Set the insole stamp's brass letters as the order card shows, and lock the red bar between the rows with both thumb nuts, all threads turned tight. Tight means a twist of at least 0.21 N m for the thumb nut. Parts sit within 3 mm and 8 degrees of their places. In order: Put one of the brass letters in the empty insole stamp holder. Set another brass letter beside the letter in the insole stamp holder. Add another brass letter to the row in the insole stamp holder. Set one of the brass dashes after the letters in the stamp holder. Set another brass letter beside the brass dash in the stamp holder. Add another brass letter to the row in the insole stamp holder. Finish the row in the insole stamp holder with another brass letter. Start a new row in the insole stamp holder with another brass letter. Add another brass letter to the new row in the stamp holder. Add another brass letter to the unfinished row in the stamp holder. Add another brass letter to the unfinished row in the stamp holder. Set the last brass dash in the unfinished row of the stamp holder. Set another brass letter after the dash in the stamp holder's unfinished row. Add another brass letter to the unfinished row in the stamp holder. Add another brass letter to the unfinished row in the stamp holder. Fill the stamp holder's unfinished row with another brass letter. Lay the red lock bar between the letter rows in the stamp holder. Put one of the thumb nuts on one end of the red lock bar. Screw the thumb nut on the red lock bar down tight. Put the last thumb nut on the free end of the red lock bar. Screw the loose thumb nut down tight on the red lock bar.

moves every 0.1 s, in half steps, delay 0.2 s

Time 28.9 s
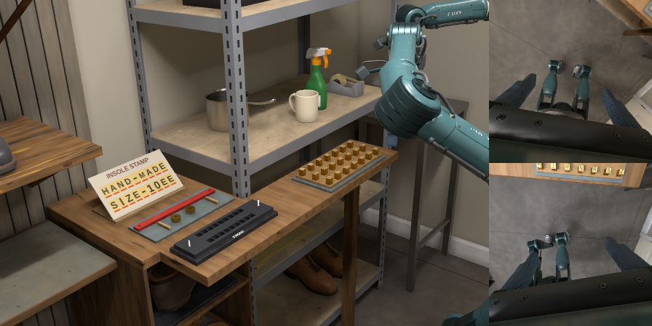C524 R602621621500600500541500591110e676566632 L579617545500600501542499591110e563575472

hold
B501499499
B505495496
B510490492
B515484488
B520479485
B524475482
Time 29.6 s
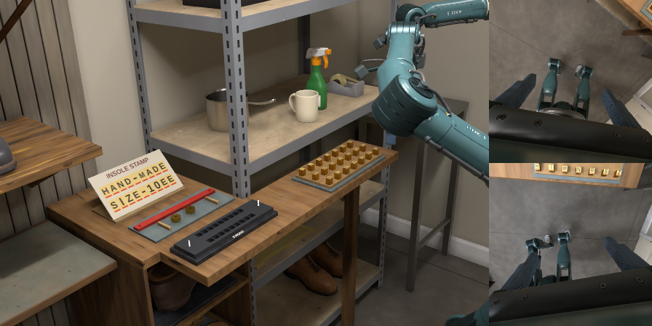C524 R602621625500600500543500590110e677566637 L578616549500600501543499590110e560575479

B528472479
B531469476
B533466475
B534463473
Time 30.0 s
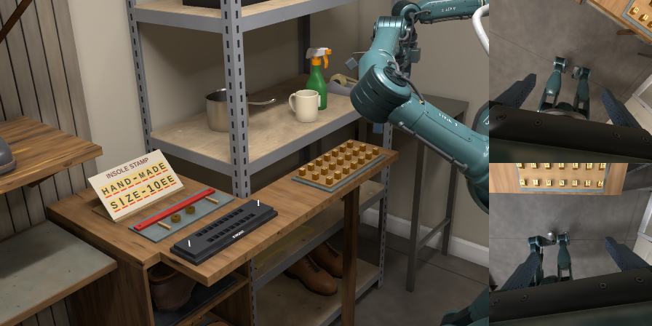C524 R604621646500600500549500587110e679566651 L574617572500600501549499587110e552575501

B536462472
B536462471
B536462471
B535463473
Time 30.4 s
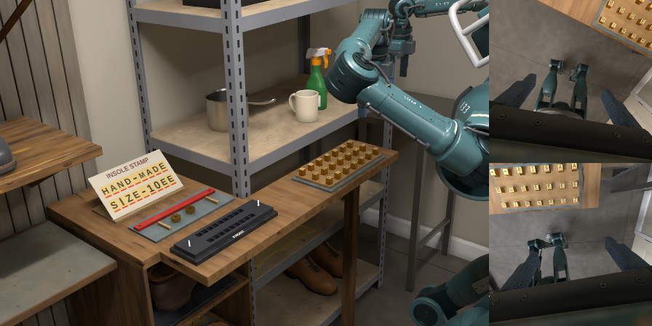C524 R607621669500600500555500583110e683566671 L572616597500600501555499583110e544575532

B534465474
B531467475
B528471478
B525474481
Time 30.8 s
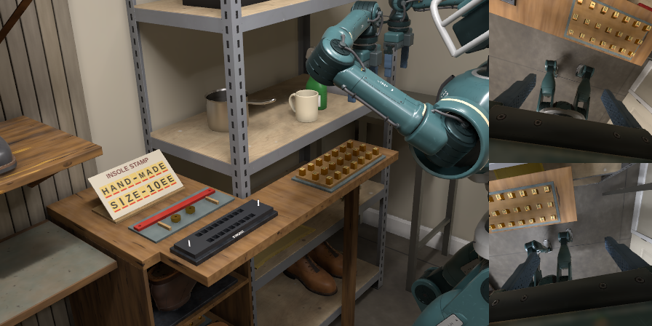C524 R613621696500600500562500578110e688566689 L572617628500600500563499578110e539575561

B521478484
B517483487
B512488490
B507493494
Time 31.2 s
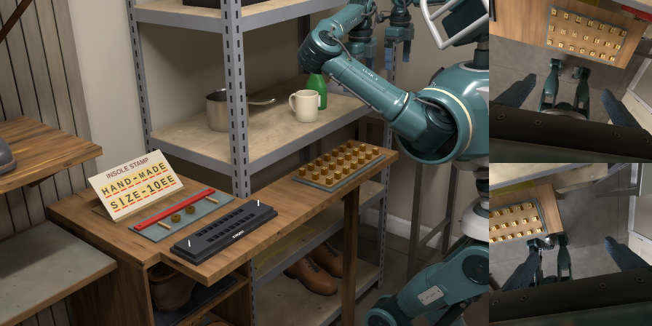C524 R618621710500600500566500575110e693566700 L574617644500600500566500575110e537575580

hold
hold
hold
E512501
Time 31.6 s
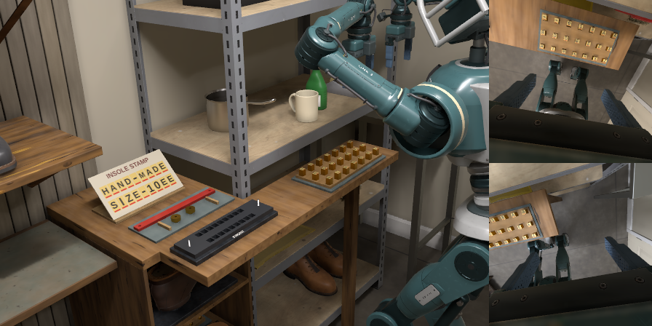C524 R619621714500600500567500574110e693566702 L574617648500600500567500574110e537575584

E538503
E571505
E600507
E615508
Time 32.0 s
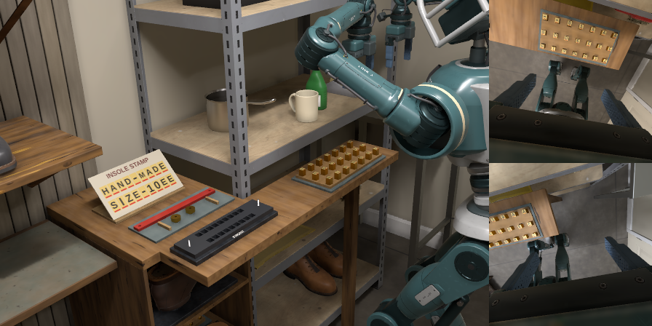C524 R619621714500600500567500574110e693566702 L574617648500600500567499574110e537575584

E612508
E589506
E554503
hold
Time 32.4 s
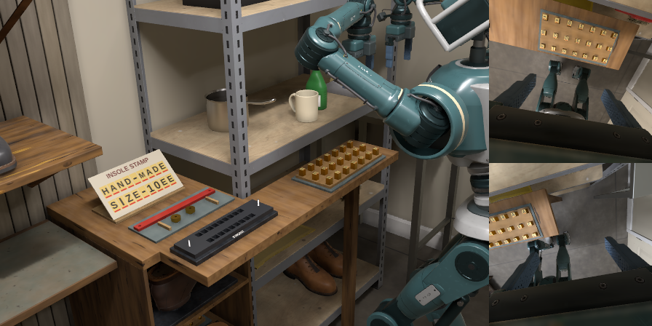C524 R619621714500600500567500574110e693566702 L574617648500600501567499574110e537575584

hold
hold
hold
hold
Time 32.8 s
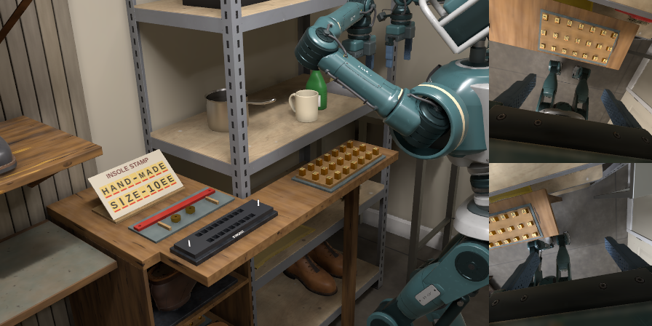C524 R619621714500600500567500574110e693566702 L574617648500600501567499574110e537575584

hold
L492516507505504507460
L483536512507506512460
L471562521511508517460
L463580528511508519460
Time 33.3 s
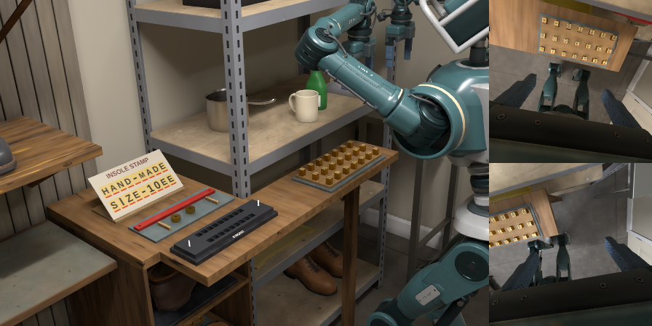C524 R619621714500600500567500574110e693566702 L573620649496600503569501573100e536576584

L462592531513508519460e486528509
L464594530512508517460e486528509
L467588527512508517460
L474582522512508517463
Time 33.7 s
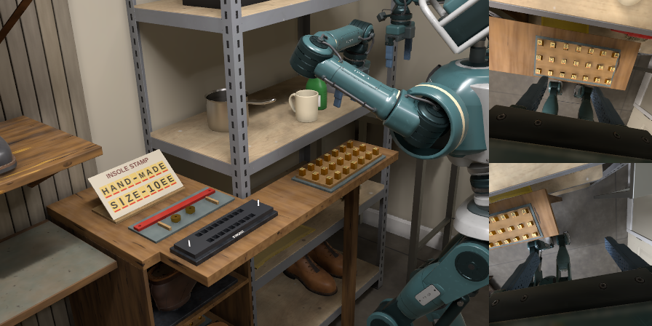C524 R619621714500600500567500574110e693566702 L565639656483598513573504569064e533582586

L487568511514508516500
L501552497514508514500
L519528482510508511500
L533510473507506508500
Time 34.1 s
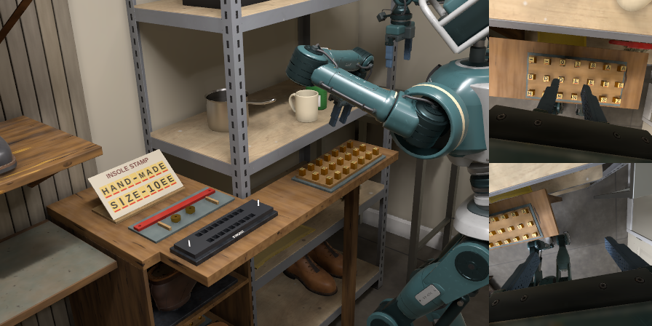C524 R619621714500600500567500574110e693566702 L561654658472593523576506565028e531587588

L529498475
L522496479
L511498490
hold
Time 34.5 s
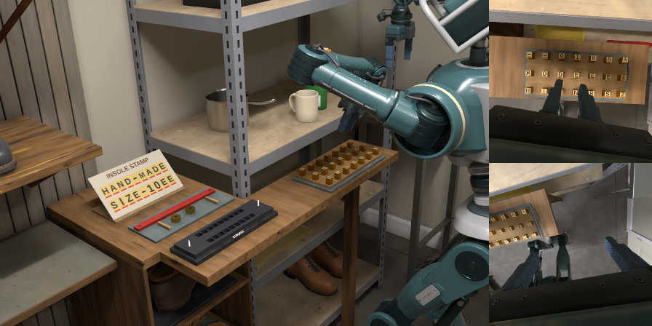C524 R619621714500600500567500574110e693566702 L567655653470591527577507563027e532586588

L500502500500500500500
hold
hold
hold
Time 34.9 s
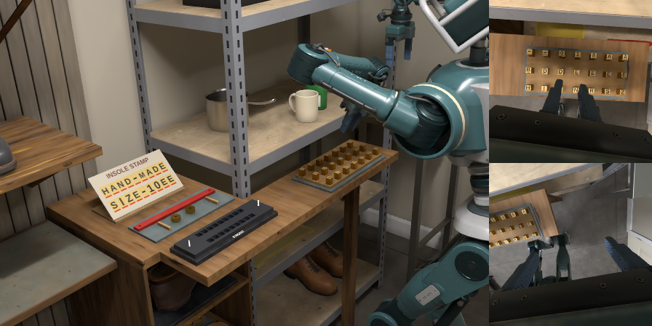C524 R619621714500600500567500574110e693566702 L568655653470591527577507563027e532586588

hold
hold
L501500502
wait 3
L492510490
L483524476500496500500
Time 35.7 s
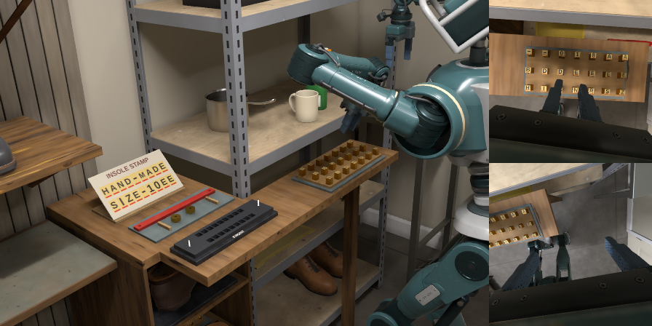C524 R619621714500600500567500574110e693566702 L568655653470591527577507563027e532586588

L471538462498478494500e487516477
L466546453495456491500e487518481
L468546454491438488500e488520491
L474538458492426484500e490522495
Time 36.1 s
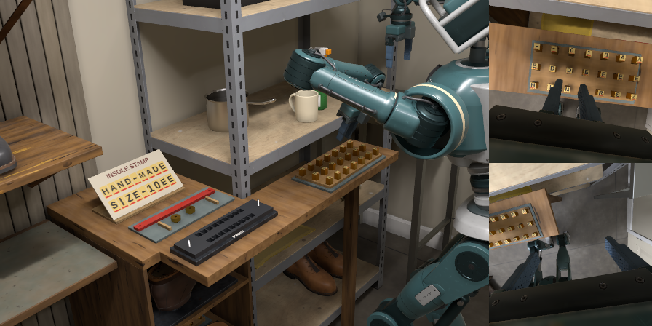C524 R619621714500600500567500574110e693566702 L562662646469593520566506575027e529589584

L481530466496422482500e488524491
L487526471497418480500e490522489
L489522474499418481500
L490522478504418482500
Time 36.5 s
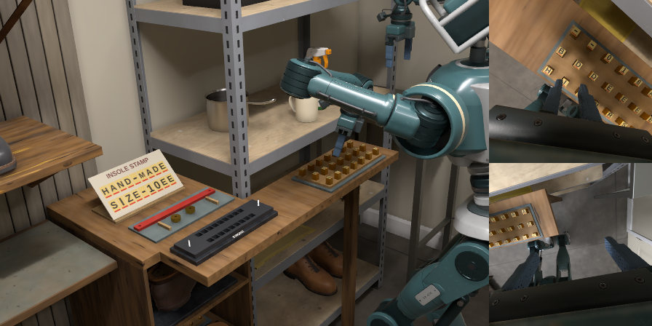C524 R619621714500600500567500574110e693566702 L558670638478598498508504600027e527594582

L490524478506418483500
L489524476509418484500
L485528476512420485500e485524442
L482530475512428487500e488522438
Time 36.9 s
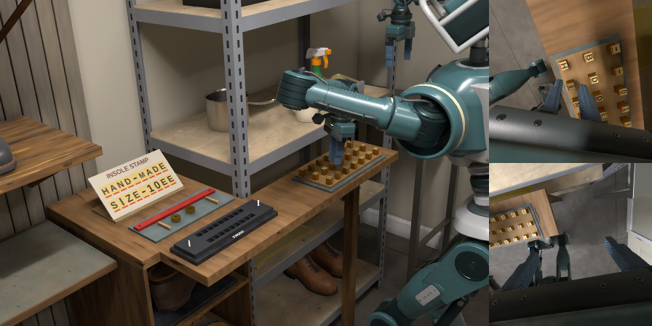C524 R619621714500600500567500574110e693566702 L556675633492600494456502590027e523599574

L484526478510450492500e492518450
L488518483506476498500e497512469
L495510491502492499500
L497504499
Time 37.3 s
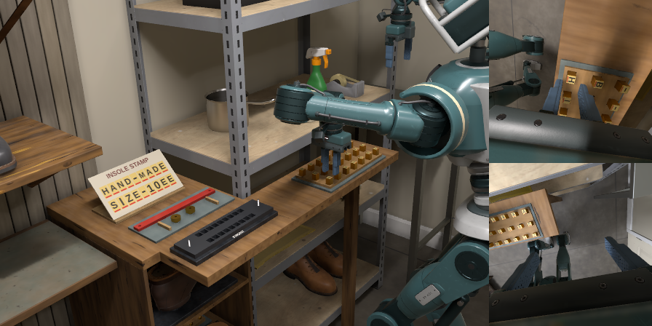C524 R619621714500600500567500574110e693566702 L552680629500600500426500567027e522603564

L500502500500500500500
hold
hold
hold
L499508498
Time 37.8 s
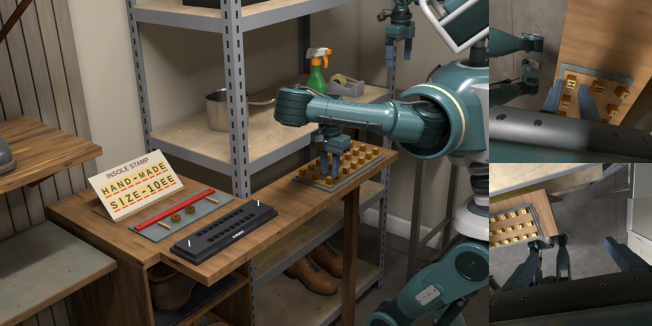C524 R619621714500600500567500574110e693566702 L552681628500600500425500566027e522604563

L497516497500502500500
L497522497
L499524498
L502518499
L500510500
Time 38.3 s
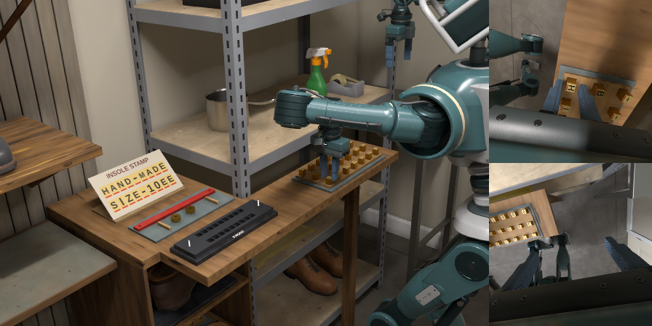C524 R619621714500600500567500574110e693566702 L552685628500600500426500567027e521606563

hold
L500502500
L500500500500500500481
hold
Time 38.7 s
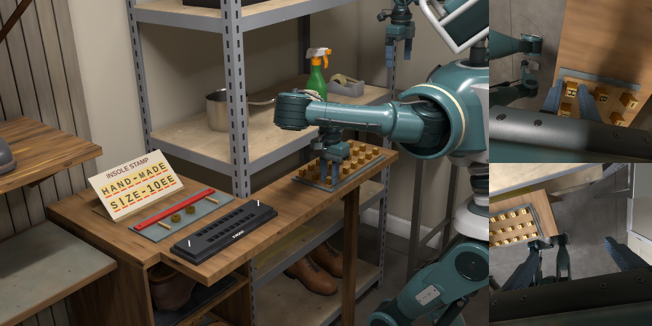C524 R619621714500600500567500574110e693566702 L552686628500600500426500567027e521607564

hold
hold
L500498500
L500482500
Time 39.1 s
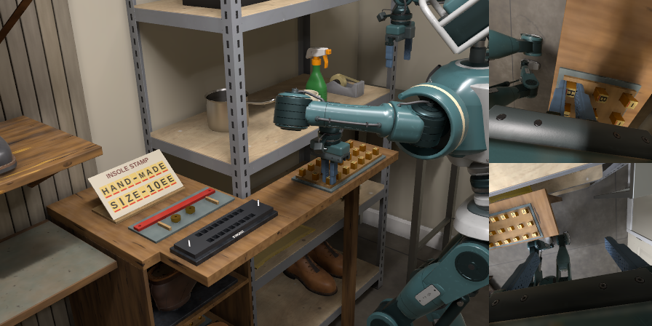C524 R619621714500600500567500574110e693566702 L551686628500600500426500567015e521607564

L499466498
L488460490
L470462477
L445468460
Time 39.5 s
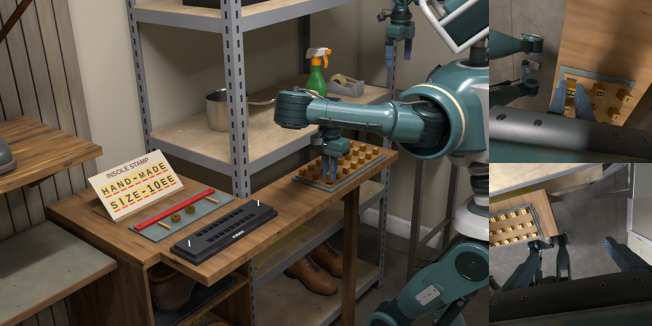C524 R619621714500600500567500574110e693566702 L551681627500600500426500567015e522604561

L427478446e511500413
L417482435e517504407
L417482435e520512416
L415484437e522514422
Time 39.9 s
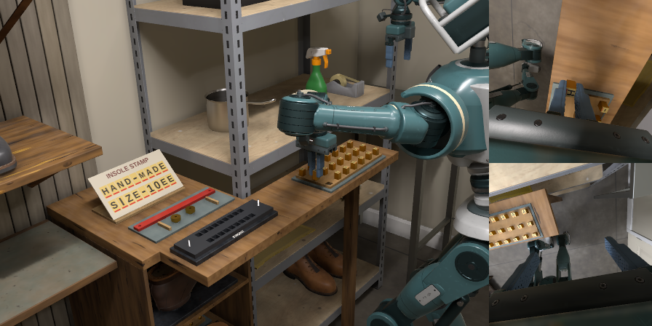C524 R619621714500600500567500574110e693566702 L536675616500600500426500567015e524604543

L415484437e524514432
L417486435
L417486435
L415488437
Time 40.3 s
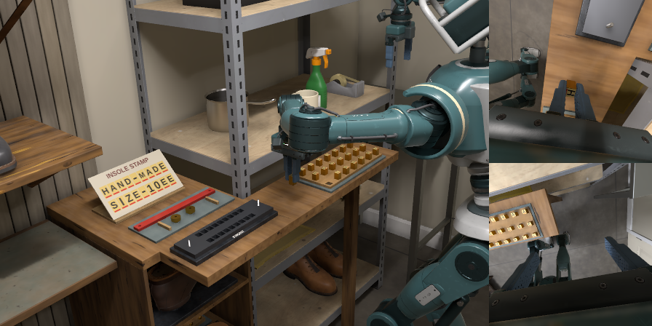C524 R619621714500600500567500574110e693566702 L518672602500600500426500567015e529608528

L415492437
L415496435
L415498437
L415502435
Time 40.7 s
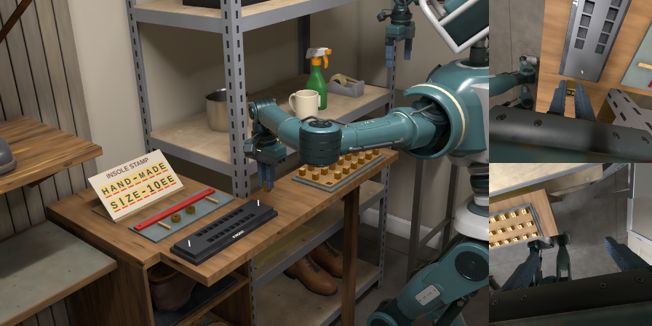C524 R619621714500600500567500574110e693566702 L498670586500600500426500567015e533611521

L415506437
L415512437e498496505
L416516439e492492514
L417516441
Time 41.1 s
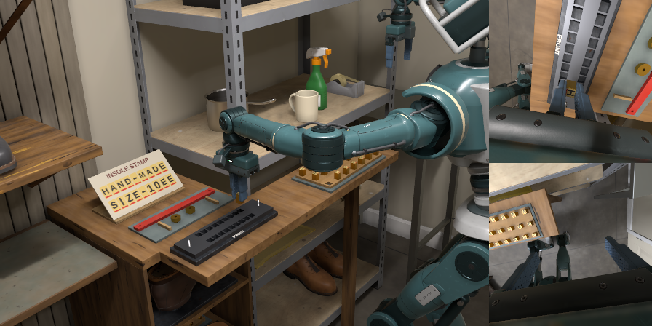C524 R619621714500600500567500574110e693566702 L482671574501600500426500567015e533612520

L421520446
L434520454
L446518464
L463514475
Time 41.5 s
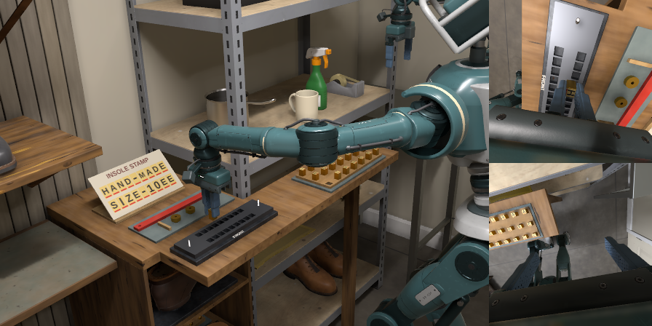C524 R619621714500600500567500574110e693566702 L464676561500600500426500567015e530612525

L480514486
L492512495
L497508499
L500506500
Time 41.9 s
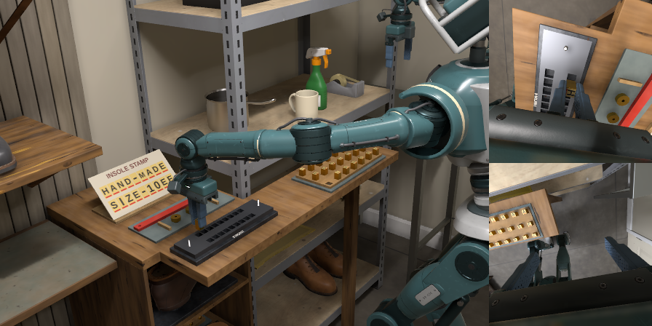C524 R619621714500600500567500574110e693566702 L460679558500600500426500567015e528613529

hold
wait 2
L498502501
L497506499
L497508497
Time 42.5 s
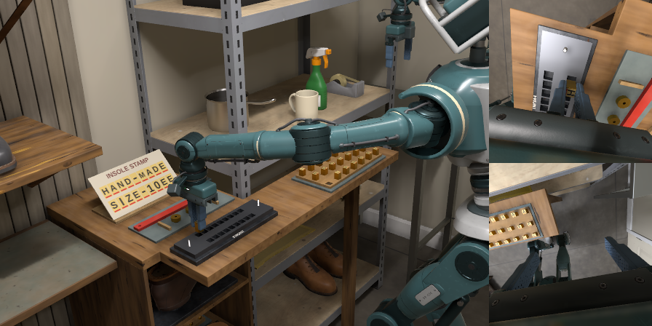C524 R619621714500600500567500574110e693566702 L460679558500600500426500567015e528613529

L497508497
L499510498
L500510500
L500510500
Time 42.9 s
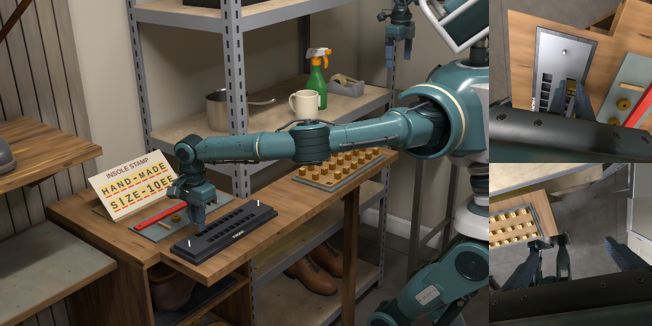C524 R619621714500600500567500574110e693566702 L459681558500600500426500567015e528614530

L500508500
L500508500
L501510502
L501510502
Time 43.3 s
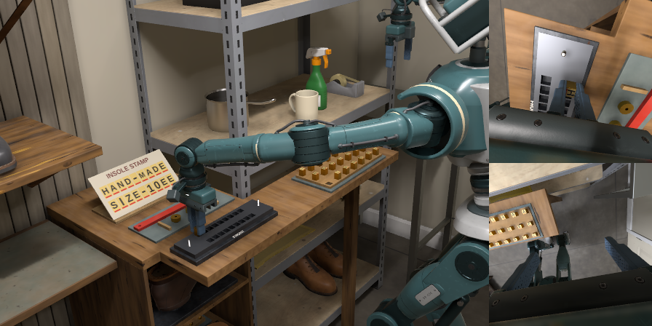C524 R619621714500600500567500574110e693566702 L459683558500600500426500567015e528614530

L500508500
L500506500
hold
hold
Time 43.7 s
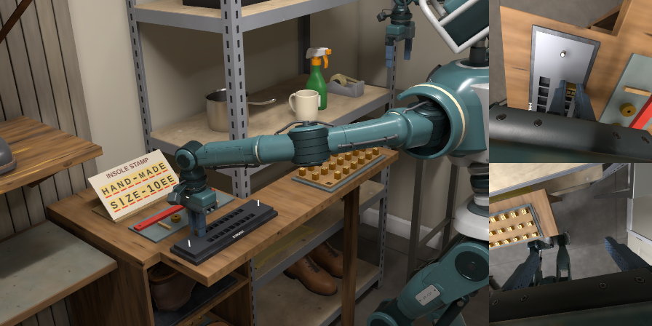C524 R619621714500600500567500574110e693566702 L459685558500600500426500567015e527615530

L500500500
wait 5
L501502502500500500512
hold
hold
hold
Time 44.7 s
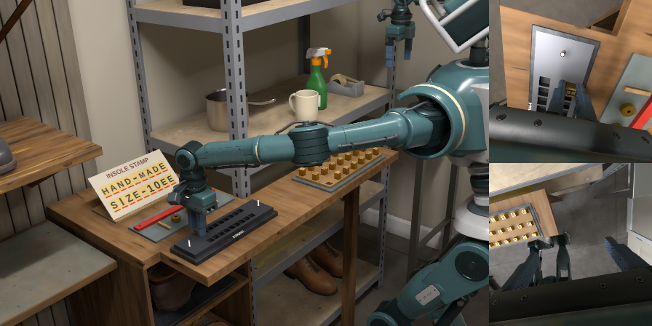C524 R619621714500600500567500574110e693566702 L459685558500600500426500567026e527615530

L500492500
L501478502
L517468517
L540472541
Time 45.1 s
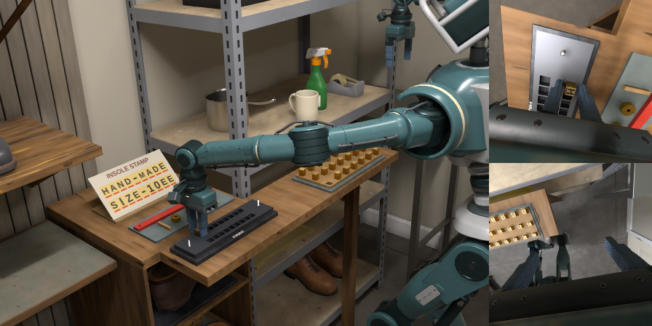C524 R619621714500600500567500574110e693566702 L460682559500600500426500567027e528614530

L561476561
L570476570
L574478575
L573480578
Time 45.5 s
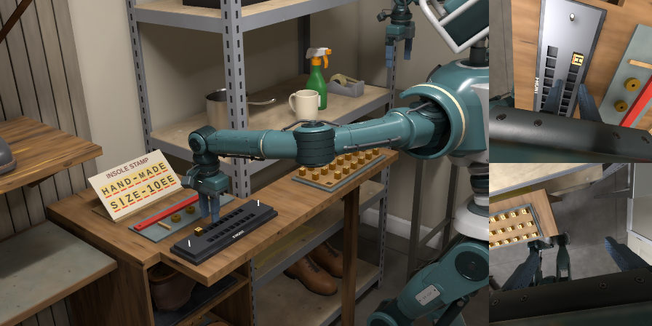C524 R619621714500600500567500574110e693566702 L471677570499600500426500567027e530612525

L573482578
L573482578e493486515
L573486578e489484523
L574488580e488480530
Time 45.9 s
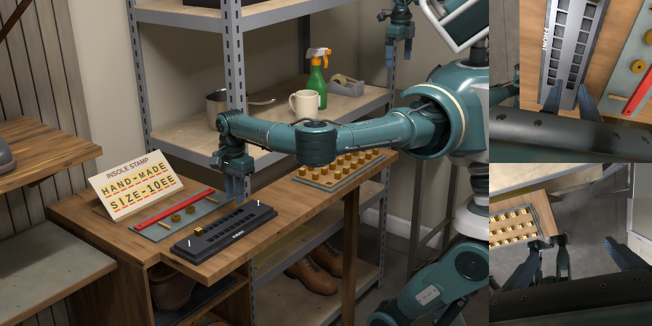C524 R619621714500600500567500574110e693566702 L487673587499600500426500567027e530611526

L574490581e484484538
L570492581e482486545
L569496579e481484554
L570498581e483482557
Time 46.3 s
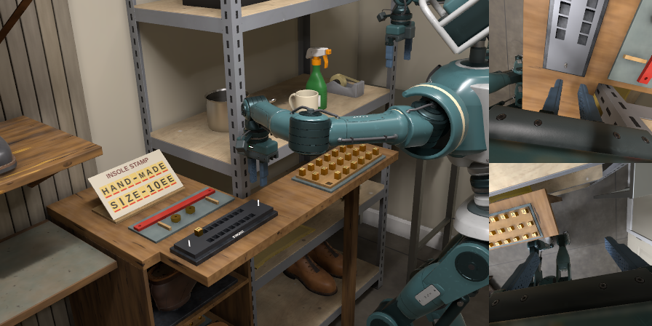C524 R619621714500600500567500574110e693566702 L503671604500600500426500567027e527607534

L573498582
L570500581
L568502582
L569504583
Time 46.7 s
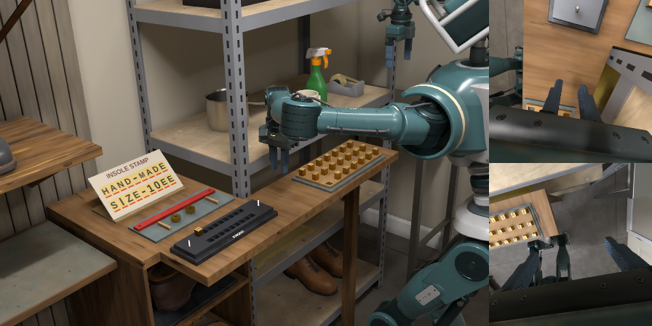C524 R619621714500600500567500574110e693566702 L518670622500600500426500567027e523604548

L569504583e497488591
L569506583e503484590
L567508584
L567510584
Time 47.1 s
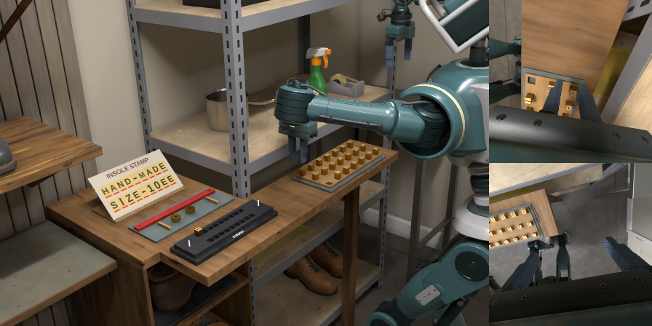C524 R619621714500600500567500574110e693566702 L533671640500600500426500567027e522601567

L567512584
L566512582
L567514584
L566516582
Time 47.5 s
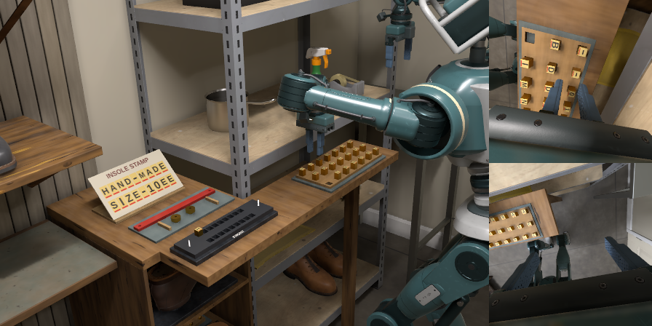C524 R619621714500600500567500574110e693566702 L549674660500600499426501567027e526602588

L566518582e546510590
L564518581
L556518573503500501500
L547516559
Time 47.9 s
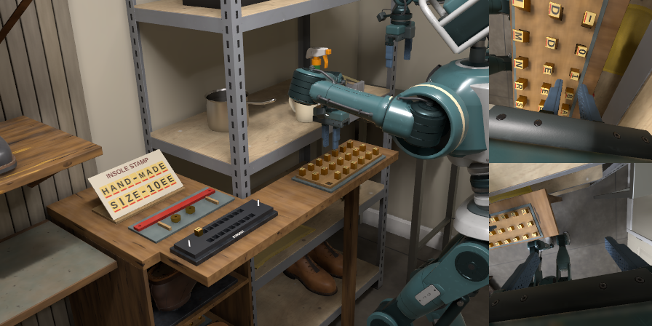C524 R619621714500600500567500574110e693565702 L562677676500600499426501567027e536605607

L535512545
L524510532
L513508519
L505506509
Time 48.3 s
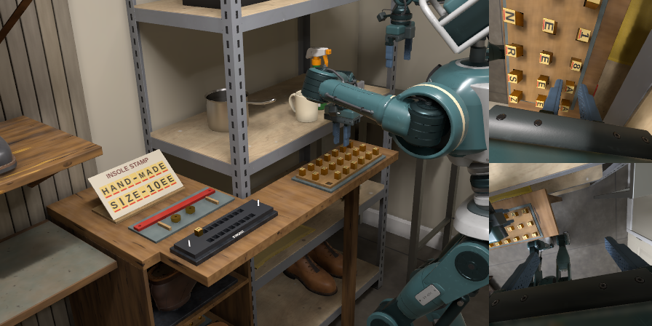C524 R619621714500600500567500574110e693566702 L570680686500600500426500567027e544608617

hold
hold
hold
hold
hold
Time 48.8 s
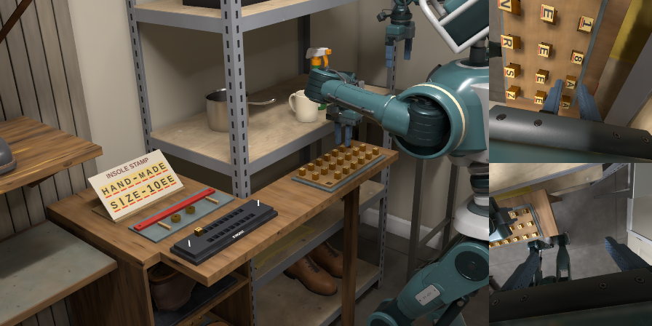C524 R619621714500600500567500574110e693566702 L571681687500600500426500567027e545609618

L499500498
hold
L499500498
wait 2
L499508498
L499514496
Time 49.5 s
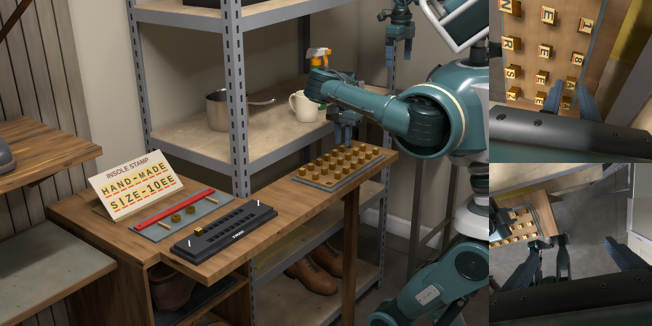C524 R619621714500600500567500574110e693566702 L570681687500600500426500567027e544609618

L499522498
L500522500
L502518499
L500510500
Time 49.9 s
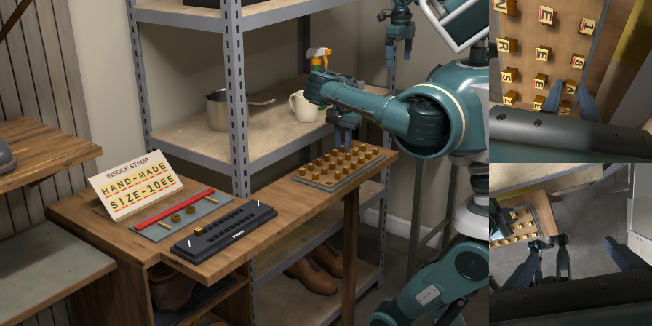C524 R619621714500600500567500574110e693566702 L570685686500600500426500567027e544611618

L500506500
L500502500
hold
L500498500500500500481
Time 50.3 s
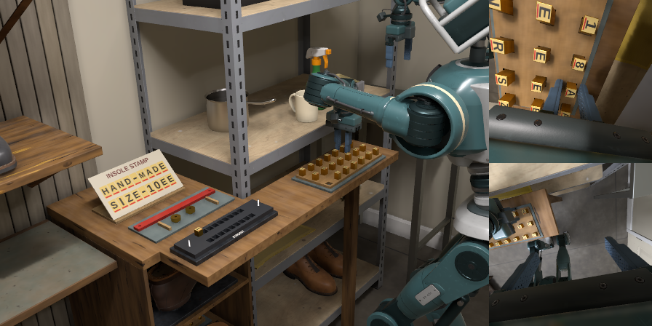C524 R619621714500600500567500574110e693566702 L570687686500600500426500567027e544612618

hold
hold
hold
L502498499
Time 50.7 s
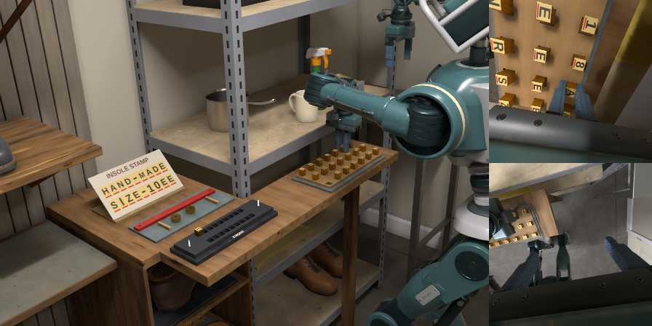C524 R619621714500600500567500574110e693566702 L570686686500600500426500567015e544612618

L500482500
L499464496
L488456485
L476460468
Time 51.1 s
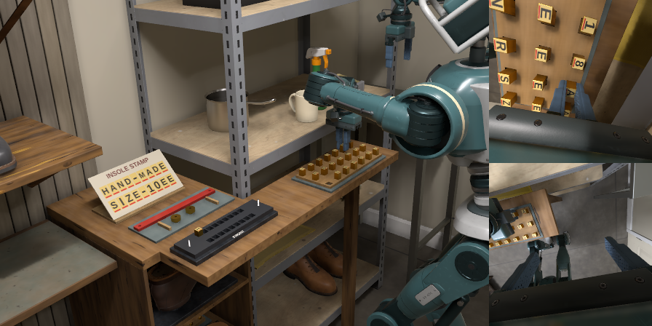C524 R619621714500600500567500574110e693566702 L570681685500600500426500567015e544610618

L457466446
L441470426
L433474416
L435478415e455476412
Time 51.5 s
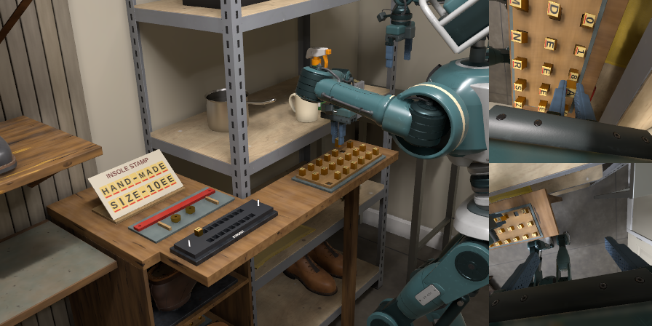C524 R619621714500600500567500574110e693566702 L562675675500600501426499567015e535604606

L433480416
L433480416
L433482416
L431484415
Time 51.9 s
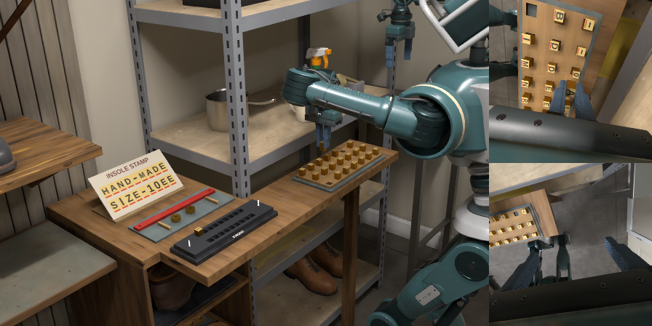C524 R619621714500600500567500574110e693566702 L547670657500600501426499567015e526600586

L429486415
L431488417e492500407
L431490417e498502413
L431492417e503508414
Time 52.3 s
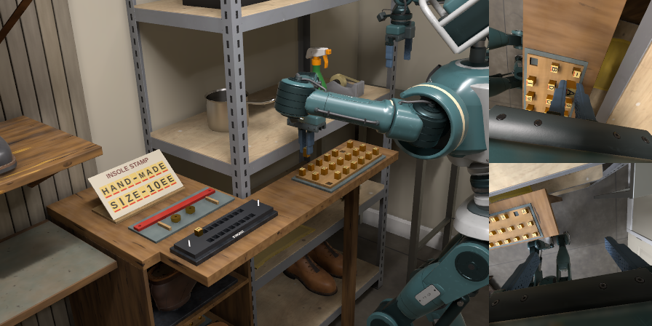C524 R619621714500600500567500574110e693566702 L532667638500600501426499567015e522600564

L429496415e507512414
L429496417
L430500419
L428502420498500501500
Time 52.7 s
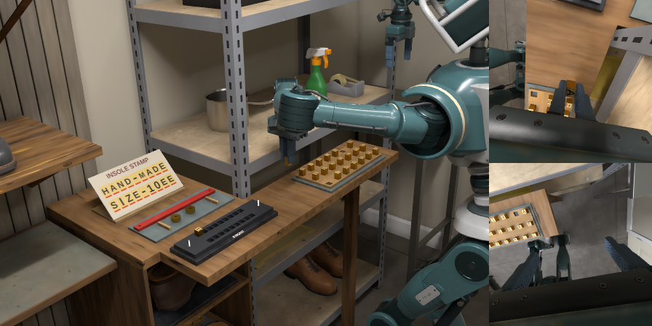C524 R619621714500600500567500574110e693566702 L517666620500600501426499567015e524603546

L427504418
L427506418
L426508419
L426510420e515510465
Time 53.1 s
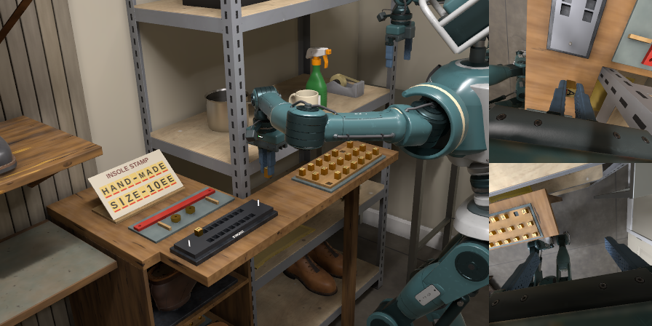C524 R619621714500600500567500574110e693566702 L501667603500600500426500567015e527607532

L426514420
L425516423500500500500
L424518421
L428518424
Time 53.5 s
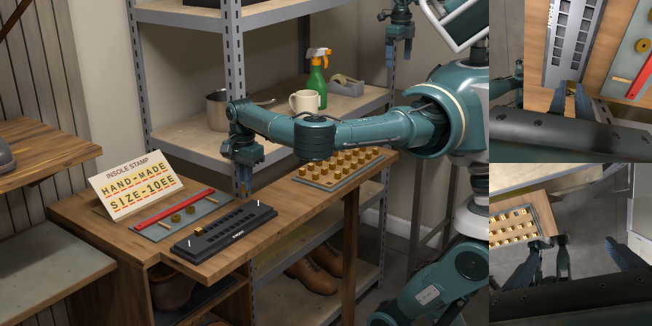C524 R619621714500600500567500574110e693566702 L485670585500600500426500567015e530610525

L428520426
L430522430
L440520441
L454518455
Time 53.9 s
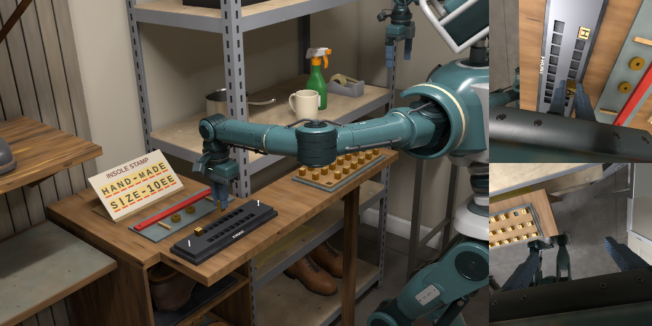C524 R619621714500600500567500574110e693566702 L468675567500600501425500567015e530612525

L470516470
L484516485e495496510
L493514494
L497508499
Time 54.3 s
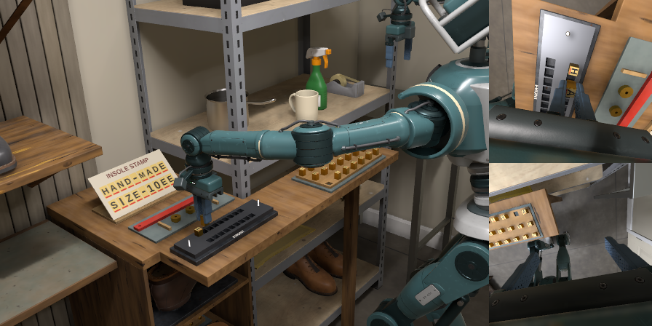C524 R619621714500600500567500574110e693566702 L463678562500600500426500567015e529613528

L500506500
L500504500
hold
hold
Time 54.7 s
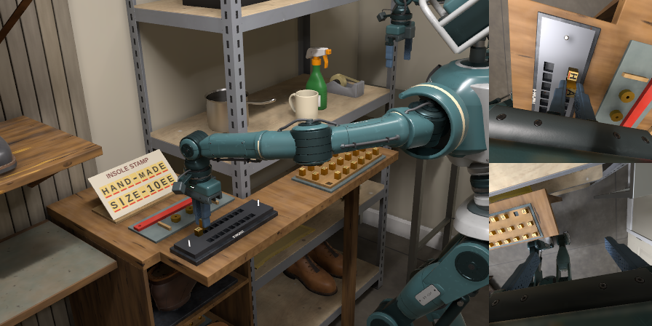C524 R619621714500600500567500574110e693566702 L462680562500600500426500567015e529613528

hold
L502504499
L502508499
L502510499
L500510500
L500514500
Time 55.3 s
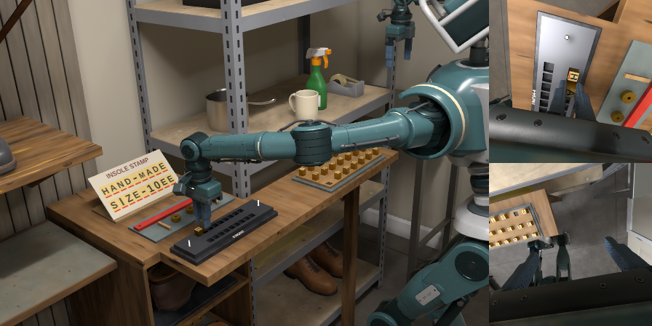C524 R619621714500600500567500574110e693566702 L462681562500600500426500567015e529613528

L500498500
hold
L500492500
hold
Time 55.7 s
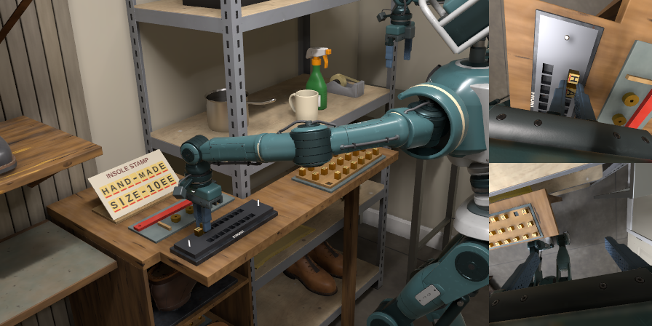C524 R619621714500600500567500574110e693566702 L462681562500600500426500567015e529613528

hold
hold
L500496500
L500492500
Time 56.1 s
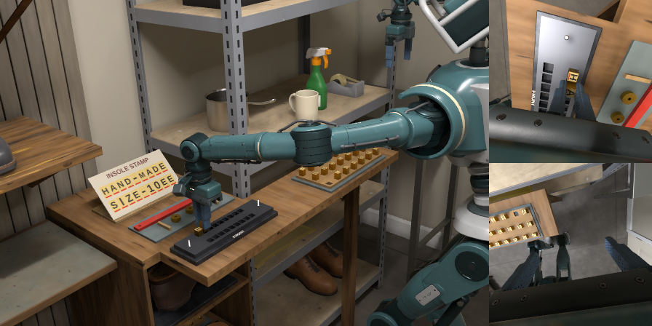C524 R619621714500600500567500574110e693566702 L462681562500600500426500567015e529613528

L500492500
hold
hold
hold
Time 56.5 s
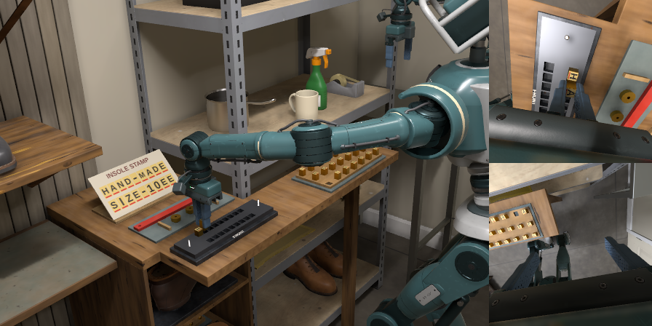C524 R619621714500600500567500574110e693566702 L462680562500600500426500567015e529613528

L500500500
L500504500
L500508500
L500510500
L500512500
L500514500
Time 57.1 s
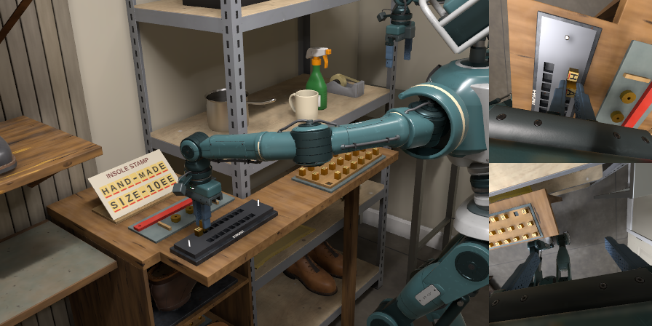C524 R619621714500600500567500574110e693566702 L462681562500600500426500567015e529613528

L500500500
hold
hold
hold
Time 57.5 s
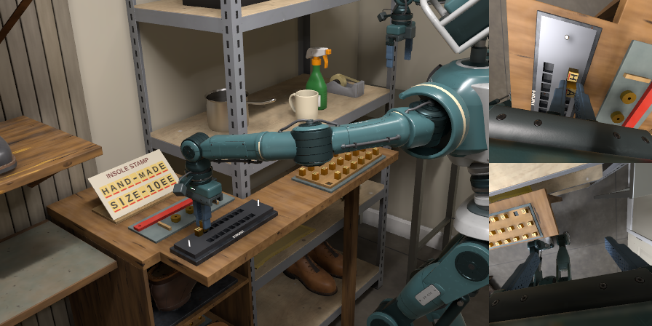C524 R619621714500600500567500574110e693566702 L462681562500600500426500567015e529613528

hold
hold
L500502500
L500504500
L500506500
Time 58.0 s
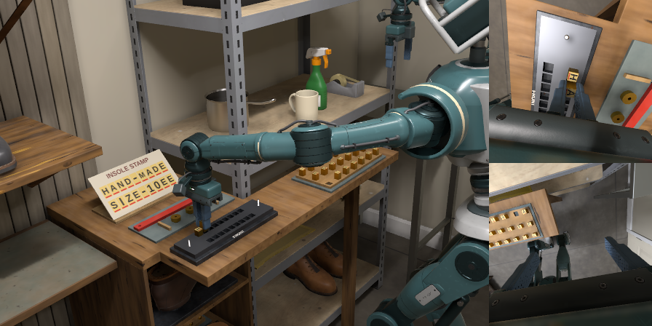C524 R619621714500600500567500574110e693566702 L462681562500600500426500567015e529613528

L500506500
L500508500
L500508500
L500506500
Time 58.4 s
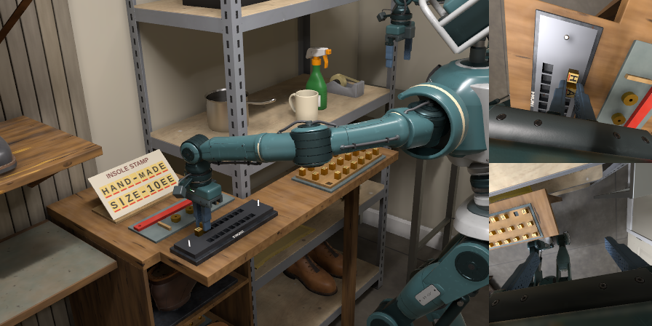C524 R619621714500600500567500574110e693566702 L462683562500600500426500567015e528614528

L500506500
L500508500
L500508500
L500506500
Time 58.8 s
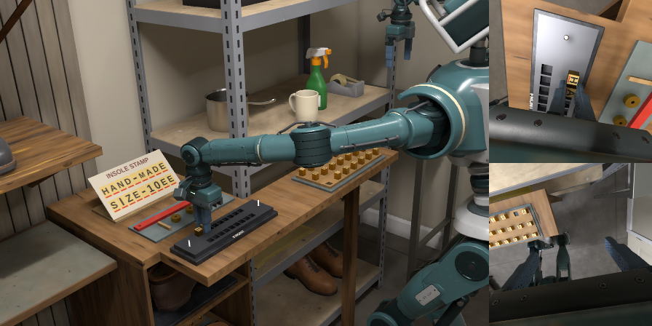C524 R619621714500600500567500574110e693566702 L462684562500600500426500567015e528614529

L502506499
L502508499
hold
hold
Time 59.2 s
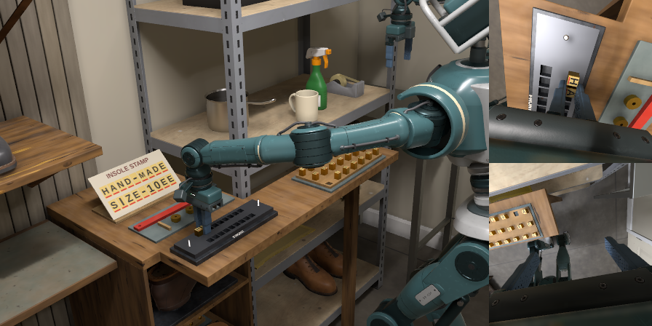C524 R619621714500600500567500574110e693566702 L462685562499600500426499567015e528615529

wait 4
L503508497
L501508497
L499508498
hold
L500508500
hold
L501508502
L501506502
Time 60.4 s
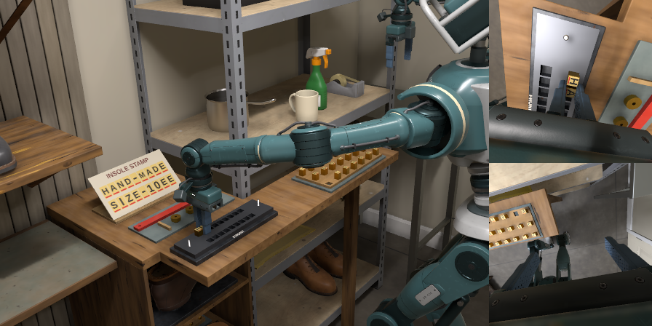C524 R619621714500600500567500574110e693566702 L462685562499600501426499567015e528615529

L503506501
L503508503
L505508502
L504506501
L506506498
hold
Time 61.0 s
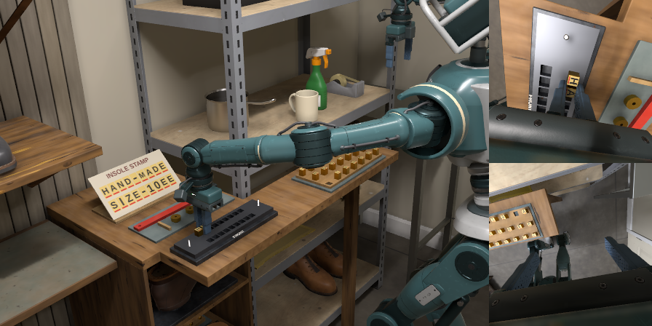C524 R619621714500600500567500574110e693566702 L462685562499600500425499567015e528615528

L506508498
L504508494
hold
L502508493
hold
L501508491
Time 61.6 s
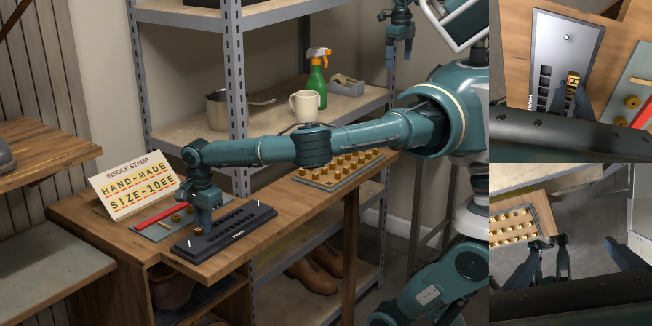C524 R619621714500600500567500574110e693566702 L462685562499600501425499567015e528615528

L497508492
hold
L495508493
L493510494
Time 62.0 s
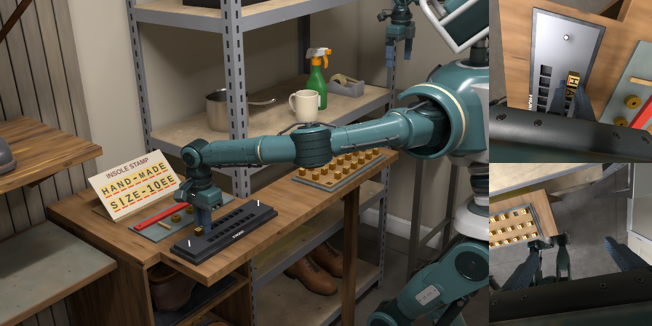C524 R620621714500600500567500574110e693566702 L462685562500600501426499567015e528615529

L494508496
L495508498
L494508500
hold
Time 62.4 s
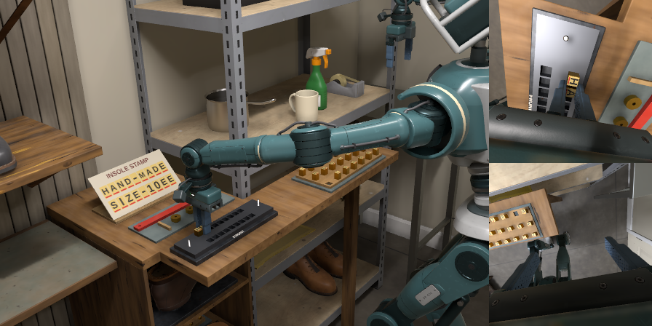C524 R620621714500600500567500574110e693566702 L462685562500600501426499567015e528615529

L495508504
L496508506
L498508505
L498506507
L501506508
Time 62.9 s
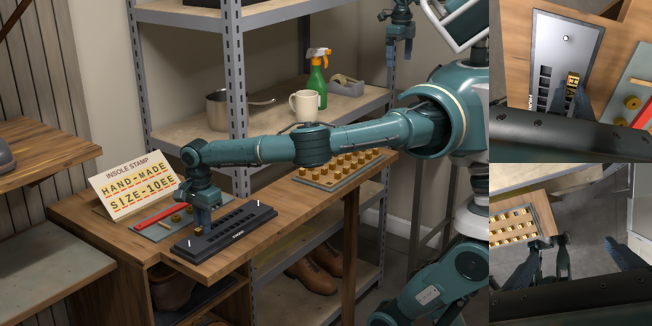C524 R619621714500600500567500574110e693566702 L462685562500600500425500567015e528615529

L503506509
hold
L506506511
L507506508
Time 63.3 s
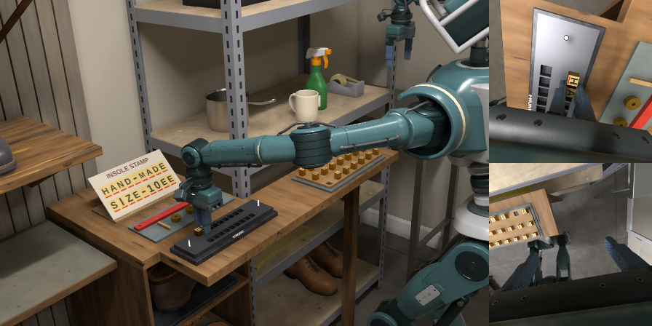C524 R619621714500600500567500574110e693566702 L462685562499600500425499566015e528615529

L509506507
L508506504
L505506502
L502506499
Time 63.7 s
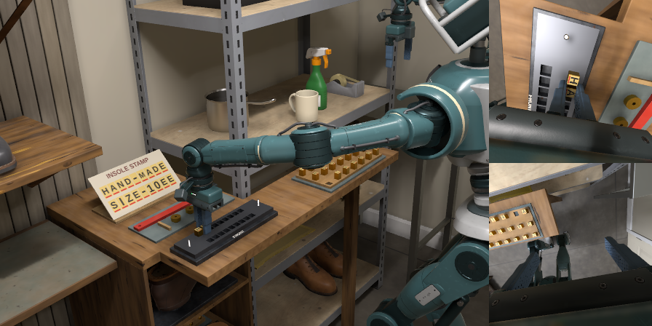C524 R619621714500600500567500574110e693566702 L462685562499600500425499567015e528615528

L499506498
L497506497
hold
hold
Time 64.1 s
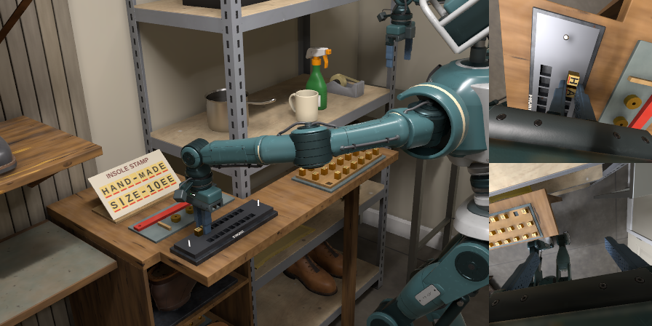C524 R620621714500600500567500574110e694566702 L462685562500600501426499567015e528615529

L497508497
L499508496
L498508494
hold
L495508491
L497508491
L497508491
L494508489
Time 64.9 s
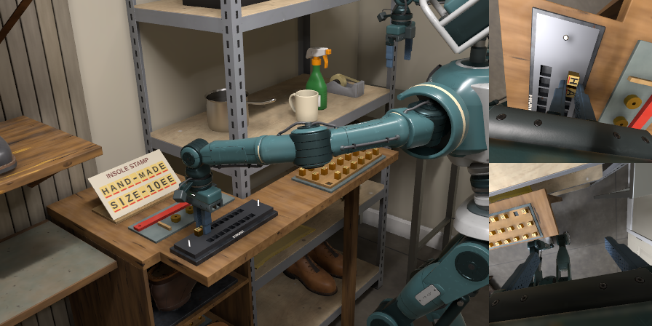C524 R620621714500600500567500574110e693566702 L462685562500600501426499567015e528615529

L493508488
L493510486
L497502499500500500500
hold
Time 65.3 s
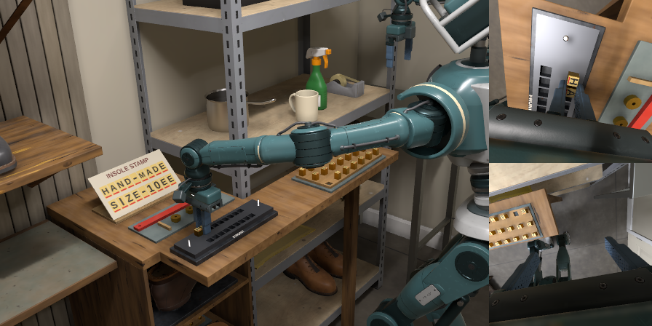C524 R620621714500600500567500574110e694566702 L462685562500600502426499567015e528615529

hold
hold
hold
L497502499500500500512
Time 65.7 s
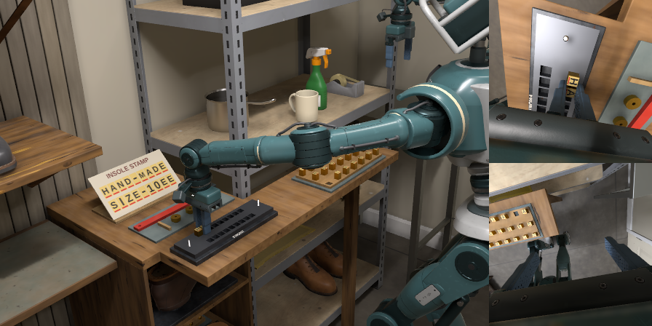C524 R619621714500600500567500574110e693566702 L462685562501600502426499567015e528615529

hold
hold
L499502498
L499500498
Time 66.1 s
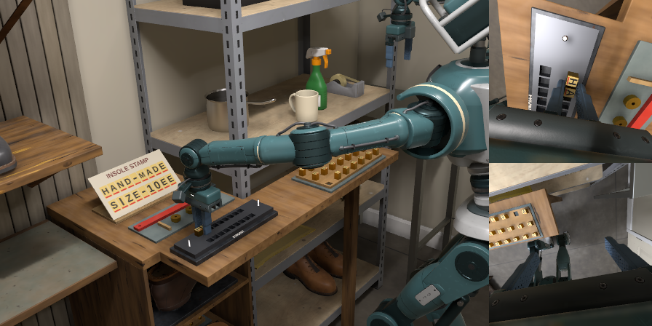C524 R619621714500600500567500574110e693566702 L462685562501600502426499567027e528615529

L502486499
L508472505
L531468527
L556472548
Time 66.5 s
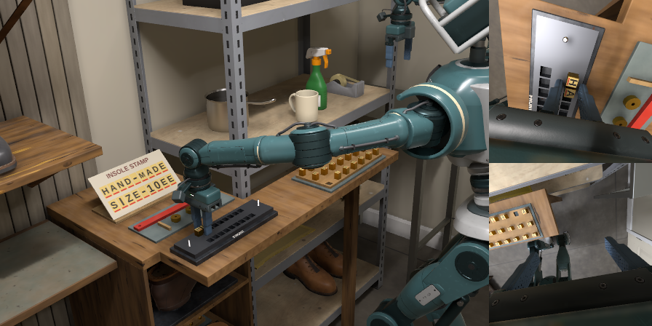C524 R619621714500600500567500574110e693566702 L462683562501600502426499567027e529614528

L571474561
L579476565
L582480566
L582482568500500500500
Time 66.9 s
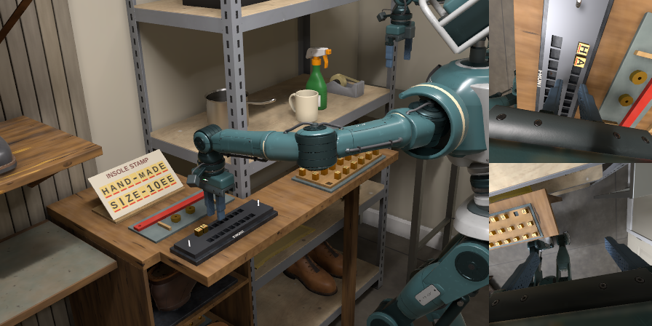C524 R619621714500600500567500574110e693566702 L475677572500600502426499567027e532613522

L582484568
L582486566e494486513
L582490566
L582492568
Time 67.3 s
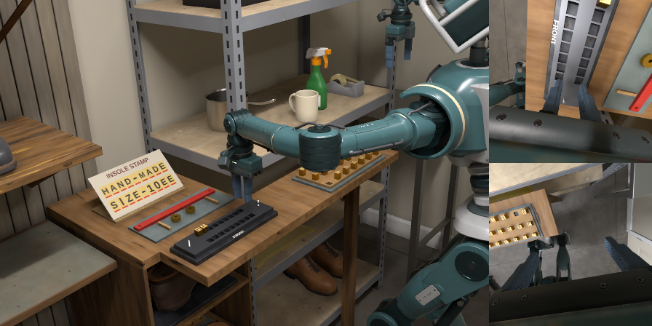C524 R619621714500600500567500574110e693566702 L492673586500600501426499567027e532612523

L582496568499500498500
L582498568
L582498566500500500500
L582500568e479480559
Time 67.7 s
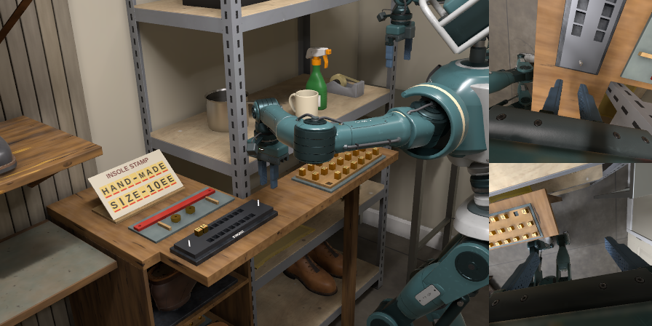C524 R619621714500600500567500574110e693566702 L512671603500600501426500567027e528610529

L583504570e479478570
L582506568e481482575
L582508566e483488583
L582510566500500500500e487486586
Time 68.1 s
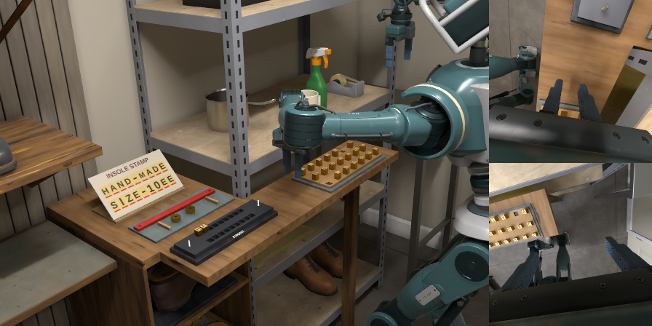C524 R619621714500600500567500574110e693566702 L530672618500600500426500567027e524606543

L582512568
L580512567
L580514567
L582518566
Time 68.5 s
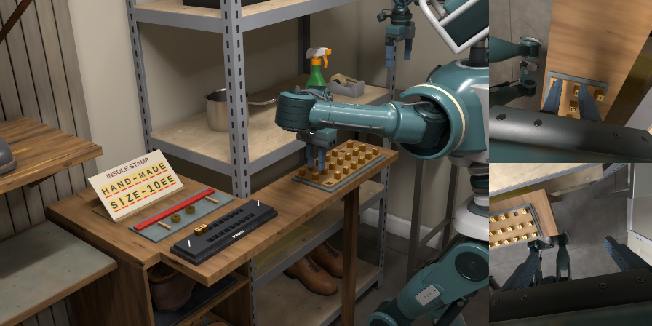C524 R619621714500600500567500574110e693566702 L546674630499600500426500567027e522603563

L576518564e517500598
L574518562500500500500e522500594
L563516551e526502582
L551514541e523506564
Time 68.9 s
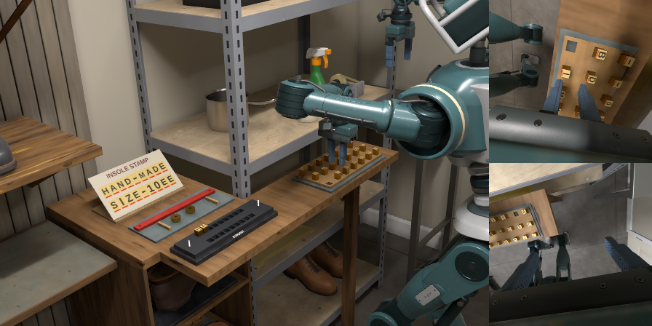C524 R619621714500600500567500574110e693566702 L565678646499600500426500567027e525604586

L534510528
L521508518
L510506509
L503504503
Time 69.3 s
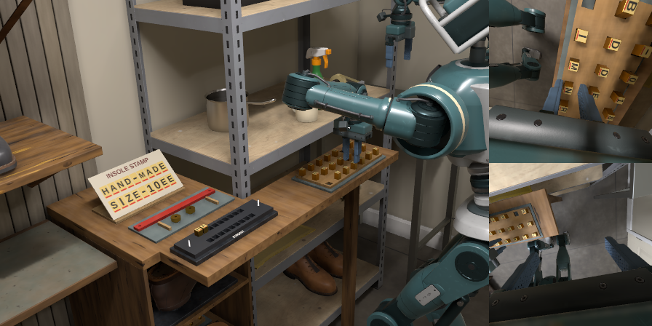C524 R619621714500600500567500574110e693566702 L573681653500600499426500567027e529605596

hold
hold
hold
L500508500
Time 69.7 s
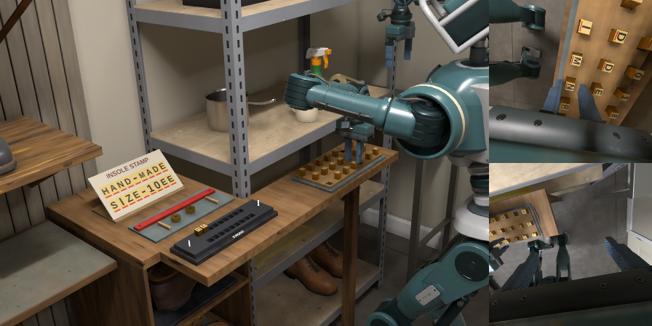C524 R619621714500600500567500574110e693566702 L574681653500600500426500567027e529605596

L503514501
L503520501
L500522500
L500518500
L500510500
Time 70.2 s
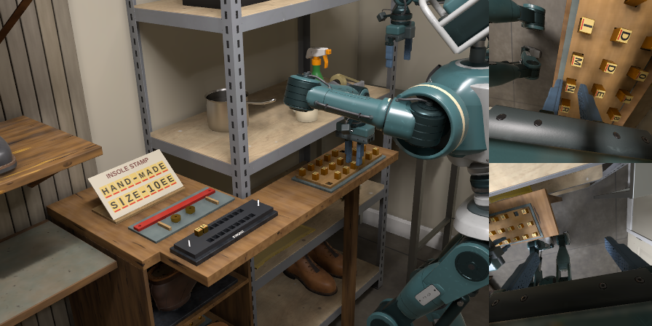C524 R619621714500600500567500574110e693566702 L574684653500600500426500567027e529607597

L500504500
hold
L500500500500500500481
hold
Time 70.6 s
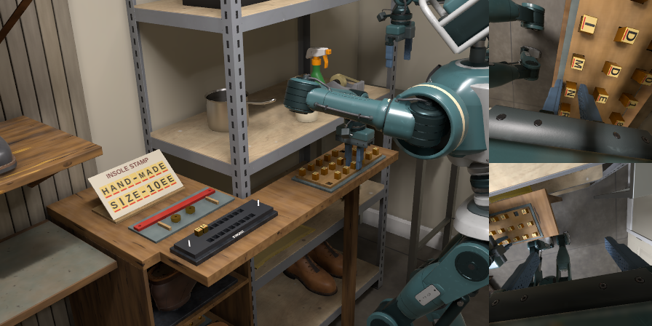C524 R619621714500600500567500574110e693566702 L574687653500600500426500567027e529608598

hold
hold
L500496500
L500482500
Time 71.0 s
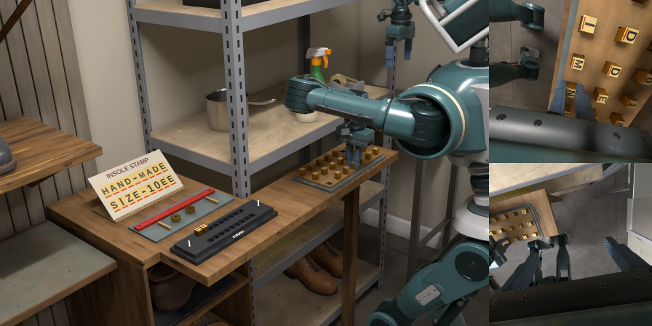C524 R619621714500600500567500574110e693566702 L574686653500600500426500567015e529608598

L497466499
L486458490
L470458475
L446464456
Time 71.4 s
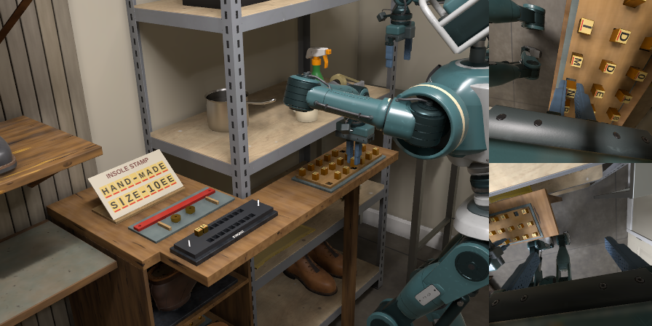C524 R619621714500600500567500574110e693566702 L573681652500600500426500567015e529605595

L427470441
L418476434
L418478432
L418480434e491494399
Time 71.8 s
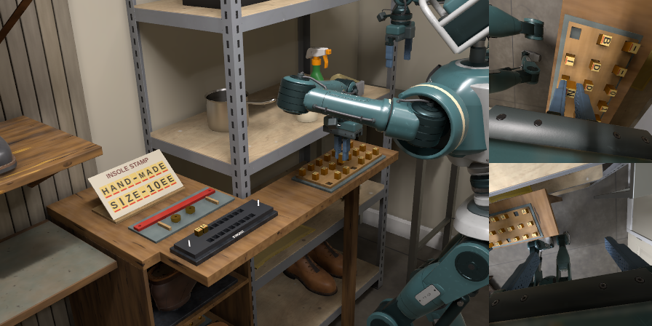C524 R619621714500600500567500574110e693566702 L556673639500600500426500567015e523603576

L418482432e498498401
L418484432e504506405
L418486432e509510407
L418488434e513512414
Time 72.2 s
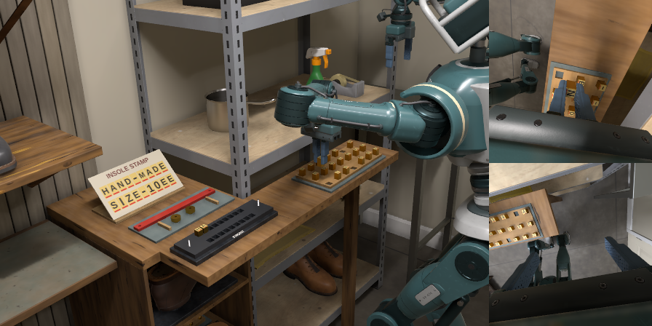C524 R619621714500600500567500574110e693566702 L539669624500600500426500567015e522603554

L418492432e517514424
L416494433
L418496432
L415498431
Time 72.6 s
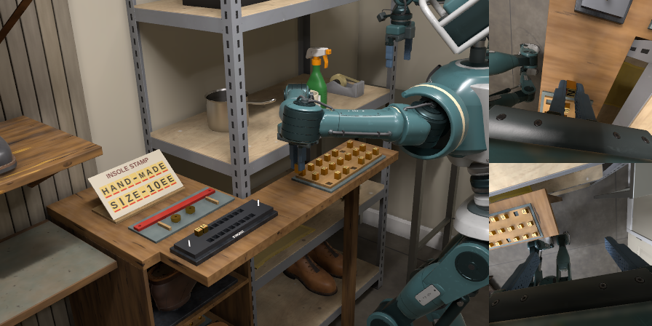C524 R619621714500600500567500574110e693566702 L521668610500600500426500567015e526606537

L415502431
L415506431
L418508432
L417510435
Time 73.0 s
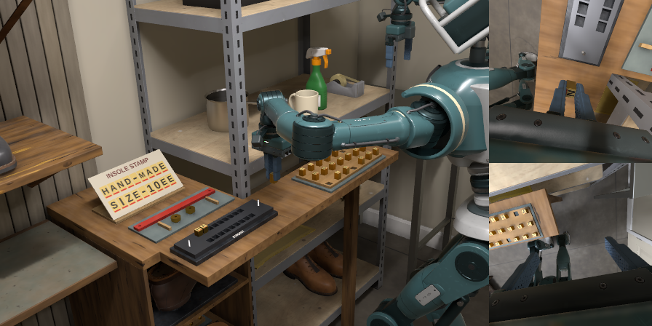C524 R619621714500600500567500574110e693566702 L505668596500600500426500567015e530610526

L416514433e508502486
L416518433
L417518437500500500500
L419520436
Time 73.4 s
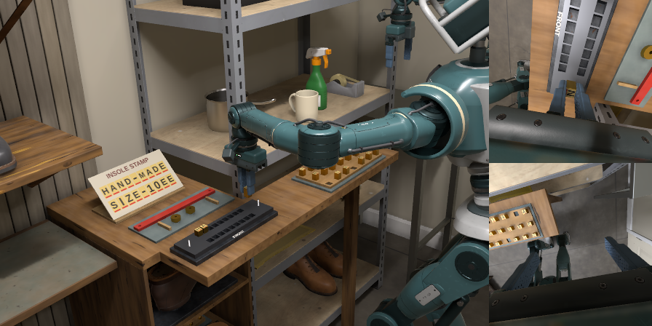C524 R619621714500600500567500574110e693566702 L487671582500600500426500567015e532612522

L423520441
L435518451
L448516462
L465518474
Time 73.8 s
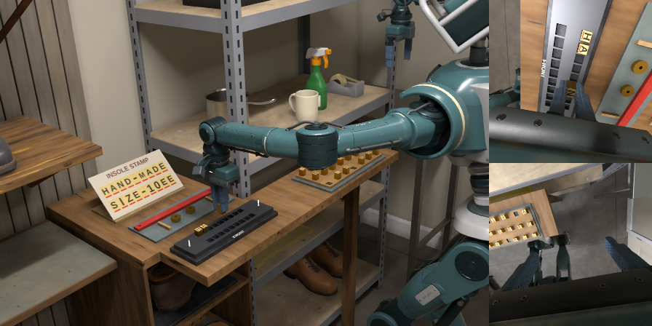C524 R619621714500600500567500574110e693566702 L471675569500600500426500567015e530613525

L481518488
L494514496
L498508501
L500504500
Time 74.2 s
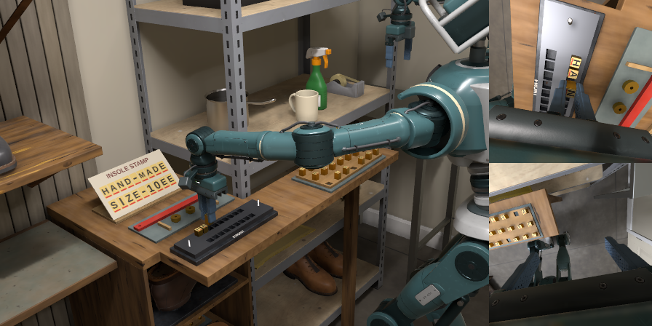C524 R619621714500600500567500574110e693566702 L465679565500600500426500567015e529614527

L500504500
hold
hold
hold
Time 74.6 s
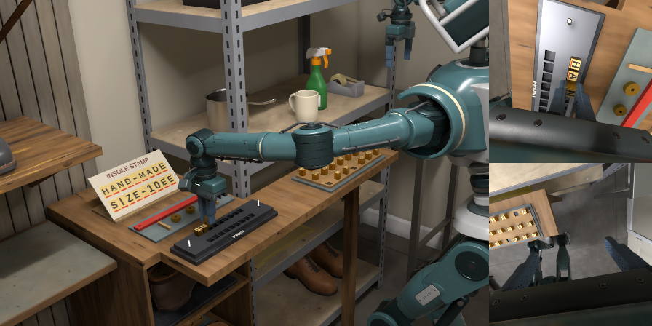C524 R619621714500600500567500574110e693566702 L465680565500600500426500567015e529614527

hold
hold
L501498502
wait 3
L502502499
L502506499
L502508499
L500510500
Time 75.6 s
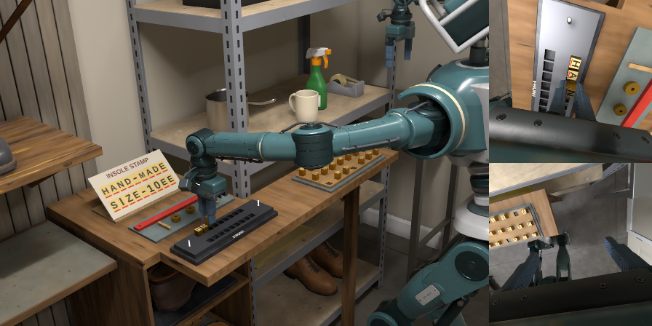C524 R619621714500600500567500574110e693566702 L466680566500600500426500567015e529614527

L500510500
L500510500
L500510500
L500514500
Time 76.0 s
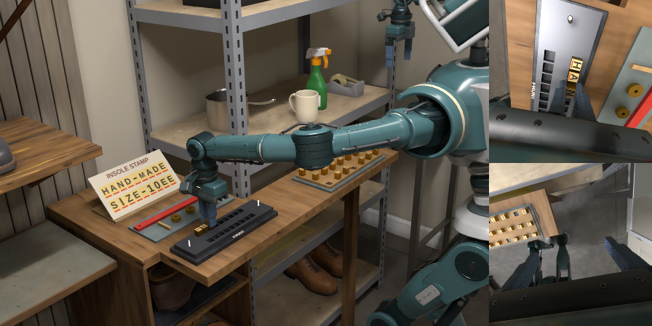C524 R619621714500600500567500574110e693566702 L466682565500600500426500567015e529615527

L500512500
L500510500
L501506502
L501506502
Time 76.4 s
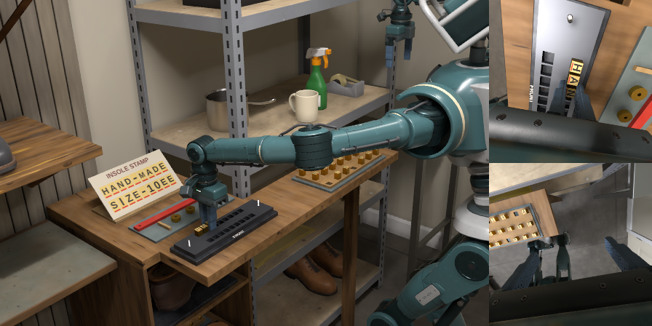C524 R619621714500600500567500574110e693566702 L466685565500600500426500567015e529615527

hold
L500500500
hold
hold
hold
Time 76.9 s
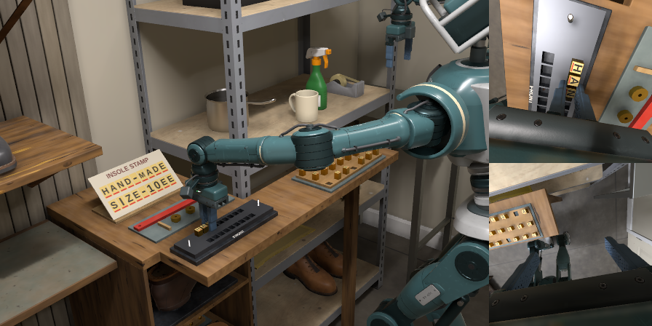C524 R619621714500600500567500574110e693566702 L466685565500600500426500567015e529615527

hold
hold
L501502502500500500512
hold
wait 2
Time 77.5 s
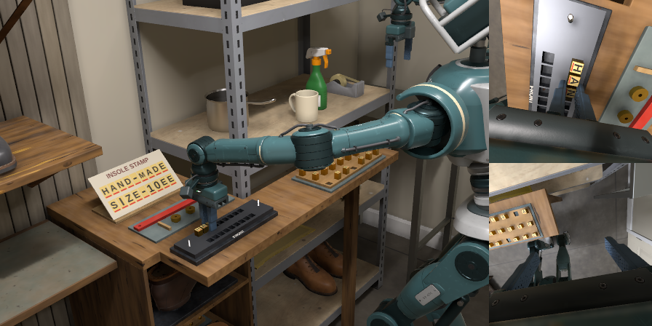C524 R619621714500600500567500574110e693566702 L466685565500600500426500567025e529615527

L499492503
L501478504
L517468517
L544470539
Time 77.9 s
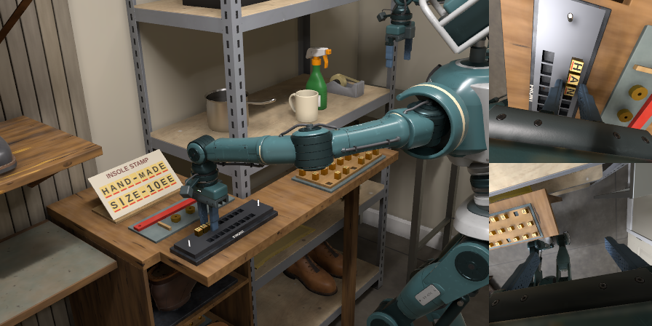C524 R619621714500600500567500574110e693566702 L466682566500600500426500567027e529615527

L564474560
L574476569
L578476574
L581480575
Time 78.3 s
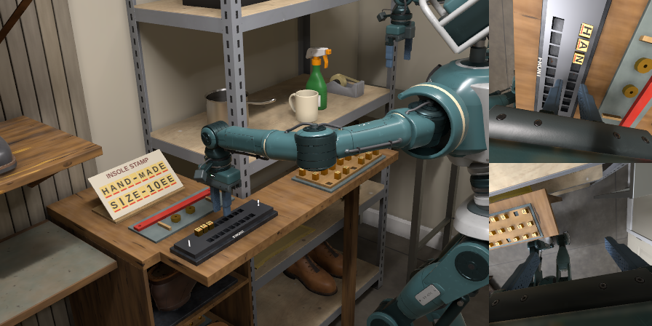C524 R619621714500600500567500574110e693566702 L478677577499600500426500567027e531614524

L581484575e493486515
L581488577
L579492577
L581496577
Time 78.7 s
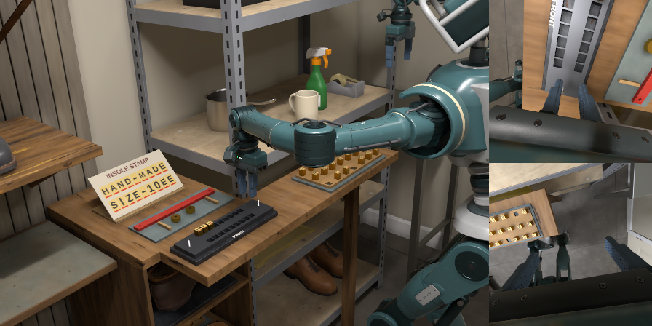C524 R619621714500600500567500574110e693566702 L495673593499600500426500567027e529612527

L581498575
L581500577
L579506576e480484563
L579510577
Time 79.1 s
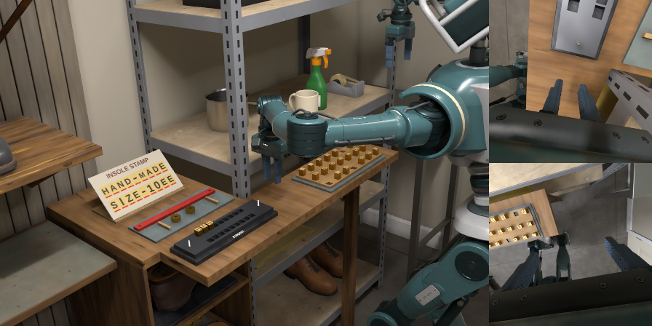C524 R619621714500600500567500574110e693566702 L513672610500600500426500567027e525610537

L579510576
L581514577
L579518576
L578520574e496498595
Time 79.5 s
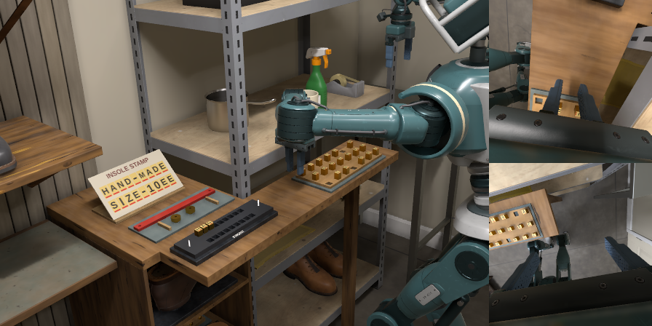C524 R619621714500600500567500574110e693565702 L532675629500600499426500567027e522608553

L569518566e501498585
L558518553e506504574
L545516541e505504556
L527510528
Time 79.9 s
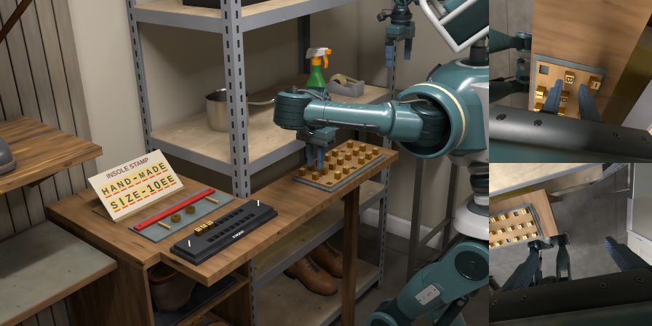C524 R619621714500600500567500574110e693565702 L545679641500600499426501567027e522608572

L517506517
L507506508
hold
hold
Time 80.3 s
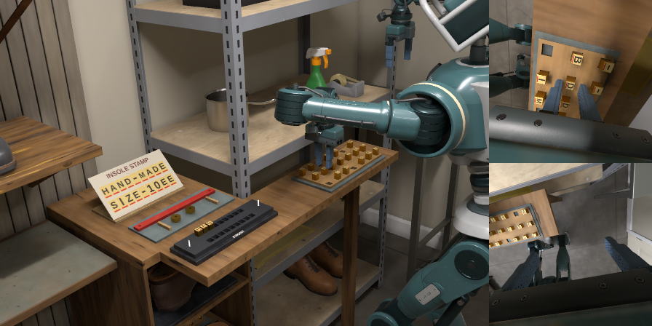C524 R619621714500600500567500574110e693565702 L550681645500600500425500567027e522608577

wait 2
L501508497
L501516497
L502522499
L500522500
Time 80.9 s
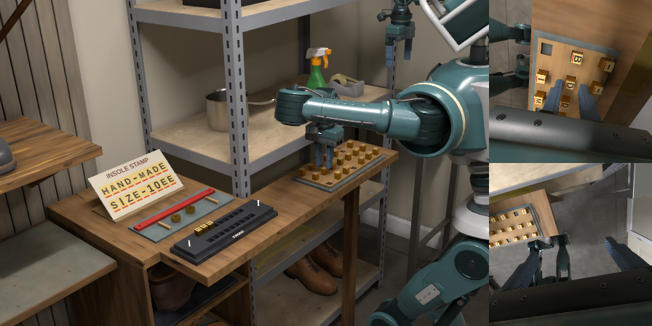C524 R619621714500600500567500574110e693565702 L550682645500600500426500567027e522609577

L500518500
L500510500
hold
hold
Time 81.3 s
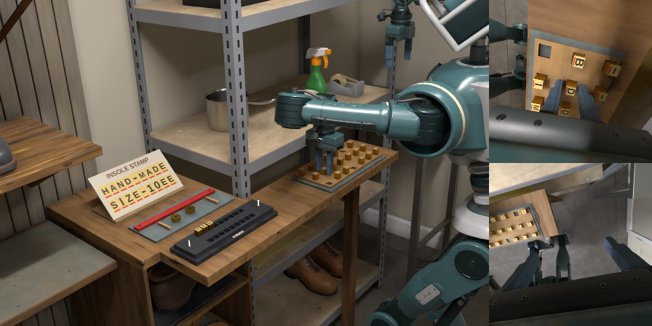C524 R619621714500600500567500574110e693565702 L550686645500600500426500567027e522611578

L500500500500500500481
hold
hold
hold
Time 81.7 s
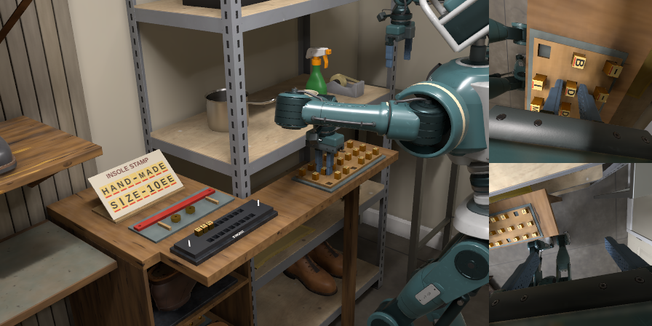C524 R619621714500600500567500574110e693565702 L550686645500600500426500567017e522611578

L500498500
L500480500
L497462497
L484456485
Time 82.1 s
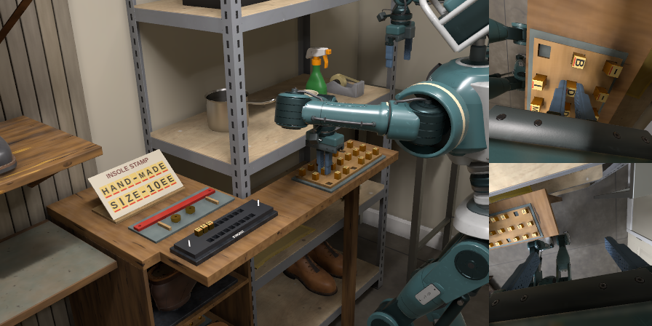C524 R619621714500600500567500574110e693565702 L550684645500600500426500567015e522611578

L467460469
L445466450
L427470433
L419474425
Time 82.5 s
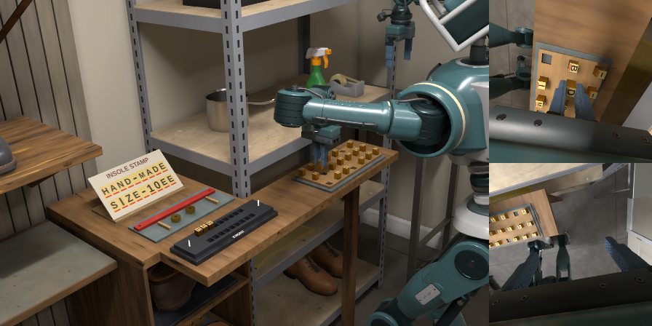C524 R619621714500600500567500574110e693565702 L543676638500600500426500567015e521607568

L418478421
L419482425e513496414
L419484425
L419486425
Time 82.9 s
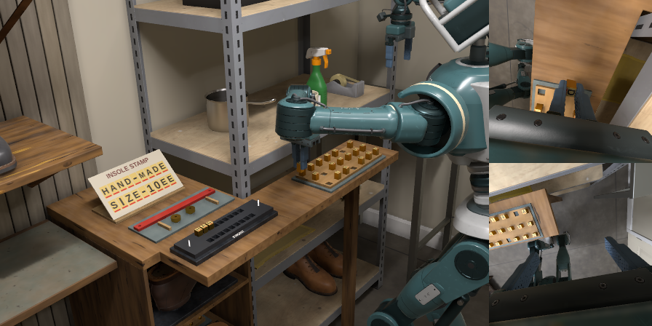C524 R619621714500600500567500574110e693565702 L525671622500600500426500567015e523607547

L419490423
L419494423
L418498421
L416504422
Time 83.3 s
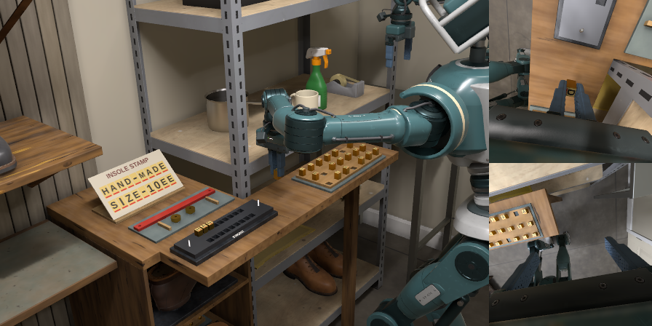C524 R619621714500600500567500574110e693566702 L506669603500600500426500567015e527610533

L417508424
L418512426
L419516425e509502484
L422520426
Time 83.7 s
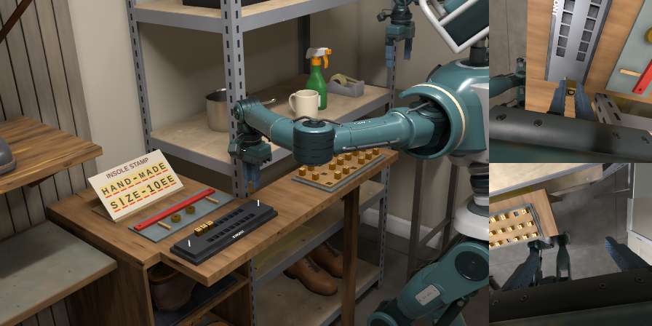C524 R619621714500600500567500574110e693566702 L488671587500600500426500567015e530613525

L423520430
L433522439
L447520453
L466518470
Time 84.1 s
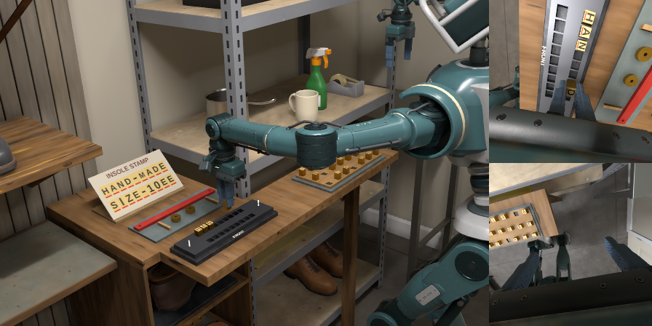C524 R619621714500600500567500574110e693566702 L473676572500600500425500567015e530613525

L482518485
L493514494
L499510498
L500506500
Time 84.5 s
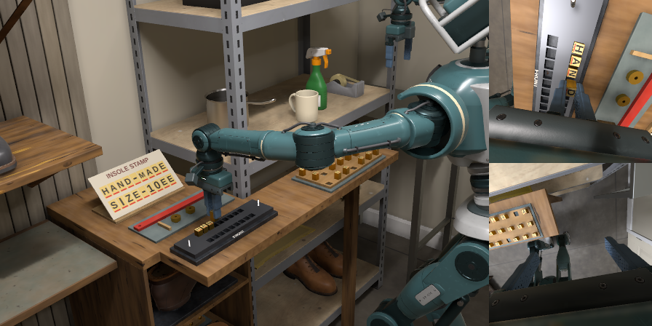C524 R619621714500600500567500574110e693566702 L469679569500600500426500567015e530614526

hold
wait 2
L500502500
L502506499
L502510499
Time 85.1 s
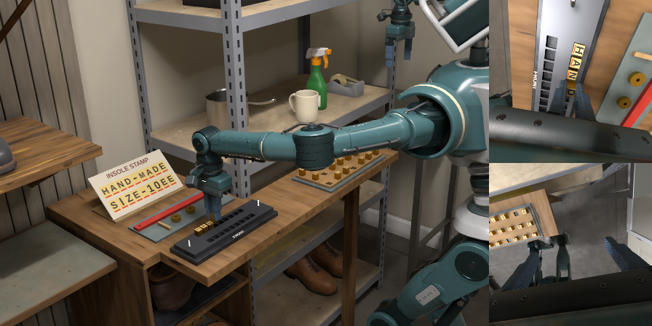C524 R619621714500600500567500574110e693566702 L469680569500600500426500567015e530615526

L502510499
L500510500
L500512500
L500512500
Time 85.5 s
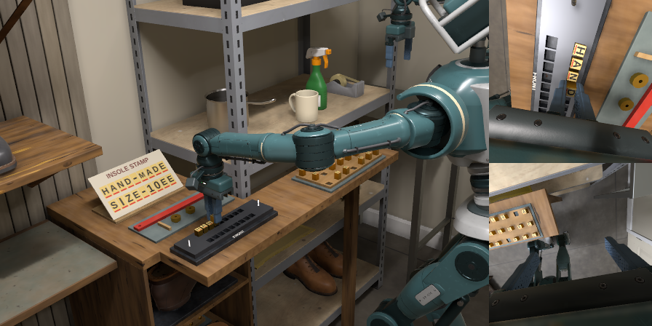C524 R619621714500600500567500574110e693566702 L469682569500600500426500567015e530615526

L500510500
L500510500
L500510500
L500508500
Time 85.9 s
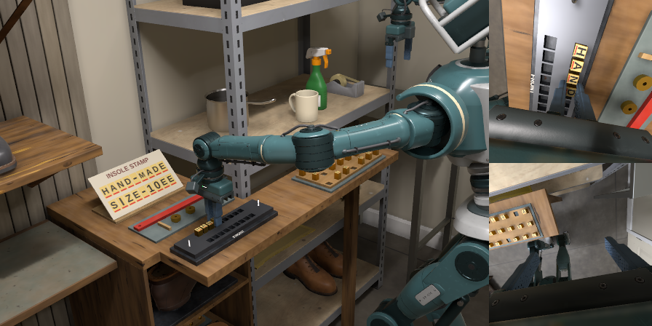C524 R619621714500600500567500574110e693566702 L469684569500600500426500567015e529616526

hold
L500500500
hold
hold
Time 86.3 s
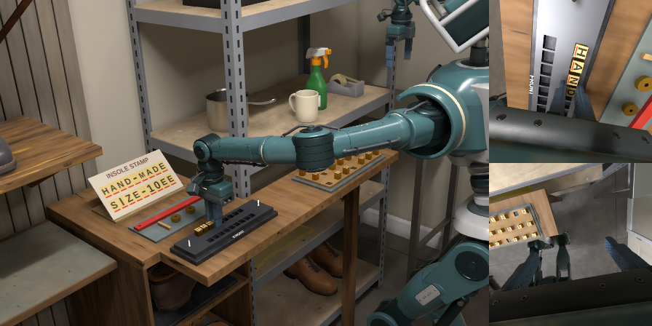C524 R619621714500600500567500574110e693566702 L469685569500600500426500567015e529616526

hold
hold
hold
L500502500500500500512
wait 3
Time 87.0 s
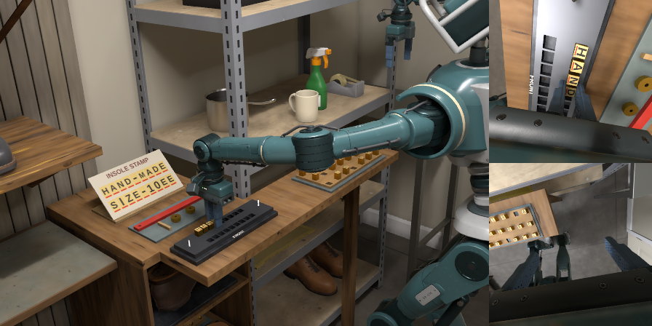C524 R619621714500600500567500574110e693566702 L469685569500600500426500567027e529616526

L500500500
L501488502
L503474503
L523468522
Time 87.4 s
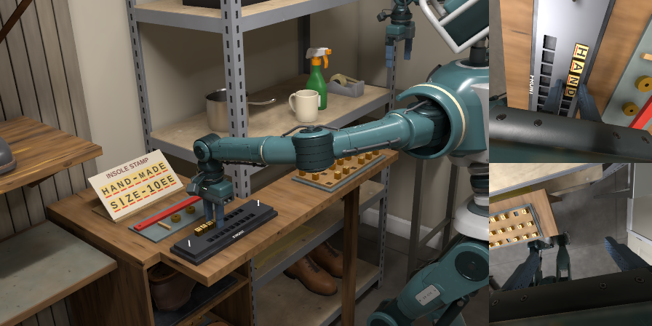C524 R619621714500600500567500574110e693566702 L469684569500600500426500567027e529616526

L547472547
L564476564
L571476572
L574478575
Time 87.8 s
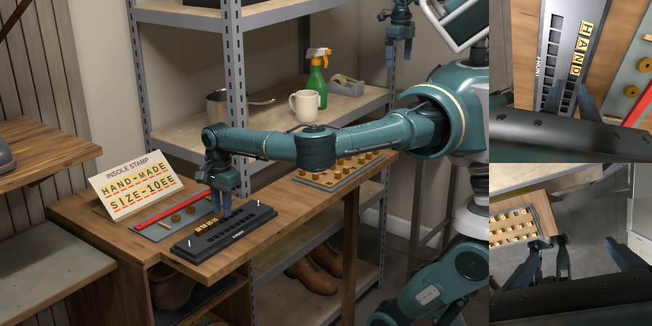C524 R619621714500600500567500574110e693566702 L478678578499600500426500567027e530614525

L573480578
L573484578e488484526
L573490578
L571492578
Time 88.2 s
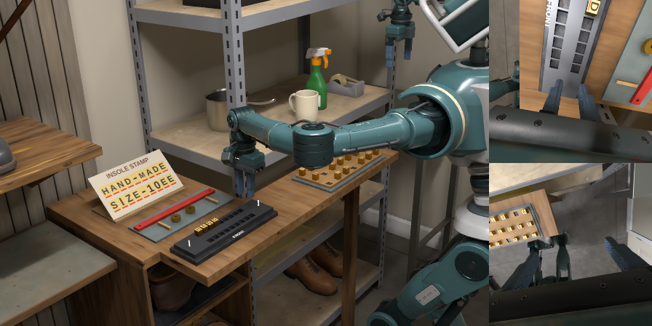C524 R619621714500600500567500574110e693566702 L494674594499600500426500567027e529613528

L572496580
L571500583
L571504583
L568506582e483486570
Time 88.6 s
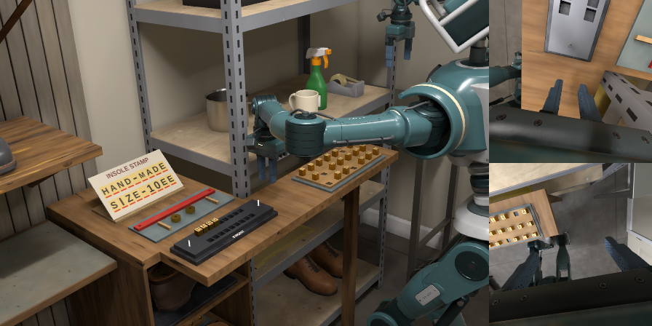C524 R619621714500600500567500574110e693566702 L509673611500600500426500567027e525610539

L564508583
L563512586
L562516584
L562518582
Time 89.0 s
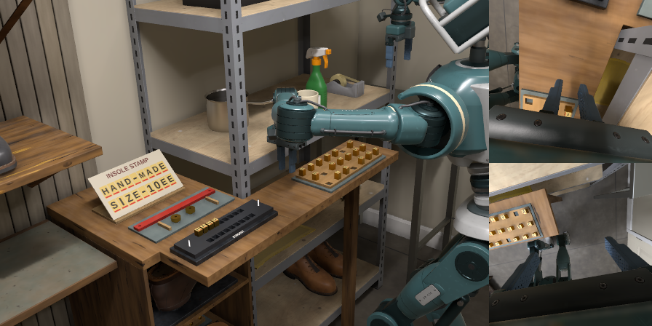C524 R619621714500600500567500574110e693566702 L525675632500600499426500567027e521609555

L557520579
L549518571e508500580
L540516558
L528512543
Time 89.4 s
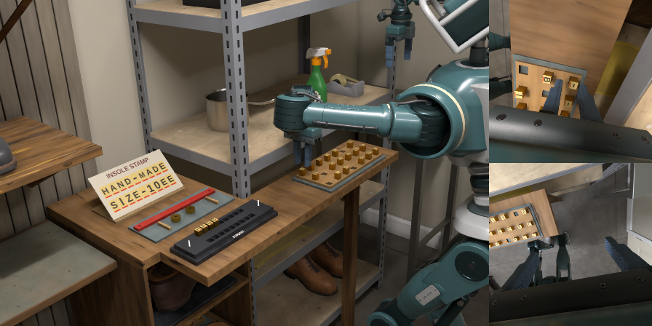C524 R619621714500600500567500574110e693566702 L536679646500600499426501567027e522610574

L519510529
L510506516
L502504506
hold
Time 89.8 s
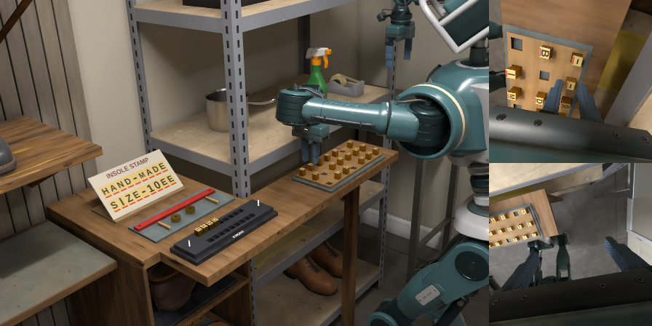C524 R619621714500600500567500574110e693566702 L540681653500600499425500567027e523610582

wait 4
L499500498
hold
hold
hold
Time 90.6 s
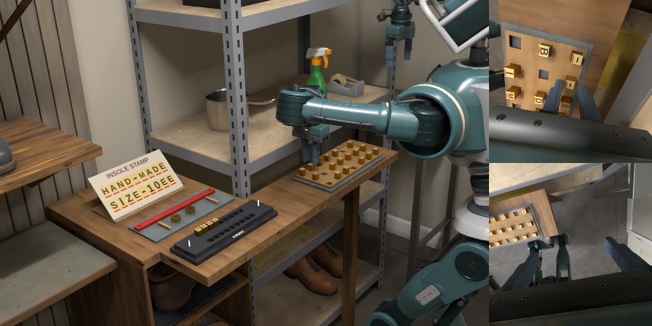C524 R619621714500600500567500574110e693566702 L540681653500600500426500567027e523611582

L501508497
L501516497
L501522497
L500522500
L500518500
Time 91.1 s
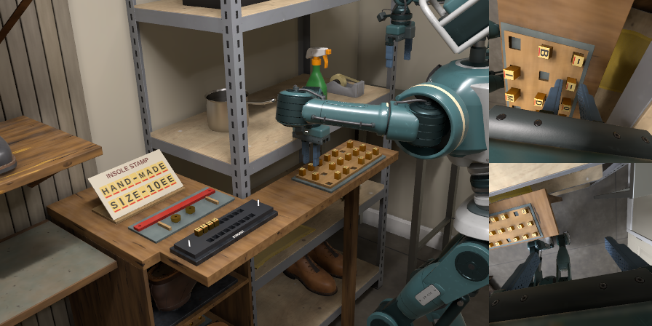C524 R619621714500600500567500574110e693566702 L540683653500600500426500567027e523612582

L500512500
hold
hold
L500500500500500500481
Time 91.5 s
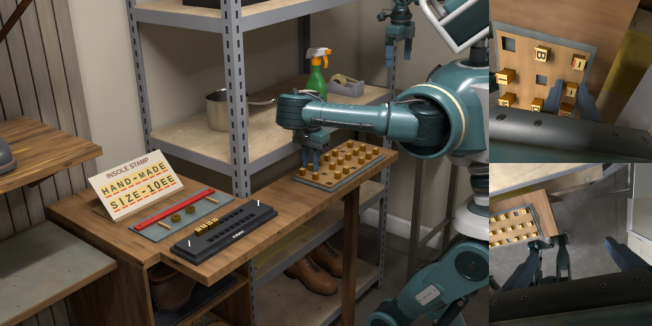C524 R619621714500600500567500574110e693566702 L540686653500600500426500567027e523613582

hold
hold
hold
L500496500
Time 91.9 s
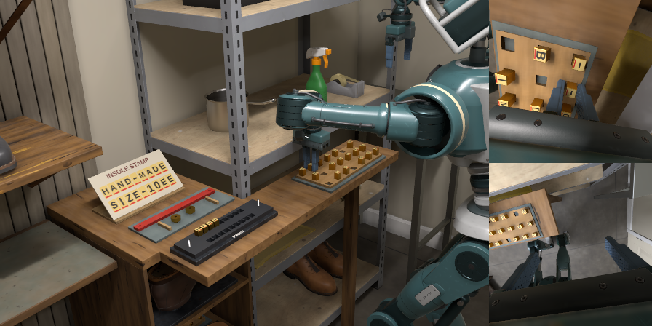C524 R619621714500600500567500574110e693566702 L540686653500600500426500567016e523613582

L500482500
L499464496
L490456484
L478460468
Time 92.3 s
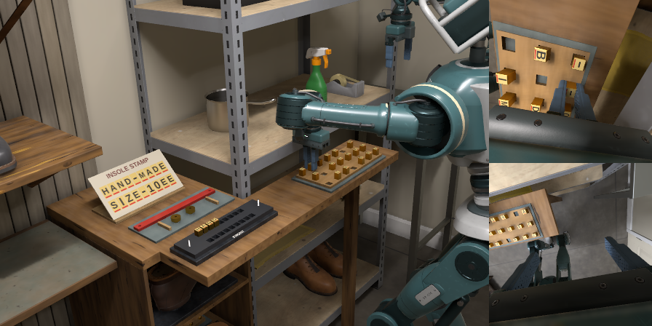C524 R619621714500600500567500574110e693566702 L540684653500600500426500567015e523612581

L459466445
L444472422
L439474414
L436478413e502492406
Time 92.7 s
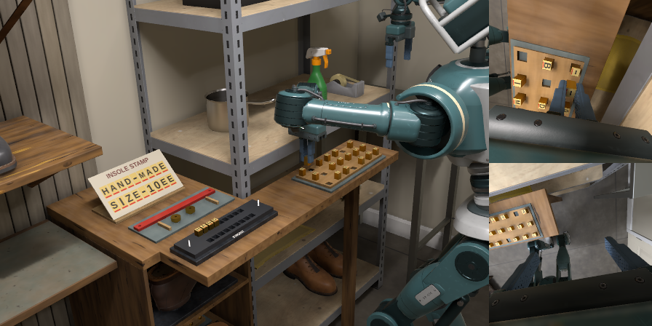C524 R619621714500600500567500574110e693566702 L532675641500600500426500567015e521609568

L435480415e507496408
L435484415e512500415
L433488416
L433490416
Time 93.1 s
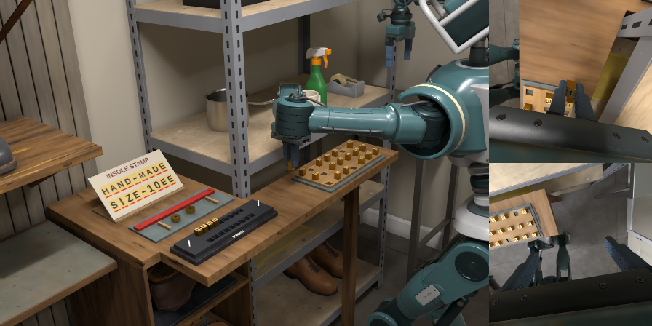C524 R619621714500600500567500574110e693566702 L520671625500600500426500567015e522608548

L429494417
L430498419
L428504420
L427506422
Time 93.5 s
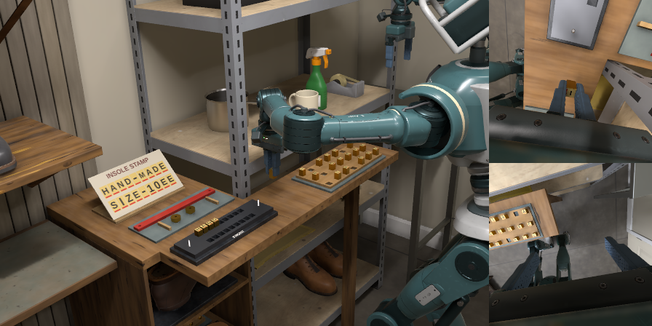C524 R619621714500600500567500574110e693566702 L505670607500600500426500567015e527611533

L424512421
L428516424e514504474
L428520426e510502481
L430520432
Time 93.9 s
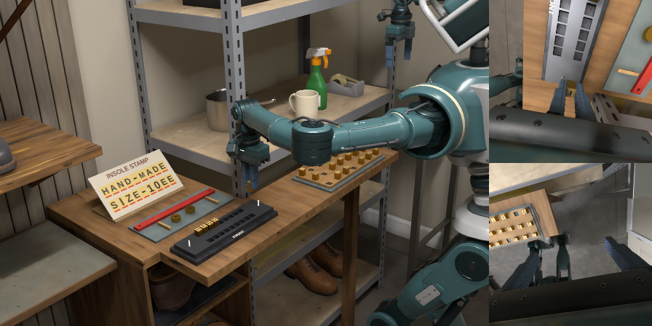C524 R619621714500600500567500574110e693566702 L487672588500600500426500567015e530613526

L441520443
L452518456
L470518470
L483518483
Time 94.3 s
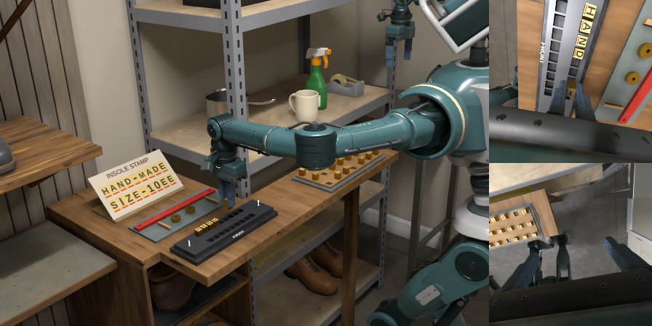C524 R619621714500600500567500574110e693566702 L476676576500600500426500567015e530614525

L493514494
L498508501
L501504502
L500504500
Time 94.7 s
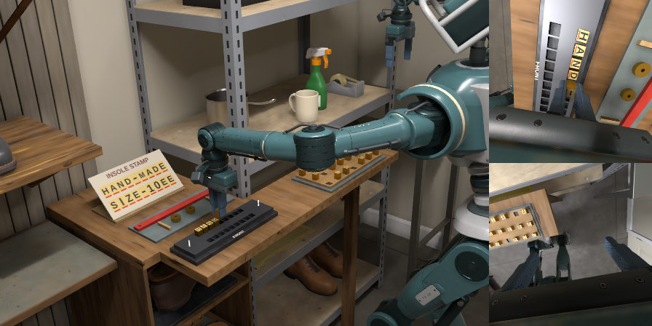C524 R619621714500600500567500574110e693566702 L472679573500600500426500567015e530615525

hold
hold
hold
L501500502
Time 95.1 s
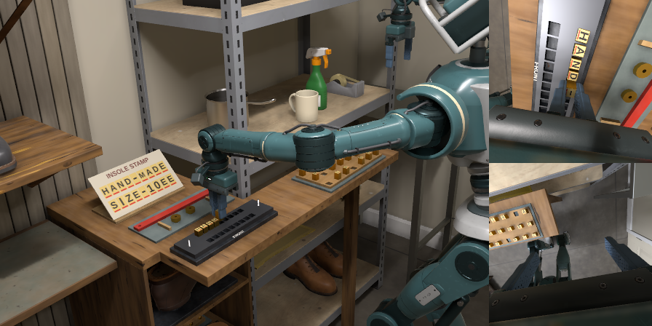C524 R619621714500600500567500574110e693566702 L472680573500600500426500567015e530615526

L503504501
L502508499
L501510497
L500510500
L500510500
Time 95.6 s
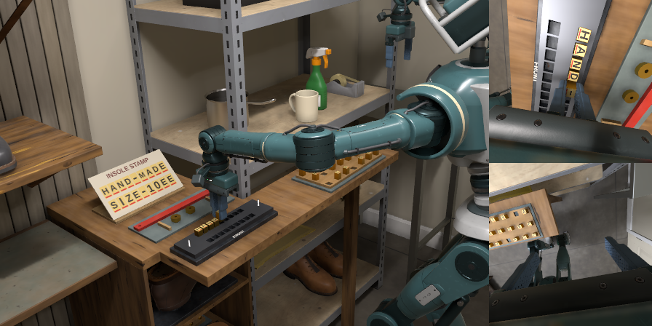C524 R619621714500600500567500574110e693566702 L472682573500600500426500567015e530615525

L500510500
L500512500
L500512500
L500510500
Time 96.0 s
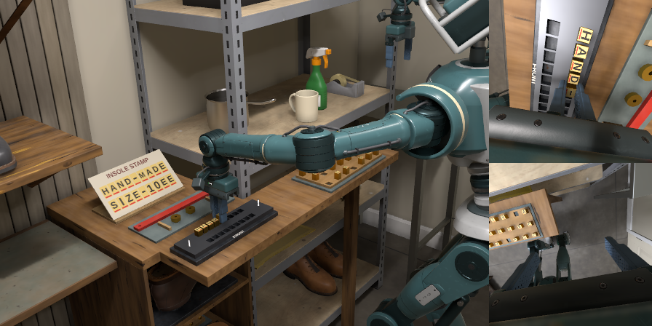C524 R619621714500600500567500574110e693566702 L472684573500600500426500567015e530616526

L500508500
hold
L500500500
hold
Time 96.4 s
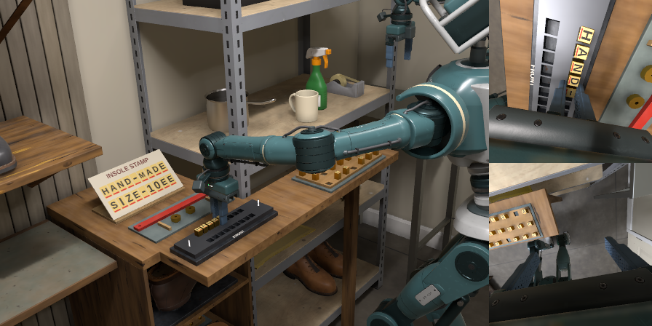C524 R619621714500600500567500574110e693566702 L472685573499600500426499567015e530616526

hold
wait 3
L500502500500500500512
hold
hold
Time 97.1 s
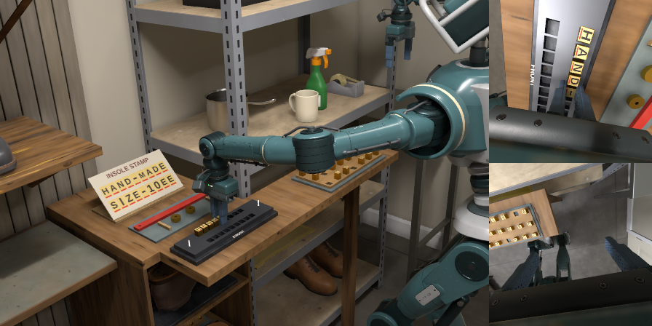C524 R619621714500600500567500574110e693566702 L472685573500600500426500567015e530616526

hold
L498500501
L501488502
L507474506
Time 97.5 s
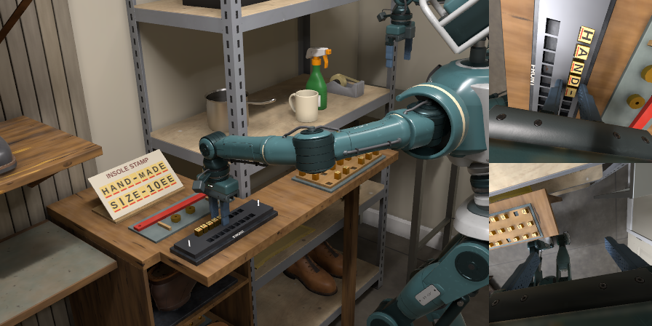C524 R619621714500600500567500574110e693566702 L472685573500600500426500567027e530616526

L530466523
L559470545
L578474561
L585476565
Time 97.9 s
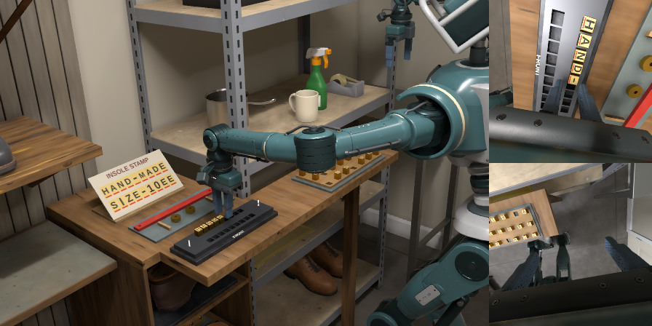C524 R619621714500600500567500574110e693566702 L479679578500600500426500567027e531615524

L589478568
L589480570
L589484570e489484523
L591490569
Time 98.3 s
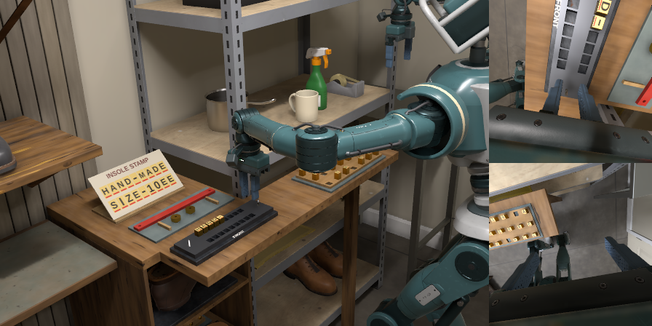C524 R619621714500600500567500574110e693566702 L497674592499600500426500567027e530614525

L591492569
L591496569
L589500568
L589502570
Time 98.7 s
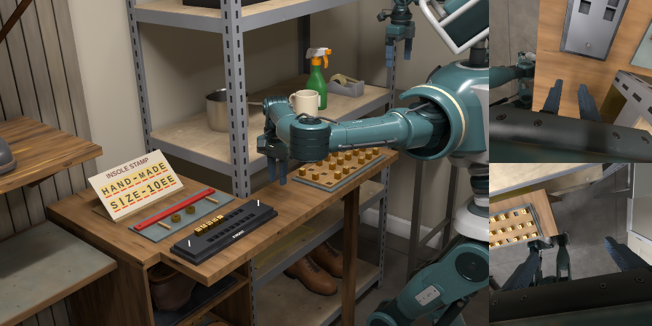C524 R619621714500600500567500574110e693566702 L519672609499600499426500567027e527611533

L589506570
L589510570
L589512568e485486588
L589514570
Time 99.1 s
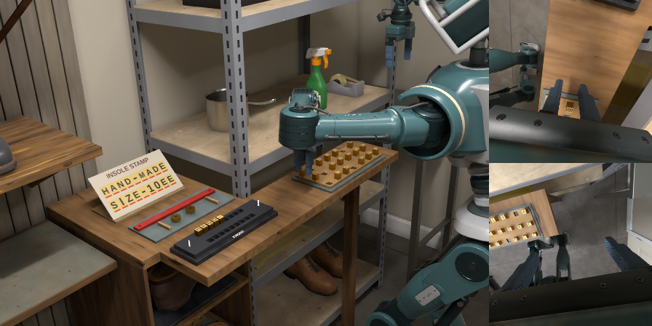C524 R619621714500600500567500574110e693566702 L539674624500600499426500567027e522610549

L589518568
L585522565
L572520557
L562518548
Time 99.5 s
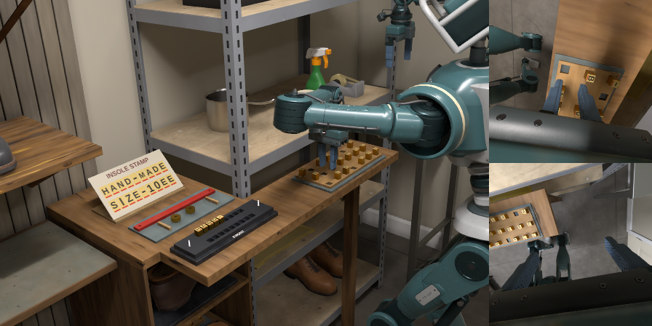C524 R619621714500600500567500574110e693566702 L555677636500600499426500567027e521609571

L545514535
L530510523
L515506512
L504504505
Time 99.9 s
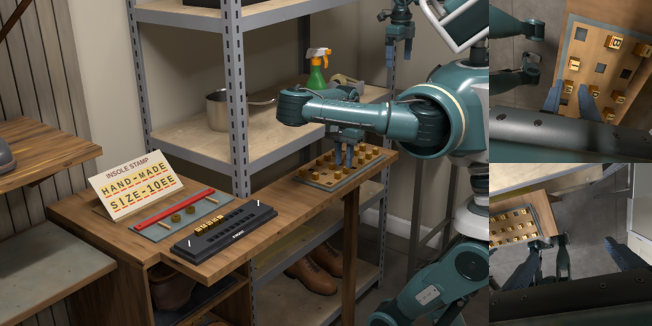C524 R619621714500600500567500574110e693566702 L566681645500600499425501567027e524611584

hold
hold
hold
L502508499
L504516499
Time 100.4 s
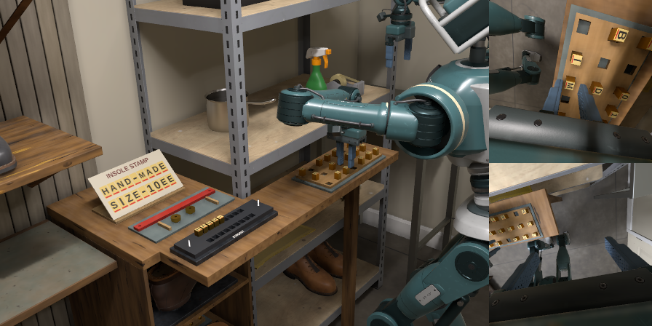C524 R619621714500600500567500574110e693566702 L566681645500600500426500567027e524611585

L502522499
L500522500
L500516500
L499510498
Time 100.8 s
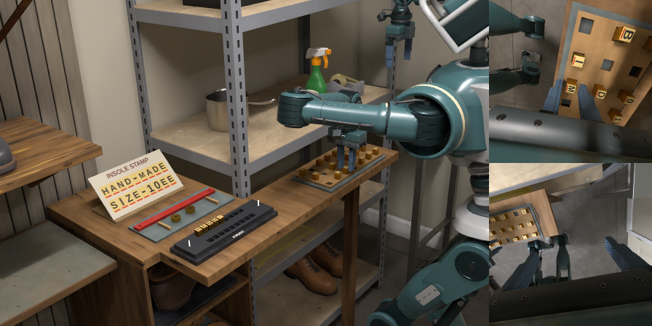C524 R619621714500600500567500574110e693566702 L567685645500600500426500567027e524614585

hold
L500502500
L500500500501500502481
Le501492502
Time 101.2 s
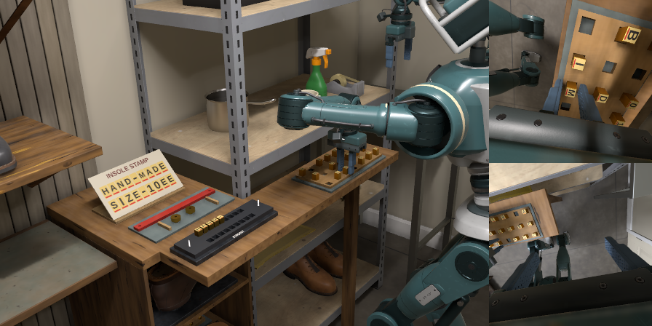C524 R619621714500600500567500574110e693566702 L567686645500600500426500567027e524614585

L500500500500500500500
hold
L500496500
L500482500
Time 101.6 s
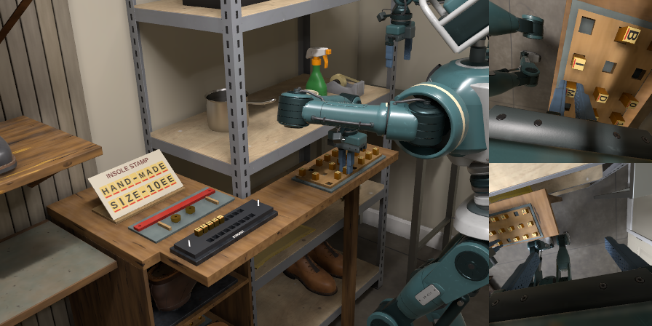C524 R619621714500600500567500574110e693565702 L567686645500600500426500567015e524613586

L497466499
L486458490
L471458479
L448464462
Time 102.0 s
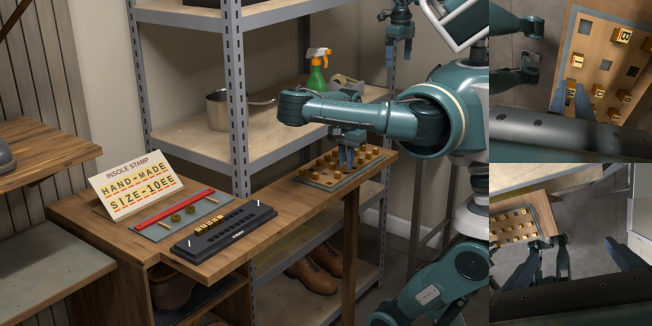C524 R619621714500600500567500574110e693565702 L565680644500600500425500567015e524611583

L427472446
L418476438
L415476437
L416480439e505494409
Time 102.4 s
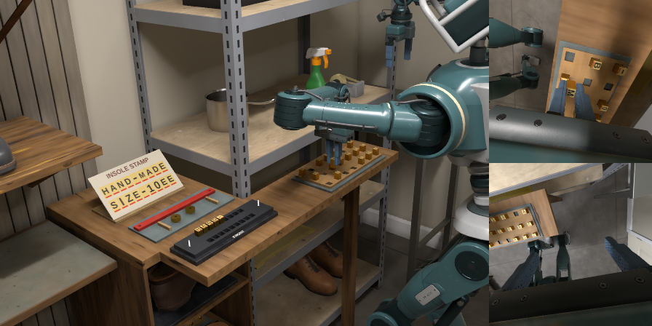C524 R619621714500600500567500574110e693565702 L549673632500600500426500567015e521608565

L415482437
L417484435
L415486435
L415490437
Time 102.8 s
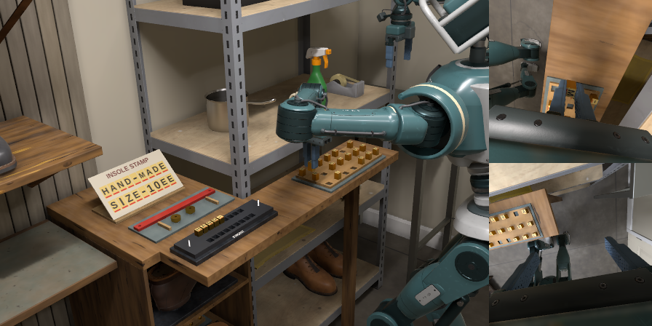C524 R619621714500600500567500574110e693566702 L533670620500600500426500567015e523609545

L415494437
L415498435
L414504433
L417508435e518506462
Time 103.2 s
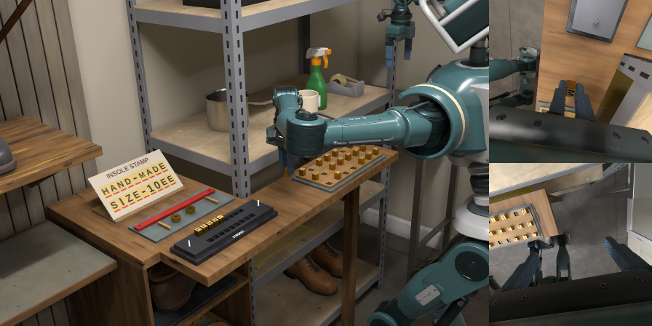C524 R619621714500600500567500574110e693566702 L512668604500600500426500567015e527611532

L417512437e515500471
L416514439e510508479
L416518439e508508486
L419522440
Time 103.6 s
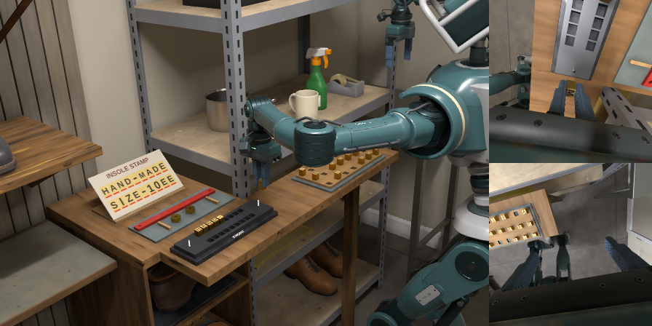C524 R619621714500600500567500574110e693565702 L496670592500600500426500567015e530613525

L423522445
L436520453
L450518463
L468518476
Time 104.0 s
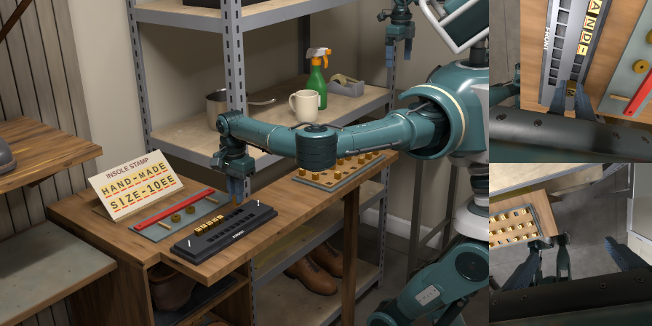C524 R619621714500600500567500574110e693566702 L480675580500600500426500567015e531614524

L483518487
L492514496
L498508501
L501506502
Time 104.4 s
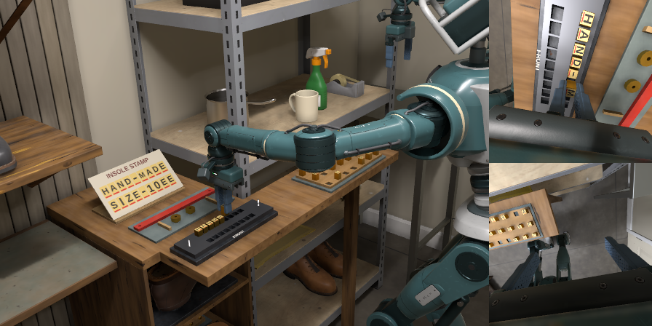C524 R619621714500600500567500574110e693566702 L475679576499600500426500567015e530615525

L502504499
hold
hold
hold
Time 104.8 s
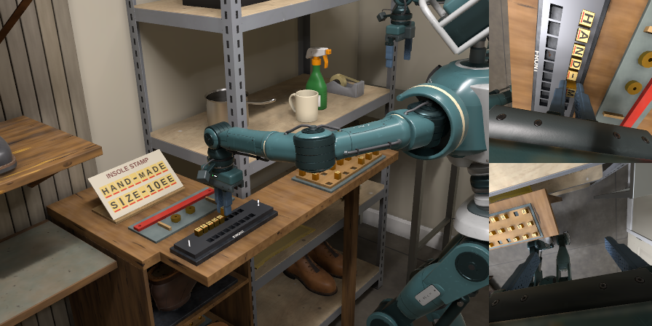C524 R619621714500600500567500574110e693566702 L475680576499600500426500567015e530615525

L500502500
L500504500
L500508500
L500510500
L500510500
L500510500
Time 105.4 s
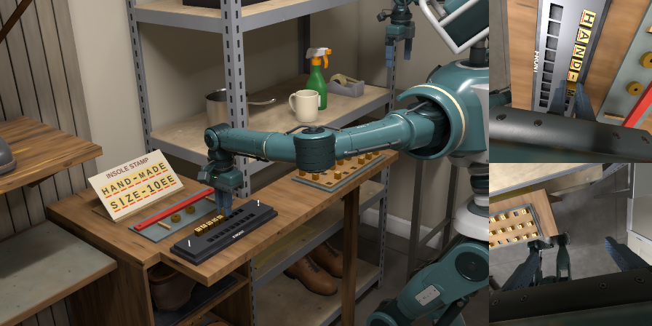C524 R619621714500600500567500574110e693566702 L475681576499600500425500567015e530616525

L500510500
L500510500
L500512500
L500512500
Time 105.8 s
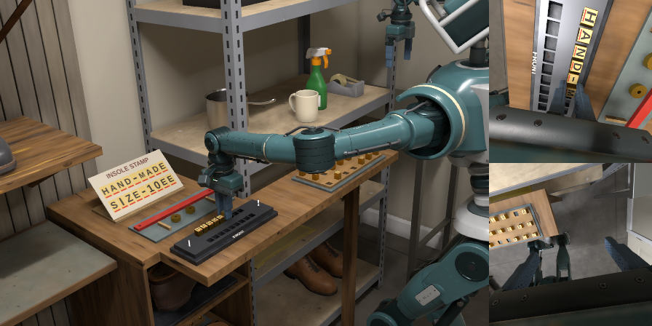C524 R619621714500600500567500574110e693566702 L475683576499600500425500567015e530616526

L502508499
hold
L502506499499500498500
L500500500
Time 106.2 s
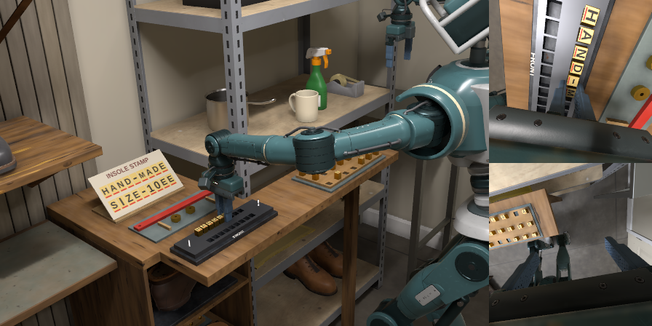C524 R619621714500600500567500574110e693566702 L475685576499600500425499567015e530616526

L500500500500500500500
hold
hold
hold
hold
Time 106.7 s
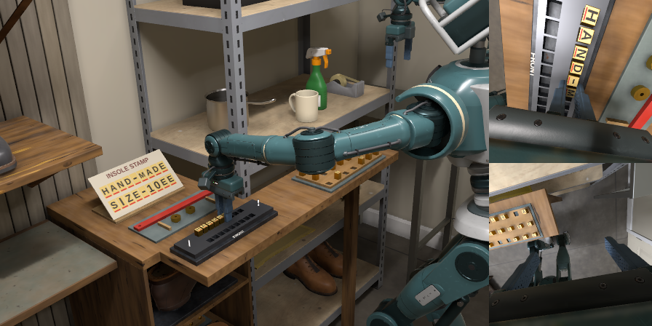C524 R619621714500600500567500574110e693566702 L475685576499600500425499567015e530617526

L500500500499500498512
hold
hold
hold
L500492500
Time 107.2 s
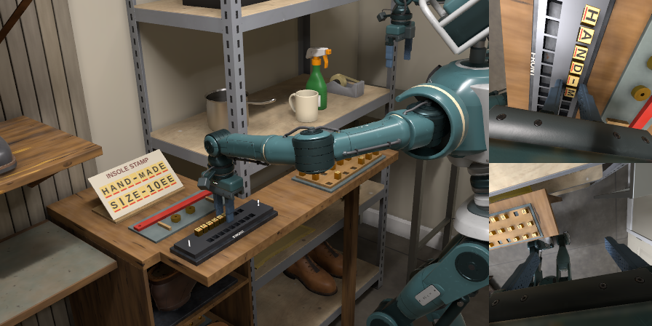C524 R619621714500600500567500574110e693566702 L475685576500600500426500567027e530617526

L503478501
L516468515
L540470539
L560472559
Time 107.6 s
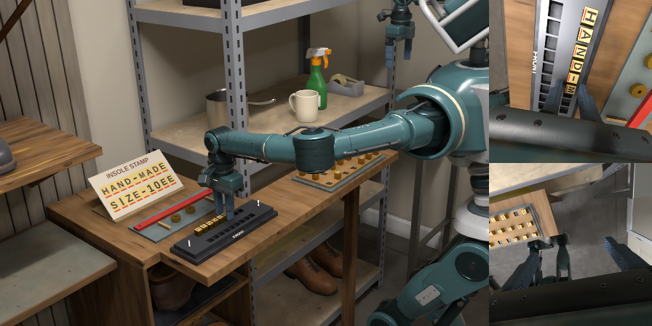C524 R619621714500600500567500574110e693566702 L477681577500600500425500567027e530616525

L570474568
L572476576502500499500
L575478577503500497500
L575480577e486488531
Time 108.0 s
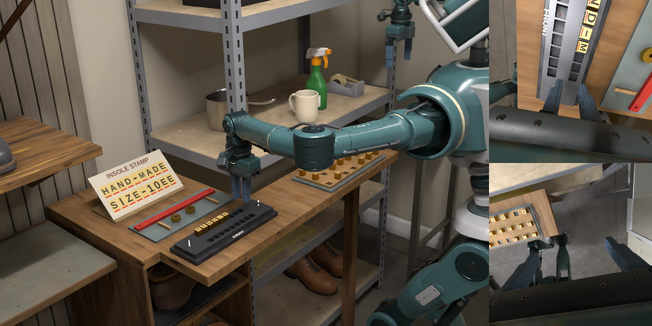C524 R619621714500600500567500574110e693566702 L491675592500600500426500567027e529615527

L572482576e484484538
L571486578503500497500e483484542
L570488581e482486551
L570490581
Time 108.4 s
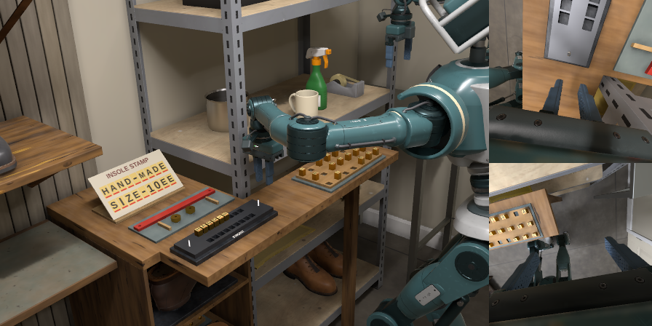C524 R619621714500600500567500574110e693566702 L507671608502600502425500567027e526612535

L571494583502500499500
L568498582503500497500
L569500583
L569502583504500499500e493490579
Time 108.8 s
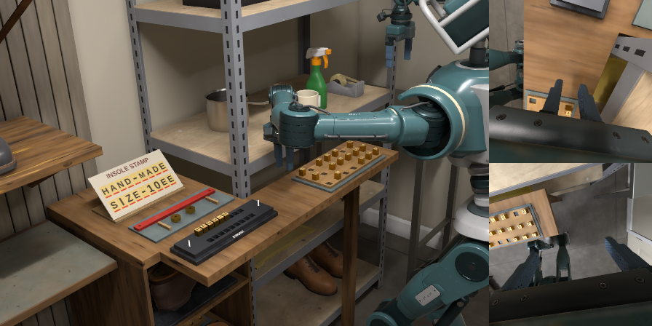C524 R619621714500600500567500574110e693566702 L524670628503600503425500567027e522610549

L569502583504500499500e497488580
L566504582503500497500
L566506582503500497500
L567508584
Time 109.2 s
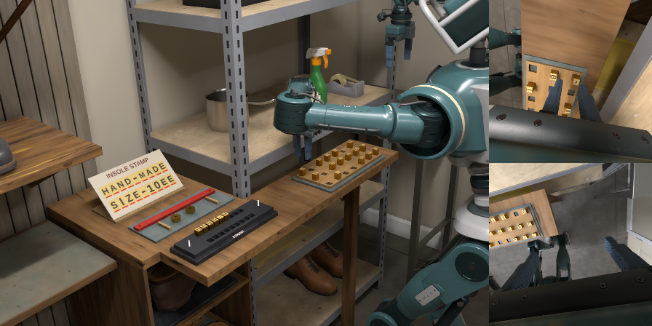C524 R619621714500600500567500574110e693566702 L537670644504600505425500567027e521608568

L565510585504500499500
L565512585
L567514584504500499500
L566516582e539504588
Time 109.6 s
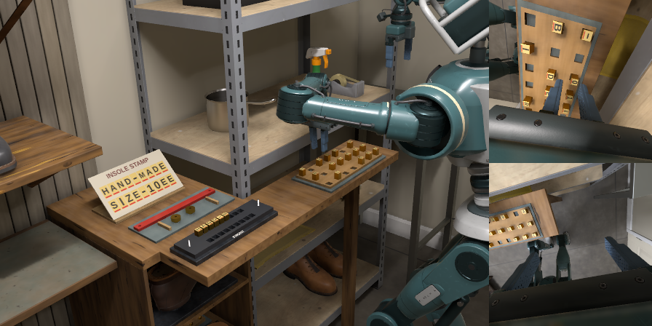C524 R619621714500600500567500574110e693566702 L551672662506600506425500567027e525609588

L566516582503500497500
L566516582
L562518577504500499500
L555518569
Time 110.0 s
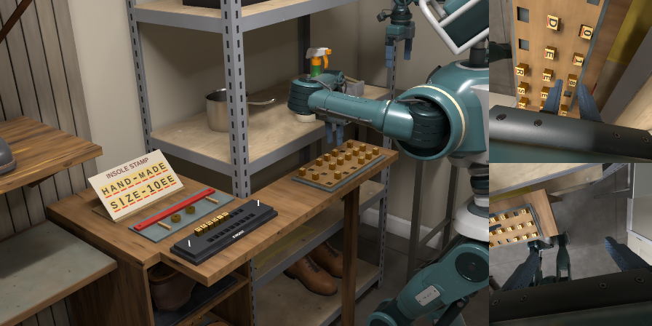C524 R619621714500600500567500574110e693566702 L567677682507599507425501567027e535612607

L547516559
L535512545
L526510531
L513506519502500499500
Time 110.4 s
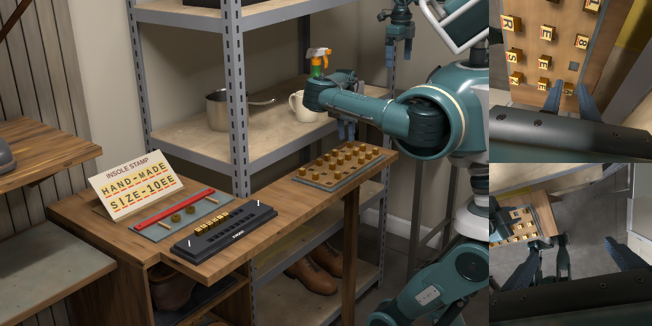C524 R619621714500600500567500574110e693566702 L577680694508599508425500566027e545615619

L505506507
hold
hold
L500500500
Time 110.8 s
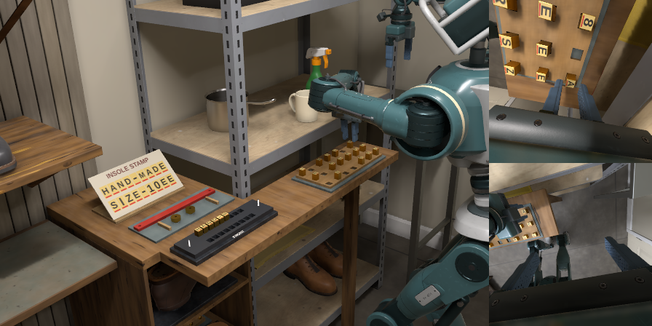C524 R619621714500600500567500574110e693566702 L578681695508599509425500567027e547616621

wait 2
L500508500
L502514499
L502520499
L500522500500502500500
L500518500
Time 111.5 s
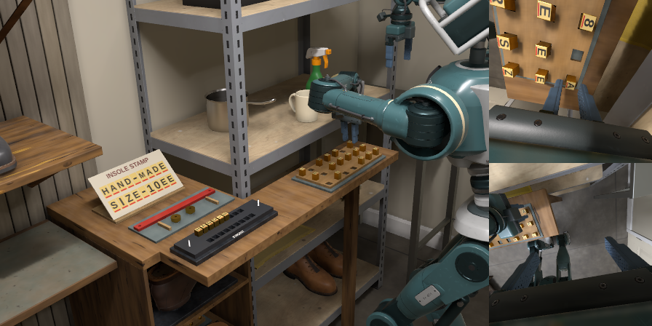C524 R619621714500600500567500574110e693566702 L578683695508599509425500567027e547617621

L500512500
hold
hold
L500500500500500500481
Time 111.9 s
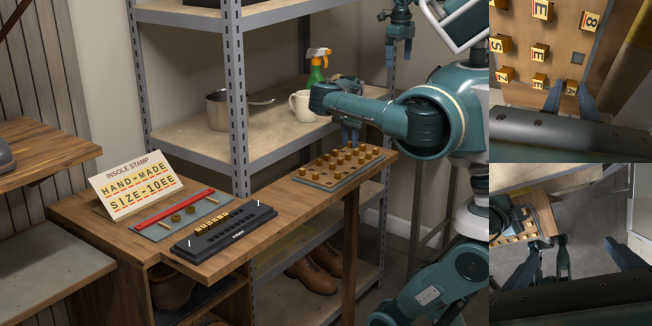C524 R619621714500600500567500574110e693566702 L578686695508599509426500567027e547619621

hold
hold
hold
L500496500
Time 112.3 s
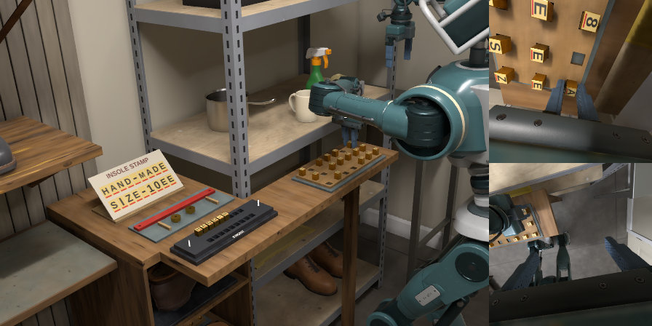C524 R619621714500600500567500574110e693566702 L578686695508599509426500567016e547619621

L500482500
L497464499
L486456486
L474458469
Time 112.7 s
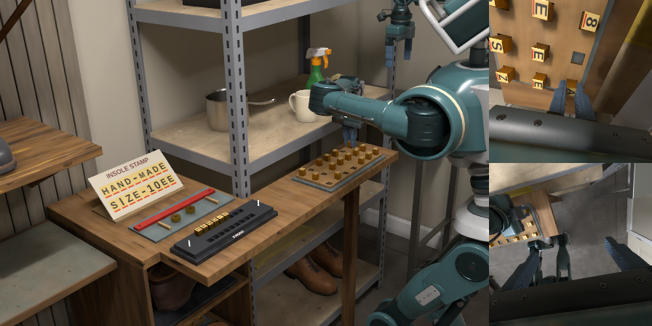C524 R619621714500600500567500574110e693566702 L578684695508599509426500567015e547617621

L454466444
L439472426
L432474418
L432476418
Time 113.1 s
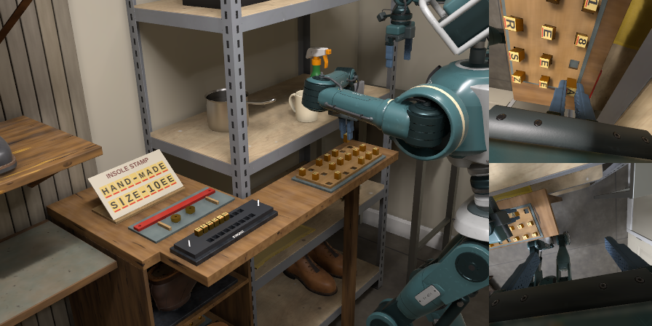C524 R619621714500600500567500574110e693566702 L571676687508599509426500567015e537612610

L433478416e453480411
L433480416
L431480417
L431482417
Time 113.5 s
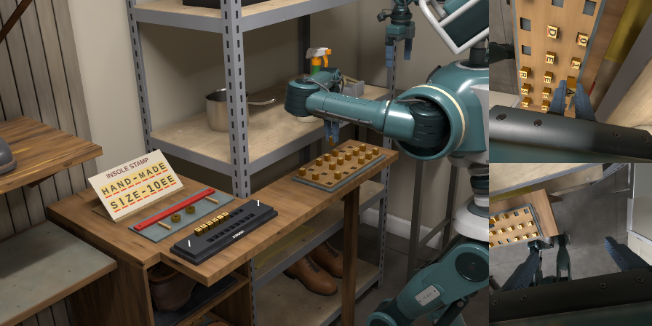C524 R619621714500600500567500574110e693566702 L556670669508599510426499567015e526608590

L433482416
L432486414
L433488416
L433490416
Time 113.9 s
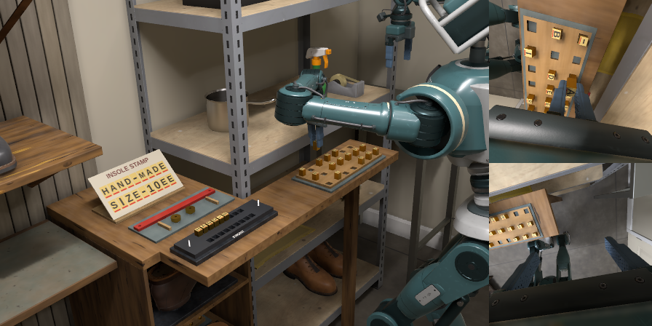C524 R619621714500600500567500574110e693566702 L540666648508599509426499567015e521608569

L431492417e505500413
L431494417
L431498415
L431502417
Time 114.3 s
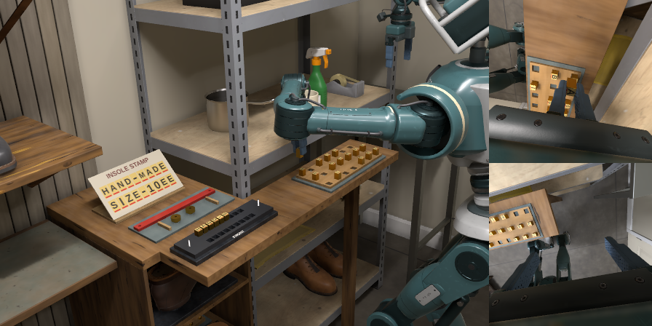C524 R619621714500600500567500574110e693566702 L525664630508599509426499567015e522609550

L429506417
L427508418
L428512420
L427516422
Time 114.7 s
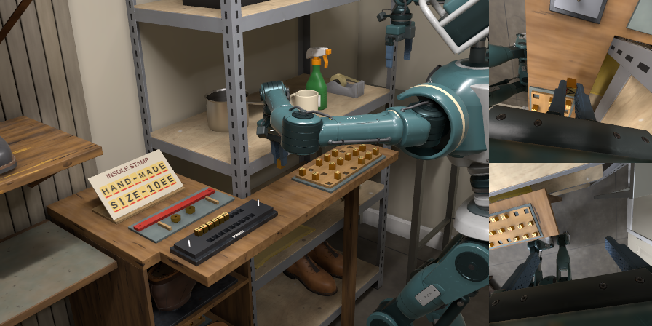C524 R619621714500600500567500574110e693566702 L510666612508599509426500567015e526612535

L427520422
L427524422499498498500e514502474
L428528426
L431528434
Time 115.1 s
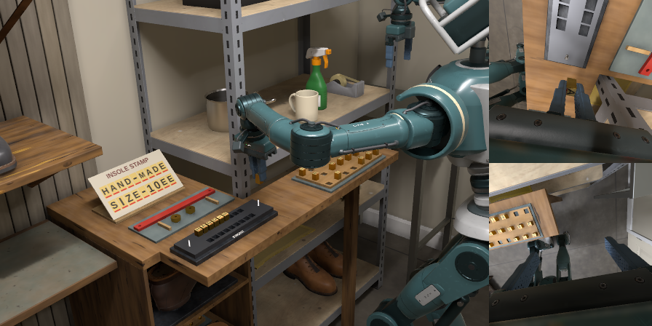C524 R619621714500600500567500574110e693566702 L496669597508599509426500567015e529614526

L441528443499500503500
L454524455
L470522470
L484520485
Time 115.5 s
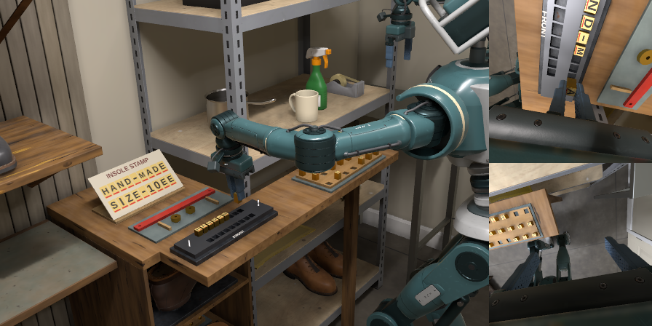C524 R619621714500600500567500574110e693566702 L482675583508599509425500567015e530616525

L493514494
L499508498
L500504500
L501504502
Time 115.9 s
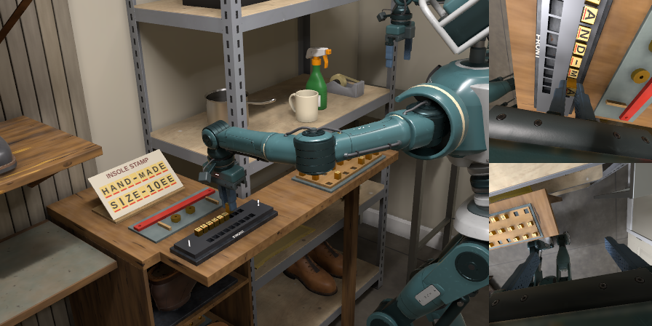C524 R619621714500600500567500574110e693566702 L479679580508599509425500567015e530617525

hold
hold
hold
L500500500
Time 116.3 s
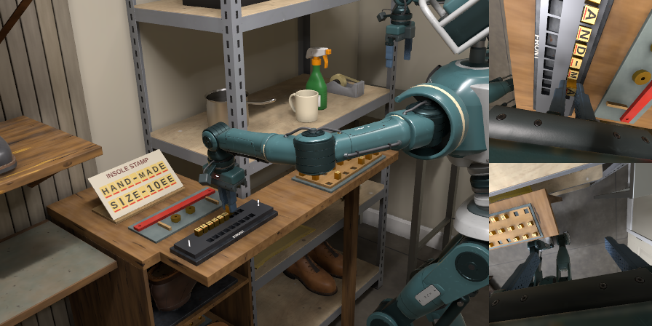C524 R619621714500600500567500574110e693566702 L479680580508599509425500567015e530617525

L502504499
L503508501
L502510499
L500510500
L500512500
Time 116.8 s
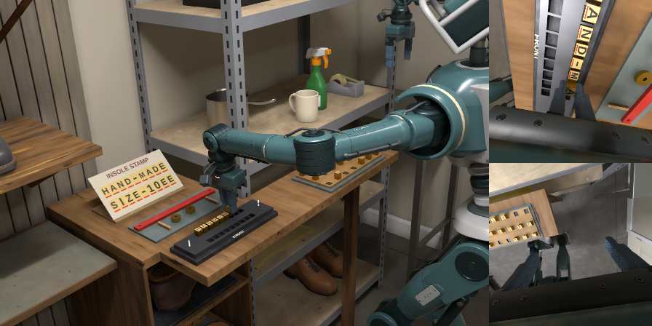C524 R619621714500600500567500574110e693566702 L479681580508599509425500567015e530617525

L500512500
L500510500
L500510500
L500510500
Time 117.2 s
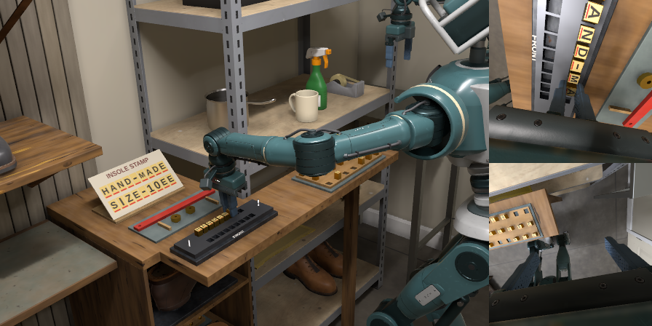C524 R619621714500600500567500574110e693566702 L479684580508599509425500567015e530618525

L500508500
hold
L500506500
L500500500
hold
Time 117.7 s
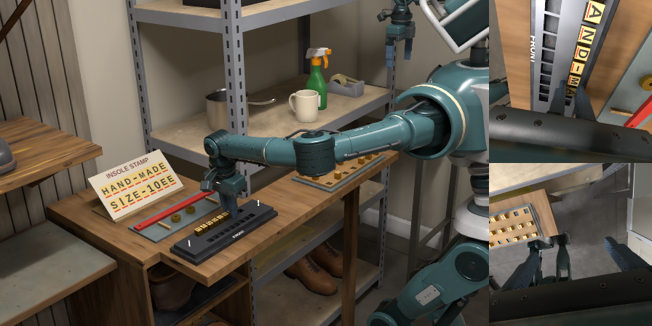C524 R619621714500600500567500574110e693566702 L479684580508599509425500567015e530618525

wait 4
L500502500500500500512
hold
hold
hold
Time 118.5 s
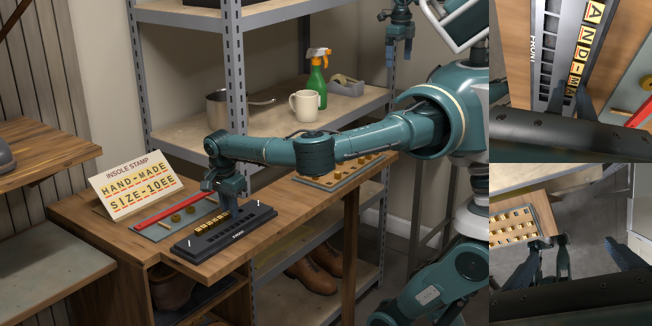C524 R619621714500600500567500574110e693566702 L479684580508599509425500567027e530618525

L500494500
L501480502
L511468513
L536464534
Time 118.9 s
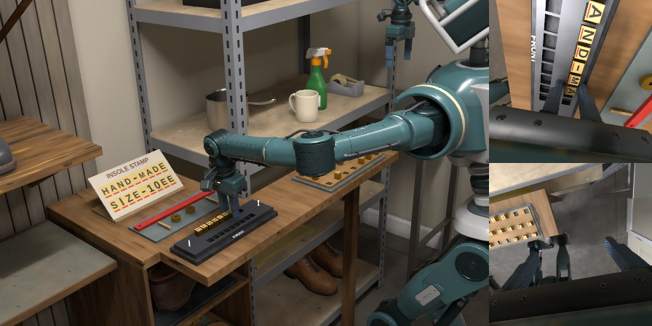C524 R619621714500600500567500574110e693566702 L479683581508599509425500567027e530618525

L557468552498500501500
L569470562
L573474567498500501500
L574478569497500503500
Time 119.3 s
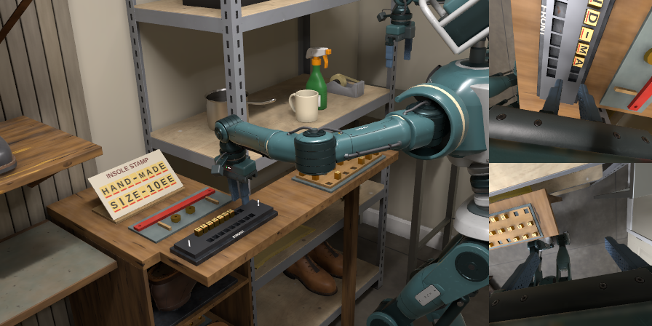C524 R619621714500600500567500574110e693566702 L490676590507599508425500567027e530616525

L575482571
L575486573498500501500e483488536
L575492573498500501500e482484543
L575496573497502503500
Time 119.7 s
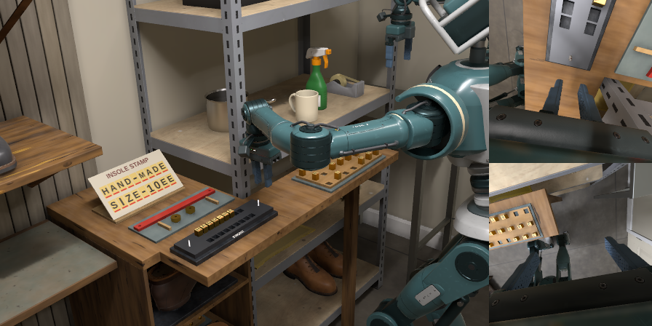C524 R619621714500600500567500574110e693566702 L506672605505600506425500566027e527615531

L575502571
L575504573496500501500
L575510573
L575514573497500503500e486492584
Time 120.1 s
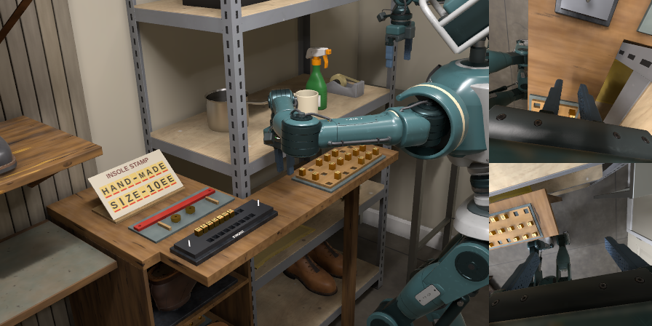C524 R619621714500600500567500574110e693566702 L522672621503600504426500567027e523613544

L572516569e492492588
L573516571499500503500
L574520569499500503500
L571520566499500503500
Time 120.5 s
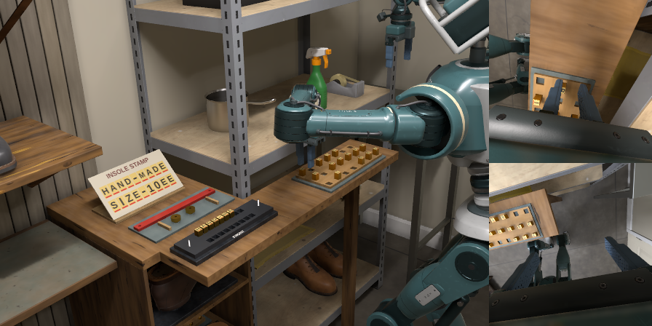C524 R619621714500600500567500574110e693566702 L541675638501600501426500567027e521612563

L564518560498500501500
L555516550
L542514538500500500500
L529510526
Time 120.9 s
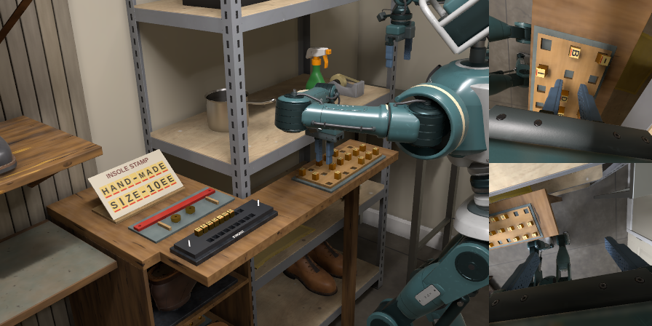C524 R619621714500600500567500574110e693566702 L553679649500600499426501567027e523613581

L519508517
hold
L501502502
hold
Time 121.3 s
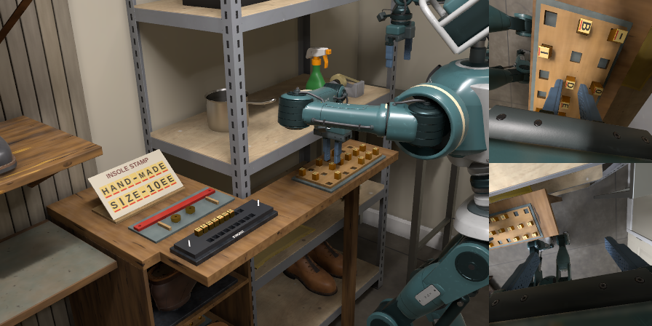C524 R619621714500600500567500574110e693566702 L557681653500600500426500567027e524615587

hold
L499508498
L501516497
L501522497e501502502
L501524497
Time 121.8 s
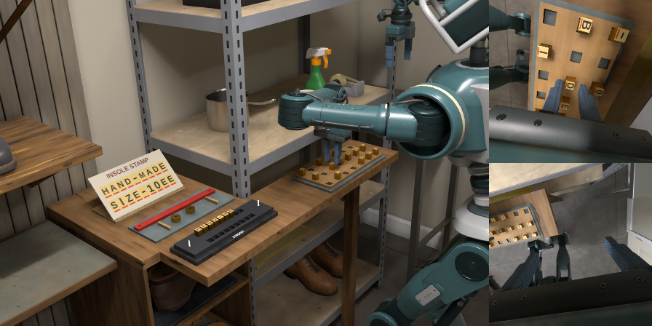C524 R619621714500600500567500574110e693566702 L557682653500600500426500567027e524615587

L500518500
L500510500
L500504500
L500502500
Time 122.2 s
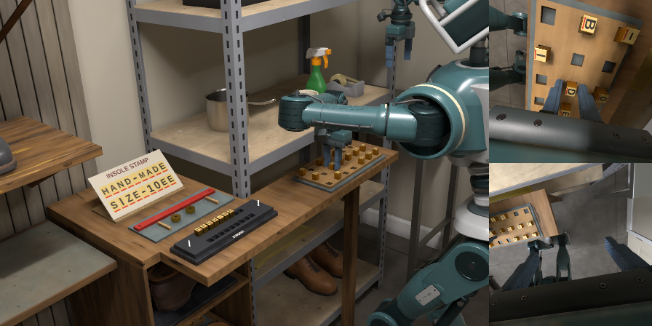C524 R619621714500600500567500574110e693566702 L557686653500600500426500567027e524616587

L500500500500500500481
L500500500
hold
hold
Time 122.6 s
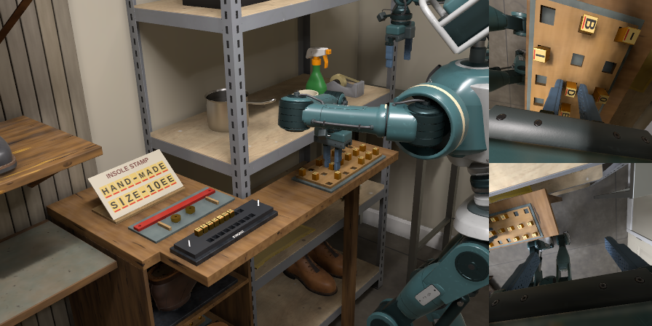C524 R619621714500600500567500574110e693566702 L557686653500600500426500567017e524616587

L500498500
L500482500
L497464499
L487458488
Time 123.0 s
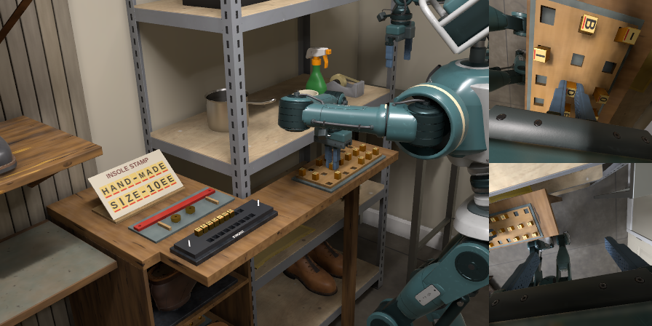C524 R619621714500600500567500574110e693566702 L557685653500600500426500567015e524616587

L473460474
L449464455
L432470437
L425476429
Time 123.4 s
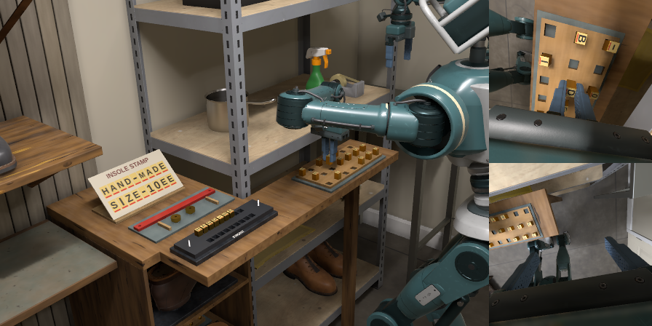C524 R619621714500600500567500574110e693566702 L549676646500600500426500567015e522612579

L423476428
L423478430
L423480428
L423482428e510496417
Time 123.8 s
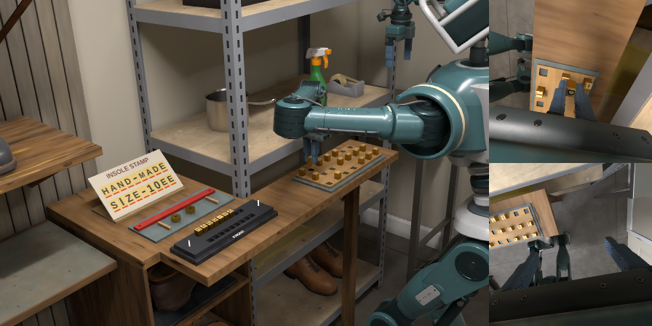C524 R619621714500600500567500574110e693566702 L533671630500600500426500567015e521611558

L421484429e514494427
L421486429
L423490428
L420496427
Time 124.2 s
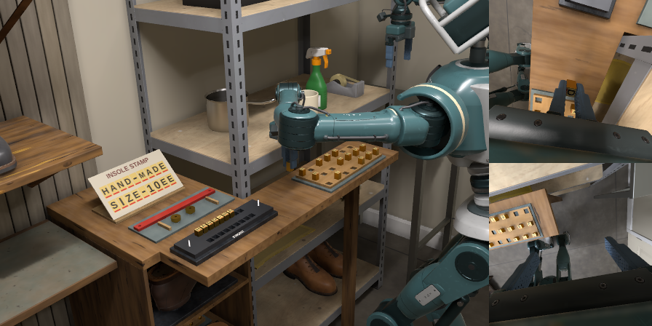C524 R619621714500600500567500574110e693566702 L516668615500600500426500567015e524611542

L420502427
L421508431
L423516430
L427524433
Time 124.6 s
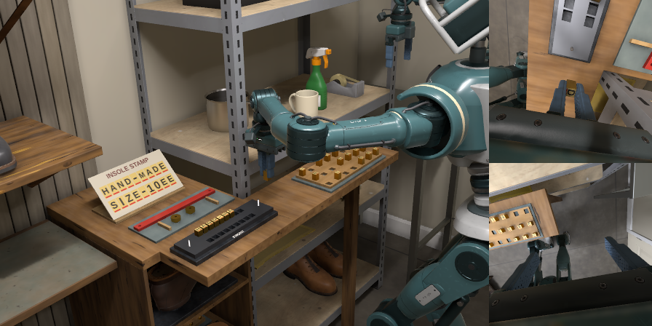C524 R619621714500600500567500574110e693566702 L499668599500600500426500567015e527613531

L430532436
L444532450
L456530461
L472526476
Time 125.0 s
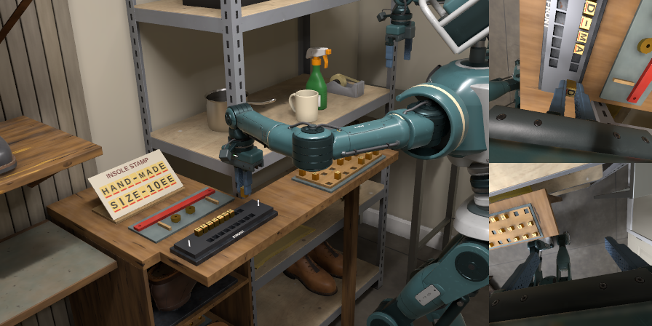C524 R619621714500600500567500574110e693566702 L486674588500600500426500567015e529616526

L486522486
L493514494
L499508498
L501506502
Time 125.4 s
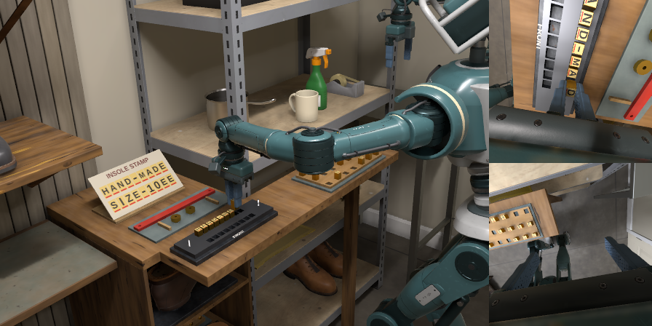C524 R619621714500600500567500574110e693566702 L482679584500600500426500567015e530617526

L501504502
hold
hold
hold
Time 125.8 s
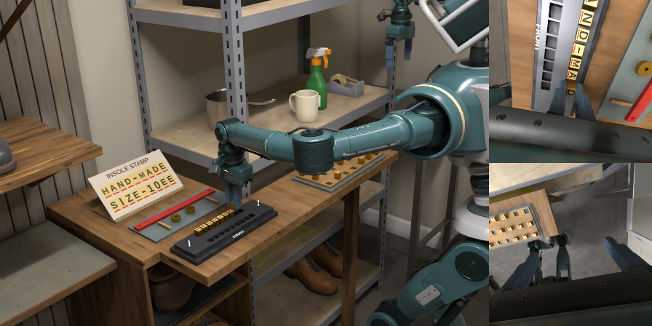C524 R619621714500600500567500574110e693566702 L482680584500600500426500567015e529617526

L500502500
L501504497
L501508497
L502510499e501496502
L500510500e501496502
L500508500e499498503
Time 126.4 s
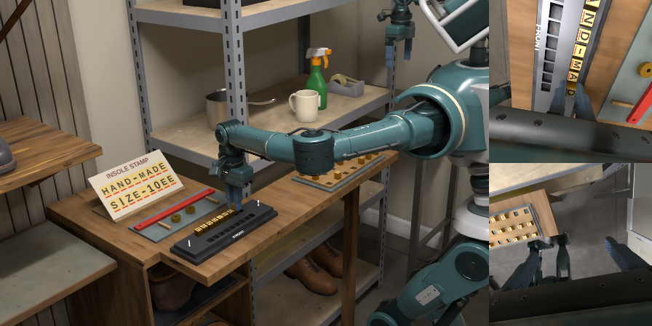C524 R619621714500600500567500574110e693565702 L482682584500600500426500567015e530617526

L500510500
L501510502
L500512500
L500512500
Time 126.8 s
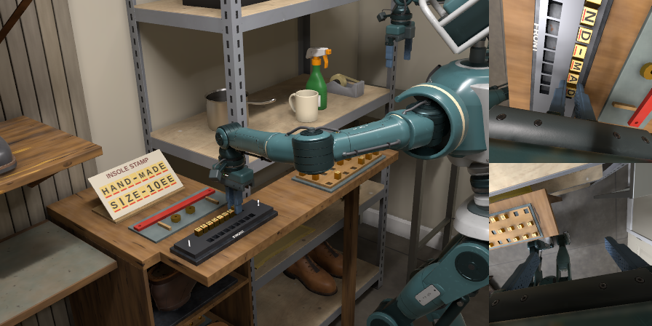C524 R619621714500600500567500574110e693566702 L482684584500600500426500567015e529617526

L500508500
hold
hold
L500500500
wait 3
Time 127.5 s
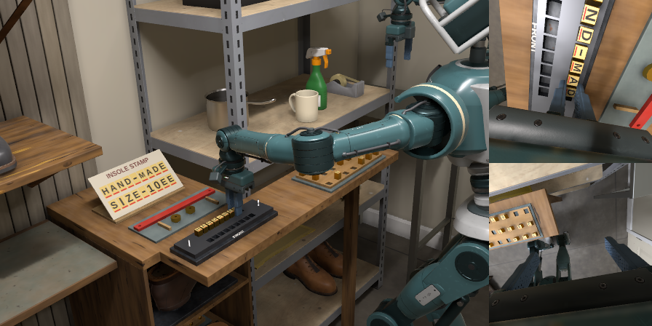C524 R619621714500600500567500574110e693566702 L482685584500600500426500567015e529617527

L500500500500500500512
hold
hold
hold
hold
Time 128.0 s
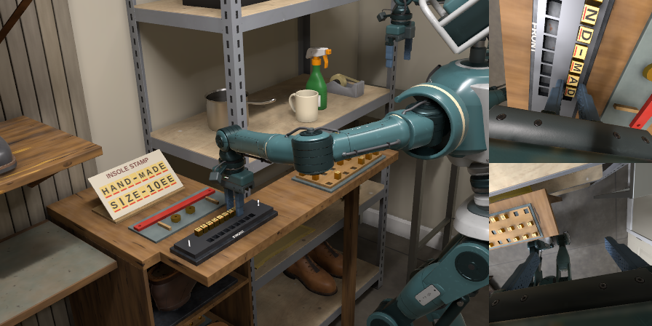C524 R619621714500600500567500574110e693566702 L482685584500600500426500567027e529617527

L500490500
L503474501
L517460517
L536454540502500499500
L556458560503500497500
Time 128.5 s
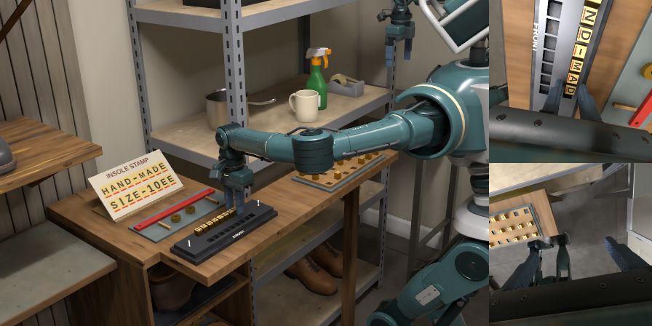C524 R619621714500600500567500574110e693566702 L483680585500600500426500567027e529616526

L570466568
L580474573503500497500
L582486572503500497500
L582496572503500497500e486490533
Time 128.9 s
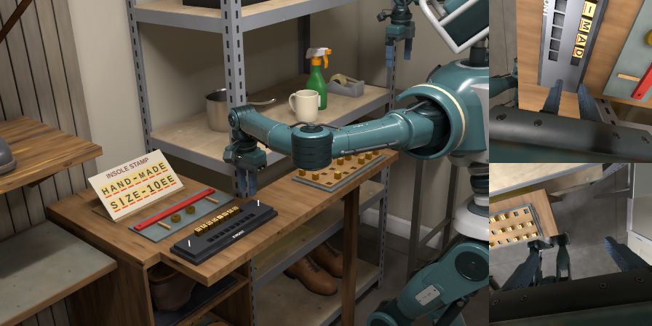C524 R619621714500600500567500574110e693566702 L498672599501600502426500567027e528615530

L584500574503500497500e485486540
L584502572503500497500
L584506572503500497500
L582508572503500497500
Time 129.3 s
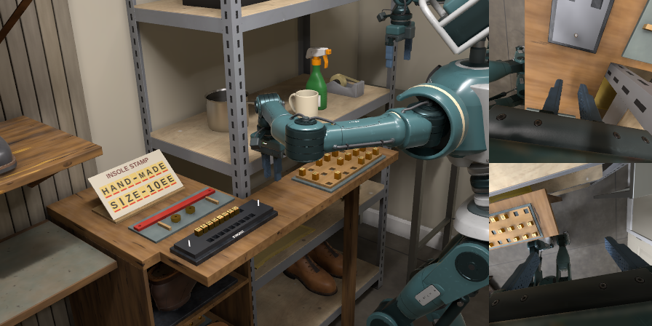C524 R619621714500600500567500574110e693566702 L513672613503600504426500567027e525613538

L581508575503500497500
L581508577503500497500
L581508575e491492580
L579506576504500499500
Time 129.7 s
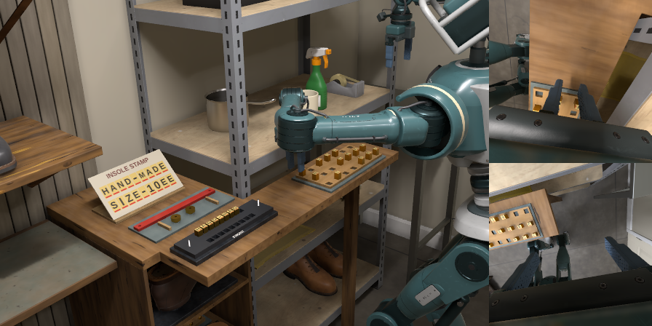C524 R619621714500600500567500574110e693566702 L531673629505600505426500567027e521613553

L577506576
L577506578501500497500
L576506581501500497500
L576506579
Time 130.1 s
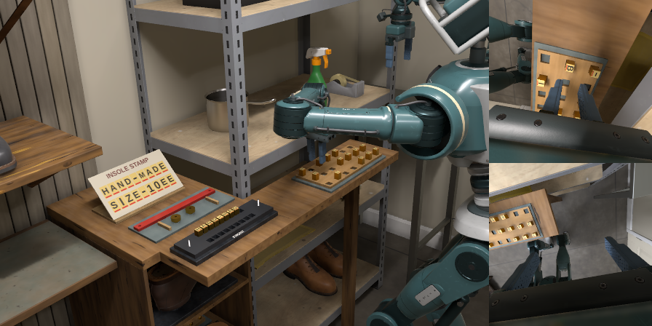C524 R619621714500600500567500574110e693566702 L548675645506600507426500567027e521612574

L576506581504500499500
L574506581e536498593
L574506581e542502591
L571506578502500499500e546508585
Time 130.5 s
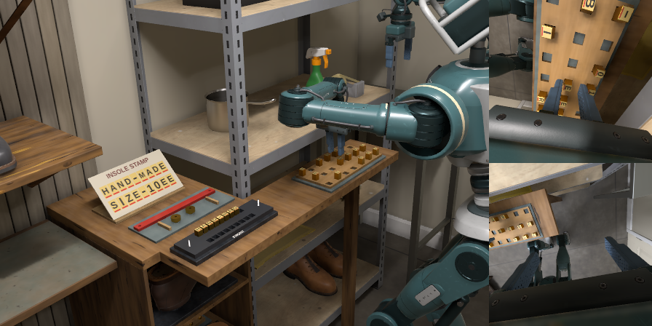C524 R619621714500600500567500574110e693566702 L567676665507599508425500567027e528613595

L570508576e554508583
L560512565502500499500
L550510556
L536508540
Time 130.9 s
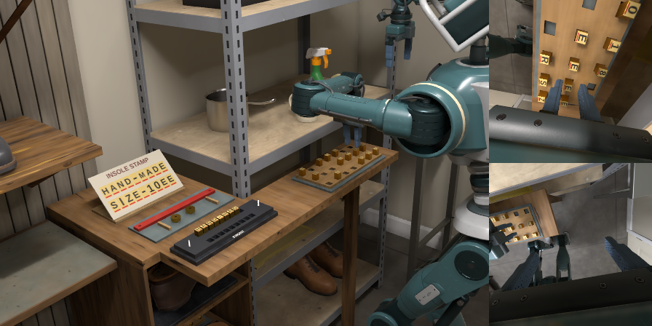C524 R619621714500600500567500574110e693566702 L580678679508599508425500567027e539615612

L522512526
L511510513
L504506505
hold
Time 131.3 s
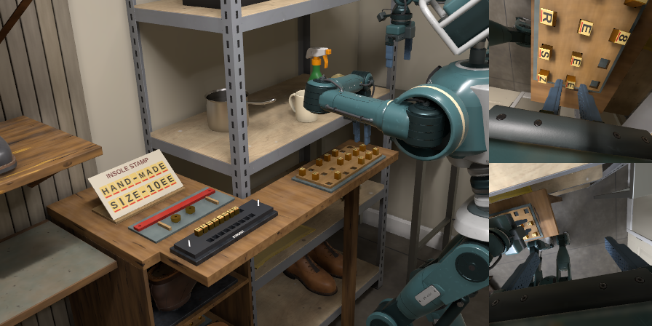C524 R619621714500600500567500574110e693566702 L587680687508599509425500567027e544616618

hold
L499508498
L499516498
L500522500
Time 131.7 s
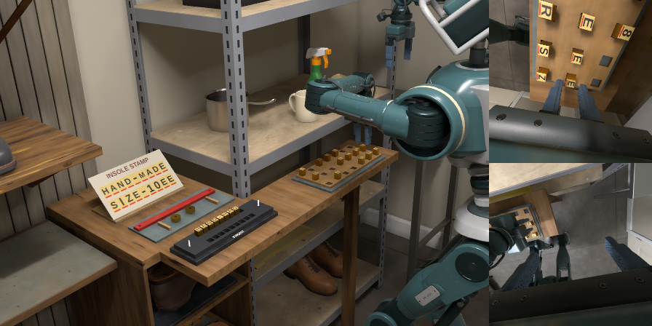C524 R619621714500600500567500574110e693566702 L587681687508599509425500567027e544617619

L500522500
L500518500
L500512500
hold
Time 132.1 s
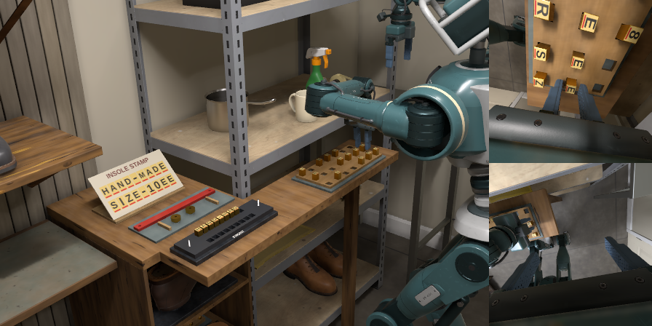C524 R619621714500600500567500574110e693566702 L587686687508599509425500567027e544619619

hold
L500500500500500500481
hold
hold
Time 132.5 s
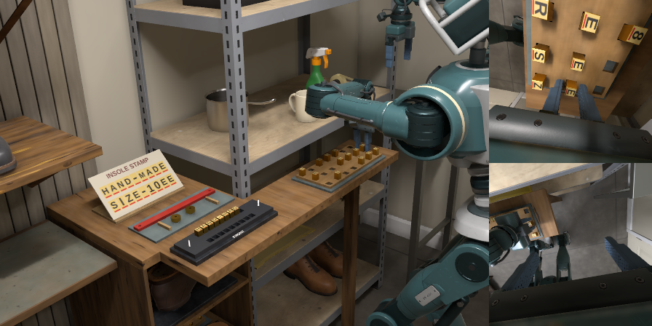C524 R619621714500600500567500574110e693566702 L587686687508599509425500567022e545620619

hold
L500496500
L500480500
L497462497
L484458487
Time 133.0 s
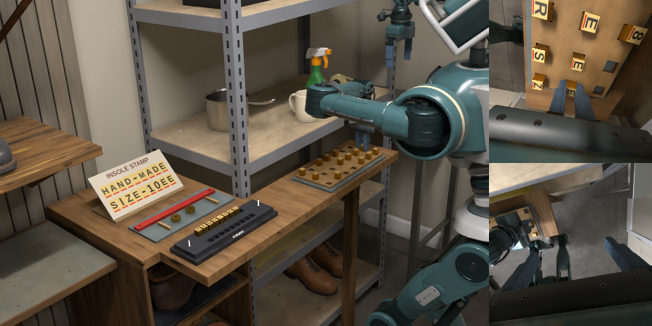C524 R619621714500600500567500574110e693566702 L587686687508599509425500567015e544619619

L470458470
L449464448
L430470432
L421476424
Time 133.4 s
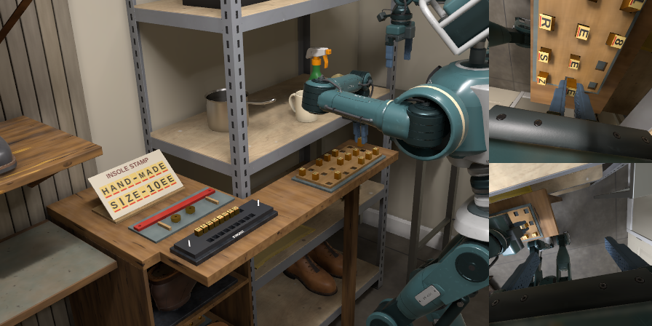C524 R619621714500600500567500574110e693566702 L581676681508599509425500567015e538614612

L423478422
L423480424
L421482423
L423486422e469492403
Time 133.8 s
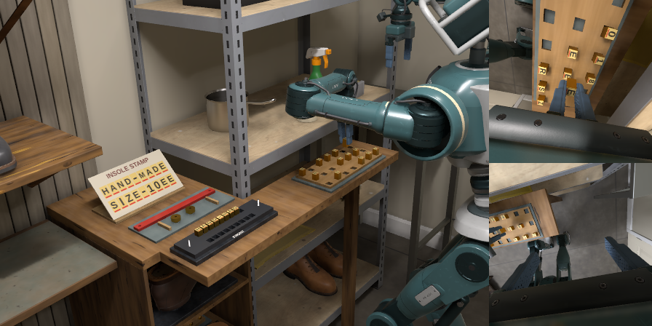C524 R619621714500600500567500574110e693566702 L564671664508599510425499567015e526611592

L423488424e477490402
L421490423
L420492421
L421492423
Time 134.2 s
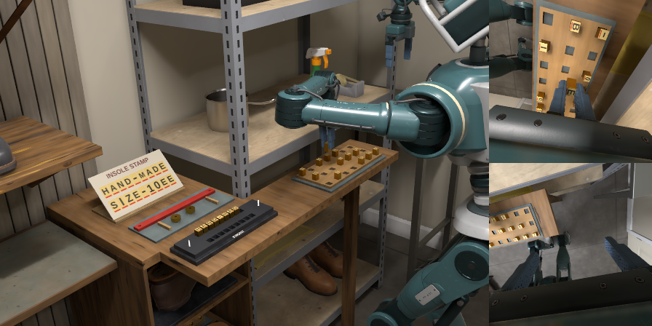C524 R619621714500600500567500574110e693566702 L549669650508599510425500567015e521610570

L421496423
L423500424
L420500421
L421500423
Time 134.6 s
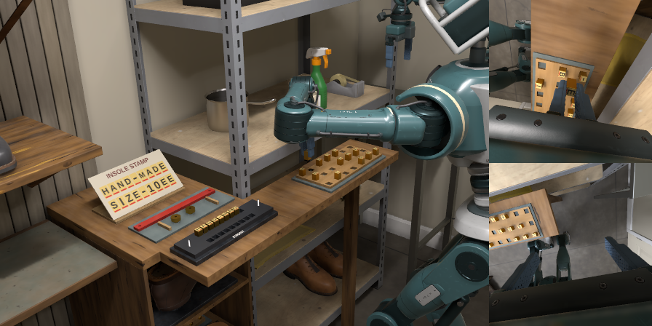C524 R619621714500600500567500574110e693566702 L532667633508599510426500567015e522612550

L421502424e518500434
L421504423
L419504423
L419506423
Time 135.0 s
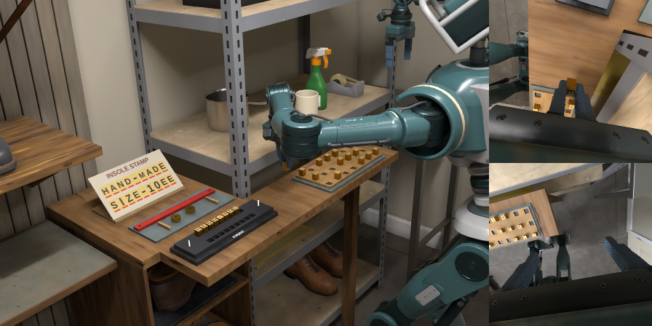C524 R619621714500600500567500574110e693566702 L515668616508599509426500567015e525613535

L421508424
L422514426
L426520431500500500500
L441528445
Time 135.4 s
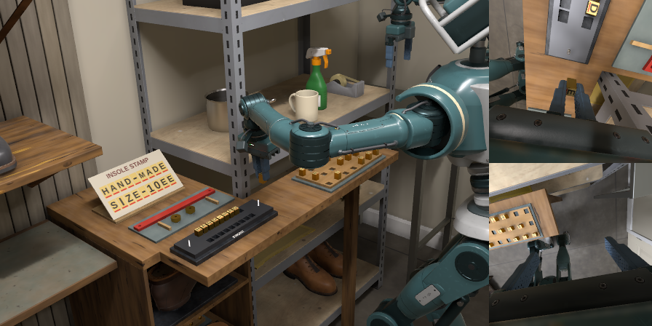C524 R619621714500600500567500574110e693566702 L498669599508599509425500567015e529615527

L458534460
L475534477498500501500
L490528491
L497520499
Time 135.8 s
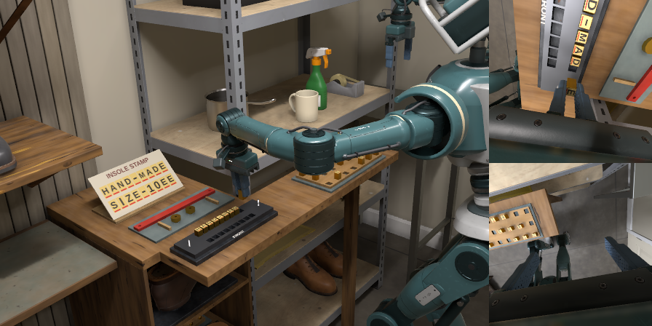C524 R619621714500600500567500574110e693566702 L486676588508599509425500567015e530617526

L500510500
L500504500
L500502500
hold
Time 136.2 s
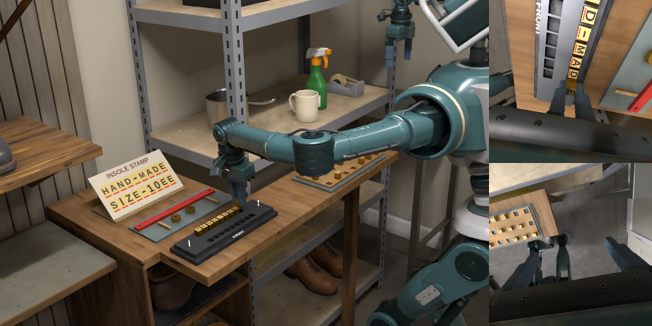C524 R619621714500600500567500574110e693566702 L485679588508599509425500567015e530618526

hold
L501500502
L503504501
L503508501
L502510499
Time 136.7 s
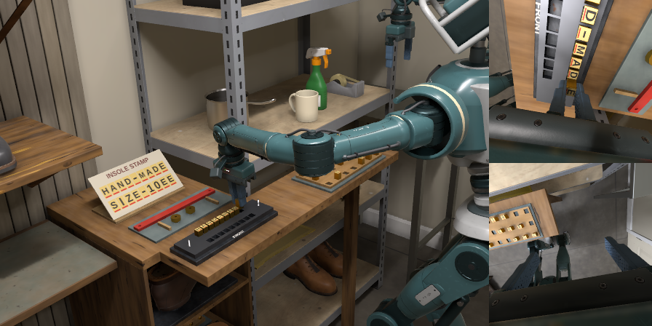C524 R619621714500600500567500574110e693566702 L486680588508599509425500567015e530618526

L500512500
L500512500
L500510500
L500510500
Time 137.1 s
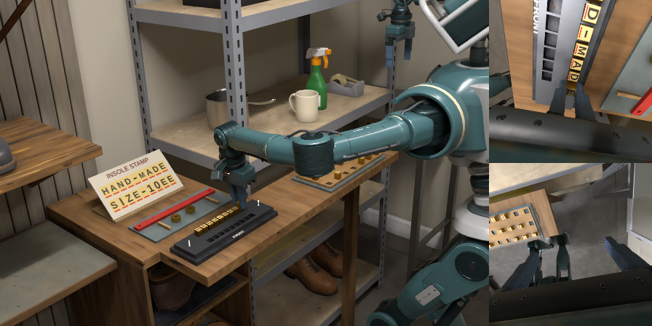C524 R619621714500600500567500574110e693566702 L486682588508599509425500567015e529619526

L500510500
L500510500
L500510500
L500508500
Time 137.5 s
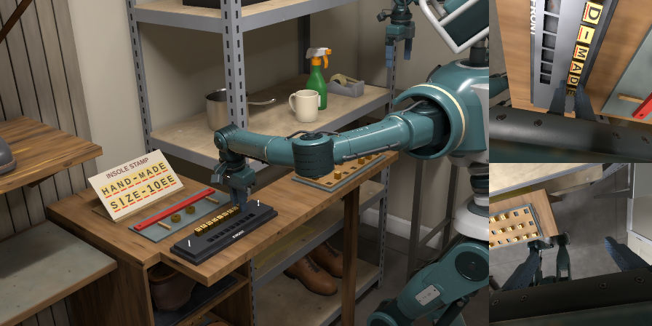C524 R619621714500600500567500574110e693566702 L486684588508599509425500567015e529619526

L500500500
hold
hold
hold
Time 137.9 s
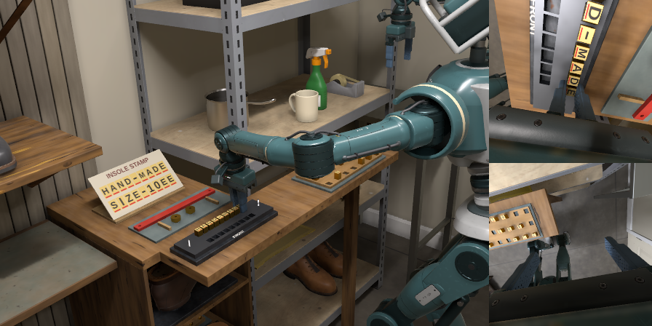C524 R619621714500600500567500574110e693566702 L486684588508599509425500567015e529619526

hold
hold
L500500500500500500512
hold
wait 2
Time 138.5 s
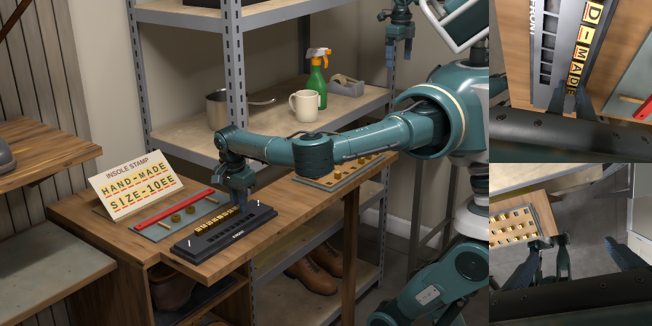C524 R619621714500600500567500574110e693566702 L486684588508599509425500567026e529619526

hold
L502490499
L503474501
L512460510
L528456524
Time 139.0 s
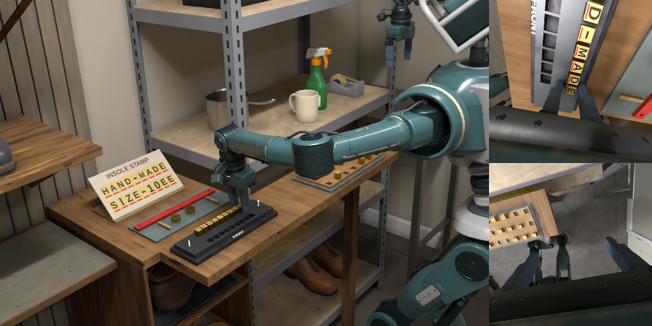C524 R619621714500600500567500574110e693566702 L486682588508599509425500567027e530619526

L549462540
L569472556498500501500
L582482566
L584490567499500503500
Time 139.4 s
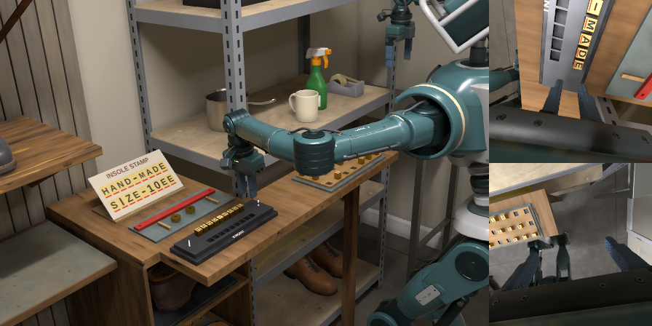C524 R619621714500600500567500574110e693566702 L496674596508599508425500567027e529617526

L586494567
L586494567498500501500e483488542
L585496569498500501500
L583496570498500501500
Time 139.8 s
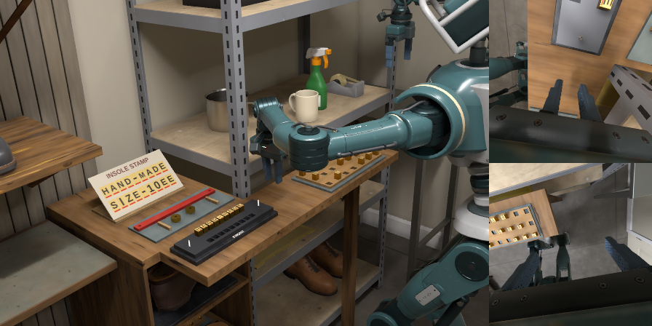C524 R619621714500600500567500574110e693566702 L517672612506600507425500567027e526616533

L584498567498500501500
L585500569497500503500
L582502568
L585502569498500501500
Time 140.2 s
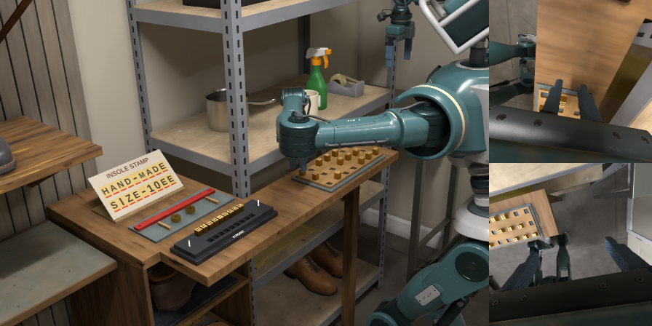C524 R619621714500600500567500574110e693566702 L535672627504600505426500567027e522615548

L585504569498500501500
L585506569499500503500e504490603
Re501498502 L584508567499500503500
L582508566499500503500
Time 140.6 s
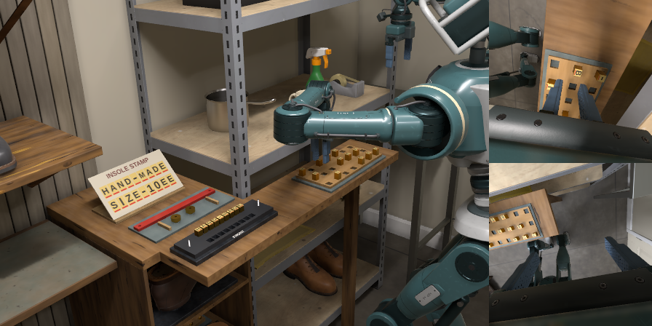C524 R619621714500600500567500574110e693566702 L553673642502600503426500567027e521614569

L584512567498500501500
L584518567498500501500
L582516568499500503500
L580518562499500503500
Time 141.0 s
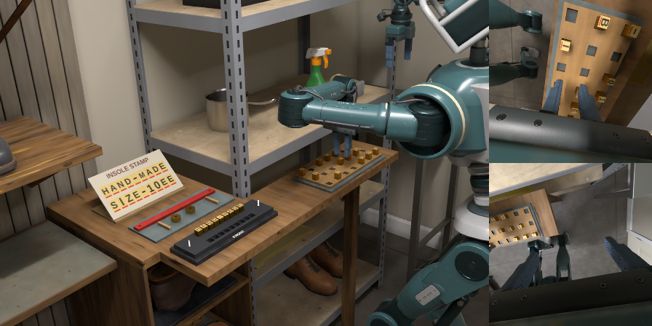C524 R619621714500600500567500574110e693566702 L569675655501600501425500567027e526614592

L571518555
L560516546
L545514535500500500500
L532510524
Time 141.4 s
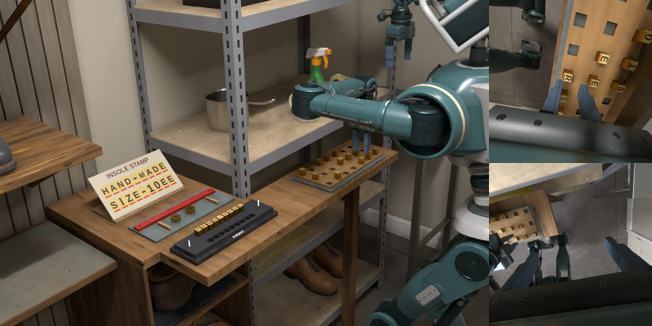C524 R619621714500600500567500574110e693566702 L584679667500600500425500567027e536616609

L518506515
L507504506
L500504500
hold
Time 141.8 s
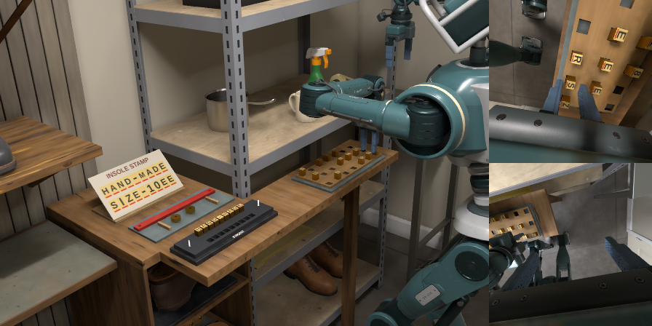C524 R619621714500600500567500574110e693566702 L589681670500600500425500567027e540617614

hold
hold
L500506500
L500514500
L500522500
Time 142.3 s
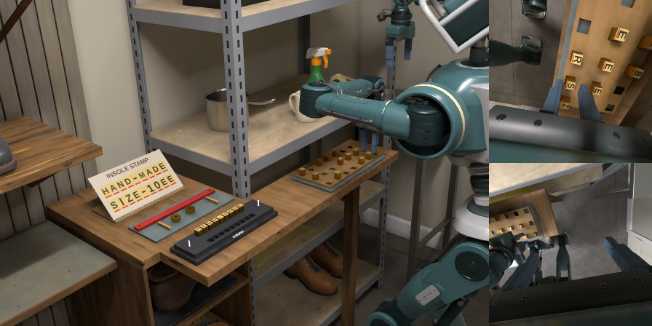C524 R619621714500600500567500574110e693566702 L589681670500600500425500567027e540617614

L500522500
L500516500
L501510502
hold
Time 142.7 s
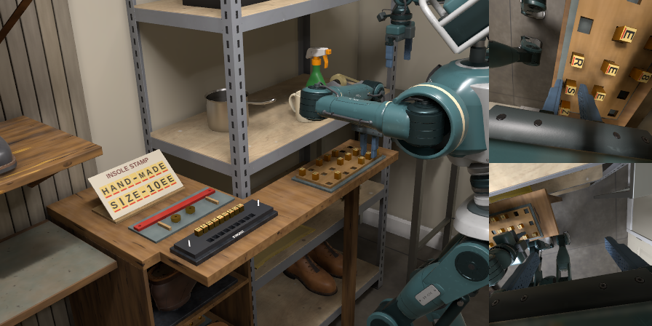C524 R619621714500600500567500574110e693566702 L589686670500600500425500567027e540620614

L500502500
L500500500500500500481
hold
L500500500
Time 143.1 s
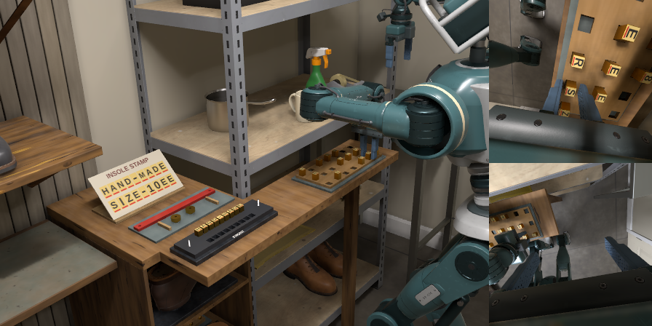C524 R619621714500600500567500574110e693566702 L589686670500600500425500567026e540620614

hold
L500496500
L500480500
L497464497
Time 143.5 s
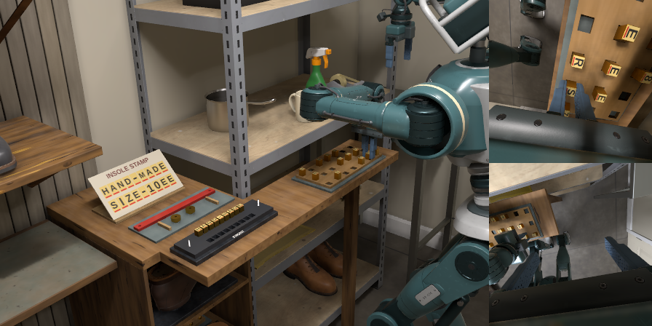C524 R619621714500600500567500574110e693566702 L589686670500600500425500567015e540620614

L484456485
L467458469
L447464447
L430472432
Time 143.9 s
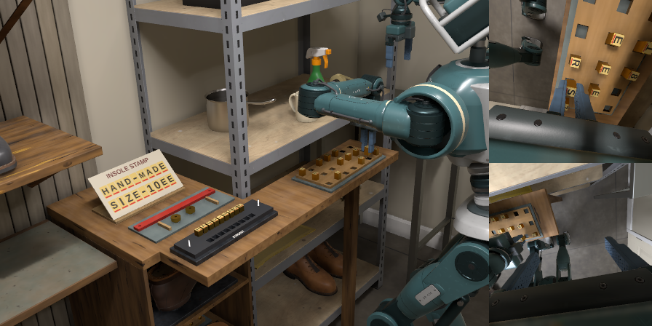C524 R619621714500600500567500574110e693566702 L584677666500600500425500567015e537616610

L421476424
L421476423
L421478423
L421480423
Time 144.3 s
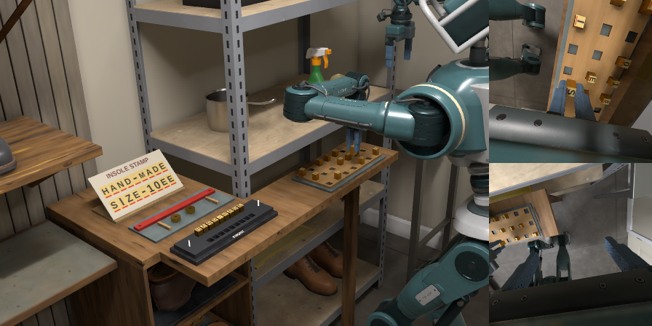C524 R619621714500600500567500574110e693566702 L570672651500600500425500567015e526612590

L421482423
L421484423
L420486421
L420488421
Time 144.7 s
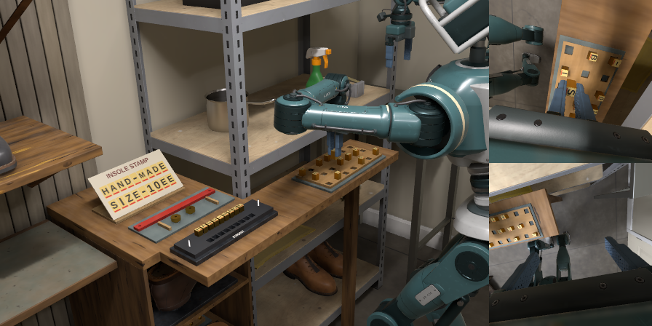C524 R619621714500600500567500574110e693566702 L552668635500600501425500567015e521612566

L421490423e512500398
L419494423e518502404
L419496423e524502408
L418498421
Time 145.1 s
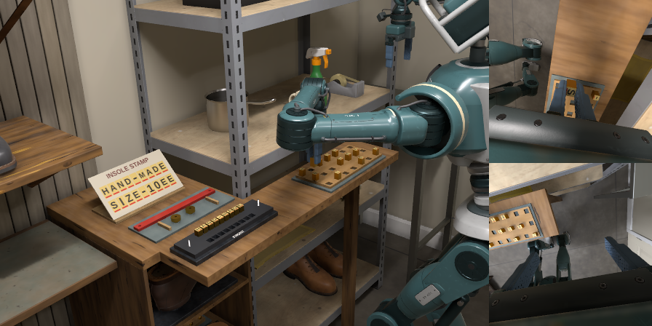C524 R619621714500600500567500574110e693565702 L535666618500600500426500567015e523612544

L421498423
L421502423
L418504421
L421506423
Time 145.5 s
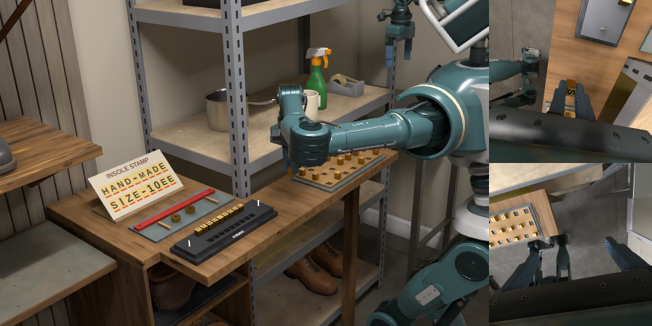C524 R619621714500600500567500574110e693566702 L515666599500600500425500567015e529614526

L421508423
L420512421
L421514423
L419516423
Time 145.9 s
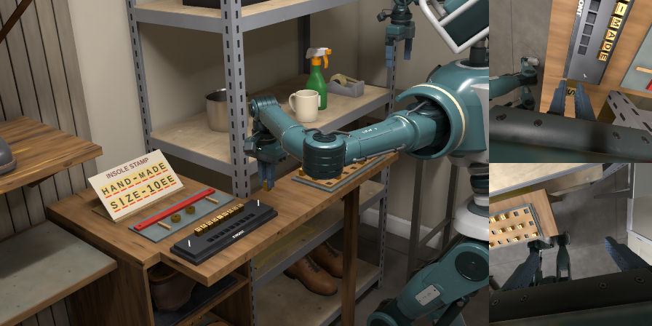C524 R619621714500600500567500574110e693566702 L500668584500600500425500567015e535616517

L419516423
L421520424
L424522426
L427522429
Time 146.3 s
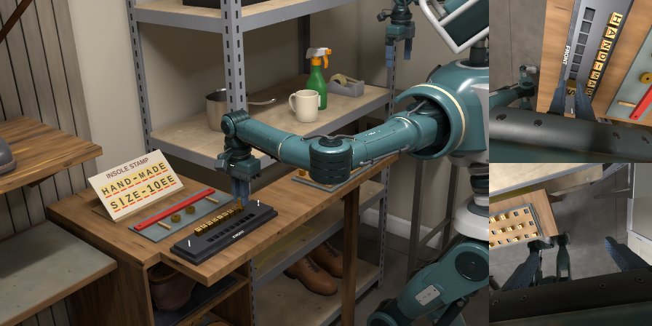C524 R619621714500600500567500574110e693566702 L483672567500600500425500567015e537618515

L438518440
L449518453
Re498500501 L468518471e488496515
L481518483
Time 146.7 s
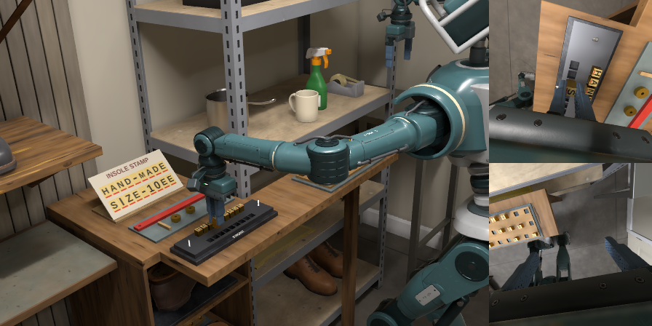C524 R619621714500600500567500574110e693566702 L468677553500600500425500567015e535618517

L492512495500500500500
L497510499
L501506502
L501504502
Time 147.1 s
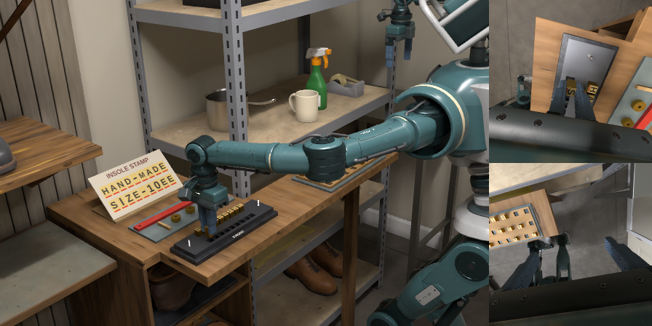C524 R619621714500600500567500574110e693566702 L467679551500600500425500567015e534618518

hold
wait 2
L502502499
L504504499
L503508497
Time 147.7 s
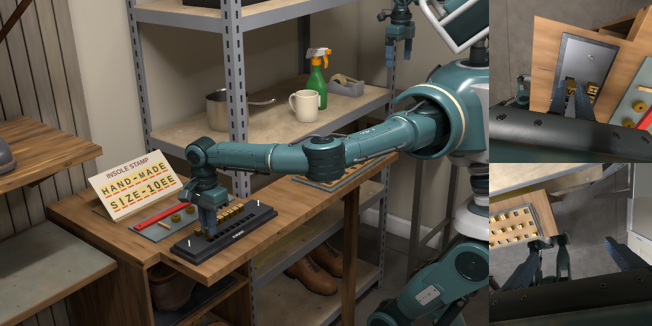C524 R619621714500600500567500574110e693566702 L467680552500600500425500567015e534618518

L500510500
L500510500
L500510500
L500512500
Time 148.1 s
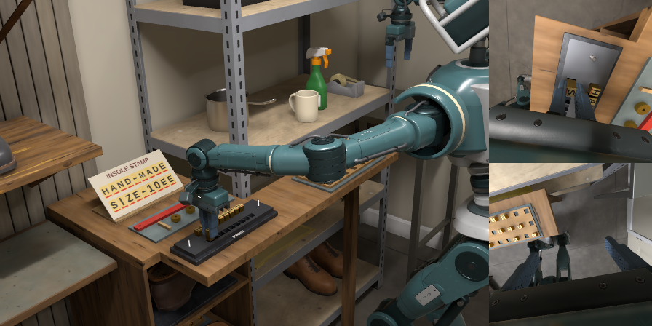C524 R619621714500600500567500574110e693566702 L467682551500600500425500567015e534618518

L500512500
L500510500
L500510500
L500508500
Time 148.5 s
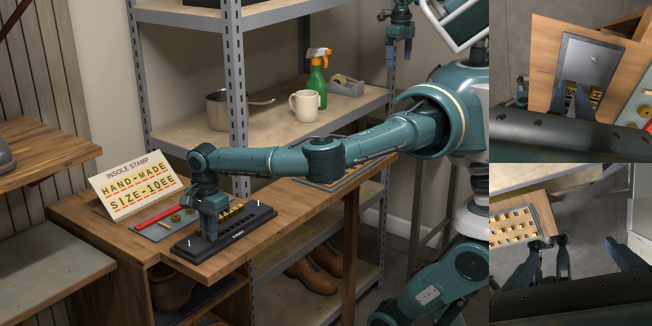C524 R619621714500600500567500574110e693566702 L467684551500600500425500567015e534619518

hold
hold
L500500500
hold
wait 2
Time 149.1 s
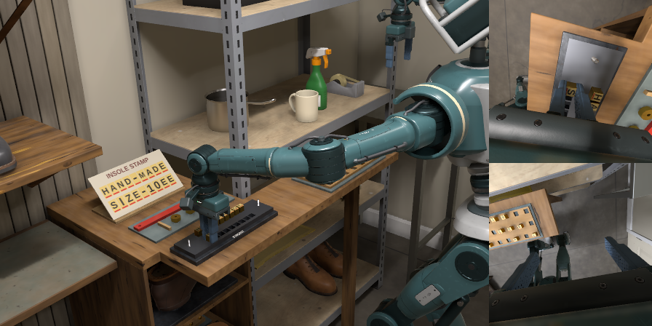C524 R619621714500600500567500574110e693566702 L467685551500600500425500567015e534619519

L498502501500500500512
hold
hold
hold
L500500500
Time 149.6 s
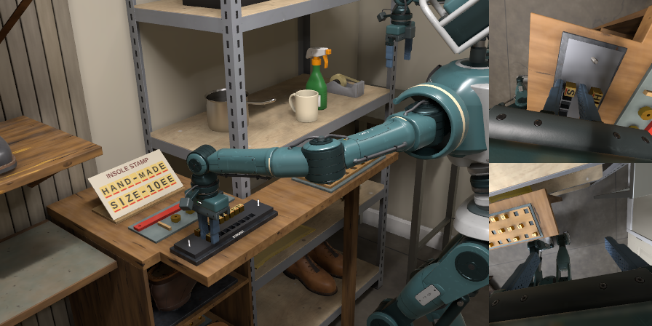C524 R619621714500600500567500574110e693566702 L467685551500600500425500567027e534619519

L500488500
L503474501
L522468520
L547472542
L567476561
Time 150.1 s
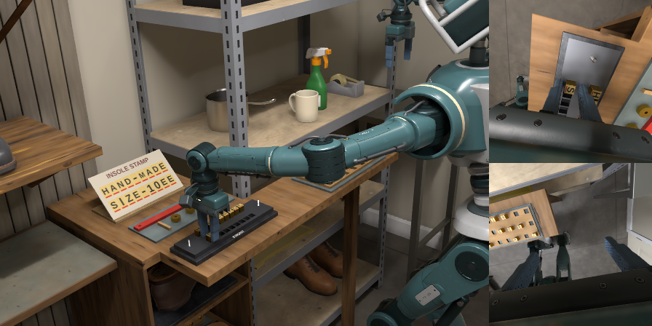C524 R619621714500600500567500574110e693566702 L468681552500600500425500566027e535618517

L576476568
L579478571
L580480573
L581482577
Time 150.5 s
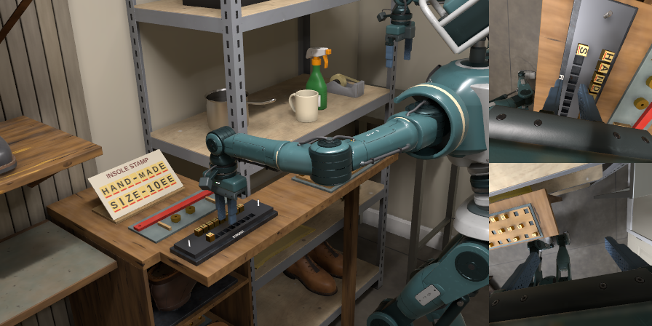C524 R619621714500600500567500574110e693566702 L482676565499600500425500567027e538618514

L583486576
L581492575
L581494575
Re498500501 L581498575e476490534
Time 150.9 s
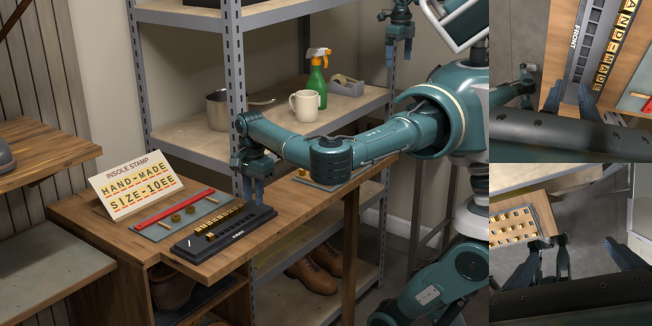C524 R619621714500600500567500574110e693566702 L500672581499600500425500566027e536618516

L581500577
L581502575
L583506576
L581508577
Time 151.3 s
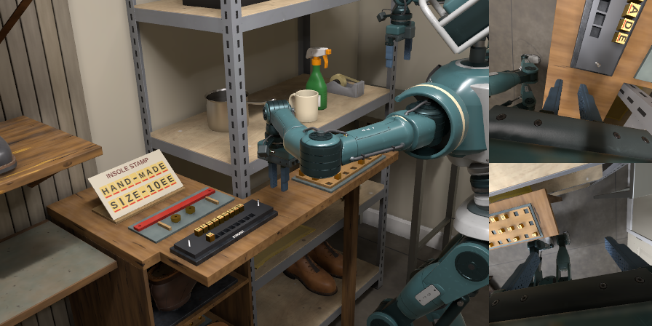C524 R619621714500600500567500574110e693566702 L517672597500600500425500567027e530616525

L579510576
L579514576e471496585
L578516574
L578516574
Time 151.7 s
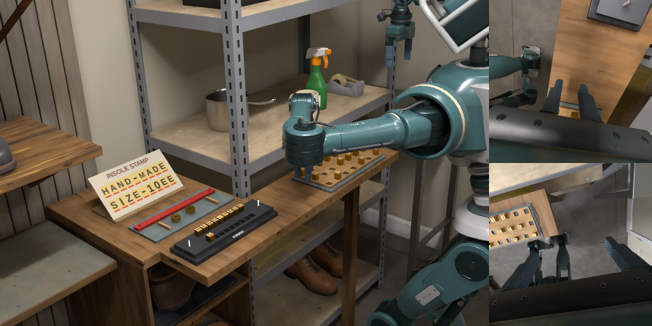C524 R619621714500600500567500574110e693566702 L535674614500600500425500567027e523616542

L575518571
L565520561
L555516552
L540512539
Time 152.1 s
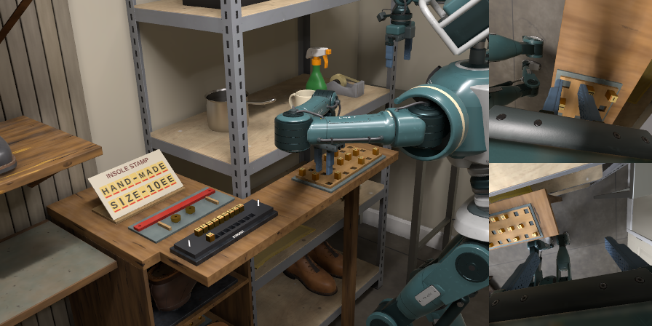C524 R619621714500600500567500574110e693566702 L551678629500600500425500567027e520617563

L526510525
L513508512
hold
L500502500
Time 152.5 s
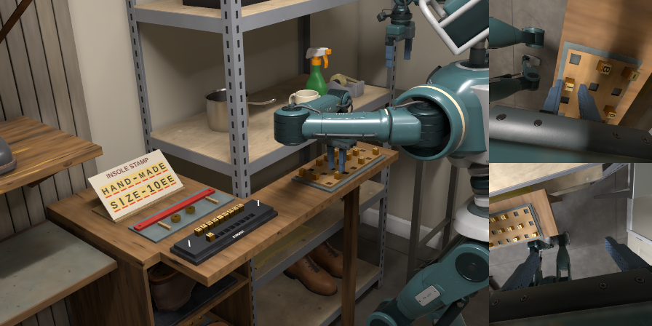C524 R619621714500600500567500574110e693566702 L559681636500600500425500566027e521619572

hold
hold
L500508500
L500514500
L500520500
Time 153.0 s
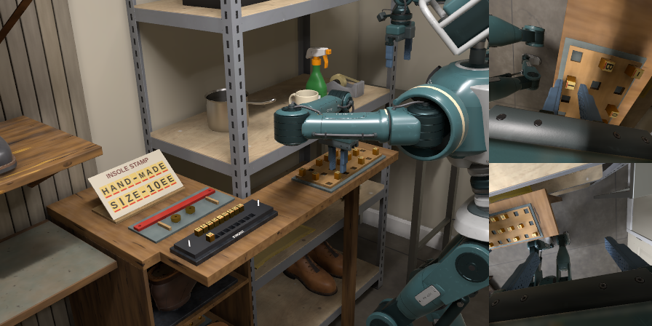C524 R619621714500600500567500574110e693566702 L559681637500600500425500567027e521619572

L500522500
L500518500
L500512500
hold
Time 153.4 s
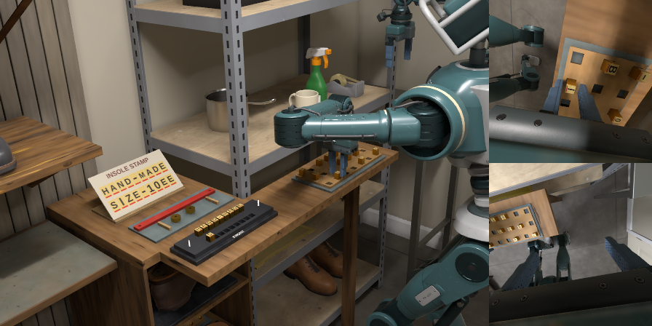C524 R619621714500600500567500574110e693566702 L559685636500600500425500567027e521621572

hold
L500500500501500502481
hold
hold
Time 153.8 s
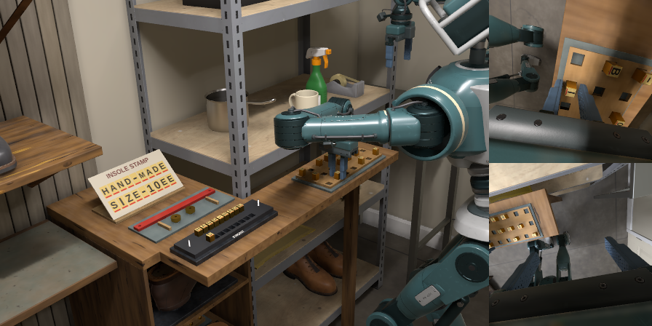C524 R619621714500600500567500574110e693566702 L559686636500600500425500566026e521622572

hold
L500496500
L500480500
L497462499
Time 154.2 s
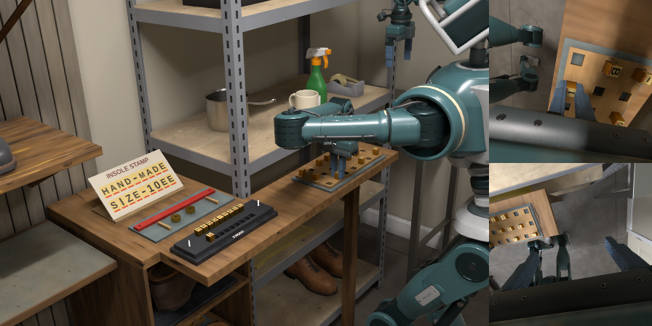C524 R619621714500600500567500574110e693566702 L559686636500600500425500566015e521622572

L484458487
L468460471e496474453
L446466452e496478425
Re500498500 L427472435e503484403
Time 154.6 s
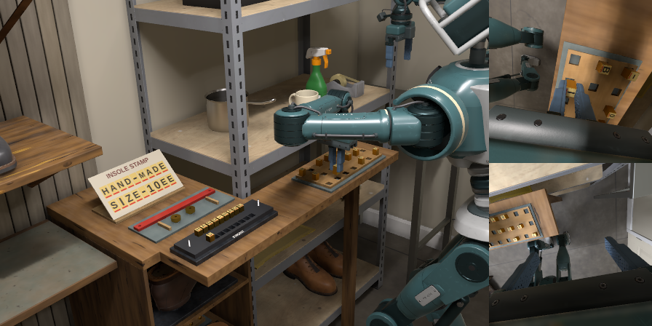C524 R619621714500600500567500574110e693566702 L556678633500600500425499567015e521617567

L420478427e510492392
L418478426e517498400
L419478425e523494406
L419484423
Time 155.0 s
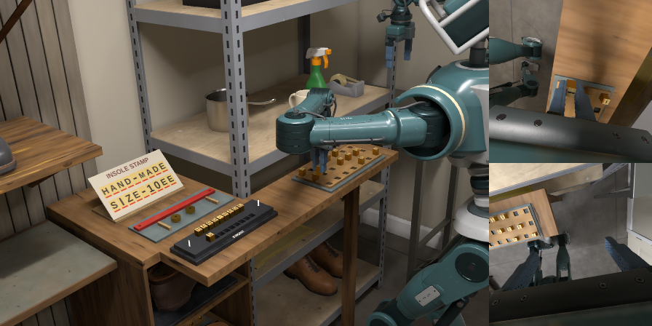C524 R619621714500600500567500574110e693566702 L539672619500600501425500567015e522615545

L419488423
L419488423
L421492423
L421496424
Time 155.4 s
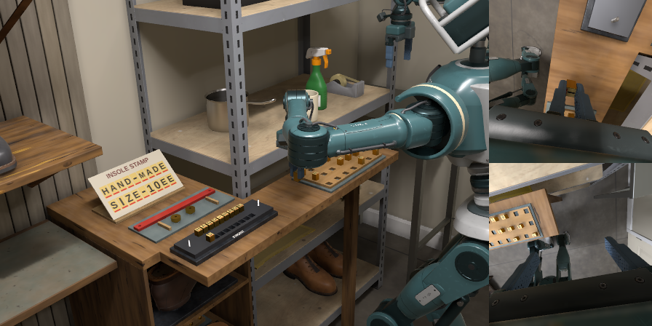C524 R619621714500600500567500574110e693566702 L522669602500600501425499566015e529615527

L419498423
L419500425
L419506425
L419510425
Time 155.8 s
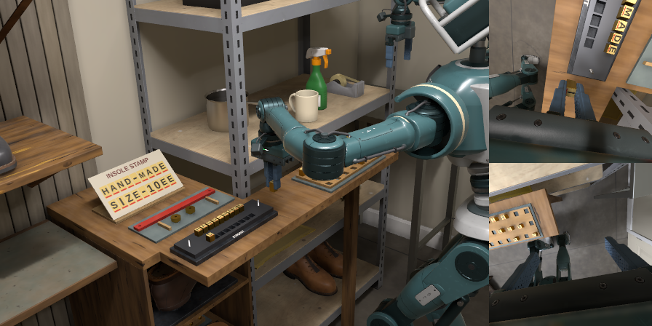C524 R619621714500600500567500574110e693566702 L504669586500600501425499566015e535617517

L419514425
L418516428
L419520430
L423520434498502501500
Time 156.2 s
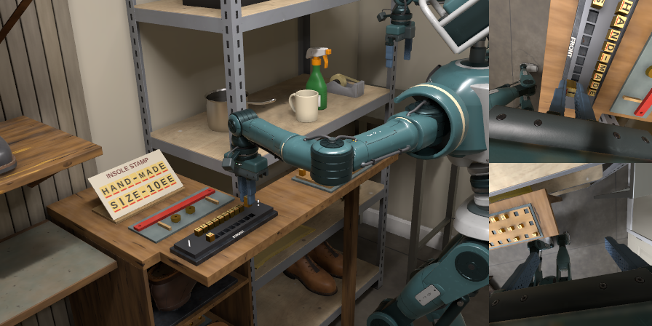C524 R619621714500600500567500574110e693566702 L487672569500600501425500566015e538618514

L435520445
L446518458500500500500
L464518473
L482518485
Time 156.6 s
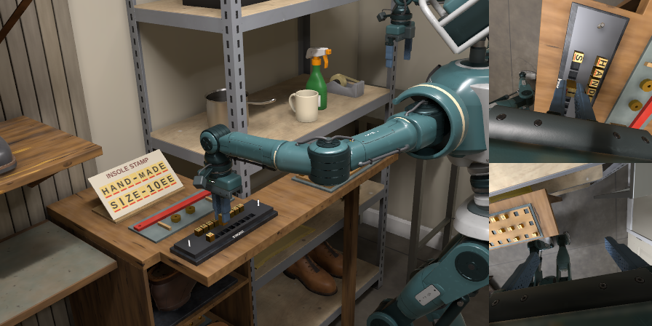C524 R619621714500600500567500574110e693566702 L473676557500600500426500567015e536618516

Re498500501 L493514494e497494503
L498508501
L499504503
L500504500
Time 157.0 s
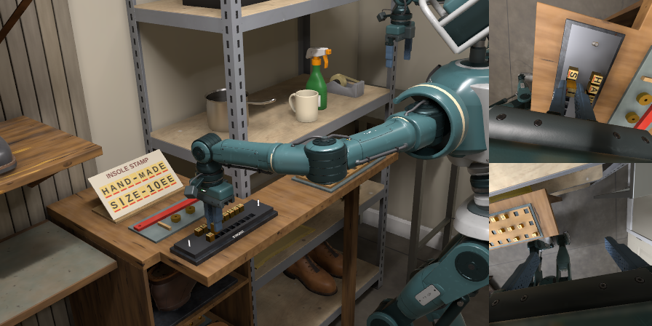C524 R619621714500600500567500574110e693566702 L470679555500600500426500567015e535618517

L500502500
hold
hold
hold
L502504499
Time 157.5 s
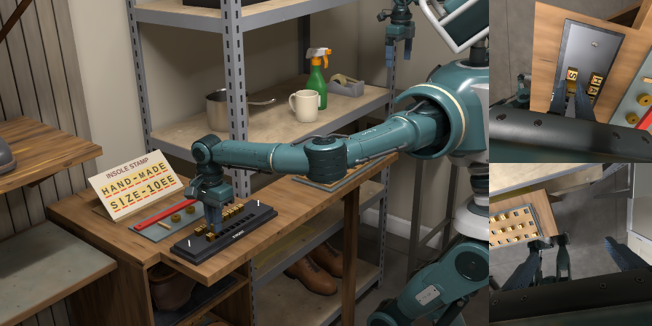C524 R619621714500600500567500574110e693566702 L470680555500600500426500567015e535618517

L504508499
L502510499
L500510500
L500510500
L500510500
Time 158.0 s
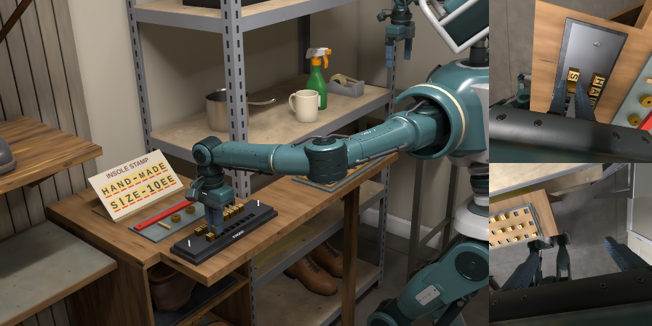C524 R619621714500600500567500574110e693566702 L470681555500600500426500567015e535618517

L500512500
L500512500
L500510500
L500508500
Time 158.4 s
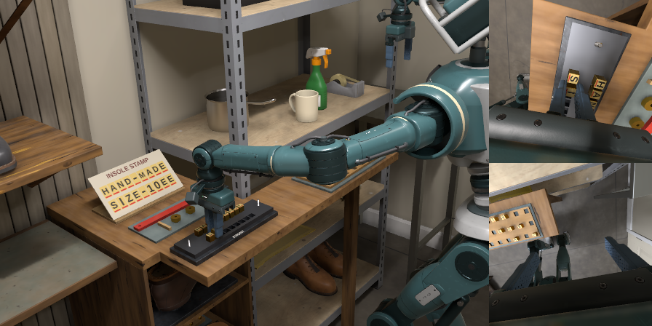C524 R619621714500600500567500574110e693566702 L470684555500600500426500567015e535619518

L500506500
hold
L500500500500500500500
hold
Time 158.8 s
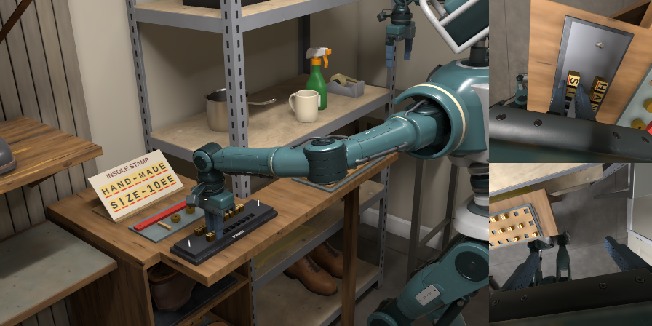C524 R619621714500600500567500574110e693566702 L470685555500600501426499567015e535619518

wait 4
L500500500500500500512
hold
hold
hold
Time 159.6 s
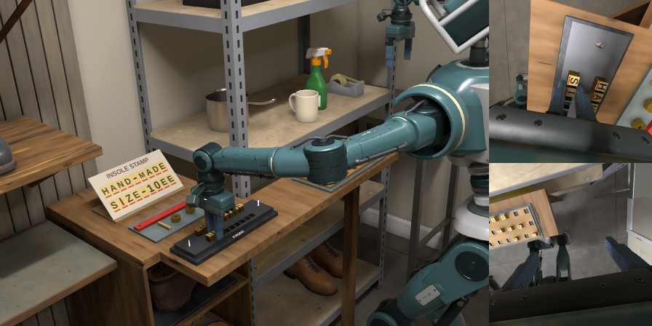C524 R619621714500600500567500574110e693566702 L470685555500600501426499567026e535619517

hold
L503492501
L503476503
L520466520
L546470545
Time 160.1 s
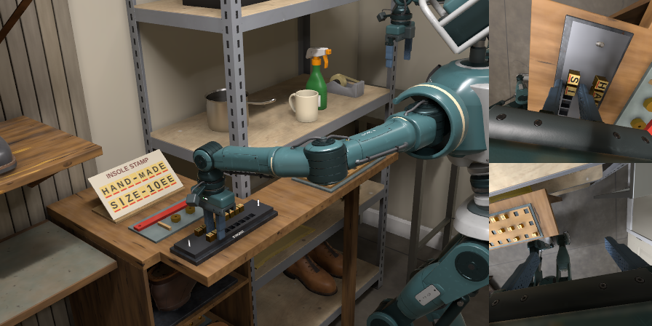C524 R619621714500600500567500574110e693566702 L471681556499600501425499567027e535618517

L566476563499500498500
L574476573
L577476578501500497500
L579478577
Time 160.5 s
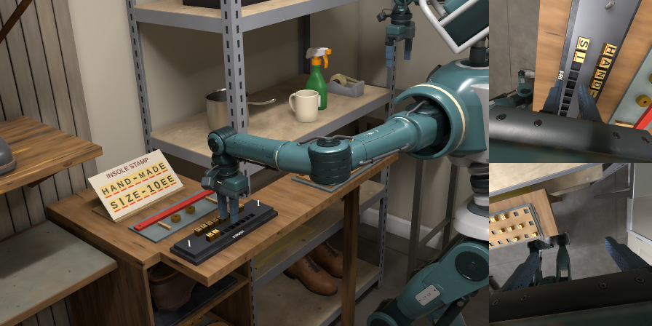C524 R619621714500600500567500574110e693566702 L485676569500600500426500567027e537618515

L580480579503500497500
L580484579
L579486577
L579488576503500497500e481492530
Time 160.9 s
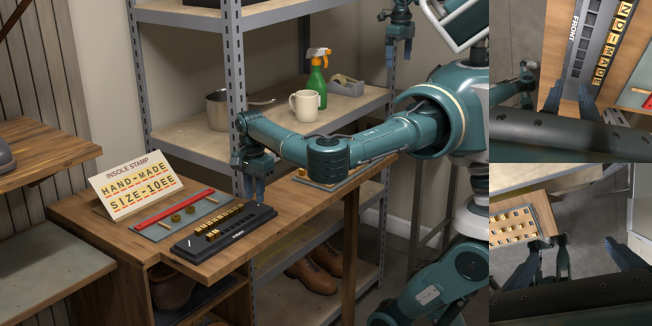C524 R619621714500600500567500574110e693566702 L500672584501600501426500567027e535618517

L579490577e478490538
L580492579e473490548
L580496579503500497500e471492555
L578496578
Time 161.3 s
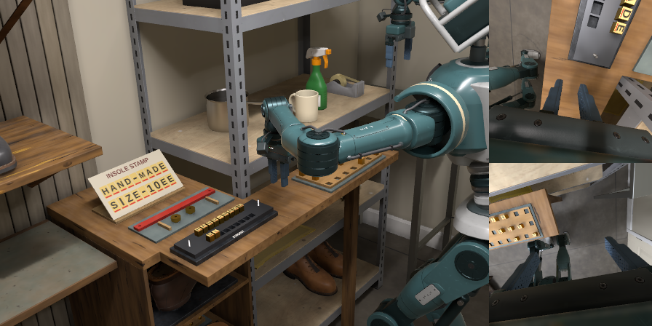C524 R619621714500600500567500574110e693566702 L518670601502600503426500567027e530616526

L580498579
L582500579503500497500
L580500579
L580502579
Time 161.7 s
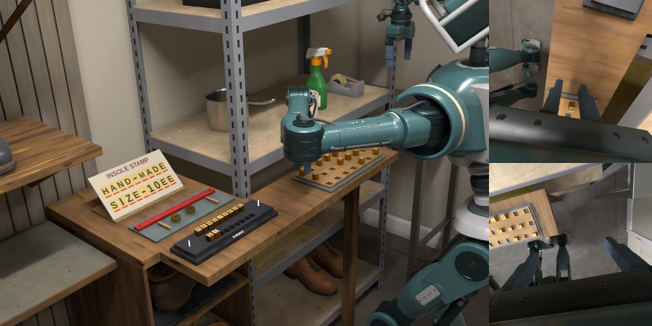C524 R619621714500600500567500574110e693566702 L535670618504600504426500567027e523615541

L580506579504500499500e488492600
L580508579
L579508577503500497500
L579510577
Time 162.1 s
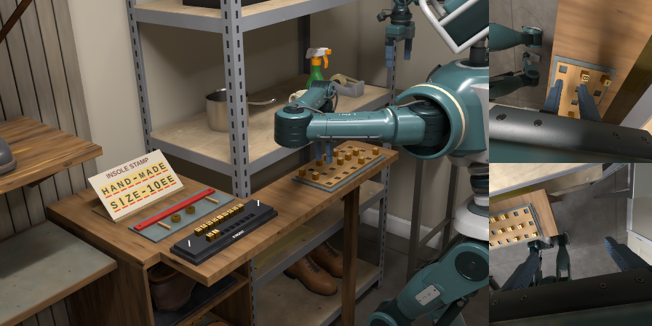C524 R619621714500600500567500574110e693566702 L552671635505600506426500567027e521614563

L580512579504500499500
L577512578504500499500
L580514579
L577518578e541506600
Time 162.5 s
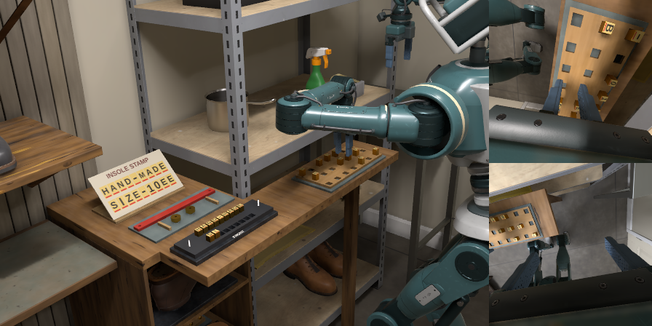C524 R619621714500600500567500574110e693566702 L569673652506600507426500567027e524615586

L577520576504500499500e547508594
L574518573e550510584
L566518565
L557518556502500499500
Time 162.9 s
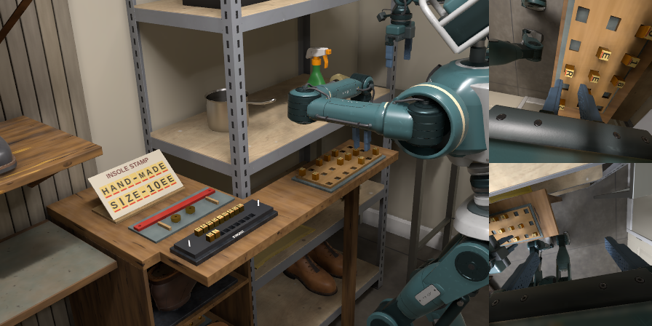C524 R619621714500600500567500574110e693566702 L586677668507599508425500567027e534617606

L541514542
L527510528
L516506515
L507504506
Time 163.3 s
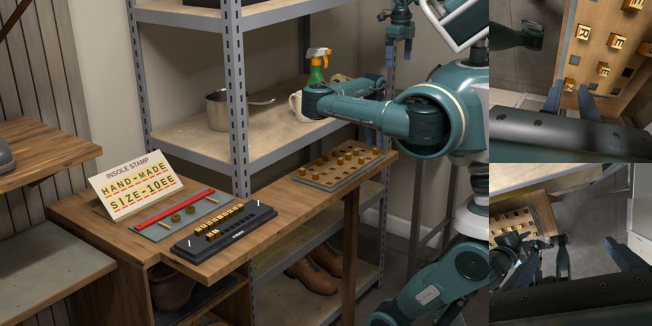C524 R619621714500600500567500574110e693566702 L596680678508599509425500567027e543619617

hold
hold
L500502500
L500508500
L499516498
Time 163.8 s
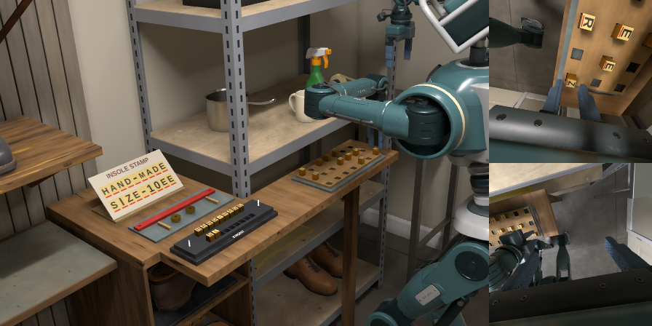C524 R619621714500600500567500574110e693566702 L597681679508599509425500567027e543620618

L499522498
L498522501
L498518501
L500510500
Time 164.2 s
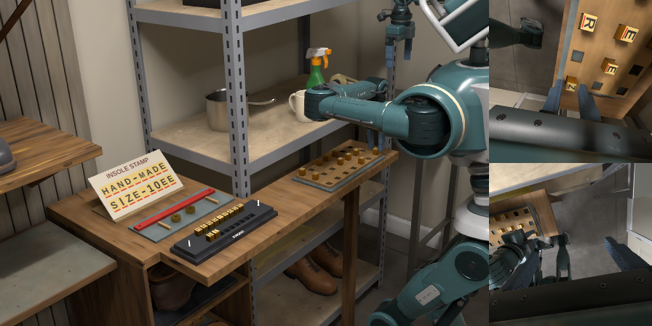C524 R619621714500600500567500574110e693566702 L597685679508599509425500567027e543622617

L500504500
hold
L500500500500500500481
hold
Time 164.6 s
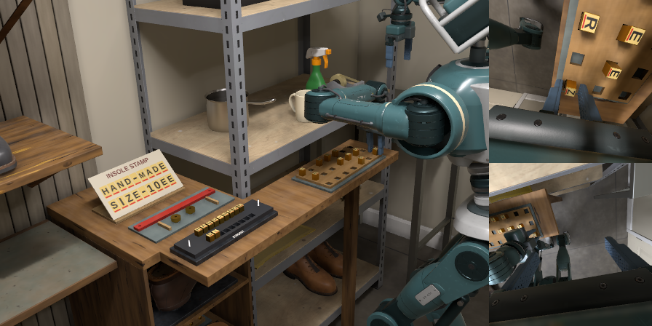C524 R619621714500600500567500574110e693566702 L596686679508599509425500567027e543623617

hold
hold
hold
hold
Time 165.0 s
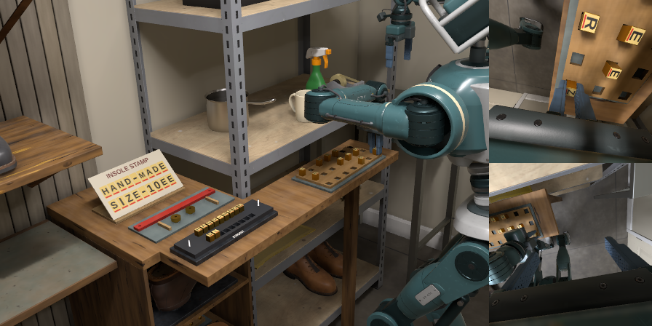C524 R619621714500600500567500574110e693566702 L596686679508599509425500567015e543623617

L500490500
L500472500
L493458492
L477456477
L454462457
L437468438
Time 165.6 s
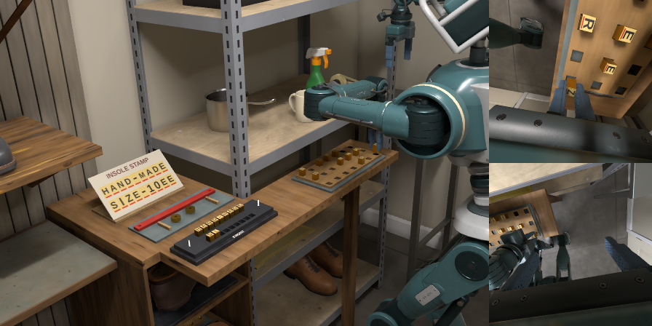C524 R619621714500600500567500574110e693566702 L594679677507599509425499567015e541619615

L424472426499500498500
L421474423
L420476421
L420480421
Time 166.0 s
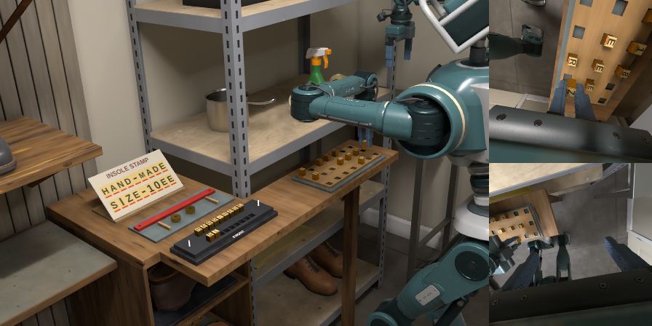C524 R619621714500600500567500574110e693566702 L579672662508599510425500567015e529616597

L421484423
L421484423
L421486423e486492392
L421488423e494492391
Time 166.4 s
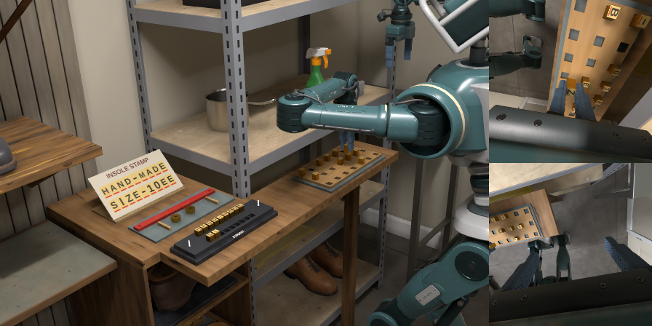C524 R619621714500600500567500574110e694566702 L564669647508599510425500567015e521615574

L420492421e503498390
L420494421e510504394
L420496421e517502402
L418496421
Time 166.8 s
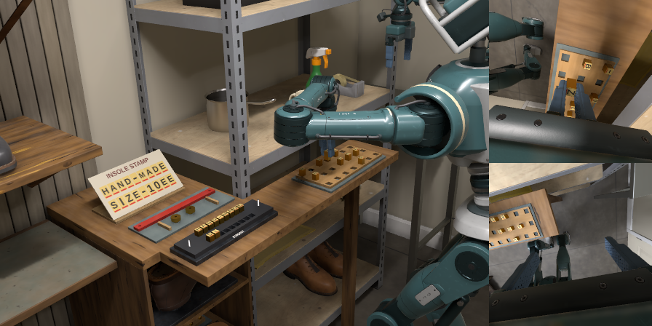C524 R619621714500600500567500574110e693566702 L545666628508599510425500567015e522614550

L421500423
L420502421
L418504421
L418506421
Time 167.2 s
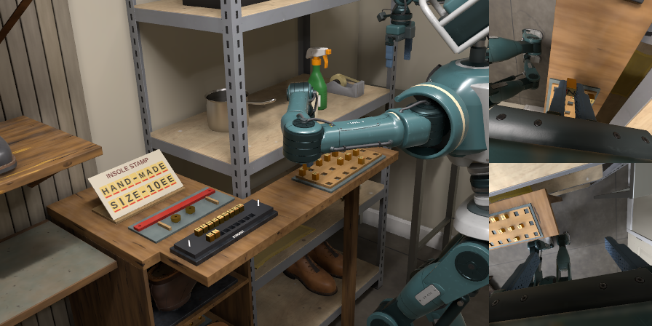C524 R619621714500600500567500574110e693566702 L529666613508599510425500567015e527616531

L421508423
L420510421
L421512423
L419512423
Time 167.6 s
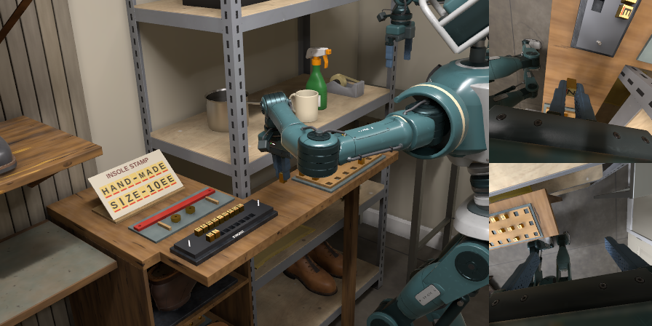C524 R619621714500600500567500574110e693566702 L512668596508599509425500567015e534617519

L419514423
L421518423
L421520424
L424520426
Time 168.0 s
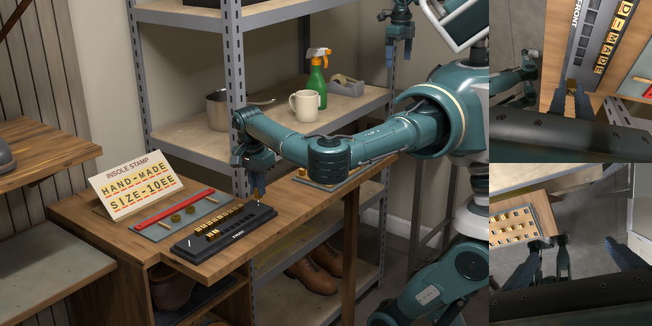C524 R619621714500600500567500574110e693566702 L494671579508599510425500567015e537618515

L428520432
L441518445
L458518460
L475518477
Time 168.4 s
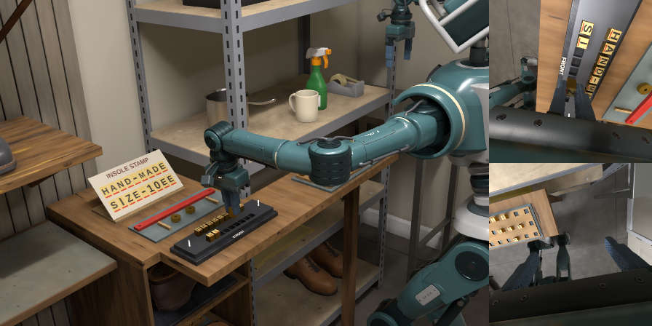C524 R619621714500600500567500574110e693566702 L479675563508599510425500567015e536619516

L488518490
L495512498
L498506501
L501504502
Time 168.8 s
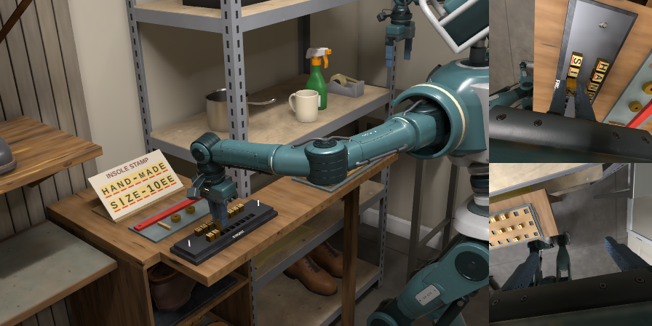C524 R619621714500600500567500574110e693566702 L474679559508599509425500567015e535619517

hold
hold
hold
L502502499
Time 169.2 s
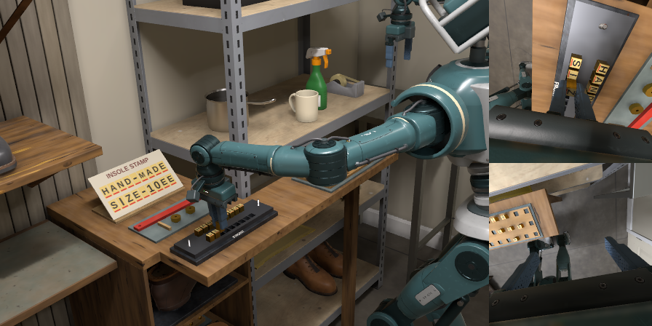C524 R619621714500600500567500574110e693566702 L474680559508599509425499567015e535619517

L502506499
L502508499
L502510499
L500510500
L500510500
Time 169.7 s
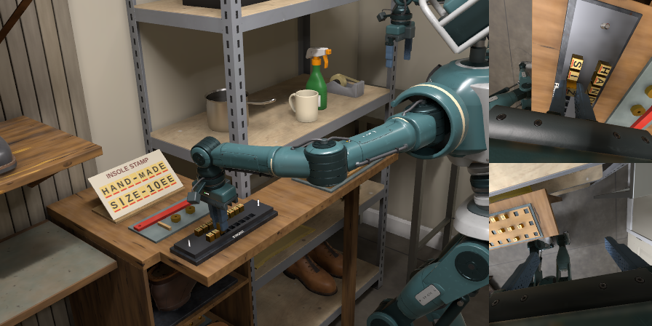C524 R619621714500600500567500574110e693566702 L474681559508599509425500567015e535620517

L500510500
Re502500499 L500512500e497494503
L500512500
L500508500
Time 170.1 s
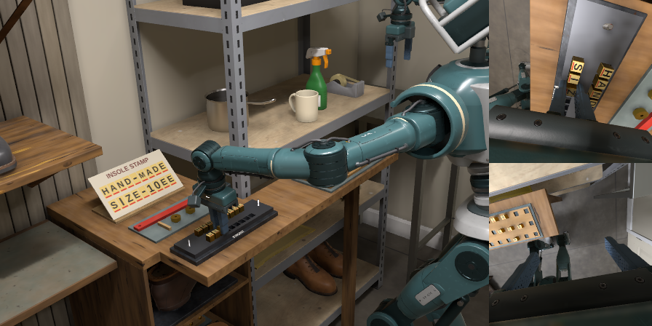C524 R619621714500600500567500574110e693566702 L474684559508599509425500567015e535619517

L502508499
hold
L500500500
hold
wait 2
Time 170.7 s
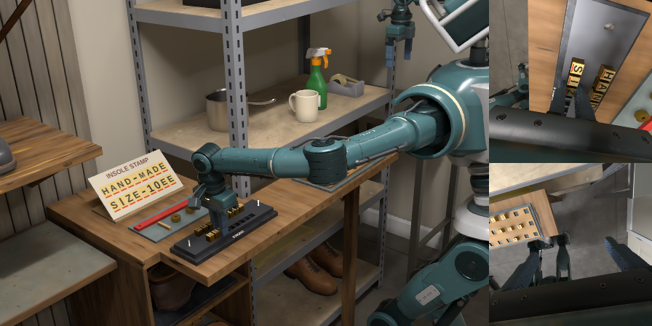C524 R619621714500600500567500574110e693566702 L474685559508599509425499567015e535619518

hold
hold
L500500500500500500512
hold
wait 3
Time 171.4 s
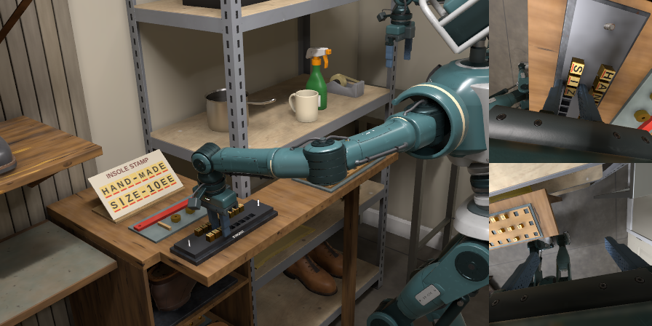C524 R619621714500600500567500574110e693566702 L474685559508599509425499567027e535619518

L502490499
L503474503
L519466523
L541470549
L559474568498500501500
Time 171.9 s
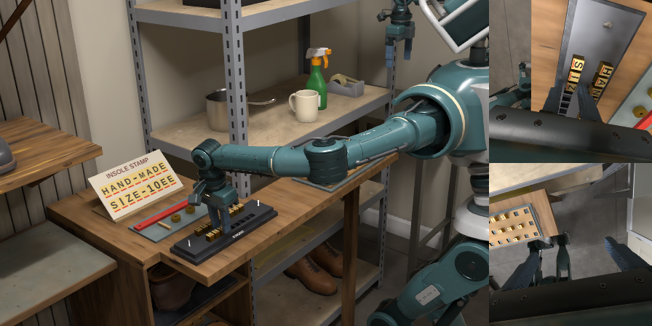C524 R619621714500600500567500574110e693566702 L476680561508599509425499567027e535619517

L569476577
L573478582498500501500
L572482580498500501500
L570484581498500501500
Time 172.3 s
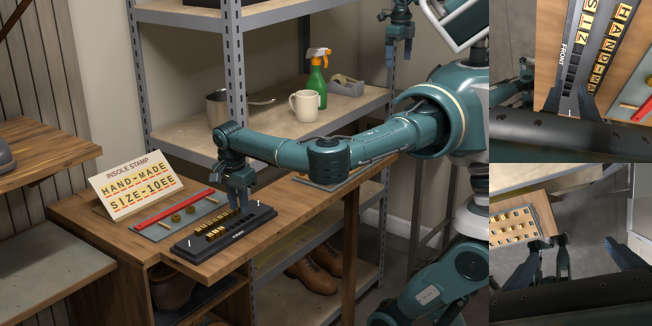C524 R619621714500600500567500574110e693566702 L490675577507599508425500567027e536618516

L571486583498500501500
Re498500501 L573490582498500501500e477492536
L572492580499500503500
L571494583499500503500
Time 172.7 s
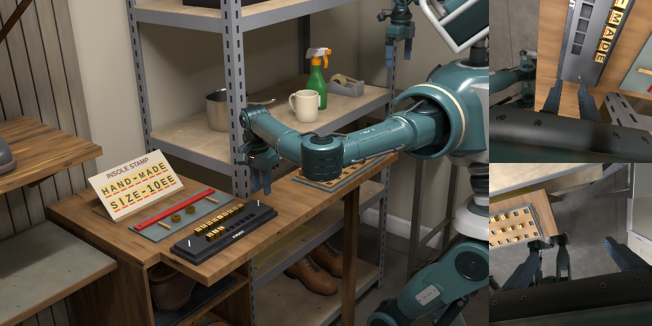C524 R619621714500600500567500574110e693566702 L507672596505600506425500567027e532617522

L573498584498500501500
L573502582498500501500
L572504580499500503500
L570506581499500503500e476492585
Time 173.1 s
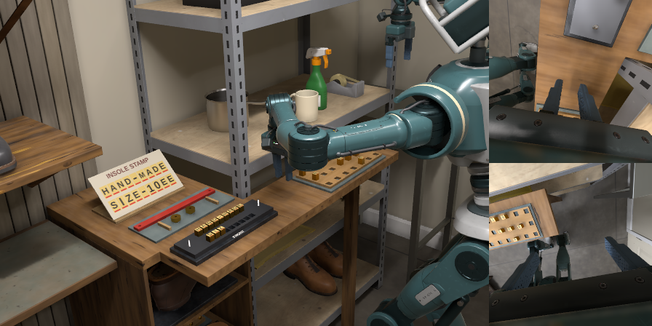C524 R619621714500600500567500574110e693566702 L521671612504600504425500567027e526617535

L571508583498500501500
L570510581498500501500
L570512581499500503500
L573514582499500503500
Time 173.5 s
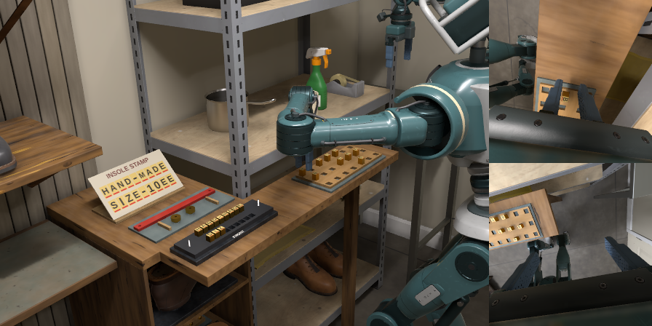C524 R619621714500600500567500574110e693566702 L536673630502600502425500567027e521616555

L570516581498500501500
L569516579498500501500
L568518575499500503500e520502601
L559518568
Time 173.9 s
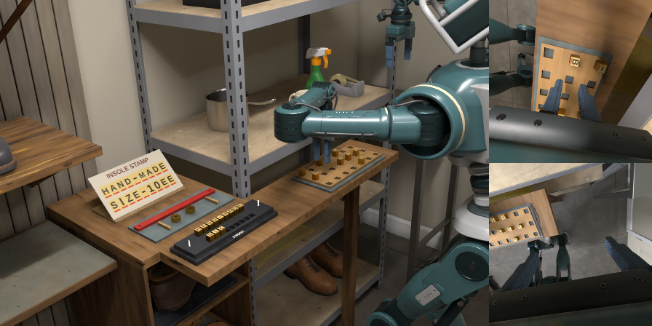C524 R619621714500600500567500574110e693566702 L554677649501600500425500567027e522618578

L548516557
L537512542
L525508529
L514506516
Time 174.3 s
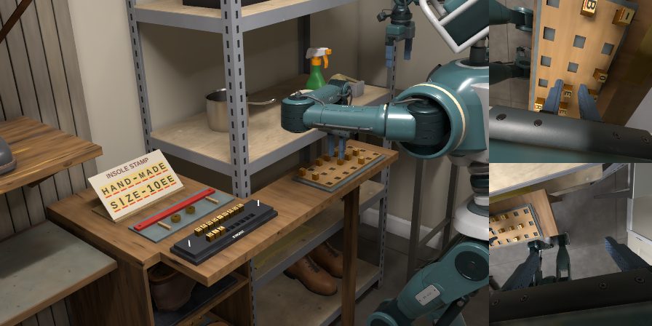C524 R619621714500600500567500574110e693566702 L563680660500600500425500567027e527619594

L504506505
hold
hold
hold
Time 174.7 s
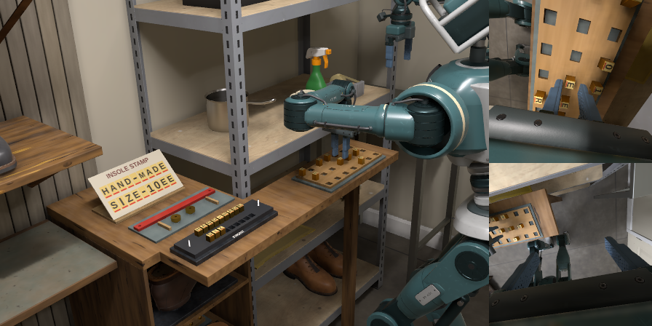C524 R619621714500600500567500574110e693566702 L564681662500600500425500567027e528620596

L502506499
L502514499
L501522497
L499522498
L500518500
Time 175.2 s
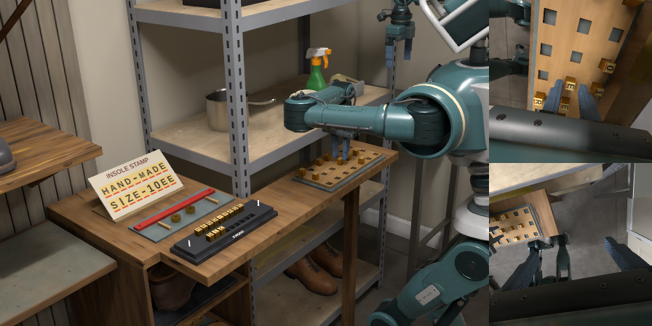C524 R619621714500600500567500574110e693566702 L565684662500600500425500567027e528621596

L500510500
L500504500
L500502500
L500500500500500500481
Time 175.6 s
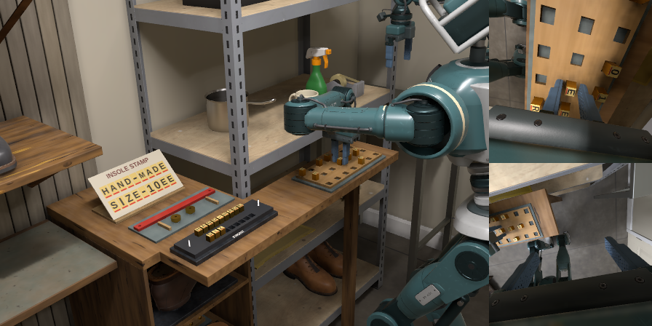C524 R619621714500600500567500574110e693566702 L565686661500600500425500567027e528622596

hold
hold
hold
L500498500
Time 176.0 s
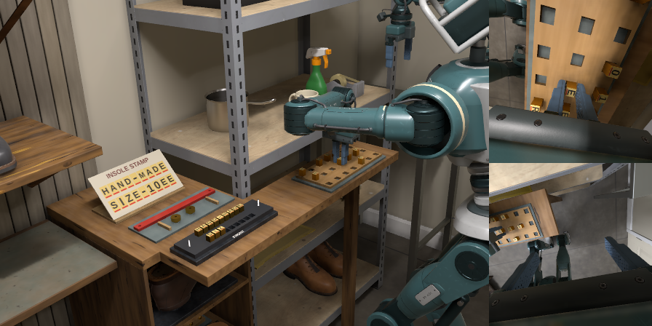C524 R619621714500600500567500574110e693566702 L565686661500600500425500567015e528622596

L500482500
L497464499
L486456486
L471458468
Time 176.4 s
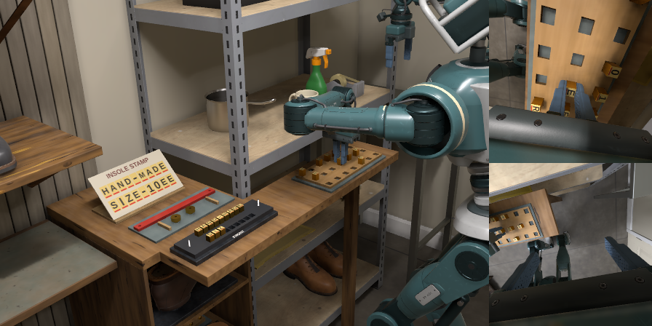C524 R619621714500600500567500574110e693566702 L565684661500600500425500567015e528621596

L452464445
L437470425
L427476418
L427478418
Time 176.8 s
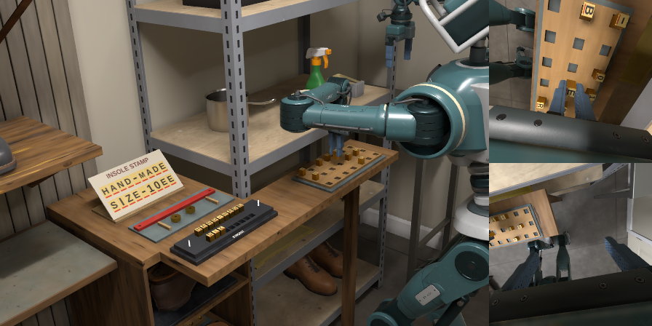C524 R619621714500600500567500574110e693566702 L557675653500600501425500567015e523617582

L427480418
L427482418e499490403
L427486418e506492404
L427488418e512494404
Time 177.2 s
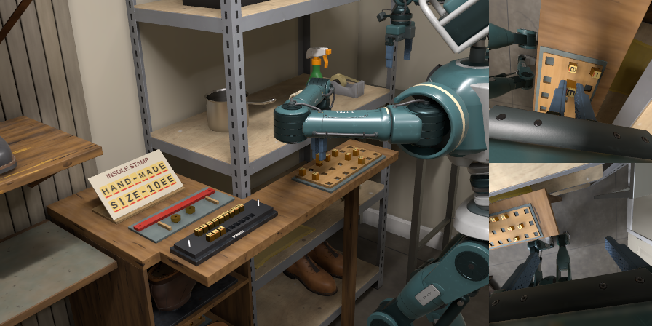C524 R619621714500600500567500574110e694565702 L539670633500600501425500567015e521615559

L427492418
L427492416498500501500
L427496416
L425498417
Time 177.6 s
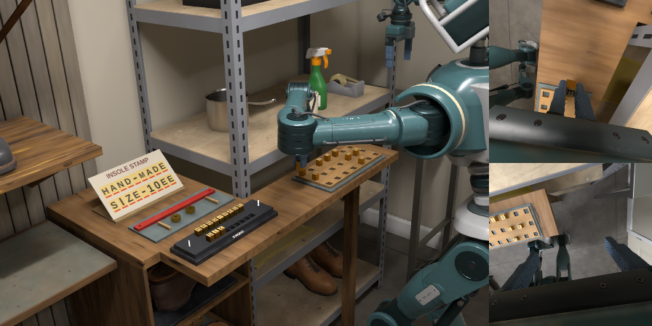C524 R619621714500600500567500574110e693566702 L525668617500600501426500567015e524615539

L425502417
L425506417
L427508418
L427510416
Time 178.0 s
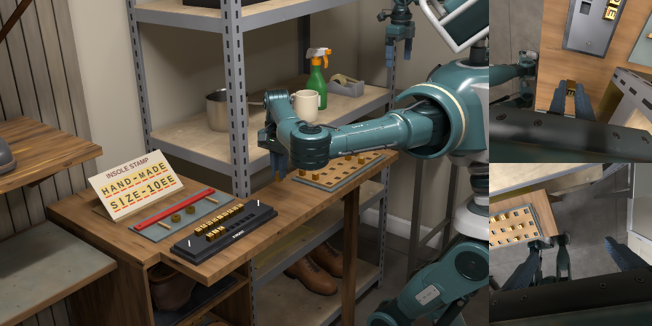C524 R619621714500600500567500574110e693566702 L509668599500600500425500567015e530616525

L427514418
L428518420
L428522420
L432522425500500500500
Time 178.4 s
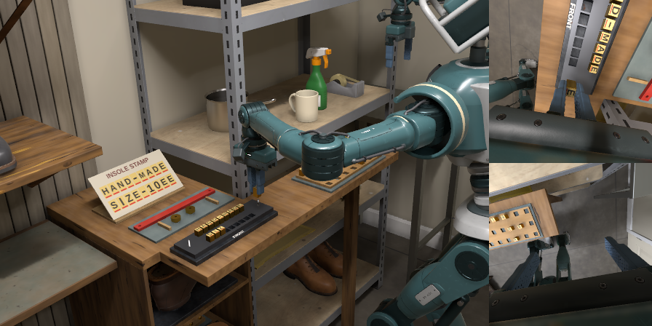C524 R619621714500600500567500574110e693566702 L492671579500600500425500567015e535617517

L443520436
L454518449
L471518466
L485518482
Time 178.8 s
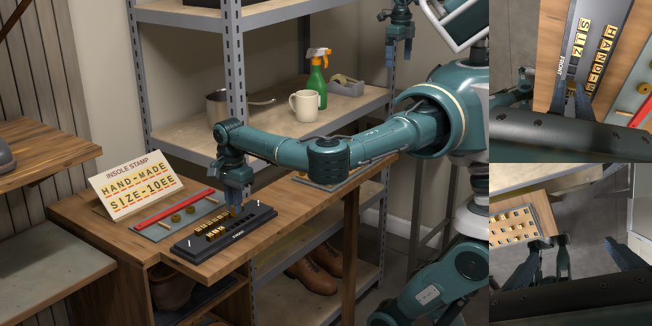C524 R619621714500600500567500574110e693566702 L480676566500600500425500567015e536618516

L493514494
L498508501
L501506502
hold
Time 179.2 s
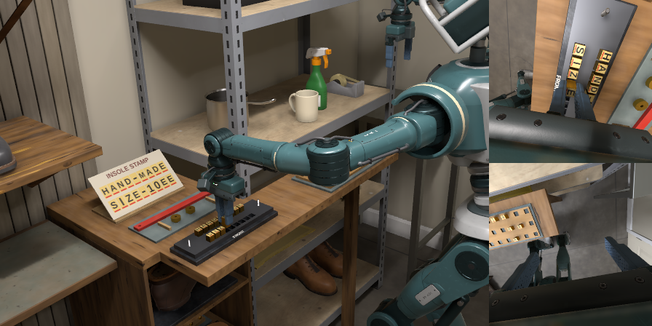C524 R619621714500600500567500574110e693566702 L477679562500600500426500567015e536619516

hold
hold
L499502498
L499506498
L499508498
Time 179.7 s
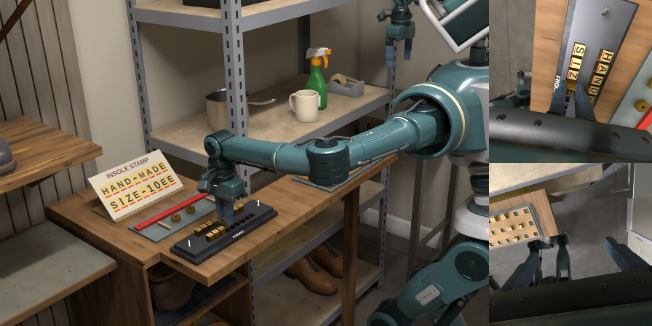C524 R619621714500600500567500574110e693566702 L477680562500600500425500567015e536619516

L499510498
L502510499
L502514499
L500500500
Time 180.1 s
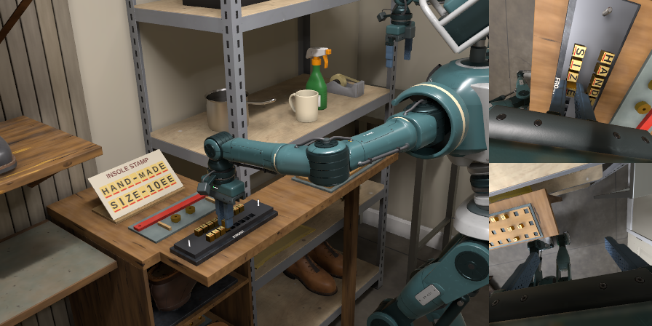C524 R619621714500600500567500574110e693566702 L477681562499600500425499567015e536619516

hold
hold
hold
hold
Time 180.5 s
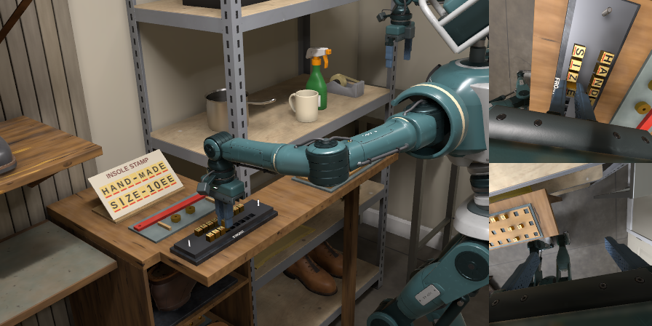C524 R619621714500600500567500574110e693566702 L477681562500600500425500567015e536619516

hold
L502500499
hold
L502502499
L502504499
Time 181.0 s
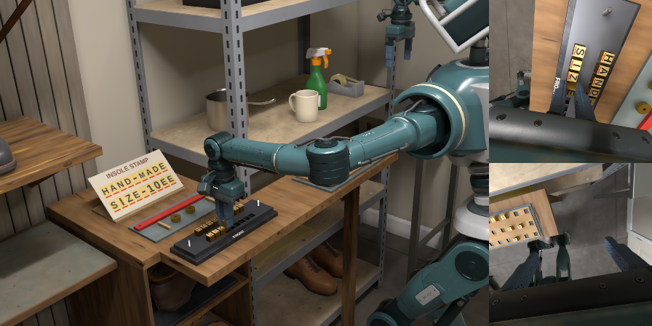C524 R619621714500600500567500574110e693566702 L477681562500600500425500567015e536619516

L502508499
L500510500
L500512500
L500514500
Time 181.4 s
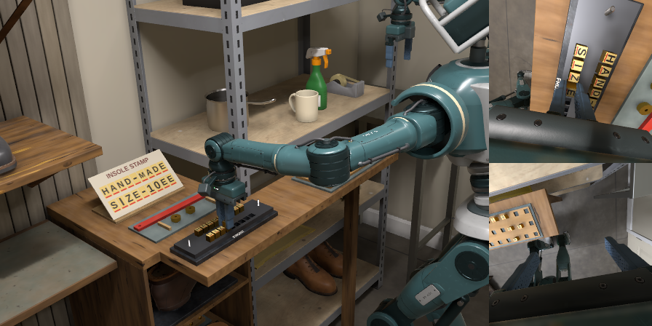C524 R619621714500600500567500574110e693566702 L477682562500600500425499567015e536619516

L500512500
L500510500
L502508499
hold
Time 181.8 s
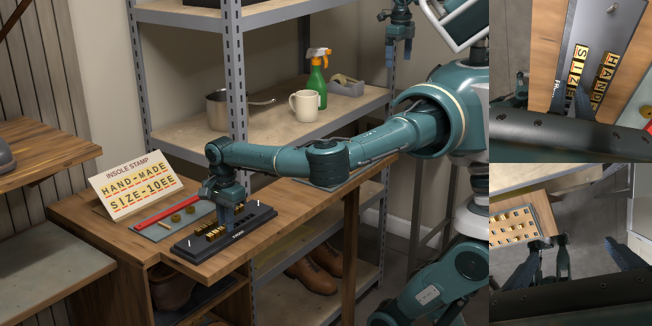C524 R619621714500600500567500574110e693566702 L477685562500600500425500567015e536620516

L500500500
hold
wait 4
L500500500500500500512
hold
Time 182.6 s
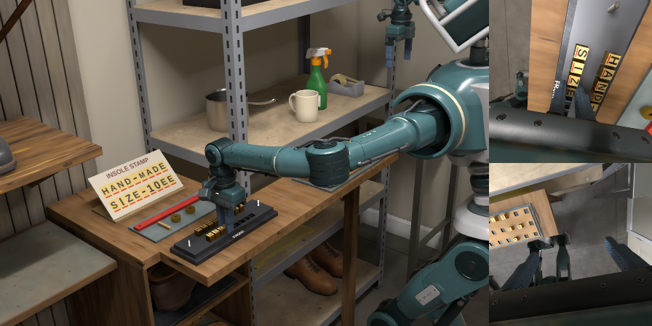C524 R619621714500600500567500574110e693566702 L477685562500600500425500567015e536620516

hold
hold
hold
L500490500
L503476501
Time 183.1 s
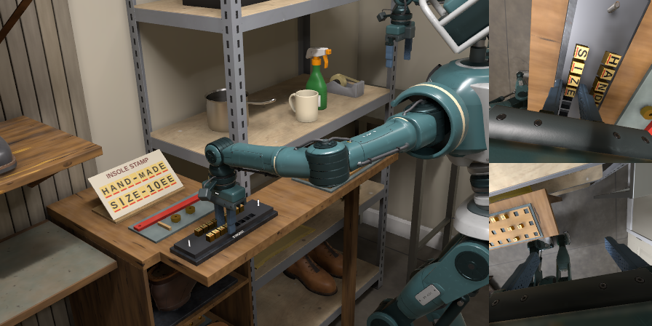C524 R619621714500600500567500574110e693566702 L477685562500600500425500567027e536620516

L515468522
L534472552
L548476574
L554478585
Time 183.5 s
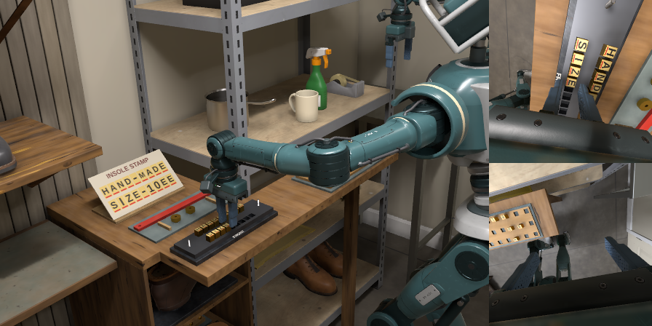C524 R619621714500600500567500574110e693566702 L482679569500600500425500567027e536619516

L558480588
L560484589
L562488588
L563494590
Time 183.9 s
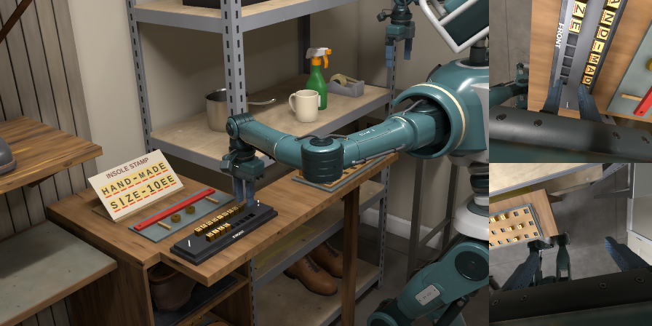C524 R619621714500600500567500574110e693566702 L493675585500600500425500567027e532619521

L560498589e472498553
L560502589e471496562
L560506589
L562510588
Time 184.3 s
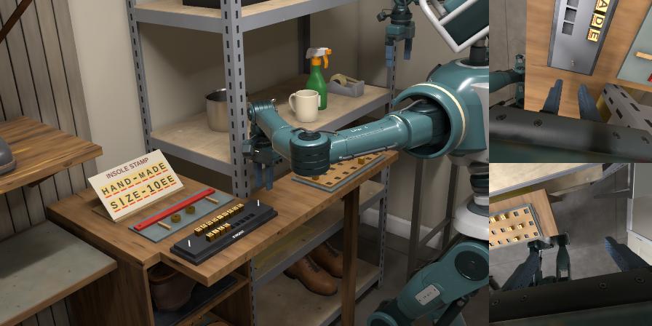C524 R619621714500600500567500574110e693565702 L507674607500600500425500567027e526619533

L560512589
L560512589
L557514586
L554514583e492506582
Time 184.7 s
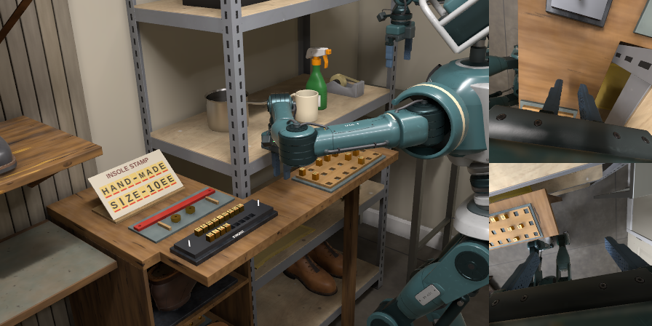C524 R619621714500600500567500574110e693566702 L519677624500600500425500567027e522621549

L549514576e496504576
L540512564e500506564
L530510547e502502552
L522508532e502500535
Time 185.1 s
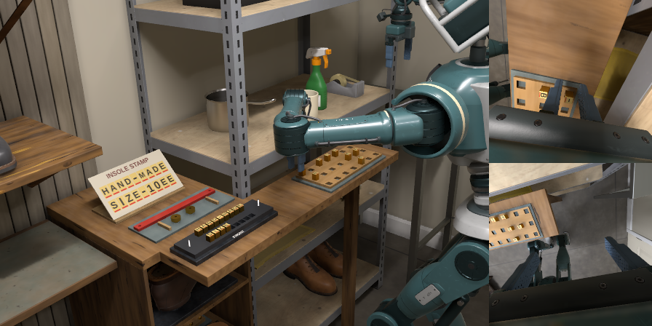C524 R619621714500600500567500574110e693566702 L530679640500600500425500567027e521622566

L512504517e502504516
L505502507
hold
hold
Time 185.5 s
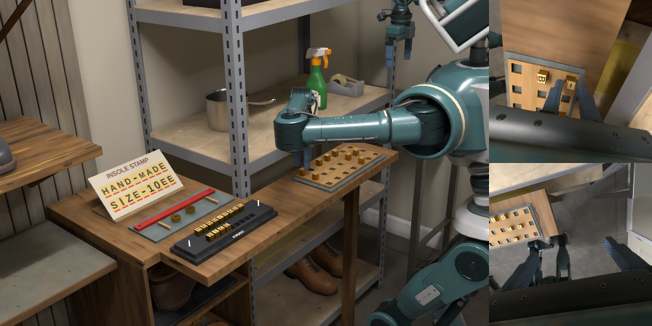C524 R619621714500600500567500574110e693566702 L533680645500600500425500567027e521623571

L497502499
hold
hold
hold
L502508499
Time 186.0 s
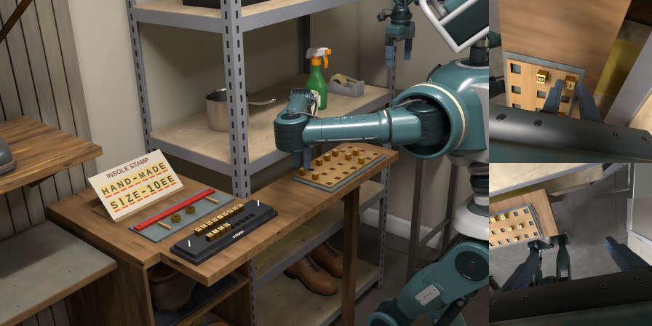C524 R619621714500600500567500574110e693566702 L532681645500600500425500567027e521623570

L502514499
L502520499
L500522500
L500518500
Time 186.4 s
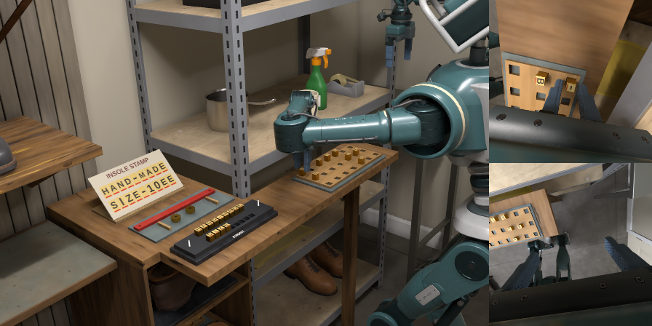C524 R619621714500600500567500574110e693566702 L533683645500600500425500567027e521624570

L500512500
hold
hold
L500498500500500500481
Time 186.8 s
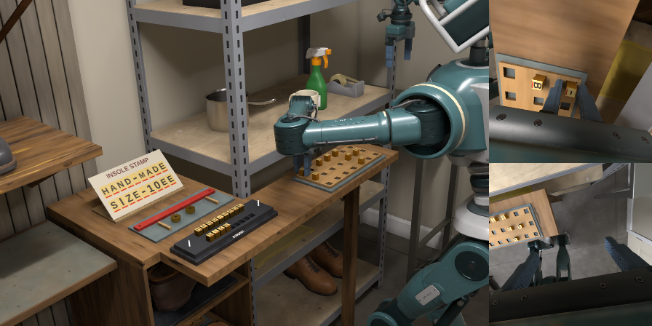C524 R619621714500600500567500574110e693566702 L533686645500600500425500567027e521625570

hold
L500500500
hold
L500498500
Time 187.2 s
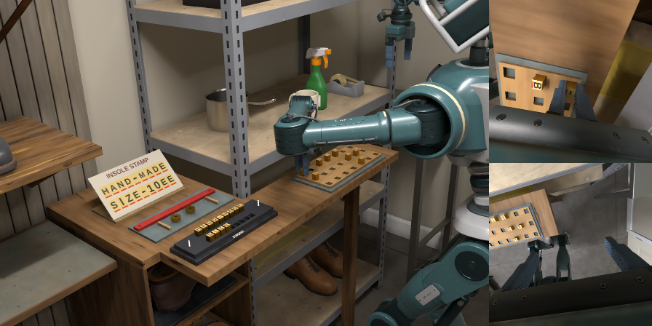C524 R619621714500600500567500574110e693566702 L533686645500600500425500567015e521625570

L500482500
L497464497
L489458483
L477462466
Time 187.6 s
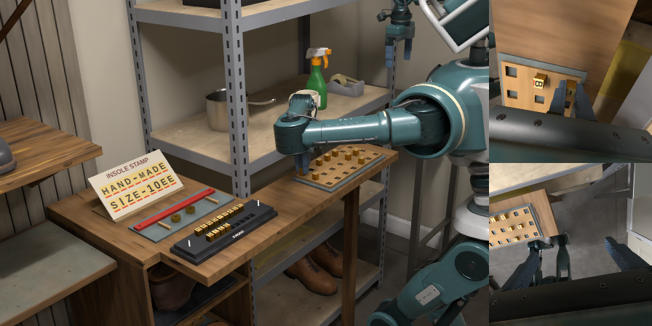C524 R619621714500600500567500574110e693566702 L532682644500600500425500567015e521624570

L460468442
L446474422
L440478411
L437480410
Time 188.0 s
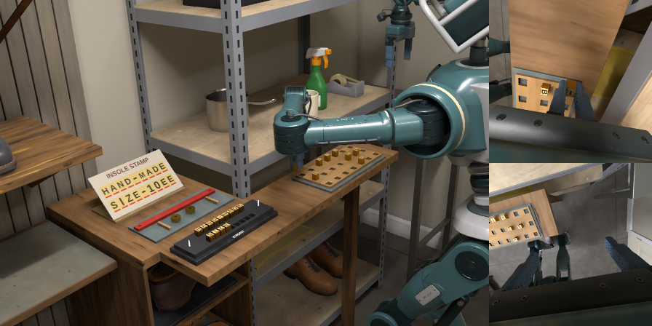C524 R619621714500600500567500574110e693566702 L525675633500600500425500567015e521621557

L438482412
L440484411
L439488409
L439492409
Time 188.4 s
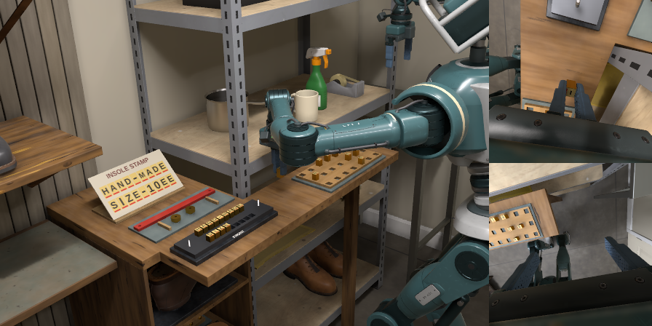C524 R619621714500600500567500574110e693566702 L510671611500600500426500567015e524619539

L439496409
L439500409
L439508409
L439512409
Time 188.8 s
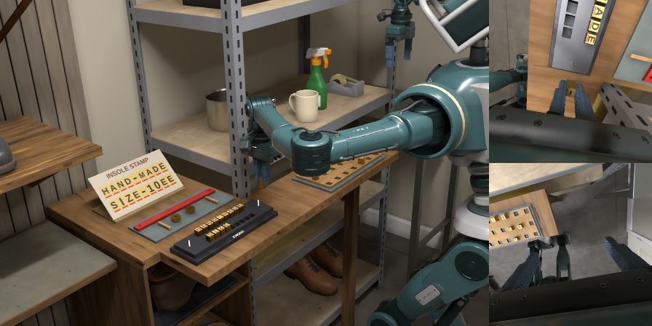C524 R619621714500600500567500574110e693566702 L497671591500600500425500567015e530619525

L442516412
L446520417
L454520427
L464520443
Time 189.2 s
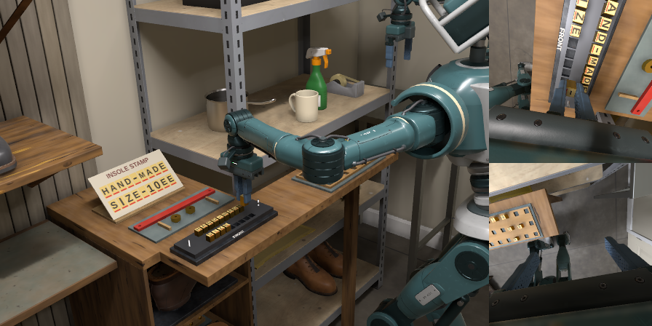C524 R619621714500600500567500574110e693566702 L486674575500600500426500567015e535619518

L476518464
L486518480
L495514493
L500508500
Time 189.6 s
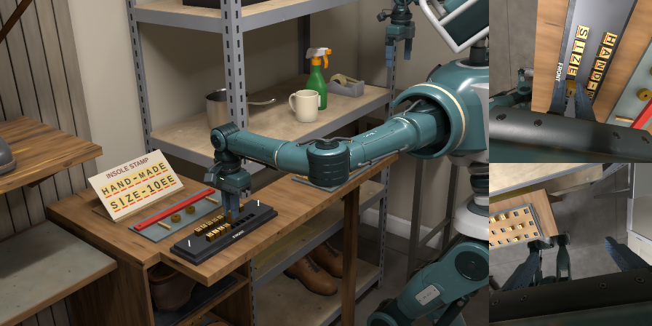C524 R619621714500600500567500574110e693566702 L480678566500600500425500567015e536619516

L501504502
L500504500
hold
hold
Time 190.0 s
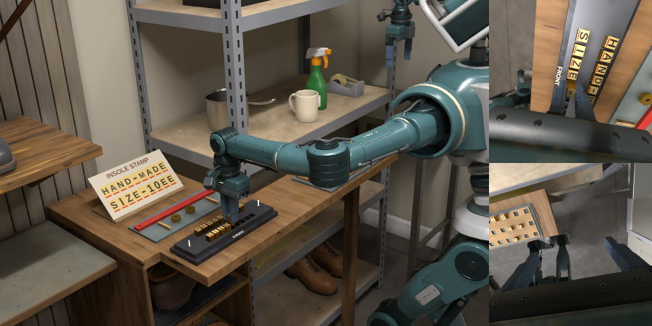C524 R619621714500600500567500574110e693566702 L480680566500600500425500567015e536620516

hold
L500502500
L500504500
L502508499
L502510499
L500512500
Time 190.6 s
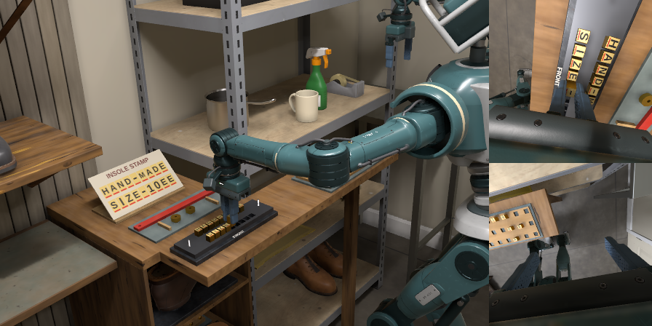C524 R619621714500600500567500574110e693566702 L480681566500600500425500567015e536620516

L500510500
L500510500
L500510500
L500510500
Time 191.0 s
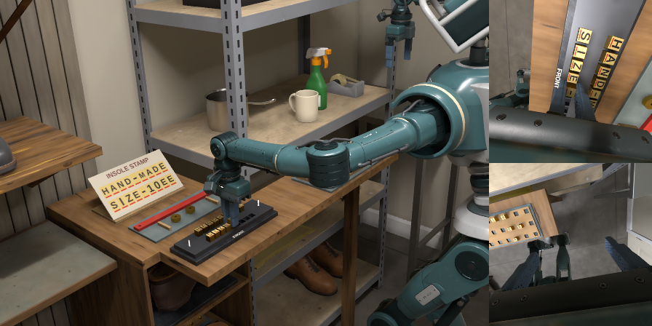C524 R619621714500600500567500574110e693566702 L480683566500600500425500567015e536620516

L500510500
L500508500
L500506500
hold
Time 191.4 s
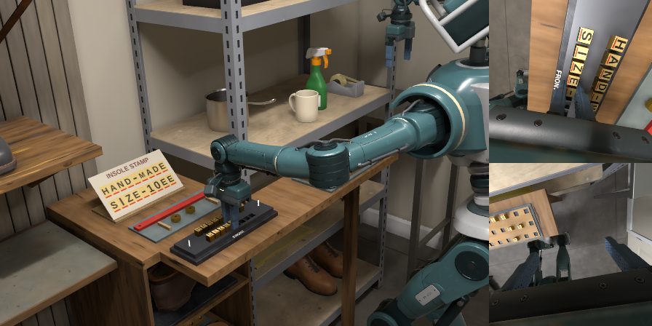C524 R619621714500600500567500574110e693566702 L480685566500600500425500567015e536620516

L500500500
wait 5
L500502500500500500512
hold
hold
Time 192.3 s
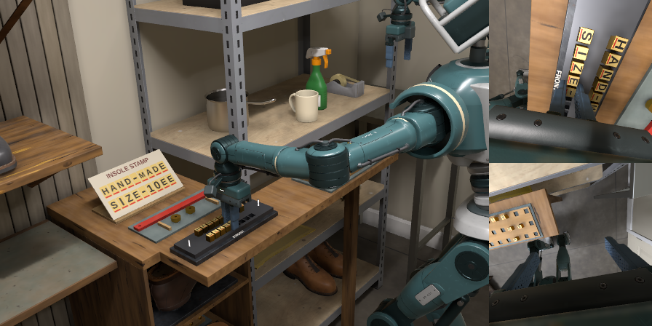C524 R619621714500600500567500574110e693566702 L480685566500600500425500567017e536620516

hold
L500498500
L501486502
L505472507
L522468532
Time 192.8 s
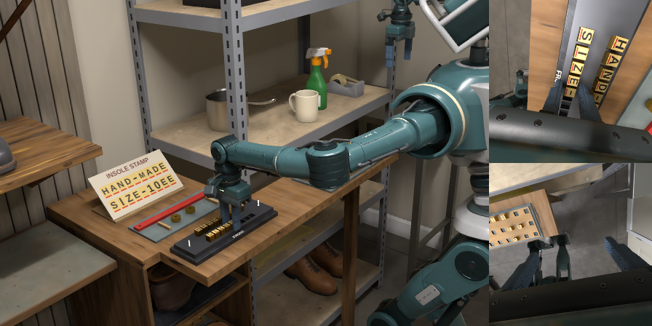C524 R619621714500600500567500574110e693566702 L480684566500600500425500567027e536620516

L543470561
L557474581
L561476586
L565478591
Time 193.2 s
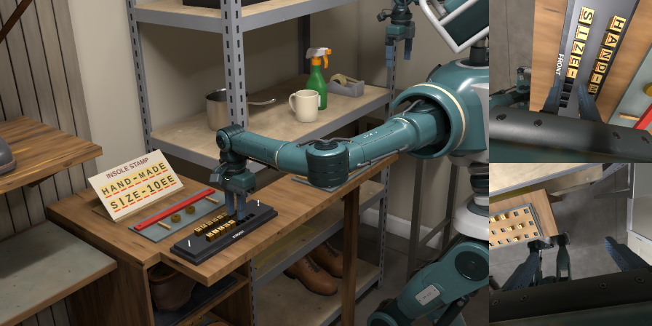C524 R619621714500600500567500574110e693566702 L486678574500600500425500567027e535620518

L565482589
L565486589
L565488589e471498555
L565490589
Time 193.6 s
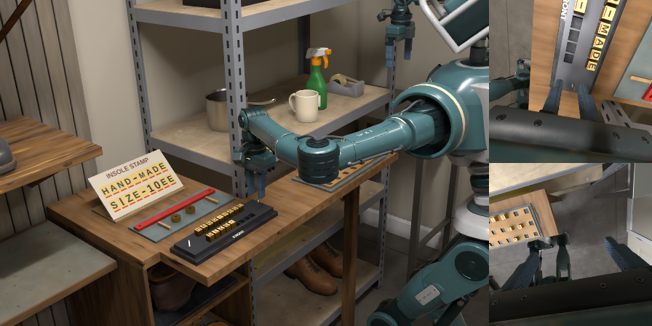C524 R619621714500600500567500574110e693566702 L501674594500600500425500567027e529621526

L565494591
L565500591
L565502591
L566504589
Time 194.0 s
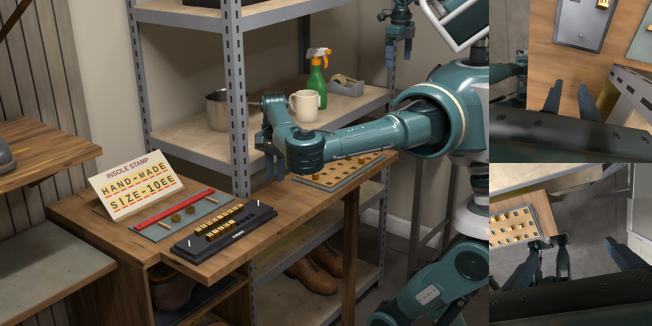C524 R619621714500600500567500574110e693566702 L514672613500600500425500567027e523622541

L566506589
L565510591e493500596
L565512591e499502596
L565512589
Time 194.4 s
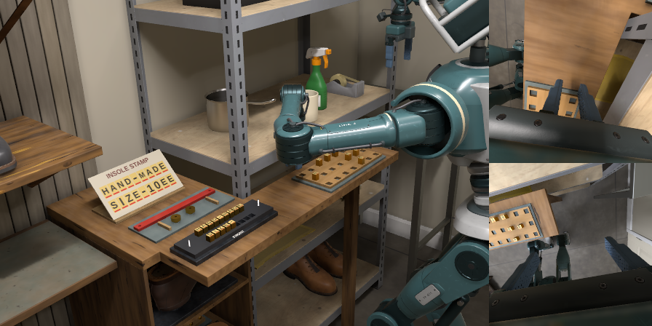C524 R619621714500600500567500574110e693566702 L531673635500600500425500567027e521623561

L565516589
L562518588
L558518583
L552518573
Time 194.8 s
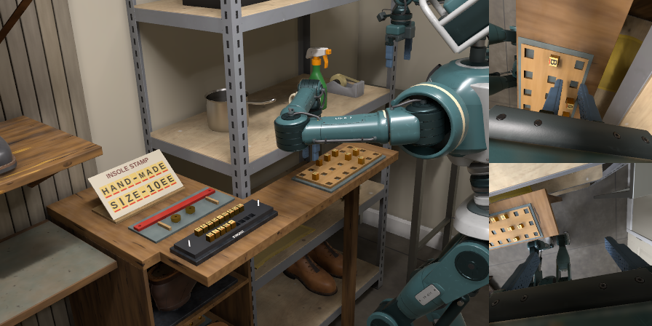C524 R619621714500600500567500574110e693566702 L543676652500600499425501567027e523625583

L543516561
L529512545
L519508529
L509506514
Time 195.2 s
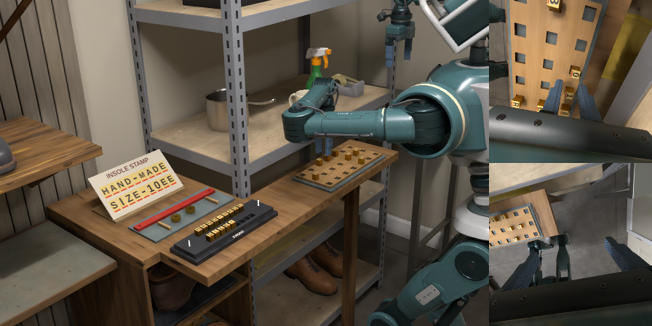C524 R619621714500600500567500574110e693566702 L554680668500600499425501567027e529627597

L504504505
hold
hold
L499508498
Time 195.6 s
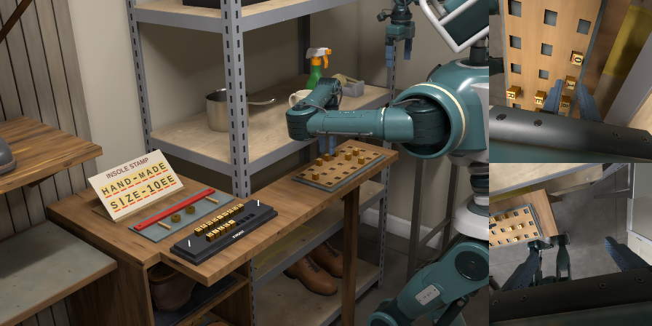C524 R619621714500600500567500574110e693566702 L555681670500600500425500567027e530627599

L501516497
L502522499
L500522500
L500518500
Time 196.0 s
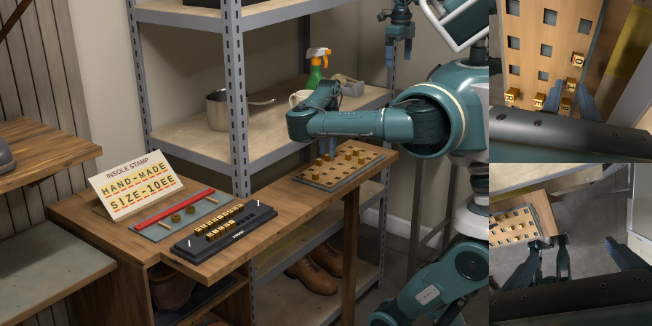C524 R619621714500600500567500574110e693566702 L555684670500600500425500567027e530629599

L500510500
hold
hold
L500500500501500502481
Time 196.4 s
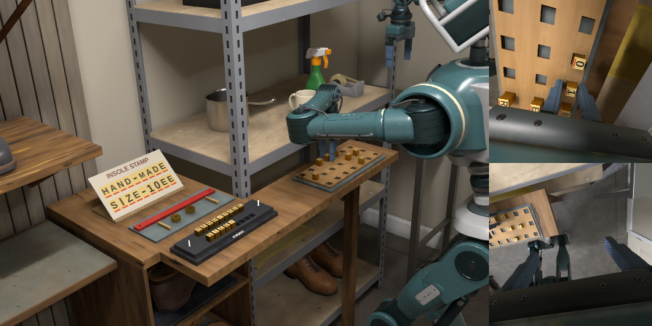C524 R619621714500600500567500574110e693566702 L555686670500600500425500567027e531630599

hold
hold
hold
L500498500
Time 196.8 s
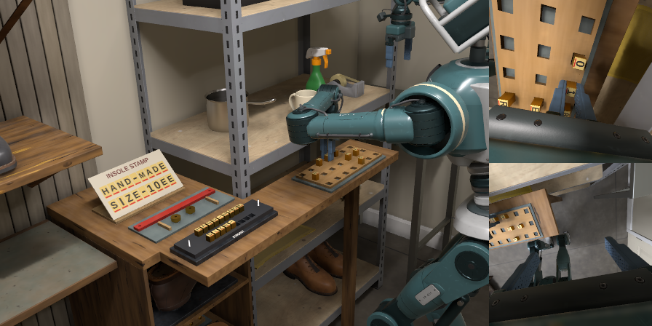C524 R619621714500600500567500574110e693566702 L555686670500600500425500567015e531630599

L500482500
L497466499
L489458487
L479460471
L462464448
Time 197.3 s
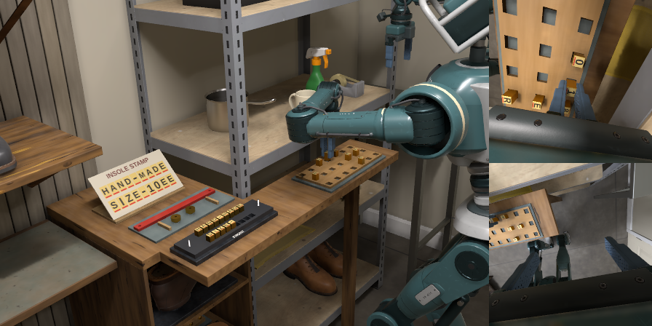C524 R619621714500600500567500574110e693566702 L554680669500600500425499567015e529627598

L446470428
L438476418
L439478416
L439480416
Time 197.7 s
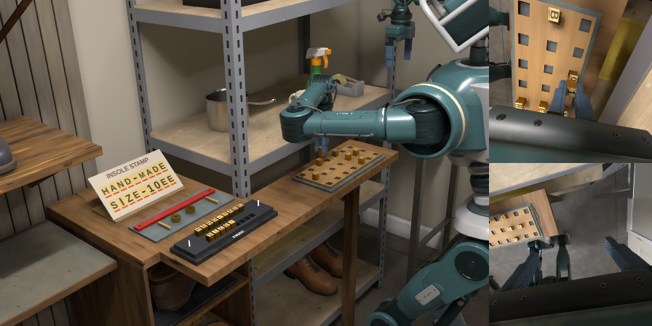C524 R619621714500600500567500574110e693566702 L546674657499600501425499567015e523624583

L440482418
L439484416
L441486415
L441488413497500499500
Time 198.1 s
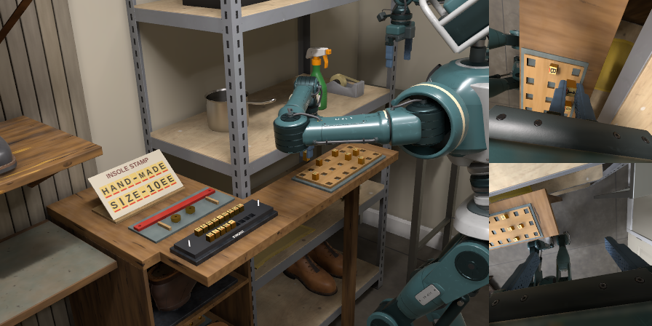C524 R619621714500600500567500574110e694566702 L533670639499600501425499567015e521622562

L441492413
L439494414
L441496413500500500500
L441500413
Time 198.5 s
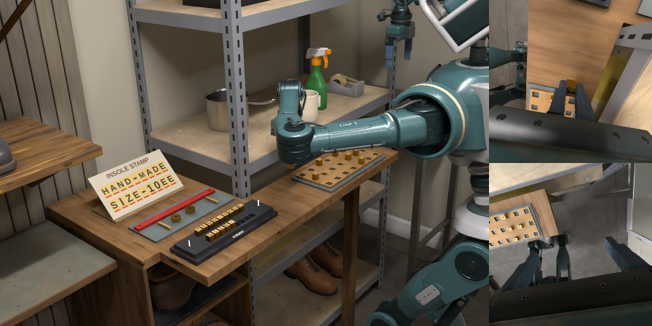C524 R619621714500600500567500574110e693566702 L520668620500600500426500567015e523621543

L439506414
L439510414
L440512418
L439516416
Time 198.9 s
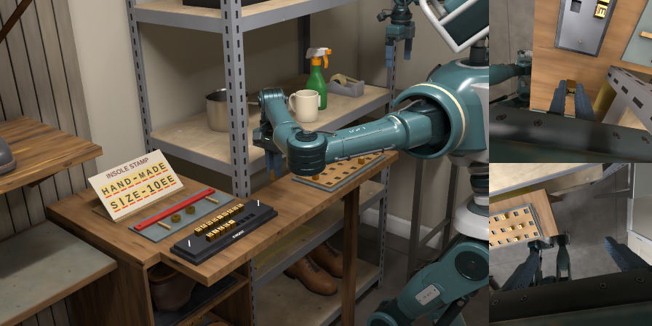C524 R619621714500600500567500574110e693566702 L507669601500600500426500567015e529620528

L440520418
L441522421
L445522424
L454520438
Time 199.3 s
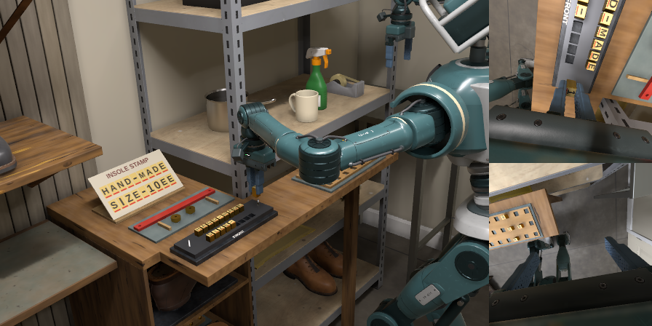C524 R619621714500600500567500574110e693566702 L492673581500600500426500567015e534620519

L463518450
L476518468
L488518483
L495514493
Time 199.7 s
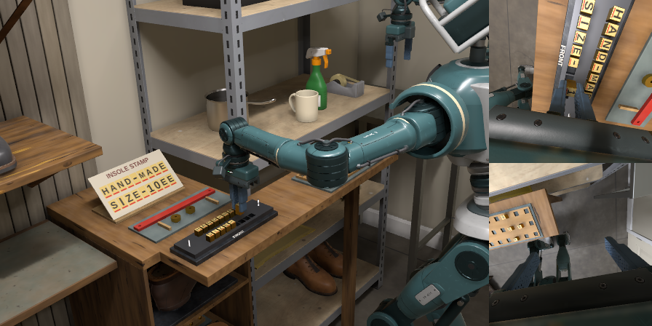C524 R619621714500600500567500574110e693566702 L484677571500600500426500567015e536620516

L499508498
L500504500
L501502502
L501502502
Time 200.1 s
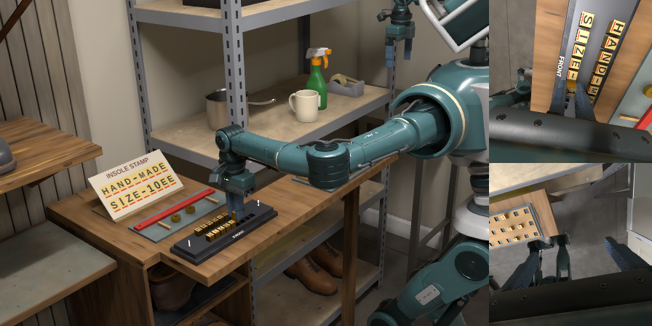C524 R619621714500600500567500574110e693566702 L483679569500600500426500567015e536620516

hold
L500500500
hold
hold
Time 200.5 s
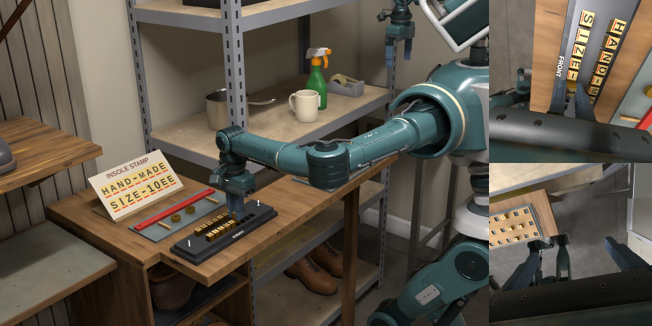C524 R619621714500600500567500574110e693566702 L483680569500600500426500567015e536620516

L502502499
L502504499
L502508499
L500510500
L500512500
L500512500
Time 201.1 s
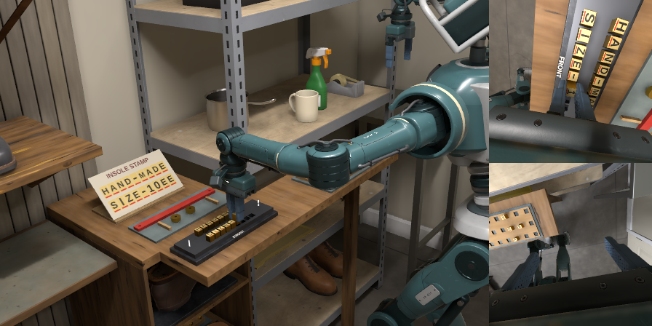C524 R619621714500600500567500574110e693566702 L483682569500600500425500567015e536621516

L500512500
L500510500
L500510500
L500510500
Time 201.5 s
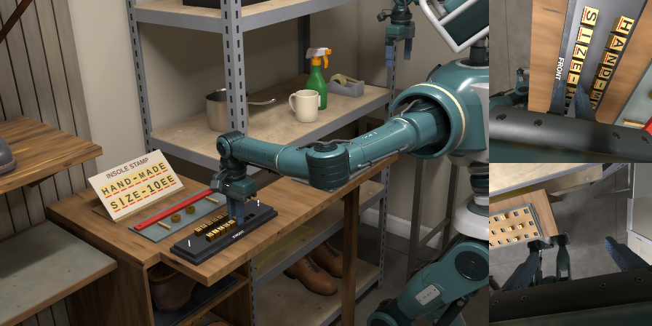C524 R619621714500600500567500574110e693566702 L483684569500600500426500567015e536621516

hold
hold
hold
L500500500
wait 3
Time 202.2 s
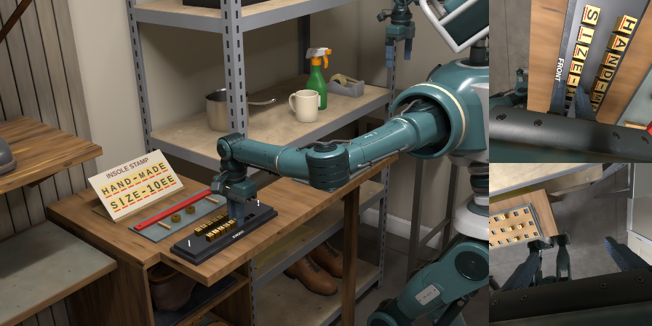C524 R619621714500600500567500574110e693566702 L483685569500600500426500567015e536621516

L500500500500500500512
hold
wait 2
L500496500
L500480500
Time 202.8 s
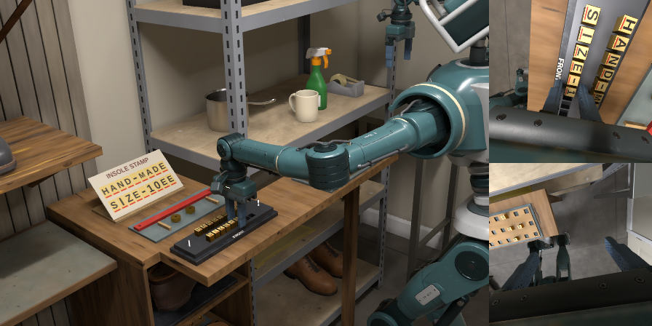C524 R619621714500600500567500574110e693566702 L483685569500600500426500567027e536621516

L506468511
L524468538
L543474565
L553474581
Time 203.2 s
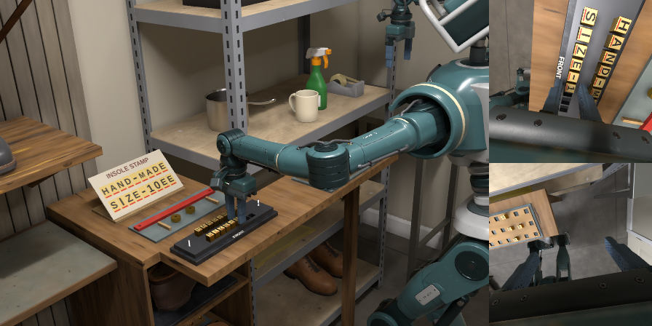C524 R619621714500600500567500574110e693566702 L485680571500600500425500567027e536621517

L559476587
L560478589
L561482591
L563486590
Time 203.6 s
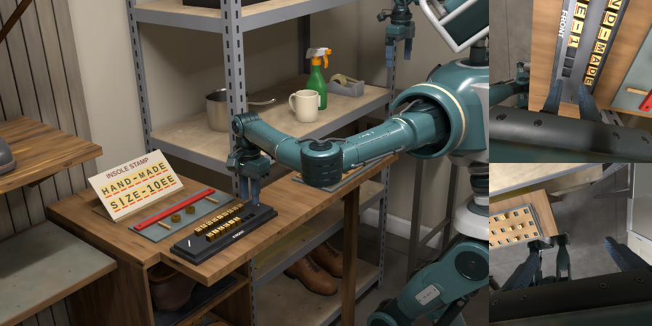C524 R619621714500600500567500574110e693566702 L498674591499600500425500567027e531622523

L563490590e473504559
L563494590e473504567
L564498587e475504573
L565502589
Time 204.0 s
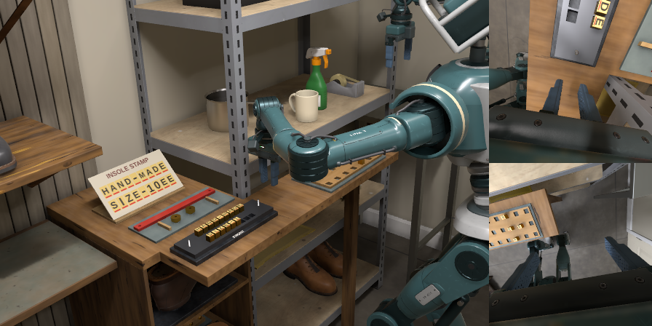C524 R619621714500600500567500574110e693565702 L510672608500600500425500567027e525623537

L563506590
L563510590
L565512589
L562514588
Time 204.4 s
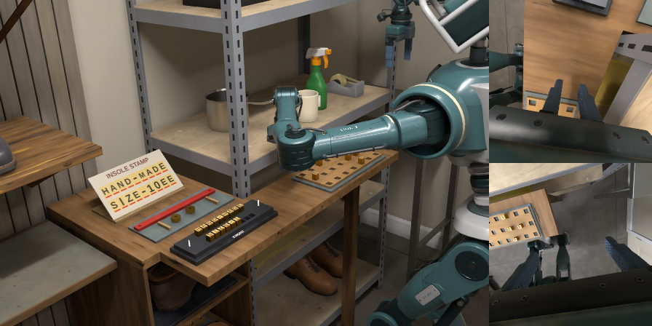C524 R619621714500600500567500574110e693566702 L523673627500600499426500567027e521626555

L562518588
L559520585
L557520579
L548518568
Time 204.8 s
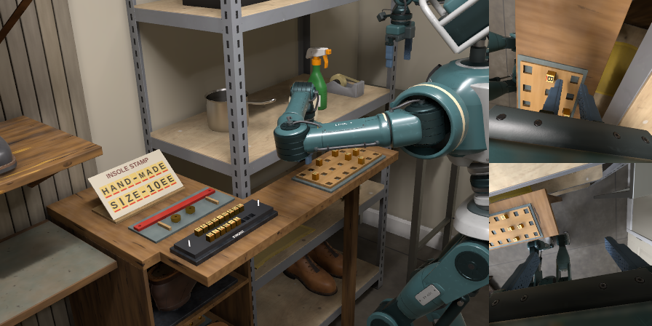C524 R619621714500600500567500574110e693566702 L537676646500600499425501567027e522629576

L536514553
L524512536
L515508522
L508506510
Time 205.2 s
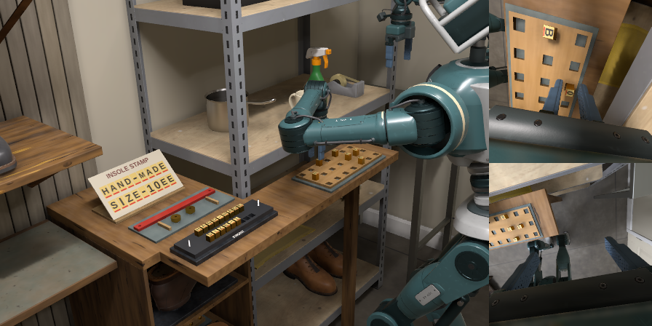C524 R619621714500600500567500574110e693566702 L546680660500600499426501567027e526631589

hold
hold
L497500499
hold
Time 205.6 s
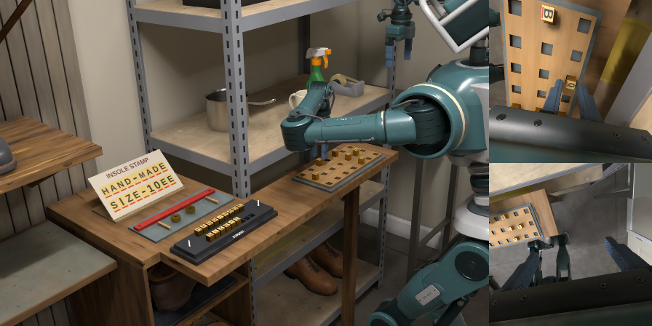C524 R619621714500600500567500574110e693566702 L548681662500600499425500567027e527631590

hold
L500506500
L500514500
L500522500
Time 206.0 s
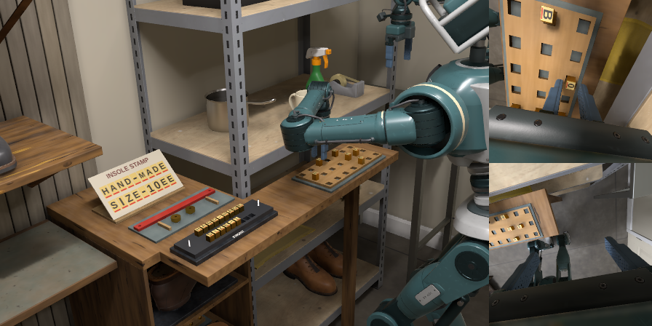C524 R619621714500600500567500574110e693566702 L548681662500600500426500567027e527631590

L500522500500502500500
L500518500
L500510500
L500504500
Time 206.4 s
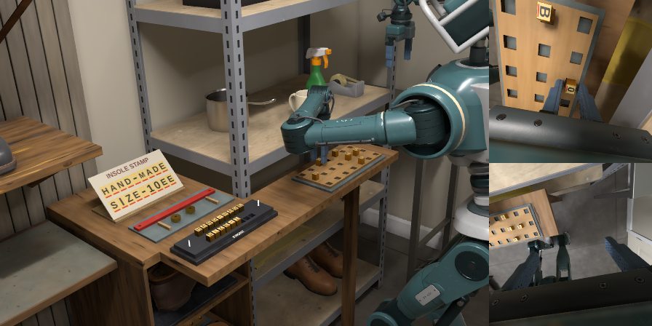C524 R619621714500600500567500574110e693566702 L548685662500600500426500567027e527633590

hold
L500500500500500500481
hold
hold
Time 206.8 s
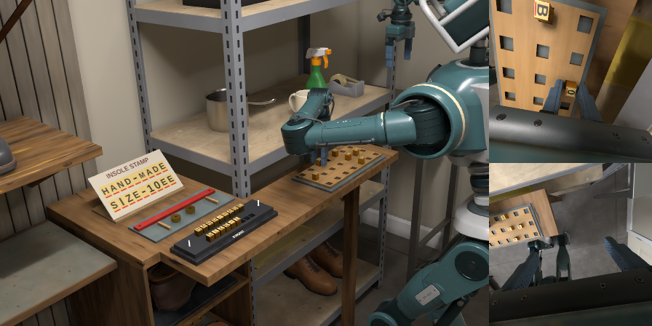C524 R619621714500600500567500574110e693566702 L548686662500600500426500567025e527633590

hold
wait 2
L500490500
L500472500
L492460490
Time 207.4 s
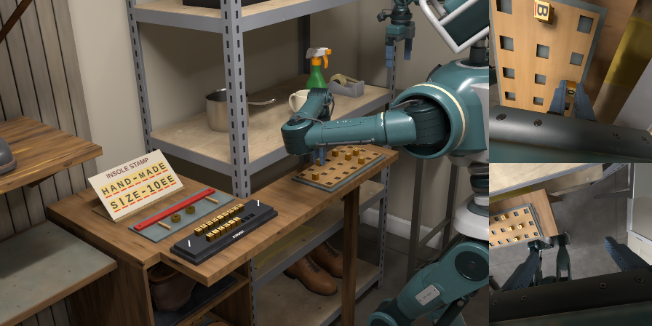C524 R619621714500600500567500574110e693566702 L548686662500600500426500567015e527633590

L480458475
L466462453
L449468431
L439472416
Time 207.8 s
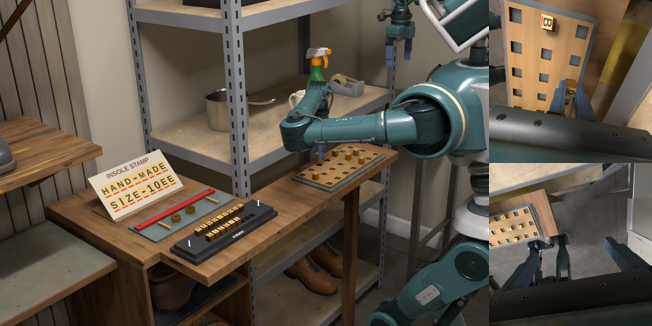C524 R619621714500600500567500574110e693566702 L544677656500600500426500567015e524629584

L435474411
L437478410
L437480410
L437482410500498500500
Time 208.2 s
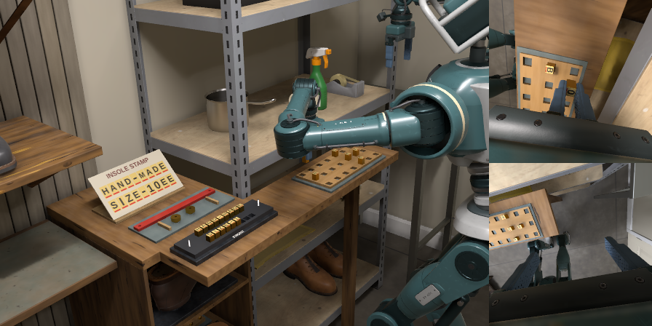C524 R619621714500600500567500574110e693566702 L532672640500600500426500567015e521626564

L439484409
L439486407
L439492409
L437496410
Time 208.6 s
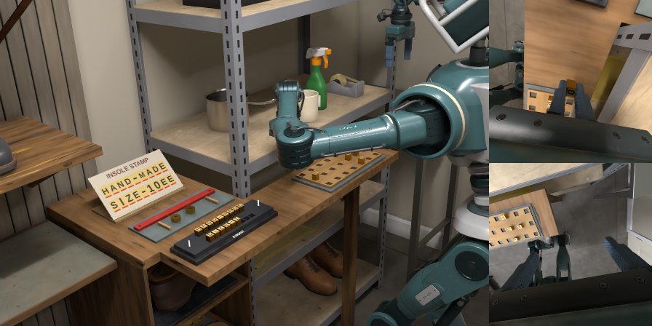C524 R619621714500600500567500574110e693566702 L519668620500600501426500567015e523624543

L437502408
L439510409
L439516407
L440520411
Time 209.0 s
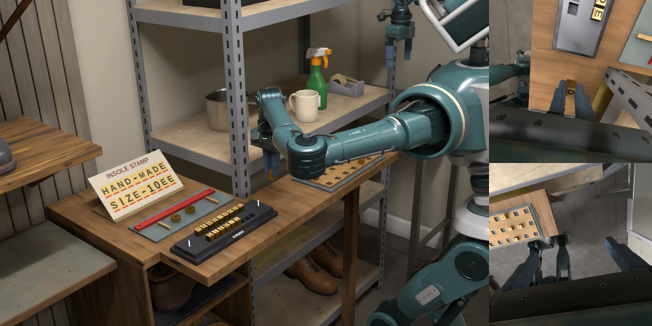C524 R619621714500600500567500574110e693566702 L505668601500600501426500567015e529622528

L441526415
L448528423
L458526437
L469524456
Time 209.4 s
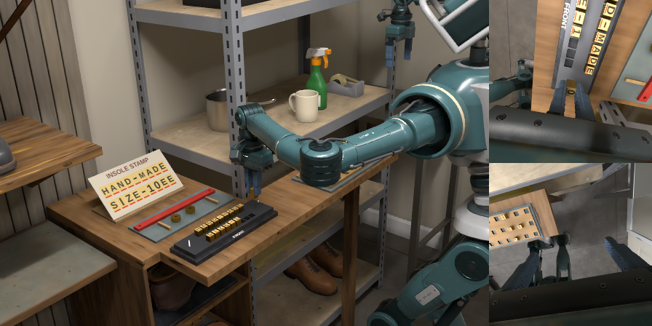C524 R619621714500600500567500574110e693566702 L492673582500600500426500567015e534621518

L480522473
L491518486
L499512496
L500506500
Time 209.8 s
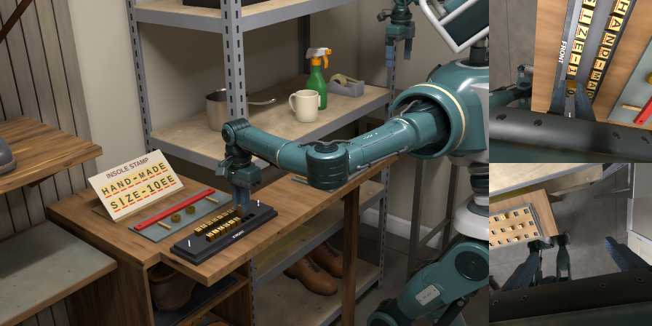C524 R619621714500600500567500574110e693566702 L486678573500600500426500567015e536621516

L500504500
hold
hold
hold
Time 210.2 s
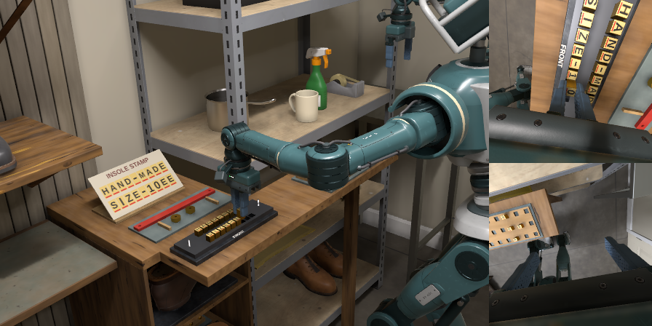C524 R619621714500600500567500574110e693566702 L486680573500600500426500567015e536621516

L500502500
L502506499
L502510499
L502510499
L502510499
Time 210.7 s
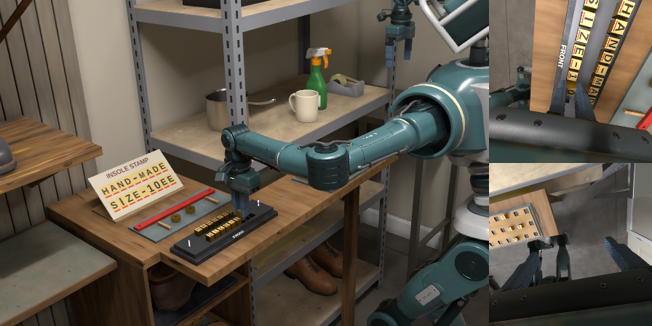C524 R619621714500600500567500574110e693566702 L487681573500600500426500567015e536622516

L500510500
L500512500
L500512500
L500510500
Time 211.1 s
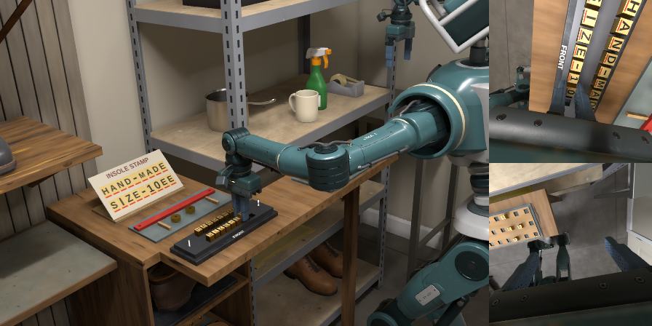C524 R619621714500600500567500574110e693566702 L487684573500600500426500567015e536622516

L500510500
L500508500
hold
L500500500
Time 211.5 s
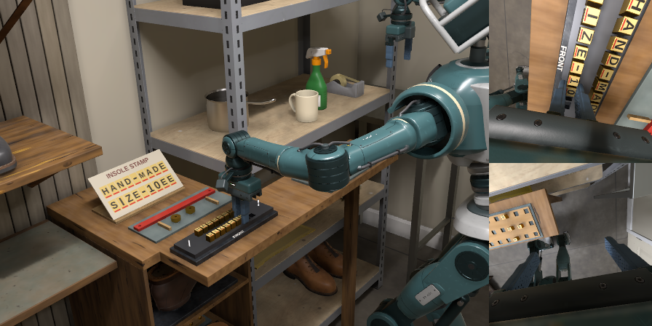C524 R619621714500600500567500574110e693566702 L487685573499600500425499567015e536622516

hold
hold
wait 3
L500500500500500500512
hold
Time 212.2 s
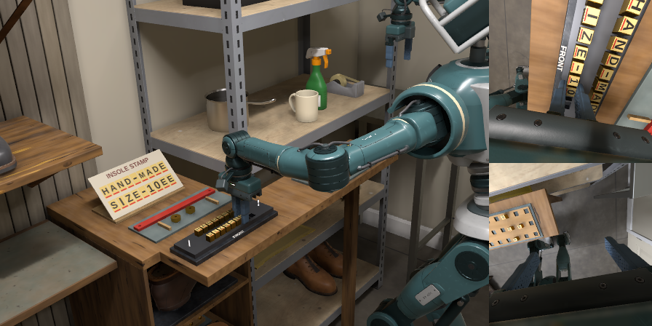C524 R619621714500600500567500574110e693566702 L487685573500600500426500567015e536622516

hold
hold
L501494502
L504478505
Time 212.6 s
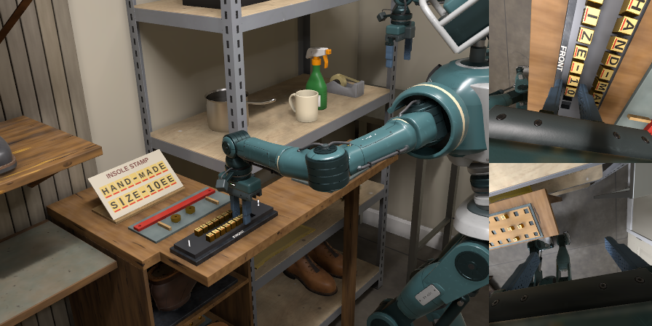C524 R619621714500600500567500574110e693566702 L487685573500600500426500567027e536622516

L515466518
L537464544
L558468566
L569470577
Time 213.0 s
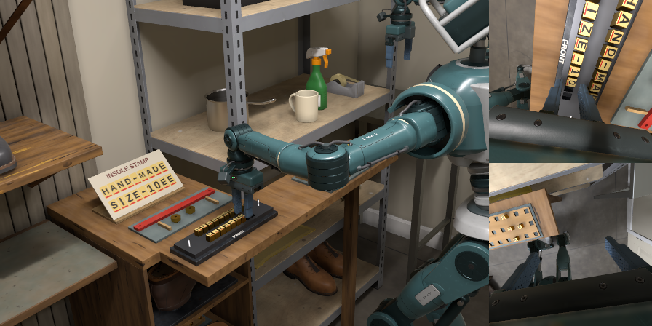C524 R619621714500600500567500574110e693566702 L491679577500600500426499567027e535622517

L570470581
L573474584
L573480582
L573484584
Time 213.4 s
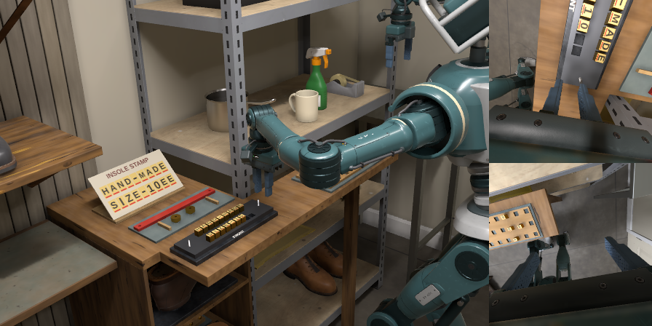C524 R619621714500600500567500574110e693566702 L506672595499600500426499567027e531623524

L574488586e470506569
L574494586
L573500584
L573504582
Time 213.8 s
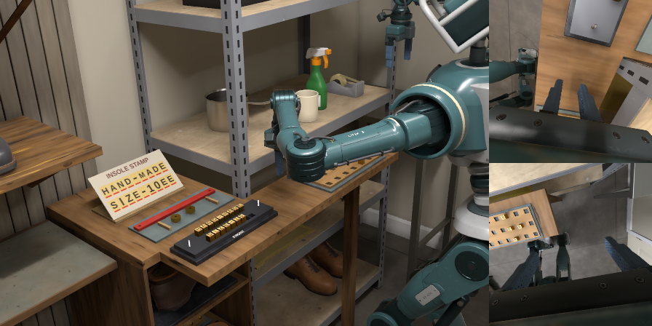C524 R619621714500600500567500574110e693566702 L522670613499600500426500567027e525625538

L573506584
L574510586
L573512584
L573514584
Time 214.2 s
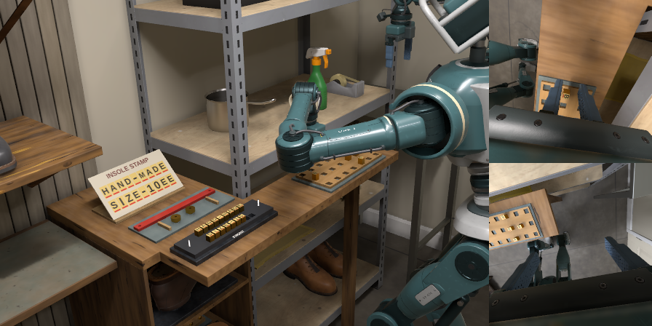C524 R619621714500600500567500574110e693566702 L539671633500600500426500567027e521629559

L573516584
L573518582
L572520580
L570520581
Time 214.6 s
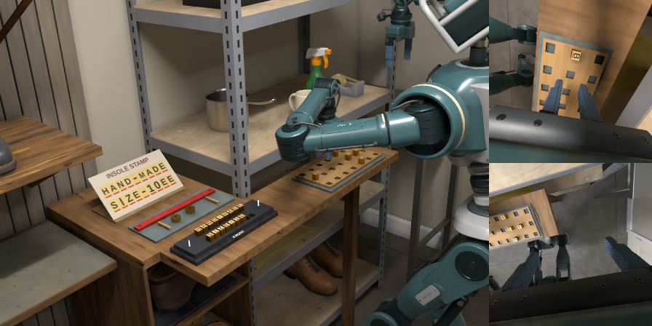C524 R619621714500600500567500574110e693566702 L553675649500600500426500567027e524632581

L565520574
L557518562
L543514548
L528510535
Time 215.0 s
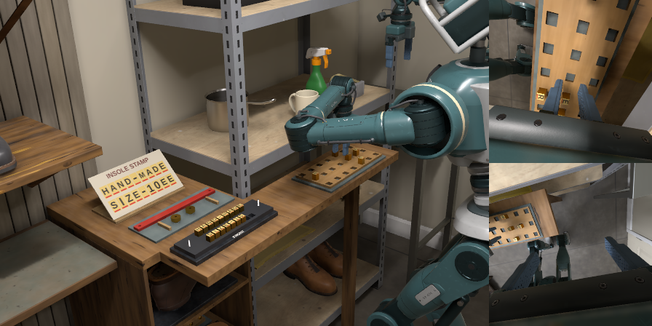C524 R619621714500600500567500574110e693566702 L568679665500600499426500567027e532634600

L518508521
L507506508
L501504502
hold
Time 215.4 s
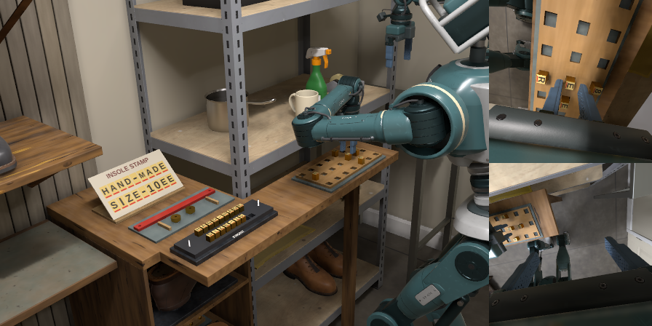C524 R619621714500600500567500574110e693566702 L572681670500600500425500567027e535635605

hold
L500500500500502500500
hold
hold
L502506499
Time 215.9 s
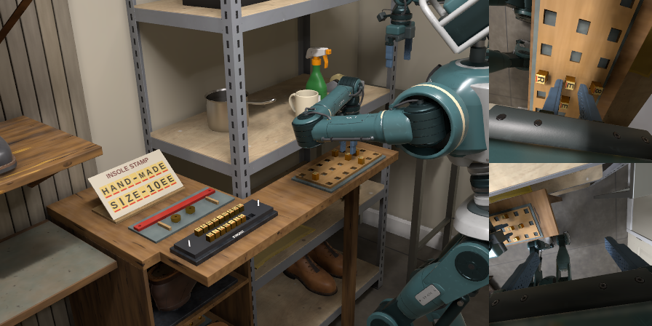C524 R619621714500600500567500574110e693566702 L572681670500600500426500567027e535635605

L502514499
L502522499
L502522499
L500516500
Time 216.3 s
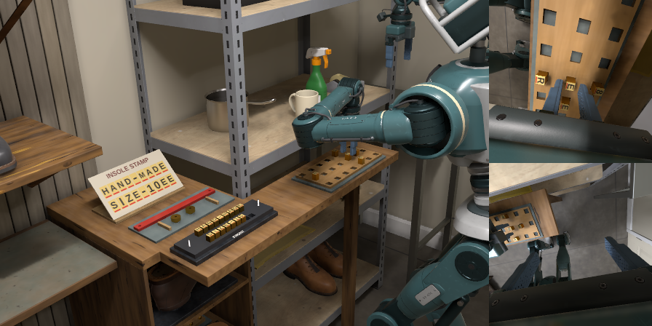C524 R619621714500600500567500574110e693566702 L572684670500600500426500567027e536636605

L500510500
hold
hold
L500500500500500500481
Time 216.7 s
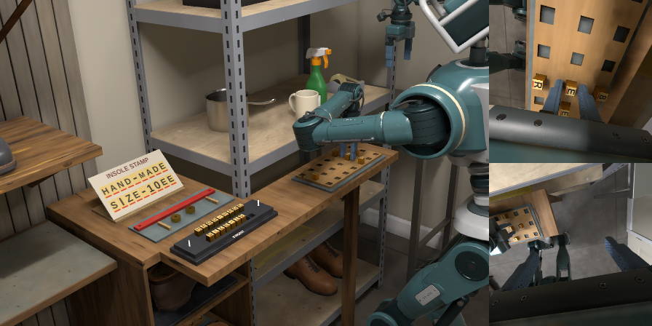C524 R619621714500600500567500574110e693566702 L572686670500600500426500567027e536637604

hold
hold
hold
L500496500
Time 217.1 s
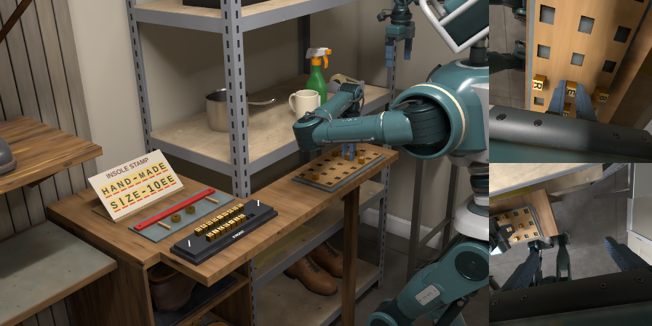C524 R619621714500600500567500574110e693566702 L572686670500600500426500567015e536637604

L500482500
L497466499
L489458487
L476460470
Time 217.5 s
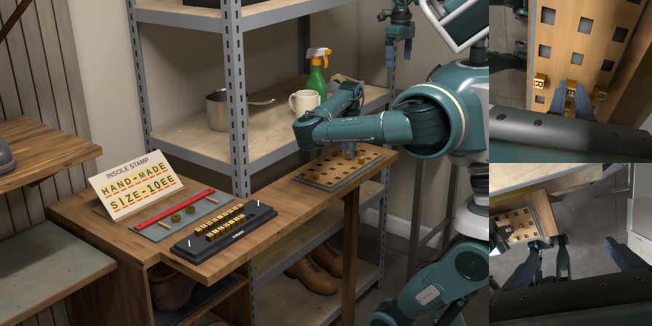C524 R619621714500600500567500574110e693566702 L572683670500600500426500567015e535636605

L457466447
L440470430
L434474420
L434476420
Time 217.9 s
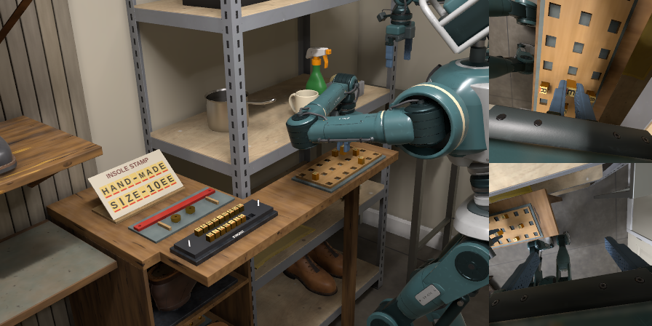C524 R619621714500600500567500574110e693566702 L563675659500600500426500567015e528632594

L434478418
L434478418
L436480417
L436480419
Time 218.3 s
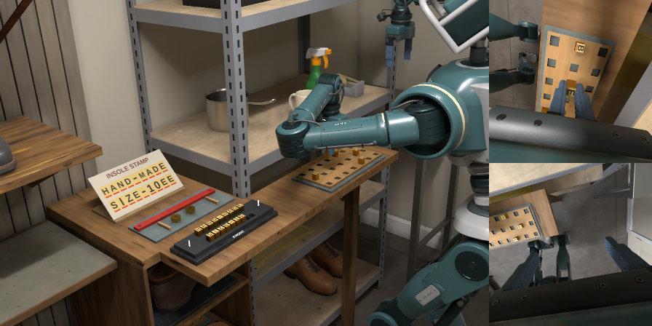C524 R619621714500600500567500574110e693566702 L548669639500600500426500567015e522629573

L434482418
L432484418
L432488418
L432492418
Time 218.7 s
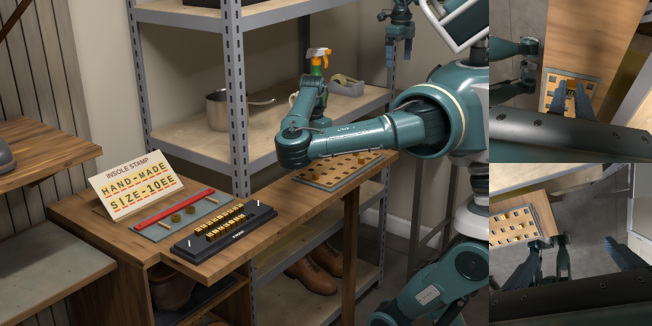C524 R619621714500600500567500574110e693566702 L535666624500600500426500567015e522627551

L432496418
L430500419
L429506422498498501500
L427512422
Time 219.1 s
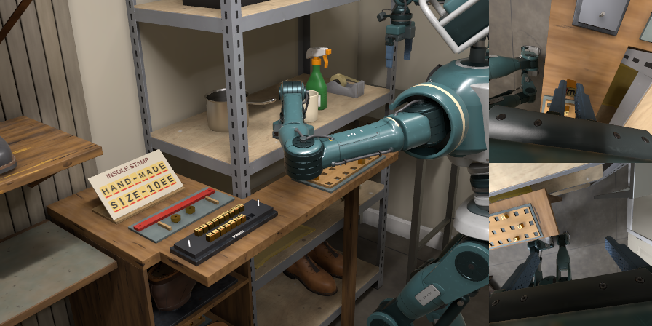C524 R619621714500600500567500574110e693566702 L520665606500600500426500567015e527624533

L426518425
L427524429
L428530431500500500500
L432534435
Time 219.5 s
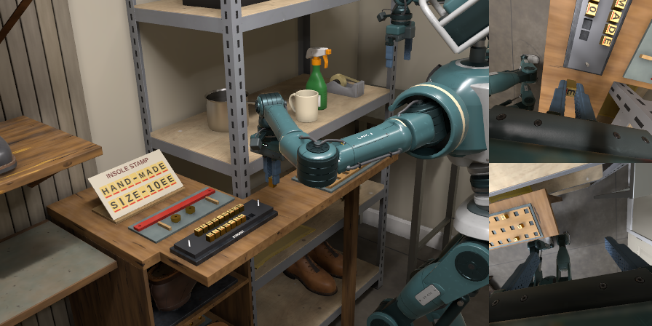C524 R619621714500600500567500574110e693566702 L502670588500600500426500567015e533622521

L442532447
L456528461
L470524477
L485522488
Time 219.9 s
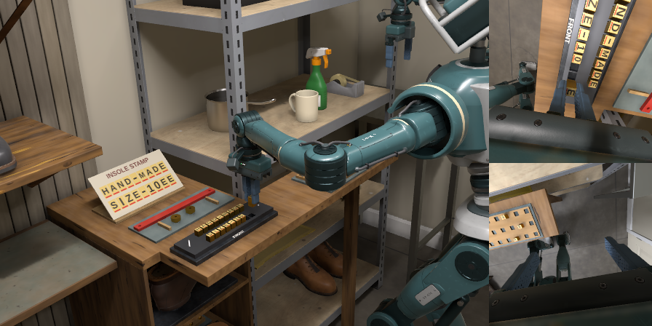C524 R619621714500600500567500574110e693566702 L491676578500600500426500567015e535622517

L494516496
L499510498
hold
L501502502
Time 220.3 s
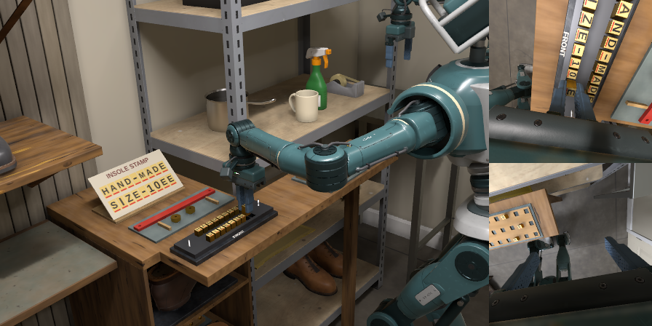C524 R619621714500600500567500574110e693566702 L490679577500600500426500567015e535623517

L501502502
hold
hold
hold
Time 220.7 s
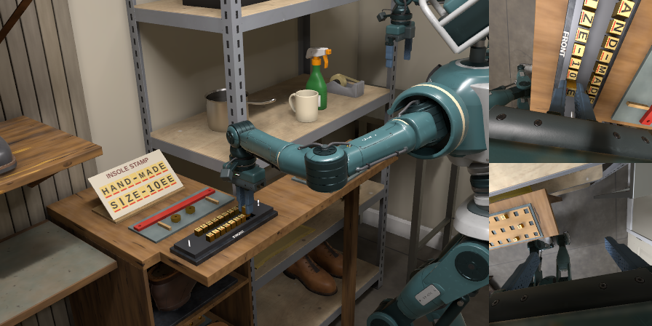C524 R619621714500600500567500574110e693566702 L490680577500600500426500567015e535623517

L500500500
L501504497
L501508497
L502510499
L500510500
L500510500
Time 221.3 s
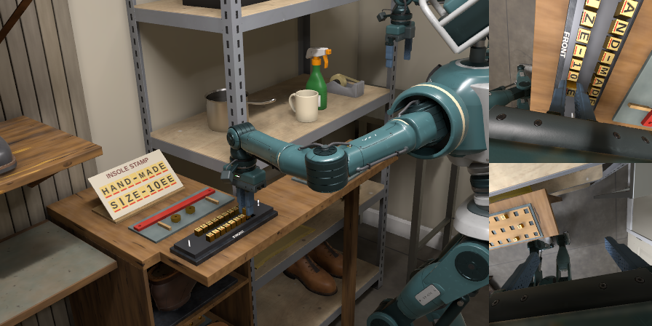C524 R619621714500600500567500574110e693566702 L490681576500600500426500567015e535623517

L500510500
L500510500
L500510500
L500512500
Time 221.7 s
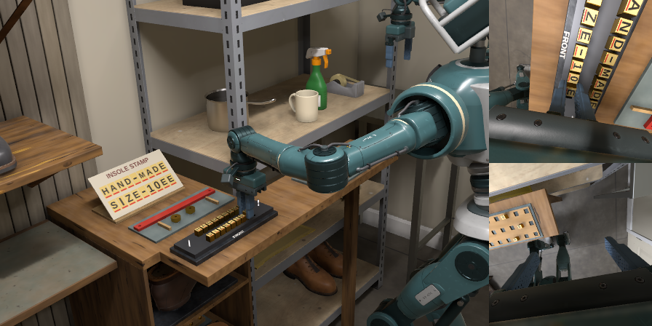C524 R619621714500600500567500574110e693566702 L490684576500600500426500567015e535623517

L500510500
L500500500
hold
hold
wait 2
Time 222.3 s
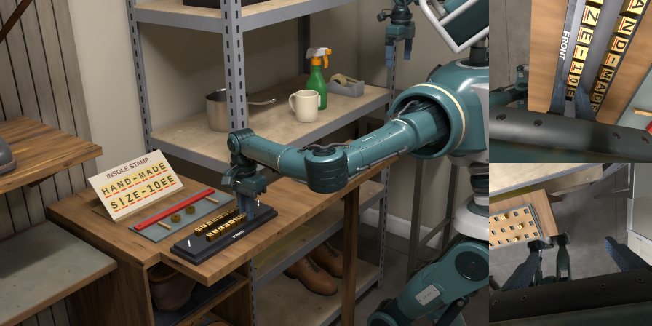C524 R619621714500600500567500574110e693566702 L490685576500600500426500567015e535624517

hold
L500500500500500500512
hold
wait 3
L501490502
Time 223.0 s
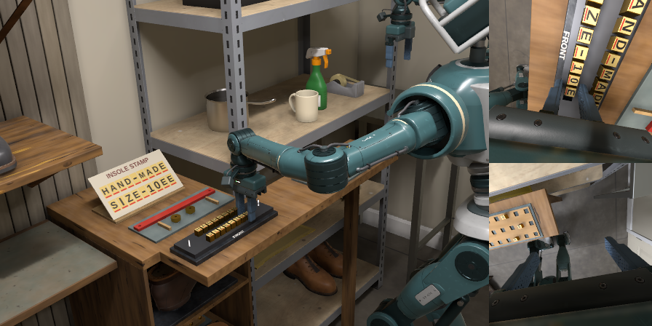C524 R619621714500600500567500574110e693566702 L490685576500600500426500567027e535623517

L501474504
L518462519
L539458543
L555458563
L563460573
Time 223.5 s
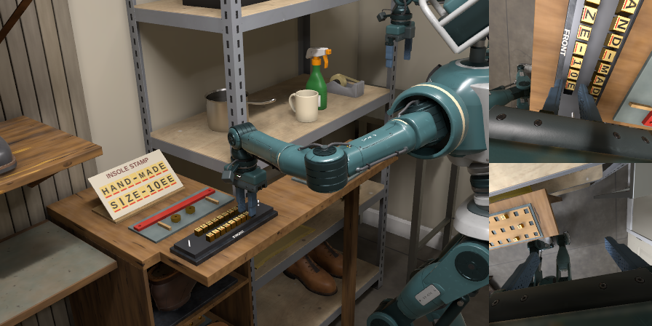C524 R619621714500600500567500574110e693566702 L493679579500600500426500567027e535623518

L567466578
L572470580
L572476580
L571484583
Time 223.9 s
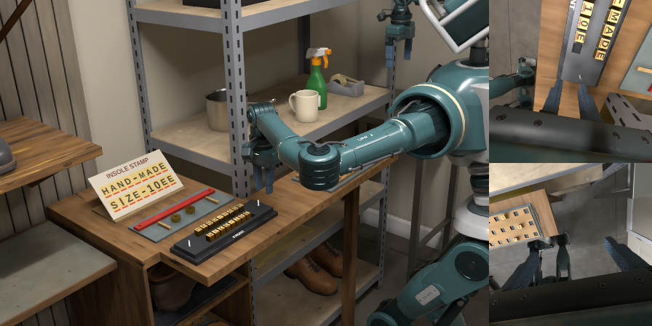C524 R619621714500600500567500574110e693566702 L508670597500600500426500567027e530625526

L571492583e472508570
L572496580
L573500582
L573504584
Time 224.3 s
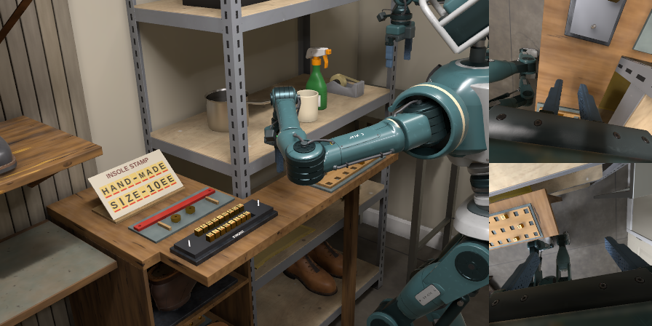C524 R619621714500600500567500574110e693566702 L522668613500600500426500567027e524627541

L573508582
L573512582e494502594
L570514581e499494590
L572514580503502501500e507500595
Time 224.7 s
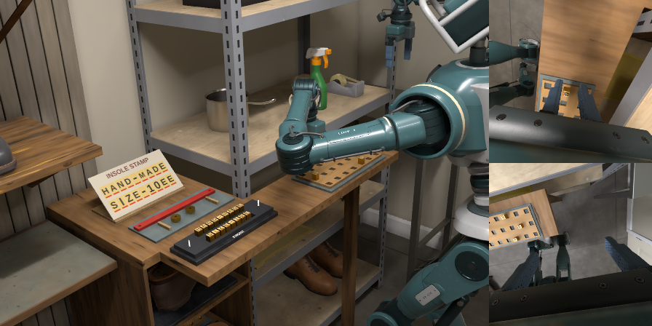C524 R619621714500600500567500574110e693566702 L538669631500600499426501567027e521630562

L572516580e513504595
L573518582e524512600
L570518581e532514599
L572520580e537510595
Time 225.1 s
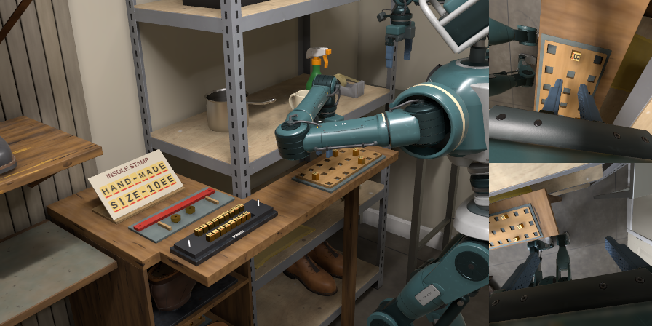C524 R619621714500600500567500574110e693566702 L555672650499600500426500567027e524630583

L569522579
L569520579
L561520569
L550516556
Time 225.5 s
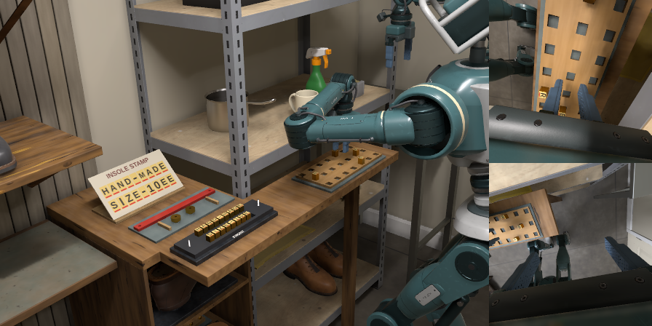C524 R619621714500600500567500574110e693566702 L568676666500600500426500567027e533632603

L537514542
L526510531
L514506516
L505504507
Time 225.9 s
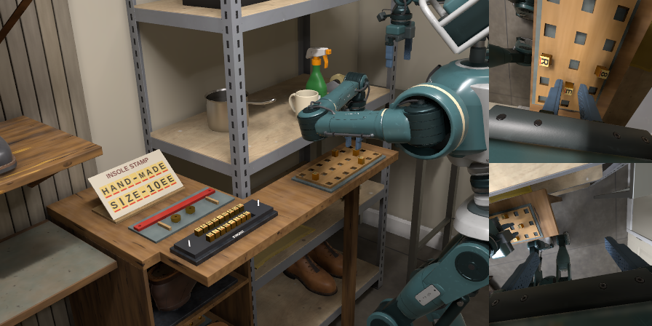C524 R619621714500600500567500574110e693566702 L578680677500600500426500567027e541633613

hold
L500502500
hold
hold
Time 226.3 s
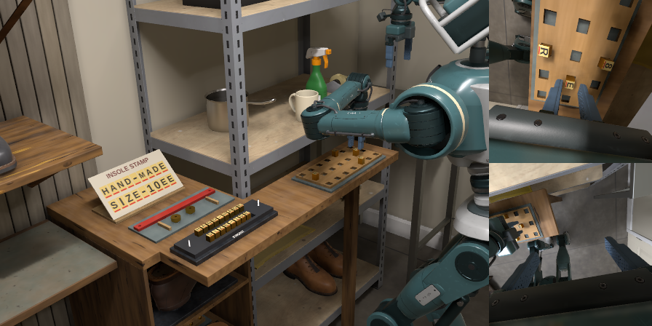C524 R619621714500600500567500574110e693566702 L580681678500600500426500567027e542633614

hold
L499506498
L501514497
L502522499
L502524499
L500518500
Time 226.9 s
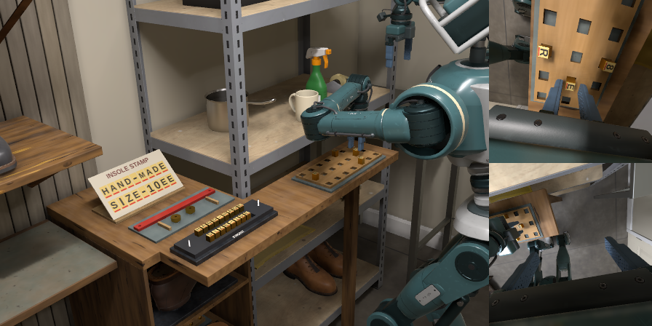C524 R619621714500600500567500574110e693566702 L580683678500600500426500567027e542635613

L500510500
hold
L500502500
L500500500500500500481
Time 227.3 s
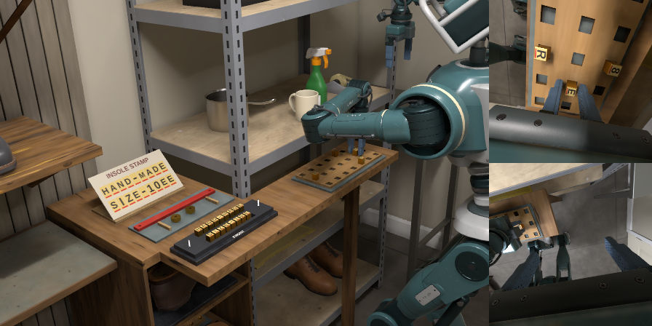C524 R619621714500600500567500574110e693566702 L580686678500600500426500567027e542636613

hold
hold
hold
L500496500
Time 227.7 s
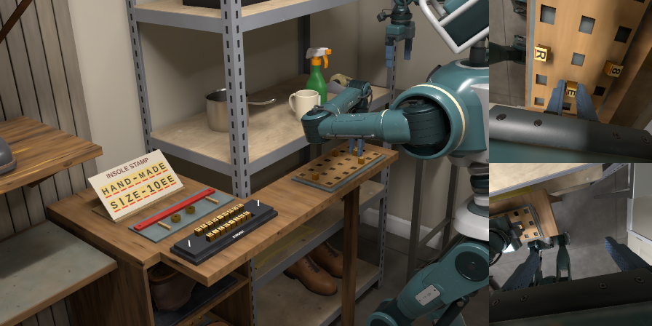C524 R619621714500600500567500574110e693566702 L580686678500600500426500567015e542636613

L500482500
L497464499
L486456486
L469458469
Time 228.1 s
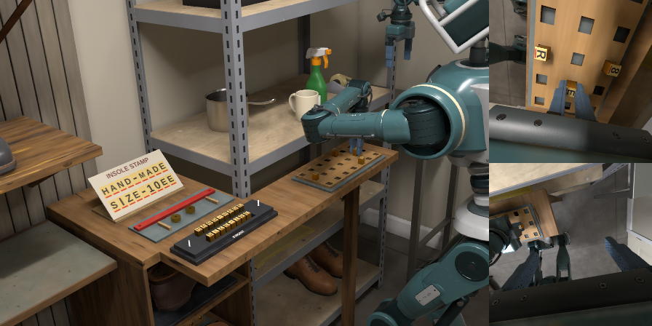C524 R619621714500600500567500574110e693566702 L580684678500600500426500567015e542634613

L450464444
L433470427
L428476420
L428478420497498499500
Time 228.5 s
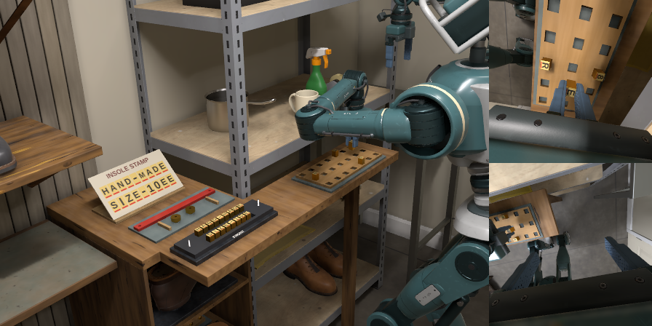C524 R619621714500600500567500574110e693566702 L570675667500600501426499567015e533631602

L425480417
L427482418
L429486417
L427488416
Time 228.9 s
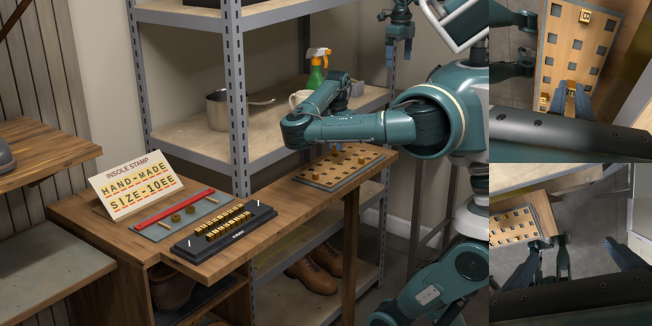C524 R619621714500600500567500574110e693566702 L554670649500600500426500567015e524629582

L429490415
L428492413
L428496413
L426498414
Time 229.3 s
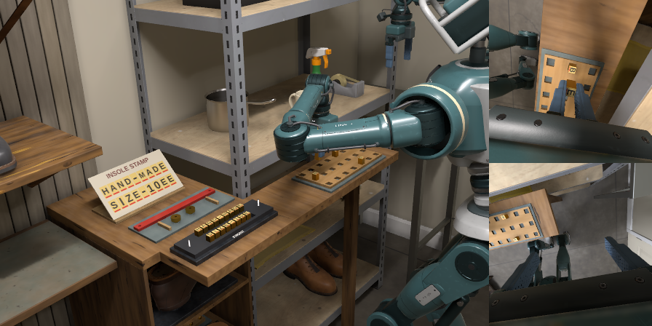C524 R619621714500600500567500574110e693566702 L540668633500600500426500567015e521627559

L427498416
L427500416
L427502416
L427502418
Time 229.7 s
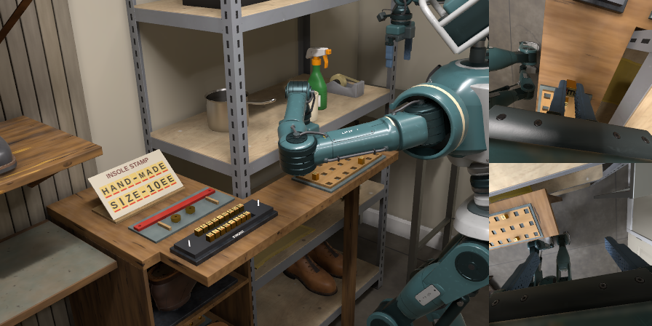C524 R619621714500600500567500574110e693566702 L525668615500600500426500567015e525625538

L425504417
L425508417
L427512422
L431518427
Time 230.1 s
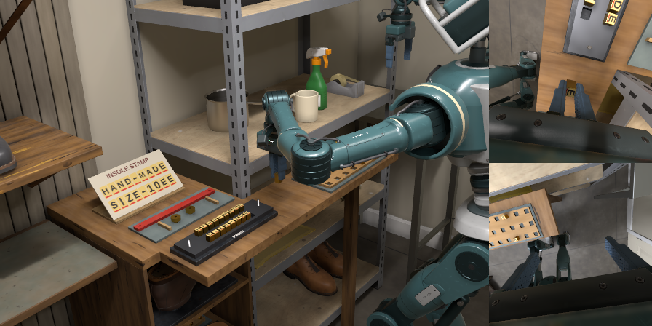C524 R619621714500600500567500574110e693566702 L507669595500600500426500567015e531623524

L445530441
L459536458
L476536475
L490528489
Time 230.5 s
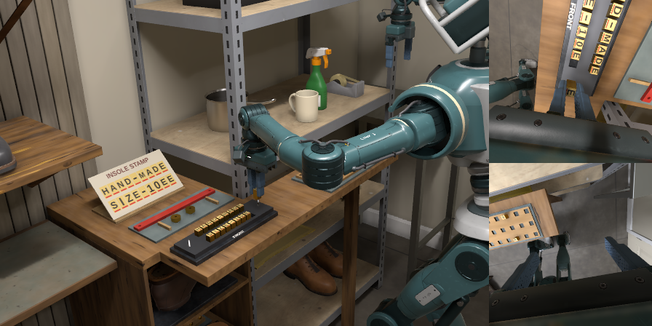C524 R619621714500600500567500574110e693566702 L495674583500600500426500567015e534622518

L497518497
L500510500
L501506502
L501504502
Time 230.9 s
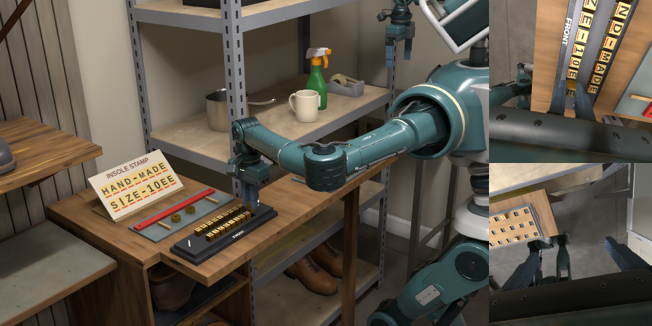C524 R619621714500600500567500574110e693566702 L493679580500600500426500567015e535623518

L500502500
hold
hold
L500500500
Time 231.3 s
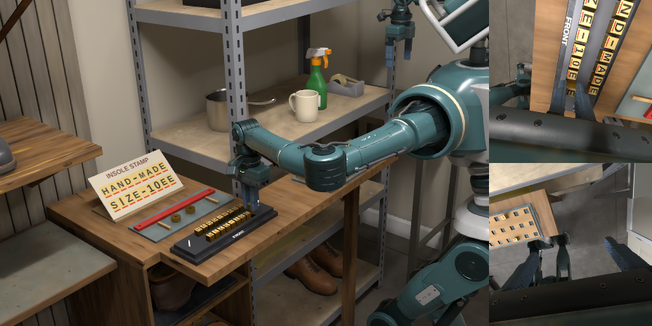C524 R619621714500600500567500574110e693566702 L493680580500600500426500567015e535623518

L501504497
L501508497
L501510497
L500510500
L500510500
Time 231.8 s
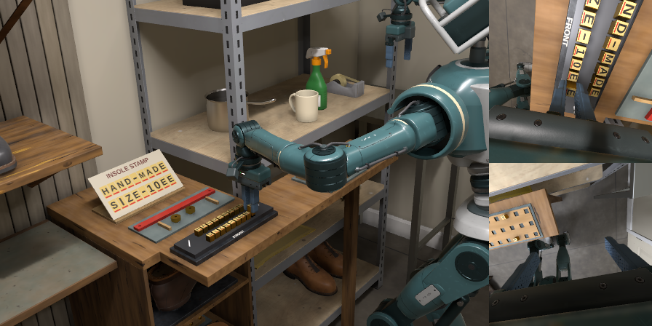C524 R619621714500600500567500574110e693566702 L493681580500600500426500567015e535623518

L500510500
L500510500
L500512500
L500512500
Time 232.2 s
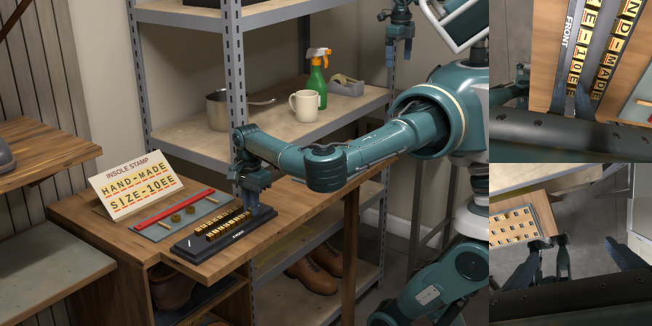C524 R619621714500600500567500574110e693566702 L493684580500600500426500567015e535623518

L500508500
hold
hold
L500500500
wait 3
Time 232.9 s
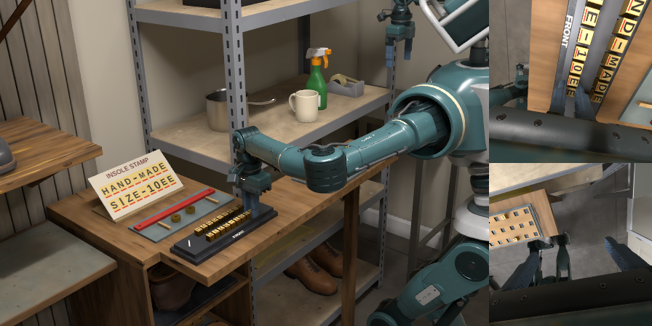C524 R619621714500600500567500574110e693566702 L493685580500600500426500567015e535624518

L500500500500500500512
hold
hold
hold
L500496500
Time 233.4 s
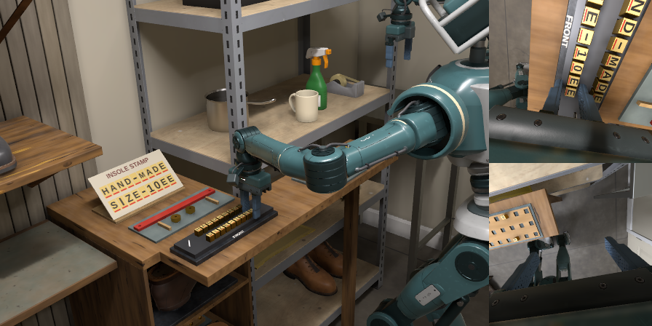C524 R619621714500600500567500574110e693566702 L493685580500600500426500567027e535624518

L500486500
L500474506
L499464520
L496460536
L496466542
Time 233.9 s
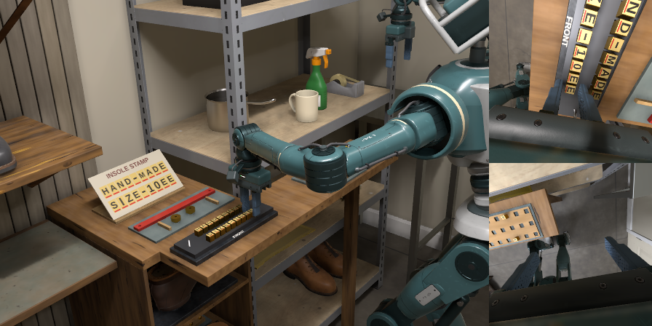C524 R619621714500600500567500574110e693566702 L493680582500600500426500567027e534623519

L497476537
L500482530
L501490519
L499496509
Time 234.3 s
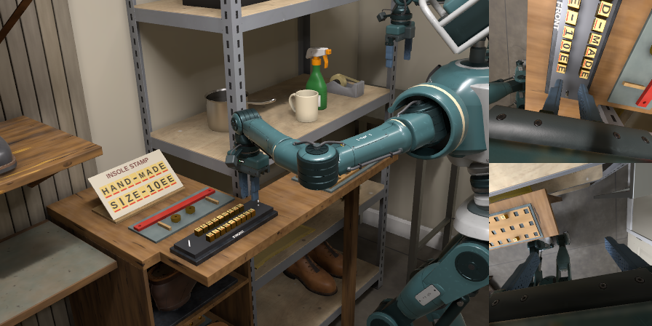C524 R619621714500600500567500574110e693566702 L493674589500600500426500567027e530624525

hold
hold
hold
B500502500
B500505500
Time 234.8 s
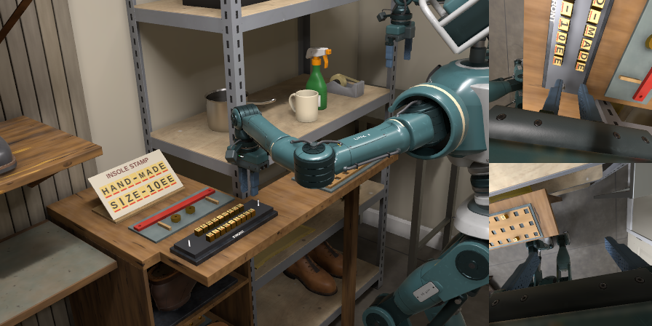C524 R619621714500600500567500574110e693566702 L492673591500600500426500567027e530624526

B501509500
B502513500
L500500500 B502517500
B502520501
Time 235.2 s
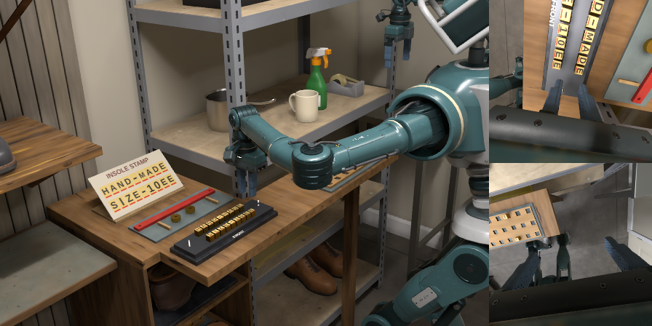C524 R617621712500600500567500574110e691566700 L490673588500600500426500567027e527624523

B502523501
B503527501
B503530500
B503532500
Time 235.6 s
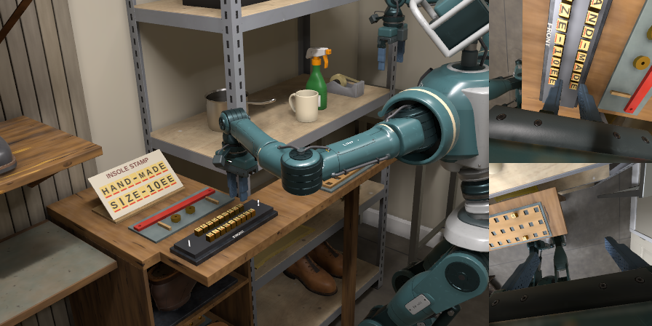C524 R609621705500600500567500574110e683566693 L483673581500600500425500567027e520624516

B503534501
B504536501
B504537501
B504538501
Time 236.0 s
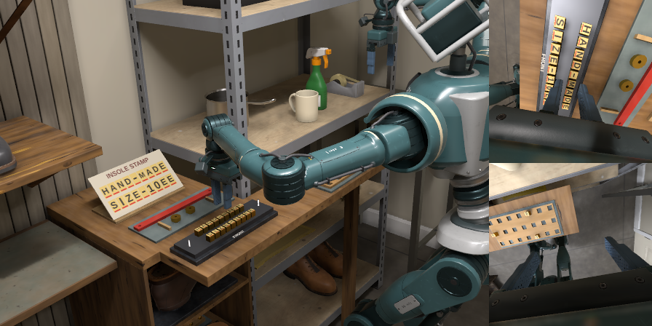C524 R598621695500600500567500574110e672566684 L472673571500600500425500566027e510624506

B504539501
B504539500
B504539500
B503537501
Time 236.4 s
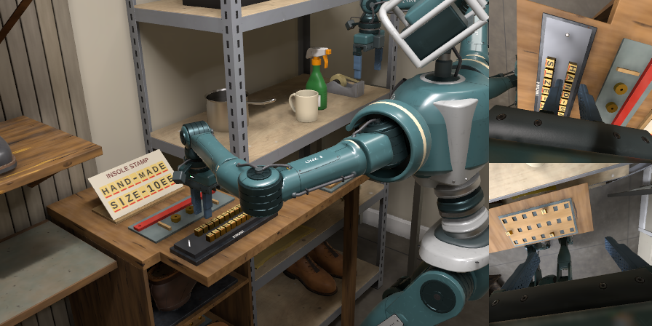C524 R585621683500600500567500575110e660566672 L459673560500600500425500566027e497624495

B503536501
B504535501
B504533501
B503530501
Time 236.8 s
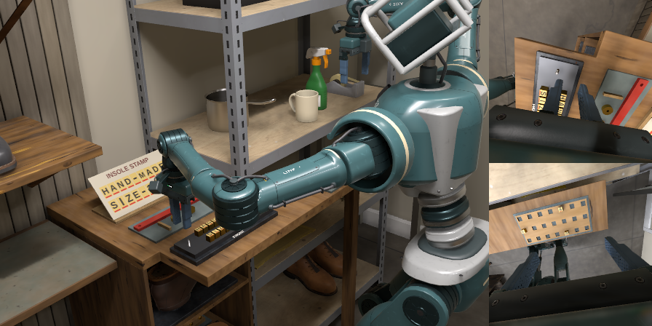C524 R574621673500600500566500575110e648566662 L448673548500600500425500566027e486624484

B502527500
B502524500
B502521500
B502517500
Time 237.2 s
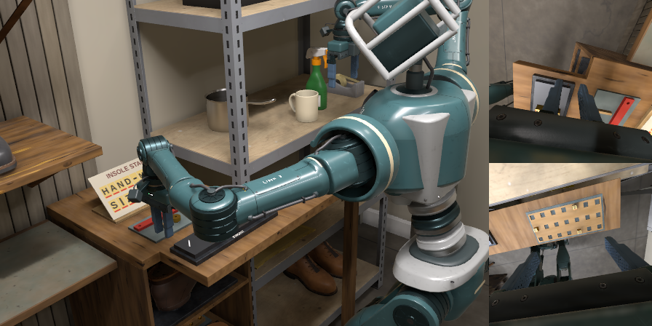C524 R565621664500600500566500575110e639566653 L439673540500600500425500566027e477624475

B502514500
B501510501
B501506501
hold
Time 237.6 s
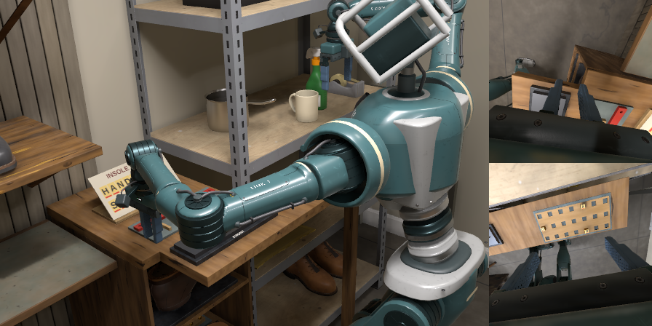C524 R560621660500600500566500575110e634566649 L434673535500600500425500566027e473624471

hold
hold
hold
hold
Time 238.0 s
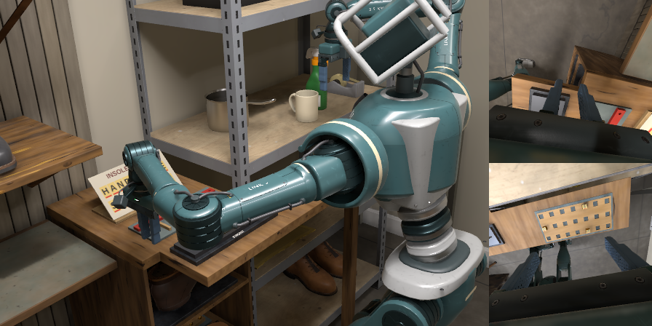C524 R559621660500600500566500575110e634566649 L434673535500600500425500566027e472624471

L504502518500500500508
L508504540
L512506566
L517508585
L520508599
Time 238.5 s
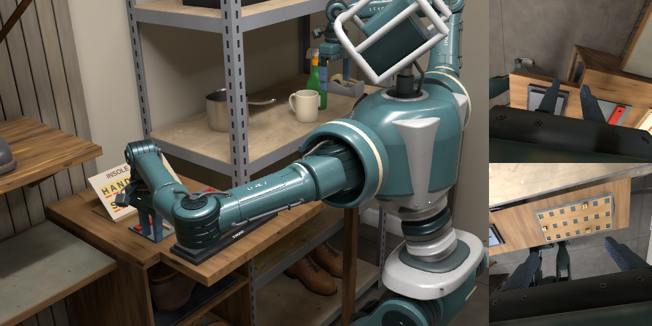C524 R559621660500600500566500575110e634566649 L435674541500600500425500566035e470626476

L519508602500502500500
L521508601
L521508601
L521508601
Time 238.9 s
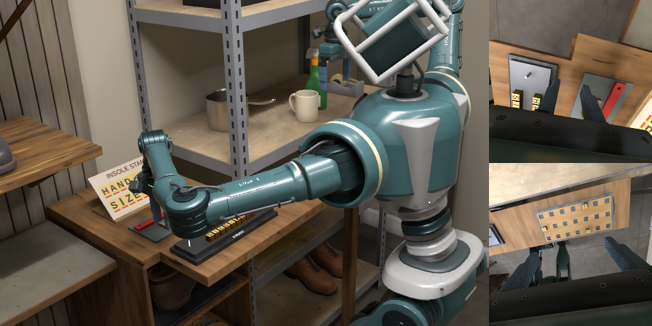C524 R559621660500600500566500575110e634566649 L439676562500600500425500567035e464630494

L520508599501502502500
L519508602
L519508602
L519510597502502499500
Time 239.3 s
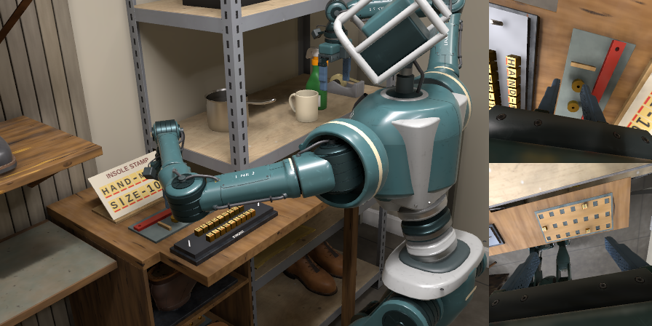C524 R559621660500600500566500575110e634566649 L444678586500600499426500567035e464631514

L517508591
L515506579
L514506563
L509506543
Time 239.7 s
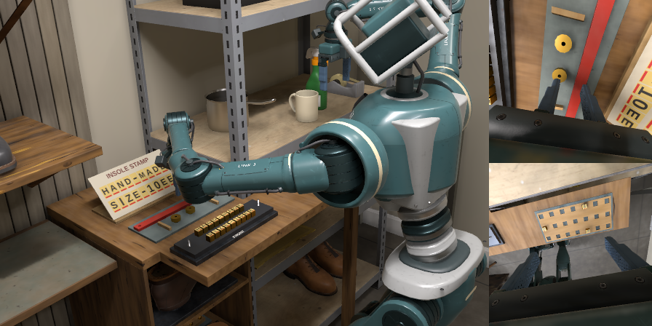C524 R559621660500600500566500575110e634566649 L448679604500600500426500568035e468631534

L506502530
L503502514
L499504504
hold
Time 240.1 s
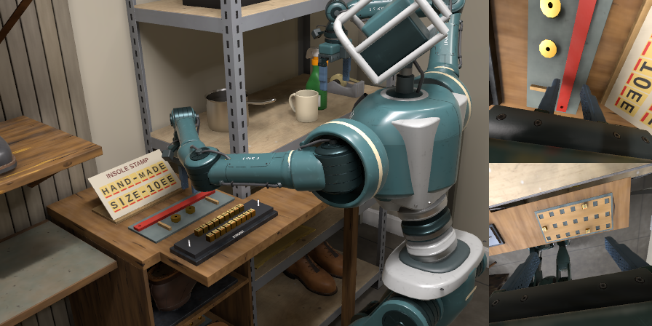C524 R559621660500600500566500575110e634566649 L449680613500600500426500568035e470631541

hold
hold
L504512494
L507524491
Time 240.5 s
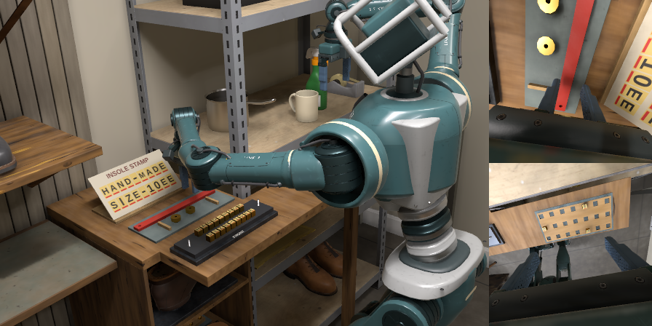C524 R559621660500600500566500575110e634566649 L449681613500600500426500568035e470631541

L506534494
L503536497
L502530499
L500518500
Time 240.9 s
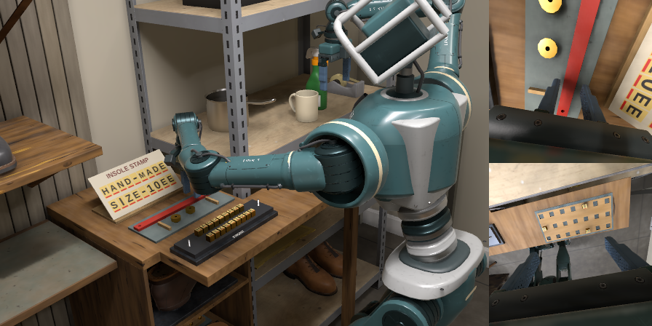C524 R559621660500600500566500575110e634566649 L451687612500600500426500568035e470634539

hold
hold
L500500500500500500475
hold
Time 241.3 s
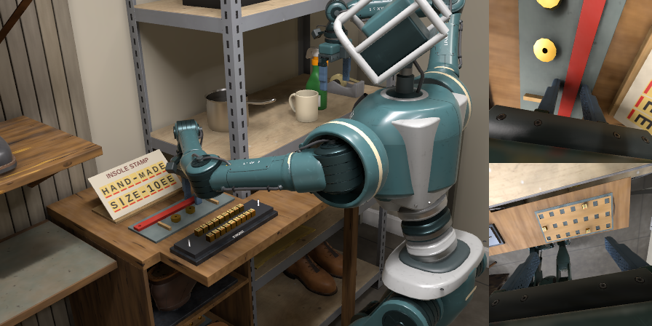C524 R559621660500600500566500575110e634566649 L451689612500600500426500568035e471635539

hold
hold
L500498500
L500486500
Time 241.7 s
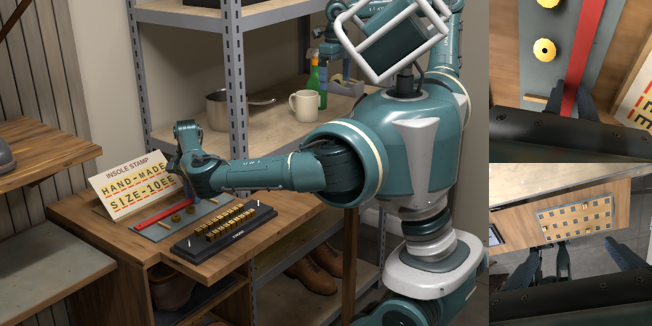C524 R559621660500600500566500575110e634566649 L451689612500600500426500568022e471635539

L501472497
L507466485
L517468469
L528472448
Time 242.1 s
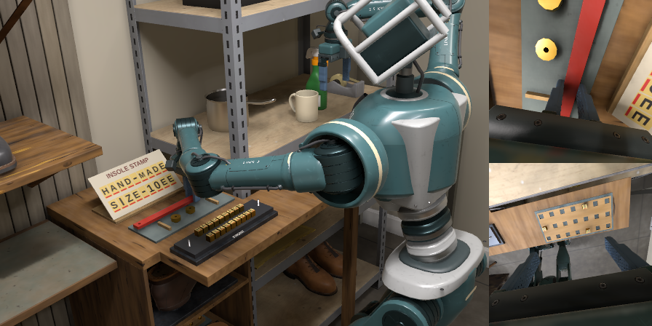C524 R559621660500600500566500575110e634566649 L451685610500600500426500568022e469633537

L539474431
L549474423
L556472429
L565470437497498499500
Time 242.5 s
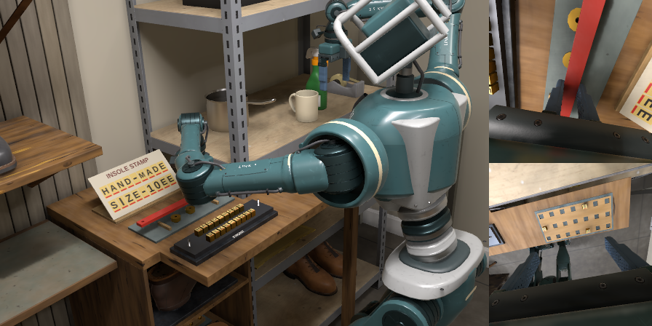C524 R559621660500600500566500575110e634566649 L458680599500600501426499568022e465633522

L572472445
L577484454
L576496463
L567506472
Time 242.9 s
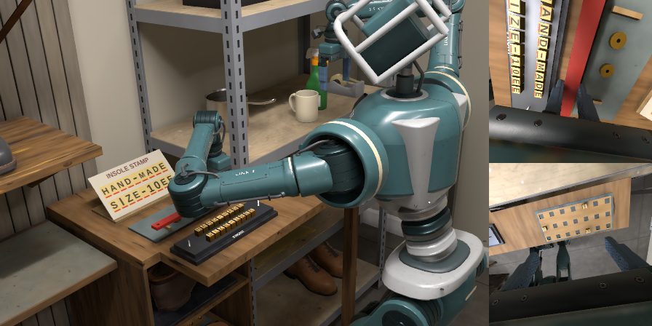C524 R559621660500600500566500575110e634566649 L472674586500600500426500567022e464633512

L552510480
L531514487
L515516495
L504512499
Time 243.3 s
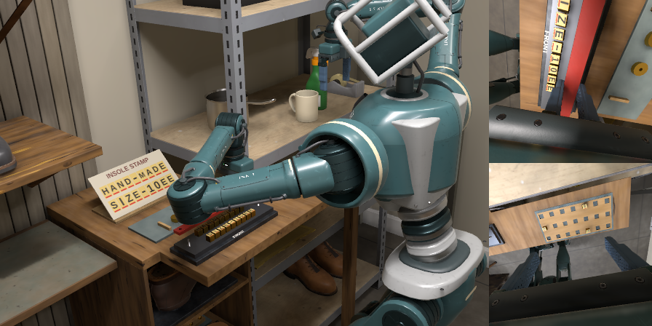C524 R559621660500600500566500575110e634566649 L485676580500600500426500567022e464635509

hold
L500500500
hold
hold
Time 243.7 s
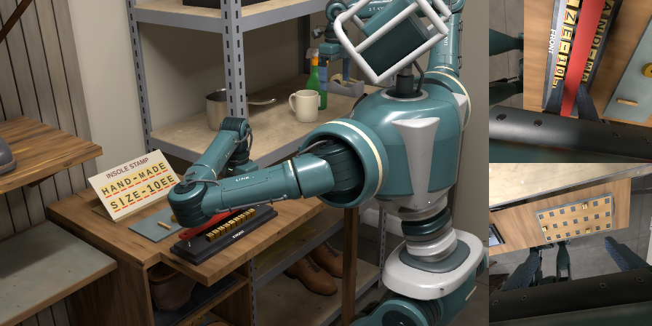C524 R559621660500600500566500575110e634566649 L486678580500600500426500567022e464636509

L503500501
L506500504
L507500508
L506502506499498503500
L503502501
L500504500500500500500
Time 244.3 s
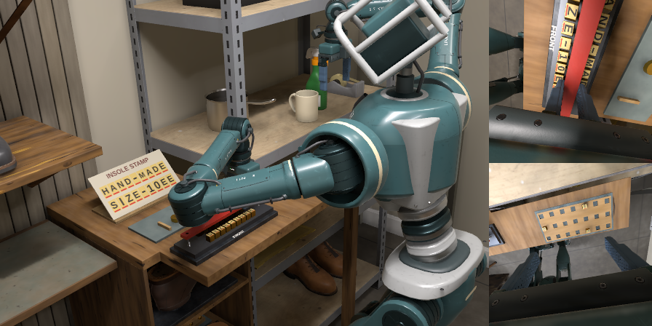C524 R559621660500600500566500575110e634566649 L487678581500600500425500567022e464636511

L500506500
L500508500
L500508500
L500508500
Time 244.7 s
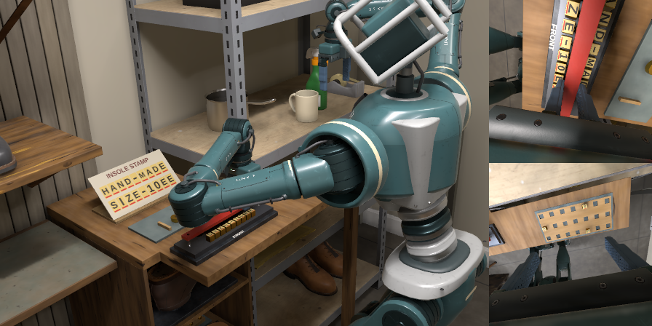C524 R559621660500600500566500575110e634566649 L487679581500600500425500567022e464637511

L500508500
hold
L500502500
hold
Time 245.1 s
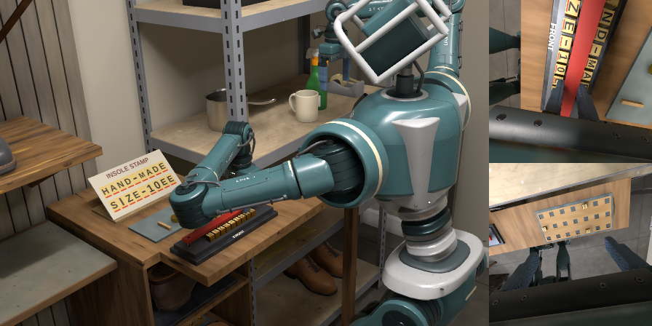C524 R559621660500600500566500575110e634566649 L487681581500600500425500567022e465637510

L500500500
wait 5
L500500500500500500510
hold
hold
hold
L500500500500500500508
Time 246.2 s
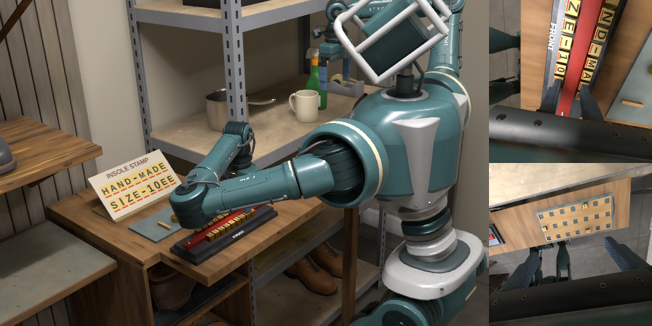C524 R559621660500600500566500575110e634566649 L487681581500600500425500567032e465637510

L487496500
L469492502
L442484504
L417478504
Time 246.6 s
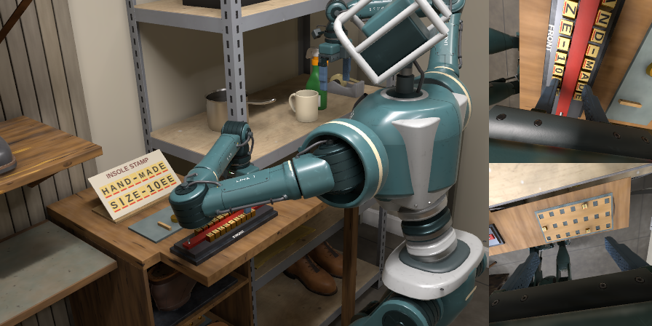C524 R559621660500600500566500575110e634566649 L484680582500600500425500567040e464637510

L400482505
L396492505
L398506504
L400514505
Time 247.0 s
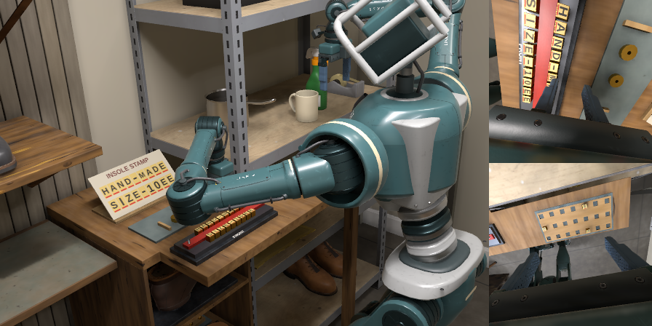C524 R559621660500600500566500575110e634566649 L461677583501600500425500567040e464633508

L415518505
L429518504
L448514502
L462510501
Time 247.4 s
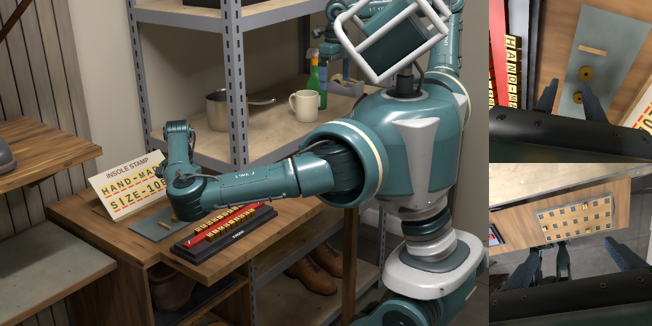C524 R559621660500600500566500575110e634566649 L446680583501600500425500567040e464633511

L480506503
L494504502
L500502500
hold
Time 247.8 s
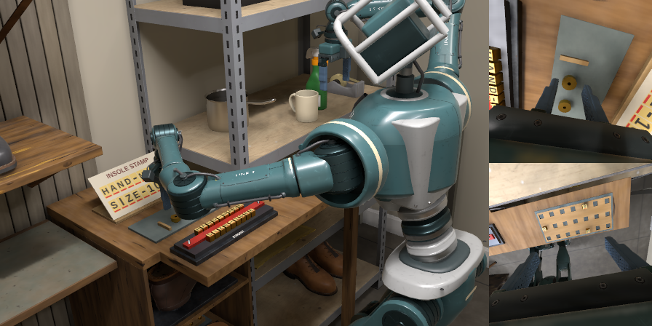C524 R559621660500600500566500575110e634566649 L440681584500600500426500567040e464633512

hold
L503512501
L506522500
L504530501
L502532499
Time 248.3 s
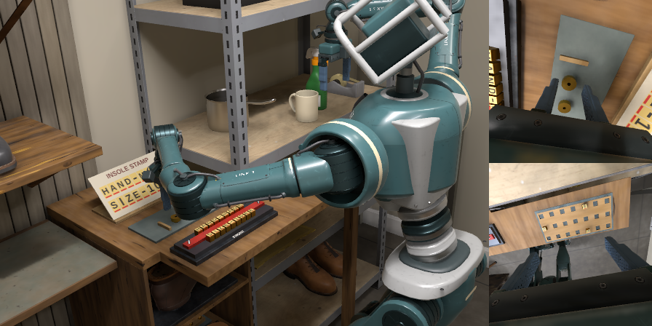C524 R559621660500600500566500575110e634566649 L441683584500600500425500567040e464634512

L500526500
L500514500
L500506500
hold
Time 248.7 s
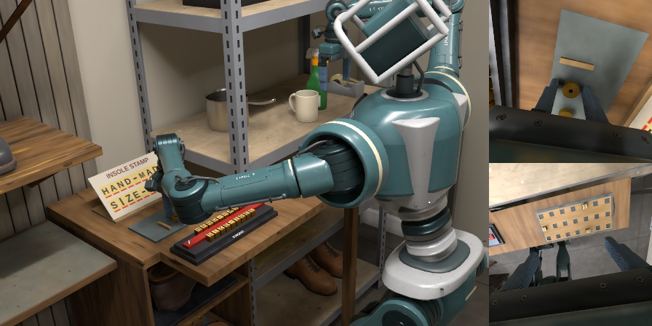C524 R559621660500600500566500575110e634566649 L441689584500600500425500567040e464636512

L500500500
L500500500500500500475
hold
hold
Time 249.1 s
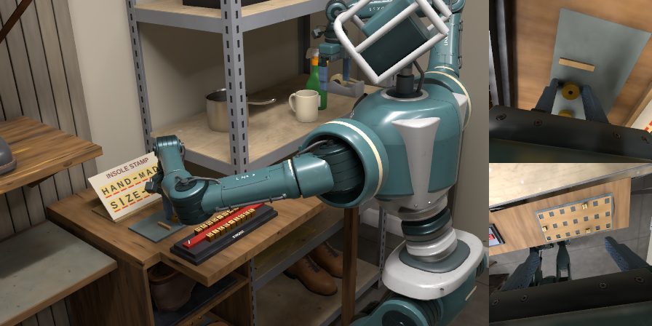C524 R559621660500600500566500575110e634566649 L441689584500600500425500567031e464636512

hold
L500498500
L500482500
L502466495
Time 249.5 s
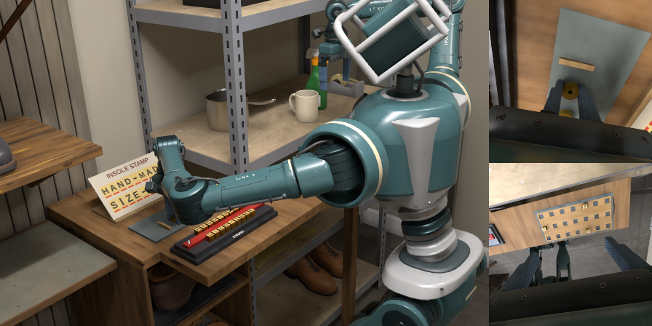C524 R559621660500600500566500575110e634566649 L441689584500600500425500567025e464636512

L510460469
L520464436
L528464412
L533462401
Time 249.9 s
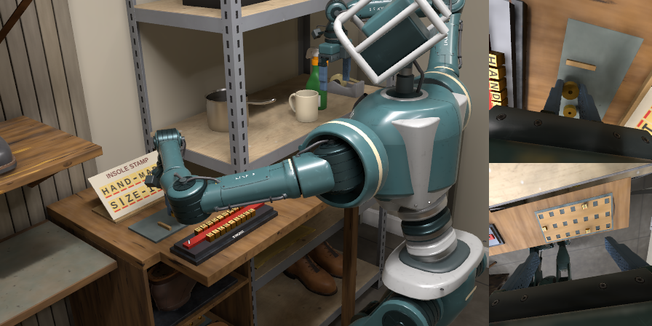C524 R559621660500600500566500575110e634566649 L443682577499600501425499567025e464633504

L536466398
L536474403
L531490415
L525504432
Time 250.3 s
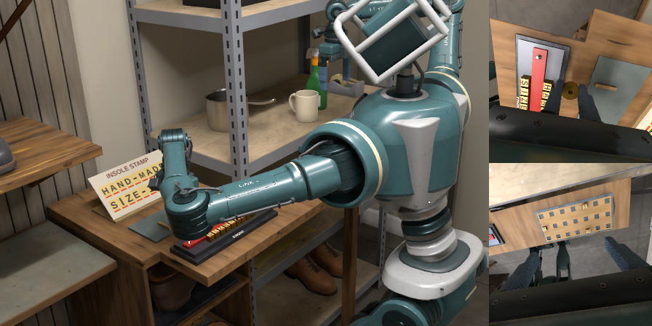C524 R559621660500600500566500575110e634566649 L451674554499600501425499567025e467629483

L516514456
L508516476
L503512490
L501506497
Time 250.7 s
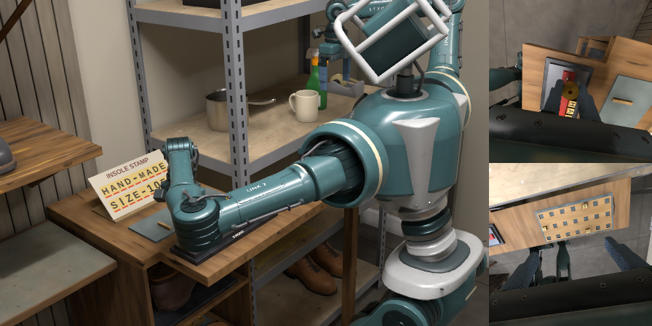C524 R559621660500600500566500575110e634566649 L454677545500600500425500567025e472627472

hold
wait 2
L500502500
L500506500
L499510498
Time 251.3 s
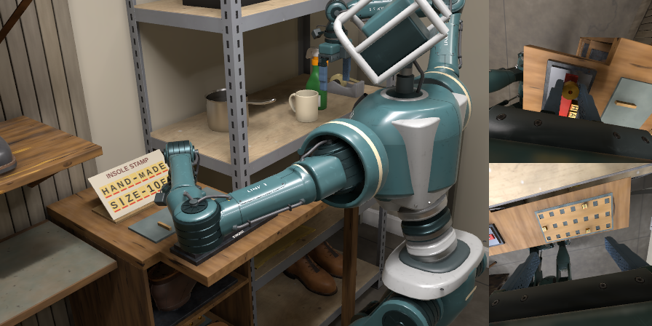C524 R559621660500600500566500575110e634566649 L455678545500600500425500567025e472627472

L500512500
L500512500
L500510500
L500510500
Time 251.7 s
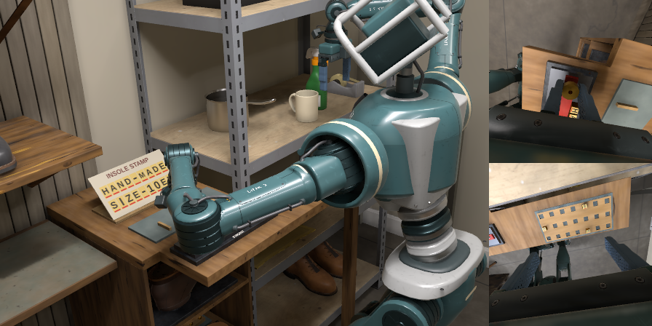C524 R559621660500600500566500575110e634566649 L454680545500600500425500567025e472628472

L500512500
hold
L500500500
hold
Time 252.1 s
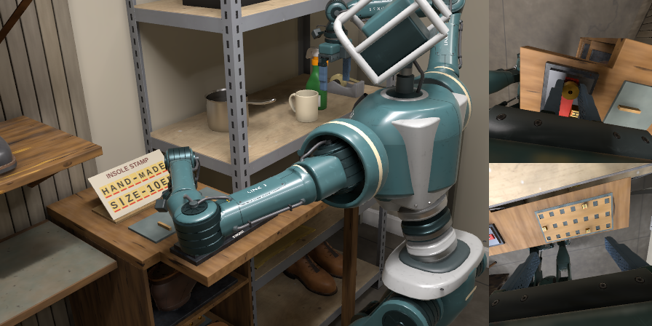C524 R559621660500600500566500575110e634566649 L454682545500600500425500567025e472628472

hold
hold
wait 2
L500500500500522500505
L500500500500548500500
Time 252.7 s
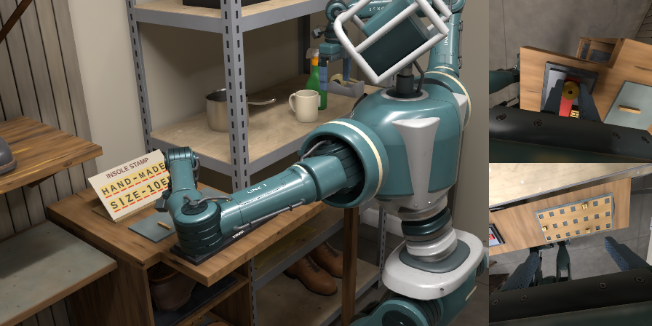C524 R559621660500600500566500575110e634566649 L454682545500600500425500567025e472628472

L500500500500576500500
L500500500499598498500
L500500500499610498500
L500500500500614500500
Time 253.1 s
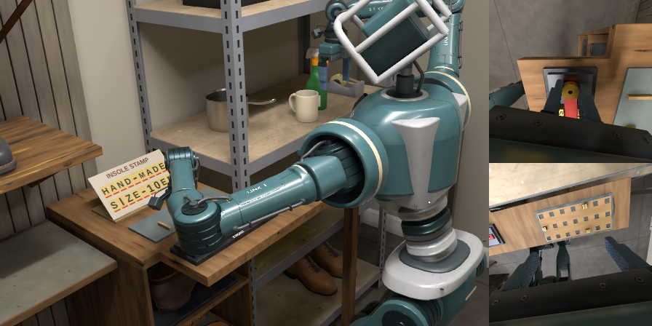C524 R559621660500600500566500575110e634566649 L454682545500600500459499591025e472628472

L502500499499612498500
L502500499499606498500
L501500497500574500500
L501500497500540500500
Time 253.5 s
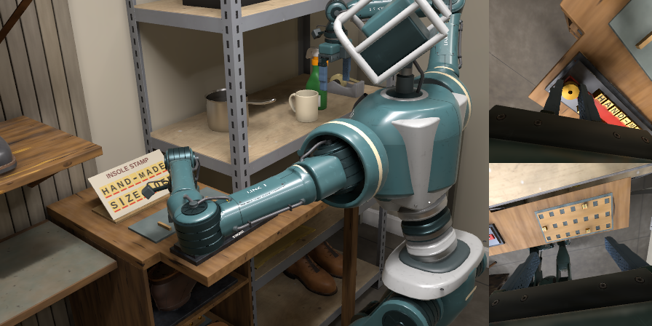C524 R559621660500600500566500575110e634566649 L454682545500600500547500588025e472628472

L501500497498522501500
L501500497500516500500
L501500497499516498500
L501500497497516499500
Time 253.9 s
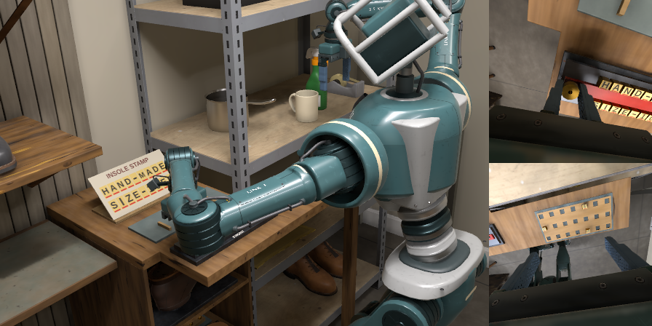C524 R559621660500600500566500575110e634566649 L454682545500600501566500575025e472628472

hold
hold
hold
L501500497500462500510
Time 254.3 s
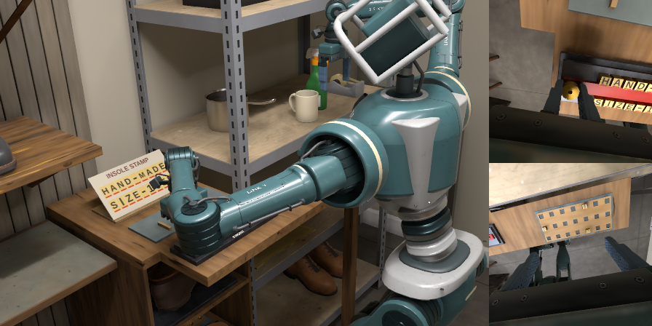C524 R559621660500600500566500575110e634566649 L454682545500600500572500570025e472628472

L501500497500424500509
L499500498500400500500e499494503
L498500501498392501500
L498500501498386501500
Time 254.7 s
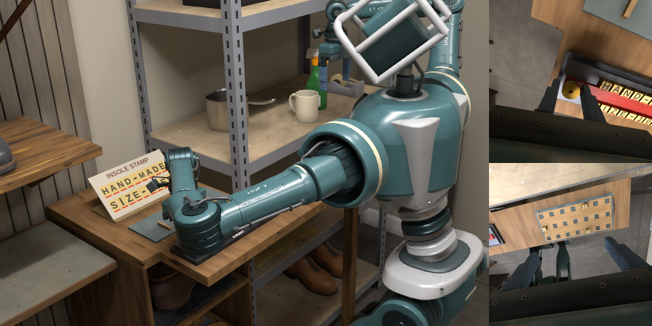C524 R559621660500600500566500575110e634566649 L455682545500600500543500590034e472628472

L500500500500386500500
L500500500501386502500
L500500500501388502500
L500500500500388500500
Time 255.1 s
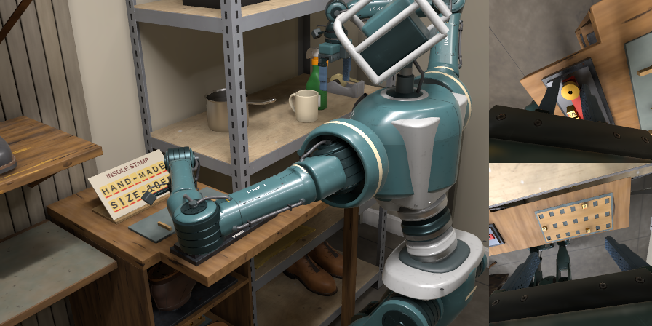C524 R559621660500600500566500575110e634566649 L454682545500600500461500592034e472628472

L500500500500386500500
L500500500500386500500
L500500500500388500500
L500500500500388500500e499496503
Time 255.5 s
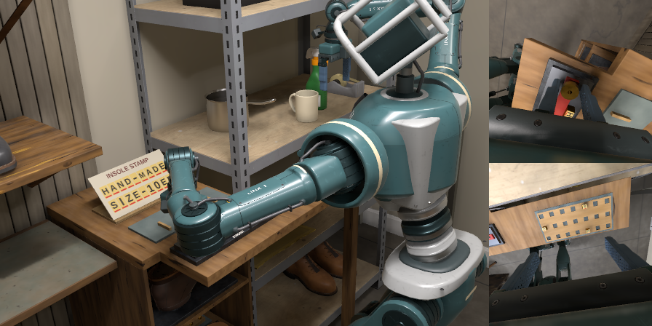C524 R559621660500600500566500575110e634566649 L454682545500600500403500524034e472629472

L500500500499388503500
L500498500499388503500
L502500499500386500500
L500500500500388500500
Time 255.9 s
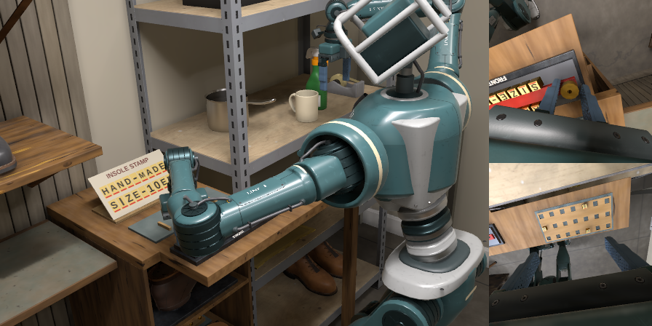C524 R559621660500600500566500575110e634566649 L454682545500600500412500453034e472629472

L500500500500388500500
L500500500501388502500
L500500500501390502500
L500500500500394500500
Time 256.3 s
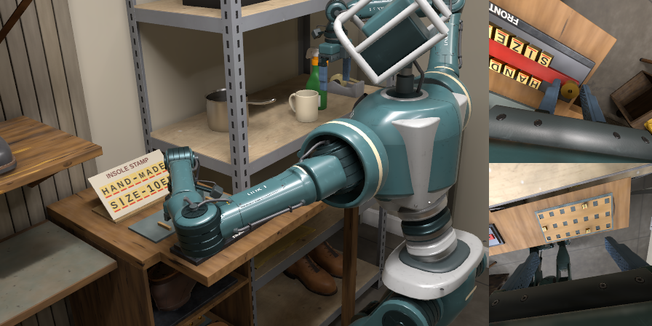C524 R559621660500600500566500575110e634566649 L455682545500600500475500403034e472630472

L500500500500416500487e499496503
L500500500500484500500
L500500500500554500500
L500500500499594498500
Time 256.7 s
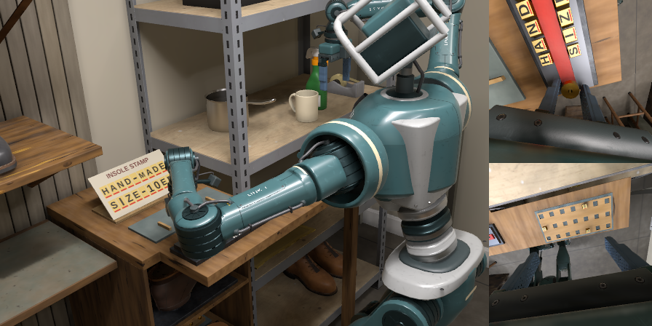C524 R559621660500600500566500575110e634566649 L454682545500600500540500408028e472629472

L500500500499608498500
L500500500500612500491
L499500498500612500500
L499500498500612500500
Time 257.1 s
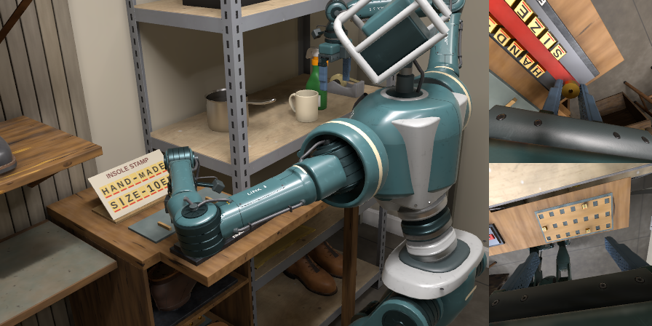C524 R559621660500600500566500575110e634566649 L454682545500600500472500404027e472630472

L499500498500614500500
L499500498500612500500
L499500498500614500500e499492498
L499500498499614498500
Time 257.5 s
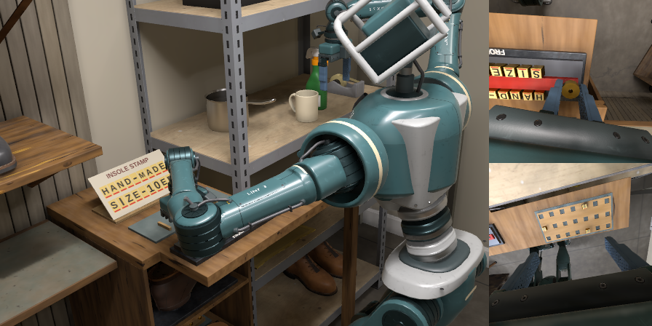C524 R559621660500600500566500575110e634566649 L455682545500600500410500456027e472630472

L499500498499612498500
L499502496499612498500
L499502496499612498500
L497502497499614498500
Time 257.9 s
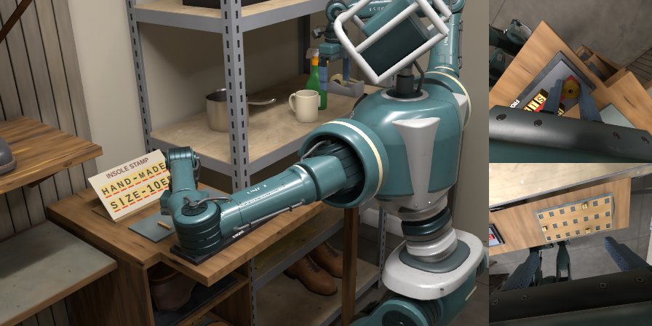C524 R559621660500600500566500575110e634566649 L455682545500600500407500537027e472629472

L497502497499612498500
L497502499500612500500
L497502499498612501500
L497502499498614501500
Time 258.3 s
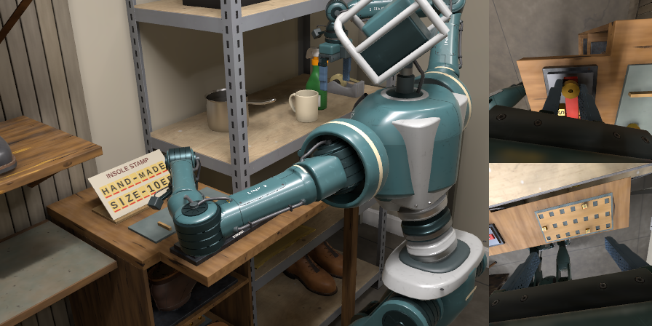C524 R559621660500600500566500575110e634566649 L455682545500600501474499597027e472629472

L497502499500612500500e499494503
L497502499500606500500
L497502499500590500500
L497502499500554500500
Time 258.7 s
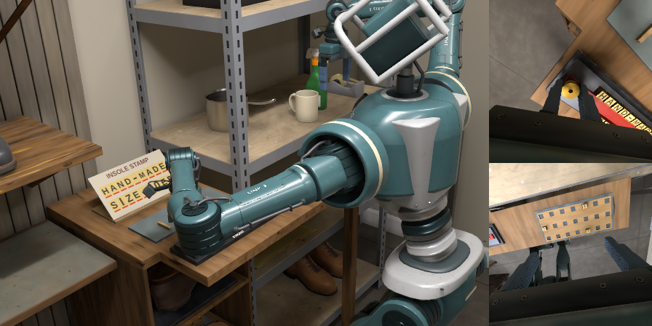C524 R559621660500600500566500575110e634566649 L455682545500600500545500589027e472628471

hold
hold
hold
L498502501500462500510
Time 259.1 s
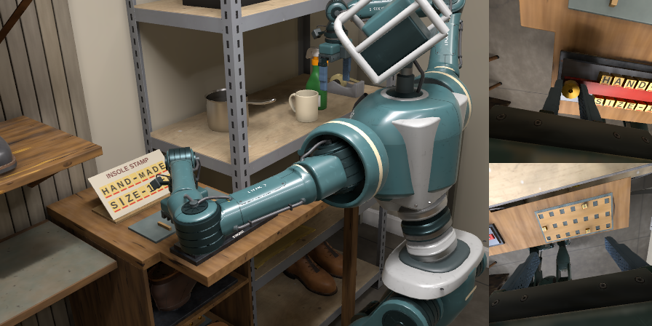C524 R559621660500600500566500575110e634566649 L455682545500600501572500570027e472628471

L498502501498422501507
L498502501498398501500
L500500500500392500500
L500498500501388502500
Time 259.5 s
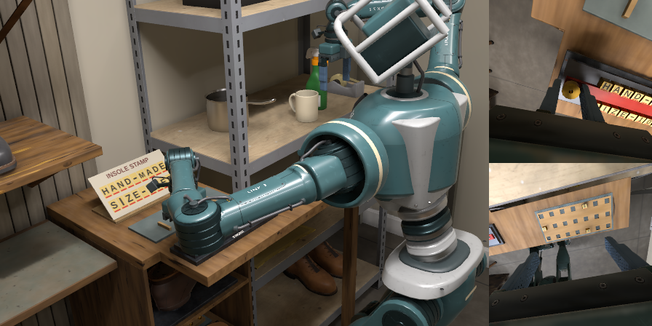C524 R559621660500600500566500575110e634566649 L455682545500600500542500591034e472628472

L500498500501388502500e501494496
L500500500500388500500
L500500500500388500500
L500502500500388500500
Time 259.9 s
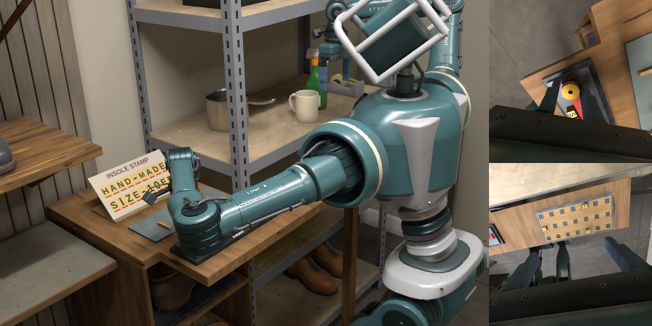C524 R559621660500600500566500575110e634566649 L455682545500600500462500592034e472628472

L500500500500388500500
L500500500501386502500
L500500500501388502500
L500500500500388500500
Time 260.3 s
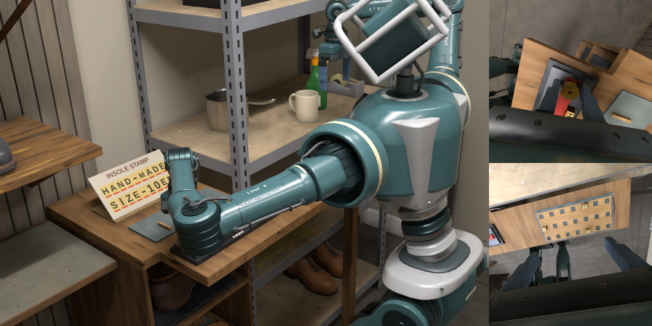C524 R559621660500600500566500575110e634566649 L454682545500600500403500524034e472629472

L500500500500388500500
L500500500500386500500e499496503
L500500500500386500500
L500500500500386500500
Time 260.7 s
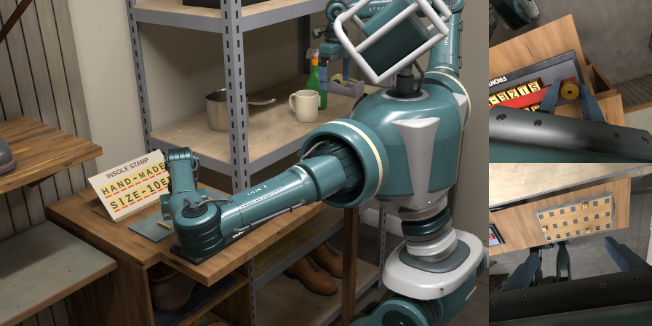C524 R559621660500600500566500575110e634566649 L455682545500600500412500453034e472629472

L500500500498388501500
L500500500498388501500
L500500500501390502500
L500500500501394502500
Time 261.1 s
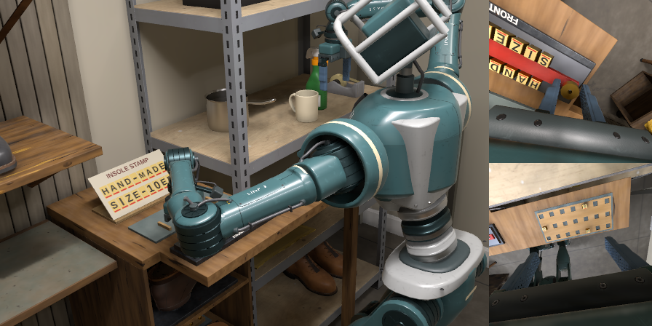C524 R559621660500600500566500575110e634566649 L454682545500600500475500403034e472630472

L500500500500416500488
L500500500500484500500
L500500500500554500500
L500500500500594500500
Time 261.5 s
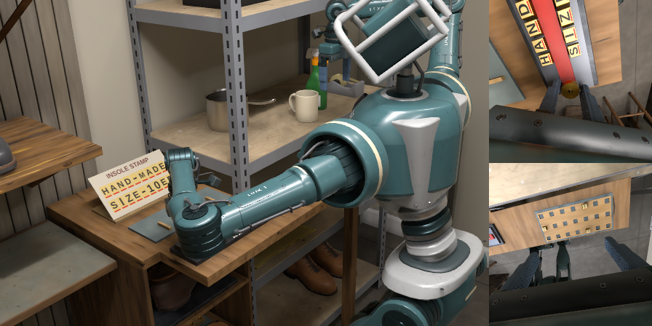C524 R559621660500600500566500575110e634566649 L454682545500600500540500408026e472630472

L500500500499608498500e498492501
L500500500499614498495
L502500499500612500500
L501500497500612500500
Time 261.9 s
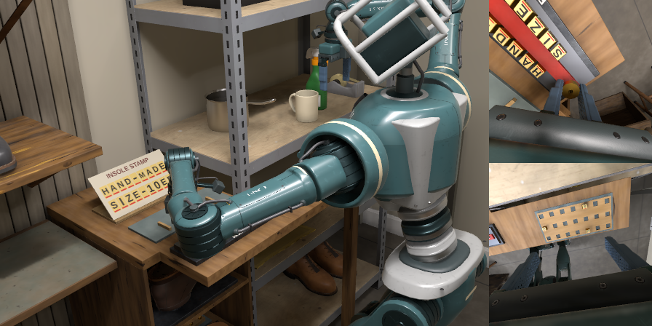C524 R559621660500600500566500575110e634566649 L454682545500600500473500404026e472629472

L501500497500614500500
L499500498500614500500
L499500498499612498500
L499500498499614498500
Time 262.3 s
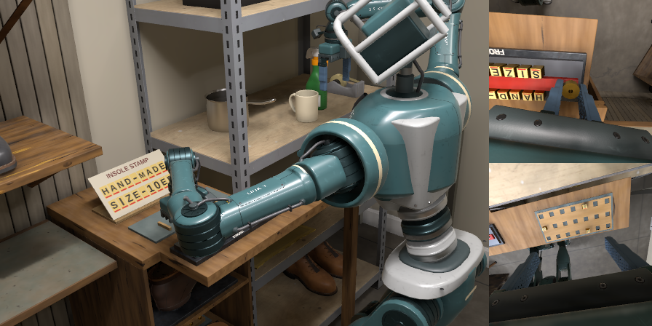C524 R559621660500600500566500575110e634566649 L455682545500600500410500456025e472629472

L499500496499614498500
L499500496499612498500
L499500496499612498500
L497500497499612498500e499492498
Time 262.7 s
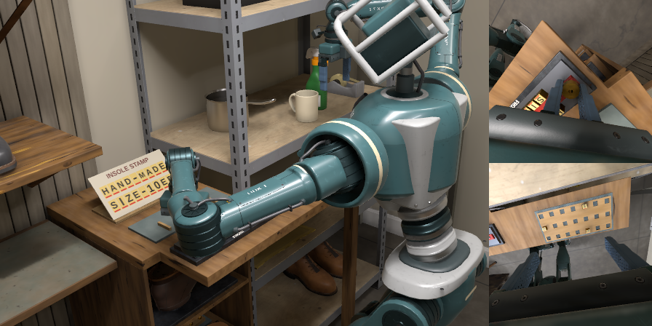C524 R559621660500600500566500575110e634566649 L455682545500600500407500537025e472629472

L497500497500610500500
L497500497500612500500
L497500499498612501500
L497500499500614500500
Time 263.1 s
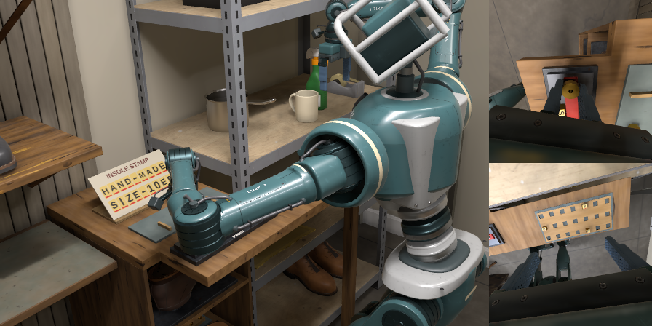C524 R559621660500600500566500575110e634566649 L455682545500600500475500597025e472628472

L497500499500612500500
L497500499500604500500
L497500499500590500500
L497500499500554500500
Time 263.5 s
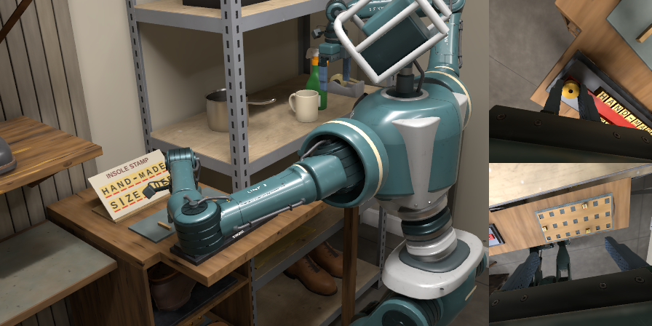C524 R559621660500600500566500575110e634566649 L455682545500600500545500589025e472628472

L498500501500518500500
hold
hold
L498500501500462500510
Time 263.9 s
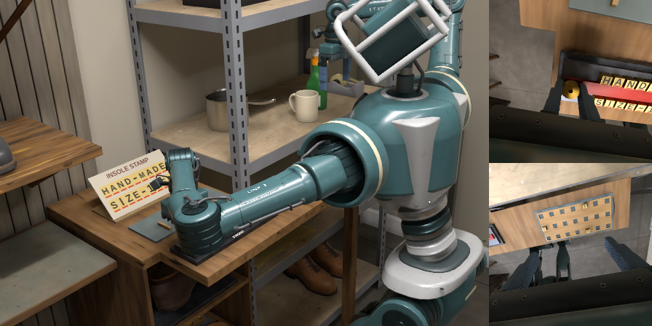C524 R559621660500600500566500575110e634566649 L455682545500600500572500570025e472628472

L498500501500424500509
L498502501500402500500
L500500500498392501500e498496501
L500500500498386501500
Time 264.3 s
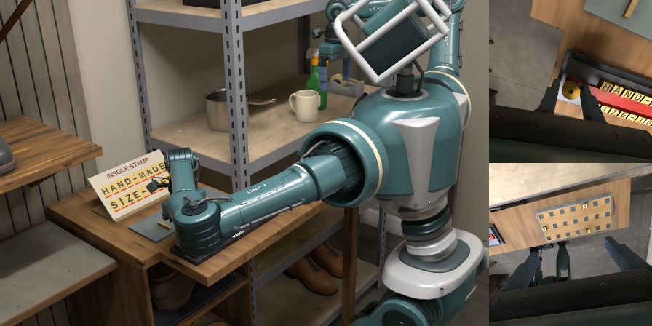C524 R559621660500600500566500575110e634566649 L454682545500600500543500590034e472629472

L500498500501386502500
L500500500501388502500
L500500500500388500500
L500502500500388500500
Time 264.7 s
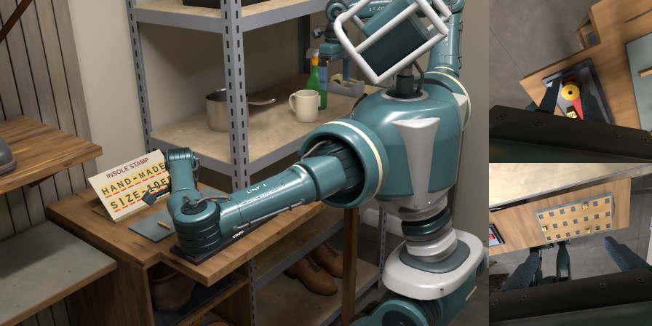C524 R559621660500600500566500575110e634566649 L454682545500600500462500592034e472628472

L500500500500388500500
L500500500501388502500
L502500499500386500500
L502500499500388500500e500496500
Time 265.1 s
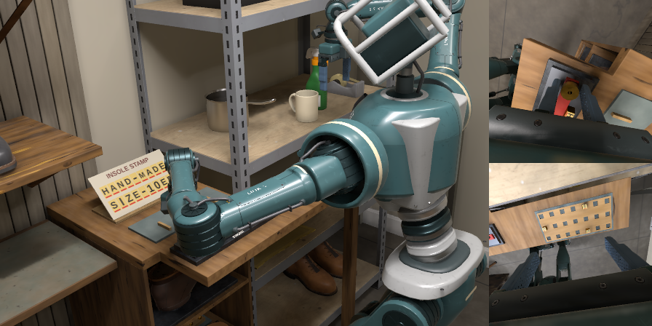C524 R559621660500600500566500575110e634566649 L454682545500600500406500534034e472629472

L500500500500388500500
L498500501501386502500
L500500500498388501500
L500500500498386501500
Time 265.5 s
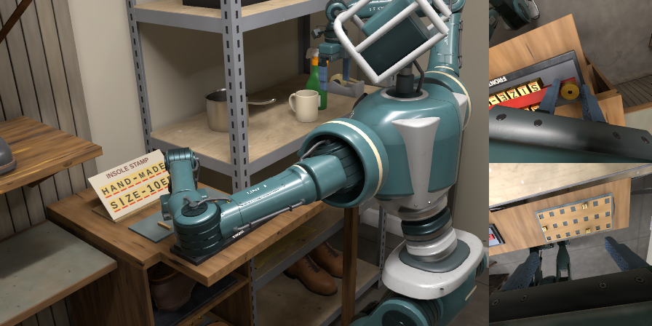C524 R559621660500600500566500575110e634566649 L455682545500600500412500453034e472629472

L500500500500388500500
L500500500501388502500
L500500500501388502500
L500500500500396500500
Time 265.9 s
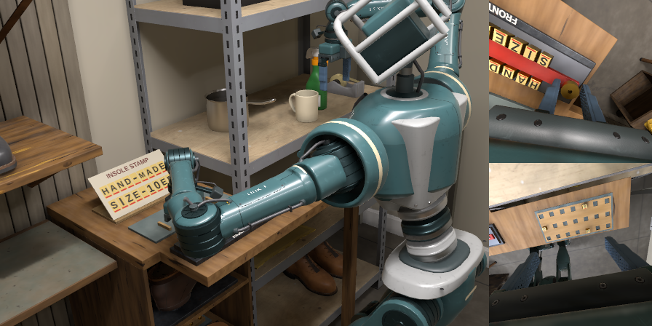C524 R559621660500600500566500575110e634566649 L454682545500600500485500401034e472630472

L500500500500416500487e498492501
L500500500500482500500
L500500500500554500500
L500500500499594498500
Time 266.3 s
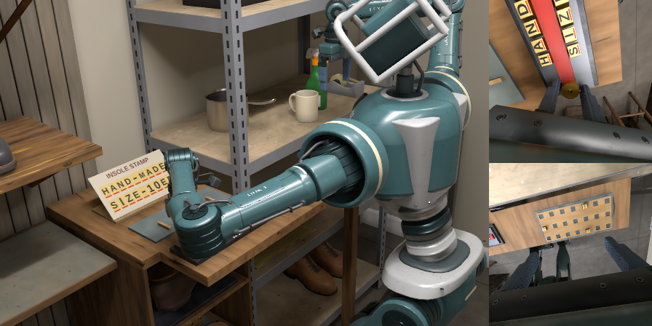C524 R559621660500600500566500575110e634566649 L454682545500600500540500408029e472629472

L500500500499608498500
L502500499500612500492
L502500499500612500500
L501500497500612500500
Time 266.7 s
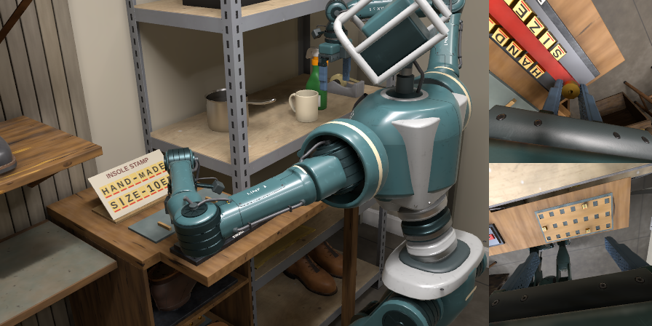C524 R559621660500600500566500575110e634566649 L454682545500600500462500407027e472629472

L501500497499614498500
L501500497499614498500
L499500498499612498500
L499500498499612498500
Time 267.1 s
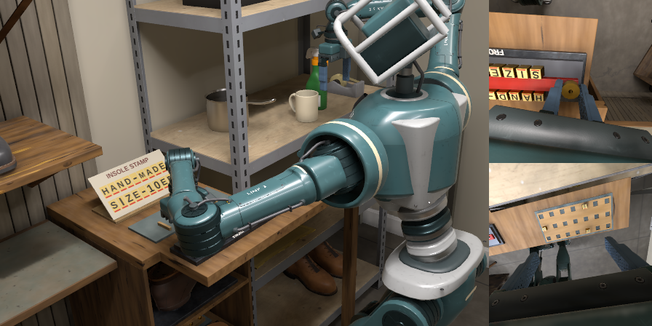C524 R559621660500600500566500575110e634566649 L455682545500600500410500456027e472629472

L499500496499612498500
L499500496499614498500
L499500496499612498500e499492498
L497500497499610498500
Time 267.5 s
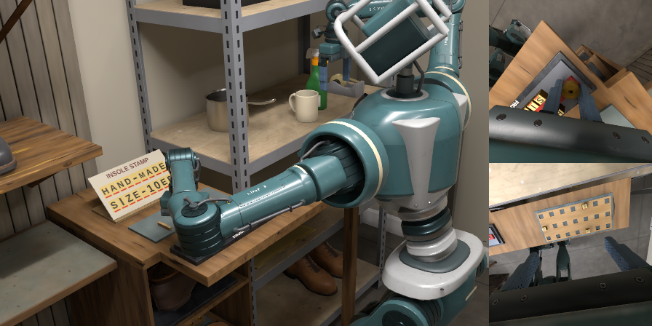C524 R559621660500600500566500575110e634566649 L455682545500600500412500547027e472629472

L497500497499612498500
L497500497500612500500
L497500499500612500500
L497500499500612500500
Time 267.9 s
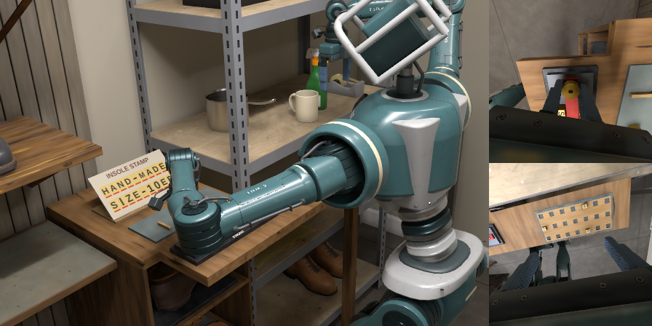C524 R559621660500600500566500575110e634566649 L455682545500600500465500594027e472628472

L497500499500612500500
L497500499500604500500
L497500499500590500500
L497500499500554500500
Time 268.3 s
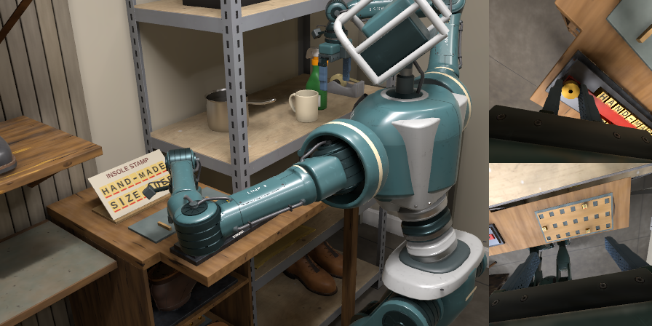C524 R559621660500600500566500575110e634566649 L455683545500600500553500585027e472628472

hold
hold
L498500501
L498500501500494500510
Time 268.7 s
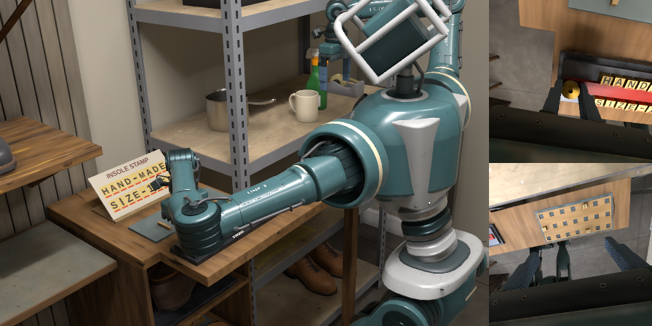C524 R559621660500600500566500575110e634566649 L455683545500600500572500569027e472628471

L498500501500462500507
L498500501500426500500e499496503
L500500500500402500500
L500500500500392500500
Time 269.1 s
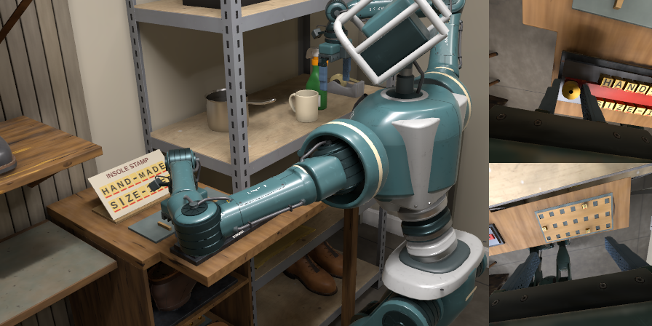C524 R559621660500600500566500575110e634566649 L454683545500600500551500586034e472628472

L500500500500386500500
L500500500500388500500
L500500500500388500500
L500500500500388500500
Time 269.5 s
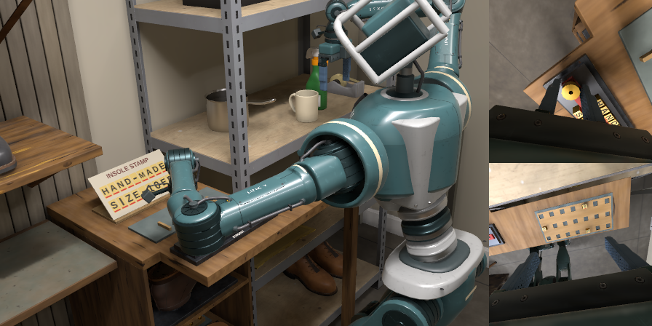C524 R559621660500600500566500575110e634566649 L454683545500600500482500598034e472629472

L500500500498386501500
L500500500498388501500e498494501
L500500500501386502500
L500500500501388502500
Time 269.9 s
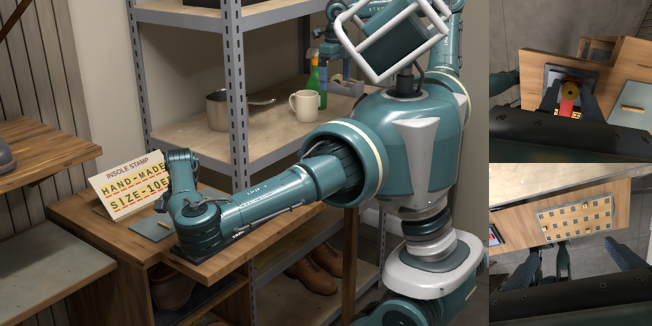C524 R559621660500600500566500575110e634566649 L455683545500600500410500543034e472629472

L500500500500388500500
L500500500500386500500
L500500500500386500500
L500500500498386501500
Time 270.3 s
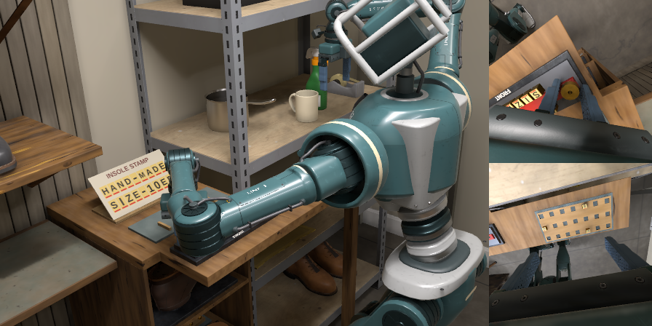C524 R559621660500600500566500575110e634566649 L454682545500600500404500473034e472629472

L500500500498388501500
L500500500501390502500
L500500500501388502500
L500500500500388500500
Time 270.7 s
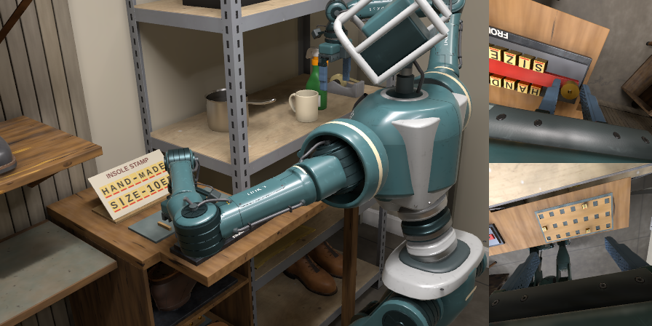C524 R559621660500600500566500575110e634566649 L454683545500600500465500406034e472630472

L500500500500396500500e499496503
L500500500500416500488
L500500500500482500500
L502502499500552500500
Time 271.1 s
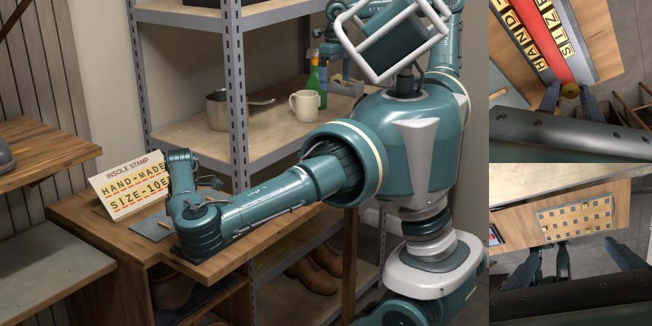C524 R559621660500600500566500575110e634566649 L454682545500600500532500405034e472630472

L500502500500594500500
L502502499500610500500
L502502499500614500495
L502502499499614498500
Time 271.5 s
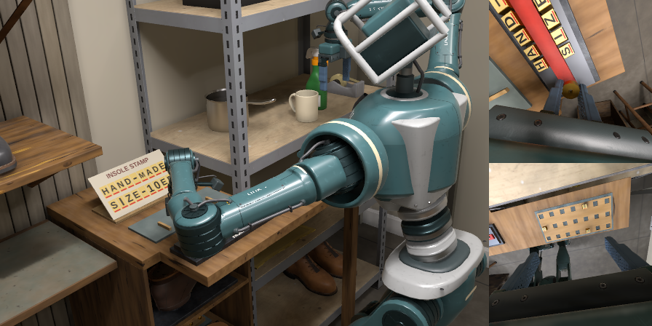C524 R559621660500600500566500575110e634566649 L454682545500600500493500400026e472630472

L501502497499612498500
L501502497499608498500
L501502497499582498500
L499502498500554500500
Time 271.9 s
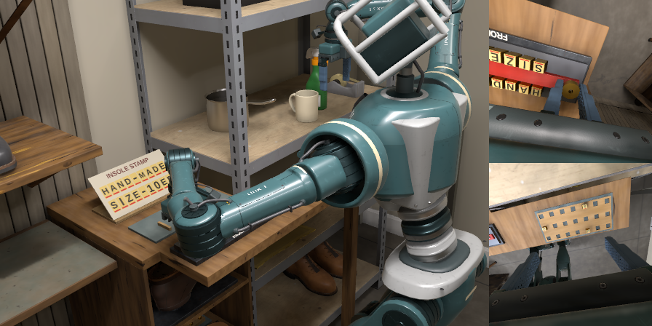C524 R559621660500600500566500575110e634566649 L454683545500600500421500438025e472630472

L499502498500540500500
L499502498499536498500
L499502496499536498500
L499502496500542500500e501492496
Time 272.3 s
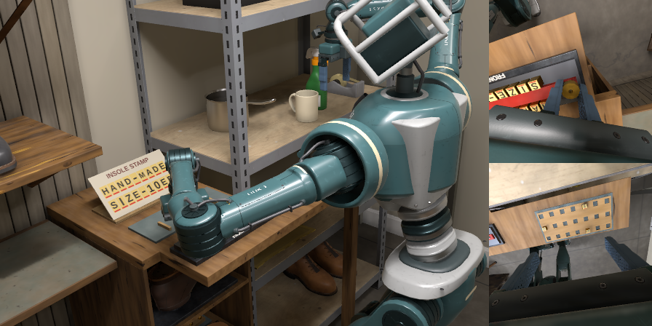C524 R559621660500600500566500575110e634566649 L455683545500600500402500478025e472630472

L499502496500568500500
L499502496500596500500
L499502496500608500500
L499502496500612500500
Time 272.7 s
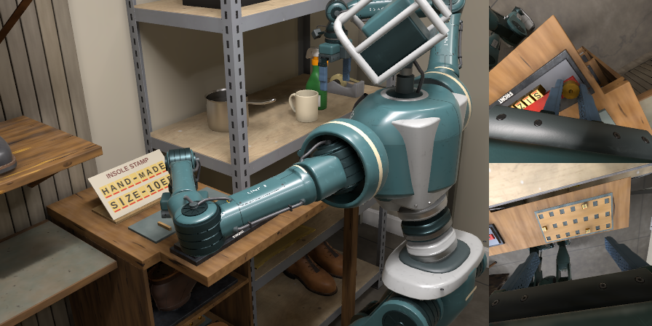C524 R559621660500600500566500575110e634566649 L455683545500600500402500517025e472629472

L497502497500614500500
L497502497500612500500
L497502497500612500500
L497502497500612500500
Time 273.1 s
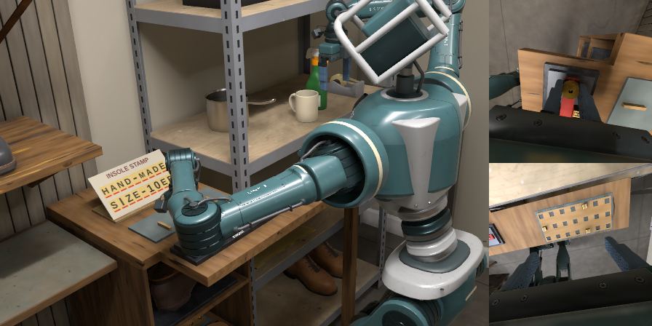C524 R559621660500600500566500575110e634566649 L455683545500600501456499590025e472629472

L497502499500612500500e499494503
L497502499500612500500
L497502499500604500500
L497502499500590500500
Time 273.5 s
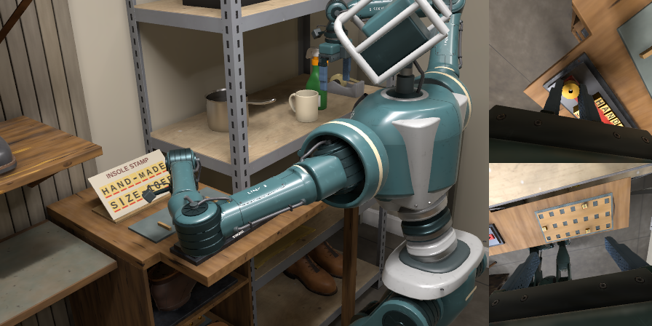C524 R559621660500600500566500575110e634566649 L455683545500600501526499597025e472628471

L497502499500554500500
hold
L498502501498504501500
hold
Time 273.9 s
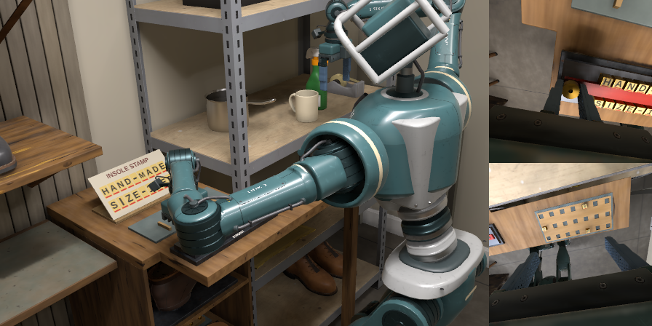C524 R559621660500600500566500575110e634566649 L455683545500600501571500570025e472628471

hold
L498502501500462500510
L498502501500422500509
L498502501498398501500
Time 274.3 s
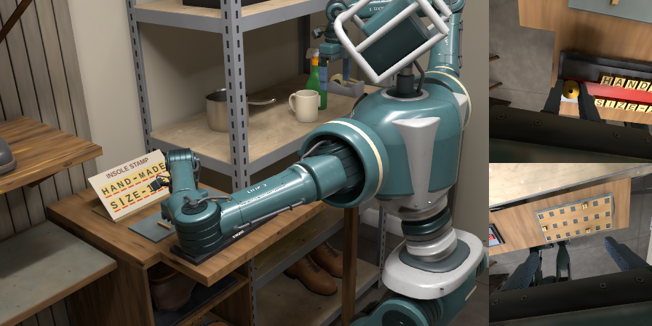C524 R559621660500600500566500575110e634566649 L455683545500600500565500576032e472628471

L498502501498390501500
L498502501501386502500
L498502501501386502500e499496503
L500502500498388501500
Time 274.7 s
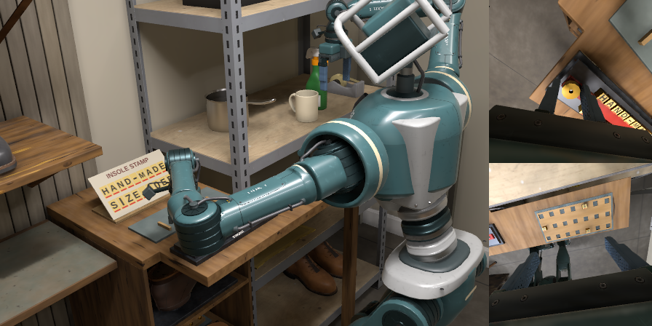C524 R559621660500600500566500575110e634566649 L455683545500600500492500600034e472629472

L497502499498386501500
L498502501500386500500
L500500500501386502500
L500498500501388502500
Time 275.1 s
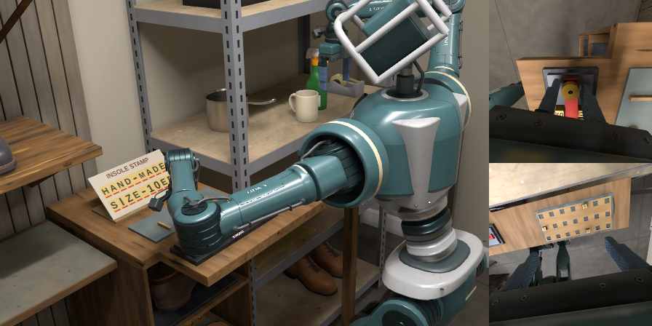C524 R559621660500600500566500575110e634566649 L454683545500600500427500569034e472629472

L500500500500390500500
L500500500500388500500
L498498505501386502497
L493498511501386504500e498496501
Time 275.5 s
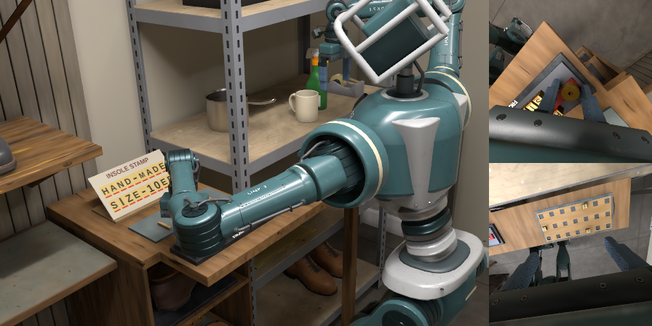C524 R559621659500600500566500575110e634566649 L455683543501600499401501483037e472629471

L486498515502384506500
L479498520505382509500
L486498514505382507500
L490498508502384506500
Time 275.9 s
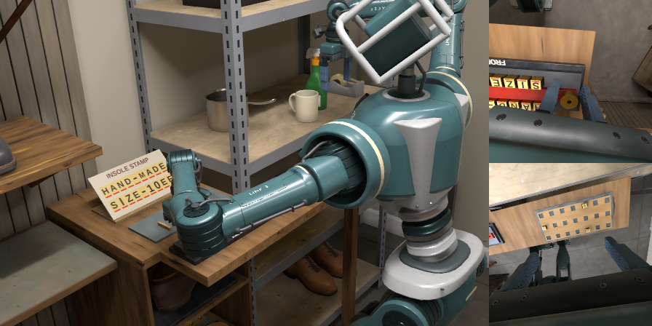C524 R559621660500600500566500575110e634566649 L456683544502600498437500422033e472629472

L484500508502384506500
L483502512504392505500
L485504499499412504488
L484504491499478504500
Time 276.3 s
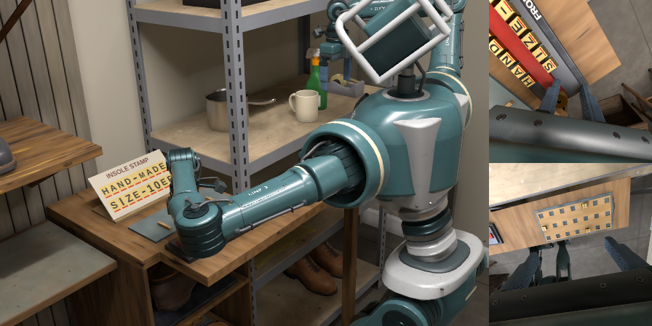C524 R560621660500600500566500575110e634566649 L456682546502600500514500401034e472630472

L481504483497548503500
L483504481497588503500
L483504487497604503500
L487504492499610503500e499490498
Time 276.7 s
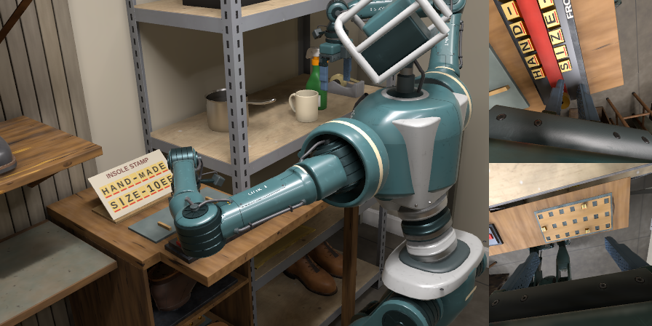C524 R560621660500600500566500575110e634566649 L456682546502600501502501400022e472630472

L490504495499612503500
L495502498501614502500
L499502498500614500500
L502502499500614500500
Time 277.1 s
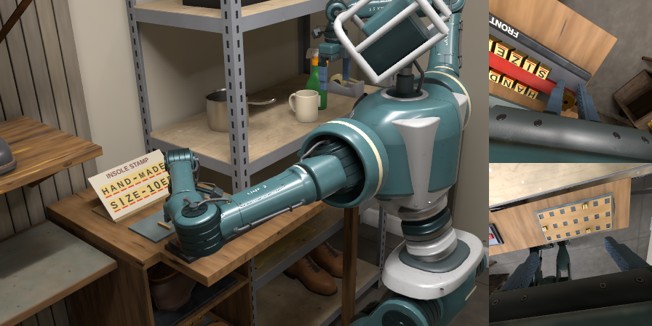C524 R559621660500600500566500575110e633566649 L454683545500600500436500423022e472629472

L502502506500610500500
L504502511502584499500
L499500504500478500500
L503500508
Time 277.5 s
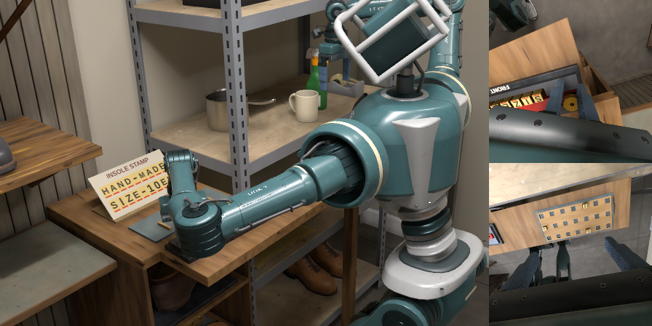C524 R559621659500600501566500575110e633566649 L454683542499600498401499490023e473629471

hold
hold
hold
L500500506502502499512
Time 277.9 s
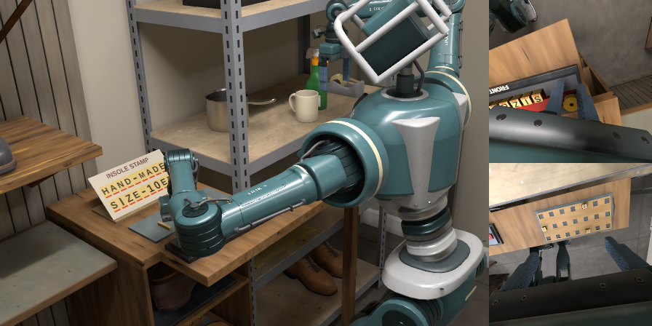C524 R559621660500600500566500575110e634566649 L454683543499600498404499473022e472629471

hold
hold
L501500502
L501500502502492499500
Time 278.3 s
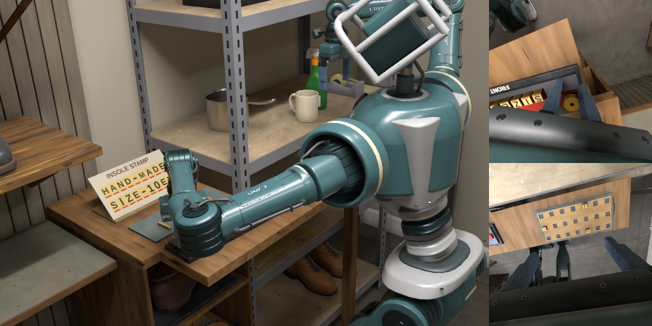C524 R559621660500600500566500575110e634566649 L454683543500600498404499473034e472629471

L501500502500460500500
L500500500500428500500
L500500500501414502500
L499500498500420500500
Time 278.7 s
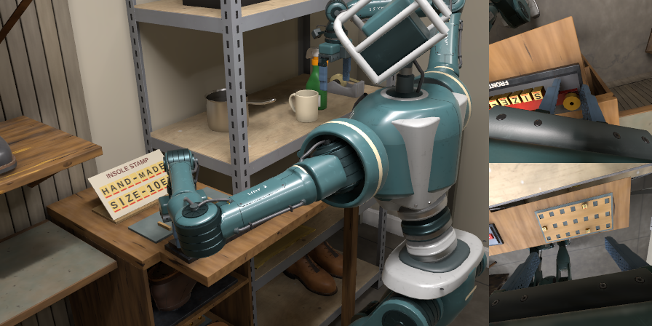C524 R559621660500600500566500575110e634566649 L454683544500600499411499455034e472629471

L500500500500452500500
L500500500500482500500
hold
L499500503501500502488
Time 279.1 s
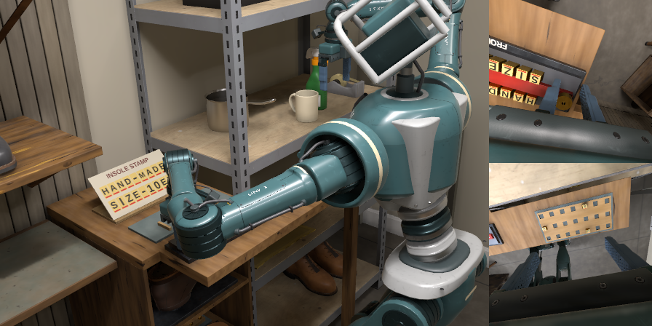C524 R559621660500600500566500575110e634566649 L454683543501600499440499420034e473630471

hold
hold
hold
L498500501500502500500
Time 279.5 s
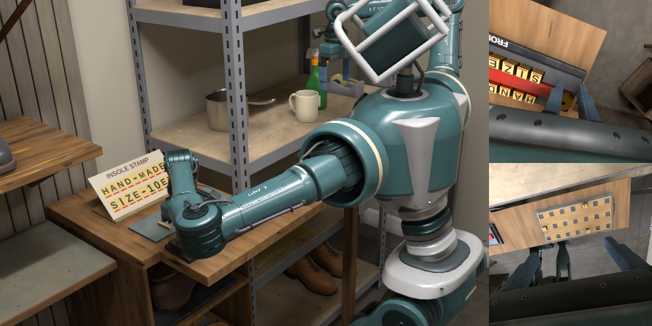C524 R559621660500600500566500575110e634566649 L454683543500600499441499420022e473630471

L498500501500512500500
L498500501500520500500
L500500500500522500500
L500500500500524500500
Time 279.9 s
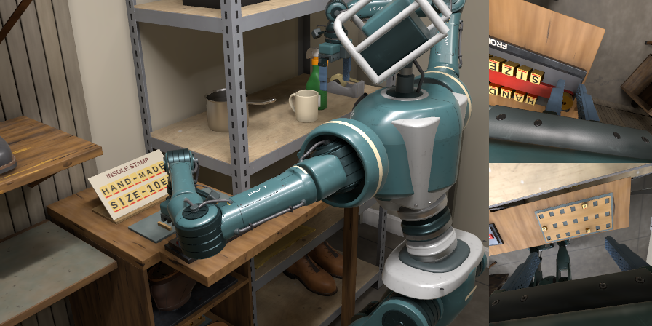C524 R559621660500600500566500575110e634566649 L454683544500600499433499426022e473630471

L500500500500524500500
L500500500500522500500
L500500500500522500500
L500500500500524500500
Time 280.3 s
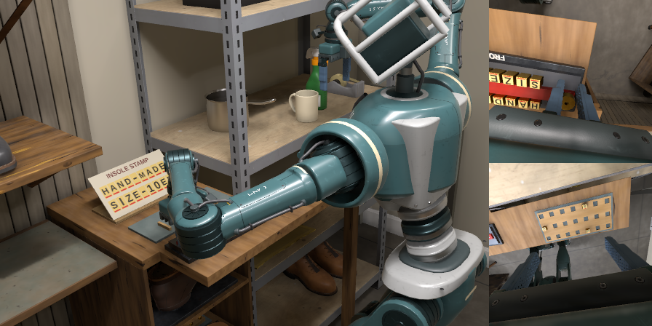C524 R559621660500600500566500575110e634566649 L454683544500600499421499439022e473630471

L500500500500524500500
L498500501500524500500
L499500503500524500500
L499500503502522499500
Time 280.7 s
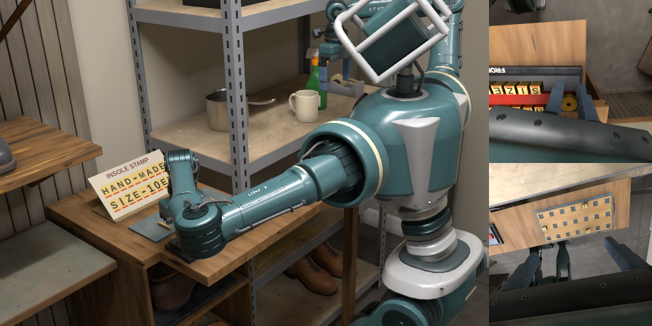C524 R559621660500600500566500575110e634566649 L454683543500600498412499452022e473630471

L499498504502522499500
L498498505502524499500
L498500505503524501500
L498500507503524501500
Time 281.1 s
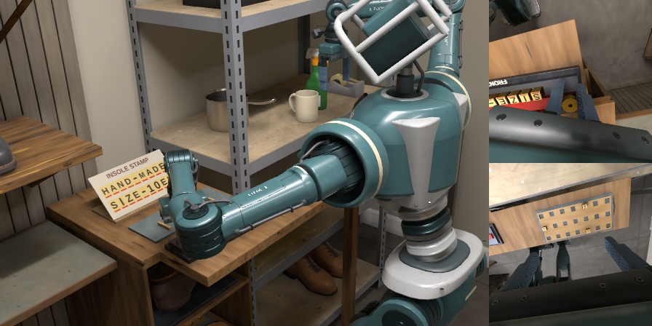C524 R559621660500600500566500575110e634566649 L454683543500600498406500467022e473630471

L499498509503524501500
L499498509503522501500
L499498509503514501500
hold
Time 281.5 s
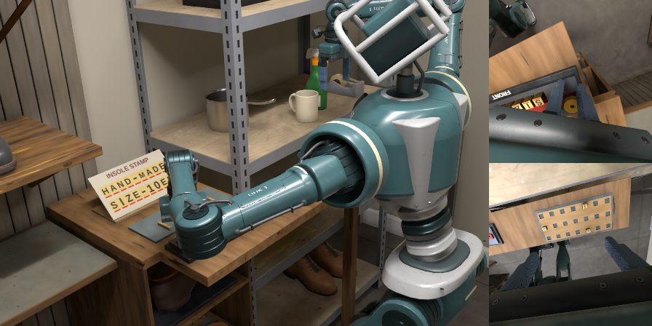C524 R559621660500600500566500575110e634566649 L454683542499600498401499483022e473629471

hold
L501500502500500500500
hold
hold
L499500503
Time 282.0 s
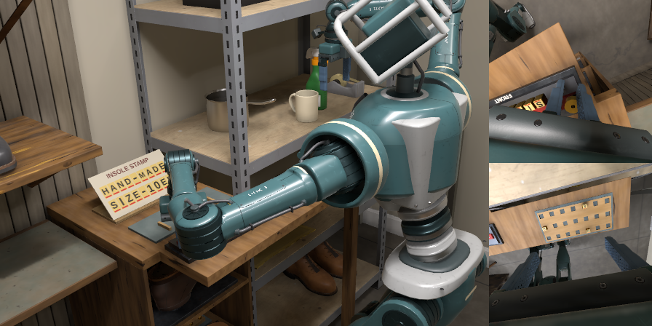C524 R559621660500600500566500575110e634566649 L454683542499600497401499485022e473630471

L500500500500500500500
hold
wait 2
L499500504504464501512
L499498509505424502500
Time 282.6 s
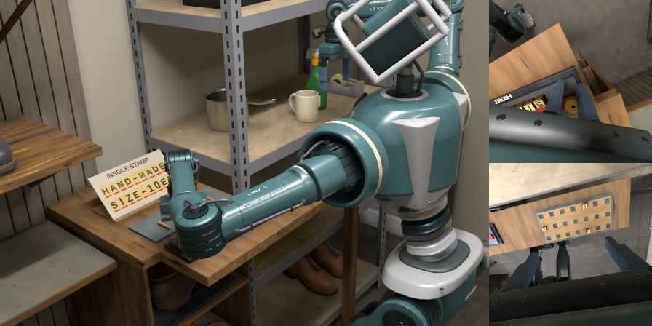C524 R559621660500600500566500575110e634566649 L454683542499600497401499485022e473630471

L498498507503402501500
L499500503500392500500
L500500500500388500500
L502500499500388500500
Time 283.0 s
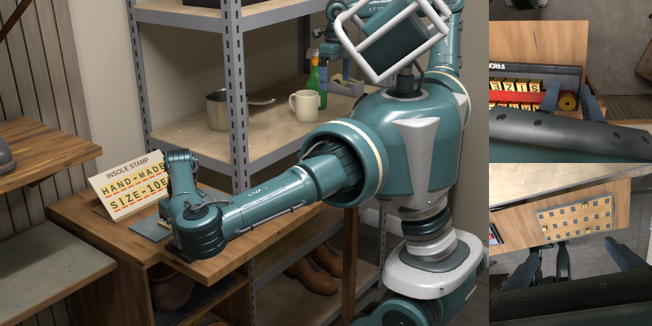C524 R559621660500600500566500575110e634566649 L454682543500600499440499420034e473630471

L502500499500388500500
L494500500499386503500
L487498498499394503500
L480498492498412505487
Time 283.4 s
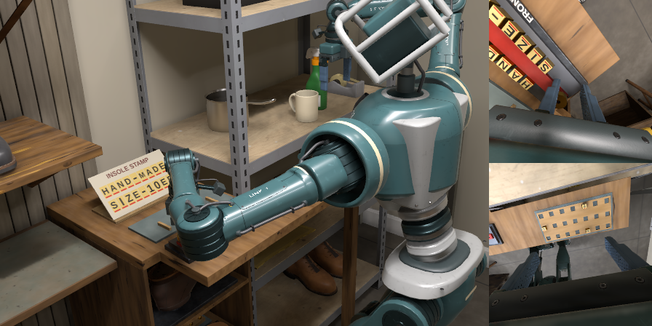C524 R560621660500600500566500575110e634566649 L457682544503600500505500400034e473631471

L474500488498476505500
L469500485498544507500e501490496
L472500493502588506500e499490498
L476500498502604506500e499492498
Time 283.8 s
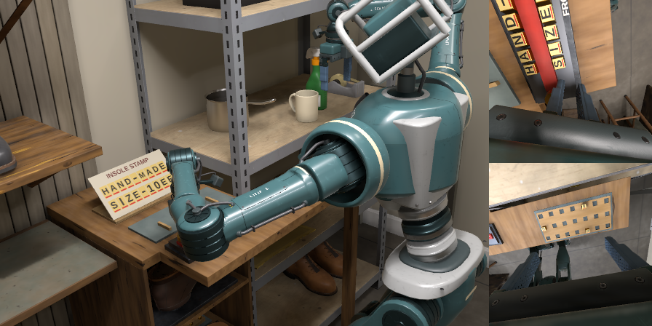C524 R560621660500600500566500575110e634566649 L457682543504600499521498402021e473631471

L482500502501612504500
L487500505503612503500
L491498505503614501500
L495498504503614501500
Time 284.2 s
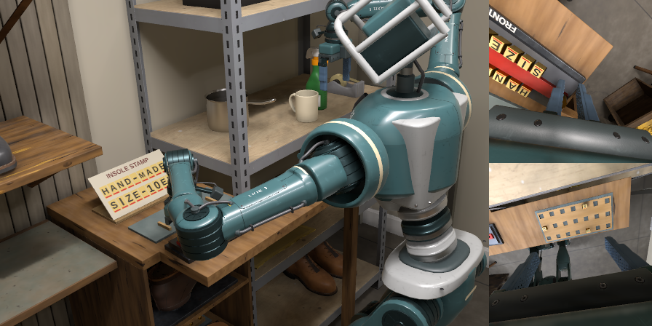C524 R559621660500600500566500575110e633566649 L454683543501600498446499416021e473630471

L499500503501614502500
L500502500500614500500
L500500500500614500500
L502500506502608499500
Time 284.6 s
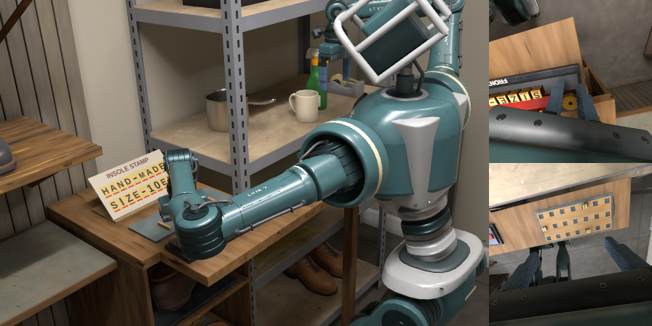C524 R559621660500600500566500575110e633566649 L453682543499600498401499484022e473630471

L501500504500486500500
hold
hold
hold
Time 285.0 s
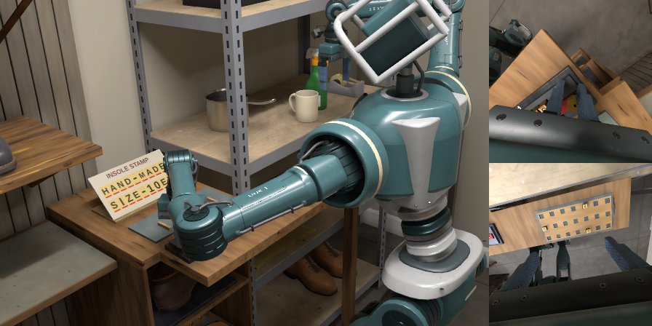C524 R559621660500600500566500575110e634566649 L453682542499600497400499500021e473630471

hold
L499500503502500499513
hold
hold
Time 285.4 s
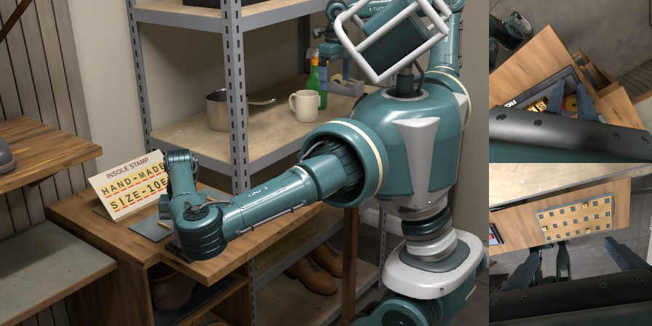C524 R559621660500600500566500575110e634566649 L453682542499600498400499499028e473630471

hold
L501500502500496500500
L501500502500466500500
L500500500500432500500
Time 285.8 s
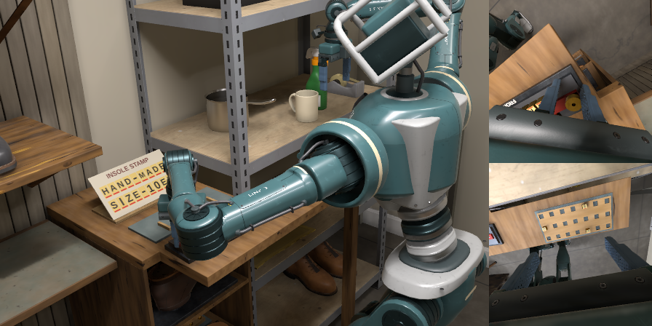C524 R559621660500600500566500575110e634566649 L453682542499600498400499498034e473630471

L500500500498414501500
L502500499498416501500
L500500500500444500500
L499500498500476500500
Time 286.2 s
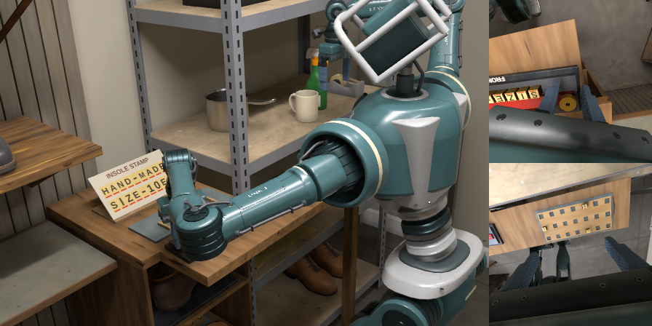C524 R559621660500600500566500575110e634566649 L453682543500600498416499446034e473631471

hold
L500500500500500500487
hold
hold
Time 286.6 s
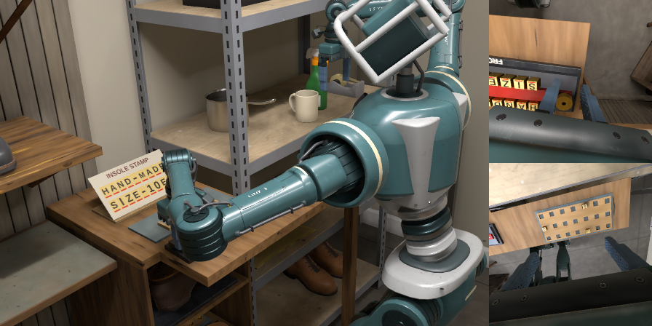C524 R559621660500600500566500575110e634566649 L453682542501600498422499437028e473631471

hold
L500500500500502500500
L500500500500510500500
L500500500500518500500
L500500500500522500500
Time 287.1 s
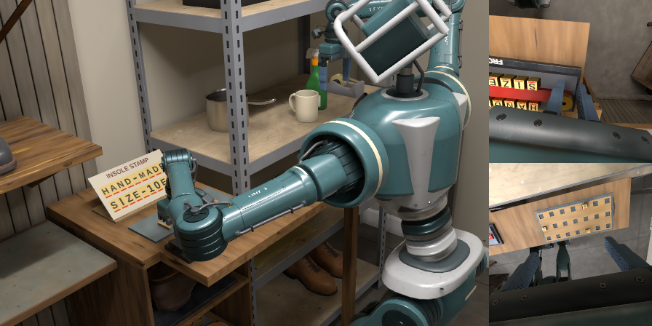C524 R559621660500600500566500575110e634566649 L453682542501600498421499439021e473631471

L500500500500524500500
L500500500500524500500
L500500500500522500500
L500500500500522500500
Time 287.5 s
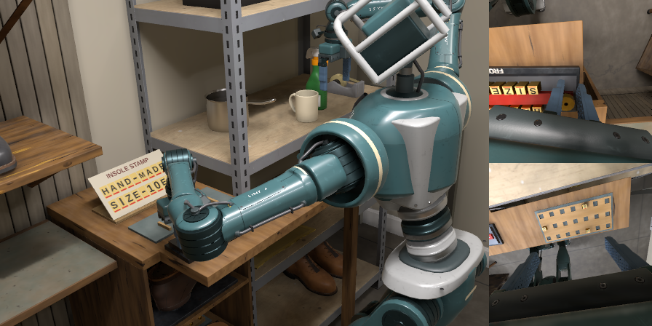C524 R559621660500600500566500575110e634566649 L453682542500600498411499454021e473631471

L500500500500524500500
L500500500500524500500
L500500500500524500500
L500500500500522500500
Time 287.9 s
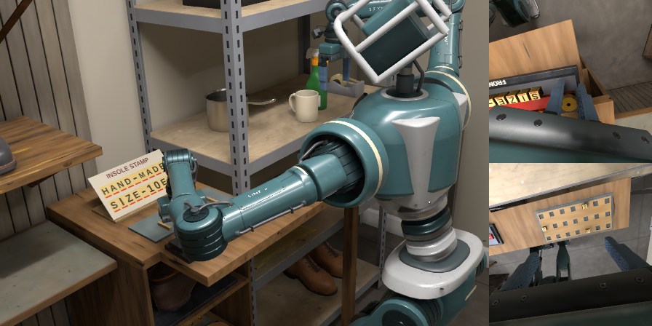C524 R559621660500600500566500575110e634566649 L453682542500600498405499468021e473631471

L500500500500522500500
L500500500500524500500
L500500500500524500500
L500500500500522500500
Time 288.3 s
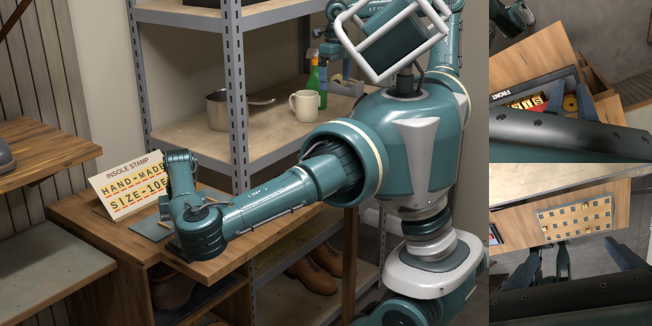C524 R559621660500600500566500575110e634566649 L453682542499600498401499488021e473631471

L500500500502522499500
L501500502502524499500
L501500502500522500500
L501500504500514500500
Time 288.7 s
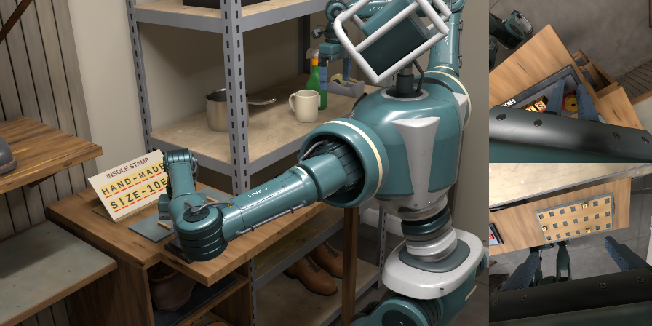C524 R559621660500600500566500575110e634566649 L453682542499600498400499505022e473630470

hold
hold
L500500500500500500500
hold
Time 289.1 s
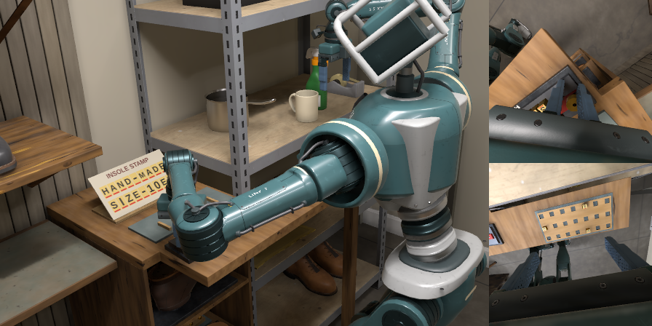C524 R559621660500600500566500575110e634566649 L453682542498600498401499511022e473630470

hold
hold
L501500504500472500513
L503500503500440500500
L501500502500412500500
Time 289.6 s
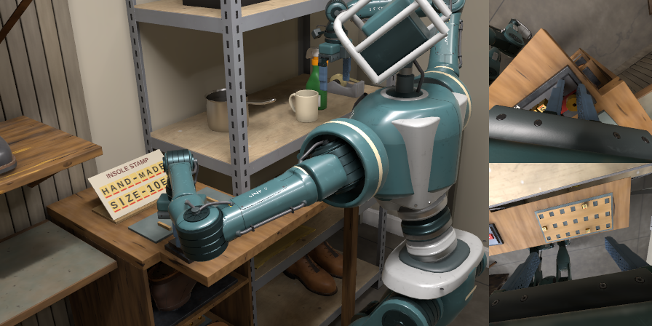C524 R559621660500600500566500575110e634566649 L453682542499600498400499503027e473631471

L500500500500396500500
L500500500500388500500
L502500499501388502500
L502500499501388502500
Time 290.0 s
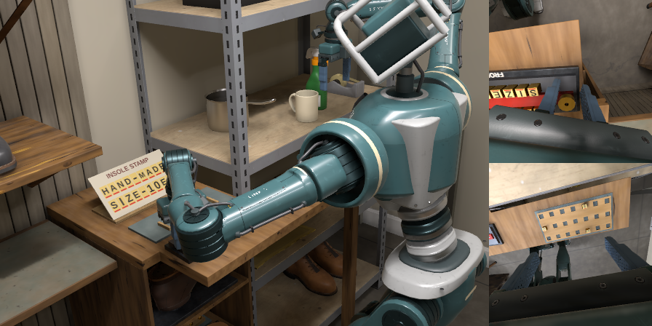C524 R559621660500600500566500575110e634566649 L453682542501600498423499436034e473632471

L500500500500390500500
L496500501498388501500
L489500500499388503500
L480500498499400504500
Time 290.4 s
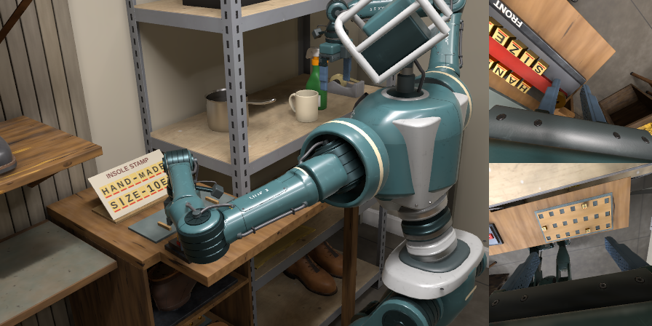C524 R560621660499600500566500575110e634566649 L457682543504600499503499400035e473633471

L473500495498424505487
L467500490498486507500
L465500491501548508500e499490498
L477500495502588506500e498490501
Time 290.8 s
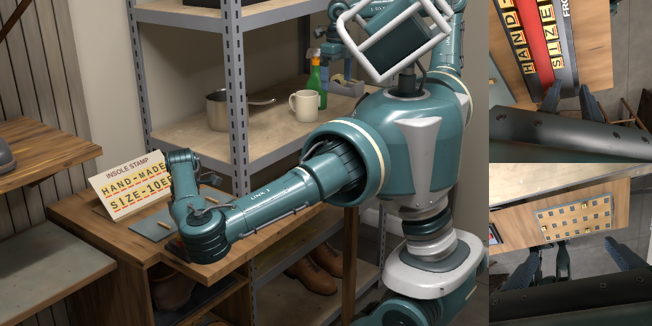C524 R559621660500600500566500575110e634566649 L456682542504600499530497405020e473633471

L487500505503606503500e497494503
L493500509503612501500
L494500506503614501500
L497500503503616501500
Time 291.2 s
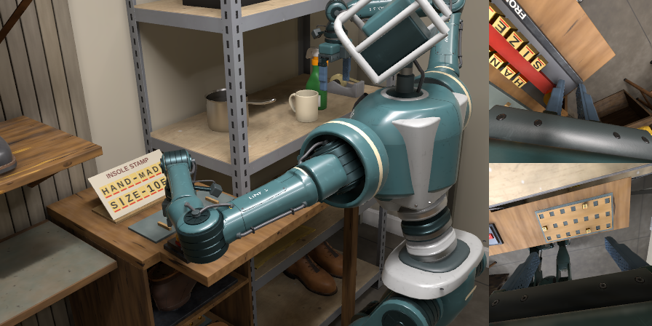C524 R559621660500600500566500575110e633566649 L454682542502600498466499406021e473631471

L500500500500616500500
L500500500500612500500
L498500501500612500500
L497500499500614500500
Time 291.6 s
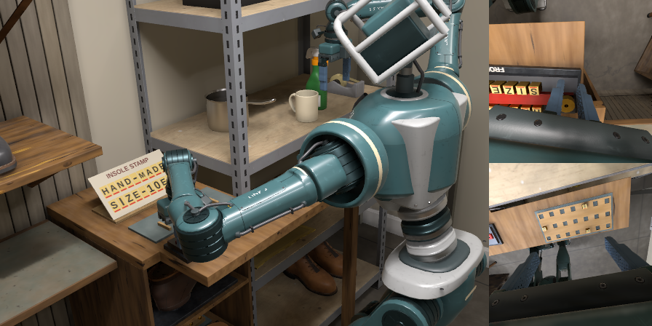C524 R559621660500600500566500575110e634566649 L454682542500600498407499463022e473631471

L500500500500614500500
L501500502501612497500
L505500507501608497500
L504500505501464502500
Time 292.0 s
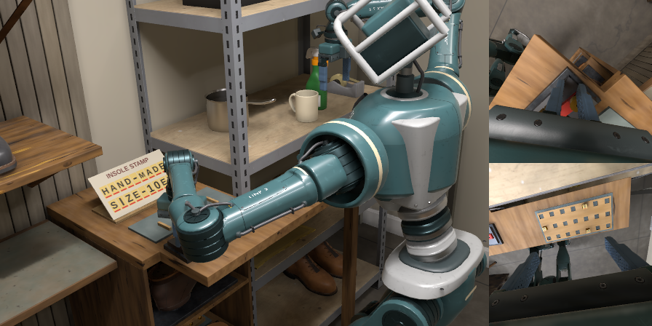C524 R559621659500600501566500575110e633566649 L452682540498600498415499552021e474631470

L503500509
hold
L498500505502488499500
hold
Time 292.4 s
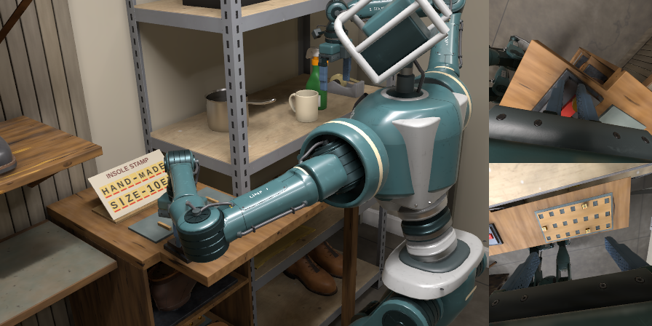C524 R559621660500600500566500575110e634566649 L453682541497600497404498529021e473631470

L499500504500498500513
hold
hold
L499500503502500499500
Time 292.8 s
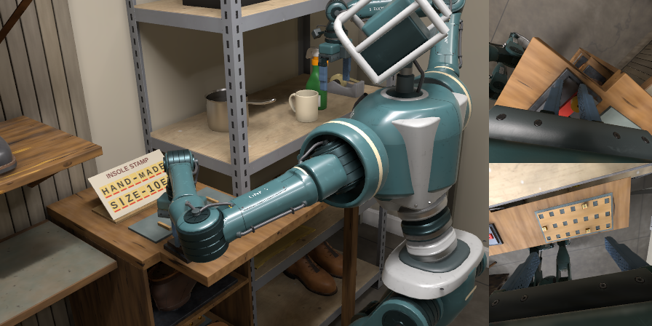C524 R559621660500600500566500575110e634566649 L453682541498600497404499529034e473631470

L499500503502494499500
L501500502501462502500
L503500501501430502500
L502500499500414500500
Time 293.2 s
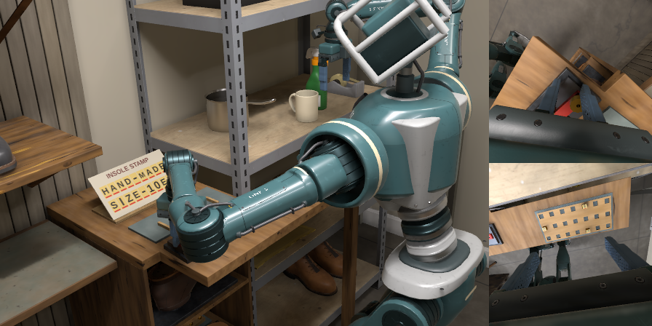C524 R559621660500600500566500575110e634566649 L453682541498600497402498517034e473631470

L500500500500416500500
L500500500500448500500
L500500500500480500500
hold
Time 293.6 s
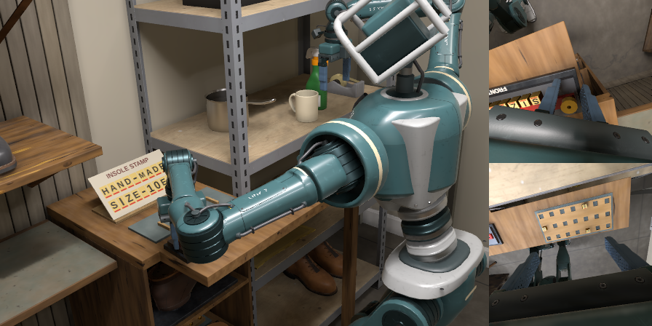C524 R559621660500600500566500575110e634566649 L453682542499600497406498465034e473632471

L500500500500500500487
hold
hold
hold
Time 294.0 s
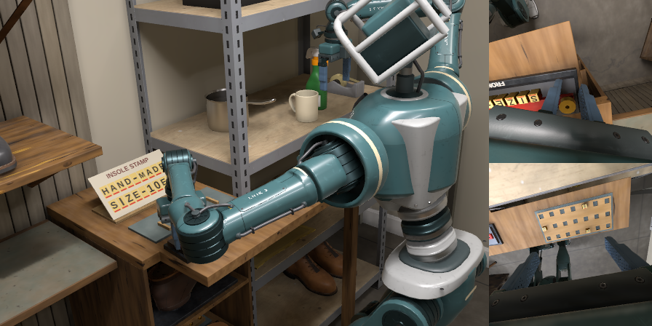C524 R559621660500600500566500575110e634566649 L453682541500600497407498463021e473632471

L500500500500502500500
L500500500500510500500
L500500500500520500500
L500500500500524500500
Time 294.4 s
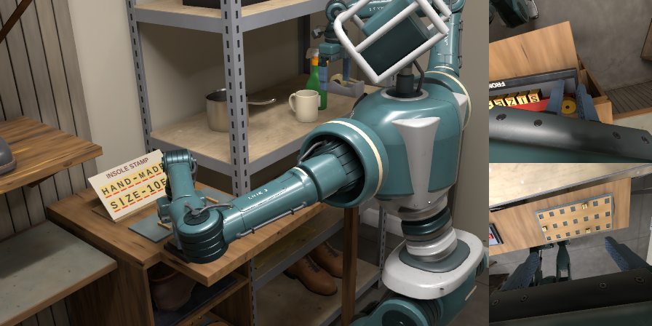C524 R559621660500600500566500575110e634566649 L453682541499600497406498466021e473632471

L500500500500522500500
L500500500500522500500
L500500500500524500500
L500500500500524500500
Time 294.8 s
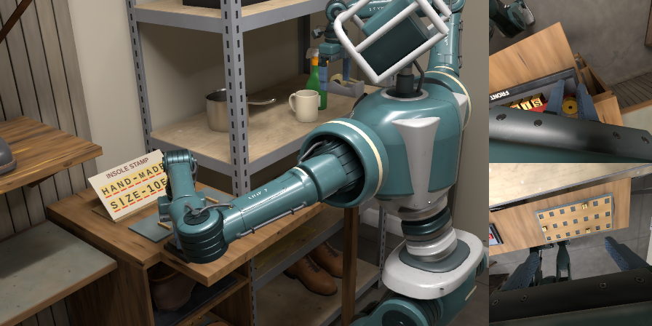C524 R559621660500600500566500575110e634566649 L453682541499600497401498485021e473632471

L498500501500524500500
L498500501500522500500
L500500500500522500500
L500500500500524500500
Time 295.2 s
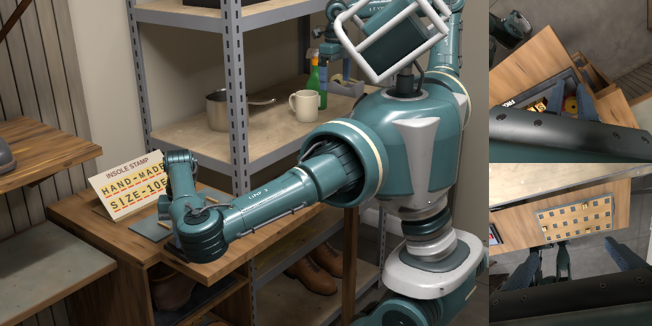C524 R559621660500600500566500575110e634566649 L453682542498600497400498502021e473632471

L500500500500524500500
L500500500500524500500
L500500500500522500500
L500500500500522500500
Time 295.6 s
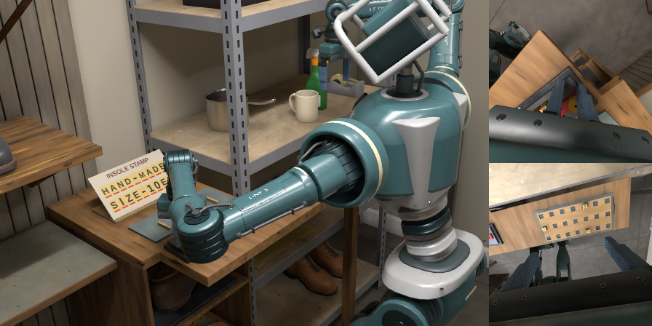C524 R559621660500600500566500575110e634566649 L453682542497600497402498520021e473632470

L500500500500522500500
L501500502500524500500
L501500502499522498500
L501500504501514497500
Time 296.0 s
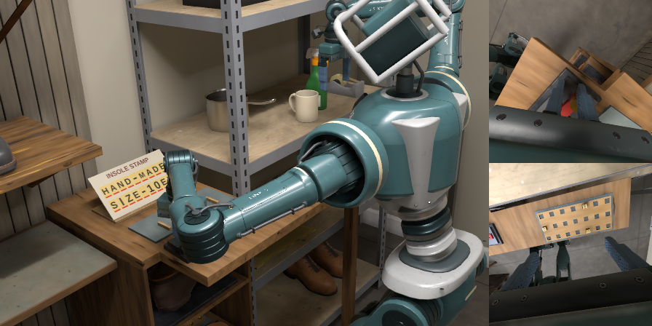C524 R559621660500600500566500575110e634566649 L452682541497600497407498536021e474631470

hold
hold
L500500500500500500500
hold
hold
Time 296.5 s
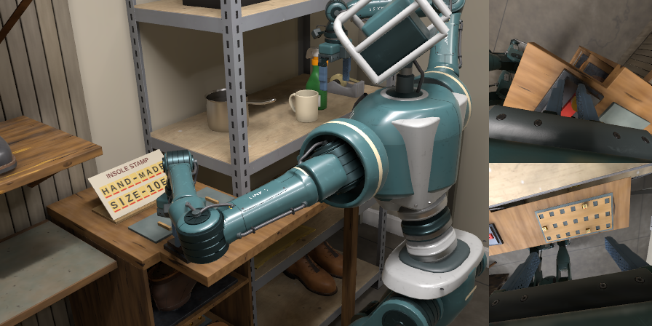C524 R559621660500600500566500575110e634566649 L452682541498600498408499540021e474631470

hold
L501500504500478500513
L504500505500450500500
L503500503501420502500
L500500500501398502500
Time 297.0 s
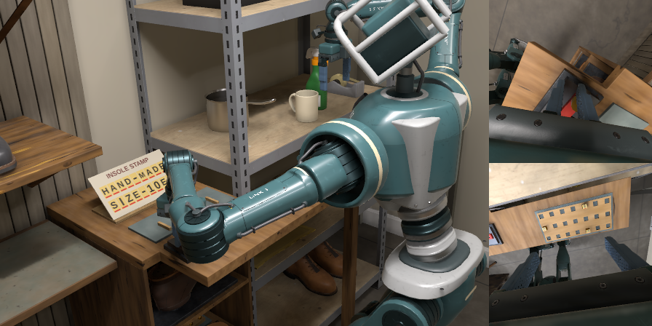C524 R559621660500600500566500575110e634566649 L453682541498600497404499529026e473632471

L499500498500390500500
L502502499500388500500
L503502501500388500500
L500500500500388500500
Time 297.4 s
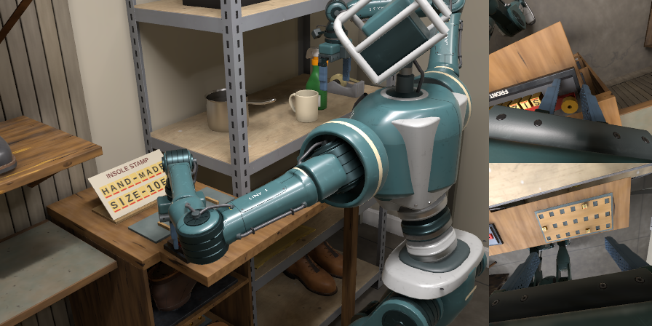C524 R559621660500600500566500575110e634566649 L453682541500600497409499458034e473633471

L500500500500386500500
L502500499498388501500
L498500501499386503500
L491500503499390504500
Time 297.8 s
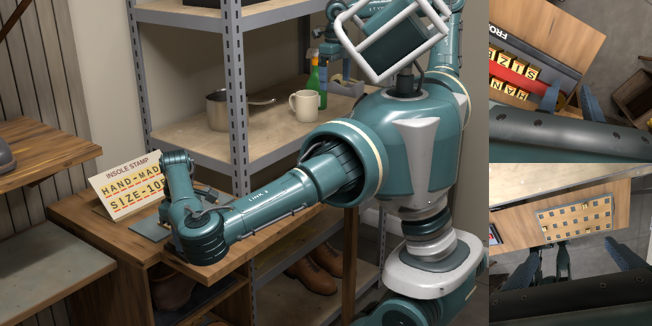C524 R559621660500600500566500575110e634566649 L454683541504600498481498402035e474634471

L481502500499408504500
L473502497499434504488
L468504492498492507500
L470502494500552506500e497488499
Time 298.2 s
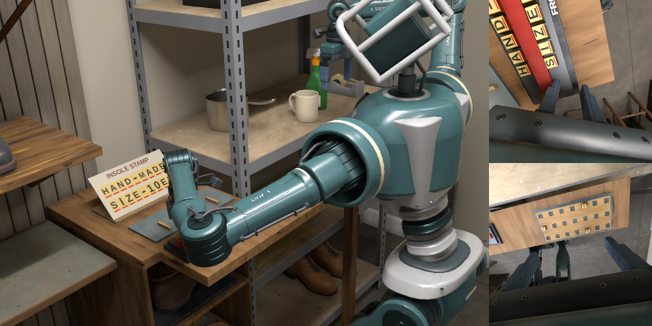C524 R560621660499600500566500575110e634566649 L457682542506600500540497409024e474634471

L489502506503592503500e496492506
L499502509503608501500
L502502512502616499500
L498500501500460500500
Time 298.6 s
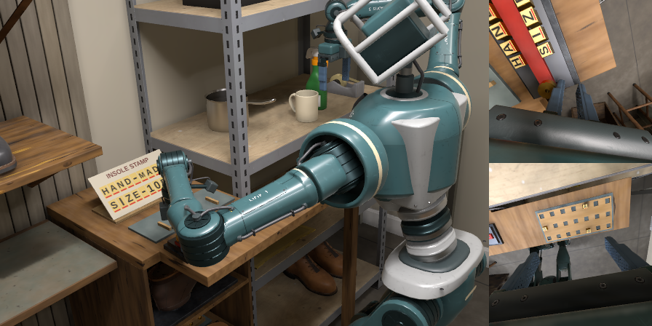C524 R559621659500600500566500575110e633566649 L453682540503600497498497400020e474633470

L496500495498408501500
hold
hold
hold
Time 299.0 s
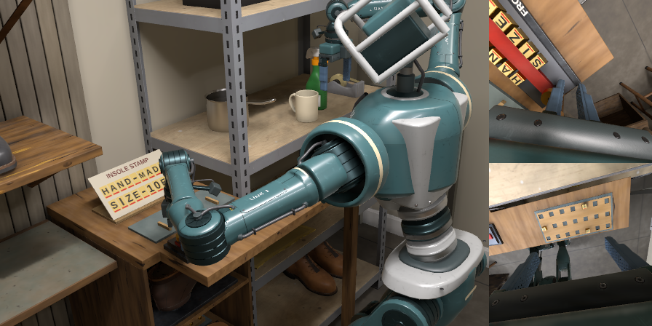C524 R559621660500600500566500575110e634566649 L453682540504600497506497400021e474633470

L501500502500500500500
hold
hold
hold
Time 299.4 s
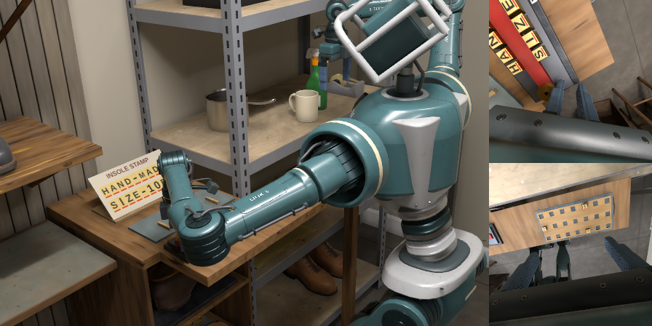C524 R559621660500600500566500575110e634566649 L453682540504600497507497400022e474633470

L500500500500500500500
hold
hold
hold
L500500500500500500512
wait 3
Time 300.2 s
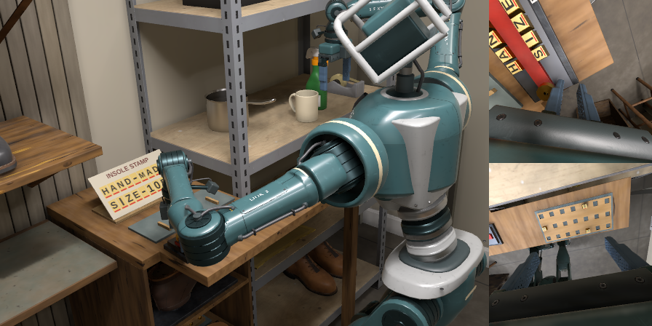C524 R559621660500600500566500575110e634566649 L453682539505600496508496400032e474633470

hold
L498500511503484503500
L496502512503458503500
L493500511503440503500
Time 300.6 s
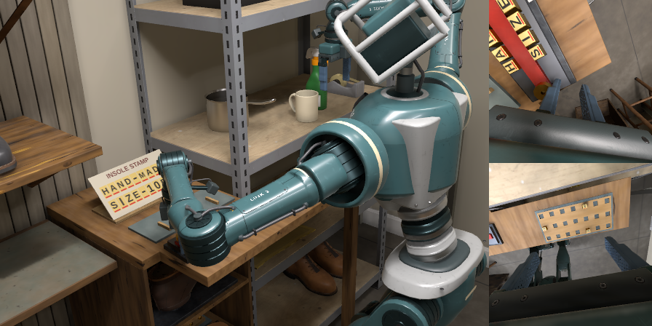C524 R559621660500600500566500575110e634566649 L454682539505600496513496401032e474633470

L493500511503432501489
L490500508503450503500
L489500504501476504500
L496500501
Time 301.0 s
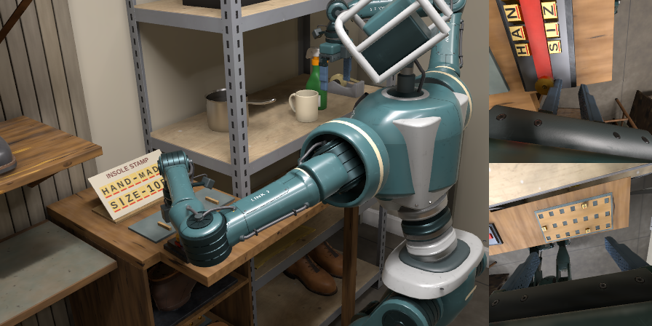C524 R559621660500600500566500575110e634566649 L453682540505600499552497415021e474633469

hold
L497500503500508500500
L496500501502516499500
L498500501502522499500
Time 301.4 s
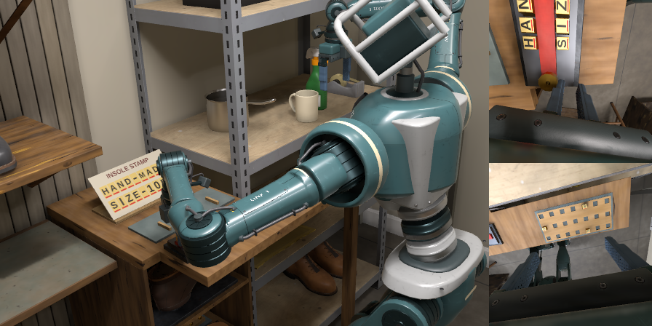C524 R559621660500600500566500575110e634566649 L453682540505600499550497414021e474633470

L499500503501524502500
L501500502501524502500
L501500502500524500500
L501500502500524500500
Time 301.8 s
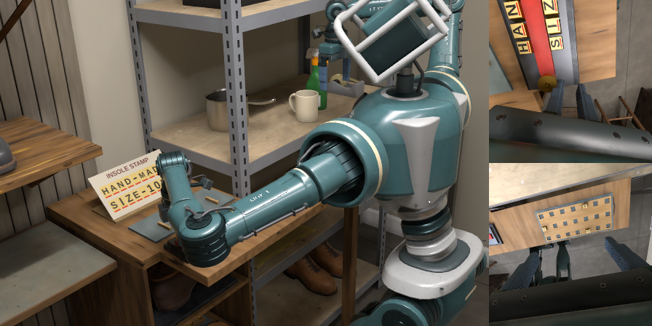C524 R559621660500600500566500575110e634566649 L453682540504600499537497407021e474633469

L501500502500524500500
L503500501500524500500
L503500501500524500500
L500500500502524499500
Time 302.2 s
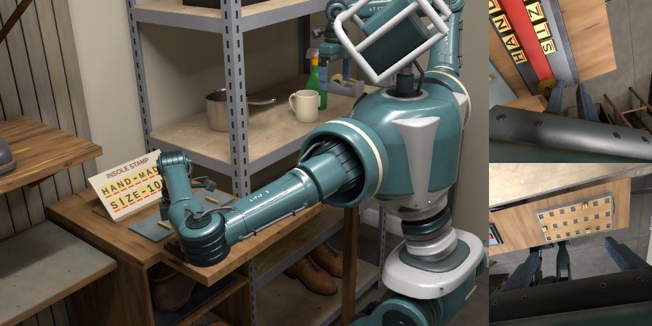C524 R559621660500600500566500575110e634566649 L453682540503600498520497402021e474633470

L500500500501524497500
L501500502499524498500
L501500502500524500500
L503500501500524500500
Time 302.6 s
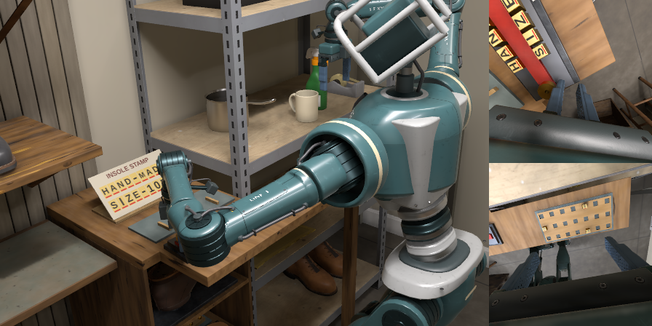C524 R559621660500600500566500575110e634566649 L452682540504600497503497400021e474633470

L503500501500524500500
L501500504500524500500
L501500504502524499500
L501500502502516499500
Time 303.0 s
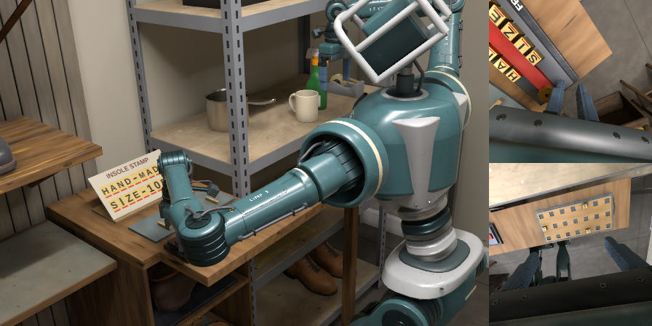C524 R559621660500600500566500575110e634566649 L453682540503600496485497401021e474633470

hold
hold
L501500502500480500513
L501500502500456500500
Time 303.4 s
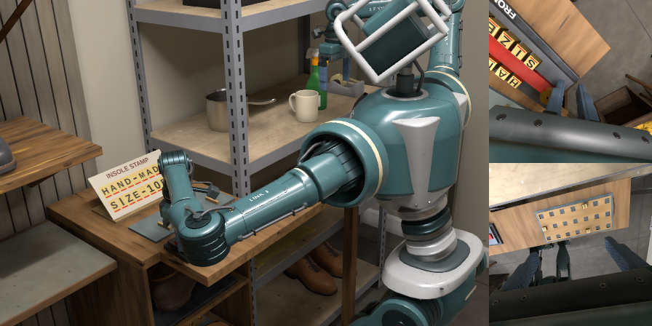C524 R559621660500600500566500575110e634566649 L453682540503600497480497402021e474633470

L499502504501426502500
L494502508501404502500
L492502507501414502500
L492502507501444502489
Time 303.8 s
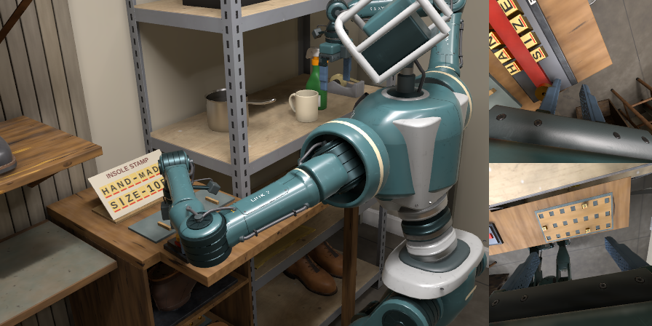C524 R559621660500600500566500575110e634566649 L454682539505600498534496406032e474633469

L494502508503504501500
L494502508503560501500
L498502501500592500500
L501502502502606499500
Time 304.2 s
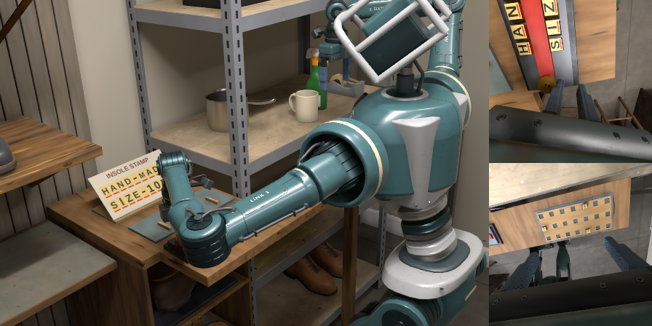C524 R559621660500600500566500575110e634566649 L453682540504600498528497404021e474633470

L501502502501614497500
L501502502499610498500
L500502500500584500500
L500500500500554500500
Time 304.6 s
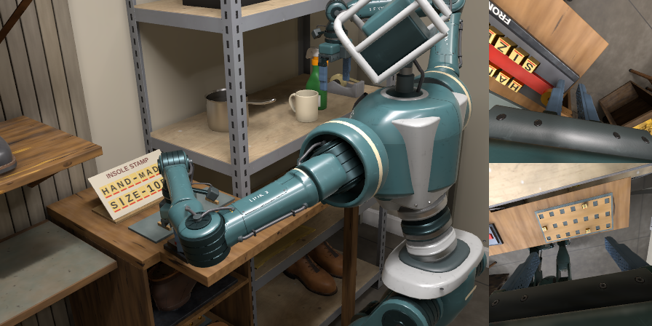C524 R559621660500600500566500575110e634566649 L452683540502600496451497413021e474634471

L499500498500540500500
L500500500500538500500
L500500500500536500500
L498500501500540500500
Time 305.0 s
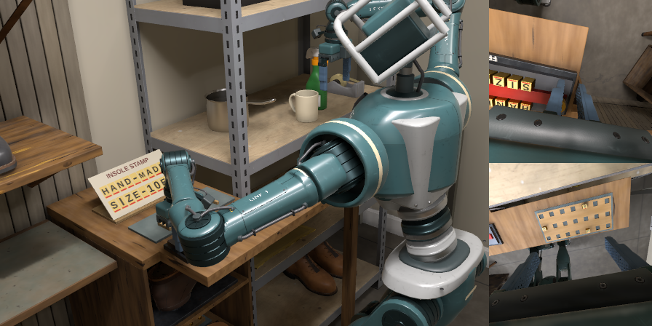C524 R559621660500600500566500575110e634566649 L453683540500600496423497436021e474633470

L497500499500566500500e500486494
L499500498500596500500
L500500500500610500500
L501500502499614498500
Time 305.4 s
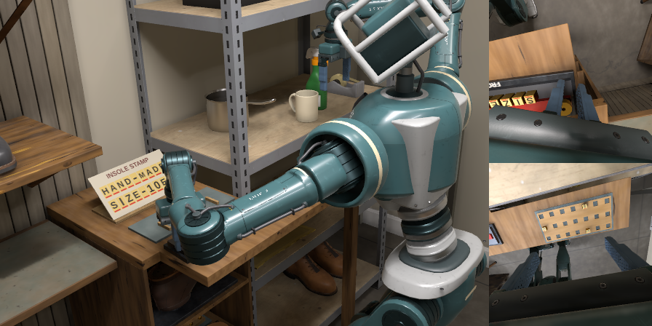C524 R559621660500600500566500575110e634566649 L452683540498600496402497479021e474631470

L498500501499612498500
L498500501501614497500
L501500502502612499500
L501500502500612500500
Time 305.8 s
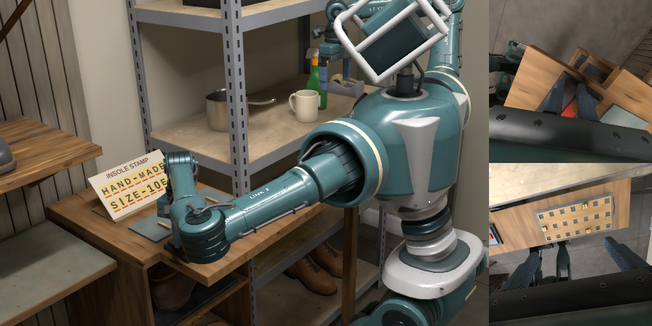C524 R559621660500600500566500575110e634566649 L452683540496600499419497559021e474630468

L504500505500614500500
L502502506499608498500
L501502504501582497500
L501502504502554499500
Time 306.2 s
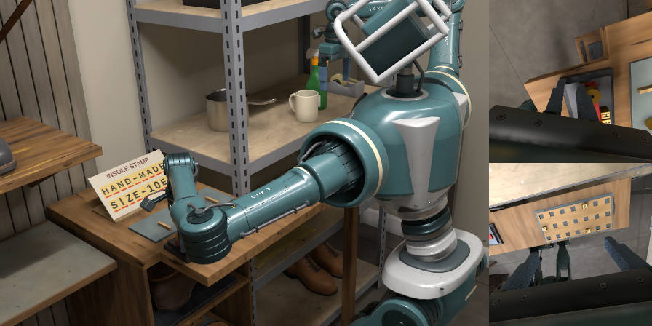C524 R559621660500600500566500575110e634566649 L452683540496600502487498599021e475630467

L504502505502542499500
L504502505499540498500
L504502505499538498500
L502502506502540499500
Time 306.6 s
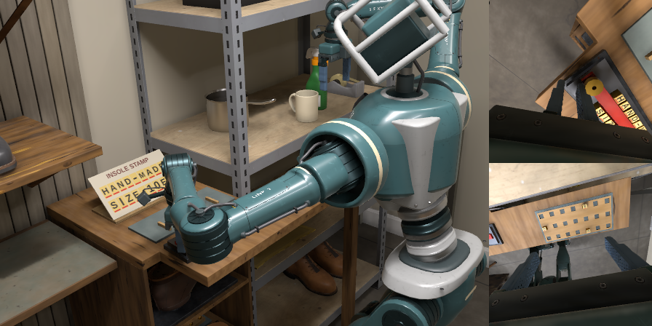C524 R559621660500600500566500575110e634566649 L452683540497600503522498597021e475629466

L501502504502560499500
L501500502500572500500
L500500500500552500500
L500500500500520500500
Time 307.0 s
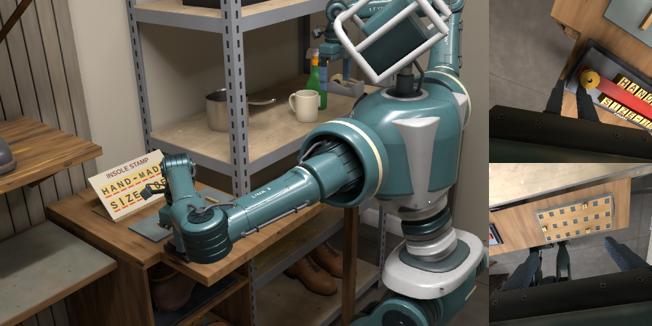C524 R559621660500600500566500575110e634566649 L452683540499600504560497580021e475629466

hold
hold
L500500500500462500513
L500500500500422500500
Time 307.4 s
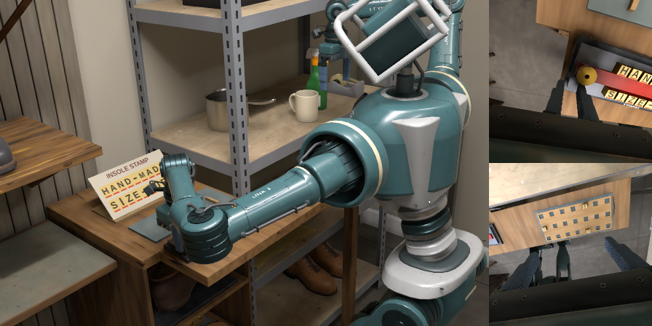C524 R559621660500600500566500575110e634566649 L452683540499600504567497574021e475629466

L500500500500400500500
L498500501500392500500
L492500501499386503500
L481500500499384504500
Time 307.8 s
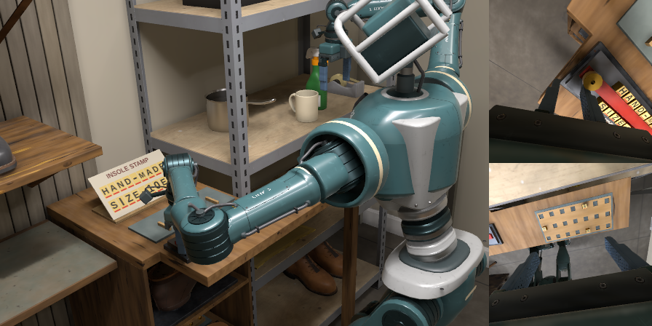C524 R560621660500600500566500575110e634566649 L454683540499600503507497600034e476630467

L480500505502384506500e495502510
L482500504500382506500e494500508
L486500507501386504500
L490500508501386504500
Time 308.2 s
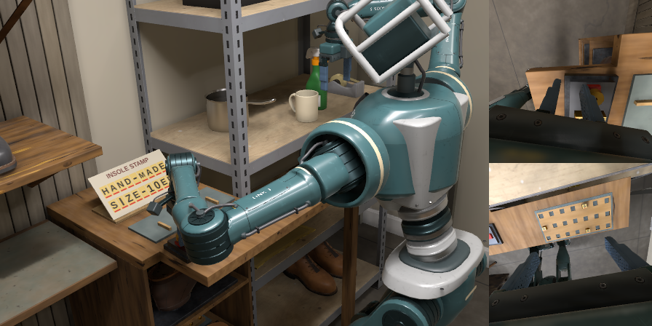C524 R559621660500600500566500575110e634566649 L453683539497600498430499572033e475630467

L482500504500384506500
L478500499500384506500
L487500498501384504500
L500500500499386503500
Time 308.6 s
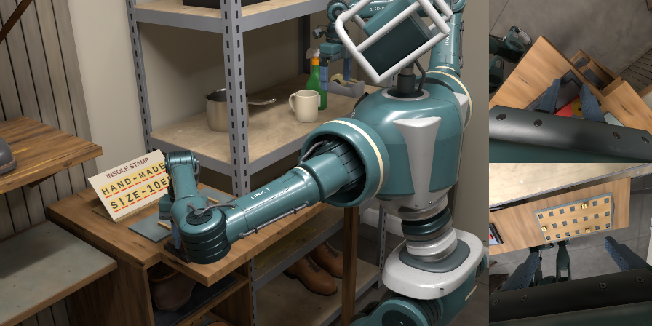C524 R559621660500600500566500575110e634566649 L452683540498600497400498497034e474632470

L504498501499388503500
L502500499501386502500
L500502500500388500500
L500500500500388500500
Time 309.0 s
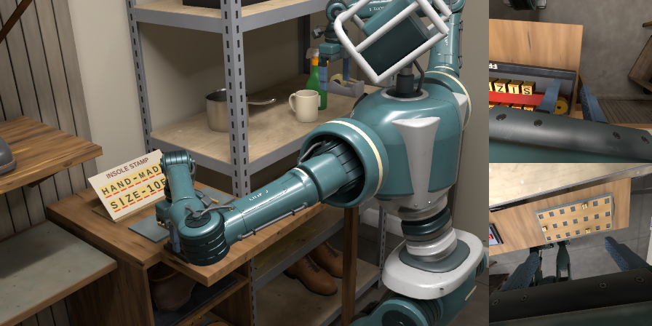C524 R559621660500600500566500575110e634566649 L452683540501600496444497417034e474633470

L503500501500388500500
L496500501499386503500e501492496
L488500502499392503500
L487500507501414504488
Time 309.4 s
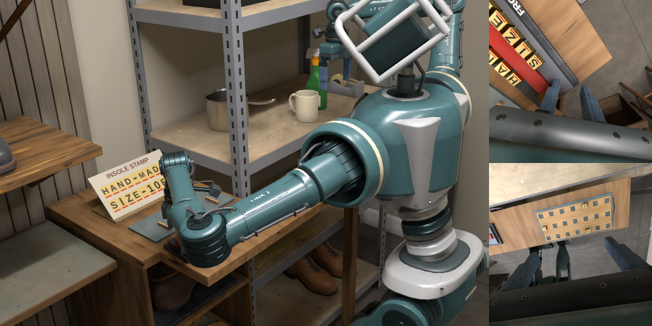C524 R560621660500600500566500575110e634566649 L454683539505600497523496403033e474633470

L491500510503482503500
L490500508503552503500
L496500501500594500500
L499500503502608499500
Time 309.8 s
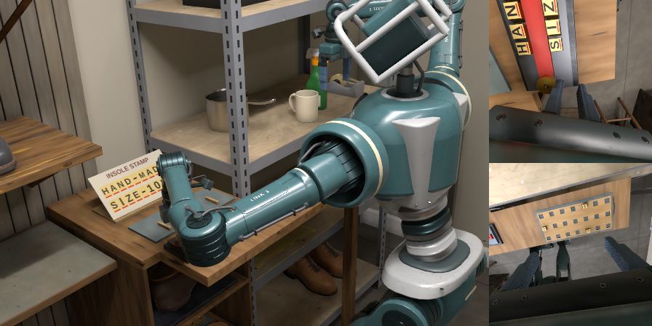C524 R559621660500600500566500575110e634566649 L453683540504600497520497402021e474633470

L501500504502614499500
L501500502502614499500
L501500502500616500500
L500500500500612500500
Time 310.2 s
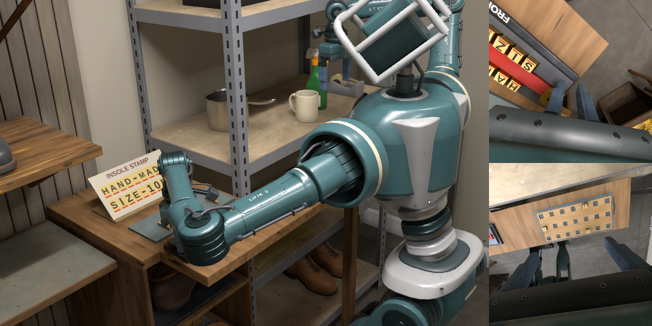C524 R559621660500600500566500575110e634566649 L452683540501600496442497419021e474633470

L500500500500614500500
L497500499502612499500
L498500501501612497500
L500502500499612498500
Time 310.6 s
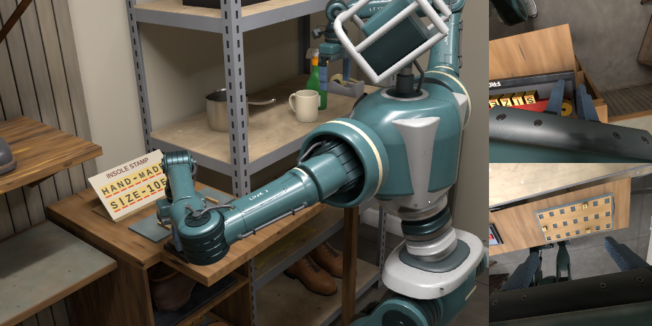C524 R559621660500600500566500575110e634566649 L452683540498600497401497489021e474632470

L499500503500614500500
L498500501500612500500
L500500500500612500500
L503502503501612497500
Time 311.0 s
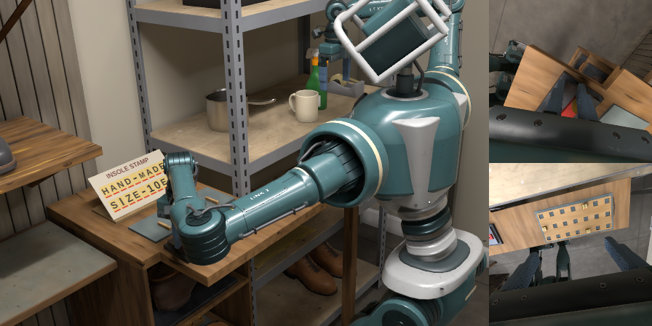C524 R559621660500600500566500575110e634566649 L451683540495600499424497565021e475631468

L500500500500500500500
L504502501
hold
hold
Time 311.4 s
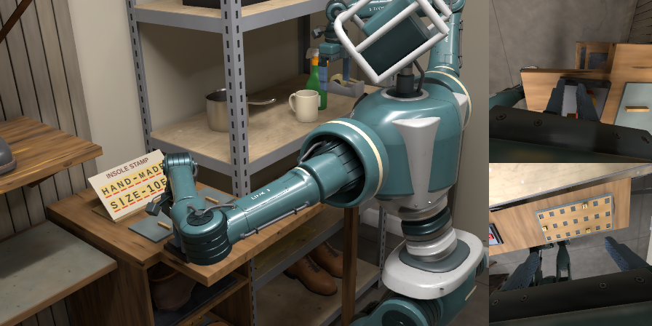C524 R559621660500600500566500575110e634566649 L451683539494600499432497573021e475631468

hold
L500502500500500500513
hold
hold
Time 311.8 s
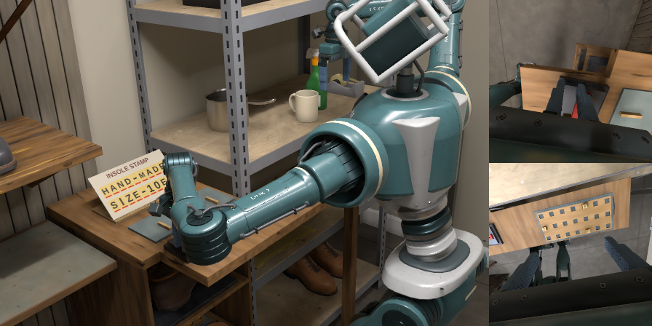C524 R559621660500600500566500575110e634566649 L451683539495600499431497573023e475631468

hold
hold
L499502504500478500500
L499498504500442500500
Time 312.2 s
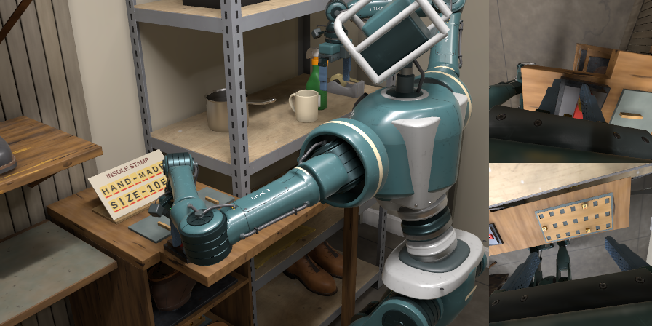C524 R559621660500600500566500575110e634566649 L451683539495600499430497571034e475631467

L499498503501418502500
L498500501501410502500
L499500498500432500500
L499500498500468500500
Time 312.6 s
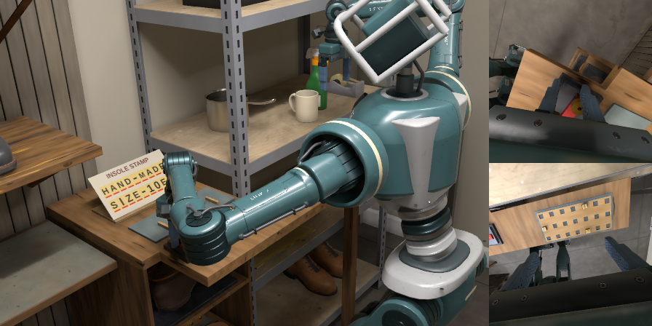C524 R559621660500600500566500575110e634566649 L451683539496600496403497522034e474632469

L500500500
L500500500500500500487
L500500500500502500500
hold
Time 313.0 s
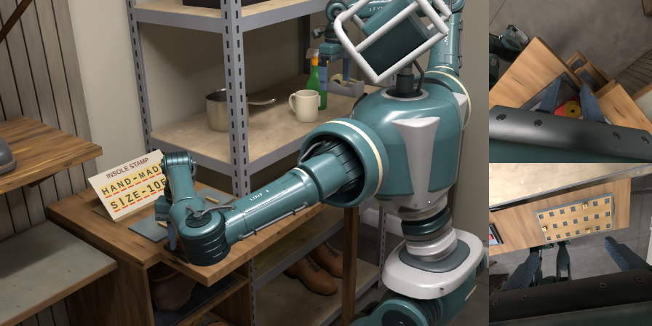C524 R559621660500600500566500575110e634566649 L451683539497600496401497515034e474632469

hold
hold
L500500500500506500500
L500500500500516500500
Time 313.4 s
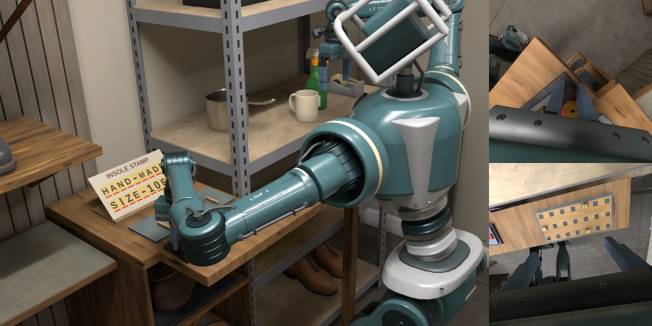C524 R559621660500600500566500575110e634566649 L451683539497600496401497515021e474632469

L500500500500522500500
L500500500500522500500
L500500500500522500500
L500500500500524500500
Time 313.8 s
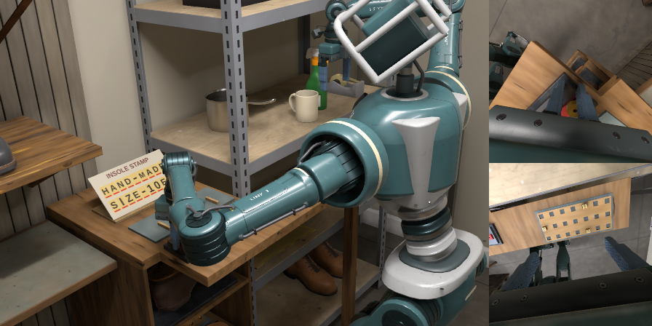C524 R559621660500600500566500575110e634566649 L451683539496600496404497529021e474632469

L500500500500524500500
L500500500500524500500
L500500500500522500500
L500500500500522500500
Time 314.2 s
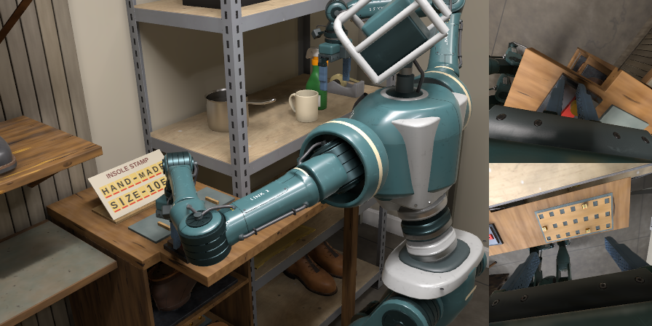C524 R559621660500600500566500575110e634566649 L451683539495600497412497547021e475632469

L500500500500524500500
L500500500500524500500
L500500500500522500500
L500500500500522500500
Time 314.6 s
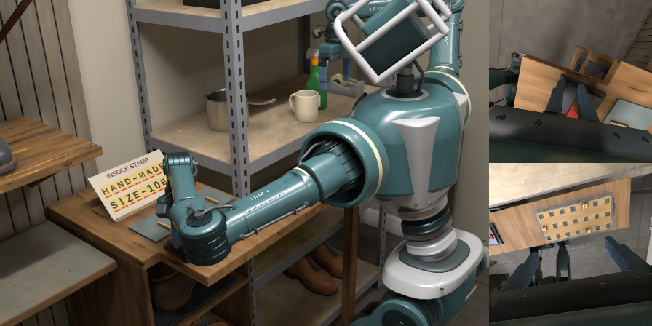C524 R559621660500600500566500575110e634566649 L451683539495600498420497560021e475631468

L500500500500524500500
L500500500500524500500
L501500502500522500500
L501500502499524498500
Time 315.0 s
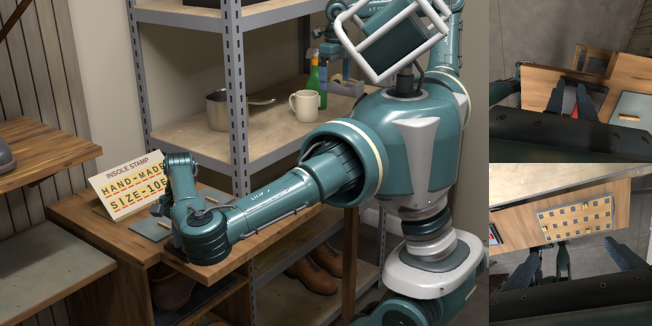C524 R559621660500600500566500575110e634566649 L451683539494600499432497573021e475631468

L501500504501518497500
L503500503502508499500
hold
L504500505
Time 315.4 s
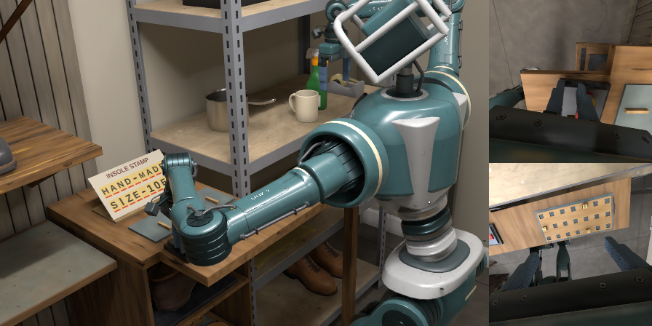C524 R559621660500600500566500575110e634566649 L451683539494600499441497580021e475631467

hold
L503492503
L502480499499500498519
L501470504499498498500
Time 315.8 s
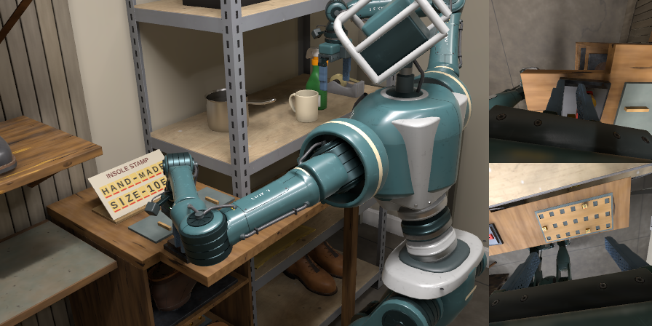C524 R559621660500600500566500575110e634566649 L451682539495600499441497581021e475631467

L498472513501494497500
L495474534505490496500
L496474554507488495500
L502480559507488495500
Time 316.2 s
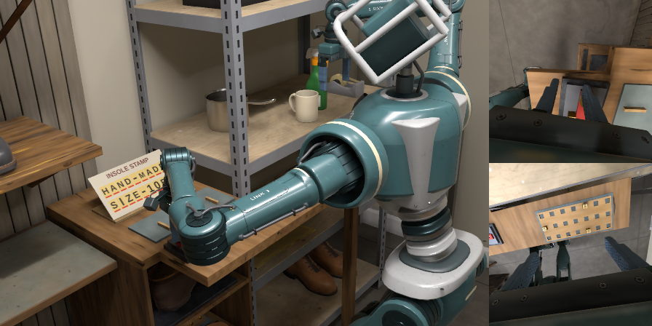C524 R559621659500600501566500575110e633566649 L450679539497600497437500577039e474631470

L495494534502488495500
L495502517
L498502507
hold
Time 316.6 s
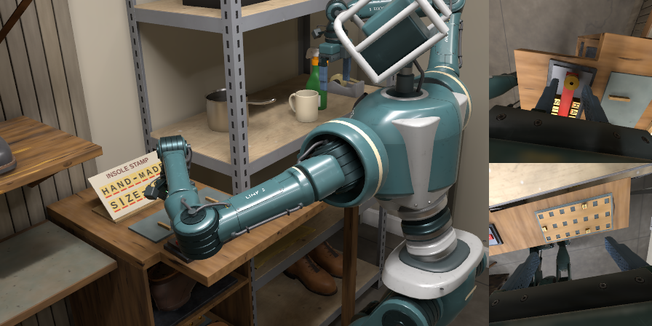C524 R559621660500600500566500575110e634566649 L450676549501600500431500573040e470634478

L500502500
L500502500500498500500
hold
L500500500500500500500
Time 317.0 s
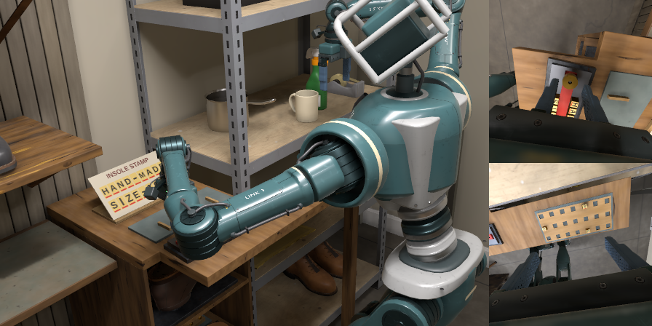C524 R559621660500600500566500575110e634566649 L450676549501600500431500572040e470634478

L499504498
L498512494501498502500
L498520494
L499526498
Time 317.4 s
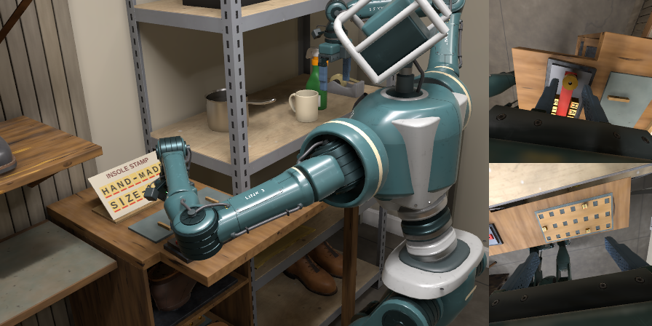C524 R559621660500600500566500575110e634566649 L450677548500600500431500572040e471634477

L500522500
L500514500
L500508500
hold
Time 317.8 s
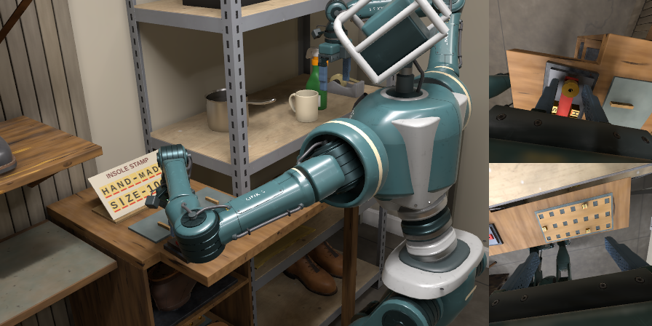C524 R559621660500600500566500575110e634566649 L450682548500600501430499572040e471635476

L500500500
L500500500500500500481
hold
hold
hold
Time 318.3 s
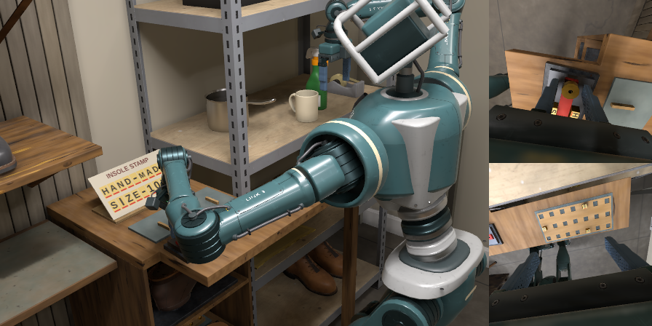C524 R559621660500600500566500575110e634566649 L450682548500600500430499572030e471636476

hold
hold
L500500500499500498492
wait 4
L500500500500536500500
L500500500500576500500
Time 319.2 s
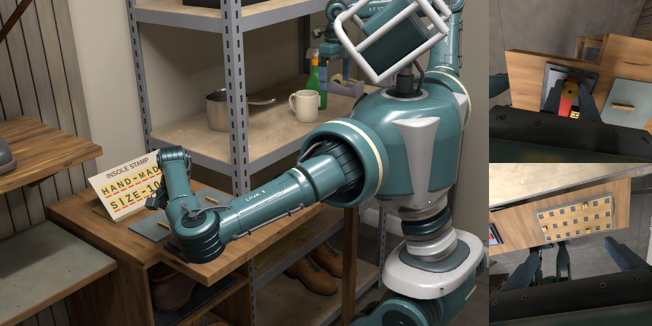C524 R559621660500600500566500575110e634566649 L450682548500600500430500572027e471636476

L500500500500598500500
L500500500500608500500
L500500500500612500500
L501500497500612500504
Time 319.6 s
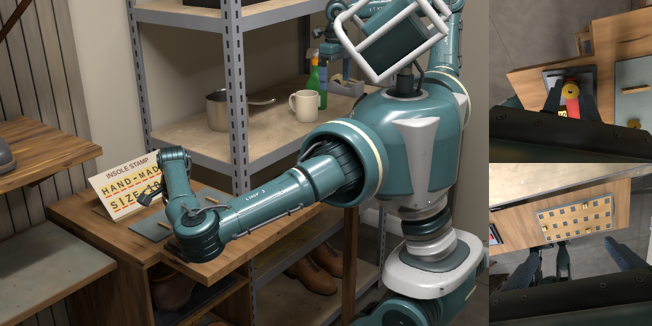C524 R559621660500600500566500575110e634566649 L450682548500600500478500598027e471635476

L501500497500604500500
L500500500500468500500
hold
hold
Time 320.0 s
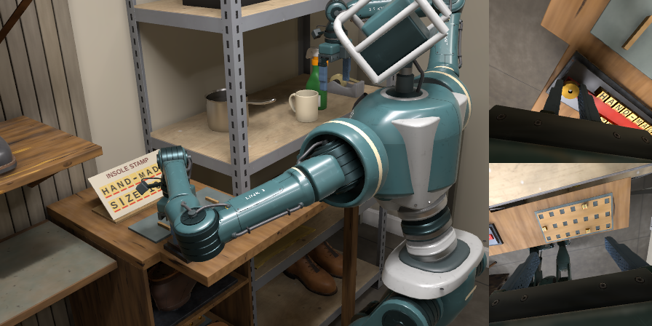C524 R559621660500600500566500575110e634566649 L450682548500600501546499589027e471635476

hold
hold
L498500501500508500500
L498500501500518500500
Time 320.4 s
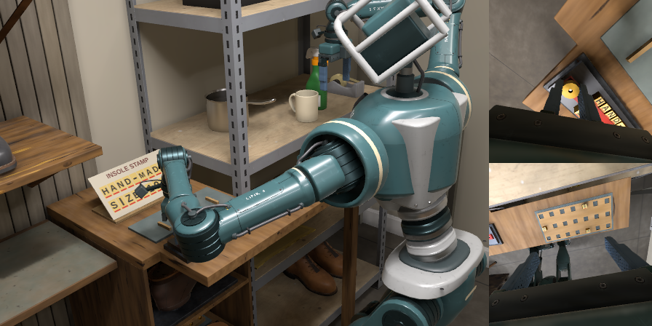C524 R559621660500600500566500575110e634566649 L450682548500600501517499599025e471635476

L498500501500524500500
L500500500500526500500
L500500500500520500500
L500500500500516500500
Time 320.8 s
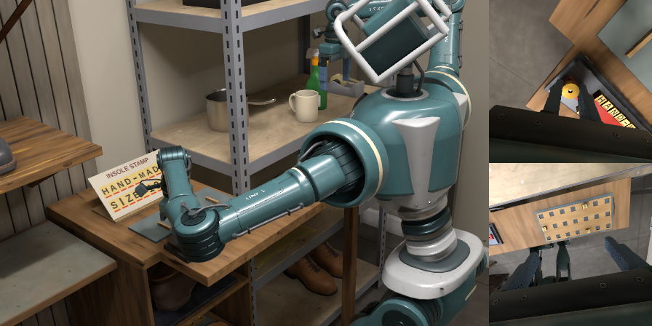C524 R559621660500600500566500575110e634566649 L450682548500600501531499595025e471635476

L500500500500512500500
L500500500500512500500
L500500500500512500500
L500500500500510500500
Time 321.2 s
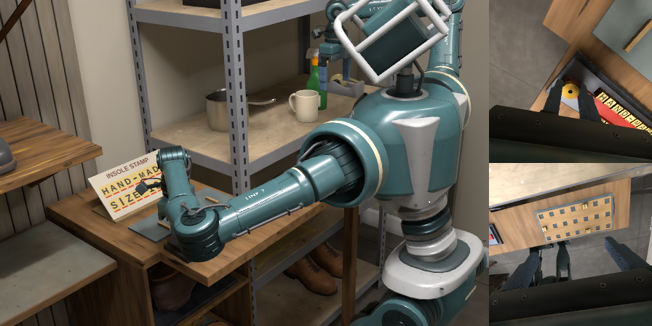C524 R559621660500600500566500575110e634566649 L450682548500600501537499593026e471635476

L500500500500510500500
L500500500500510500500
L502500499500510500500
L502500499500510500500
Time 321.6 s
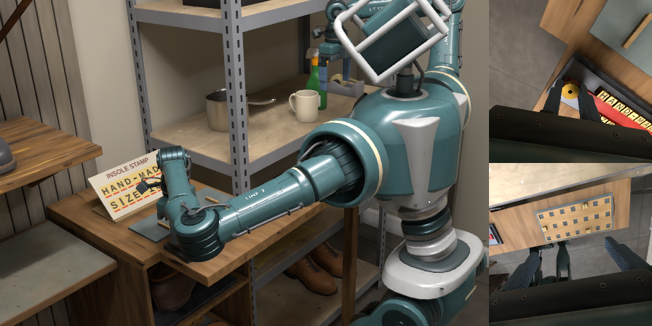C524 R559621660500600500566500575110e634566649 L449682548500600501542499591026e471635476

L499500498500512500500
L499500498500512500500
L499500498500516500500
L500500500500522500500
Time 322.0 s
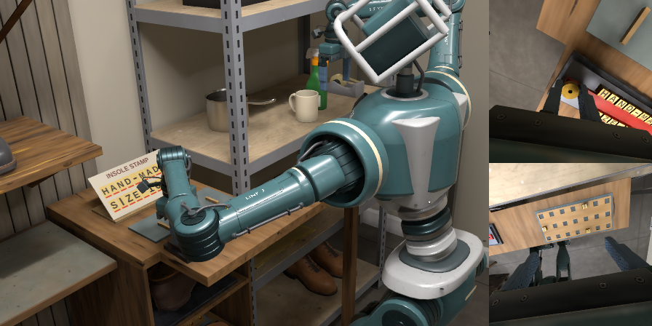C524 R559621660500600500566500575110e634566649 L450682548500600501548499588027e471635476

L500500500500526500500
L499500498500526500500
L499500498500526500500
L499500498498524501500
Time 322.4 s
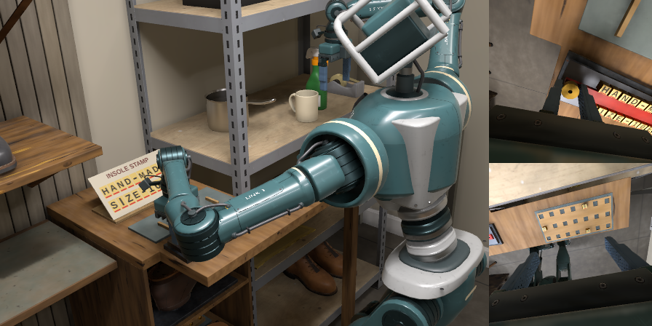C524 R559621660500600500566500575110e634566649 L450682548500600501561499579027e471634476

L499500498498524501490
L499500498500522500500
L499500498500514500500
L499500498500506500500
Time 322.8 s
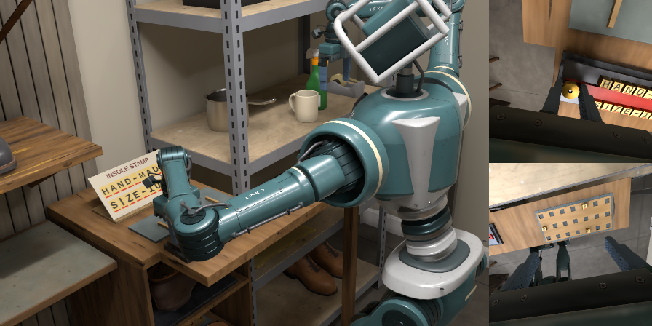C524 R559621660500600500566500575110e634566649 L450682548500600501574499568027e471634476

hold
hold
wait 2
L499500498500506500500
L499500498500512500500
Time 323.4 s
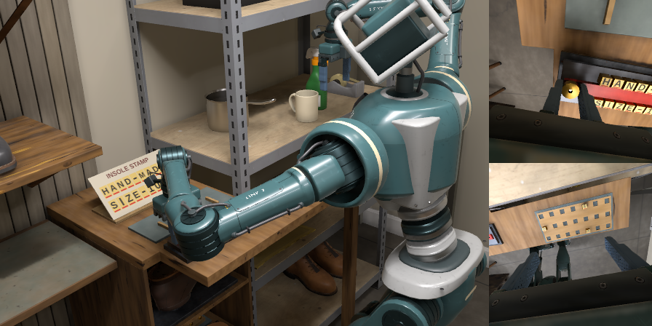C524 R559621660500600500566500575110e634566649 L450682548500600501576499565027e471634476

L498500501500514500500
L498500501500514500500
L498500501500514500504
L499500498500514500500
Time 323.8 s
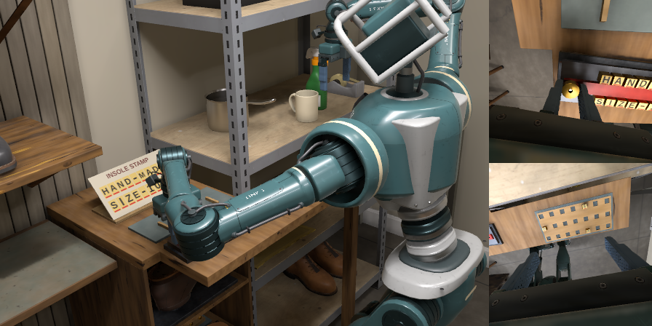C524 R559621660500600500566500575110e634566649 L450682548501600500581499559026e471634476

L499500498500512500500
L499500498500512500500
hold
hold
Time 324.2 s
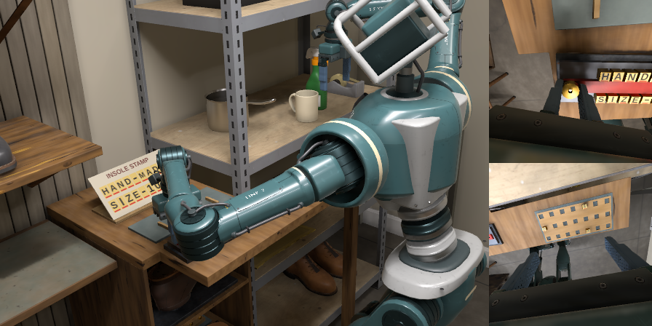C524 R559621660500600500566500575110e634566649 L450682548501600501587499549026e471634476

L499500498500502500504
hold
hold
hold
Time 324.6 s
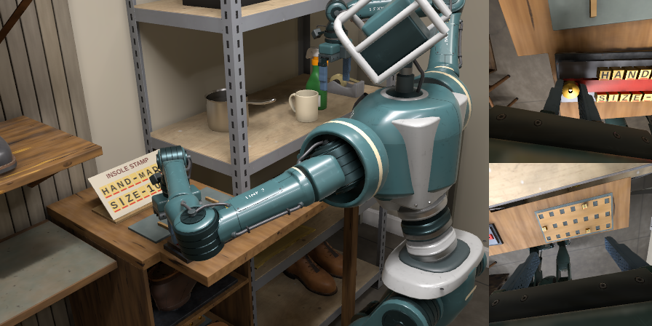C524 R559621660500600500566500575110e634566649 L450682548501600501588499548025e471634476

L499500498500500500510
L499500498500500500509
hold
L501500502
L501500502500488500500
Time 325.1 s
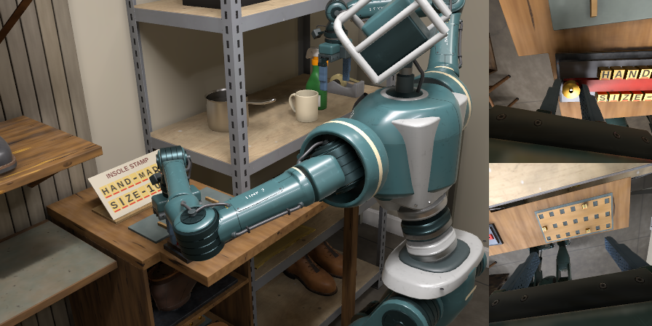C524 R559621660500600500566500575110e634566649 L450682548501600501588499548034e471634476

L500500500500468500500
L500500500500442500500
L500500500500414500500
L501500502500408500500
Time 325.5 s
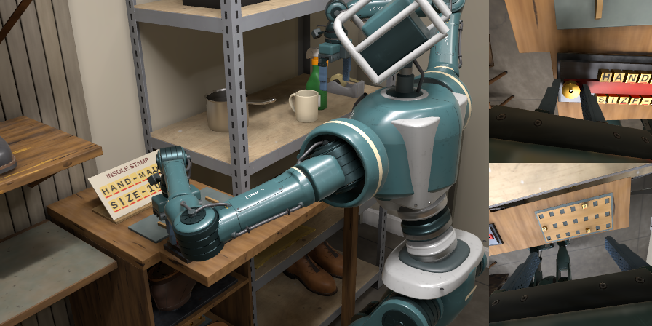C524 R559621660500600500566500575110e634566649 L450682548501600501574499567034e471634476

L500500500498428501500
L500500500498456501500
L500500500500480500500
hold
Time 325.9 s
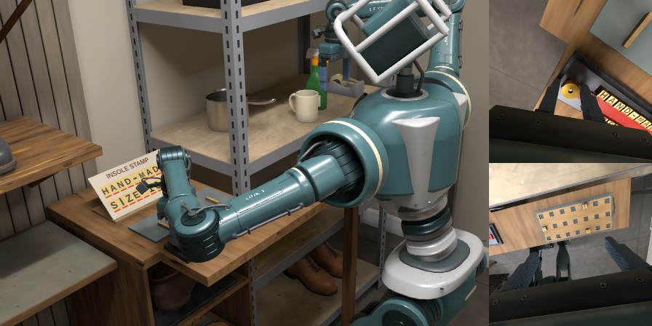C524 R559621660500600500566500575110e634566649 L450682548500600500532500595034e471635477

hold
L500500500500500500483
hold
hold
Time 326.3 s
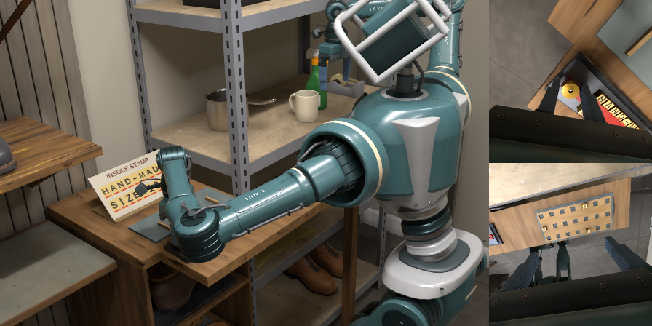C524 R559621660500600500566500575110e634566649 L450682548500600500527500596034e471635476

hold
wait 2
L498500501500504500490
L498500501500508500500
L500500500501512502500
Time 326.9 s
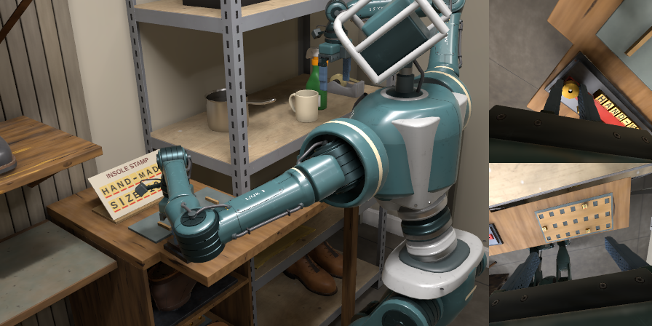C524 R559621660500600500566500575110e634566649 L450682548500600500527499596025e471635476

L500500500501512502500
L500500500499498498500
L500500500499494498500
hold
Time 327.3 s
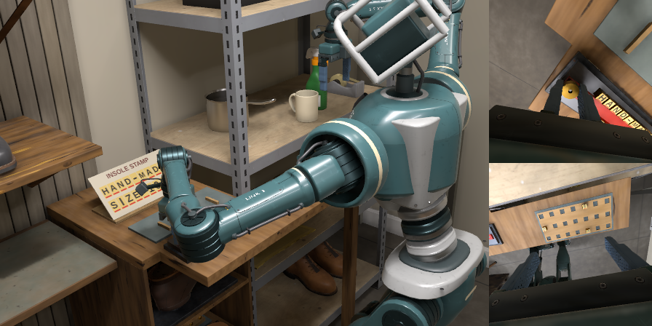C524 R559621660500600500566500575110e634566649 L450682548500600501532499595025e471635476

hold
hold
L500500500500498500513
hold
hold
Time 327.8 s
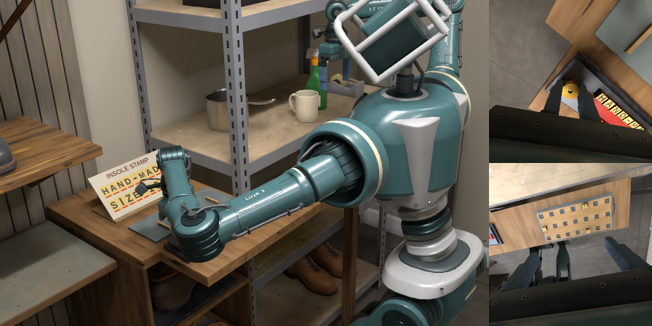C524 R559621660500600500566500575110e634566649 L450682548501600500531500595026e471635477

hold
L500496500
L499482503
L498470513500496500500
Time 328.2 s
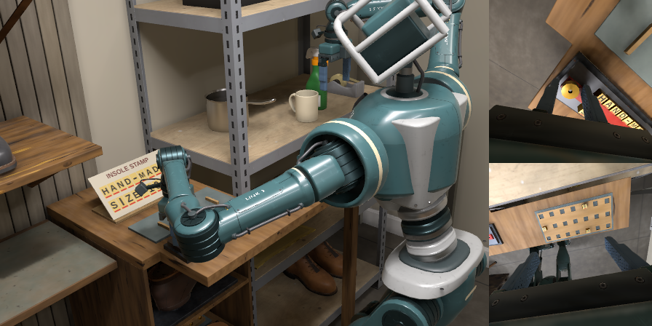C524 R559621660500600500566500575110e634566649 L450682548501600500530500595038e471635477

L496468537500484500500
L494472561500472500503
L494486574500466500500
L497500582498466501500
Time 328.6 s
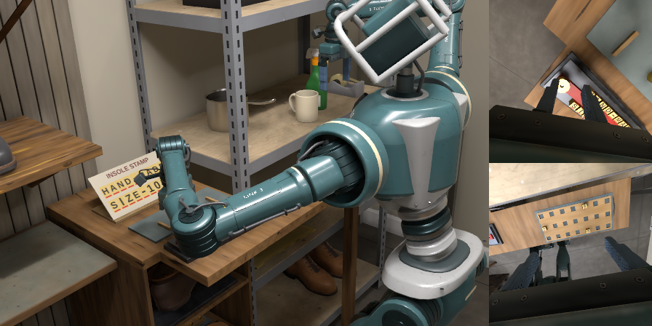C524 R559621660500600500566500575110e634566649 L449675558501600501516499599038e468636484

L501510589499464503500
L503514594501464502503e490504586
L503518592501468502500e494496585
L501518589501472502500e499498583
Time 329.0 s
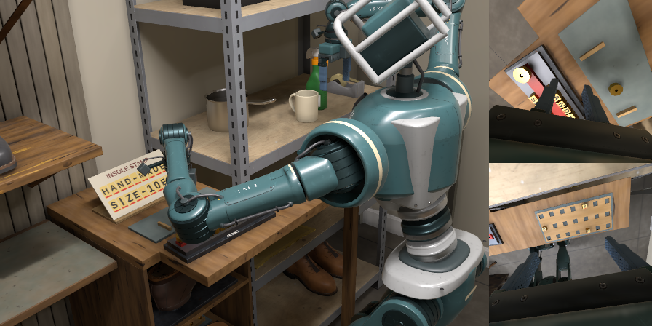C524 R559621660500600500566500575110e634566649 L449677577500600500490500599041e465639503

L502518578500478500500
L500514561500484500500
L500510542501492502500
L501506527503496501500
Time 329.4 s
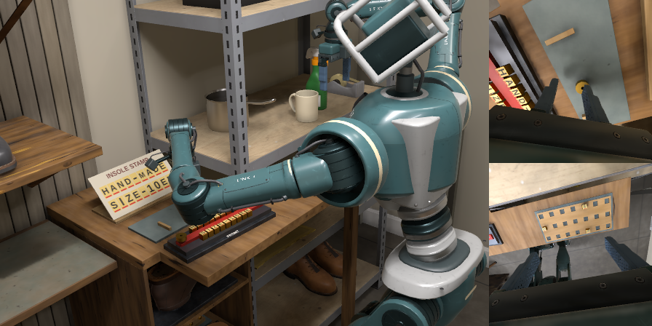C524 R559621660500600500566500575110e634565649 L449681592500600499475501597041e466638519

L500504513
hold
hold
hold
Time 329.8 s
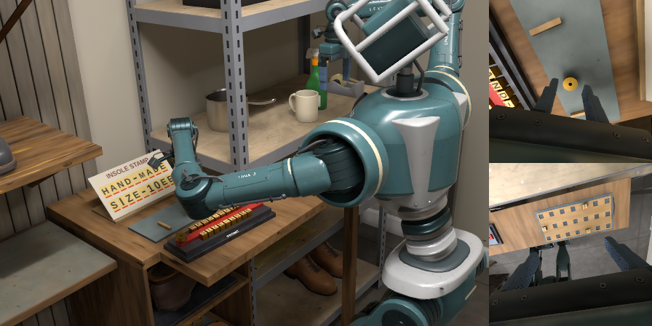C524 R559621660500600500566500575110e634566649 L449682595500600500474500597041e466639522

L503510501
L505522502
L505530502
L502532499
L500524500
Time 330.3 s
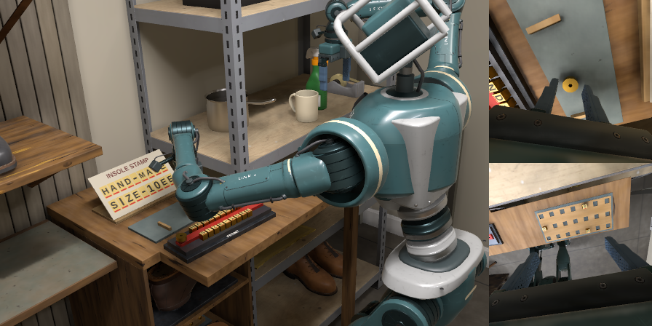C524 R559621660500600500566500575110e634566649 L450685595500600500474500597041e467640522

L500514500
L500506500
hold
L500500500500502500474
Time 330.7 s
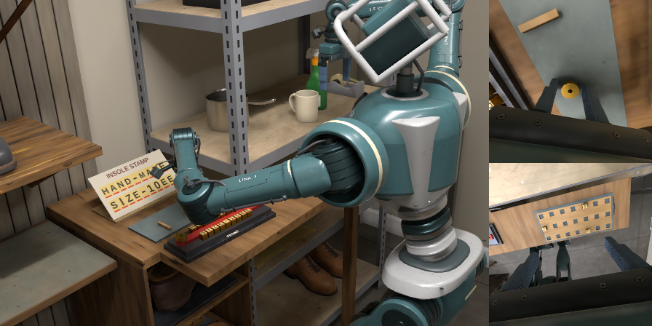C524 R559621660500600500566500575110e634566649 L450689595500600500474500597041e467642522

L500500500
L500500500500500500500
hold
L500498500
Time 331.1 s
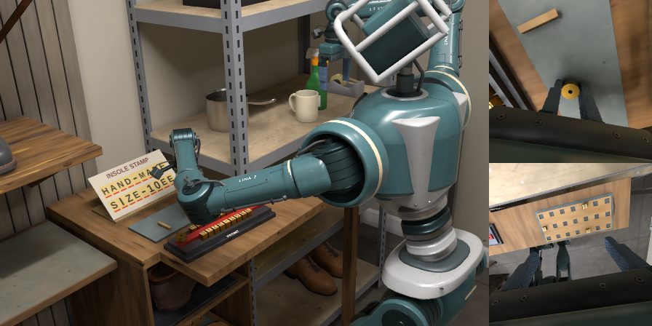C524 R559621660500600500566500575110e634566649 L450689595500600500475500597027e467642522

L500482500
L506466498
L534460494500496500500
L566464489500492500500
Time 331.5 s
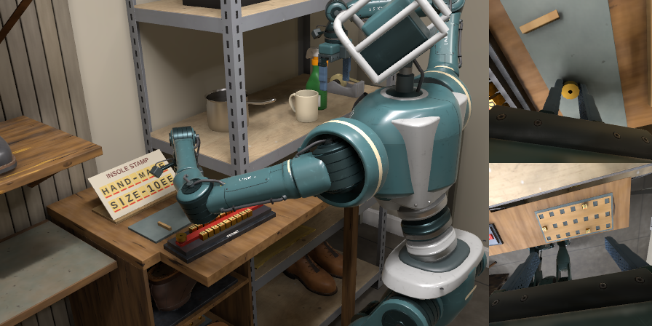C524 R559621660500600500566500575110e634566649 L450686595500600500474500597027e467640522

L590464485500486500500e493490481
L598464484499478498500e490476484
L598468489499472498500e492472494
L592474495499466498500e493470505
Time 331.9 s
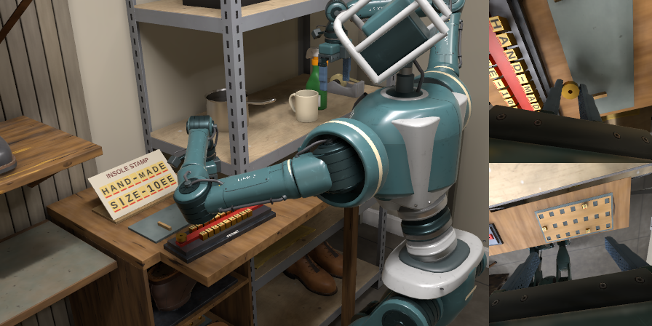C524 R559621660500600500566500575110e634566649 L468678592500600500465499594027e465638518

L585484502500462500500e498478518
L575494508500462500500e500482523
L569502510499464498500e501484527
L562508508499468498500
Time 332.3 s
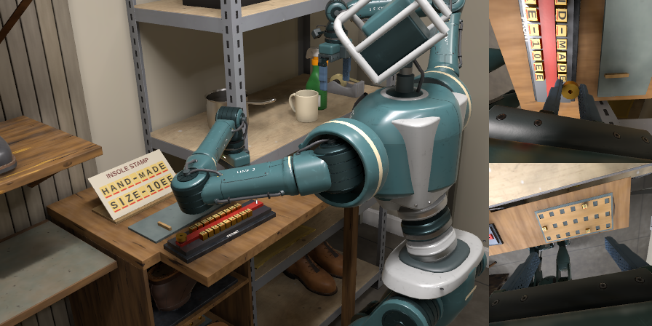C524 R559621660500600500566500575110e634566649 L486674592499600500441499581027e465633521

L544514506500480500500
L525516504
L511512500
L504506501
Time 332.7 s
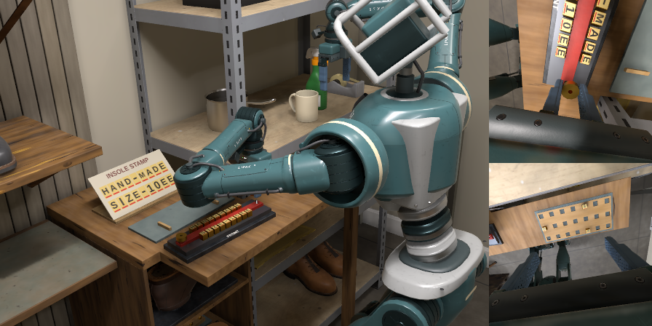C524 R559621660500600500566500575110e634566649 L496677593500600500430500571027e466633526

L500502500
hold
hold
L500502500
L504506499
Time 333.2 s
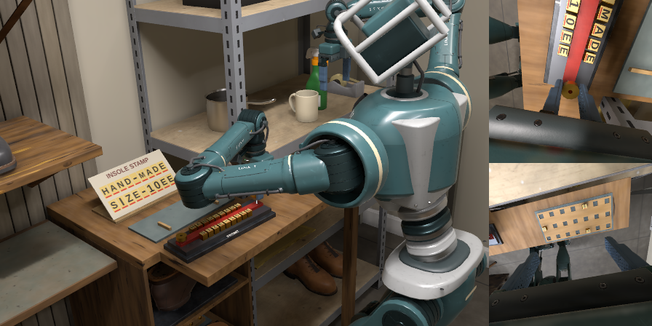C524 R559621660500600500566500575110e634566649 L496678593500600500430500571027e466634526

L504510499
L502510499
L500510500
L500512500
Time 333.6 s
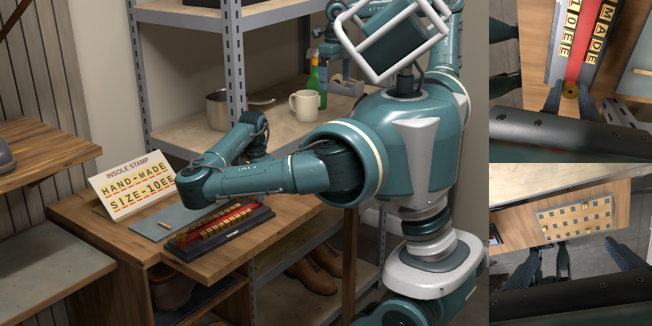C524 R559621660500600500566500575110e634566649 L497680593500600500430500571027e466635525

L500512500
L500512500
L500500500
hold
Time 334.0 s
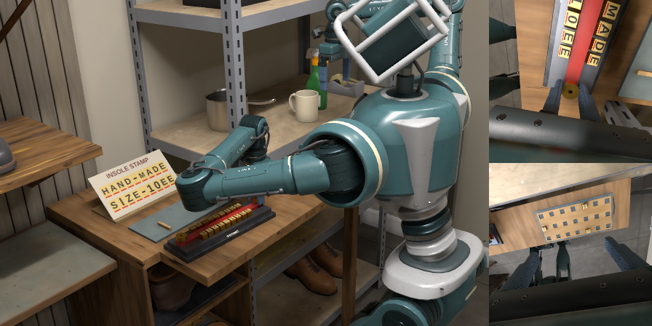C524 R559621660500600500566500575110e634566649 L497681593500600500430500571027e466636525

hold
hold
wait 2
L500500500500504500500
L500500500500530500500
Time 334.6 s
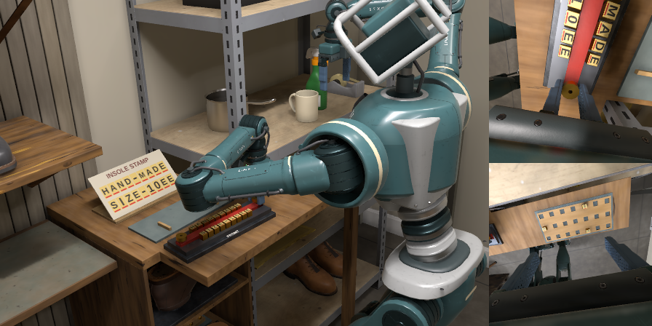C524 R559621660500600500566500575110e634566649 L497681593500600500430500571027e466636525

L500500500500562500500
L500500500500590500500
L500500500500604500500
L500500500499612498500
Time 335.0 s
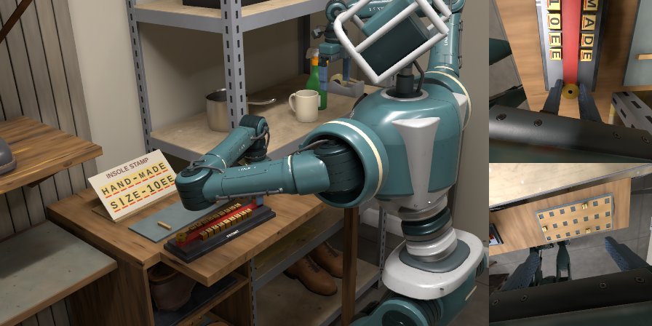C524 R559621660500600500566500575110e634566649 L497681593500600500473500596027e466634525

L499500498499608498500
L499500498500582500500
L499500498498554501500
L499500498500540500500
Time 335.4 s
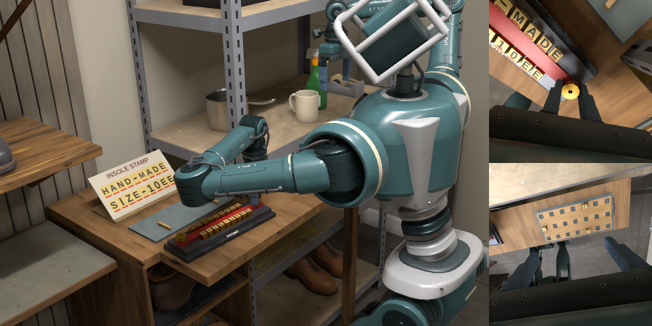C524 R559621660500600500566500575110e634566649 L497681593500600500540500592027e465632525

L499500498500538500500
L499500498498538501500
L499500498498542501500
L499500498500568500500
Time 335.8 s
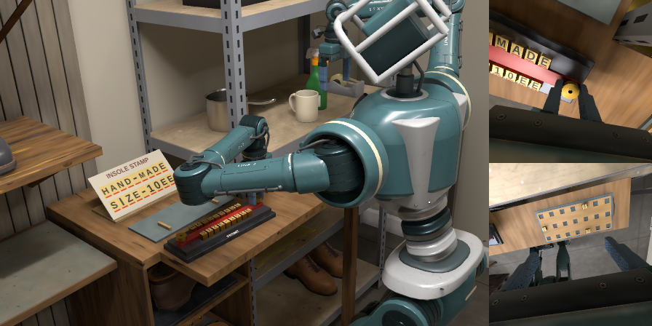C524 R559621660500600500566500575110e634566649 L497681593500600500561500579026e465632525

L499500498498592501500
L499500498498594501500
L499500496498578501500
L499500496498546501500
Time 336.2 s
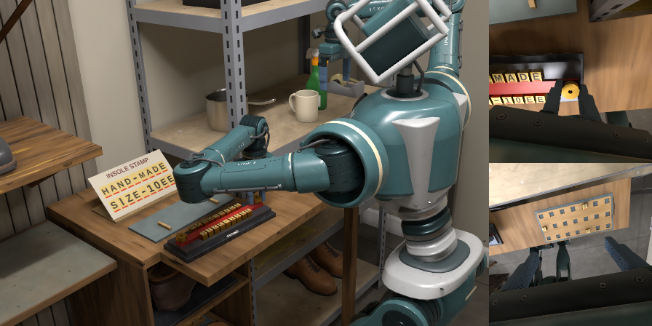C524 R559621660500600500566500575110e634566649 L497682593500600501595500532026e465630525

L499500496498518501500
hold
hold
L500500500500500500500
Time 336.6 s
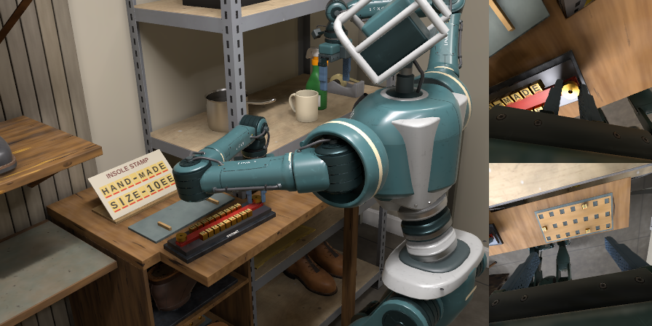C524 R559621660500600500566500575110e634566649 L497682593500600501599500511026e465630525

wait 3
L499500498498474501510
L499500496498448501508
L499500496500420500500
L497500499500400500500
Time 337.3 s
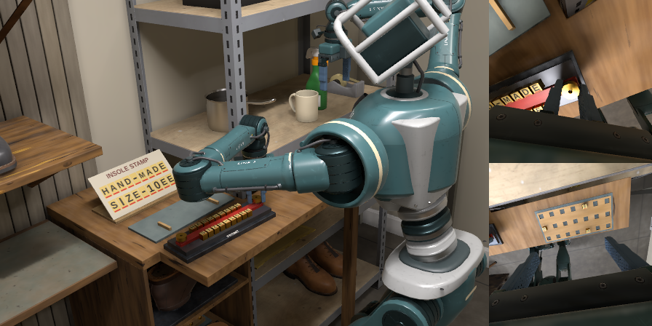C524 R559621660500600500566500575110e634566649 L497682593500600500597500523031e465630525

L500500500500390500500
L501500502500386500500
L501500502501386502500
L500500500501386502500
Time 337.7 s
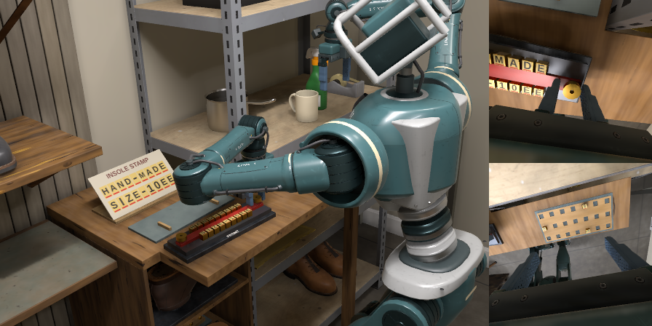C524 R559621660500600500566500575110e634566649 L497682593500600500557500582034e465632525

L500500500500388500500
L500500500500390500500
L500500500500388500500
L500500500500392500500
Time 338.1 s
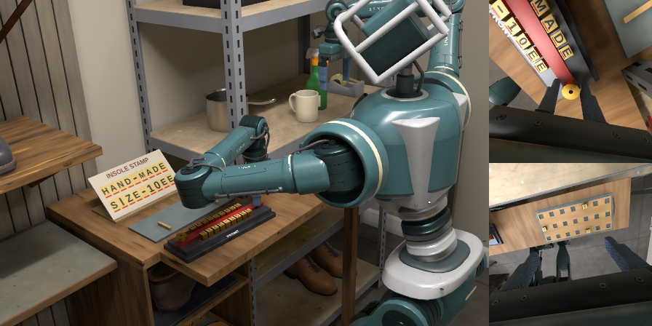C524 R559621660500600500566500575110e634566649 L497682593500600500477500597034e466635525

L500500500500410500500
L500500500501434502500
L500500500501464502500
hold
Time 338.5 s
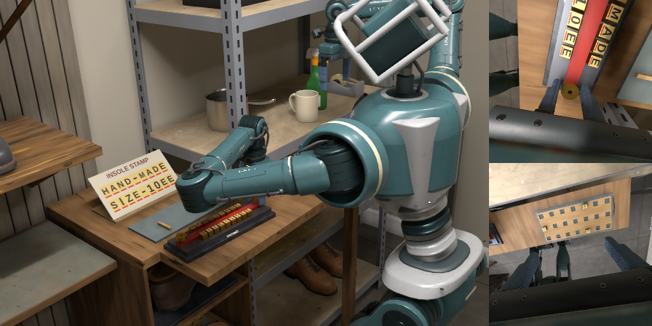C524 R559621660500600500566500575110e634566649 L497682593500600500419500558034e466637525

hold
L500500500500502500487
hold
hold
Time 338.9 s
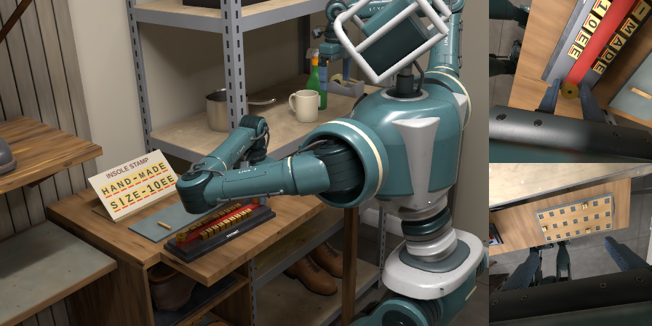C524 R559621660500600500566500575110e634566649 L497682593500600500413500550034e466637525

hold
L500500500500504500500
L500500500500524500492
L500500500500548500500
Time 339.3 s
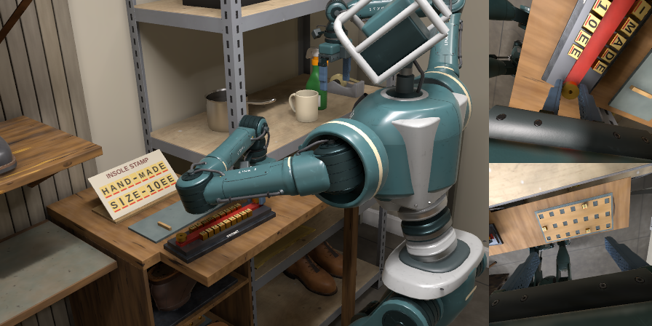C524 R559621660500600500566500575110e634566649 L497682593500600500415500553027e466637525

L500500500500578500500
L500500500499600498500
L500500500499610498500
L500500500500612500500
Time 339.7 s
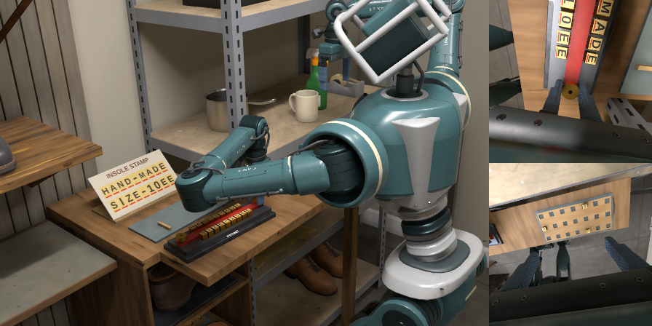C524 R559621660500600500566500575110e634566649 L497682593500600500452500588027e466635525

L500500500500614500500
L499500498498606501500
L499500498498582501500
L499500498497556499500
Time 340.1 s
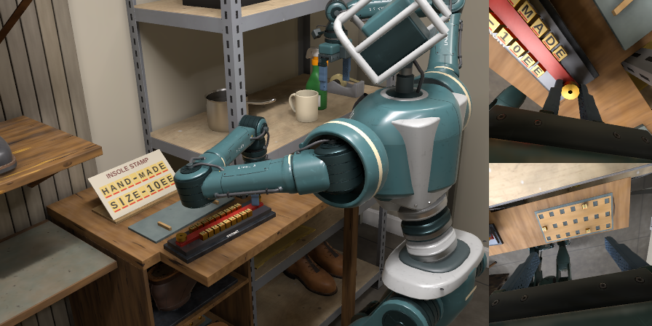C524 R559621660500600500566500575110e634566649 L497682593500600500530500595027e465633525

L499500498498540501500
L499500498500536500500
L499500498500538500500
L499500498498542501500
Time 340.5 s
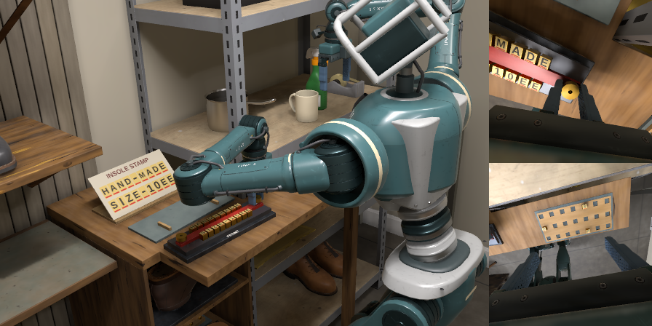C524 R559621660500600500566500575110e634566649 L497682593500600501562500579027e465632525

L499500498498568501500
L499500496500592500500
L499500496500588500500
L499500496498564501500
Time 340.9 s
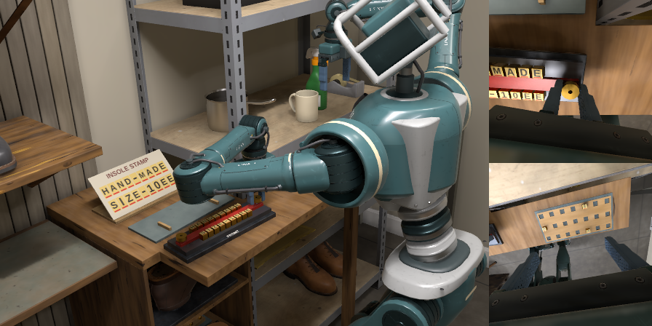C524 R559621660500600500566500575110e634566649 L497682593500600501595500532027e465631525

L499500496498536501500
hold
hold
hold
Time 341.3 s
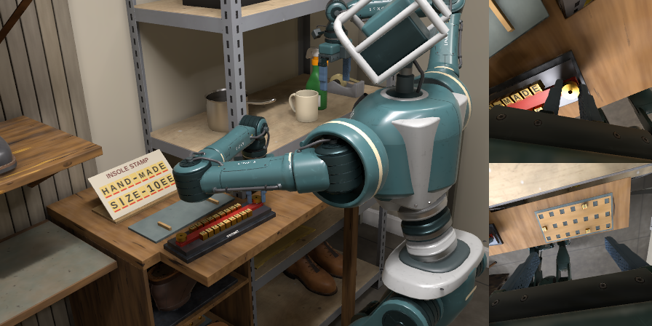C524 R559621660500600500566500575110e634566649 L497682594500600501600500510027e465630525

L500500500500500500500
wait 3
L499500498498474501510
L499500496498446501507
L499500496500420500500
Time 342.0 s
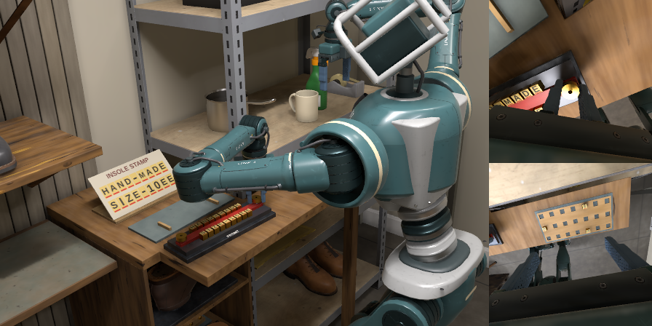C524 R559621660500600500566500575110e634566649 L497682593500600500599500517029e465630525

L499500498500400500500
L500500500500390500500
L501500502500388500500
L500500500501388502500
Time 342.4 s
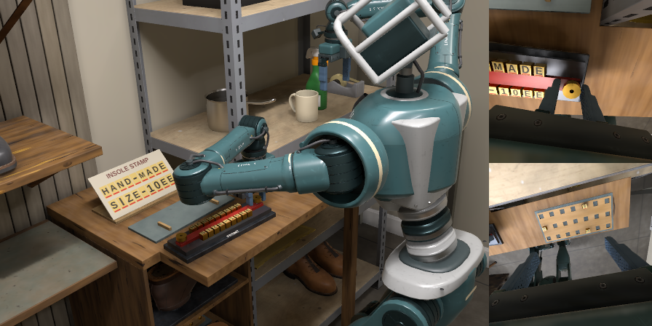C524 R559621660500600500566500575110e634566649 L497682593500600500557500582034e465632525

L498500501501388502500
L500500500500386500500
L500500500500388500500
L500500500500386500500
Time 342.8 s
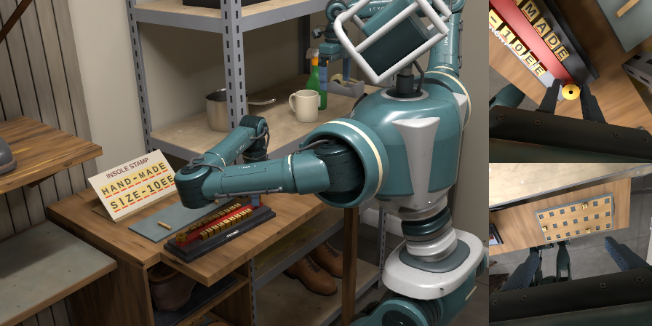C524 R559621660500600500566500575110e634566649 L497682593500600500478500598034e466634525

L500500500500390500500
L500500500500410500500
L501500502501434502500
L500500500501464502500
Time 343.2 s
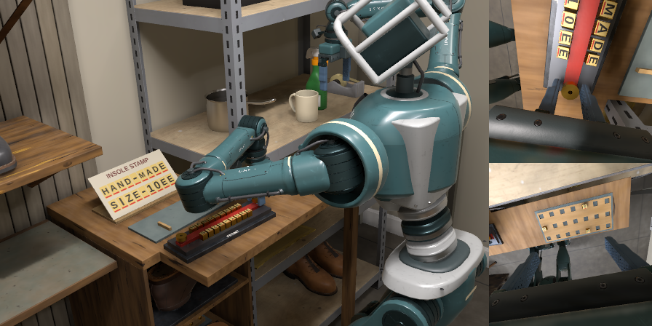C524 R559621660500600500566500575110e634566649 L497682593500600500419500558034e466637525

L500500500500488500500
hold
L500500500500502500488
L502500499
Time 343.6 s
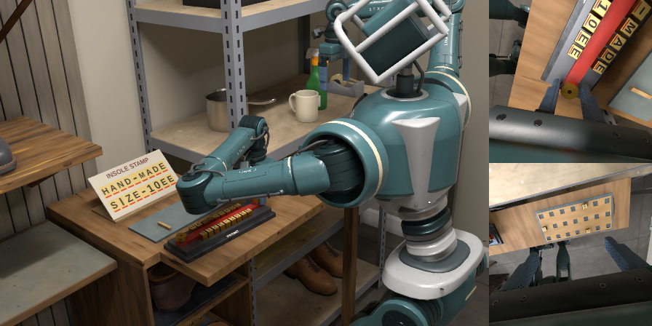C524 R559621660500600500566500575110e634566649 L496682593500600500413500549034e467637525

L500500500500500500500
hold
L498500501500504500500
L498500501500524500491
L498500501500548500500
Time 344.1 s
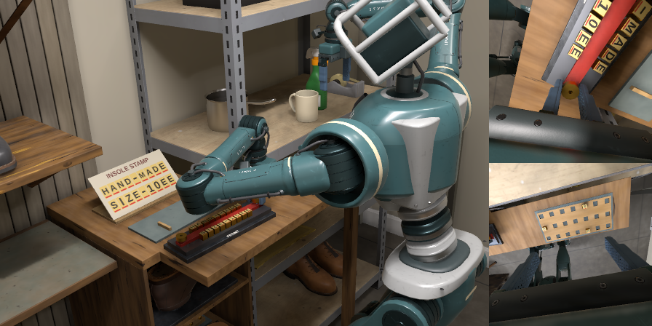C524 R559621660500600500566500575110e634566649 L497682593500600500413500550027e467637525

L500500500500578500500
L500502500500600500500
L500502500500610500500
L500502500500612500500
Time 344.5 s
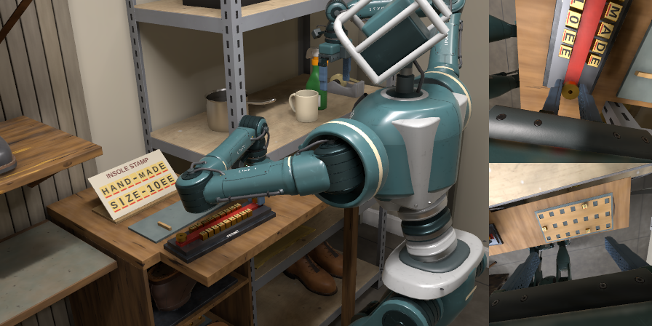C524 R559621660500600500566500575110e634566649 L497682593500600500443500582027e466635525

L500502500499614498500
L499502498499612498500
L499502498500614500500
L499502498498612501500
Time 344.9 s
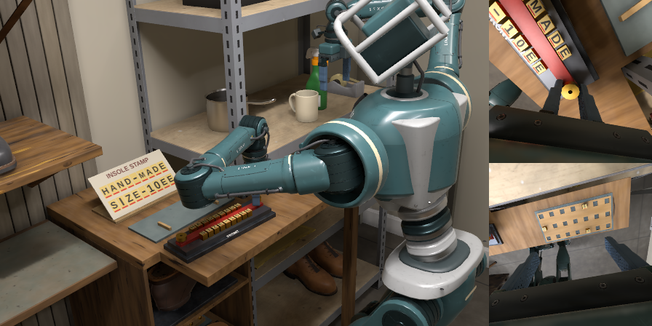C524 R559621660500600500566500575110e634566649 L497682593500600500522500598027e465633525

L499502498498612501500
L499502498500610500500
L499502496498590501500
L499502496498566501500
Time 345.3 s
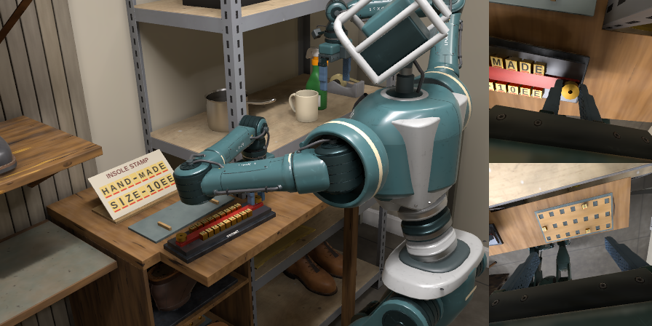C524 R559621660500600500566500575110e634566649 L497682593500600501587500550027e465631525

L499502496498536501500
hold
hold
L500500500500500500500
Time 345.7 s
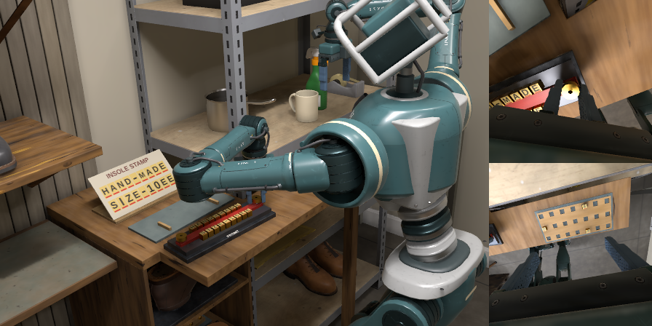C524 R559621660500600500566500575110e634566649 L497682593500600501599500511027e465630525

hold
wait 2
L499500498498476501510
L499502496498448501507
L499502496500420500500
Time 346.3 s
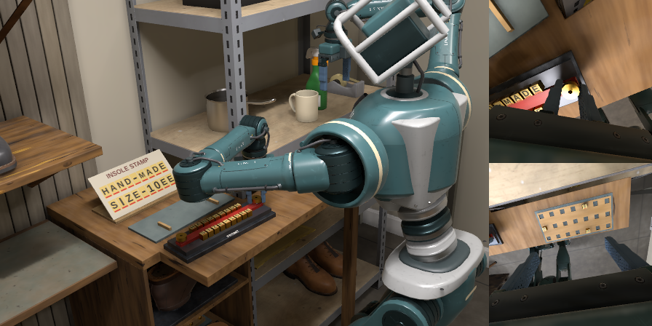C524 R559621660500600500566500575110e634566649 L497682593500600500599500517028e465630525

L499500498500400500500
L500498500500390500500
L501500502501388502500
L500500500501388502500
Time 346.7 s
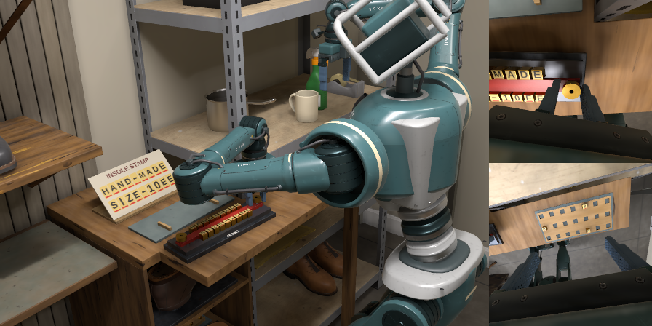C524 R559621660500600500566500575110e634566649 L497682593500600500565500576034e465632525

L500500500500388500500
L500500500500388500500
L500500500500388500500
L500500500501388502500
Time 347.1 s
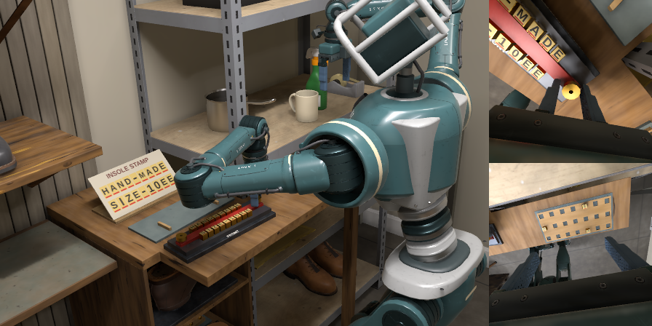C524 R559621660500600500566500575110e634566649 L497682593500600500498500600034e466635525

L500500500501390502500
L501500502500410500500
L501500502500436500500
L500500500500464500500
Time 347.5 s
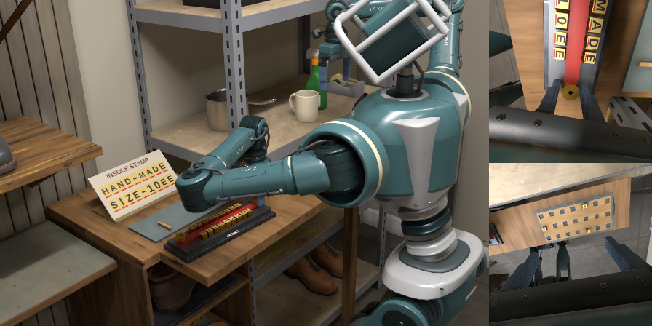C524 R559621660500600500566500575110e634566649 L497682593500600500427500568034e466637525

hold
hold
L500500500500500500488
hold
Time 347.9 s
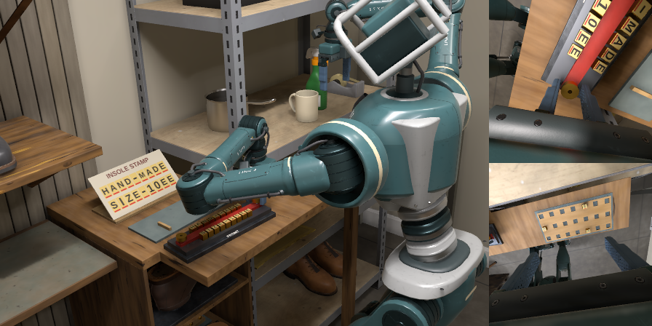C524 R559621660500600500566500575110e634566649 L497682593500600500413500550034e467637525

hold
hold
L498500501500504500491
L498500501500524500500
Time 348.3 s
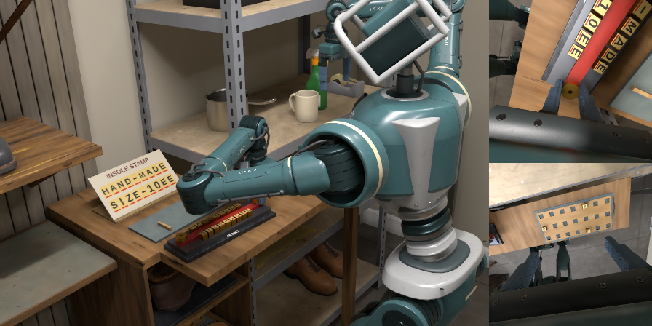C524 R559621660500600500566500575110e634566649 L497682593500600500413500550027e467637525

L498500501500550500500
L498500501500578500500
L500502500500596500500
L500502500500580500500
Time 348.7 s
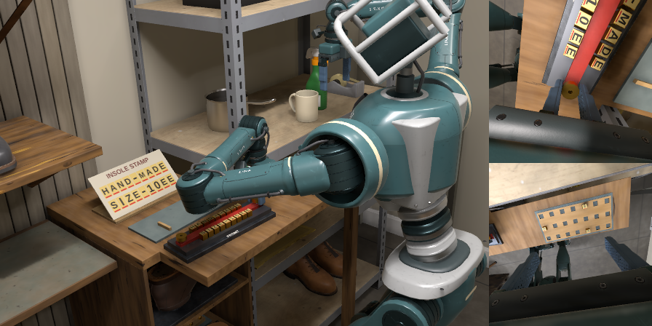C524 R559621660500600500566500575110e634566649 L497682593500600500429500570027e466636525

L500502500500554500500
L500502500500540500500
L499502498500538500500
L499502498500538500500
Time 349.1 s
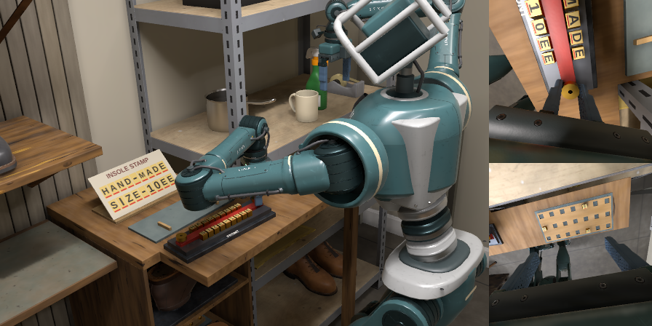C524 R559621660500600500566500575110e634566649 L497682593500600500474500596027e466635525

L499502498500536500500
L499502498499536498500
L499502498499538498500
L499502498500538500500
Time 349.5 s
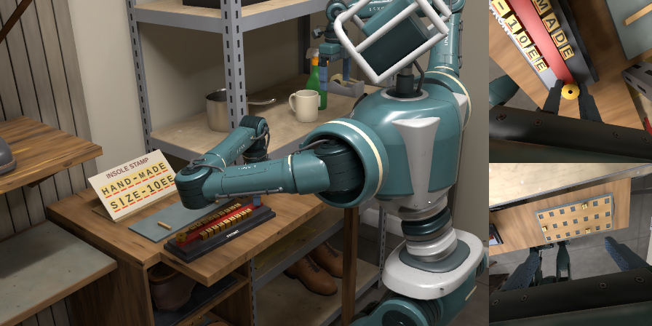C524 R559621660500600500566500575110e634566649 L497682593500600500501500600027e466634525

L499502498500536500500
L499502498500536500500
L499502498500542500500
L499502498500568500500
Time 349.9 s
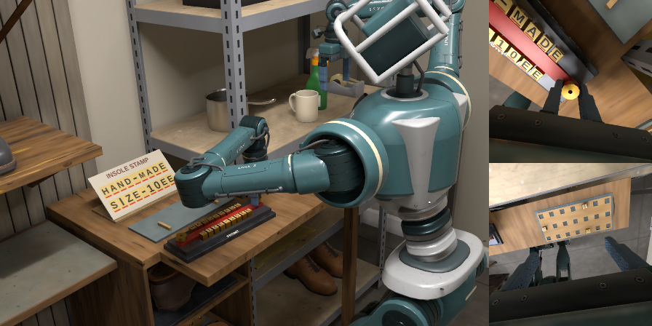C524 R559621660500600500566500575110e634566649 L497682593500600500529500596027e466633525

L499502498500596500500
L499502498499608498500
L499502498499608498500
L499502498500590500500
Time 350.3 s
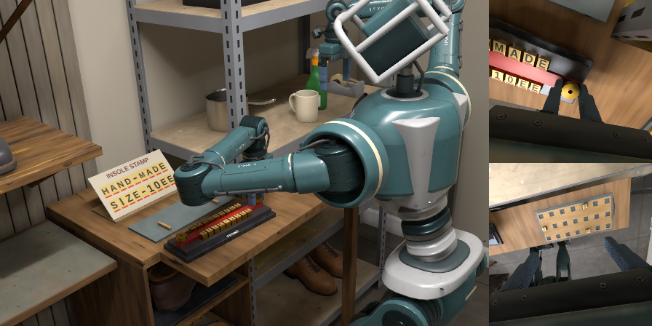C524 R559621660500600500566500575110e634566649 L497682593500600500575500566027e465631525

L499502496500568500500
L499502496498536501500
L499502496498512501500
hold
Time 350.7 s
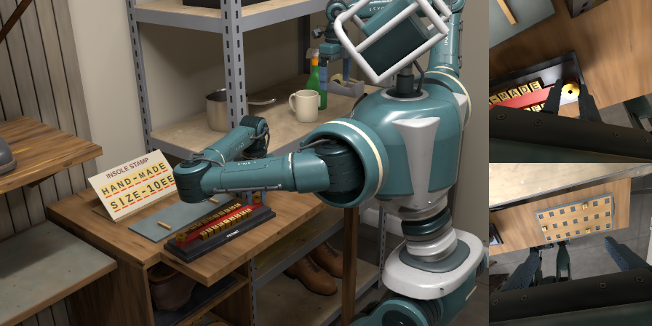C524 R559621660500600500566500575110e634566649 L497682593500600500599500511027e465630525

hold
L500500500500500500500
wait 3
L499500498500474500510
L499502496500446500507
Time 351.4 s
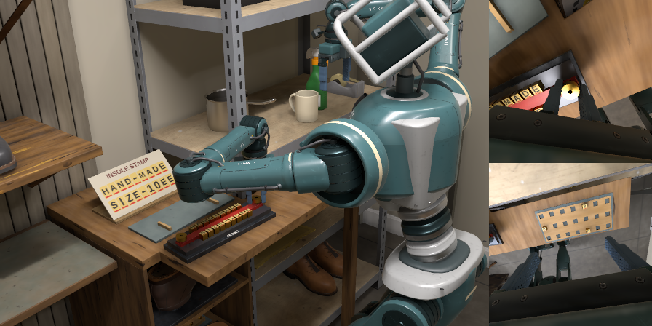C524 R559621660500600500566500575110e634566649 L497682593500600500600500509027e465630525

L499502498500420500500
L498500501500400500500
L498498501500390500500
L500500500500386500500
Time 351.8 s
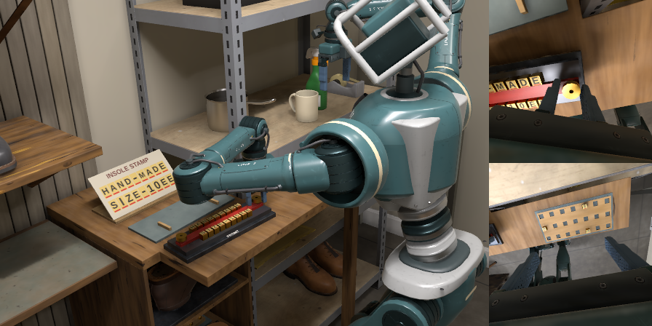C524 R559621660500600500566500575110e634566649 L497682593500600500586500552034e465632525

L502500499500388500500
L500500500500388500500
L500500500500388500500
L500500500500388500500
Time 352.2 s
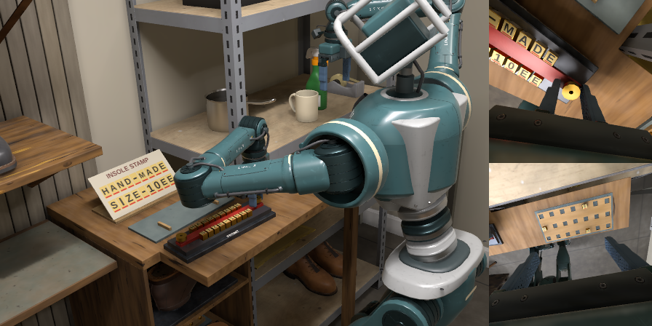C524 R559621660500600500566500575110e634566649 L497682593500600500519500598034e466634525

L501500502501386502500
L500502500501390502500
L500500500500410500500
L500500500500434500500
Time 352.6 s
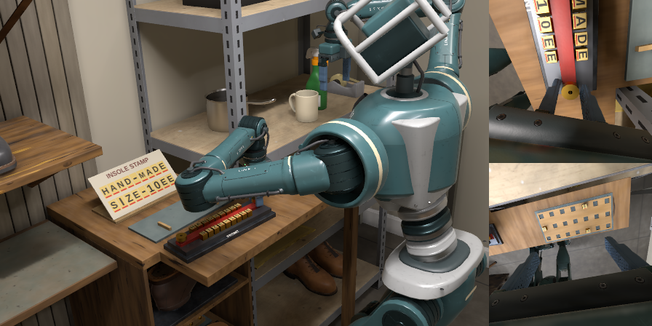C524 R559621660500600500566500575110e634566649 L497682593500600500440500580034e466637525

L500500500500464500500
L500500500500488500500
hold
L500500500500500500488
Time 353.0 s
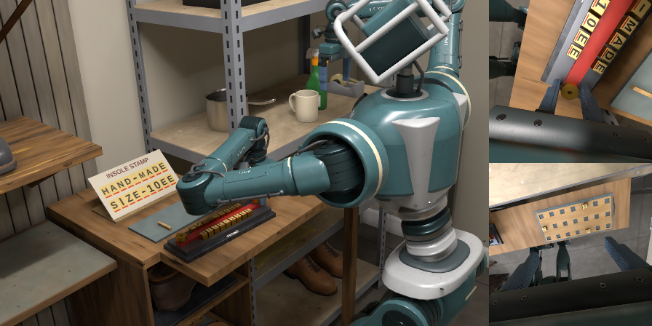C524 R559621660500600500566500575110e634566649 L497682593500600500413500550034e467638525

hold
hold
hold
L500500500500504500500
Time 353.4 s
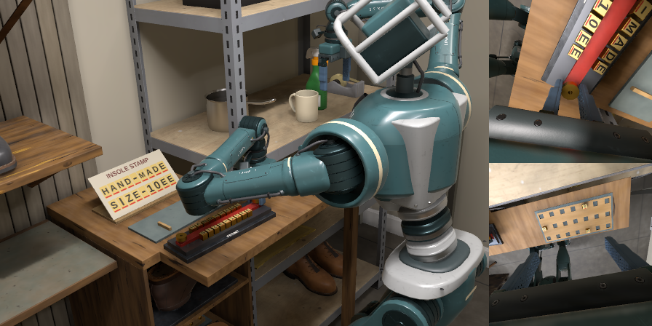C524 R559621660500600500566500575110e634566649 L497682593500600500413500550026e467638525

L500500500500524500493
L500500500500550500504
L500500500500578500500
L500500500500600500500
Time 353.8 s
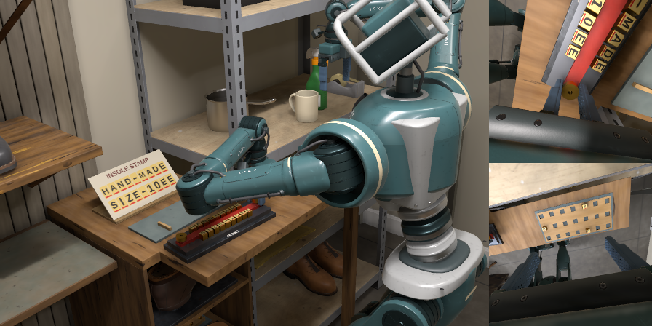C524 R559621660500600500566500575110e634566649 L497682593500600500429500570026e466637525

L500500500500610500500
L500500500500614500500
L500500500499612498500
L500500500499612498500
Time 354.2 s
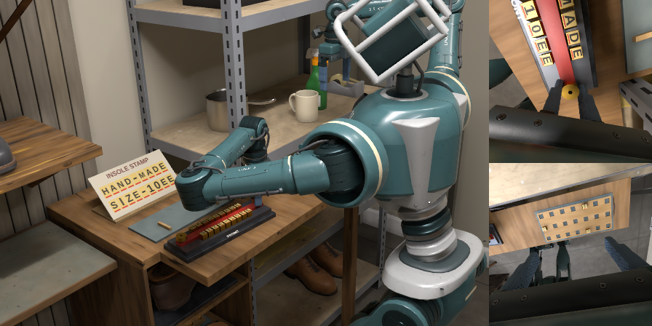C524 R559621660500600500566500575110e634566649 L497682593500600500492500600026e466635525

L499500498500612500500
L499500498500612500500
L499500498500612500500
L499500498500606500500
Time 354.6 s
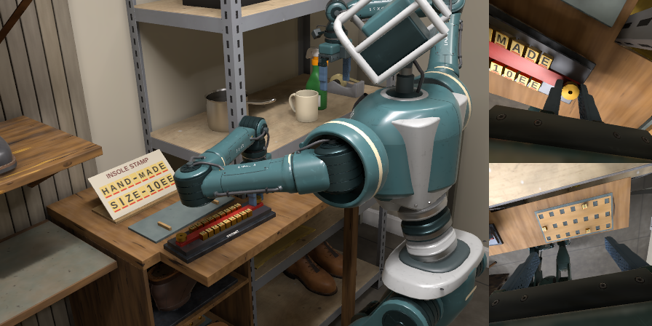C524 R559621660500600500566500575110e634566649 L497682593500600500568500574026e465632525

L499500498498574501500
L499500498498540501504
L499500498500522500500
L497500499500518500500
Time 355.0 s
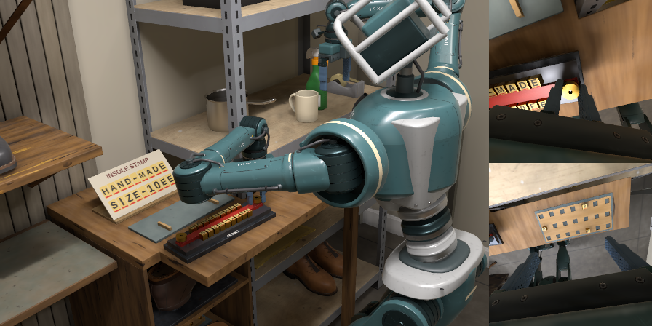C524 R559621660500600500566500575110e634566649 L497682593500600500597500526025e465631525

L497500499500520500500
L497500499500518500500
L497500499500510500500
hold
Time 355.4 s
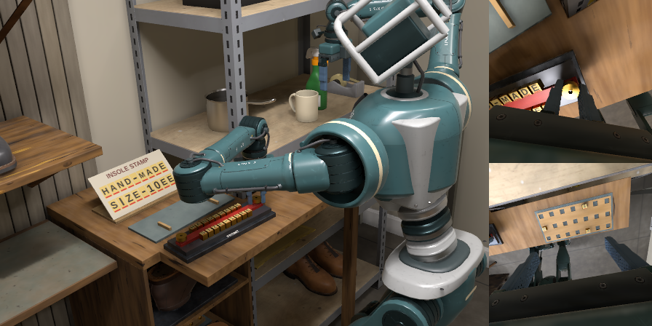C524 R559621660500600500566500575110e634566649 L497682593500600500599500511025e465630525

hold
L497500499500476500510
L497500499500448500509
L499500498500418500500
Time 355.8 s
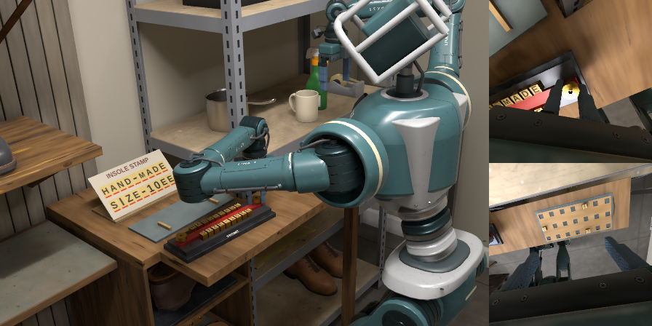C524 R559621660500600500566500575110e634566649 L497682593500600500599500516028e465631525

L500500500500398500500
L500500500500390500500
L500500500500388500500
L500500500500388500500
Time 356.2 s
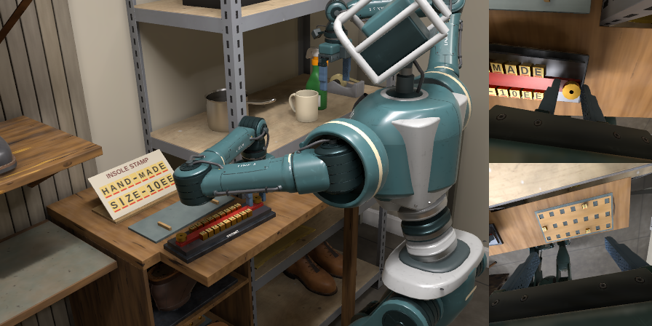C524 R559621660500600500566500575110e634566649 L497682593500600500557500582034e465632525

L500500500500388500500
L500500500500388500500
L500500500501388502500
L500500500501388502500
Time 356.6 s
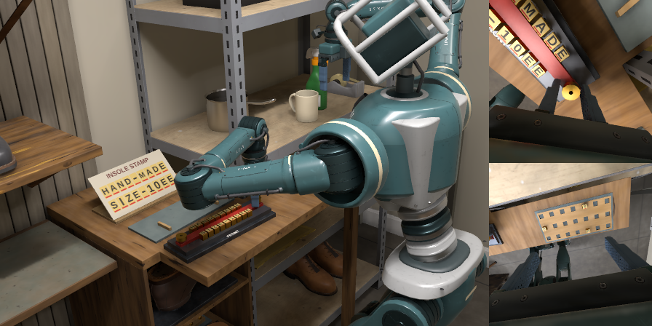C524 R559621660500600500566500575110e634566649 L497682593500600500488500599034e466635525

L502500499500392500500
L500500500500408500500
L501500502500434500500
L500500500500464500500
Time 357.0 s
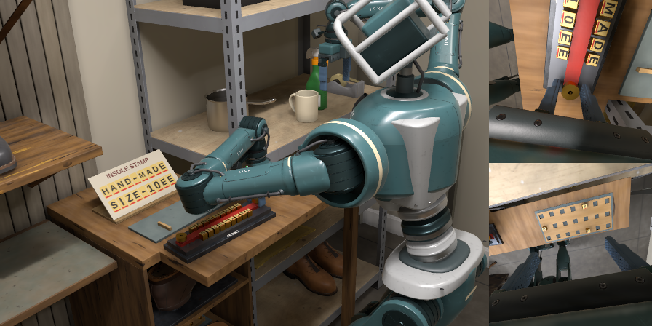C524 R559621660500600500566500575110e634566649 L497682593500600500419500558034e466637525

L500500500
L500500500500498500500
L500500500500500500487
hold
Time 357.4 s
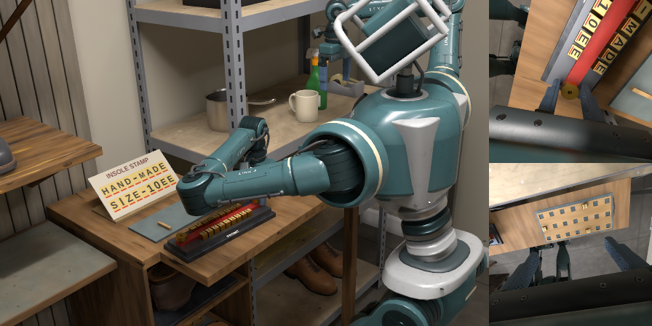C524 R559621660500600500566500575110e634566649 L497682593500600500413500550033e467638525

hold
hold
L498500501500504500500
L498500501500524500493
L498500501500548500504
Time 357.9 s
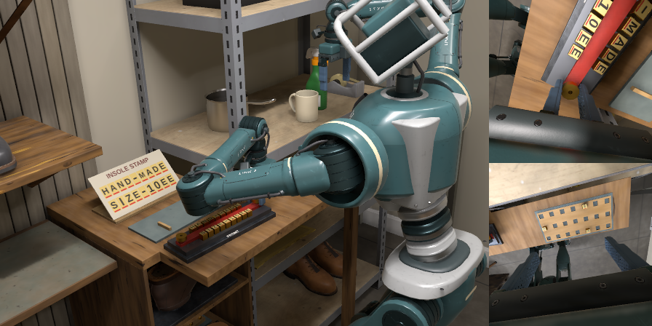C524 R559621660500600500566500575110e634566649 L497682593500600500414500551026e467638525

L500500500500578500500
L500500500500602500500
L500500500500610500500
L500500500500614500500
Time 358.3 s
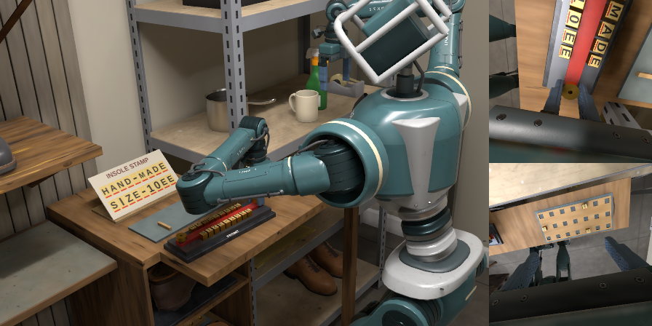C524 R559621660500600500566500575110e634566649 L497682593500600500443500582025e466636525

L500500500500612500500
L499502498500614500500
L499502498500614500500
L499502498499612498500
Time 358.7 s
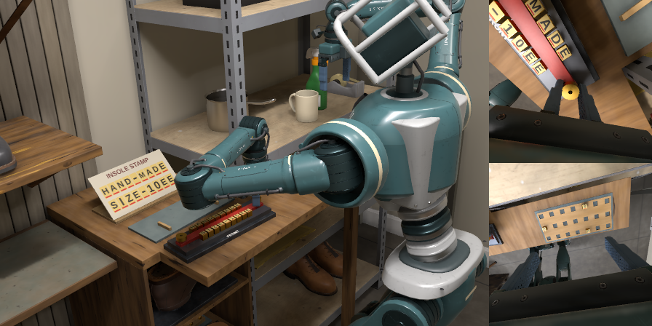C524 R559621660500600500566500575110e634566649 L497682593500600500522500597025e466633525

L499502498497612499500
L499502498498610501500
L499502498500590500500
L499502496500564500500
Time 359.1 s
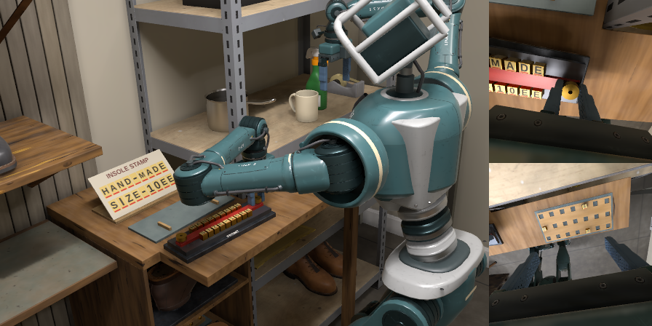C524 R559621660500600500566500575110e634566649 L497682593500600500587500549025e465631525

L499502496500534500500
L499502496498512501500
hold
hold
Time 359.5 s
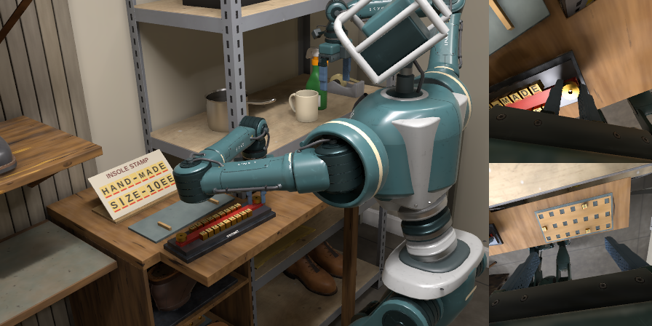C524 R559621660500600500566500575110e634566649 L497682593500600500599500511025e465631525

L500500500500500500500
hold
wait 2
L499500498500474500510
L499502496498448501509
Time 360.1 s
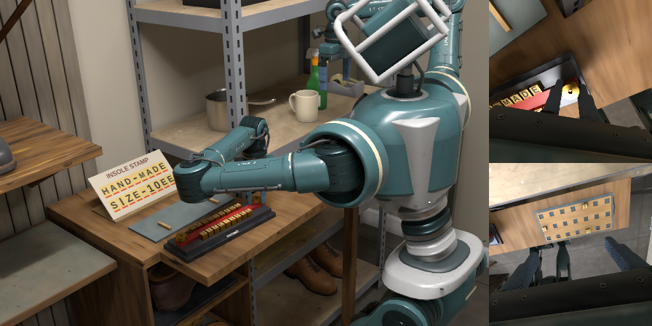C524 R559621660500600500566500575110e634566649 L497682593500600500599500512025e465631525

L499502496498420501500
L500500500500398500500
L500500500501390502500
L500500500501388502500
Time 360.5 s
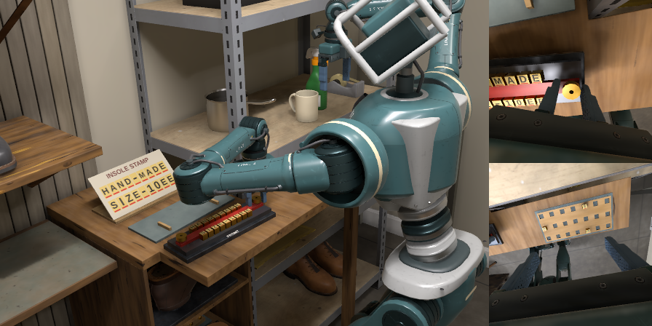C524 R559621660500600500566500575110e634566649 L497682593500600500573500568034e465632525

L500500500502386499500
L500500500502388499500
L500500500500388500500
L501500502500388500500
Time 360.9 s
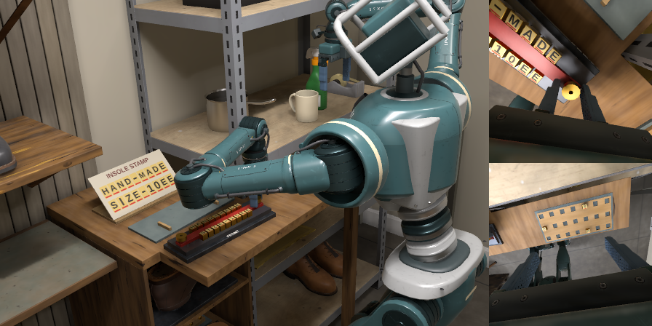C524 R559621660500600500566500575110e634566649 L497683593500600500509500600034e466634525

L500500500500388500500
L500500500500390500500
L500500500500408500500
L500500500500434500500
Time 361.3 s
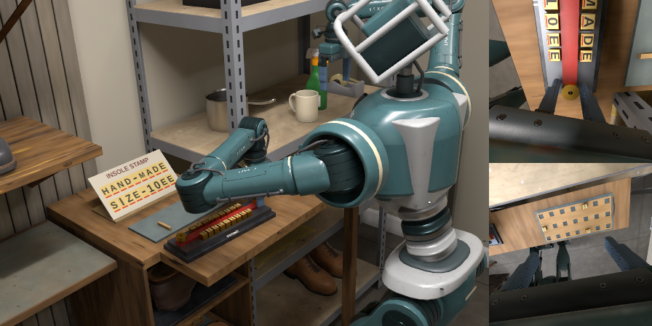C524 R559621660500600500566500575110e634566649 L497682593500600500427500568034e466637525

L500500500500464500500
hold
hold
L500500500500500500487
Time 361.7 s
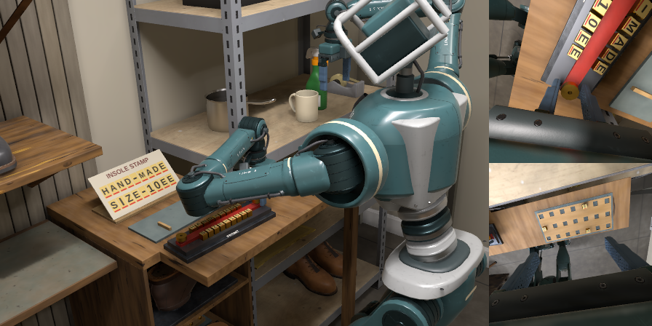C524 R559621660500600500566500575110e634566649 L497682593501600500413500550034e467638525

hold
hold
hold
L498500501501504502500
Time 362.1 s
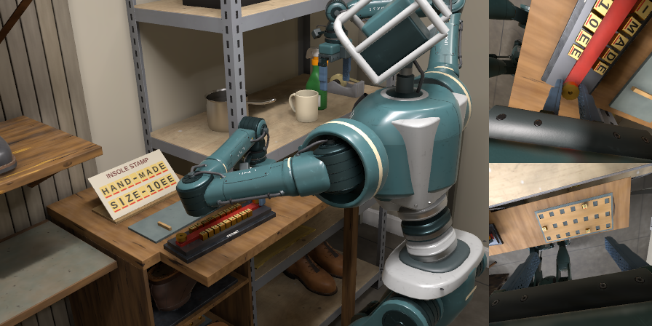C524 R559621660500600500566500575110e634566649 L497682593501600500413500550026e467638525

L498500501501524502494
L498500501500550500500
L500500500500578500500
L500500500500594500500
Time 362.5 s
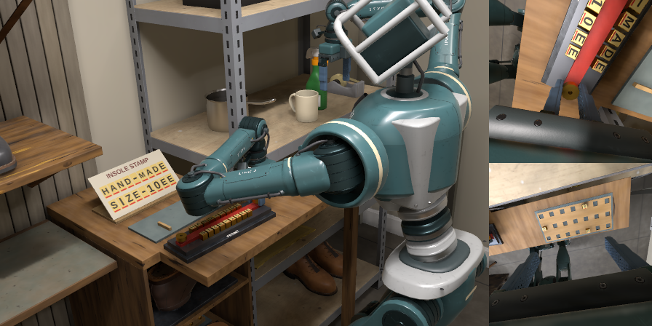C524 R559621660500600500566500575110e634566649 L497682593500600500424500565025e467638525

L500500500500580500500
L500500500500556500500
L500500500500540500500
L500500500500538500500
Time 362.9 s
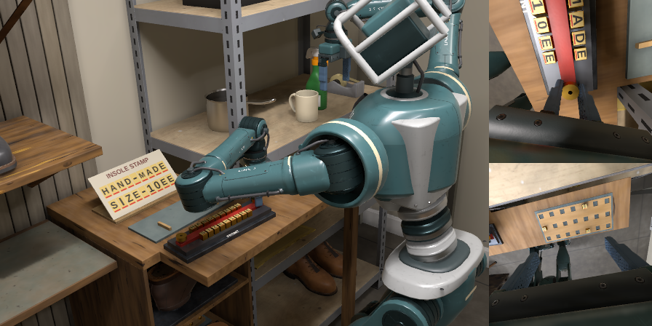C524 R559621660500600500566500575110e634566649 L497683593500600500470500595025e466636525

L500500500500538500500
L499500498500542500500
L499500498500568500500
L499500498500596500500
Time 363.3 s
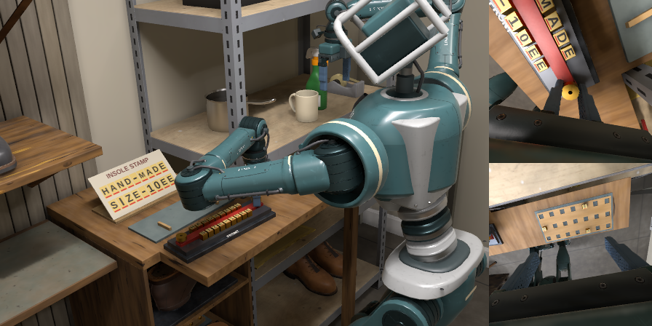C524 R559621660500600500566500575110e634566649 L497683593500600500499500600025e466635525

L499500498500610500500
L499500498500612500500
L499500498498610501500
L499500498498608501500
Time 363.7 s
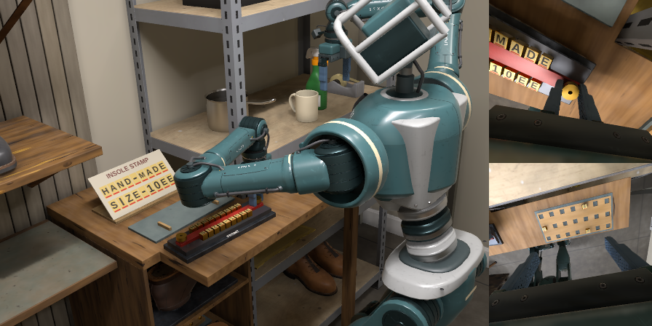C524 R559621660500600500566500575110e634566649 L497683593500600500568500573025e465632525

L499500496498590501500
L499500496498568501500
L499500496498536501500
hold
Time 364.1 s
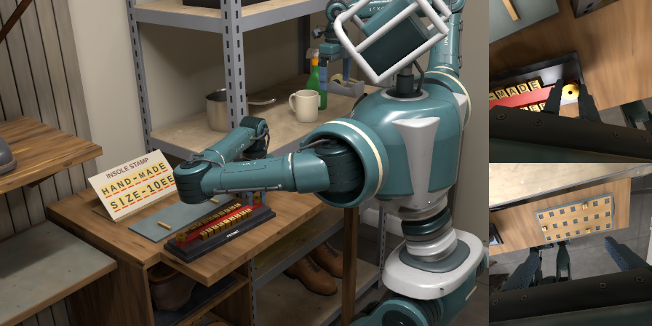C524 R559621660500600500566500575110e634566649 L497683593500600501599500516025e465631525

hold
L500500500500500500500
hold
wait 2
L499500498500474500510
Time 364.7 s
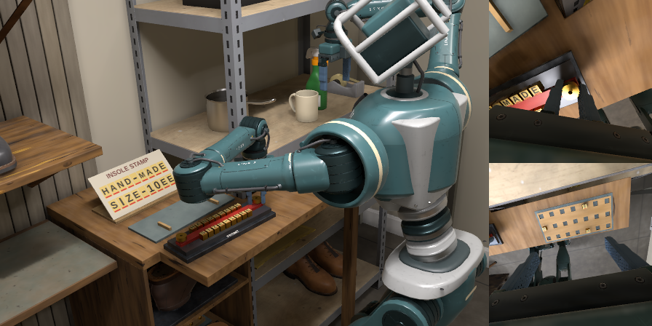C524 R559621660500600500566500575110e634566649 L497683593500600501600500510025e465631525

L499500496500448500509
L499500496500420500500
L500500500500400500500
L500500500500390500500
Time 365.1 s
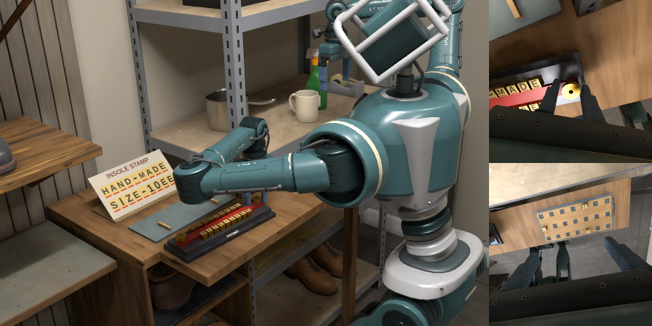C524 R559621660500600500566500575110e634566649 L497683593500600500590500543034e465631525

L500500500500388500500
L500500500500388500500
L500500500500388500500
L500502500500388500500
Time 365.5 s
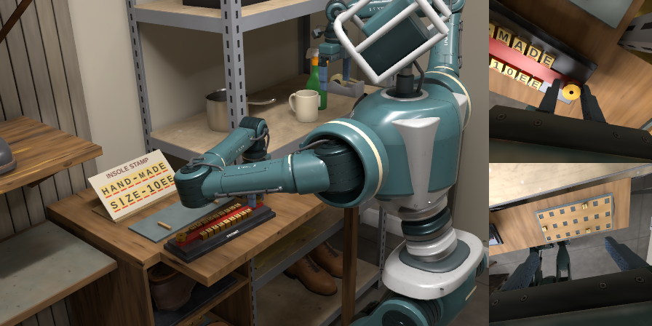C524 R559621660500600500566500575110e634566649 L497683593500600500519500598034e466634525

L500500500500388500500
L500500500500388500500
L500500500501392502500
L501500502501410502500
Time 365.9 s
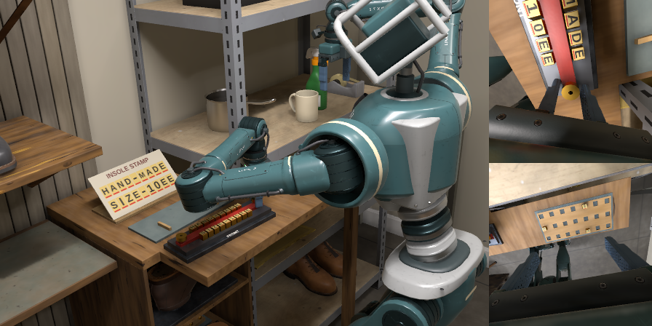C524 R559621660500600500566500575110e634566649 L497683593500600500449500586034e466637525

L501500502500434500500
L500500500500464500500
L500500500500488500500
hold
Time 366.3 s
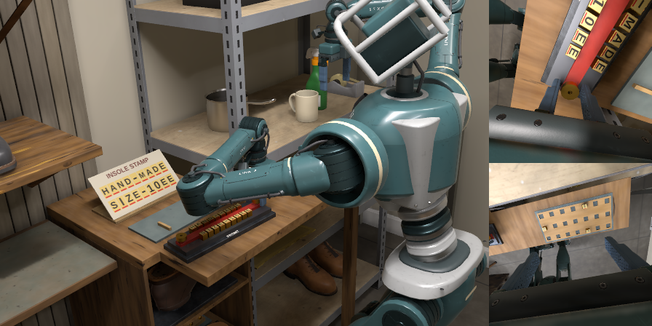C524 R559621660500600500566500575110e634566649 L497683593500600500414500551034e467638525

L500500500500500500487
hold
hold
hold
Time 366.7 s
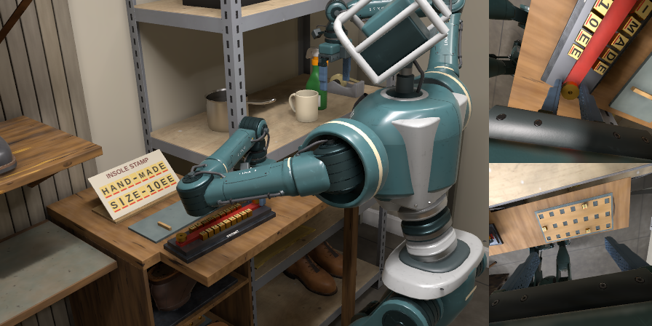C524 R559621660500600500566500575110e634566649 L497683593500600500413500550026e467638525

L498500501500504500500
L498500501500524500493
L498500501500550500504
L498500501500578500500
L498500501500600500500
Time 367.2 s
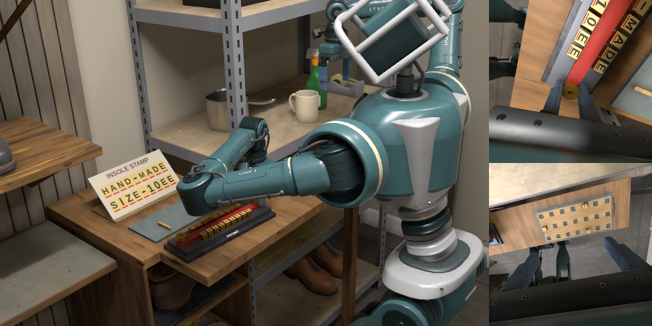C524 R559621660500600500566500575110e634566649 L497683593500600500424500565025e467638525

L500500500500610500500
L499500498500612500500
L499500498500614500500
L499500498500612500500
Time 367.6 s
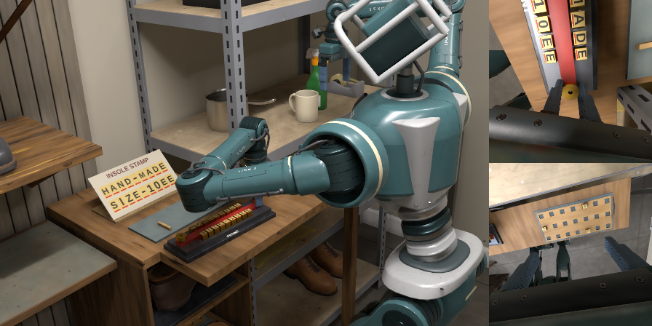C524 R559621660500600500566500575110e634566649 L497683593500600500481500598025e466635525

L499500498499614498500
L499502498497614499500
L499502498498614501500
L499502498500608500500
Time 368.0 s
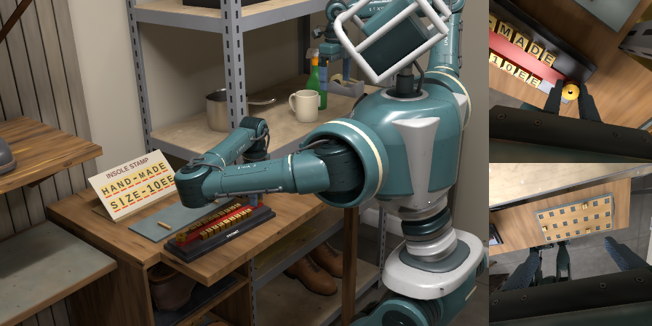C524 R559621660500600500566500575110e634566649 L497683593500600500568500573025e465633525

L499502498498590501500
L499502496498566501500
L499502496500536500500
hold
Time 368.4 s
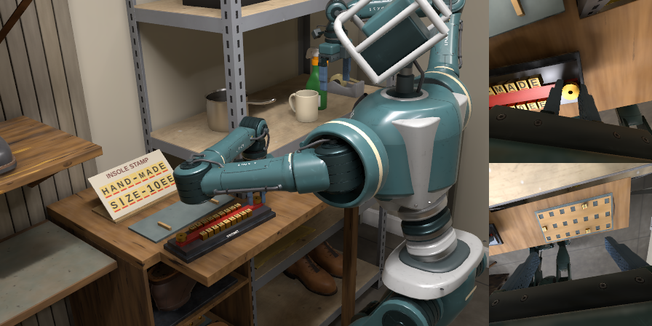C524 R559621660500600500566500575110e634566649 L497683593500600500598500521025e465631525

L499502496498502501500
hold
hold
L500500500500500500500
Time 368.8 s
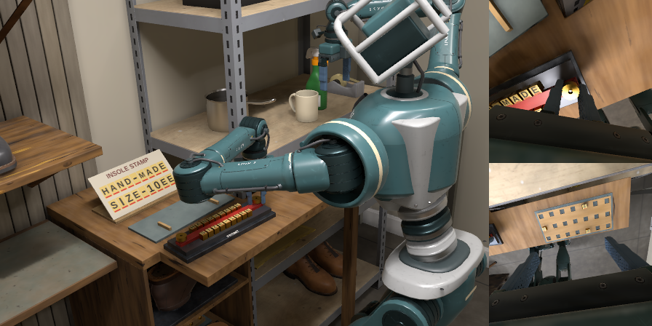C524 R559621660500600500566500575110e634566649 L497683593500600501600500510025e465631525

hold
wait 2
L499500498498474501510
L499502496498446501509
L499502496500420500500
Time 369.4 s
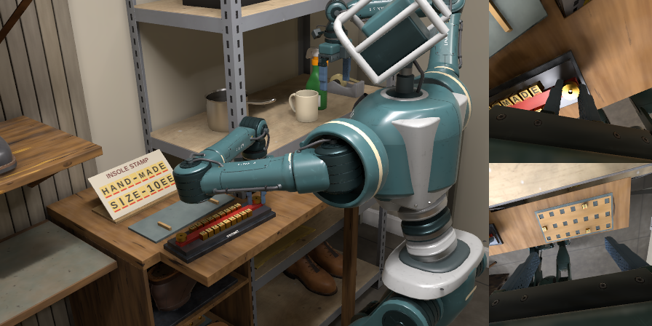C524 R559621660500600500566500575110e634566649 L497683593500600500599500517025e465631525

L500502500500400500500
L499502503500388500500
L501502502501386502500
L502502499500388500500
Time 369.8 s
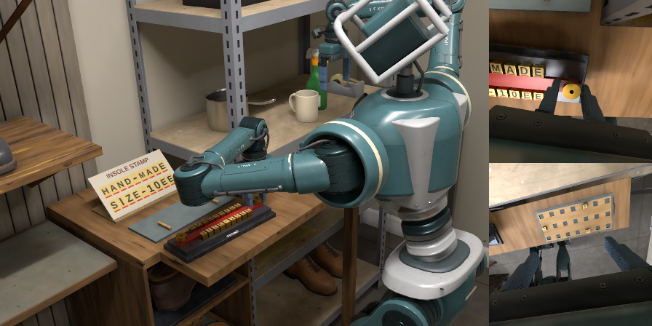C524 R559621660500600500566500575110e634566649 L497683593500600500565500576034e465633525

L502502499500388500500
L499502498500386500500
L501502497500388500500
L502502499502388499500
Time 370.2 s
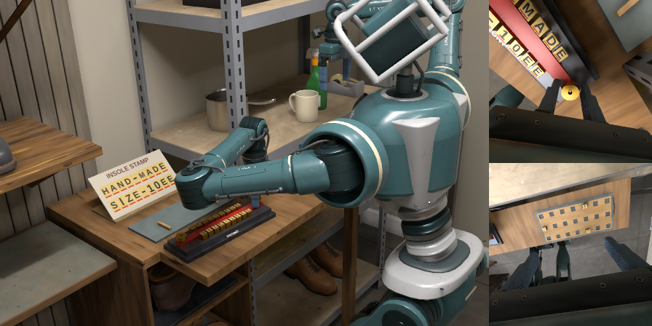C524 R559621660500600500566500575110e634566649 L496683593499600500487500599034e466635525

L503502501500392500500
L501500502500410500500
L500498500500434500500
L499500498500464500500
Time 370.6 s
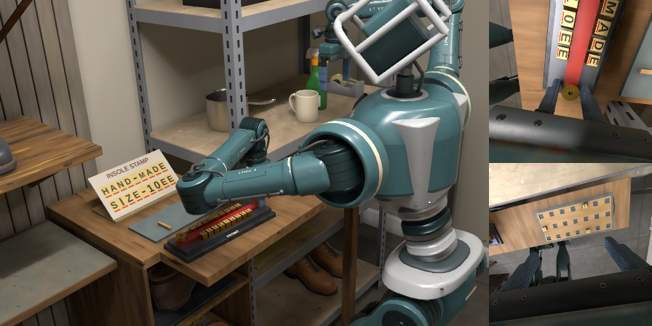C524 R559621660500600500566500575110e634566649 L497683593500600500423500563034e467638525

hold
L501500502500498500500
L501498502500500500487
hold
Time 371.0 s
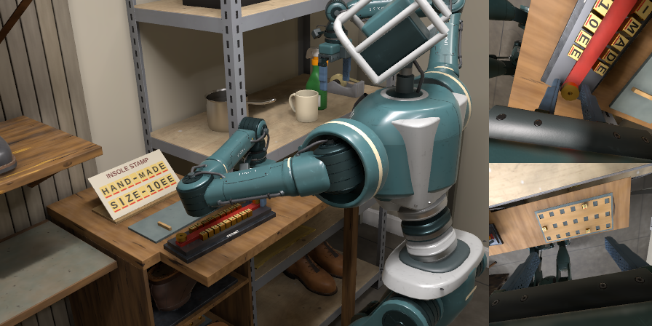C524 R559621660500600500566500575110e634566649 L497683593500600500413500550034e467639525

L498500501
hold
L498500501500502500500
L498502501500522500500
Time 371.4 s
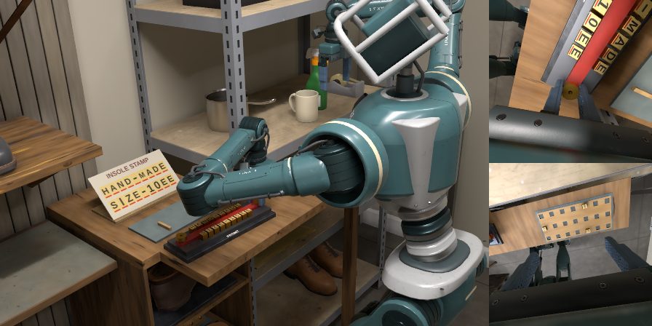C524 R559621660500600500566500575110e634566649 L497683593500600500414500551025e467638525

L498502501500548500494
L500500500500494500500
hold
hold
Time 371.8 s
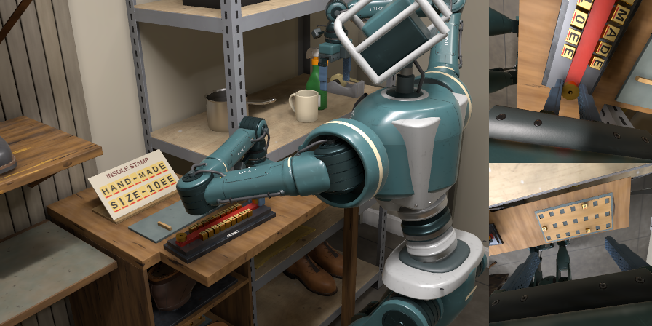C524 R559621660500600500566500575110e634566649 L497683593500600500420500559025e467638525

hold
hold
L500500500500504500490
L500500500500510500500
L500500500500512500500
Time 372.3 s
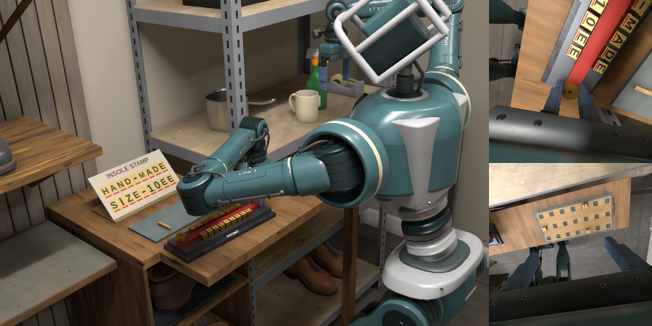C524 R559621660500600500566500575110e634566649 L497683593500600500417500555025e467638525

L500500500500512500500
L500500500500512500500
L500500500500512500500
L500500500500512500500
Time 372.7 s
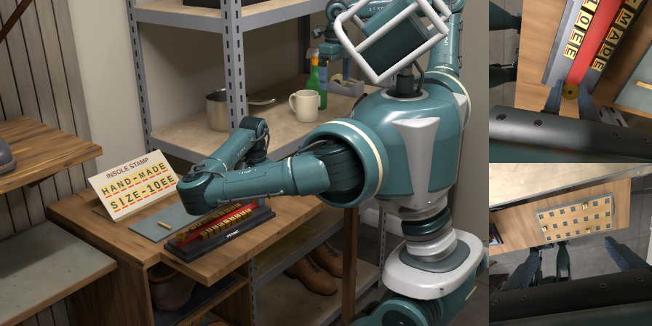C524 R559621660500600500566500575110e634566649 L497683593500600500421500562025e467638525

L500500500500512500500
L500500500500512500500
L500500500500512500500
L500500500500510500500
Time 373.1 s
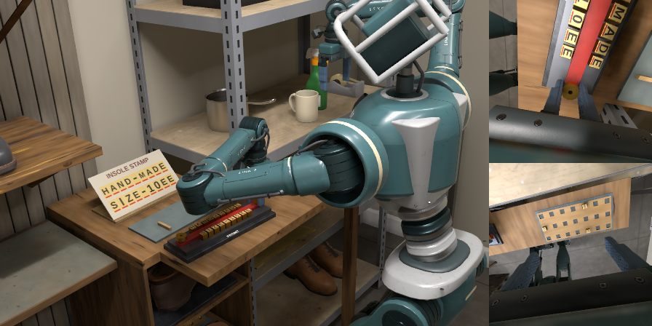C524 R559621660500600500566500575110e634566649 L497683593500600500427500568025e467638525

L500500500500510500500
L500500500500512500500
L500500500500512500500
L500500500500512500500
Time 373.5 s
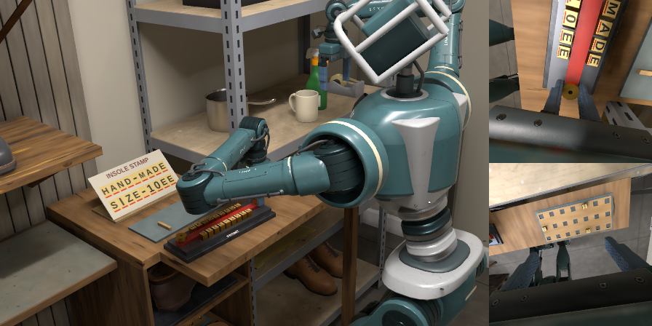C524 R559621660500600500566500575110e634566649 L497683593500600500433500574025e467637525

L500500500500512500500
L500500500500512500500
L500500500500512500500
L500500500500512500500
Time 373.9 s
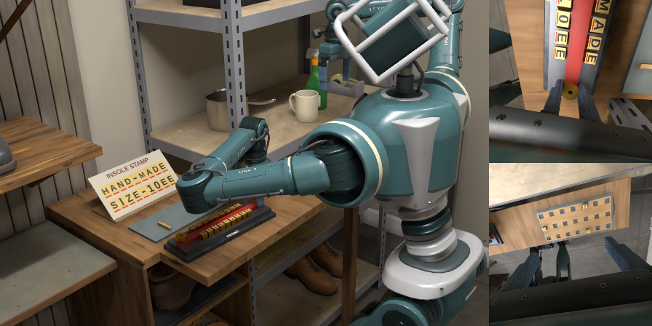C524 R559621660500600500566500575110e634566649 L497683593500600500440500580025e466637525

L500500500500512500500
hold
L500500500500504500500
hold
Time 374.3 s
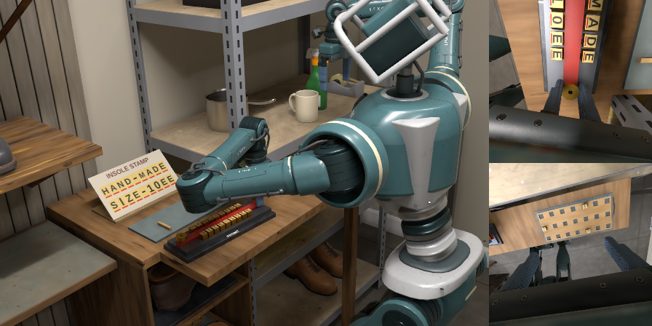C524 R559621660500600500566500575110e634566649 L497683593500600500445500584025e466637525

hold
L500500500500506500500
L500500500500510500500
L500500500500514500500
L500500500500514500500
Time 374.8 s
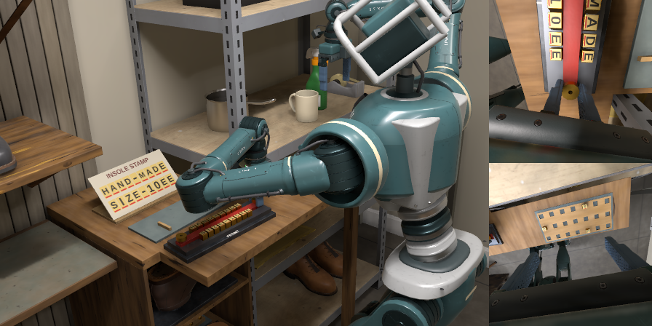C524 R559621660500600500566500575110e634566649 L497683593500600500448500585025e466637525

L500500500500510500500
L500500500499506498500
L500500500499504498500
L500500500498504501500
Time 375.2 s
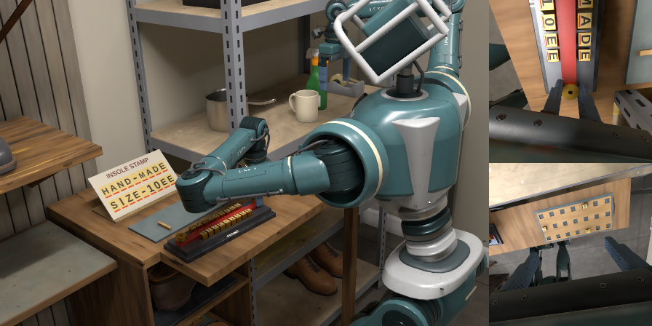C524 R559621660500600500566500575110e634566649 L497683593500600500454500589025e466636525

L500500500498504501500
L500500500500506500500
L500500500500508500500
L500500500500510500500
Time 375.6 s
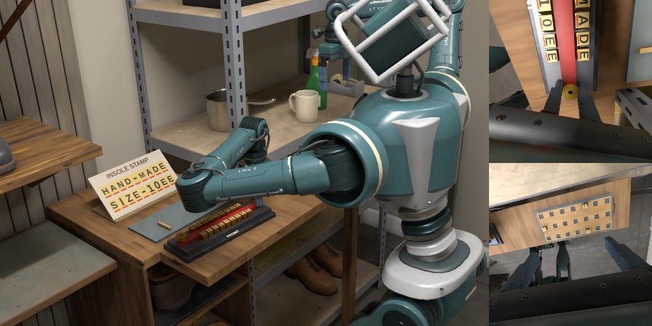C524 R559621660500600500566500575110e634566649 L497683593500600500457500590025e466636525

L500500500498512501500
L500500500497514499500
L500500500499514498500
L500500500498512501500
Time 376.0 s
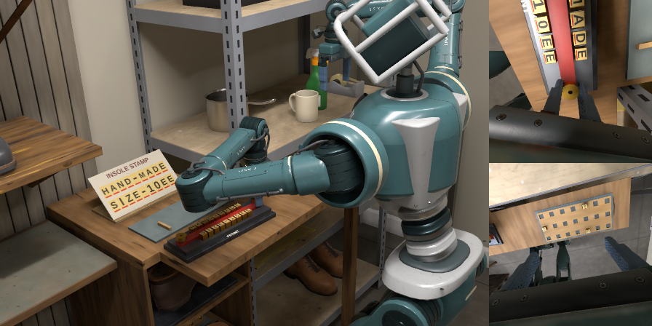C524 R559621660500600500566500575110e634566649 L497683593500600500463500593025e466636525

L500500500498512501500
L500500500498512501500
L500500500498512501500
L500500500498512501500
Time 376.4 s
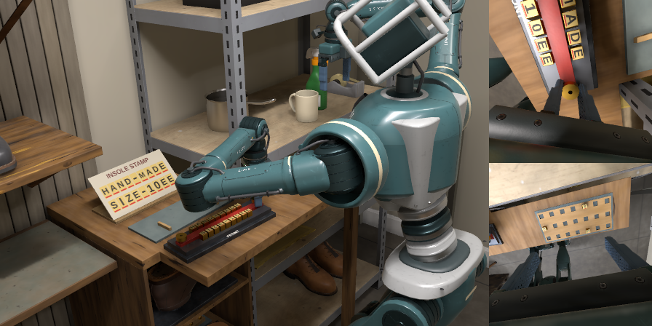C524 R559621660500600500566500575110e634566649 L497683593500600500472500596025e466636525

L500500500498512501500
L500500500498514501500
L500500500498514501500
L500500500498512501500
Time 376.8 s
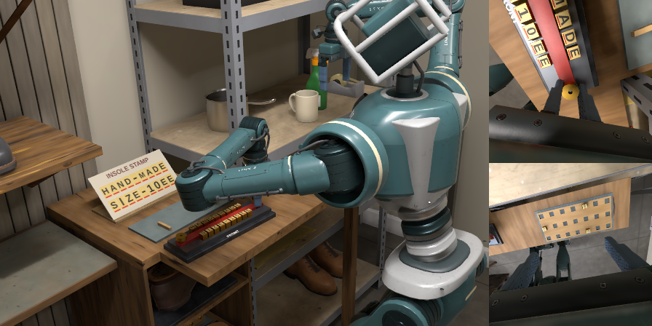C524 R559621660500600500566500575110e634566649 L497683593500600500480500598025e466635525

L500500500498512501500
L500500500500512500500
L500500500500512500500
L499500498499512498500
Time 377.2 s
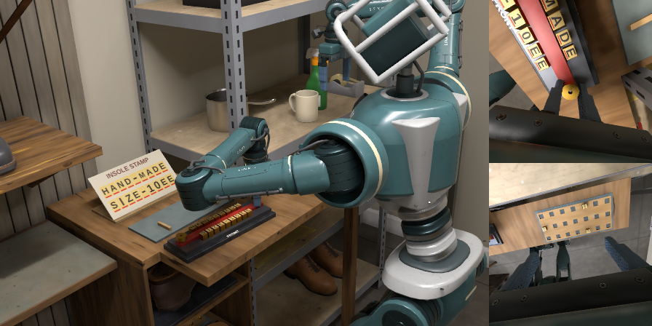C524 R559621660500600500566500575110e634566649 L497683593500600500489500599025e466635525

L500500500497512499500
L500500500498512501500
L500500500500512500500
L499500498500512500500
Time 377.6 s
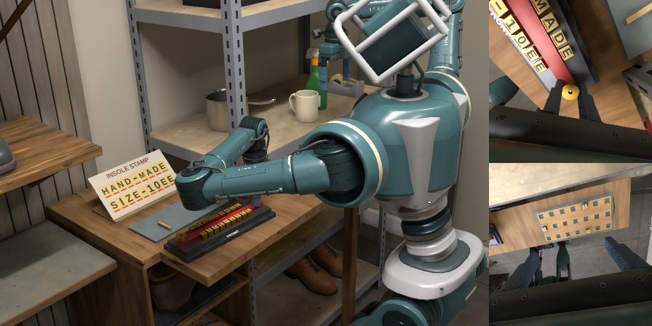C524 R559621660500600500566500575110e634566649 L497683593500600500499500600025e466635525

L499500498500512500500
L499500498500512500500
L499500498500512500500
L499500498500510500500
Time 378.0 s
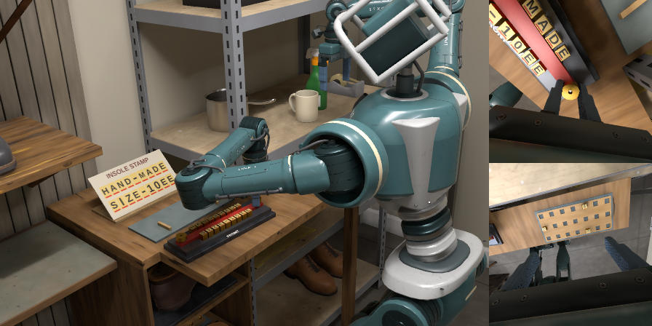C524 R559621660500600500566500575110e634566649 L497683593500600500508500600025e466635525

L499500498500506500500
hold
hold
L499500498498508501500
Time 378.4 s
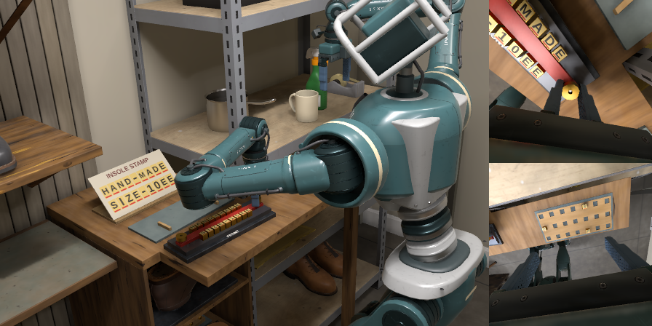C524 R559621660500600500566500575110e634566649 L497683593500600500513500599025e466634525

L499500498498516501500
L499500498500518500500
L499500498500518500500
L499500498498520501500
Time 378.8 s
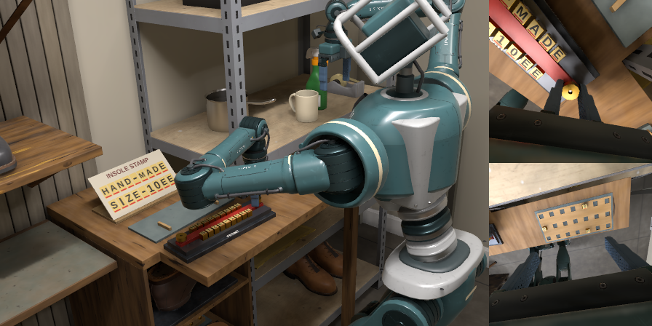C524 R559621660500600500566500575110e634566649 L497683593500600500520500598025e466634525

L499500498498520501500
L499500498498520501500
L499500498498518501500
L499500498498518501500
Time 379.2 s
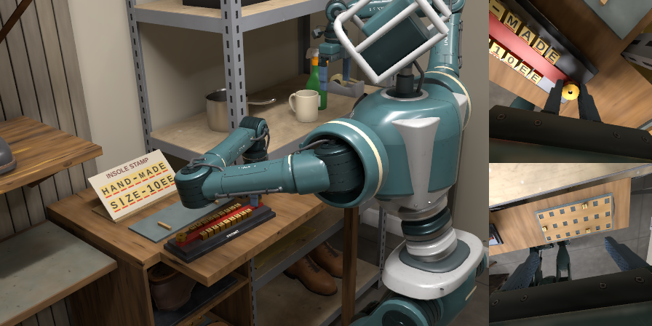C524 R559621660500600500566500575110e634566649 L497683593500600500535500594025e466634525

L499500498498520501500
L499500498498520501500
L499500498498520501500
L499500498498518501500
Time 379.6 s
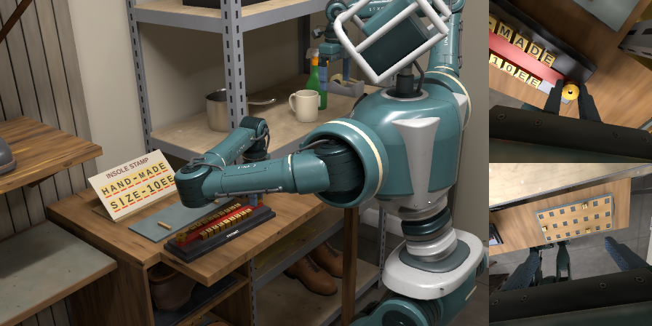C524 R559621660500600500566500575110e634566649 L497683593500600500548500588025e466633525

L499500498498518501500
L499500498498520501500
L499500498498520501500
L499500498498520501500
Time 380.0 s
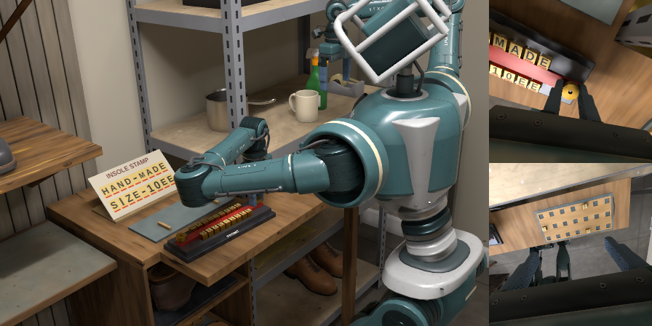C524 R559621660500600500566500575110e634566649 L497683593500600500558500582025e465633525

L499500498498520501500
L499500498498514501500
L499500498498510501500
L499500498498508501500
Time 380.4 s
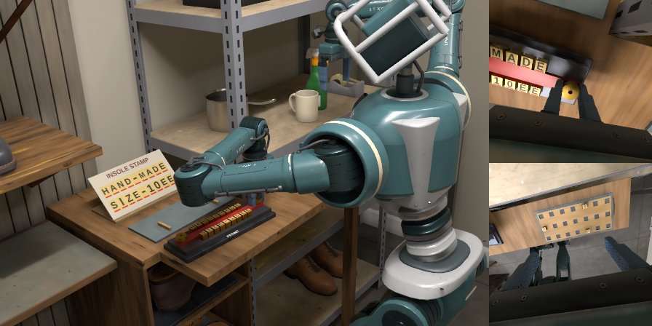C524 R559621660500600500566500575110e634566649 L497683593500600500568500573025e465633525

L499500498498508501500
L499500498498506501500
L499500498498508501500
L499500498498512501500
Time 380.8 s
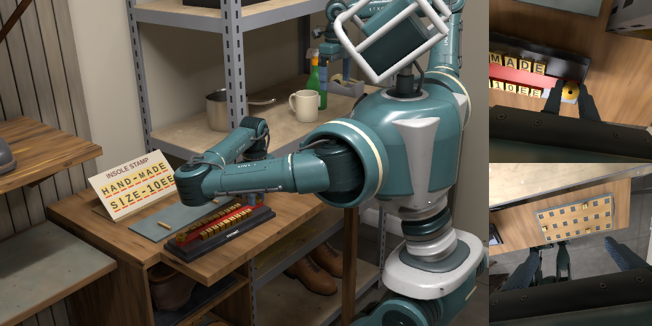C524 R559621660500600500566500575110e634566649 L497683593500600500572500569025e465632525

L499500498498516501500
L499500498498520501500
L499500498498520501500
L499500498498514501500
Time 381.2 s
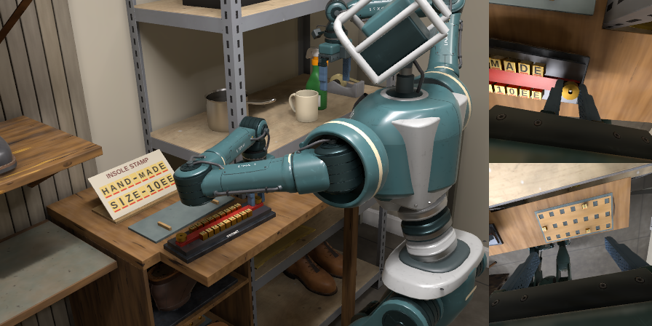C524 R559621660500600500566500575110e634566649 L497683593500600500578500563025e465632525

L499500498498510501500
L499500498498508501500
L499500498498506501500
L499500498498506501500
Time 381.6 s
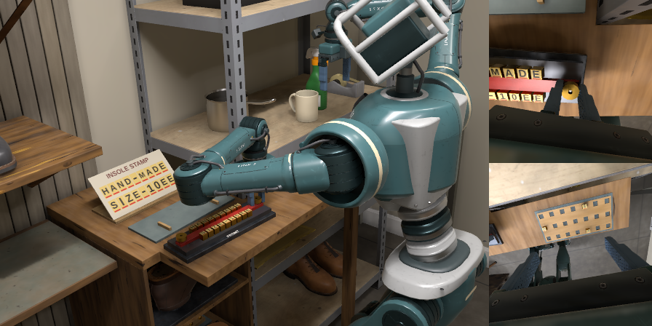C524 R559621660500600500566500575110e634566649 L497683593500600500584500555025e465632525

L499500498498508501500
L499500498498512501500
L499500498498516501500
L499500498498520501500
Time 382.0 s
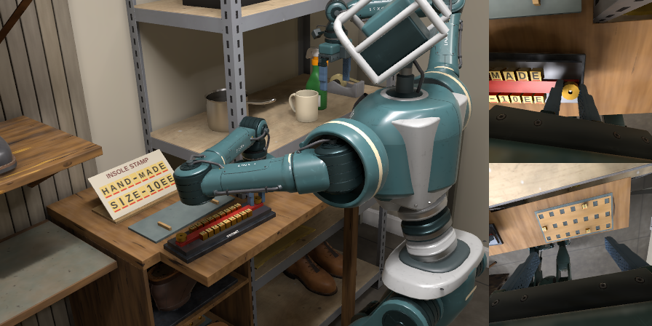C524 R559621660500600500566500575110e634566649 L497683593500600500586500551025e465632525

L499500498498520501500
L499500498498518501500
L499500496498518501500
L499500496498520501500
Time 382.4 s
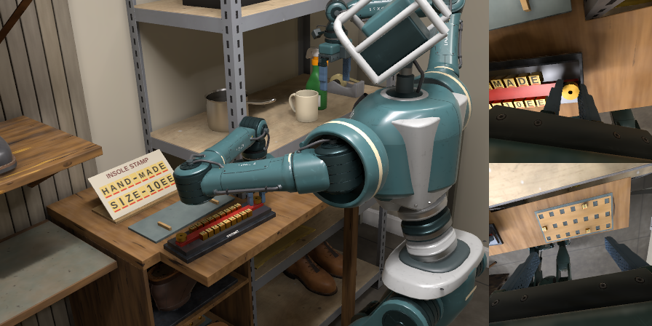C524 R559621660500600500566500575110e634566649 L497683593500600500592500538025e465631525

L499500496498520501500
L499500498498518501500
L499500496498518501500
L499500496498520501500
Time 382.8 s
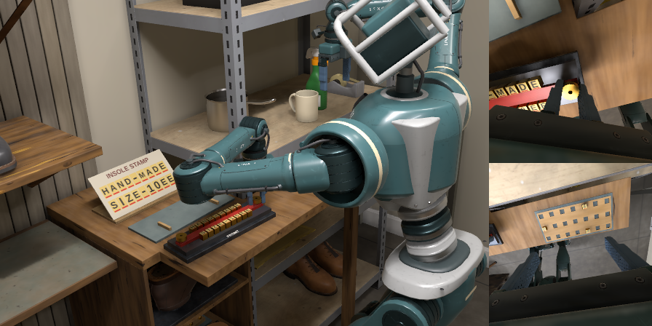C524 R559621660500600500566500575110e634566649 L497683593500600500597500525025e465631525

L499500496498518501500
hold
L499500496498504501500
hold
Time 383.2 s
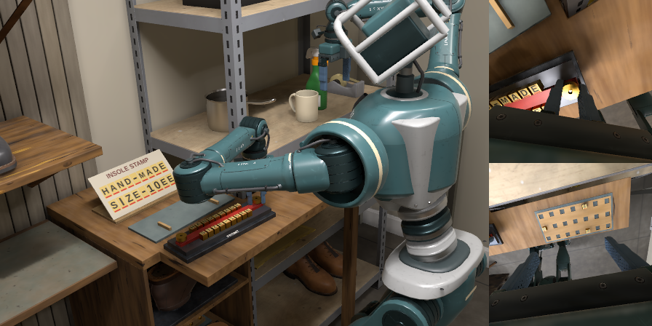C524 R559621660500600500566500575110e634566649 L497683593500600501599500512025e465631525

hold
L500500500500500500500
hold
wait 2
L499500498500476500510
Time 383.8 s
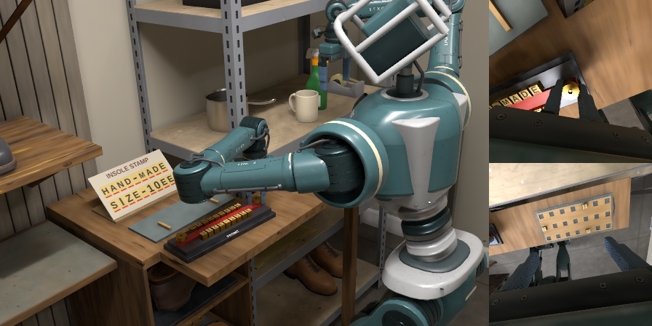C524 R559621660500600500566500575110e634566649 L497683593500600501599500511025e465631525

L499500496498448501509
L499500498500420500500
L500500500501400502500
L500500500501392502500
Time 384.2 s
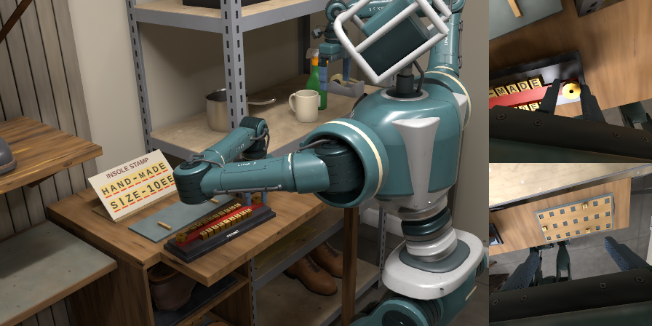C524 R559621660500600500566500575110e634566649 L497683593500600500589500545034e465632525

L500500500500388500500
L500500500500388500500
L500500500500386500500
L500502500500386500500
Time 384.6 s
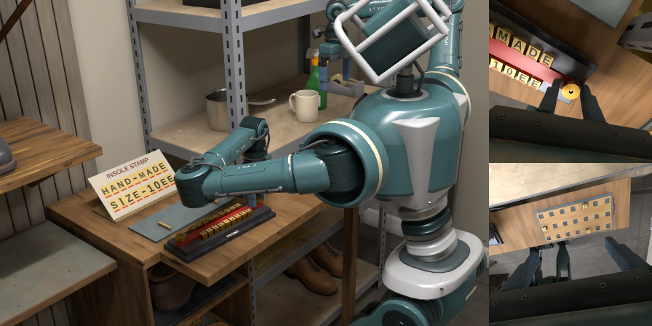C524 R559621660500600500566500575110e634566649 L497683593500600500529500596034e466634525

L500500500500386500500
L498500501501386502500
L500500500501390502500
L503500501500412500500
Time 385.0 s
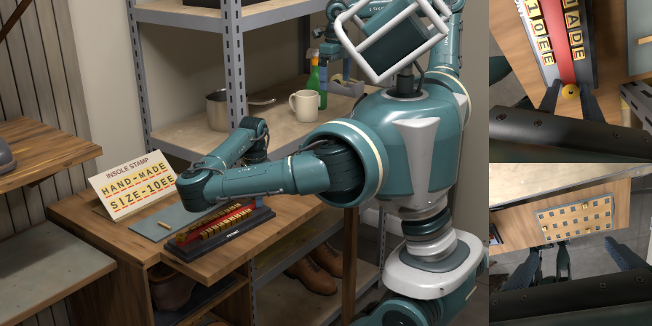C524 R559621660500600500566500575110e634566649 L497683593500600499448500585034e466637525

L503500501500436500500
L500500500500464500500
hold
hold
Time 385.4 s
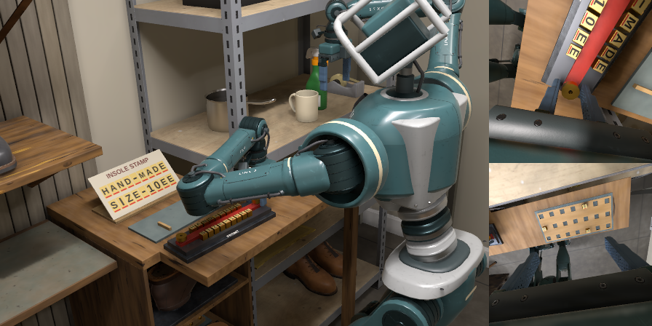C524 R559621660500600500566500575110e634566649 L497683593500600499414500550034e467638525

L500500500500500500487
hold
hold
hold
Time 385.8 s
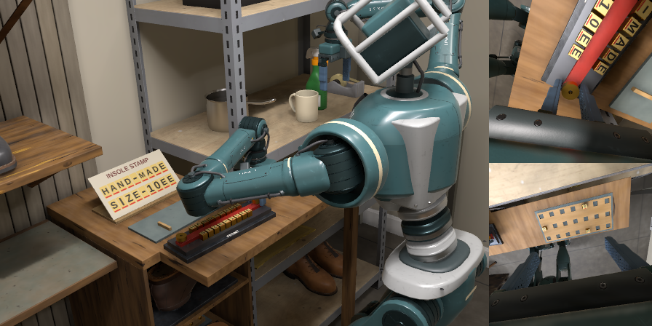C524 R559621660500600500566500575110e634566649 L497683593500600500413501549027e467638525

L500500500500504500500
L500500500500524500493
L500500500500550500504
L500500500500578500500
L500500500500602500504
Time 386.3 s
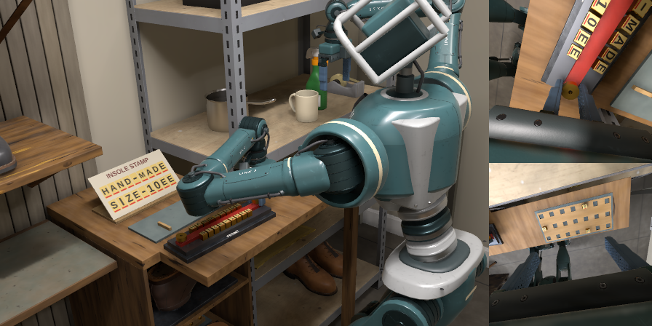C524 R559621660500600500566500575110e634566649 L497683593500600500420500560026e467638525

L500500500500612500500
L500500500499612498500
L500500500500462500500
hold
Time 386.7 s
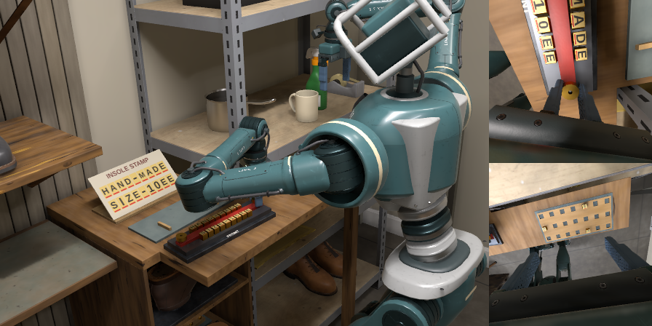C524 R559621660500600500566500575110e634566649 L497683593499600500491500600025e466635525

hold
hold
hold
L500500500500506500490
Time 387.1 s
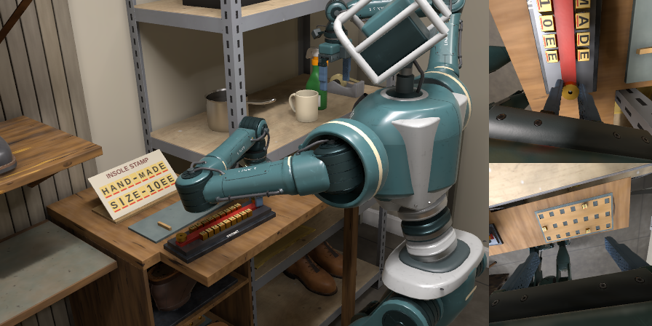C524 R559621660500600500566500575110e634566649 L497683593500600500455500589025e466636525

L500500500500512500500
L500500500500512500500
L500500500500512500500
L500500500500512500500
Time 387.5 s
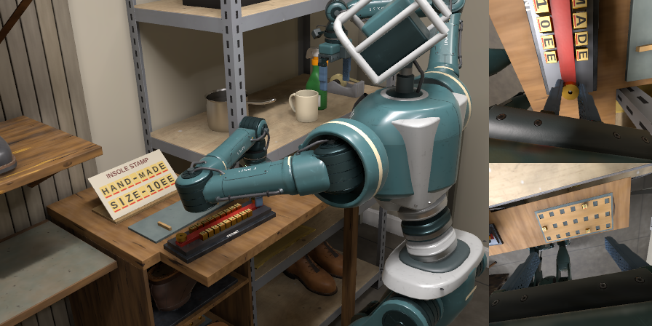C524 R559621660500600500566500575110e634566649 L497683593500600500460500592025e466636525

L500500500500512500500
L500500500500512500500
L500500500500512500500
L500500500500512500500
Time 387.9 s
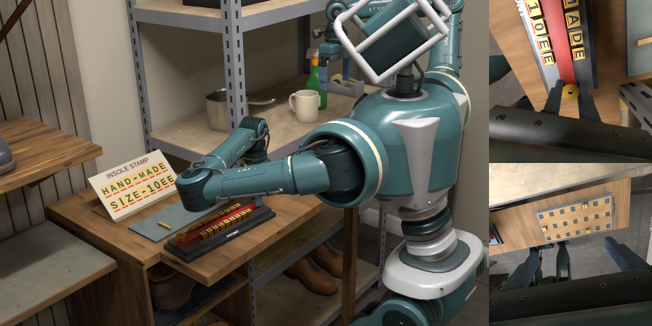C524 R559621660500600500566500575110e634566649 L497683593500600500468500595025e466636525

L500500500500512500500
L500500500500512500500
L500500500500512500500
L500500500500512500500
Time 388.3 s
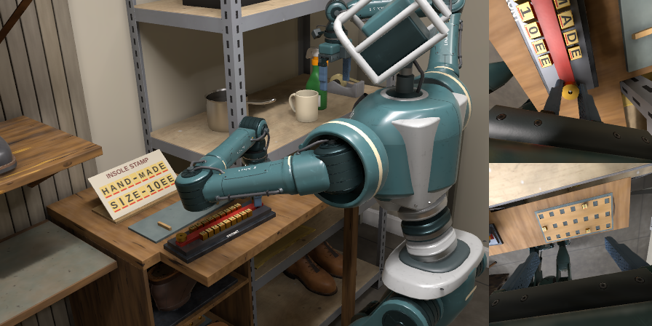C524 R559621660500600500566500575110e634566649 L497683593500600500477500597025e466635525

L500500500500512500500
L500500500500512500500
L500500500500512500500
L500500500500510500500
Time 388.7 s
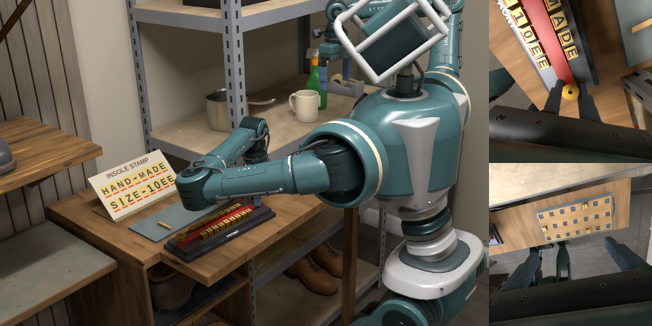C524 R559621660500600500566500575110e634566649 L497683593499600500487500599025e466635525

L500500500500510500500
L500500500500512500500
L500500500500512500500
hold
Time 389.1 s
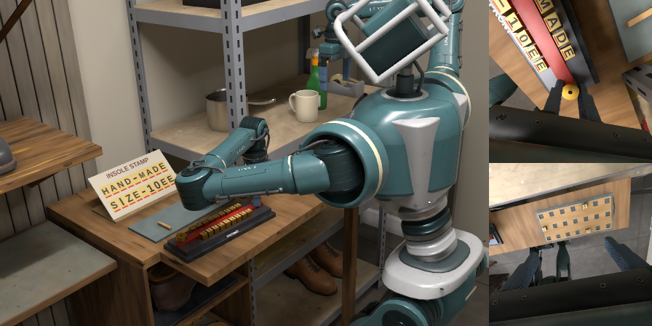C524 R559621660500600500566500575110e634566649 L497683593499600500494500600025e466635525

hold
L500500500500536500504
L500500500500574500500
L500500500500598500500
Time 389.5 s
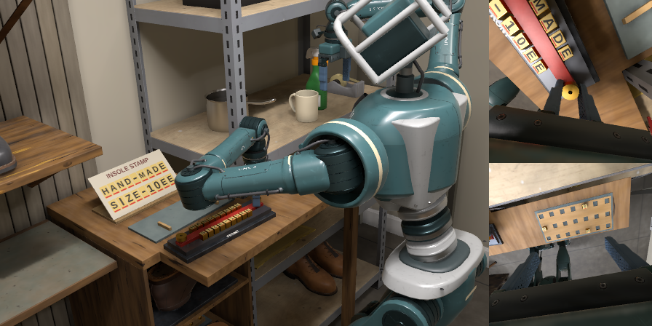C524 R559621660500600500566500575110e634566649 L497683593499600500507500600025e466634525

L499500498500608500500
L499500498500610500500
L499500498499612498500
L499500498498604501500
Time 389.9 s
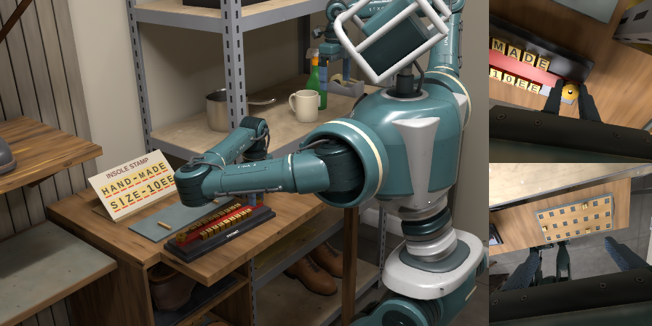C524 R559621660500600500566500575110e634566649 L497683593499600501574500568025e465632525

L499500498498590501500
L499500496500554500500
L499500496498520501500
hold
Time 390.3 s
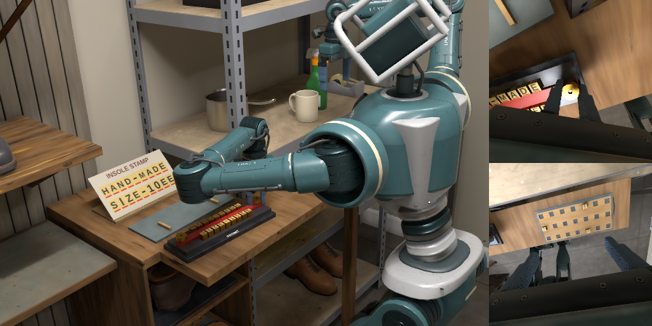C524 R559621660500600500566500575110e634566649 L497683594500600501599500511025e465631525

hold
L499500496500476500510
L499500496500448500509
L499500496498420501500
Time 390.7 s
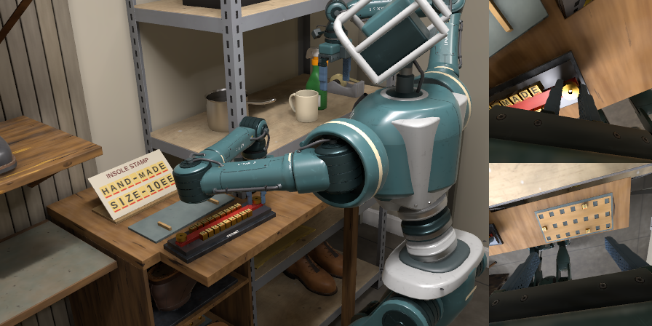C524 R559621660500600500566500575110e634566649 L497683594500600501599500517025e465631525

L500500500498400501500
L501500502500390500500
L500500500500386500500
L500500500500386500500
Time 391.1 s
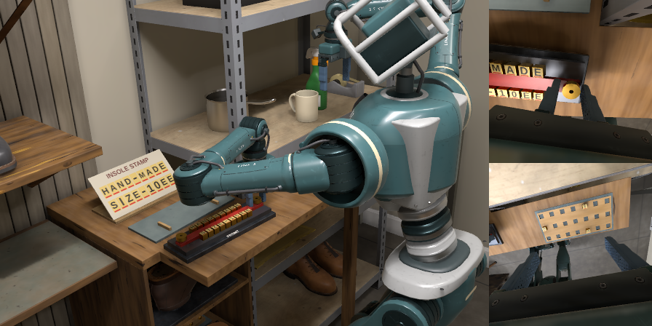C524 R559621660500600500566500575110e634566649 L497683593500600500566500575034e465633525

L500500500501386502500
L500502500501386502500
L500500500500388500500
L498500501500388500500
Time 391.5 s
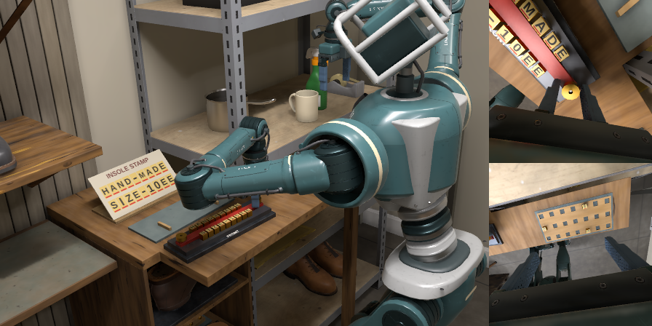C524 R559621660500600500566500575110e634566649 L497683593499600500488500599034e466635525

L500500500500392500500
L500500500501410502500
L500500500501436502500
L502502499500464500500
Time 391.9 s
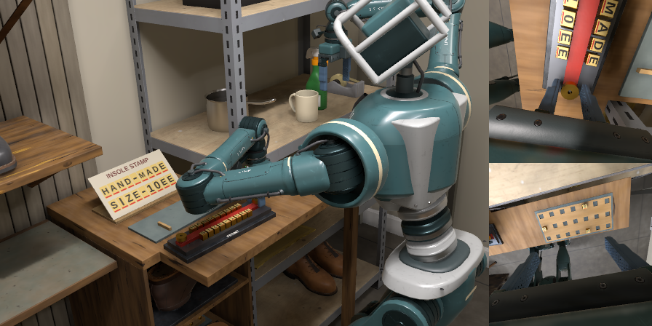C524 R559621660500600500566500575110e634566649 L497683593500600499422500563034e467638525

hold
L500500500
L498498501500500500487
hold
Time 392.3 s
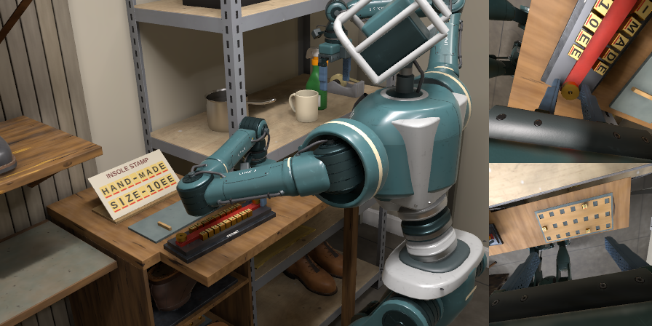C524 R559621660500600500566500575110e634566649 L497683593500600499413500550034e467638525

L500500500
hold
L500502500500504500500
L498502501500524500494
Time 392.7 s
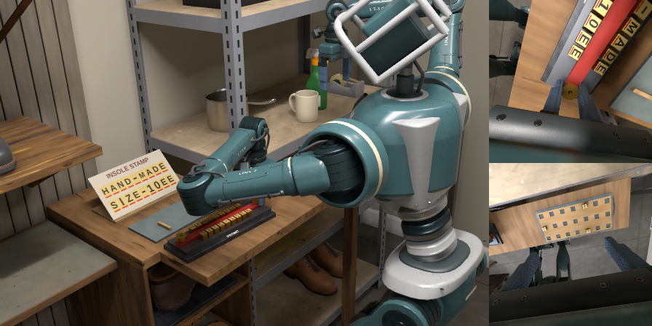C524 R559621660500600500566500575110e634566649 L497683593500600499413500550026e467638525

L498502501500550500500
L498502501500578500500
L500502500500600500500
L500500500500612500500
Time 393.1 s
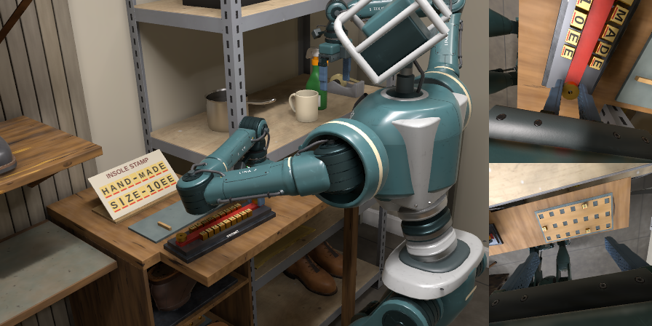C524 R559621660500600500566500575110e634566649 L497683593499600500443500582025e466637525

L500500500499612498500
L500500500499612498500
L500500500499612498500
L500500500499612498500
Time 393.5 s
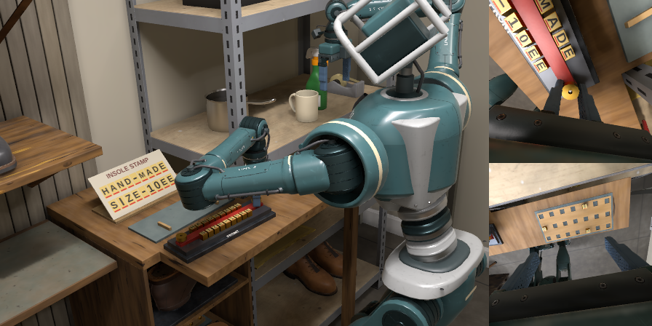C524 R559621660500600500566500575110e634566649 L497683593499600500512500599025e466634525

L499500498500614500500
L500500500500496500500
hold
hold
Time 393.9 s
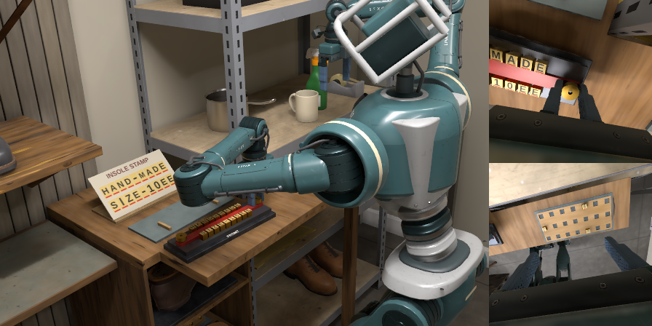C524 R559621660500600500566500575110e634566649 L497683593500600501558500581026e465633525

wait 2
L500500500500502500490
L500500500500506500500
L500500500500510500500
L500500500500514500500
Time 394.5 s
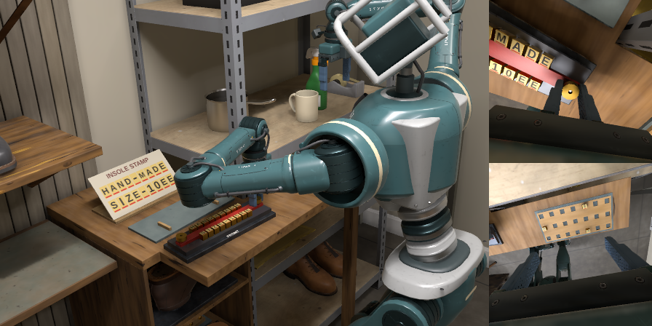C524 R559621660500600500566500575110e634566649 L497683593500600500551500586025e466633525

L500500500500516500500
L500500500500514500500
L500500500500512500500
L500500500500510500500
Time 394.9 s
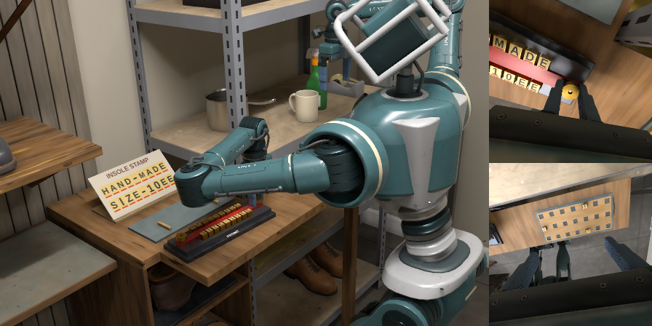C524 R559621660500600500566500575110e634566649 L497683593500600501557500582025e465633525

L500500500500508500500
L500500500500500500500
hold
hold
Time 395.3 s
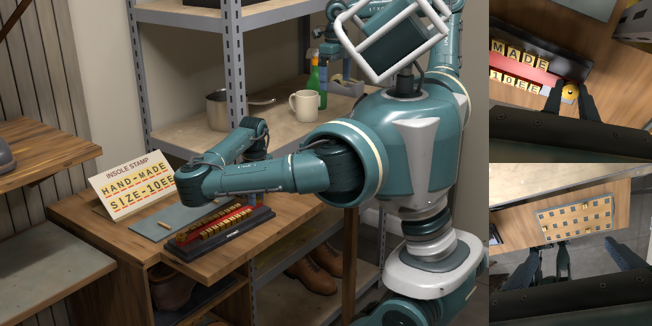C524 R559621660500600500566500575110e634566649 L497683593500600501560500580025e465633525

hold
hold
L500500500500498500513
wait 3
L500498500
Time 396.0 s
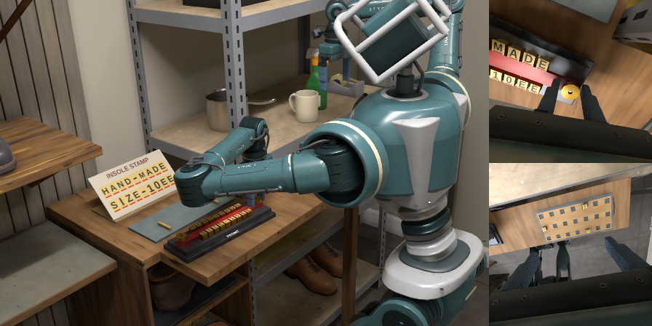C524 R559621660500600500566500575110e634566649 L497683593500600501559500581038e465633525

L500486500
L501472497500500500512
L512458487
L525448474
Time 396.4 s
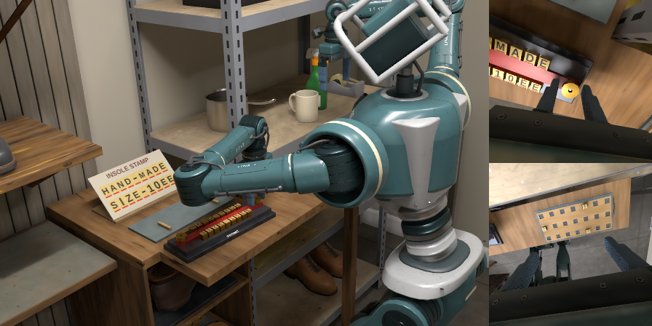C524 R559621660500600500566500575110e634566649 L497679593500600501559500581043e465631525

L531440468
L532440465
L529448469e496464495
L523458475e496456495
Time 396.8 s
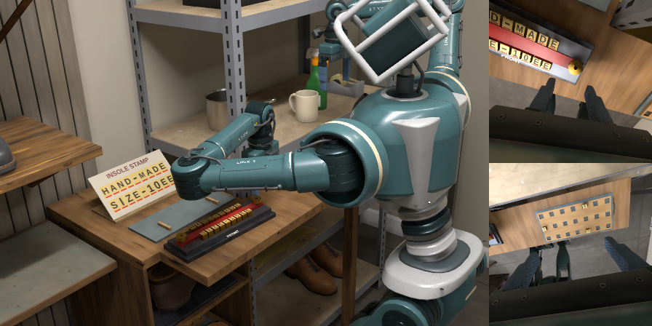C524 R559621660500600500566500575110e634566649 L503668587500600501559499581050e464626524

L517470481e495466493
L511482488e499482496
L505490496
L502496499
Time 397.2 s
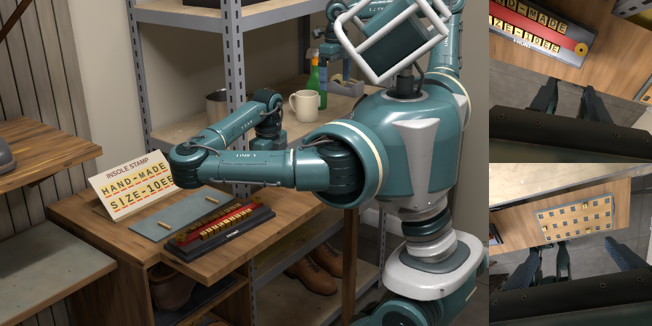C524 R559621660500600500566500575110e634566649 L507661583500600501559500581050e463619522

hold
hold
hold
hold
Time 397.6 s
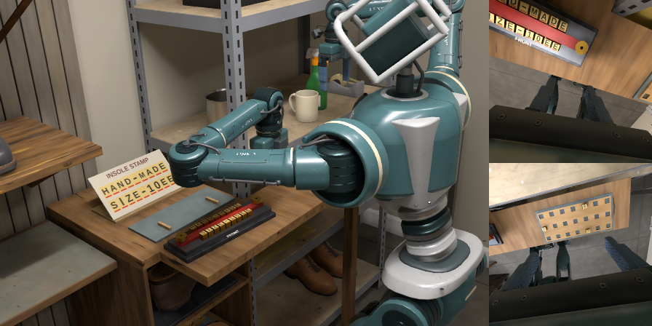C524 R559621660500600500566500575110e634566649 L507660583500600501559500581050e463619523

hold
hold
hold
hold
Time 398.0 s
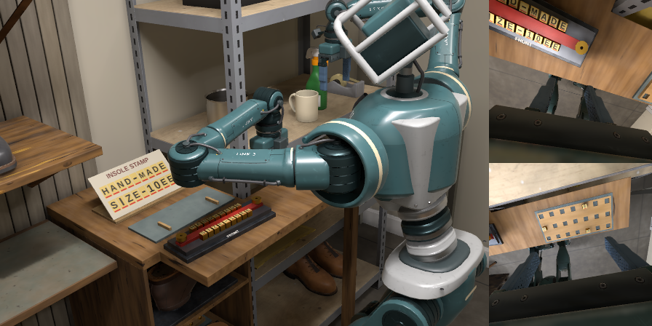C524 R559621660500600500566500575110e634566649 L507660583500600501559500581050e463619523

hold
hold
hold
hold
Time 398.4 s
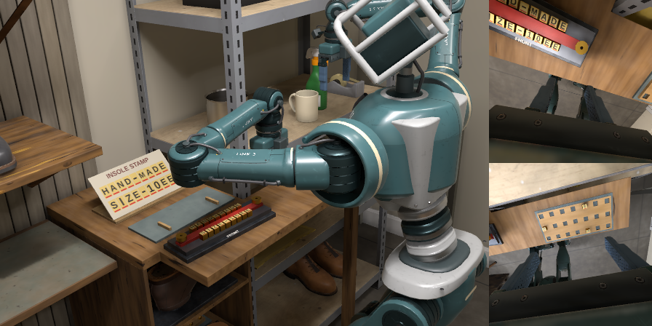C524 R559621660500600500566500575110e634566649 L507660583500600501559500581050e463619523

done
